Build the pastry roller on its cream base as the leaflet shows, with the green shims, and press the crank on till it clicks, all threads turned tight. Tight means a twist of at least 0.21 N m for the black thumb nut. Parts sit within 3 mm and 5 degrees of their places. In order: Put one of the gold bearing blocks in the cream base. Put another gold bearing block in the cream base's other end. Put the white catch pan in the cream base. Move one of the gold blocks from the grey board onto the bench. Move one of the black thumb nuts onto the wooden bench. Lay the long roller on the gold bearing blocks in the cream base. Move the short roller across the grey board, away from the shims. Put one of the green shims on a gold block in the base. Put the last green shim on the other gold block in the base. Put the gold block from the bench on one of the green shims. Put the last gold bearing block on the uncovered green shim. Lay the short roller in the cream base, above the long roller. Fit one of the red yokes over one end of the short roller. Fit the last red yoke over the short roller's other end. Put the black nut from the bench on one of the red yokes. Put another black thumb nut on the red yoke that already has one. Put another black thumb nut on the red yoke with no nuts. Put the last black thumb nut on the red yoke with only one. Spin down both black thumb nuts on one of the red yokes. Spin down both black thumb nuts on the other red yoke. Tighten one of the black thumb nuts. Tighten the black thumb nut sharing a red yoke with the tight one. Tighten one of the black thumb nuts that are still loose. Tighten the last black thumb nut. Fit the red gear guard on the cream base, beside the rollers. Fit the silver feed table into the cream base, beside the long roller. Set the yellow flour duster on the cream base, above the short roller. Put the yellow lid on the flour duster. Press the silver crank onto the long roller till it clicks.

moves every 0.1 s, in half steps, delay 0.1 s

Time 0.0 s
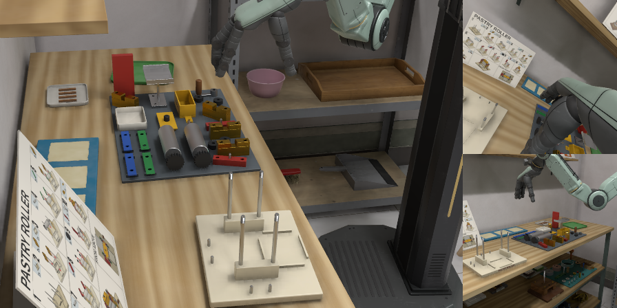C530 R514621543500600500400500495115t519487648i527625649m505626650r484626645e578619606

hold
R491492509500502500500
R478482524500506500500
R457482543500510500500
R442490560500512500500
R432498570500514500500
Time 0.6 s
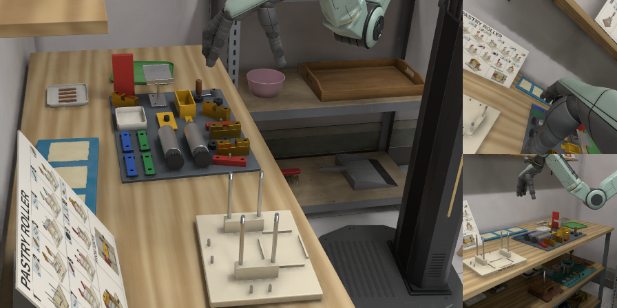C530 R508618550500600500400500501115t519487648i527625649m505626650r484626645e575618607

R430500571500516500500
R444506558500514500500
R462518540500510500500
R481520521
R493508508
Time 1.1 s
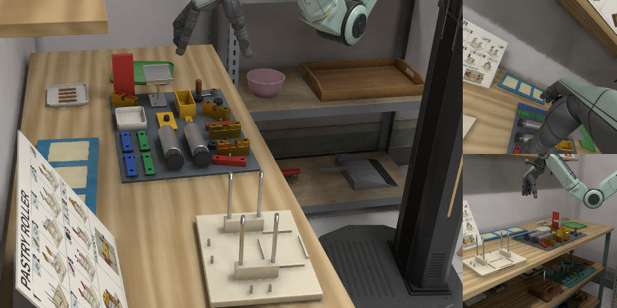C530 R493621566501600499401501512115t519487648i527625649m505626650r484626645e567619614

hold
R500500500
hold
B499500504
B496500516
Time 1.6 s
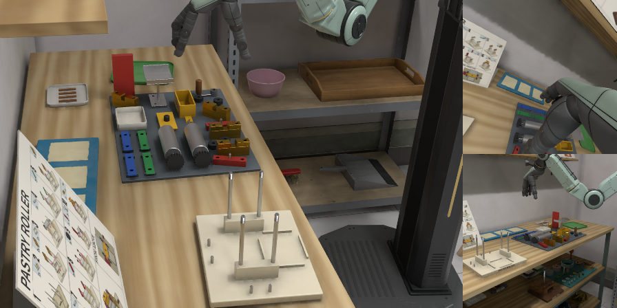C530 R493621566500600500401500512115t519487648i527625649m505626650r484626645e567620615

B492500530
R508498497 B489500542
R508498497501500502500 B487499550
R503498498 B486499553
B487499549
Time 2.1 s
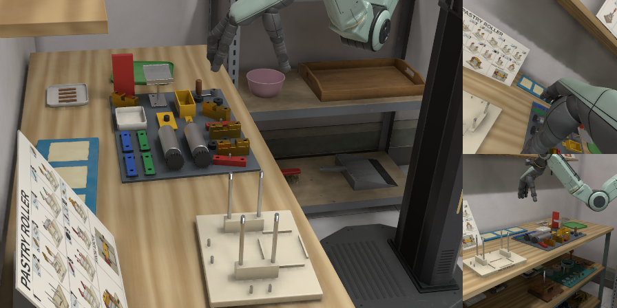C530 R516621546500600500400500498115t519487648i527625649m505626650r484626645e579620607

B489500541
B492500530
B496500516
R495502504 B502500508
B511500513
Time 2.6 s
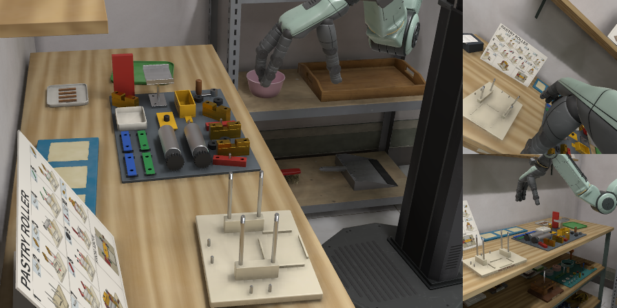C530 R536621534499600500401499486115t519487648i527625649m505626650r484626645e594620600

B521500525
R496502495 B530501537
R498502494 B537501547
R501502494 B542502553
B545502558
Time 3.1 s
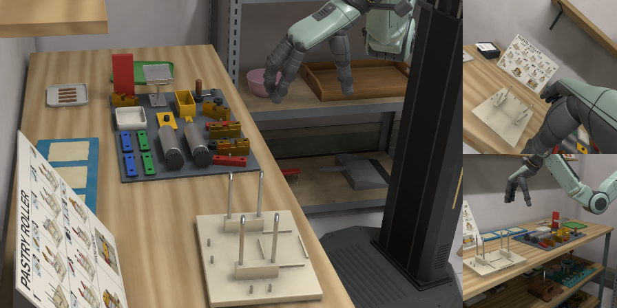C530 R540621515500600500404500474115t519487648i527625649m505626650r484626645e591620591

B546502558
B545502555
B540502550
B533501542
B524501530
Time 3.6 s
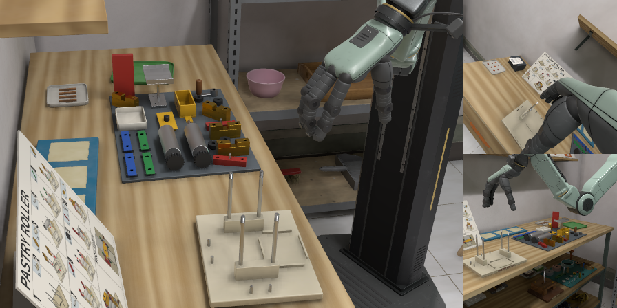C530 R554622486500600500411500454115t519487648i527625649m505626650r484626645e588620571

R502496506 B515501518
hold
R499498506
hold
hold
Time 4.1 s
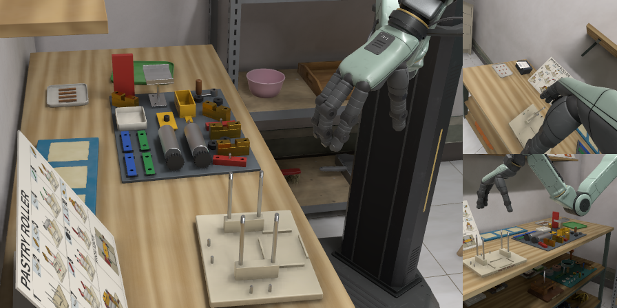C530 R557621481500600500413500450115t519487648i527625649m505626650r484626645e587620565

R499500498
hold
hold
hold
hold
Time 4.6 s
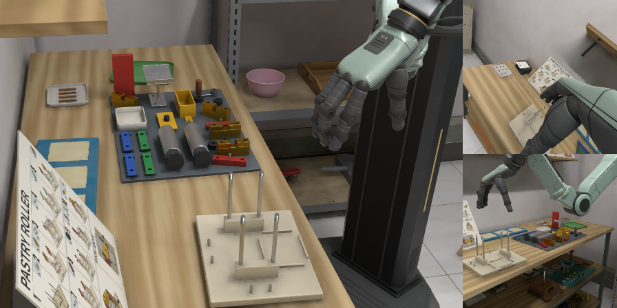C530 R557621481500600500413500450115t519487648i527625649m505626650r484626645e587620565

Ri498500500m500489500r500496501
Ri496500500m500459491r499473499
Ri494500499m501435465r501432476
Ri494500499m503442446r503429446
Rm501468455r504454438
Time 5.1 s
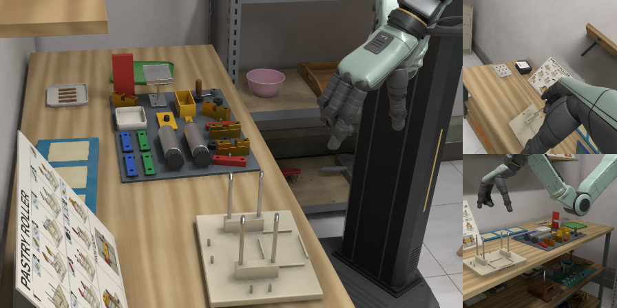C530 R557621481500600500413500450091t519487648i523624649m507571629r483576636e587620565

Rm501491473r502487457
Rm501499490r500501485
Rm500499495r500500495
hold
hold
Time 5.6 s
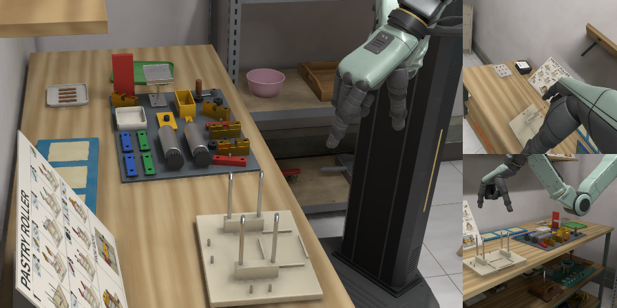C530 R557621481500600500413500450083t520487647i520625648m508553590r486549581e587620565

hold
R484492519t500501500i500494502
R468486541500498500500t500504501i500489502
R451494565494496502500t500507501
R439508582490496503500t500508501i500494500
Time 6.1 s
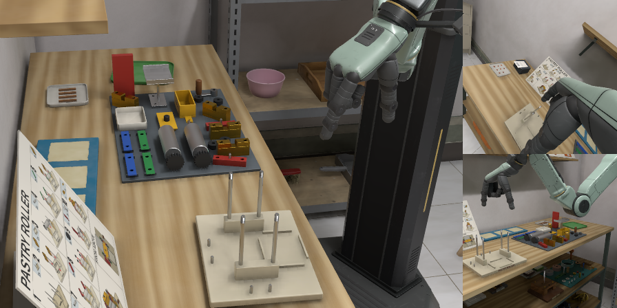C530 R553619487500600499414499449076t520489648i520617650m507552590r487548580e585621567

R435516587488496504500i500498500
R435516587489498505500t500505500
R435518584495498504500t500502500i500497500
R436518582500496503500t500509501i500489501m500500497r500500498
R434516583502496503500t500502500i499500500m501500500r500501500
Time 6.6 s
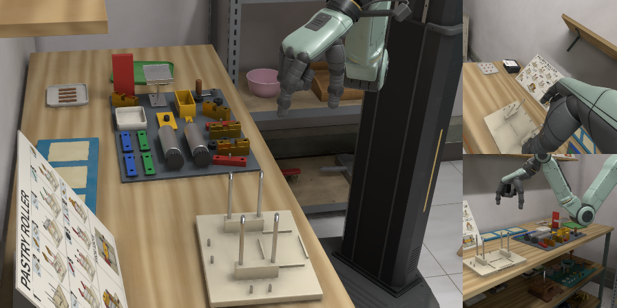C530 R535624511496599490416491447065t520498649i520611650m507552590r487548580e577636585

R434514583i500503500r500500501
R434516583504498502500m500500501r500500501
R437516583506496501500
R436516582507496500500
R434516583509496496500
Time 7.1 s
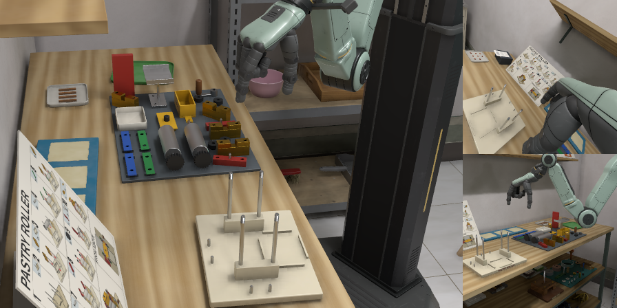C530 R517628534495600492418491443063t520500649i520612650m508552590r487548580e570643601

R435514584508498497500
R438514585504498499500
R442516587506496498500
R444514590508496494500
R447514591
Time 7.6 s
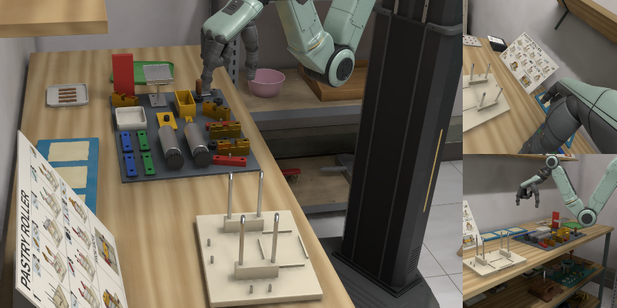C530 R500632559498600498420498440063t520500649i520612650m508552589r487548580e562645613

R447516591503498498500
R451516593502496499500
R455514595501496502500
R458514598501498502500
R460514598500498500500
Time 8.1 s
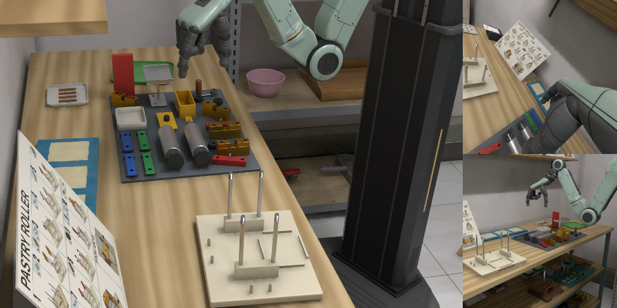C530 R487636585500600500422500437063t520500649i520612650m508552589r487548580e558646626

R462516597500496500500
R463516599
R466514599503498500500
R467514601503496500500
R467514601
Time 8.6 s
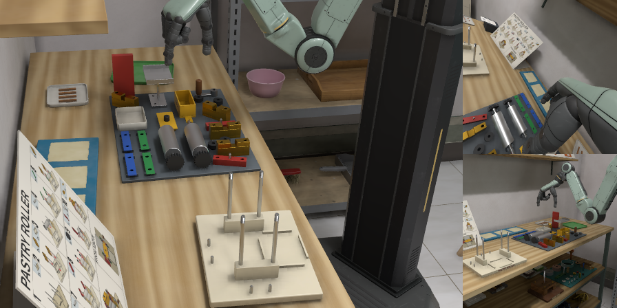C530 R477641613500600499424500435063t520500649i520612650m508552589r487548580e555646638

R469514600500498500500
R469514600500496500500
R467516601503496500500
R467514601503498500500
R469514600502498499500
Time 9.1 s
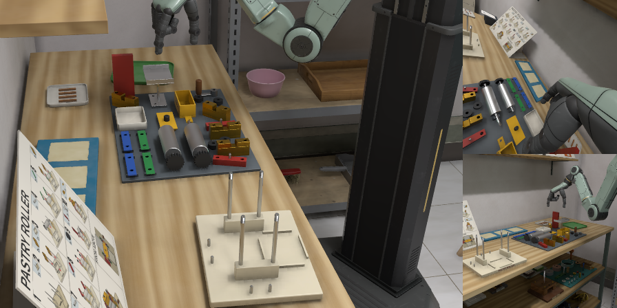C530 R468645641500600499427500432063t520500649i520612650m508552589r487548580e551644650

R469514600501496502500
R469514600501496502500
R468514602
R469516597503498500500
R475522575
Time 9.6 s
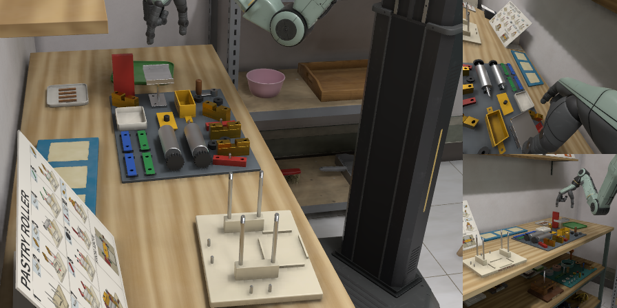C530 R460649669500600499429500430063t520500649i520612650m508552589r487548580e544638663

R484526549501498502500
R494518522
hold
hold
hold
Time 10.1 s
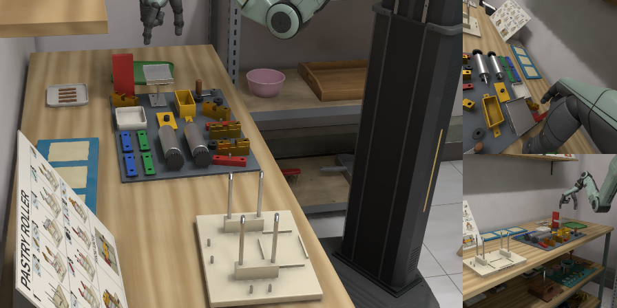C530 R457653679500600500430499429063t520500649i520612650m508552589r487548580e542635668

R500500500
hold
hold
hold
R500494500
R500482500e500482500
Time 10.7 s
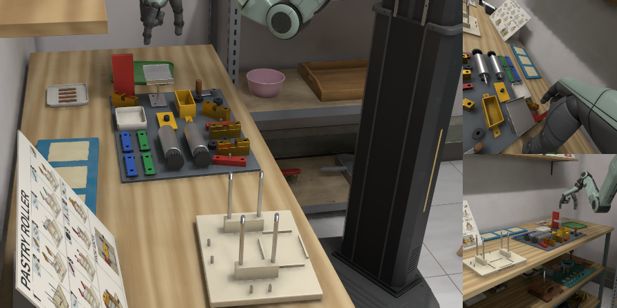C530 R457653679500600500430500429063t520500649i520612650m508552589r487548580e542636668

R500466500e500464500
R500458500e500456500
R502462499e502460499
R502474499e502472499
hold
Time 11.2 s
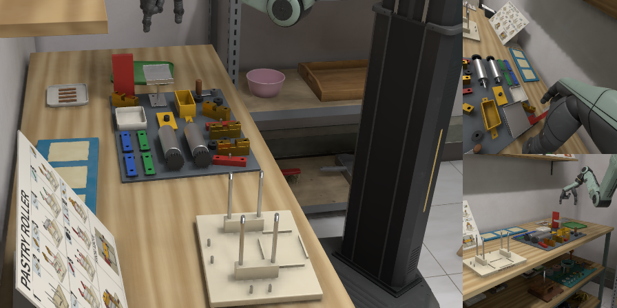C530 R457644679500600500430500429063t520500649i520612650m508552589r487548580e542627668

hold
hold
hold
R500498500
B500500504
B500500513
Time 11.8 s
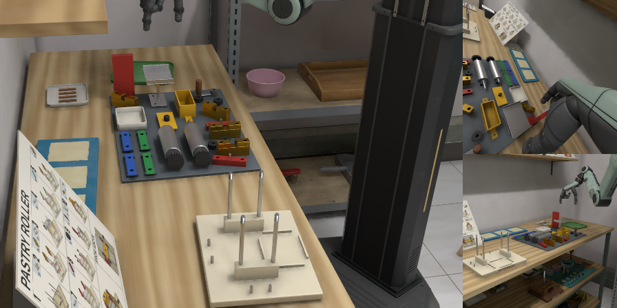C530 R457643679500600500430500429063t520500649i520612650m508552589r487548580e542626668

B500500525
R500500497 B500500535
R499500496 B500500544
B500500551
R500498497 B500500556
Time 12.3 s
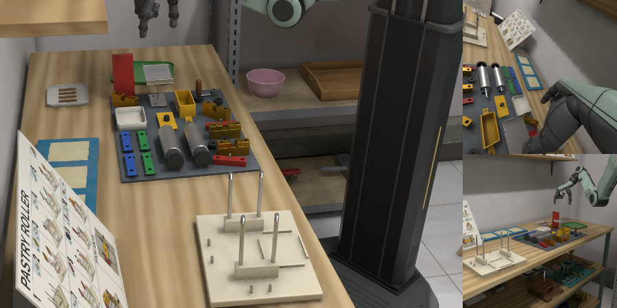C530 R455643662500600500438499422063t520500649i520612650m508552589r487548580e541626661

B500500559
R502500499 B499500561
B499500559
B499500555
B499500548
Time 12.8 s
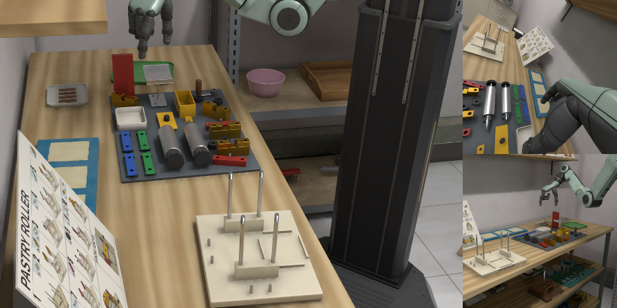C530 R457643627500600500457500410063t520500649i520612650m508552589r487548580e541626645

B499500540
R500500503 B500500531
B500500520
B499500508
R500500503
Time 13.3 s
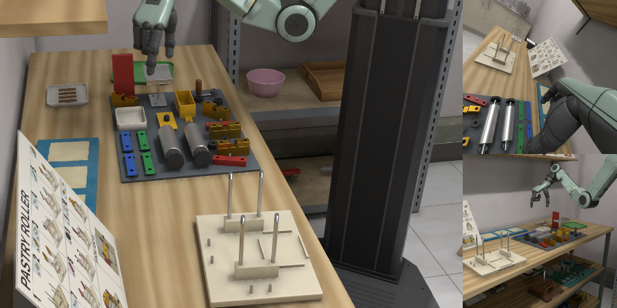C530 R462643606500600500470500405063t520500649i520612650m508552589r487548580e542626636

hold
hold
hold
hold
R505494506499508498500
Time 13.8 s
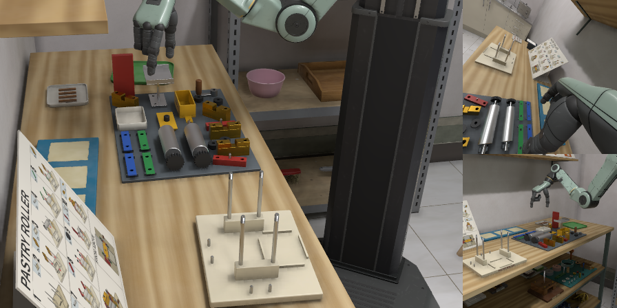C530 R462643607500600500470500405063t520500649i520612650m508552589r487548580e543626636

R512490516499518496500
R517502523498526494500
R520518525498532494500
R522524526495534494500
R523524528495534494500
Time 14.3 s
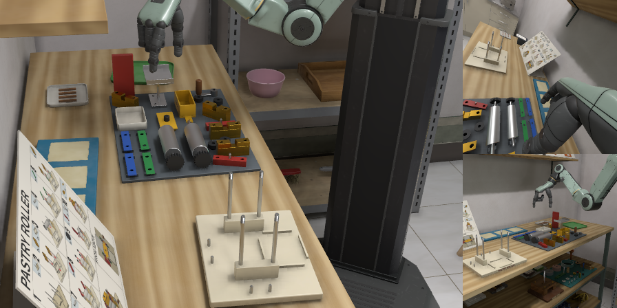C530 R466644611504600498453500412063t520500649i520612650m508552589r487548580e548629638

R523524528495534494500
R521524529496534495500
R521524529496534495500
R522524526495534494500
R522524526494534495500
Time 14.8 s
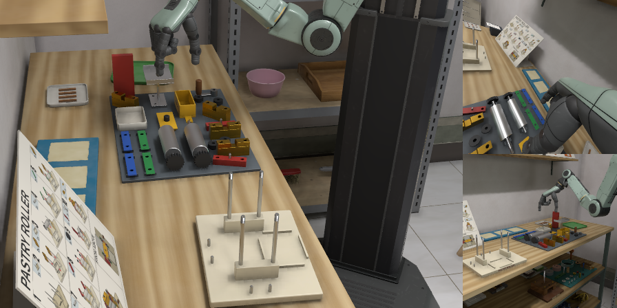C530 R472651619507599491426499433063t520500649i520612650m508552589r487548580e562636640

R523524528495534496500
R523524528495534496500
R523524528495534496500
R523524528493534498500
R523524528493534498500
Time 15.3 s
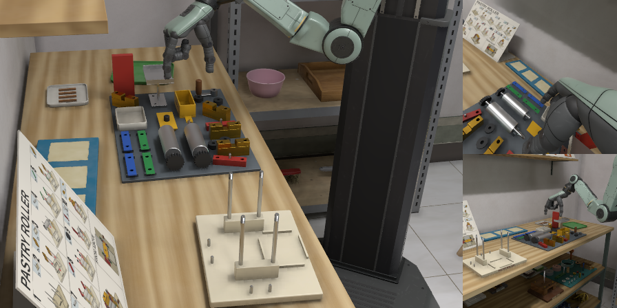C530 R478657626507598482408500461063t520500649i520612650m508552589r487548580e576641640

R523524528493534498500
R523524528493534498500
R524526530494534499500
R524524527494534499500
R524524527493534500500
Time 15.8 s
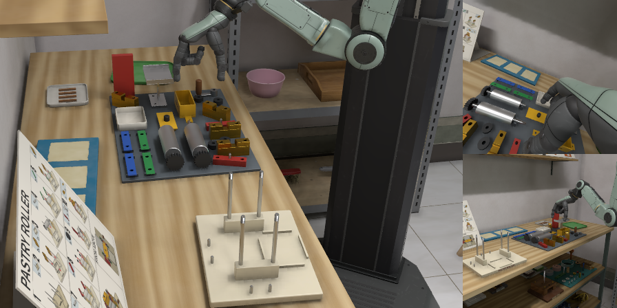C530 R484664634502596474400500493063t520500649i520612650m508552589r487548580e590643638

R524524527493534500500
R526526528493532500500
R524524527494534502500
R524524527494534502500
R524526527494534502500
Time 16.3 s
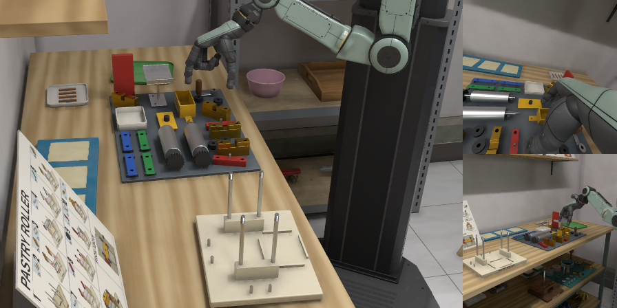C530 R491671641491594467403500526063t520500649i520612650m508552589r487548580e605644634

R524526527494534502500
R523526525495532504500
R520530520495526504500
R515534514497520502500
R508522507
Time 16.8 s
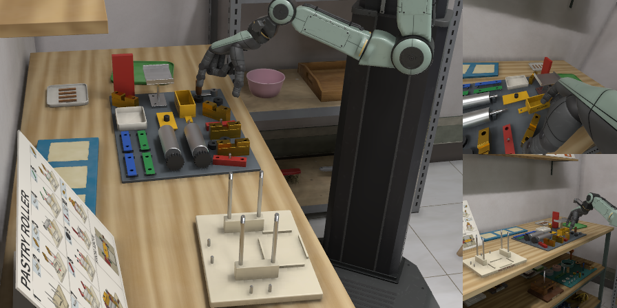C530 R497678648479592466415500553063t520500649i520612650m508552589r487548580e618642630

hold
hold
R500500500
R500500500500502500500
hold
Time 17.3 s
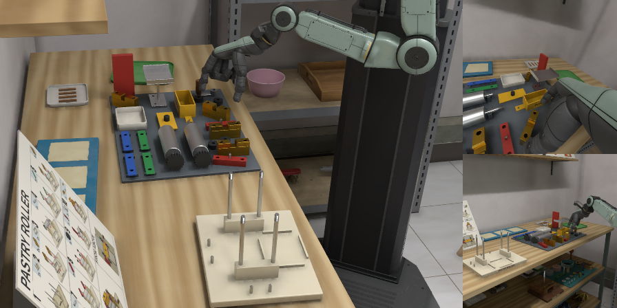C530 R497681649477591467418500557063t520500649i520612650m508552589r487548580e620642630

hold
R493516490
R487532479
R491540484
R496542495
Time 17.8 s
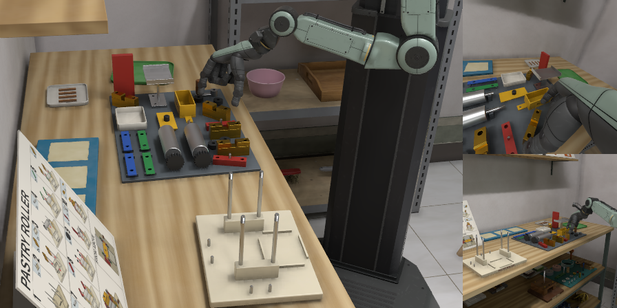C530 R496684647477591467418500558063t520500649i520612650m508552589r487548580e619642630

R500532500
R501520502
R501510502
hold
hold
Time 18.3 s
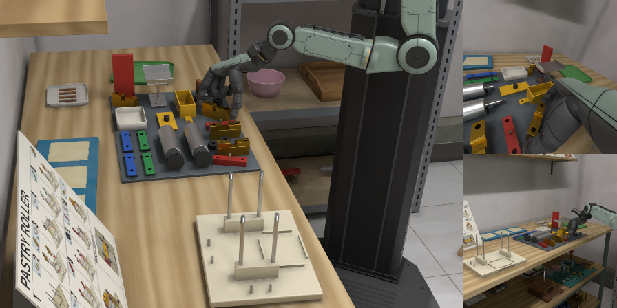C530 R496692646477591467418500558063t520500649i520612650m508552589r487548580e620642631

Rt500501500
Rt500505500i500496500
Rt500508500i500493500
Rt500511500i500490500
Rt500510500i500490500
Rt500506500i500495500m500500499r500500499
R500500500t500517500i501485500m500500497r500500497
Rt501530497i502472498m500500496r500500496
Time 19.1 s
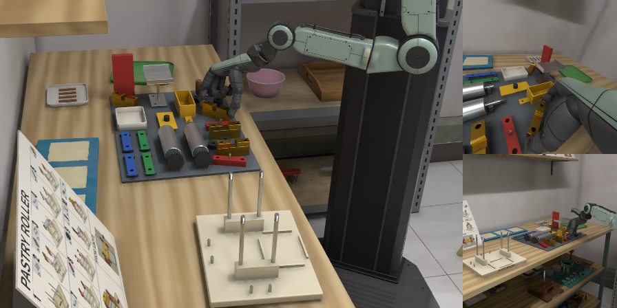C530 R496692646477591467418500558051t520508649i519603650m508552589r487548579e620642631

Rt502534496i503469497m500500496
Rt502537494i503466495m500500496r500500497
Rm500500496r500500497
Rm500500496r500500497
Ri504465494m501500496r500501497
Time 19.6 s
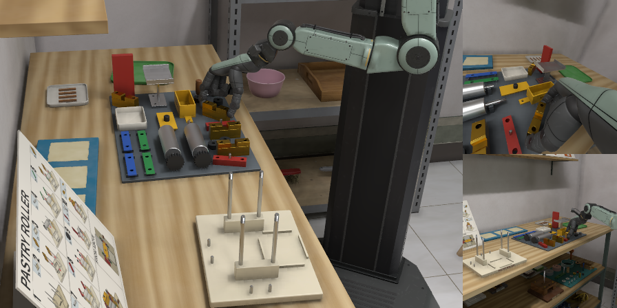C530 R496692646477591467418500558048t520510649i519602650m508552582r487548574e620642631

R500496497m501500496r500501497
R501474484500498500500
R502448466500496500500i504465495m500501497r500501497
R506430444500492500500
R511422427500490500500t503534495i503467495r500501498
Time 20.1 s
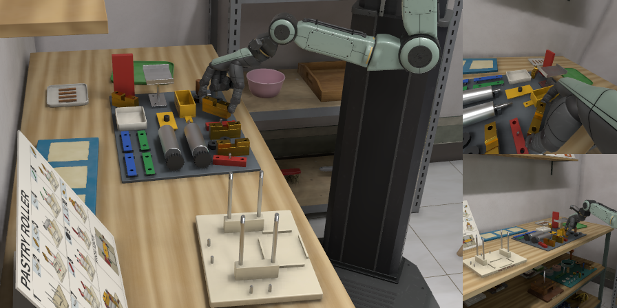C530 R496685641478592467417500556048t519510649i519603650m509553577r487550569e621642631

R512422422500488500500
R511424420498488501500m500501499r500501499
R508426420497488500500
R509428417497488500500t503532495i504469496
R510432411497486500500
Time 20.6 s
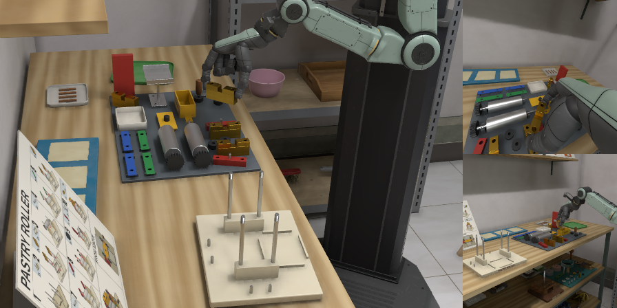C530 R499665619481592465412500547049t519510649i519603650m508554576r487551568e621642637

R512438407499486498500
R510444406500486500500t503531496
R511452403498486501500
R513462399497484500500
R513468396499484498500
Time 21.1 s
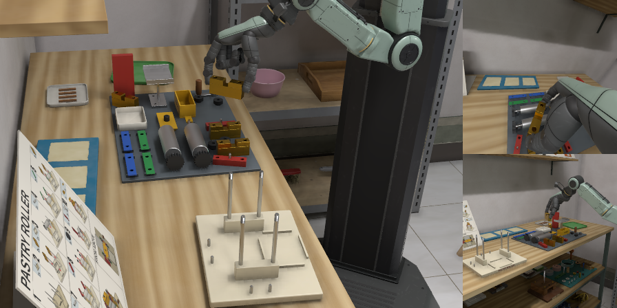C530 R502650592484592463407499537049t519510649i520603650m508554576r487551568e609643639

R514476393499486498500
R513484392499484498500
R514492393497484500500
R514496393497484500500
R514498393499484498500
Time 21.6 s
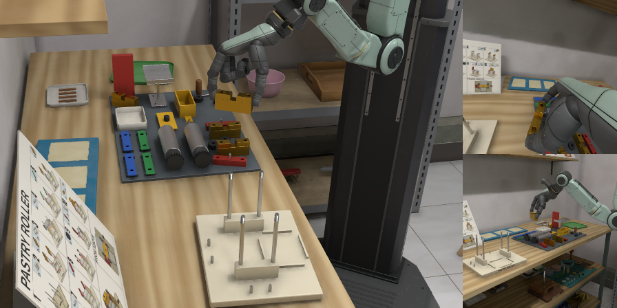C530 R506646563490592461403499523049t519510649i520603650m508554576r487551568e596644631

R514500393497484500500
R513502392497484500500
R514500393498486501500
R514500393498486501500
R514500393499484498500
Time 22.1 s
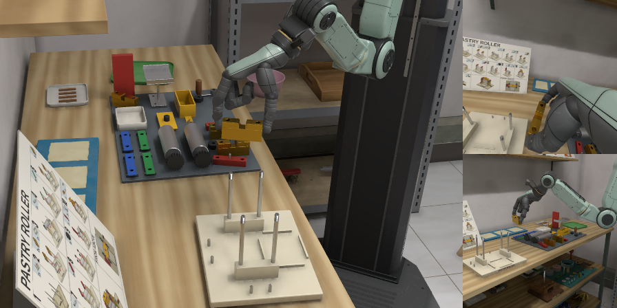C530 R510647533496592460400499510049t519510649i520603650m508554576r487551568e587641618

R514500393497484500500
R512500395498486501500t504532496
R512500395498486501500
R512500395497486500500
R514500393497486500500
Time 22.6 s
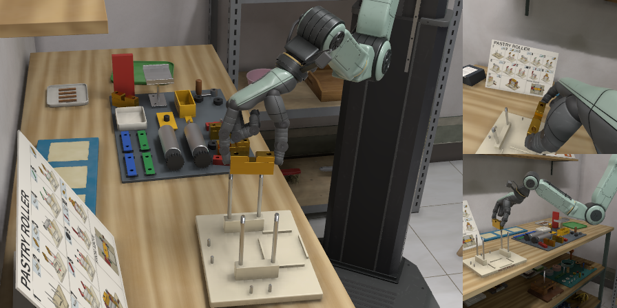C530 R513649503502592460400500496049t520510649i520602650m508554576r487551568e581636601

R512500397498486501500
R508510420498488501500
R505518446498492501500
R502512476
R501500494497498500500
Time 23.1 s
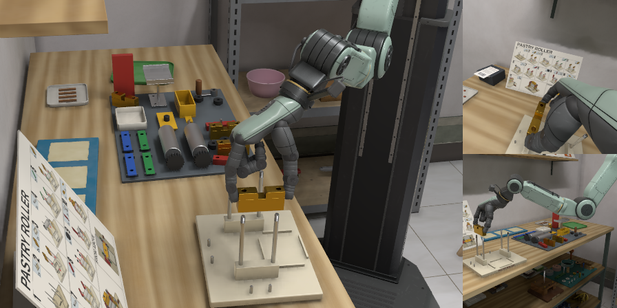C530 R516652481506592461401500485049t520510649i520602650m508554576r487551568e578628586

R500496503
hold
hold
hold
hold
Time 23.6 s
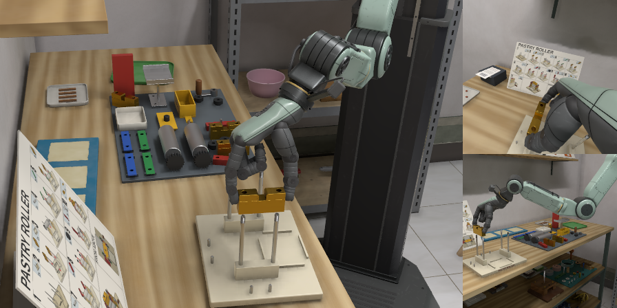C530 R516652481506591460401500485049t520510649i520602650m508554576r487551568e577628586

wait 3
R500502500
R501506502500502500500
R501508502t502531496i503470496
R501506502
hold
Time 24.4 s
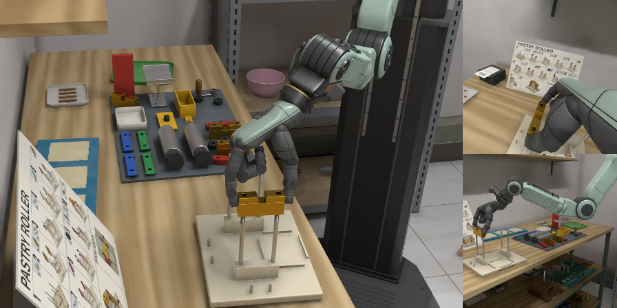C530 R516654481506591460401500486049t520510649i520602650m508554576r487551568e578628586

R500498500
R498498501
hold
R500500500
R500504500
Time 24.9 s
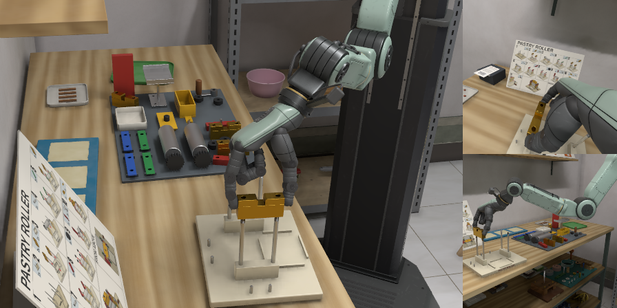C530 R516655481506591460401500486049t520510649i520602650m508554576r487551568e578629587

R500506503
R500506503
R500506500
R498506501
R498504504t502530496i503471497
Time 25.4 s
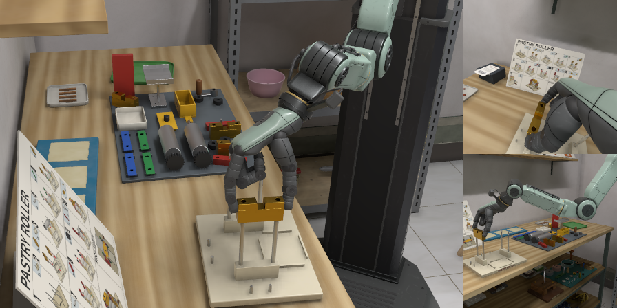C530 R516657481506591460401500486049t520510649i520602650m508554576r487551568e578629587

R497502502
R498500497
R499500496t502534495i502469496
R503502498t503536495i503467495
R504504502
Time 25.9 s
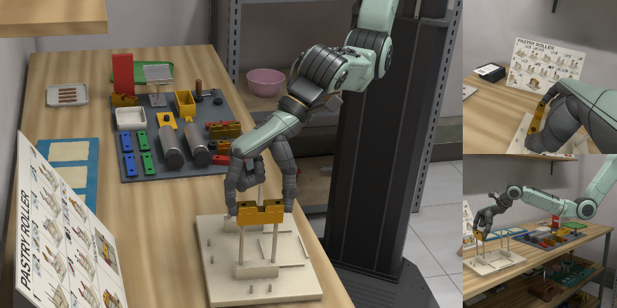C530 R516659480506591460401500486049t520510649i520602650m508554576r487551568e578629587

R502506506t503535495i504468496
R500508507t502533495i503469496
R500498500500500500500t502532496i503470496
hold
hold
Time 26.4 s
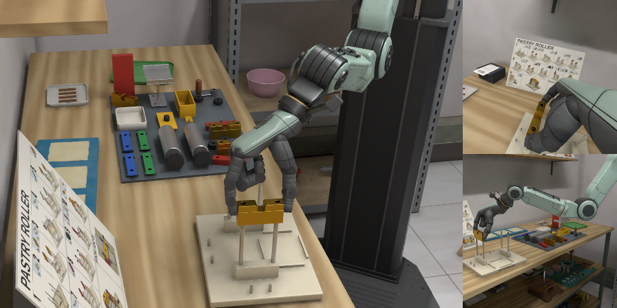C530 R516659481506591459401500486049t520510649i520602650m508554576r487551568e578629588

hold
hold
hold
hold
Rt501534495i503468495
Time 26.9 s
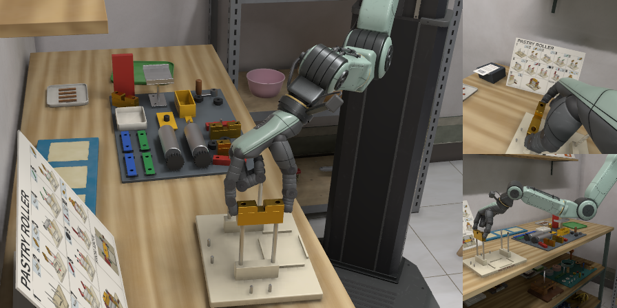C530 R516659481506591460401500486049t521510649i520602650m508554576r487551568e578629588

hold
R499500498t501535495i503467495
Rt502534495i503468496
R502500499t502532496i503470497
Rt502531496i503471497
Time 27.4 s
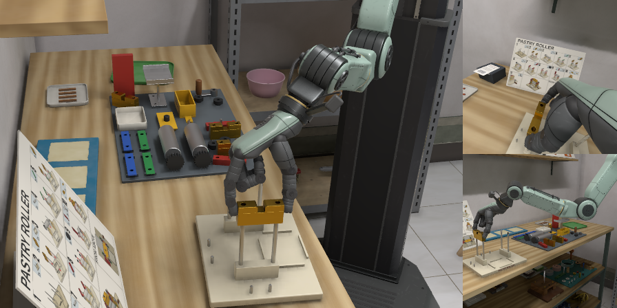C530 R516659480506591460401500486049t520510649i519602650m508554576r487551568e578629587

hold
R501500502t502533496i503468496
R500500503
R497500502t501534495i503467495
R497500500
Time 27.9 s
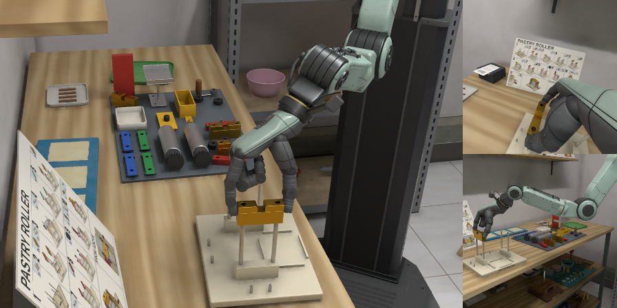C530 R516659481506591460401500486049t520510649i520602650m508554576r487551568e578629587

R499500496t502536495i504466495
R502500496
R503500498
R504500502t502535495i503467495
R502500503501498502500
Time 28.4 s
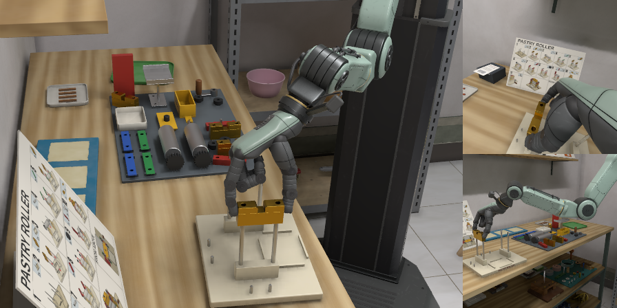C530 R516659480506591460401500486049t520510649i520602650m508554576r487551568e578629587

R500500503
R496496501500500500500t503533495i503468496
hold
R500494500t503532496i503469496
R501498502t503534495i503468495
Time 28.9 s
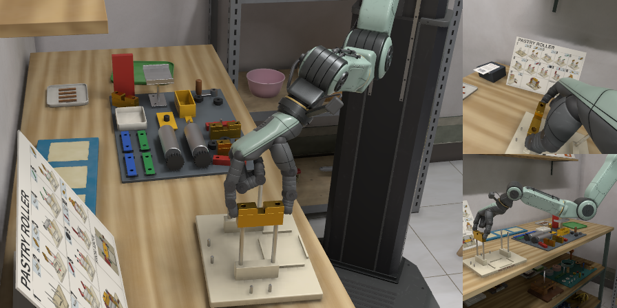C530 R516659481506592460401500485049t519510649i520602650m508554576r487551568e578629587

R502502503
R500504503t503532496i503469496
R496502501i503470496
R497502500
R500502500t503534495i503468496
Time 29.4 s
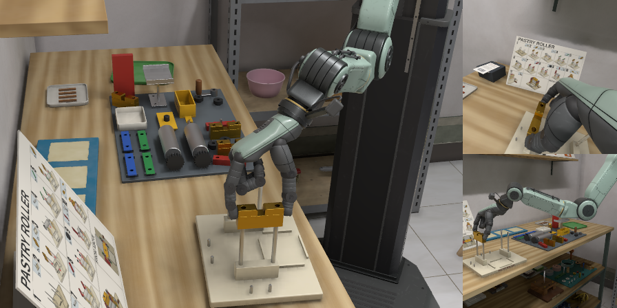C530 R516660481506592460401500485049t520510649i520602650m508554576r487551568e578629588

hold
R500498500
Rt503535495i503467495
hold
R500500500t502533496i502469496
R500526500
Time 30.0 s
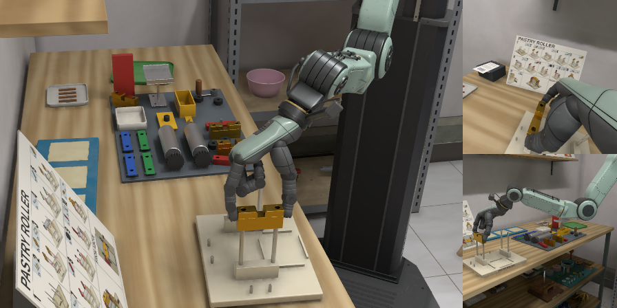C530 R516661480506592460401500485049t520510649i520602650m508554576r487551568e578629588

R501560502
R501582502t503535495i504468496
R500584500i504467495
R501562502
R501532502
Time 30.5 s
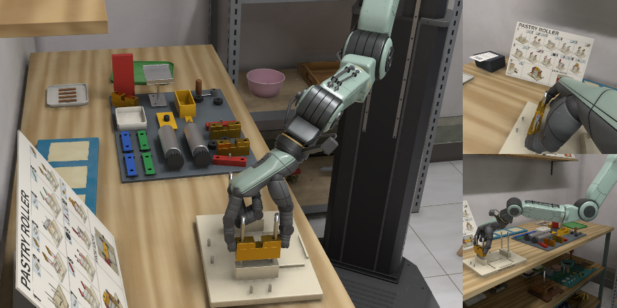C530 R516680480506592461401500485049t520510649i519602650m508554576r487551568e579630589

R500510500
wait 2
R500504500t501521499i502480499
Rt500504500i500497500
Rt500499500i500501500
hold
Rt500499500i500501500
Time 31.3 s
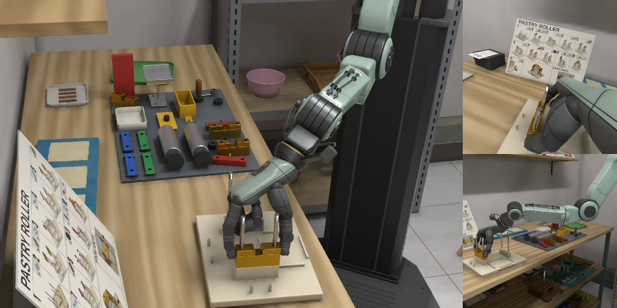C530 R516682480506591460401500485052t520508649i519604650m508554576r487551568e579630589

hold
Rt500497500i500503500
Rt499492500i500508500m500499506r500498505
Rm500499507r500499506
Rt500496500i501504500m500500507r500499508
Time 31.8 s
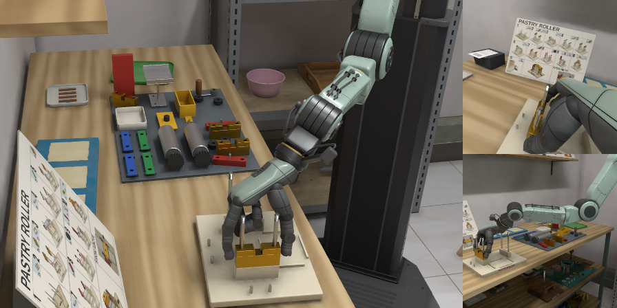C530 R516683480506592460401500485060t520502649i519610650m508553579r487550570e579630589

Ri501500500m499500507r500499507
Rt500501500m499499506
Rt500501500i500499500m500499505r500499503
Rr500500502
Rm500500502r500500501
R500486503t500502500i500498500r500500501
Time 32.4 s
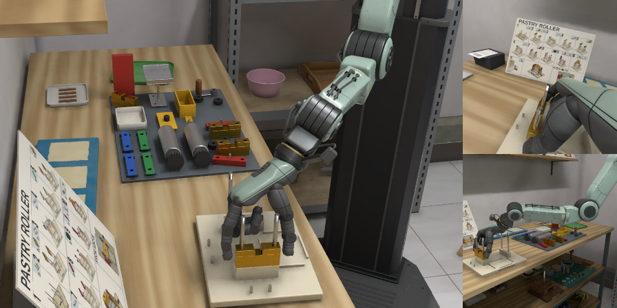C530 R516682480506592460401500485062t520501649i520611650m508552589r487549579e579630589

R499454506i500497500
R497428517t500511501i500489501m500500498r500500498
R495418541t500501500i500499500m501500500r500499500
R492426568500498500500m500500501r500500501
R489442587t500496499m500500501r500500501
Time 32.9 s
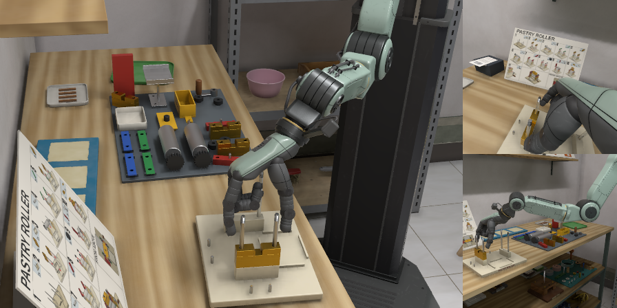C530 R516669485505591460401499485051t520507649i520603651m508552589r487548579e580632592

R488456598502498499500
R485464602i500501500
R487470604502498499500
R486478607
R486486609502498499500
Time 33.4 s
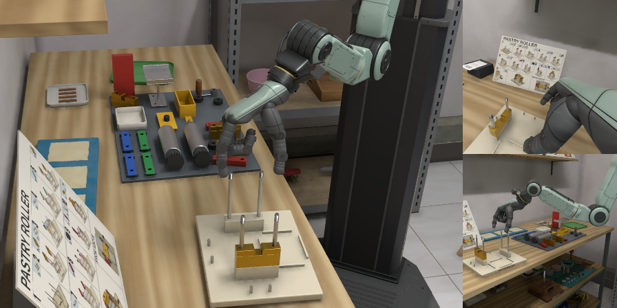C530 R513656511506591460401499484058t520504649i520608650m508552590r487548580e583639609

R486496609
R486506609500498500500
R486518609
R486524607502498499500
R488526605
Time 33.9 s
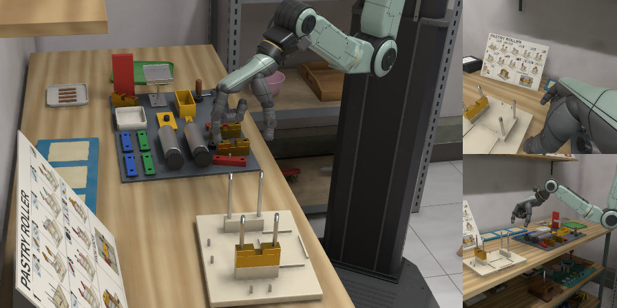C530 R509656541507591460402499482058t520504648i519609650m508552590r487548580e591643626

R488530605
R487530604500500500500
R487530604500498500500
R487528604
R487528604
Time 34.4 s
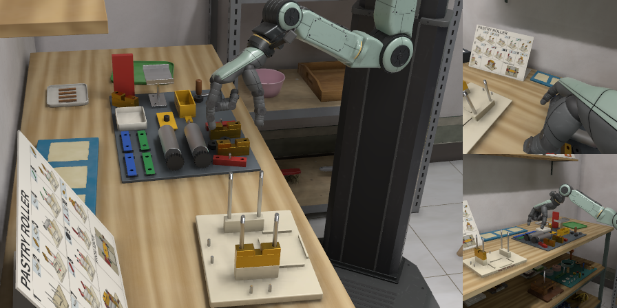C530 R506663571508591459402500480058t520504648i520609650m508552590r487548580e604644636

R487530604503500500500
R487530604503498500500
R487530604
R487530604
R487530604502500499500
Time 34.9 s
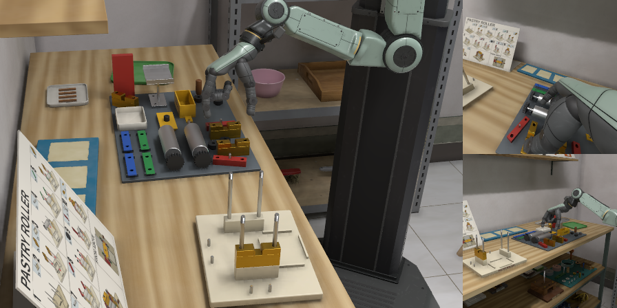C530 R503671600508591459402499479058t520504648i520609650m508552590r487548580e610643635

R487530594502498499500
R489534570
R495532544
R499518518
hold
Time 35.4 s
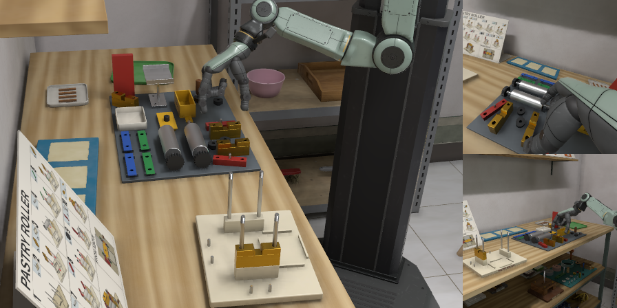C530 R500680622509591459402500478058t520504648i520609650m508552590r487548580e606644634

hold
R500500500
hold
hold
hold
R502516486
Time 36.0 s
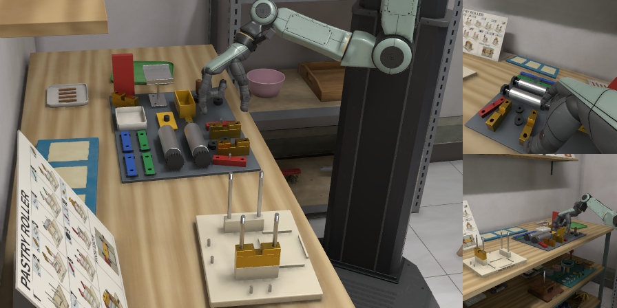C530 R500681623509591460402500478058t520504648i520609650m508552590r487548580e605644634

R505532476
R504542482
R502544493
R500534500500500500500
R500522500
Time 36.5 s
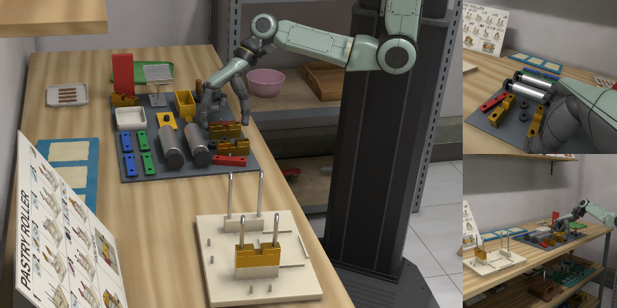C530 R501690619509591460402500478058t520504648i520609650m508552590r487548580e608644634

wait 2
R500500500
hold
Rt500503500i500499500
Rt500506500i500495500
Ri500492500
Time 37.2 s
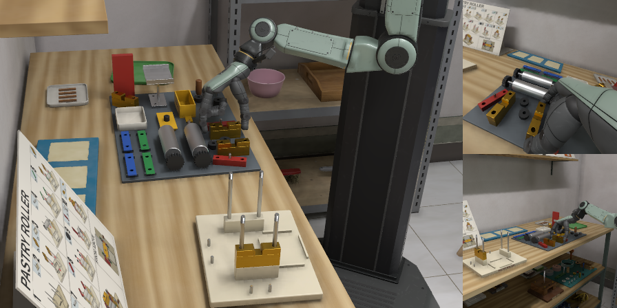C530 R501692619509591460402500478057t520505648i520608650m508552590r487548580e608644634

Rt500501500i500495500
Ri500495500
Rt500508500i500494500m500500499
Rt501522499i502481499m500500497r500500497
Rt502535496i503469496m500500496r500500496
Rt502538495i504466495m500500496
Rt502538494i504464494m500500496r500500497
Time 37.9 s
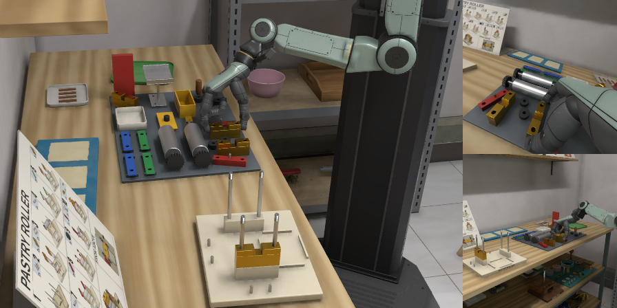C530 R501692619509591460402500478049t520509648i520602650m508553587r487549577e608644634

Rm500500496r500500497
Rm500500496r500500497
Rt503536495i503465494m500500496r500501497
R500494500t502533496i502468495m500500496r500501497
R501468492t502530496i502470496m500500496r500501497
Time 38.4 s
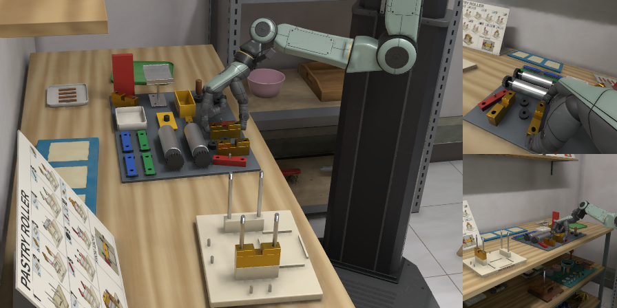C530 R501692619509591460402500478049t519510649i520602650m508553581r487549573e608644634

R502442479t503528497i503472497r500501497
R505436452t503527497i503474497m500501498r500501497
R509446424500502500500t503525498i503475498m500501498
R510458409t502525498i502476498r500502498
R511464403
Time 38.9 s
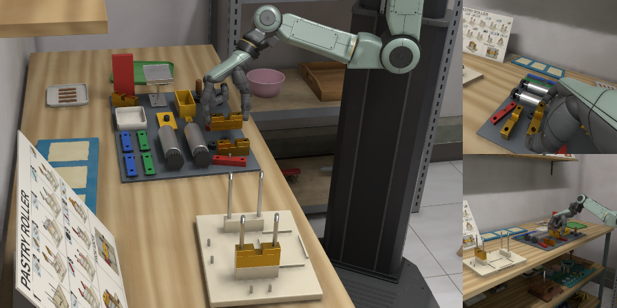C530 R502680609509592461402500479049t519509649i519602650m508554576r487551568e610643634

R512466405498502501500t502531496i503470496
R510464406t503534495i504467495
R510466406497502500500t503535495i504466495
R509464404497502500500
R509464404t503534495i504467495
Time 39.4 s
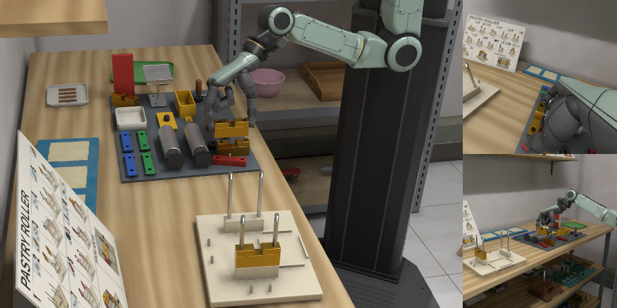C530 R504672584508592461402500480049t519509649i519602650m508554575r487552567e608644637

R510466406498502501500
R512466405t502533496
R512464405497502500500t502531496i502469496
R510464406t502530496i502470496
R510466406500502500500t503529497i502471497
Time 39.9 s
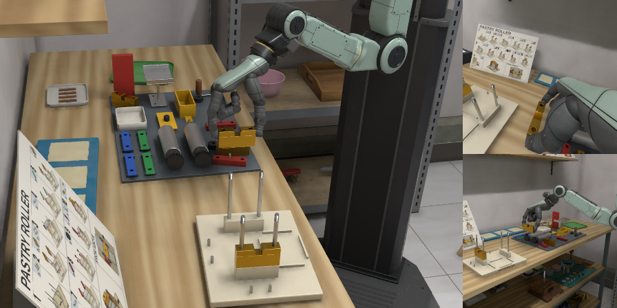C530 R507662555507592460401500483049t519510649i520602650m508554575r487552567e597644633

R509466404t503528497i503472497
R509464404i503473497
R510464406497502500500
R511468410i503472497
R511484430i503471497
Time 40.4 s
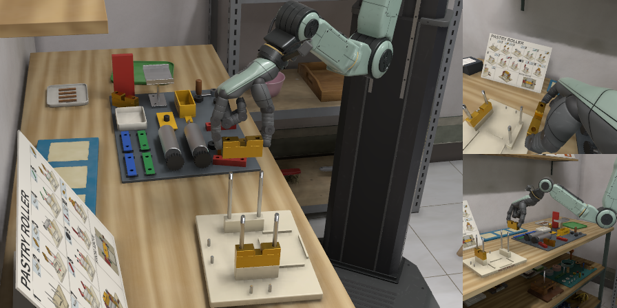C530 R509653528506592460401500485049t519510649i519602650m508554575r487552567e585641617

R506500454500500500500t502529497
R503504478t502531496i504469496
Rt502533496i504468496
Ri504467495
hold
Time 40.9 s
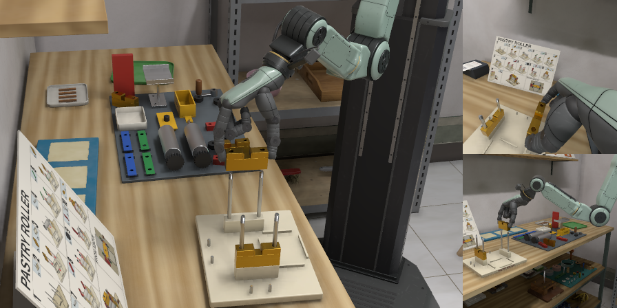C530 R511652516506592460401500486049t519510649i519602650m508554575r487552567e582639610

hold
hold
hold
R500500503
R500504503497500500500
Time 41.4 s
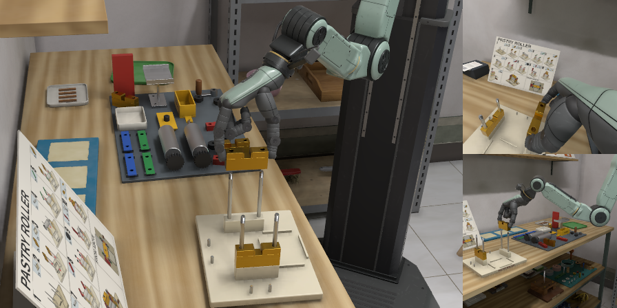C530 R511652516506591460401500485049t519510649i519602650m508554575r487552567e582639610

R501508502t502532496i504468496
R502508503497500500500
R501504502
hold
R500498500
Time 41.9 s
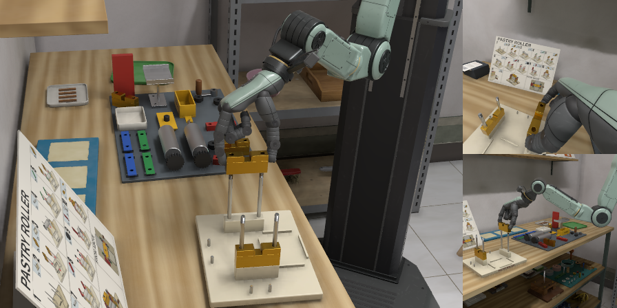C530 R511655516506591458401500485049t519510649i519602650m508554575r487552567e583640612

R500500500
hold
R501502502
R500504503
R500508503
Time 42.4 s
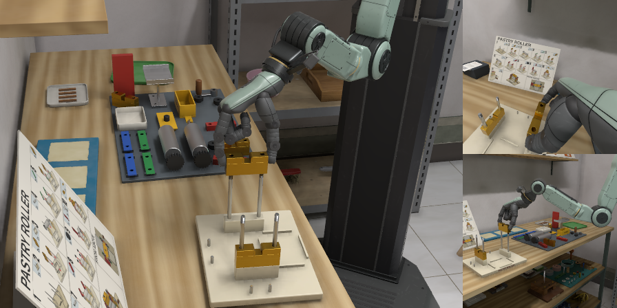C530 R511655516506591458401500485049t519510649i519602650m508554575r487552567e584640612

R500506500
R500506500
R498504501
R496504505
R497502502
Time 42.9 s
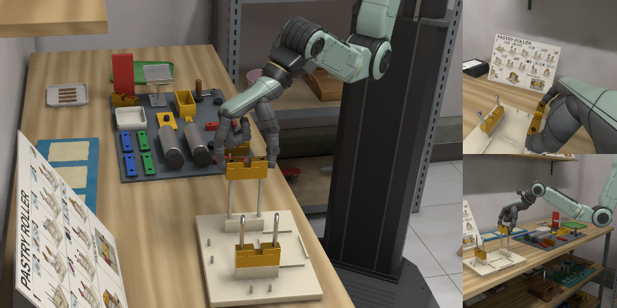C530 R511658516507591458401500485049t519509649i519602650m508554575r487552567e584640613

R498502497t503534495
R502502496
R504504499
R504506502
R502506506t503532496
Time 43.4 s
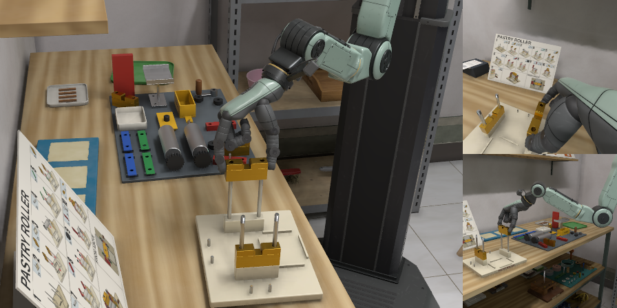C530 R511659516506591458401500485049t519510649i519602650m508554575r487552567e584640613

R500498500t503530496i503469496
hold
hold
hold
hold
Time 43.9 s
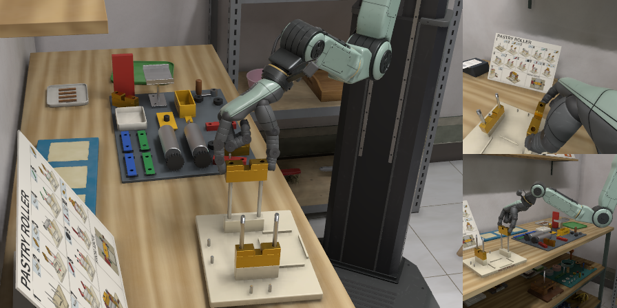C530 R511659516507591458401500485049t520510649i519602650m508554575r487552567e584640613

hold
Rt502529496i503471496
R498498501498500501500
R498498501t502528497i503472497
R500496500i503473497
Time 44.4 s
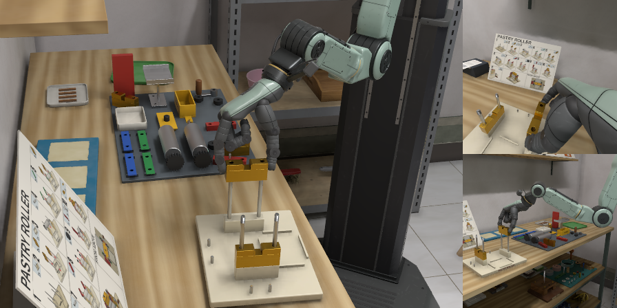C530 R511659516506591458401500485049t520509648i519602650m508554575r487552567e584640613

Rt502528497i503474497
R502498499t502527497
hold
R501498502
R500498503t502529497i503472497
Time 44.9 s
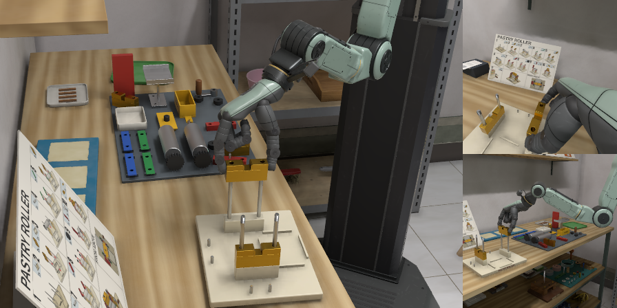C530 R511659516506590458401500486050t519509648i519602650m508554575r487552567e585640613

R498498504
R498496501t502531496i503471496
R498496497t502532496i503470496
R499496496
R502496499
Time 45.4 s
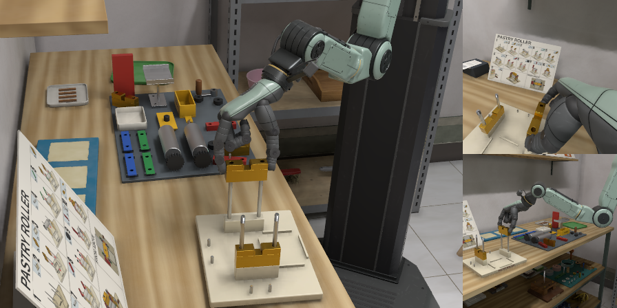C530 R511659516506590458401500485050t519509648i519601650m508554575r487552567e584640613

R503498500t503531496
R502498503
R501498504
R498496504
R497496502
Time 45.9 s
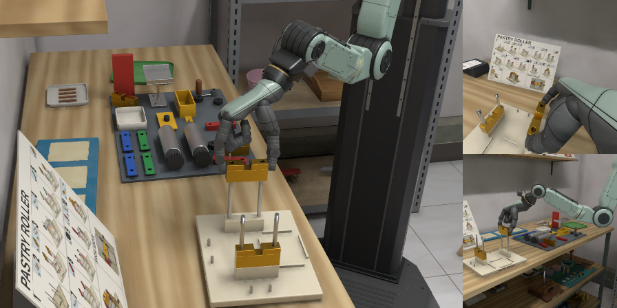C530 R511659516506590458401500485049t519509648i519601650m508554575r487552567e585640613

R499498498
R500500500t502530497i503472497
R498502501
R497504502
R500504500t502532496i503471496
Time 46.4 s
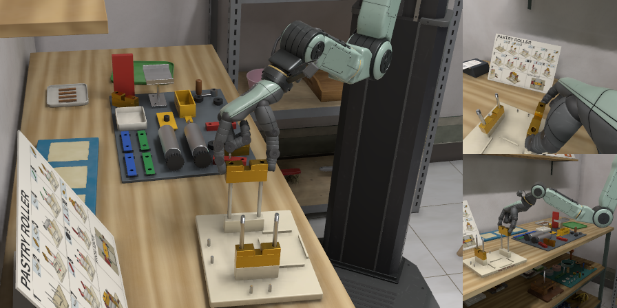C530 R511660516506590458401500485050t519509648i519601650m508554575r487552567e585640613

R502504499
hold
hold
hold
hold
R501532502
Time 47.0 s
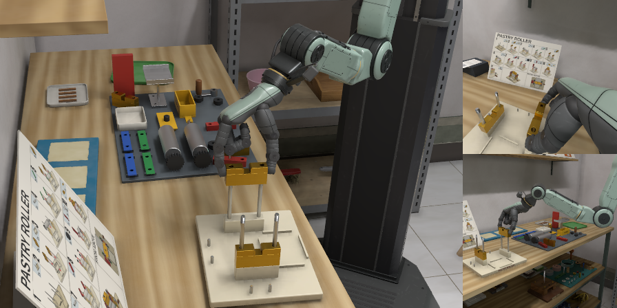C530 R511661516506590458401500485050t519509648i519601650m508554575r487552567e585640614

R501568502
R500586500t503531497
R500582500
R501556502
R501528502
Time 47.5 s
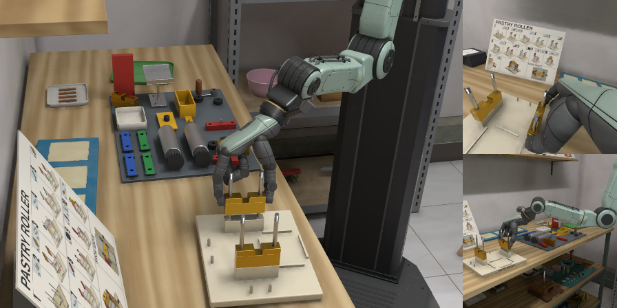C530 R511680516506591458401500485050t519509649i518601650m508554575r487552567e587641617

R501508502
Rt503533496i504470496
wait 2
R500502500t501517499i501484499
Rt500499500i499500500
Ri500501500
Rt500499500
Ri501500500
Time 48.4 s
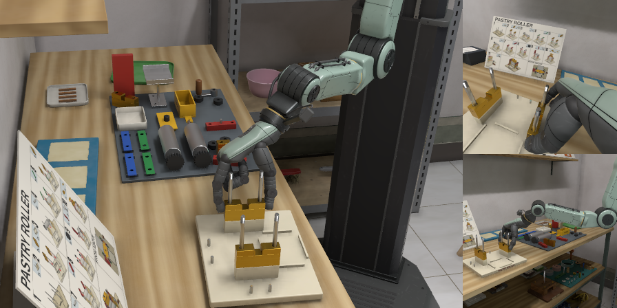C530 R511682516506590458401500485053t519507649i518603650m508554575r487552567e588641617

Rt500499500i500501500
Rt500496500i500505500m500500501r500500501
Rt500493500i500509500m500499506r500498505
Rt500495500i500507500m500498509r500496508
Ri501503500m500498509r500497508
Rt501500500m500500507r500498507
Rm500501505r500500505
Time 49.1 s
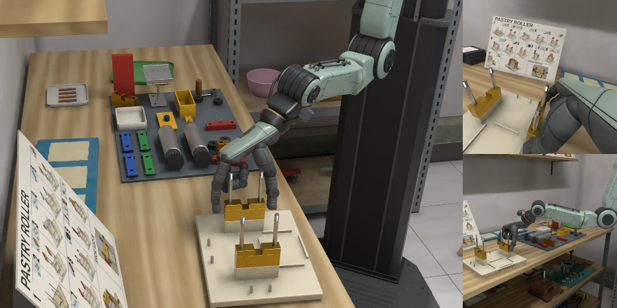C530 R511682516506590458401500485062t519500649i519612650m508552584r487549574e588641617

Rt500501500m500501504
Rr500500502
hold
R496492508
R485480523503500500500
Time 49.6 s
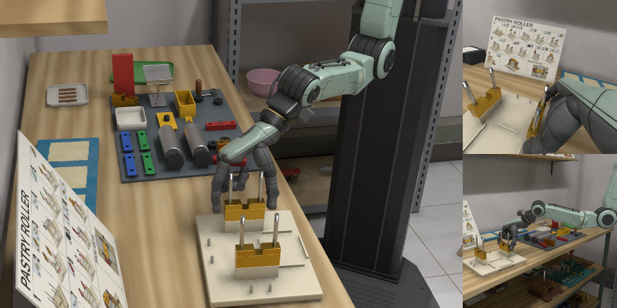C530 R511682516506590458401500485062t519501649i520611650m508552589r487548580e588641617

R475476540506500501500
R467480554506498501500
R466488555506498501500
R470492547506500501500
R481494531
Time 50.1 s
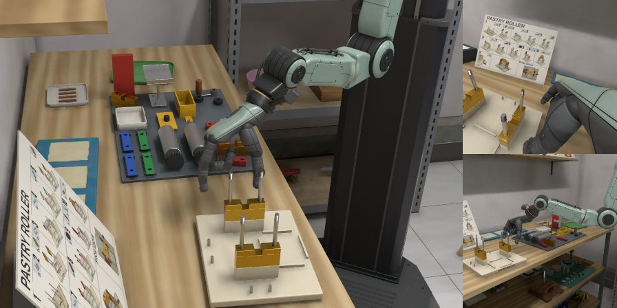C530 R503677529506592462401500484062t519501649i520611650m508552590r487548580e587642621

R492498513
hold
hold
hold
Ri500501500m500500501
Rt500497500i503504500m499501513
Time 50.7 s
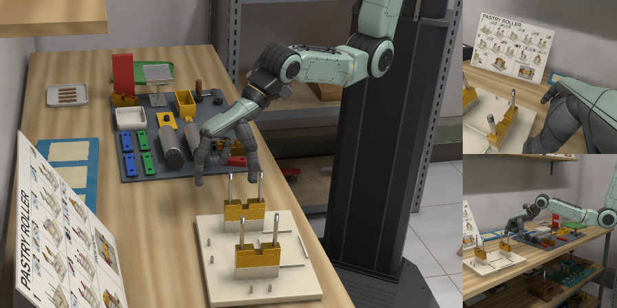C530 R501677532505593463401500485062t519501649i520611650m508552590r487548580e587642622

Rt500492500i507509500m498516539
Rt500488499i508509500m499551555
Rt500489499i508510499m501567545
Rm502552521
Rm502530503
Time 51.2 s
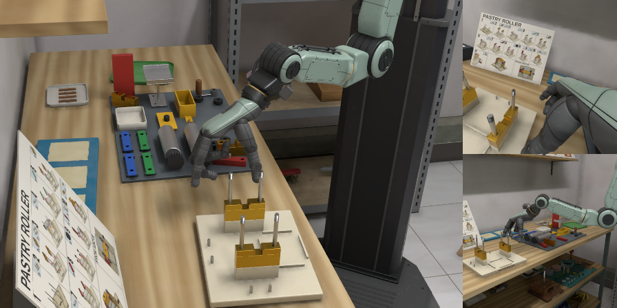C530 R501677532505593463401500485100t519490648i528622650m506595646r487548580e587642622

Rm501512500
hold
R490498517503500500500t500503501i500494501m500493500
R473492544506500501500t500507501i500491501m500488500
R456488569507498500500t500510501i500489500m500489500
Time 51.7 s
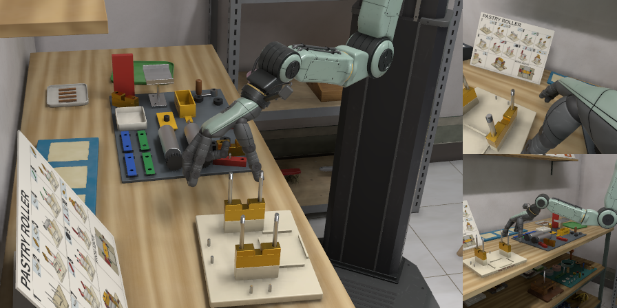C530 R501677533505593463401500485115t519487648i530624650m508624650r487548580e587642622

R447486583508498501500t500511501i500489500
R443488591510498503500t500510500i500496500m500495500
R443490591511498502500t500504500i500496500m500495500
R444492590511500502500t500503500
R444492590510500503500t500502500m500499500
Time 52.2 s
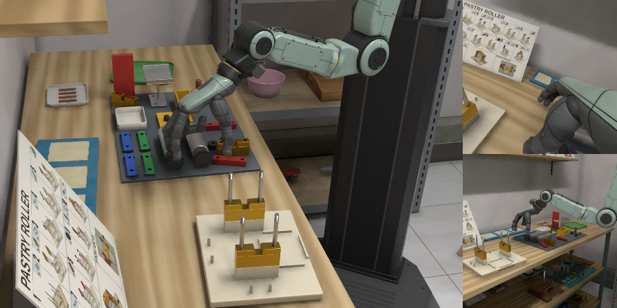C530 R487673556505596471401500483089t519502649i530611650m508610650r487548580e584642625

R443496591511500502500t501512500i500494500m500495499r500501497
R443498591511500502500t500501500i501500500m500499500r500501500
R443500591511498502500r500500501
R443504591510498503500i500503500
R444506590510500503500m500501500
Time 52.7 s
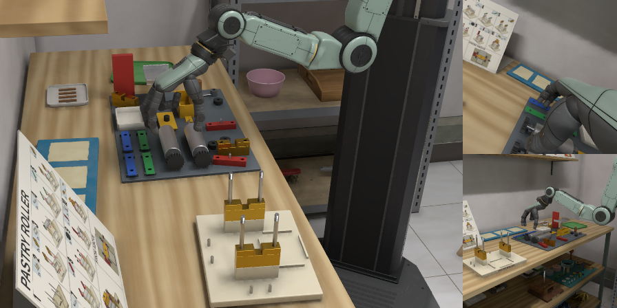C530 R471673582504598480402500482082t519506649i531607650m508607650r487549579e577641628

R446508592511500502500
R443510591511500502500
R443514591510500503500
R444514590511498505500
R446514589512498503500
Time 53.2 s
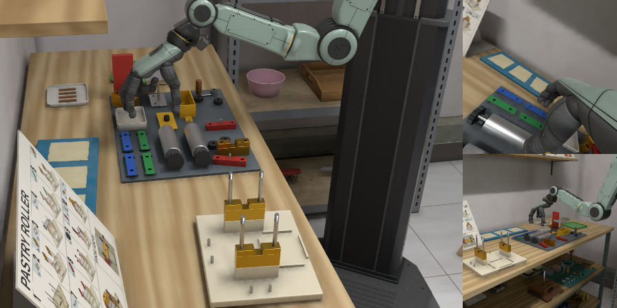C530 R456676608503599488402501481085t519504649i530609650m508608650r487548580e566638632

R446514589510500503500
R444516590510500503500
R449522582510500503500
R460528567510500503500
R475526543
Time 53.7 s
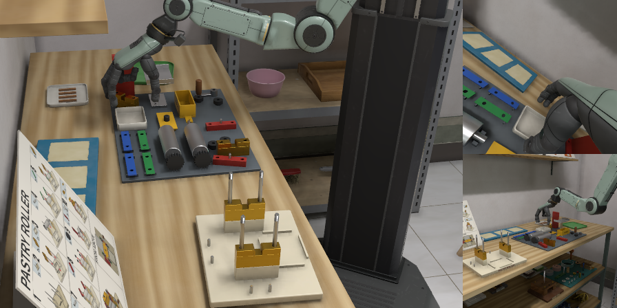C530 R441681634501600497402501479086t519504649i530609650m508608650r487548580e554632639

hold
R498502501
R500498497501500502500
hold
hold
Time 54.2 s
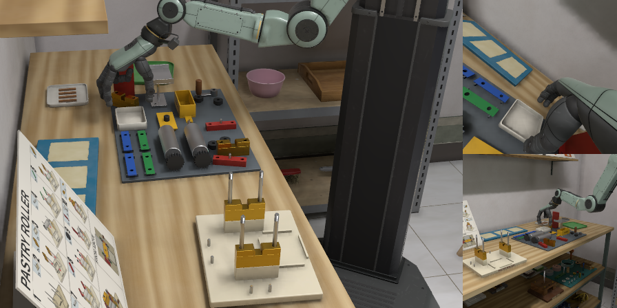C530 R437684639500600500402500479086t519504649i530609650m508608650r487548580e551631641

hold
hold
R505516486500498500500
R507532475
R506544481
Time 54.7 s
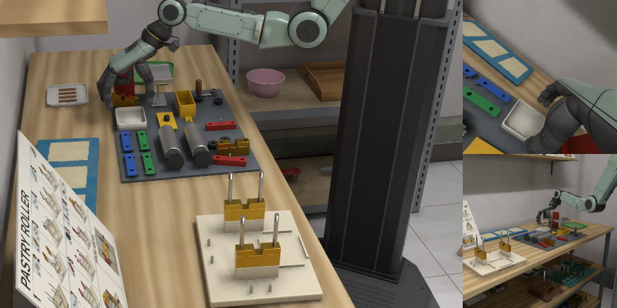C530 R438686637500600500402500478086t519504649i530609650m508608650r487548580e551631640

R503544490
R500534497
R500520500
R501508502
hold
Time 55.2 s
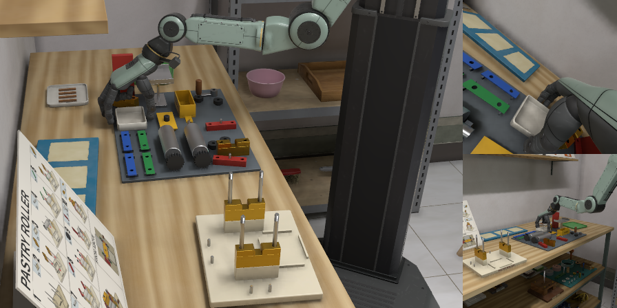C530 R438695636501600500402500478086t519504649i530609650m508608650r487548580e552631640

R500500500
hold
Ri500498500m500498500
Rt500504500i500495500m500495500
Rt500507500i500492500m500492500
Rt500510500i500490500m500495500
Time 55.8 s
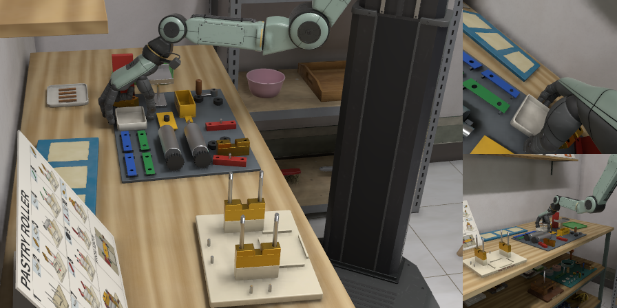C530 R438695636500600500402500478081t519505649i530605650m508605650r487548580e552631640

Rt500509500i500495500m500495500
Rt500499500i501500500m500499500
Rt501504500i500498500m500496499r500500498
Rt501511500i500494500m500494499r500500496
Rt501516499i499492500m500493499
Rr500500496
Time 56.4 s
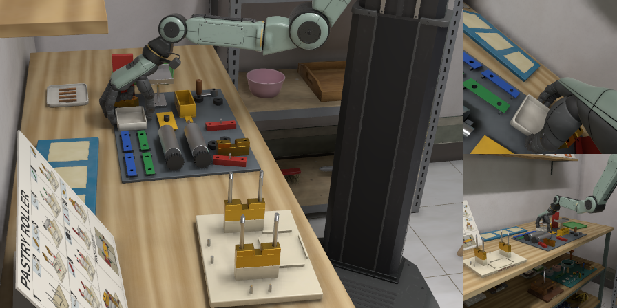C530 R438695636500600500402500478072t519509649i531600650m508601650r487548577e552631640

Rt501516499i499492500m500491499r500500497
Ri499491499r500500497
Rr500500497
R502494499r500501497
R502466496
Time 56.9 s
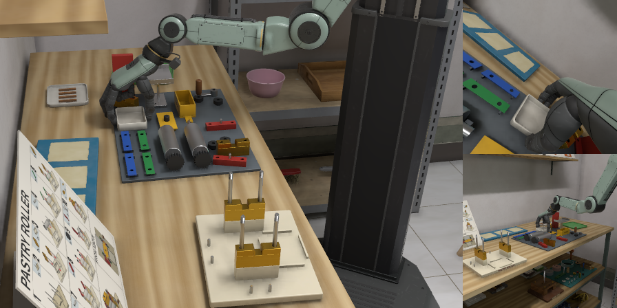C530 R438695636500600500402500478071t520510649i530600650m508600650r487549573e552631640

R506434491r500501497
R518418474
R531418455
R544432435t500516499r500501498
R553448424
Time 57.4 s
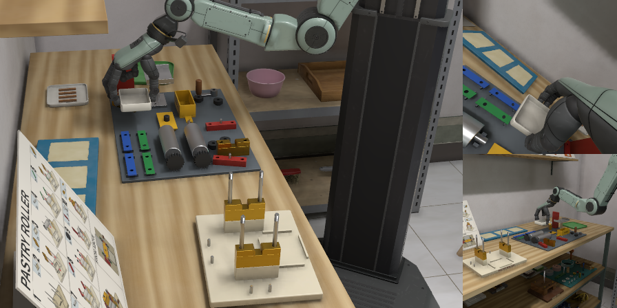C530 R443677628499600500402499478071t520510649i530600650m508600650r487550569e556633637

R557456419500502500500
R557456416
R557458416
R556458417500500497500
R556458417
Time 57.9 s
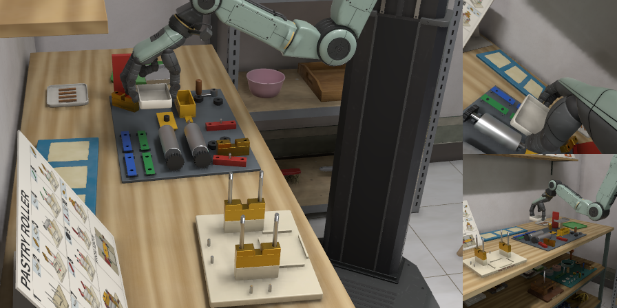C530 R459664606499600500402499480071t519510649i530600650m508600650r487551568e566638630

R556458417499502498500
R556456417
R557456419
R557458419500500497500
R557458416
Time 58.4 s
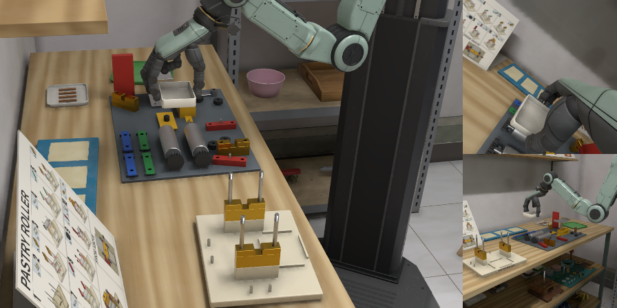C530 R474652583499600500402499481071t519510649i530600650m508600650r487551568e571639623

R557456416499502498500
R556456417
R556456417
R556458417500500497500
R557462416
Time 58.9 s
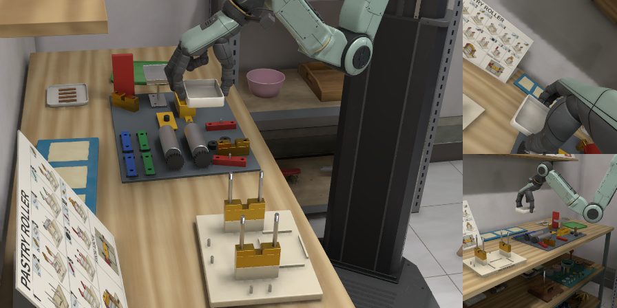C530 R488642562499600500402499482071t519510649i530600650m508600650r487551568e572637613

R559470415499500498500
R560482412499502498500
R560492412
R561506414
R561518414500500500500
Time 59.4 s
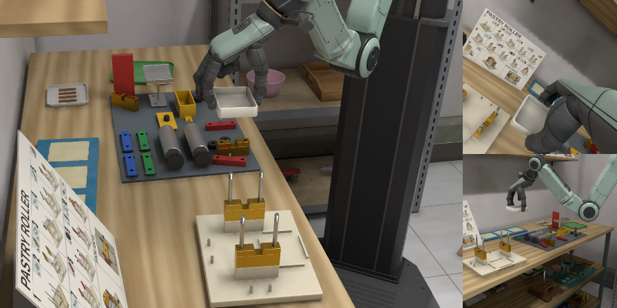C530 R506635536500600500401500484071t519510649i530600650m508600650r487551568e573633599

R557532416
R555542420499502498500
R555548423
R552552425
R546562434
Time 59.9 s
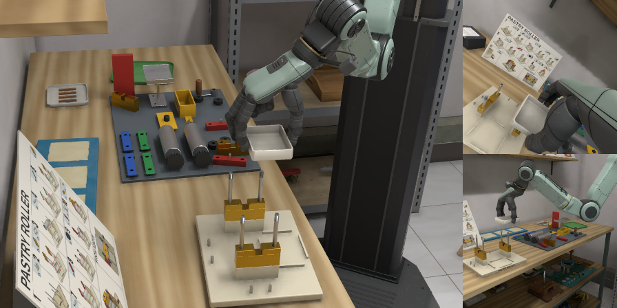C530 R521646513500600501401500485071t519510649i530600650m508600650r487551568e580631590

R540570443498500501500
R529572459
R518570474
R508572487
R504574495
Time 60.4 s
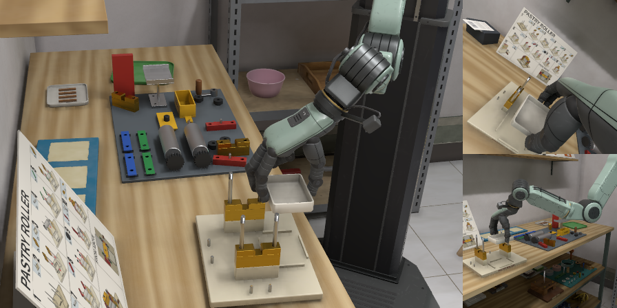C530 R529663501500600501401500485071t519510649i530600650m508600650r487551568e585631587

R502576499
R498578501
R498574501
R500564503
R500536503
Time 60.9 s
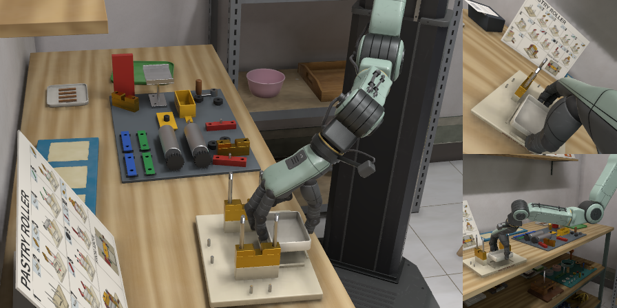C530 R530686500500600501401500485071t519510649i530600650m508600650r487551568e586632590

hold
R498500501
hold
hold
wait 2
R500502500
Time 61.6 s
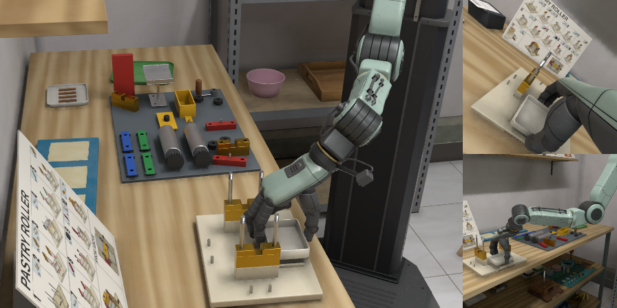C530 R530689500500600500401500485071t519510649i530600650m508600650r487551568e586632590

R498506501
R497508500
R497508500
R498506501
hold
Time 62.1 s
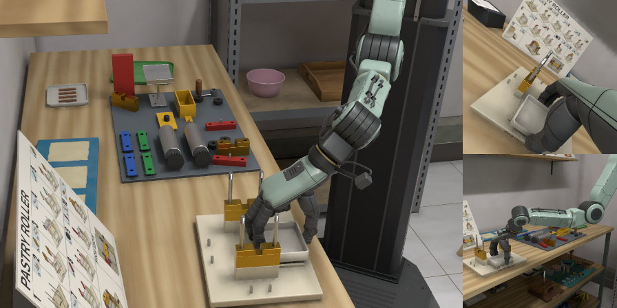C530 R530691500500600500401500485071t519510649i530600650m508600650r487551568e586632590

R500502500
R500502500
R498504501
R498506501
R500506500
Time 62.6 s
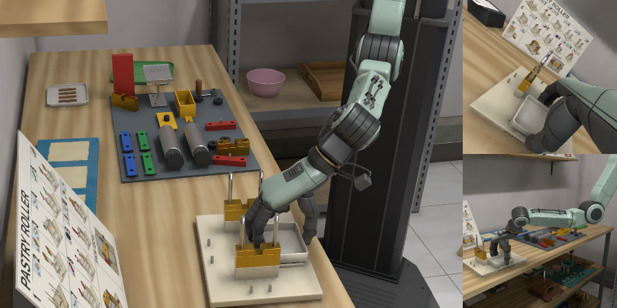C530 R529692500499600500401499485071t519509649i530599650m508599650r487551568e586632590

R500508500
R500510500
hold
Rt502517499i500494500m499494499r500501500
hold
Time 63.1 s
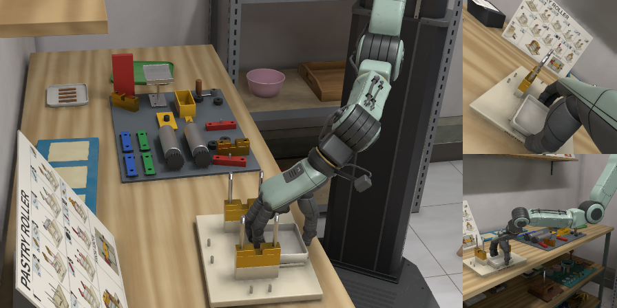C530 R529692500499600500401499485071t519509649i530599649m508599649r487551568e586632590

hold
R499500498500500500500
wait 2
R500502500
hold
R500500500
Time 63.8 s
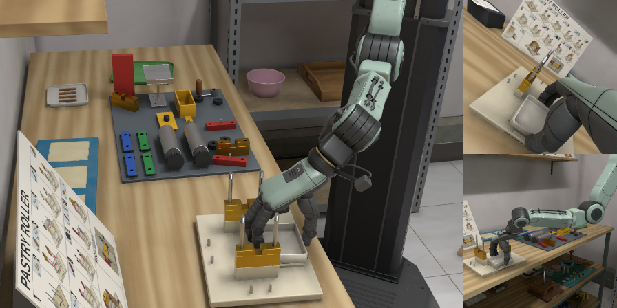C530 R529692500499600500401499485071t520509649i531600650m508599649r487552568e586632590

hold
Rt500517499i500492500
hold
Rt500512500i500495500m500495500
Rt500503500i500498500m500498500
Rt500499500i500501500m500501500
hold
Rt500499500i500501500m500501500
Ri500501500m500501500
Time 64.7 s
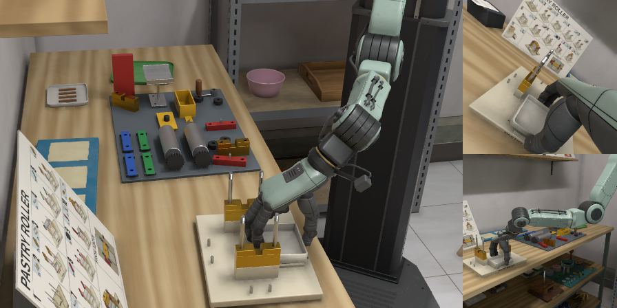C530 R529692500499600500401499485074t520508649i531601650m508601649r487552568e586632590

Rt500497500i500504500m500504500
Rt500493500i500508500m500508500r500498504
Rr500499506
Rt500497500r500499506
Rt500501500r500499507
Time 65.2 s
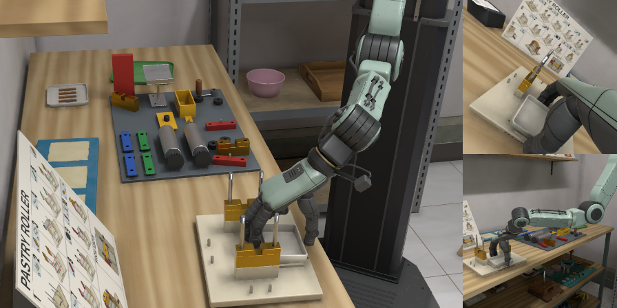C530 R529692500499600500401499485088t520501649i531609650m508609650r487550572e586632590

Rr500499506
Rr500499505
hold
hold
hold
R500502500500500497500e498492497
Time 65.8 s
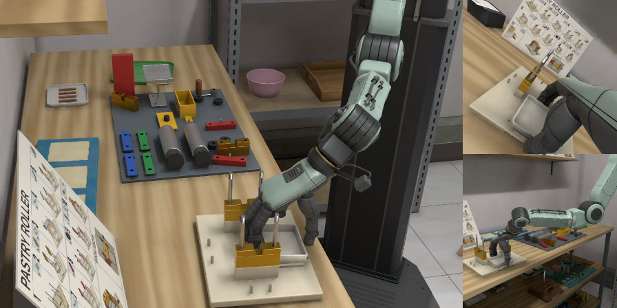C530 R529692500499600500401499485088t520502649i531609650m508609649r487549579e586632590

Re498482497
Re499474498
Re499468498
Re498466497
R500500500e499466496
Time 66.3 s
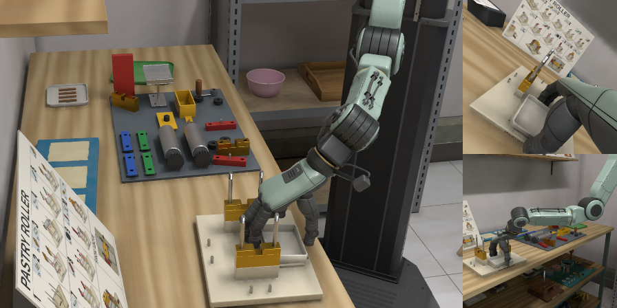C530 R529692500500600500401500485088t520502649i531609650m508609649r487549579e586627590

R500498500e500472497
Re499480498
hold
hold
hold
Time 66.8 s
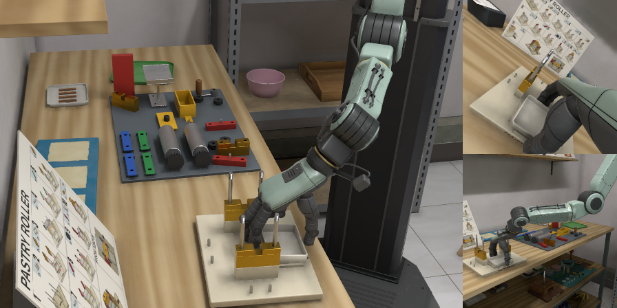C530 R529692500500600500401500485088t520502649i531609650m508609649r487549579e585620589

hold
R500482500
R498464501
R498458501
R501464502
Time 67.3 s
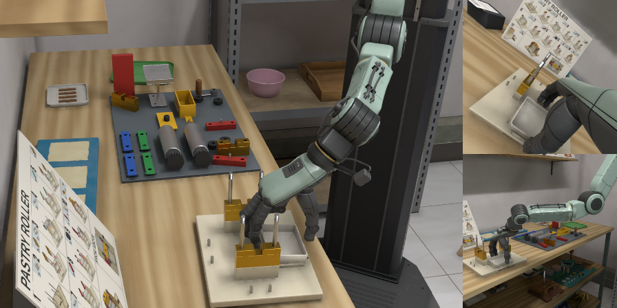C530 R529688500500600500401500485088t520502649i531609650m508609649r487549579e586621590

R500478500
hold
hold
R500500500
hold
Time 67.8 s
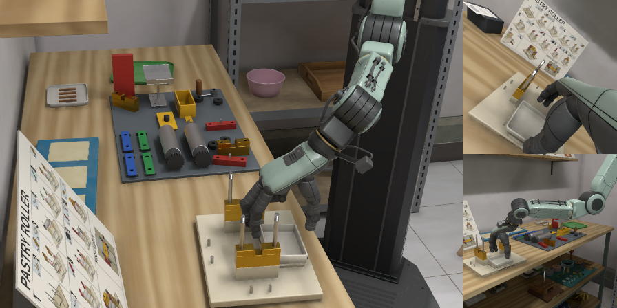C530 R529683500500600500401500485088t520502649i531609650m508609649r487549579e586621590

Rt500499500i499503500m500494499
Rt500494501i495508501m498470489
Rt500488500i492513500m499452468
Rt500487499i492512499m500454449
Rt500491498i497507498m498473455
Rm500488471
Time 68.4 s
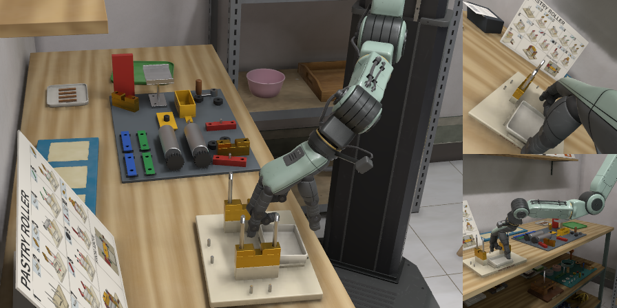C530 R529683500500600500401500485081t519491649i527619651m507564620r487549579e586621590

Ri497502499
Ri496503499m501499496
Ri497504498m501500498
hold
hold
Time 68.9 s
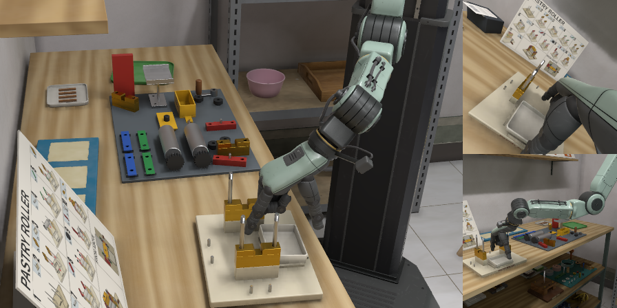C530 R529683500500600500401500485082t519487647i520624649m508552590r487549579e586621590

R497464510500506500500t500504501i500496501
R494428519498512501500t500509501i500490502
R489412533497518500500t500512501i500487502
R485410548499524498500t500512501i500487501
R482416557497530500500t500511500i500488500
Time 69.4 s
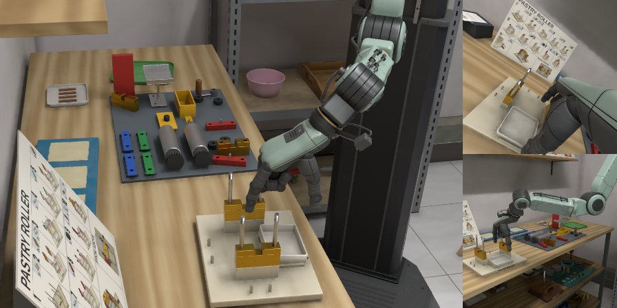C530 R528670504500600498400500493069t520496649i520616650m508552590r487549579e586622592

R480426561497534500500t500511500i500489500
R478438565497536500500t500511500i500489500
R478450568497536500500t500511500i500489500
R479462570498536501500t500510500i500489500
R479472570498538501500t500509500i500489500
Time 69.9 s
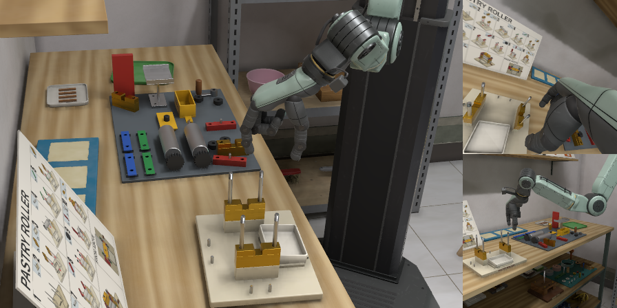C530 R523651521499600494403500525044t519512649i520598650m508552590r487549579e585624596

R480484567495538504500t500509500i500495500
R480496564492536506500t500508500i500495500
R483506565489532508500t500502499i500495499
R483512562487532509500t500499500i499498500
R482522563490534507500t500501500
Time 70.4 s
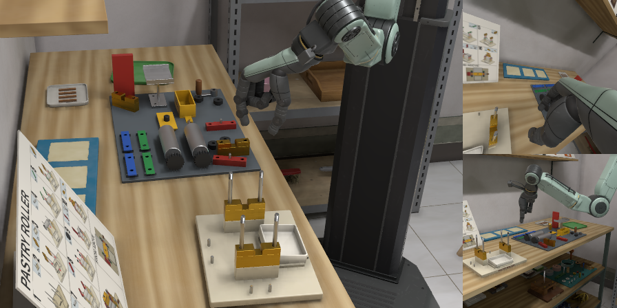C530 R517648539491599487417500555026t519525649i520587650m508552589r487549579e585626603

R483530565494534505500t500503500i500498500
R481534566495536504500t501510498i502490498m500500497r500500497
R480536564495536504500t500501500i500500499m499500500r500499500
R480538564495534506500i500503500m500500501
R483536562491534509500i499506501r500500502
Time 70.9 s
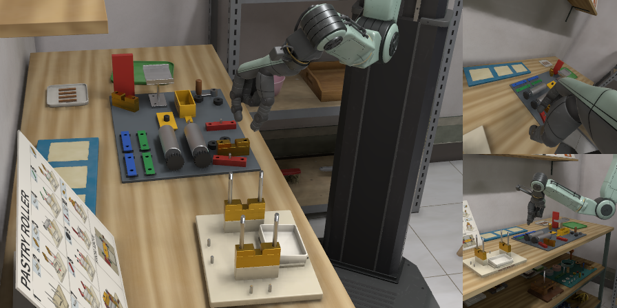C530 R512656557481597484440502580018t520530648i521580649m508552588r487549578e587629613

R484536563493534508500
R483536565495534506500
R480538564496536505500
R480538564497536502500
R480538564500536500500
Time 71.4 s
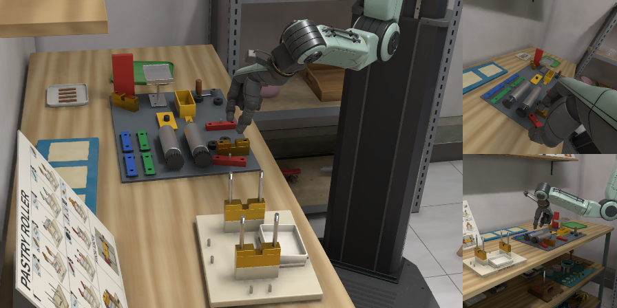C530 R506666575470594486469504595025t519526649i520586650m508552590r487549580e589631620

R478538565502536499500
R477538564500536497500
R480538564500536497500
R480538564502536499500
R481538559503534500500
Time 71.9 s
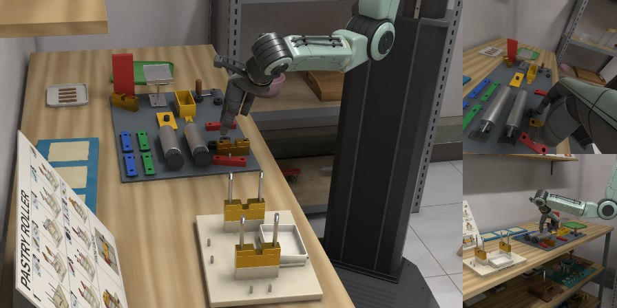C530 R500677593468595496504505600025t519526649i520586650m508552590r487549580e586631622

R486532535504522492500
R492524513507510482500
R496512501505502486500
hold
hold
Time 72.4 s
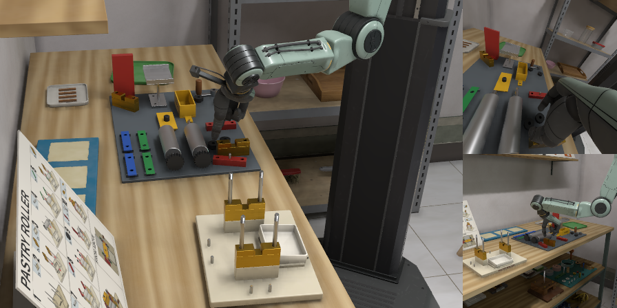C530 R497685602476597505521500598025t519526649i520586650m508552590r487549580e578629619

R501498502500500500500
hold
hold
hold
hold
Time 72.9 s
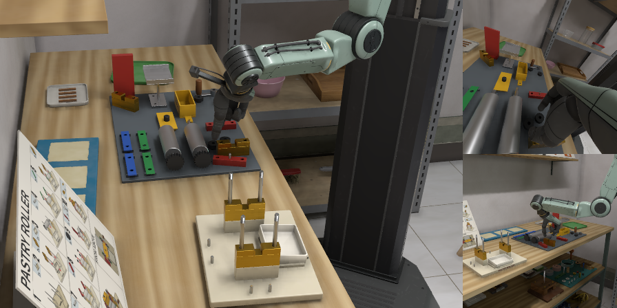C530 R497685602476597505521500598025t519526649i520586650m508552590r487549580e578629619

R500486503501494504500
R497474510501488504500
R493478515503482498500
R489484518507476490500
R485488521510472490500
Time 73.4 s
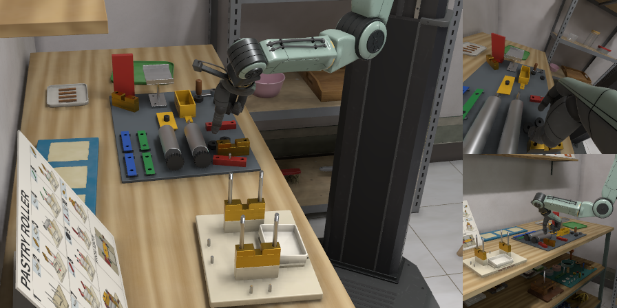C530 R497681604475597504515500599025t519526649i520586650m508552590r487549580e581630621

R485488523510470493500
R488486524509468496500
R488486524508468497500
R488488524508468497500
R488488524510468497500
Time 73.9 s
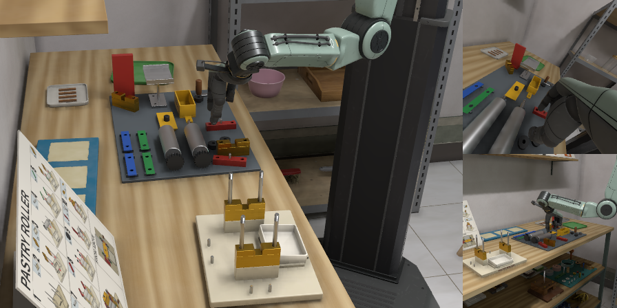C530 R493677610482598506483491598025t519526649i520586650m508552590r487549580e585631625

R487488522510468497500
R487486522509468499500
R489486523508468501500
R489488523510468500500
R489488523510470500500
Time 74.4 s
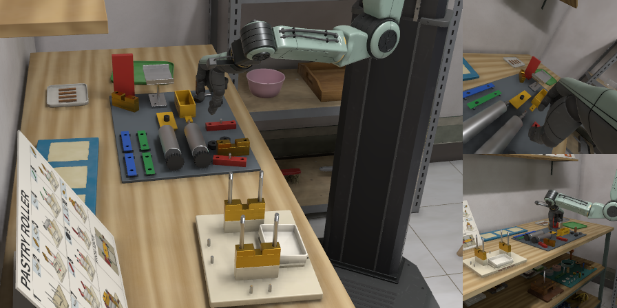C530 R489674617482598509453484587025t519526649i520586650m508552590r487549580e592632630

R489488523508470501500
R487488522510468503500
R488486524510468503500
R490486524510468503500
R489488523508468504500
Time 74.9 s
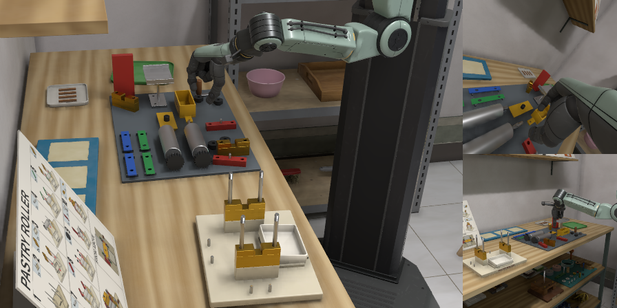C530 R486670624479597512429477567025t519526649i520586650m508552590r487549580e600633635

R489490523508468504500
R489492523509470506500
R491502519506476505500
R495512514505482504500
R498510507
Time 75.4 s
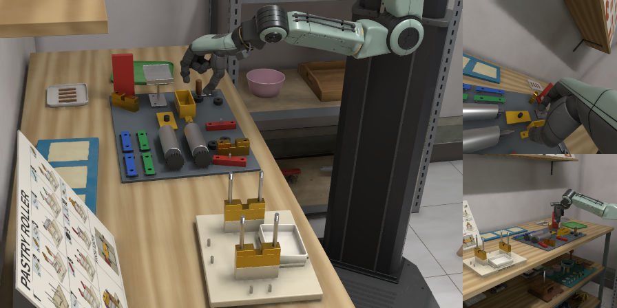C530 R483668630473595513414470542025t519526649i520586650m508552590r487549580e608633637

hold
R500502500498500501500
hold
hold
hold
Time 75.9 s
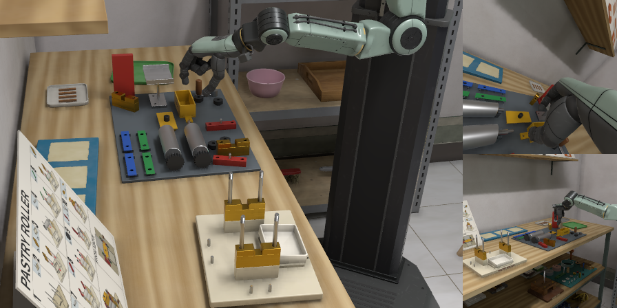C530 R482669631471595512413469538025t519526649i520586650m508552590r487549580e610632638

hold
R507492490497494500500t500497500i500503500
R516486478492486499500t500493500i500507500
R528496470484478499500t500490500i499510500
R534510462482472499500t500489500i499511500
R535518460480472497500t500489500i500511500
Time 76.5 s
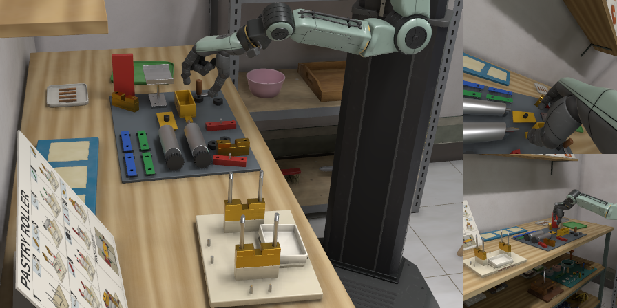C530 R486668626471596503409471531033t519520649i520593650m508552590r487549580e614632638

R534518458479470495500t500488500i500511500
R531516458479470495500t500490500i500509500
R534518458481470494500i500506500
R534518458480470493500
R534518458480470493500
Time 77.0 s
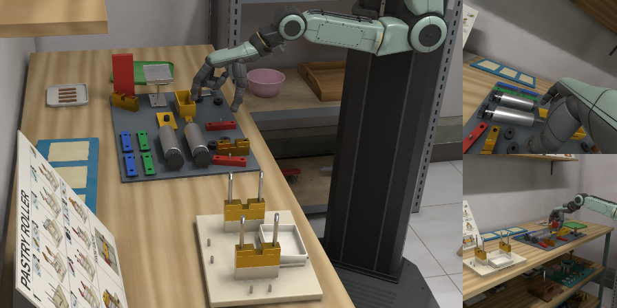C530 R495673613478595479403479509057t519504649i519608650m508552590r487549580e623630638

R531518458481470491500
R529518459483472490500
R522524466486478491500
R516530478490486493500
R507520490495492496500
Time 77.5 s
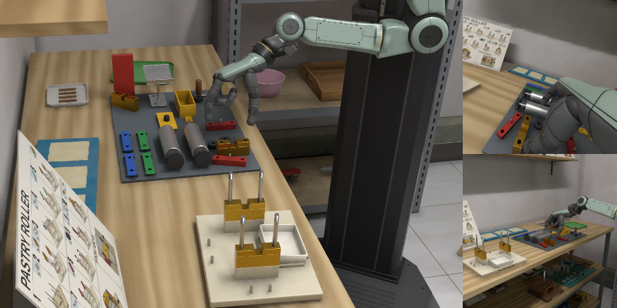C530 R504678601493592460402486486058t519503649i519609650m508552590r487549580e623630636

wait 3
R500500500
hold
hold
R499490498502492499500t500503500i500497500
R498482497504482499500t500507500i500493500
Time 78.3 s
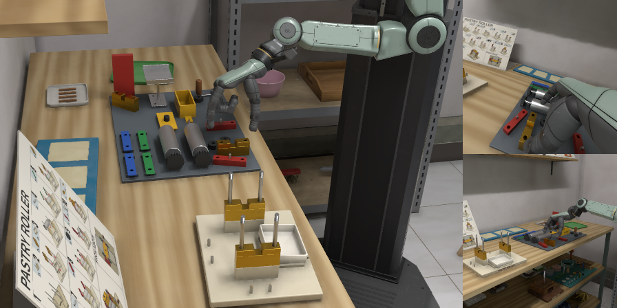C530 R505681600495591458402487483058t519503649i519609650m508552590r487549580e622631636

R495486496507474500500t500510500i500490500
R495494496508468501500t500511500i500489500
R495498496508466501500t500511500i500489500
R496500495508466501500t500510500i500489500
R496500495508466501500t500509500i500489500
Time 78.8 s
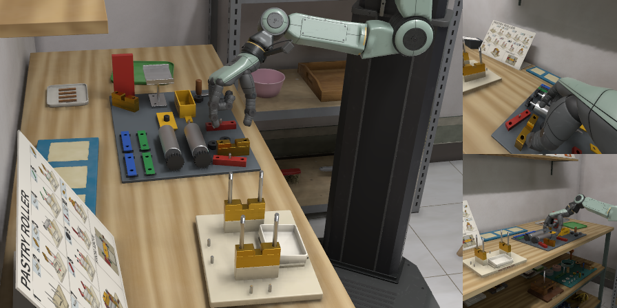C530 R505678599505593464410489459039t519516649i519596650m508552590r487549580e613632635

R496500495508466501500t500509500i500489500
R495500494508466501500t500510500i500495500
R495500494510466503500t500508500i500495500
R498502494508466504500t501502499i501495499m500500499r500500499
R498500494508466504500t500499500i500498500m499500500r500499500
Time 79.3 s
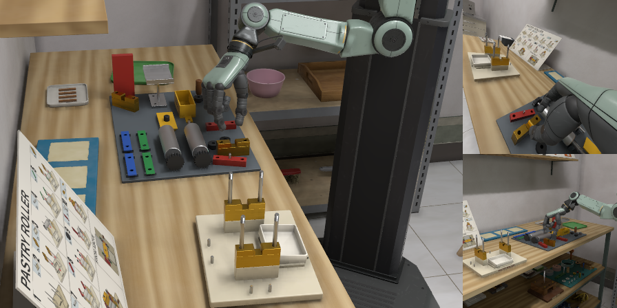C530 R504678598512596476428492431019t519530649i520583650m508552590r487549580e601633635

R498500494508466504500t500499500r500499500
R498500494506466505500t500506499i500495499m500500499r500500499
R498500494506468505500t500501500i500499500m500500501r500501500
R496500495506468505500t500501500i500499500
R499502496505466506500t501505499i501495499m500500499r500500499
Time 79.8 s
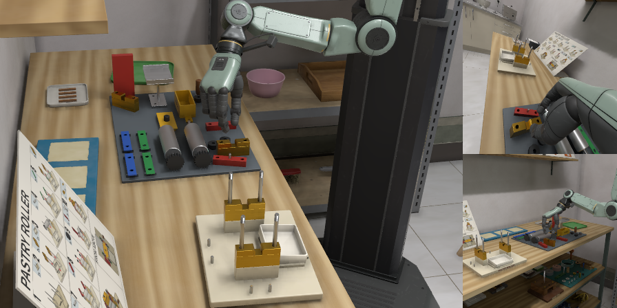C530 R504679597513598487455494411013t520533648i521578649m508552589r487548579e591632635

R499502496506466508500t500500501i500501500m500501500r500500501
R498500494506466508500
R498500494503466508500m500500501r500500501
R499502496503466508500t500499500
R499502496503466508500
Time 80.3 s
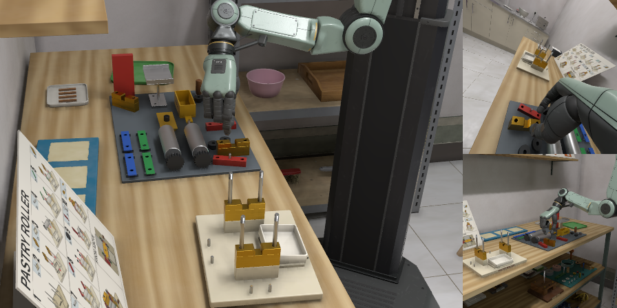C530 R503679596509600496487497401015t519532649i521580650m508553589r487549580e582631634

R499504496503466508500
R500506497501468509500
R500512497500474507500
R500516497501482504500
R499512498501490502500
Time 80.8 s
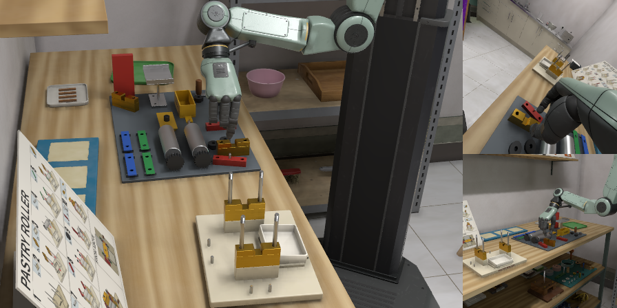C530 R503681595501600499518499402015t519532649i521580650m508552590r487549580e577630633

R500504500
hold
hold
hold
R514512502
R525528504
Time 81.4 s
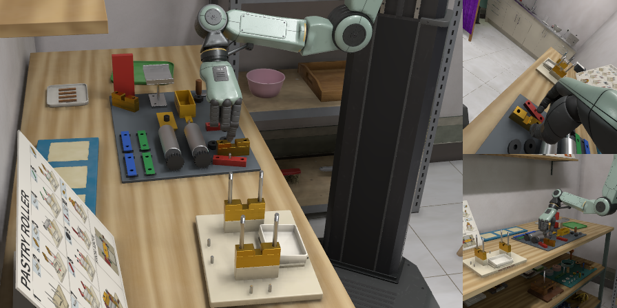C530 R502683595500600500522500402015t519532649i521580650m508552590r487549580e576630633

R520540503
R507546500
R500538500
R500524500
R500512500
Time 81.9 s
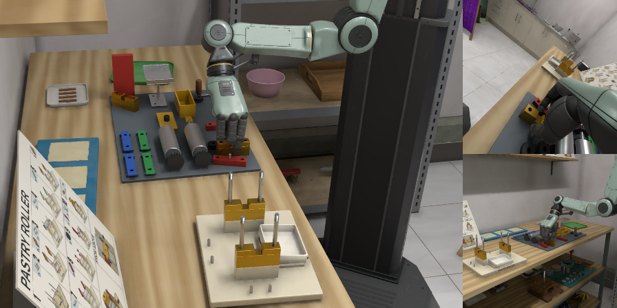C530 R506693595501600500522500402015t519532649i521580650m508552590r487549580e579630633

hold
hold
hold
Rt500503500i500499500
Rt500506500i500496501
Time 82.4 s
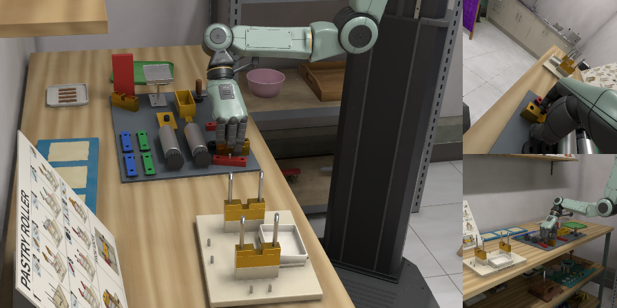C530 R506694595500600500522500402015t519532649i521580650m508552590r487549580e579631633

Rt500509500i501493501
Rt500505500i501490500
Rt500500499i501494500
Rt500502499i500497499
Rt501514496i502487496m500500498r500500498
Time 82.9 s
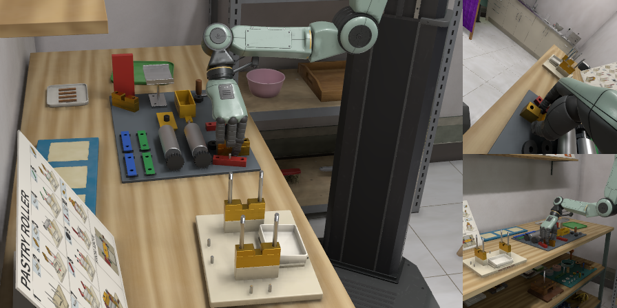C530 R506694595500600500522500402007t519537649i521573651m508552590r487549580e579631633

Rt503526492i504477491m500500496r500500496
Rt503532488i505470487
Rm500500496r500500496
Rm500500496r500500497
Ri503470486m500500496r500500497
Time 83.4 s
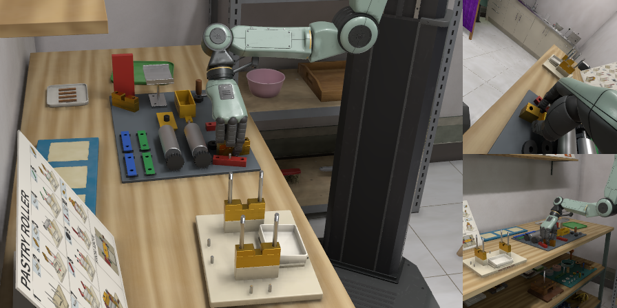C530 R506694595501600500522500402003t518540648i525572651m508552585r487549575e579631633

Rt506529489m500500496r500500497
R499494498
R498470494t509530489i506470487m500500496r500501497
R498442487
R497428465500504500500m500500497r500501497
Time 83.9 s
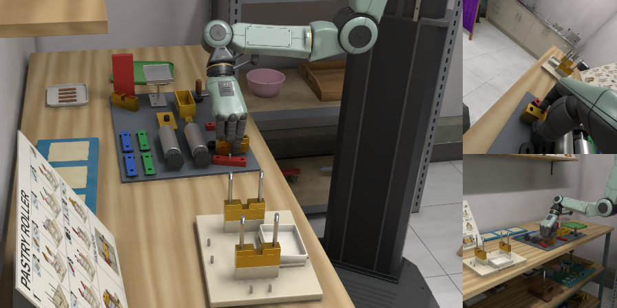C530 R506690594501600500522500402003t518539648i521572650m508553579r487549571e579631633

R495434439500508500500m500501498
R492448421500512500500t506531488i506471487m500501498r500501498
R492466414500512500500
R491490410498512501500
R492514411498512501500r499501499
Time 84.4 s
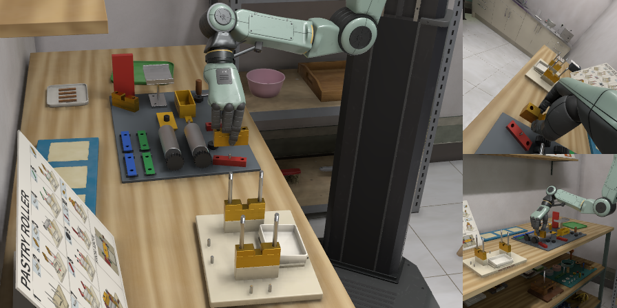C530 R504677575500600501513501401004t519539649i521572650m508554576r487551568e577630629

R493534423497512500500
R494546438498510501500
R497552462498506501500
R498550484
R499530498
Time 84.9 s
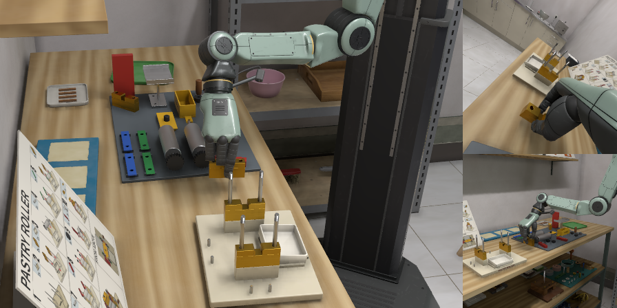C530 R502689559501600501505501400004t519539649i521572650m508554576r486551567e574628623

hold
hold
hold
hold
R502504499500502500500
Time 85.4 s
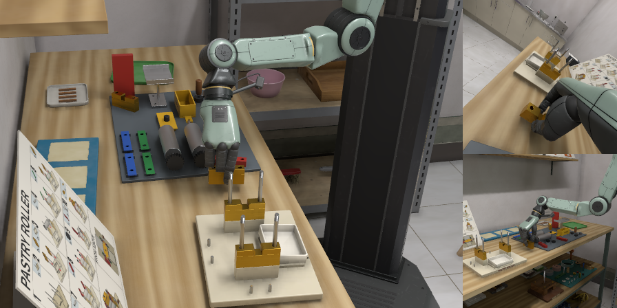C530 R502691559500600500505500400004t519539649i521572650m508554576r486551567e574629623

R502510499
R500514500499502498500
R499512498499502498500
hold
R500498500
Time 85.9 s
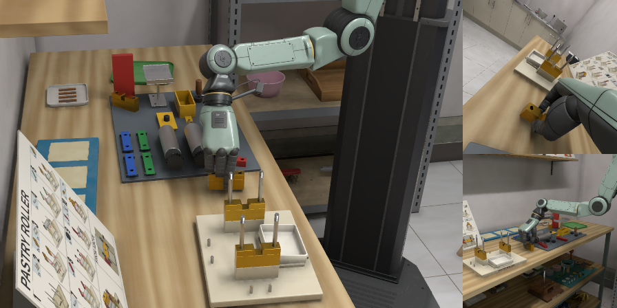C530 R502695558502600500503500400004t519539649i521572650m508554576r486551567e574628623

hold
hold
R500498500
R500502500
R500504500
R500504500
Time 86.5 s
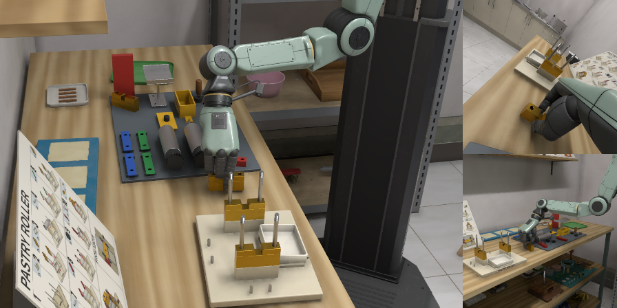C530 R502696558501600500503500400004t519539649i521572650m508554576r486551567e574628623

R500502500
R501500502
R501500502
R500502500
R502504499
R501506502
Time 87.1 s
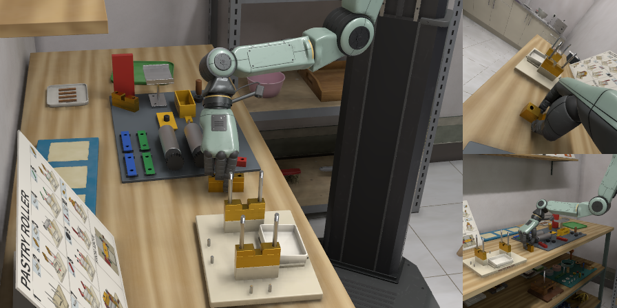C530 R502696558501600500503500400004t519539649i521572650m508554576r486551567e573628623

R500498500
hold
hold
hold
hold
hold
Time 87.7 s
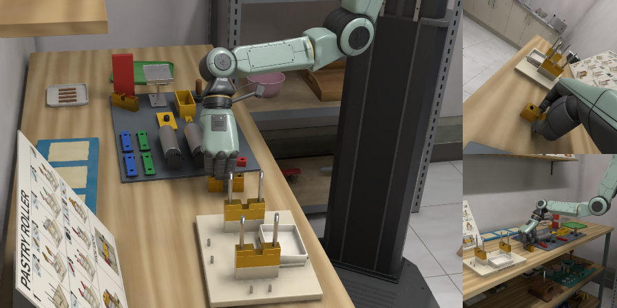C530 R502696558501600500503500400004t519539649i521572650m508554576r486551567e573628623

R501500502t503519494i503482494
Rt501503499i501497499
Rt500499500i500501500
hold
Rt500499500
Ri500500499
Rt500496500i499503500
Rt501492500i499507499m500500502r500498505
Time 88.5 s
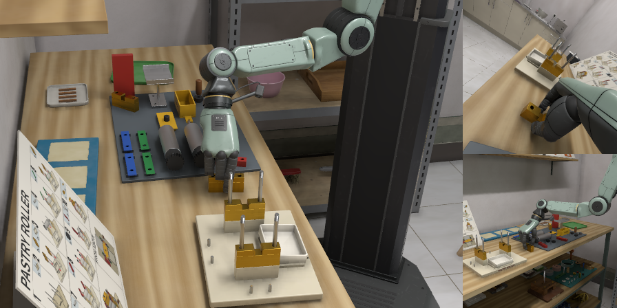C530 R502696558501600500503500400008t519537649i521575650m508554576r486551567e573628623

Rt501493500i499508500m500499509r501497508
Rt500497500i499504500m500499506r501498509
Ri500501500m500497507r501499507
Rt500501500m500498505r500500505
hold
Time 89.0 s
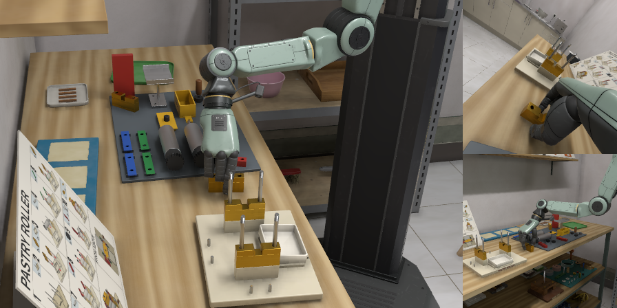C530 R502696558501600500503500400017t519531649i520582650m508551584r487549577e573628623

hold
R500484500m500501502
R498468501
R500464503
R501468502m500501501
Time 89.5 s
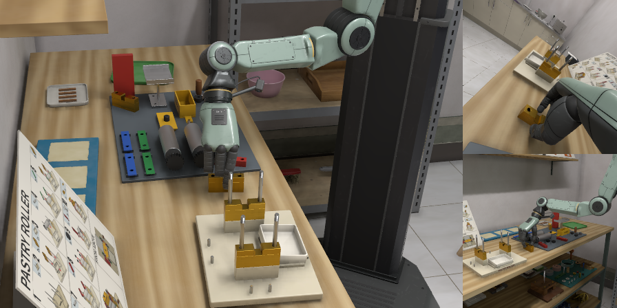C530 R502692559501600500503500400016t519531649i520581650m508551588r487549579e574628623

R501480502m500501501
hold
hold
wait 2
Rt500495501i500506501m499501505
Rt500482503i502517503m498504524
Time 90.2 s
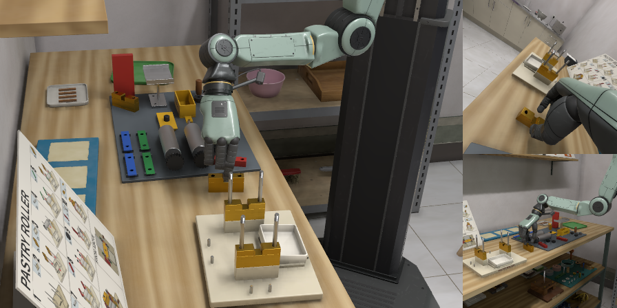C530 R502688559501600500503500400016t519531649i520581650m508552589r487549579e574629624

Rt500468501i505533501m497528549
Rt500464498i508532499m498564553
Rt500472496i505523497m501562535
Ri506514497m502543513
Rm503521501
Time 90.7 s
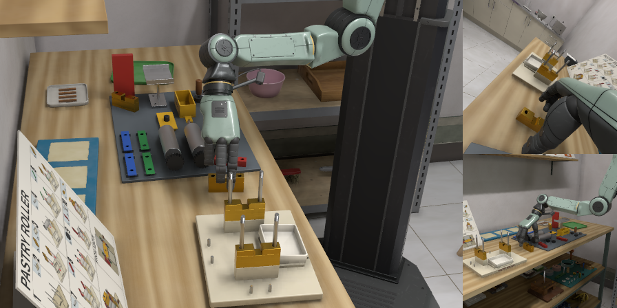C530 R502688559501600500503500400099t519493649i527619651m506605649r487549579e574629624

Rm501510500
hold
hold
hold
hold
R495480524500496500500t500508501i500493501m500497500
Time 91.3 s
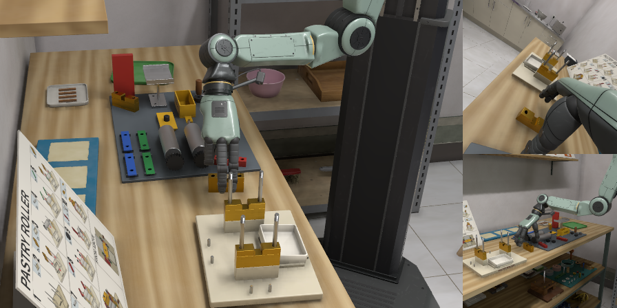C530 R502688559501600500503500400115t519487647i531626649m508625650r487549579e574629624

R488462548500492500500t500512501i500490501m500493500
R485466571500488500500t500514501i500488501m500490500
R482480587500484500500t500512500i500489500m500489500
R481492596500482500500t500511500i500489500m500489500
R479498597502482499500t500511500i500489500m500489500
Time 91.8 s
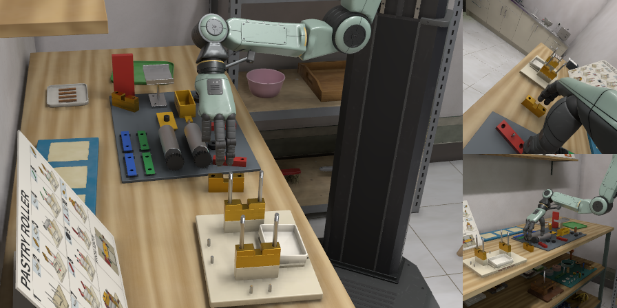C530 R499682576500600499513499401089t519504649i531610650m508614650r487549579e573629627

R479500597503482500500t500511500i500490500m500489500
R480502594503482500500t500511500i500489500m500489500
R485512581502484499500t500510500i500489500m500489500
R488520561502488499500t500509500i500489500m500489500
R492514533t500509500i500494500m500489500
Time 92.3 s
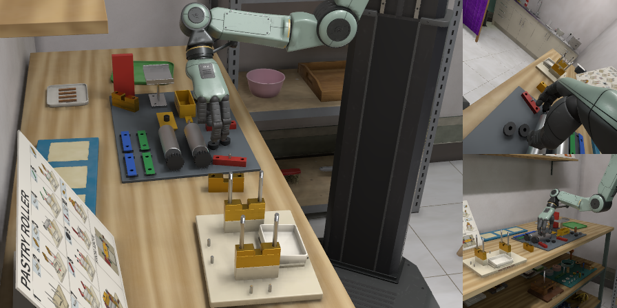C530 R494683600500600499529499404056t519520649i531593650m508597650r487549579e566627633

R498504511i500495500m500494500
Rt500502500i500496500m500495500
Rt500498500i500499500m500499500
Rt501505499i500496499m500495499r500500499
Rt500501500i500499500m500498500r500500501
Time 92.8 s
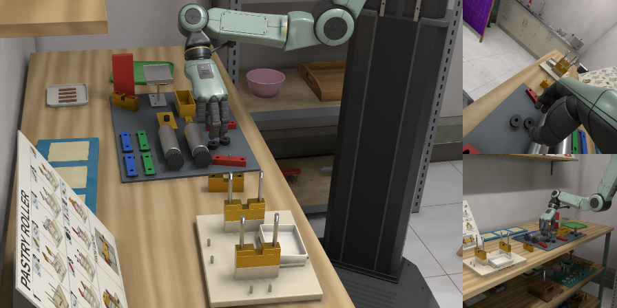C530 R494685603501600500530500405043t519525649i531586650m508587650r487549579e565626634

Rt500503500i500497500r500499500
Rt501510498i499494499m500495499r500500498
Rt500499500i501500500m500499500r500500501
Rt500498500i500502500r500500501
R500504500m500503501
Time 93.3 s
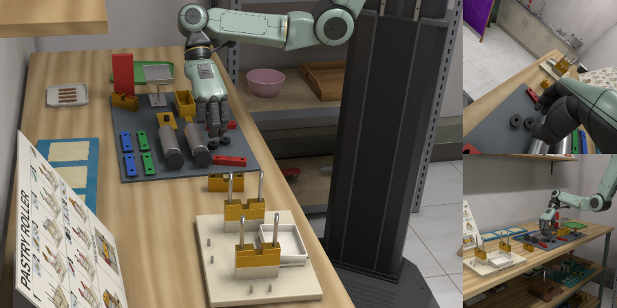C530 R494685603501600500530500405032t520532648i531582650m508583649r487548579e565626634

R500520500
R502536499
R500540497
R500538500
R500528500
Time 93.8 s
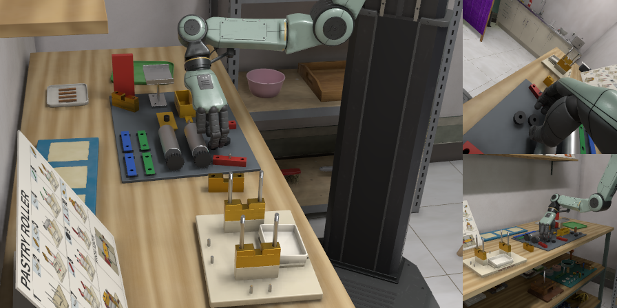C530 R494692603501600500530500405038t520528648i530585650m508585650r487548580e564626634

R500518500500500503500
R500508500
hold
hold
Rt500502501i500497500m500496500
Rt500506500i500494500m500493500
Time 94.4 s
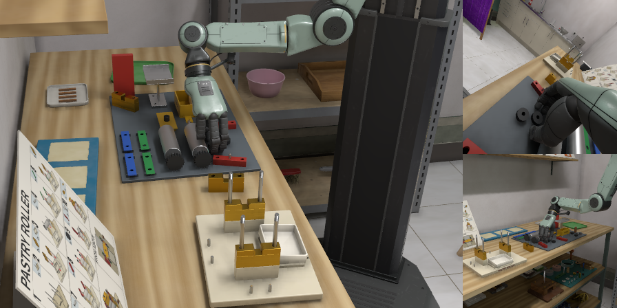C530 R494696603500600500530500405038t520528648i530585650m508585650r487548580e564626634

Rt500509500i500490500m500490500
R502504499t500512500i500489500m500489500
Rt500511500i500495500m500495500
Rt500499500i500499500
Rt500506497i499497498m500498498r500500499
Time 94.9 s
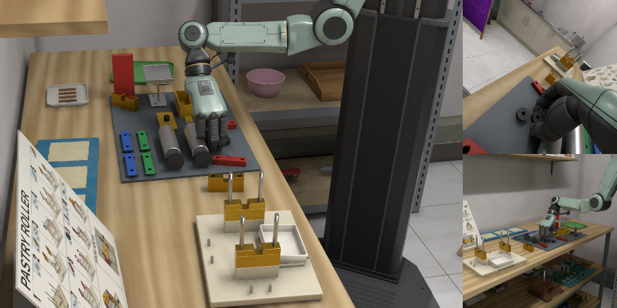C530 R493695603499600500530500405021t520534650i531575650m508574651r487548580e564626634

Rt501513495i499493497m500494496r500500496
Rt502520494i499491497m500492496
Rr500500496
Rt502518495r500500497
Rr500500497
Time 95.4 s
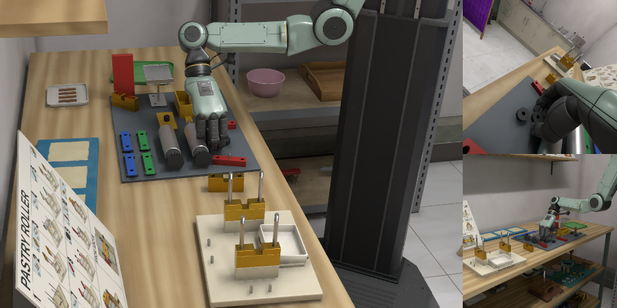C530 R494696603500600500530500405019t519536648i531574649m508573649r487548576e564626634

Rr500500497
Rr500501497
hold
R500484497r500501497
R499452496
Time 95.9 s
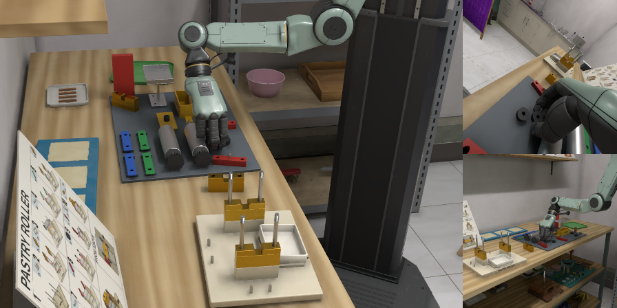C530 R494696603500600500530500405018t519536648i531574649m508573649r487549571e564626634

R493428480500506500500i498491497r500501497
R485422459500514500500
R476434436499520498500
R467454418499524498500r500502499
R463474406500528500500
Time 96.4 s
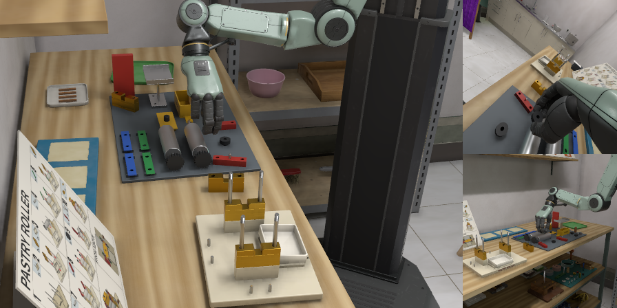C530 R490679594500600500521500402018t520536648i531575649m508573649r487550568e564626632

R462492401500530500500
R462510404498530501500
R464526407498530501500
R466538413498528501500
R469548421497526502500
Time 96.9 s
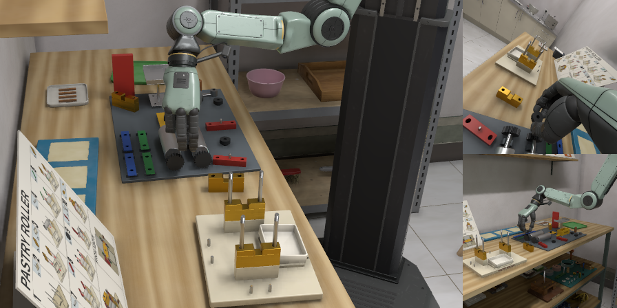C530 R480678568501600501493501400018t520536648i531575649m508573649r487552567e558623623

R476556440498520504500
R488560469500510503500
R496548491
R500524500
hold
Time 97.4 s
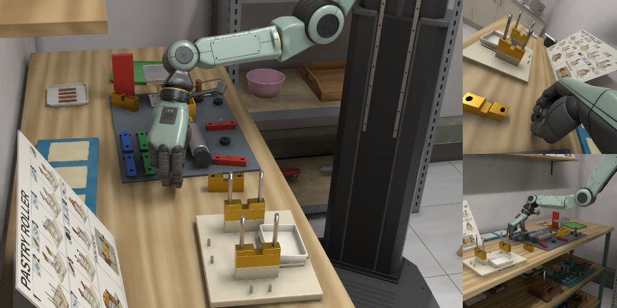C530 R474692555501600501479501402018t520536648i531575649m508573649r487552567e553619616

hold
R500500500498502501500
hold
R500500500
hold
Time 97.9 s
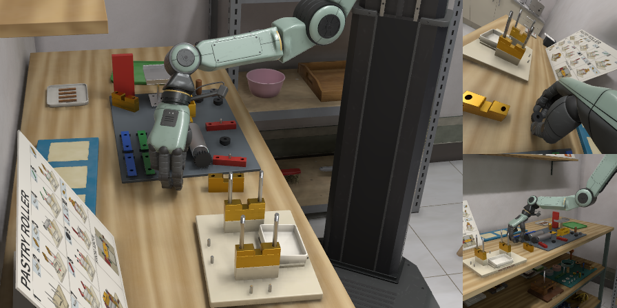C530 R474693555500600500478500402018t520536648i531575649m508573649r487552567e554620617

hold
R500506500
R500514500
R500516500502498499500
R502514499
hold
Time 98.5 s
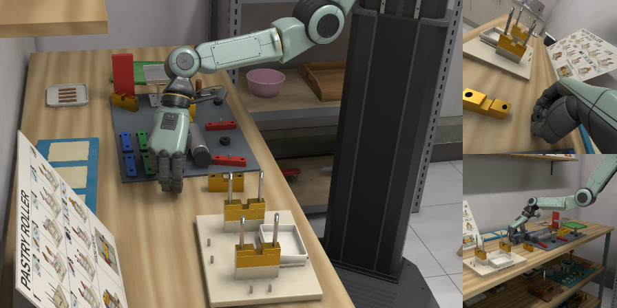C530 R474695555501600500479500402018t520536648i531575649m508573649r487552567e553619616

R501502502
hold
hold
hold
R500502500t503517495m500494498
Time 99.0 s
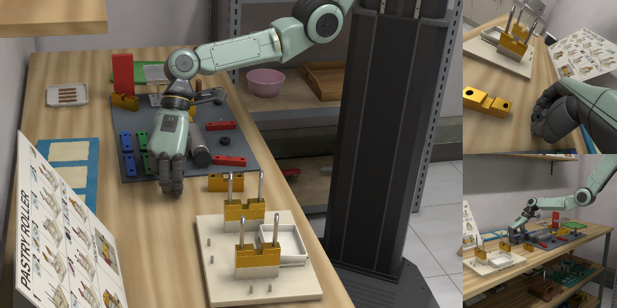C530 R474696555501600500479500402018t520536648i531575649m508573649r487552567e553619616

R502506499
R502506499
R500506500
R500506500
R500506500
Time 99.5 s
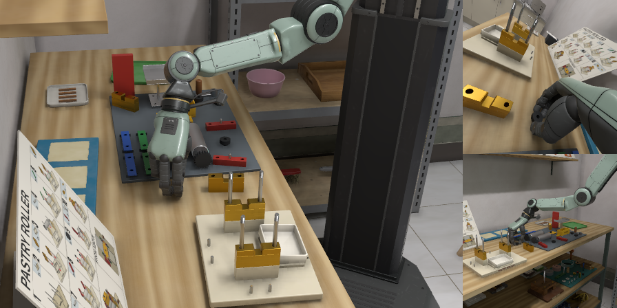C530 R474698555501600500479500402019t520536648i531575649m508573649r487552567e553619616

hold
R500500500
hold
hold
hold
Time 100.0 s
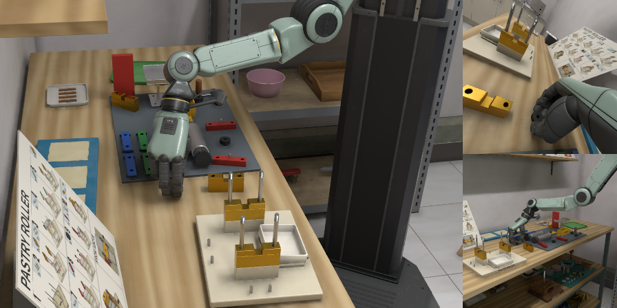C530 R474698555501600500479501402019t520536648i531575649m508573649r487552567e552619616

hold
hold
Rt501512497i499493498m499495499
Rt500503499i500498499m500499499
Rt500499500i500501500m500501500
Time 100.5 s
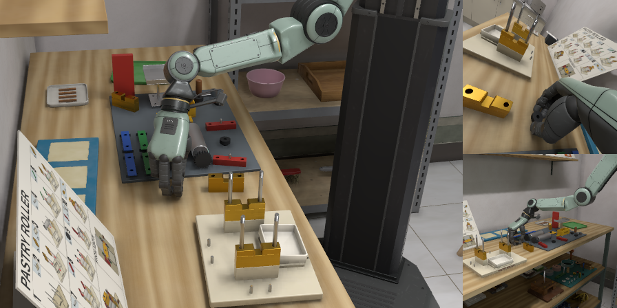C530 R474698555501600500479501402019t520536648i531575649m508573650r487552567e552619616

hold
Rt500499500i500501500m500501500
Ri500501500m500501500
Rt500497500i500504500m500504500
Rt500494500i500506500m500509500r500498504
Rt500493500i500507500r500499506
Rt500493500i500504500m500505500r500499506
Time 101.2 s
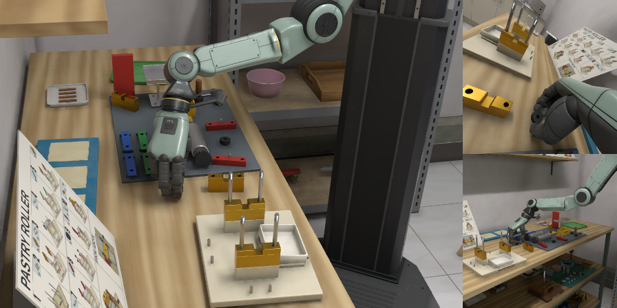C530 R474698555501600500479501402028t520532648i531580649m508578649r487552568e552619616

Rt500498500r500499507
Rt500501501i500501501r500499506
Rt500503501r500498505
Rr500499503
Rt500506499i499497500m500497500r500499501
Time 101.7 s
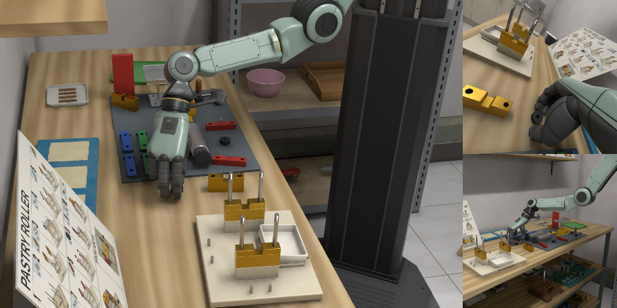C530 R474697555501600500479500402037t520527649i531583650m508583649r487549578e552619616

R504496502t500511498i499494499m500495499r500500497
R514474509t500509498i499495499m500496499
R526450518t499496501i500502500m500502501r500500501
R538440529m500504501
R534454527
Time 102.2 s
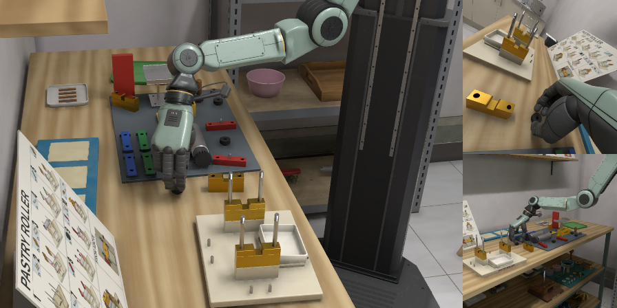C530 R477692557500600500479500402024t520536648i530579649m508580649r487549577e558622618

R517480513
hold
hold
R481520487
R470532480
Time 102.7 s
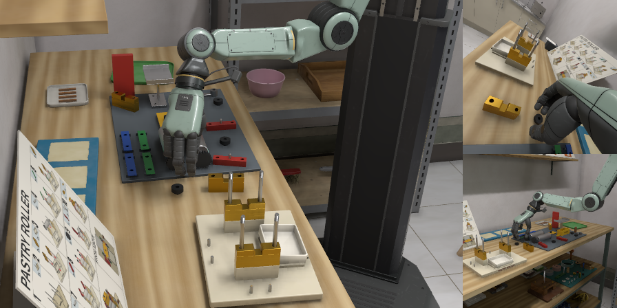C530 R482686560500600500479500402035t519529649i530583650m508583650r487548580e563625621

R496500498
R530460525
R551440539
R559432544
R561430542
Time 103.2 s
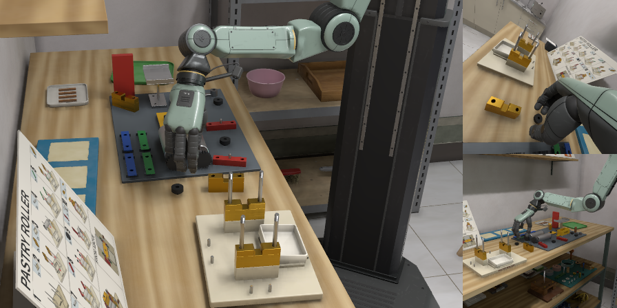C530 R484682562500600500479500402035t519529649i530583650m508583650r487548580e566626623

R559432544
R559430546
R561428547
R558440542
R544466533
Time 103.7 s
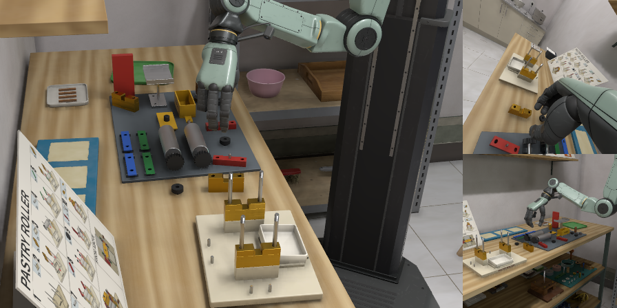C530 R501662575499600500479500402035t519529649i530583650m508583650r487548580e581631629

R527488520
R510498507
hold
R500500500
hold
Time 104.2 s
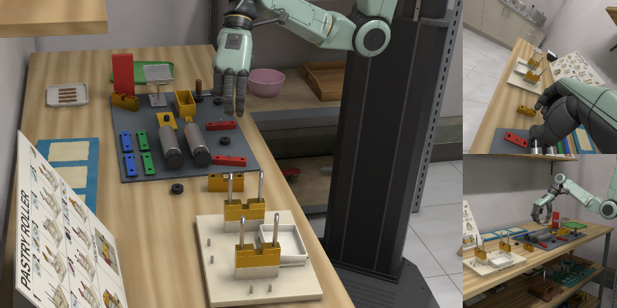C530 R507658579500600500479500402035t519529649i530583650m508583650r487548580e586632631

hold
hold
B500500504
B500500512
B500500523
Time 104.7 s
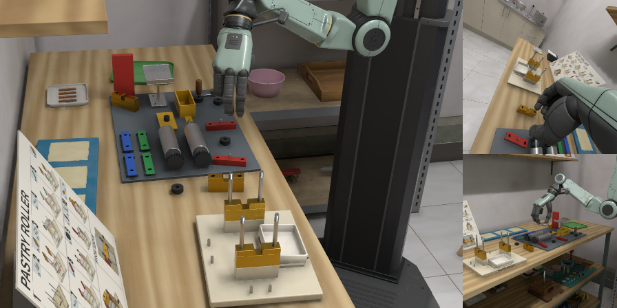C530 R508658579501600500480500402035t519529649i530583650m508583650r487548580e586632631

B500500532
R503500498 B500500540
B500500546
B500500552
B500500557
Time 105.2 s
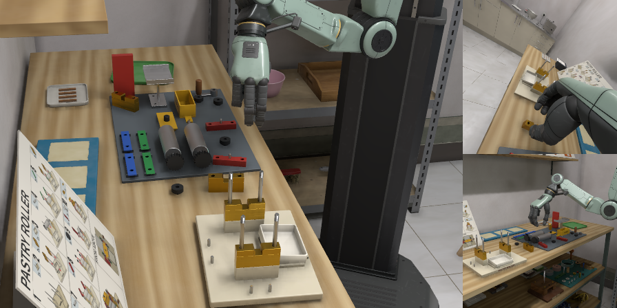C530 R519658566501600500493501400035t519529649i530583650m508583650r487548580e589632628

B500500561
B500500563
B500500564
B500500563
B500500560
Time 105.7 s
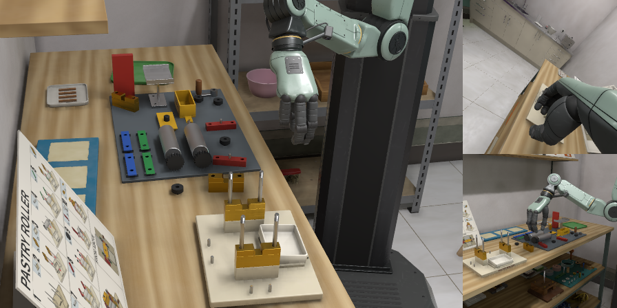C530 R542658548500600501516501401035t519529649i530583650m508583650r487548580e596632624

B500500556
B500500551
B500500545
B500500537
B500500529
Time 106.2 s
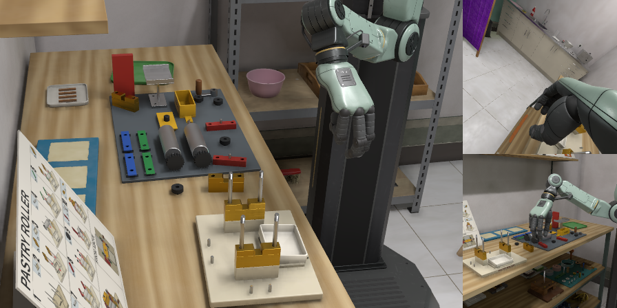C530 R565658536500600501536501407035t519529649i530583650m508583650r487548580e602632622

B500500520
R498500501 B500500511
B502500503
R498500501 B509500499
B518500499
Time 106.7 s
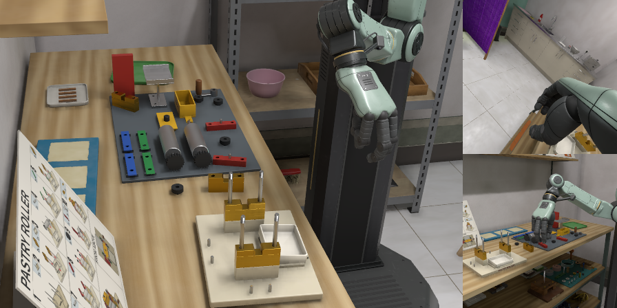C530 R573658533500600501542501409035t519529649i530583650m508583650r487548580e604632622

R501502494 B528500499
B537500499
B545500499
B550500499
B554500499
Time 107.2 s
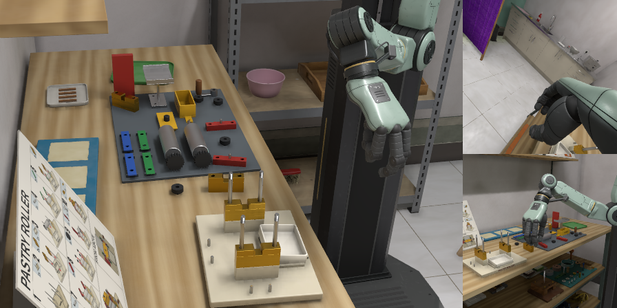C530 R577658517500600500542500409035t519529649i530583650m508583650r487548580e608632605

B557500499
B558500499
B558500500
B556500500
B552500500
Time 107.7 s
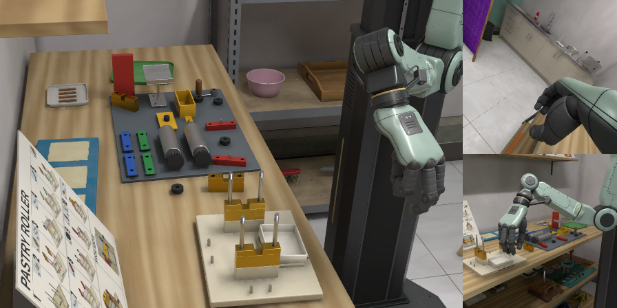C530 R584658486500600501542501409035t519529649i530583650m508583650r487548580e615632574

B546500500
B539500500
B530500500
B521500500
B512500500
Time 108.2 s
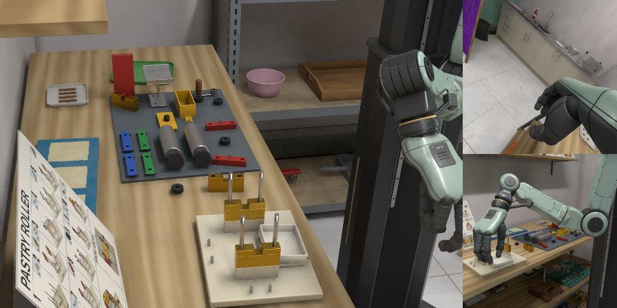C530 R590658463500600501542501409035t519529649i530583650m508583650r487548580e621632551

B504500498
B500500492
B499500483
B500500473
R499500498 B500500464
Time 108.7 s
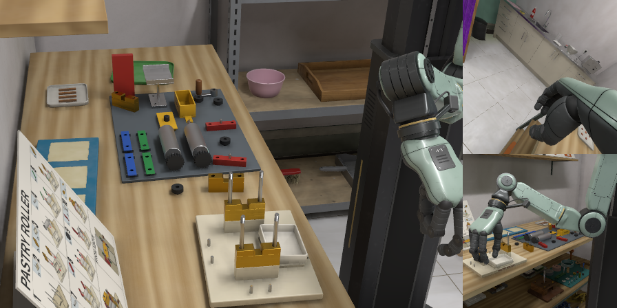C530 R587658462500600501540501408035t519529649i530583650m508583650r487548580e621632549

B500500456
R498500501 B500500449
B500500444
B500500441
R500500500 B500500438
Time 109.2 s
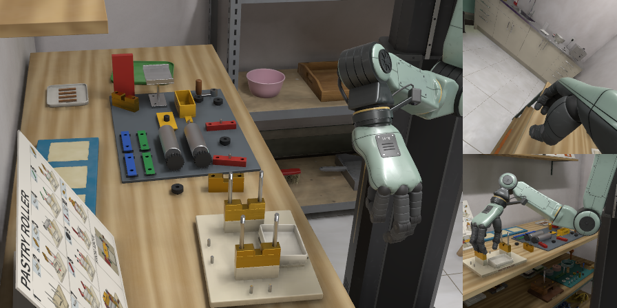C530 R566658470500600501523501403035t519529649i530583650m508583650r487548580e615632550

B500500437
B500500437
B500500439
B500500442
B500500448
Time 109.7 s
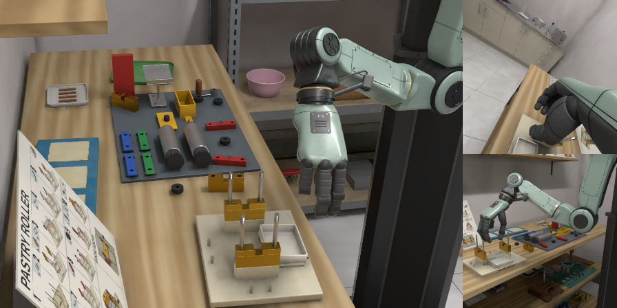C530 R542658488501600500499500400035t519529649i530583650m508583650r487548580e608632554

B500500454
B500500461
B500500470
B500500479
R502500499 B500500488
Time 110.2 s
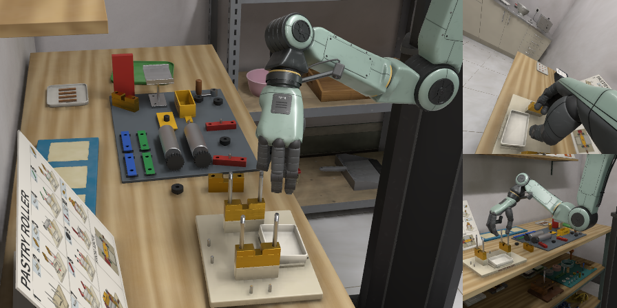C530 R528658503501600500482500402035t519529649i530583650m508583650r487548580e604632557

hold
hold
hold
hold
hold
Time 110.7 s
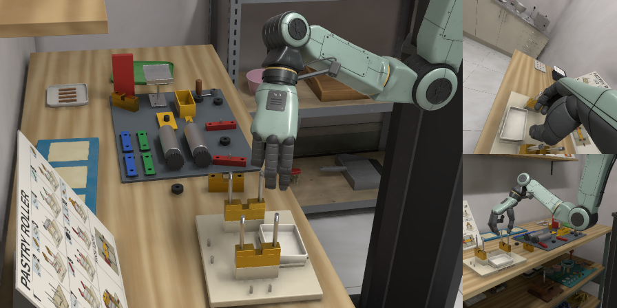C530 R526658505501600500480501402035t519529649i530583650m508583650r487548580e604632558

R496488508500510500500t501498500i500502500m500502500
R493476515500520500500t501495500i500505500m500505500
R490482520502530499500i500505500m500505500
R488492524503536500500
R487496527503536500500
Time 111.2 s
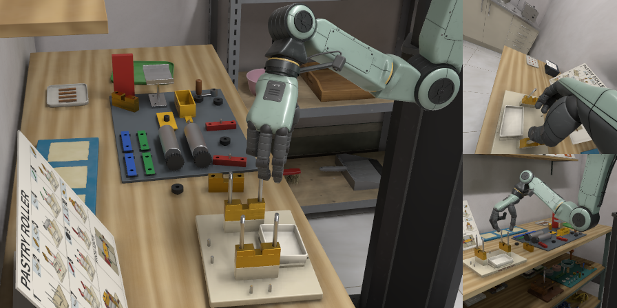C530 R524654509501600501463501407044t520525649i530588650m508588650r487548580e605632558

R487498527502536499500
R487498527502538499500
R487496527503538500500
R487496527503536500500
R487496527502536499500
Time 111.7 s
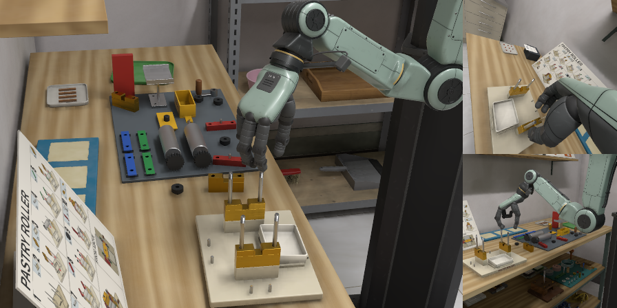C530 R521654516503600502433503426045t520524649i530588650m508588650r487548580e611633560

R487498527502536499500
R486498525503536500500
R486498525503538500500
R489500525502538499500
R489500525502536499500
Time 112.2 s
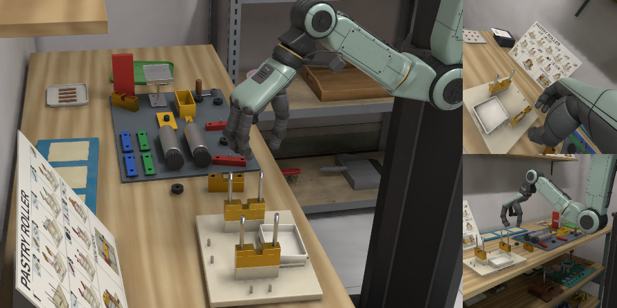C530 R517653524505600501411505455045t520524649i530588650m508588650r487548580e614633560

R487500527502536499500
R487502527502536499500
R486502525502536499500
R486502525502536499500
R487504527502536499500
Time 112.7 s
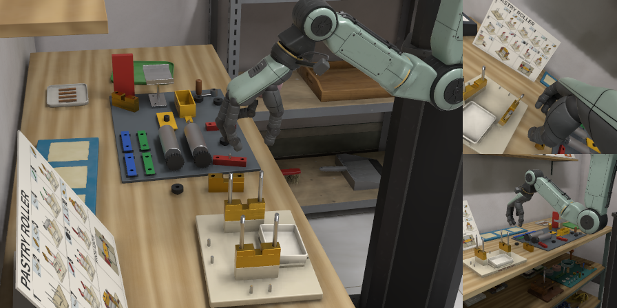C530 R514653531507600500401506489045t520524649i530588650m508588650r487548580e614633560

R487506527502538499500
R487506527500538497500
R487506527500536497500
R487508527502536499500
R487510527502536499500
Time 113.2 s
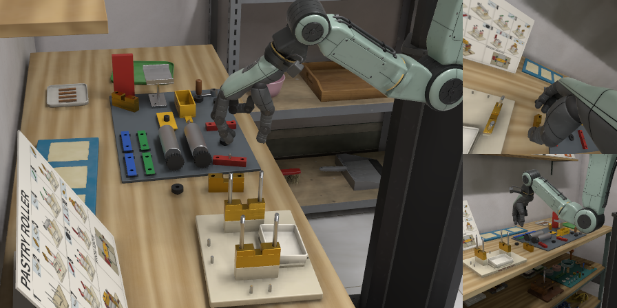C530 R511655539508600497404509525045t520524649i530588650m508588650r487548580e611633559

R487508527502536499500
R489510525500538497500
R486510525499538498500
R487512527500536500500
R488512528500536500500
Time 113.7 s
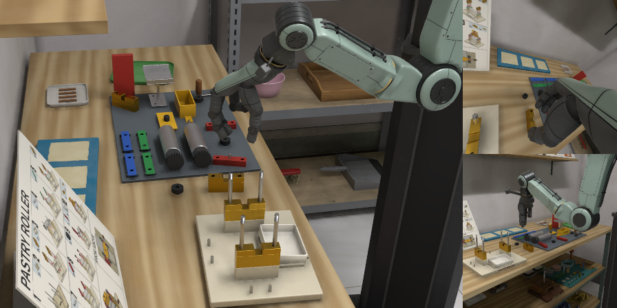C530 R507658546508599493419510558045t520524649i530588650m508588650r487548580e606632558

R487510527499536498500
R487510527500536497500
R487510527500536497500
R487510527499538498500
R487512527500538500500
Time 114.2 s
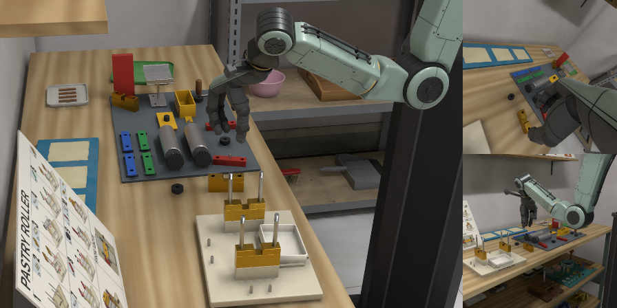C530 R503661554507599490444512582045t520524649i530588650m508588650r487548580e599631557

R487510527500536500500
R490510527499536498500
R488510528499536498500
R487512527500536500500
R489512525500536500500
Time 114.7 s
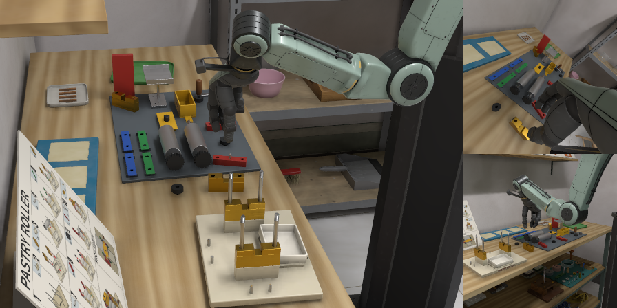C530 R500664561503599487477514596045t520524649i530588650m508588650r487548580e591629556

R489510525498536501500
R489508525498536504500
R494508519498528507500
R497506512500520510500
R498504511500516510500
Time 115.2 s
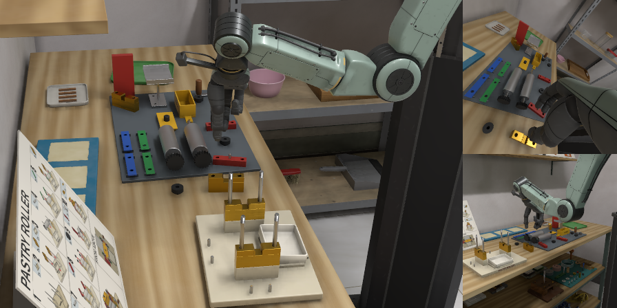C530 R497667567495599485507516599045t520524649i530588650m508588650r487548580e585627557

R497504512500516510500
R495508516497524510500
R493510520496532508500
R490510524496534508500
R490510524496534508500
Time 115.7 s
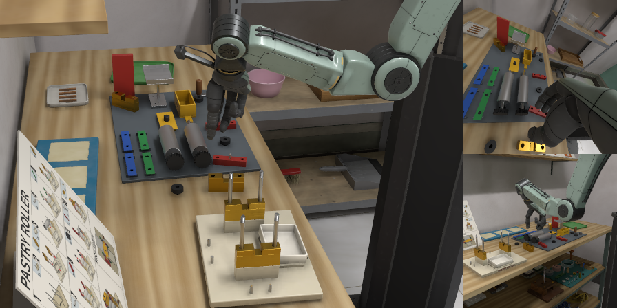C530 R495669572482597486529519594045t520524649i530588650m508588650r487548580e585627558

R490510524495534511500
R490510524494534512500
R492510523494534509500
R490510524494534505500
R489512525494534502500
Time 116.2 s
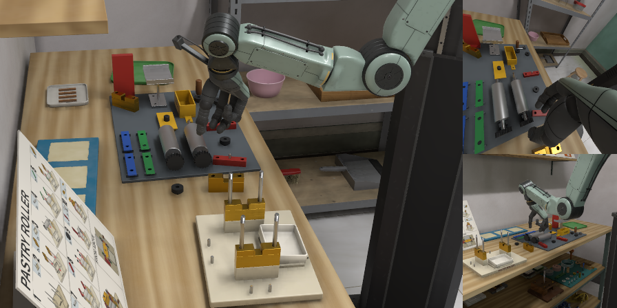C530 R492672579469594489556527579045t520524649i530588650m508588650r487548580e581626560

R489510525494534502500
R489510525491534501500
R489510525491534501500
R489510525492534503500
R488510524492534503500
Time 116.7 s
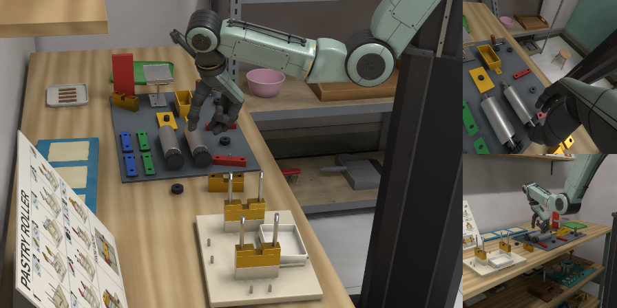C530 R489675586464593493577534554045t520524649i530588650m508588650r487548580e573622564

R489510523494534502500
R488510524494534499500
R490512520493528490500
R489512515491520481500
R490514510493510478500
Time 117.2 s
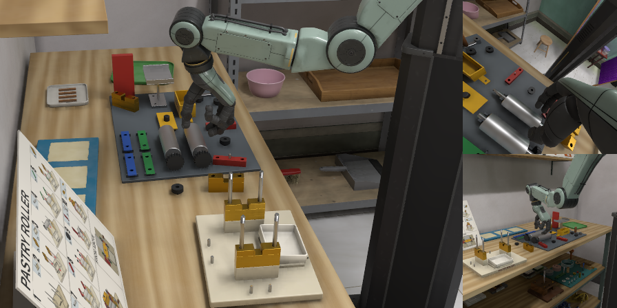C530 R486679593467594498591533526045t520524649i530588650m508588650r487548580e564617569

R494514505495504476500
R498508501497500485500
R500500500498500494500
hold
hold
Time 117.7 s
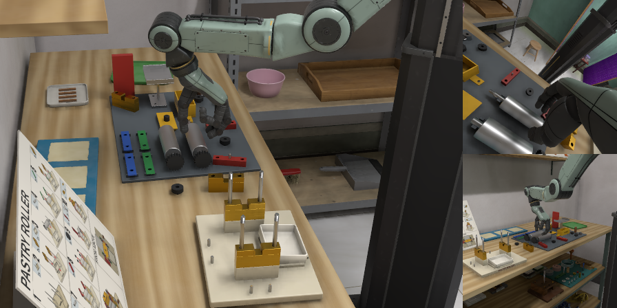C530 R485681594480598495596520521045t520524649i530588650m508588650r487548580e552607572

hold
hold
R500492500501494509500
R503484500505486516500
R506486501507480517500
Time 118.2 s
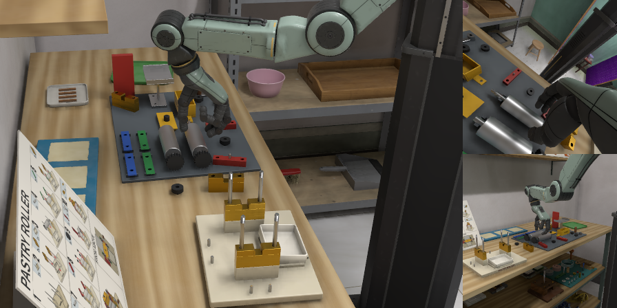C530 R485680594476597496594524525045t520524649i530588650m508588650r487548580e554609572

R506488501509474513500
R500490503507470500500
R495494504502470486500
R492494503500470480500
R492494503502470479500
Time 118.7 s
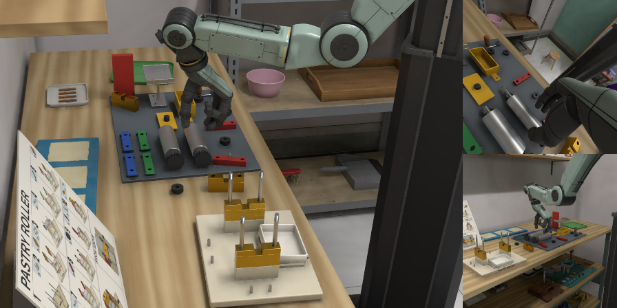C530 R485677594477597493584523550045t520524649i530588650m508588650r487548580e560614569

R497494502503468483500
R498492501503466490500
R500494503504466495500
R500496503505466496500
R500496503503464498500
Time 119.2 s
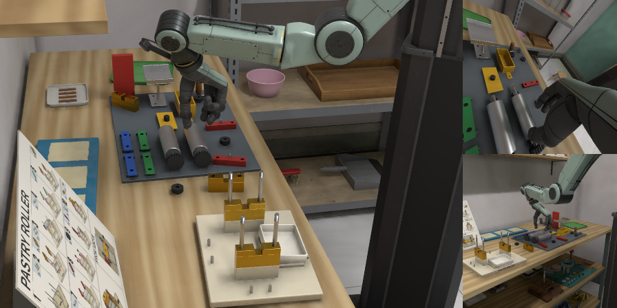C530 R485675595492599491566512574045t520524649i530588650m508588650r487548580e557612567

R498494501503464498500
R500494503506464498500
R498494504504464499500
R500496503504466499500
R498496501504464499500
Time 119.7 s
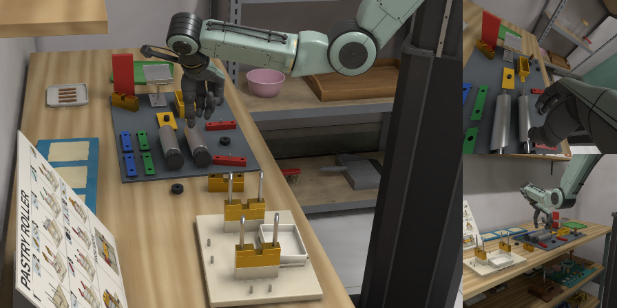C530 R484674596497600492536508593045t520524649i530588650m508588650r487548580e564617565

R500496500504464499500
R500494500506464501500
R498494501506464501500
R500496503506464501500
R500496503506464501500
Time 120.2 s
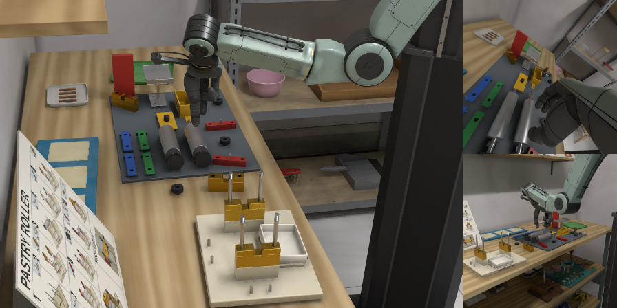C530 R484672596500600497501503600045t520524649i530588650m508588650r487548580e573622564

R501496502506466501500
R501496502504466502500
R501494502504464502500
R500494503504464502500
R500496503505464504500
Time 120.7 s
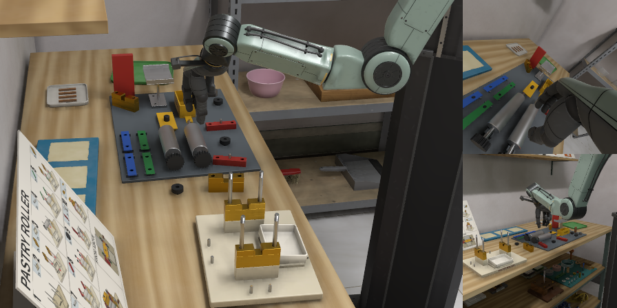C530 R484671597500600501467499594045t520524649i530588650m508588650r487548580e582626564

R501496502505464504500
R501496502504466502500
R501496502502464503500
R500494503504464505500
R502494503504464505500
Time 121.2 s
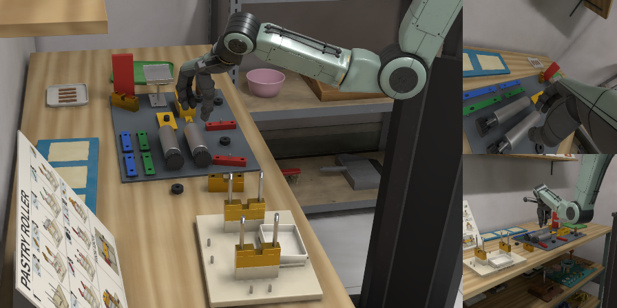C530 R484670598497600505436494577045t520524649i530588650m508588650r487548580e592629565

R501494502504464505500
R500496503504466505500
R501496504501466504500
R502496503501464504500
R502494503502464506500
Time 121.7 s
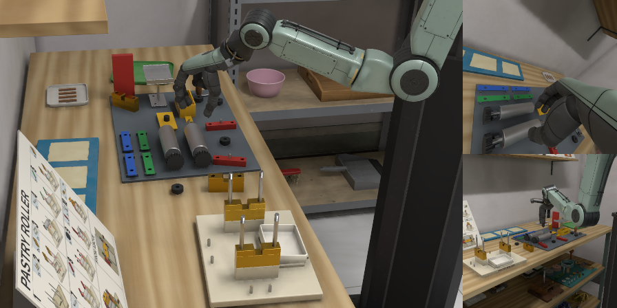C530 R484668599491599506414489551045t520524649i530588650m508588650r487548580e599631566

R502496503501464504500
R501496504501464504500
R499494506501464504500
R501496504501464504500
R501498504499464506500
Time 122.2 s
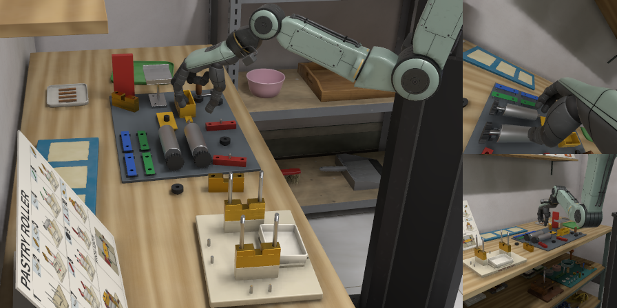C530 R484667600485599503403485518045t520524649i530588650m508588650r487548580e602631568

R501498504499464506500
R501498504499464506500
R501502504499466506500
R501508504500472503500
R500512503498480501500
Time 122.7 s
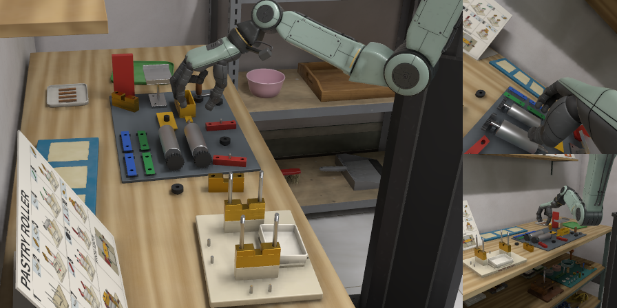C530 R484667601480598497403480484045t520524649i530588650m508588650r487548580e599630572

R500508500498490501500
R500502500
hold
hold
hold
R500494500500510497500
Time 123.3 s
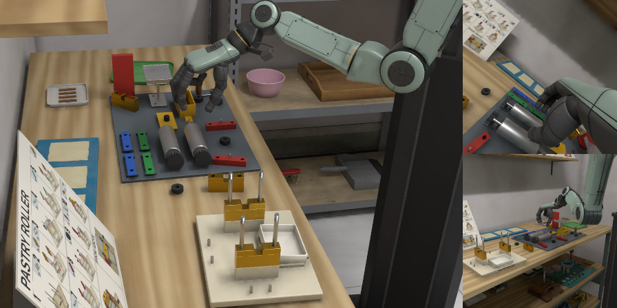C530 R484668601479598495405479478045t520524649i530588650m508588650r487548580e598630574

R500488497500520497500
R500490493500528497500
R500496493501534494500
R501500494501536494500
R499502496502536496500
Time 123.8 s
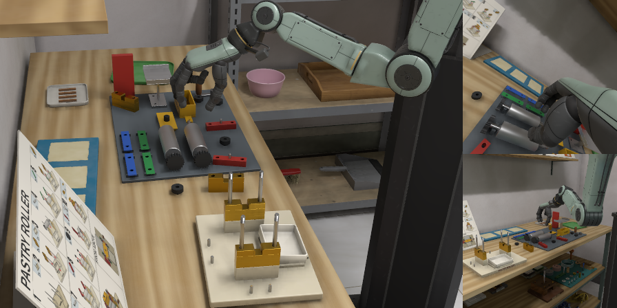C530 R484667600482598499402482498045t520524649i530588650m508588650r487548580e600631570

R499504496500536497500
R500504497499536496500
R500504497499536496500
R499504496499536496500
R499506496498536494500
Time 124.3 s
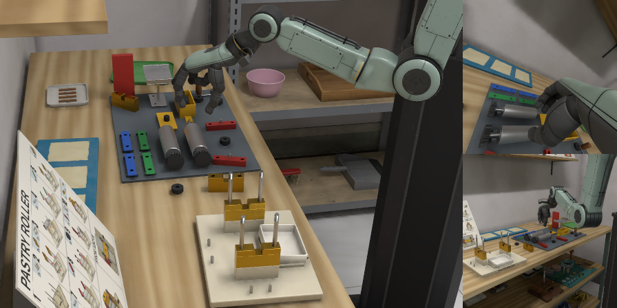C530 R484668599487599504406486533045t520524649i530588650m508588650r487548580e602631567

R498504497498536494500
R499504496499538496500
R499506496498538497500
R499504496496536495500
R500504497496536495500
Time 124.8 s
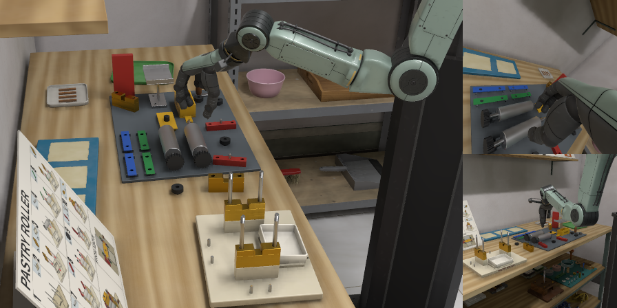C530 R484669598493600505424491564045t520524649i530588650m508588650r487548580e598631565

R499504498498536497500
R499506498496536495500
R499506496496536495500
R500504497496536498500
R500504497496536498500
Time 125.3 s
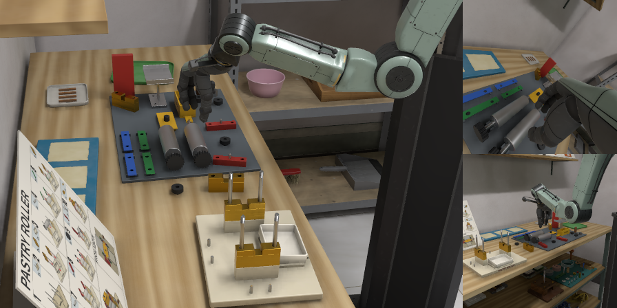C530 R484671598498600503451496587045t520524649i530588650m508588650r487548580e589628564

R500504497495536496500
R499504498495536496500
R499506498496534498500
R500504497496534498500
R500504497494536499500
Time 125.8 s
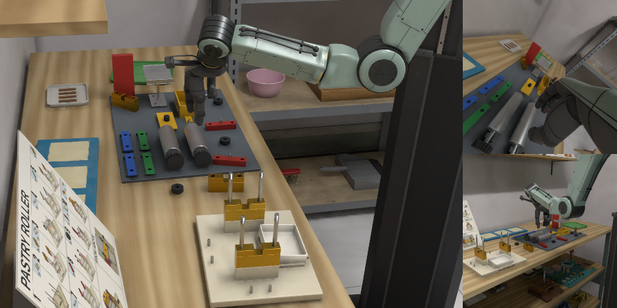C530 R484672597500600499483501599045t520524649i530588650m508588650r487548580e579625564

R500504497494536499500
R502504499494536499500
R502504499494536499500
R502504499494536499500
R500504497496536501500
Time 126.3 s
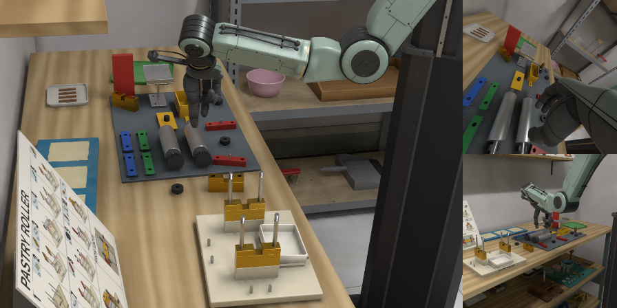C530 R484673596499600494519506598045t520524649i530588650m508588650r487548580e569620564

R500504497496536501500
R503506498496536501500
R502504499496536501500
R500504497494536502500
R502504499495536504500
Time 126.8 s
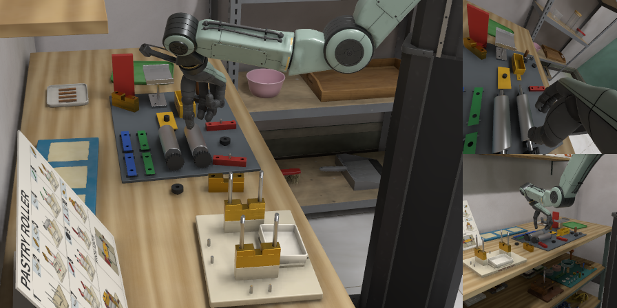C530 R484675595495599491552510585045t520524649i530588650m508588650r487548580e561615566

R502504499497536502500
R502504496497536502500
R502504496495536504500
R503506498495536504500
R503506498498536504500
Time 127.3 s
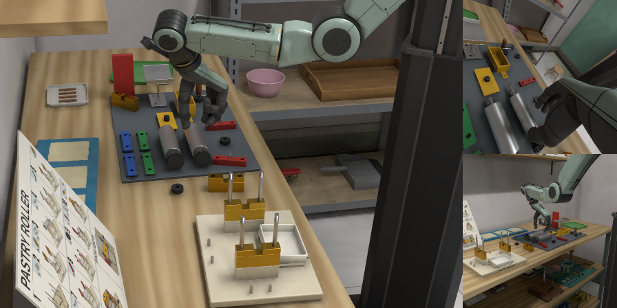C530 R485676594488599491578515561045t520524649i530588650m508588650r487548580e556611568

R502506496498536504500
R502508496496536505500
R500510497496534505500
R500514497497528502500
R500516497498520501500
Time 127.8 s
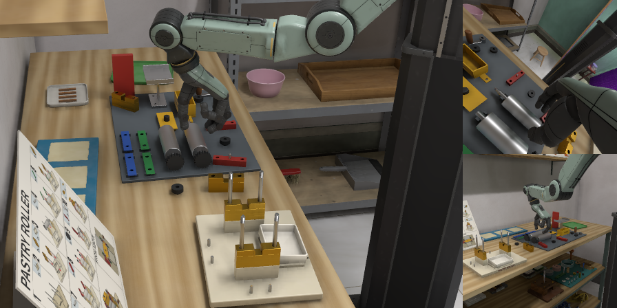C530 R485679594481598494593520531045t520524649i530588650m508588650r487548580e553608571

R502512499498510501500
hold
R503500500500500500500
R502500499
hold
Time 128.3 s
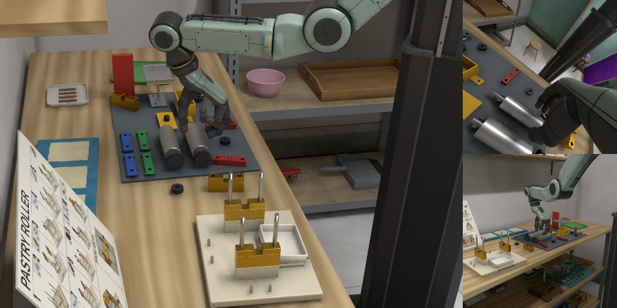C530 R485681593479598495595521521045t520524649i530588650m508588650r487548580e552607572

hold
hold
R496506525
R494518546
R496536535
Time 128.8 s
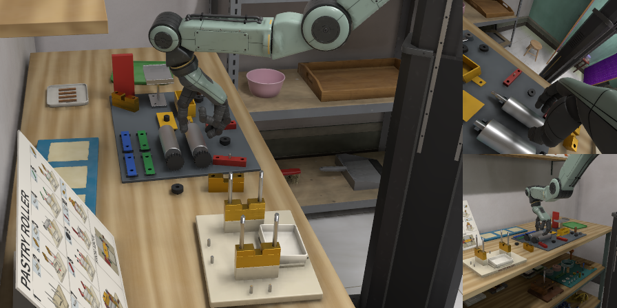C530 R484682597480598495595521521045t520524649i530588650m508588650r487548580e552607573

R498552511502500499500
R500546500
R499530498
R500514500
hold
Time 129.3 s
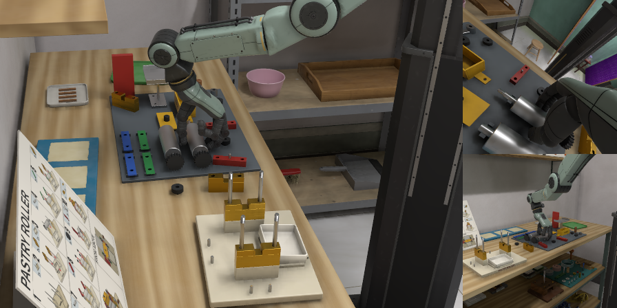C530 R484693600480598496596520521045t520524649i530588650m508588650r487548580e546601576

R501500502
hold
Rt500504500i500498500m500498500
Rt500508500i500495500m500495500
R502500499m500492500
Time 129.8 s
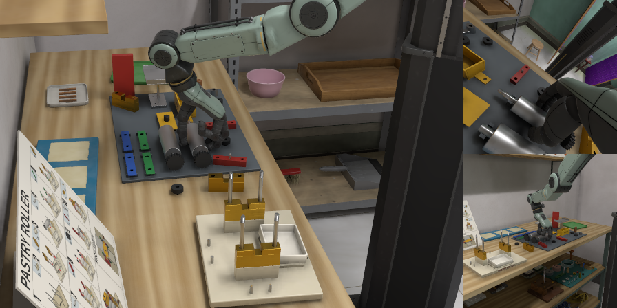C530 R484693600480598496596520521042t520526649i530587650m508588650r487548580e546600576

Rt500501500i500495500m500495500
Ri500495500m500499500
Rt500503499i500499500m500499500
Rt501517496i500495499m500494498r500500498
Rt502530492i499490497m499488496r500500496
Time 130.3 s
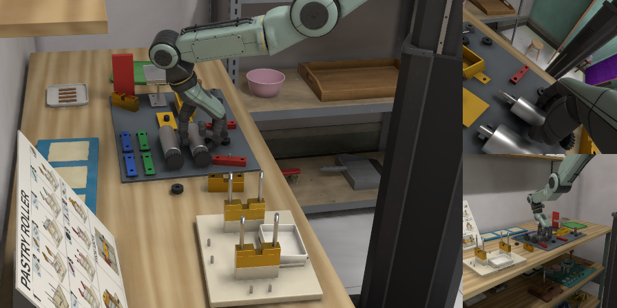C530 R484693600480598496596520521036t520527649i530583650m508583650r487548580e546601576

Rt503537487i498484495m499483493
Rt503535488r500500496
Ri498483495r500500497
Rr500500497
Rr500501497
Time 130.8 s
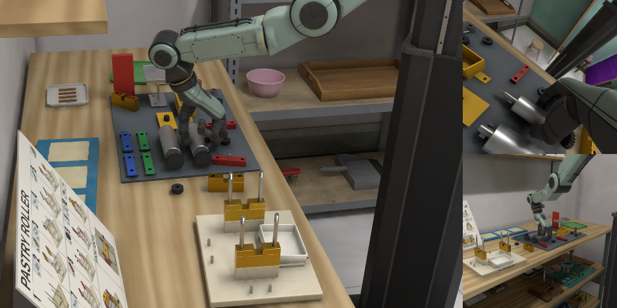C530 R484694600480598496596520522032t520531649i530582650m508582650r487549574e546601576

R500494500
R502476499500494500500t503532489i499484495m499484494r500501497
R502454496498490501500
R505448489500482503500t503531490i499485496r500501497
R507452482500472503500
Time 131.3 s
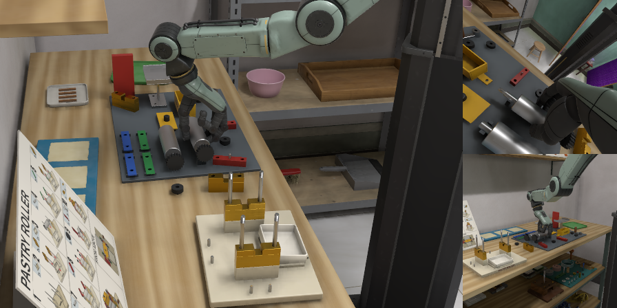C530 R484687599480598494594521527032t520531649i531583650m508583650r487550570e549604575

R507464480500464503500r500501498
R505474479500462503500t502530490r500501499
R505480479498462501500
R506482481498464501500
R507482480498464501500
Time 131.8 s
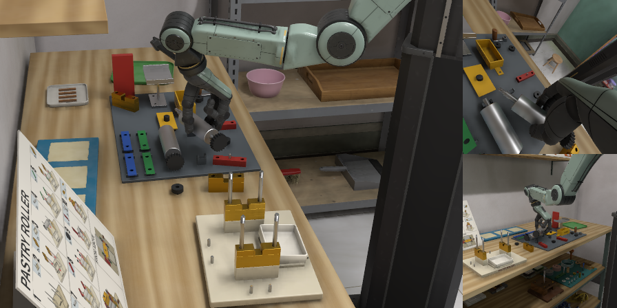C530 R486679593481597486579523557032t520531649i531583650m508583650r487551568e559613569

R507482480500464503500
R507482480500464503500
R506482481498462501500
R505482479498462501500
R506482481498464501500
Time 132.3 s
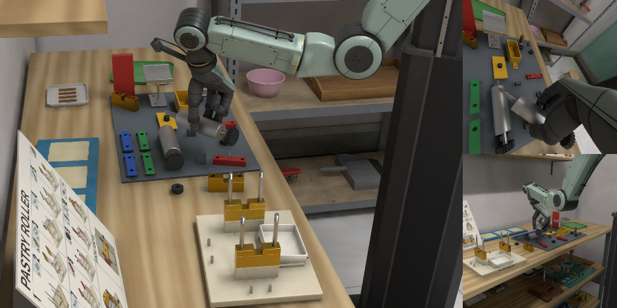C530 R487675587486597479553525581032t520531649i531583650m508583650r487551568e568619566

R506482481497464502500
R507482480496464501500
R506482481497464500500
R505482479498462501500
R505482479498464501500
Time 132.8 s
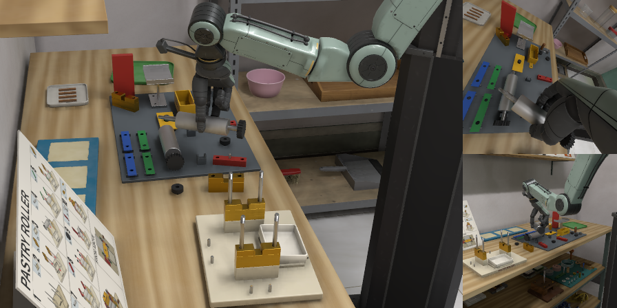C530 R489671581494596473521528594032t520531649i531583650m508583650r487551568e574623564

R506482481497464500500
R505482479496464501500
R505480479496464501500
R505482479497462500500
R505482479497462500500
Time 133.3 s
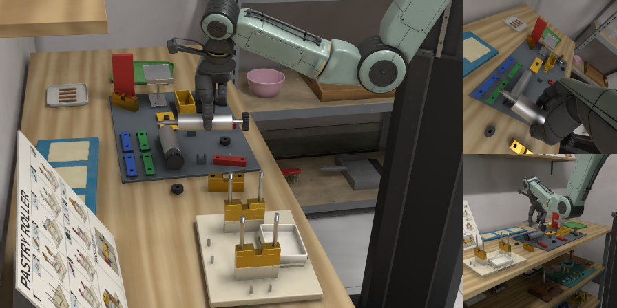C530 R491667575504595470487530594032t520531649i531583650m508583650r487551568e579625563

R506482478497464500500
R506480478497464500500
R505480479497464500500
R505482479497464500500
R505482479497464500500
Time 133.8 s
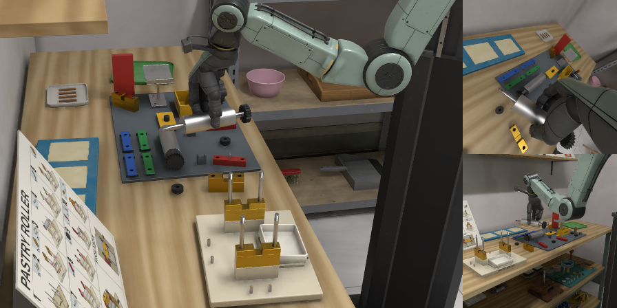C530 R492663569515595471455532583032t520531649i531583650m508583650r487551568e582626562

R505482479497462500500
R505480479499462498500
R505482476498464497500
R505480476496464498500
R505480476497464500500
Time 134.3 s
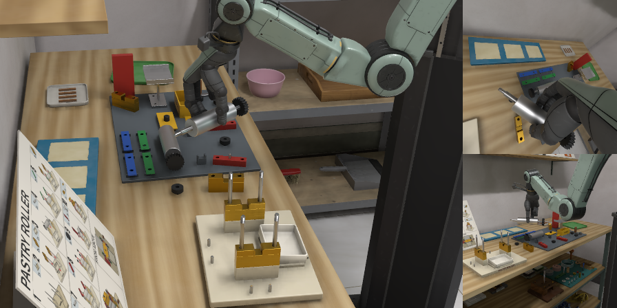C530 R494658563527594477429535561032t520531649i531583650m508583650r487551568e583626562

R503482478499464498500
R505482479499464498500
R505480476498464497500
R505480476498464497500
R505482476499462498500
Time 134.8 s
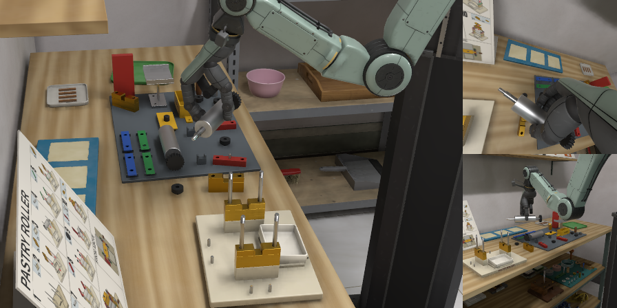C530 R496654557535593487413537532032t520531649i531583650m508583650r487551568e582626561

R508482477499462498500
R508482477500464497500
R505480476499464496500
R505480476499464496500
R505482476499464498500
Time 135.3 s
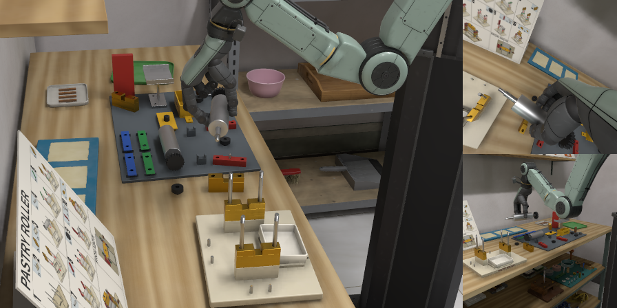C530 R497650551540592501408540499032t520531649i531583650m508583650r487551568e579625560

R508482477498464501500
R508480477499464506500
R509480479500466510500t502529491i498484495m500484494
R511482477500466510500
R511484477500466510500
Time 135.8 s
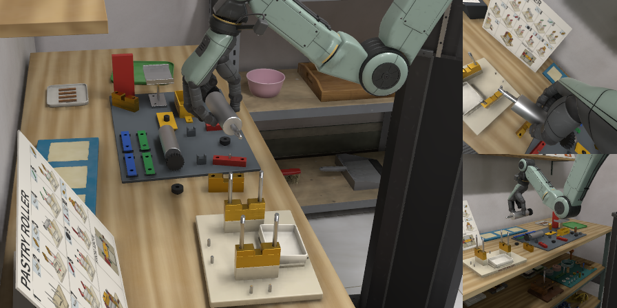C530 R499645545532594514412535468032t520531649i531582650m508583650r487551568e579625558

R509482479501466512500
R509482479503466510500
R509482479503464508500t502531490
R509484479505464506500
R509484479505464506500
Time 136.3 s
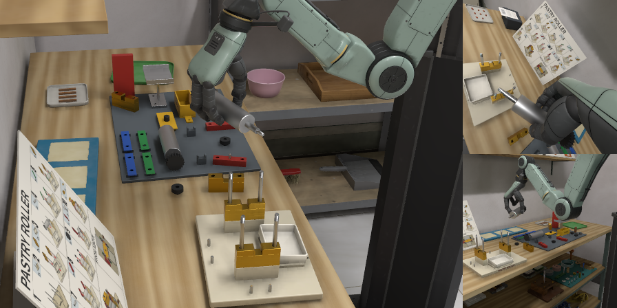C530 R501642540517595525425529440032t520531649i531582650m509583650r487551568e581626557

R511486477505466506500
R512486479504466509500
R513488481505464511500
R513490481507466512500
R510490480505466511500
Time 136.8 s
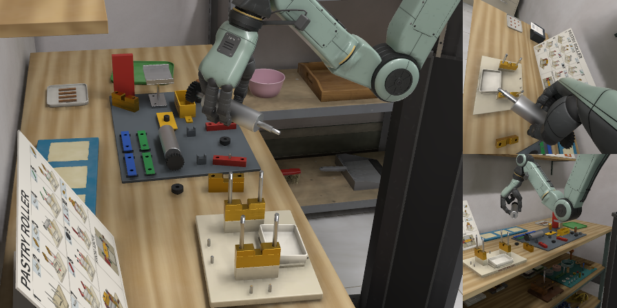C530 R503639534498594533447527420032t520531649i531582650m509583650r487551568e583626555

R509490479509466506500
R509492479509466506500
R510494480509466509500
R511496482510466510500
R511496482510466507500
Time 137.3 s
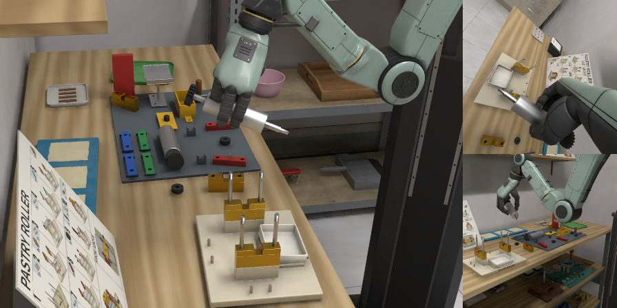C530 R504637529478590537474531409032t520531649i531582650m509583650r487551568e586627553

R512496479510468507500
R510498480510468510500
R510500483508468511500
R511500482510468507500
R511502482514468505500t503530491
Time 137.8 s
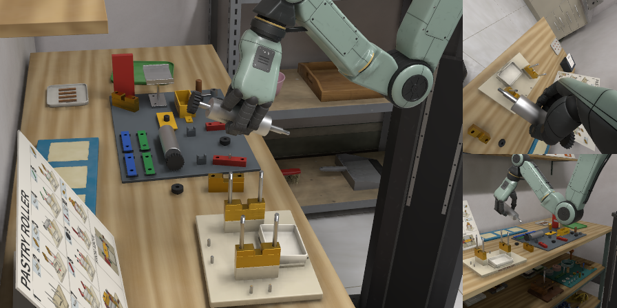C530 R506637523458584536500539408032t520531649i531582650m509583650r487551568e589628552

R510502480514468505500
R510504480511468505500
R510506483511470505500
R508504487511478505500
R505500494504488502500
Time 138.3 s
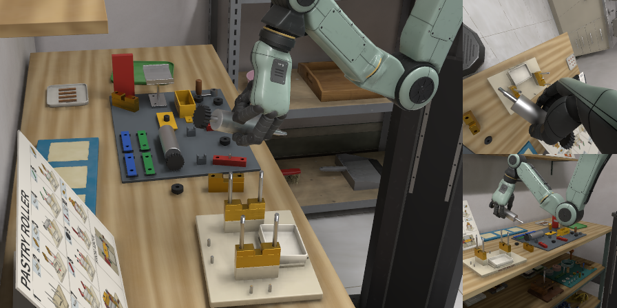C530 R508639518444577531524551417032t521531649i531583650m509582650r487551568e592628550

hold
hold
hold
hold
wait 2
R501496502
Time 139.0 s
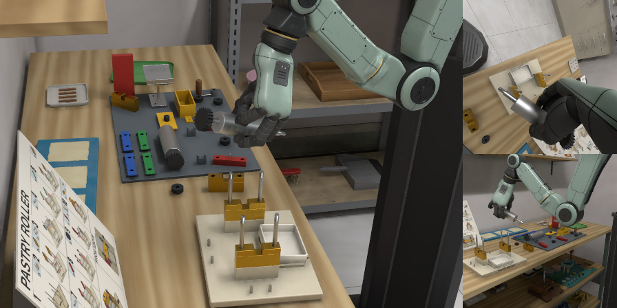C530 R508639518443577530526552419032t521531649i531583650m509582650r487551568e592629550

hold
Rt502529491i498484496
R502496499501500502500
R502498499503498500500
R507502492507488502500
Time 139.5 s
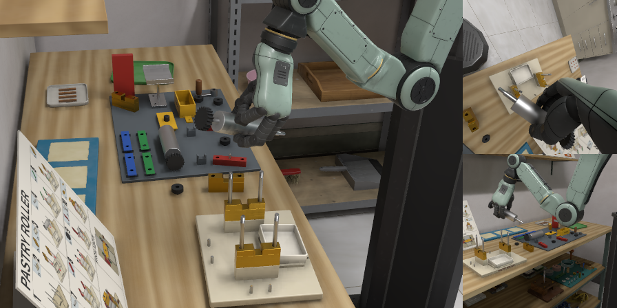C530 R508639518443576530526552419033t521531649i531583650m509583650r487551568e592629550

R509506486509476506500
R511510482512470506500
R510510483512470506500
R508510484513472501500
R507510482513474498500
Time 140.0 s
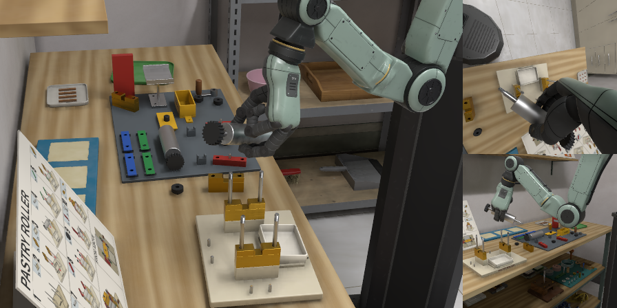C530 R510642513433571523542561433033t521531649i531583650m509583650r487551568e595629550

R507512482513472501500
R510516483512470503500
R510514483511470502500
R510512483512472499500
R508514484510472500500
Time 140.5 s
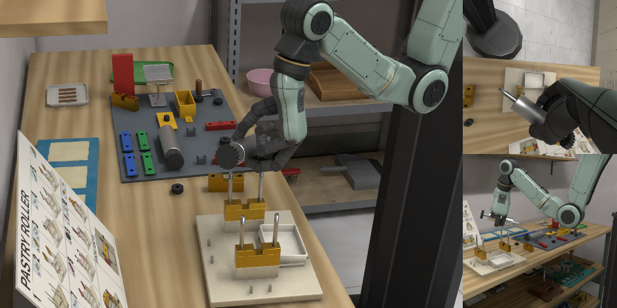C530 R511646508428568512557569455032t521531649i531583650m509583650r487551568e596629548

R507516482510470503500
R507516482510470500500
R508516484512472496500
R508518484511472495500
R505522484511472495500
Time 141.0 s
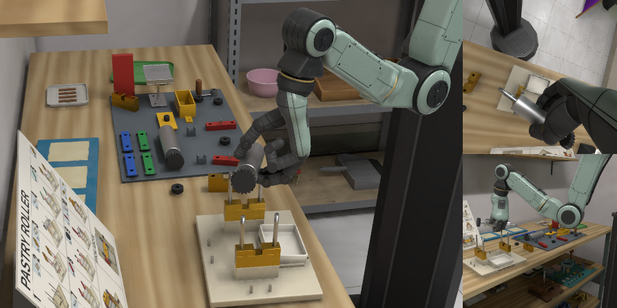C530 R513652503427568499567571480032t521531649i531583650m509583650r487551568e597629547

R505528484509472496500
R507536485509472496500
R507550485511474492500
R505558486511478487500
R501554492510488483500
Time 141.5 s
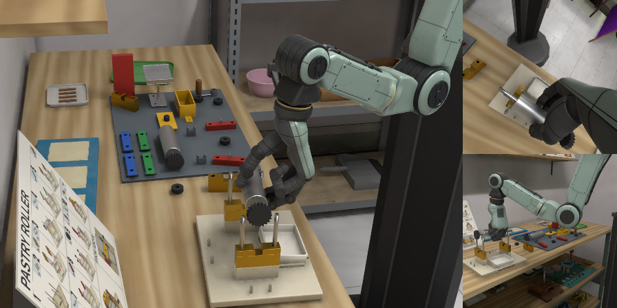C530 R514664498434574488574567506032t521531649i531583650m509583650r487551568e596629545

R498542497511498482500
R499520498508502487500
hold
hold
hold
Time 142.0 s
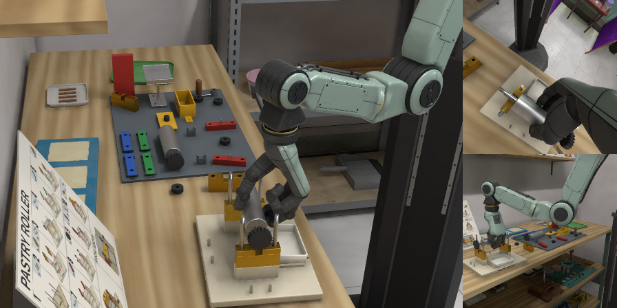C530 R514672497442581491580558512033t521531649i531583650m509583650r487551568e591627542

hold
hold
hold
R500496503
R502498503
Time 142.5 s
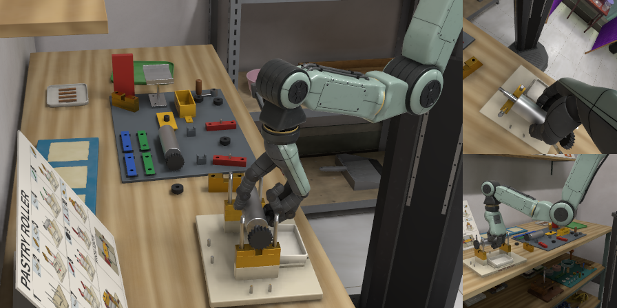C530 R514672497442581491580558512033t521531649i531583650m509583650r487551568e591627542

R503502500t501528491
R502506496501498502500
R499506496
R500506497500498500500
R502504499
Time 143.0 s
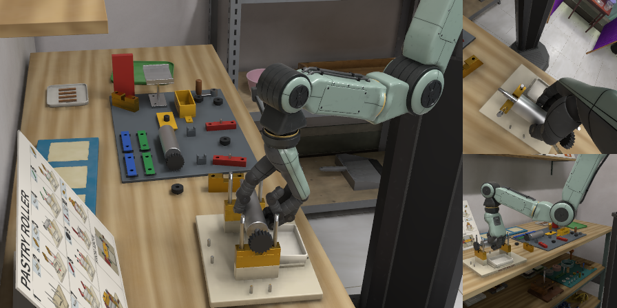C530 R514674496442581491580559513032t520531649i531583650m509583650r487551568e592627542

hold
R501498502
R501498502
R502500499
R502502499
R502504499
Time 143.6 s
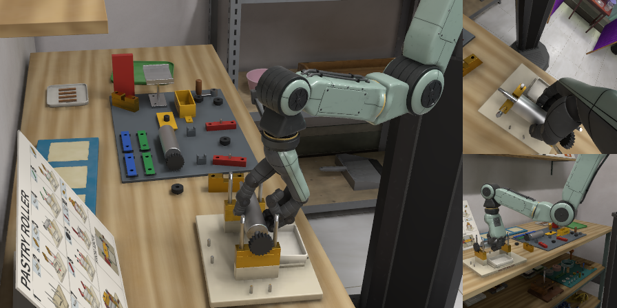C530 R514675496442581491580559513032t520531649i531583650m509583650r487551568e592627542

R501506502
R501506502
R501506502
R503506500
R501506502
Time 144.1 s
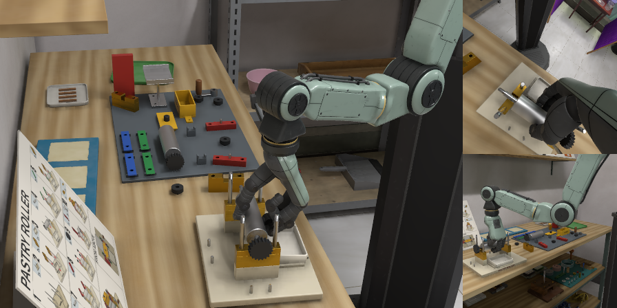C530 R514677496442581491580559513032t520531649i531583650m509583650r487551568e592627542

R501506502
R501506502
R501506502
R501506502
R501504502
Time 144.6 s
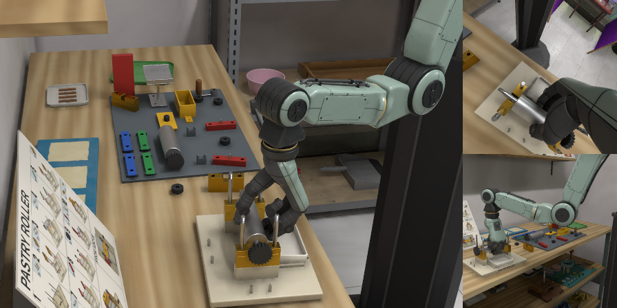C530 R514680496442581491580559513032t520531649i531583650m509583650r487551568e592627542

R500504500
R500502500
hold
hold
R500502500t501515497i499492498m499491497
Rt500499500i500499500m500499500
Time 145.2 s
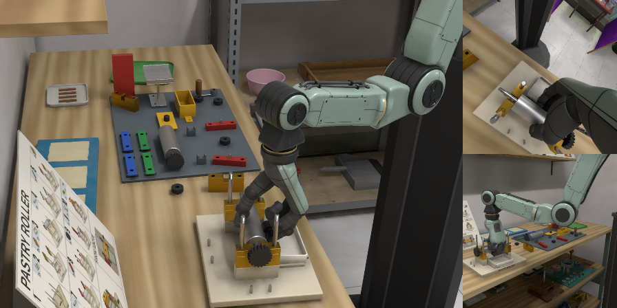C530 R514682496442581491580559513032t520531649i531583650m509583650r487551568e592627543

Ri500501500m500501500
Ri500501500
Rt500501500i500501500m500501500
Rt500499500i500501500m500501500
Rt500495500i500505500m500505500r500500501
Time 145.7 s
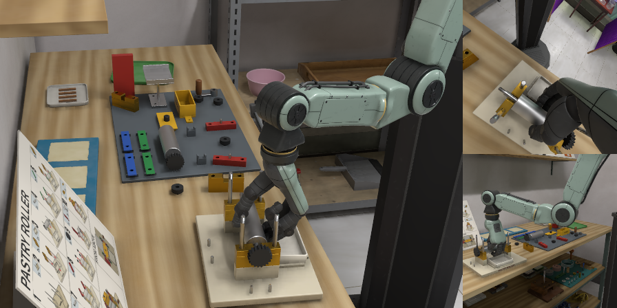C530 R514682496442581491580559513037t520529649i531585650m509584650r487551568e592627543

Rt500491500i500508500m500508500r500498506
Rt499493500m500506500r500499506
Ri500502500r500499506
Rt499500500r500499506
Rm499500500r500499505
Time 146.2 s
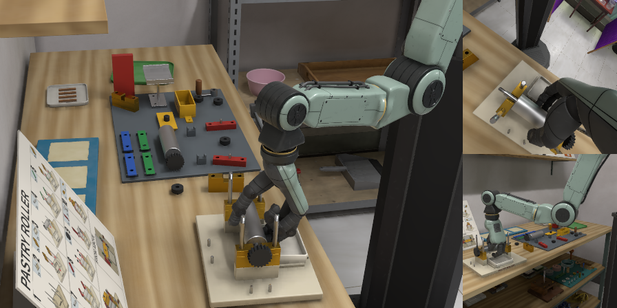C530 R514682496442581491580559513052t520521649i531592650m509591650r487550574e592627543

Rr500499504
hold
hold
R506466505500504503500t500499500i500501500m500501500r500500501
R514436512498510504500
R526436526493518508500
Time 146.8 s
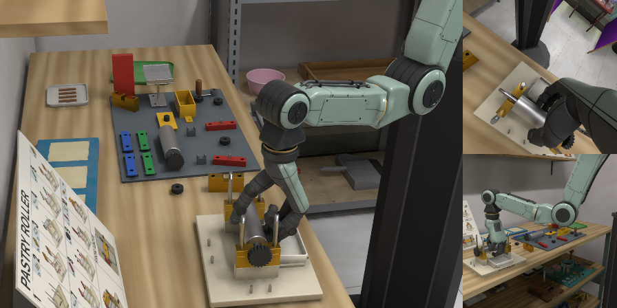C530 R514679497441580491580559512051t519521649i531591650m508591650r487549579e593628543

R536450538490526510500
R539460546487528509500
R539464546487528509500
R537468544488528507500
R538468542486528505500
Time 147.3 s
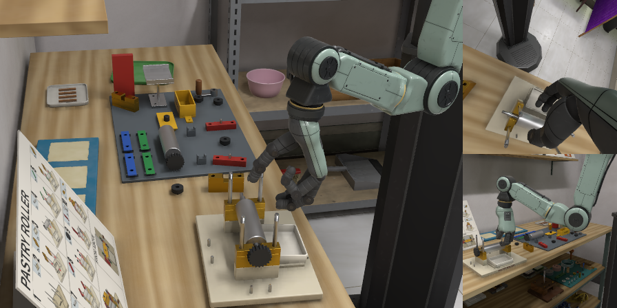C530 R523664507434575498574566488052t519521649i531592650m508592650r487549580e604631552

R536468543486528505500
R535468544488528504500
R531470542487528502500
R524474540486526501500
R517476540487526502500
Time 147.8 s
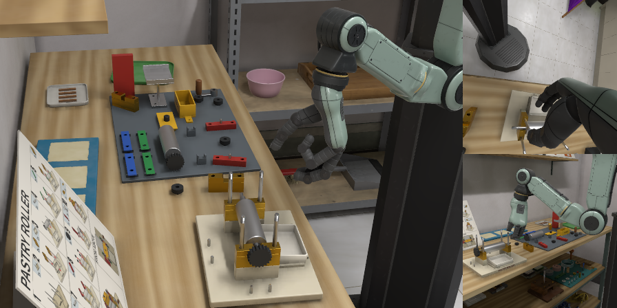C530 R533655519431572506565565461052t519521649i531592650m508592650r487549580e617633560

R511478539487526502500
R506480538488528497500
R501480539488528494500
R496482538488528497500
R490488537488528501500
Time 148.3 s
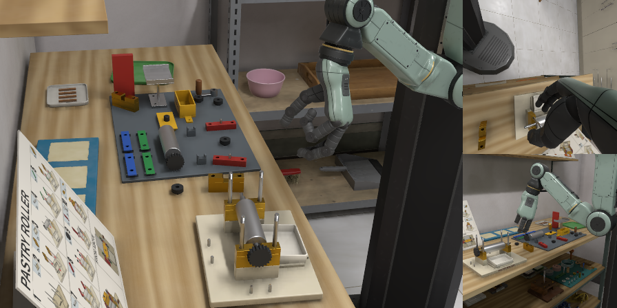C530 R536649530435574513552557437052t519521649i531592650m508592650r487549580e623633563

R487488537487528499500
R483488537488528497500
R476490538488528497500
R472494536486530495500
R467496536486530495500
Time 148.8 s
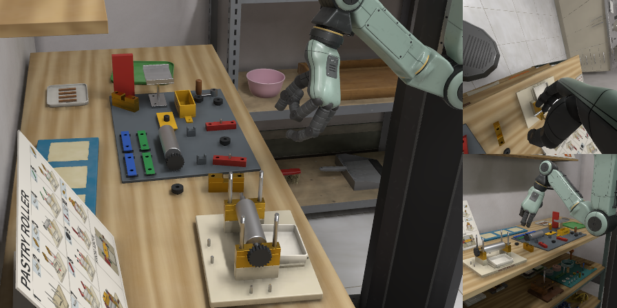C530 R532646541441578520534547418052t519521649i531592650m508592650r487549580e622633562

R464494536486530495500
R463494534489528491500
R461498531488528487500
R459500532486530488500
R458500533489530491500
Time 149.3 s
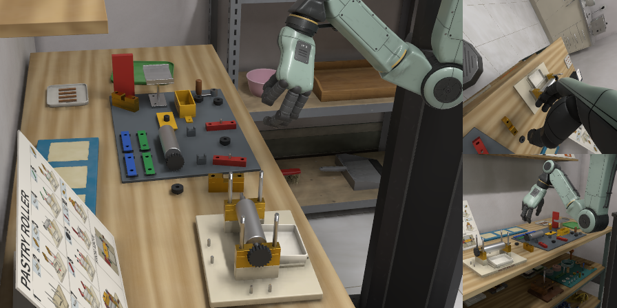C530 R523645551454586524512533406052t519521649i531592650m508592650r487549580e612633562

R458498533489530491500
R459498532487530489500
R459498532487530489500
R458498533487530489500
R458500533488530487500
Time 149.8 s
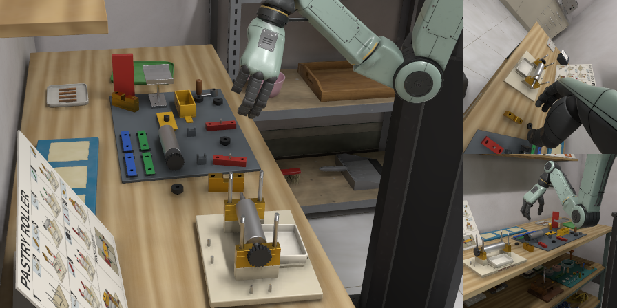C530 R512645560471593524487521403052t519521649i531592650m508592650r487549580e599631565

R458500533488530484500
R458498533488530484500
R458498533491532484500
R458500533491532484500
R458500533491532484500
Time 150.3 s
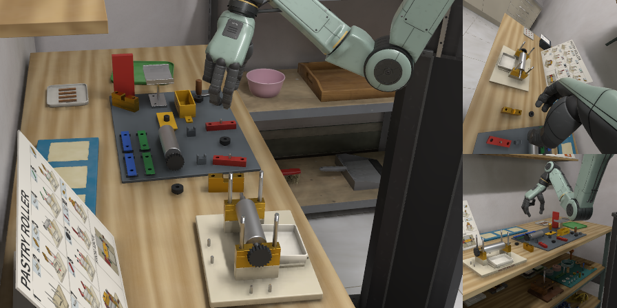C530 R501646570492598518461514409052t519521649i531592650m508592650r487549580e585627570

R459498535491532484500
R457498536492534489500
R454500539495536496500
R455500540495536504500
R457500539495536506500
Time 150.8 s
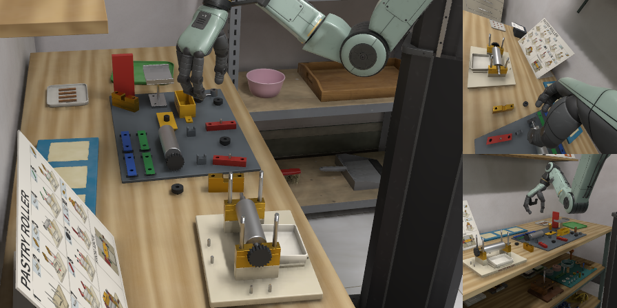C530 R490646580509599509435513425052t519521649i531592650m508592650r487549580e574621576

R457500539496536508500
R457502539497534510500
R457506539499536508500
R457512539499536508500
R458522538499536508500
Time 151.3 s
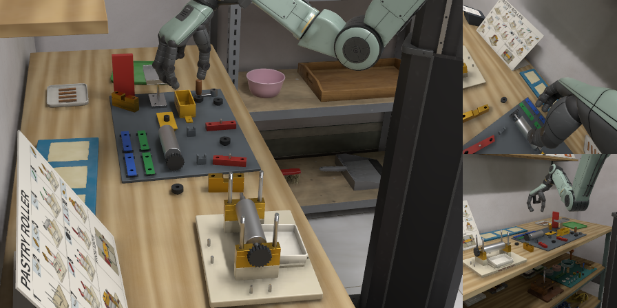C530 R477646591506600502413506452052t519521649i531592650m508592650r487549580e572620580

R462540533499532508500
R468556528499526508500
R480570520502518506500
R490576510504510505500
R497578502
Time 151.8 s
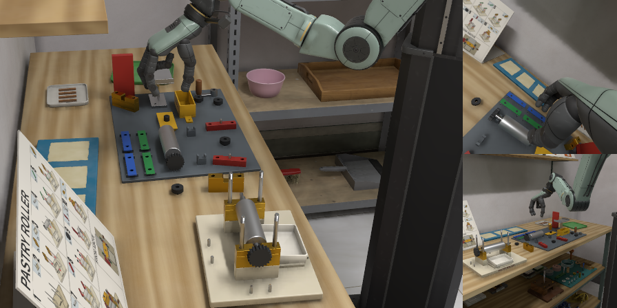C530 R468659599501600499403501477052t519521649i531592650m508592650r487549580e573620580

R502578499
R502574499
R502566499
R502540499
hold
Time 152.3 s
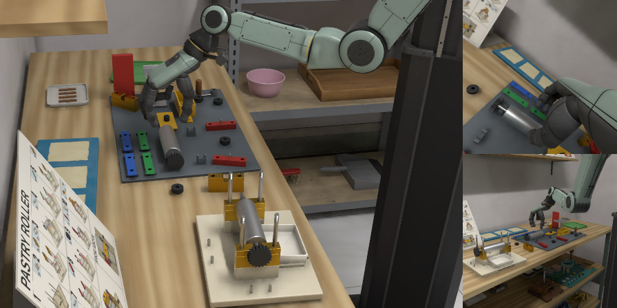C530 R467679600500600499402500479052t519521649i531592650m508592650r487549580e575621579

R502500499
hold
hold
hold
R501516487
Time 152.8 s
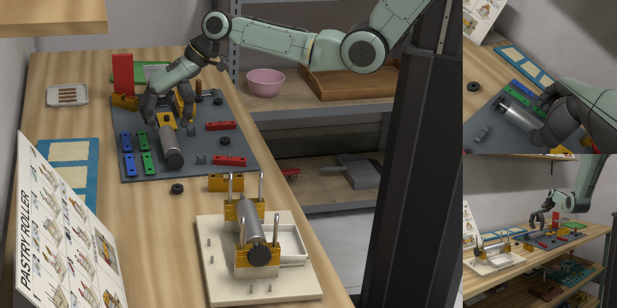C530 R467681600500600500402500478052t519521649i531592650m508592650r487549580e576622579

R502534476499498498500
R504546482
R501548494
R500540500
R500524500
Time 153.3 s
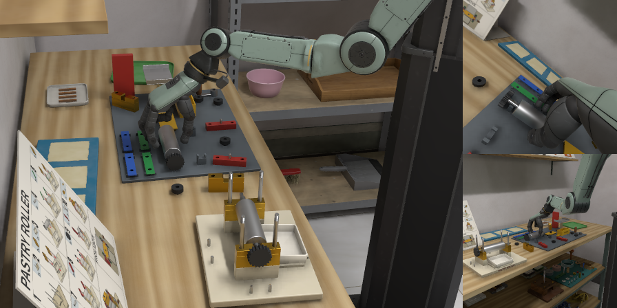C530 R467691596501600499403501477052t519521649i531592650m508592650r487549580e575622578

R500510500
hold
hold
Rt500503500i500498500m500498500
Rt500506500i500494500m500494500
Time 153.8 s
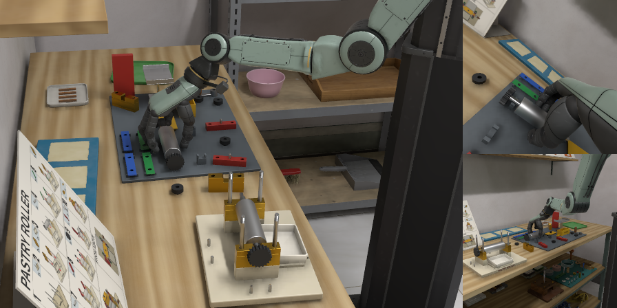C530 R467694596500600499403500477052t519521649i531592650m508592650r487549580e575621578

Rt500510500i500491500m500491500
Rt500511500i500489500m500490500
Rt500504499i500498499m500498499
Rt501514497i499495499m500495498r500500498
Rt503526492i498489497m500490496r500500496
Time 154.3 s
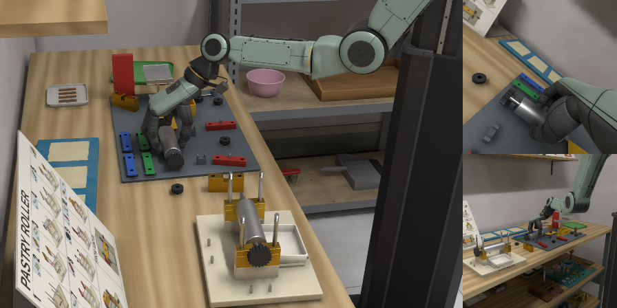C530 R467694596500600499403500478036t519528649i531584650m508584650r487549580e575621578

Rt504533489i498485496m500486495
Rr500500496
Rt503533489i499483495m499484494r500500497
Rr500500497
Rr500500497
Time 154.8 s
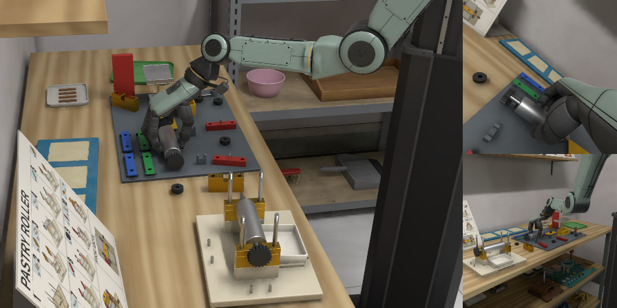C530 R468694596500600499403500477032t519531648i531582650m508582649r487549574e575621578

Rr500501497
R499492498
R503466500r500501497
R512442503
R547450510
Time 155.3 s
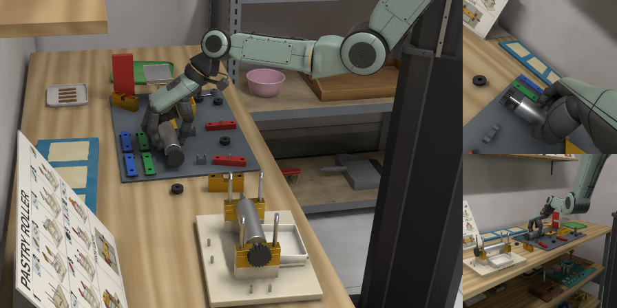C530 R468689596500600500403500477032t519531648i531582650m508582649r487550570e576622578

R579470517500502500500r500501498
R576494516
R550510511
R524514505
hold
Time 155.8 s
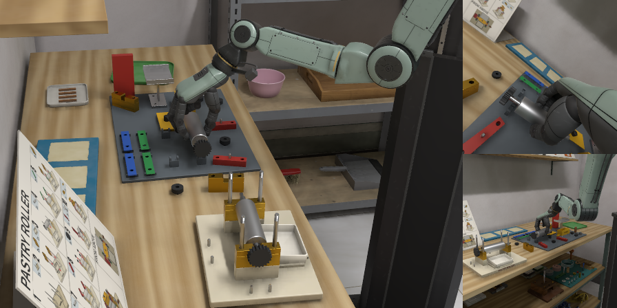C530 R484686599500600500402500479032t519531648i531582649m508582649r487551567e590628575

hold
hold
hold
hold
hold
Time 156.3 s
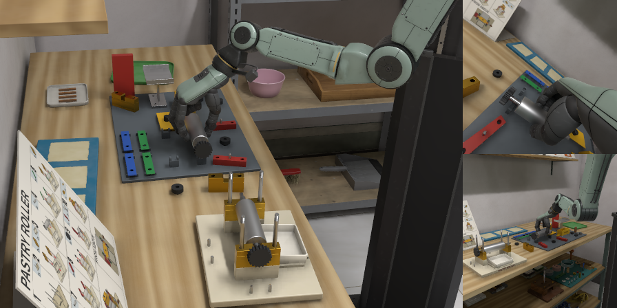C530 R484687600500600500402500478032t519531648i531582649m508582649r487551567e590628575

hold
hold
R500496497
hold
hold
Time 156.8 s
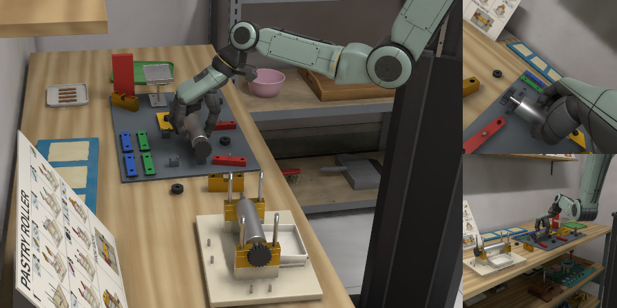C530 R484687599500600500402500478032t519531648i531582649m508582649r487551567e590628575

R503504500
R503510500
R503512500
R501510502
R501510502
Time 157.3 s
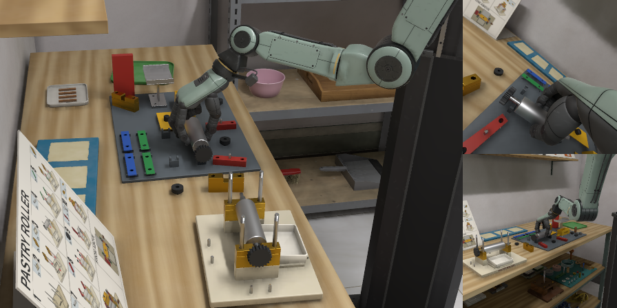C530 R484690599500600499402500478032t519531648i531582649m508582649r487551567e590628575

R503510500
R503506500
hold
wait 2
Rt505533489r500501500
hold
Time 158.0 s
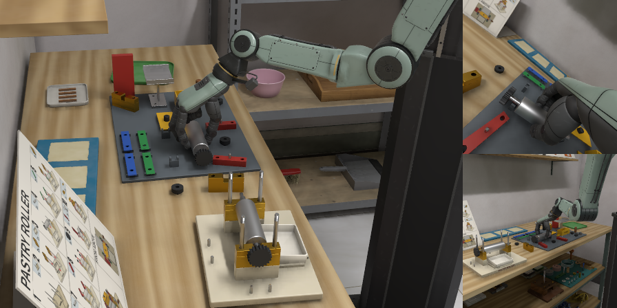C530 R484692600500600500402500478032t519531648i531582649m508582649r487551567e590628575

R500500500
R500502500
R500502500
R502502499
R502502499
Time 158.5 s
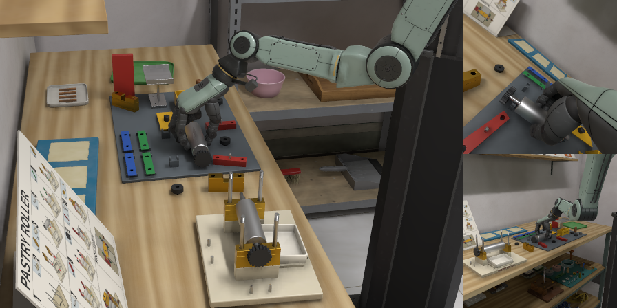C530 R484693600500600500402500478032t520531649i531582650m508582649r487552567e590628575

R502502499
hold
R501500502
hold
R500496500
hold
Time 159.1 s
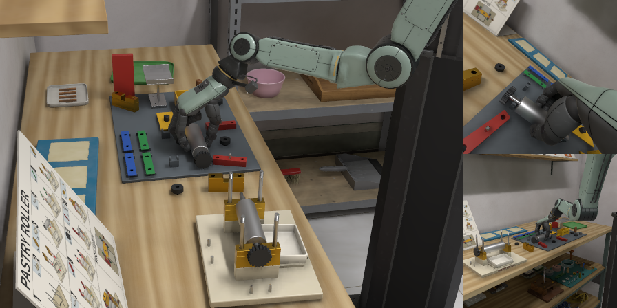C530 R484694600500600500402500478032t520531649i531582649m508582649r487552567e590628575

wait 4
R501500502t503528491i498486496m499487496
Rt501512498i499494499m500494499
Rt500499500i500501500m500500501
Rm500501500
hold
Rt500500499i500501500m500501499
Rt500498500i500502500m500502499
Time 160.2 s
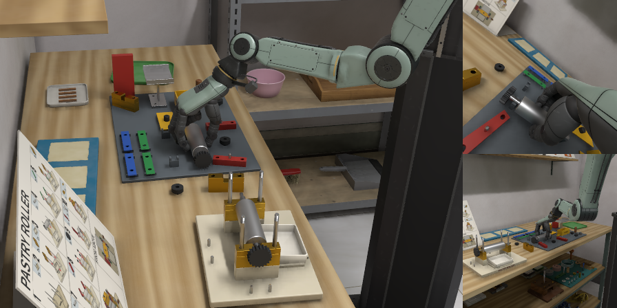C530 R484694600500600500402500478036t520529649i531584650m508584650r487552567e590628575

Rt500493500i500506500m500506500r500499502
Rt500491500i500508500m500508500r500498506
Rt500494500i500505500m500506500
Rm500501500r500499507
Ri499499500r500499506
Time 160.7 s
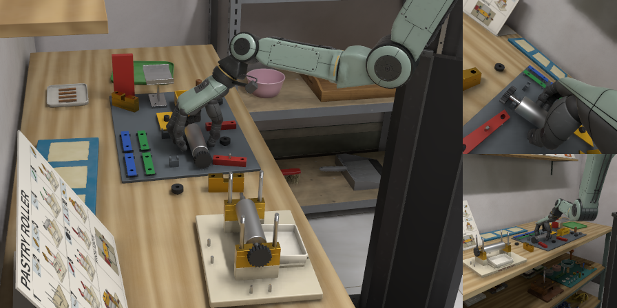C530 R484694600500600500402500478052t520521648i531592650m508592649r487550573e590628575

Rr500499506
hold
hold
R503466490501498502500
R508436477
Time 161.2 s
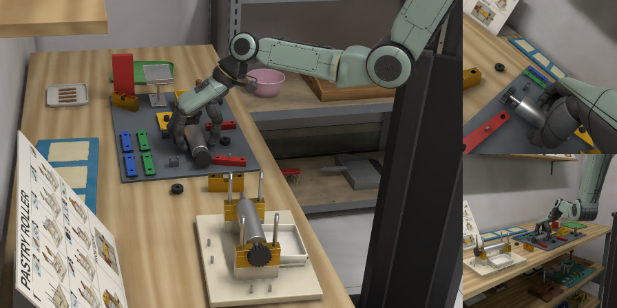C530 R484693600500600500402500478051t520521648i530591650m508591649r487549579e590628575

R519434449500494503500
R528446420498488501500
R530456406498488501500
R531460403498488504500
R532462405498486504500
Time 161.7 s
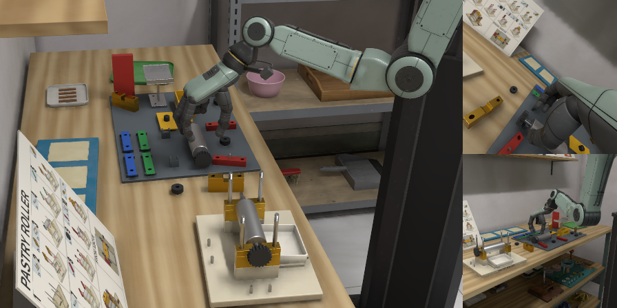C530 R490677581497600500404497471051t520521648i530591650m508591649r487549580e599631569

R534460404497486502500
R532460402497488502500
R531460403495488504500
R532462405495486504500
R534462404497486502500
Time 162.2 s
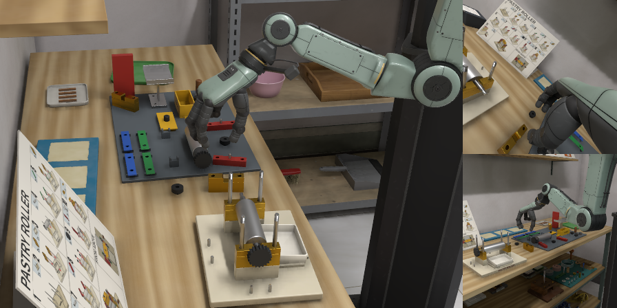C530 R498666554493600498409493460051t520521648i530591650m508591649r487549580e610632563

R531460403497488502500
R531460403495488504500
R532462402495486504500
R532464402497486502500
R532470402497486502500
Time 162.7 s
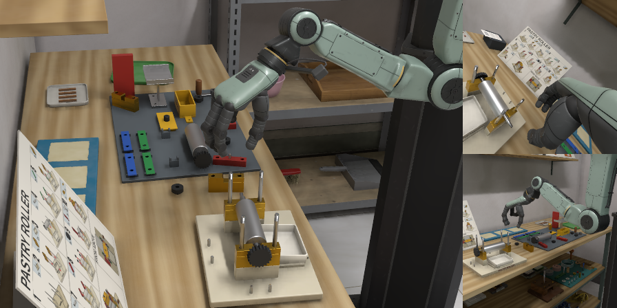C530 R507655527490599495415489449051t520521648i530591650m508591649r487549580e615633561

R531478400495486504500
R533486399495486504500
R535490398495486504500
R535496398495486504500
R532502402495488504500
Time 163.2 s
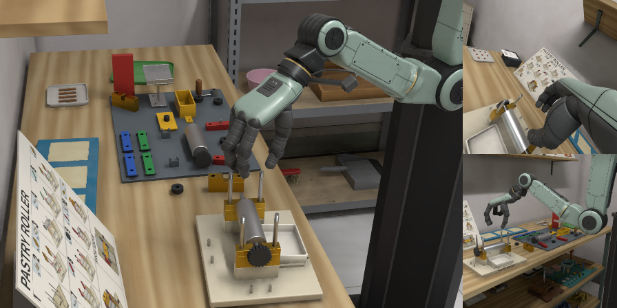C530 R516651499488599492422485439051t520521648i530591650m508591649r487549580e615633560

R525512422497490502500
R515522447496492501500
R508516474
R502506493
hold
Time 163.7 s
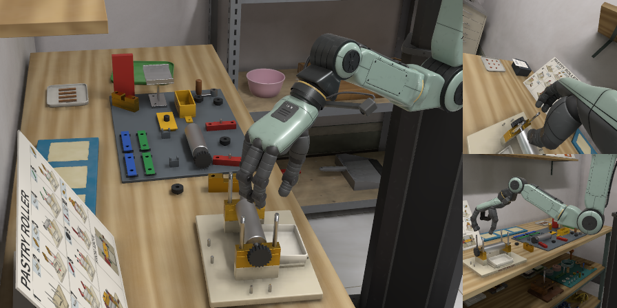C530 R521654483487598489427483434051t520521648i530591650m508591649r487549580e614633558

hold
hold
hold
B499500498
B496500492
B492500484
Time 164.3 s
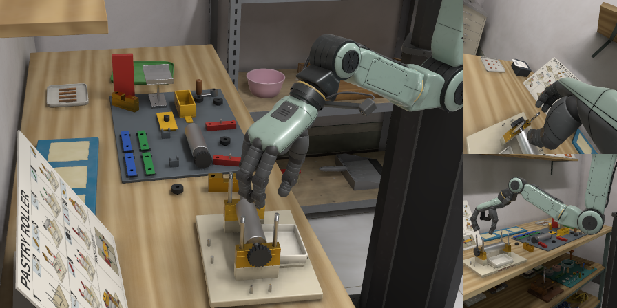C530 R520654484487598488427482434051t520521648i530591650m508591649r487549580e614633559

B488500476
R501498504 B484500468
B481501461
R500500503 B478501454
B474501449
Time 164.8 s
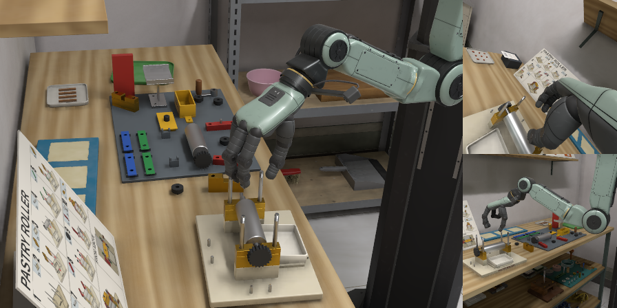C530 R514654502486598490420482442051t520521648i530591650m508591649r487549580e615633567

B472501444
R502498503 B470502440
R501498502 B469502437
B468502437
B467502436
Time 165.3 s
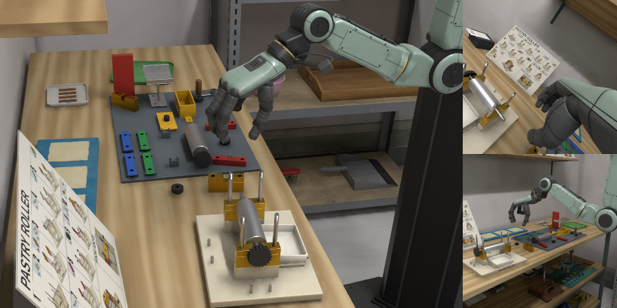C530 R507654543484598493410482461051t520521648i530591650m508591649r487549580e620633583

B467502435
B469502437
B470502440
B471502444
B474502448
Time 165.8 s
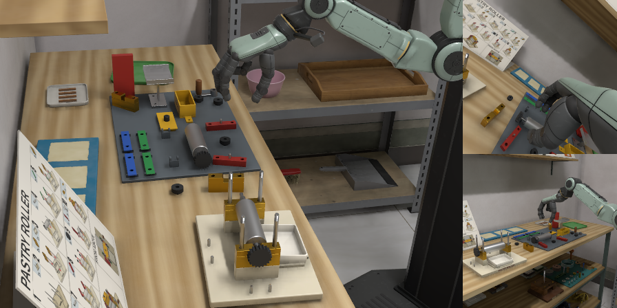C530 R510654589483598497403482484051t520521648i530591650m508591649r487549580e630633600

B477501453
B479501460
B482501466
B487501473
R500500497 B491501481
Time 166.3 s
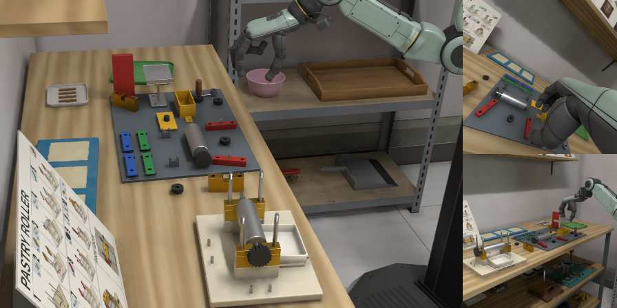C530 R520654620482598500402482501051t520521648i530591650m508591649r487549580e639633611

B495501489
R498502497 B499501495
R498500497 B503500493
B508500484
B513500473
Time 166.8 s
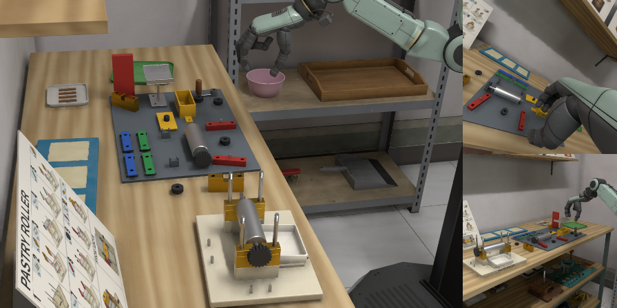C530 R522654626482598501402482506051t520521648i530591650m508591649r487549580e641633612

R497502502 B518500464
B521500456
B525499449
R501500502 B528499443
B530499439
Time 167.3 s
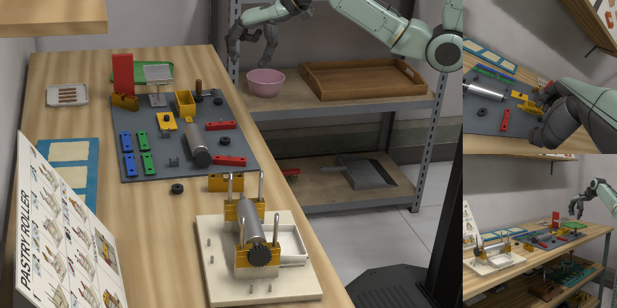C530 R514654643483598503403482519051t520521648i530591650m508591649r487549580e630633613

B532498435
R498500501 B533498432
B533498433
B533498434
B532498435
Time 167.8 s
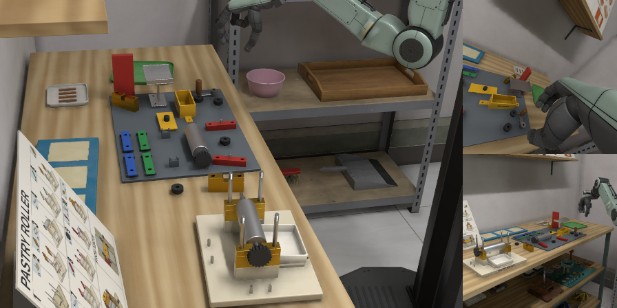C530 R507654673484598507411482541051t520521648i530591650m508591649r487549580e613633616

B530498439
B527498445
B524498452
B521498459
B517499468
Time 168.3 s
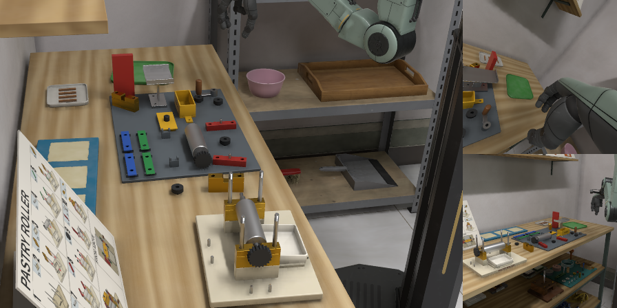C530 R508654702486598511422482560051t520521648i530591650m508591649r487549580e598633623

R500500497 B512499477
B508499486
R500498497
hold
hold
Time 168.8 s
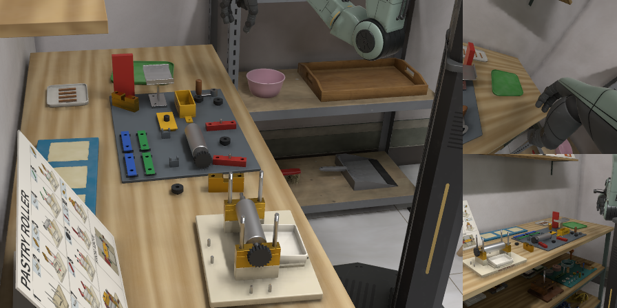C530 R509654712487598512427482566051t520521648i530591650m508591649r487549580e593633626

hold
hold
hold
Ri500502501 B500500500
Rt499492502i498510502m499490496
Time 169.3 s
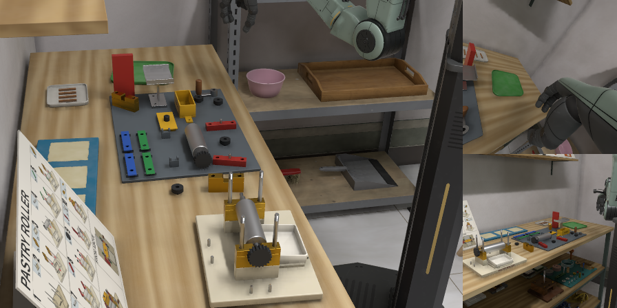C530 R509654712487598512427482566051t520521648i530591650m508591649r487549580e593633626

Rt499480502i494522502m498471476
Rt500471500i493525500m499463452
Rt501474497i493523496m501474453
Ri495513496m501492470
Rm501498488
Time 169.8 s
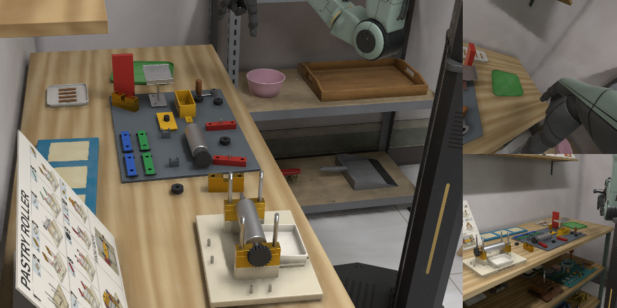C530 R509654712487598512427482566077t520491649i522621650m507553601r487549580e593633626

Ri498503499m500499493
Rm500499494
hold
Ri500499500
hold
R495498489500498500500t500508501i500492502
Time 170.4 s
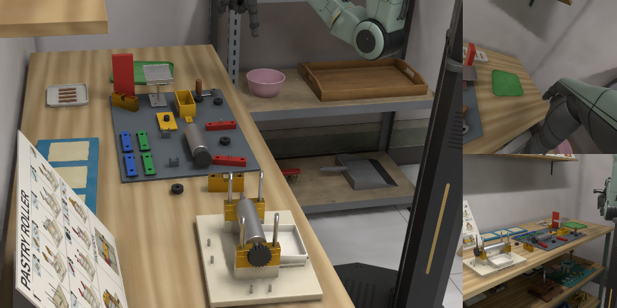C530 R509654712487598512427482566083t520487647i520625648m507552590r487549580e593633626

R482492469499492498500t500511502i500489502
R468496446499486498500t500513501i500486501
R456510426499480498500t500512500i500488500
R449522413498476497500t500510500i500489500
R447526410498474497500t499509499i499490496
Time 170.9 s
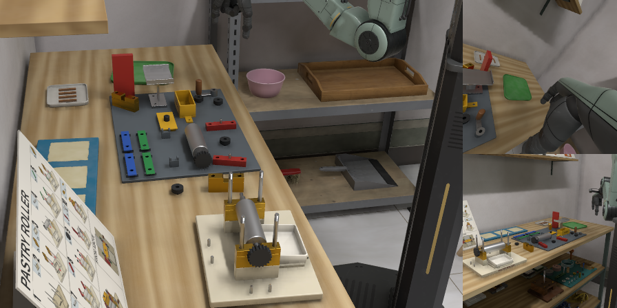C530 R502654700487599510420484558061t520501649i520609650m507552590r487549580e594633625

R446528408496474498500t500508497i500489490
R446526408496474498500t500510490i501490485
R446526408496474498500t502511483i503491484
R446526408496474498500t502510483i502491490
R446526408498474497500t502508489i502491496
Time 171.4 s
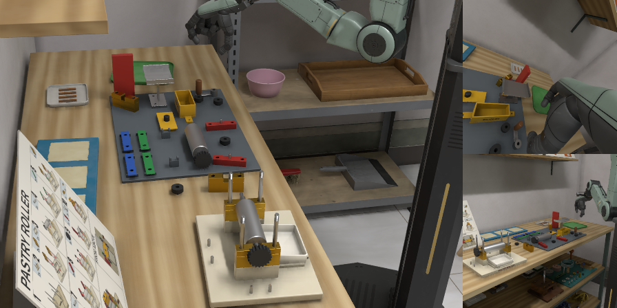C530 R487661675489599505408488537036t520517640i521592635m507552590r487549580e594633624

R446526408498474497500t500508495i500497499
R444526410497474500500t500509499i500496500
R444526410497476500500t499499501i500498499
R446526408498476497500t500502501i501492498m500500497r500500498
R446526408498474497500t500499500i500498500m501500500r500499500
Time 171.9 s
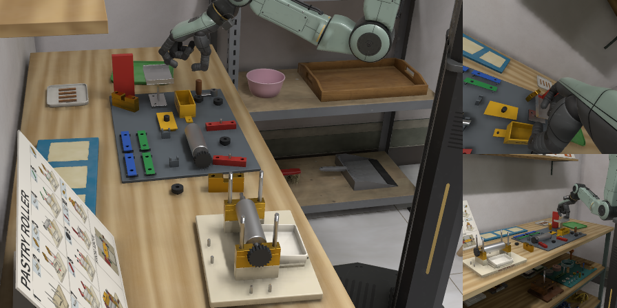C530 R472669650491600502401491515019t522529629i523583630m507552590r487549580e588632625

R444524407499474498500t501504499m500500501r500500501
R444524407499474498500t501504498i500498500m500500501r500500501
R444526410498474497500t501510497i501491497m500500497r500501497
R444526410498476497500t500501500i500501500m500501500r499500500
R451528419499478498500r500500501
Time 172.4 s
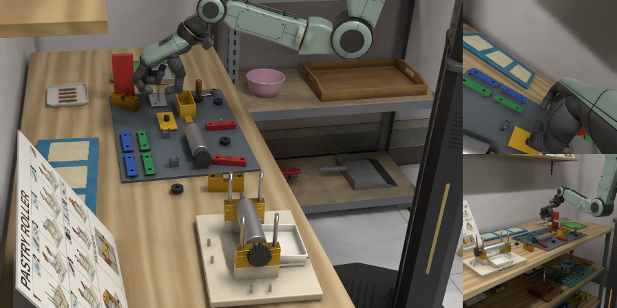C530 R457676624495600500401495490013t522533628i523578629m508552588r487549579e574630624

R464532440500482500500i499506502
R478528464498490501500m500500501
R491512484
hold
hold
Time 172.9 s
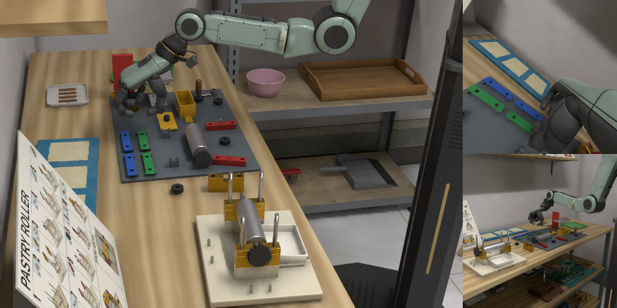C530 R448683610497600500403497477016t522532629i523581630m508553590r487549580e564627622

hold
hold
hold
hold
R504522492
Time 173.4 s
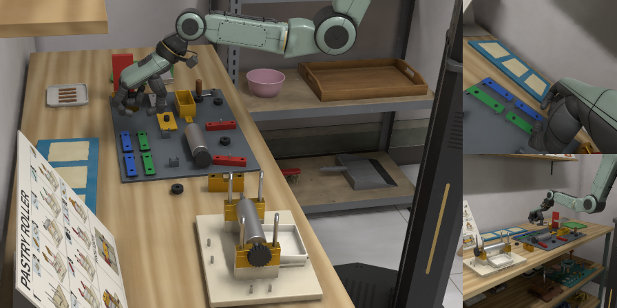C530 R448683610496600499403496477016t522532629i523581630m508553590r487549580e564628622

R505542484
R504552485
R503550490500500500500
R502544493
R500534497500500500500
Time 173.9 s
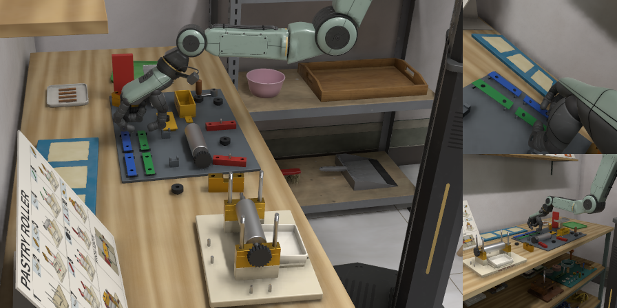C530 R449692608497600499403497477016t522532629i523581630m508553590r487549580e565628621

R500524500
R500514500
hold
R503508500
hold
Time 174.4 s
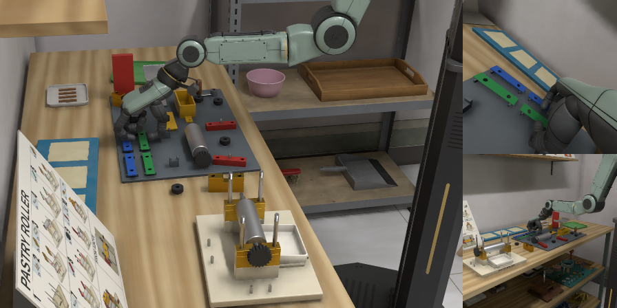C530 R449698607496600499403496477016t522532629i523580629m508553590r487549580e564627621

hold
R503506500i499501502
Ri499502502
hold
R503506500
Ri499502502
hold
Rt500502500i500500501
Rt500505500i500496500
hold
Ri500495500
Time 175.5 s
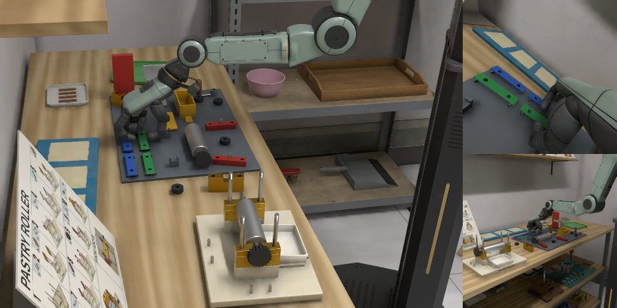C530 R449698607496600499403496478014t522533629i523580630m508553590r487549580e564627621

Rt500502500i500496500
Ri500496501
Rt500502500i500496501
Rt500502500i500496501
Rt500503500i501495500
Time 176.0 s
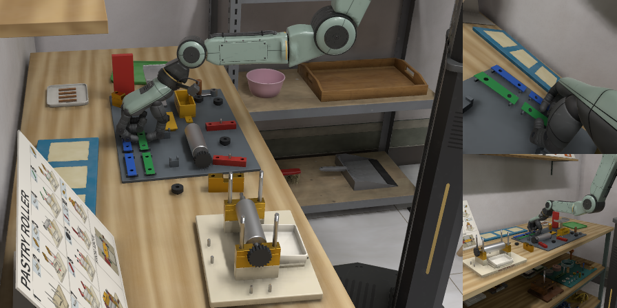C530 R449699607496600499403496477006t522538629i524573631m508553590r487549580e564627621

Rt500503500i501495500
Rt500500499i500498499r500500499
Rt500502498i500497497m500500497r500500497
Rm500500496r500500496
Rt501505498i501495498
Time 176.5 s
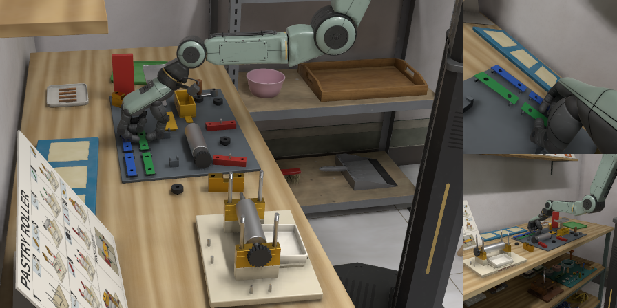C530 R449699607497600499403497477005t522538628i524571631m508553588r487549578e564627621

Rm500500496r500500497
Rm500500496r500500497
hold
Rt500504499m500500496r500501497
hold
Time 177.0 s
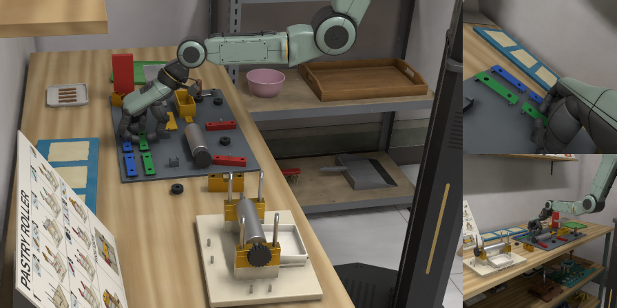C530 R449699607497600499403497477005t523538628i524571631m508553582r487549573e564627621

R500500500
R500494500r500501498
R500486500
R498482501
R500482500
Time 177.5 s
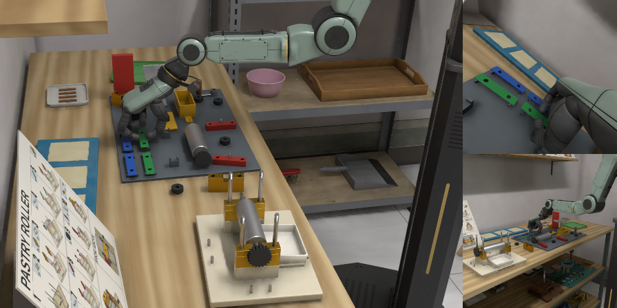C530 R449697607497600499403497477005t523538629i524570631m508553580r487551570e564627621

R500488500
hold
hold
R507478482500494500500
R520458463500488500500
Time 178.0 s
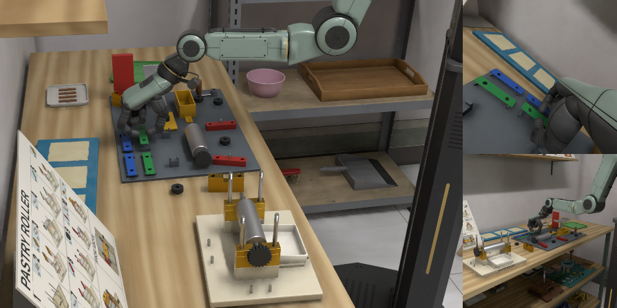C530 R449695607497600499403497477005t523538629i524570631m508553580r487551570e564627621

R534452441500480500500
R542454425500474497500
R544452418500472497500
R545454415499472498500
R545454415499472498500
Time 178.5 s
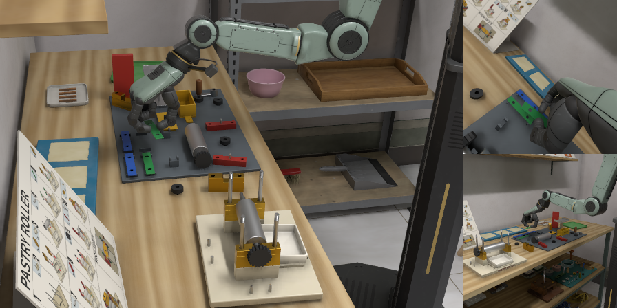C530 R459681588497600499410497457005t523538629i524570631m508553580r487551570e570629618

R546454417499472498500
R547454416499470498500
R547456416499470496500
R546460414499470496500
R545462413499470498500
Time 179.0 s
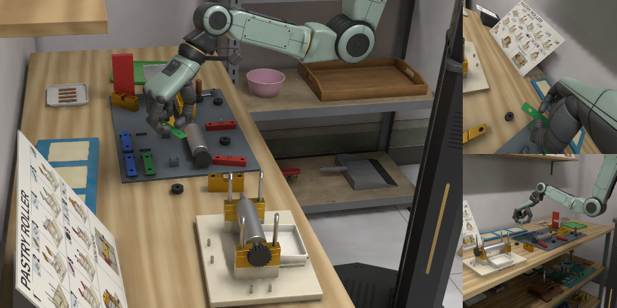C530 R472668564498600499425498434005t523538629i524570631m508553580r487551570e572630615

R547466411499470498500
R548470410500470497500
R549474407500470497500
R549480407499468498500
R549484407499468498500
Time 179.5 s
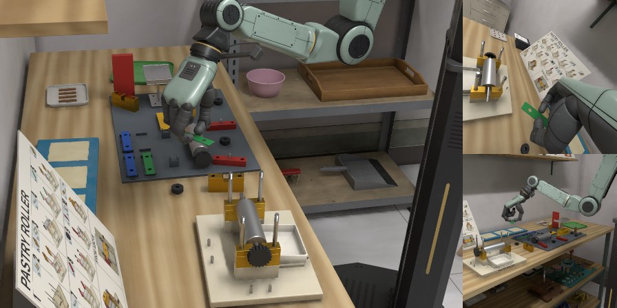C530 R485660539499600500447499415005t523538629i524570631m508553580r487551570e570628608

R550488409499468498500
R549492407499468498500
R550498406499470498500
R550502406499470498500
R550504409499468498500
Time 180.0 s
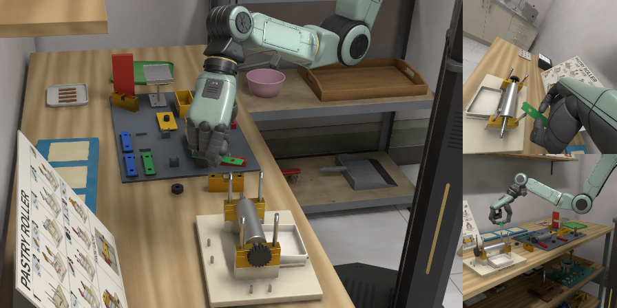C530 R498658513500600500475500403005t523538629i524570631m508553580r487551570e566625597

R550504409499468498500
R549506407500470500500
R550506406498470501500
R548506410497470500500
R536514431499476498500
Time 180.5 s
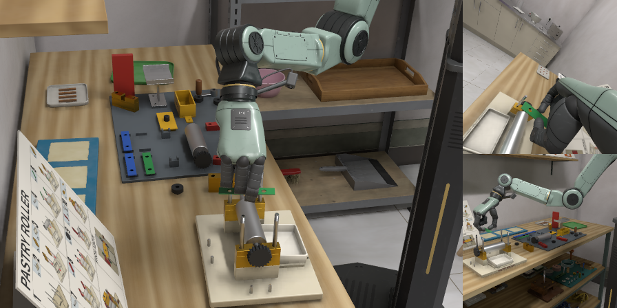C530 R512660488500600501505501400005t523538629i524570631m508553580r487551570e562618583

R524522455499484498500
R512518479
R502506496498498501500
R501500502498500501500
hold
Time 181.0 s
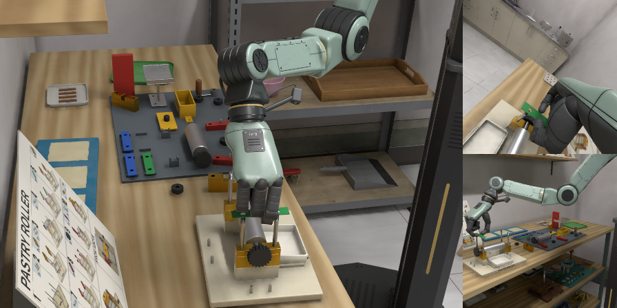C530 R517663479500600501515501401005t523538629i524570631m508553580r487551570e560613575

hold
hold
hold
hold
R500502503494498502500
R500504503490496503500
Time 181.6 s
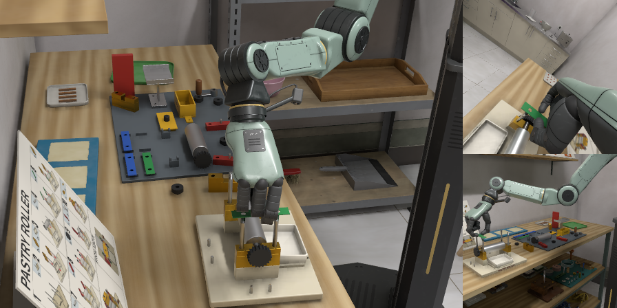C530 R517663479500600501515501401005t523538629i524570631m508553580r487551570e560614575

hold
R498502501
hold
R500504500
R499504498
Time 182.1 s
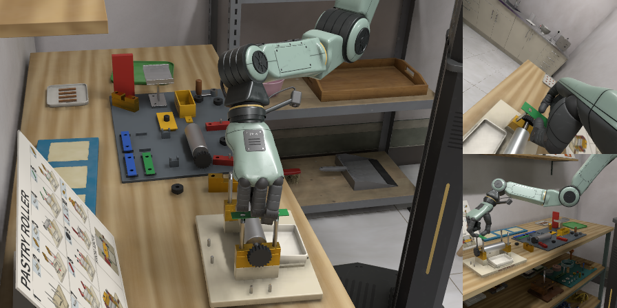C530 R516664479499600496517496401005t523538629i524570631m508553580r487551570e561615577

R499504498
R500506500
R500508500
hold
hold
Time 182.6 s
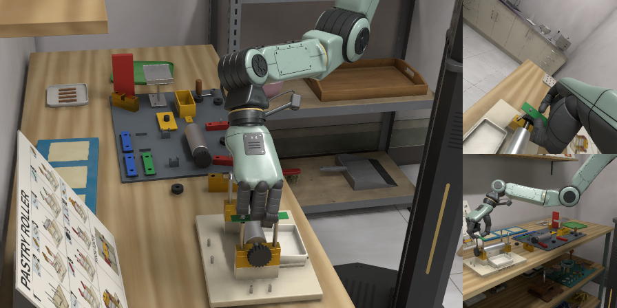C530 R516666479499600496517496401005t523538629i524570631m508553580r487551570e561615577

hold
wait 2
R501502502
R501506502499498498500
R498508501
R497508502
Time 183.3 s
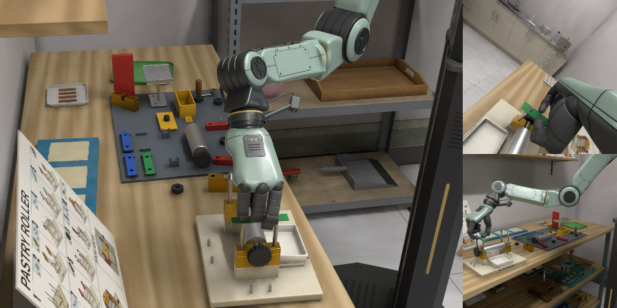C530 R517667479500600496517496402005t523538629i524570631m508553580r487551570e561615577

R498506501
R498504497
R499506496
R503508498
R506508501
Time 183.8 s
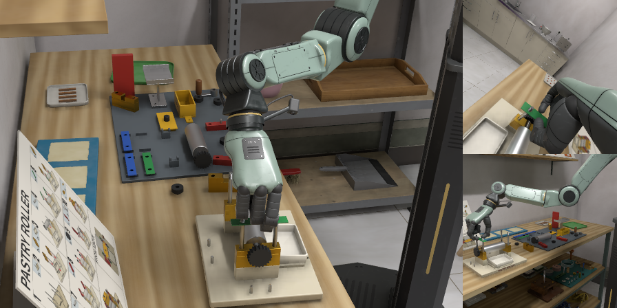C530 R516668479499600495517495402005t523537629i524570631m508553580r487551570e560615577

R504510505
R498508504
R495504504
R496504501
R500506500
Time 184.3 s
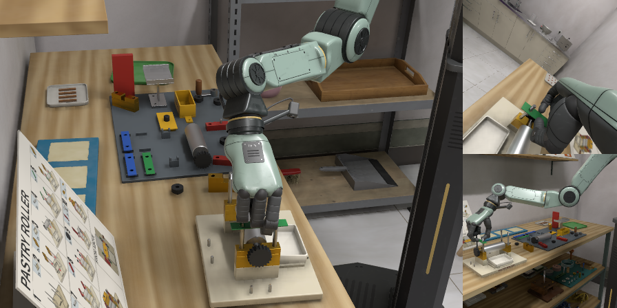C530 R517670479500600495518496402004t522538629i524570631m508553580r487551570e561615577

R502506499499502508500
R504508499495502524500
R506508501493502535500
R507510502493502538500
R506510501495500534500
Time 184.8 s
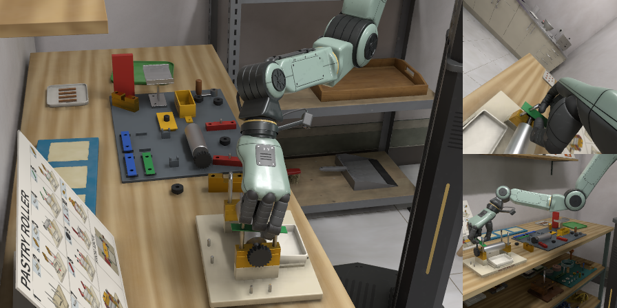C530 R516672479481598492517496402004t523538629i524570631m508553580r487551570e567619581

R504512502496500525500
R503514500496500518500
R499502498500500500500
R500498500502500496500
hold
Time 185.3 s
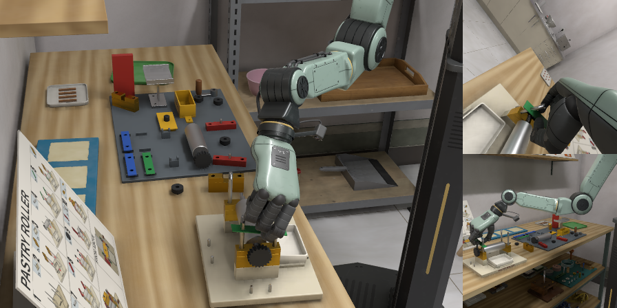C530 R516672479467594490517496402005t523538629i524570631m508553580r487551570e573623585

hold
hold
hold
hold
R503502500498500504500
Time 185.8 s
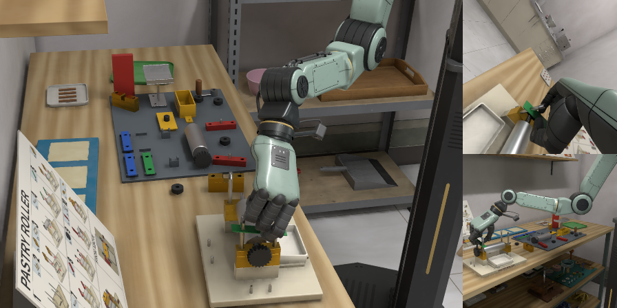C530 R516672479466594490517496402005t523538629i524570631m508553580r487551570e573623585

R503506500499502506500
R503510500499502508500
R502514499498500514500
R502516499499500513500
R502514499
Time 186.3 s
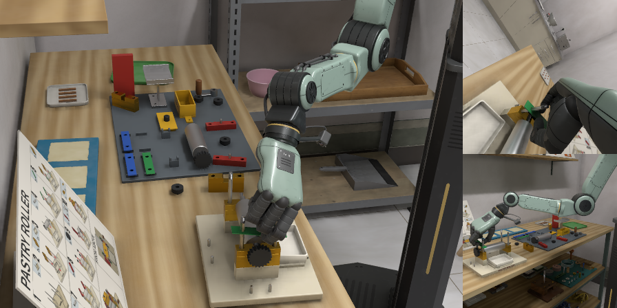C530 R516673479459590489517496402005t522537629i524570631m508553580r487551570e575624587

R500514500
R500516500
R500516500
R500516500
R500514500
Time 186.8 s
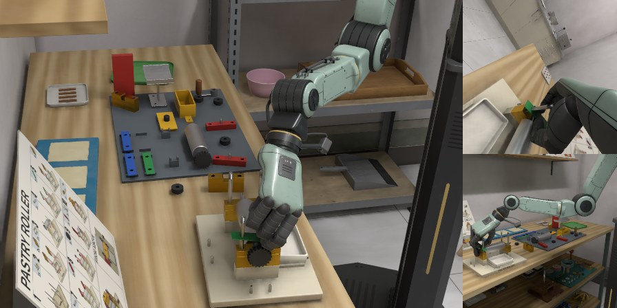C530 R516676479457590489517496402005t522537629i524570631m508553580r487551570e576624587

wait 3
Rt500502499i500498499
Rt500499500i500501500
hold
Rt500499500
Rt500498500i500502500
Rt500497500i499503500
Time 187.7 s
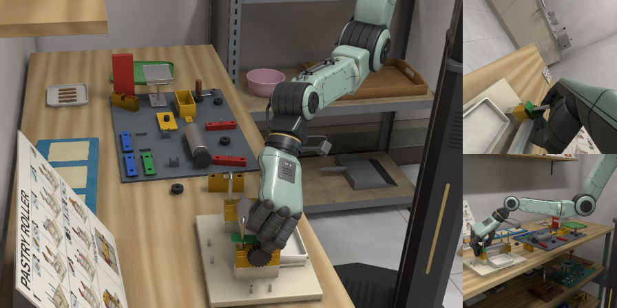C530 R516678479457590489517496402006t522537628i524570631m508553580r487551570e576625587

Rt500493500i499508500m500500502r500499501
Rt500490502i498513500m500500505r500499505
Rt500491502i498513500m500500507r500499506
Rt501493501i499510500m500500507r500499507
Ri500501500r500499505
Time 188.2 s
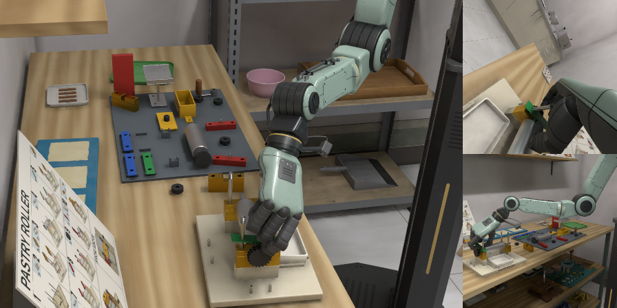C530 R517678479457590489517496402020t522529629i523583630m508553584r487549574e576624587

Rt501497500i501496500m500500503
Rt500499500
Rt500501500i500497500r500500501
Rt500498501
R504480509499502498500t500502501
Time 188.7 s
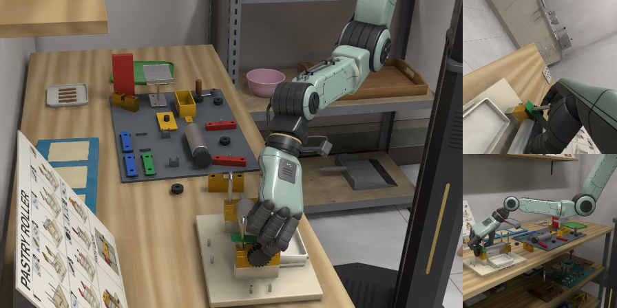C530 R516678479457590489517496401022t522526628i523582630m508553589r487548579e576624587

R511450519500506497500t500504501
R496436538499514496500
R469440562500526493500t500501500i500499500
R452448577500534490500t500502499i500497499m500500498r500500498
R445452580502536489500t500501500i500500501m500500501r499500500
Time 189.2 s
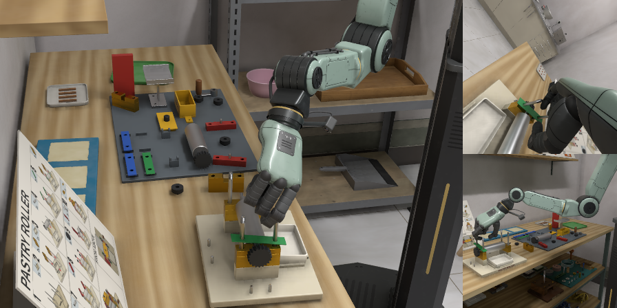C530 R515666488460591494506495400018t522530629i523581630m508553589r487548580e578627593

R443462581502536489500i500499500m499500500r500500499
R442470580500536490500t500501500i500502500m500500501r500500501
R443482581500536490500i500501500
R443492584499536491500
R443504584497536490500
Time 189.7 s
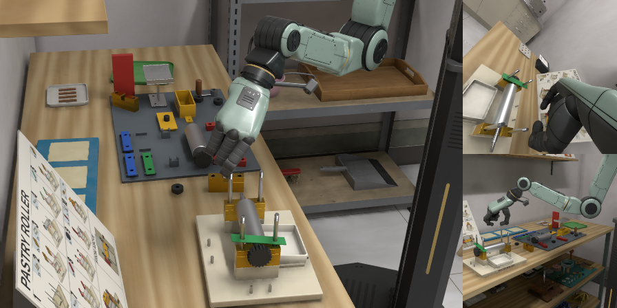C530 R501657510469595504472496404016t522531629i523581630m508552589r486548579e577628599

R441514582497536490500
R441522582497534492500
R444528583497534492500
R444530583494536492500
R444530583495536494500
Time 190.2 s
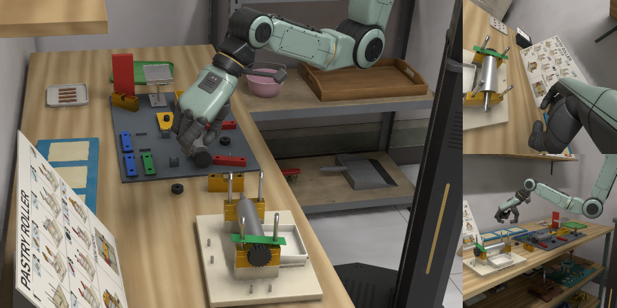C530 R486662534481598509442496419016t522532628i523581631m508552589r486548580e576629606

R445530585495534494500
R446530582494534495500
R444530583492536496500
R445530585492536496500
R445530585492536496500
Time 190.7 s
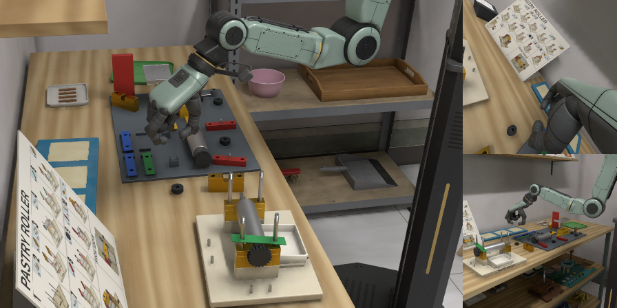C530 R471670557491599506418496443016t522532628i523581631m508552589r486548580e575630611

R446530582492534496500
R449534579493532498500
R451540575493532498500
R465548553494522499500
R483556527498512501500
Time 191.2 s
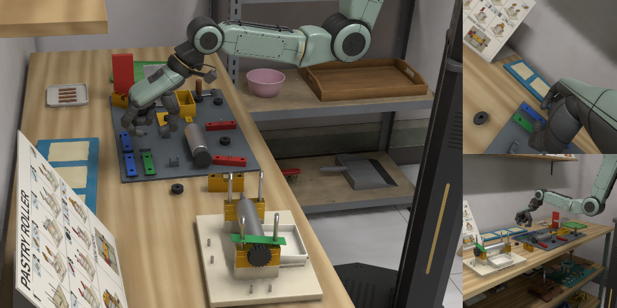C530 R457680580497600499404497473016t522532628i523581631m508552589r486548580e570629615

R494542509
R498516501
hold
hold
hold
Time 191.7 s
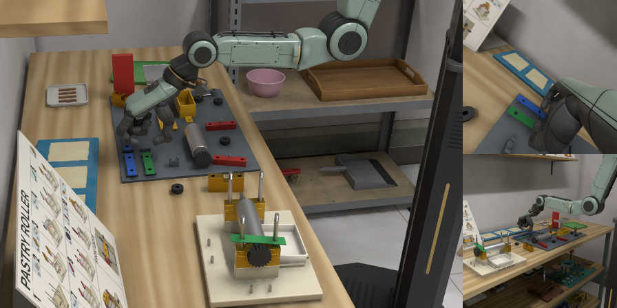C530 R455688583497600499402496478016t522532628i523581631m508552589r486548580e569629615

hold
hold
R499522498
R499544498
R499546498
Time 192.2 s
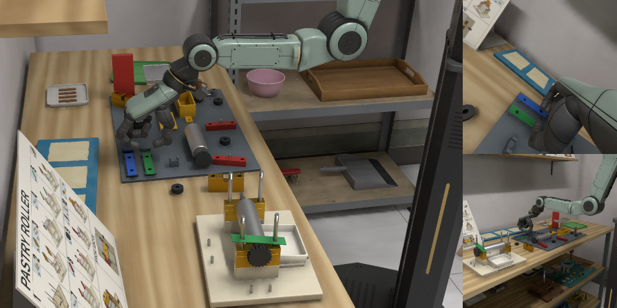C530 R455692583497600499403496478016t522532628i523581631m508552589r486548580e568628615

R499536498
R500524500
R500514500
R503508500
hold
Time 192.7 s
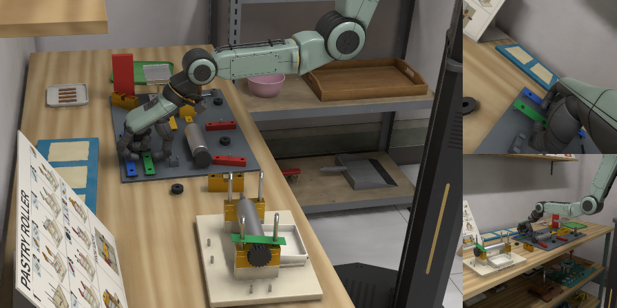C530 R454698583496600499403496478016t522532628i523581630m508552589r486548580e567628615

hold
hold
hold
hold
hold
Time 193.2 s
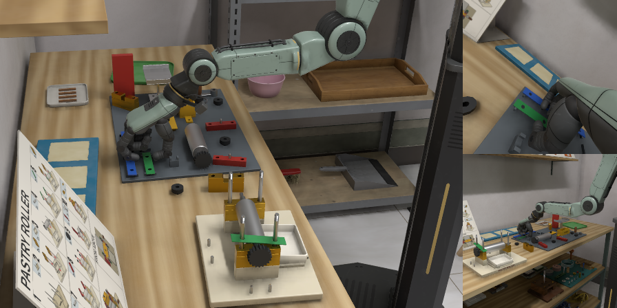C530 R454699583496600499403495478016t522532628i523581630m508552589r486548580e567628615

R500504500
Ri499501502
hold
R503504500i499502502
R503506500t500501500i500499501
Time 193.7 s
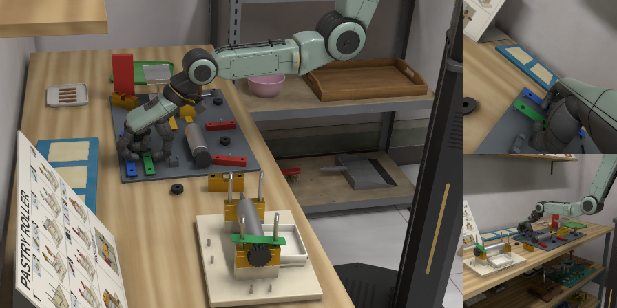C530 R454698583496600499403495478016t522532628i523580630m508552589r486548580e567628615

Rt500505500i501495500
hold
Ri501495500
Rt500502500i500495500
hold
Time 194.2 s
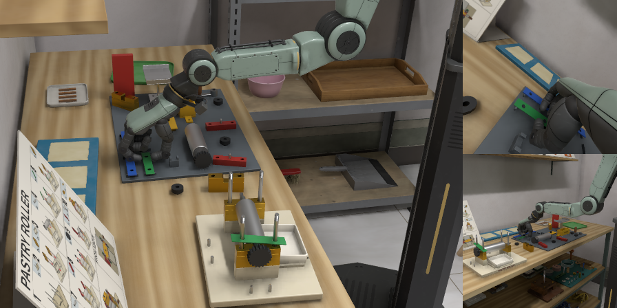C530 R454699583496600499403496478008t522536628i524575630m508552589r486548580e567628615

Rt500502500i500496500
Rt500503500i501495500
Rt500503500
Rt500499499i500499499
Rt500502498i500498498m500500498r500500498
Ri500497498m500500496r500500496
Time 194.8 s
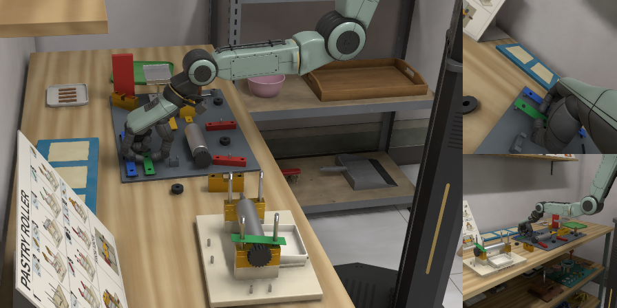C530 R454699583496600499403496478005t522537629i524571631m508552589r486548580e567628615

Rt500504499
Rm500500496r500500496
Ri500496498m500500496r500500497
Ri501496498m500500496r500500497
Rm500500496r500501497
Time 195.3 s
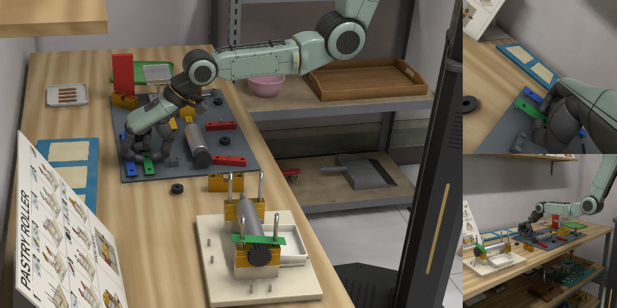C530 R454699583496600499403496478005t522538628i524571631m508553583r487549574e567628615

hold
hold
R500492500
R500484500
R500482500m500501499r500501499
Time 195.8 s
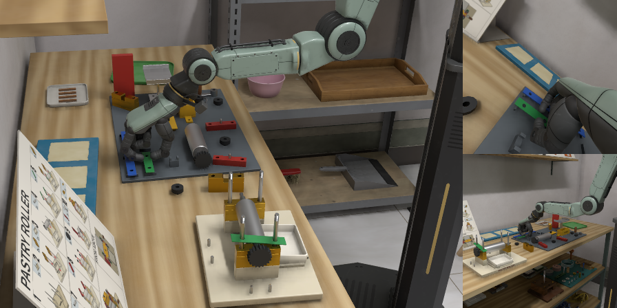C530 R454698583496600499403496478005t522538628i524571631m508553580r486549571e567628615

R500484500
R500490500
hold
hold
R509478489500492500500
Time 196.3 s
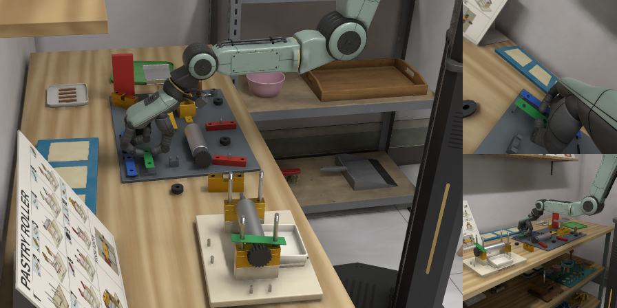C530 R454695583496600499403496478005t522538628i524571631m508554579r486550570e568628615

R520458473500484500500
R532454459500474500500
R539456449500468497500
R542458445500466497500
R543458444499464498500
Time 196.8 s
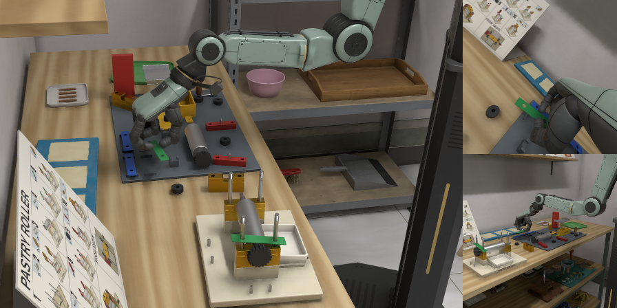C530 R462684573497600499409497458005t522538628i524571631m508554579r486550570e571629615

R543458444499464498500
R543458444500464497500
R543462444500464497500
R543464444499464498500
R543468444499464498500
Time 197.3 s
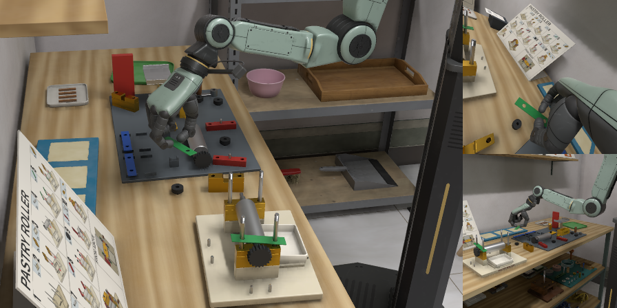C530 R474673557498600499429497430005t522538628i524571631m508554579r486550570e573630613

R542470442500464497500
R542474442500464497500
R542476442500464497500
R543480444500464497500
R543482444499464498500
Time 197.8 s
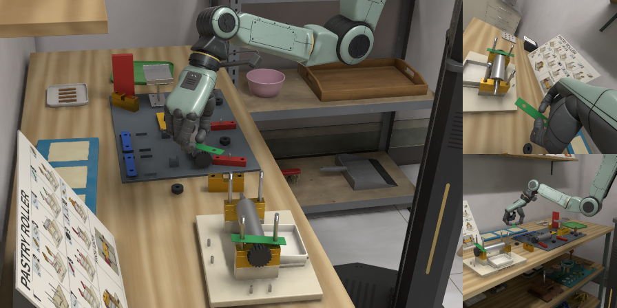C530 R486666541499600499457499410005t522538628i524571631m508554579r486550570e570628609

R542486442499464498500
R543488444500466497500
R543488444500466497500
R543490444499464498500
R542490442499464498500
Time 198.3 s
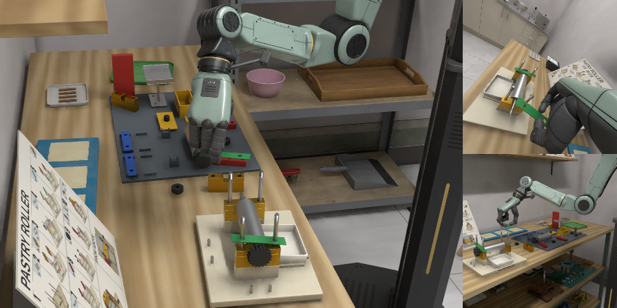C530 R498662525500600499489499401005t522538628i524571631m508554579r486550570e566626602

R542492445502466499500
R533502456500474500500
R523514471499482498500
R512512486499490498500
hold
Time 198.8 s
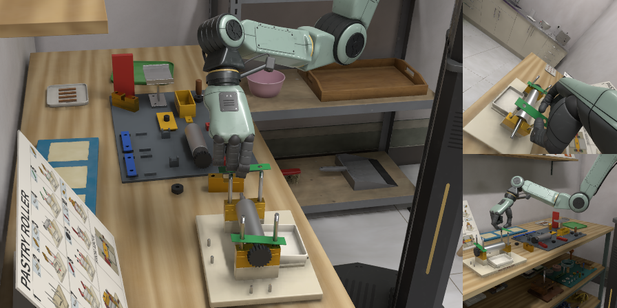C530 R507663513500600500515500401005t522538628i524571631m508554579r486550570e563623595

hold
hold
hold
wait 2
R501502502
R504506505500500503500
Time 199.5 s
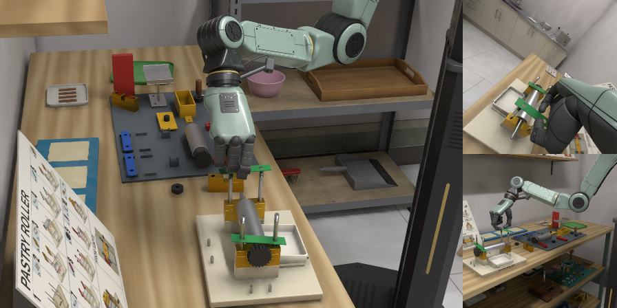C530 R507663513500600500515500401005t522538628i524571631m508554579r486550570e563623595

R504506505498500504500
hold
hold
R500502500
R500504500
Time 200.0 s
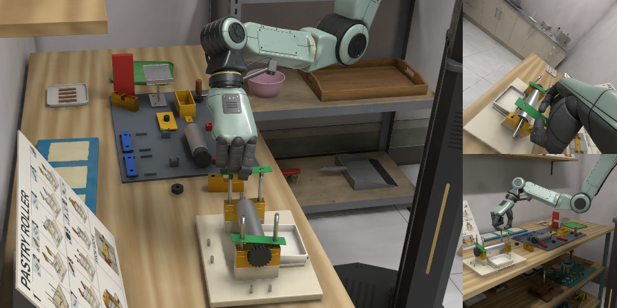C530 R507664514499600499515499401005t522538628i524571631m508554579r486550570e564624596

R500506500
R500506500
R500508500
R500506500
hold
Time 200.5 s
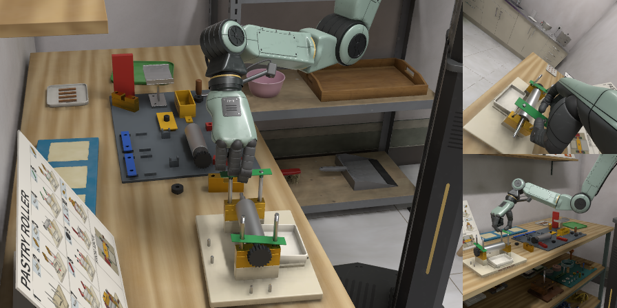C530 R507666514499600499515499401005t522538628i524571631m508554579r486550570e564624596

R500500500
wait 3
R500502500
R500504500500498500500
R498506501
R497506502
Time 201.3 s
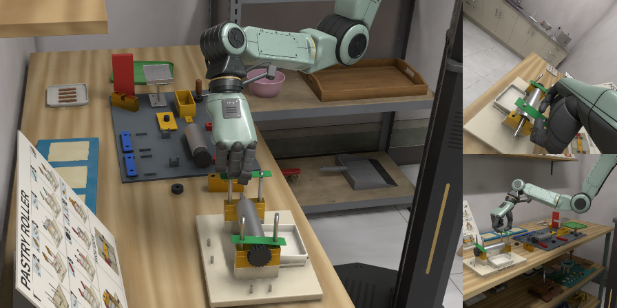C530 R507666514499600499516499401005t522538628i524571631m508554579r486550570e564624596

R497506500
R498506497
R499504496
R503504498
R506506501
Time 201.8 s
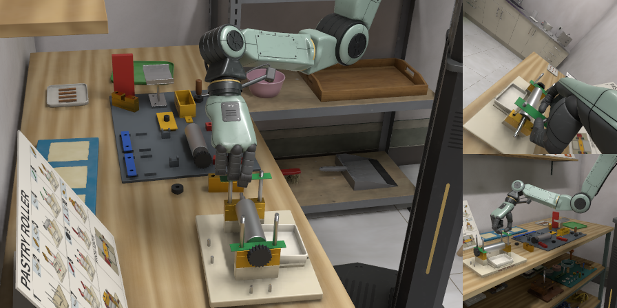C530 R507668514499600499516499401005t523537629i525570630m508554579r486550570e564624596

R504508505
R499508506t501504499
R495504504
R496504501
R499506498
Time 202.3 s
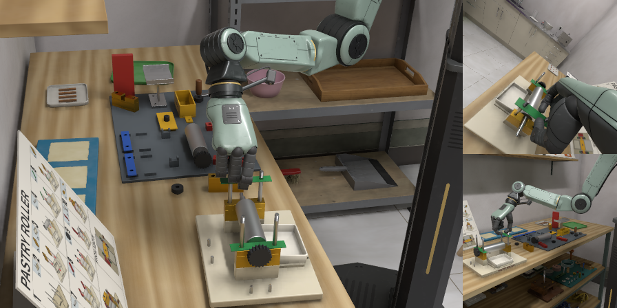C530 R507669514499600499516499401005t522538629i524571630m508554579r486550570e565624597

R502506499500500507500
R503506500497500517500
R506504501496500525500
R506504501496500528500
R506504501494500526500
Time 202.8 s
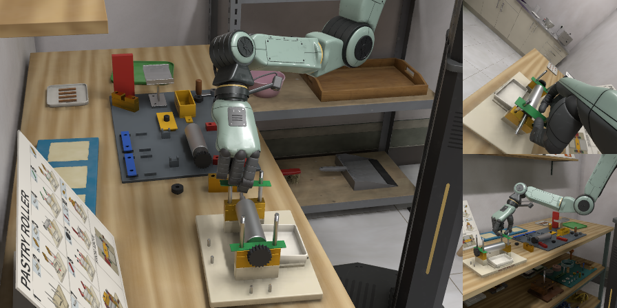C530 R507671514487599498516500401005t523538629i525571630m508554579r486550570e570626599

R504506502494500526500
R504508502496500525500
R506508501497500527500
R506510501494500526500
R506512501495500524500
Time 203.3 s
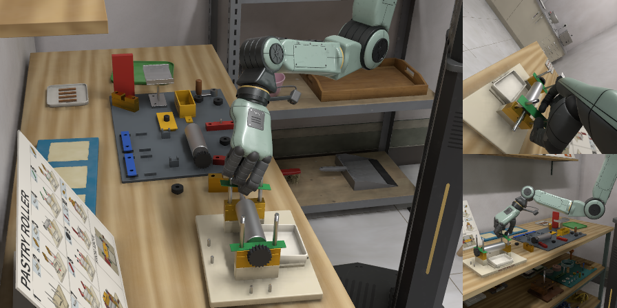C530 R507671514463593494516500401005t523538629i524571630m508554579r486550570e580630605

R506512501497500522500
R504512499497500522500
R503514500497500520500
R503514500
R501514502
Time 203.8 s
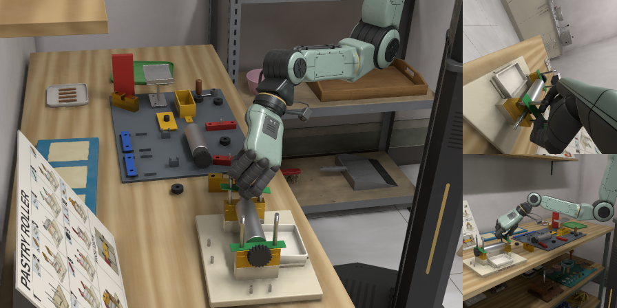C530 R507673514444583491516500401006t523538629i524571630m508554579r486550570e587632611

R500514500
R500512500
hold
hold
hold
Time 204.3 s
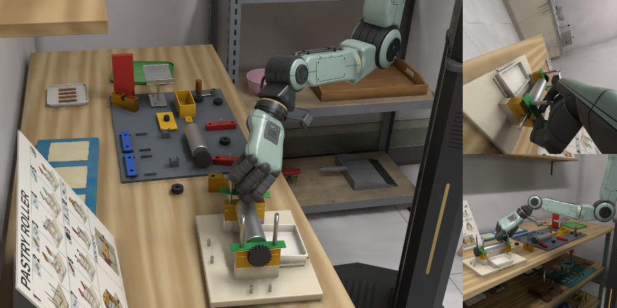C530 R507676514444582491516500401006t523538629i524571630m508554579r486550570e588632612

Rt500502499i500498499
Rt500500501i500499500
Rt500499500i500501500
Rt500499500
Rt500497500i499505500m500499503r500499503
Rt500494500i499508500m500499506r500498506
Rt500493501i499509500m500500507r500499506
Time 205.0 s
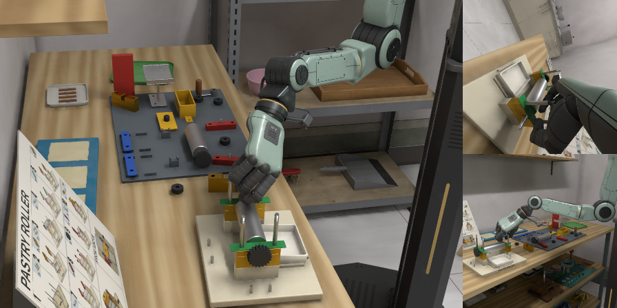C530 R507676514444582491516500401007t522536629i524572630m508553579r486550571e588632612

Rt500496500m500500507r500499505
R500500500t500499499
Rt500501499r500500504
Rm500500501r500500504
Rm500500501r500500504
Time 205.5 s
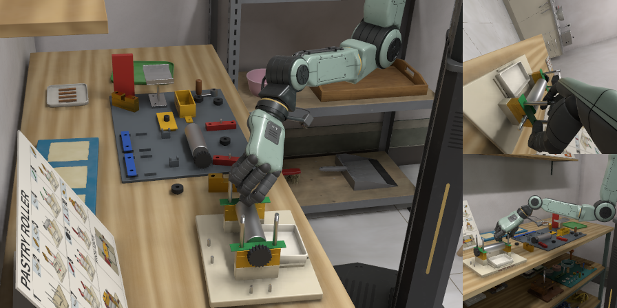C530 R507676514443582491516500401017t522531628i523581630m508553589r487548578e588632612

Rr500500504
hold
hold
R502488506501508494500
R505472514501514492500
R503464518500518490500r500500499
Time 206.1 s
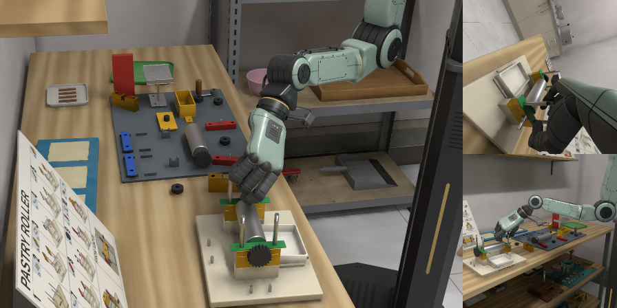C530 R508674515444582492513500401016t522531628i523581630m508553589r487548582e589632612

R500466520500520490500r500500498
R497472517501520492500
R497480512502516493500
R498490507501508494500
hold
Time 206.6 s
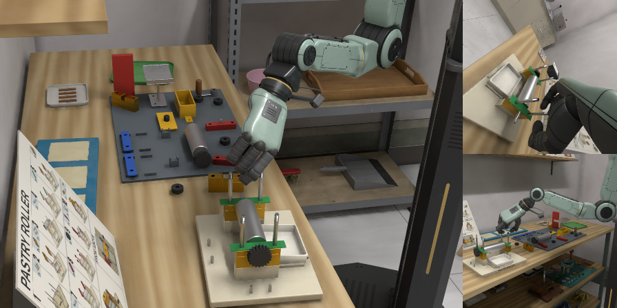C530 R508667520450587502496500400016t522531628i523581630m508553589r487548580e589632612

hold
hold
Rt500499502i499502503
Rt500493510i497510512
Rt500477519i496526519
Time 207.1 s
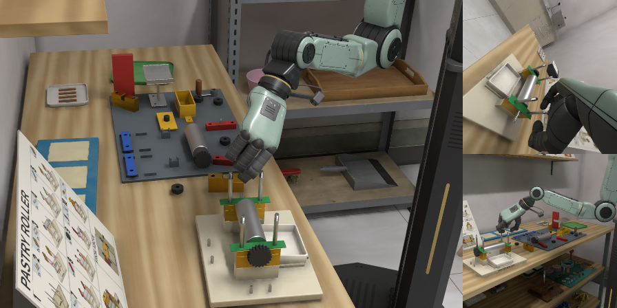C530 R508666520452587502495500400017t522531629i523582631m508553589r487548580e588632612

Rt501464518i497535515
Rt499466509i500529506
Rt497478501
Rt497490498i501507498
hold
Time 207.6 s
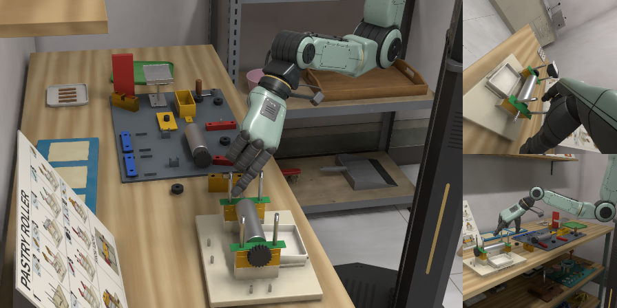C530 R508666520451587502495500400077t522491649i520621650m508553589r487548580e588632612

hold
hold
hold
hold
R499478506500508497500t500506501i500492502
R498458514500516493500t500509501i500489502
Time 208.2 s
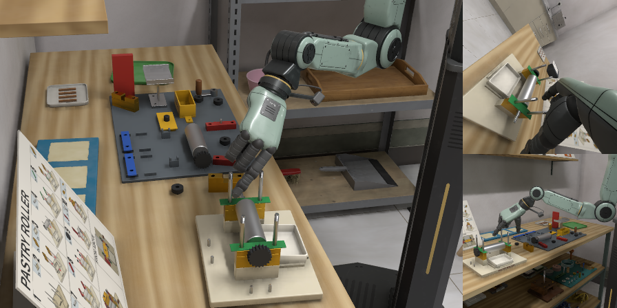C530 R508666520452588502495500400082t520488648i520625648m508553589r487548580e588632612

R494454522499524488500
R493460528498530487500t500505500i500494500
R491464529497532485500t500501500i499500500
R491468531497532485500t500505501i500496501m500500499r500500498
R491476531497532485500t500502500i500499500m499500500r500500499
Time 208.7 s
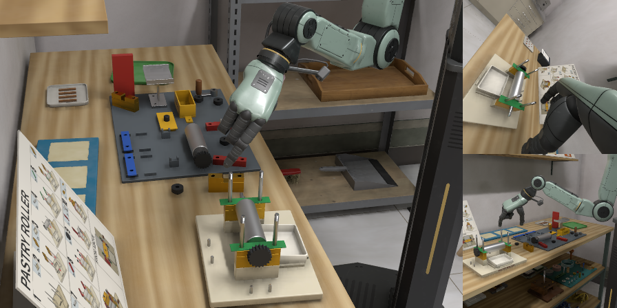C530 R507654527464593510469499405067t520497649i519614650m508553589r487548580e587632610

R492486530497532485500t499503500i500498500
R492496530494530485500t500505500i500496500m500500498r500500498
R492504530492530486500t500507501i500493501m501500496r500500496
R491514531493532488500t500499500i500502500m501500501r500500501
R492522533492532489500
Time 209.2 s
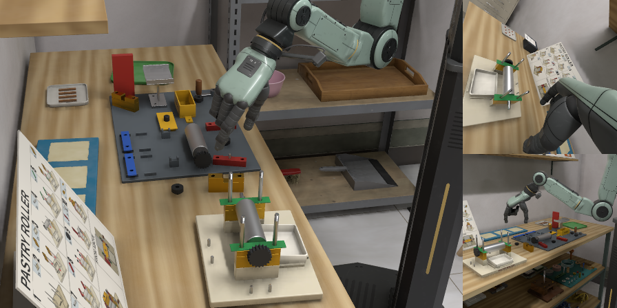C530 R505653536482598512442499418056t520504649i520607651m508553586r487548576e586632611

R494528532492532489500
R494532532490532490500
R494534532489530491500
R493534535489530491500
R493532535489532491500
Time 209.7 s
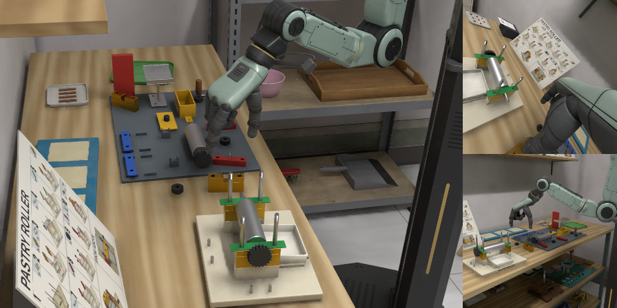C530 R504662545495600506420500440063t519500649i520613650m508553590r487548580e590632615

R495534534487532492500
R495534534487530492500
R496534535488532494500
R495534534486532495500
R495534534485532496500
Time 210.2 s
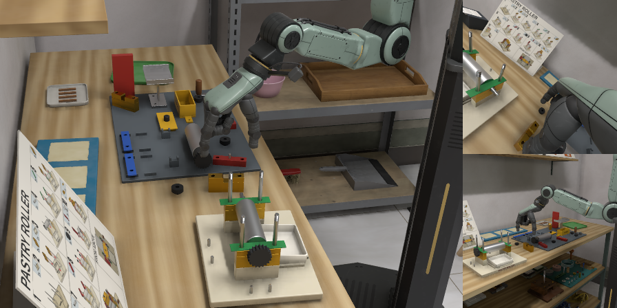C530 R503671554503600493406500467064t519500649i520613650m508553590r487548580e596633621

R496534535486532498500
R498534534487530499500
R497538527489524498500
R496538518493516500500
R499524508496508501500
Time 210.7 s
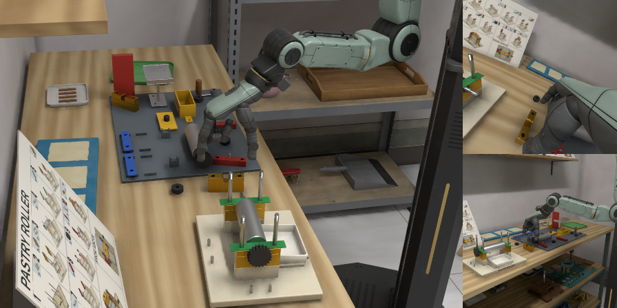C530 R502681562502598480400501493064t519500649i520613650m508553590r487548580e603633625

R501508502
hold
hold
hold
R502512486
R503528473503502500500
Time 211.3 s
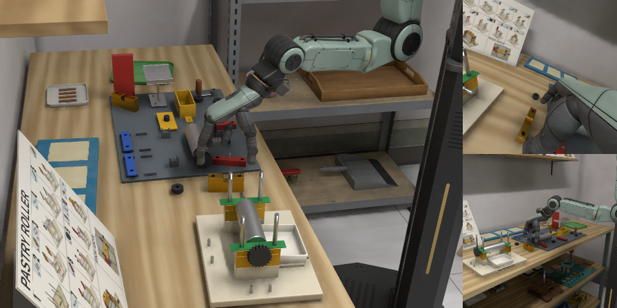C530 R502683562501598478400500495064t519500649i519613650m508553590r487548580e604633626

R501538482
R501540494
R500532500
R501520502
R501510502
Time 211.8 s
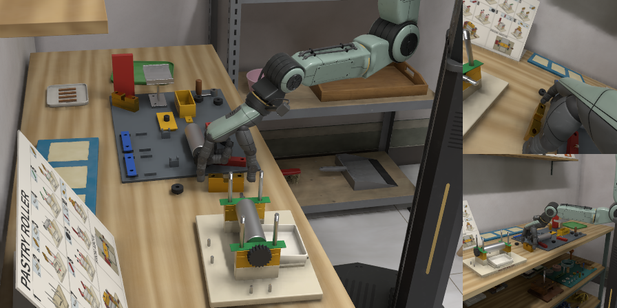C530 R502693559501598480400500496064t519500649i520613650m508553590r487548580e602633625

hold
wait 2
Rt500502500i500499500
Rt500506500i500495500
Rt500509500i500492500
Rt500510500i500491500
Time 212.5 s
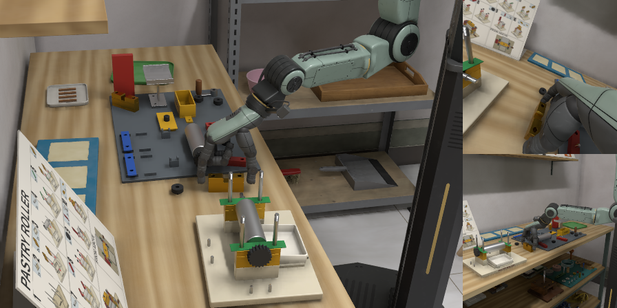C530 R502693559501598480400500496061t520502649i520611650m508553590r487548580e602633625

Rt500509500i500491500
Rt500501500i500499500m500500499
Rt501514500i501487500m500500497r500500498
Rt501527497i502474498m500499496r500500496
Rt502534495i503467496m500500496
Rm500500496r500500496
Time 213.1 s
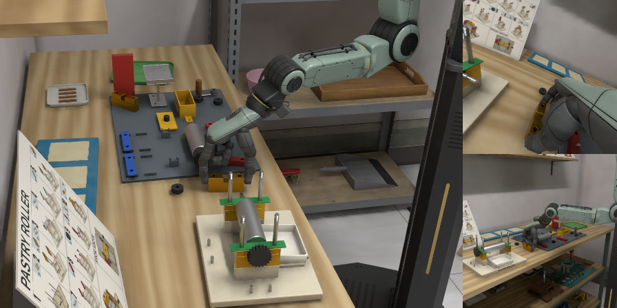C530 R502693559501598480400500496049t520510649i520603650m508553587r487548578e602633625

Rt502536494i503464494m500500496r500500497
Rm500500496r500500497
Rm500500496r500501497
hold
Ri505465495m500500496r500501497
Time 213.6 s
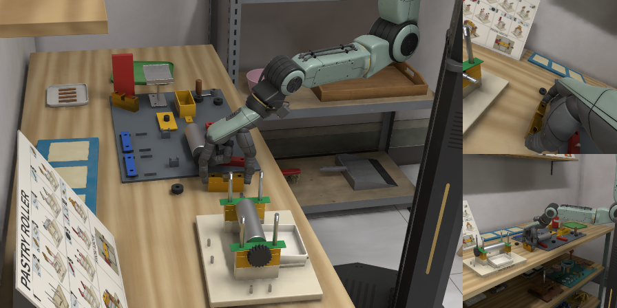C530 R502694559501598480400500496048t520510649i518603650m508553581r487549573e602633625

R501484494
R502456486m500501497r500501497
R503428473500498500500
R507410462
R509404454500498500500t503535494i503466495m500501499r500502499
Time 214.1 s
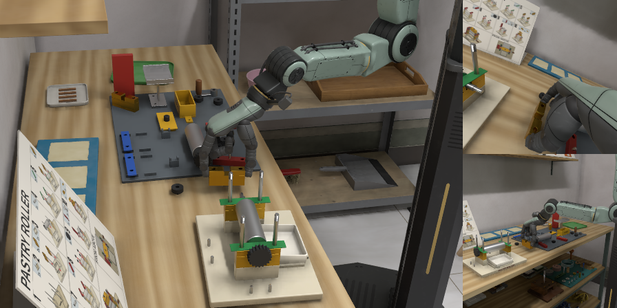C530 R503685556501598480400500495048t519511649i520603650m508553577r487550569e601633625

R508404450
R508408447500498500500
R509412441500496500500
R512418432t503534495i502467495
R515430422499496498500
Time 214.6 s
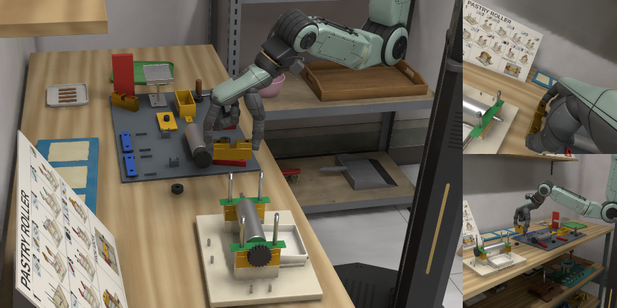C530 R505661542500598480400499494049t519511649i520603650m508554576r487552567e593633617

R516444414t503533496i502468496
R519458407499496498500t503532495i503469496
R518472403500496500500t503531496
R518486400500496500500i504470496
R520496399499496498500
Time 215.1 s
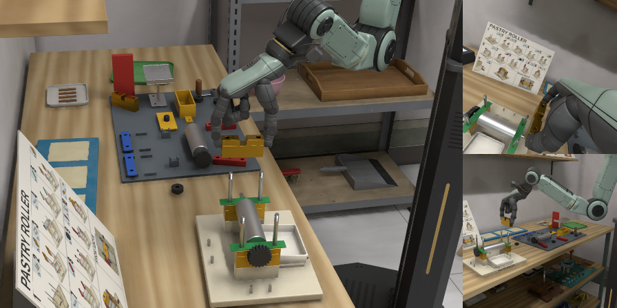C530 R509648517501598480400500491049t520510649i519603650m508554576r487552567e582629600

R521500400499496498500
R520502401498496501500
R518502400498496501500
R516508414498496501500
R512516439
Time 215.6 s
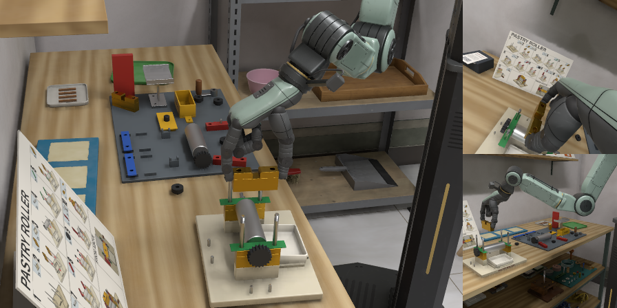C530 R514649489503598481401500487049t520510649i520603650m508554576r487552567e578622581

R506518468497498500500
R503506490
hold
R500496503
Rt501530496i502471497
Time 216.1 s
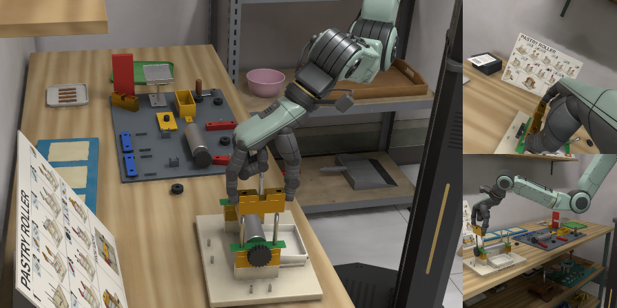C530 R516652480503598480401500486049t520510649i520603650m508554576r487552567e577620576

hold
hold
Rt502531496i504470497
Rt502533495i504468496
hold
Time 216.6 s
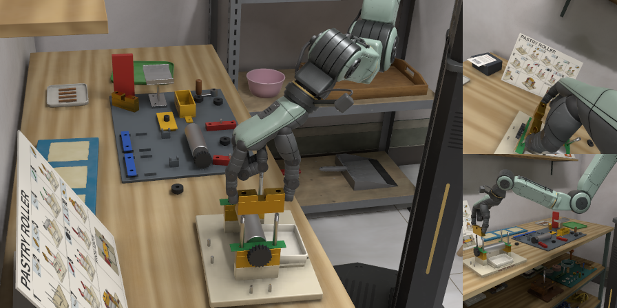C530 R516652480503598480401500486049t519510649i519603650m508554576r487552567e577620576

hold
R501498502
R502502503502502499500
R504506502503502500500
R503504500
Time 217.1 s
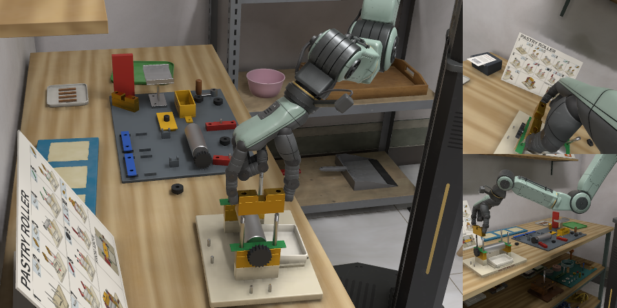C530 R516653480503598480401500486049t519511649i520603650m508554576r487552567e577620576

R501500502
R500500503
hold
R498500501
R498500501
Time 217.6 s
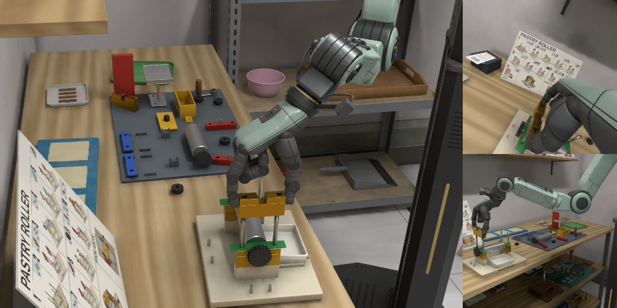C530 R517654480503598481401500487049t519511649i520603650m508554576r487552567e578620576

R501502502
R501506502
R501506502
R501504502
R498504501t504533495
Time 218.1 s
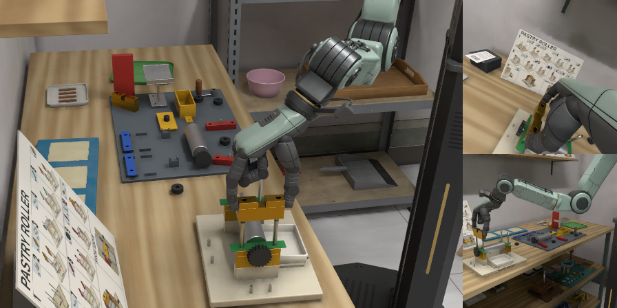C530 R516656480503598481401500487049t519511649i520603650m508554576r487552567e578620577

R497504502
R498502501
R499502498
R502502496
R504500499
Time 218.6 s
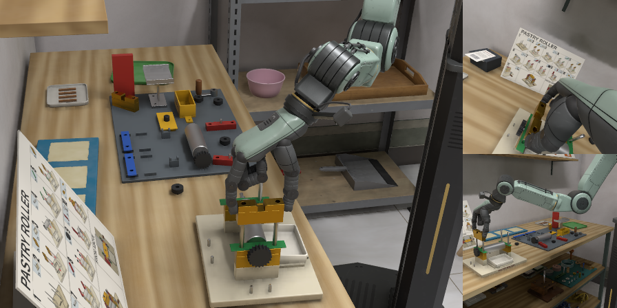C530 R516658480503598481401500487049t520510649i520603650m508554576r487552567e578620577

R505500504
R505502506
R499502506
R497502502t502532496i502468496
R497502500
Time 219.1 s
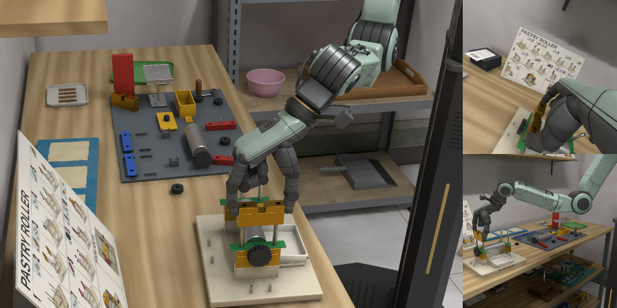C530 R517659481502598481401500487049t520511649i520603650m508554576r487552567e578621578

R499502498
R502500499
hold
R501496502
Rt502534495i504467496
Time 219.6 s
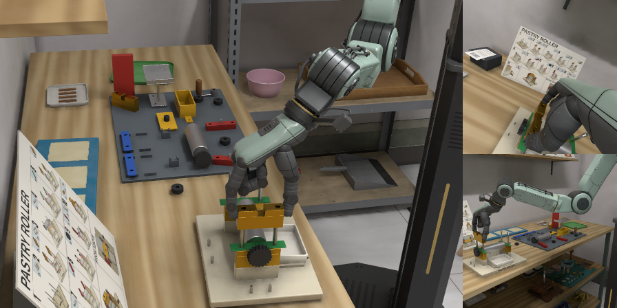C530 R516660480503598481401500487049t520510649i518603650m508554576r487552567e578621577

Rt502535494i505466495
Rt502536494i505465495
Ri504465495
R500496503
Rt502535494
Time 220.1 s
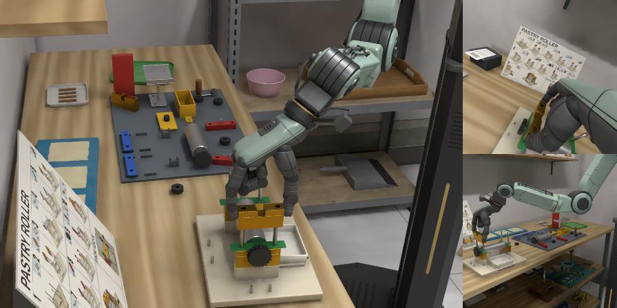C530 R516660480503598481401500487049t520511649i520603650m508554576r487552567e578621577

R501496502
R501496502
Rt502534495i503466496
R501502502
R501520502t502533495i503468496
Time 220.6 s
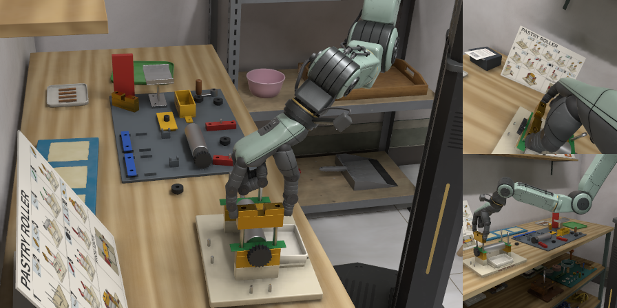C530 R516660480503598481401500487049t520511649i520603650m508554576r487552567e578621577

R501538502
R500542500i503466495
R500536500
R500522503
R501508502
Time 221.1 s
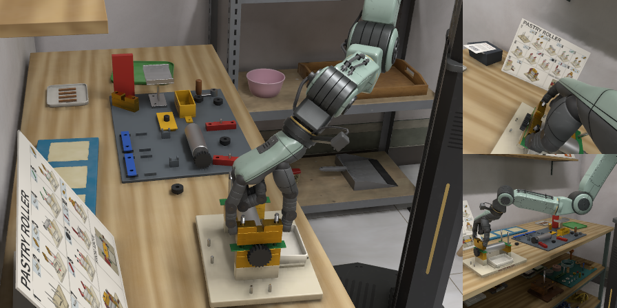C530 R516670480503598481401500487049t520511649i519603650m508554576r487552567e578621578

R501500502i503468496
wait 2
R501498502t501523498i502477498
Rt500507500i500493500
Rt500499500i500501500
hold
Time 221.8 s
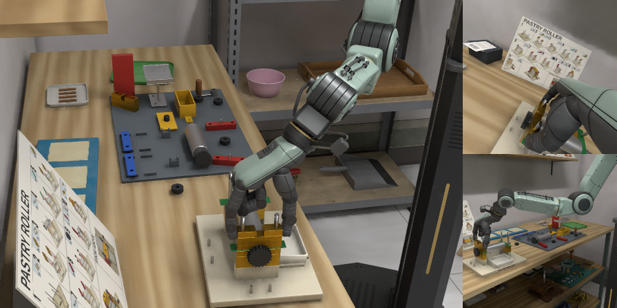C530 R517671480502598481401500487050t520510649i519604650m508554576r487552567e579621579

Ri500501500
Rt500499500
Rt500497500i500503500
Rt500491500i500507500m500499505r500498504
Ri500509500m500499507r500499506
Rt500495500i500505500m500500507r500499506
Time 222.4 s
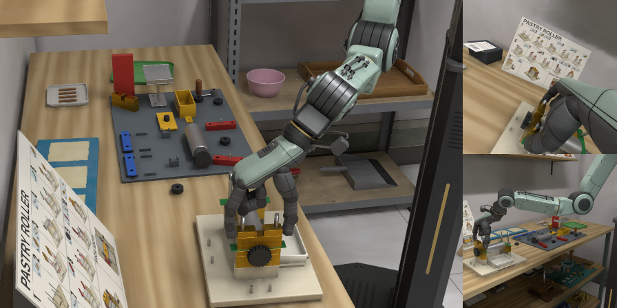C530 R517671480502598481401500487057t520505649i519609650m508554576r487552568e579621579

Ri501500500m500500507r500499506
Rt500501500i501497500m500500506r500498505
Ri500497500m500499506r500498505
hold
hold
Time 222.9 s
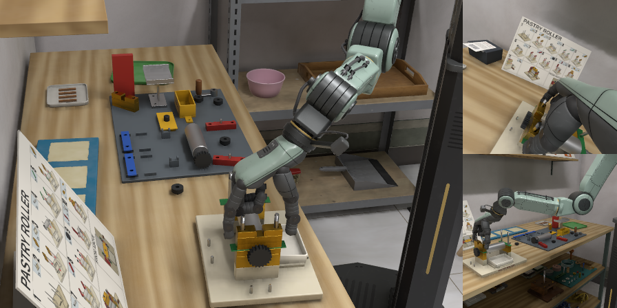C530 R517671480502598481401500487062t520501649i520611650m508553588r487549578e579621579

R494468509t500498500i500502500r500500501
R488438521503502500500
R477440549503506500500
R462456577504508502500
R454468590507510502500
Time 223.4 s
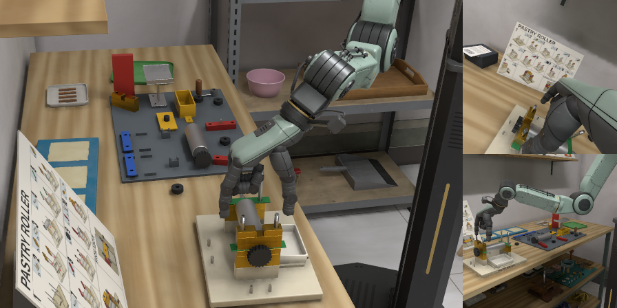C530 R514661486502598482401500489064t520499649i519613650m508553589r487549580e578622581

R454472593507512502500
R454474590507510502500
R453474591508510501500
R454478593508512501500
R452484594510512503500
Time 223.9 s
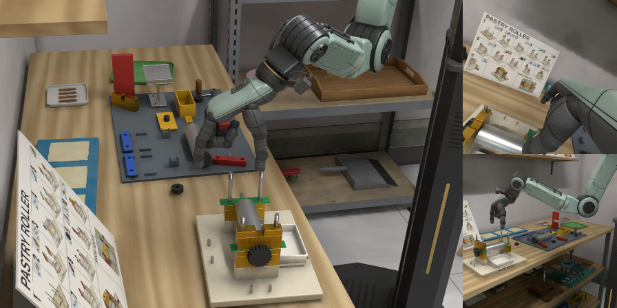C530 R501653511498599487400498498065t520499649i519613650m508553589r487549580e577626592

R452488594510510503500
R452492594507510502500
R452500594507512502500
R454506596508512501500
R452508594508512501500
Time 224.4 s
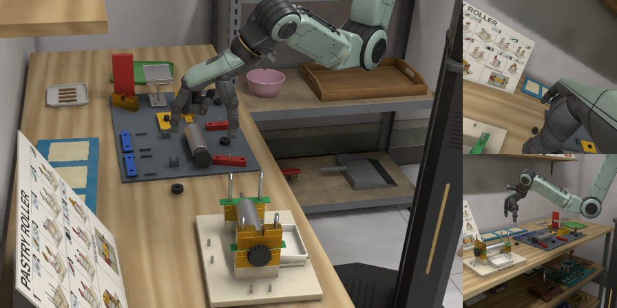C530 R488651538495600493400496509065t520499649i519613650m508553589r487549580e577629601

R453514591510512503500
R453520591510510503500
R454522593507510502500
R454522593507512502500
R453524591507512502500
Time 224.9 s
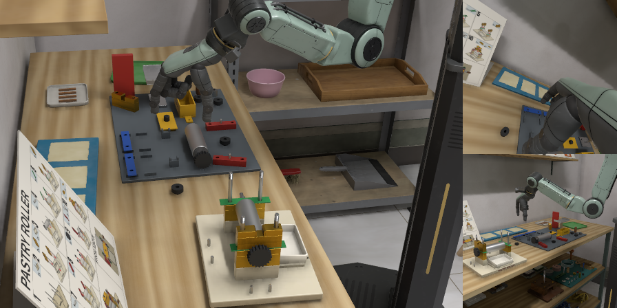C530 R475655565494600501402494518065t520499649i519613650m508553589r487549580e576630608

R454524590508510501500
R454524590508510501500
R453522591507512502500
R453524591507512502500
R453524591508510501500
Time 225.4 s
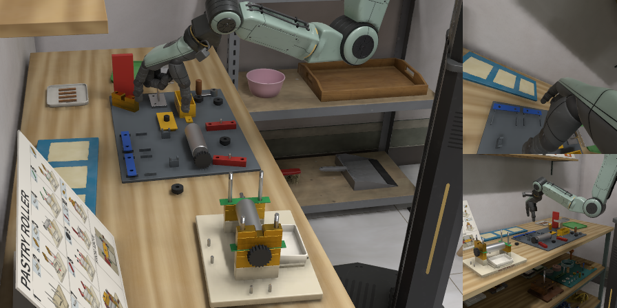C530 R463662591494600508404492528065t520499649i519613650m508553589r487549580e573630613

R453522591508510501500
R452522590508510501500
R452524590508510501500
R453524591508512501500
R453522591508512501500
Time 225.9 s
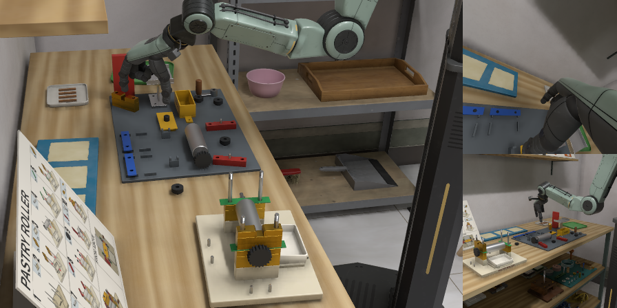C530 R450668617496599515407491537065t520499649i519613650m508553589r487549580e566628616

R452522590507510502500
R452522590507510502500
R453522591508510501500
R455522587508510501500
R464528569506508501500
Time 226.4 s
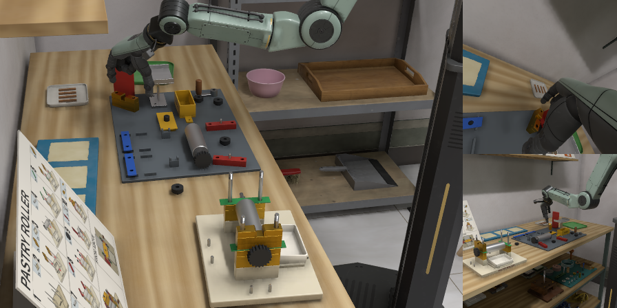C530 R437675643498598522412488545065t520499649i519613650m508553589r487549580e553623621

R475530548504506502500
R488518524
R496504505501500502500
R499498498
hold
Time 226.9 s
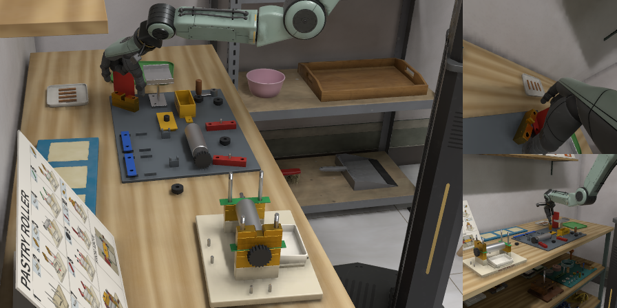C530 R432680655499597524414487549065t520499649i519613650m508553589r487549580e546619625

hold
hold
hold
R501504504494500505500
R503508510484500509500
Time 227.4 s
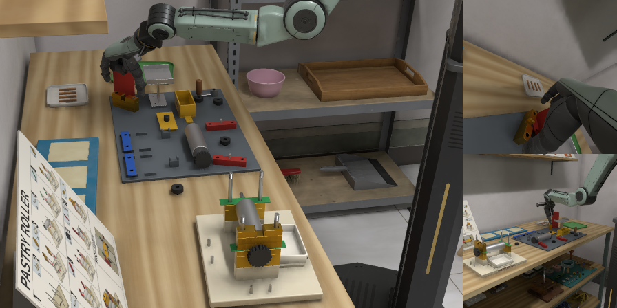C530 R432680654499597525414487549065t520499649i519613650m508553589r487549580e546619625

R503514515479500513500
R503522515478500514500
R503534510484502509500
R502540506492502506500
R500534500
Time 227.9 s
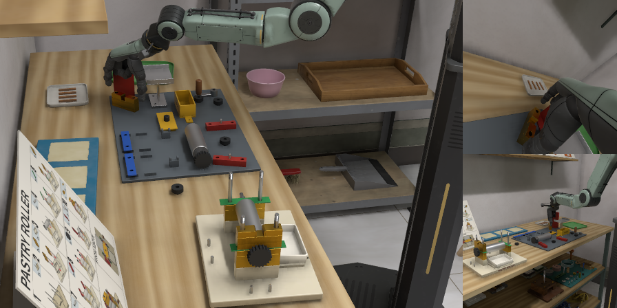C530 R432686657489599509415486552065t520499649i519613650m508553589r487549580e550621628

R500524500
R500510500
hold
hold
R500500500t500503500i500498500
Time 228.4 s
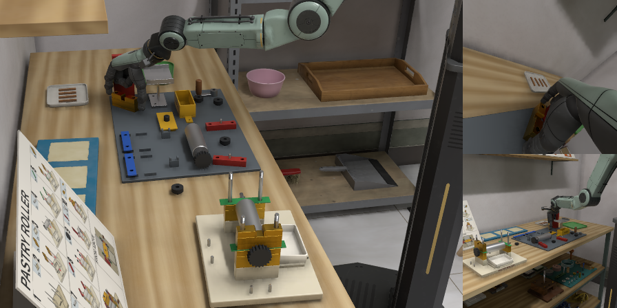C530 R432691657488599507416486552065t520499649i519613650m508553589r487549580e550621629

Rt500506500i500494500
Rt500509500i500491500
Rt500511500i500489500
Rt500502500i500498500
Rt500512500i501488500m500500498r500500498
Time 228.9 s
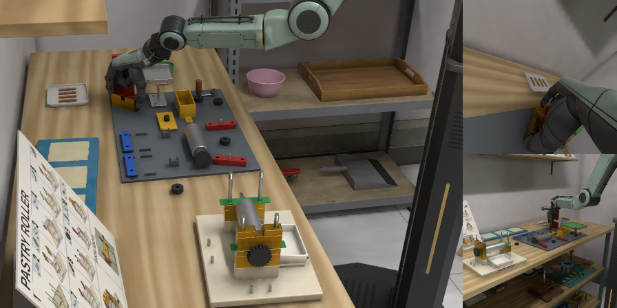C530 R432691657488599507416486552052t520507649i519605650m508553589r487549580e550621629

Rt501525498i502475498m500499496r500500496
Rt502535496i503466496
Rt502533496m500500496r500500496
Rt502536494i504464494m500500496r500500497
Rm500500496r500500497
Rm500500496r500501497
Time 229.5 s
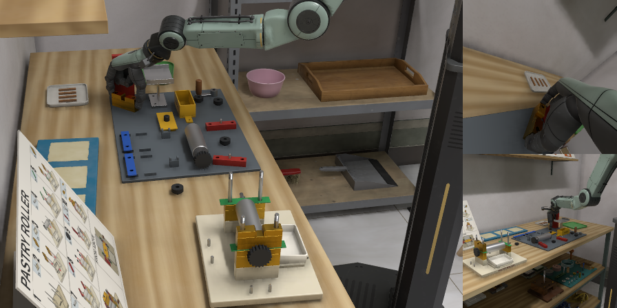C530 R432692657488599507416486552048t520510649i520603650m508552583r487549574e550621629

Rm500500496r500501497
R506488491500498500500
R516468474500496500500t502534495i503466495m500500497r500501497
R528450450501492502500t502532496i502469496m500501497r500501497
R541446428501490502500t502529497i502471497
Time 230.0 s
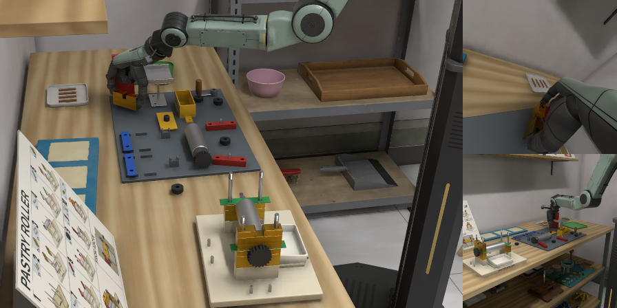C530 R434688653488599507415486550049t520509649i520602650m508552578r487550570e553623628

R550448416500488500500t502528497i502473497m500502498r500501498
R550450412500488500500t502527497i502474497
R548454413499488498500t502529497i503472497
R548458413499486498500t502532496i503470496
R550460412499486498500i503469496
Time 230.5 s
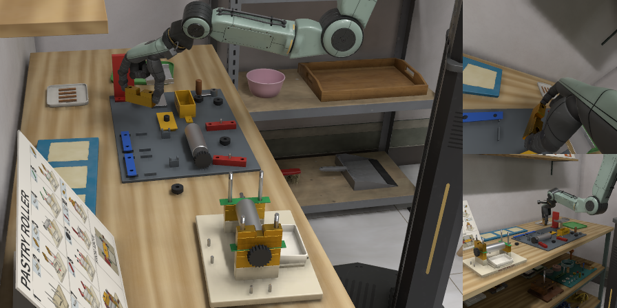C530 R447675630487599506410486540050t520509649i520602650m508554575r487551567e568629621

R553460409499488498500t502534495i503468495
R553464409500488500500
R553468409500486500500
R552472408499486498500t502533496
R553474407499486498500t501532496i502470496
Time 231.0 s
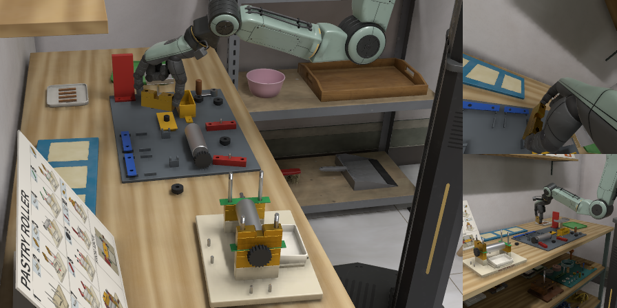C530 R461665605486599505405485529050t520509649i520602650m508554575r487551567e580631618

R553476407499486498500
R553478407499486498500t502531496i502471496
R553480407499486498500
R553482407499486498500t502530497i503472497
R553482407499486498500
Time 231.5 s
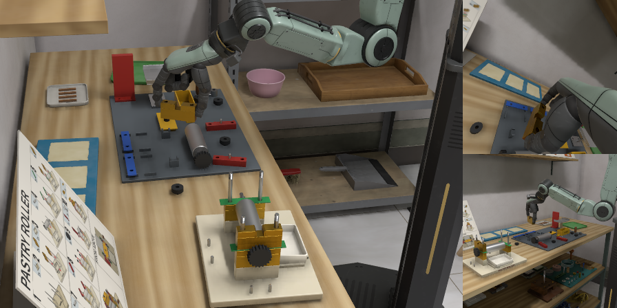C530 R476660579486599504402485517050t520509649i519602650m508554575r487551567e586632616

R553480407497486500500
R554480404497486500500
R555480406499486498500t501533496i503471496
R555480406499486498500
R553480407499486498500t501534495i503469496
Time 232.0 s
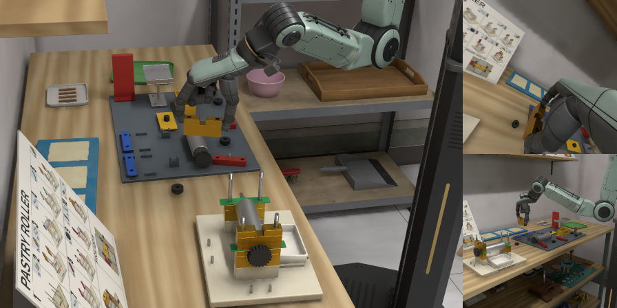C530 R490656553485599501401485504050t520509649i520602650m508554575r487551567e587632613

R552478405499486498500
R553480407499486498500
R553480407499488498500
R555480406499486498500t502532496i503470496
R547486419499488498500
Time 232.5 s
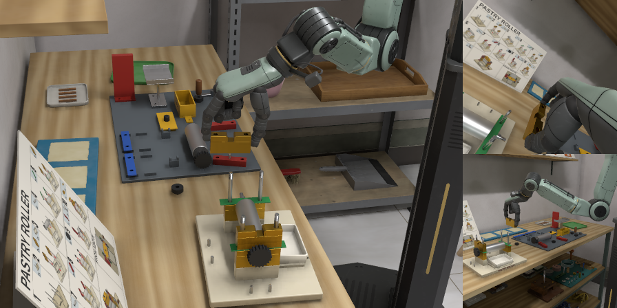C530 R505651527486599500401486492050t520509649i520602650m508554575r487551567e585630603

R535502440499492498500
R521510465499494498500t502531496i502471496
R508504487
hold
hold
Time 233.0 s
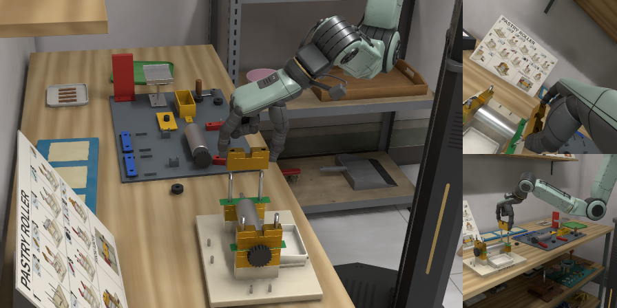C530 R511652515486599499402486486050t520509649i520602650m508554575r487551567e585629597

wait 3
Rt502530497i503472497
hold
hold
R502498499t501531496i502471496
R502504499503500500500t501533496i502469496
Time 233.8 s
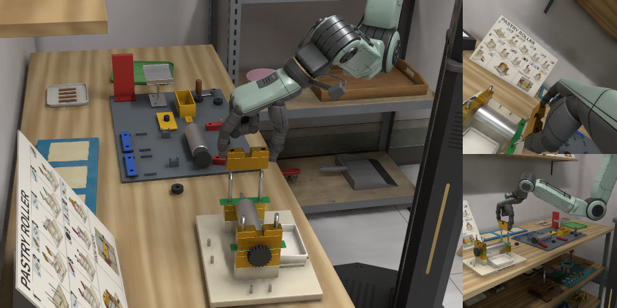C530 R511652515487599499402486486050t520509649i520602650m508554575r487551567e585629597

R502508499t502534496i503469496
R502508499503500500500
hold
R500498500
R498498501
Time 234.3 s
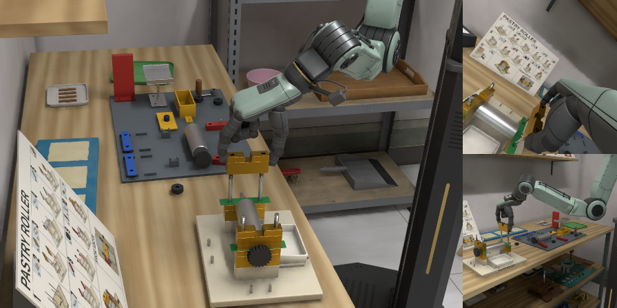C530 R511654515486599501402487486050t520509649i520602650m508554575r487551567e585629596

R500500503
R500500503
R500502500
R500504500
R500506500
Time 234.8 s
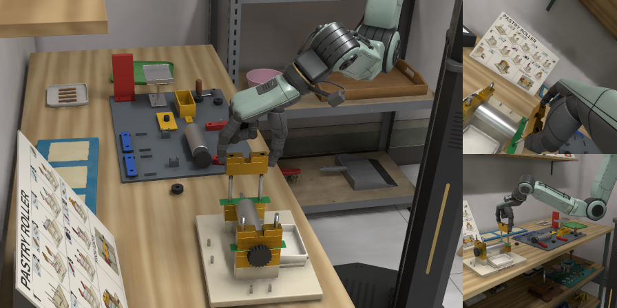C530 R511655515486599501402487486050t520509649i520602650m508554575r487551567e585629597

R501506502
R501506502t501535495
R498504501
R497502502
R499502498
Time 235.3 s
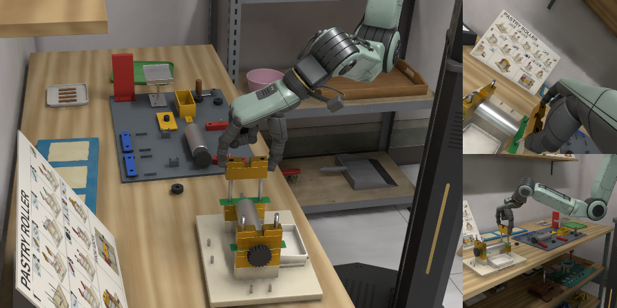C530 R511657515486599501402487486050t520509649i520602650m508554575r487551567e585629597

R499502496t502534496
R502502496
R506502501
R504504505
R499504506
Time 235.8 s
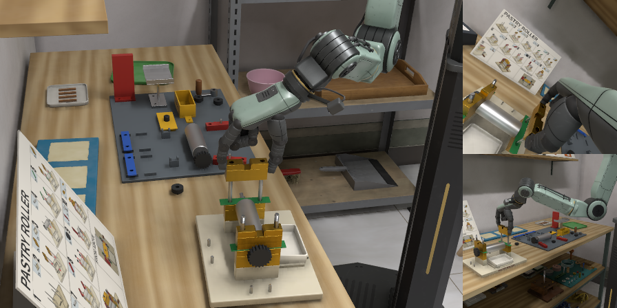C530 R511658515487599501402487486050t519509649i520602650m508554575r487551567e585629597

R497500502
R496500501
R500502500
R502502499t502536495i503468495
Ri503467495
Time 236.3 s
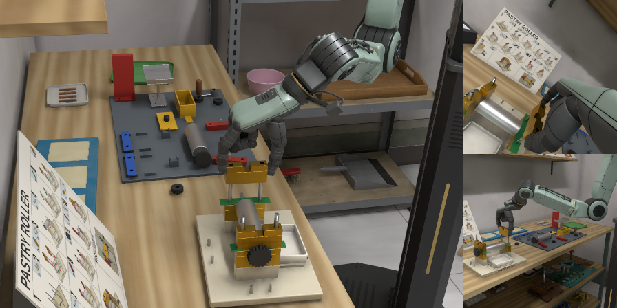C530 R511660515486599501402487486050t520509649i520602650m508554575r487551567e585629598

hold
hold
R500518500
R500540500t502535495i503468495
R501546502
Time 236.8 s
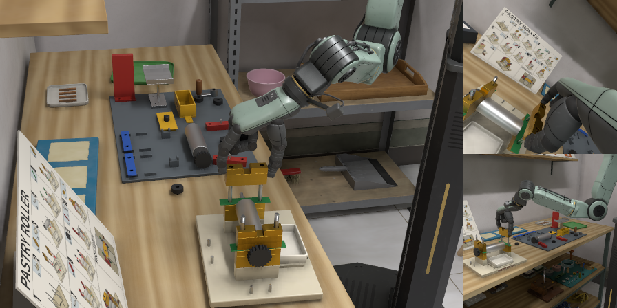C530 R511662515486599501402487486050t520509649i520602650m508554575r487551567e585629598

R501536502
R501522502
R500510500t501534496i503469496
R500502500
hold
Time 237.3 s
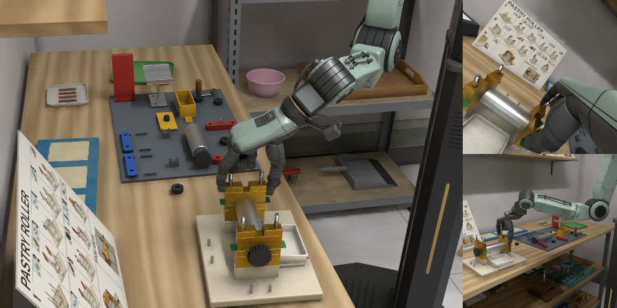C530 R511671515486599501402487486050t520509649i519602650m508554575r487551567e586630600

hold
R500502500t501517499i502484499
Rt501500500i500500501
Rt500499500i500501500
hold
Rt500499500i500500499
hold
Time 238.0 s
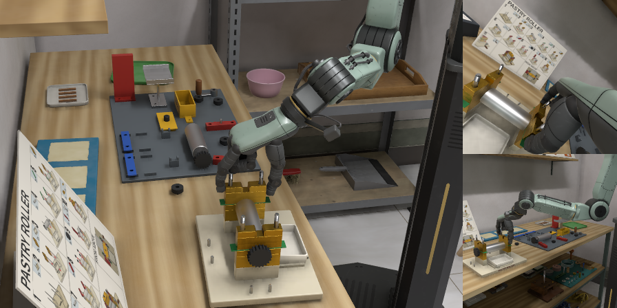C530 R511671515486599501402486486054t519506649i519604650m508554575r487551567e586630600

Rt500496500i500504500m500500501r500500501
Rt500493500i500509501m500500503r500498506
Rt500494500m500498510r500497508
Rt500497500i500503500r500497508
Rt500501500m499499513r500499507
Rt500501500m499501512
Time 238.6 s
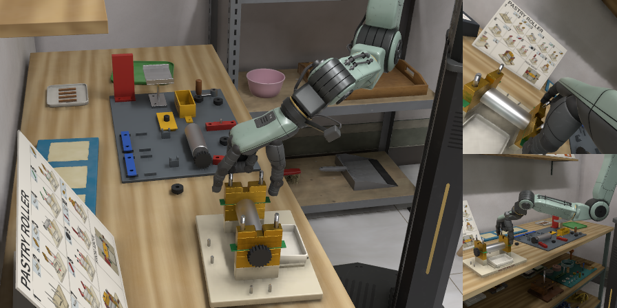C530 R511672515486599501402486486063t519500649i519612650m508552585r487548576e586630600

Rm499501510
Rr500500501
Rm500501504r500500501
R500500500
R500498503
R493492518m500499499
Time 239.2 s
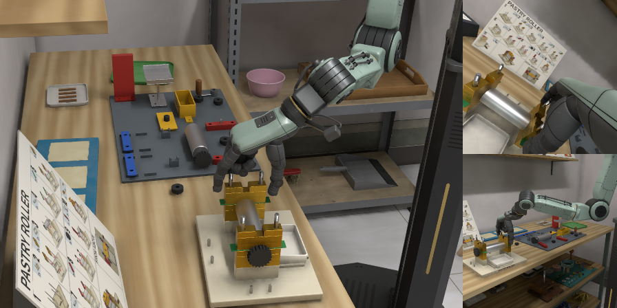C530 R511671515486599501402486486063t519501649i519611650m508553598r487548580e586630600

R487488537500500497500m500499494
R482492553m500499493
R480498561500498497500m500500494
R481502556500498497500
R485504543
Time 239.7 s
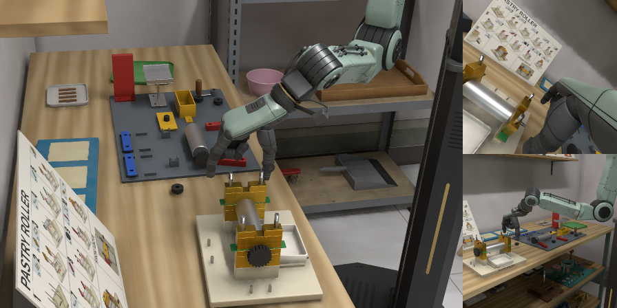C530 R507670527488599501402489485062t519501649i519611650m508553591r487548580e588631607

R492502523m500500499
hold
R500500500
hold
hold
hold
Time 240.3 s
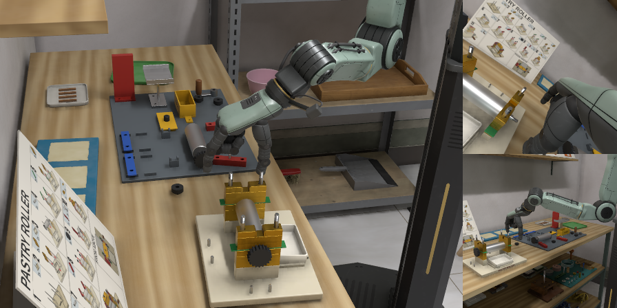C530 R506670532489599501402489485062t519501649i519611650m508553590r487548580e589632610

Ri501501500m500500501
Rt500497500i503504500m500501513
Rt500492500i507509500m499517540
Rt500488499i507509500m499543555
Rt500490498i508509499m501568544
Rt500494499i505505499m502551521
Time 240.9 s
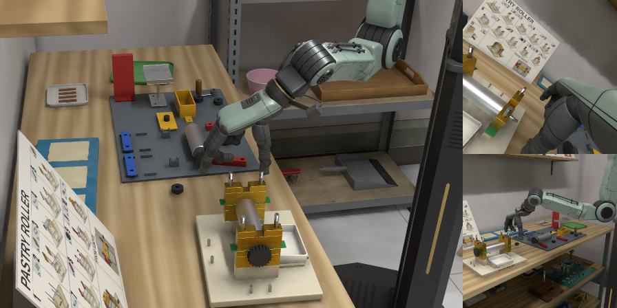C530 R506670532489599501402489485090t519491648i526621650m506578639r487548580e589632610

Rm501530502
Rm501513500
Rm500508500
hold
hold
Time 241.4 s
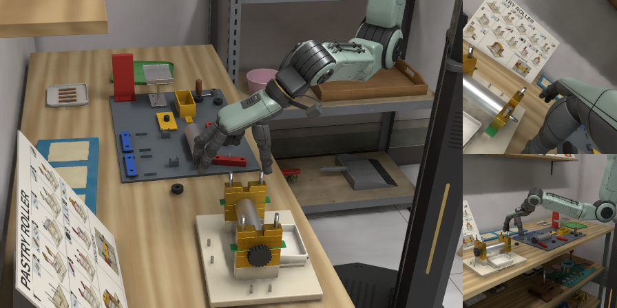C530 R506670532489599501402489485115t519487647i530625649m508625650r487548580e589632610

hold
R489504533500498497500t500506501i500495501m500498500
R478506568t500510501i500492501m500494500
R470508588499498496500t500512501i500489501m500491500
R468510598499498496500t500511500i500490500m500490500
R465510602499498496500t500511500i500490500m500489500
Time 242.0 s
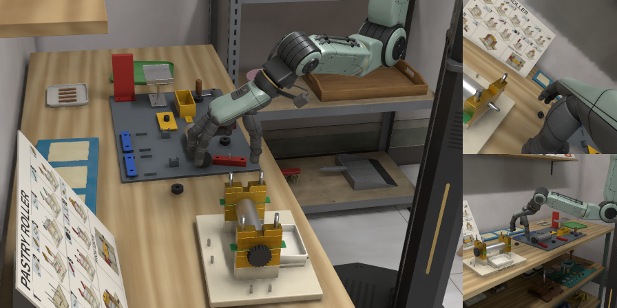C530 R501672547492600500402492483099t520498649i530615650m508618650r487548580e592633616

R466510599500498497500t500511500i500490500m500489500
R466512596500498497500t500511500i500489500m500489500
R466512599502498496500t500511500i500489500m500489500
R467510601502498496500t500511500i500489500m500489500
R466510599500498497500t500503500i500496500m500489500
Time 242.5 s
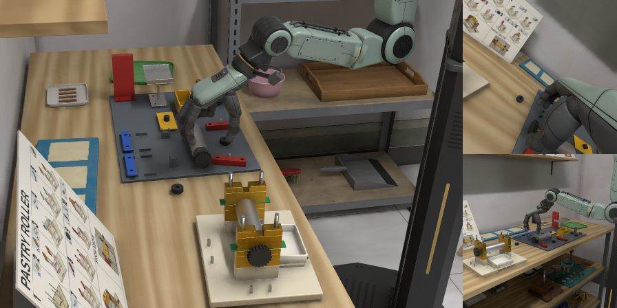C530 R492675575496600500402496480066t519514649i530598650m508601650r487548580e599633623

R466510599502500496500t500502500i500495500m500495500
R466512596502500496500t500502500m500496500
R472520580503498498500m500498500
R479526563502498499500t500503500i500498500m500497500
R489518535502500499500t501510499i500494499m500493499r500501497
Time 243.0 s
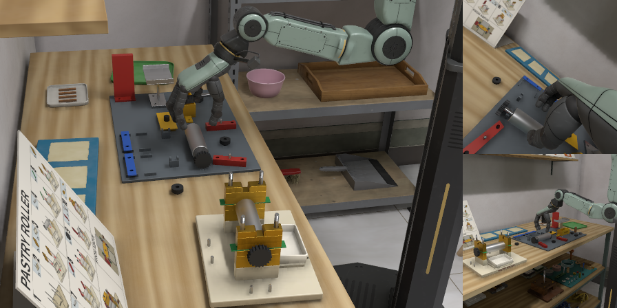C530 R484679600500600500402500478053t520520649i530592650m508592650r487548580e597633622

Rt500501500i500499500m500499500r500501500
R500500500i501501500m500501500r500500501
hold
Ri500502500
hold
hold
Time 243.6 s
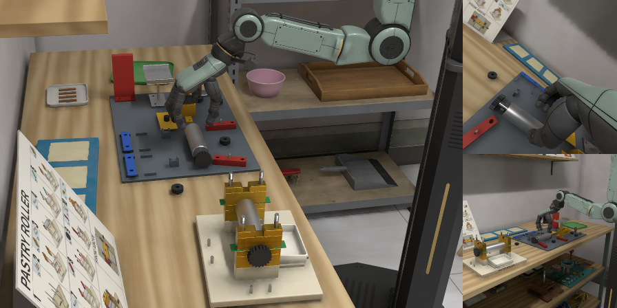C530 R483681603500600500402500478051t520521649i531591650m508591650r487548580e596633622

R504516485
R506532474
R504544482500502500500
R502548493498502501500
R501540502
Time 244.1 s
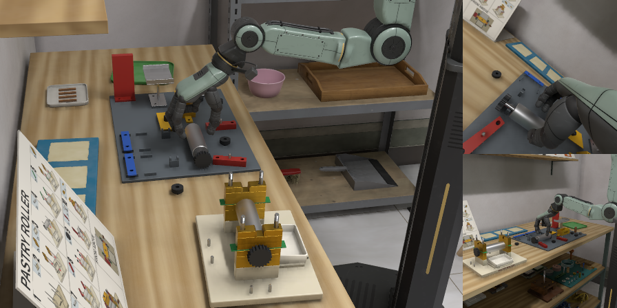C530 R484687599500600500402501479051t520521649i530592650m508591650r487548580e597633622

R501526502
R500512500
hold
R500500500
hold
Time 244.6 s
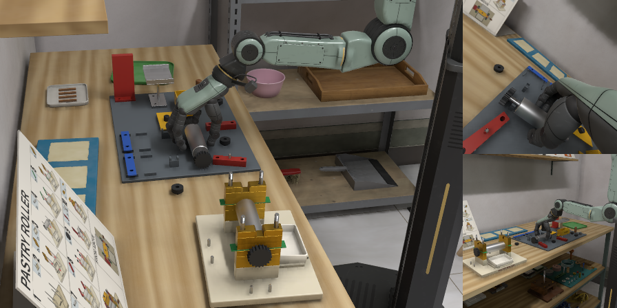C530 R484693599500600500402500479051t520521649i530592650m508591650r487548580e597633622

Rt500502500i500498500m500499500
Rt500506500i500495500m500495500
Rt500509500i500491500m500492500
Rt500511500i500489500m500490500
Rt500502500i500498500m500499500r500500499
Rt501512497i500496498m500496498r500500497
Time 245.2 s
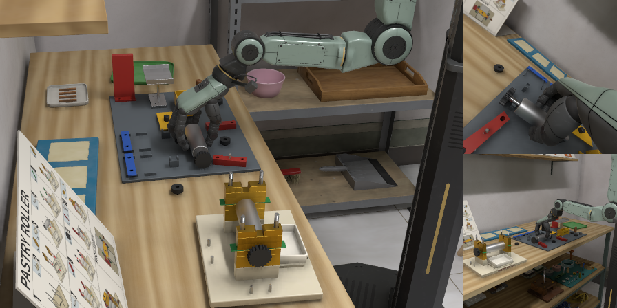C530 R484693599500600500402500479037t520528649i530584650m508584650r487548580e598633622

Rt502525493i499490497m500491496r500500496
Rt503532489i498485496m500486495
Rt503530490r500500496
Rt503532490i498483496m499484495
Rr500500497
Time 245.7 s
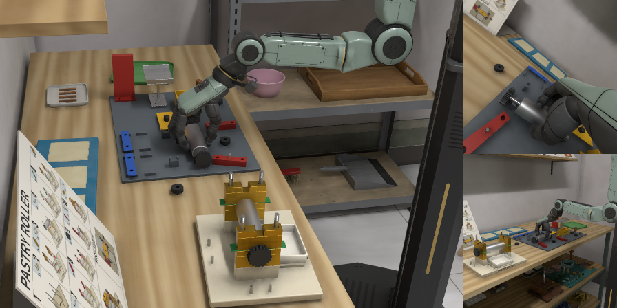C530 R484694599500600500402500479033t520531648i530583649m509584649r487549576e598633622

Rr500501497
Rr500501497
R500494500
R500466497t504532489r500501497
R501434492
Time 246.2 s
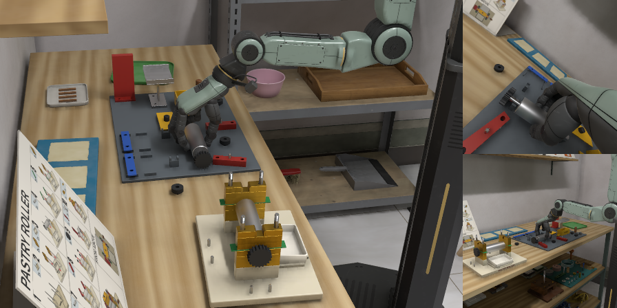C530 R484693599500600500402500479033t519530648i530582650m508583649r487550571e598633622

R507412472
R516414451r500501498
R523428429
R525444415500502500500
R526452410
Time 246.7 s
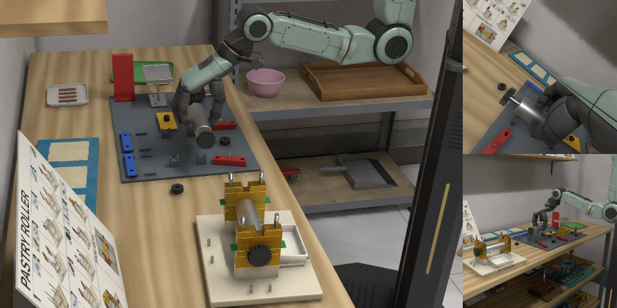C530 R487674589499600500402499480033t520531648i530582650m508583649r487551568e597633622

R527454408499502498500
R530454409
R528454410
R527454408499500498500
R527454408499502498500
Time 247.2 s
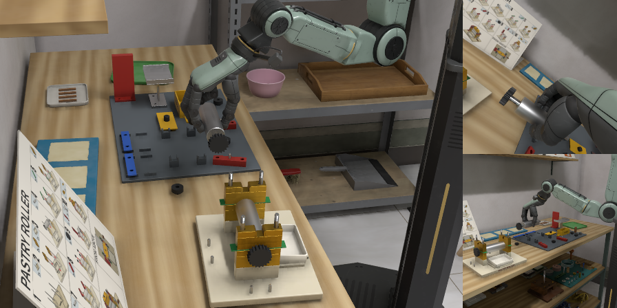C530 R494662564499600501402500481033t520531648i530583650m508583649r487551567e592633618

R527454408
R528456410
R528458410499502498500
R529464407
R529476404
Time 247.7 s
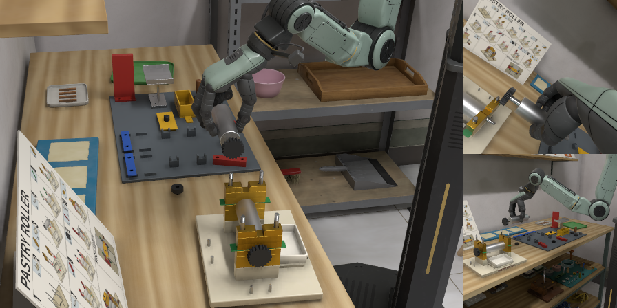C530 R502651538500600500401500483033t520531648i530583650m508583649r487551567e583631606

R531492403
R529510404498502501500
R529524407
R528532410
R526538417499502498500
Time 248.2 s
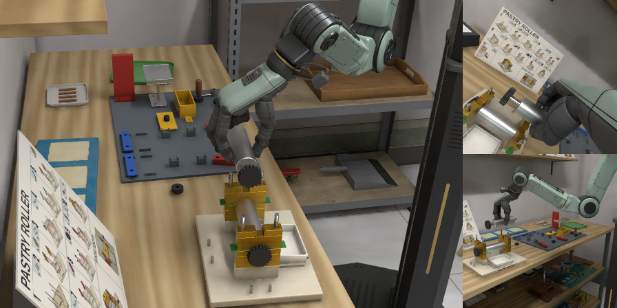C530 R509652512500600501401500485033t520531648i530583650m508583649r487551567e579626590

R520540436
R513536461
R507520482
hold
R498496504
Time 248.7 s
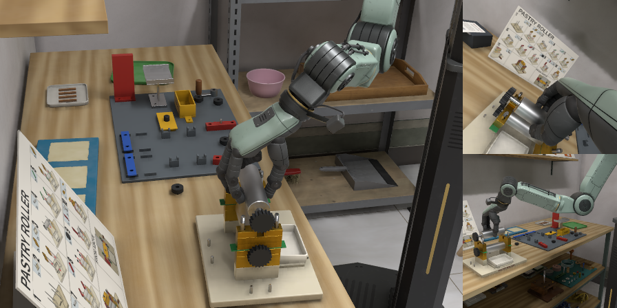C530 R514662496500600501401501486033t520531648i530583650m508583649r487551567e578622581

R500498503498500501500t502532489r500501500
hold
hold
hold
R500494503
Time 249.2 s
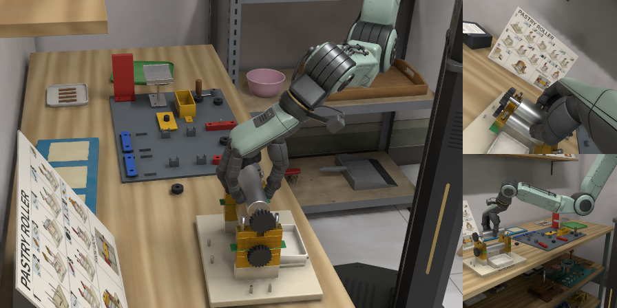C530 R514662496500600500401500486033t520531648i530582650m508583649r487552567e579623581

hold
hold
hold
R501502502
R501506502
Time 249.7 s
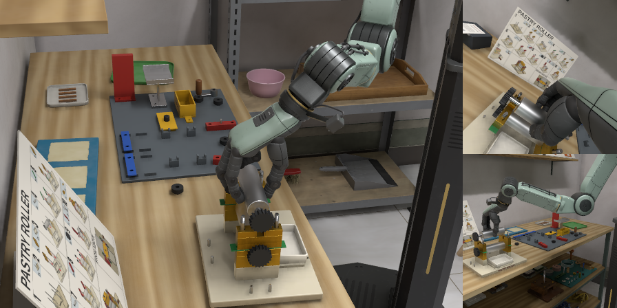C530 R514662496500600500401500486033t520531648i530582650m508583649r487552567e579623581

R502506503
R501502502
R501500502
R501498502
R501500502
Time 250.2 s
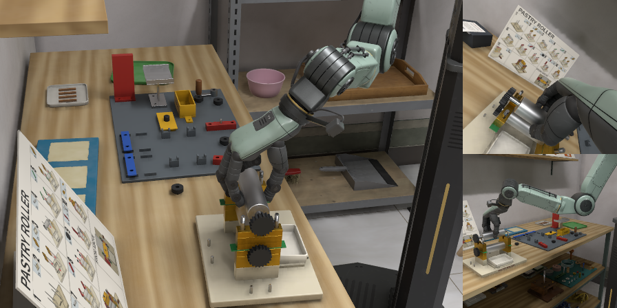C530 R514664497500600500401500486033t520531648i530582650m508583649r487552567e579623582

R500500500
R498500501
R500502503
R501506502
R501506502
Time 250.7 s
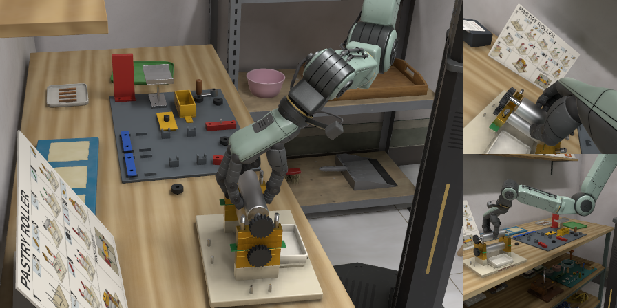C530 R514665497500600500401500486033t520531648i530582650m508583649r487552567e579623582

R500506500
R500506500
R501506502
R501506502
R501508502
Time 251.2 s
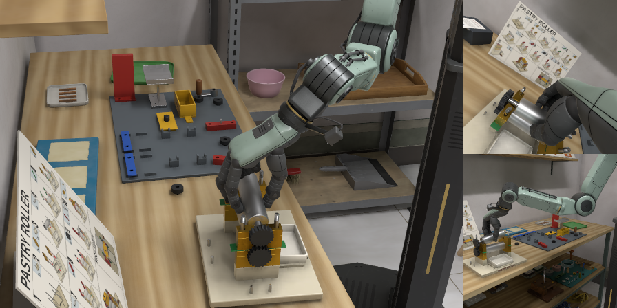C530 R514668497500600500401500486033t519531648i530583650m508582649r487552567e579623582

R501508502
R501496502
hold
hold
hold
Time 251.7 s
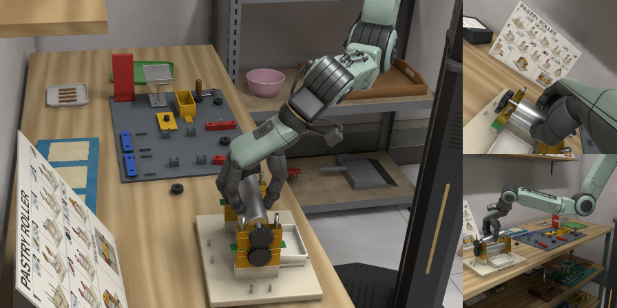C530 R514668496500600500401500486032t519531648i530583650m508582649r487552567e579623583

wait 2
R500496503
R498498504
R498498504497500500500
hold
R498498501
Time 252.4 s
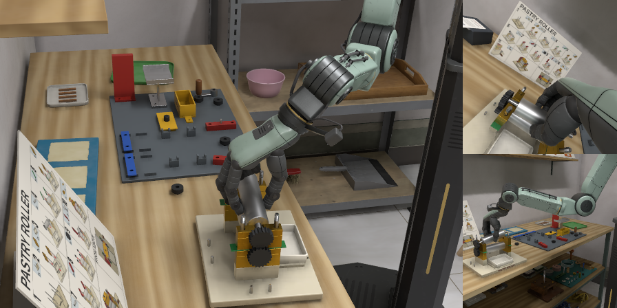C530 R514668497500600500401500486032t519531648i530583650m508582649r487552567e579623583

hold
R501498502
R501498504
hold
R498498504
R496498505
R497498502
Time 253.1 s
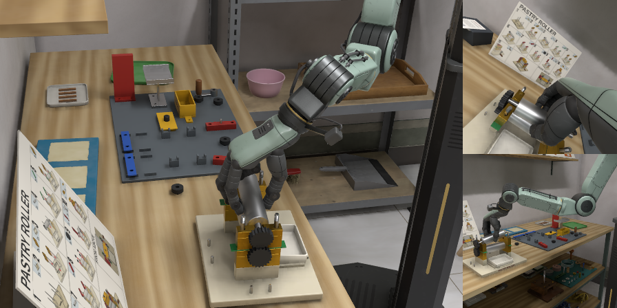C530 R514668497500600499401500486032t520531648i530583650m508582649r487552567e579624583

R497498500
R500498500
R503498500
R502498503
R500498507
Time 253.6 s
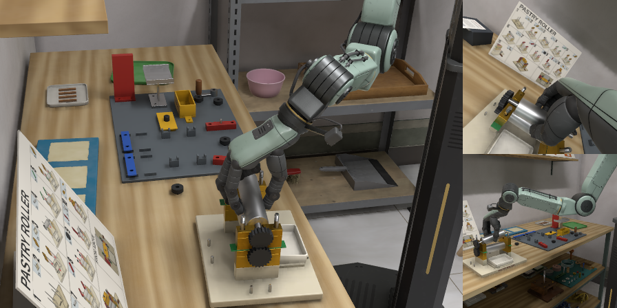C530 R514668496500600499401500486032t519531648i530583650m508582649r487552567e579623583

R498498507
R496500505
R498500504
R500502503
R500506503
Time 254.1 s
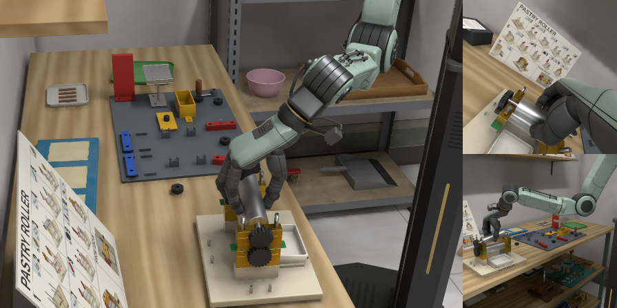C530 R514668497500600499401500486032t520531648i531583650m508582649r487552567e579624583

R500510503
R500496500
R498496501
R498498501
hold
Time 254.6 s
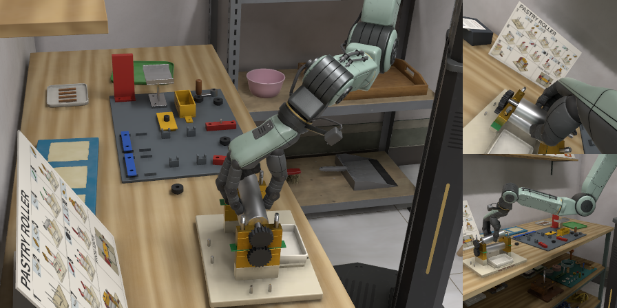C530 R514668496500600499401500486032t519531648i530583650m508582649r487552567e579623583

hold
hold
R500494503
R500484503
R500472503500500500500
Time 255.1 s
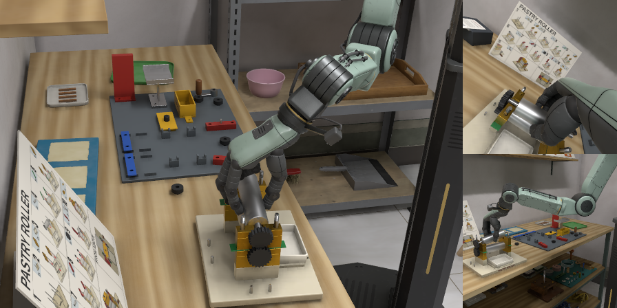C530 R514668497500600499401500486032t520531648i530583650m508582649r487552567e579624583

R500464503
R501466502502500499500
R501478502
hold
hold
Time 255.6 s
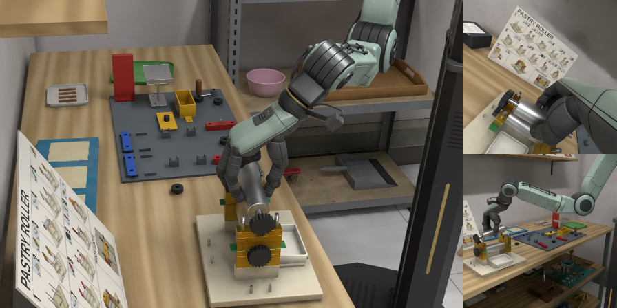C530 R514662497501600500401501486032t519531648i530583650m508582649r487552567e579623582

hold
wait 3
R501494502493500500500
R501494502483502500500
R502496503482502499500
R502498503484502499500
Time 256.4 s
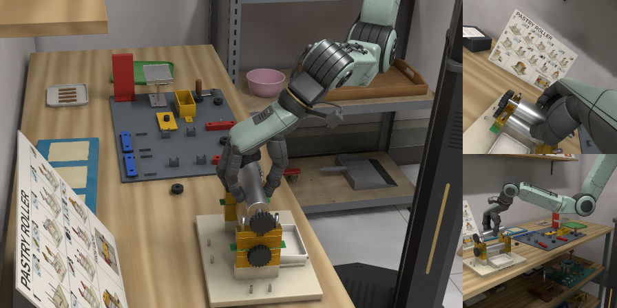C530 R514661497500600494401500486032t519531648i530583650m508582649r487552567e579624584

R501498502492500499500
R500498500497500500500
hold
hold
hold
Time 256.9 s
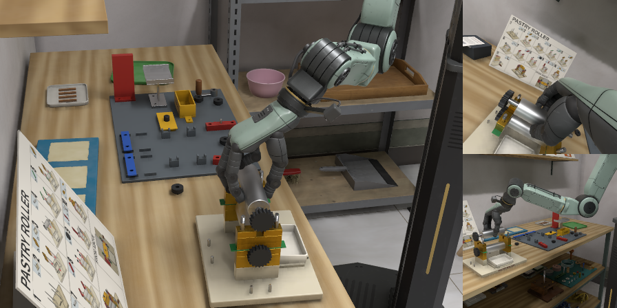C530 R514662496501599487401499487032t519531648i530583650m508582649r487552567e580625587

hold
Rt504531490i498483495
hold
hold
R501498502
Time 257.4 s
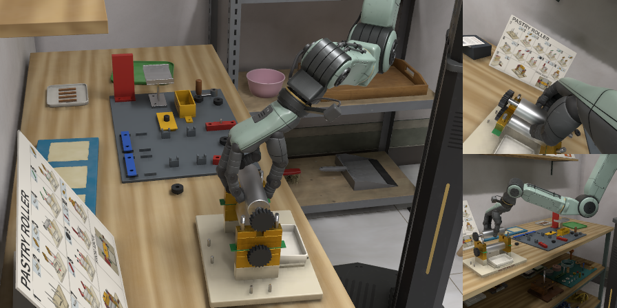C530 R514662497501599487401499487032t519531648i530583650m508582649r487552567e580625587

R501502502
R501506502499500498500
R503508500
R501504502
R501500502
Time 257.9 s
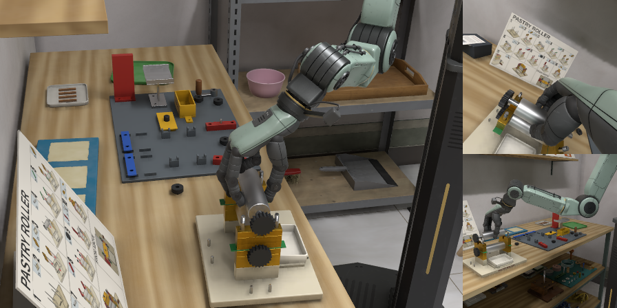C530 R514664496502599487401500487032t519531648i530583650m508582649r487552567e580626588

hold
R498498501
R498500501
R498500501
R501502502
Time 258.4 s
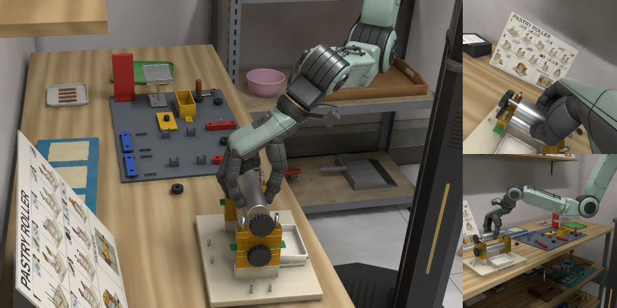C530 R514665497502599487401500487032t519531648i530583650m508582649r487552567e580626588

R501504502
R501506502
R501508502
R501508502
R500506500
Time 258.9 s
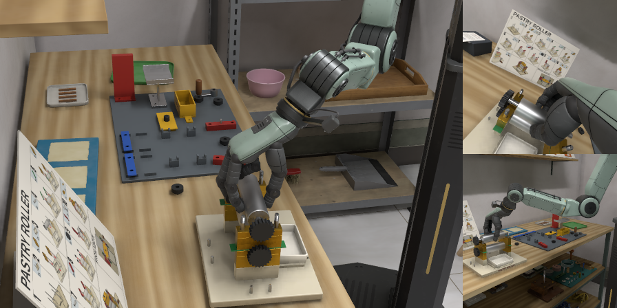C530 R514668497502599487401500487032t519531648i530583650m508582649r487552567e581626588

R500504500
R501504502
R501504502
R501504502
R501504502
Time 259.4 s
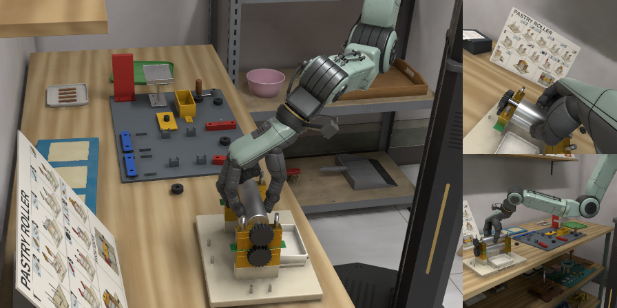C530 R514670497502599487401500487032t519531648i530583650m508582649r487552567e581626589

R501504502
R500502500
R500500500
hold
hold
R501500502t503521494i499489497m500490497
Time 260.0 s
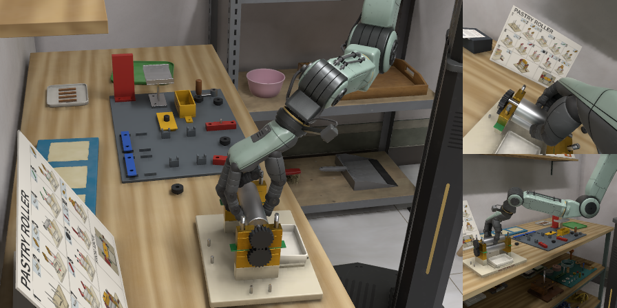C530 R514672497502599487401500487033t519531648i530583650m508582649r487552567e581626589

Rt501505499i500497499m500498499
Rt500499500i500501500m500501500
hold
Rt500499500i500501500
Rm500501500
Rt500497500i500503500m500503500
Rt500491500i500507500m500508500r500498504
Rt500492500i500508500m500508500r500497507
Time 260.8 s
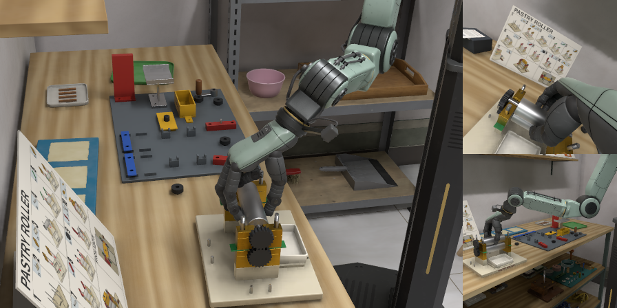C530 R514672497502599487401500487040t519527648i530586650m508586650r487552567e581626589

Rt500495500i500504500m500504500r500497509
Ri501500500r500498508
Ri500498500
Rm500499500r500500503
hold
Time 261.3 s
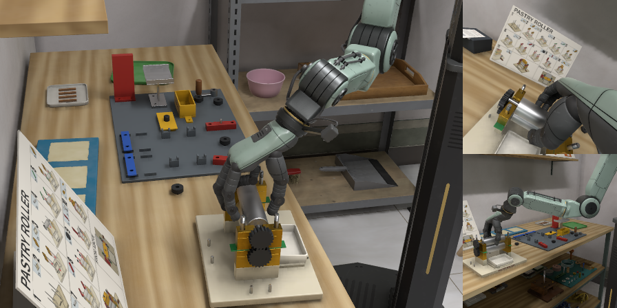C530 R514672497502599487401500487051t519521648i531591650m508591650r487548579e581626589

hold
R498482501
R498464504
R498460504
R498466504
R498480501
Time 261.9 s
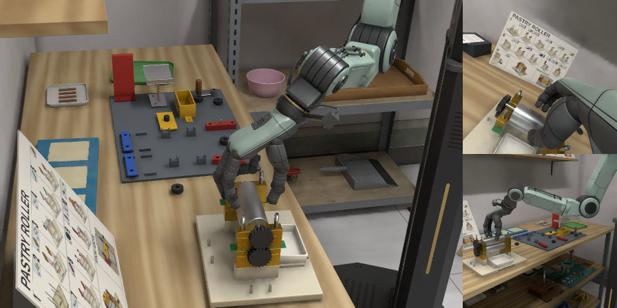C530 R514665497502599486401500487051t519521648i531591650m508591650r487548579e581626589

R500494500
hold
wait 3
Rt500497501i499505501m500495498
Rt500487502i496517502m498477485
Rt500475501i494526501m499467466
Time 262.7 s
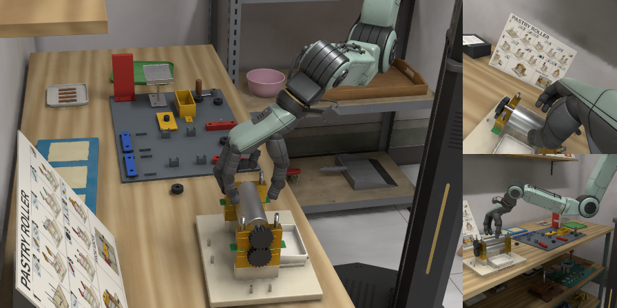C530 R514663497502599487401500487053t519519649i530593651m508588648r487548579e580626588

Rt501473499i493523499m500469448
Rt501479497i493518496m502483461
Ri495509497m501494479
Rm500498492
Rm500500494
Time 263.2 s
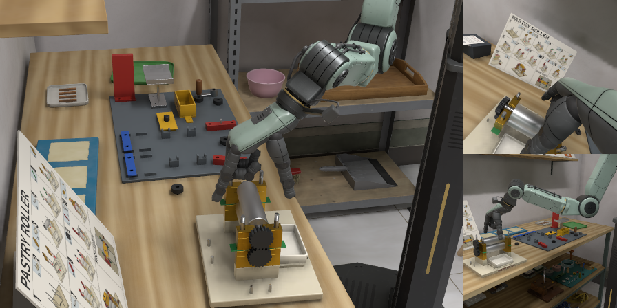C530 R514663497502599487401500487081t520488648i520624649m508552595r487548579e580626588

R498496504t500506501i500498500
R489476525497500500500t500509501i500495501m500501498
R478458548494498499500t499509501i499492501
R469460572494498499500t499506500i499491501
R460470588494498499500t500502500i500495501
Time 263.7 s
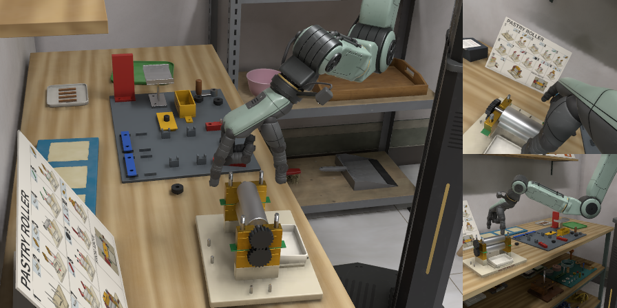C530 R511657505502599484401500486070t520497649i520618650m508552590r487548579e580627592

R457480593494498499500t500509501i500491502m500500499r500500499
R456486596494498499500t500501500i500499500m500500499r500500501
R459490597494498499500t500506501i500495501r499500500
R460492598494498499500t501512501i501489501m500500497r500500497
R465498602494498499500t500520500i501481501m500500496
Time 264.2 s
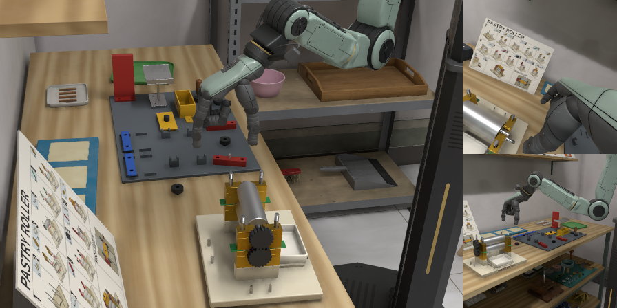C530 R499652531504597478401500484060t520503649i519610651m508552589r486548579e583631607

R471504603494498499500t500514500i501486500r501500496
R475510602494498499500t499488499i499511498m500500503r500500503
R480514601494498499500t500481499i499518498
R485520602494500499500
R492526605494500499500
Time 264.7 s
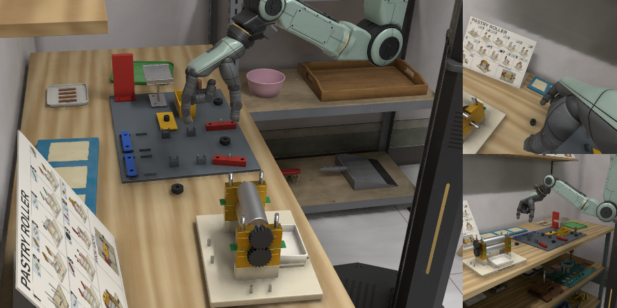C530 R493654560505596472402500482059t520503649i519610650m508552589r486548579e590633618

R500532602496498498500
R503534599496498498500
R506538600497500500500
R509542597497500500500
R511542596497498500500
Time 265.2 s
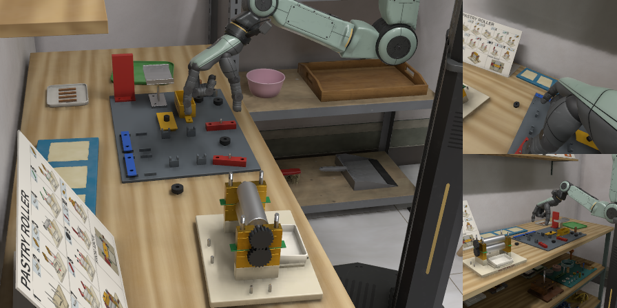C530 R493664588507594467402500480064t520499649i519613650m508553589r486549580e601633622

R509540597496498498500
R509542597496500498500
R509542597497500500500
R509542597498498497500
R510542595498498497500
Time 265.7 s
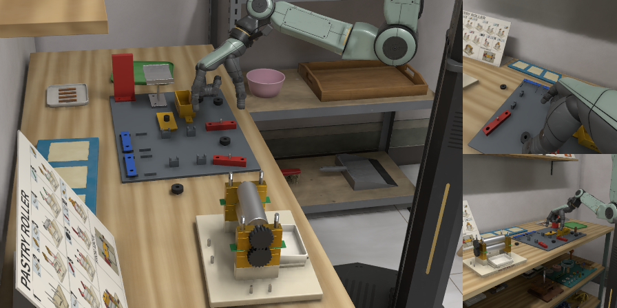C530 R497675615507592462402499479064t520499649i519613650m508553589r486549580e603633620

R506544580499498498500
R504544556
R501528529502500499500
hold
R500500500502500499500
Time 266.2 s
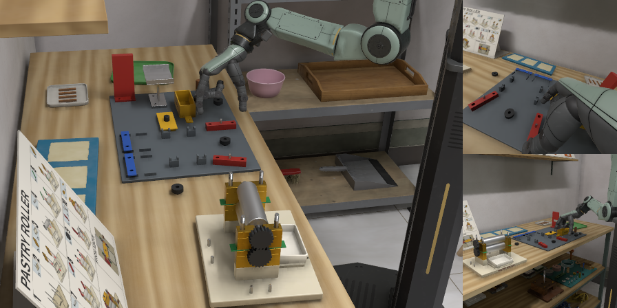C530 R498685630509591460402500478064t520499649i519613650m508553589r486549580e597633622

hold
R500500500
hold
hold
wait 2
R499500498
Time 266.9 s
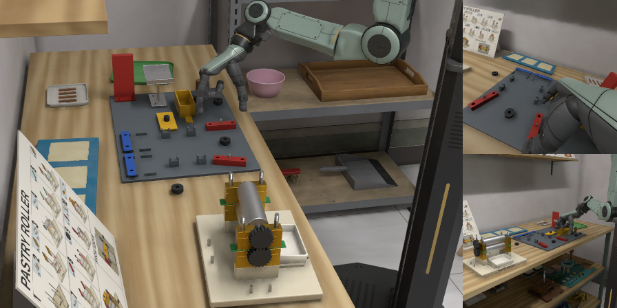C530 R498684630509591460402500478064t520499649i519613650m508553589r486549580e597633622

hold
hold
hold
R500520500
R501538502500502500500
R501544502
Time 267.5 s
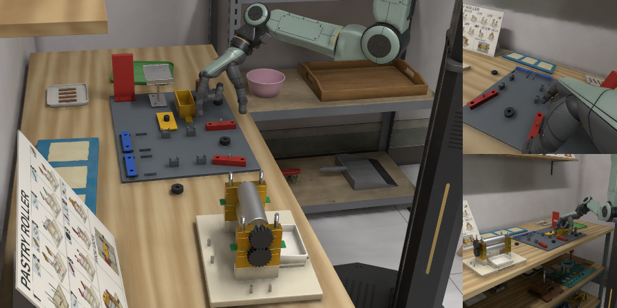C530 R498688630509591460402500478064t520499649i519613650m508553589r486549580e596633622

R500540500
R500528500
R500518500
hold
R500502500
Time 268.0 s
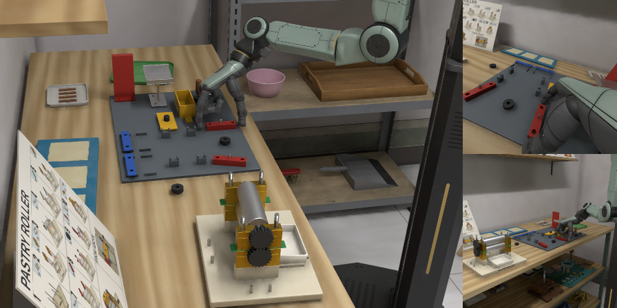C530 R498696630509591460402500479064t520499649i519613650m508553589r486549580e596633622

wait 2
Rt500504500i500496500
Rt500508500i500492500
Rt500511500i500489500
Rt500511500i500489500
Rt500505500i500494500
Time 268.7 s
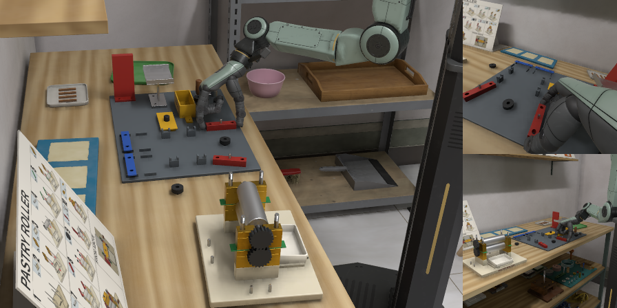C530 R498696630509591460402500479053t520507649i519605650m508553589r486549580e596633622

Rt500503500
Rt500510500i501489500m500500497r500500498
Rt500518500i501482500m500500496r500500496
Rt501521499i502480499
Rt501523499i502480499m500500496r500500496
Rm500500496r500500497
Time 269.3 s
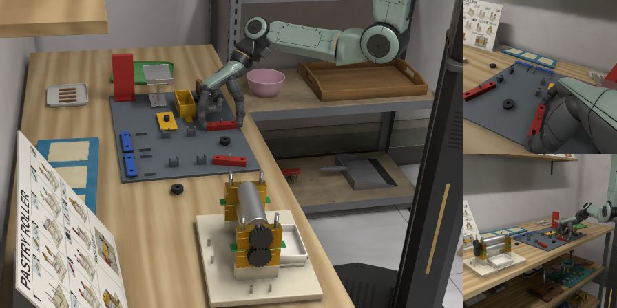C530 R498696630508591460402500479050t520507649i520601650m508553586r486549576e596633622

Rr500500497
Rm500500496r500501497
R498484494
R498454487m500500496r500501497
R497436465
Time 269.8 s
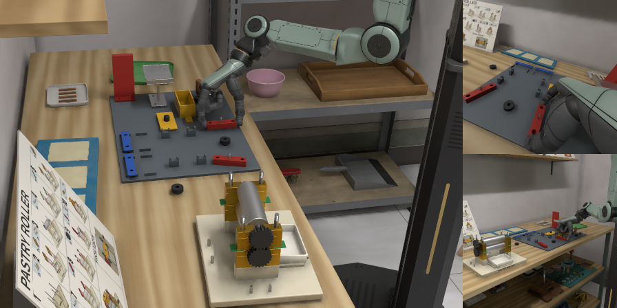C530 R498693630509591460402500479050t520508649i520601650m508553580r486550571e596633622

R496440434i501480498m500501497r500501497
R495448412
R492454404
R492458401498502501500m500501499r500501499
R492460404
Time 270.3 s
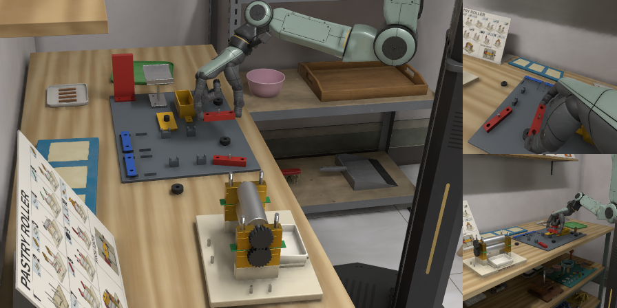C530 R496678609509592461402501479050t519508649i519601650m508554576r486551568e602633620

R494460403
R494458403
R494458403497502500500
R491458403
R492458401
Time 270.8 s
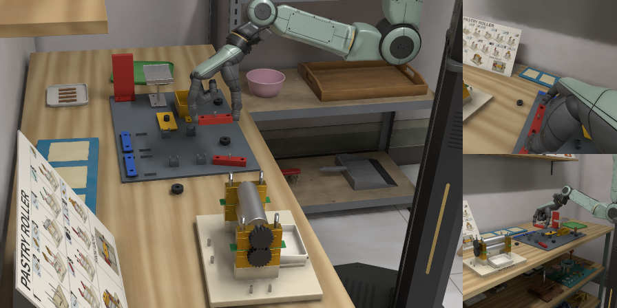C530 R494667582508592461402501481051t520508649i519601650m508555576r486551568e603633622

R495460402498502501500
R498464402
R501466400
R507470398
R513474399
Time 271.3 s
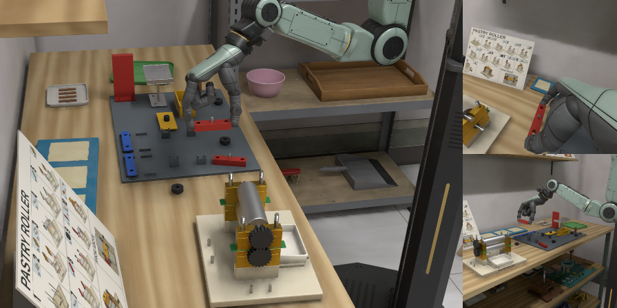C530 R493656554507592461402500482051t520508649i519601650m508555576r486551568e594633620

R516478399498502501500
R520484399
R526488400
R530492399499500498500
R533496399499502498500
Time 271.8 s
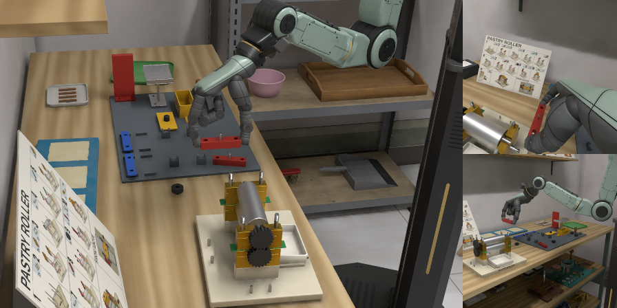C530 R499652525507592460401500483051t520508649i519601650m508555576r486551568e585632612

R537500401
R538502403
R539504404498502501500
R541504403
R541502403
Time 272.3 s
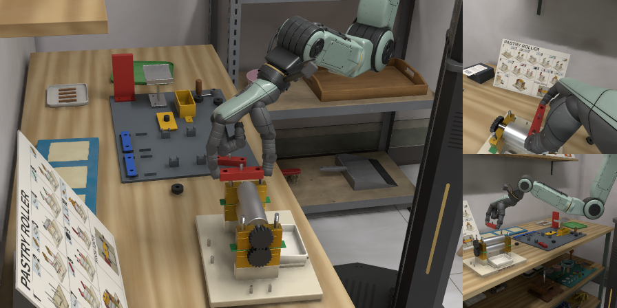C530 R509653498506591460401500485051t520508649i519601650m508555576r486551568e581629599

R536508417
R525518440
R512518466
R505510489
R501502502500502500500
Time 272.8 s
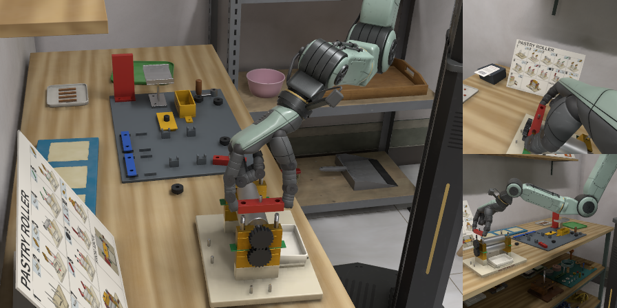C530 R516656480506592460401500485051t520508649i519601650m508555576r486551568e579625587

R500498503
hold
hold
hold
hold
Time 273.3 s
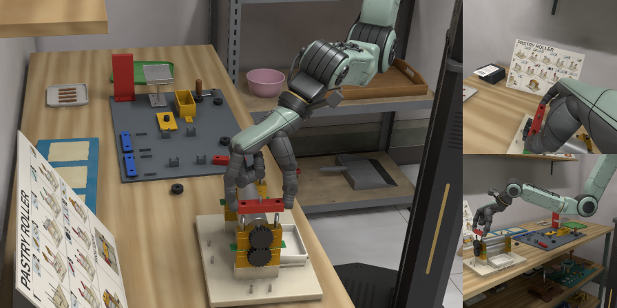C530 R516656480506592460401500486051t520508649i519601650m508555576r486551568e579625586

hold
R501500502
R503504500497500500500
R502508499
R500510500497500500500
R500506500
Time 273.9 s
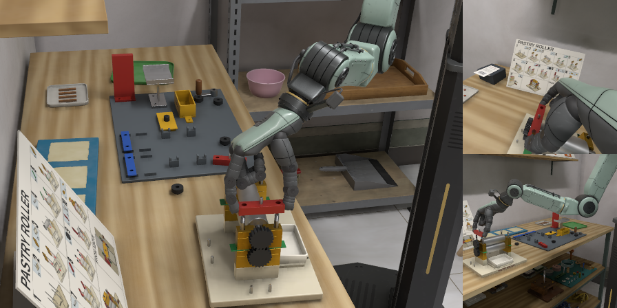C530 R516657480506591459401500486051t520508649i519601650m508555576r486551568e580625587

R500504500
R500502500
R500502500
R498504501
R498504501
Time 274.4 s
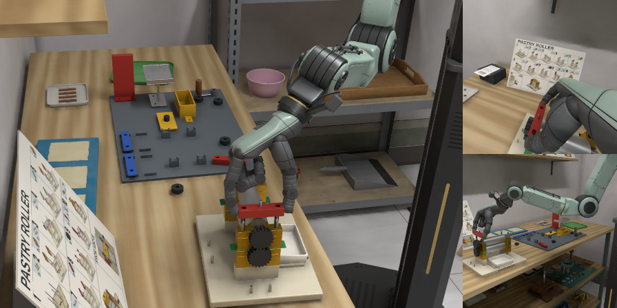C530 R516659480506591458401500486051t520508649i519601650m508555576r486551568e580625588

R501506502
R501508502
R500510500
R500508500
R498506501
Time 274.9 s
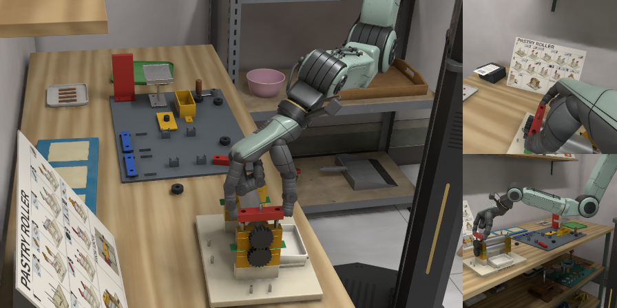C530 R516661480506591458401500486051t520508649i519601650m508555576r486551568e580626588

R497506502
R497504500
R500504497
R503504498
R504504499
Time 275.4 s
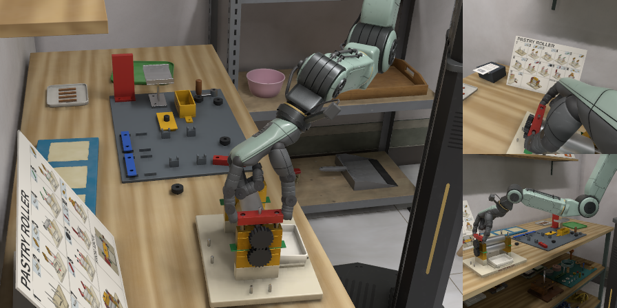C530 R516662480506591458401500486051t520508649i519601650m508555576r486551568e580626588

R505506504
R502506506
R498504504
R494504502
R497506500
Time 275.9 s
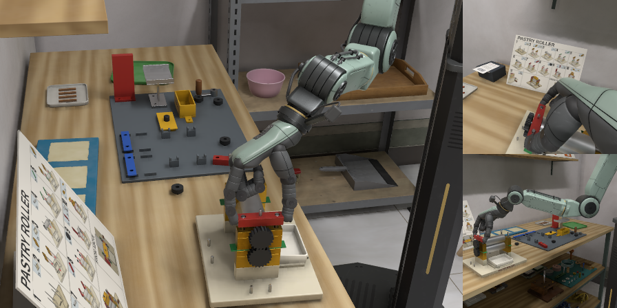C530 R516664480506591458401500486051t520508649i519601650m508555576r486551568e580626589

R500506500
R502506499
R502506499
R500506500
hold
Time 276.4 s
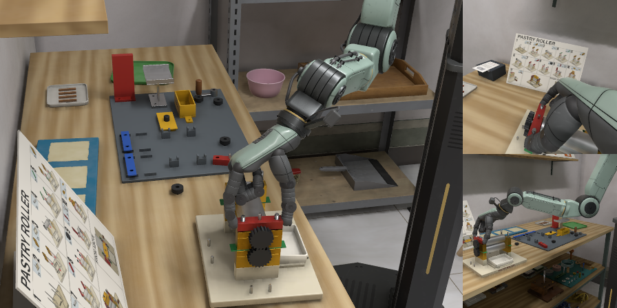C530 R516665480506591458401500486051t520508649i519601650m508555576r486551568e580626589

R500502500
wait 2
Rt501511500i501490500
Rt500499500i500499500
Ri500501500
Rt500499500
Ri500501500
Rt500499500
Rt500495500i500505500m500500501r500500501
Rt499492500i500509500m500499506r500498505
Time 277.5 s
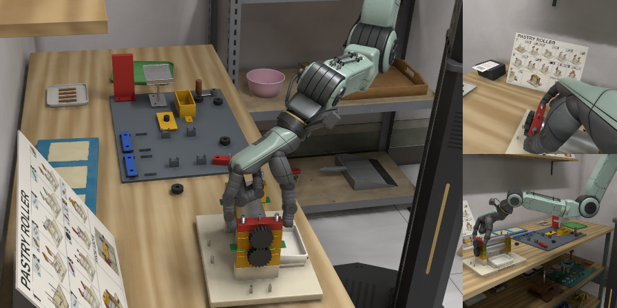C530 R516666480506591458401500486054t520506649i519604650m508555576r486551568e580626589

Rt499495500i500507500m500500507r500499506
Rt499499500i500503500m500500507r500499506
Rt500502500m500500507r500499506
Rr500499505
Rm500499505r500499504
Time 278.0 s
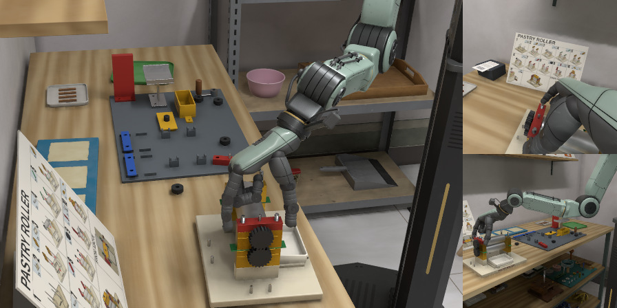C530 R516666480506591458401500486063t519500649i519611650m508554585r486550575e580626589

Rm500499503
Rr500499502
R499492508501496502500
R496476525503490500500
R492464540506486501500
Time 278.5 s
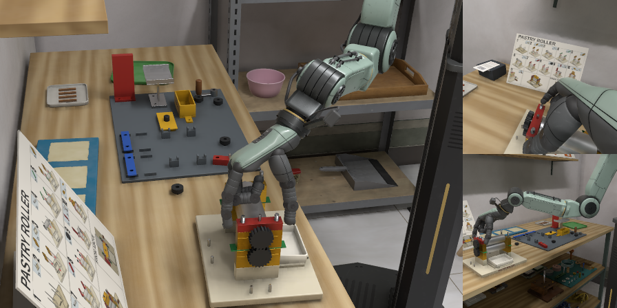C530 R516665481506591459401500484062t519501649i519611650m508553590r486548580e580626589

R491462551506480501500
R491468556506478501500
R491474549506482501500
R494484532506488501500
R497494512503494500500
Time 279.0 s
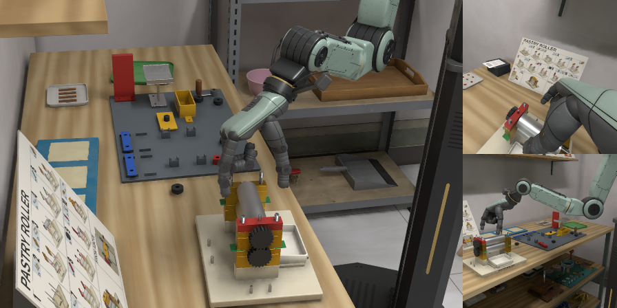C530 R514656495512593465405500467062t519501649i519611650m508553590r486548580e581628597

hold
hold
hold
R496490532503488500500t500502500i500496500
R490480564507476502500t500506500i500493500
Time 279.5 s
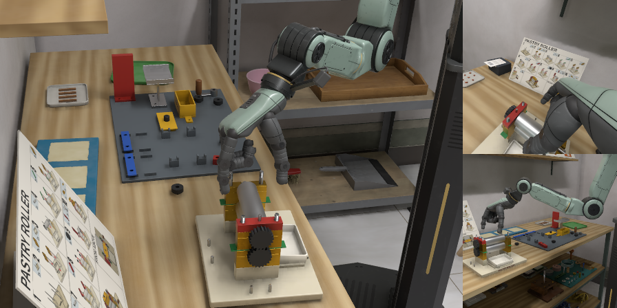C530 R514656497513593467407500465062t519501649i519611650m508553590r486548580e580628598

R484482583508470504500t500509500i500490500
R483490592509466506500t500511500i500489500
R485506595510464507500t500510500i500489500
R484520593510466507500t500510500i500489500
R484530593509466506500t500509500i500489500
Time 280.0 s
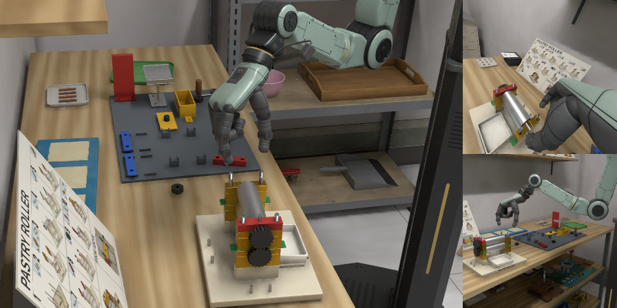C530 R510654521515597479422499438041t520514649i519596650m508553590r486548580e582631608

R487536594509464506500t500509500i501489500
R485540595509464509500t500510500i500495500
R485544595509466509500t500509500i500495500
R486542592509466509500t500501499i500496499r500500499
R487542591507464510500t501506498i502489498m500500497r500501497
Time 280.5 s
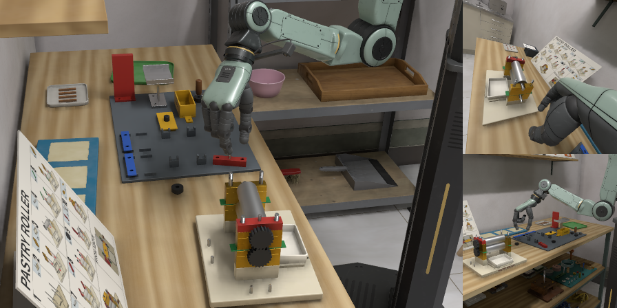C530 R506665548513599491447499415022t519528649i520585650m508553590r486548580e585632616

R487544594505464511500t500501500i500499500m500499500r500501500
R485544595505466511500t500506500i500497500m500500499r500501500
R485542595505466511500t500497501i499504501m500500502r500500502
R487542591505466511500t500501500i499500500
R489546577506472508500t500498500i500503500
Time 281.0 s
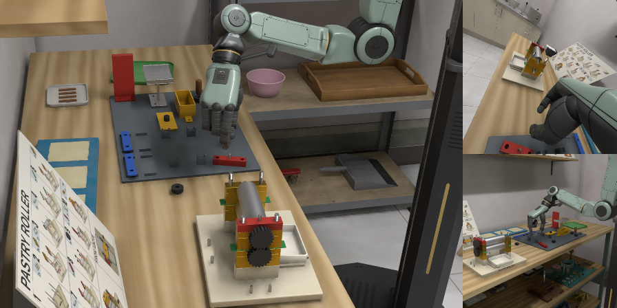C530 R502677574504600497478498403017t520530649i520581650m508552589r486549580e586632620

R491544556505478506500i500501500
R495528531
hold
hold
hold
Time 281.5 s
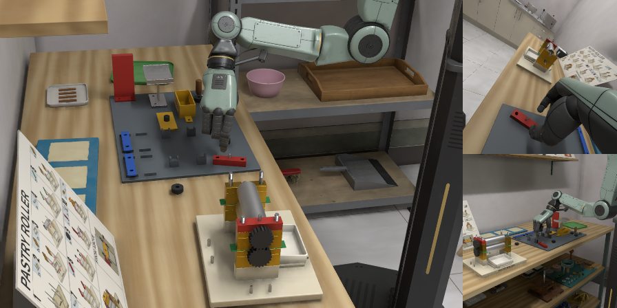C530 R501684585500600499491499400019t520529648i520582650m508552590r486549580e584632621

hold
R513516498500498500500
R524530495
R519542496
R506544498
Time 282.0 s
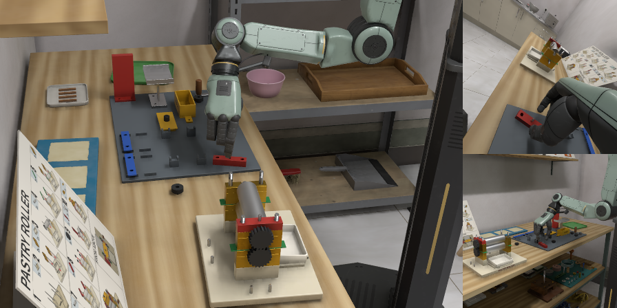C530 R504689584500600500491500400019t520529648i520582650m508552590r486549580e587632621

R500536500
R498522501
R500510500
hold
Rt500501500
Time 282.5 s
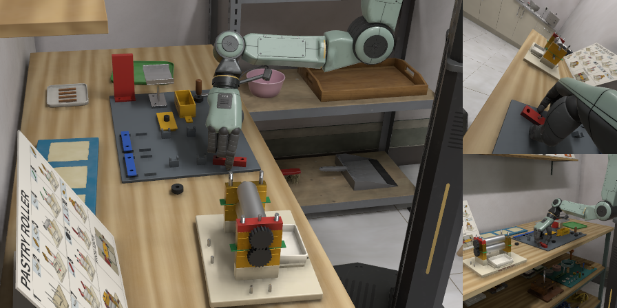C530 R504695584500600500491500400019t520529648i520582650m508552590r486549580e587632621

Rt500505499i500497499m500500499r500500499
Rt501509498i501492498m500499496r500500496
Rt500502500i500499500m500501500r500499500
Rt500502501i500498501m500500501r500500501
Rt499503502i500497502r500500502
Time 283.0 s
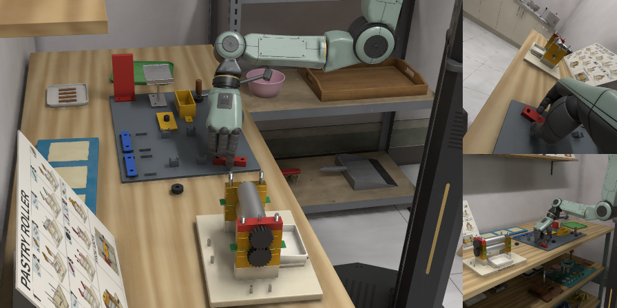C530 R504696584500600500491500400012t520535648i521578649m508552588r486548578e587632621

Rt500508501i501491501
Rt500505500i501494500
Rt500511497i501490497m500500498r500500498
Rt501518494i502483494m500500496r500500496
Rt502523492i503479492
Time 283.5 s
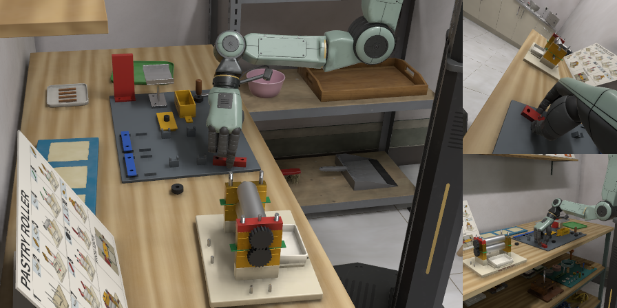C530 R504695584500600500491500400005t519539649i521574650m508552588r486549579e587632621

Ri504479492m500500496r500500496
Rt503522492i504477491m500500496r500500497
Ri504478492m500500496r500500497
Rm500500496r500501497
R499498498
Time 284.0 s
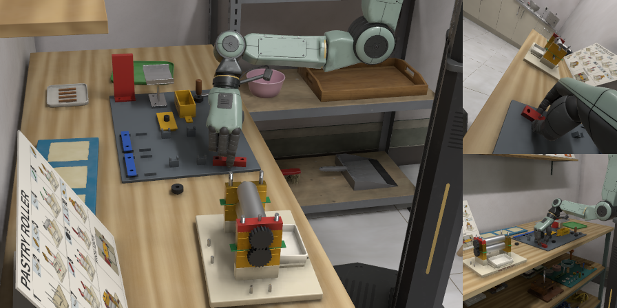C530 R504695584500600500491500400003t519540648i521573650m508552582r487549573e587632621

R503480483m500500496r500501497
R504458462500496500500
R507448438500494500500m500500497r500501497
R508448420500492500500m500501498
R510448411500490500500
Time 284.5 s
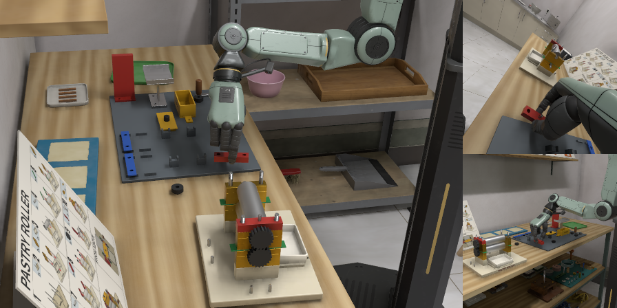C530 R505687574500600500494500400003t519541648i522573650m508553577r486550569e587632620

R510448411500490500500t504522493m500501499r500501499
R510448411499492498500
R510448411497492500500
R510448411497492500500
R510448411499490498500
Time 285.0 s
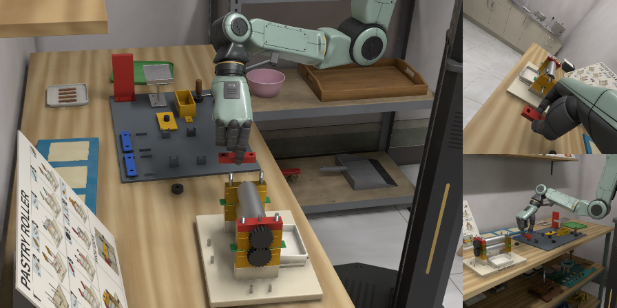C530 R508672549500600501503501400004t519540649i522573650m508554576r486551568e580631614

R508448412499490498500
R507448411497492500500
R510448411497492500500
R510452416497492500500
R508470432497492500500
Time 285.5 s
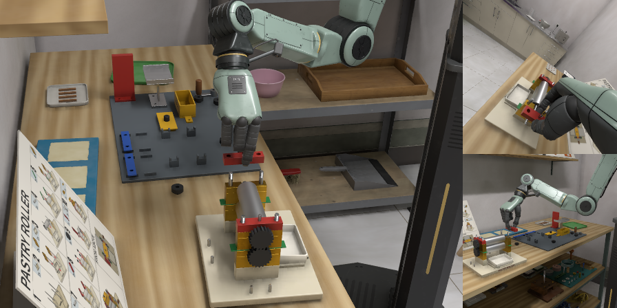C530 R510658524500600501512501401004t519540649i522573650m508554576r486551568e569627602

R506490454
R502500479500498500500
R499502496
hold
hold
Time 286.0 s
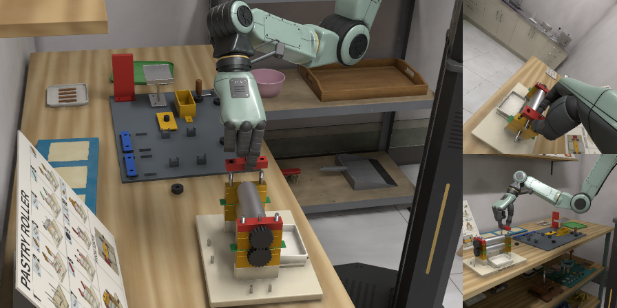C530 R511656515500600501515501401004t519540649i522573650m508554576r486551568e565624596

hold
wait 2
R501502502499502498500
R501506502
R501508502498504497500
R501508502
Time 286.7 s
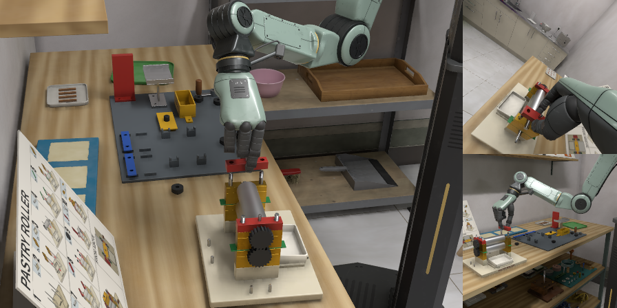C530 R511657515501600500514500401004t519540649i522573650m508554576r486551568e565624596

hold
R500502500
R500502500
R500502500t505522492
R500504500
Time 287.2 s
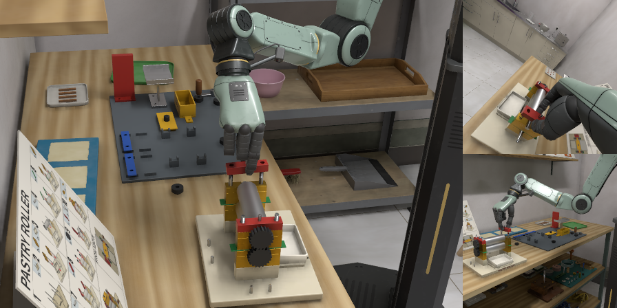C530 R511658515502600499513499401004t519540649i522573650m508554576r486551568e566625597

R499506498
R500508500
R500508500
R500508500
R498506501
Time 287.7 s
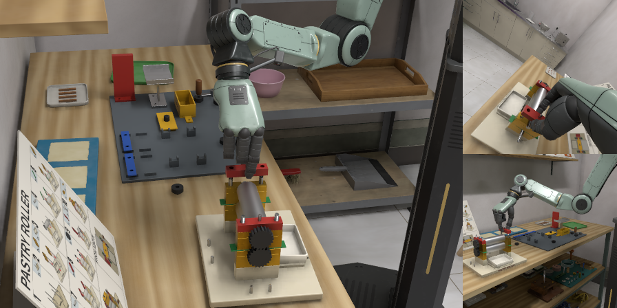C530 R511660515502600499513499401004t521541649i522573650m508554576r486551568e566625597

R498506504
R498504501
R499504496
R502502496
R504500499
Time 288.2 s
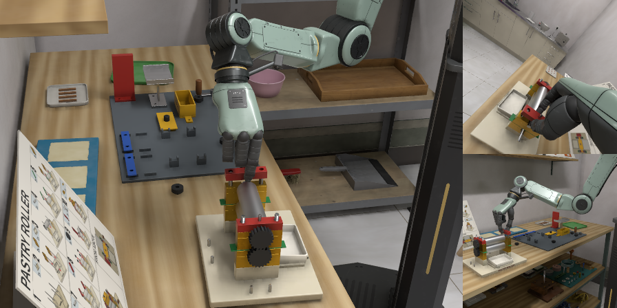C530 R511662515502600499513499401004t521540649i522573650m508554576r486551568e566625597

R506502501
R504502505
R501502504
R497502502
hold
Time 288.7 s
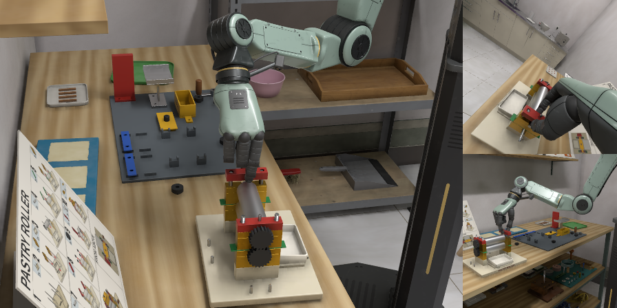C530 R511662516502600499513499401004t520541648i522573650m508554576r486551568e567625598

R500504500
hold
hold
Rt503517495i502483495
Rt501506499i501494499
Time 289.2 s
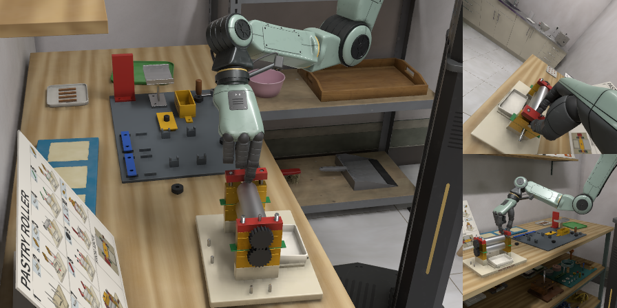C530 R511662516502600499513499401004t520540648i522573650m508554576r486551568e566625598

Rt500499500i500501500
hold
hold
Rt501500500i500501500
Rt501498500i500503500
Rt500492500i499508500m500499503r500499503
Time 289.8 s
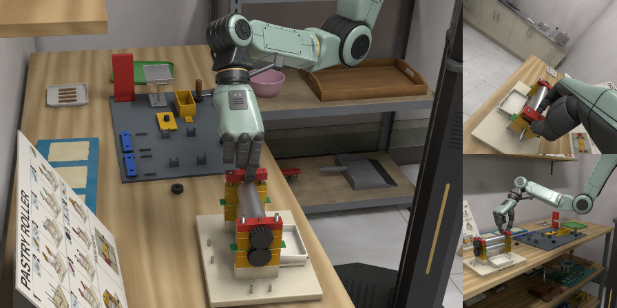C530 R511662516502600499513499401007t520538649i522575650m508554576r486551568e567625598

Ri498509500m500498508r500498507
Rt499495500i498508500m500498509r500497508
Ri498506500m500499508r500498508
Rm500501506r500499505
Rr500500504
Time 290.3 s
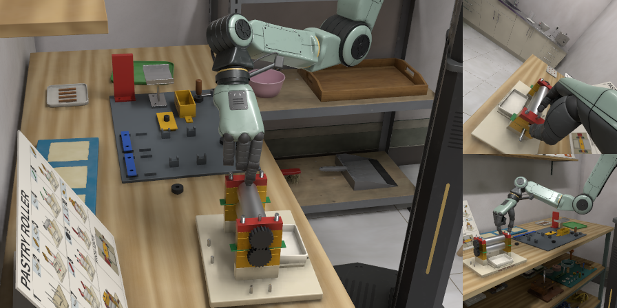C530 R511663516502600499513499401018t520531649i520584650m508551585r486548576e567625598

Ri499500500
Rm499500502
Ri499499500
Ri499498500
R500498500
R495486504500502500500i500497500
R491472509500504500500
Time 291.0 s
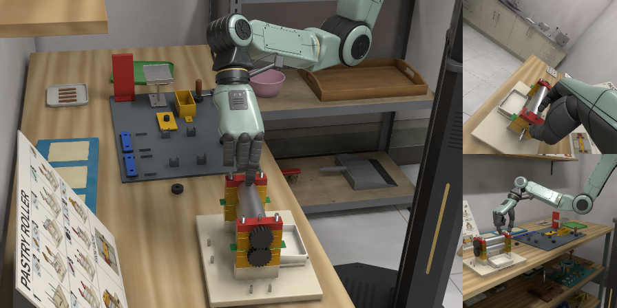C530 R511662516502600499513499401018t520531649i520584650m508552590r486548580e567625598

R490466510500506500500i500497500
R491470509
R496482505
R498494501i500499500
hold
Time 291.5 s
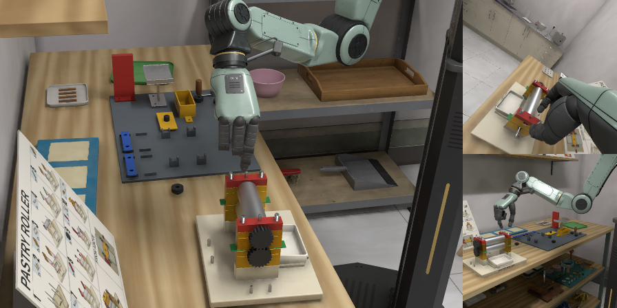C530 R509655518502600499509499400017t520531649i520581650m508552590r486548580e565625598

hold
hold
Rt499496501i500506502m500501505
Rt499483502i500521502m499507526
Rt499468501i506534501m498534551
Rt501465499i507534498m498563553
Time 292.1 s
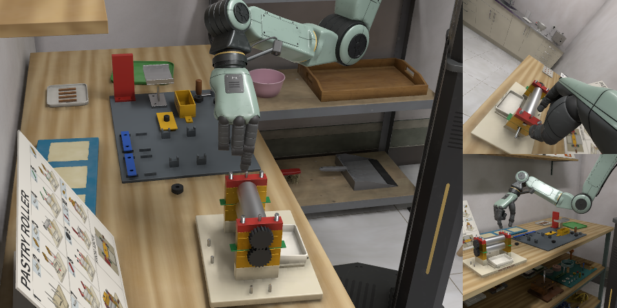C530 R509655518502600499509499400026t519526650i520589652m507552597r486548580e565625598

Rt501472497i508523497m500560533
Rt501485497i506511498m503543510
Rm503519500
hold
R497498502500502500500t500502501i501500500m500498500
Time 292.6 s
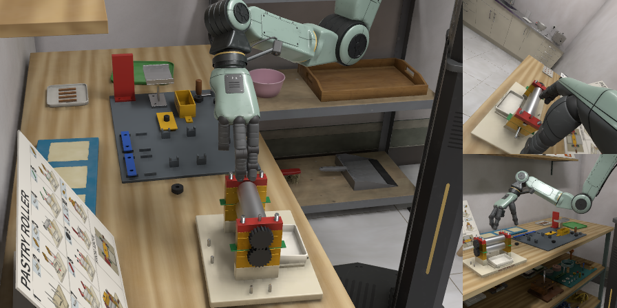C530 R509655518502600499509499400115t520488648i530623650m508622650r486548580e565625598

R486492515500508500500t500506501i501497500m500492500
R471490531500514500500t499509501i500494500m500489500
R452500550500520500500t499511500i500492499m500489499
R438514565501526502500i500494498m500489500
R434526568501528502500t500506499i500494499m500489500
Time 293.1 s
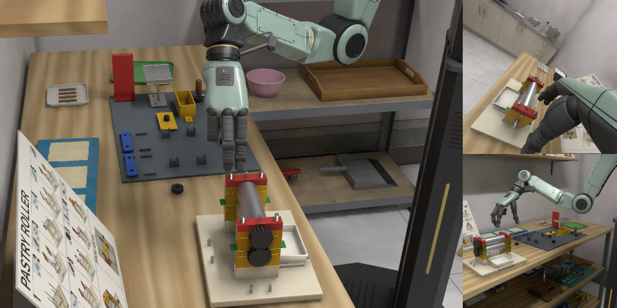C530 R503654524502600499499499400099t519496650i530614651m508614650r486548580e564625600

R437534563501528502500t500504499i500493500m500489501
R440546561503526500500t500507500i500491500m500489500
R444554558501524502500t500510500i500489500m500489500
R448560555501524502500t500510500i500489500m500489500
R449566552501524502500t500510500i500489500m500489500
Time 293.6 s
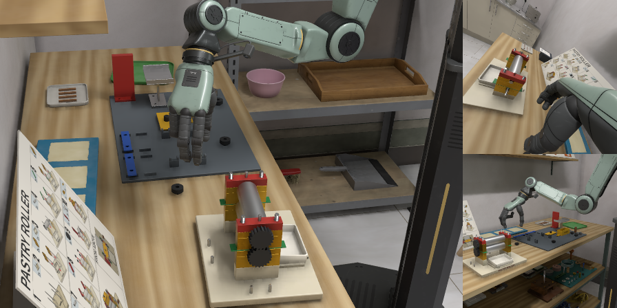C530 R486665542502600499474500403073t519507649i530602650m508597650r486548580e564626607

R451568551501522502500t500510500i500489500m500495500
R454566549502520503500t500510500i500490500m500495500
R464560536502516503500t500510500i500495500
R479548523500510503500t500500499i500499500
R491528509500504503500t501507499i500495499m500495499r500500498
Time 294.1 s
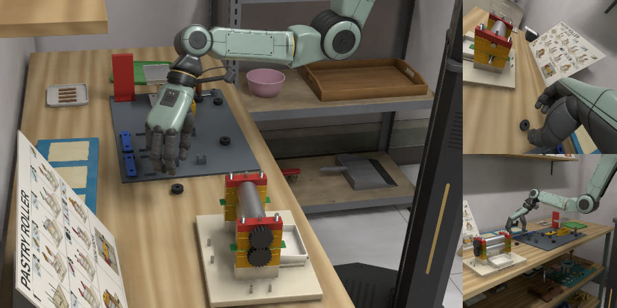C530 R473683556502600500455501411044t519522649i530586650m508586650r486548580e563626611

Rt500501500i500498500m500499500r501500500
Rt500504500m500501500r500500501
Rt500504500i500498500m500499500r500500501
Rt500502500i500501500m500501500
Ri500501500
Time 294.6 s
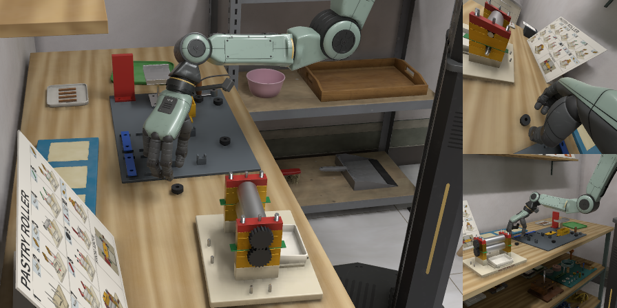C530 R472687557501600500454500411038t519527648i530584650m508584650r487548580e563627611

Rt500499500
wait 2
R511518495
R521536487
R517540490
R505536496
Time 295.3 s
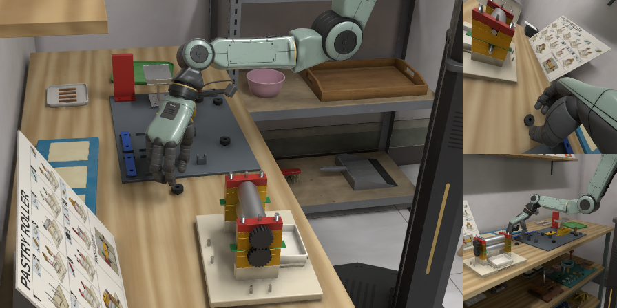C530 R474691555501600500454500411038t520528648i530585650m508584650r487548580e565627611

R500526500
R498516501
hold
hold
hold
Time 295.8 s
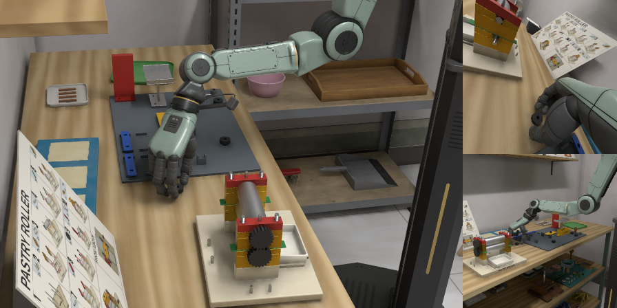C530 R475697555501600500454500411038t520528648i530585650m508584650r487548580e565627611

hold
R500502500
hold
R500502500
hold
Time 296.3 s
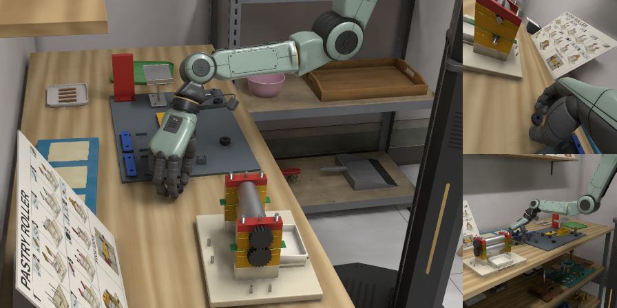C530 R475697555501600500454500411038t520528648i530585650m508584650r487548580e565627611

hold
hold
hold
R500502500
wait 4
R501502502
hold
hold
Rt500503500i500497500m500496500
Rt500506500i500493500m500493500
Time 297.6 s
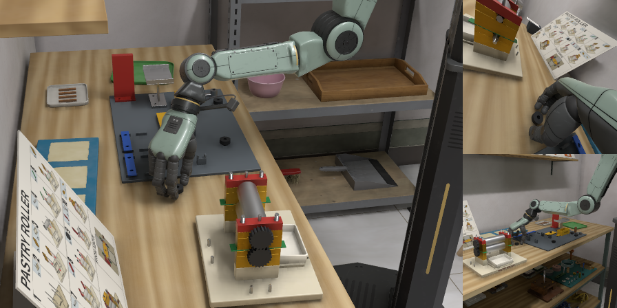C530 R475698555500600500454500411038t520528648i530585650m508584650r487548580e565627611

Rt500509500i500490500m500490500
Rt500511500i500488500m500489500
Rt500510500i500495500m500495500
Rt500499500i500499500
Rt500506498i499497498m500498498r500500499
Rt501512496i499493498m499493497r500500496
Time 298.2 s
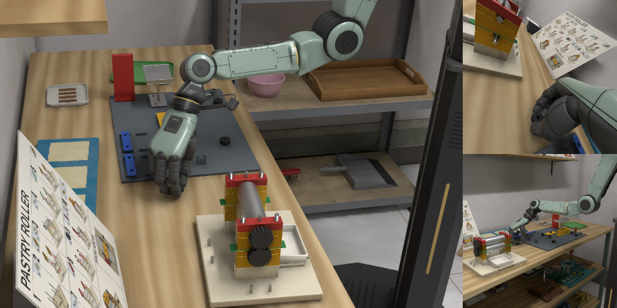C530 R475697555501600500454500411020t520535649i531575651m508574651r487548580e565627611

Rt502518494i499490497m499491496
Rr500500496
Rt502518495i498490497m500492497r500500497
Ri498490497r500500497
Rt501517495r500500497
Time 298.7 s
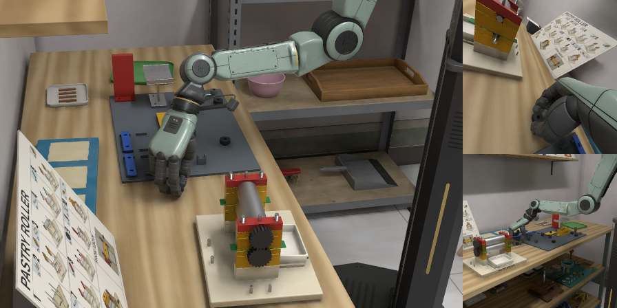C530 R475698555500600500454500411017t520537648i531574650m507572649r487548575e565627611

Rr500501497
hold
R502488493r500501497
R509464481501498502500
R516444464
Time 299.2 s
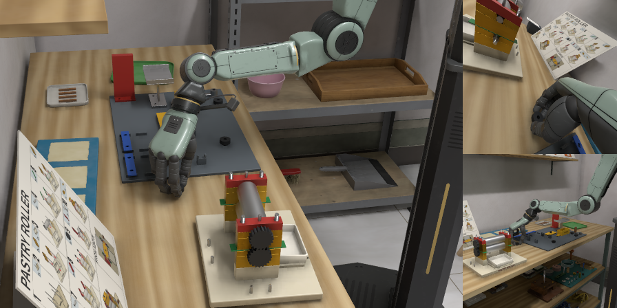C530 R475697554501600500454500411017t520537648i531574650m508572649r487549571e565627611

R524434448500498500500r500501498
R528430437
R529430434499498498500
R527432436499496498500
R527430436
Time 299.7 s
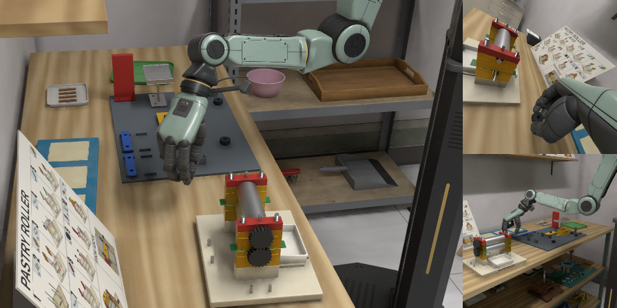C530 R482679540500600500455500411017t520537648i531574650m508572649r487551568e568627607

R530432433500498500500
R531436430502496499500
R533442426
R535450422499498498500
R537460418499496498500
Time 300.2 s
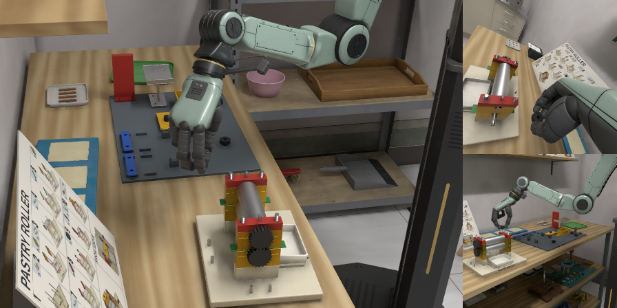C530 R490661521500600501458501409017t520537648i531574650m508572649r487551568e565625599

R539470414
R540480412498496501500
R541490411498496501500
R541494411
R541496411500496500500
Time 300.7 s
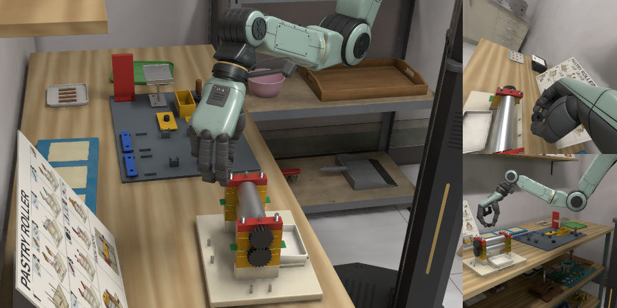C530 R500654497500600501461500408017t520537648i531574650m508572649r487551568e564621586

R535504422
R524516445497498500500
R515518469
R506508491
hold
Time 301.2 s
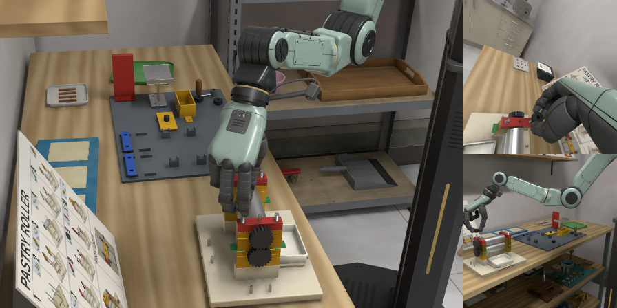C530 R509656478501600501463501407017t520537648i531574650m508572649r487551568e564616576

hold
hold
hold
R500500500
hold
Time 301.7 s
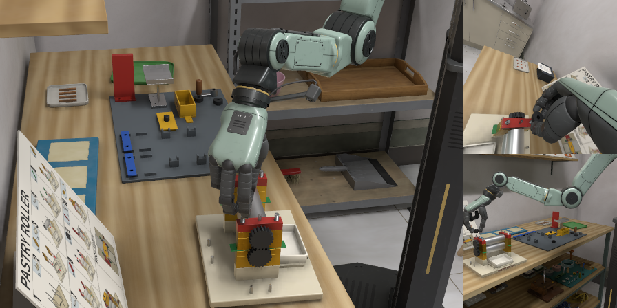C530 R509656478500600500463500407017t520537648i531574650m508572649r487551568e564616577

hold
R500502500
R501506502
R501510502
R501512502
hold
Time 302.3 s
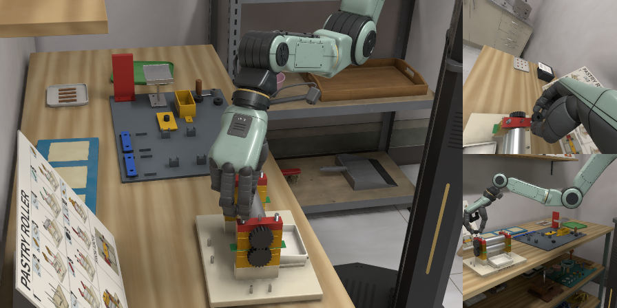C530 R509658478500600500463500407017t520537648i531574650m508572649r487551568e565617577

R500504500
hold
R498502501
R498502501
R500504500
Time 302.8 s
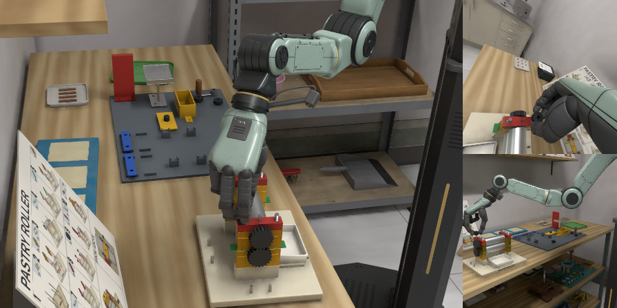C530 R508659479500600500463500407017t520537648i531574650m508572649r487551568e565617577

R500504500
R500504500
R500506500
R500506500i498489497m500493498r500501500
R500506500
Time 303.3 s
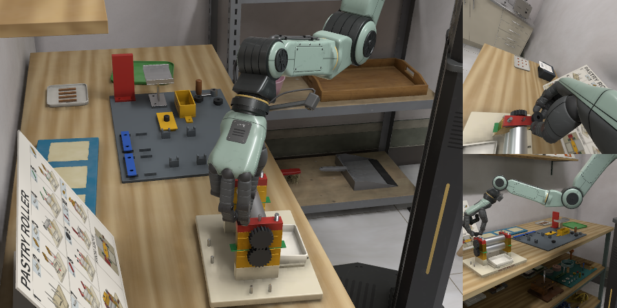C530 R509660479501600500463500407017t520537648i531574650m508572649r487551568e565617577

R500506500
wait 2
Rt501511497i499494498m500496498
Rt500502500i500499500m500499500
Rt500499500i500501500m500501500
hold
Ri500501500m500502500
Rt500500499i500501500
Rt500496500i500504500m500505500
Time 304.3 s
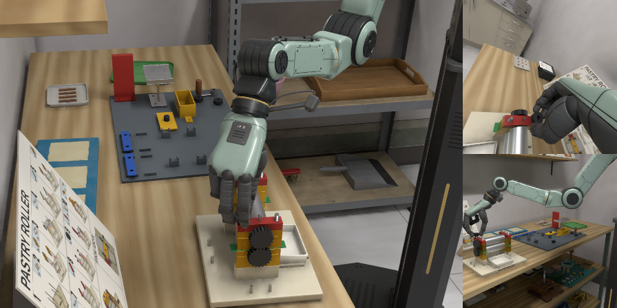C530 R508661478500600500463500407021t520534648i531575650m508573650r487552568e565617577

Rt500492500i499510500m500512500r500498505
Rm500510500r500499506
Rt500497500i500505499m500506500r500499506
Rt500501500r500499507
Ri500499500
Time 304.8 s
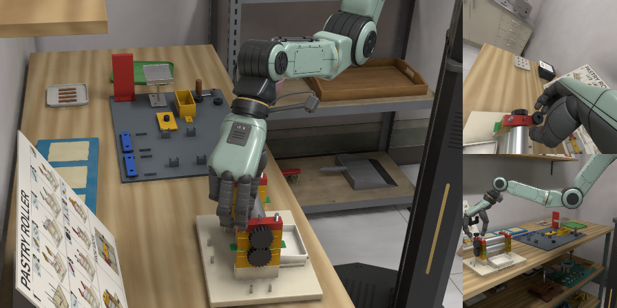C530 R509661479500600500463500407038t519527648i531584650m508584650r487550574e565617577

Rr500499505
hold
hold
R500470510t500499500i500501500m500501500
R497444527500498500500
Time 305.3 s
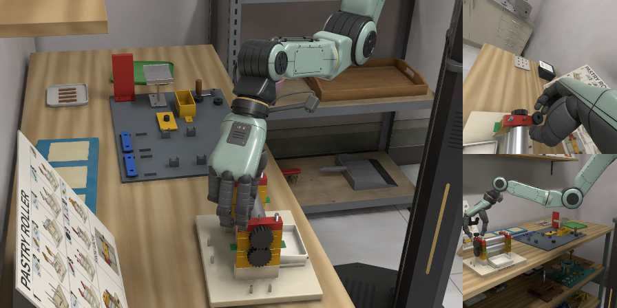C530 R509660479501600500463500407036t520529648i531583650m508584650r487549580e565617577

R496454560
R494476591500496500500
R492490605
R492496605502496499500
R492504605
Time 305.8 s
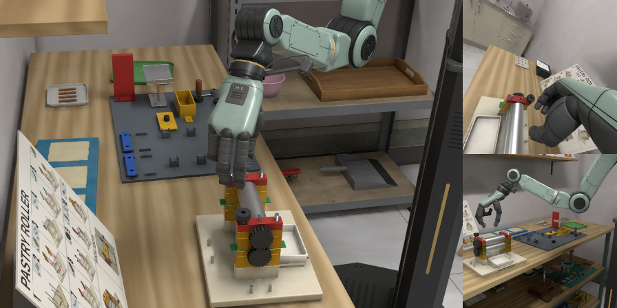C530 R507652500500600499465499406038t519528648i531584650m508585650r487549580e567623588

R492508605502496499500
R494514604503496500500
R494518604503496500500
R494524604502496499500
R493530602503496498500
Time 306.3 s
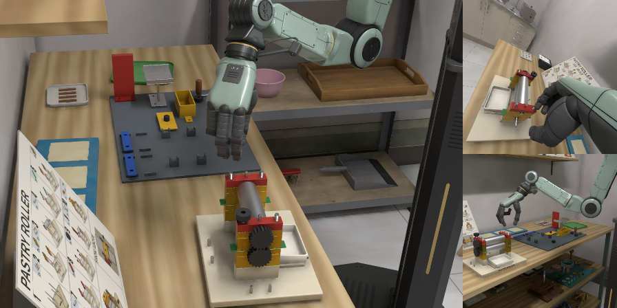C530 R506655528499600499469499405038t519528648i531584650m508585650r487549580e575629605

R492532600502496499500
R492534600502496499500
R494534601503496500500
R494534601503496500500
R493534599502496499500
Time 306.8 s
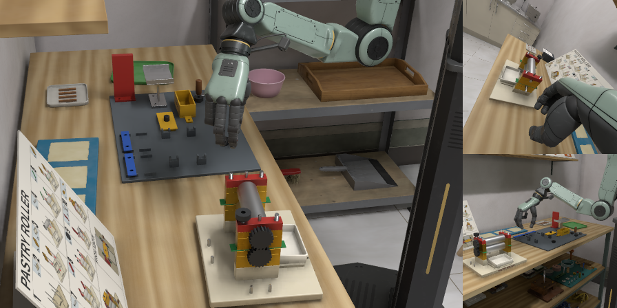C530 R504664556500600499472499404038t519528648i531584650m508585650r487549580e584632616

R493534599502496499500
R493534599
R493534599503496500500
R493534599
R493532599503496500500
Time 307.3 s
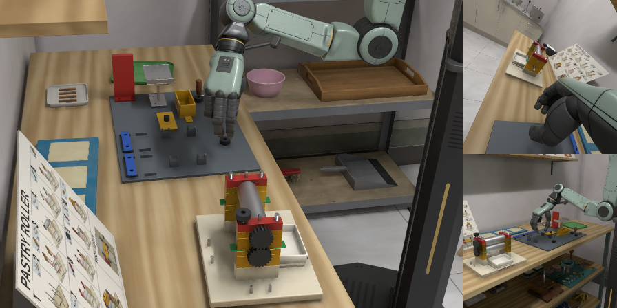C530 R503673584500600499476499403038t519528648i531584650m508585650r487549580e589633621

R493532599
R492534595503496498500
R494536574
R495536548503498500500
R498524524
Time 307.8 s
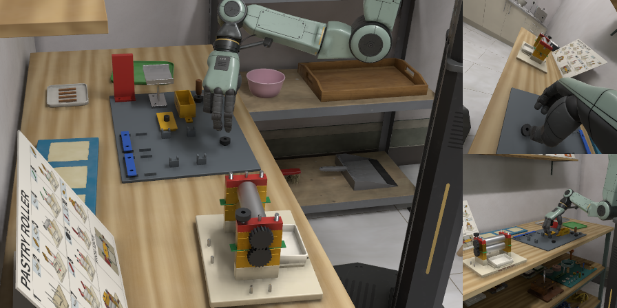C530 R502682607500600499479499402038t519528648i531584650m508585650r487549580e587632623

hold
hold
hold
hold
hold
hold
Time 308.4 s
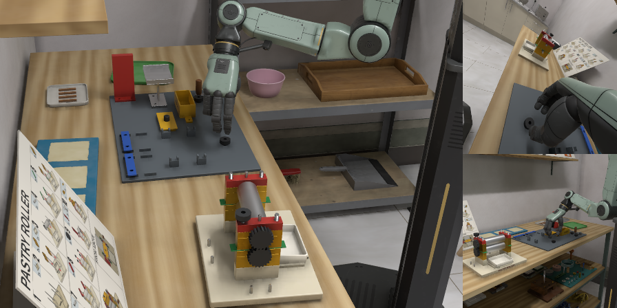C530 R501684609500600500479500402038t519528648i531584650m508585650r487549580e587632624

R500520500
R500538500
R500542500
R498538501
R498530501
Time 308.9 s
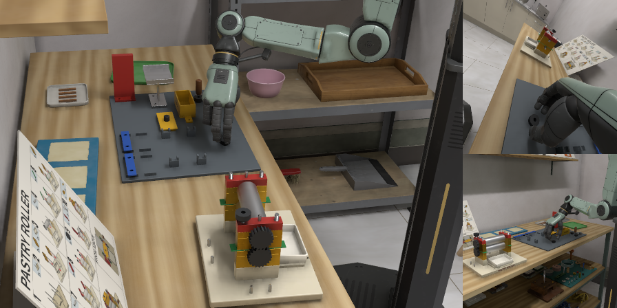C530 R501692609500600500479500402038t519528648i531584650m508585650r487549580e587632624

R500518500500500500500
R500508500
R500502500
hold
Ri500501500
Rt500501500i500498500m500498500
Rt500504500i500495500m500495500
Rt500508500i500491500m500492500
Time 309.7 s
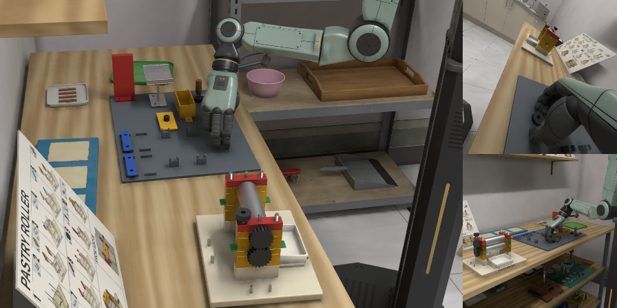C530 R501696609500600500479500402037t519528648i531584650m508584650r487549580e587632624

Rt500511500i500489500m500490500
Rt500510500i500494500m500493500
Rt500505500i500494500m500495500
Rt500501499i499497499m500499499
Rt501508497i499493498m500495498r500500497
Rt502516495i498491497m500493497r500500496
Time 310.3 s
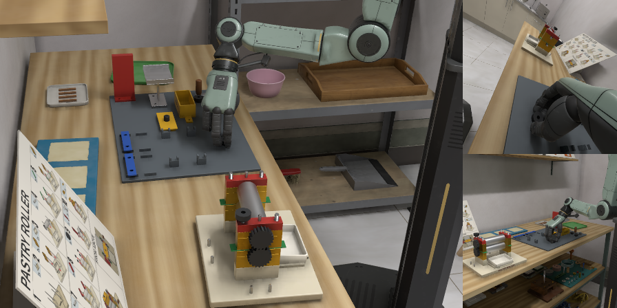C530 R501695609500600500479500402020t519536649i531575651m508574650r487549580e587632624

Rt502519495i499491497m500492497
Ri498490497m500492497r500500497
Ri498489497r500500497
Rr500500497
Rr500500497
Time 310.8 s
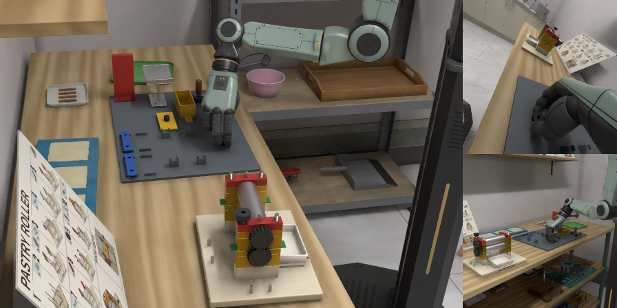C530 R501695609500600500479500402017t520537648i531574650m508573650r487549574e587632624

Rr500501497
R500498497
R504480482r500501497
R508460460
R513452433r500501497
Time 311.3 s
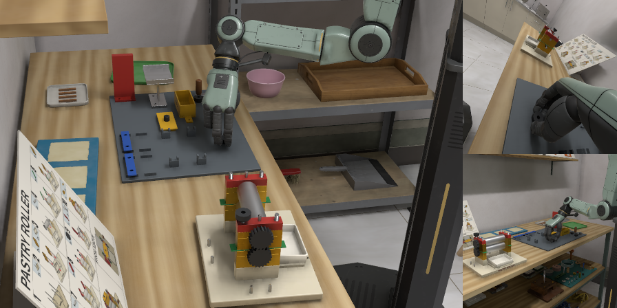C530 R502692606500600500479500402017t520537648i531574650m508573650r487550570e587632624

R517450415500498500500
R517450408
R516452407499498498500
R516452407
R516450407497498500500
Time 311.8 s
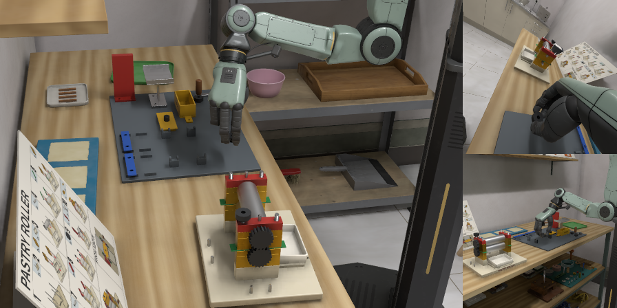C530 R506679582500600501480502402017t520537648i531574650m508573650r487551567e591633621

R519450407
R519452407497498500500
R516452407497496500500
R516450407
R516450407497498500500
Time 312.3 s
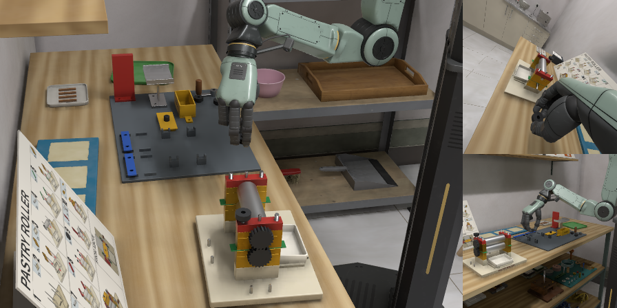C530 R511665556500600501483501402017t520537648i531574650m508573650r487551567e588632618

R516450407
R518450405497498500500
R518452405
R516458404497498500500
R518466403
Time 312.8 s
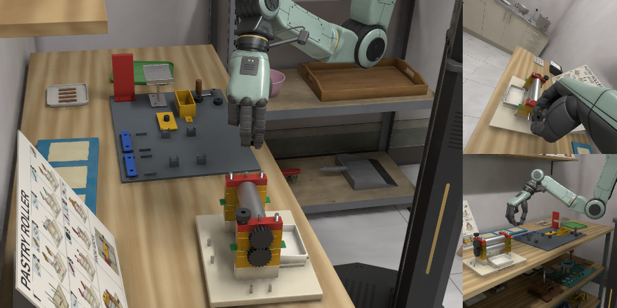C530 R515652530500600501484501401017t520537648i531574650m508573650r487551567e578630608

R518476400500496500500
R519488397
R521502396497498500500
R519514397
R518520400497498500500
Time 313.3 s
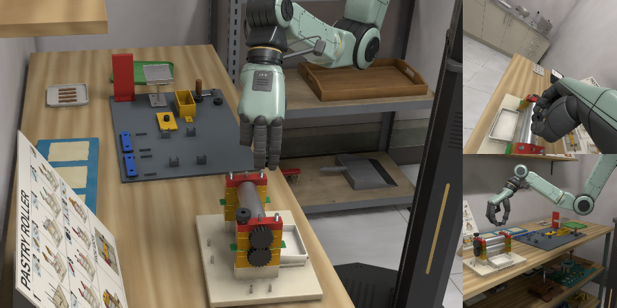C530 R520648501501600501486501401017t520537648i531574650m508573650r487551567e571625593

R518524405
R515530425497498502500
R508534450
R503522478
hold
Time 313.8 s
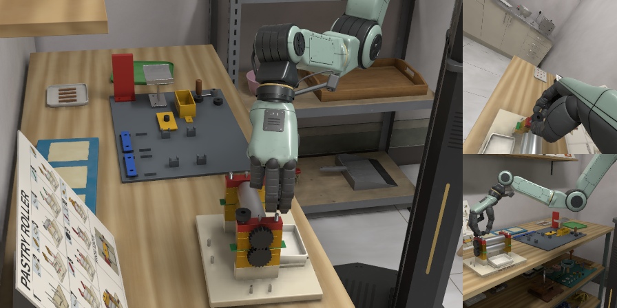C530 R524656481501600501488501401017t520537648i531574650m508573650r487551567e569620580

hold
hold
hold
hold
hold
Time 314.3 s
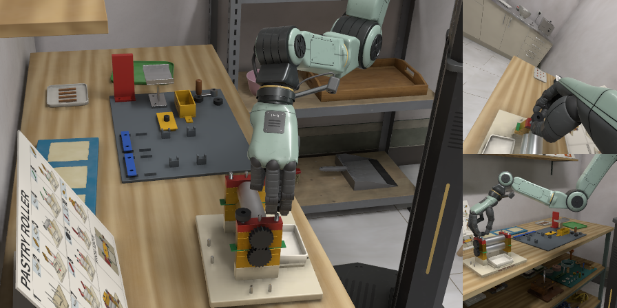C530 R524656481500600500488500401017t520537648i531574650m508573650r487551567e569620580

hold
hold
R500502500
R500506500
R498510501
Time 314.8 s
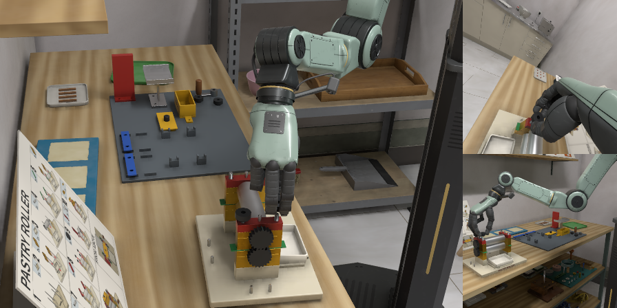C530 R524656481500600500488500401017t520537648i531574650m508573650r487551567e569620580

R498510501
R498508501
hold
R500502500
R500502500
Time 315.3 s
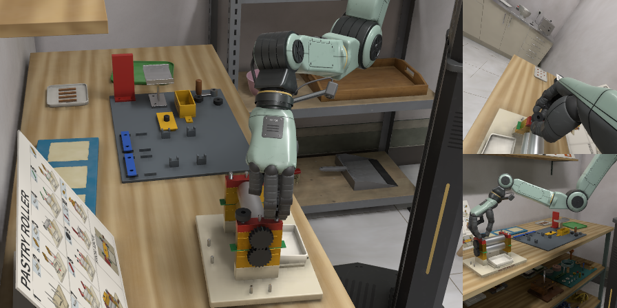C530 R523658481500600500488500401017t520537648i531574650m508573650r487551567e569620581

R500504500
R500504500
R500504500
R500506500
R500508500
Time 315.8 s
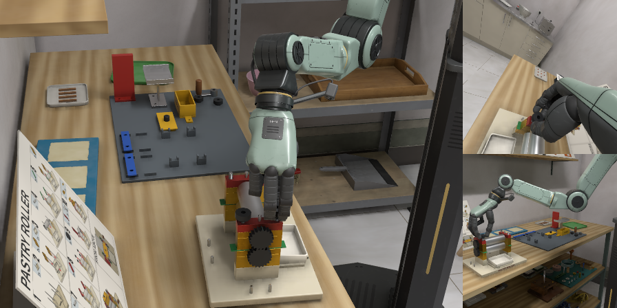C530 R523659481500600500488500401017t520537648i531574650m508573650r487551567e569620581

R500510500
R499506498
R499506498
hold
hold
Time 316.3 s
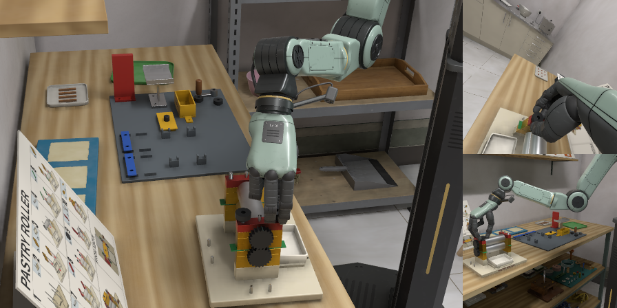C530 R524661481500600500488500401017t520536649i531573650m508573649r487551567e569620581

R499502498t501519494r500501500
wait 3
Rt500511497i499494498m500496499
Rt500502500i500499500m500499500
Rt500499500i500501500m500501500
hold
Rt500500499i500501500m500501500
Rt500500499i500501500m500502500
Rt500497500i500505500m500505500
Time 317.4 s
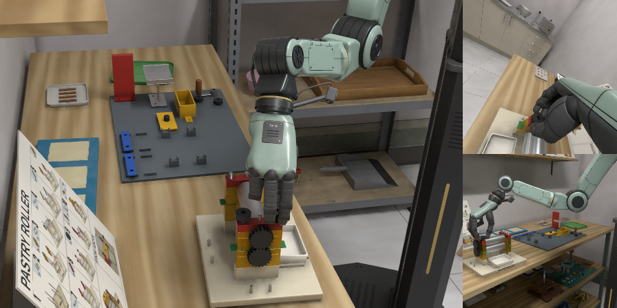C530 R523661480500600500488500401021t520534649i531575650m508574650r487552567e569620581

Rt500493500i499511499m500510500r500498505
Rt500492500i500509499m500508500r500497508
Rt500496500i500504500r500497509
Rt500501500m500501500r500499507
hold
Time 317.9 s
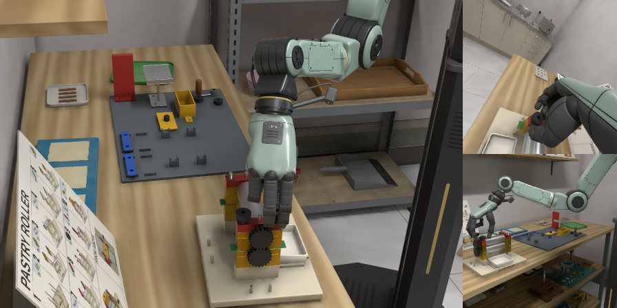C530 R523661480500600500488500401038t520527648i531584650m508583650r487549575e569620581

Rr500500503
hold
hold
R498470514t500499500i500501500m500502500
R495444531500502500500
R490456564500506500500
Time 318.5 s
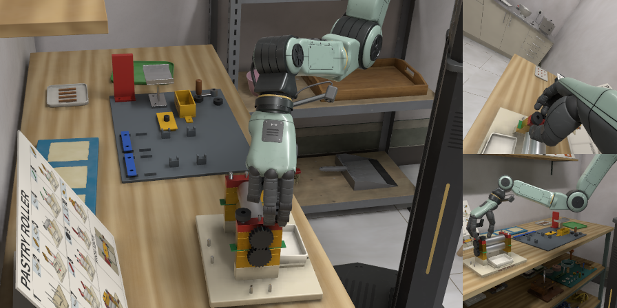C530 R523658482500600500488500401035t520529648i531583650m508583650r487548580e569620582

R485480595502510499500t500499500
R483492609502510499500
R483496612502510499500
R484500611502510499500
R483502609502510499500
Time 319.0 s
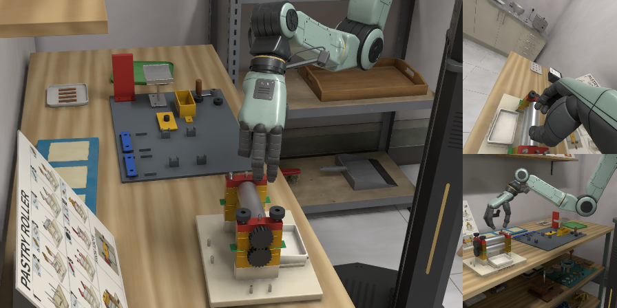C530 R520652506500600499480499402038t520528648i531584650m508585650r487548580e574627596

R483504609502510499500
R483506609502510499500
R481510610503510500500
R483514609504510499500
R485516608503510498500
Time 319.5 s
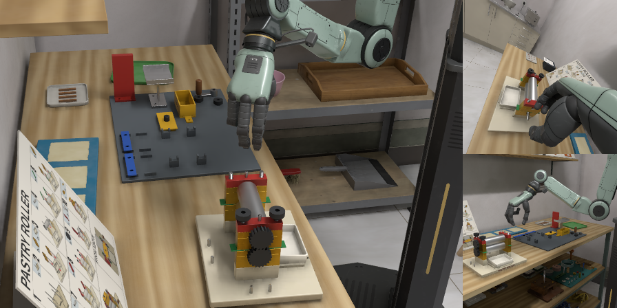C530 R515653536500600499470499404038t520528648i531584650m508585650r487548580e583631612

R483518609502512499500
R483522609503512500500
R485524608503510500500
R483524606503510500500
R482526607503510500500
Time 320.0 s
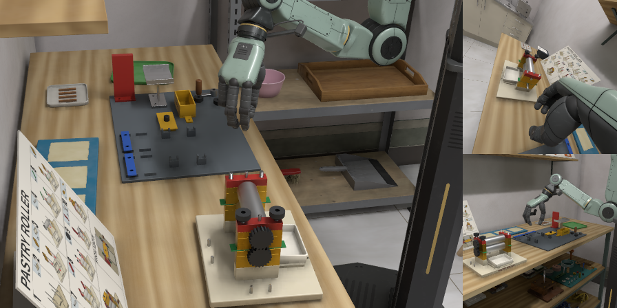C530 R511658566500600499461499408038t520528648i531584650m508585650r487548580e594633621

R482526607503510500500
R483526606503510500500
R483526606503510498500
R483526606503510498500
R482526607503510500500
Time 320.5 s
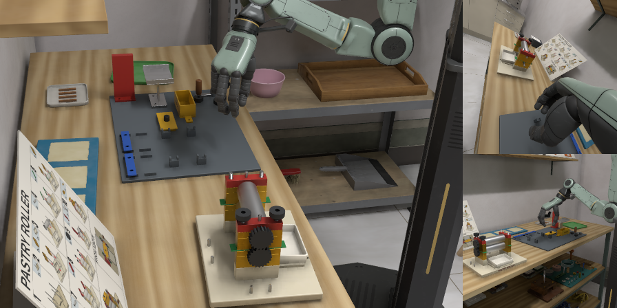C530 R507665595500600499452499412038t520528648i531584650m508585650r487548580e599633622

R482524607503510500500
R483524609503510500500
R485526608503510500500
R482526607504512499500
R482526607504510499500
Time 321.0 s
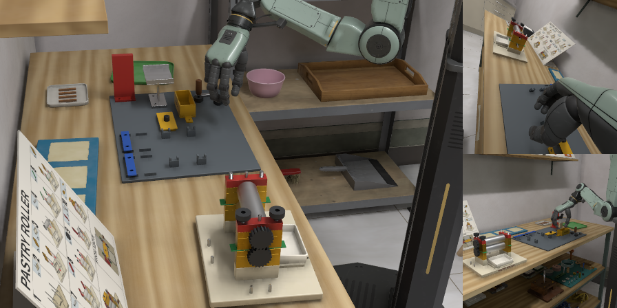C530 R503672625500600498444498417038t520528648i531584650m508585650r487548580e594633623

R482524607502510499500
R483524606502510499500
R485524608503510500500
R484526603503510500500
R487530581503508500500
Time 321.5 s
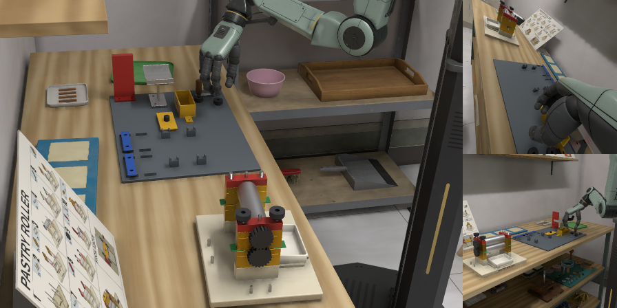C530 R498679654500600499436499423038t520528648i531584650m508585650r487548580e583631632

R491532556503506500500
R496520528
hold
R500500500
R500500500502500499500
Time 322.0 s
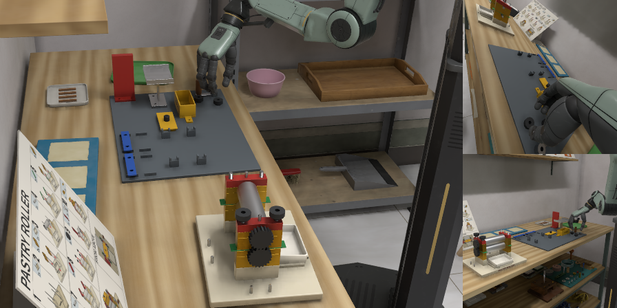C530 R496685667500600499433499426038t520528648i531584650m508585650r487548580e578630638

hold
hold
hold
hold
R502520499
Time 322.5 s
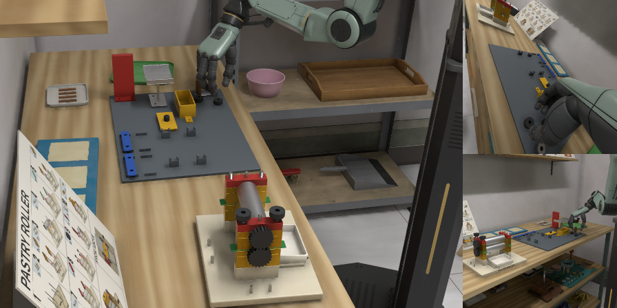C530 R496685667500600500433500426038t520528648i531584650m508585650r487548580e578630638

R502538499500502500500
R500542500
R500538500
R500528500
R500518500
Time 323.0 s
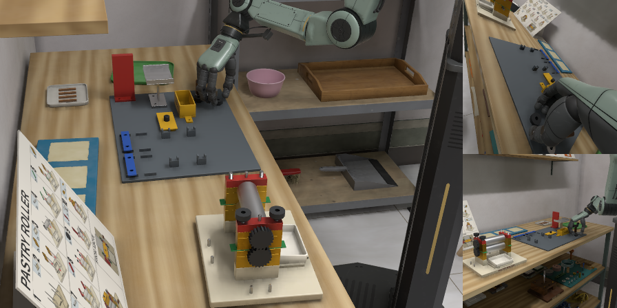C530 R496694667501600500432500426038t520528648i531584650m508585650r487548580e578630638

R500508500
hold
Ri500501500
hold
Rt500501500i500498500m500499500
Rt500505500i500494500m500495500
Rt500508500i500490500m500492500
Rt500511500i500488500m500489500
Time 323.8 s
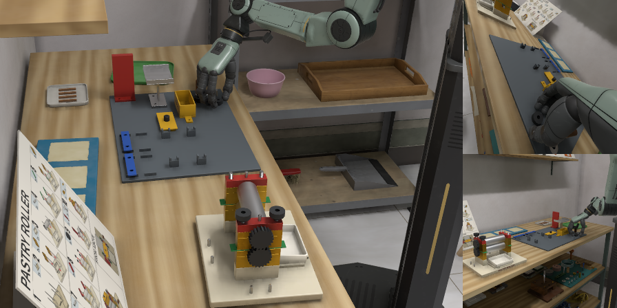C530 R496695667500600500432500426036t520529648i531583650m508584650r487548580e578630638

Rt500510500i500494500m500489500
Rt500503500i500494500m500495500
Rt500502499i499496499m500499499
Rt501510496i499493497m500496497r500500497
Rt502518494i498491496m499493496r500500496
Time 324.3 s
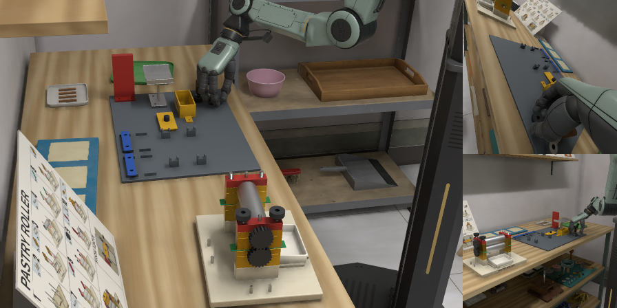C530 R496695667500600500432500426020t519535649i531574651m508575650r487548580e578630638

Rt502519494
Ri498491497m499492497r500500496
hold
Rr500500497
Rr500501497
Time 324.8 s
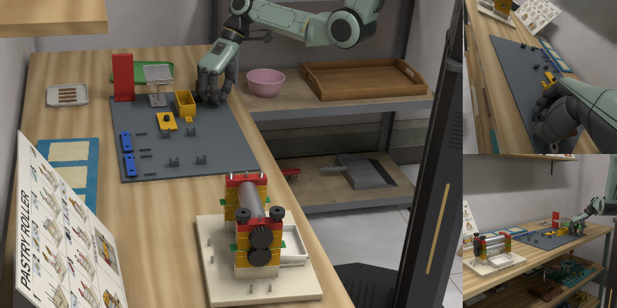C530 R496696667500600500432500426018t519537648i530573650m507574649r487548574e578630638

hold
R499498496r500501497
R501484477
R502468452i499490497r500501497
R503464423501498502500
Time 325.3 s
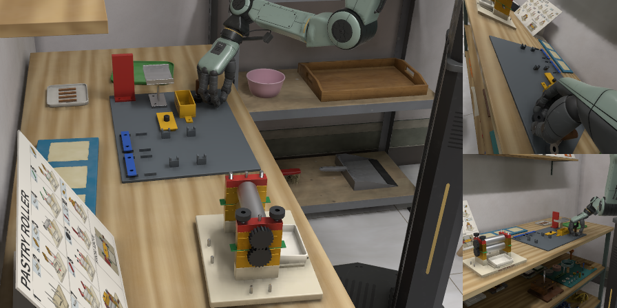C530 R497694665501600500432500426018t519537648i530573650m507574649r487550570e579630637

R508470402
R508474395500498500500r499501499
R507474394497498500500
R505472395497498500500
R505472395498498501500
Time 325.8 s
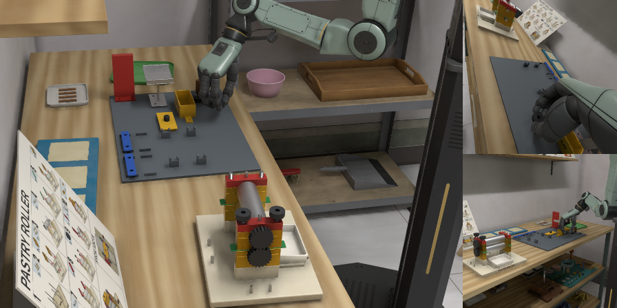C530 R498686639500600501434501425017t519537648i531573650m507574649r486551567e590633626

R507474394498498501500
R507474394
R507472394496498501500
R507472394496496501500
R505472395
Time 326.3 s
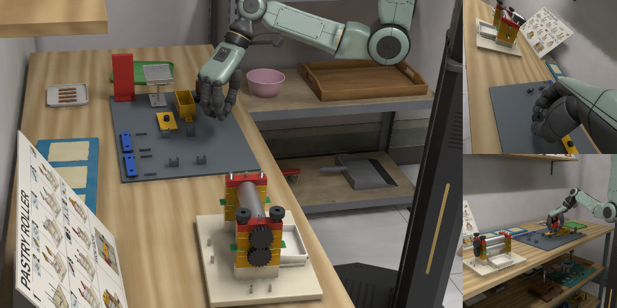C530 R499678610500600501435501424017t519537648i531573650m507574649r486551567e599633622

R505474395
R507474394498498501500
R507472394
R505470392497498500500
R504472393
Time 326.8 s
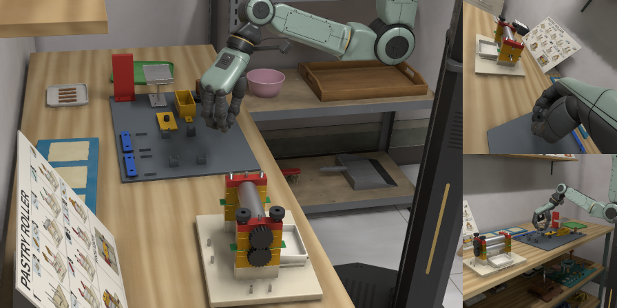C530 R501670580500600501436501423017t519537648i531573650m507574649r486551567e598633622

R504474393497498500500
R504472393
R507472394498498501500
R505472392498496501500
R505472392
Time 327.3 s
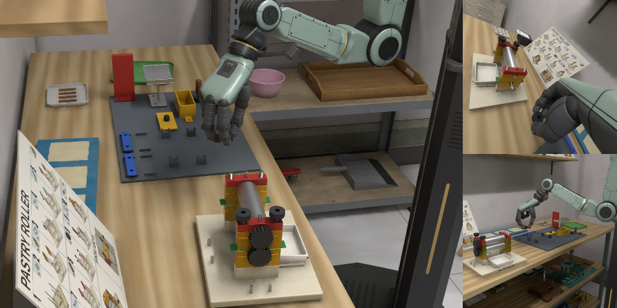C530 R502663551500600501438501422017t519537648i531573650m507574649r486551567e588632617

R505472395497498500500
R505472395497498500500
R505474398
R504488418498498501500t504517495i497489497
R504504445
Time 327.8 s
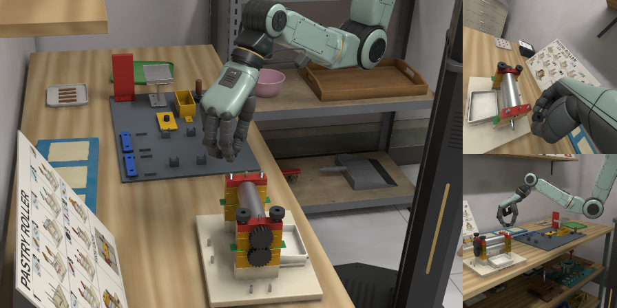C530 R504655521500600501439501421017t519537648i531573650m507574649r486551567e576629603

R503506473
R501502494
hold
hold
hold
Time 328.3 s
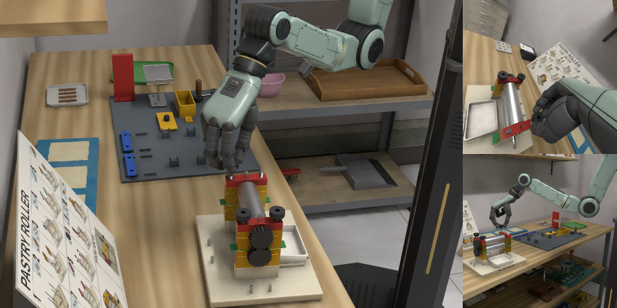C530 R504656514500600500440500420017t520537648i531573650m507573649r486551567e575628599

hold
hold
hold
hold
hold
R498504501
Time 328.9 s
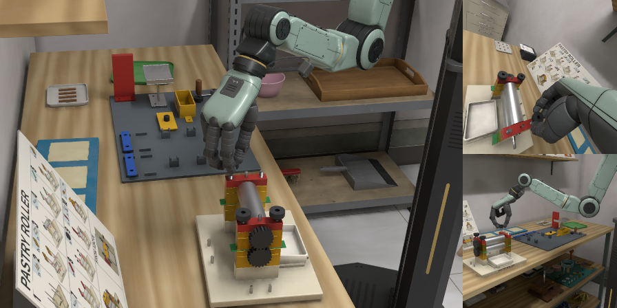C530 R504656514500600500440500420017t520537648i531573650m507573649r486551567e575628599

R500510503
R501512504
hold
R498502501t502517495m501494498
R500502500
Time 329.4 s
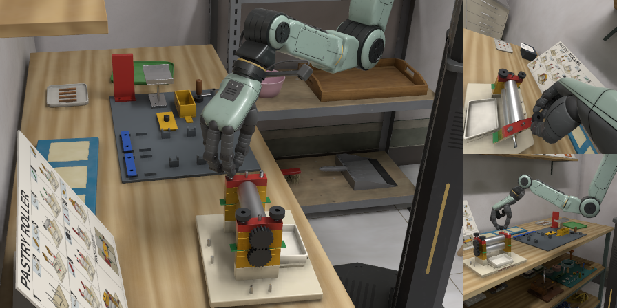C530 R504658514500600500440500420017t520537648i531573650m507573649r486551567e575628600

R500502500
R499504498
R497504500
R498504501
R501504502
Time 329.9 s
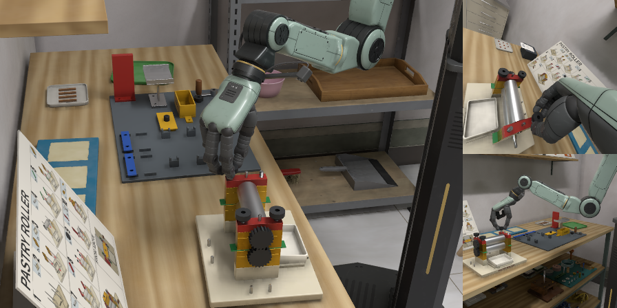C530 R504659514500600500440500420018t519537648i531573650m508574650r486551567e575628600

R501506502
R500506500
R500506500
R500506500
hold
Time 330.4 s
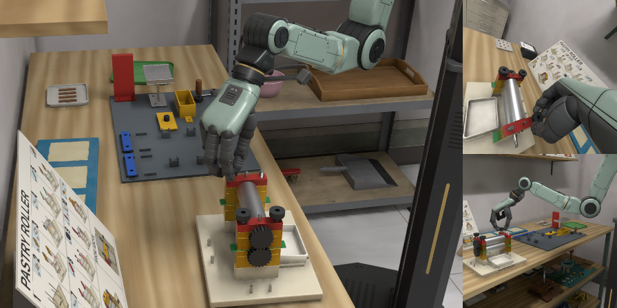C530 R504661514500600500440500420018t519537648i531573650m508574649r486551567e576628600

hold
Rt501510498i499493498m500496499
Rt500502500i500499500m500499500
Rt500499500i500501500m500501500
hold
Ri499501500m500501500
Rt500499500i500501500m500502500
Rt500496500i500504500m500505500
Rt500492500i500510499m500509500r500498505
Rt501494500m500507500r501499506
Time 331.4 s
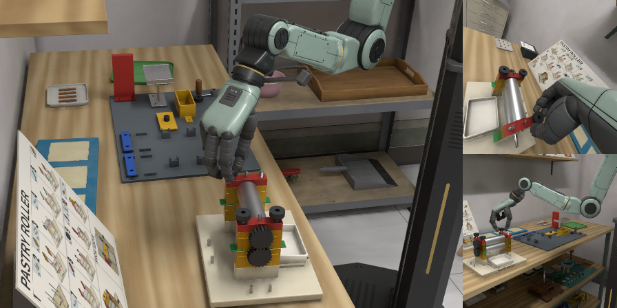C530 R504661514500600500440500420026t519532648i531577651m508578650r486551567e576628600

Rt501497500i500505499m500504500r501499506
Rt500501500i500501500r500499507
Ri500499500m500499500r500499506
Rr500499505
hold
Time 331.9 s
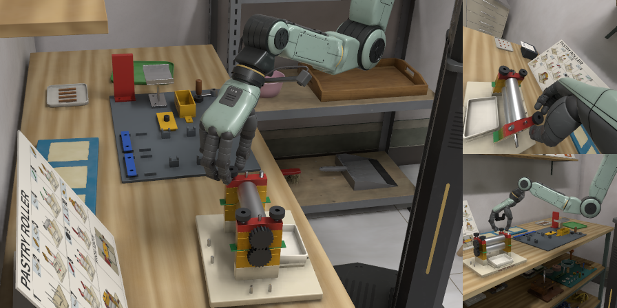C530 R504661514500600500440500420035t519529648i531583650m508583650r486549578e576628600

hold
R499484506
R498468511500502500500
R498464514500504500500
R499470513500504500500
R500482507
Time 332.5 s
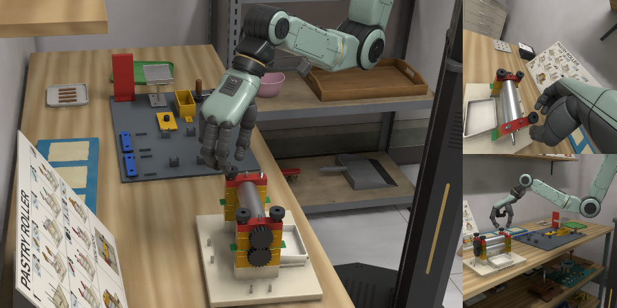C530 R503656516500600500439500421035t519529648i531583650m508583650r487549579e575628600

hold
hold
hold
Rt500499501i500502501
Rt500490502i498512503m499491496
Rt500476503i496525503m498475474
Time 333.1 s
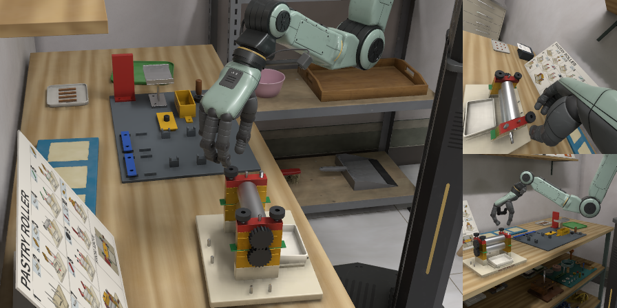C530 R503653517500600500438500422036t519528649i531585650m508583650r487549579e575628600

Rt501468500i494535499m499472454
Rt501468497i494529496m501482453
Ri493517495m501496470
Rm500498488
Ri497502499m501498492
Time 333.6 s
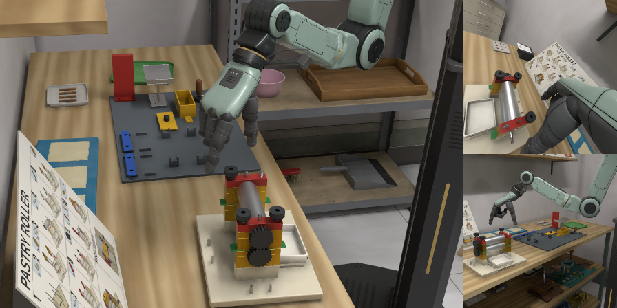C530 R503653517500600500438500422081t520489648i522624649m507554596r487549579e575628600

Rm501499495
hold
Rm500500499
hold
R499500508500502500500t500501501i500492502
R493498538501510502500t500505501i500489502
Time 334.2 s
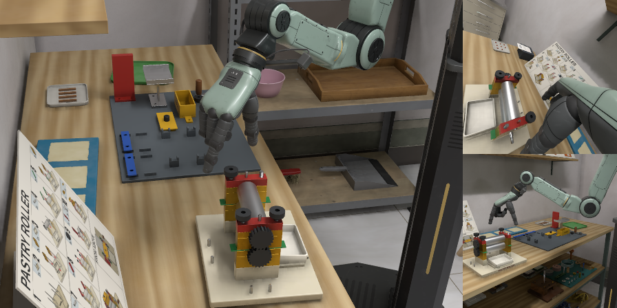C530 R503653517500600500438500422082t520487648i520625648m508552590r487549579e575628600

R489498570502518503500t500508501i500487501
R488502593504524502500t500511501i500488500
R485504602504526502500t499509501i499489500
R484504603505526504500t499507499i499490500
R484506603505528504500t500505498i500489500
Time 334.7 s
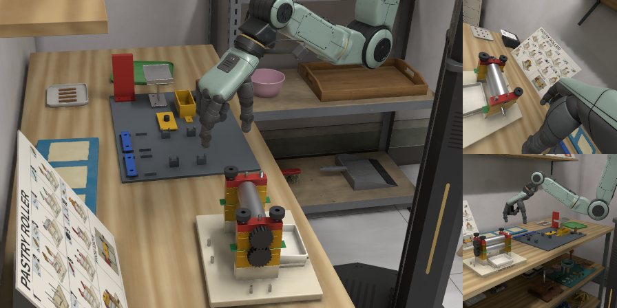C530 R500654540498600502424500435060t520500650i519605650m508552590r487549579e582631609

R484508603505528504500t500507499i500489500
R485510605507528502500t500509500i500489500
R485510605506528501500t500511500i500490500
R482512605506528501500t500512500i500495500
R482514605507526502500t500511500i500496500
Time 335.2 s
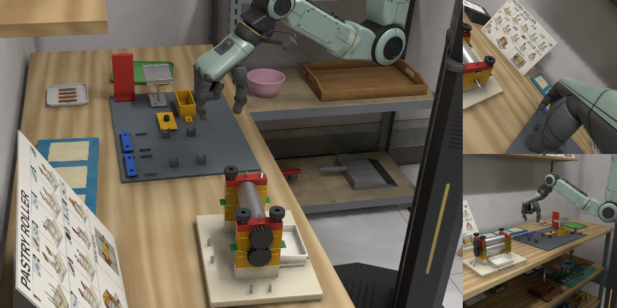C530 R496656569497600506409500458039t520512649i519589650m508552590r487549579e592633619

R483514602507526502500t500511500
R484518603507528502500t500501500i500496499
R484520603507528502500t500506499i501490498m500500498r500500498
R484520603507528502500t500501500i500499500m500501500r500500501
R483522602507528500500t500504500r500500501
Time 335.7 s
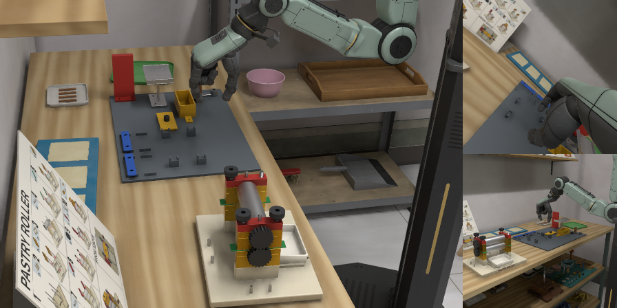C530 R492660598498599511402500482025t519523648i520582649m508552589r487549579e600633623

R484526601507526500500t500504500i500499500m500500501r500500501
R482528600508526501500t501511498i501490498m500500497r500500497
R483528602508526501500t500501500i500501500m500500501r500500499
R484530601506526501500i499505501m500500501r500500501
R484532601506528501500r500500502
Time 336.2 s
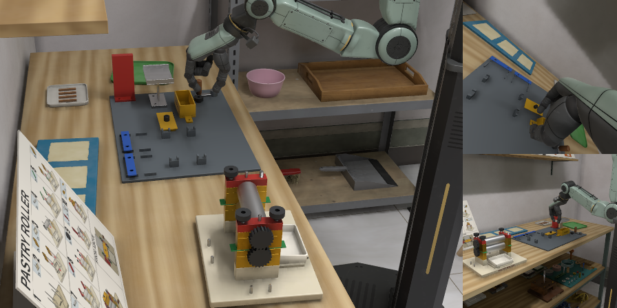C530 R488668626502599516400500508018t520530648i520581649m508553588r487548578e601633622

R482532600507528500500
R482532600507526500500
R482532600507526500500
R482532600507526500500
R484532596507524500500
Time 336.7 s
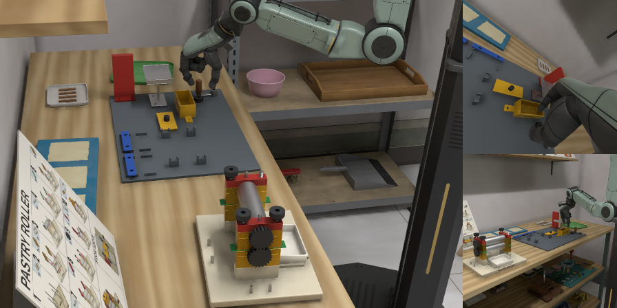C530 R484677654507598519406501533024t519526648i520586650m508553590r487549580e595633622

R486538579506520498500
R490538557504516499500
R494522529
R499506508
hold
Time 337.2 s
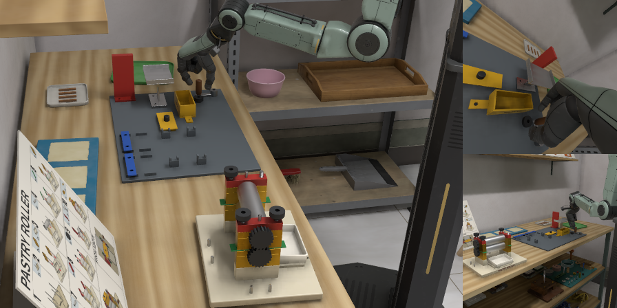C530 R482684669511597520411501546024t519526648i520586650m508553590r487549580e587632625

hold
hold
hold
hold
R500504500
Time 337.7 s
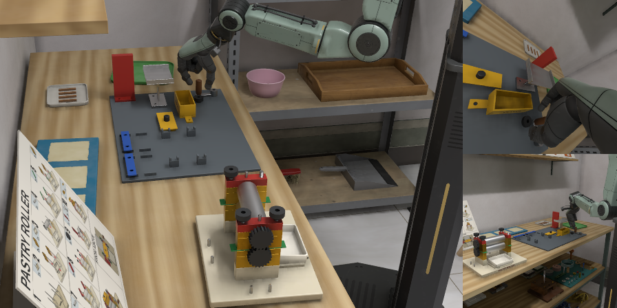C530 R482684670511597521411500545024t519526648i520586650m508553590r487549580e588632625

R500520503
R499536506502502499500
R499542506
R498540501
R500530500
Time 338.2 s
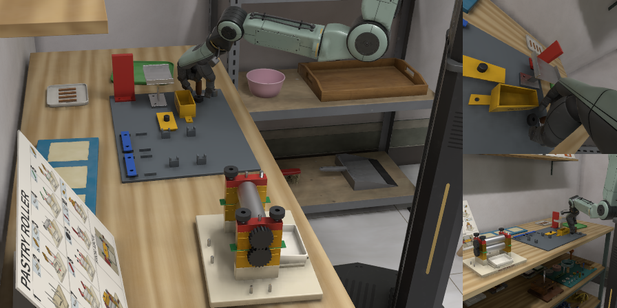C530 R482692670512597521411501546024t519526648i520586650m508553590r487549580e587632625

R500518500
hold
hold
Rt500502500i500498500
R500504500500500500500t500505500i501495500
Rt500509500i501492500
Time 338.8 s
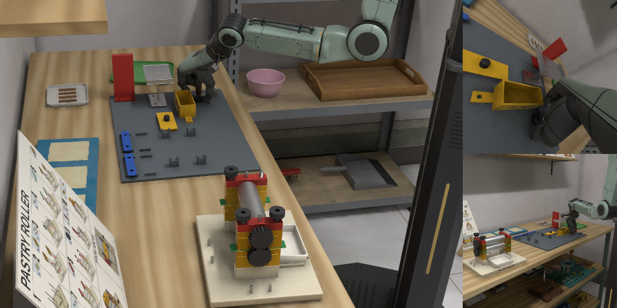C530 R482695671511597522411500546023t519527648i520585650m508553590r487549580e587632625

Rt500511500i501489500
Rt500505500i500494500
Rt501505499i501493498m500500499r500500499
Rt501510497i502487496m500499496r500500496
Rt502514496i503484495
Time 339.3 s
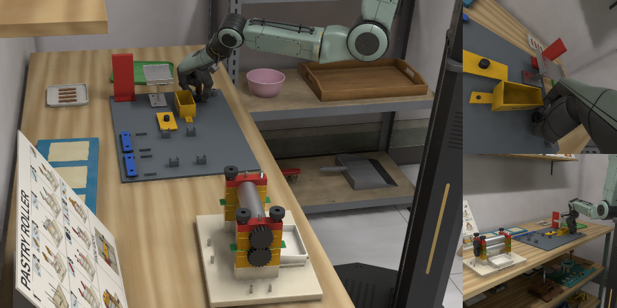C530 R481695671511597522411499546010t519535648i521577650m508553589r487549579e587632625

Ri502486496m500500496r500500496
Rt502514496m500500496r500500497
Rm500500496r500500497
Rm500500496r500500497
Rm500500496r500501497
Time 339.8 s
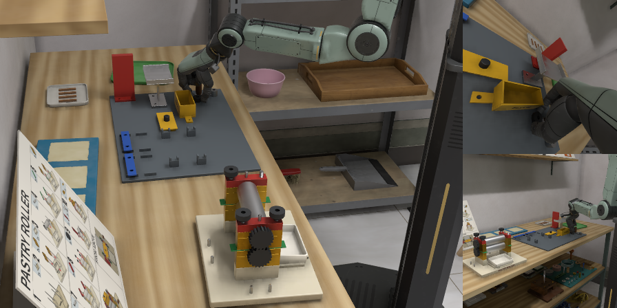C530 R482695671511597522411499546008t519537648i521576650m508552582r487549573e587632625

R502498499
R502472496m500500496r500501497
R503438490500498500500t502511497i502488497m500501497r500501497
R509422471500492500500t501509498i501490498
R515424449499486498500t502511497i502488497m500502498r500501498
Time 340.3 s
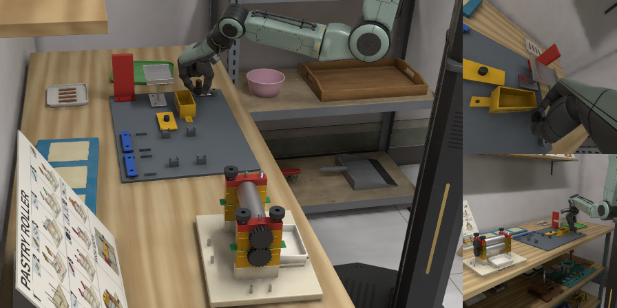C530 R482686669510597522411499545009t519537648i521576650m508553577r487550569e588632624

R519436427499480498500t501512497i502486496r500502499
R522452412499478498500t501513497
R523462406499476498500
R525464405499474498500t502514496
R525466405499474498500
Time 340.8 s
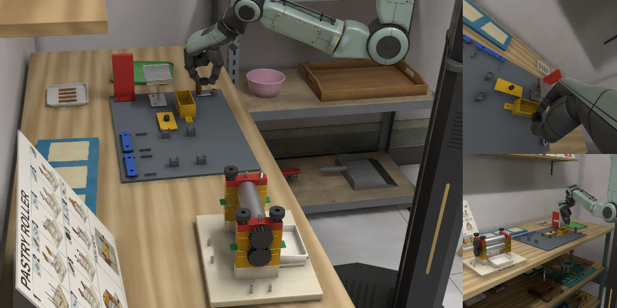C530 R487671647506597524403499526010t519536648i521576650m508554575r487552568e597633622

R525468402499474498500
R525472402499474498500
R524476401497474500500
R527480401497474500500
R527482401499474498500
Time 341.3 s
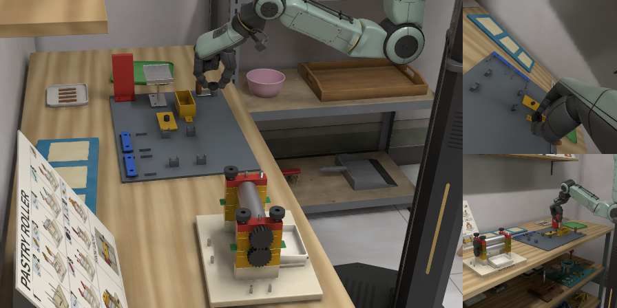C530 R494663620500597525400499502009t519537648i521576650m508554575r487552568e605633623

R526484400499474498500
R526488400497474500500
R527490398496474498500
R527492398498472497500
R525492398499472498500
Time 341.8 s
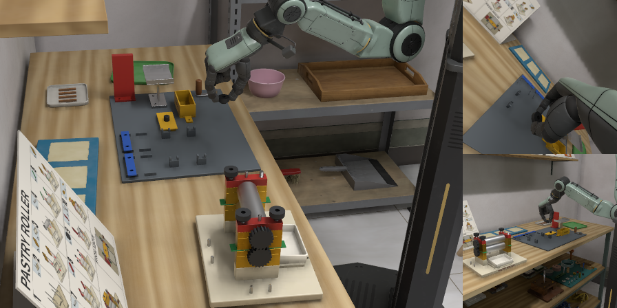C530 R501660592494597524403500478009t519537648i521576650m508554575r487552568e605632626

R525492398497474500500
R527492398497474500500
R527492398499472498500
R526490400499472498500
R526492400499472498500
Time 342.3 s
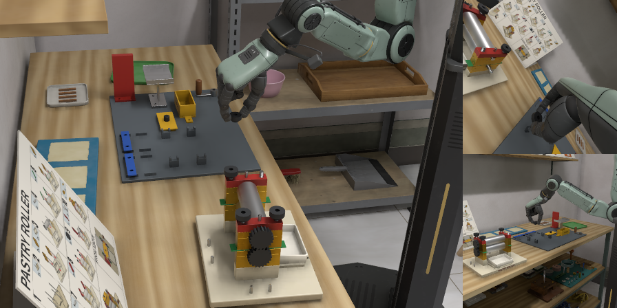C530 R507657565488597523411500454009t519537648i521576650m508554575r487552568e599633623

R527492398497472500500
R527492398496474498500
R526490400498474497500
R526490400499472498500
R525492398497472500500
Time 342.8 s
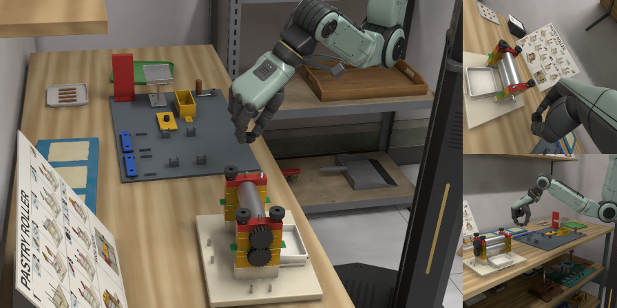C530 R514655537483597519426500433009t519537648i521576650m508554575r487552568e591632614

R525494402497474500500
R521504423499480498500
R515514449497486500500
R507512475
hold
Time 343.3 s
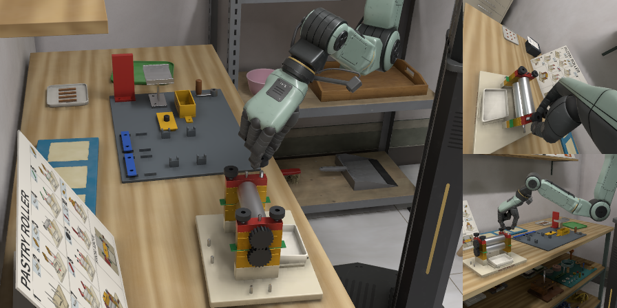C530 R519656516480597515439500420009t519537648i521576650m508554575r487552568e586631603

Rt503511497i502489497
Rt503506498i501493498
Rt502505499i501495499
Rm500500501r500499500
Rt500506499
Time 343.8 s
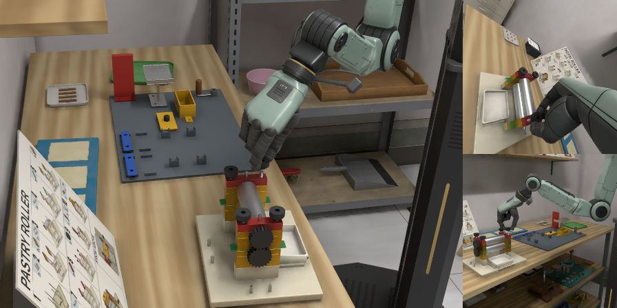C530 R519656516480597514440500420011t521536648i521576650m508554575r487552568e586631603

Rm500499501
hold
hold
R500502500
R501506502
R501508502
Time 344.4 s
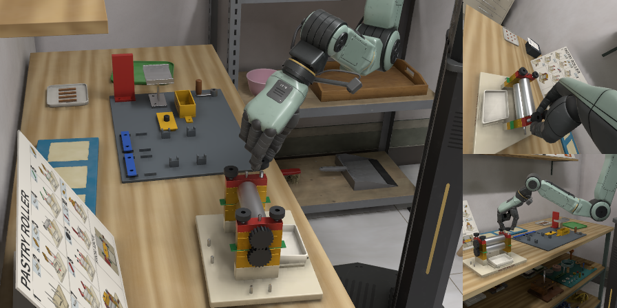C530 R519656516480597514440499420010t520536648i521577650m509554576r487551568e586631604

R501506502
hold
R500502500
R497504500
R497504500
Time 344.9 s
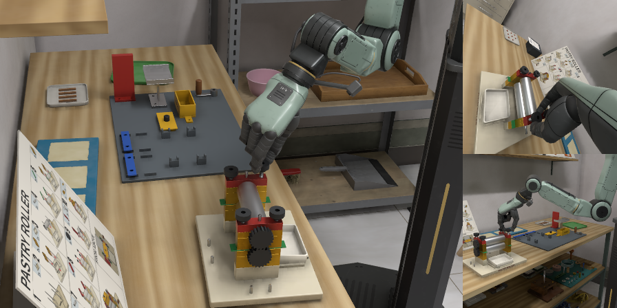C530 R519658516480597514440499420010t520536648i521577650m509554576r487551568e586631604

R497502500
R500502500
R500504500
R500506500
R500506500
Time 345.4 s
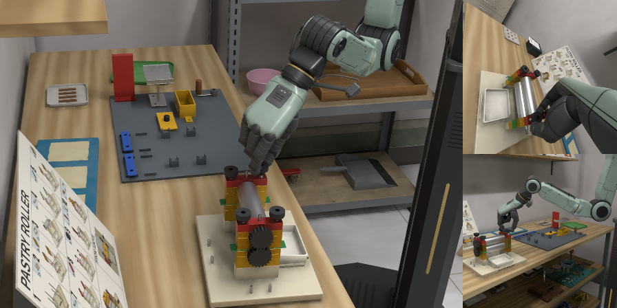C530 R518659516480597514440500420010t520536648i521577650m509554576r487551568e586631604

R500506500
R500506500
hold
Rt500508498i500494498
R500502500t500506499i500495499
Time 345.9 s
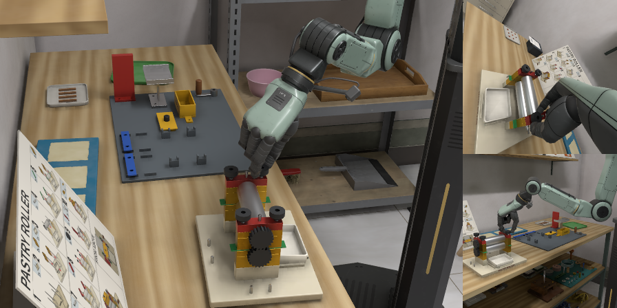C530 R519660516480597514440499420010t520535649i521576650m509553576r487551568e587631605

hold
Rt500504499i500497499
Rt500501500i500499500
Rt500499500i500500499
Ri500501500
Rt500499500
Rt501499500i500501500
Rt501496500i500503500
Rt500494500i499506500m500500502r500498504
Rm500498508r500497507
Rm500498509r500497508
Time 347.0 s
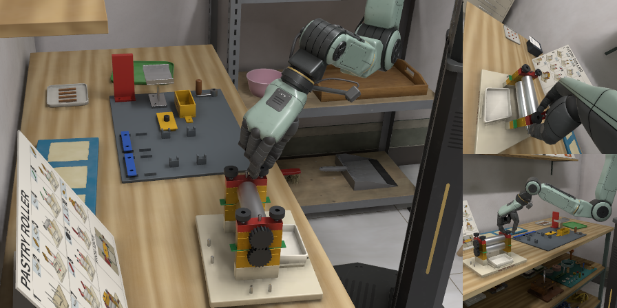C530 R518661516480597514440499420017t520531649i520581650m509553577r487551568e587631605

Rm499499509r500499507
Rm499500503r500500505
Rm500500503
Rm500501502r500500502
hold
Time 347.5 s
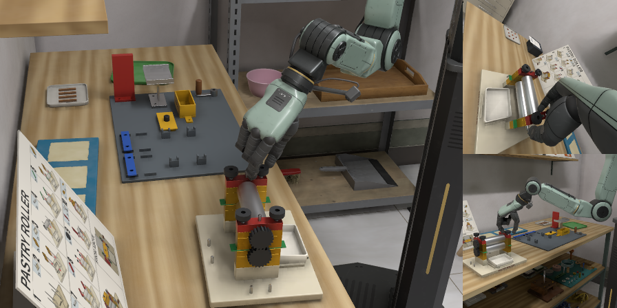C530 R518661516480597514440499420021t520528649i520584650m508551588r487548579e587631605

Rm500501502
hold
R497492500500502500500
R488472501499508498500
R482460503498512497500
R488474501
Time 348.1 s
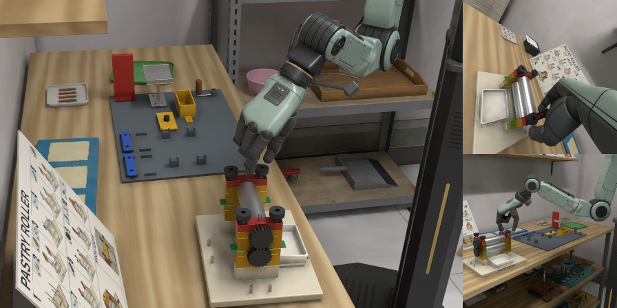C530 R517657516482597514436499423022t520528649i520584650m508552589r487548579e586631604

hold
R501500502502502499500
R501498502
R500498500500500500500
Ri500501500
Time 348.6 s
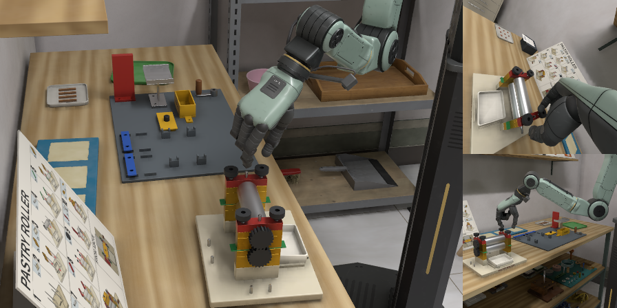C530 R516654517483597515434500425022t520528649i520584650m508552589r487548579e584630602

Rt499494501i499508501
Rt499481502i499522502
R500500500t500469501i500532500
Rt501469498i501531497
Rt501477496i501520496
hold
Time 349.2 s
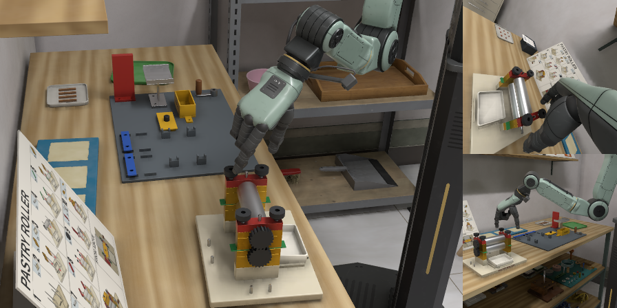C530 R516654517483597515435500424066t519499650i519616651m508552589r487548579e584630602

hold
hold
hold
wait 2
R487482502498512497500t500508502i500492502
R471466504494524495500t500511502i500488502
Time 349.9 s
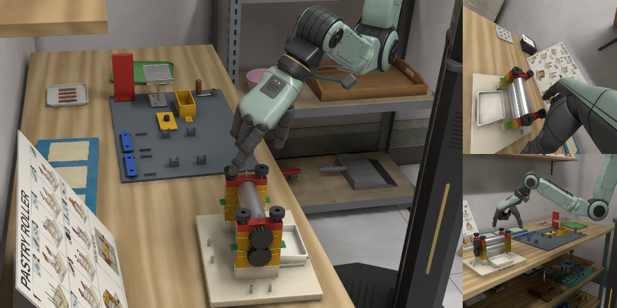C530 R516654517483597515435500424082t520488647i520625648m508552589r487548579e584630602

R461462504492530493500t500514501i500486501
R459466505492532493500t500512500i500488500
R458478506492534493500t500510500i500490500
R458496506492534493500t500509500i500490497
R458520506492534496500t500509495i500489491
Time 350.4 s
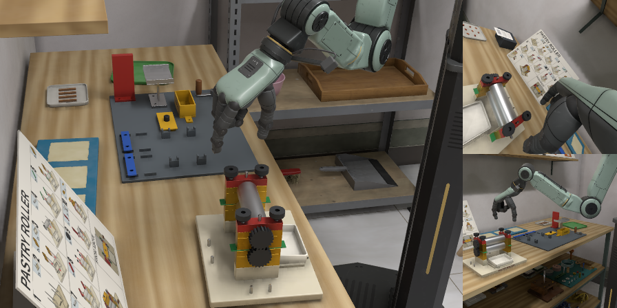C530 R506646518493599511416500446056t520505649i520607650m508552589r487548579e578627595

R459542508490534497500t500511487i501490485
R460558507490534497500t501510484i502491484
R460566507490532497500t501506487i502491489
R468568506492526499500t502506491i502490495
R478560504493520500500t501508495i501490499
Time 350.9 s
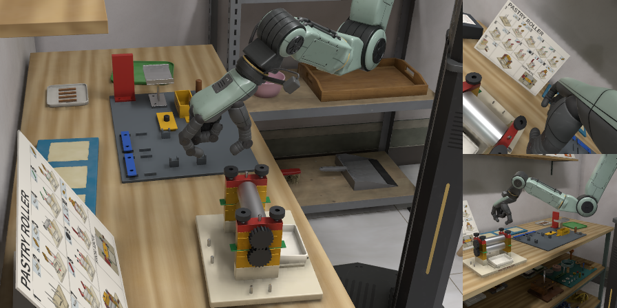C530 R495658520501600503403501476031t521520633i522589632m508552589r487548579e574626593

R490536503497512502500t500510497i501490500
R498512501t500509499i501490500
Rt500506500i500495500
R500500500t501506500i501495500
Rt500507500i500496500
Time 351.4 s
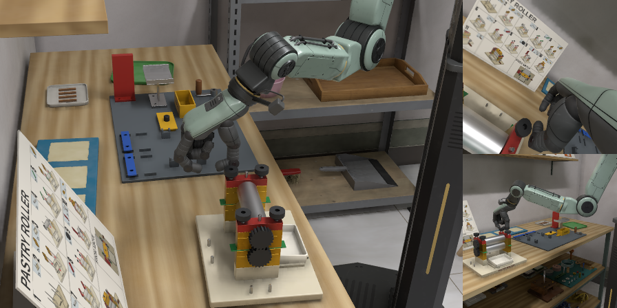C530 R492667520500600500401500485012t522532629i524575631m508552589r487548579e574626594

Rt500508500
Rt500498499i500498499
Rt500500498i501495498m500500498r500501498
R502500496t500499500i500499500m499500500r500500501
R502500486t500503501m500500501r500500501
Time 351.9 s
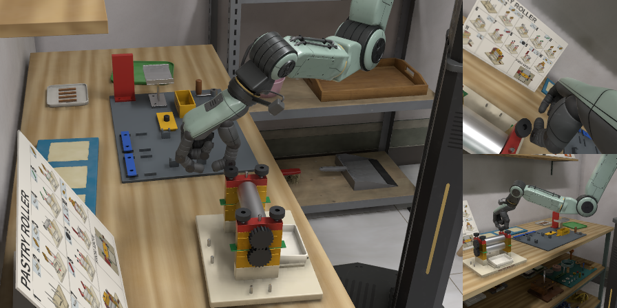C530 R492667520500600500401500485005t522537628i524570630m508552589r487548579e574626594

R511500482t500503501
R531500492t500501500
R550500503t502503498i501496498m500500498r500500498
R558500505t502501501i500501500m499500500r500500499
R560500504t503501501i500501500
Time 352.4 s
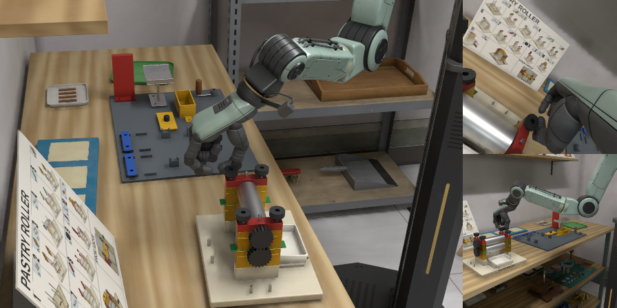C530 R497667519500600500401500485000t520542627i524569630m508552590r487548580e577627595

R560498504t503499502m500500501r500500501
R558500505t502500501
R562504504t501498501i501493498
R563502501i501493498
R563500501500498500500i501493498
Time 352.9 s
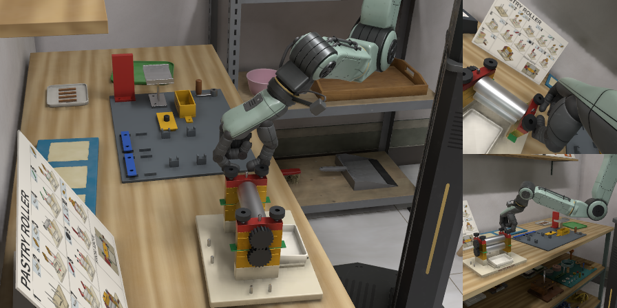C530 R512667521500600500401500486001t522544629i523575632m508552590r487548580e585630601

R560500501i501497499
R557502503i501498499
R551502505i501493497
R530500510t499500500i501493497
R494500512
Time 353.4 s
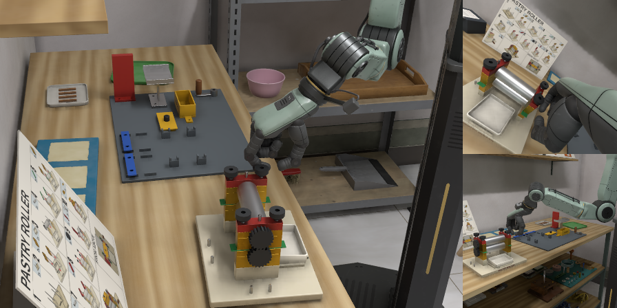C530 R526667523500600499401500486001t523542629i524573632m508552590r487548580e591632607

R441500501
R403500489i500501501
R391500486i499502501
R391500483
R395498482
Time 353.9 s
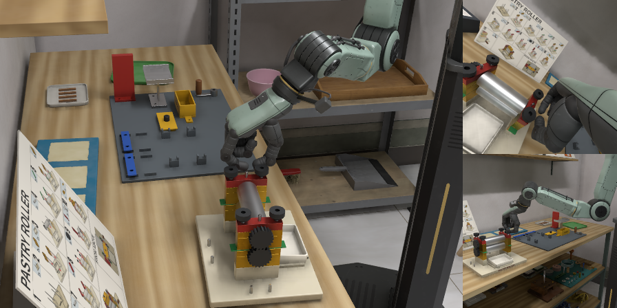C530 R510667523501600500401501485000t522542629i524569630m508552590r487548580e584630602

R413498482i500501500
R455498479
R500498480
R534500492
R552500504t502500500
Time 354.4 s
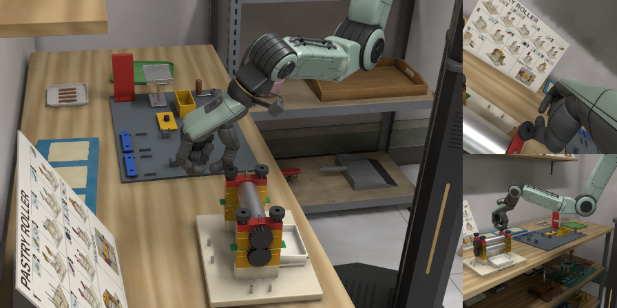C530 R493667518501600500401501485000t521543629i524570631m508552590r487548580e574626593

R559500506t503499500
R560500504
R557500503
R558500505
R564504503i501493498
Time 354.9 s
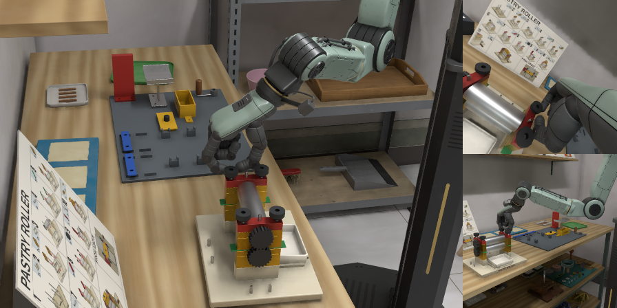C530 R506666520499600500401499486001t522544628i523576633m508552590r487548580e582629599

R564502500t501498501i501493497
R564500500t501498501i501493497
R561500502i500498499
R557502503i500498500
R554502505t499500500i501493498
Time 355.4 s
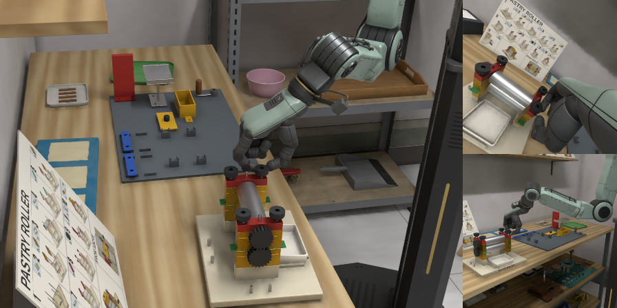C530 R521666522499600500401499486003t523542629i523576633m508552590r487548580e589631605

R530500510i501493497
R493500510i501493497
R441500501t500501500i501497499
R402500492i500501501
R391500486
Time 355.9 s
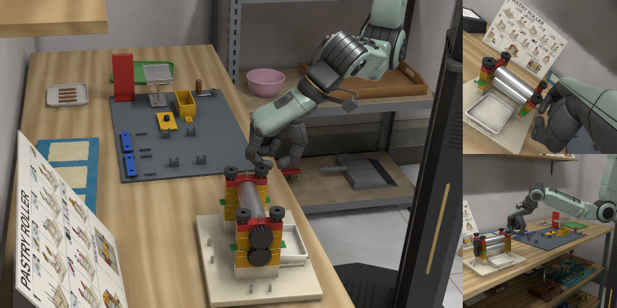C530 R522666524500600500401500485000t522542629i525568630m508552590r487548580e589631607

R394500483i499502501
R395500482
R413498482i500501500
R456498477
R500498480
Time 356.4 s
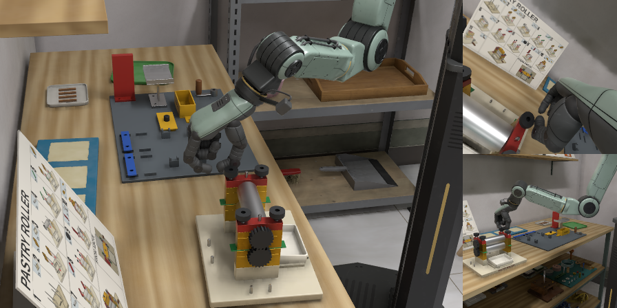C530 R494667520501600500401501485000t522543629i524570631m508552590r487548580e575627594

R534498492
R554500503
R559500506t502498500
R558500505t503497501
R557502503
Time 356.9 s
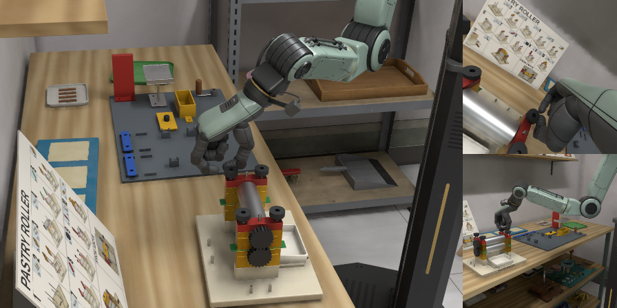C530 R501666519500600500401500485000t520545628i525570631m508552590r487548580e579628596

R558502505
R565504504i501494497
R566502502i501493497
R564500500i501493497
R560500501i501496499
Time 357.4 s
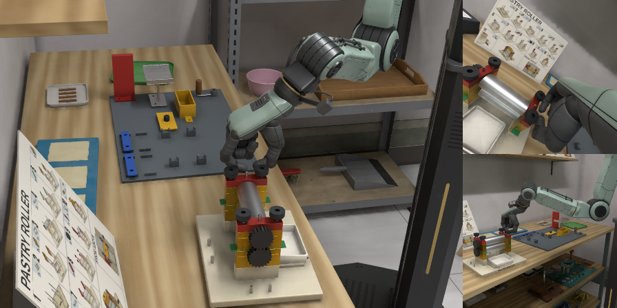C530 R515667522500600499401500486000t521543628i524571631m508552590r487548580e586630603

R557502503i500497499
R554504505t499500500
R531500509i501494497
R512500513i501494498
R503500510t500501500i501497499
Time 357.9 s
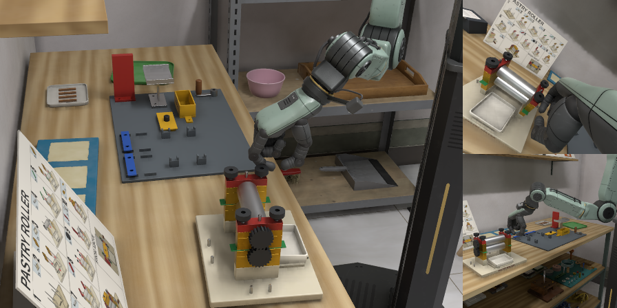C530 R527667524500600499401500486000t522542629i524570630m508552590r487548580e591632608

Ri500501501
hold
Ri499503501
hold
R497500500
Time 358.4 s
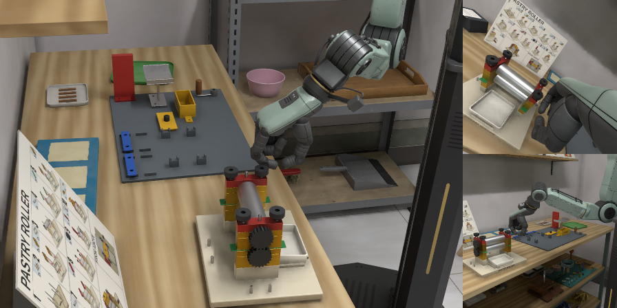C530 R528667525500600500401500485000t522543629i525569630m508552590r487548580e592632610

R462500496
R417500489
R395500485
R393500482
R393498482
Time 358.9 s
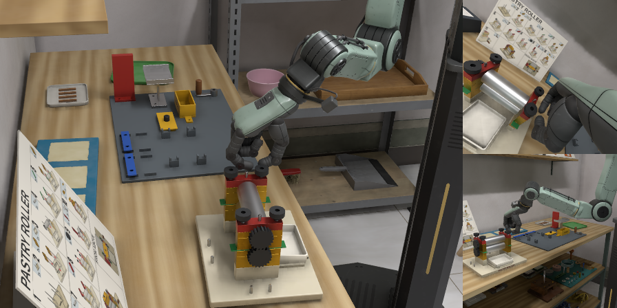C530 R513667523501600500401501485000t522543629i524570631m508552590r487548580e586630603

R397498484
R434498481
R480498475
R518498484
R543498498
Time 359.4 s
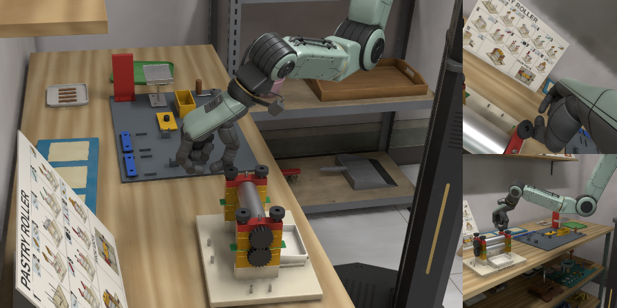C530 R492667518501600500401501485000t522543629i524570631m508552590r487548580e574626593

R558500505
R561500505t503498500
R560500504t503497501
R558500505t503497500
R558502505t500499500i501495498
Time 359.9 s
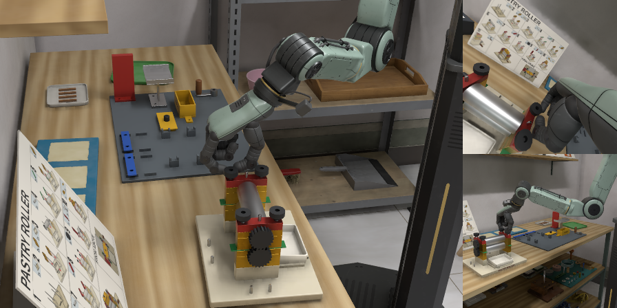C530 R505666520499600500401499485001t522543629i523575632m508552590r487548580e581629598

R564504500i501492497
R563500501i501493497
R561500502t502498501i501495498
R560502504i500499500
R558502505
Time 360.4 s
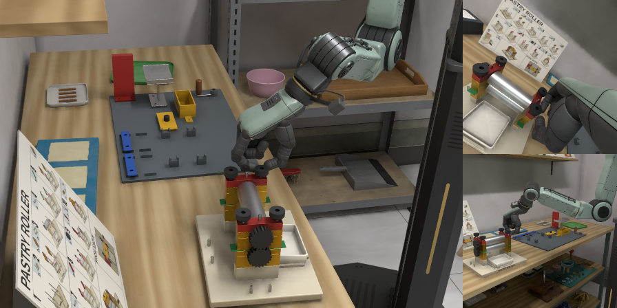C530 R520666522499600500401499486002t522542628i524574632m508552590r487548580e588631604

R542502507t499501500i501493498
R517500513t499501500i501494498
R468500506i501496498
R418502496i500500499
R395500488i500502501
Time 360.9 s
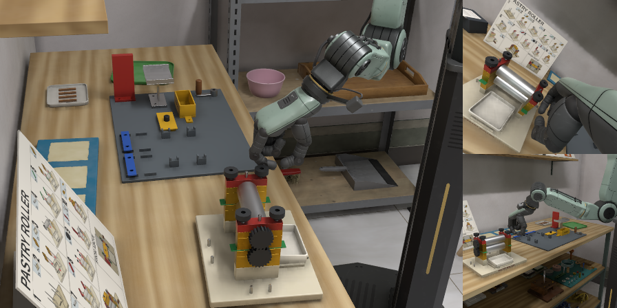C530 R525667524500600500401500485000t522542629i525568630m508552590r487548580e590632608

R391500483
R393498482
R398498483
R434498481
R479498478
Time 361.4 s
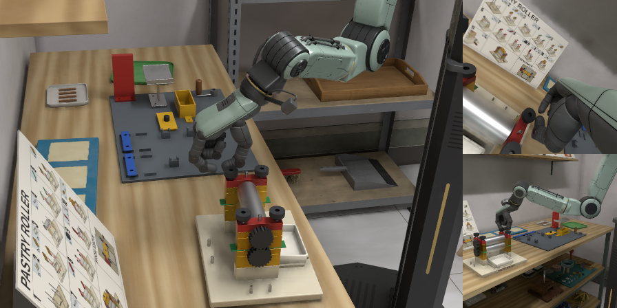C530 R495667520501600500401501485000t522543629i525570631m508552590r487548580e576627595

R519498486
R543498498
R557500503
R561500505t503498501
R560502504
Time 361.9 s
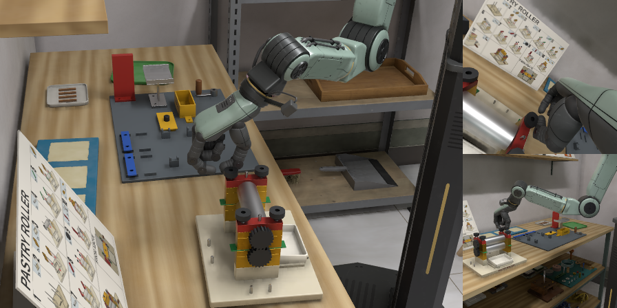C530 R499666519500600500401500485000t520545628i525570631m508552590r487548580e578627595

R558502505t504498501
R561502505t500499500i500496498
R566504502i501493497
R564502500i501494497
R562500500i501495497
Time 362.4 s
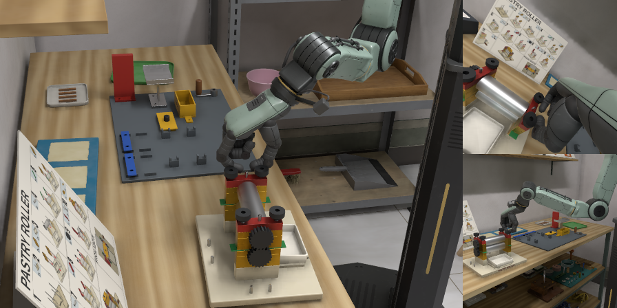C530 R514667521500600499401500486000t521544628i524573632m508552590r487548580e585630602

R557500503i500499499
R559502506
R545502507i502491497
R517500513t500501500i501493498
R468500506i501494498
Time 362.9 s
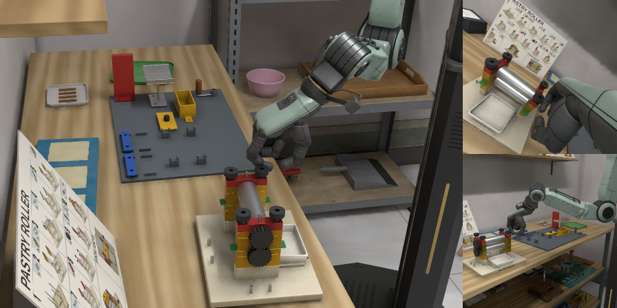C530 R527667524500600499401500486001t522542629i524572631m508552590r487548580e591632608

R418502496i500499500
R393500489i500502501
R392500485
R395498482i500503501
R398498483
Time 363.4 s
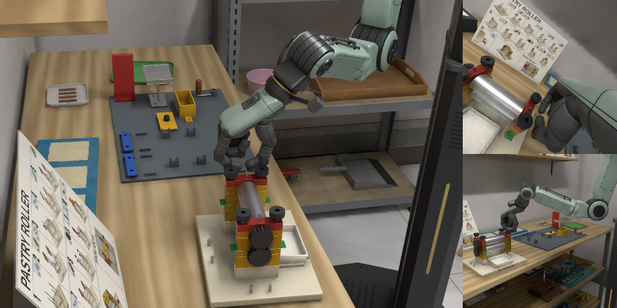C530 R507667522501600500401501485000t523543629i525569630m508552590r487548580e583630600

R433498480
R478498477
R519500486
R546498499i499500500
R558500505
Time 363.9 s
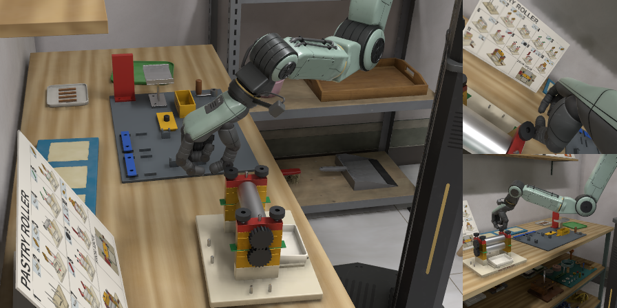C530 R493667518501600500401501485000t520544628i525571631m508552590r487548580e575626593

R558500505t502498501
R560500504t503496501
R558502505t503497501
R561502505t501499500
R566502502i502493497
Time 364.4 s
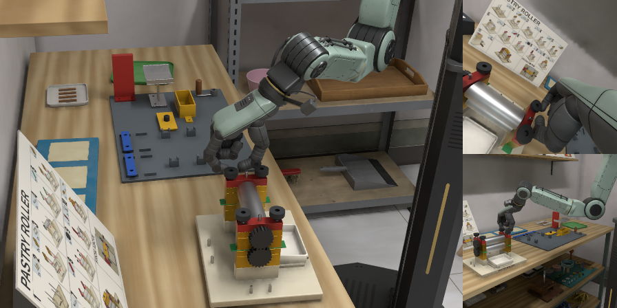C530 R507666520499600500401499486002t522543628i523576633m508552590r487548580e583629599

R563500501i501493497
R562500500i501494498
R558502502i500498500
R559504506i501494498
R545502507t499500500i501492496
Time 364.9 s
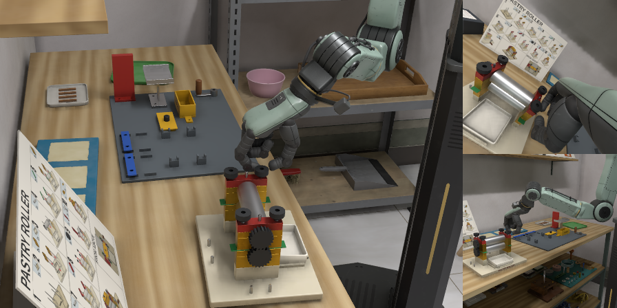C530 R522666522499600500401499486003t523542629i523576633m508552590r487548580e589631606

R519500513i501493497
R505500511
Ri500500501
R498500504i499503501
hold
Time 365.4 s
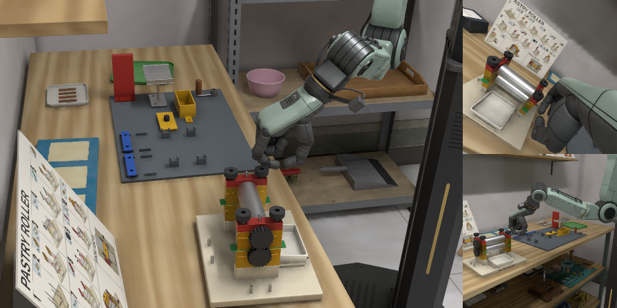C530 R528667525500600500401500485000t522542629i525567629m508552590r487548580e592632609

hold
hold
R454500494
R407500488
R389500484
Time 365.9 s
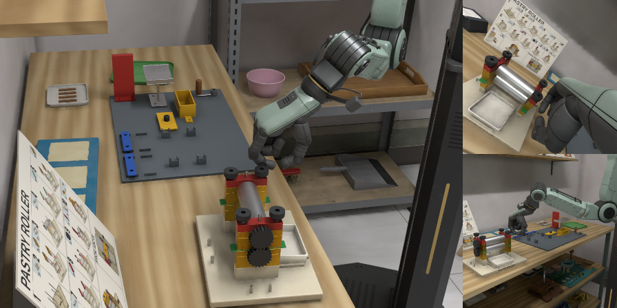C530 R524667525500600500401500485000t522542629i524570630m508552590r487548580e590632608

R391500483
R393498482
R401498483
R441498481
R486498478
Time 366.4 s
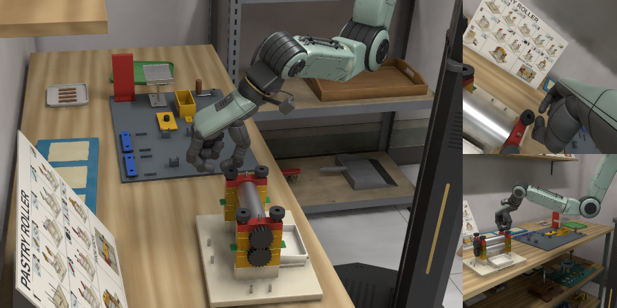C530 R495667520501600500401501485000t522542629i524570630m508552590r487548580e576627595

R525500487
R547498500
R558500505
R558500505t503499501
R558500505t504498501
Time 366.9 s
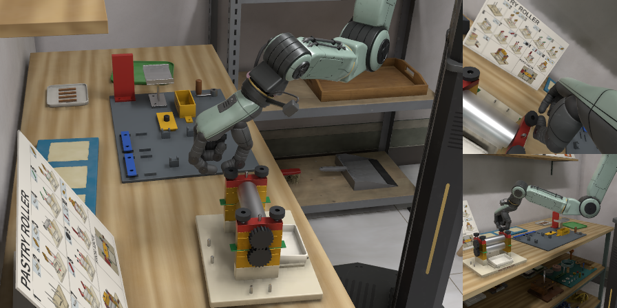C530 R500667519500600500401500485000t520544628i524570630m508552590r487548580e578628596

R556502506
R560504504t500499500
R564502500i501493498
R564500500i501493498
R560500501t502498501i501495498
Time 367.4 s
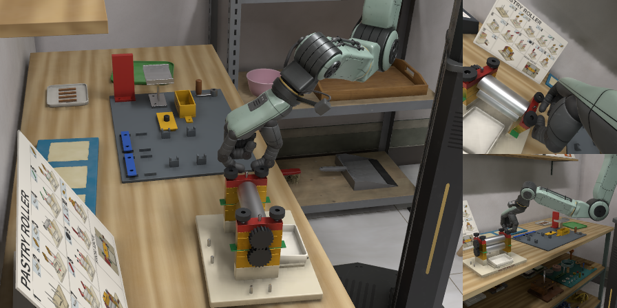C530 R514667521500600500401500486000t521544628i524572631m508552590r487548580e586630602

R555502504i500499499
R556504506i501493497
R539500509t499501500i501493497
R508500511i501494498
R456500505
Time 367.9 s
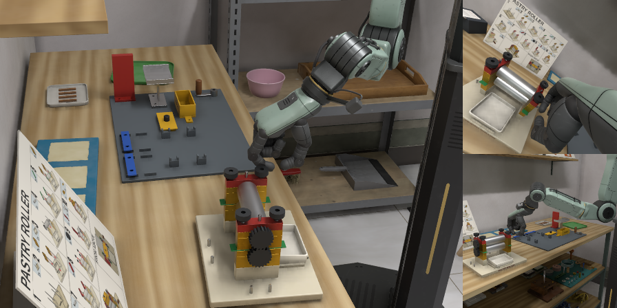C530 R527667524500600499401500486000t523542629i524570631m508552590r487548580e591632608

R411500493i500501501
R391500486
R391500483i499502501
R394498483
R404498484i500501500
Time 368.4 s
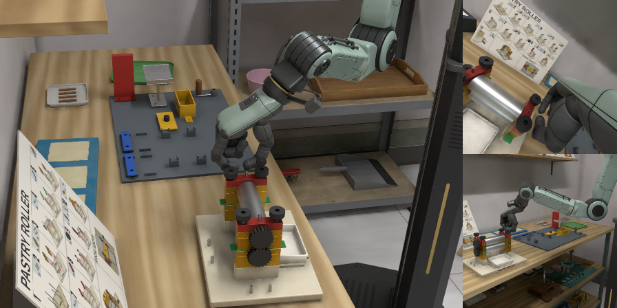C530 R506667522501600500401501485000t522543629i524569631m508552590r487548580e582629600

R442498478
R485498476
R523500488
R548500502
R559500506t503498501
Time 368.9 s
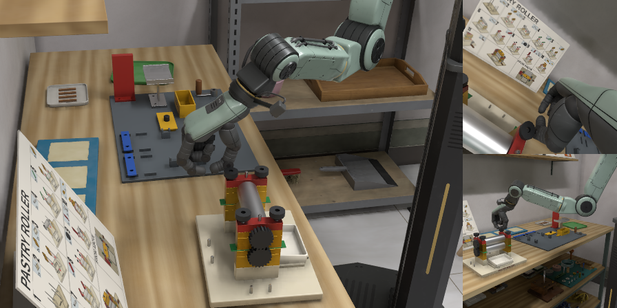C530 R494667518501600500401501485000t520544628i524570631m508552590r487548580e575626593

R559500506t503497501
R560500504t504496501
R557500503
R560502504t500499500
R564502500i501493497
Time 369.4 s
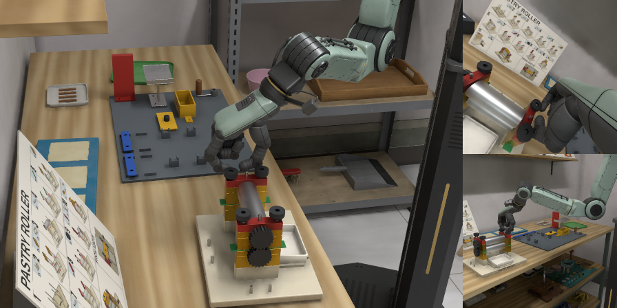C530 R508666521500600500401500486002t523543628i523576633m508552590r487548580e583629600

R564502500i501493497
R561500502i501495498
R558502505t502499501i500499500
R556504506
R538500507t500501500i501493497
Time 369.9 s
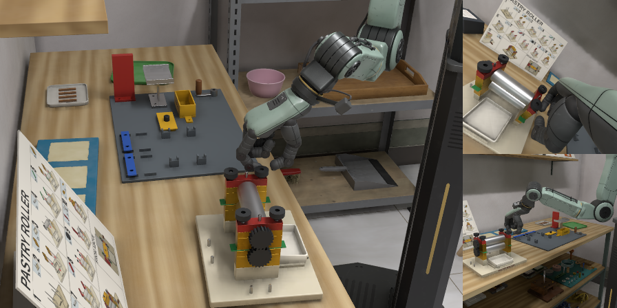C530 R523667523500600500401500486003t522542629i523575632m508552590r487548580e589631606

R508500511i501494497
R456500505
R411502493i500501501
R392500487
R389500484
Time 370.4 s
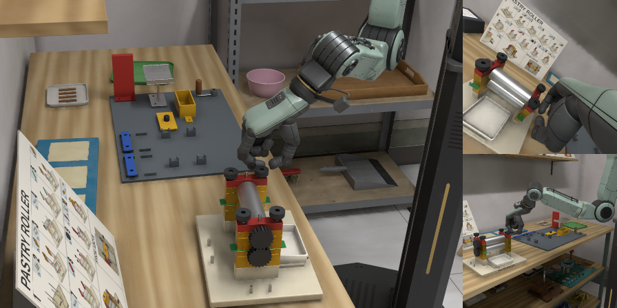C530 R518667524500600500401500485000t523543629i525568629m508552590r487548580e588631605

R394498483
R404498484
R442498478
R488498477
R526498488
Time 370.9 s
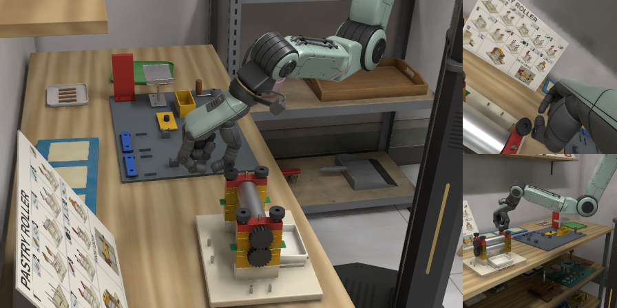C530 R492667519501600500401501485000t523543629i525570631m508552590r487548580e574626593

R547498500
R558500505t502498501
R561502505
R560502504t503496502
R558500505t503497501
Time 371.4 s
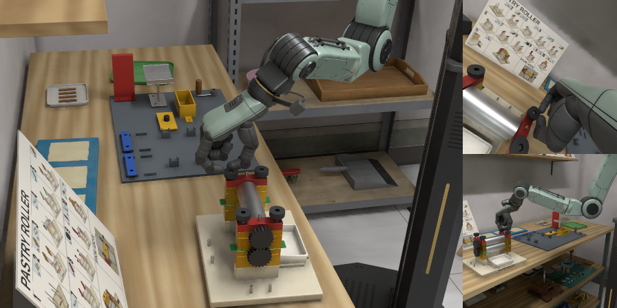C530 R503666519500600500401500485000t521544628i524570631m508552590r487548580e580628597

R561502505t500499500i501495498
R563502501i501493497
R563502498i501494497
R562500500i501496498
R558500505t502499500i500499499
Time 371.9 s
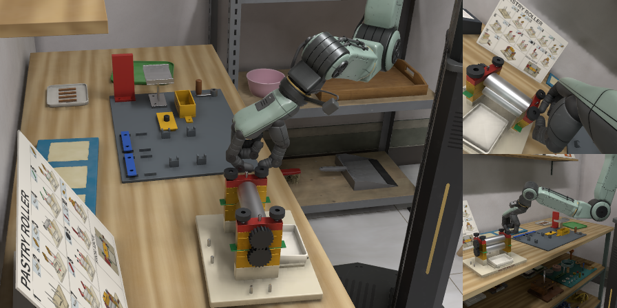C530 R518666521500600499401500485000t521542629i524570630m508552590r487548580e587631603

R558504508t501500500
R539502509t500501500i502491497
R517500513
R503500510
Ri500501501
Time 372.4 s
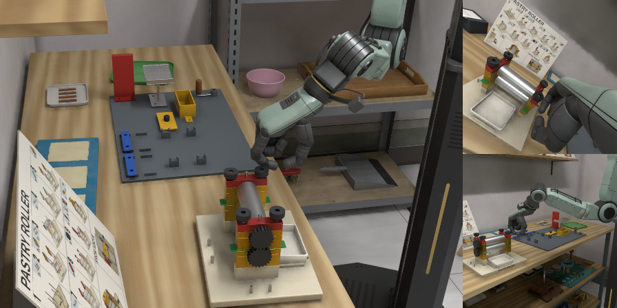C530 R528666524500600500401500485000t523542629i525568630m508552590r487548580e591632609

Ri499503501
hold
hold
hold
R454500494
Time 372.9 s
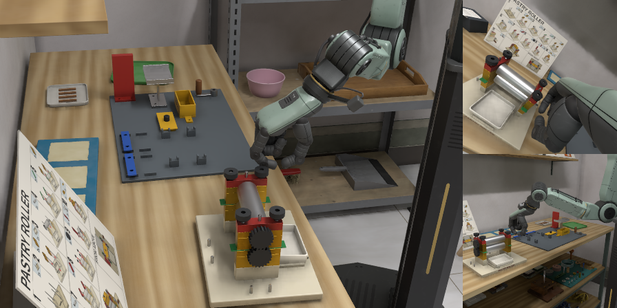C530 R528667525500600500401500485000t522543629i524570631m508552590r487548580e592632610

R407500488
R389500484
R391500483
R393498482
R401498483
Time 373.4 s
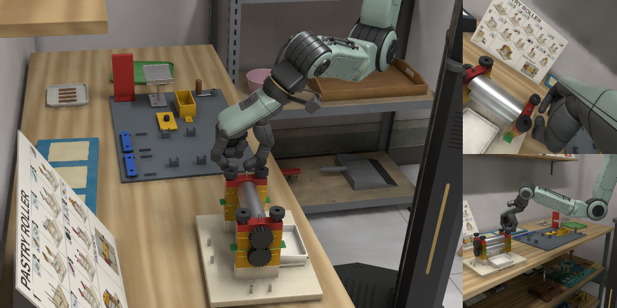C530 R506667522501600500401501485000t522543629i524570631m508552590r487548580e582629600

R440498479
R488498477
R525498487
R547498500
R559500506
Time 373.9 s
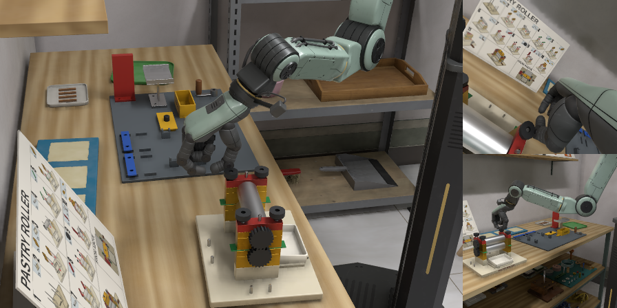C530 R494666518500600500401501485000t520544628i524570631m508552590r487548580e575626593

R559502506t503497501
R558502502t503496501
R557502503t503497501
R561504505t500499500i501494498
R566502502i501492497
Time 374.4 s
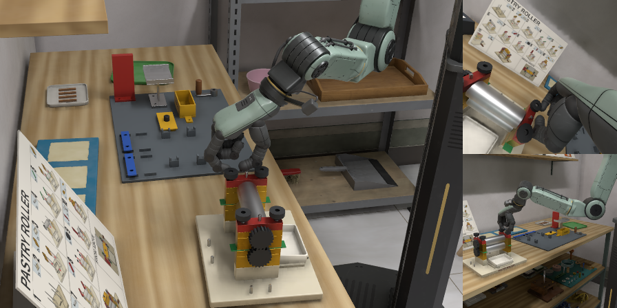C530 R508666520500600500401500486002t522543628i523577633m508552590r487548580e583629600

R563500498i501493497
R560500501i501495498
R556502506t502499501i500499500
R556504506t500500501i501493497
R538500507t500501500i502493497
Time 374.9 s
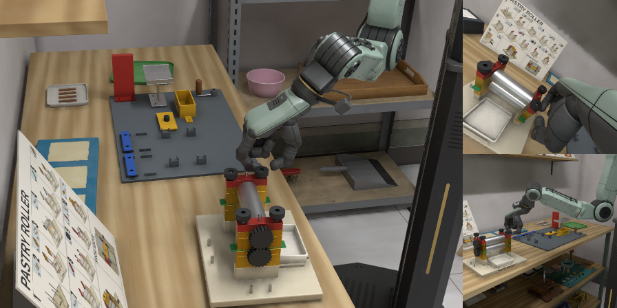C530 R523667523500600500401500486002t523542629i523575632m508552590r487548580e589631606

R508500511i501494497
R456500505i501496499
R411502493i500501501
R391500486
R391500483i499503501
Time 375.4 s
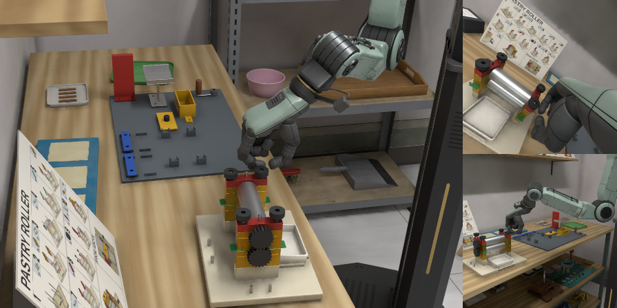C530 R518667524500600500401500485000t523543629i525568630m508552590r487548580e588631605

R394498483
R404498484
R443498480
R486498478
R523498488
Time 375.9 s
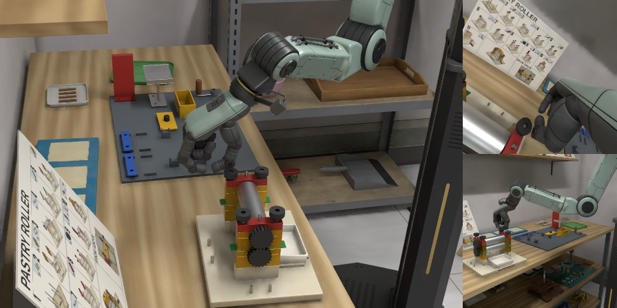C530 R493667519501600500401501485000t523543629i524570631m508552590r487548580e574626594

R547498500
R558502505t502498501
R561504505t502496502
R560504504t503495502
R560502504t503495502
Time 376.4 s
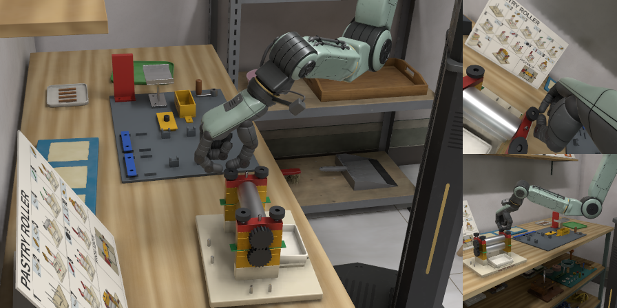C530 R503666519500600499401500485000t520545627i524570631m508552590r487548580e580628597

R562504507t500499500i501493498
R568506505i502488496
R567502500i502489496
R562500500i501495498
R555502504i500499500
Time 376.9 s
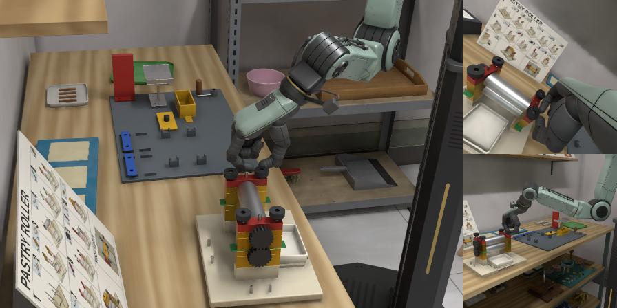C530 R518666521500600499401500485000t521542628i524570630m508552590r487548580e587631603

R555504504t500501500
R538502507i501493497
R517500513
R504500512
Ri500501500
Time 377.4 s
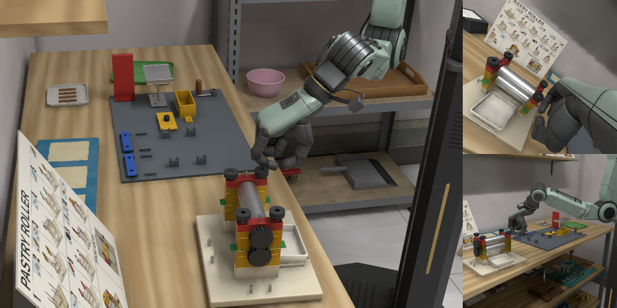C530 R528666524500600500401500485000t522543629i525568630m508552590r487548580e591632609

Ri499502501
R498500501
R502496499
R502472493i500501500
R501446482
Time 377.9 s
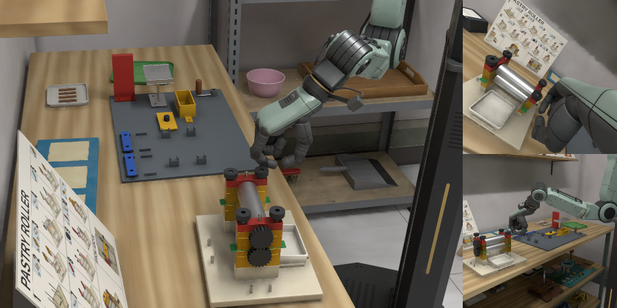C530 R528666525500600500401500485000t522543629i524569630m508552590r487548580e592632610

R506444454
R511456427
R514466413
R514472408
R516476407
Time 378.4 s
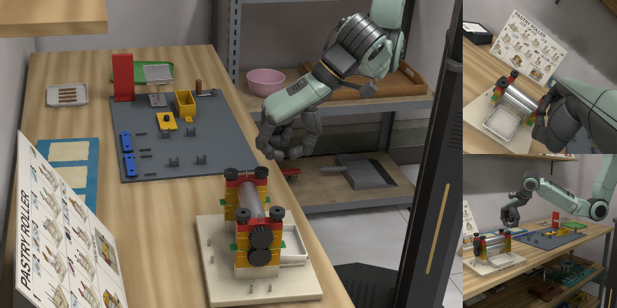C530 R530654511500600500401500485000t522543629i524570630m508552590r487548580e587629594

R514482408
R514502411
R513524416
R510544429
R510558446
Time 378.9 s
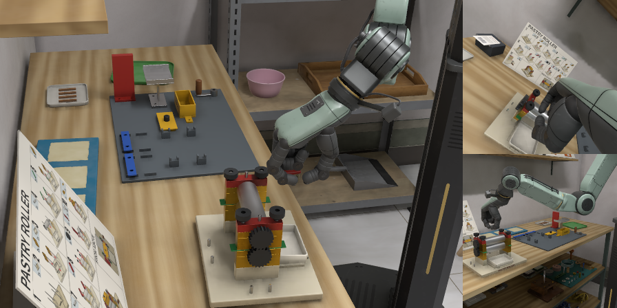C530 R533653485500600501401500485000t522543629i524570630m508552590r487548580e584620573

R505562469
R502556489497500500500
R500534500
R500512503
hold
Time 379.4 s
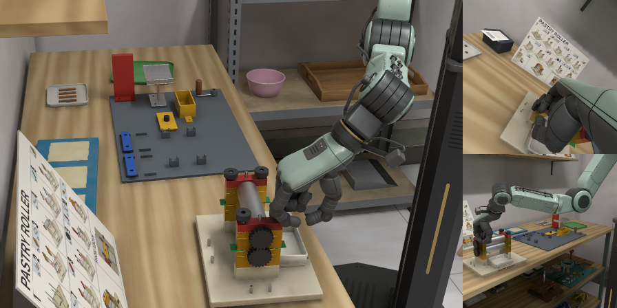C530 R535666477500600501401500485000t522543629i524570630m508552590r487548580e584617569

hold
R500500500
hold
R499500506
R497500517
R484500519
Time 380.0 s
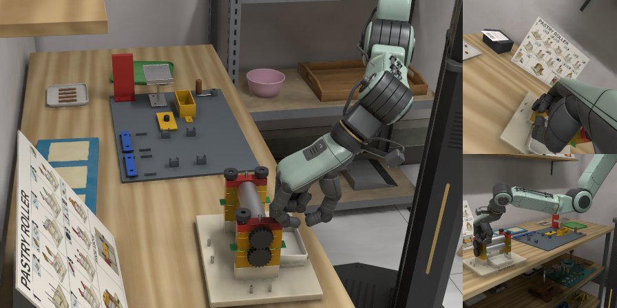C530 R535667477500600500401500485000t522543629i524570630m508552590r487548580e584617569

R462500513
R445500506i499502501
R440500502
R438500500i498503502
R442500498i498504502
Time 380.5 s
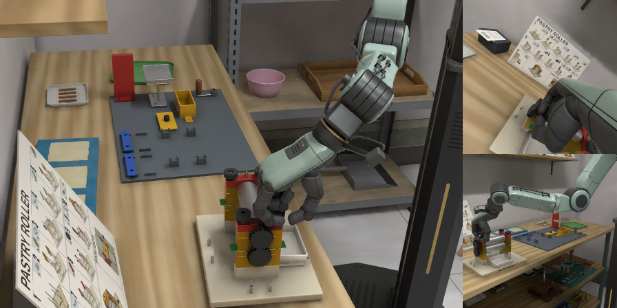C530 R525667478500600500401500484000t522543629i525568629m508552590r487548580e580616569

R440502496i499502501
R434504501t497505498
R430502506t496505498i499504502
R431502508t495506498
R441502501t495504498i500501500
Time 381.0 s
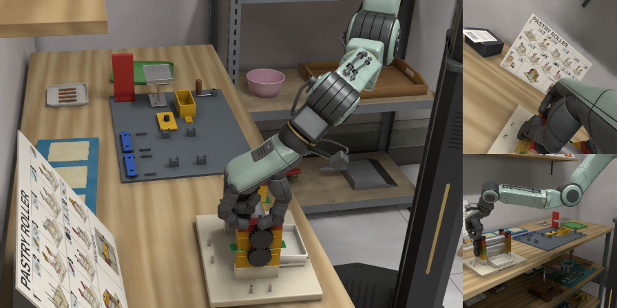C530 R510666475500600501401500486000t525542629i524571631m508552590r487548580e573611563

R442500498t495506498i500499499
R450502497
R471500491t493506497
R512500496t492506497
R566500509t493505498
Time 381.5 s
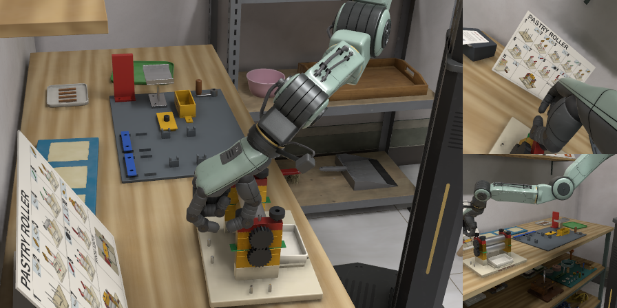C530 R499667472500600501401500486000t524542629i524571631m508552590r487548580e566604558

R602502517
R611500520t497498501
R612500517t501497502
R615510525t499490504
R584502523t502494502
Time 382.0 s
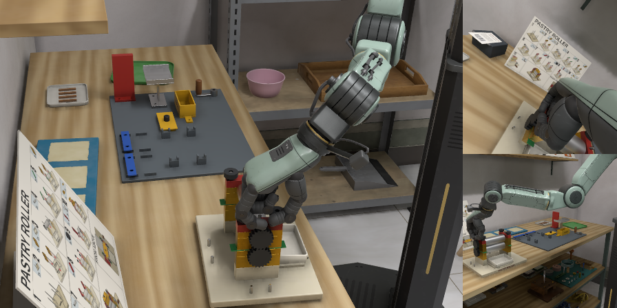C530 R524666475500600500401500486000t519548627i524571631m508552590r487548580e579614566

R536500526t503497501
R491500519
R460502509
R444502504
R438500503i498506503
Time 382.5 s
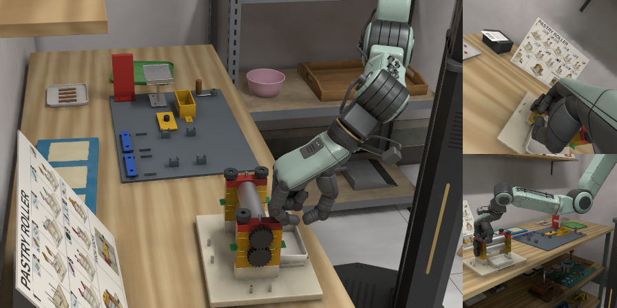C530 R532667478500600500401500484000t522542629i525566629m508552590r487548580e583618570

R435500503
R440500499i499506502
R440500496t498505498i500502500
R434504501t496506497i499505501
R429504505t496506498
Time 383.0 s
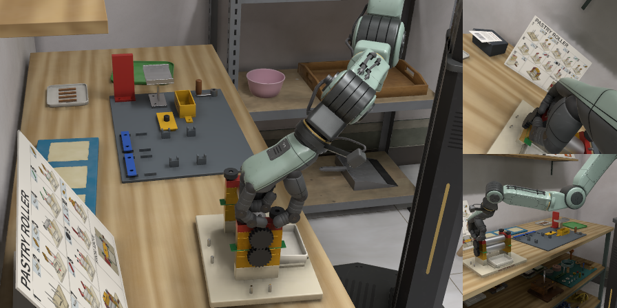C530 R518666476500600501401500484002t525539630i525568630m508552590r487548580e576613566

R430502506t494507498
R442502502t494504499i500499500
R443500500t495505498
R452502498t493506497i500498500
R471502491t492505497
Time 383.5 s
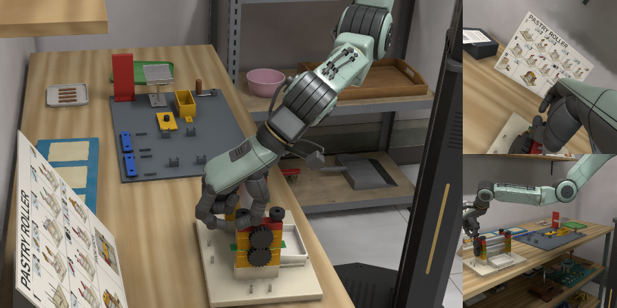C530 R502666474500600501401500486002t526541630i524571631m508552590r487548580e568607560

R512500496t492505498
R566500506
R603500516
R616500519t497497501
R613498519t501496502
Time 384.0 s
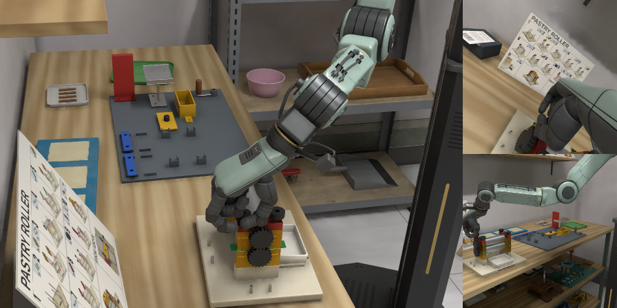C530 R511667473500600500401500486000t519547627i524570631m508552590r487548580e573610562

R612508525t499491504
R583502521t502495502
R536500526t503498501
R493502520t502500500
R461502508
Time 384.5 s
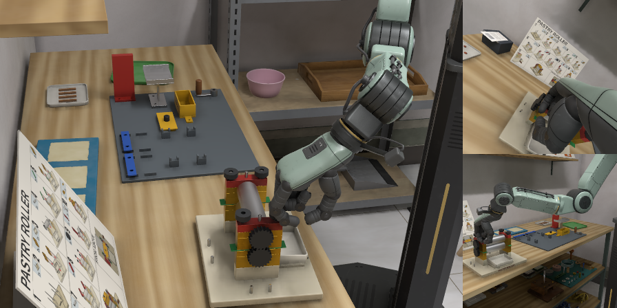C530 R535666478500600499401500485000t521542629i524570631m508552590r487548580e585618571

R444502504
R435502503i498506502
R435500503i498506502
R440500502i498507503
R440500496i499503501
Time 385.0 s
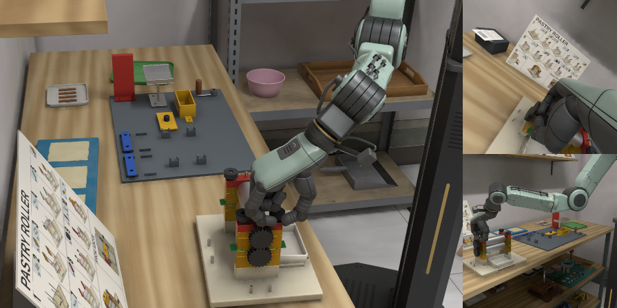C530 R523667477501600500401501485003t524538630i524569630m508552590r487548580e579615568

R432504502t497506497i499505502
R428504506t496506497i499506502
R430502506t495507497
R442502502t494504498i500501500
R443500500t495505498i500498499
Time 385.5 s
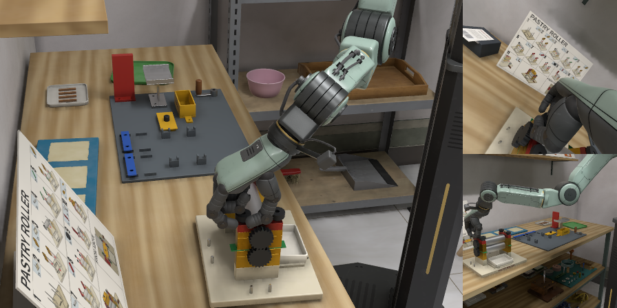C530 R507667475501600500401501485004t525540629i524573632m508552590r487548580e571610563

R452502495t493507498i500497499
R471500491t492506498
R488500494t492506498
Rt493504498i500499500
R500500503
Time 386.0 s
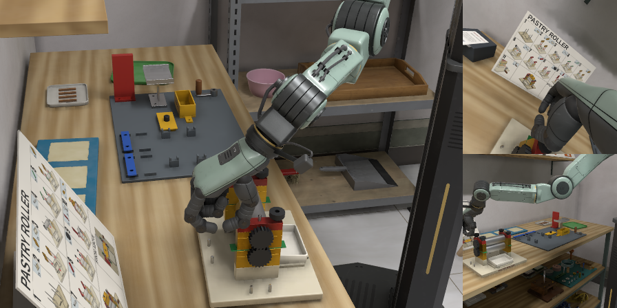C530 R499667472500600501401501486000t523545628i524571631m508552590r487548580e566603557

Rt494500500
Rt495498501
R523502511t496497501
R567502518t496496501
R604502523t496493503
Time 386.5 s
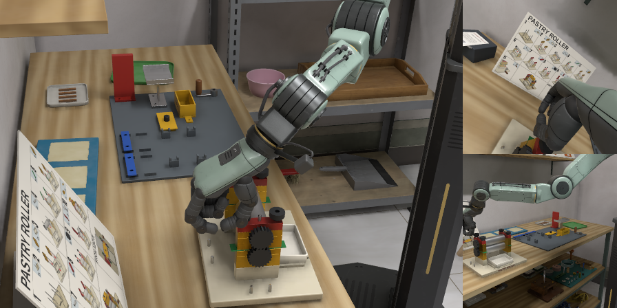C530 R500666471500600500401500486000t521549626i524570631m508552590r487548580e567604558

R613500522t498494502
R612500517t500495502
R611510523t499492503
R583502521
R536500526t503500500
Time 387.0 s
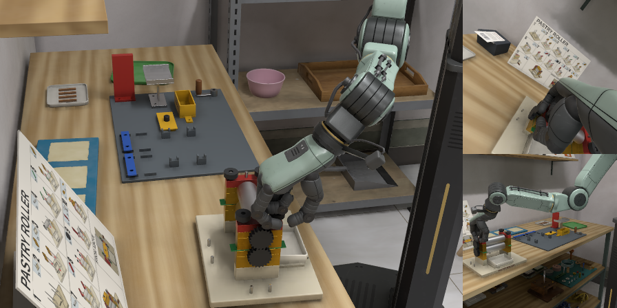C530 R530667476500600500401500486001t519541629i524570631m508552590r487548580e582616568

R494500519t503502499
R461502508
R444502504i499504501
R437500502
R437500502t500501500i498506502
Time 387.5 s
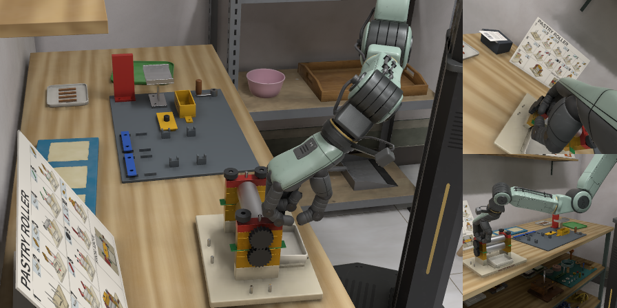C530 R529667478500600500401500484000t522542629i525566629m508552590r487548580e582617570

R438500500i498506503
R440500496i500502501
R434502501t496506498i499504502
R429502505t496506497i499506502
R430502506i499502501
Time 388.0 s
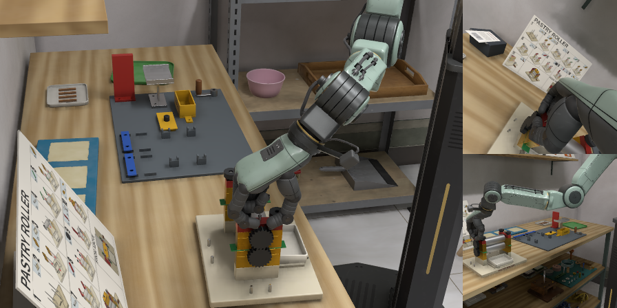C530 R515666475500600501401500485003t526539630i524570631m508552590r487548580e575612565

R441504501t494504498i500500499
R442500498i500498499
R450502497
R471502491t493506498
R512502496t492506498
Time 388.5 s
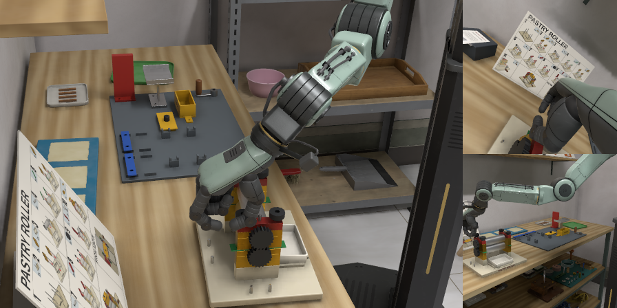C530 R501666473500600501401500486001t525541629i524571631m508552590r487548580e567605559

R566502509
R602502517t494500500
R614500521t497497501
R612498517t501496501
R614510523t499490504
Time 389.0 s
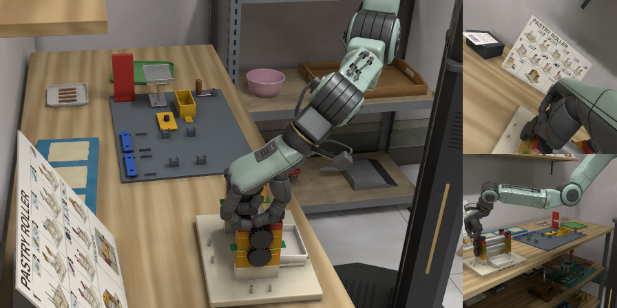C530 R517665473500600499401500486000t521552625i524571630m508552590r487548580e576612564

R583504521t501493502
R536500526t502497501
R493500520t502499500
R460502509t502501500
R442502502
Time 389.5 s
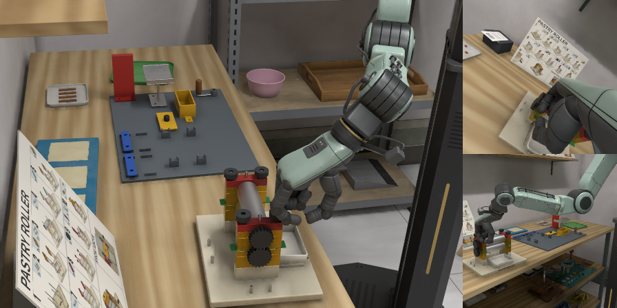C530 R534666478500600500401500484000t521542628i525567629m508552590r487548580e584618571

R435500503i499507503
R435500503i498506503
R440500499i498506503
R440500496i499501501
R434504501t496506498
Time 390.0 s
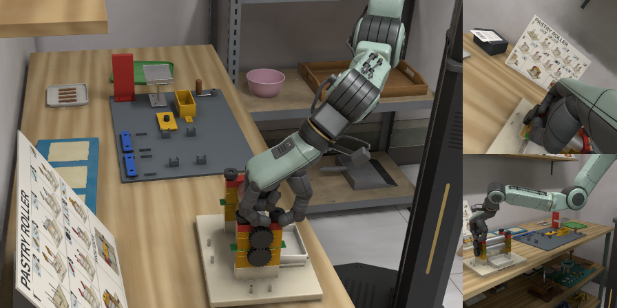C530 R520666476500600500401500484003t525538630i525568630m508552590r487548580e578614567

R428504506t496505498i499505502
R430504506t494506498
R444504501
R442500498i500499499
R450504497t493508497
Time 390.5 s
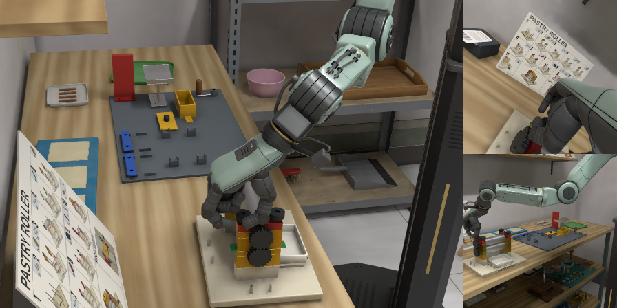C530 R505666474501600500401501485005t526538630i524572632m508552590r487548580e570609562

R471502491
R512502496t493506498
R565502507t494504498
R602502517
R614502521t497498500
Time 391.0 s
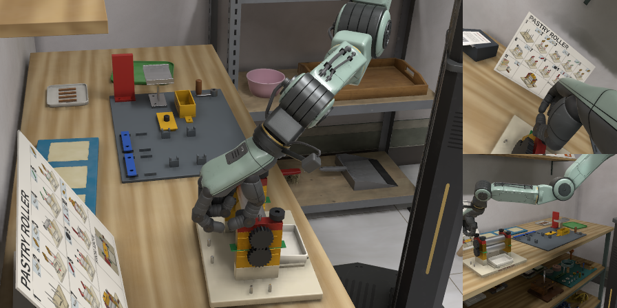C530 R505666472501600500401501486000t521548627i524571631m508552590r487548580e570607559

R612500517t501497501
R613510522t499492504
R583502521t501494503
R534500527t502497501
R493500520t502499500
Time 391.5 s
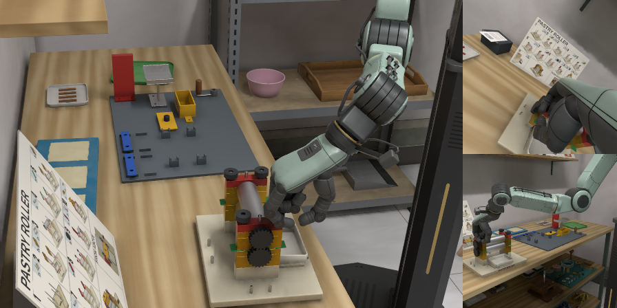C530 R533667477500600500401500486000t520543628i524571631m508552590r487548580e584617569

R461502508t502500500
R442502502
R435502503i499506503
R435500503i498506503
R440500499
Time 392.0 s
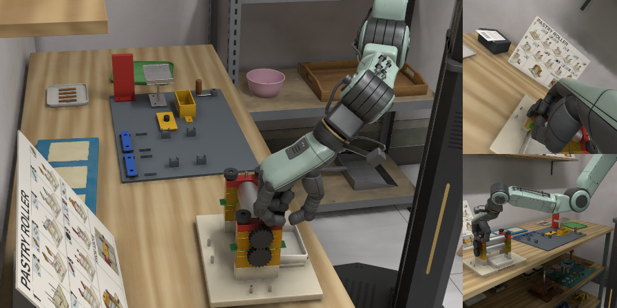C530 R526667478500600500401500484000t522542629i525567629m508552590r487548580e580616569

R440500496t497505498i499501500
R436502500t496506498
R429504505t496506498i499506503
R430506506i499503501
R441506501t495504499
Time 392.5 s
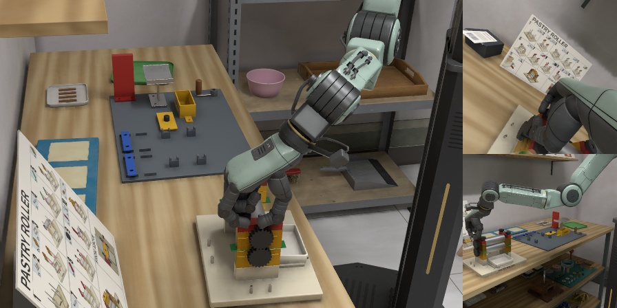C530 R511666475500600501401500486000t525542629i524571631m508552590r487548580e573611563

R442500498t495506498i500499500
R450502497t493507497i500498500
R471502491t492506497i500498499
R490504493
hold
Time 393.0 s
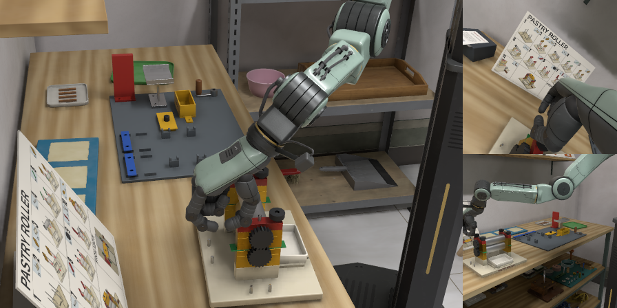C530 R499666472501600501401501486000t523543628i524571631m508552590r487548580e566604558

Rt496501499
hold
R501502504t497498500
R525502507t498497501
R568502515t498496502
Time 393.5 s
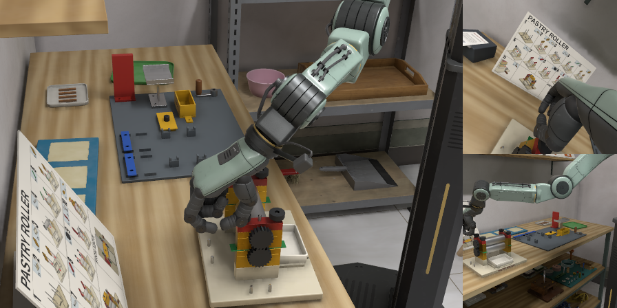C530 R499666471500600500401500486000t520547626i524570630m508552590r487548580e566603557

R603504522t498493503
R611502520t499494503
R611500516t501496502
R610508521
R583502521t501499500
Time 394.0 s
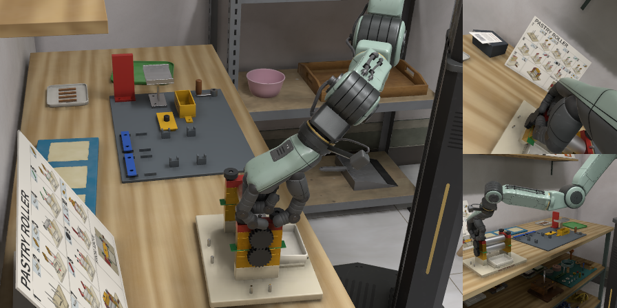C530 R524666475500600500401500486000t520542629i524570630m508552590r487548580e579614566

R536500526t502501499
R494502519
R461502508
R442502502i499504502
R435502503i498508504
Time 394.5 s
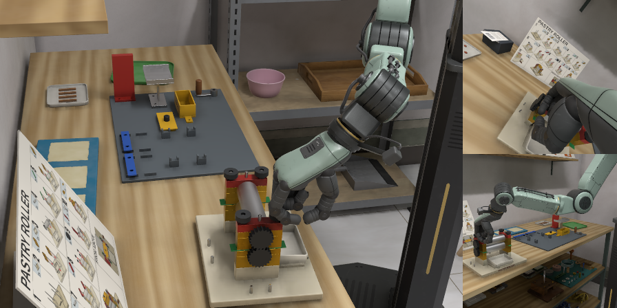C530 R532666478500600500401500484000t522542628i526564628m508552590r487548580e583618570

R435500503i498507503
R438500500i499507503
R440500496i500502501
R436504500t496507498i499504502
R429504505t496506498
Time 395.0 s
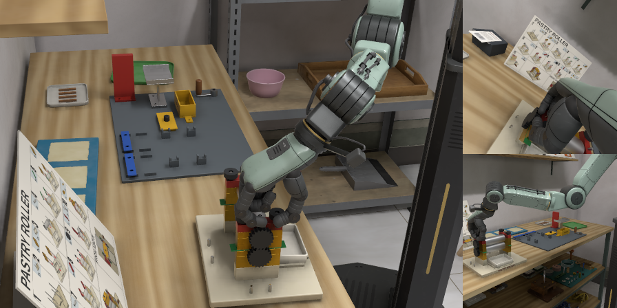C530 R518666476500600500401500484002t525539630i525568630m508552590r487548580e576613566

R432504505t494506498i499502500
R441504501t495503499
R442500498i500499499
R450504497t493508497
R471502491t493507498
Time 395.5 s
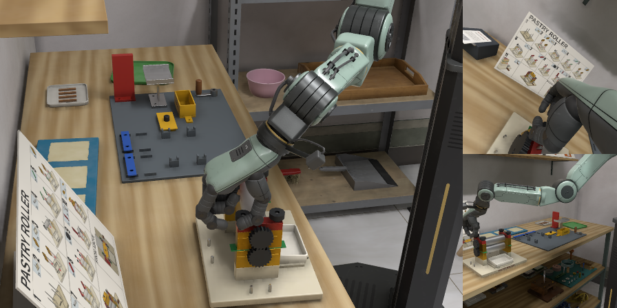C530 R503666474500600501401500486003t526540630i524572631m508552590r487548580e568607560

R515506497t494505498i500499500
R566506506t495503499
R603506516
R616504519t497496502
R612500517t501496502
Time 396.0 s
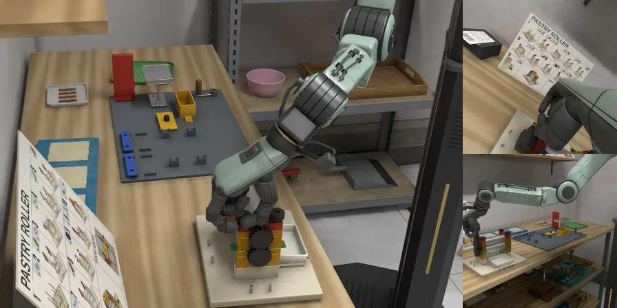C530 R511667473501600500401501486000t519548627i524571631m508552590r487548580e573610562

R611508523t500492503
R581502523t502495502
R533500525t502498501
R491502519t502499500
R461502508
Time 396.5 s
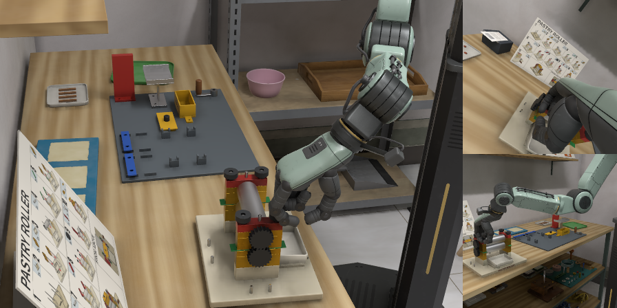C530 R534666478500600499401500485000t521542629i524570631m508552590r487548580e585618571

R445502503
R435502503i498506503
R434500501i498506503
R440500499i498506502
R442500498t498505498i500502500
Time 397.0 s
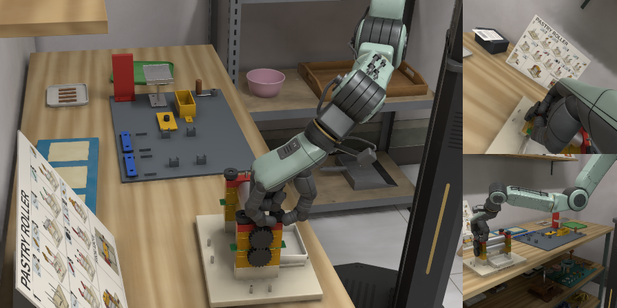C530 R522667477501600500401501485004t525538630i524570631m508552590r487548580e579615568

R436502500t496506498
R429504505t496506498
R432506505t495506498
R441506501t495504499
R440500496t496506498i500499500
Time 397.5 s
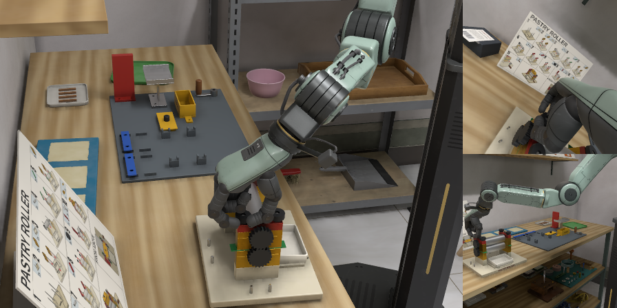C530 R508667475501600500401501485003t524540629i524572631m508552590r487548580e571610563

R450504497t494508497
R471502491t493506498
R516504495
R568504505t496501499
R604506513
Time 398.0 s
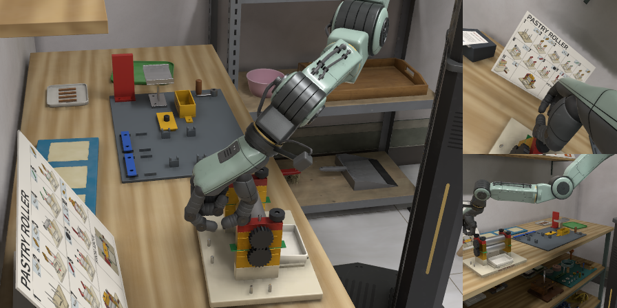C530 R500666472501600500401501486000t521548627i524571631m508552590r487548580e567605558

R616506519t498495502
R612500517t501496502
R611508523t500493503
R581502523t502496502
R535500524t502498501
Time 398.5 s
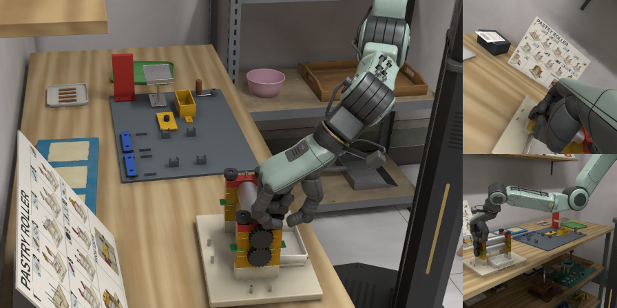C530 R530667476500600500401500485000t520544628i524571631m508552590r487548580e582616568

R493502518t502500500
R461502508
R442502502
R435502503i498506503
R437502502i498506502
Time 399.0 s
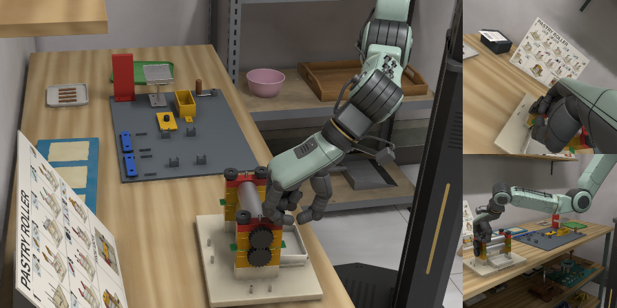C530 R529666478500600500401500484000t522542629i525566629m508552590r487548580e582617569

R440500499i498506502
R440500496i499501500
R436502500t496505498
R429502505t496505498i499505503
R432504505t495505498
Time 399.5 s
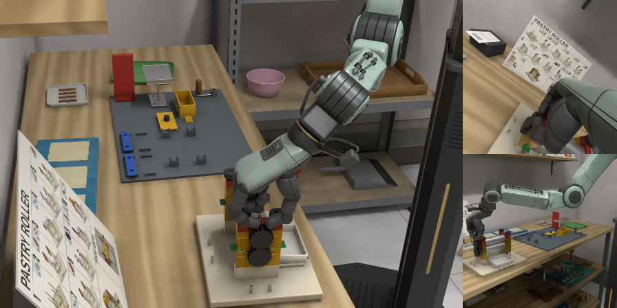C530 R515666475500600500401500485002t525540630i524569630m508552590r487548580e575612564

R441506501
R442502498i500500499
R450504497t494507497i500499499
R469502491t493508497
R491504491
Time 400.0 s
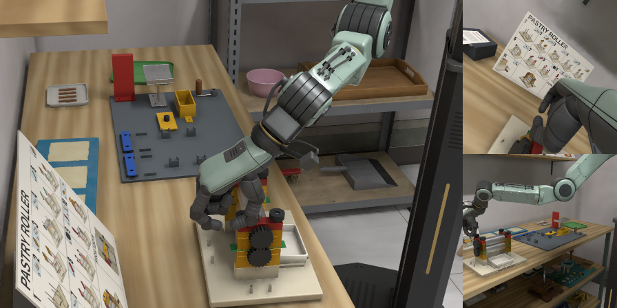C530 R500666473500600501401500486001t524542629i524571631m508552590r487548580e567606559

hold
R500504500
R498504501t498501500
R498504501
R522504506t500499501
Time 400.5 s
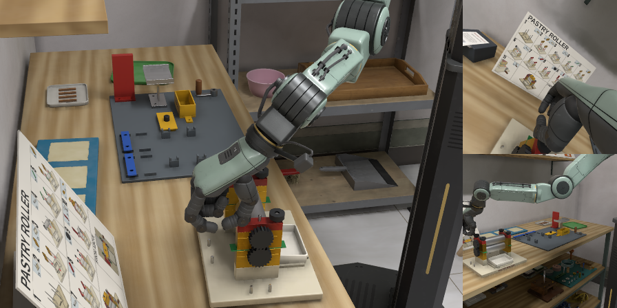C530 R499666471500600500401500486000t520546627i524571631m508552590r487548580e566604557

R567504513
R602504517t500496502
R611502520t500496502
R610498519t501497501
R609506520
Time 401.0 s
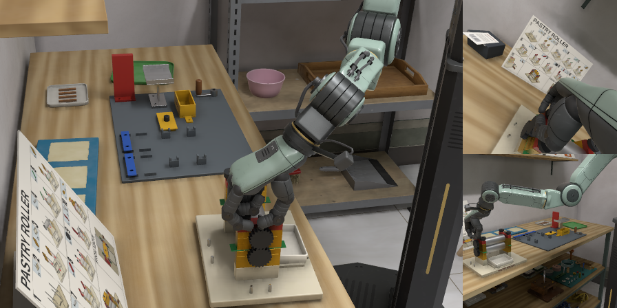C530 R517666474500600500401500486000t522546628i524571631m508552590r487548580e576612564

R580502518t501498500
R537502523t501500500
R494502519
R463504510
R444504504
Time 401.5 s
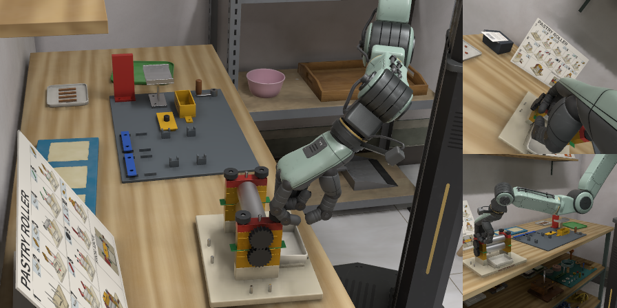C530 R534666478500600500401500484000t522542629i525567629m508552590r487548580e584618571

R436504504i498506503
R435502503i498506503
R438500500i498506503
R440498496t498504498i499502501
R432502498t496509496i499503501
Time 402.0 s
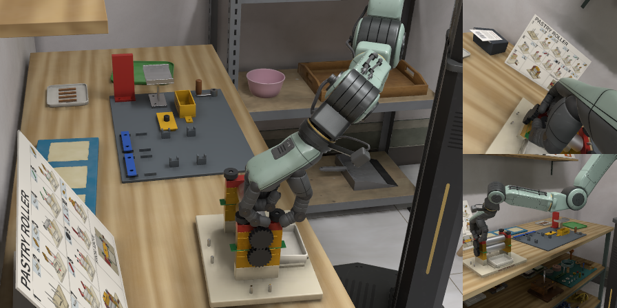C530 R521666477501600500401501484006t525535632i524568630m508552590r487548580e578615567

R422504502t496510495i499506502
R426506507t496508497i499506502
R440506502t496505498
R440502499t496508498i500499500
R448506496t494512496
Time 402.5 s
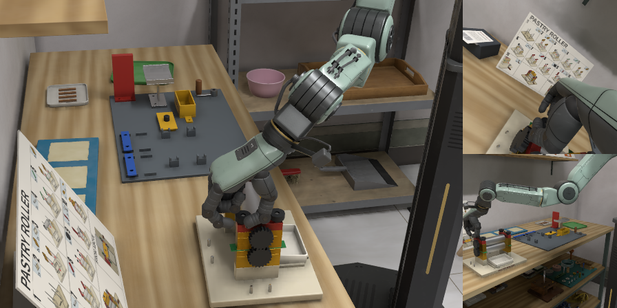C530 R505666474501600500401501485007t525536630i524572631m508552590r487548580e570609562

R466504490t493511495i500498499
R511506495t494506498
R568508508
R606506517t497499501
R617506518t498495503
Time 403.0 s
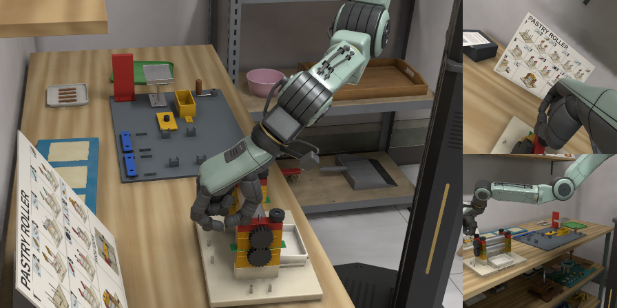C530 R505666472501600500401501486000t521551625i524571631m508552590r487548580e569607560

R612502517t500494503
R607508521t501492503
R580504521t502494502
R533500525t502497501
R493500520
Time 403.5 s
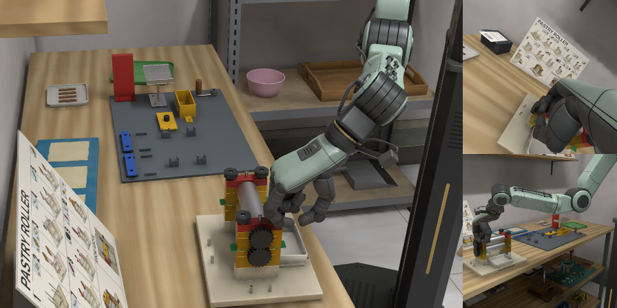C530 R533667477500600499401500485000t521544628i524571631m508552590r487548580e584617569

R463502510t501500500
R444502504
R435502503i498508504
R429506505i497511505
R435508503i498510505
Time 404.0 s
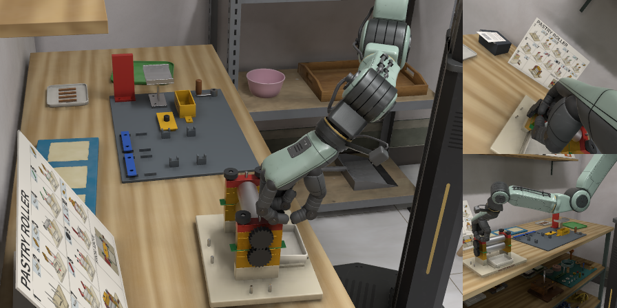C530 R526666477500600500401500484000t522542629i526564627m508552590r487548580e581616568

R437502499i499503502
R436504500t496507497i499503501
R428504503t496507497
R430508506t495506498i499505502
R438506500
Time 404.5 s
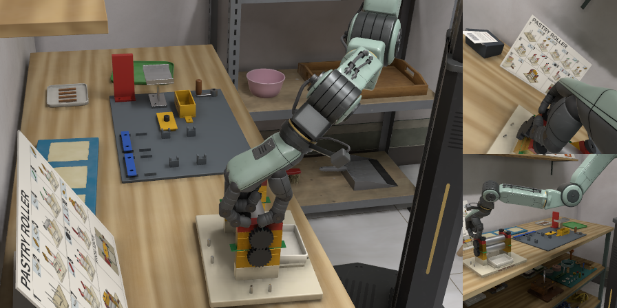C530 R511666475500600501401500485000t523542628i524570630m508552590r487548580e573611564

R439500498i500500501
R448502496t494511496i500498499
R467502492t493512495
R485502493t493509496
R497504500
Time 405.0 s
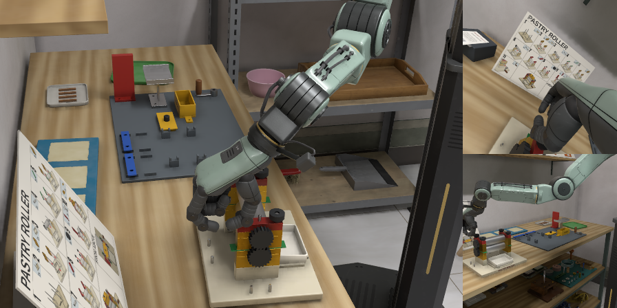C530 R499666472500600501401500486000t523544628i524571631m508552590r487548580e566604558

R501504502
Rt496500500
R500504503t497498501
R501494504500494500500t498496502
R505478506500486500500t499495502
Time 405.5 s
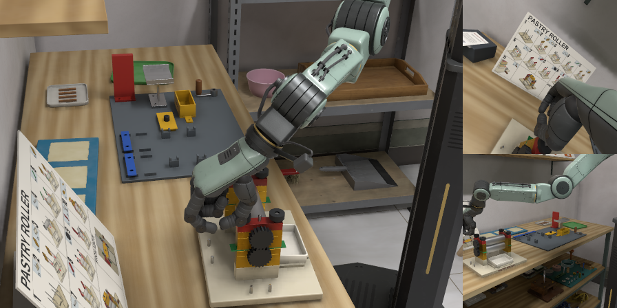C530 R499666471500600500401500486000t520549626i524571631m508552590r487548580e566603557

R508468507498478501500t500495503
R509472506498472501500t502497502
R510478503500470500500t503498501
R510482503500470500500
R510482503499470498500
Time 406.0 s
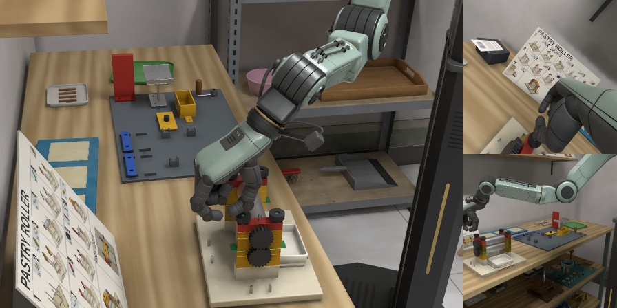C530 R501660473500600500406500465000t521543629i524571631m508552590r487548580e567609564

R511482505500470497500
R509480506500472500500
R508484504500476500500
R504490502500484500500
hold
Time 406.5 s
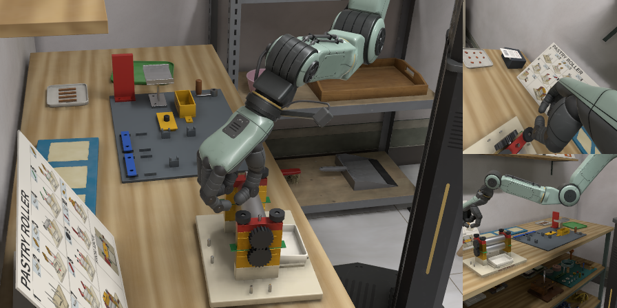C530 R504655474500600500419500441000t522543629i524571631m508552590r487548580e567613569

hold
hold
hold
Rt500499501i500501502m500500501
Rt501491509i498512512m499498511
Rt500474519i499530519m498513537
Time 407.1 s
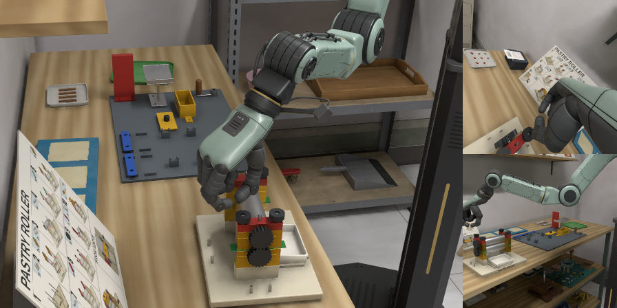C530 R504654474500600500421500439000t522543629i524571631m508552590r487548580e567613569

Rt499457518i502545515m498546555
Rt497456510i507540506m500571547
Rt500472502m502561523
Rt499487498i505508499
Rt499495498i503502499m501511499
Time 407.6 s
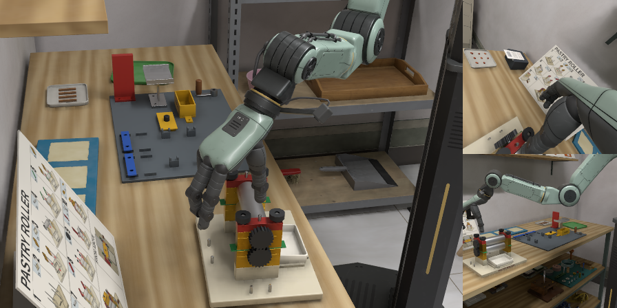C530 R504654474500600500421500439107t520492649i528623650m507614651r487548580e567613569

hold
Rm500502500
Ri500504499
Rt500499500
R503498500500498500500t500508502i500501500m500498500
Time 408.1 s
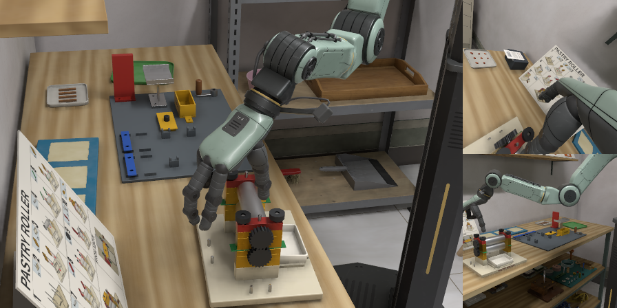C530 R504654474500600500421500439115t519488647i531620651m508626650r487548580e567613569

R507490502500486500500t500511502i500495500m500494500
R508484504500474500500t500514501i500491500m500491500
R509480506499468498500t500512500i500490499m500490500
R512480506499466498500t500510500i500491500m500489500
R514480505500464500500t500510500i500490500m500489500
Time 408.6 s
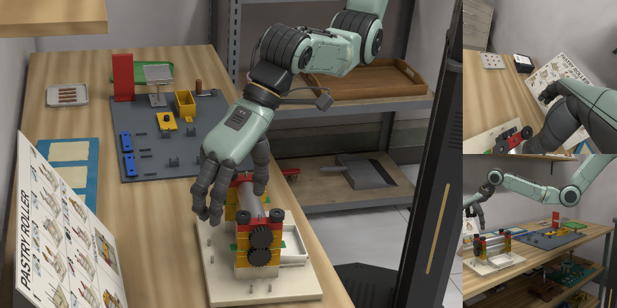C530 R506651474500600500432500427095t520502649i530614650m508617650r487548580e566614571

R512482506500464500500t500510500i500490500m500489500
R512486506502464499500t500511500i500489500m500489500
R514490505500464497500t500510500i500490500m500489500
R511490505499464498500t500509500i500489500m500489500
R512494506500464500500t500508500i500489500m500489500
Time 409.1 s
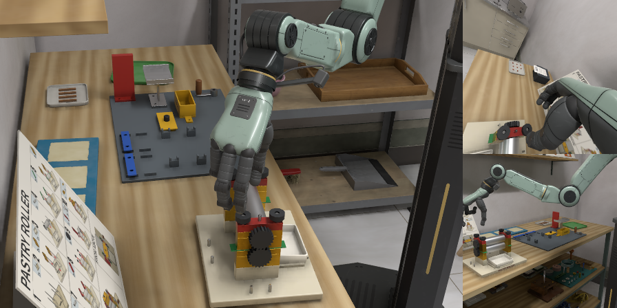C530 R510647476500600500462500408063t520517649i530598650m508600650r487548580e564614573

R514496505500464500500t500508500i500489500m500489500
R512500506500464497500t500502500i500495500m500495500
R512504506500464497500t500503500i500496500m500495500
R512506506500464500500t500499500i500499500m500499500
R511506505500464500500t500505499i500496499m500497499r500500499
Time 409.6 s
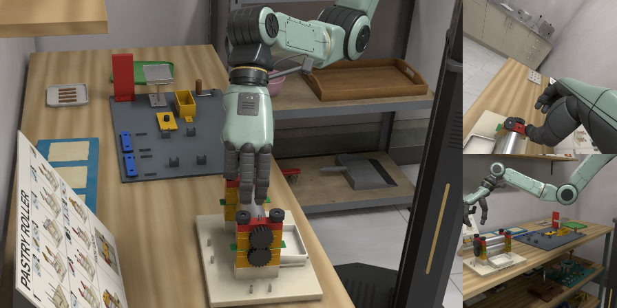C530 R513647477500600500496500400042t520525649i530585650m508587650r487548580e560612573

R514508505500464497500t500501500i500499500m500498500r500501500
R514512505500464497500t500503500i500499500r500500499
R512514506500464500500t500507499i500497500m500496500r500500498
R511516505500464500500t500502500i500499500m500499500r500499500
R512518506499464498500t500499500i500501500r500500501
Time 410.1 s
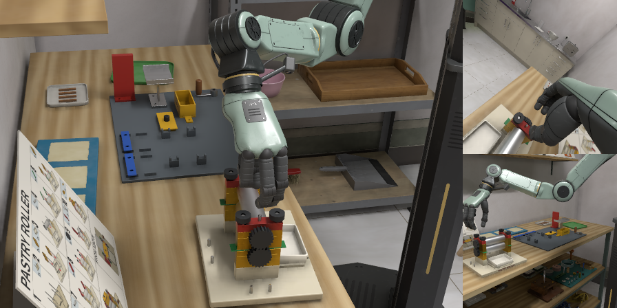C530 R517649478500600500531500405035t520529649i530583650m508583650r487549579e556609571

R512518506499464498500m500502500
R514518505502464499500
R514518505502464499500
R514518505500466500500
R514518505500464500500
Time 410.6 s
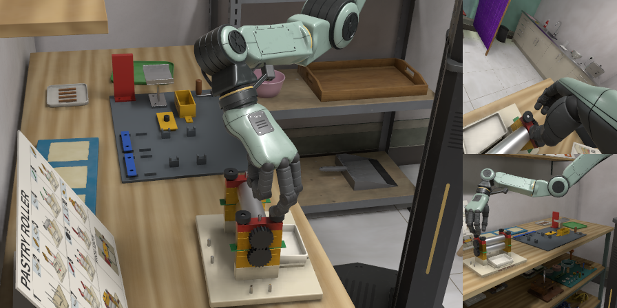C530 R520655480500600500562500422036t519529649i530584650m508584650r487549580e551603567

R512520506500464500500
R511526505500470500500
R508530504500478500500
R504520502500488500500
hold
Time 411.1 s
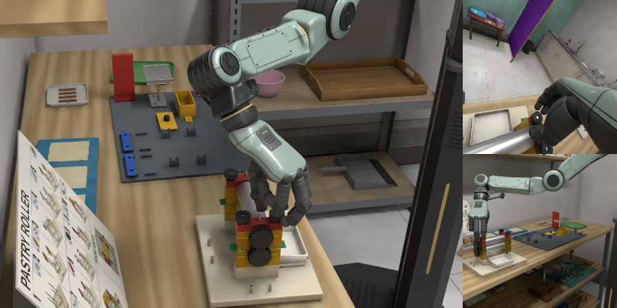C530 R523662481500600500583500444036t519528649i530584650m508584650r487549580e548597561

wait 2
Rt500501500
Rt500504500i500496500m500496500
Rt500508500i500493500m500493500
Rt500510500i500490500m500490500
Rt500510500i500490500m500490500
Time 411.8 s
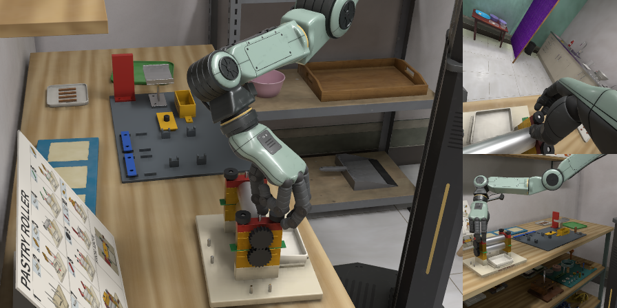C530 R523662481500600500584500445029t520532649i530580650m508581650r487549580e548596561

Rt501507498i500496499m500497499r500500499
Rt502517494i499492497m500494496r500500496
Rt503529488i498487494m499489493
Rt504531487i497485494m499487493r500500496
Rt504533487i497483494m499484493r500500497
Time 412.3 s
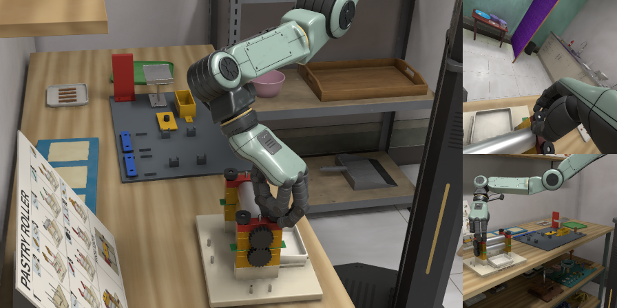C530 R523663481500600500584500445018t520539648i531575650m508575649r487549577e548596561

Rr500500497
Rr500500497
Ri497483494r500501497
hold
R500498500500514500500t503532486r500501497
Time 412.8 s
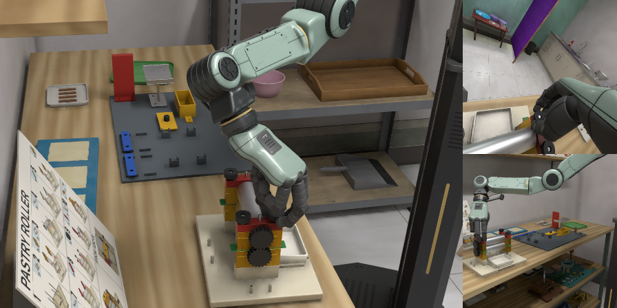C530 R523663481500600500584500445016t520539648i531575649m507575649r487549572e548596561

R500498500500536500500
R500498500500550500500
R500498500498554501500r500501498
R499498498498554501500
R499498498500554500500t508532487m500483493r500502499
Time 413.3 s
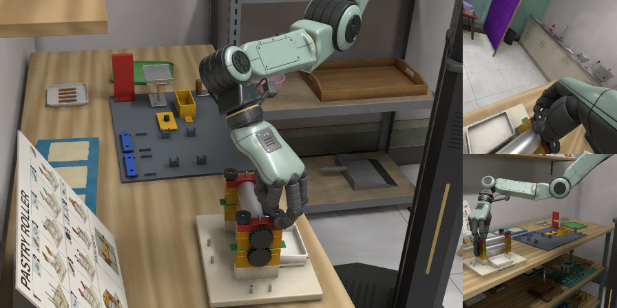C530 R524663482500600500561500421016t516540648i531574649m507575649r487550569e555607569

R498498497500554500500
R498498497498554501500
R497498500498554501500t512533486
R497498500500554503500
R496498498501554502500
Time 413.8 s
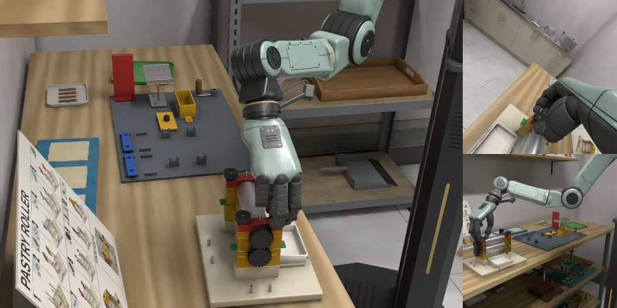C530 R524663481501600500515500401016t513539647i531573649m508576650r487552568e565618579

R497498500500556500500t515533487m499481492
R497498500500556503500
R497498500501554502500t517534486i497486495m499481491
R494500502501542502500
R492500503501520502500i498490496m499477489
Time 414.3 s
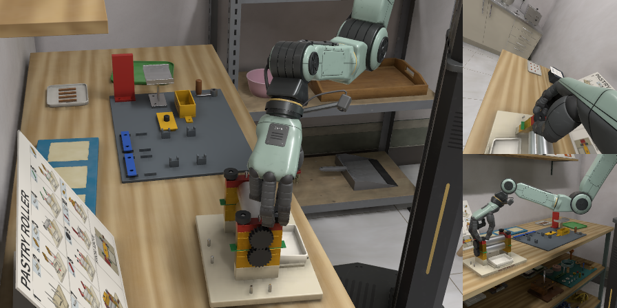C530 R525662481501600499466499406016t516539648i530570649m508579651r487552568e574622583

hold
hold
hold
R500500500500500500500t515534486
hold
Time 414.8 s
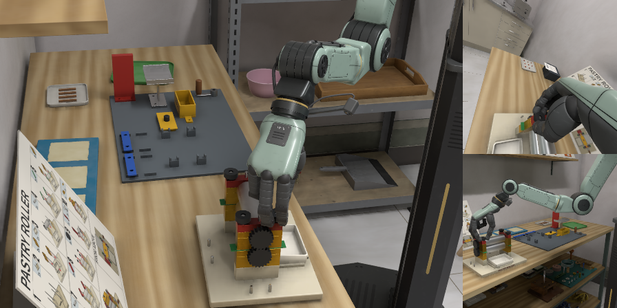C530 R525662481500600499459499409017t516539648i531570649m511579651r487552568e575623584

hold
Rt516534486m496476488
hold
R500500500500500500500
hold
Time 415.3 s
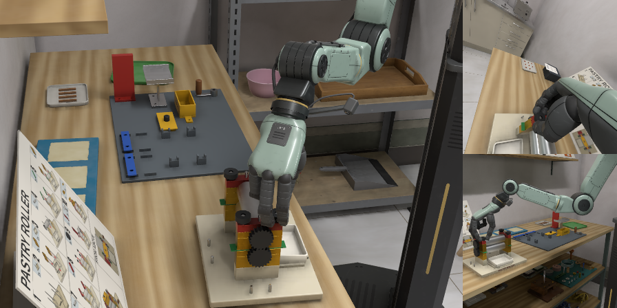C530 R525662481500600498460498408016t516539648i530570648m509580651r487552568e575623584

Rt517534485
hold
Rt512523492i499494498m499483493
Rt503506499i500499500m500496499
Rt500499500i500501500m500501500
hold
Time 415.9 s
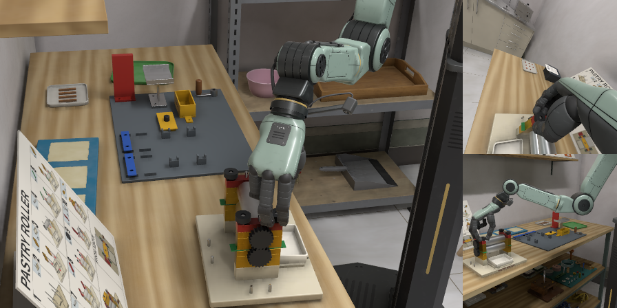C530 R525662481500600497461498408018t515538648i531571649m509580651r487552568e575623585

Rt501499500i500501500m500502500
hold
Rt501497500i500504500m500504500
Rt503492500i500510500m500506499r500498504
Rt504490500i500513500m500504499r500499506
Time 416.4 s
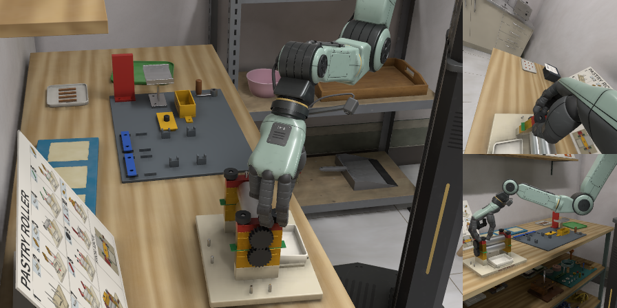C530 R525662481500600498460498408024t516535648i531574649m508583651r487552568e575623584

Rt503494500i500509501m500501499r500499506
Ri500503501m500498500r500499507
Rt501501501m500498500
Rr500498505
hold
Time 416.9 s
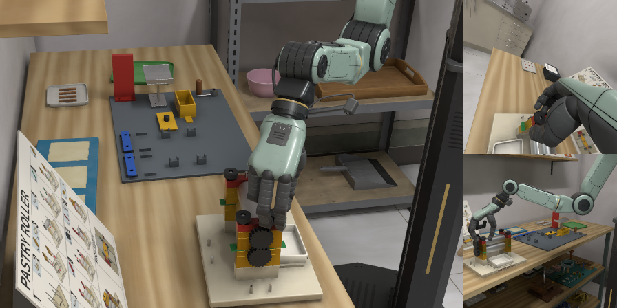C530 R525662481500600498460498408037t519528649i531584650m508584650r487549578e575623584

hold
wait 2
R500500500500502500500
R498500501503506500500
hold
hold
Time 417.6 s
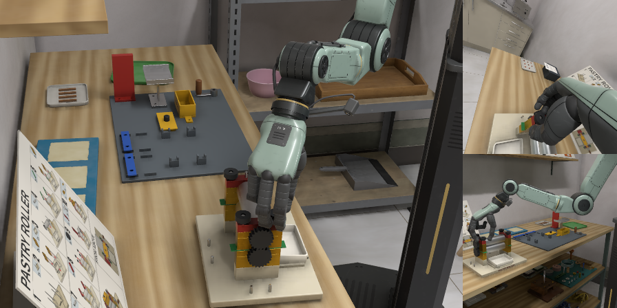C530 R525662481500600499458499409036t519528649i531583650m508584650r487548580e575623584

R491482501502490499500
R484464502502480499500
R477462499500474500500
R479472498500468500500
R480476497500464500500
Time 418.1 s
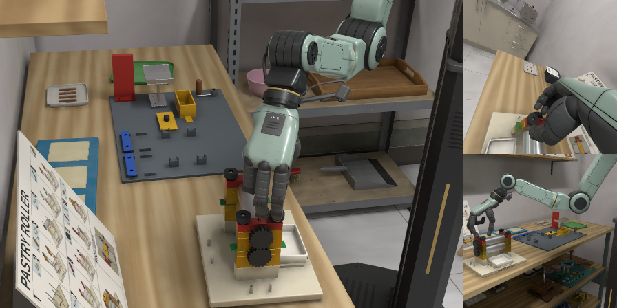C530 R522657481500600500470500405036t519528649i531583650m508584650r487548580e571621582

R480478497500464500500
R480484497500466500500
R480492497500466500500
R480500497499464498500
R480506497499464498500
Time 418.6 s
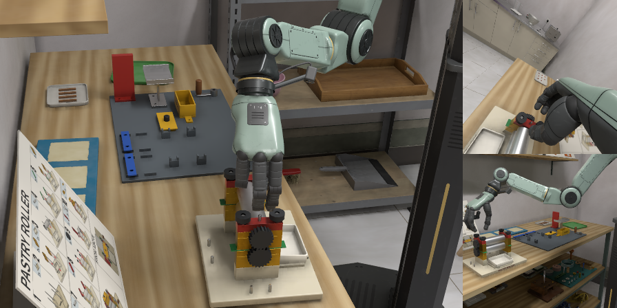C530 R517652480500600500503500400036t519528649i531583650m508584650r487548580e562615576

R480512497500466500500
R482518499502466499500
R482524499502466499500
R480526497500466500500
R484530499500472500500
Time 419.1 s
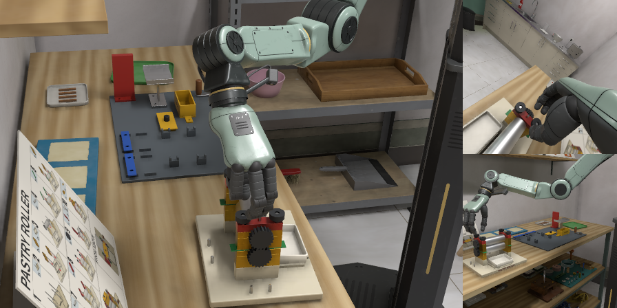C530 R511656480500600500537500407036t519528649i531583650m508584650r487548580e551606570

R490532500500480500500
R496520501
R500504500498498501500
hold
hold
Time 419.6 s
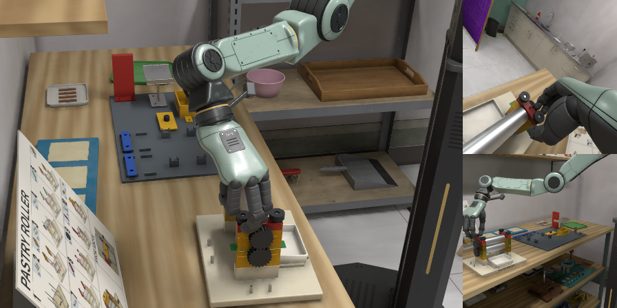C530 R509662479500600500551500414036t519528649i531583650m508584650r487548580e546600566

Rt500503500i500498500m500497500
Rt500506500i500495500m500494500
Rt500509500i500492500m500491500
Rt500511500i500490500m500489500
Rt500505500i500495500m500494500
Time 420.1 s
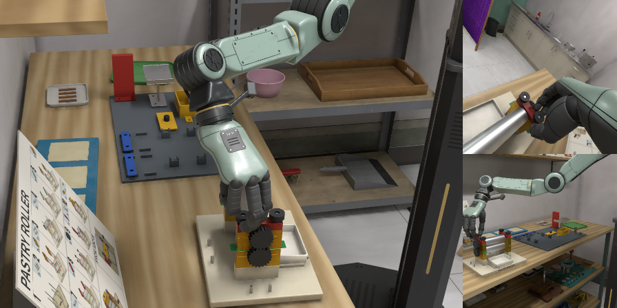C530 R509662479500600500551500414026t520534649i531579650m508579650r487548580e546600566

Rt500501500i500499500m500498499
Rt501514495i499493497m499493496r500500498
Rt503527490i498488495m499487493r500500496
Rt504533486i497483494m499483492
Rt504534485i497481493m499483492r500500496
Rt504534486i497480493m499482492r500500497
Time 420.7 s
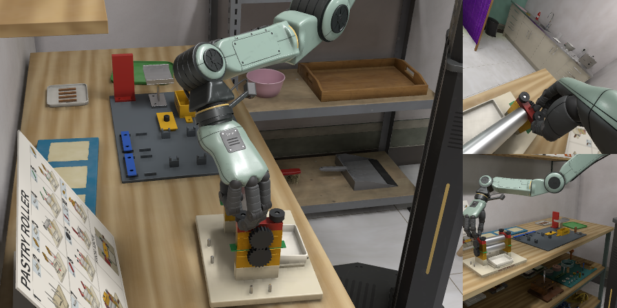C530 R509662479500600500551500414018t520539648i531577650m508575650r487548576e546600566

Rr500500497
Rr500501497
R501500502501504502500
R501500502500522500500r500501497
R501500502500542500500
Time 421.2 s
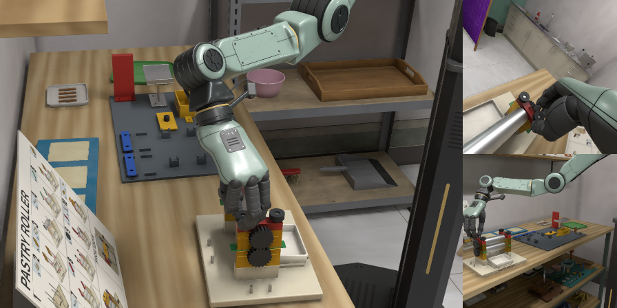C530 R509662479500600500550500413017t520539648i530576650m508575650r487549572e547600567

R500500500501552502500r500501497
R499500498501554502500
R497500500500554500500t510534486i497484494r500501498
R497498500500554500500
R496498501501554502500t513532487i497485495r500501499
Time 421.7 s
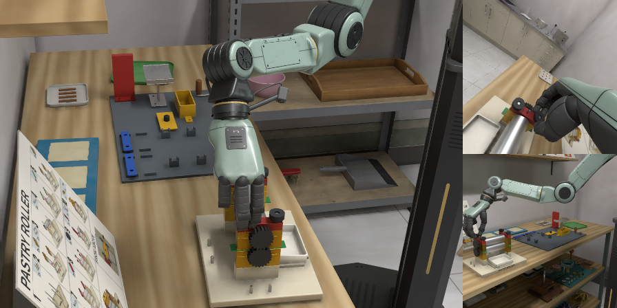C530 R509663479501600500506500400016t513539648i531573649m509576650r487550568e557612575

R497500502500554503500
R498498501500554503500
R498498501500554500500t514531488m498482492
R497500502500554500500
R497500502501556502500t517530488i497487495
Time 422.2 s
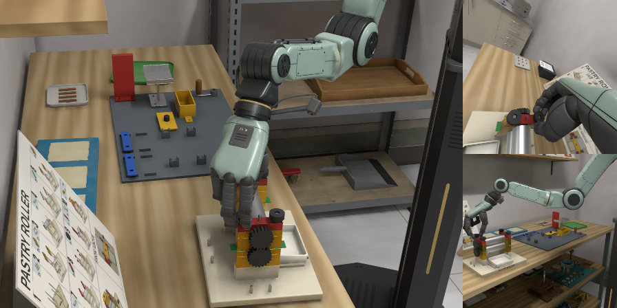C530 R509662479501600499457500410016t512539648i531573649m509577651r487551567e566618578

R500500500501554502500t517529489m500486494
R500498500501550502500m500487494
R498498501501532502500
hold
R497500502502504499500m499484493
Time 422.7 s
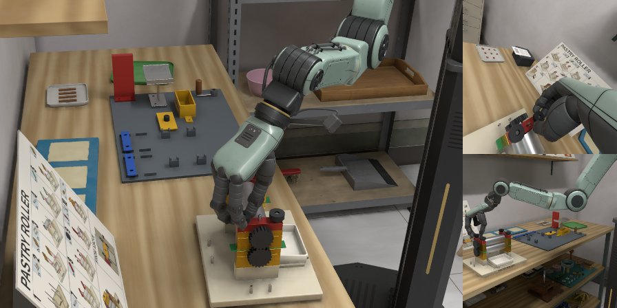C530 R509662479499600499423499436015t516539648i532573649m508575650r487551567e572619577

hold
Rt515530488i496486495
hold
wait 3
R498500501500500500500
hold
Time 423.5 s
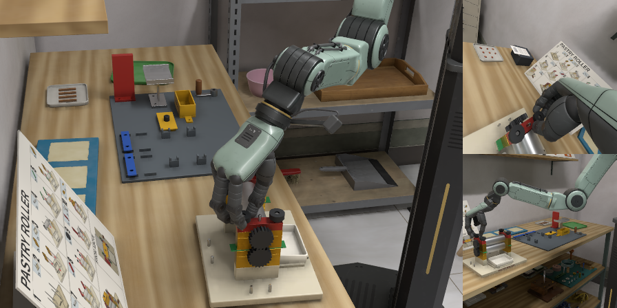C530 R509662479500600500423500436016t517539648i531573650m508575650r487551567e571618576

hold
Rt516530488
Rt510519494i498491497m500490496
Rt502503499i500498499m500498499
Rt500499500i500501500m500501500
hold
Rt501500500i499501500m500501500
Rt501500500i499501500m500501500
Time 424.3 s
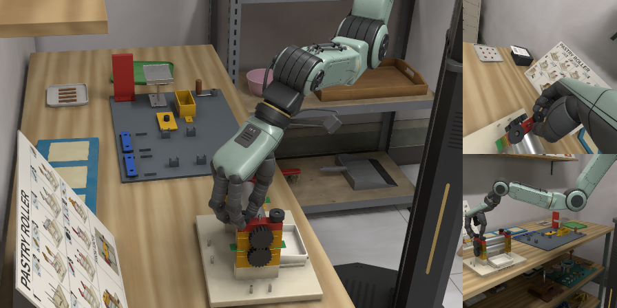C530 R509662479500600499423499436020t516537648i532575650m508576650r487551567e571618576

Rt501497500i499504500m500504500
Rt502492500i499508500m500507500r500498505
Rt503490500i499510500m500507500r500499506
Rt502494500i500506500m500504500r500499506
Rt501498500i500501500r500499507
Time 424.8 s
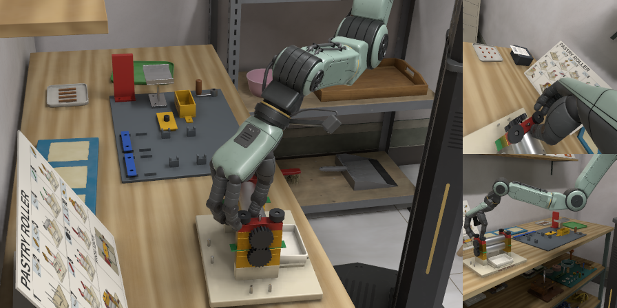C530 R509662479500600500423500437034t518530648i531583650m508583650r487550571e571618576

Ri500498500r500499506
Rr500499505
hold
hold
Rr500500501
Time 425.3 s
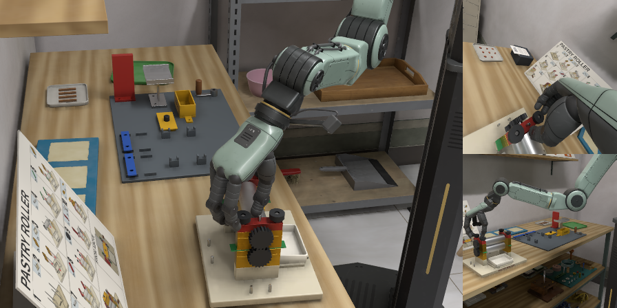C530 R509662479500600500423500437037t519528648i531584650m508584650r487549579e571618576

R500500500500498500500
R500500500500482500500
R498500501500458500500t500501500
R496500505500444500500
R496500505500440500500
R497500502499438498500
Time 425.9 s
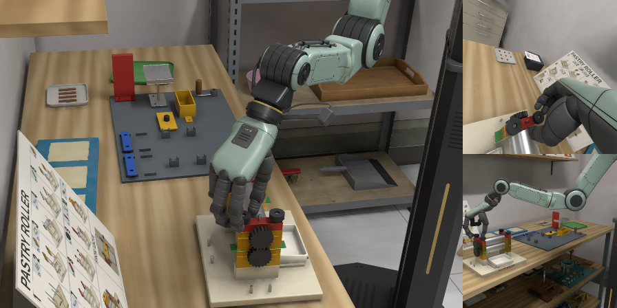C530 R509662479500600500443500418036t519529648i531584650m508584650r487549580e569619578

R497498500499438498500
R499498498499438498500
R500500500500434497500
R498498501499434498500
R498498501499436498500
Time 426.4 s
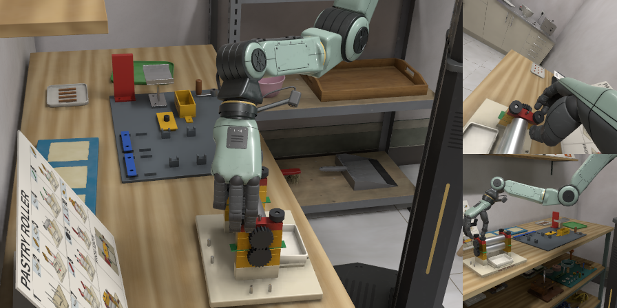C530 R509663479500600500500500400036t519529648i531584650m508584650r487549580e559613575

R498500501502438499500
R497498500502440499500
R500496500499462498500
R500496500499488498500
R502500503
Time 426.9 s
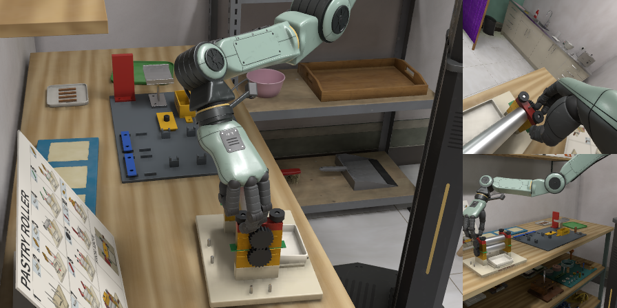C530 R508662479500600499551500414036t519529648i531584650m508584650r487549580e546600566

hold
hold
hold
R499502498
hold
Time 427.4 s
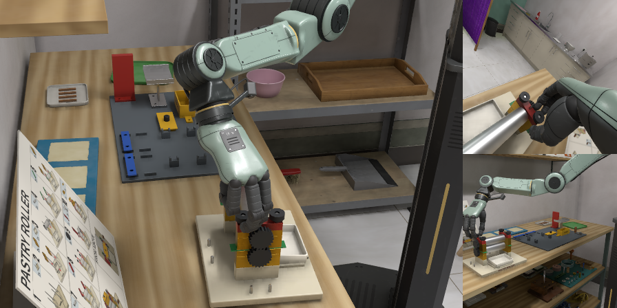C530 R509662479500600500551500414036t519529648i531584650m508584650r487549580e546600566

hold
hold
Rt500501500i500499500m500498500
Rt500504500i500495500m500495500
Rt500508500i500492500m500491500
Rt500510500i500489500m500489500
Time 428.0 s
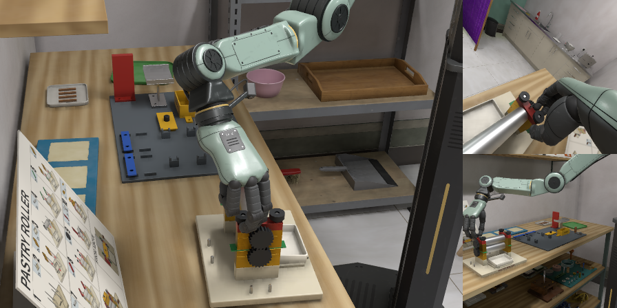C530 R508663479500600500551500414031t519531648i531581650m508581650r487549580e546600566

Rt500510500i500495500m500494500
R500500500t500499500i500499499m500500499
Rt501510497i499494498m500494497r500500498
Rt503523492i498487496m500487494r500500496
Rt504534486i497481494m499481492
Rr500500496
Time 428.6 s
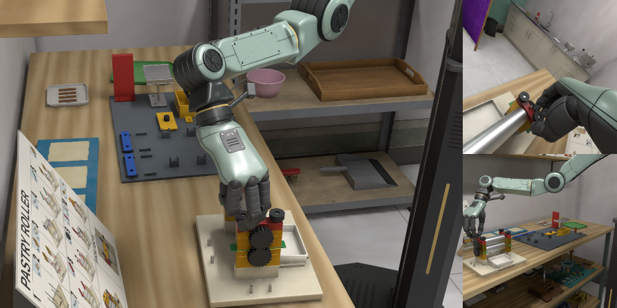C530 R509663479500600500551499414019t519537648i531576650m508575650r487549578e546600566

Rt504534486i497480493m499482492r500500497
Rr500500497
Rr500500497
R501500502501502502500r500501497
R501500502501520502500
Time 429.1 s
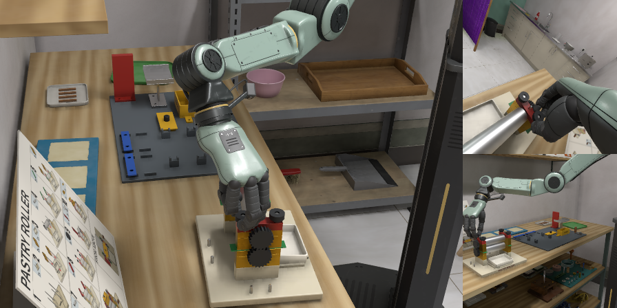C530 R508663479501600499551499414018t519538648i531575650m508574650r487549573e546600566

R501500502501540502500r500501497
R501500502501550502500
R500500500500554500500i497484494r500501497
R498500501500554500500t508531488i497486495
R498500501501552502500t509524492i498491497m499484494r500501498
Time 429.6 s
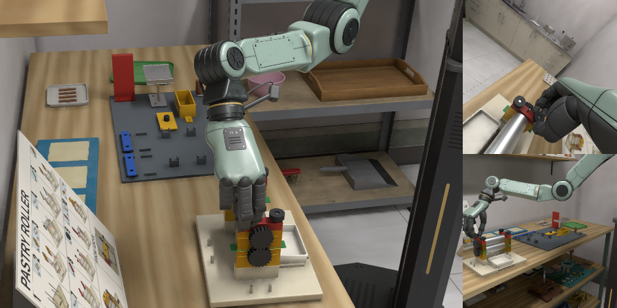C530 R509663479501600500517500401016t515538648i531572649m509576650r487550569e555610573

R497500500501552502500t511522493r500501499
R497500500500554503500t513525491i497490496m499483492
R496500501500554503500t514527490i497489496m498482492
R496500501500554500500t515528489m498481491
R496500501500556500500t516528489m498480491
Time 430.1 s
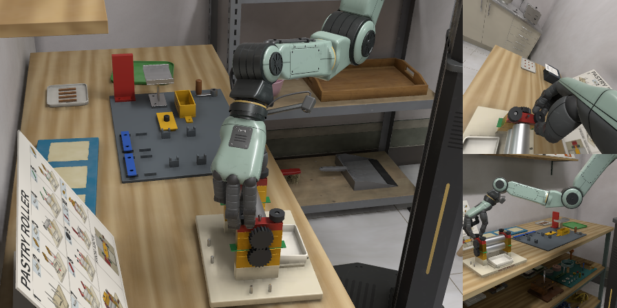C530 R510663479500600499468500405015t512540647i532570649m509576651r487551567e565617578

R494498502501556502500t518529489i496490496
R494498502501556502500t519528489
R494498502501554502500
R494498505501536502500t523528489
Rt521528489i497486495m499485493
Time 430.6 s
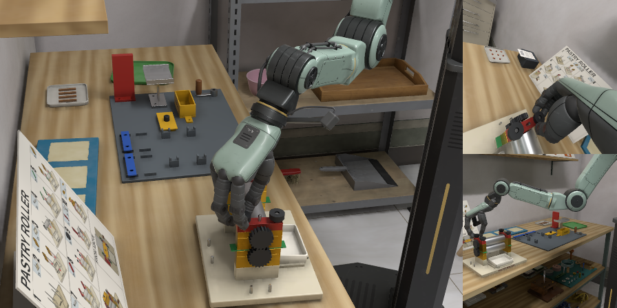C530 R509663479500600499426499432014t511540647i532572649m508573650r487551567e571619577

R503500498503504500500i496483494m500490495
Rt519527490m500491496
hold
hold
Rt520526490i496484494m499492496
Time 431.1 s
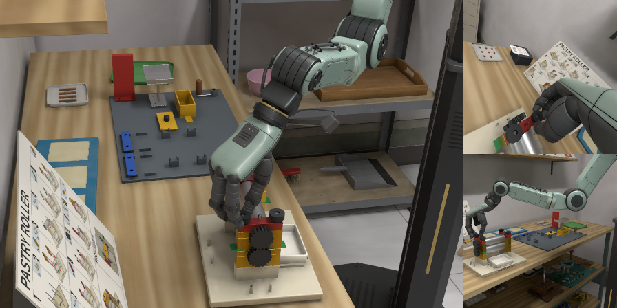C530 R508663479500600499423499437013t514540647i532574650m508569648r487551567e571618576

hold
Rt519525491
Ri495483494m500493497
hold
hold
R500500500500500500500
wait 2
R502500499
R500500500500500500500
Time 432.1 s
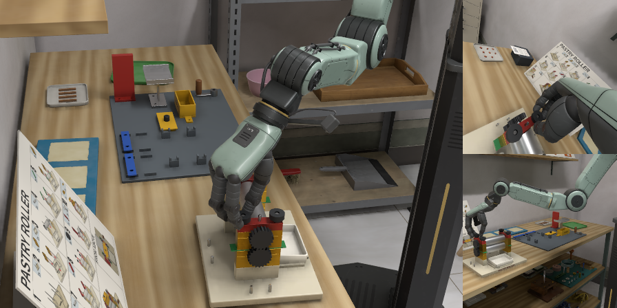C530 R508663479499600499424499436013t514539647i531575650m507569649r487551567e571619577

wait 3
Rt514520494i497486496m500495498
Rt505507499i499495499m500498500
Rt500499500i500501500m500501500
hold
Rt501499500i499501500
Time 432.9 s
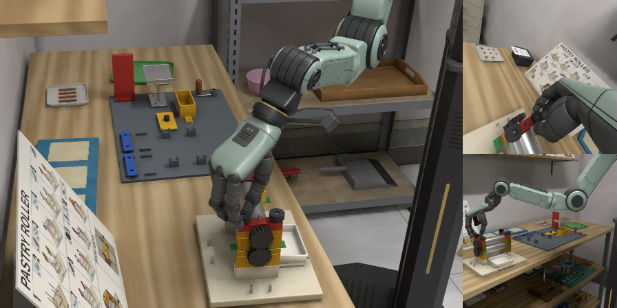C530 R508662479499600499424499435015t513538648i532575650m507570649r487551567e571619577

Ri499501500m500501500
Rt502497500i500503500m500504500
Rt504493500i500506499m500510500r500499504
Rt506490501i500509499m501512501r500498506
Rt505493501i499505500r500499506
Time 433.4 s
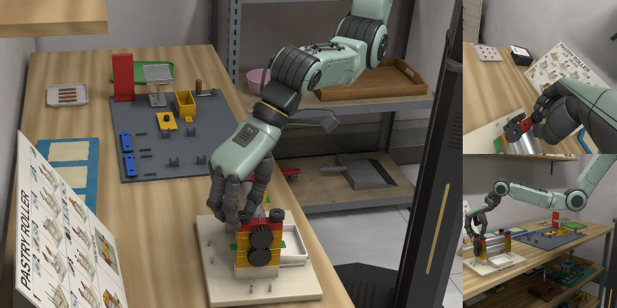C530 R508663479499600499424499436027t515533648i531581650m507577649r487551569e571619577

Rt503497501i499501500r500499507
Rr500499506
Ri500499500m500501500r500499506
Rt502500500r500499503
hold
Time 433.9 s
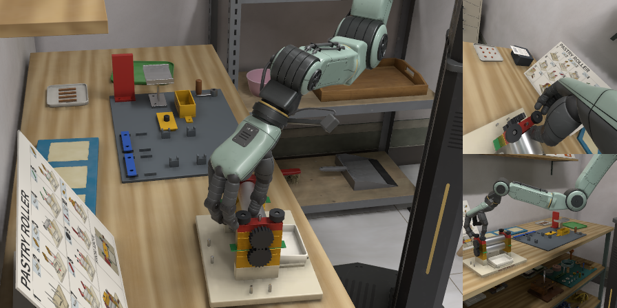C530 R508662479499600499424499436036t518529649i530584650m508583650r487549579e571619577

hold
R500484507502494499500
R501470514502486499500
R498470524500474500500
R495478531500466500500t499500500
R494480532499464498500
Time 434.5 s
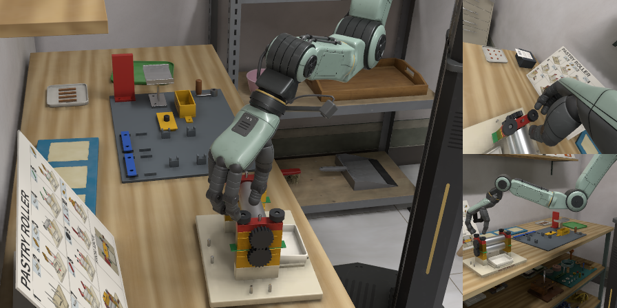C530 R508658482500600500431500427036t520529649i531584650m508584650r487548579e570620579

R494482532499464498500
R494486532500464500500
R495486531502464499500
R494488529502464499500
R492492530502464499500
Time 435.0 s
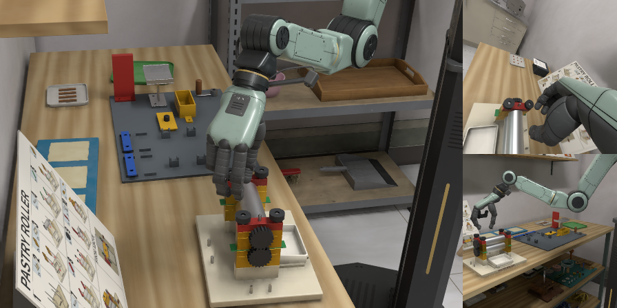C530 R507653491500600500461499408036t519529649i531584650m508584650r487548579e567621585

R494496532500464497500
R494500532499464498500
R494504532500464500500
R494506532502464499500
R494510532502464499500
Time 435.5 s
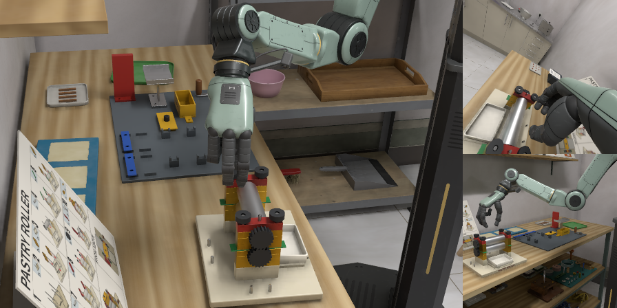C530 R506653500499600499495499400036t519529649i531584650m508584650r487548579e562620588

R494514532502464499500
R494514532502466499500
R495516531500466500500
R495518531499464498500
R495520531502464499500
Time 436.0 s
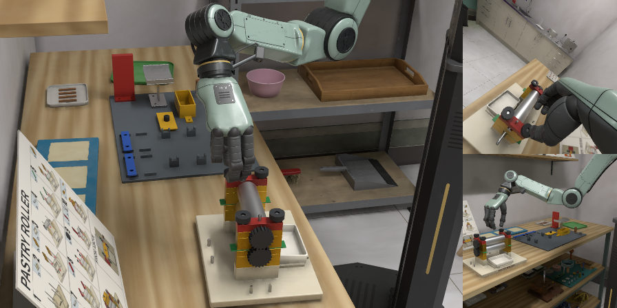C530 R504656509499600500529500404036t519529649i531584650m508584650r487548579e556618589

R494524526502472499500
R497530517502480499500
R499520508500490500500
R500506503500496500500
hold
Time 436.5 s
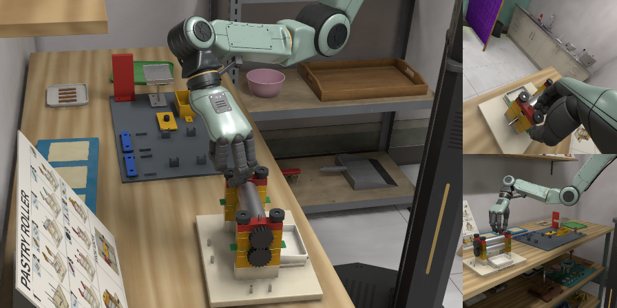C530 R503663515500600500551499414036t519529649i531584650m508584650r487548579e552616589

hold
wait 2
Rt500503500i500496500m500497500
Rt500507500i500493500m500493500
Rt500510500i500490500m500490500
Rt500511500i500489500m500489500
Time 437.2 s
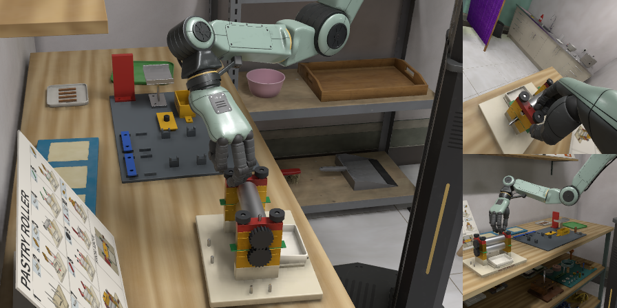C530 R503663515500600500551500414027t520533649i531579650m508579650r487548579e552616589

Rt500506499i500496499m500498499r500500499
R500500503t501505498i499497498m500499498r500500498
Rt501511497i499492498m500494498r500500497
Rt501511497i499491498r500501497
Rt501511497i499490498m500492498r500501497
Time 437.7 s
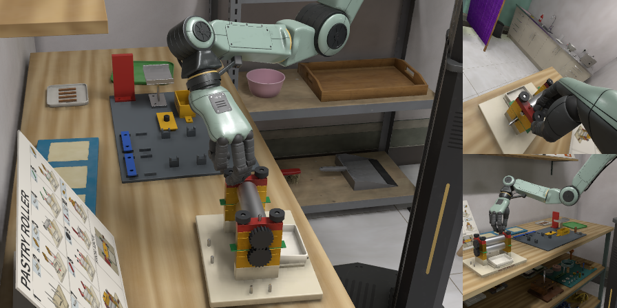C530 R503662515500600500551499414019t520538648i531576650m508575650r487548577e552616589

Rt501513497i498490497
Rt501514496m500493497r500500498
R500500503500512500500t501515496i498490497m500492497
R500500503500534500500
R500500503501548502500t502517495i499489497
R498500501501554502500t504518495i498489497m499490496r500501499
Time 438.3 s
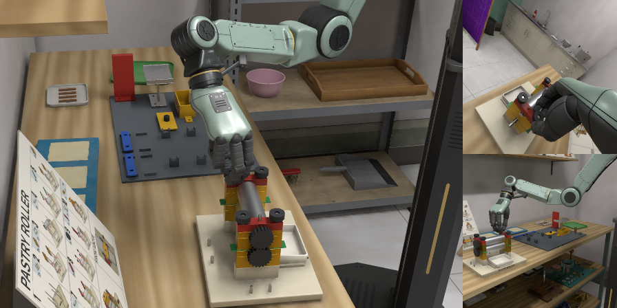C530 R503662515501600500541499409017t518538648i531575650m509575650r487549574e554618591

R498500501500554500500
R498500501500554500500t508520494m499488495r500501499
R498500501500554503500
R498500501500554503500t510522493i497488496m499487494r500500498
R498500501500554500500t509523493i497487496
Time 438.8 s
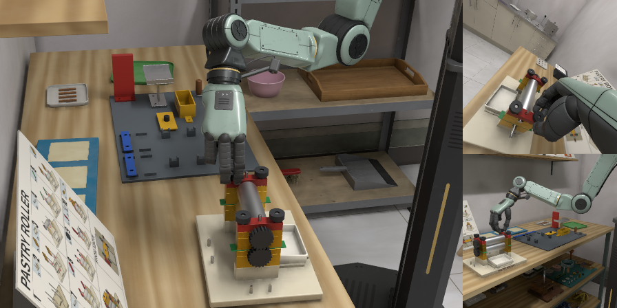C530 R504662515501600500491500400017t516538648i532574650m509575650r487550573e566625597

R498500501500554500500t510524492m499487494
R498500501501554502500t511525491i497486495m499487494r500500499
R498500501501554502500
R500500500501554502500t511527491i497485495m499486494r500501498
R500500500501554502500t512528490
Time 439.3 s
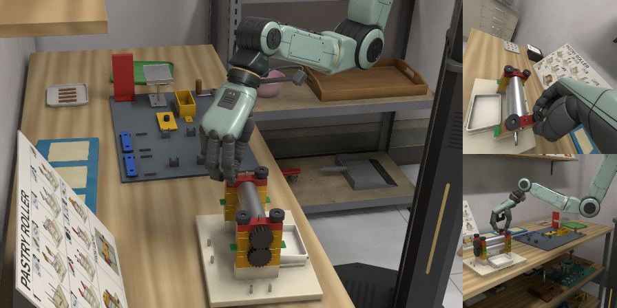C530 R504663515501600500444500417016t516539648i532574650m508574650r487550571e575628601

R502500499498542501500t513529489i496484494
R502500499498520501500
Rt515529489i496483494r500500499
R502500496t515528490m499490496
Rt516527490m499491496
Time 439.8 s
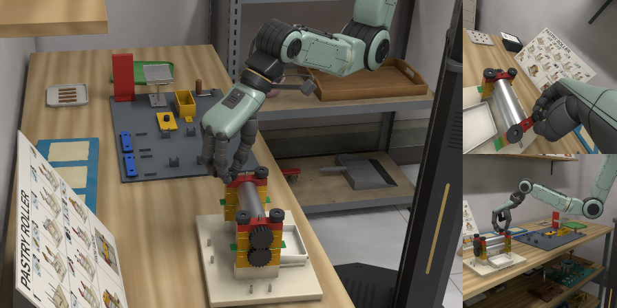C530 R503663515500600499422499437014t514540648i532574650m508571649r487551569e579629601

Ri496484494
R500500497t516525491m500493497r500501499
Rt517524491
Rt517524492i496485495
Rt509512497i498492498m500497499
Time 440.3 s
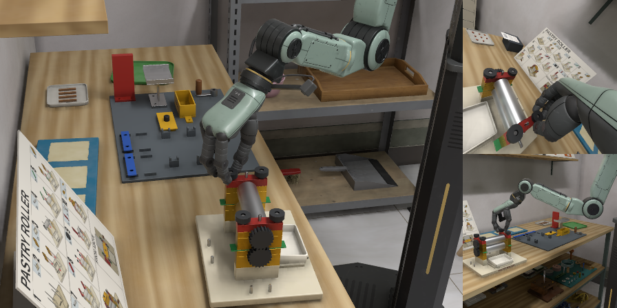C530 R503663515500600499422499437014t515539648i532574650m507570649r487552567e579629601

Rt499500500i501500500m499500500r500499501
Ri500501500m500501500
Rt500499500
R502500499i499501500m500501500
Rt502500500i500501500m500502500
Rt502496500i500505500m500506500
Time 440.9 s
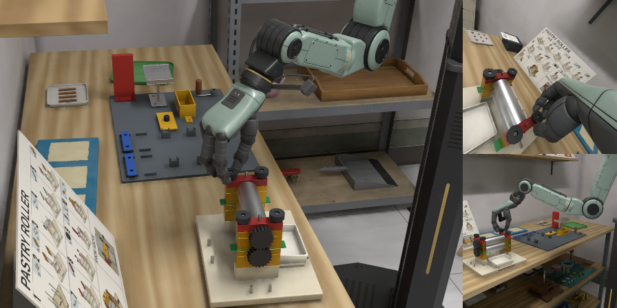C530 R503662515500600499422499437018t513537648i532576651m507572649r487551568e578629600

Rt505492500i499508499m501511500r500498505
Rt507490500m501512501r500497507
Rt505494500m501507501r500497508
Rt502498500r500499506
Rt500501500r500500504
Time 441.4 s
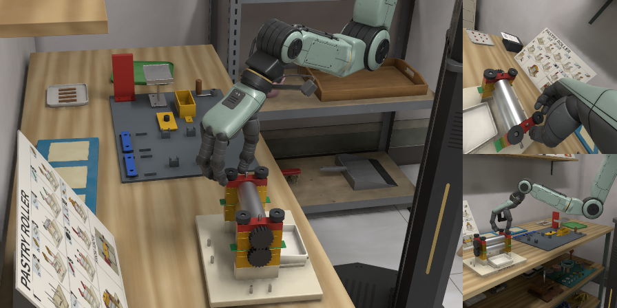C530 R504662514500600499422499437038t520527648i531584650m508584650r487548576e578629600

Rr500501503
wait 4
R501500502
R501500502502500499500
hold
hold
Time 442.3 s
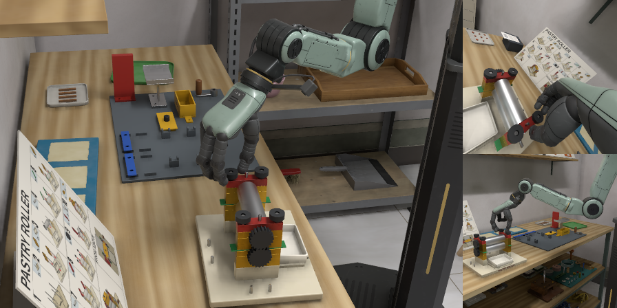C530 R504663515500600500422500437037t520528648i531584650m508584650r487549580e578629600

hold
R500500500500472500500
R500500500500446500500
R498498501498436501500
R498498501498434501500
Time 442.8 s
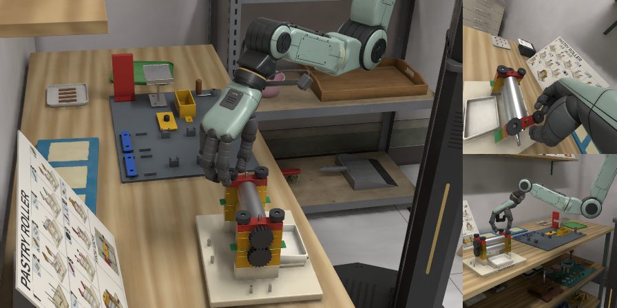C530 R504663515500600500441500419037t519528648i531584650m508584650r487549580e577629601

R498498501499434498500
R500500500500432497500
R499500498500430500500
R497498500500426500500
R498498501500422497500
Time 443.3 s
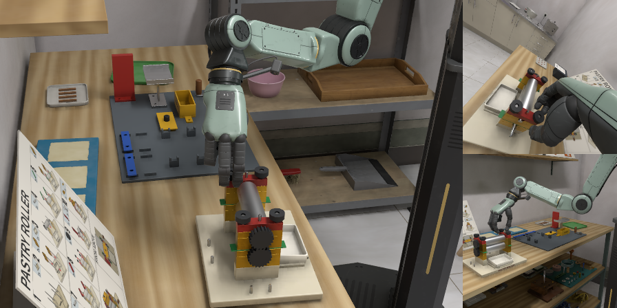C530 R504663515499600500503500400037t519528648i531584650m508584650r487549580e566625597

R497498500500420497500
R497498500499438498500
R500498500499472498500
hold
hold
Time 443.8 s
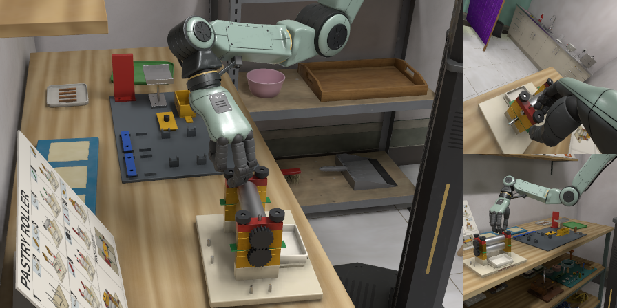C530 R503663515500600499551499414037t519528648i531584650m508584650r487549580e552616589

R500498500
hold
hold
R499500498
R499500498
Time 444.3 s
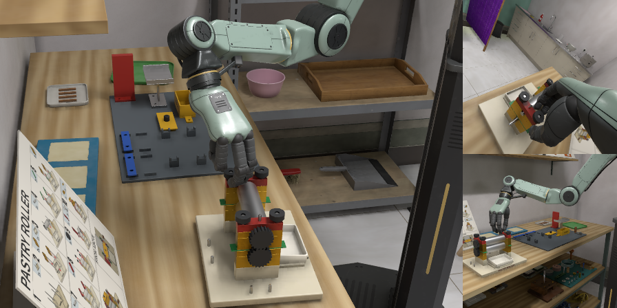C530 R503663515500600500551499414037t519528648i531584650m508584650r487549580e552616589

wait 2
Rt500501500i500499500m500498500
Rt500505500i500495500m500495500
Rt500508500i500492500m500491500
Rt500510500i500489500m500490500
Rt500510500i500490500m500495500
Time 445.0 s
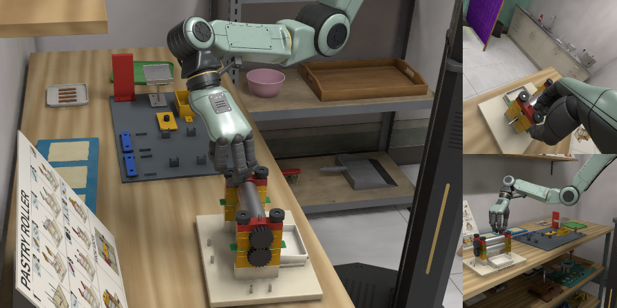C530 R503663514500600500551499414028t520532648i531580650m508579650r487549580e552616589

Rt500503500i499500500
Rt501505498i498496498m500496498
Rt502519493i498490496m500490495r500500497
Rt503531488i497482494m499484493r500500496
Rt504532487i497481494m499484493
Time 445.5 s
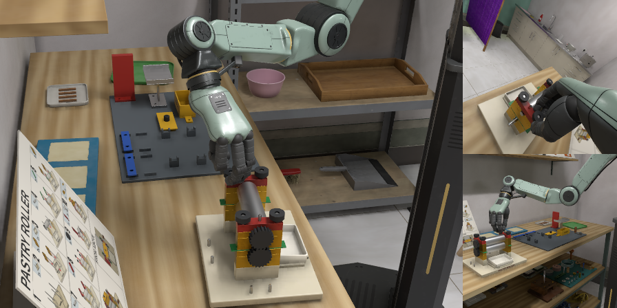C530 R503663514500600499551499414018t520538648i531576650m508574649r487549579e552616589

Rt503533486i497480493m499484493r500500497
Rr500500497
Rr500500497
Rr500500497
Rr500501497
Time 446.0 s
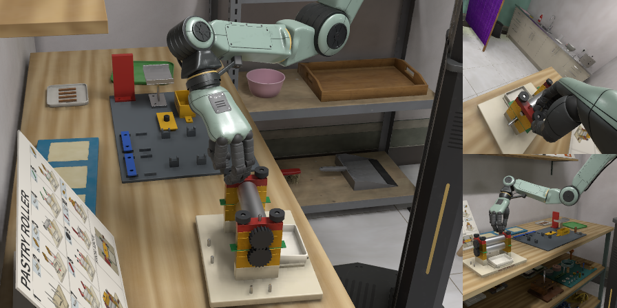C530 R503663514501600499551499414016t520539648i531576650m507572649r487549573e552616589

hold
Rr500501497
R501500502
R502500503
Rt503532487r500501498
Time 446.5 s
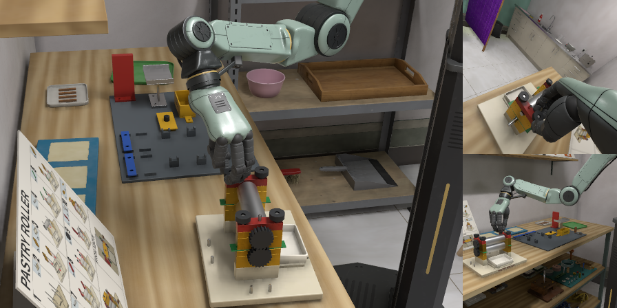C530 R503663514501600499551499414016t520539648i531576650m507572649r487550569e552616589

hold
hold
R502500503503522500500
R502500503503544500500
R502498503501552502500
R500498503500552500500
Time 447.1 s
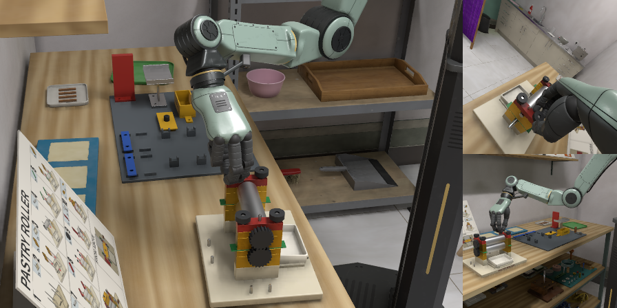C530 R504663515501600500536500407015t516539648i532574650m507574650r487551567e556619592

R498500501500554500500t510531487m500481492r499501500
R498498501501554502500
R498498501501554502500t514531487i496484494
R498500501501554502500
R498498504500556503500t518530489i497486495m497480491
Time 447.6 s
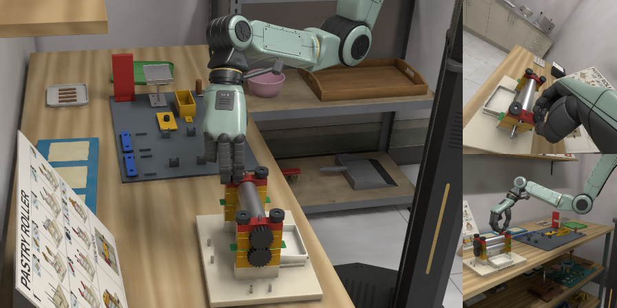C530 R504663514501600500486500401014t510540647i531572649m510575650r486552567e567625598

R501498504501556502500
R502498503501554502500t520528490m498483492
R502498503501554502500t521526490m498485493
R503498500500556500500t521525491i496486495m498486493
R503498500500552500500t522524492m499487494
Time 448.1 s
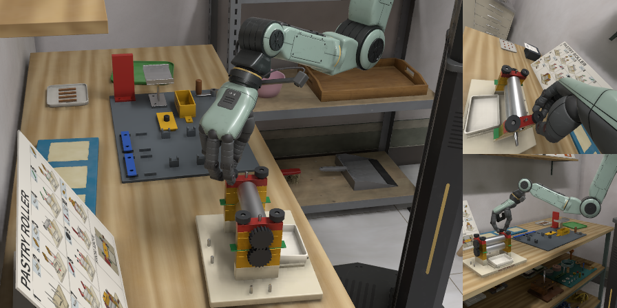C530 R503663515500600499440500420012t510541646i533573650m508572650r486552567e576628601

R503498500501532502500t523523492m500489495
R503498500501514502500
R500500500500500500500
hold
hold
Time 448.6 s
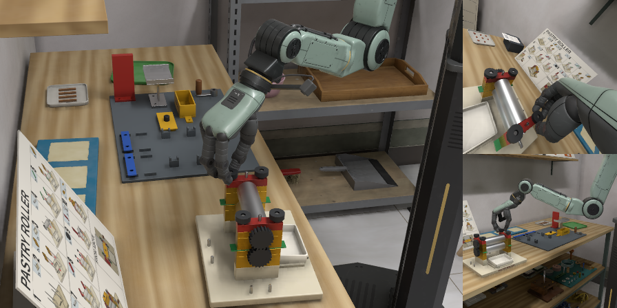C530 R503663515500600498424499435012t510541647i533573650m508571649r486552567e578629601

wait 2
Rt518523492m499490495
Rt511511498i497493498m500495498
Rt500499500i500500501m501500500
Ri500501500m500501500
Rt501499500i500501500
R503500500i500501499m500501500
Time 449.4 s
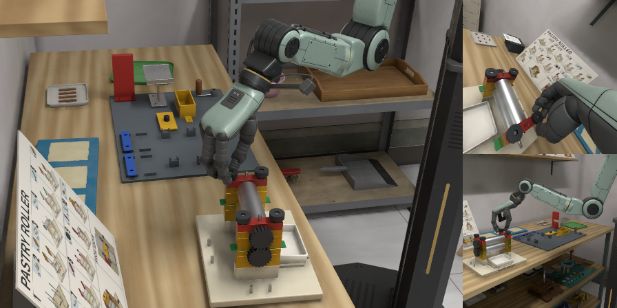C530 R503663515500600499424499435015t508539647i533575650m508572649r486552567e578629601

Rt502499500i500501500m500502500
Rt503494501i500505500m500506500r500499501
Rt508489501i499509500m500511500r500498506
Rt510488501i498509499m500511500r501497508
Rt507494501i498504500m500506500r501498509
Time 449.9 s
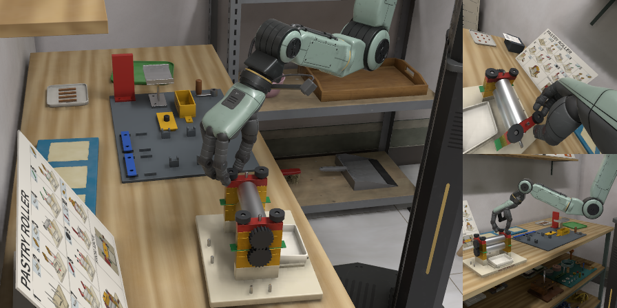C530 R504663515500600499424499436031t514531648i533582650m508581649r486550570e578629601

Rt503499501r501499506
Rm500499500r500500504
hold
Rr500500502
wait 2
R503484500500490500500
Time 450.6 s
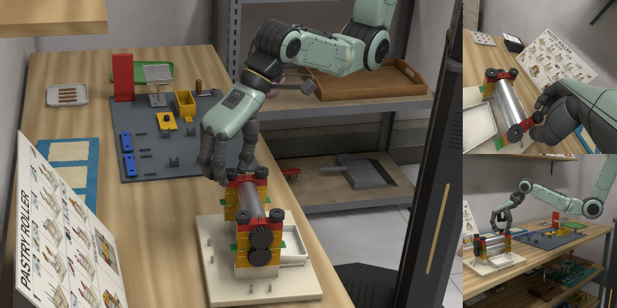C530 R504663515500600499424499436037t519528649i531584650m508584649r487549580e578629601

R506472501500480500500
R507472502500472500500
R508480501500466500500
R508484501500464500500
R510486500500464500500
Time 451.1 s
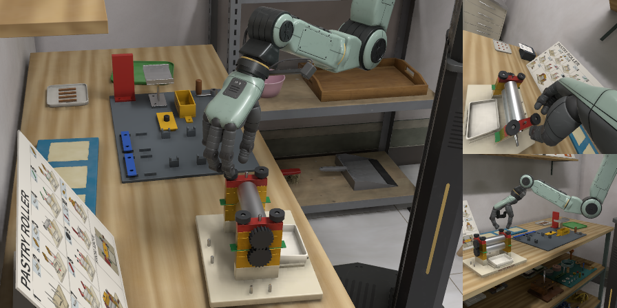C530 R506657515500600499441499419037t519528649i531584650m508584649r487549580e577629601

R508486501500464500500
R510486503502464499500
R510486503502466499500
R510488500500464497500
R510490500499464498500
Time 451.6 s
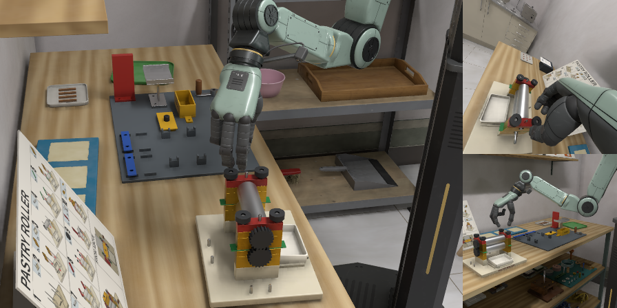C530 R508653515500600500472500404037t519528649i531584650m508584649r487549580e572627600

R508494501500464500500
R510496503502464499500
R508496501502466499500
R508500501500466500500
R510502500500464500500
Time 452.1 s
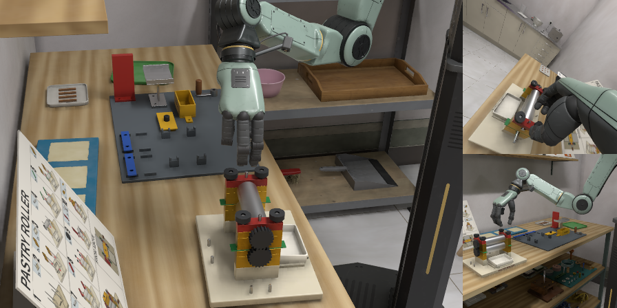C530 R511652516500600500507500400037t519528649i531584650m508584649r487549580e567625597

R511504502502464499500
R510504503502464499500
R508506501499464498500
R510510500499464498500
R511512502500464500500
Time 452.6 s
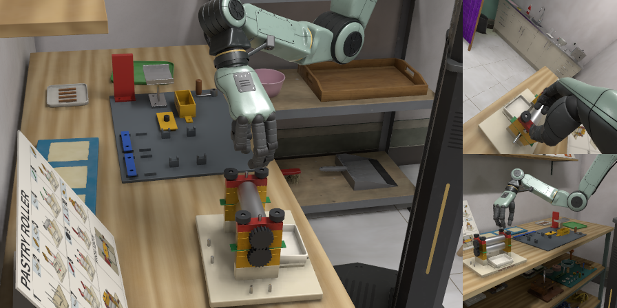C530 R514653516500600499541500409037t519528649i531584650m508584649r487549580e561622593

R511512502500466500500
R510512500500466500500
R510512503502464499500
R510514503502464499500
R510516500500466500500
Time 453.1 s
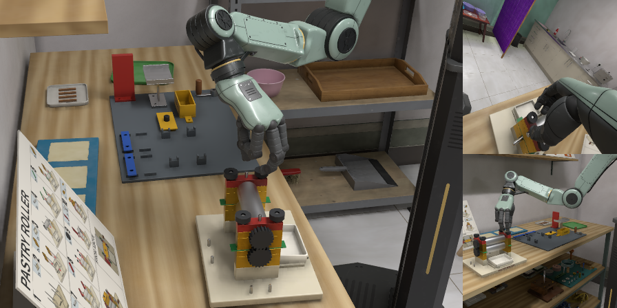C530 R517657516500600500570500428037t519528649i531584650m508584649r487549580e557619589

R507520500500472500500
R506524501501480502500
R504518502501490502500
hold
hold
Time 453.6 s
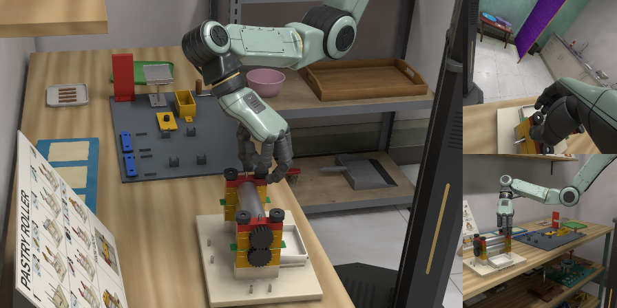C530 R518662517499600500582501443037t519528649i531584650m508584649r487549580e555616585

hold
Rt501504500i500496500m500497501
Rt501507500i500493500m500494501
Rt500510500i500490500m500491500
Rt500511500i500492500m500489500
Rt500504500i500494500m500494500
Rt501505498i499497499m500497498
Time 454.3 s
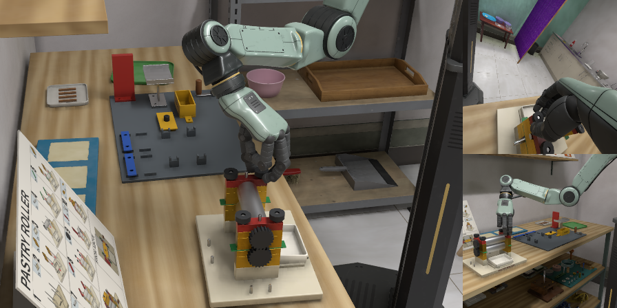C530 R518662517499600500582501443020t519536649i531575650m508576651r487549580e555616585

Rt502519494i498491497m500491495r500500497
Rt503531488i497486495m499486493r500500496
Rt504534486i497484494m499484492
R500498500t502527490i498487495m499487494r500500496
Rt502523492i498488496m500489495
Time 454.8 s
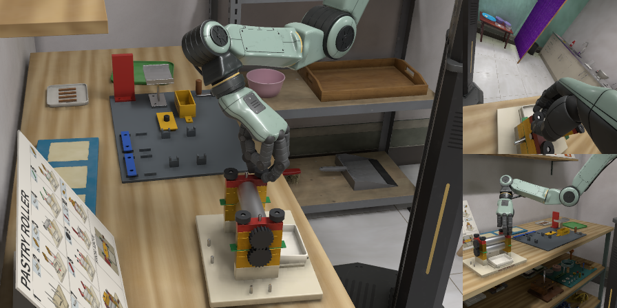C530 R518662517499600500582501443016t520539648i531574650m507575650r487549576e555616585

Rr500500497
Rr500500497
hold
Rr500501497
R499496498
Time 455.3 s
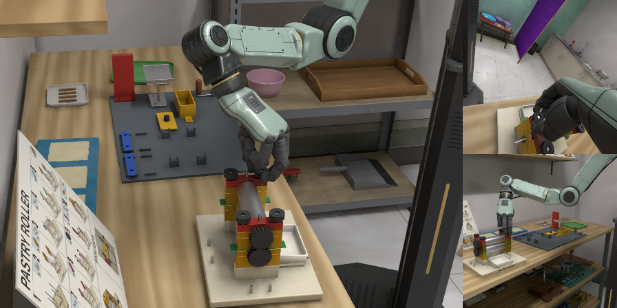C530 R518662517499600500582501443016t520539648i531574650m507575649r487549572e555616585

Rr500501497
hold
Rt502527490i497486495m500487495r499501498
Rt502530488i497484494m500486494r499502499
R500496500500502500500t503533486i497483493m500484493
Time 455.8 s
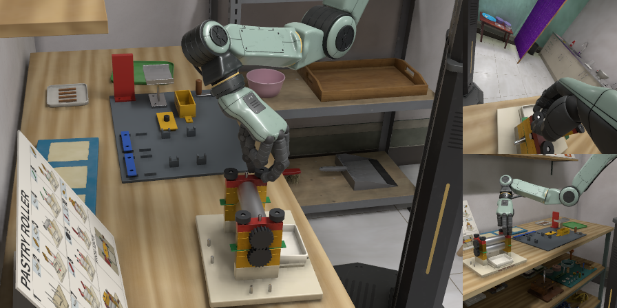C530 R518662517500600500582501443016t520539648i531574650m508575650r486550568e555616585

R500496500500522500500
R500496500500544500500t502530487i497484494m499485493
R500496500498552501500t503531487
R500496500498552501500t503533486i497483494m499484493
R499496498498552501500
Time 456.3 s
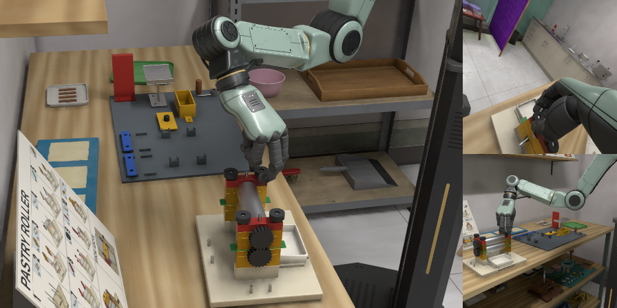C530 R518662517500600500560501420016t519539648i531573650m507575649r486552567e560620591

R499496498498554501500
R500496497498554501500
R502496499500552500500
R499496498500552500500
R499496498498554501500t504531487i496484494m500485493
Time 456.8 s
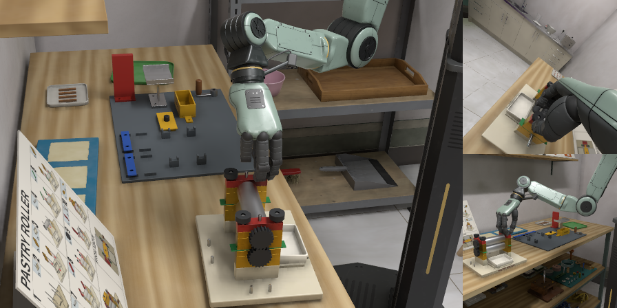C530 R519662517501600500513500401015t518539648i532573650m507574649r486552567e571627599

R499496498500552503500
R499496498501552502500
R499496498501552502500
R499496498498548501500
R500496500498530501500
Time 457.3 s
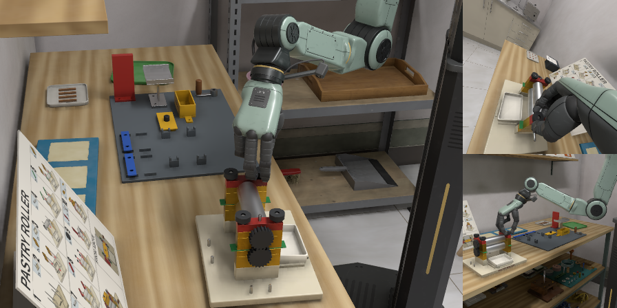C530 R519662517500600500464501407016t518538648i531573650m508574649r486552567e581630605

hold
R497496500
Rt506531487i497485494m499486493
hold
hold
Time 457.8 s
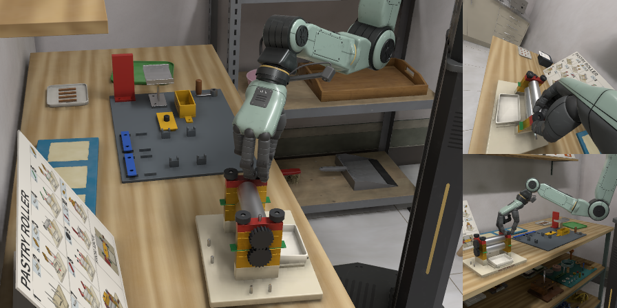C530 R519662517500600500456500410016t518539648i531573650m507574649r486552567e583631607

R500500500
hold
hold
hold
R500500500
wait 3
Rt503522492i498489496m500490496
Rt501507498i499497499m500497499
Rt500499500i500501500m500501500
hold
Ri500501500m500501500
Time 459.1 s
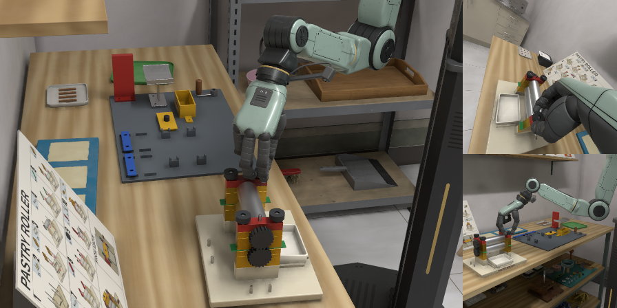C530 R519662517500600500456500410018t519537648i531574650m507575649r486552567e583631607

Rt500500499i500501500m500501500
Rt500498500i500503500m500503500
Rt501493500i499508500m500508500r500498504
Rt501491501i499510500m501511501r501497507
Rt501494500i500506500m502511500r501497508
Rt500498500i500502500m502508500r500499507
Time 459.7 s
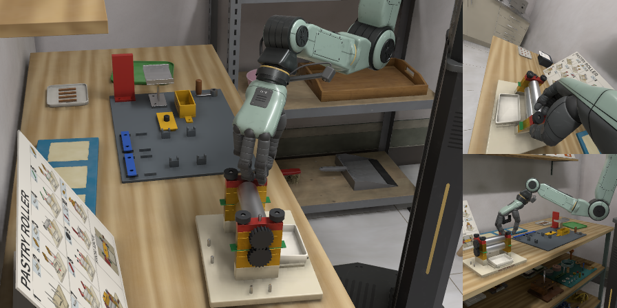C530 R519662517500600500456500410035t519529648i531584650m507583649r486549573e583631607

Rm501505500r500500505
Rm500497500
Rm499495500r500500502
hold
hold
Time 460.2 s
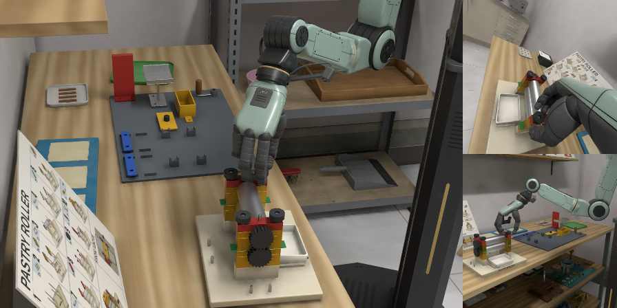C530 R519662517500600500456500410037t519529648i531584650m508586649r487549579e583631607

hold
R500500500500496500500m500499500
R498498501500472500500
R497496500500446500500
R496496501500432500500
R496498501502426499500
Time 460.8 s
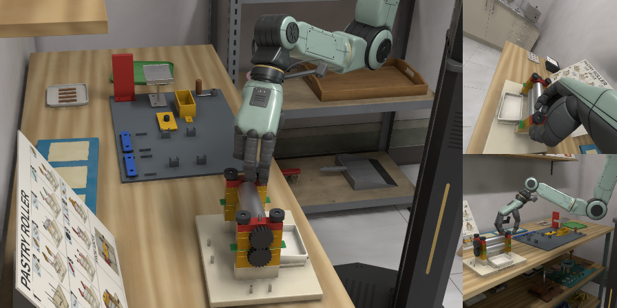C530 R519662517500600500476500403036t519528648i531584650m508584649r486549579e580630605

R497500500502424499500
R499500498500420500500
R500498500499416498500
R498498501500414497500
R497498500502414499500
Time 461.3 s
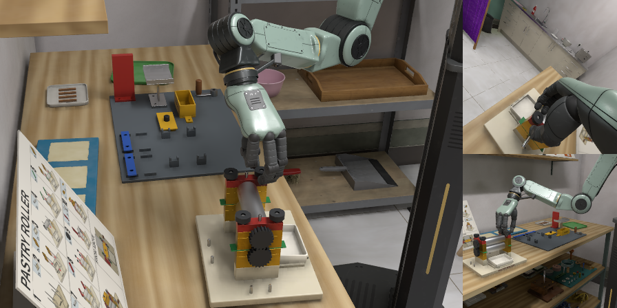C530 R518662517499600500549500413036t519528648i531584650m508584649r486549579e564623594

R499498498502436499500
R502498499502472499500
hold
R501498502
R500498500500500500500
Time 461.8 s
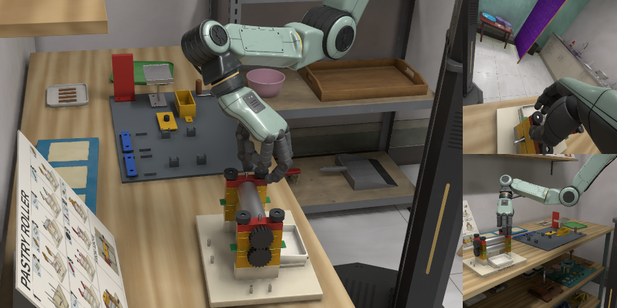C530 R518662516499600500582500443036t519528648i531584650m508584649r486549579e555616585

hold
R499502498
R499504498
hold
hold
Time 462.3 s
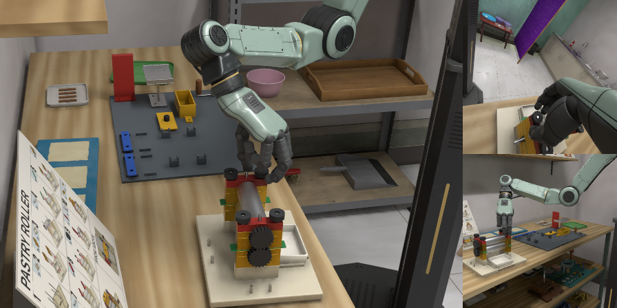C530 R518662516500600500582500443036t519528648i531584650m508584649r486549579e554616585

Rt500499500m500501500
Rt500502500i500497500m500497500
Rt500506500i500493500m500494500
Rt500509500i500490500m500490500
Rt500510500i500489500m500489500
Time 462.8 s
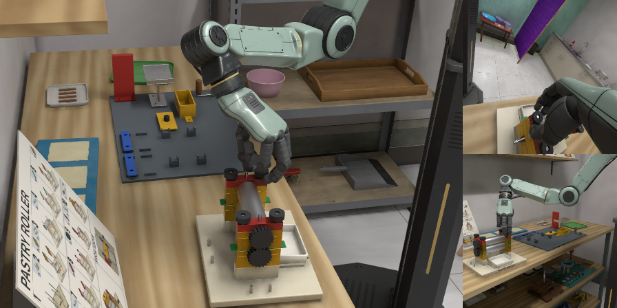C530 R518662516499600500582500443029t520532648i531580650m508580649r486549579e554616585

Rt500503501i500499500m500498501
Rt501505498i499497498m500500499r500500499
Rt502518493i498491496m500495496r500500496
Rt503526489i498486495m500490494
Rt503524491r500500496
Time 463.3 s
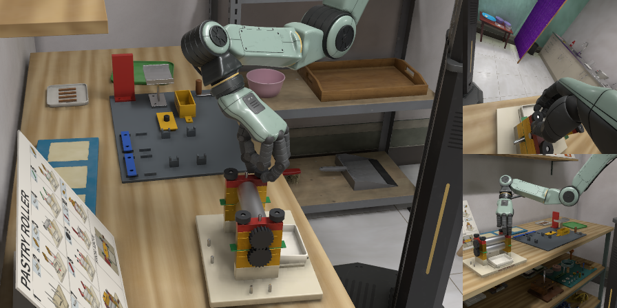C530 R518662516500600500582500443018t520538647i531577650m508574648r486549577e554616585

Rt502520494i498485496m499491497r500500497
Rr500500497
Rr500501497
Rt503521493r500501497
hold
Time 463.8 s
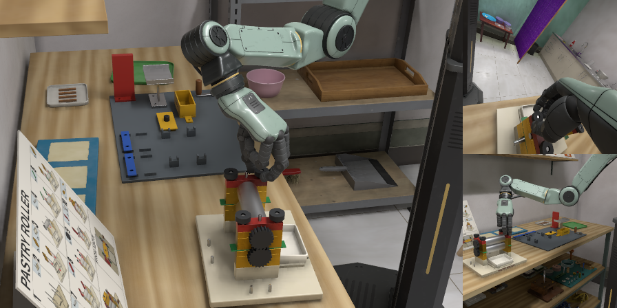C530 R518662516500600500582500443017t519538648i531576650m507573648r486549572e554616585

Rm500493497r500501497
R501498502
hold
Rr500501498
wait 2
R500498503500522500500
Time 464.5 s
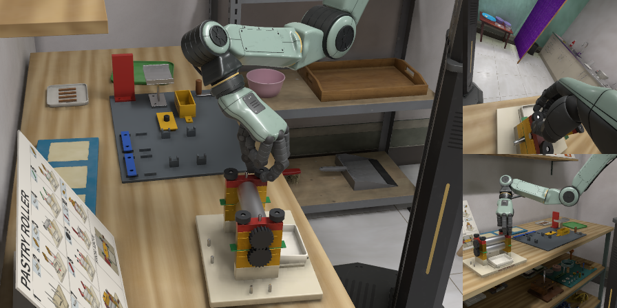C530 R518662516500600500582500443017t519538648i531576650m507573648r486551568e555616585

R500498503500544500500
R501498502500552500500
R501498502500554500500t504524491i497485495m500491496
R501498502498554501500t505528489i497483494m500489495
R501498502498552501500t505524491i497485495m500491496r500501500
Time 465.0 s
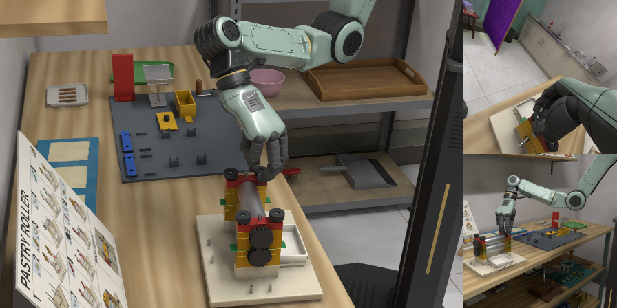C530 R518662517500600501556500417017t518539648i531576650m507573648r486551567e561622592

R501498502498552501500t506528489i497483494m500489495
R501498502500552500500t505524491i497485495m500491496
R500498500500552500500t506523492
R500498500500554503500t507524491m499490496
R502498499500554503500t508528489i497484494m499488495
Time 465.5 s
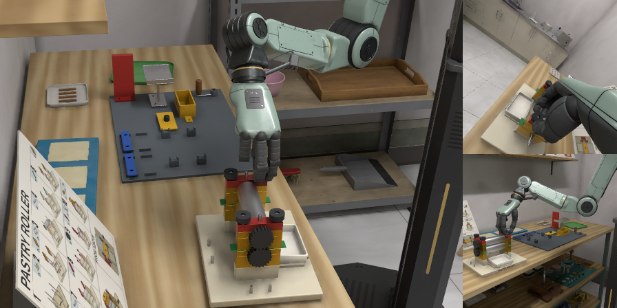C530 R518662517501600500509500400017t517539647i531575650m508574649r486552567e573628601

R500498500500552500500t509531487i497482493m499486494
R500498500500552500500t509528489i497484494m499488495
R500498500501550502500t509525491i498486495m499489496
R500496500500532503500t510526490i497485495m499489495
Rt511530488i497484494m499487494
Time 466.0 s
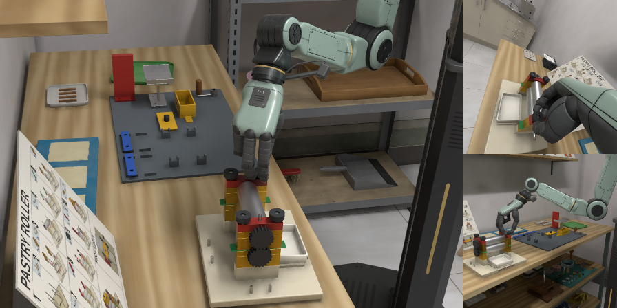C530 R519662517500600501460501408016t515539647i531574650m508574649r486552567e582630606

Rt512531487i497483494m499486494
hold
Rm500486494
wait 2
Rt506516495i498491497m500493497
Rt499500500i499500500m499500500
Ri500501500
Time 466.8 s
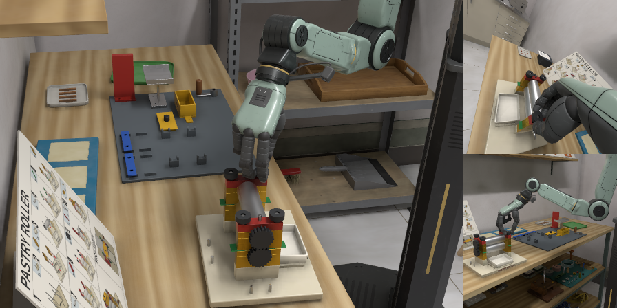C530 R518662517499600500456500410016t516539647i532574650m508574649r486552567e583631607

Rt501500500m499501500
Rt501500500i500501500m500501500
Ri500501500m500502500
R500500500t501496500i500505500m500505500r500500501
Rt503492500i500507500m500510500r500498505
Rt505491500i499506500m501511500r500499506
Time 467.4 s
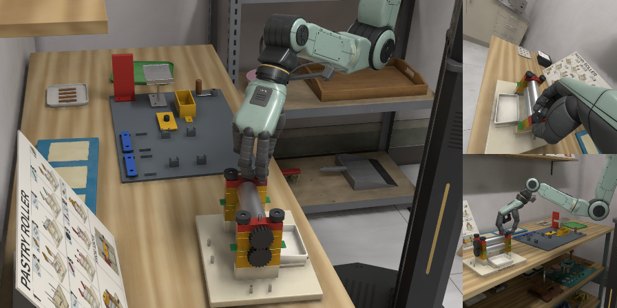C530 R518662517499600500455500410025t515534648i532579650m507578649r486552568e583631606

Rt503495500m501507500r500499506
Rt502499501m501500501r500499506
Rr500498505
Rr500498505
hold
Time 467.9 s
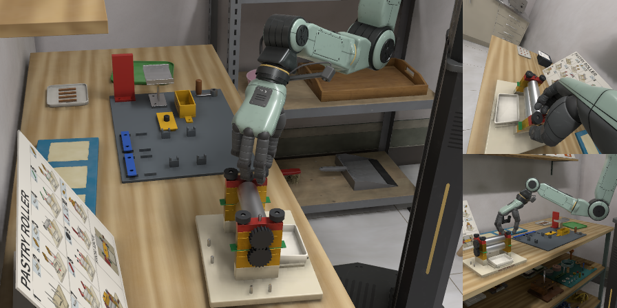C530 R518662517499600500455500411037t519528649i531583650m508585650r486549577e583631606

Rm500499500
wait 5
R501500502
hold
hold
R500500500
R500500500502496499500
R500500500502472499500
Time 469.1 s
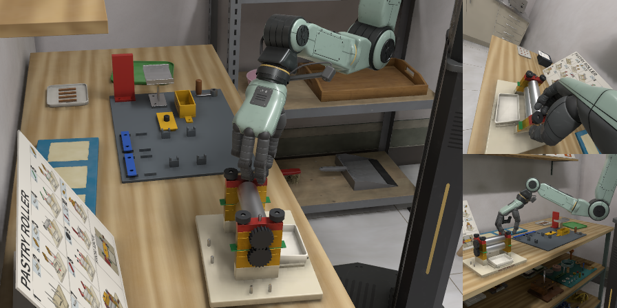C530 R519662517499600500455500411036t519528649i531583650m508584650r486548579e583631607

R499500498500446500500
R497502500499434498500
R497500500499428498500
R498500501500424500500
R498500501500420500500
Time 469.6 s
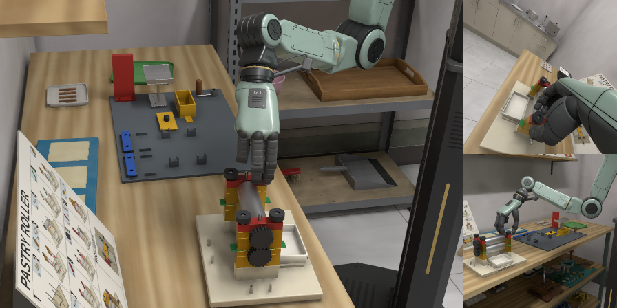C530 R519662517499600500502500400036t519528649i531583650m508584650r486548579e575628602

R499498498502416499500
R497498500502414499500
R497500500500414497500
R500498500500434497500
R500496500502468499500
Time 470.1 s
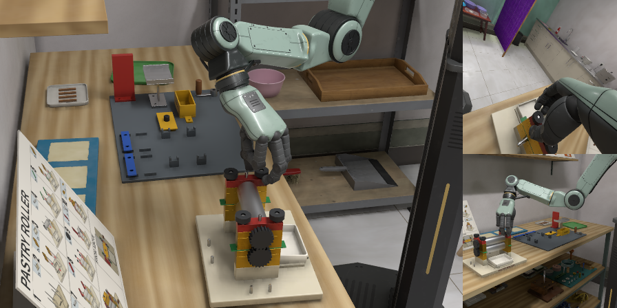C530 R518662517499600499574500432036t519528649i531583650m508584650r486548579e557619588

hold
hold
R501500502500500500500t500502500i500499500m500498500
Rt500506500i500495500m500494500
Rt500509500i500492500m500491500
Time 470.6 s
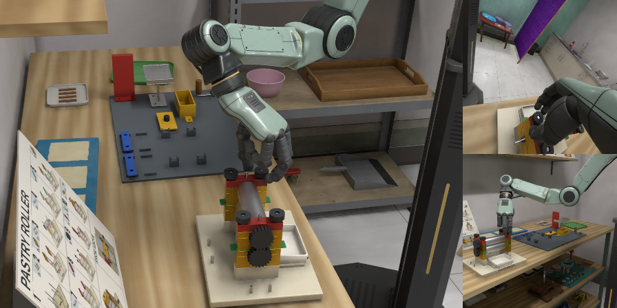C530 R518662517500600500582500443035t519529649i531583650m508583650r486548579e555616585

Rt500511500i500489500m500489500
Rt500505500i500495500m500494500
Rt500501500i500499500m500498499
Rt501514495i499495498m499493496r500500499
Rt503527490i498489496m499487493r500500496
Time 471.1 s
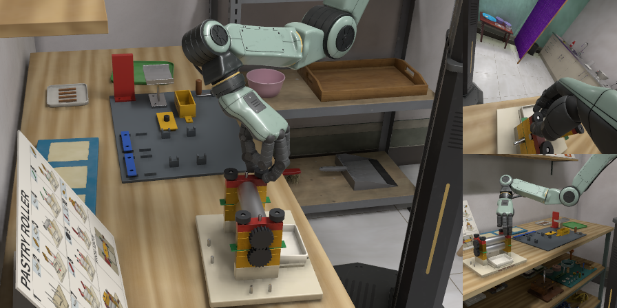C530 R518662517500600500582500443021t519536650i531575650m508576651r486548579e555616585

R500500500t504535485i497484494m499482491
Ri497484494m499482492r500500496
Rt503534486i497483494m499481492r500500497
Rr500500497
Rr500501497
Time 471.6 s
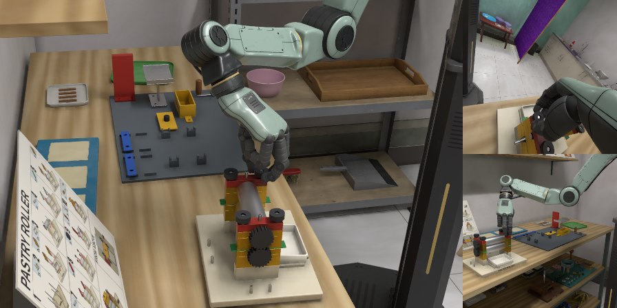C530 R518662517500600500582500443016t520539648i530574650m507575650r486549574e555616585

Rr500501497
hold
R500498500500512500500r500501497
R500498500500534500500
R500498500500548500500
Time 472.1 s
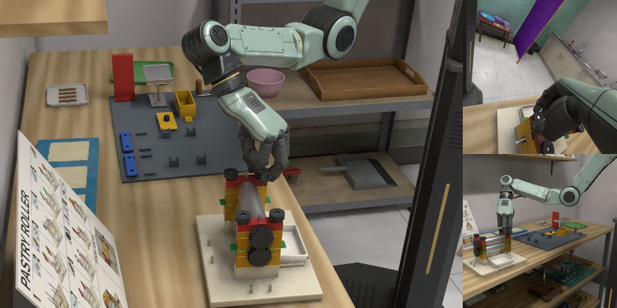C530 R518662517500600500580500440016t520539648i530574650m507575650r486550570e555617586

R500498500498552501500r500501498
R499498498498554501500
R499498498500554500500t508532487i497485495m500483492r500501499
R498498497500554500500
R498498497498554501500t511530488i498487495
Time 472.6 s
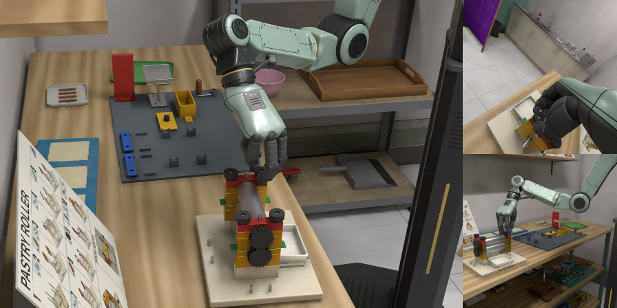C530 R519662517500600500543500410015t514539648i531572649m507575650r486551567e565624595

R496498498500554503500i498488496m500484493
R496498498501554502500t512529489i497489496
R496498498498548501500t513527490i497490496
R496498498498534501500t514527490m499484493
R494498499501522502500t515526490i497491496
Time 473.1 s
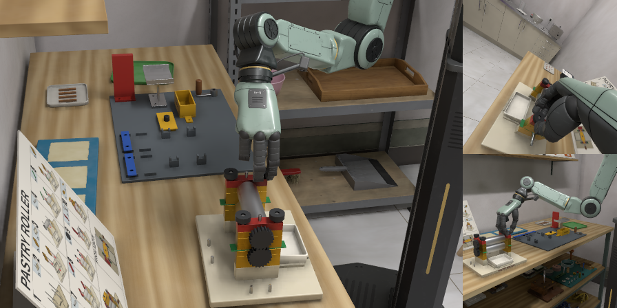C530 R519662517501600500496500400014t512540648i532571649m508575650r486551567e576629603

R494498499501520502500t516526491
R494498499501520502500
R493498500501520502500t517528490
R498500501500500500500t518529489i497491497m499482492
hold
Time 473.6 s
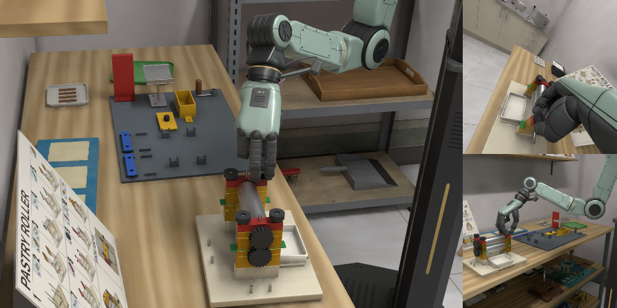C530 R520662517500600500479500402015t512539648i532570649m509577651r486551567e579630605

Rt519529489m499481492
hold
Rt519529489i497489496
Rt516528490i497490496m498482492
Rt509514496i498495498m499491496
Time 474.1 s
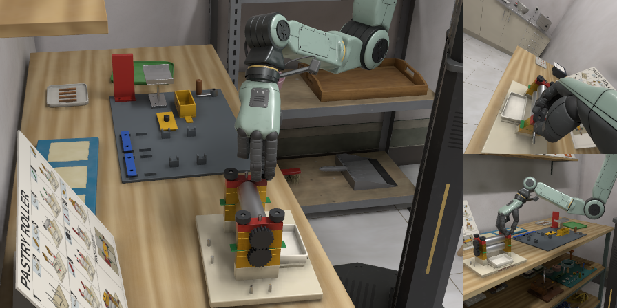C530 R519662517500600500484500401015t514539648i532571649m509577651r486551567e579630604

Rt499500500i500501500m500499500
Rt500499500m501500500
Ri500501500m500501500
Rt502500500i500501500m500501500
Rt502499500i500502500m500502500
Rt502495500i499506500m500505500r500499501
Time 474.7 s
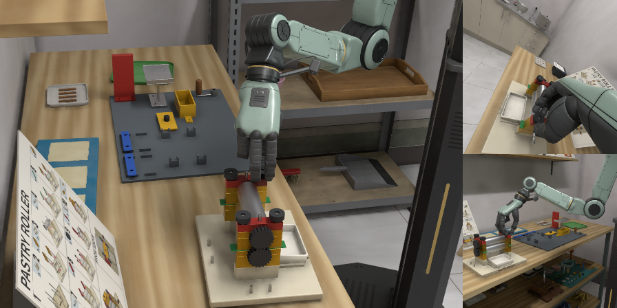C530 R519662517500600500483500402020t512537648i532573649m509579651r486551567e579630604

Rt505490500i500511500m500507499r500498506
Rt505492500i499512500m499505499r500497508
Ri499506500m499501499r500498508
Rt502500501r500499506
Rm500499500r500500504
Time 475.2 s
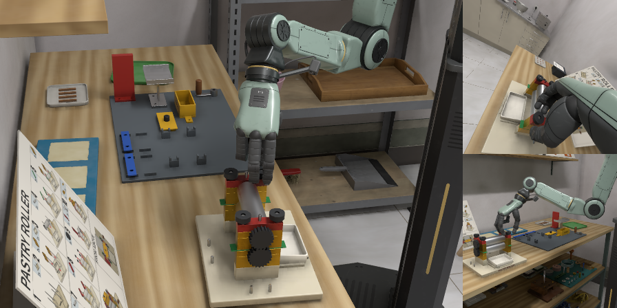C530 R519662517500600500482500402038t518528648i531585649m508585650r486548576e579630604

Rr500500503
Rt501500500i500499501
Rt501500500
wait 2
R500490503
R496476508500502500500
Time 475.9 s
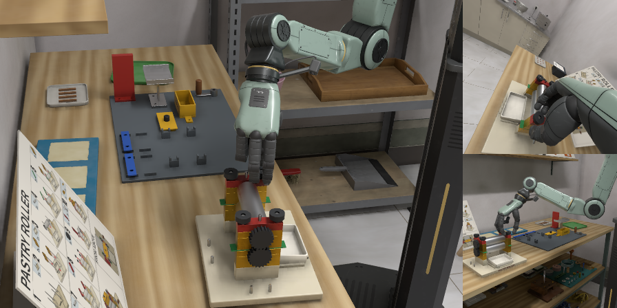C530 R519662517500600500482500402036t519528649i531584650m508584650r486548580e579630604

R493466510
R493466510500502500500
R496476508
R498490504
R500498500
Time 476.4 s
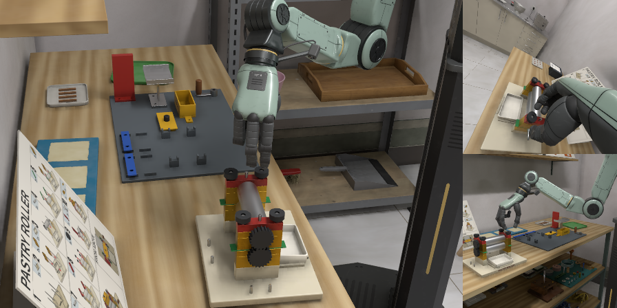C530 R518654519500600500481500402036t519528649i531584650m508584650r486548580e578629604

hold
hold
Rt500498500i499503500m500498499
Rt500489502i498514502m499488493
Rt500474502i496528502m498474473
Rt501468500i492534499m499474455
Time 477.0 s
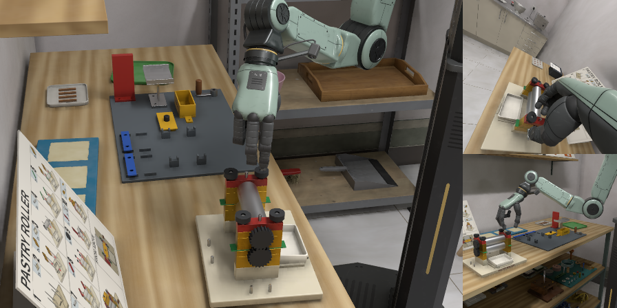C530 R518654519500600500481500402043t519523650i530592652m507577645r486548580e577629604

Rt501469497i492527496m502484453
Ri493515496m502494468
Rt500490498m500497488
Rm500498494
Rt499502501i499500500
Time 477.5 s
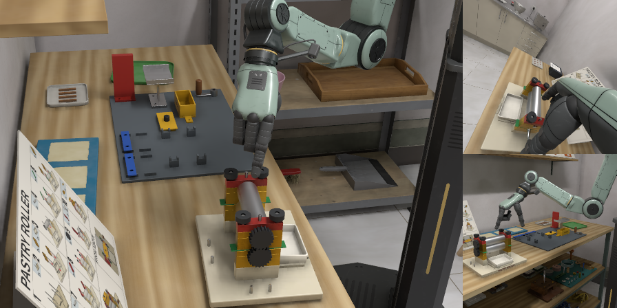C530 R518654519500600500481500402082t520487648i520625648m508553593r486548580e577629604

R489498518501504502500t500508501i500496501
R473496547501510502500t500512501i500493502
R457496571500516503500t500511500i500491501
R451498585501518504500t500508500i500490500
R449500589502518503500t500506501i500489500
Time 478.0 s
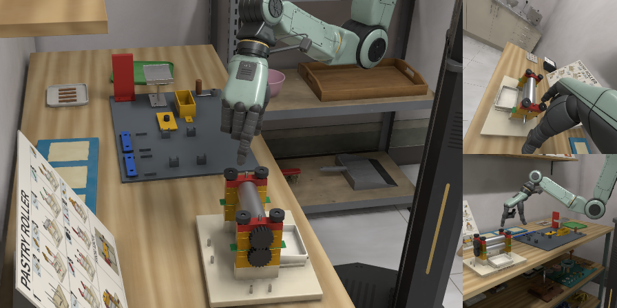C530 R511654531499600500472500404067t520498648i520616650m508552590r486548580e579630607

R447502591502520503500t500503499i500490500
R446502589504520505500t500501498i500494500
R446502589504520505500t500504499i500495500
R446502589504520505500t500503500i500496500
R446502589504518505500t500504500
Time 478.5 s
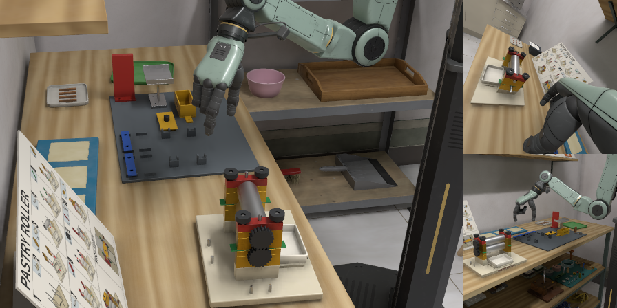C530 R496654556495600502455500411054t520505649i520604650m508552590r486548580e581631614

R446502589504518505500t500504500
R446502589505520504500
R446500589505520504500i500497500
R446500589504520505500t500508500i501490500m500500497r500500498
R446502589504520505500t500501500i500499500m500501500r500501500
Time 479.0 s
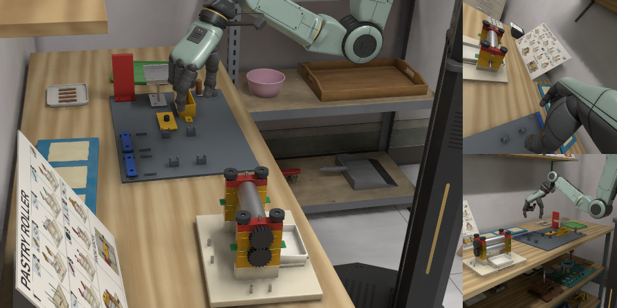C530 R482654581493600505439500421048t520510649i520600650m508552590r486548580e579631618

R446502589505520504500i500503500m500500501r500500501
R446502589505520504500i499506500r500500501
R446502589505520504500
R446502589505520504500
R446500589505518504500
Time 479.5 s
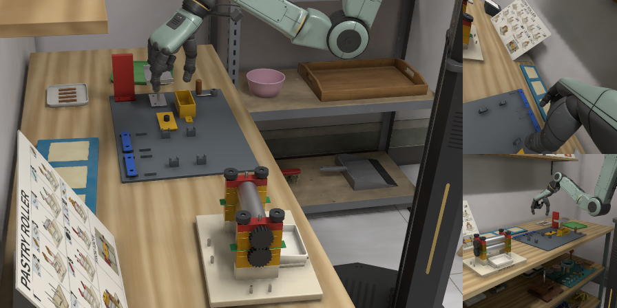C530 R467655606491599510425500434047t520511649i519601650m508552590r486548580e572630622

R446502589505518504500
R445502587505520504500
R445500587505520504500
R446500586505520504500
R448502588505520504500
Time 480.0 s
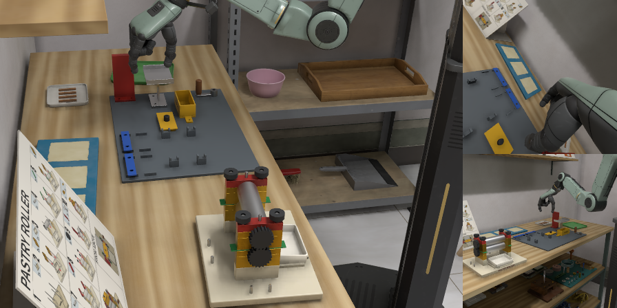C530 R452656632491599515414500449047t520510649i519601650m508552590r486548580e562626628

R446502589505520504500
R444500590505520504500
R445500587505520504500
R445500587504518502500
R445500587506518501500
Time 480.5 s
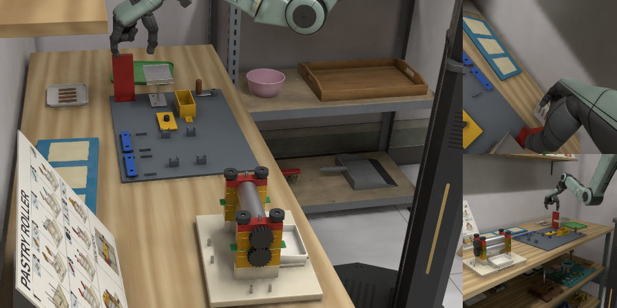C530 R438656657493598519406500466047t520510649i519601650m508552590r486548580e550620636

R451508578507518502500
R460518564505516504500
R473518542
R489508515502504503500
hold
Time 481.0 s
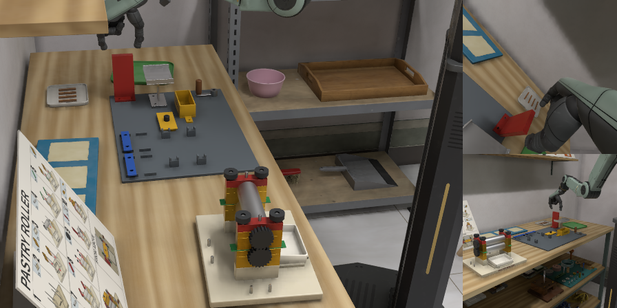C530 R428660675495597523403501478047t520510649i519601650m508552590r486548580e539612643

hold
hold
hold
hold
hold
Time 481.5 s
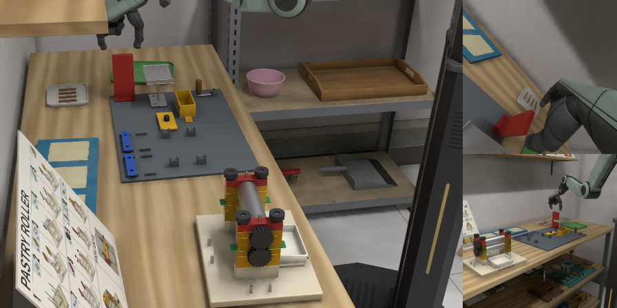C530 R428660674495597524402500478047t520510649i519601650m508552590r486548580e540613643

hold
R499498498
hold
hold
R500504500
R503518498499498498500
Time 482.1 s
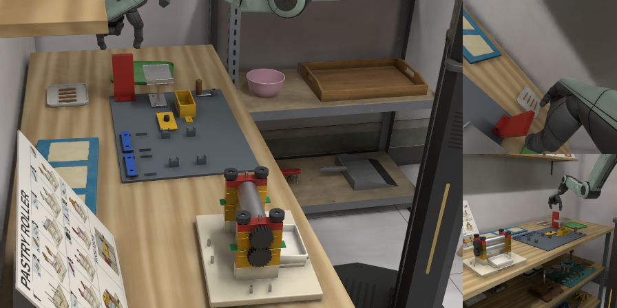C530 R427659674495597524402500478047t520510649i519601650m508552590r486548580e539612643

R508534497
R506540498
R502540499
R502532499
R502520499
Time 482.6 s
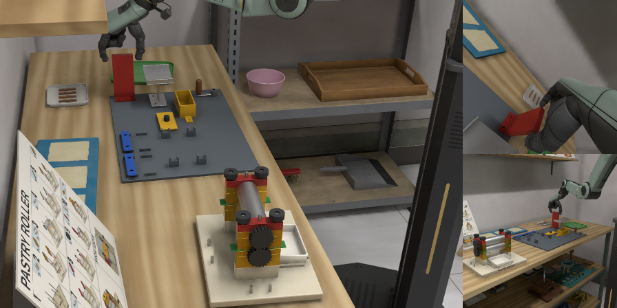C530 R428669674495597523403501477047t520510649i519601650m508552590r486548580e540613643

R500510500
hold
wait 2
Rt499504500i500497500
Rt499508500i500493500
Rt499511500i500490500
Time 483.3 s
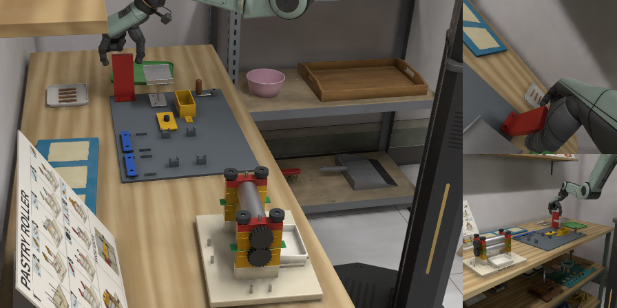C530 R428671674495597523403500477047t520511649i519601650m508552590r486548580e541613642

Rt500511500i500489500
Rt501502500i501498500m500500499
Rt501509499i501491499m500500497r500500497
Rt502520496i503480496m500499496r500500496
Rt502526495i503475495m500500496
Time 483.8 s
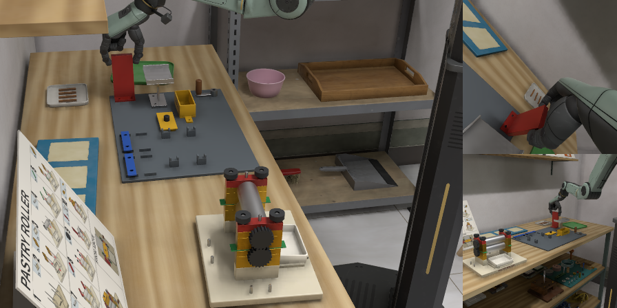C530 R428671674495597523403500477034t519520649i520592650m508552588r486548578e541613642

Rm500500496r500500497
Rt502529494i503471494m500500496r500500497
Rm500500496r500500497
Rm500500496r500501497
Rm500500496r500501497
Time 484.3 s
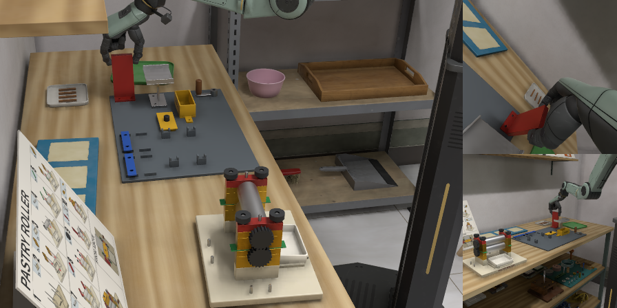C530 R428671674495597523403500477032t519520649i519591650m508552582r487548573e541613642

R503490488
R508472467m500500497r500501497
R514462441
R520462416m500501498r500501498
R525468402500502500500
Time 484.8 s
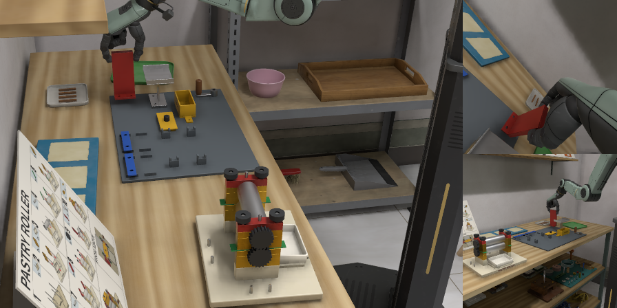C530 R431665664495597523403500477032t519520649i519591650m508552577r486550569e543616639

R526470400m500502499r500501499
R525470398
R525470398
R525470398
R525470398499502498500
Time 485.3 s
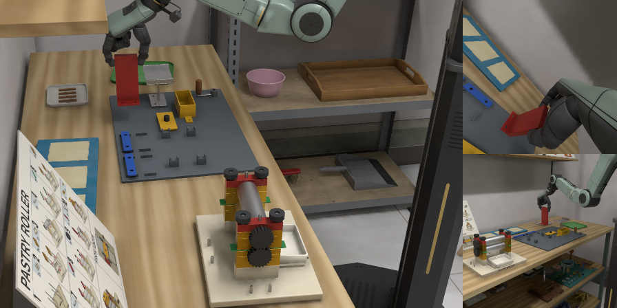C530 R437656636494597524402500478033t519520649i519591650m508554576r486551568e551622627

R525470398
R524470401
R524470401
R525470398
R526470400499502498500
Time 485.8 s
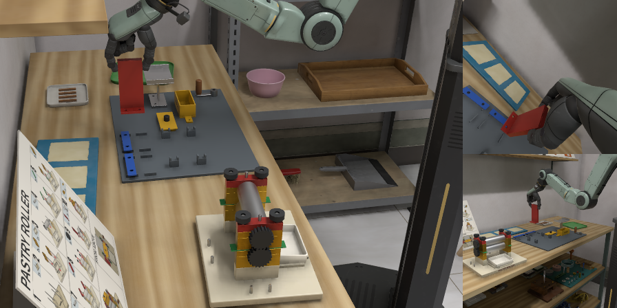C530 R444648608495597523402500479033t519520649i519591650m508554576r486551568e555623617

R526470400
R528472400
R530472402
R532472402500500500500
R537474401500502500500
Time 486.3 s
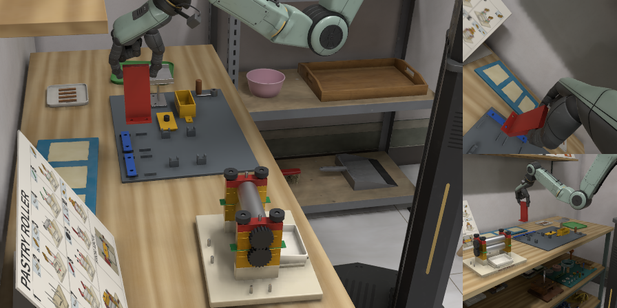C530 R451640580495597523402500480033t519520649i519591650m508554576r486551568e555622606

R540476402
R541478403t501529493
R545480405
R548480406
R549482407499502498500
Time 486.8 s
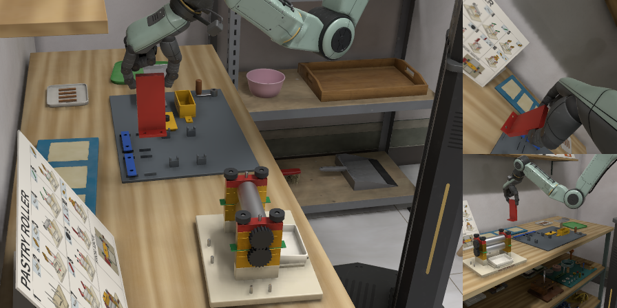C530 R463634553495597524402500481033t519521649i519591650m508554576r486551568e556620594

R552482408
R556484410
R557486409
R558486410
R560486412500502500500
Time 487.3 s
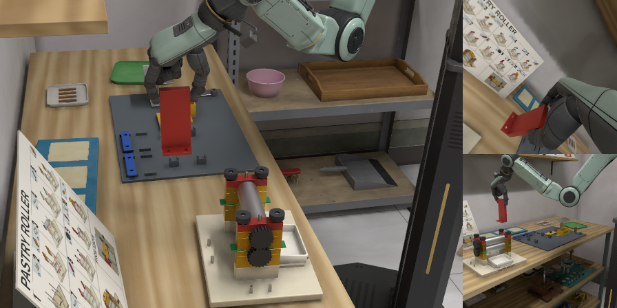C530 R478630527496597523402500482033t519521648i519591650m508554576r486551568e559616580

R560488412
R560486412
R560486412499500498500
R560488412
R560486412
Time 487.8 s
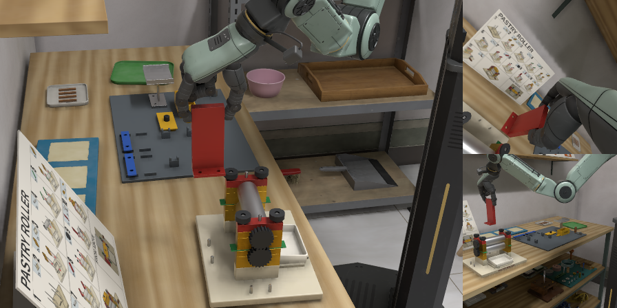C530 R494627502496597524401500484033t519521648i519591650m508554576r486551568e563609566

R560486412
R560488412
R560490412500502500500
R557502419
R553522429
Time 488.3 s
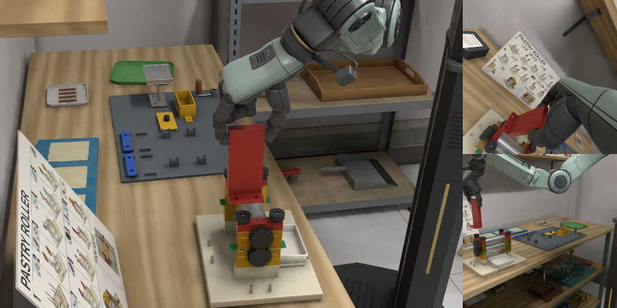C530 R510624477496597525401500485033t518521648i519591650m508554576r486551568e569597549

R539546449497500500500
R523562473
R508572494
R502576506
R498576511
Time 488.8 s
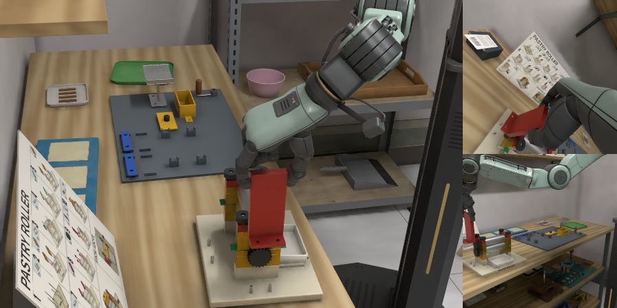C530 R518640467497597524401500485033t519521648i519591650m508554576r486551568e574592544

R498576511
R498574511
R498568511
R499550508
R498522504
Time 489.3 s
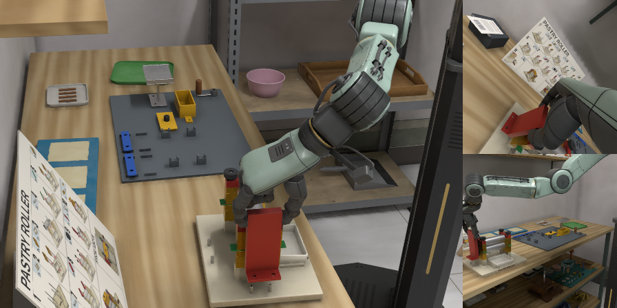C530 R518660470497597524401501485033t518521648i519591650m508554576r486551568e574597547

hold
R501498502
hold
hold
R500498500
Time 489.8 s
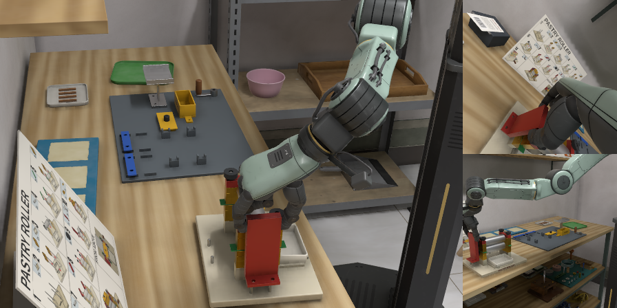C530 R517661471497597524401500485033t518521648i519591650m508554576r486551568e574597548

hold
hold
R500500503
R498504504
R498508507500502500500
R499508506
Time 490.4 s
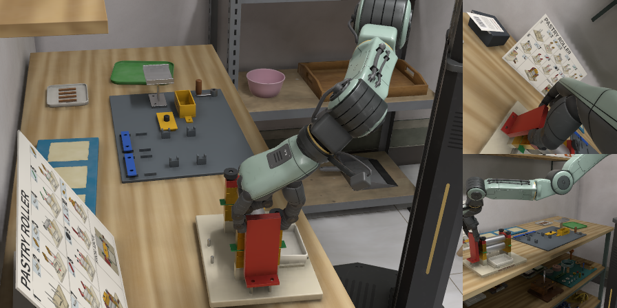C530 R517662471497597524401500485033t518521648i519591650m508554576r486551568e574598548

R499508506
R501506504
hold
hold
R498502501
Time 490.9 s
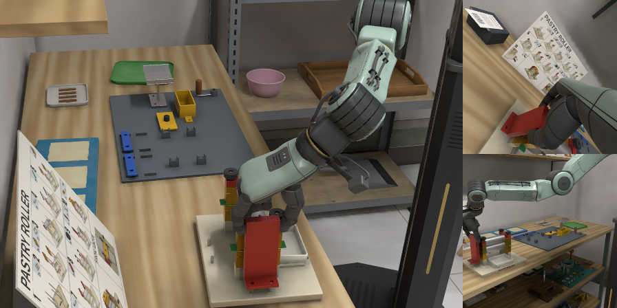C530 R517664472497597524401500486033t518521648i519591650m508554576r486551568e574598549

R498504501
hold
R500504500
R500508500
R501510502
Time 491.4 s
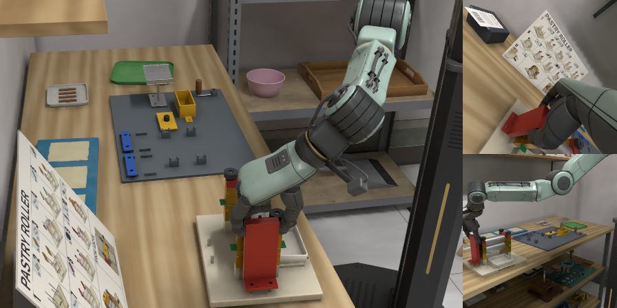C530 R517665472497597524401500486033t518521648i519591650m508554576r486551568e574598549

R501510502
R500510500
R500508500
R500506500
R500506500
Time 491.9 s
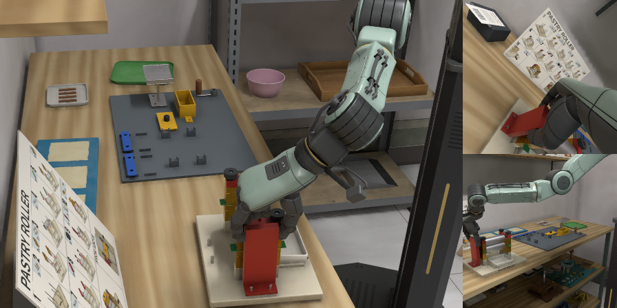C530 R517668472497597524401500486033t518521648i519591650m508554576r486551568e574598548

hold
hold
Rt502524496i504475495
Rt501510499i502489499
Rt500499500i500501500
hold
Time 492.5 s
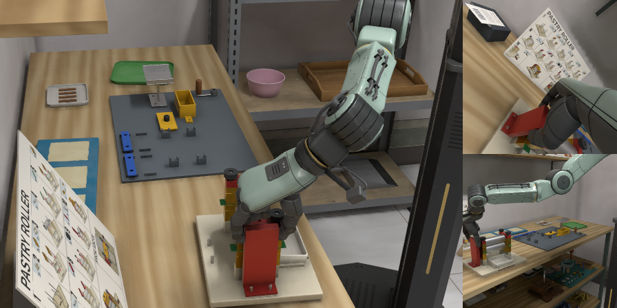C530 R517668472497597524401500486034t518520649i519591650m508554576r486551568e574597548

hold
R500502500t501500500i500501500
Rt501499500i500502500
Rt501495500i500506500m500499503r500499502
Rt501492500i500507500m500498508r500499506
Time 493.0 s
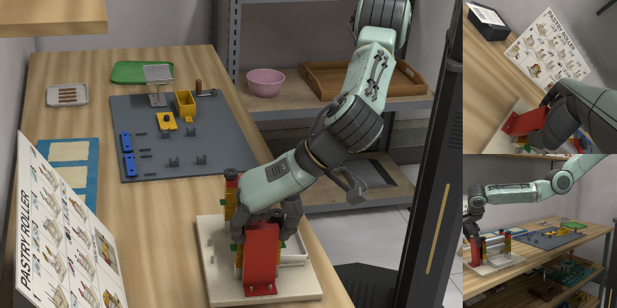C530 R517669472497597524401500486037t518518649i519594650m508554576r486551568e574597548

Rt501494500m500498509r500497508
Rt501498500i501502500m500499509r500498508
Rm500500506r500499506
hold
Rr500500502
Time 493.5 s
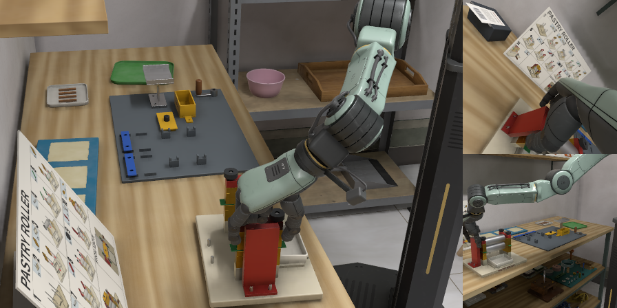C530 R517669472497597524401500486045t519512649i519600650m508552587r486548578e574597548

Rm500500501
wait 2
R501480502
R500462503
R500458503
R500464503
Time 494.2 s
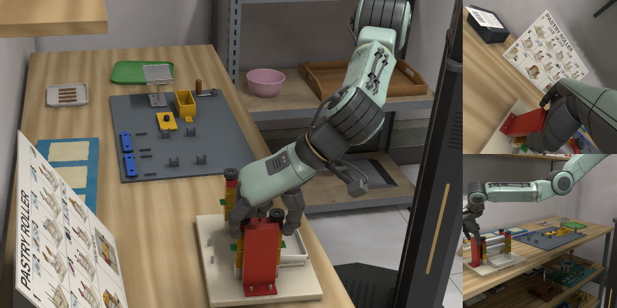C530 R517664472497597523401500486045t519512649i520600650m508552589r486548579e574599549

R500478500
hold
hold
hold
hold
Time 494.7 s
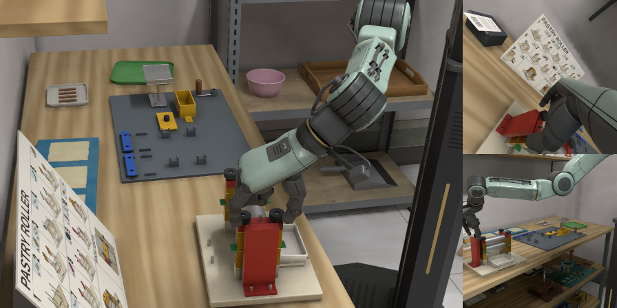C530 R517659472497597524401500486045t519512649i520600650m508552589r486548579e574599549

Rt500497501i501504501m500500505
Rt500490501i504512501m499503524
Rt500482500i506518500m498528549
Rt500479498i508516499m500564553
Rt500484498i508514498m501562535
Rm502543512
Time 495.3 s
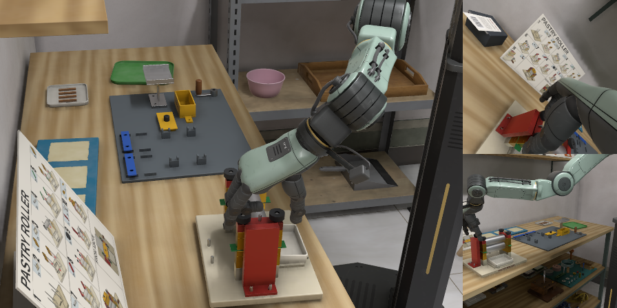C530 R517660472497597524401500486083t519495649i526618651m506577638r486548579e574599549

Rm501521500
hold
R500496503500498500500
R495474516500496500500
R490450530500494500500
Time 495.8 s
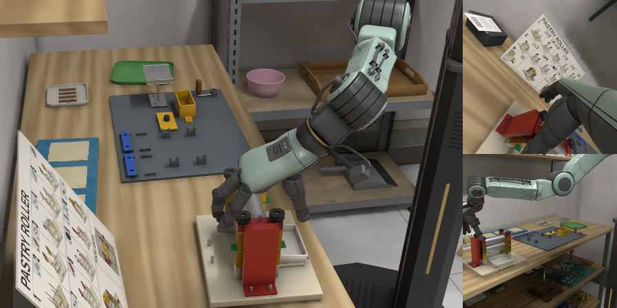C530 R517659472497597524401500485115t519487647i531626649m508625649r486548579e574599550

R485450543500490500500
R479464560503486500500
R476478569503484500500
R471490583503480500500
R466500596503476500500
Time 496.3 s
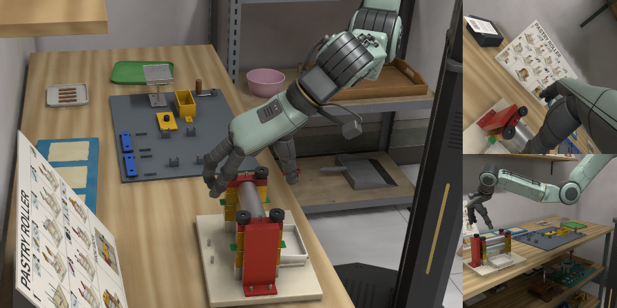C530 R512648486494597523403500474115t519487647i531626649m508626649r486548579e574611563

R464508603503476500500
R463510606503476500500
R463510606503476500500
R464510603503476500500
R464510603503476500500
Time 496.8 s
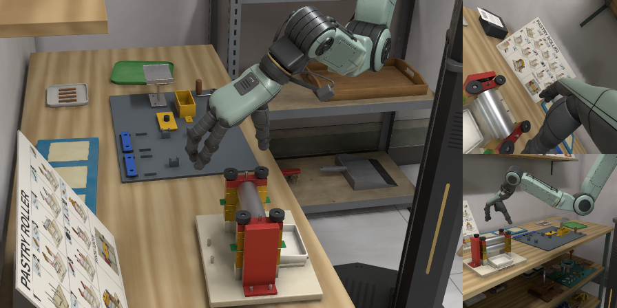C530 R502650514488597522412500452115t519487647i531626649m508626649r486548579e576624587

R464510603503476500500
R464510603503476500500
R464510603501476502500
R464510603501476502500
R464508603503476500500
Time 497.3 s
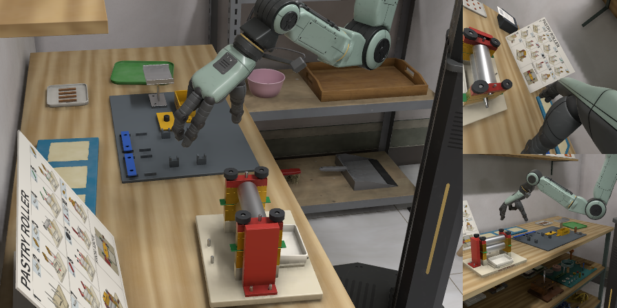C530 R492652542482596520426500433115t519487647i531626649m508626649r486548579e581630607

R464508603503476500500
R463510602501476502500
R464510603501476502500
R464510603503476500500
R464510603503476500500
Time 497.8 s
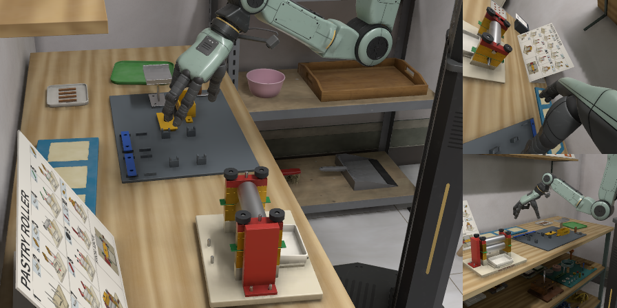C530 R482655571476596515445499417115t519487647i531626649m508626649r486548579e583632617

R461510603501476502500
R462510604501476502500
R464508603503476500500
R464508603503476500500
R463508602503476500500
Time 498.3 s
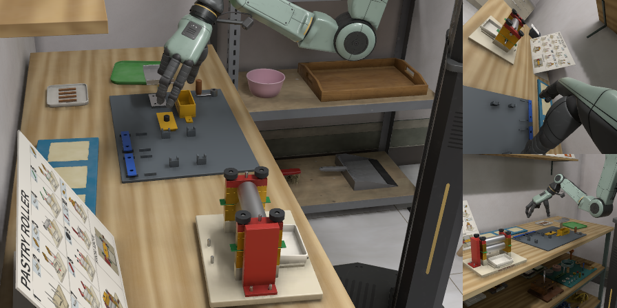C530 R472657600472596509466499406115t519487647i531626649m508626649r486548579e575630623

R463510602503478500500
R462510604503478500500
R462508604501476502500
R462508604501476502500
R462508604503476500500
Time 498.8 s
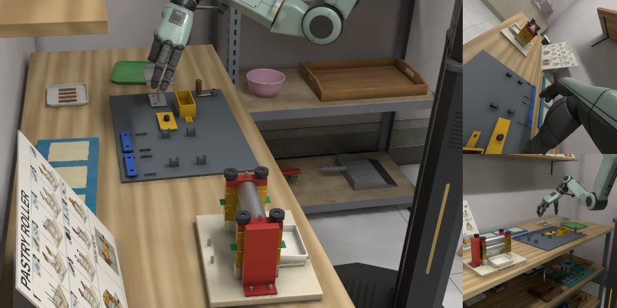C530 R462660628469595502489499401115t519487647i531626649m508626649r486548579e558624634

R463508602503476500500
R466506592501478502500
R472506580501482502500
R474508573503484500500
R479514563503486500500
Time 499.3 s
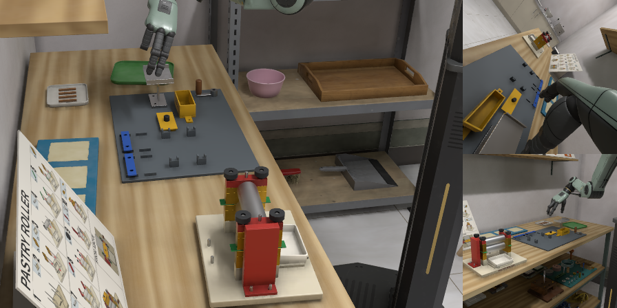C530 R453662655468595495512499401115t519487647i531626649m508626649r486548579e540611650

R481520551503488500500
R488518534503492500500
hold
hold
hold
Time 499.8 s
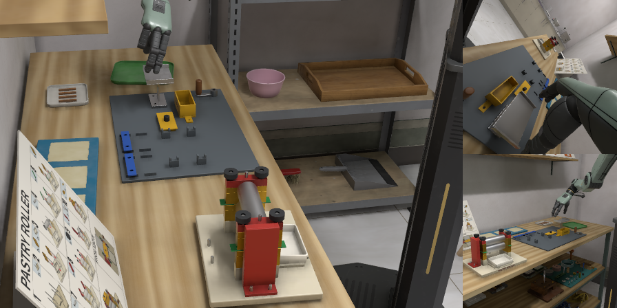C530 R449666667468595493521500402115t519487647i531626649m508626649r486548579e530599659

hold
hold
R498496501
R498466501
R500438500
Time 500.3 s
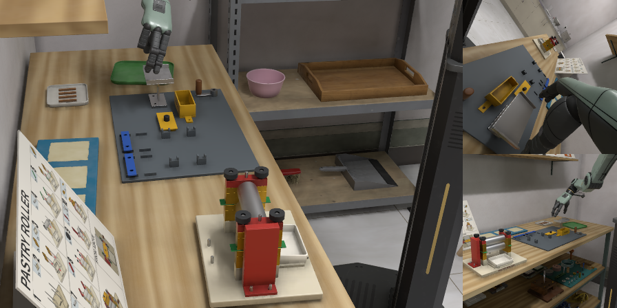C530 R449666666468595494521500402115t519487647i531626649m508626649r486548579e531599658

R503442500497500500500
R501462502
R498482501
hold
hold
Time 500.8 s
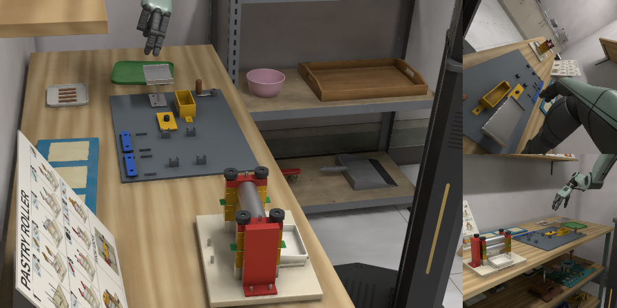C530 R449654667468594493521499402115t519487647i531626649m508626649r486548579e531599659

hold
hold
R501518502502502499500
R501538502
R501554502
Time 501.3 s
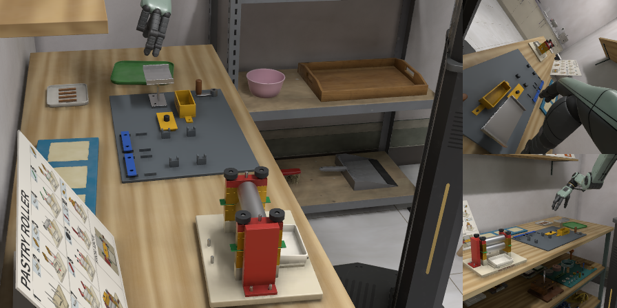C530 R449654667468595493521499402115t519487647i531626649m508626649r486548579e531599658

R501556502
R501536502501502502500
hold
hold
hold
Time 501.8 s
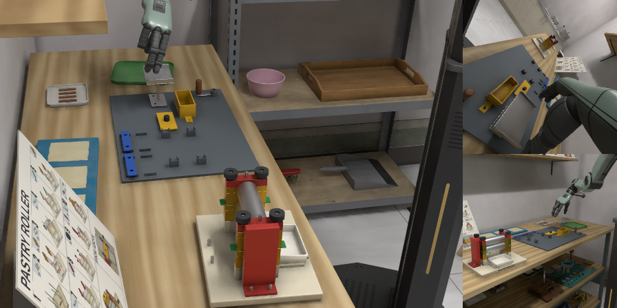C530 R449666667468595494519500402115t519487647i531626649m508626649r486548579e531599659

hold
R499468498
R499438498
R500442500499498498500
R500462500
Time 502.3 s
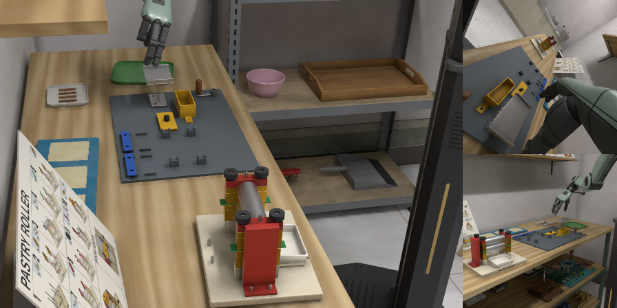C530 R449659667468595494519500402115t519487647i531626649m508626649r486548579e532600658

R500480500
hold
hold
R500500500
hold
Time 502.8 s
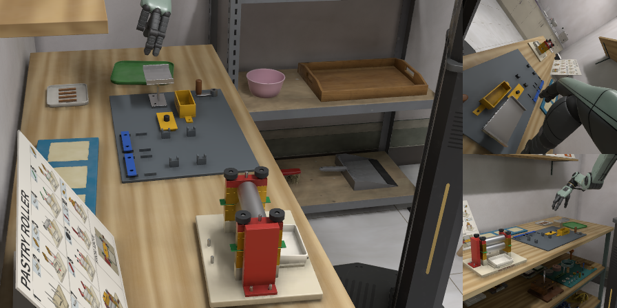C530 R449654667469595493520500402115t519487647i531626649m508626649r486548579e531600658

hold
R500518500
R500538500
R498554501500498503500
R498558501
R500538500
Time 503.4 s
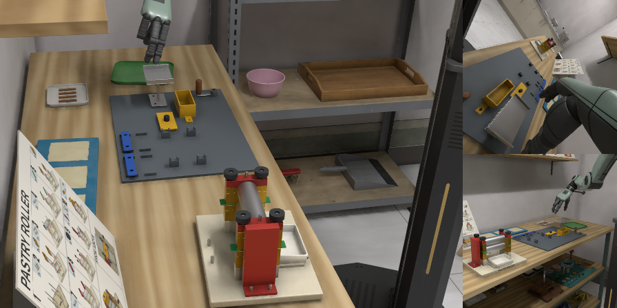C530 R449661667468595493521499402115t519487647i531626649m508626649r486548579e531599659

hold
hold
hold
R502500499
hold
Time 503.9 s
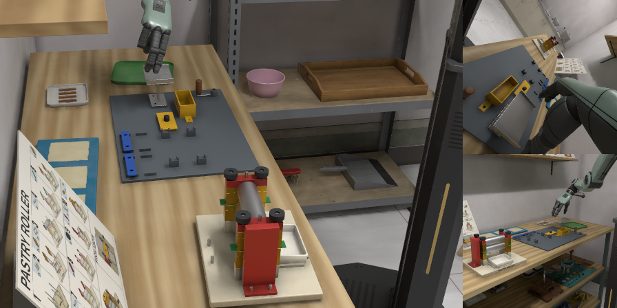C530 R449666667468594493521500402115t519487647i531626649m508626649r486548579e530598659

hold
hold
R501518502502500499500
R501538502
R500544500
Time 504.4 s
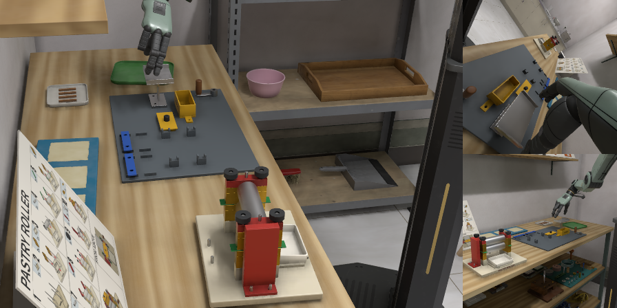C530 R449669667468595493521500402115t519487647i531626649m508626649r486548579e530598659

R500538500
R500528500
R502518499
R500508500
hold
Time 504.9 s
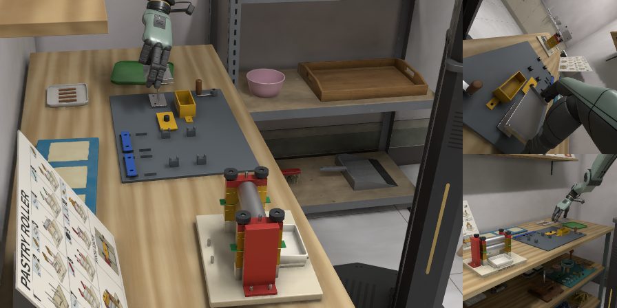C530 R449677667468595493521500402115t519487647i531626649m508626649r486548579e527595660

hold
hold
Rt500508501i500496501m500495500
Rt500509501i500493501m500492500
Rt500508501i500490501m500489501
Rt500501500i500501500m500494500
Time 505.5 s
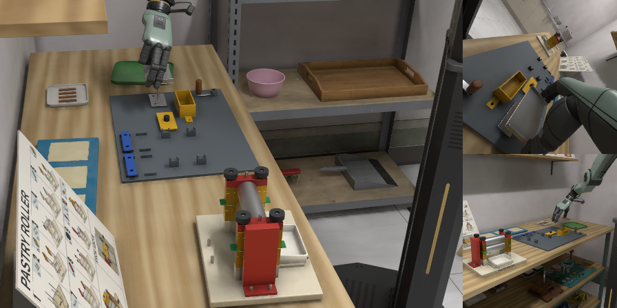C530 R449677667468595493521500402108t519493648i531621650m508620649r486548579e527594661

Rt500503501i500501500m500499500
Rt500517502i499494501m500494500r500500499
Rt500531502i499483502m500488500r500500496
Rt501540501i499481503m500482500
Rm500481500r500500496
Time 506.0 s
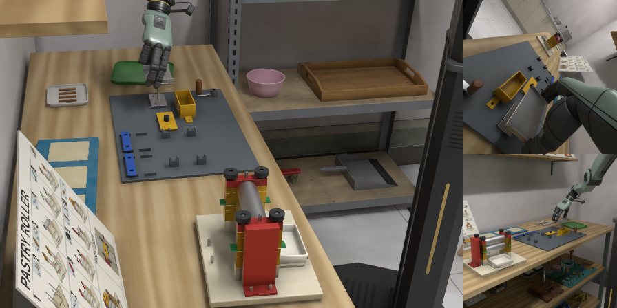C530 R449677667468595493521500402103t519496649i531618650m508618649r487548577e527594661

Rt502538500i499482503m500480500r500500497
Ri499481502r500500497
Rr500501497
Rr500501497
R500486497
R500462490r500501497
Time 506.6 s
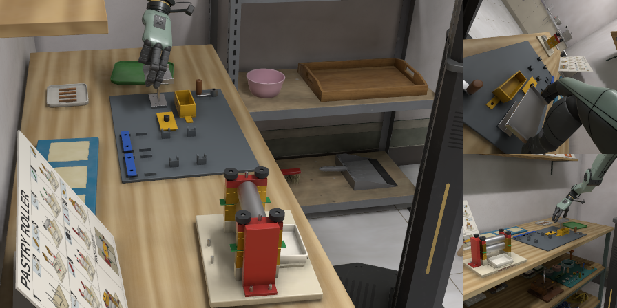C530 R449677667468595493521500402102t520497649i531618650m508618650r486549572e527594661

R502446479499500498500
R503452453
R504466430500502497500r500501498
R505472412
R504474403
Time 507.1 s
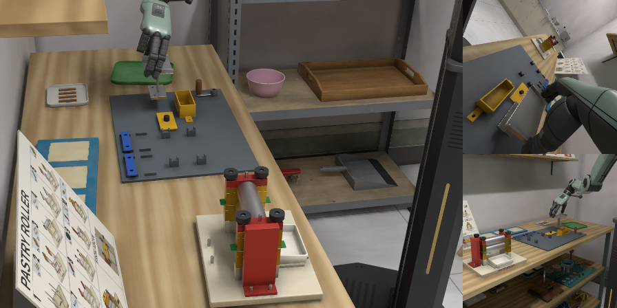C530 R449666657469595494520500402102t520497649i531618650m508618650r486550568e533604653

R505474398499500498500
R505474398
R506476399
R505476398499500498500
R503474399499502498500
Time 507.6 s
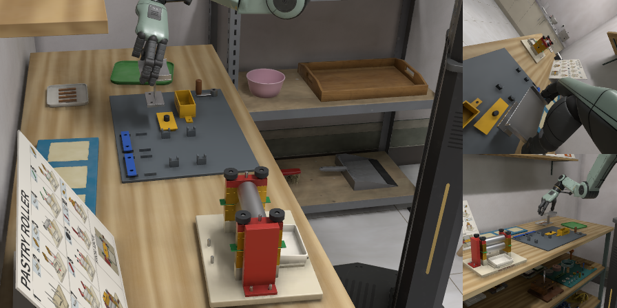C530 R450659630470595495520500402102t520497649i531618650m508618650r486551567e539613639

R503474399
R506474399499500498500
R510476399498500497500
R513478399
R517478401
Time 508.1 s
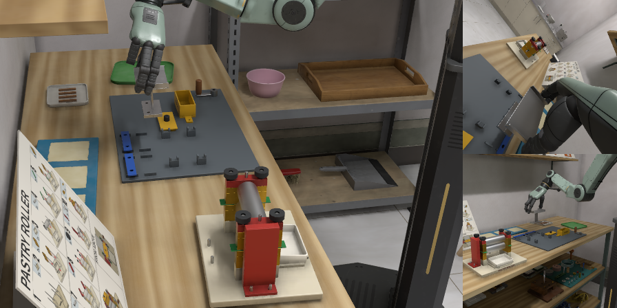C530 R452652601472596495518500402102t520497649i531618650m508618650r486551567e540616626

R520480401499502498500
R523482399
R526484400
R530486402499500498500
R535486402t500538499r500501500
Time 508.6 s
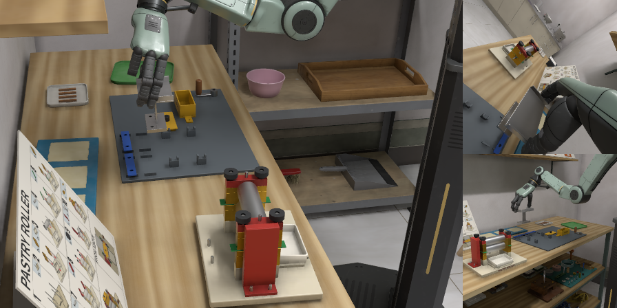C530 R457647573473596495517500401102t520497649i531618650m508618650r486551567e543617615

R536486404
R539490404499500498500
R542492405498502497500
R546494407
R549494407
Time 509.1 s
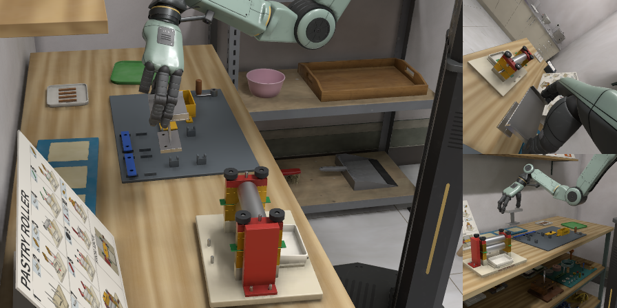C530 R467645546475597496516500401102t519497649i531618650m508618650r486552567e547618604

R547494409499500498500
R550494409
R550496409
R549496407499500498500
R547500409
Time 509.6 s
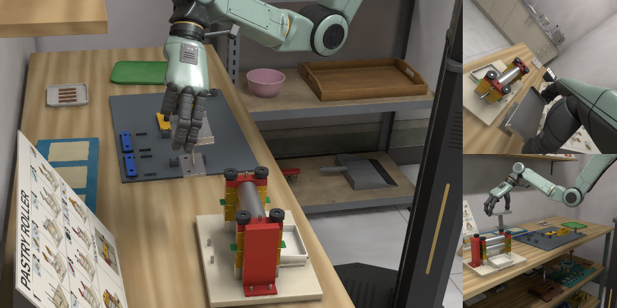C530 R480644520476597496516500401102t519497649i531618650m508618650r486552567e552618594

R547510411497502500500t502538500m499480499
R540528426
R530546446499500498500
R520560466
R510568483
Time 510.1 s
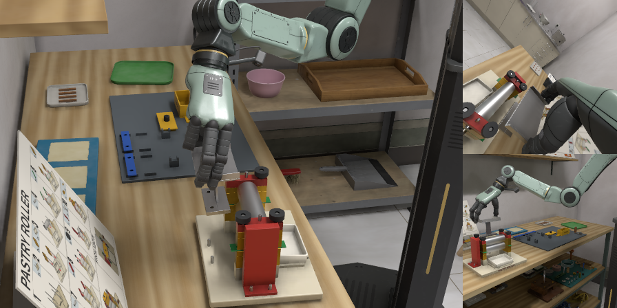C530 R492650497477597496514499401102t519497649i531618650m508618650r486552567e556617585

R504570495
R501568502497500500500
R500548503
R498520504
hold
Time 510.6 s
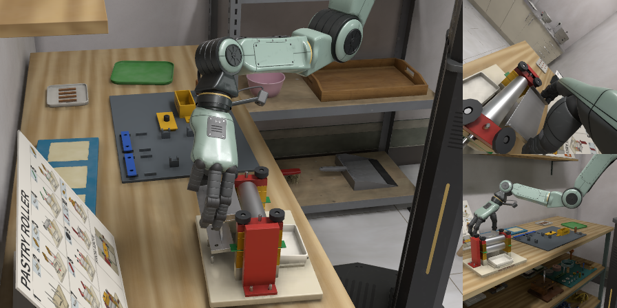C530 R493667495478597495515499401102t519497649i531618650m508617650r486552567e559618586

hold
R501498502
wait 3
R500500500
R500506500
R498508501
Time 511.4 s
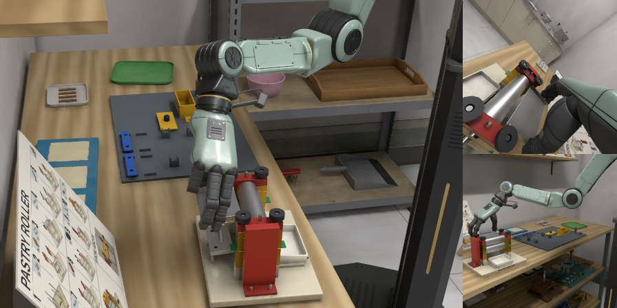C530 R493668495477597495515498401102t519497649i531618650m508617650r486552567e559618586

R500508503
R500504500500498500500
R500502500
R500500500
R500502500
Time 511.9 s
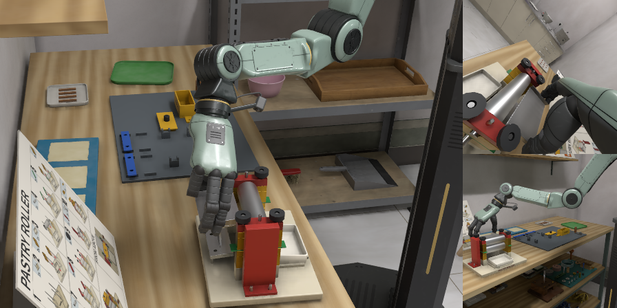C530 R493670495477597495515498401102t519497649i531618650m508617650r486552567e559618586

R500502500
R500502500
R500506500
R500508500
R501512502
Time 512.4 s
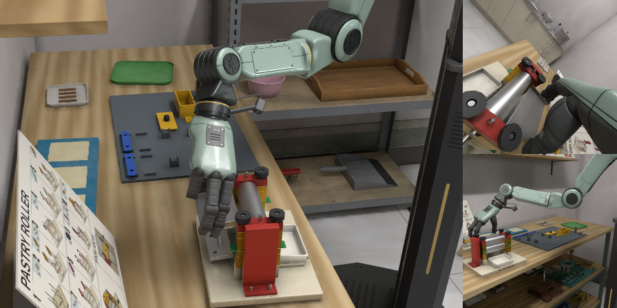C530 R492671495477597495515498401102t519496649i531618650m508617650r486552567e559618586

R501516502
R501498502
R501498502t505538500i500482502
hold
hold
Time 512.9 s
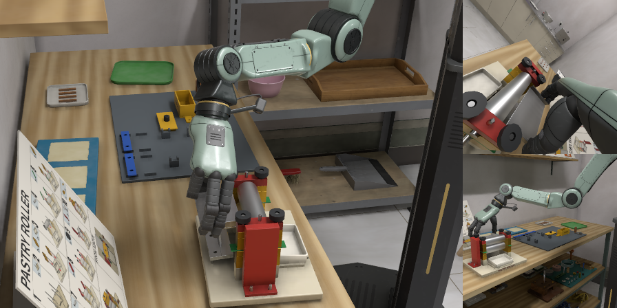C530 R493671495477597495515498401102t519496649i531618650m508617650r486552567e559618586

hold
hold
R501500502
R501498502500502500500
R498496501
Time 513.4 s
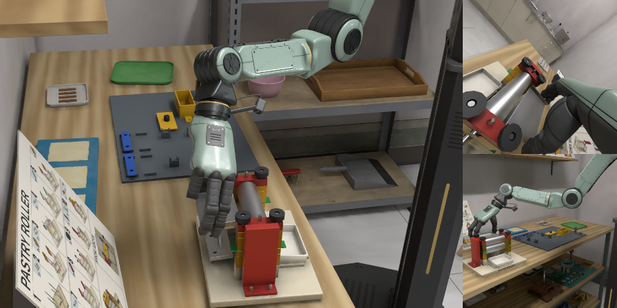C530 R493671495477597495515498401102t520496649i531618650m508617650r486552567e559618586

hold
R496498501
hold
R500500500
R502502499t500538500
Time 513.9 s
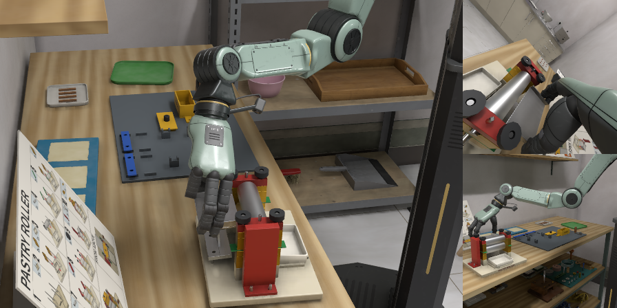C530 R492671495477597495515498401102t520496649i531618650m508617650r486552567e558618586

R500504500
R501506502
R501510502
R500514500
R500498500
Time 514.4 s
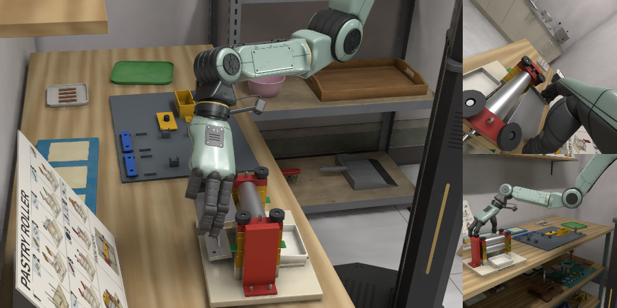C530 R492671495477597495515498401102t518496649i531617650m508618650r486552567e558618586

Rt505538500
hold
hold
R501500502
hold
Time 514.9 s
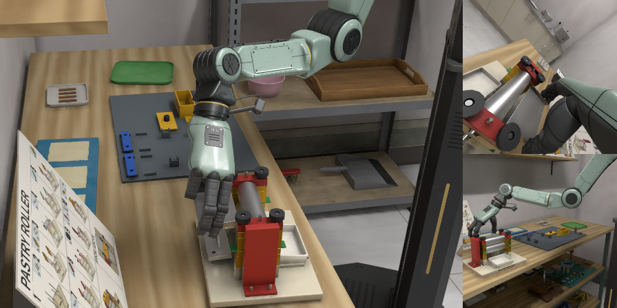C530 R492671495477597495515499401102t520496649i531617650m508617650r486552567e558618586

hold
R500498500
R501496502
R507496502
R507498502
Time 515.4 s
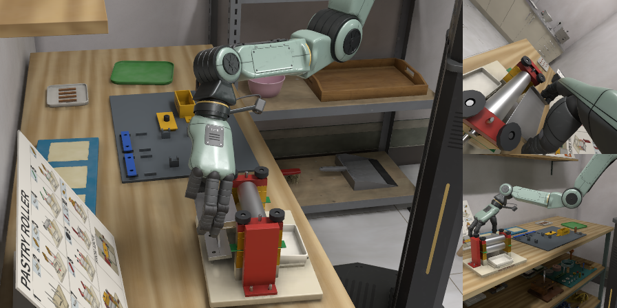C530 R492671495477597495515499401102t520496649i531617650m508617650r486552567e559618586

hold
R500500500
R500502500
R500504500
R500508500
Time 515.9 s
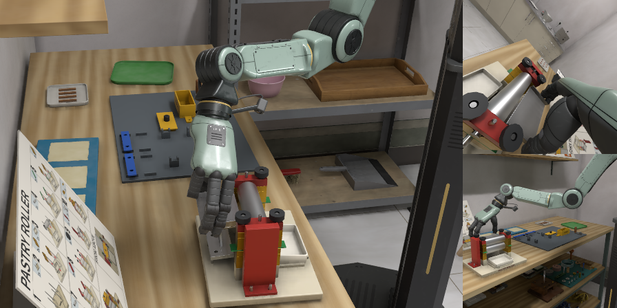C530 R493671495477597495515498401102t520496649i531617650m508617650r486552567e559619586

R501510502
R501514502
R500500500
hold
hold
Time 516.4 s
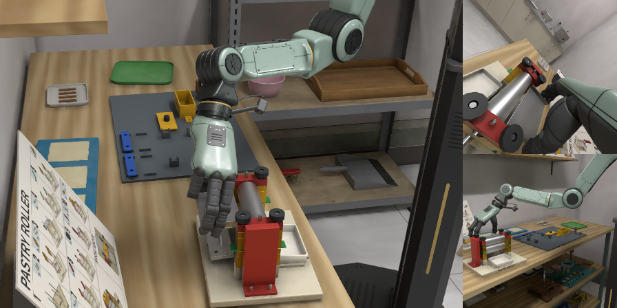C530 R493671495477597495515499401102t520496649i531617650m508617650r486552567e559618586

hold
hold
Rt501538500
hold
R501498502497498500500
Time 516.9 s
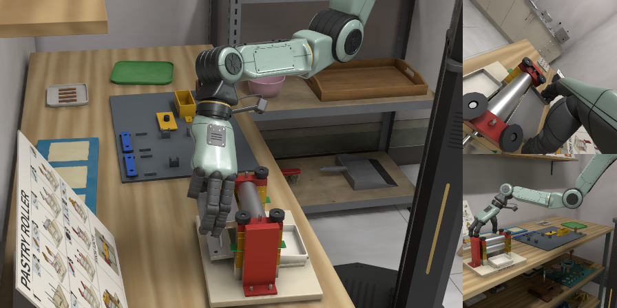C530 R493671495477597495515499401102t520496649i531617650m508617650r486552567e559618586

hold
R500498497
R499498496
hold
R499498498
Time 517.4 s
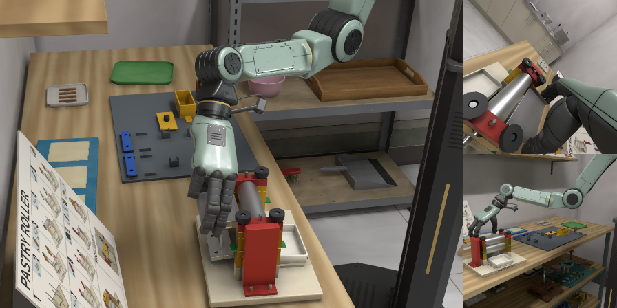C530 R493671495477597494515497401102t520496649i531617650m508617650r486552567e559619586

R500500500
R500504500
R501506502
R501508502
R500500500
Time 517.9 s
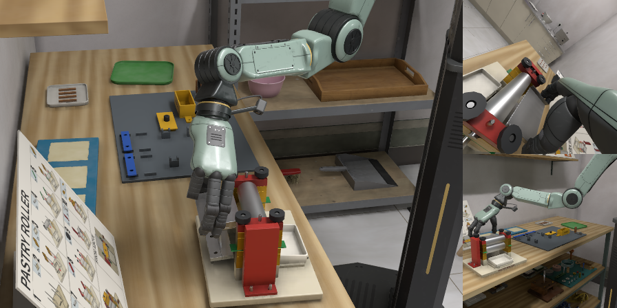C530 R493671494477597494515497401102t519496649i531617650m508617650r486552567e559618586

hold
hold
hold
hold
hold
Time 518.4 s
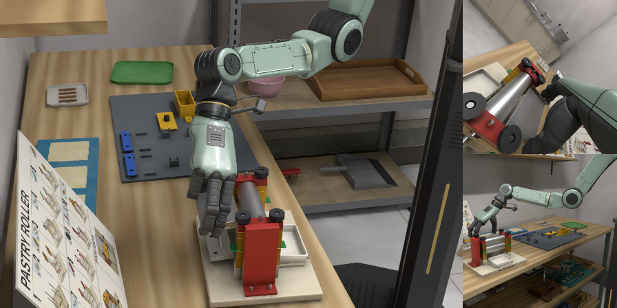C530 R493671494477597494515498401102t519496649i531617650m508617650r486552567e559618586

hold
R498498501
R500496503502502499500
R498496501
R497496500
R497498500
hold
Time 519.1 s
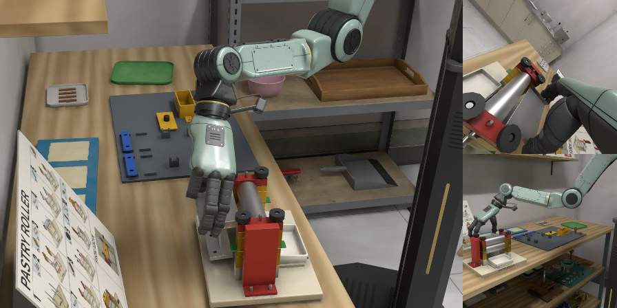C530 R492671495478597495515498401102t519496649i531617650m508617650r486552567e558618586

R500500500
R500502500
R500504500
R500506500
R500510500
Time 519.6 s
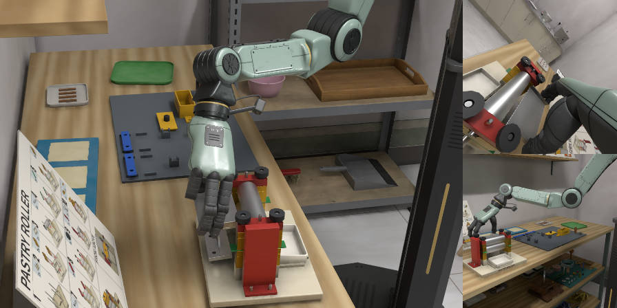C530 R492671494478597495515498401102t519496649i531617650m508617650r486552567e558618585

R501514502
R500500500
R501498502500500500500
hold
hold
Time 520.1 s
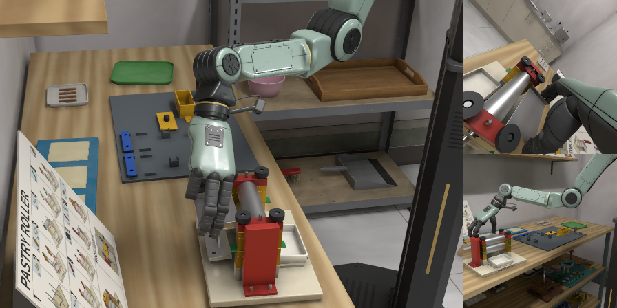C530 R492671494477597495515499401102t519496649i531617650m508617650r486552567e558618585

hold
R500500500
Rt503538500
R500500500
R503498500
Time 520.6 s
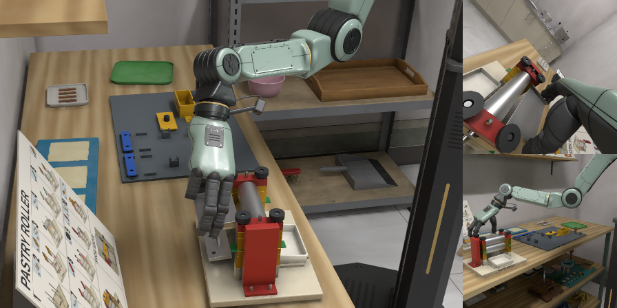C530 R492671494477597495515498401102t519496649i531617650m508617650r486552567e558618585

R502496503
R499498506
R499498506
R500500503
R500502500
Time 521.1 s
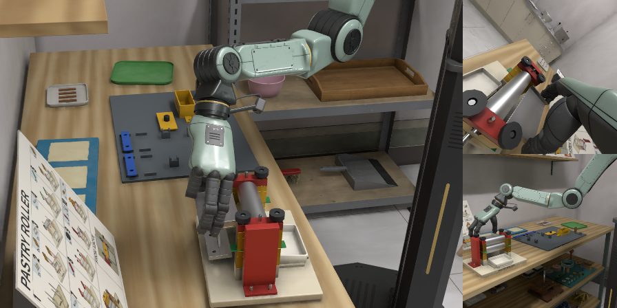C530 R492671495477597495515498401102t520496649i531617650m508617650r486552567e559618586

R500504500
R501506502
R501508502
R501512502
R500498500
hold
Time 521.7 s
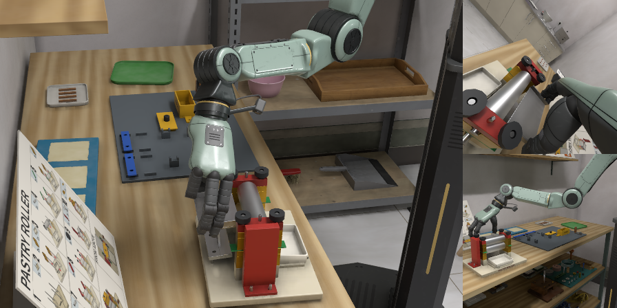C530 R492671495477597495515498401102t519496649i531617650m508617650r486552567e559618586

hold
hold
R501500502
hold
hold
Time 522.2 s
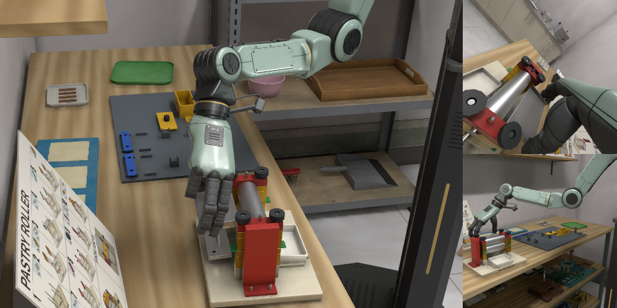C530 R492671495477597495515498401102t520496649i531617650m508617650r486552567e559618586

R501498502500498500500
R501496502
R504496502
hold
hold
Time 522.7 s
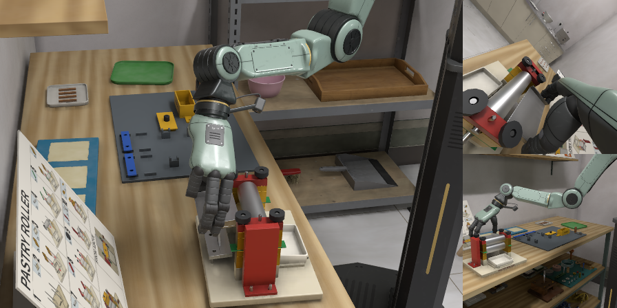C530 R492671495477597495515498401102t520496649i531617650m508617650r486552567e559619586

R502500499
R500504500t501537500
R500504500
R501506502
R501510502
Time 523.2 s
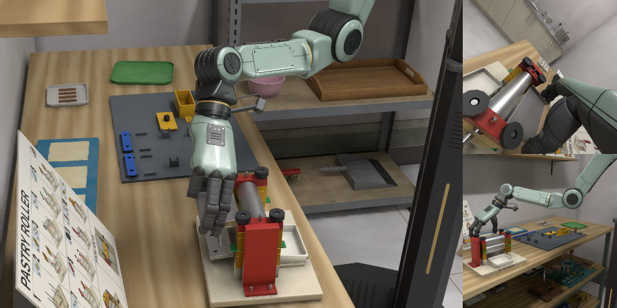C530 R493671495477597495515498401102t520496649i531617650m508617650r486552567e559619586

R501514502500500500500
R500498500
hold
hold
hold
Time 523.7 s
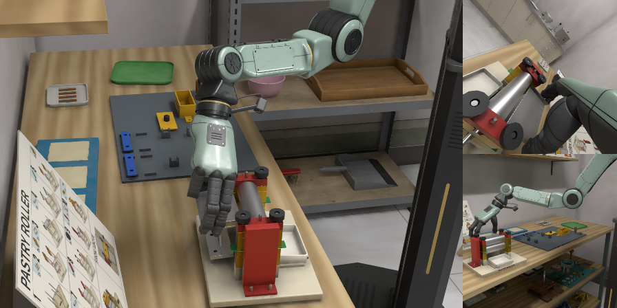C530 R493671495477597495515499401102t519496649i531617650m508617650r486552567e559619586

R501500502
hold
hold
R500498503
R501496502
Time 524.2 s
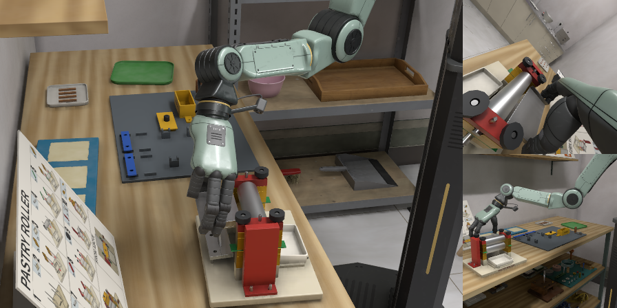C530 R493671495477597495515498401102t519496649i531617650m508617650r486552567e559619586

R504496499
R506496498
R503498498
R502500499
R500502500
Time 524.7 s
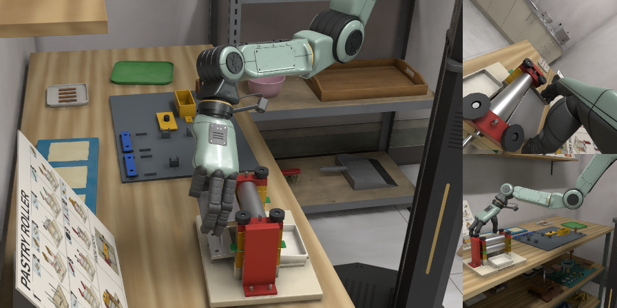C530 R494671495477597495515498401102t519496649i531617650m508617650r486552567e560619586

R500504500
R500506500
R501510502
R501514502
R500500500
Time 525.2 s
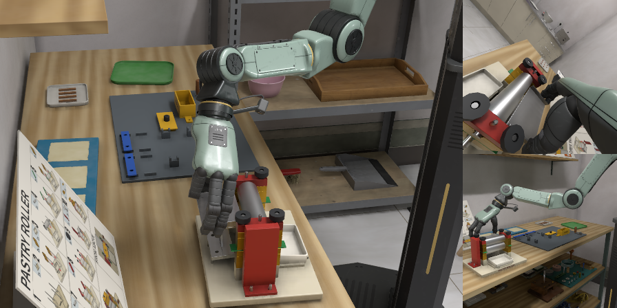C530 R493671495477597495515498401102t519496649i531617650m508617650r486552567e559619586

hold
hold
hold
hold
hold
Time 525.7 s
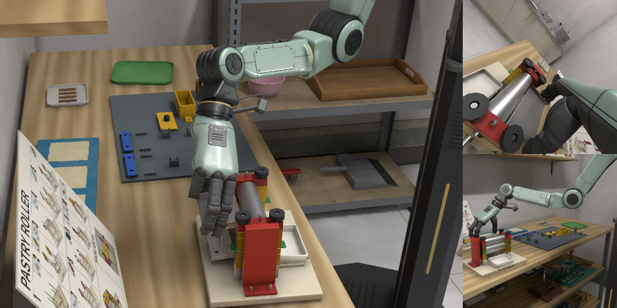C530 R493671495477597495515499401102t519496649i531617650m508617650r486552567e559619586

hold
R500498503
R500498503499502498500
R499498498
R499498496
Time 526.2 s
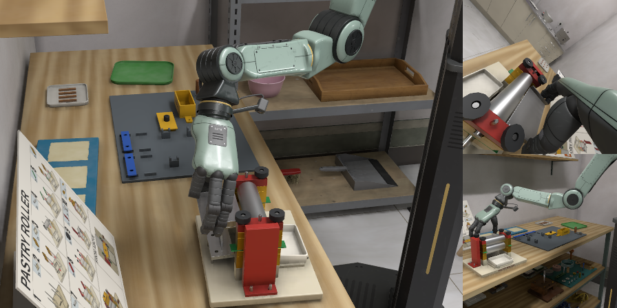C530 R493671495477597495515498401102t519496649i531617650m508617650r486552567e560619587

hold
hold
R500500500
R500502500
R501506502
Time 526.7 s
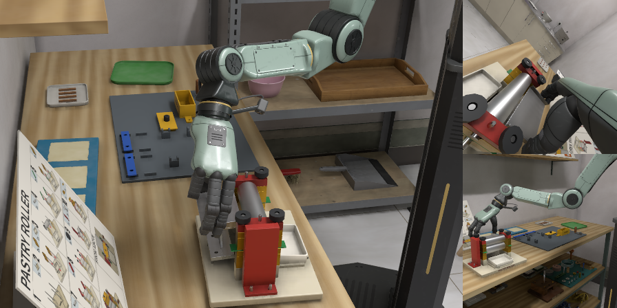C530 R493671495477597495514498401102t519496649i531617650m508617650r486552567e559619586

R501508502
R501512502
R500516500
R500500500
hold
R498500501
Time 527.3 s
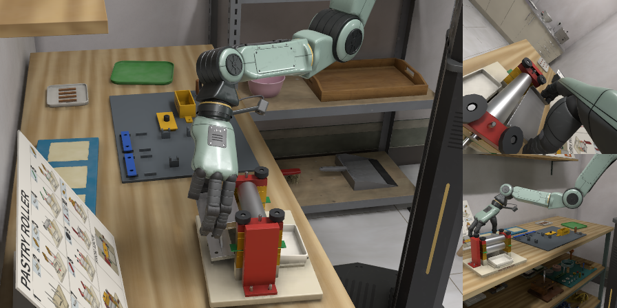C530 R493671495477597495515498401102t519496649i531617650m508617650r486552567e559618586

hold
hold
hold
hold
R500498500
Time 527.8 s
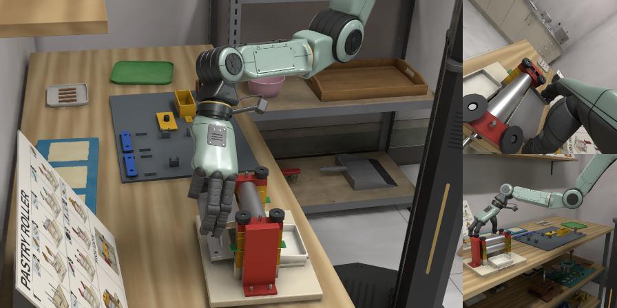C530 R493671495477597495514498401102t519496649i531617650m508617650r486552567e559619586

R501496502500498500500
R501496504
R499498506
hold
hold
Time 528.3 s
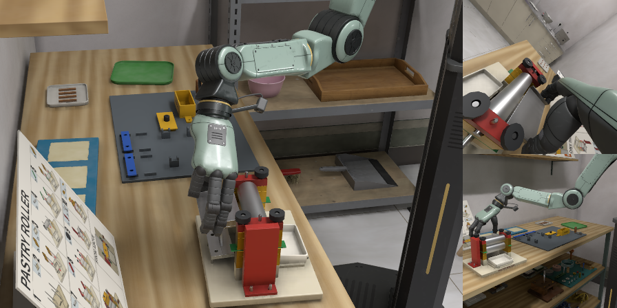C530 R493671495477597494515498401102t519496649i531617650m508617650r486552567e559619587

R500502500
R500504500
R501506502
R501510502
R501514502500500500500
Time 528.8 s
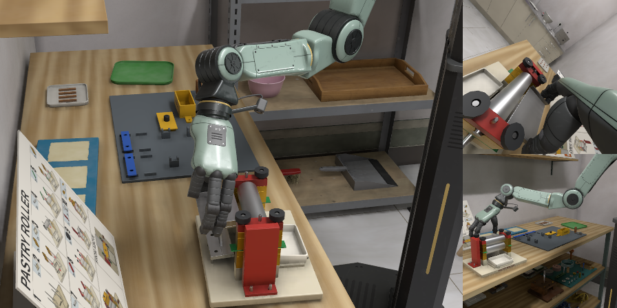C530 R493671495477597494515498401102t519496649i531617650m508617650r486552567e559619586

R500500500t504537500
hold
hold
hold
R501500502
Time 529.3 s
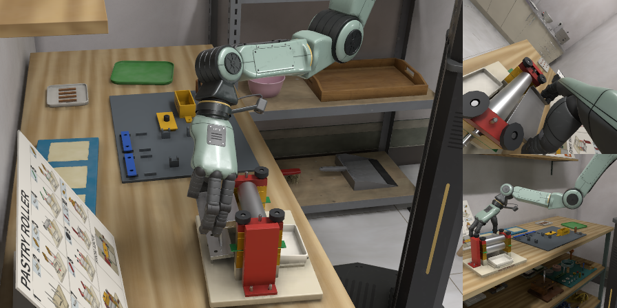C530 R493671495477597495515498401102t520496649i531617650m508617650r486552567e559619586

hold
hold
R501498502
R500496500500502500500
R496498498t501537500
R492498496
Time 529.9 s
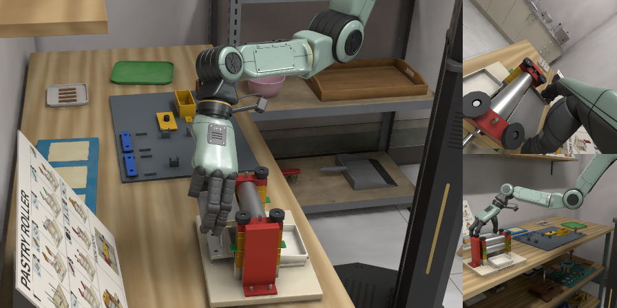C530 R493671496477597495515498401102t521496649i531617650m508617650r486552567e560619587

R490498497
R493498498
hold
R500500500
R501502502t499537500
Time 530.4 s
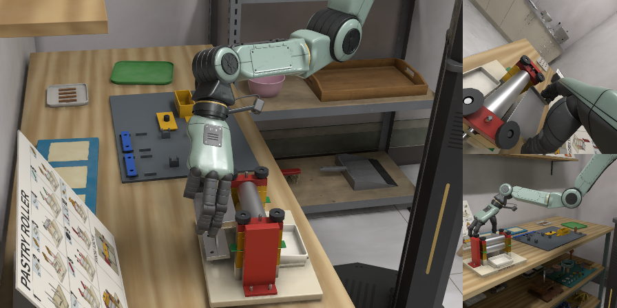C530 R491671495477597495514498401102t521496649i531617650m508617650r486552567e558618586

R501504502
R500506500
R500508500
R500508500
R500508500
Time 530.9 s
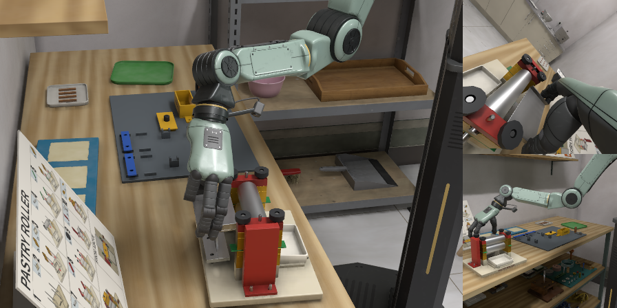C530 R491673495477597495514498401102t519496649i531617650m508617650r486552567e558618586

R501508502
R501506502
R500506500
R500504500
hold
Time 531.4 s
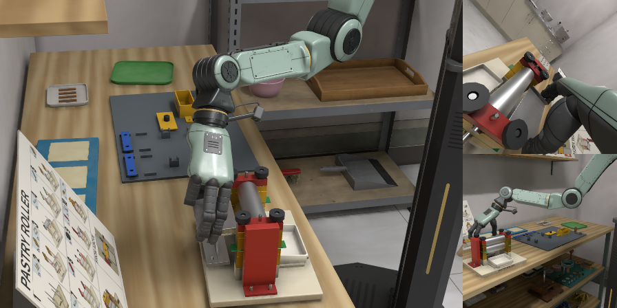C530 R491675495477597495514498401102t519496649i531617650m508617650r486552567e558618586

hold
Rt501532501i499485502m500484500
Rt500513501i500494501m500493500
Rt500499500i500501500m500500501
Rm500501500
hold
Rt500500501i500500501m500501500
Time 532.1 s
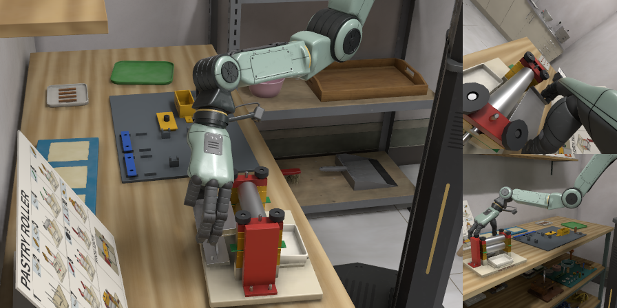C530 R492675495477597495514498401106t519494648i531619650m508619650r486552567e558618586

Rt500499500i500501500m500502500
Rt500495500i500504500m500505500r500499502
Rt501493498i499504499m500506500r500497507
Rt501494499m500504500r500497508
R500500500t500498500r500498508
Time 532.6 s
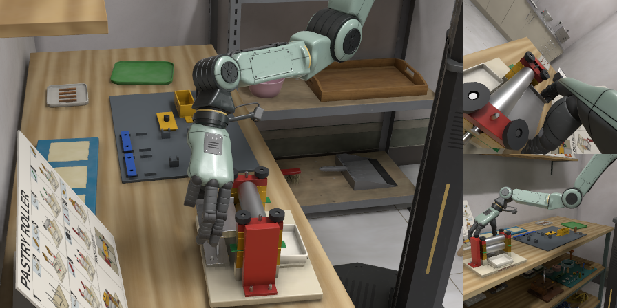C530 R492675495477597495514498401115t519490648i531625649m508624650r486551570e558618586

Rr500499506
hold
Ri500499500
Rr500500501
hold
hold
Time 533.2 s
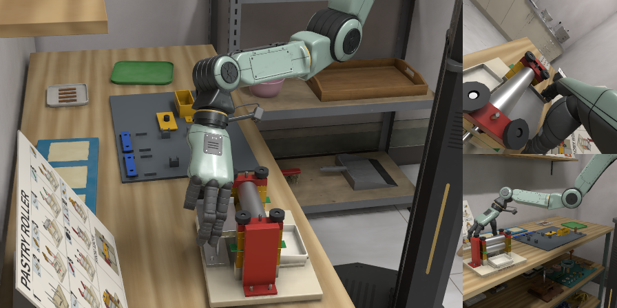C530 R491675495477597495514498401115t519487648i530624649m508626650r487548579e558618586

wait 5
R500482503
R500466503
R501462504
R501466504
R500480503
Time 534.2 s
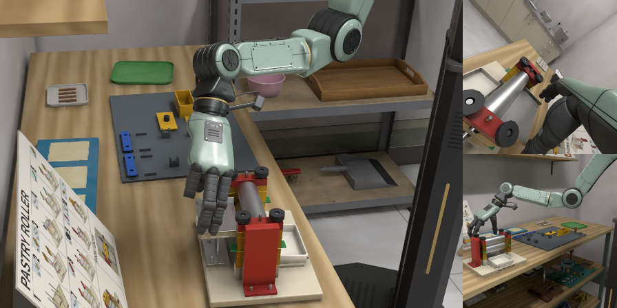C530 R492668495477597495514498401115t519487648i530624649m508626650r487548579e558618586

hold
hold
R496482528500508497500t500505501i500495501m500498500
R492468560500518497500t500509501i500492501m500495500
R490476584500522497500t500511501i500489501m500491500
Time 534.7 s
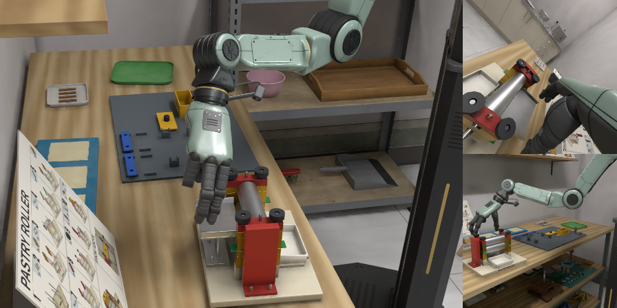C530 R491664500478597496510498401114t519490648i530622650m508625650r487548579e559619587

R488492598502524496500t500511500i500489500m500489500
R487506604501526494500t500511500i501489500m500489500
R485512602501528494500t500511500i501489500m500489500
R485514602502528496500t500511500i500489500m500489500
R485512605502528496500t500511500i500489500m500489500
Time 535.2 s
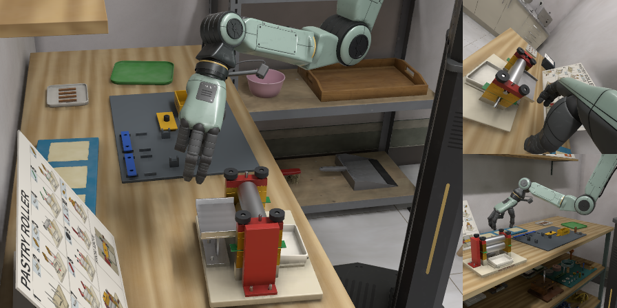C530 R488663527481598500486498401080t519508649i531604650m508608650r487548579e567626602

R486512607501528494500t500503500i500495500m500489500
R488512605501528494500t500502500i500496500m500495500
R487512604502528496500t500502500m500495500
R484512603500528497500
R485514605499526496500i500498500m500498500
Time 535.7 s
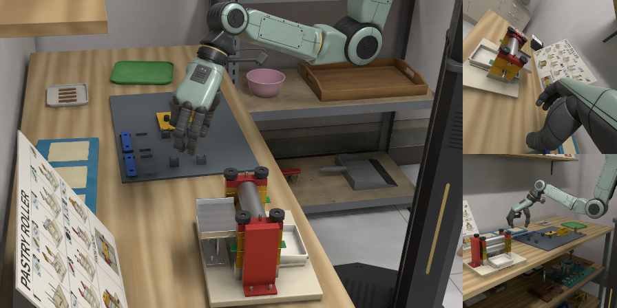C530 R484666556486599504460498408062t519515649i531595650m508596650r487548579e577630613

R486512607499526496500t501510499i500494499m500495499r500501498
R486512607500528497500t501500500i500499500m501500500r500500501
R485512605500528497500t500499500i500502500r500500501
R487512604499528496500
R487512604499528496500i500502500m500501500
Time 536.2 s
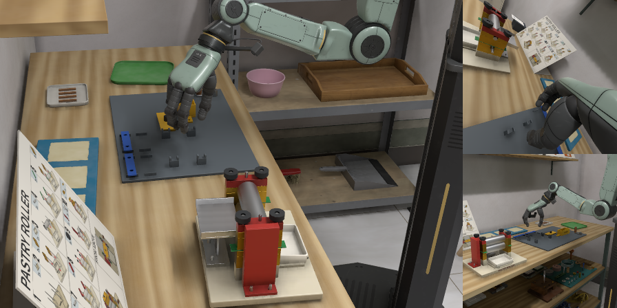C530 R481670585491599504438498421057t520518649i531594650m509595650r487548580e584632620

R485514605500528497500
R485512605500528497500
R486512607499528496500
R486512607499528496500
R485512605499526498500
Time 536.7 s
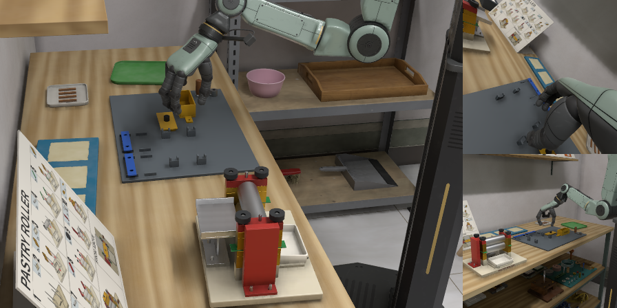C530 R478673614496600504420499440059t520517649i531595650m509595650r487548580e586632623

R485512605499526498500
R486512607499528496500
R486510607498528497500
R485510605499528498500
R485514602499528498500
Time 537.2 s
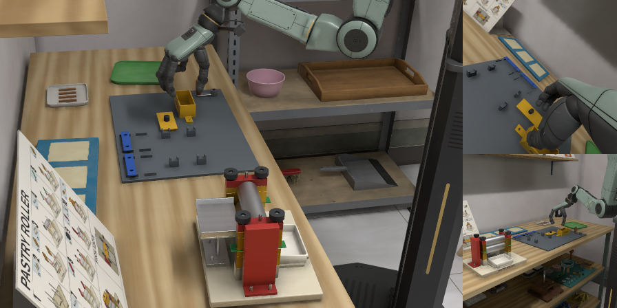C530 R474676642499600501407499463059t520517649i531595650m509595650r487548580e581631627

R488522588499524498500
R492528568500518500500
R496518538
R499506513502502499500
hold
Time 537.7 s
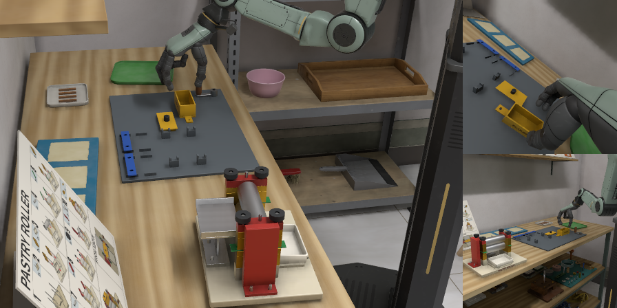C530 R472681660500600499402499478059t520517649i531595650m509595650r487548580e577630632

hold
hold
hold
R500520503501502502500
R500538503
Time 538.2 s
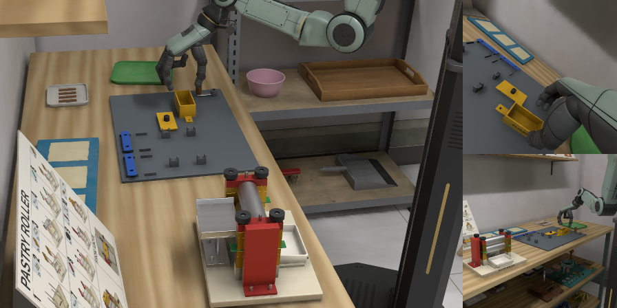C530 R472681660500600500402500478059t520517649i531595650m509595650r487548580e577630633

R501544502
R500538500
R500528500
R500518500
R500510500
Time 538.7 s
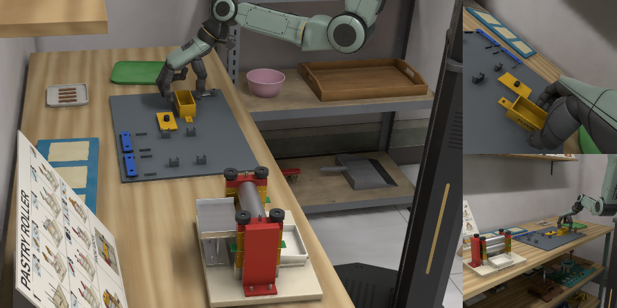C530 R472691661500600500402500479059t520517649i531595650m509595650r487548580e577630632

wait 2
Rt500502500i500498500m500498500
Rt500506500i500495500m500495500
Rt500509500i500492500m500492500
Rt500511500i500490500m500490500
Rt500506500i500493500m500493500
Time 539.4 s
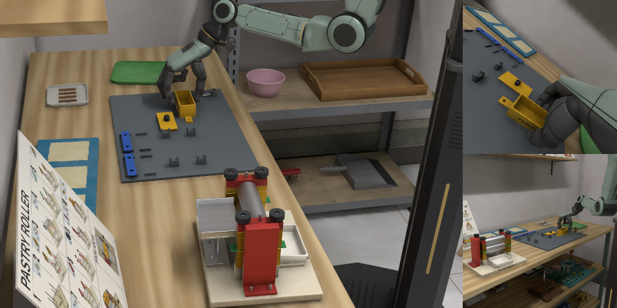C530 R472692661499600500402499479050t520522649i531590650m509591650r487548580e577630632

Rt500504499i500498499m500498499r500500499
Rt501511497i499496499m499496498r500500497
Rt501519495i499493498m499493497r500500496
Ri499492499
Rt501518496i499490498m500490497r500500496
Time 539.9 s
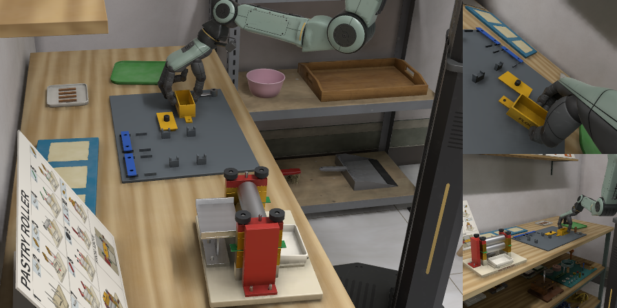C530 R472692661499600500402499479039t520528648i530586650m508586649r487548577e577630632

Ri499489498
Rr500500497
Ri499490498r500501497
R502494499
R501466492m499491498r500501497
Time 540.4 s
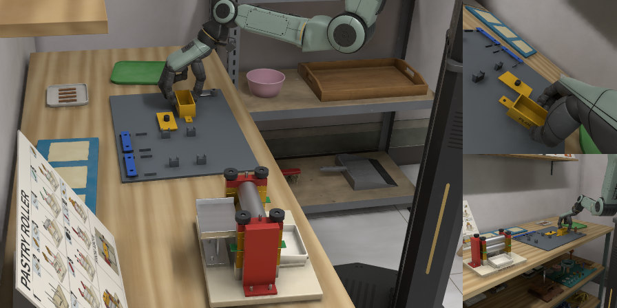C530 R472692661499600500402499479039t520528648i530585650m508586649r487549573e577630632

R505440479
R515438449500502500500r500501497
R522448422
R526456407
R526462404r500502499
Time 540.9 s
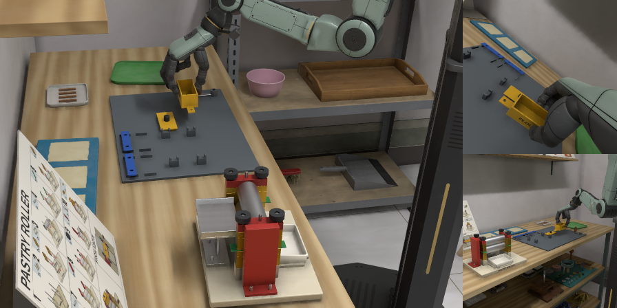C530 R475679650499600500402499480039t520528648i530585650m508585650r487550568e583632628

R525464405499502498500
R525464405
R525464405
R526464404
R525462402
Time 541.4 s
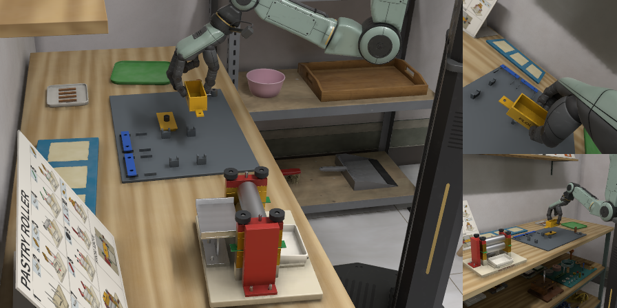C530 R482669623499600501402500481039t520528648i530585650m508585650r486552567e594633622

R525464405499502498500
R525464405
R525464405
R525462405497500500500
R525462405
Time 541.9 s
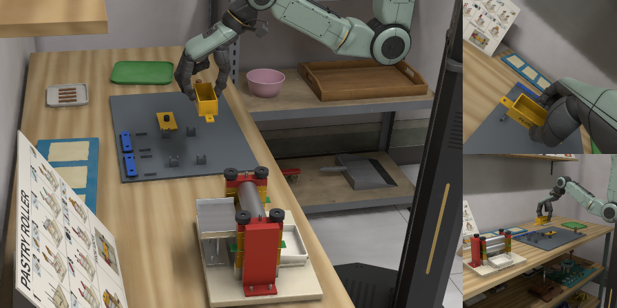C530 R489658597500600501402500482039t520528648i530585650m508585650r486552567e596633622

R525462405
R525464405499500498500
R525464402
R525464402
R525470402497502500500
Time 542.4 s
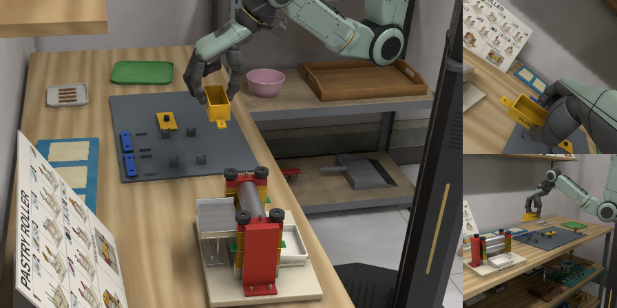C530 R496648570500600501401500483039t520528648i530585650m508585650r486552567e590632617

R525476402
R527484401
R527492398
R527500398500500500500
R527506398
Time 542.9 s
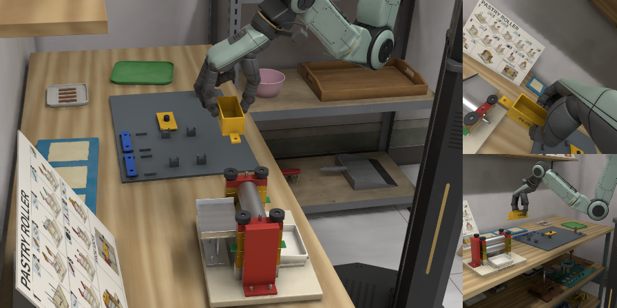C530 R503643542499600500401499484039t520528648i530585650m508585650r486552567e582630605

R527514401499502498500
R527520401
R527522401t500518496m500491497
R526522407
R521528427
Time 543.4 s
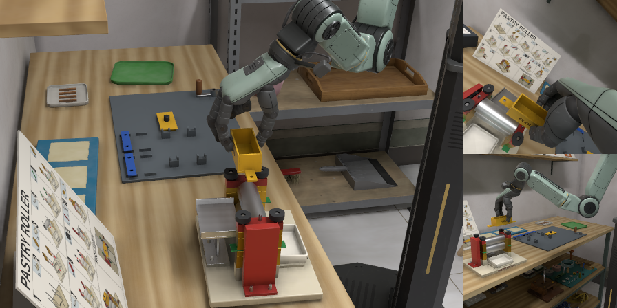C530 R510647514500600501401500486039t519528648i530585650m508586649r486552567e578626589

R512530452
R505520479
hold
R500500503
hold
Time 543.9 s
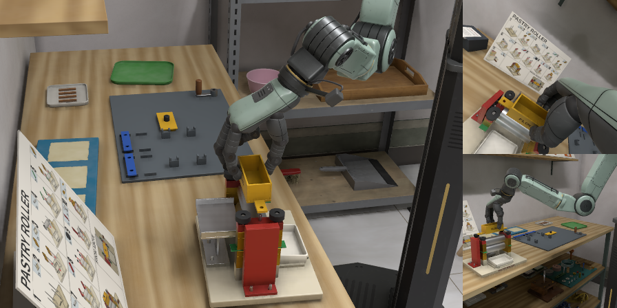C530 R513653502500600501401500485039t519528648i530585650m508585649r486552567e578623583

hold
hold
hold
hold
hold
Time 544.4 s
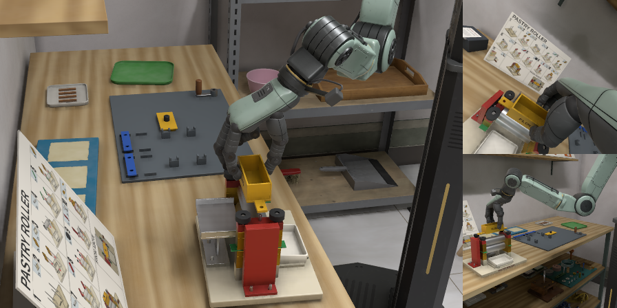C530 R513653502500600500401500485039t519528648i530585650m508585649r486552567e578623583

hold
R502504499500502500500
R503510498
R503510498500502500500
R502506499
R500502500
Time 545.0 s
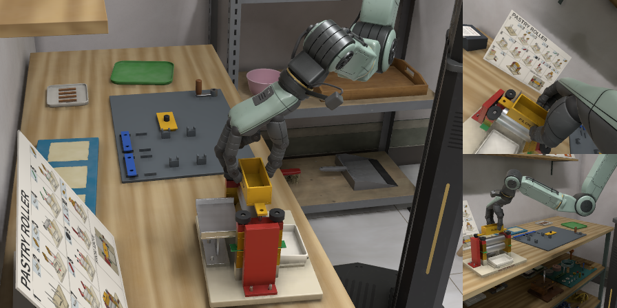C530 R514654502500600500401500487039t519528648i530585650m508585649r486552567e579624583

R500502500
R498502501
R498504501
hold
R500506500
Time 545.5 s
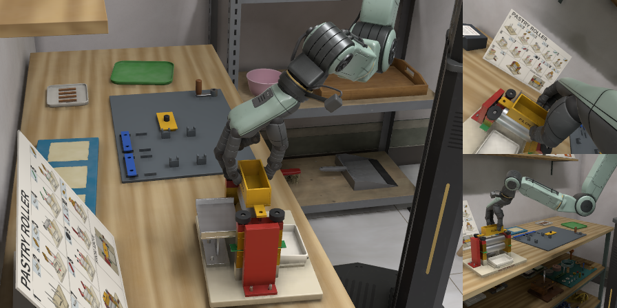C530 R513655502500600500401500487039t519528648i530585650m508585649r486552567e579624584

R500508500
R501508502
R501508502
R500508500
R500506500
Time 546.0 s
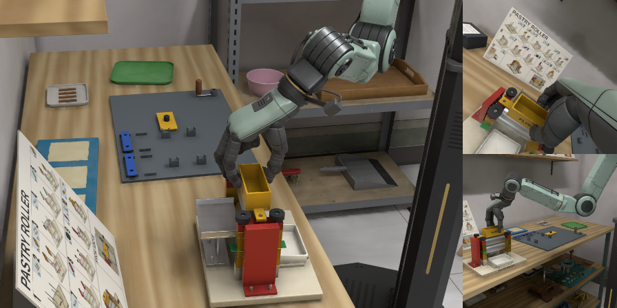C530 R513657502500600500401500487039t519528648i530585650m508585649r486552567e579624584

R500504500
hold
hold
R501500502t502516497i499491498
Rt501507499i500496499m500496499
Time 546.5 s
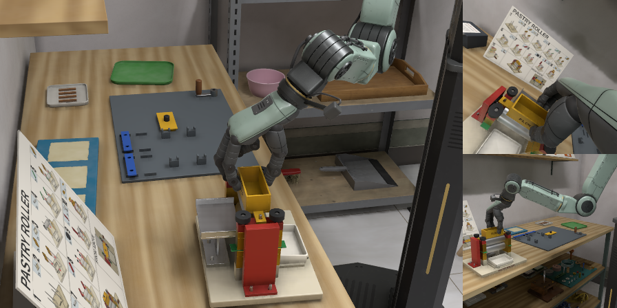C530 R513659501500600500401500487039t519528648i530585650m508585649r486552567e579624584

R500500500t499500500i500501500m500501500
Rt500499500
Ri500501500m500501500
Ri500501500m500501500
Rt500499500i500502500m500502500
Rt500494500i500506500m500506500r500499502
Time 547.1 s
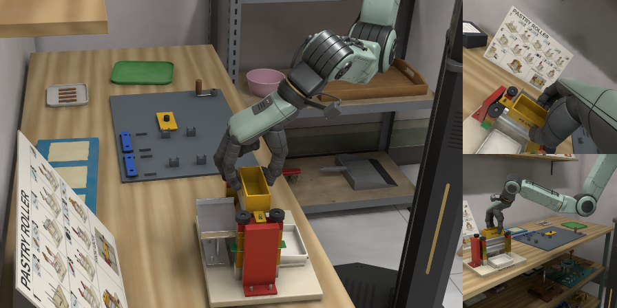C530 R513659502500600500401500487043t519525648i530587650m508588650r486552567e579624584

Rt500493500r500498506
Rt501495500
Rr500499506
Rr500499506
Rr500499505
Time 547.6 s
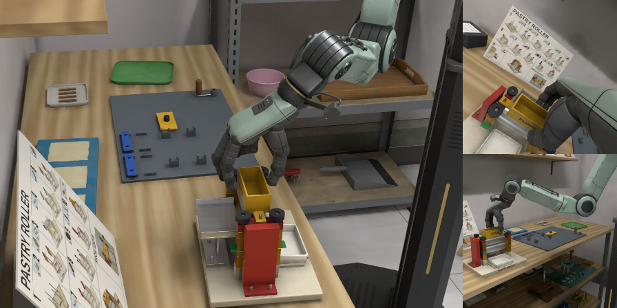C530 R513659502500600500401500487055t519519648i531593650m508593650r487550574e579624584

Rr500499504
Rr500499502
hold
hold
R498484507
R495468514
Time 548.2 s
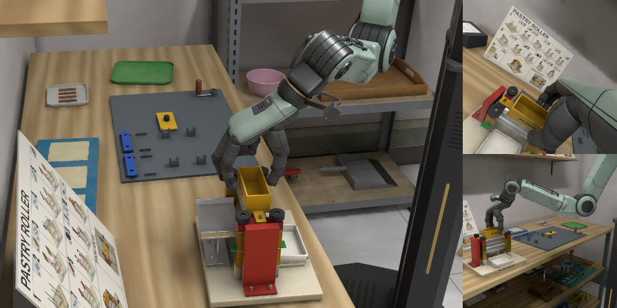C530 R513658502500600500401500487055t520519648i531593650m508593650r487548579e579624584

R495464514
R495470514
R496482508
hold
hold
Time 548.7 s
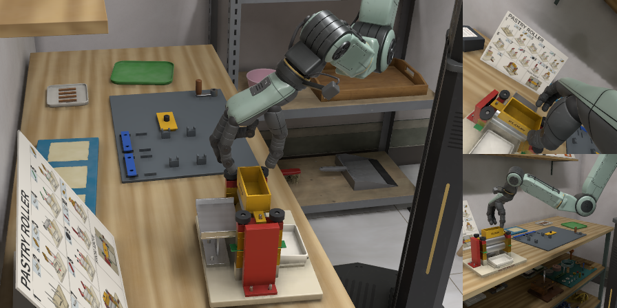C530 R512651505500600500401500487055t520519648i530593650m508593650r487548579e578624585

hold
Rt500497501i499505501m500495498
Rt500487502i496516502m498476485
Rt500476501i492525501m498466467
Rt500475499i492522499m500467450
Rt500480497i493516496m501483457
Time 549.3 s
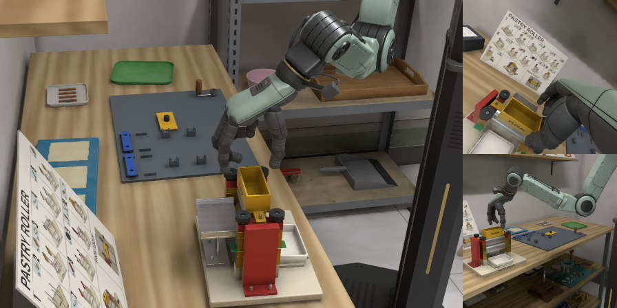C530 R512651505500600500401500487064t519507650i527609652m507570634r487548579e578624585

Ri497508497m501493478
Ri498505498m501498492
Rm500499496
hold
hold
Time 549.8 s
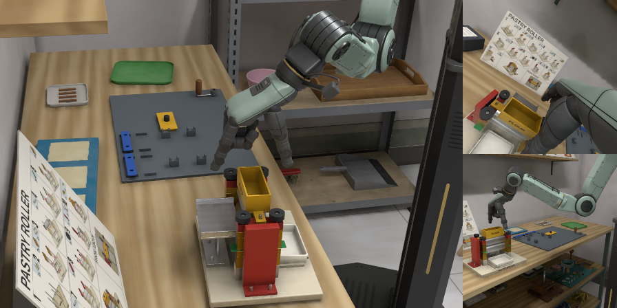C530 R512651505500600500401500487081t519487647i520622650m508552592r487548579e578624585

hold
R499500506t500504501i499499500
R488500534t500508502i499495501
R474502566t500511501i499493500
R465504588498498501500t500512500i500493499
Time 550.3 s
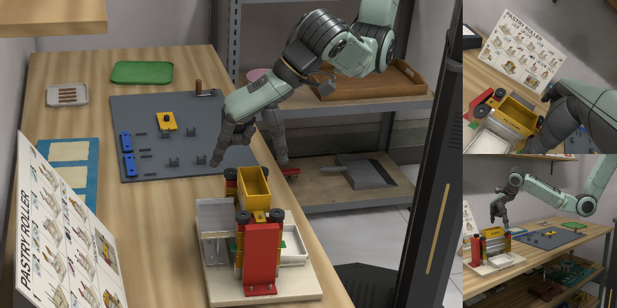C530 R510651510500600500401500487073t519492649i519616651m508552590r487548579e578625587

R462506597t500510500i500494499
R463508602t500509500i500493500
R462510600501498502500t500509500i500492500
R460512598t500510496i500490496
R460514598t500510489i500490491
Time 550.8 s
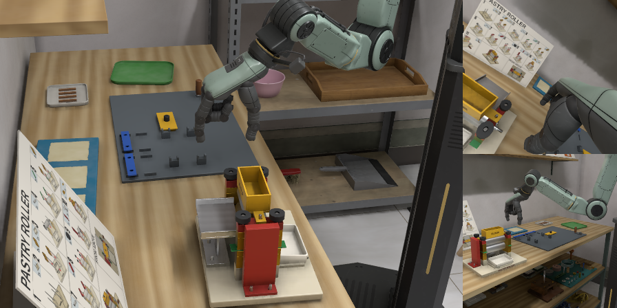C530 R500653537499600500401499485051t520508649i519605650m508552590r487548579e582630604

R462514600501498502500t501510485i501491487
R462516600t501507486i502491484
R460518598t502506489i503491489
R462520597501500502500t502507494i502491494
R462522597501498502500t501509497i501490499
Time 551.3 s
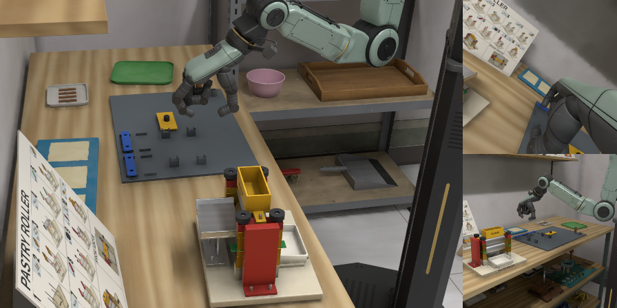C530 R489658565499600499401499483029t522522630i522588631m508552590r487548579e587632615

R462524597t500510499i500495500
R462528597501500502500t500504501i500499500
R462530597t500497499i500497498m500500499r500500499
R464532596500498503500t500496500i500498500m500501500r500500501
R462534594t500501499
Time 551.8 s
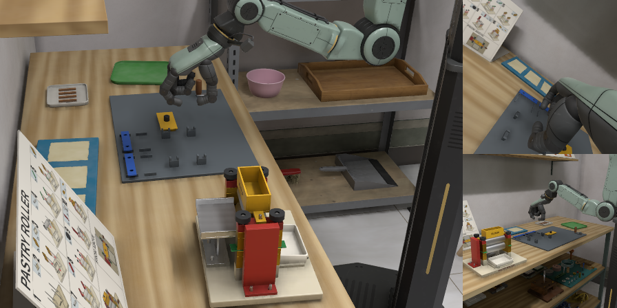C530 R479665592498600499402498482018t522529629i523581630m508552589r487548579e589633620

R462534594r500500501
R462534594501500502500t500505500
R462536594501498502500t500502500i500497499m500500499r500500499
R462536594t500506498i501493497m500500496r500500496
R464536593t500501500i500500499m500499500r500500499
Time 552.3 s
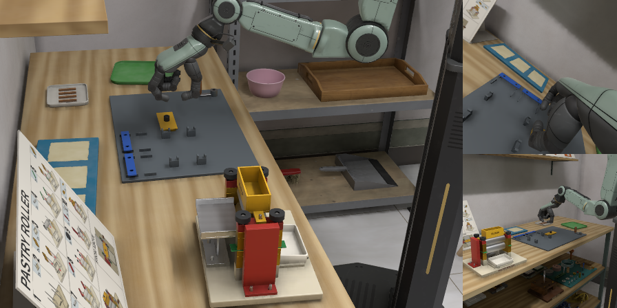C530 R469675618497600498402497480014t522532629i523579630m508553589r487548580e584632623

R464536590501498502500i500502501m500500501r500500501
R471540576
R478542555
R488526528
hold
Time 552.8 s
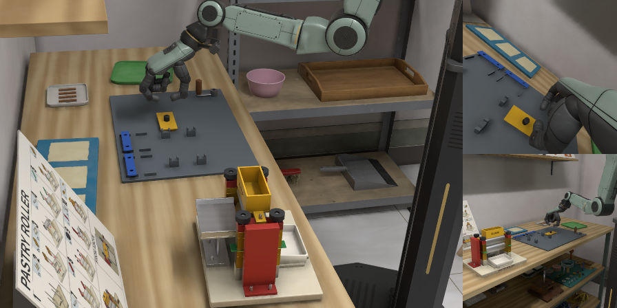C530 R461686639497600498402497479014t522533629i523579631m508553589r487548580e574630628

hold
R502500499501500502500
R500500500
hold
hold
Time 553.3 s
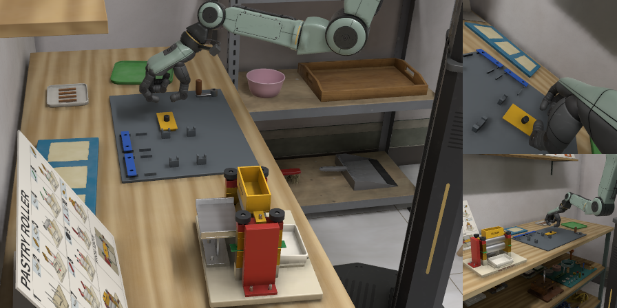C530 R461686639496600499402496479014t522533629i523579631m508553589r487548580e574630628

hold
R502518486
R504538475502500499500
R504548482
R502548493
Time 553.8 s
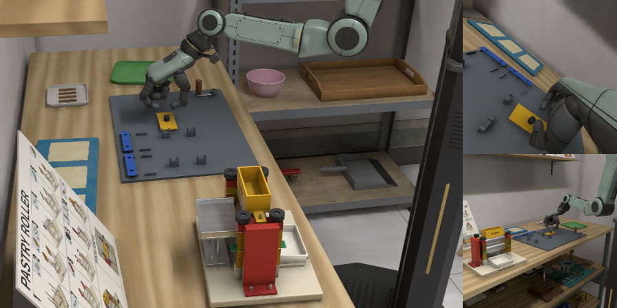C530 R461692636497600499402497479014t522533629i523579631m508553589r487548580e575630627

R502536499
R500520500
R500508500
R500502500
hold
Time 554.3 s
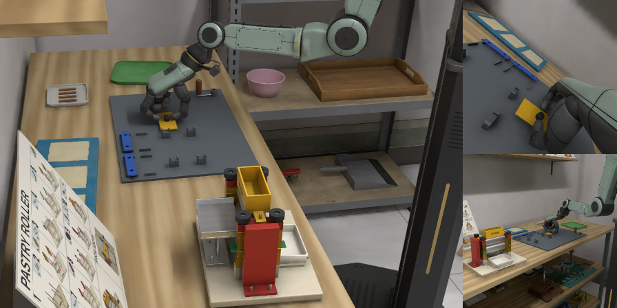C530 R461698635497600499402497479014t522533629i523579631m508553589r487548580e574630627

hold
Rt500503500i500496500
Rt500505500i500495500
hold
Ri500495500
Rt500497500i500495500
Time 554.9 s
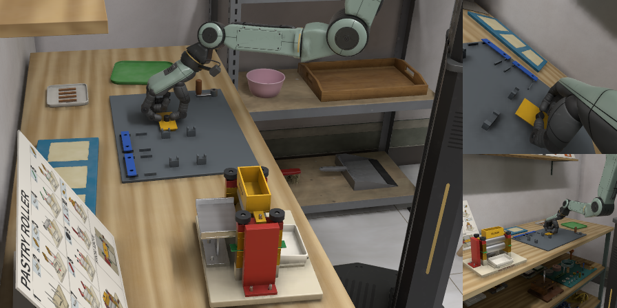C530 R461698635497600499402497479008t522537629i524575630m508553589r487548580e574630627

hold
Ri500495500
Ri500495500
hold
Ri500501500
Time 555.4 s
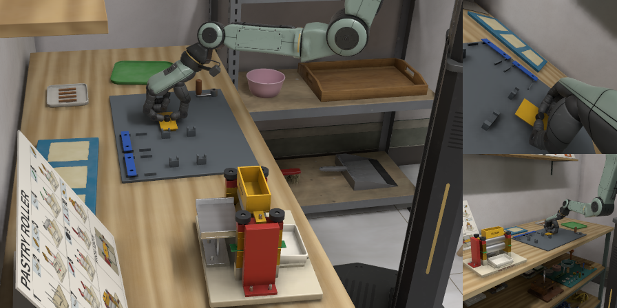C530 R461698635497600499402497479007t522534628i525568630m508553589r487548580e574630627

Rt500503499i500499499m500500499r500500499
Rt501506499i501496498m500500496r500500496
Rt501508498i501493497
Rt501506498m500500496r500500496
Rt500507498i501493497m500500496r500500497
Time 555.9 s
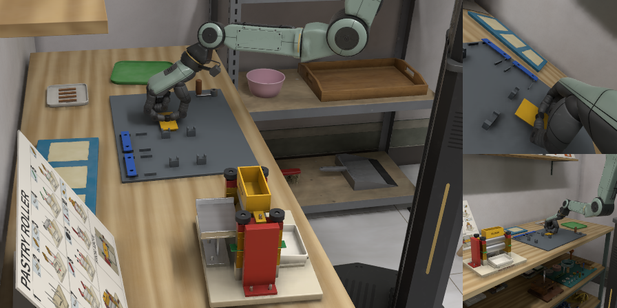C530 R461698635497600500402497479003t522537628i525567630m508553586r487548576e574630627

Rm500500496r500500497
Rt501506498m500500496r500500497
Rm500500496r500501497
hold
Rm500500497r500501497
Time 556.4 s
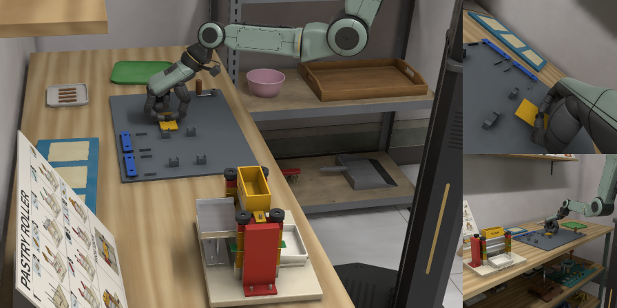C530 R461698635497600499402497479003t522538628i525567630m508553580r487549572e575630627

Rm500501497r500501497
R500498500
R500490500
R500484500r500502499
R500482500
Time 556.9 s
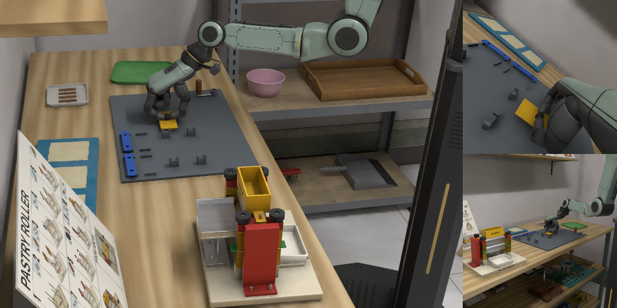C530 R461697635497600500402497479004t522538628i525567631m508554576r487550568e575630627

R500486500
hold
R500498500
hold
hold
R504468492
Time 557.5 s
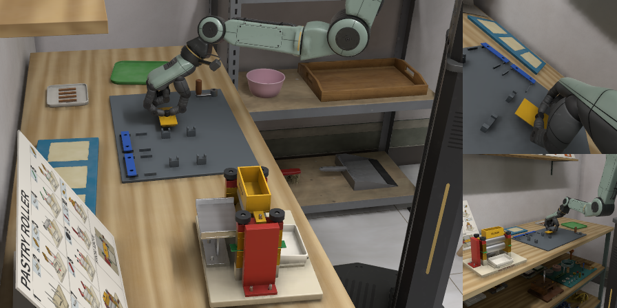C530 R461695635497600500402497479004t522538628i525567631m508554576r487552568e575630627

R508436477
R519436449
R531450420
R538460406500502500500
R536464404
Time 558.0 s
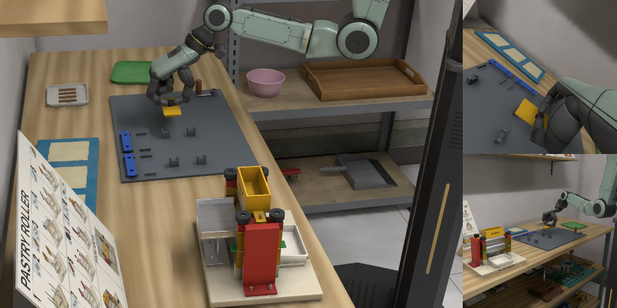C530 R466682625497600500402497479004t522538628i525567631m508554576r487552568e581632624

R536466404
R536466404
R536466404499502498500
R536466404
R536464404
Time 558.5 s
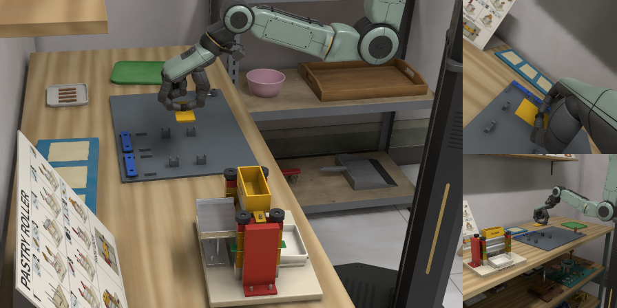C530 R476672598496600501402497481004t522538628i525567631m508554576r487552568e590633621

R536466404
R536466404497500500500
R538466406
R538466406499502498500
R536466404
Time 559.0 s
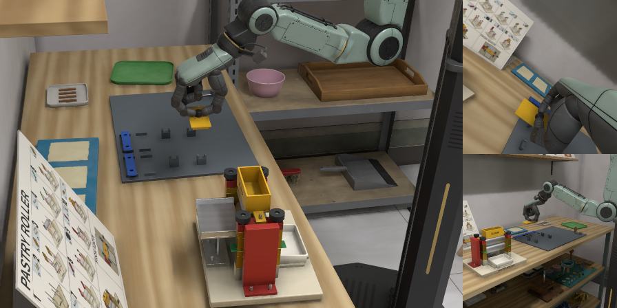C530 R486663571496600500402496482004t522538628i525567631m508554576r487552568e590633618

R535466402
R536466404499500498500
R538470403
R538476403499502498500
R537482401
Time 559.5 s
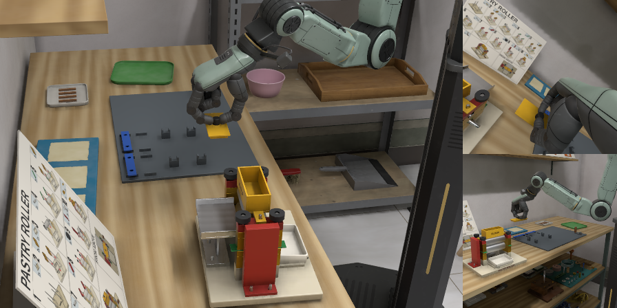C530 R496653544496600500402496483004t522538628i525567631m508554576r487552568e584631609

R538486400
R538490400
R538494400
R538498400499502498500
R538502403
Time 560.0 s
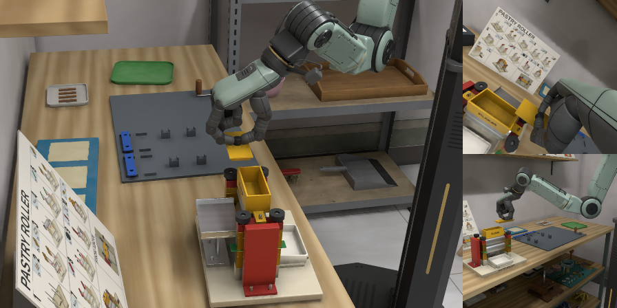C530 R506650516496600500401497484004t522538628i525567631m508554576r487552568e579627593

R531510423
R521518450498500501500
R509514479
R502504496
hold
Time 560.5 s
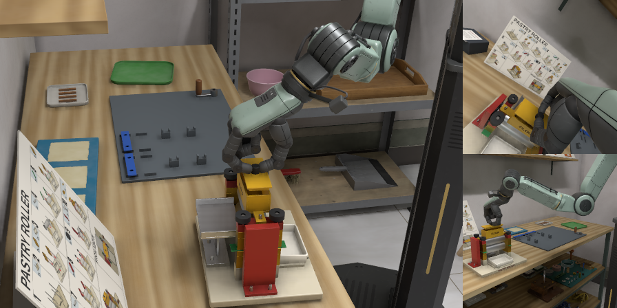C530 R513653498496600500401496486004t523538628i525567631m508554576r487552568e579623581

hold
hold
hold
Rt500506497i502492496
hold
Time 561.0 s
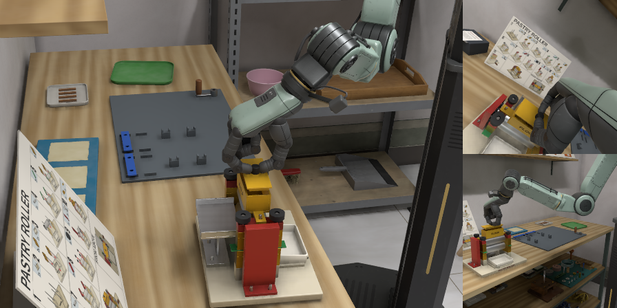C530 R513653498496600500401496485004t523538628i525567631m508554576r487552568e579623582

hold
hold
hold
R500504500500498500500
R500508503
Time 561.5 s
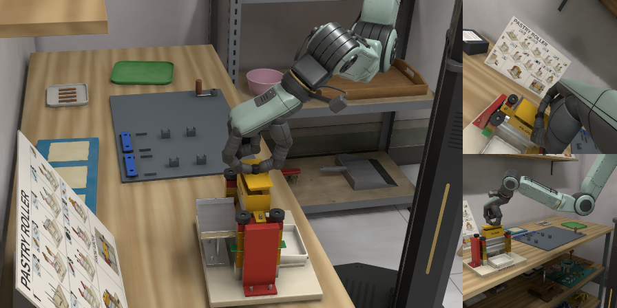C530 R513653498496600500401496485003t522538628i526567631m508554576r487552568e579623582

R500506503500498500500
hold
R498502501
R498504501
hold
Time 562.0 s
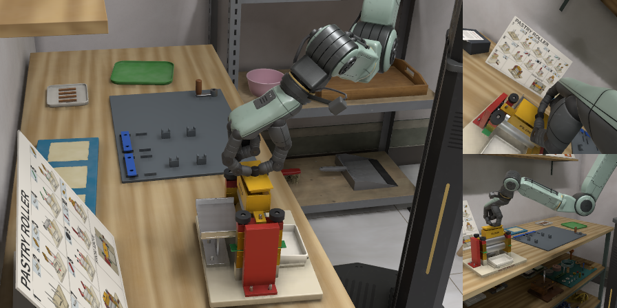C530 R513654498496600500401496484003t522538628i526567631m508554576r487552568e579623582

R500504500
R498504501
hold
R500504500
hold
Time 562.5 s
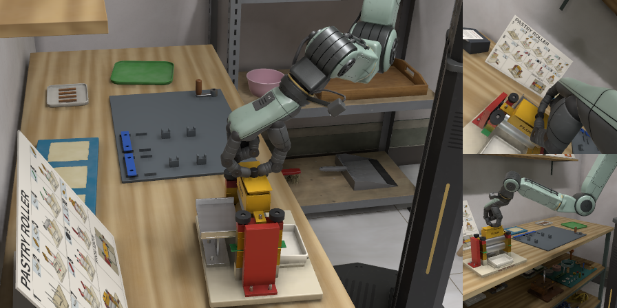C530 R512655498496600500401496484003t522538628i526567631m508554576r487552568e579623583

R502504499
R502506499
R501506502
R501508502
R500510500
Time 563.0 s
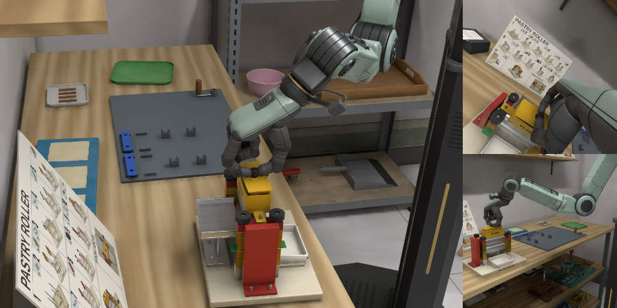C530 R513655498496600499401496484003t522538628i526567630m508554576r487552568e579623583

R500500500500500500500
hold
hold
hold
hold
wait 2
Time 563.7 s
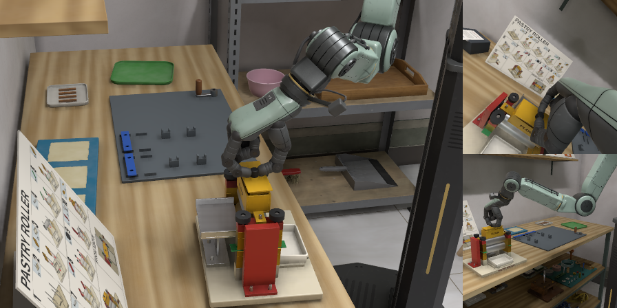C530 R513655498496600499401496484003t522538628i526567631m508554576r487552568e579623583

R498502501502500499500
hold
R497502500
R499502498
R502502499
hold
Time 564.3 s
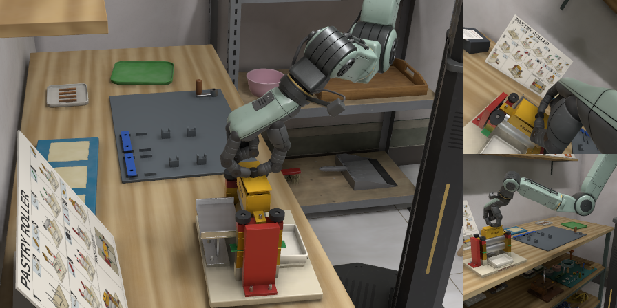C530 R512655498497600500401497484003t522538628i526567631m508554576r487552568e579623582

R503502500
R501502502
R498502504
R497502502
R497504500
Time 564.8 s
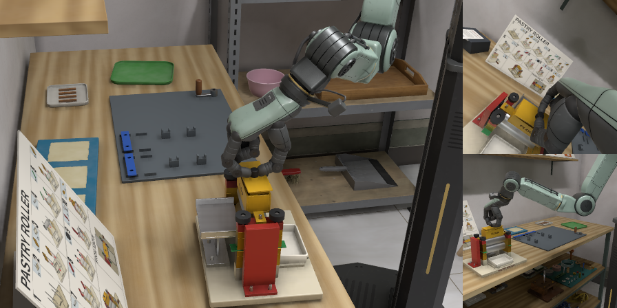C530 R513655499497600500401497484003t522538628i526567631m508554576r487552568e579623583

R499504496
R502504496t501505498
R503504498
R504504502
R501504504
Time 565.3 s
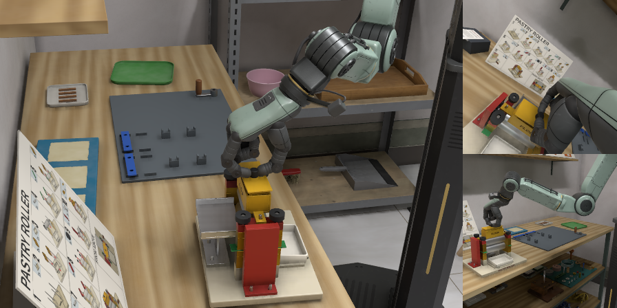C530 R513655498496600500401496484003t522538628i526567631m508554576r487552568e579623582

R498504504
R496498501
R497498500
R500500497
R502504499
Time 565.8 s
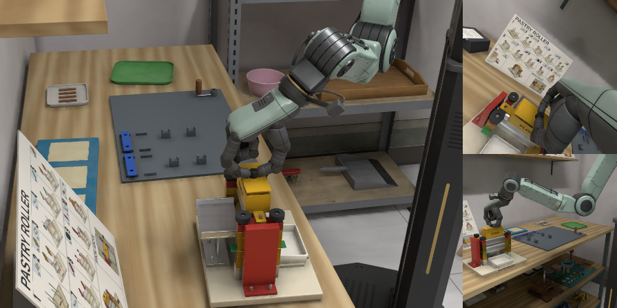C530 R512656499497600500401497484003t523538628i526567631m508554576r487552568e579623583

R502506499
R500506500
hold
hold
R501498502
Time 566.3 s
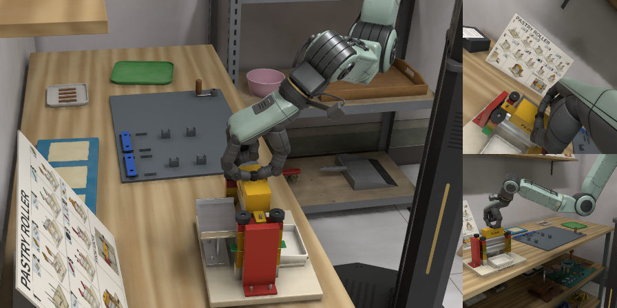C530 R512657498497600500401497484003t523538628i526567631m508554576r487552568e579623583

hold
R500498500
hold
hold
hold
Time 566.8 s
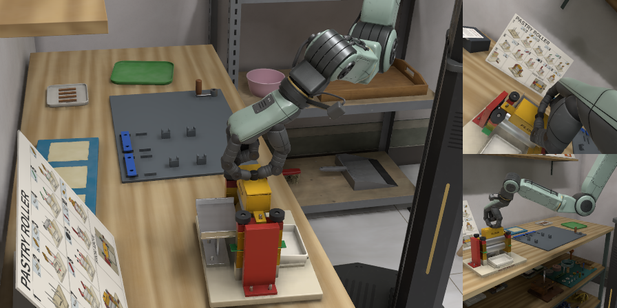C530 R513656498497600500401497484003t523538628i526567631m508554576r487552568e579623583

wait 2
Rt501505499i501493496
Rt500502499i500497498
Rt500499500i500501500
hold
Rt500499500
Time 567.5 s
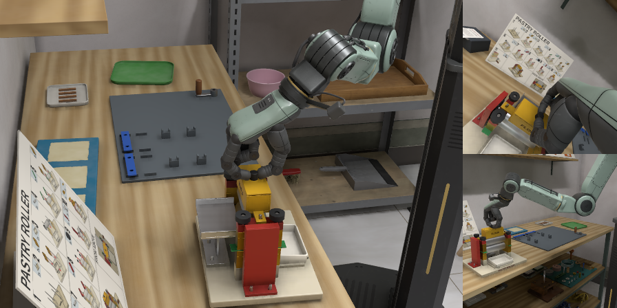C530 R512656498497600500401497484004t523537629i525568631m508554576r487552568e579623583

Rt500499500i500501500
Rt500497500i500502500
Rt500493501i499508499m500499503r500499502
Rt500495500i498509499m500499507r500497507
Rt500499500m500498509r500497508
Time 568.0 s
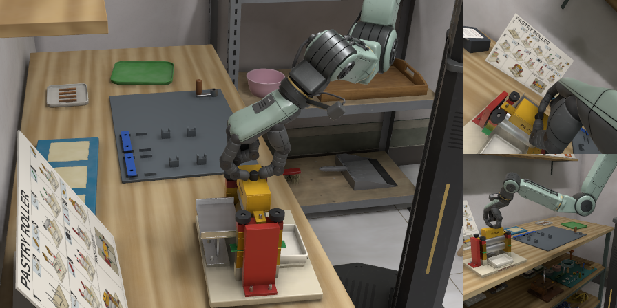C530 R512656498497600500401497484010t523533629i525571631m508554577r487552568e579623583

Rt500503499i499503500m500499508r500498508
Rt500504500m500500506r500499505
Rt500503500m500501504r500500504
Rr500500502
hold
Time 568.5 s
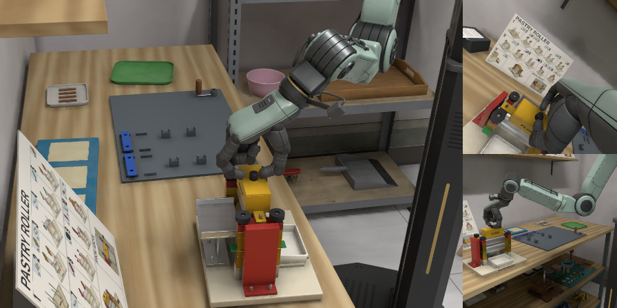C530 R512656498497600500401497484012t522534629i524578630m508552588r487548578e579623583

Rm500500501
hold
R500496500
R500486500
R500480500
hold
R501496502
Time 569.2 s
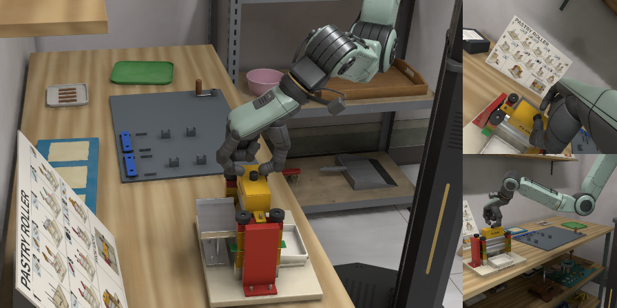C530 R512654498497600500401497484011t523535629i524578630m508552590r487549579e579623582

hold
hold
R500500500
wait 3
R500498500
Re496510495
Re496520491
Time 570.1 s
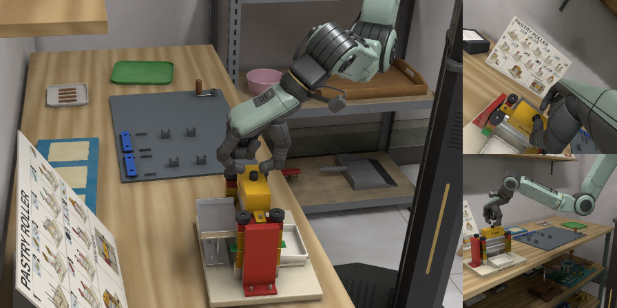C530 R513653498497600500401497484011t523535629i524578630m508552590r487549579e579623582

Re494526492
Re493526488
Re492528486
R500498500e492530486
Re492530486
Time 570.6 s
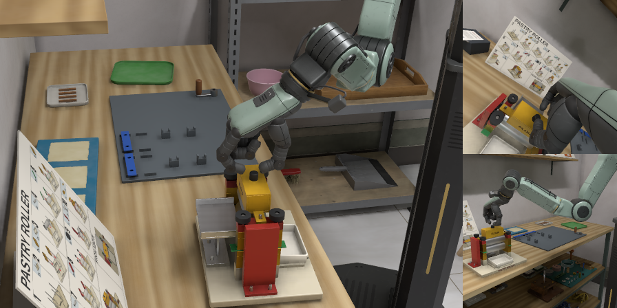C530 R513653498497600500401497484011t523535629i524578630m508552590r487549579e577630580

Re493530483
Re493528483
R500500500e492524486
Re493520488
R500500500e495516489
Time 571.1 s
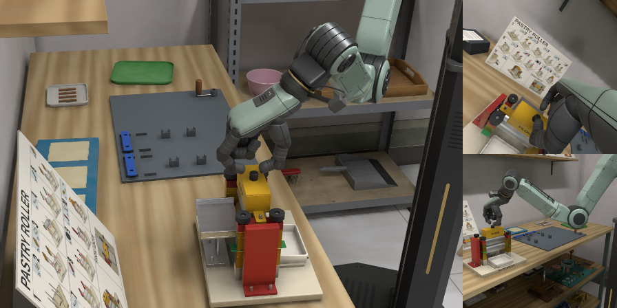C530 R513653498497600500401497484011t523535629i524578630m508552590r487549579e576638576

R500502500e495510494
hold
hold
R499500506
R497492522499504498500
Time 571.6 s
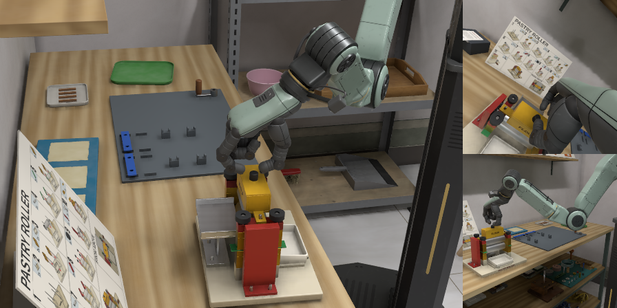C530 R512653498497600500401497484011t523535629i524578630m508552590r487549579e575641575

R492482540496506498500
R488484558492508499500
R485492568492510499500
R486498562492510499500
R490500547494508499500
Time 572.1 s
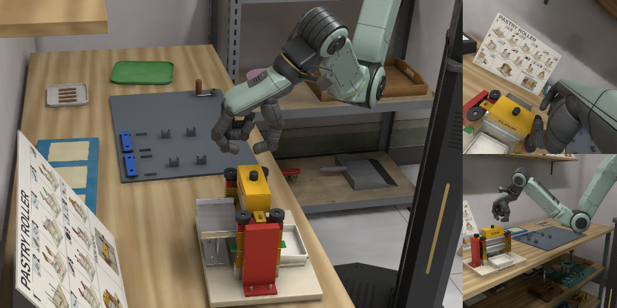C530 R510650512498600494400497491011t523535629i524578630m508552590r487549579e575644582

R496500525
hold
R500500500500500500500
hold
hold
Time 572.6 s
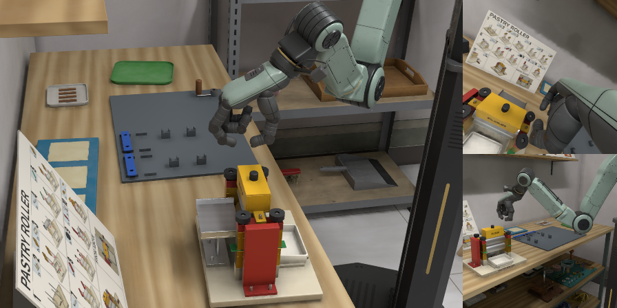C530 R509650517498600492400497494011t523535629i524578630m508552590r487549579e576646586

Rt500497505i498504507
Rt500484515i496519517
Rt499470520i496536519
Rt501462514i498537511
Rt499469505i500527501
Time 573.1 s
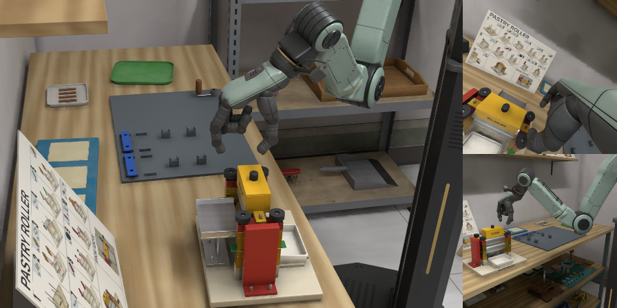C530 R509650517498600492400497494047t522513647i519607650m508552590r487549579e576646586

Rt498482499
Rt497491498
hold
hold
hold
hold
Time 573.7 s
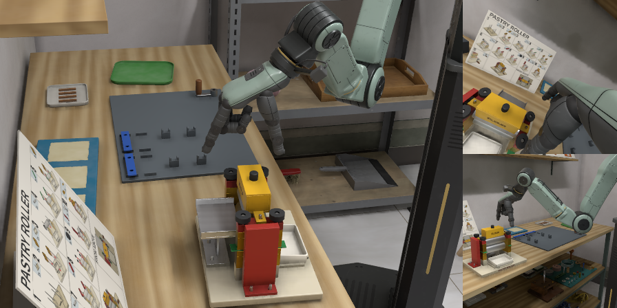C530 R509650517498600492400497494083t520487647i519625648m508552590r487549579e576646586

R499500506t500503501i500496501
R492500536494506499500t500508501i500492501
R485500571492510499500t500512501i500489501
R481500596487514499500t500513500i500489500
R477498608484516499500t499511500i500490500
R479498610486516498500t499511500i500490500
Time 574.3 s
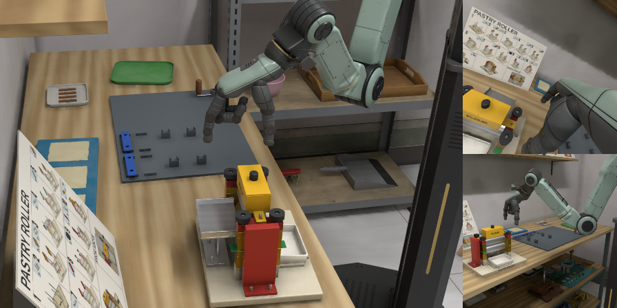C530 R506650530497599486400497501065t520499649i520613650m508552590r487549579e578650596

R477500608487516499500t500511500i500490500
R477500608487516502500t500511500i500489500
R477500608487516502500t500511500i500489500
R479500610487518502500t500510500i500489500
R479500610487518502500t500510500i500489500
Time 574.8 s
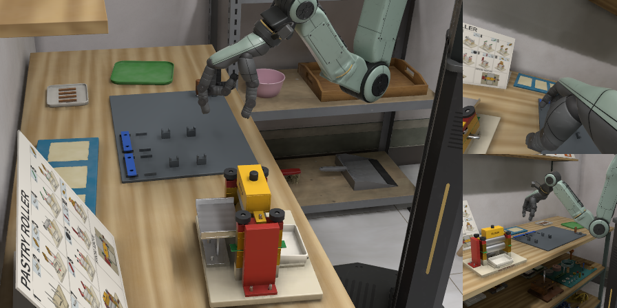C530 R500650560494596472401499516040t519515649i520596650m508552590r487549579e586654613

R479500604488516504500t500509500i500496500
R480500599488516504500t500502500i500496500
R481502596490516503500t500502500i500497500
R481502596491516504500t500499500i500499500
R482502595489514505500t500505499i500495499m500500499r500500499
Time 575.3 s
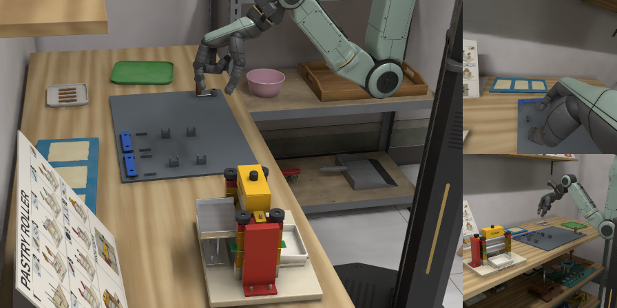C530 R494649588487591461405500531026t519525649i520587650m508552590r487549579e596655621

R484502593489514505500t500502500i500499500m499500500r500500501
R485504595491516504500t500503500i500498500m500500499r500500501
R490508594491516504500t500499501i500502501m500500501r500500501
R492512595491514504500t500501500i500499500
R495516595491514504500t500499500i499500500
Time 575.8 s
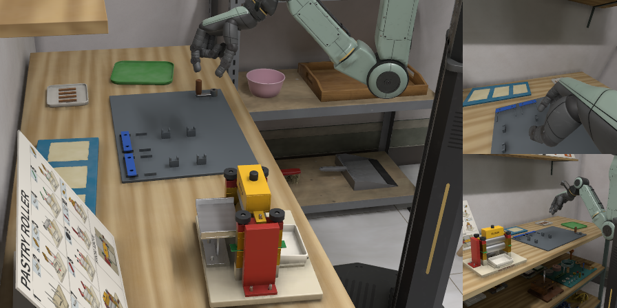C530 R490650614477585453410500544022t519528649i520585650m508552589r487549580e601655621

R499520597490516507500t500501500
R505524598490516507500
R508528599490514507500
R512532601492514506500i500499500
R516538600492516506500
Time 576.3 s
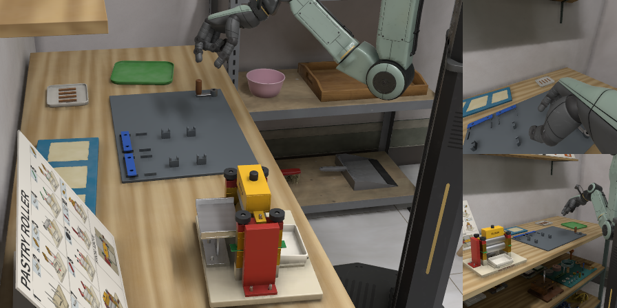C530 R490655642465578448416500555022t519528649i520585650m508552590r487549580e602655619

R520542599492514506500
R525544598492514506500
R526544597492514506500
R525546596492514506500
R524550594492514506500
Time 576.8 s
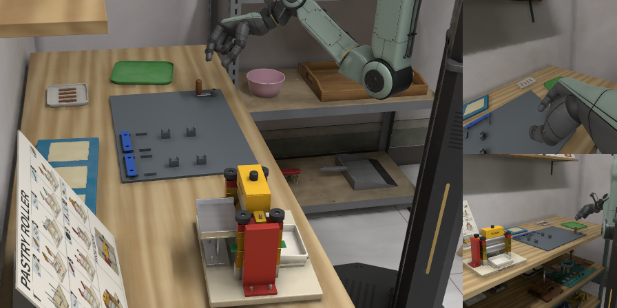C530 R496666669454570446424500565021t519528649i520585650m508552590r487549580e599655619

R524554591494512505500
R519562570496510505500
R512568541
R505552516500504500500
R501524504
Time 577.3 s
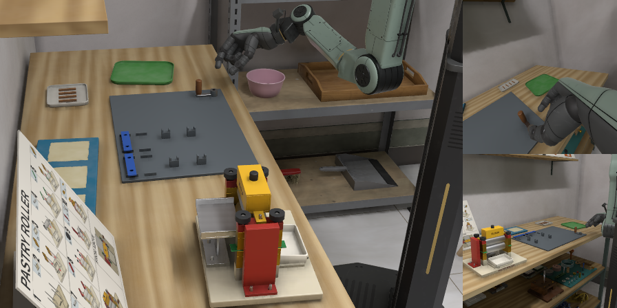C530 R502682690445564447431500572021t519528649i520585650m508552590r487549580e596655625

hold
hold
hold
R483502483
R467504465
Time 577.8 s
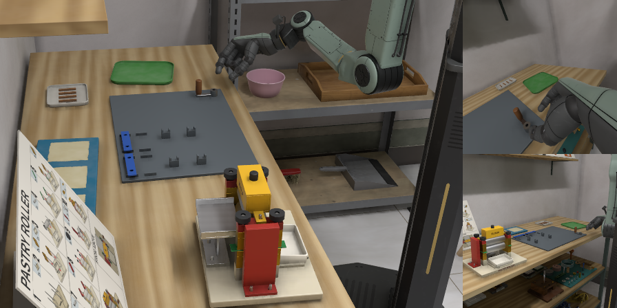C530 R502685691444564447432500573021t519528649i520585650m508552590r487549580e596655624

R463510460502502499500
R468518466
R481534481
R495546496
R501540502
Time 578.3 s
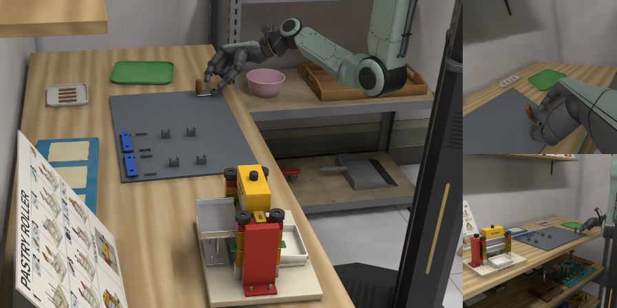C530 R494690683445565448432500573021t519528649i520585650m508552590r487549580e597655622

R500526500
R500512500
hold
Rt499499500
hold
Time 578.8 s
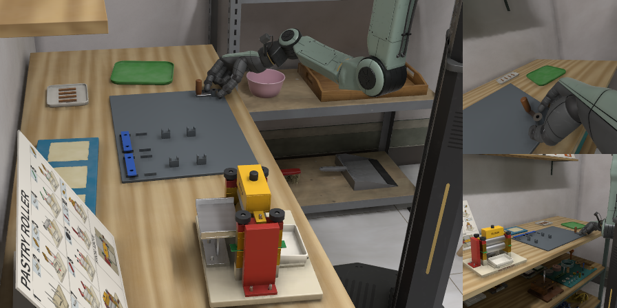C530 R494696683444565448432500573021t520528649i520585650m508552590r487549580e597655622

Rt499502500i500499500
Rt499506500i500495500
Rt499509500i501492500
Rt499512499i501489500
Rt499511499i501489500
Rt500511497i502489497m500500498r500500498
Rt502521492i504479492m500499496r500500496
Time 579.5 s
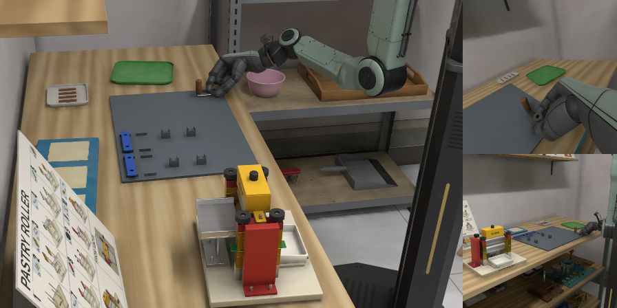C530 R494696683444565448432500573006t520538649i521575650m508552590r487549580e597655622

Rt502524491i504477490
Rt501516495i502485495m500500496r500500496
Rt501512497i502488496m500500496r500500497
Ri502488496m500500496r500500497
Rt501512496m500500496r500500497
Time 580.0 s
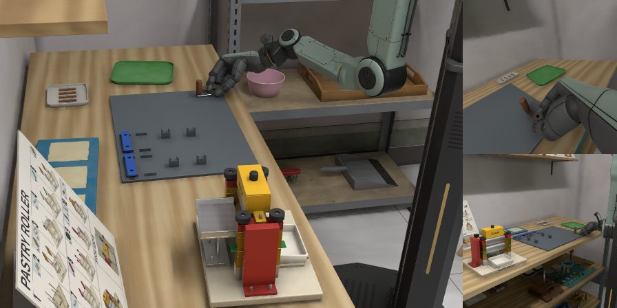C530 R494696683444565448432500573004t520540648i521574650m508552584r487549575e597655622

hold
Rm500500496r500501497
hold
Rm500500497r500501497
hold
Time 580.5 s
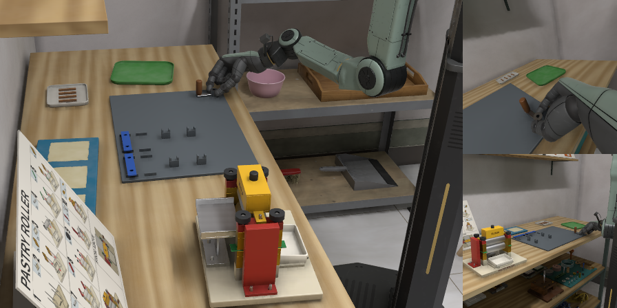C530 R494696683444565448432500573004t520540648i521574650m508552579r487550570e597655622

Rm500501498r500501498
hold
hold
Rm500501499r500501499
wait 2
Rt501506498i501494498
Rt500499500i500499500m500499500r500499501
Ri500501500
hold
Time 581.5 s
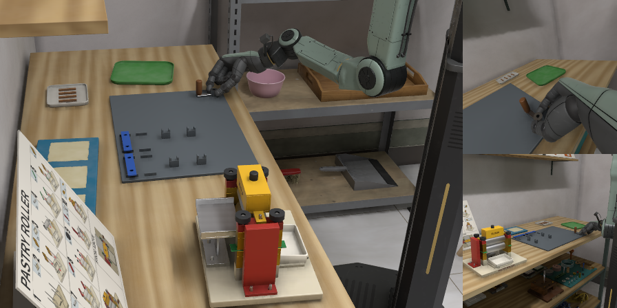C530 R494696683444565448432500573006t520539648i521575650m508554575r487551567e597655622

Rt500499500i500501500
Ri500501500
Rt500494500i499505500m500500501
Rt500489501i499508500m500499505r500499505
Rm500499510r500498507
Rt499494500m500500511r500498509
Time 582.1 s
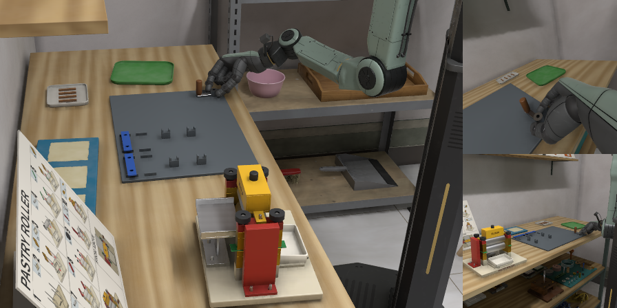C530 R494696683444565448432500573014t520533648i520580650m508553577r487550569e597655622

Rt499497500r500499507
Rm500500503
Rm500500502
Rr500500501
hold
Rt499500500m499501501
hold
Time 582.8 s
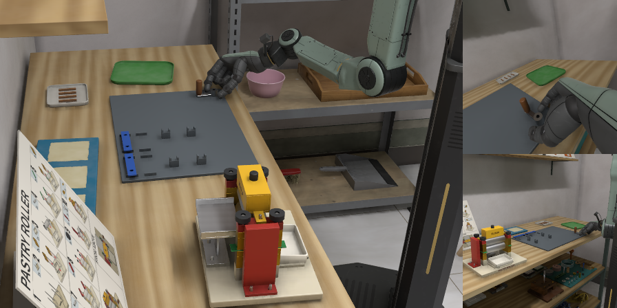C530 R494696683444565448432500573022t520527649i520585650m508552589r487548579e597655622

R504490502
R510470507t498500500
R519454519t500501500
R531446529
R534456532
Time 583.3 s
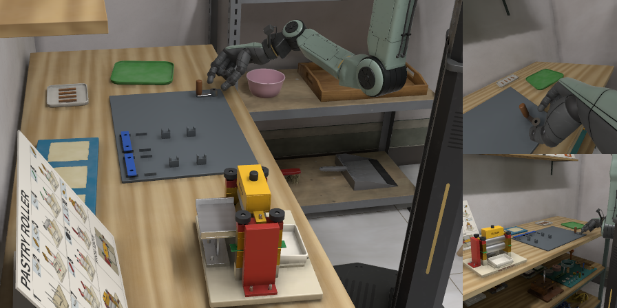C530 R497689686444565448432500574022t519527648i520585650m508553589r487548579e597655622

R526482526
R515498517
hold
hold
hold
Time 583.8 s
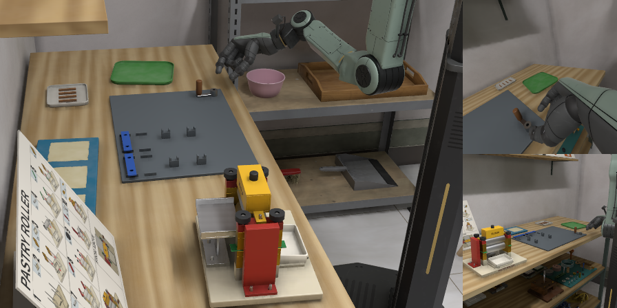C530 R502685690444565448432500573022t519528648i520585650m508553589r487548579e596655624

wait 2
R500502500
Re502492499
R500502500e502480499
Re502472499
Re500468500
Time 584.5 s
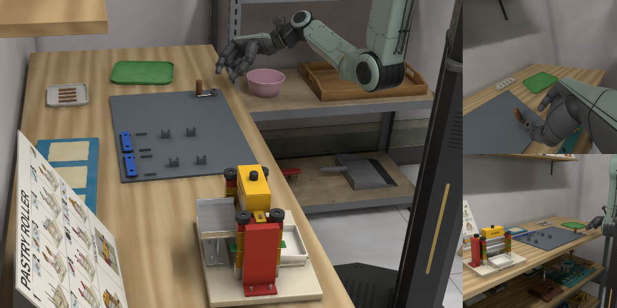C530 R502685690444565448432500573022t519528648i520585650m508553589r487548579e596653624

R500500500e500466500
Re500470500
Re500476500
R500498500
hold
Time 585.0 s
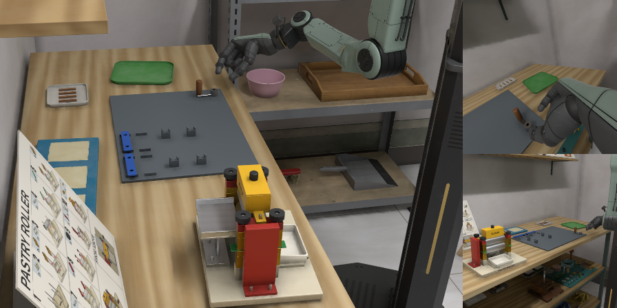C530 R502685690444565448432500573022t519528648i520585650m508553589r487548579e596645624

hold
hold
R500488497500504500500
R502480496498506501500
R502496496500506503500
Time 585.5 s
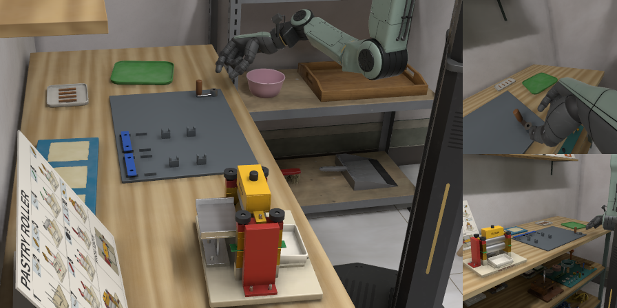C530 R502683690443565449434500575022t519528648i520585650m508553589r487548579e596644623

R500516497501506502500
R500516497500504500500
hold
hold
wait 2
R481502487
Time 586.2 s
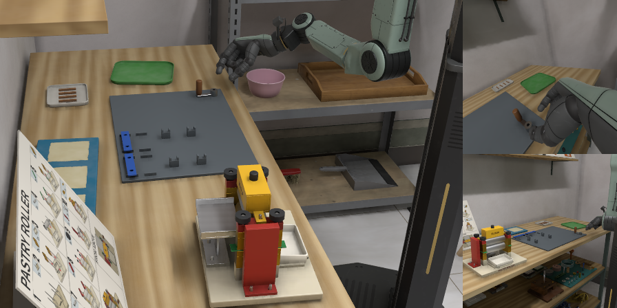C530 R502685690441564451436500577022t519528648i520585650m508553589r487548579e598644621

R463504473
R461512467
R467520472
R482534486
R495544496
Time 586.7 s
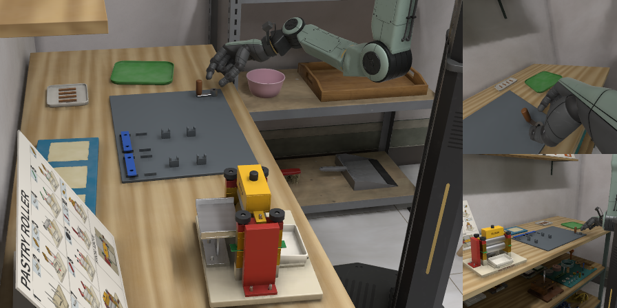C530 R494688684441564451436500577022t519528648i520585650m508553589r487548579e598644620

R500538500
R500526500
hold
hold
hold
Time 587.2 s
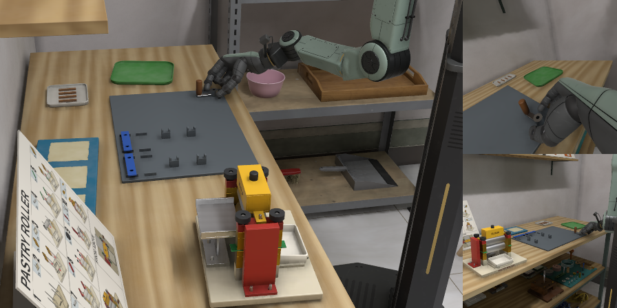C530 R493696683441564451436500577022t519528649i520585650m508553589r487548579e597644621

Rt500501500i500499500
Rt500505500i500495500
R500502500t500508500i500492500
Rt500510500i501489500
Rt499511500i501489500
Rt499502499i500496499
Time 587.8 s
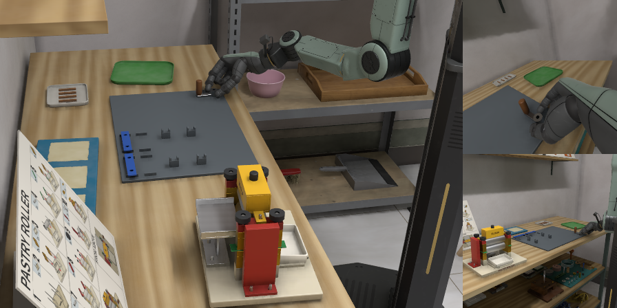C530 R493696683441564451436500577012t520534649i521578650m508553589r487548579e597644621

Rt500512496i502487496m500500498r500500498
R500500500t502522492i504478491m501500496r500500496
Rt501516495i502485495
Rt501513496i502488496m500500496r500500496
Rm500500496r500500497
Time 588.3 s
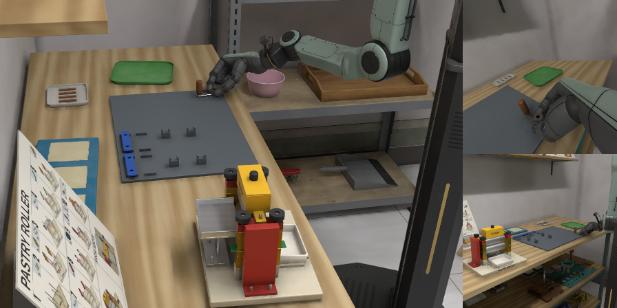C530 R493696683441564451436500577005t520539648i521572649m508553586r487548576e598644621

Rm500500496r500500497
Rm500500496r500501497
hold
Rm500500496r500501497
hold
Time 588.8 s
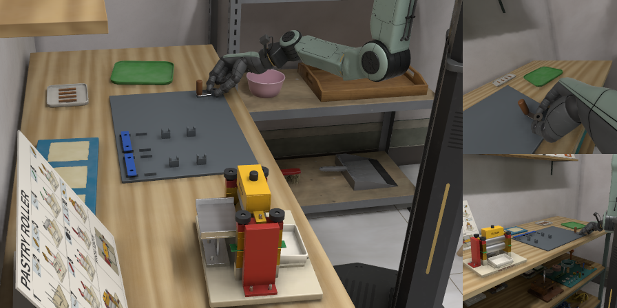C530 R494696683441564451436500577005t520539648i522573650m508553581r487549572e598644621

Rm500500497r500501497
Rm500501497
hold
Rt502513497r500502499
hold
hold
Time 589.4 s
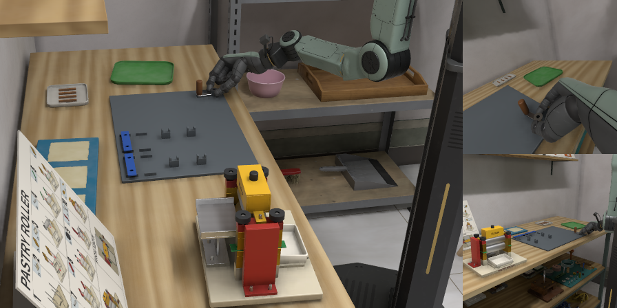C530 R494696683441564451436500577006t520539648i522573650m508554575r487551568e598644621

hold
hold
R500484490502490496500
R500468480502480493500
R499470471506472491500t502515495i502486495
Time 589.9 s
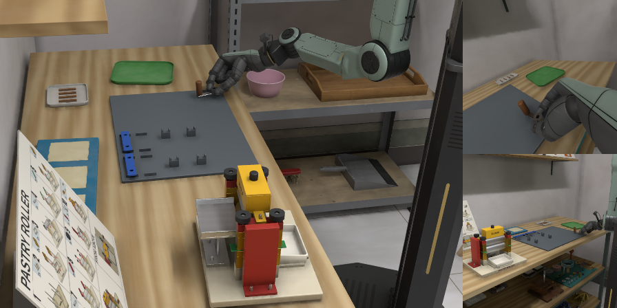C530 R494694681445566449432500574006t520539648i521573650m508554575r487552567e597644621

R500478463507466490500t503518494i503483494
R501480460507464490500t503521492i503479492
R499482461509462491500t503524491i504476490
R498482460507462492500t504527490i505473489
R499480458509462491500t504530488i506470487
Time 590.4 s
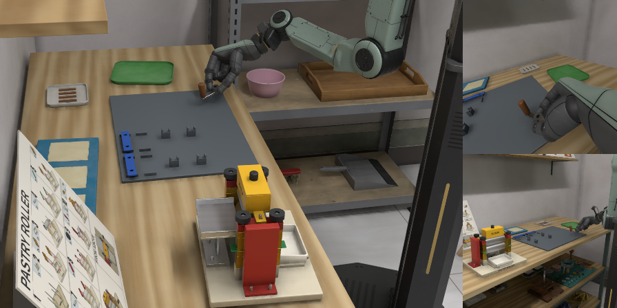C530 R495688671469574440413503548005t520540648i521573649m508554575r487552567e594644625

R499480458510462493500t504529488
R499482458510464493500t508529488i496469485
R499482458510464493500t511530488i504468486
R501482457511462495500
R500482456509462496500
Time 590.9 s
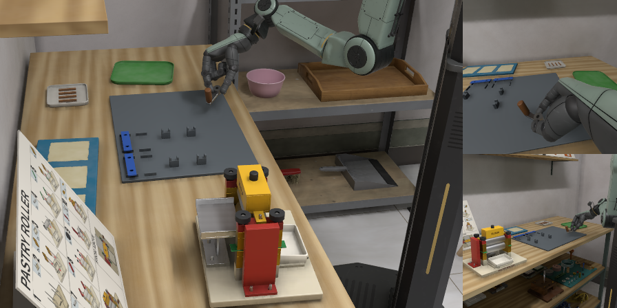C530 R496684659496581442402507516004t521540648i522572650m508554575r487552567e589644630

R500482456509464496500
R501482457512464496500
R500480456513462498500
R501482454512464499500
R501484454510464500500
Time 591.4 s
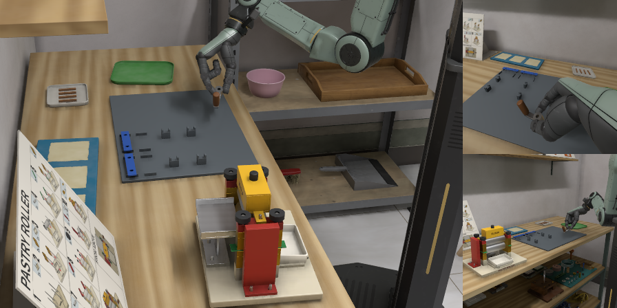C530 R497679647517588455402510482004t521539648i523572650m508554575r487552567e584643632

R503482456510464500500
R501482454510464500500
R501482454511464502500
R504482455512464503500
R504482455512464503500
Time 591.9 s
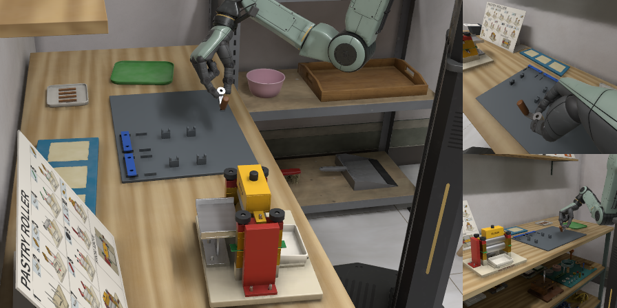C530 R498675635529592474414513451004t521539648i523572650m508554575r487552567e579642632

R504484455510464503500
R504482455509466506500
R507484458510468510500
R508486460510470517500
R507486462508472521500
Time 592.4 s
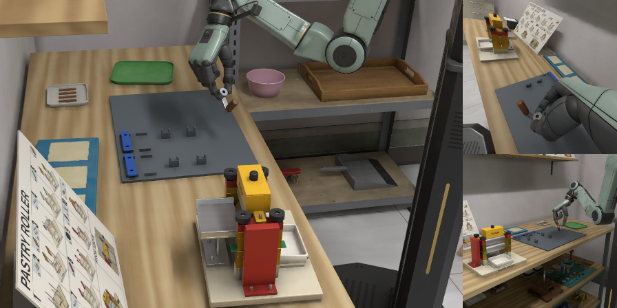C530 R499670624527596495434515427004t521539648i523572650m508554575r487552567e576642629

R508486464507470520500
R507486462507468517500
R508486460509468516500
R508486460509470516500
R508486464507470517500
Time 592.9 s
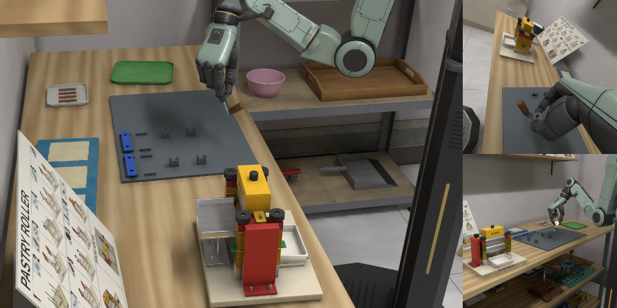C530 R500667614509599510456513411004t521539648i523572650m508554575r487552567e580643625

R510486466506470518500
R509486461507468517500
R508486460508468514500
R507486462506468515500
R508486464506468518500
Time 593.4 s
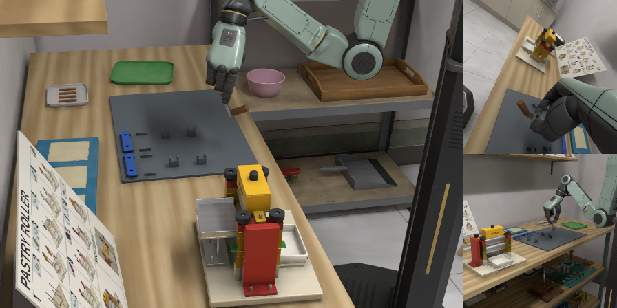C530 R501663603489598517482515403004t521539648i523572650m508554575r487552567e583643622

R510486463506470518500
R510488463506468515500
R507490462508468514500
R506490461507468512500
R508492460505466514500
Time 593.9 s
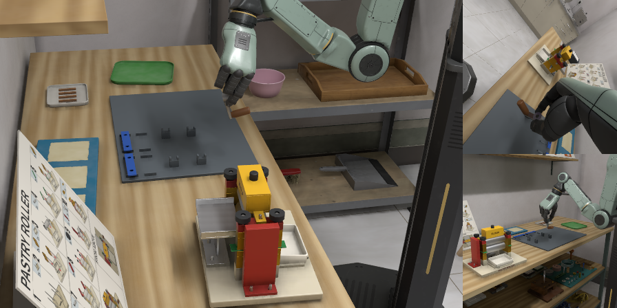C530 R503659593468593518509522403004t522539648i523572650m508554575r487552567e585644621

R509492461503466515500
R510494463503466515500
R507496462504466512500
R506500461503468508500
R505502459504468505500t506532487i504469486
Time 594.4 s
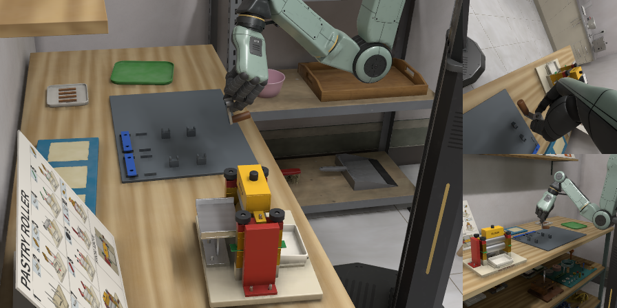C530 R504657582451587509537530412004t522539648i523572650m508554575r487552567e586644619

R506504461503466508500
R507506462503466510500
R507508462501466509500
R506510464501466504500
R504512462499466506500
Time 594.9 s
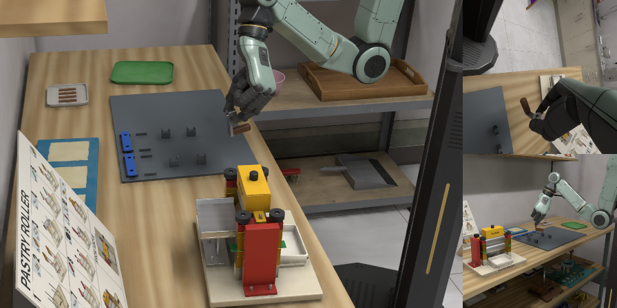C530 R505659570444583494561536429004t525540648i521572650m508554575r487552567e584643617

R504514462498466507500
R504518462496466505500t502531487i506470486
R504520462498464501500
R504522462502464499500
R502524462500464497500t501531487
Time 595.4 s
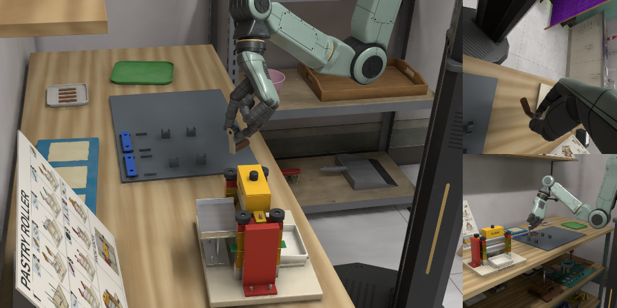C530 R507664558446581475579538453004t525540648i521572650m508554575r487552567e581643615

R502526462498464497500
R503528463496464498500
R503530463493464500500
R503528463490464503500t500531487
R503528463488464504500
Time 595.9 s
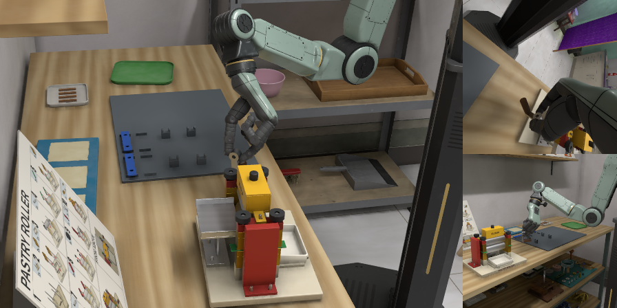C530 R507672547459580455591537482004t524540648i521572650m508554575r487552567e575641611

R503530463488464504500
R501530464487464502500
R502528462487466502500
R503522460490472503500
R503514460493480500500
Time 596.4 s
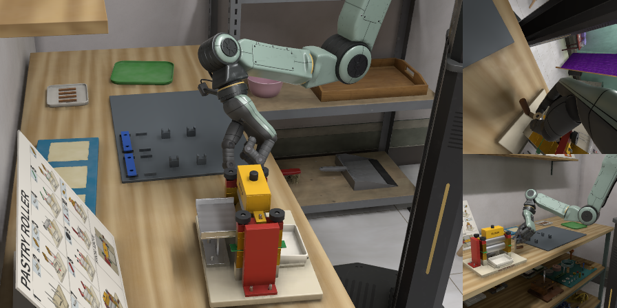C530 R509680535476572435592539509004t523540648i521572650m508554575r487552567e570640607

R504508475
hold
R501500502500500500500t500528489i505471487
Rt499521493i504478492m500500499r500500499
Rt499513496i502485495
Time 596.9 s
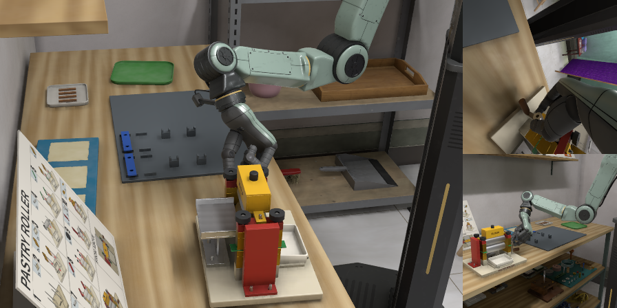C530 R509681530480571432591539514004t521540648i524572650m508554575r487552567e568639605

hold
Rt503513496i501485495m500500501
Rt503514496i502486495
hold
hold
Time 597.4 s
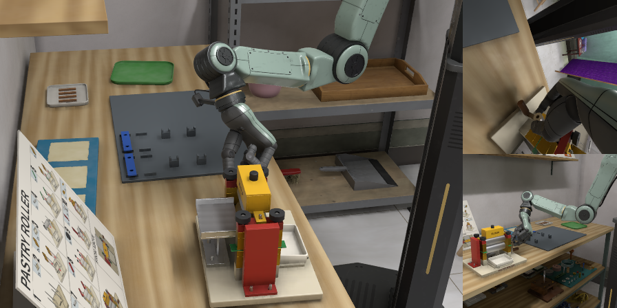C530 R509681530480571432591539514005t520539648i522572650m508554575r487552566e568638605

hold
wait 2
R500498503
hold
R500500500
hold
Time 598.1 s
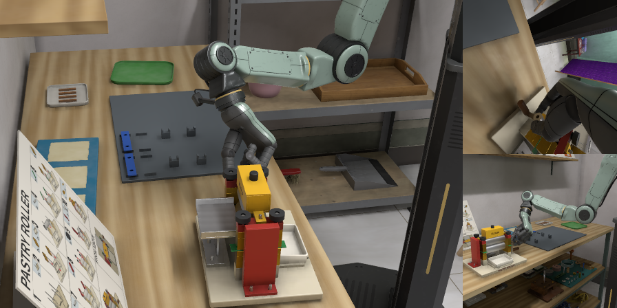C530 R509681531480571432591539514006t520539648i522572650m508554575r487552566e568639605

hold
hold
R502498499503502498500
R500498497508506497500
R499498496509506496500
R500498497509504496500
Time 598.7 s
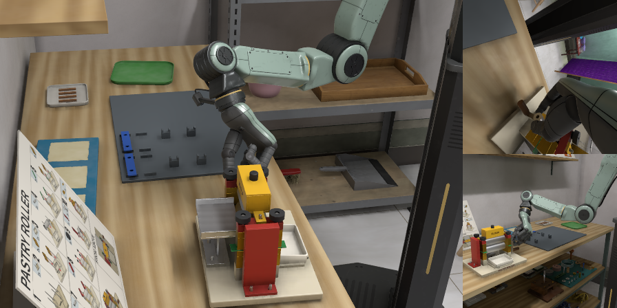C530 R509681530480573434592537513006t520539648i522572650m508554575r487552566e567638604

hold
R500500500502502499500
hold
hold
hold
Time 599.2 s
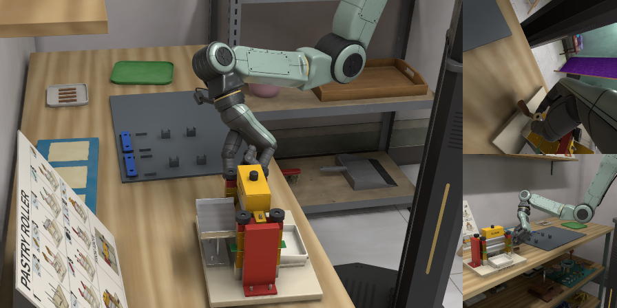C530 R509681530480576438593535512006t520539648i522572650m508554575r487552566e566638603

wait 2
R500498497
R501498494501498502500t504515496r500500501
R501498494503498500500
hold
R502500499
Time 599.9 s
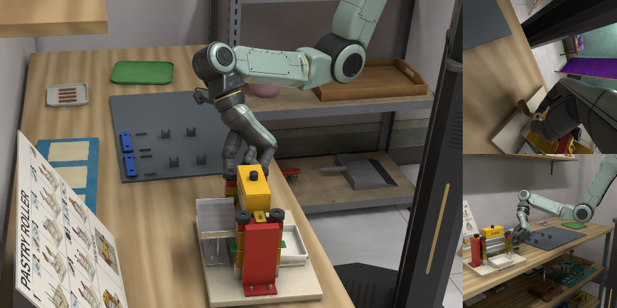C530 R509681529480576439593535513006t522539648i522572650m508554575r487552567e565637602

R502500499t501514496
R500500497
R499500496
R501500494
R502498493
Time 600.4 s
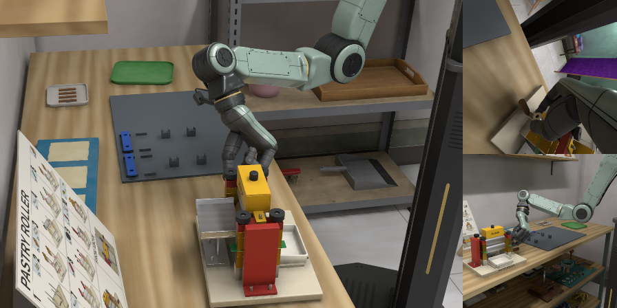C530 R509681528480577439593535513006t522539649i522572650m508554575r487552567e565637601

R502498493
R501498492
R501500492
R501500492
R500500493t500514496
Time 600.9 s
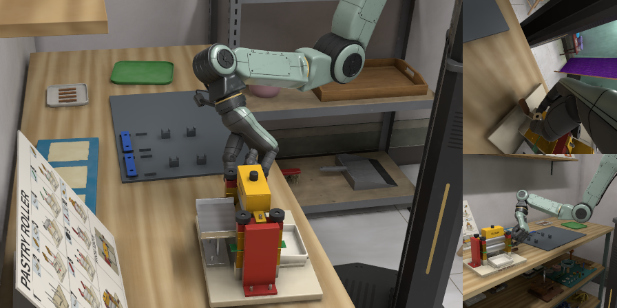C530 R510681526480577439593535513006t522539649i522572650m508554575r487552567e565637600

hold
R500498500
hold
hold
R502500499
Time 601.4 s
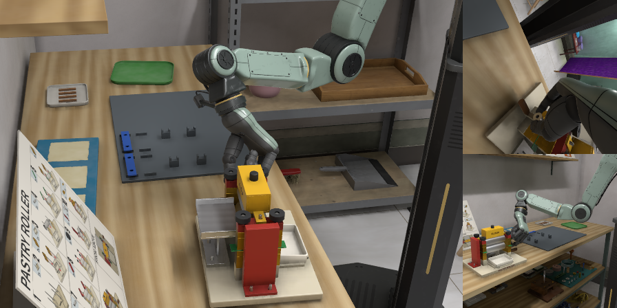C530 R510681525480577439593535513006t521539648i522572650m508554575r487552567e565637600

R502500496
R501500494
R501498494
R501498494
R501500494
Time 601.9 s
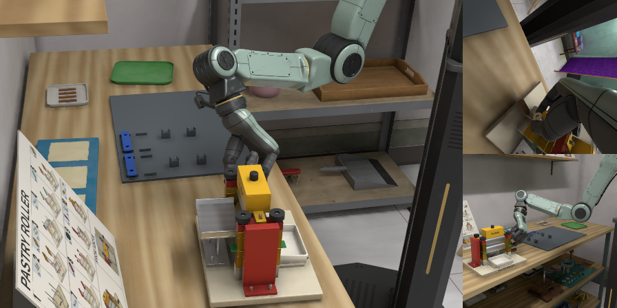C530 R510681524480577439593535513006t521538649i522572650m508554575r487552567e564636599

R501500494t501518494i502483494
R501500492t501521493i503480493
Rt502525491i504477491
Rt502528489i505474489
Rt503530488i505471487
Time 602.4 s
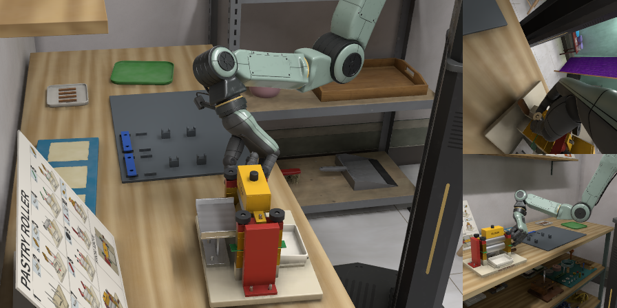C530 R510681524480577439593534513005t521539648i522572650m508554575r487552567e564636599

Rt502531487i503469486
Ri502468485
R500498497i505469486
R500498500
R500500503
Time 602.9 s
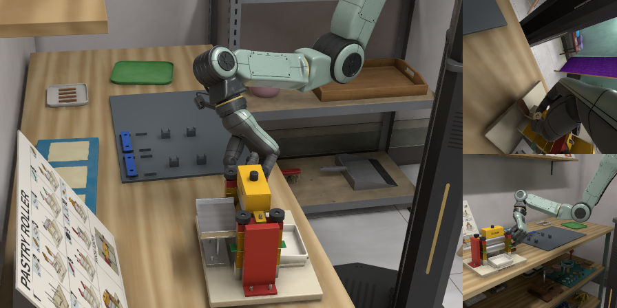C530 R510681524480577439593535513004t521540648i522572650m508554575r487552567e564636599

R501498504
R499498506
R499498506t503528489i505472488
R500498507t504531488i506469486
R500498507
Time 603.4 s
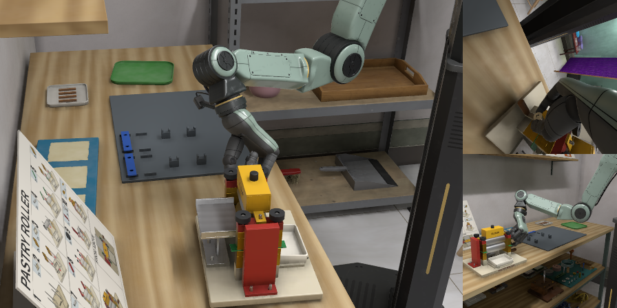C530 R510681524480577439593535513004t520540648i521572650m508554575r487552567e564636599

hold
Rt505531487
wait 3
R500498503
R500498500
R502498499
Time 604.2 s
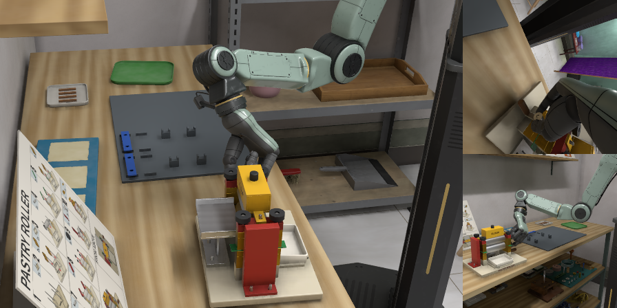C530 R510681524480577439593535513004t520540648i521572650m508554575r487552567e564636600

R500498497
R501498494
R502498493
R502498493
R501498492
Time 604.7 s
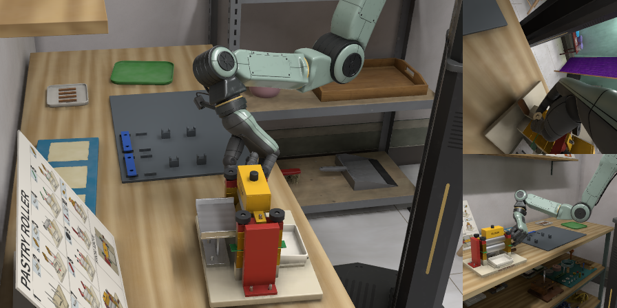C530 R510681524480577439593535513004t521540648i521572650m508554575r487552567e564636599

R503498490
R502498489
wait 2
R501500492
R501500494
R500498500
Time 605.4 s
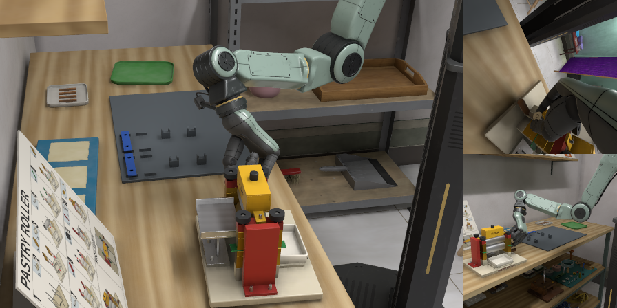C530 R510681524480577439593535513004t522540648i521572650m508554575r487552567e564636599

R501498504
R499500506t502531488
R500500507
R500498507t503528489i506470487
R500498507t503529488
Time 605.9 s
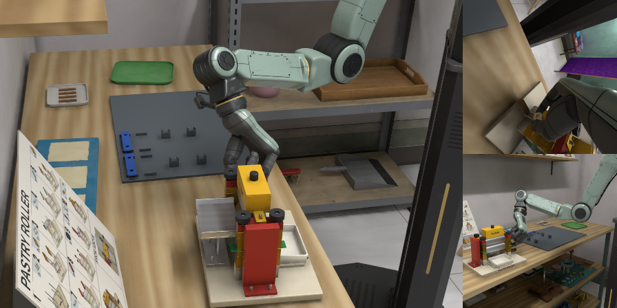C530 R510681524480577439593535513004t520540648i521572650m508554575r487552567e564636599

R499498508t504531487i506469486
R500498510
R501498502
hold
hold
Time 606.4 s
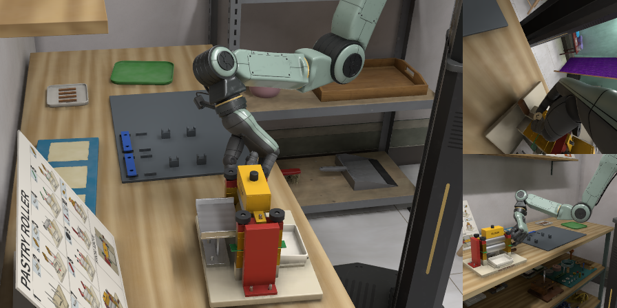C530 R510681524480577439593535513004t520540648i521572650m508554575r487552567e564636600

hold
hold
hold
R498498504
R500498503498502501500
hold
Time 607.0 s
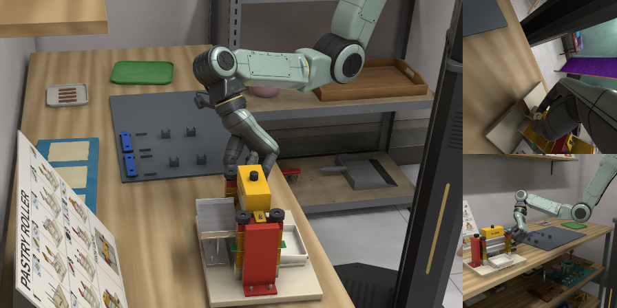C530 R510681524480577439593535513004t520540648i521573650m508554575r487552567e564636599

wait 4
Rt502516495i503483494
Rt499500500i500499500
Rt500499500i500501500
hold
R498498501t500500499i500500499
Rt500499500
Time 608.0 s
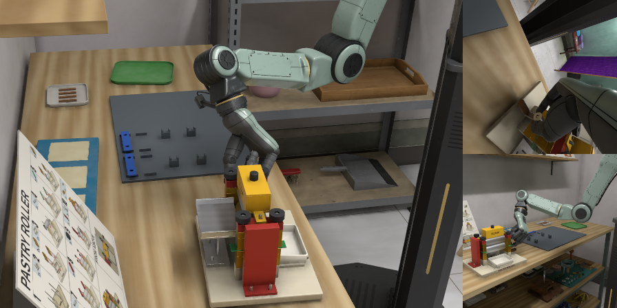C530 R510681525479576439593535512008t520538648i521575650m508554575r487552567e565637600

Rt500495500i499504500m500500501r500500501
Rt500492501i499507500m500500502r500498505
Ri499508500m500498508r500499506
Ri500504500m500499505r500499506
Ri500501500m500499509r500499506
Ri500498500r500498505
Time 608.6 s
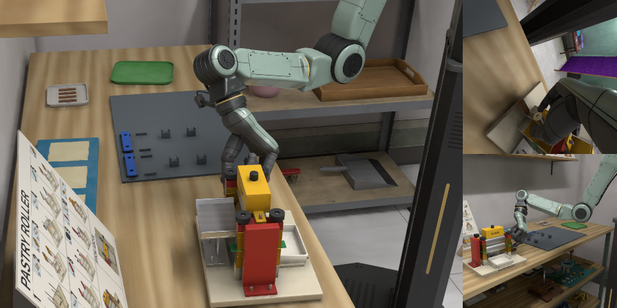C530 R510681525479576439593535512018t520530649i520584650m508552582r487551573e565637600

Rm500500506r500498505
Ri500499500
Rm499500503
hold
hold
hold
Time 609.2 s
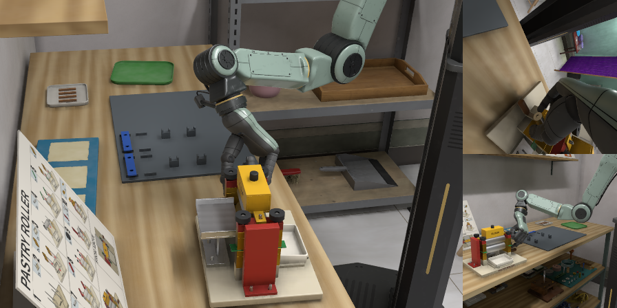C530 R510681525479576439593535512018t520530649i520582650m508552590r487548580e565637600

R505484514t500499500i500502500
R509470526t500495500i499505500
R508466529t500494500i499505500
R509470526i499504500
R505482514
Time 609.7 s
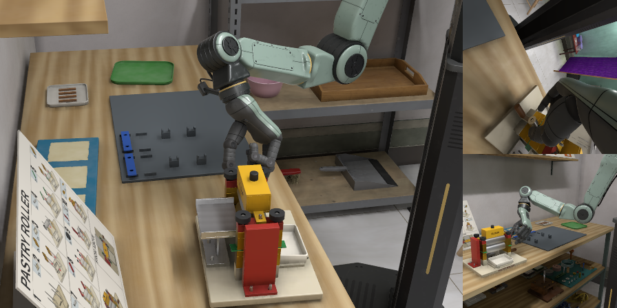C530 R512675530479576438593535512025t520525649i520587650m508552590r487548580e566638602

hold
hold
R500500500
hold
hold
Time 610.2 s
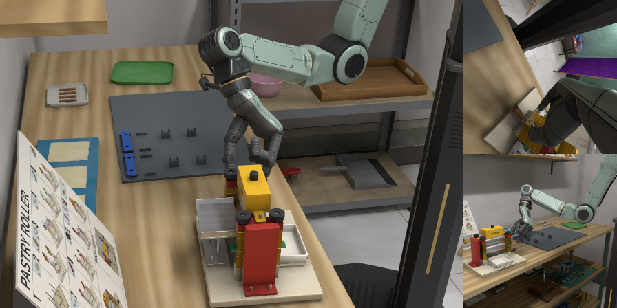C530 R512673531479576439593535512027t520524649i520588650m508552590r487548580e567638603

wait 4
R502500499
hold
hold
hold
R486490525498512501500t500498500i500503500
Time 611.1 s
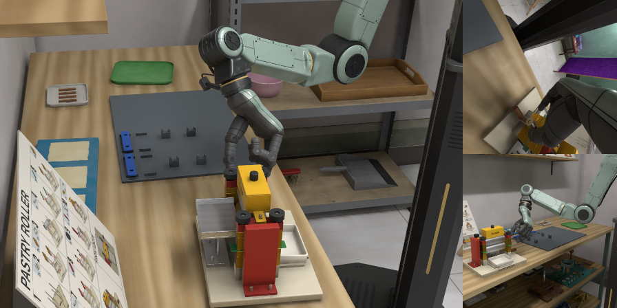C530 R512673531479576439593535512027t520524649i520588650m508552590r487548580e567638603

R475478550497524502500t500494500i500506500
R470470567494532502500t500491500i500509500
R466468572492534503500t500489500i500510500
R468474565495532504500
R472478550497526502500
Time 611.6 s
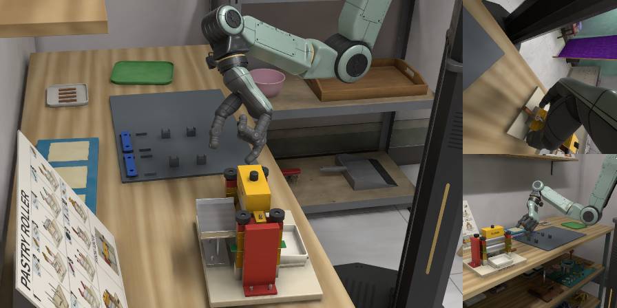C530 R504666546462573442592537487042t519514649i520598650m507552590r487548580e571640610

R483488527498514501500
hold
R500500500501502502500
hold
hold
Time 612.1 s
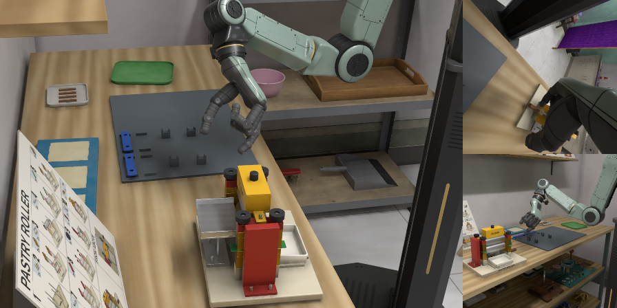C530 R501664552456572446590538478046t519512649i520600650m507552590r487548580e573641613

hold
hold
hold
hold
hold
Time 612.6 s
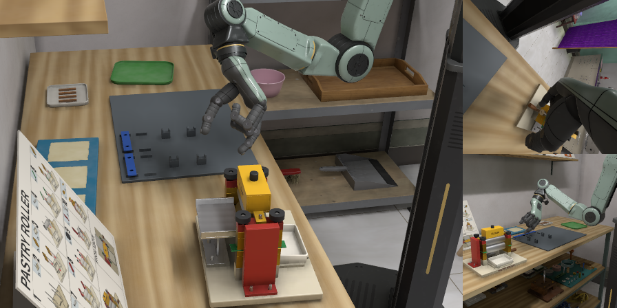C530 R501664552456572446590538478046t519512649i520600650m507552590r487548580e573641613

hold
hold
hold
hold
hold
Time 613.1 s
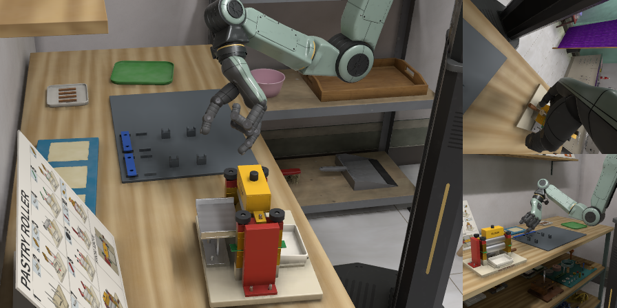C530 R501664552456572446590538478046t519512649i520600650m507552590r487548580e573641613

done
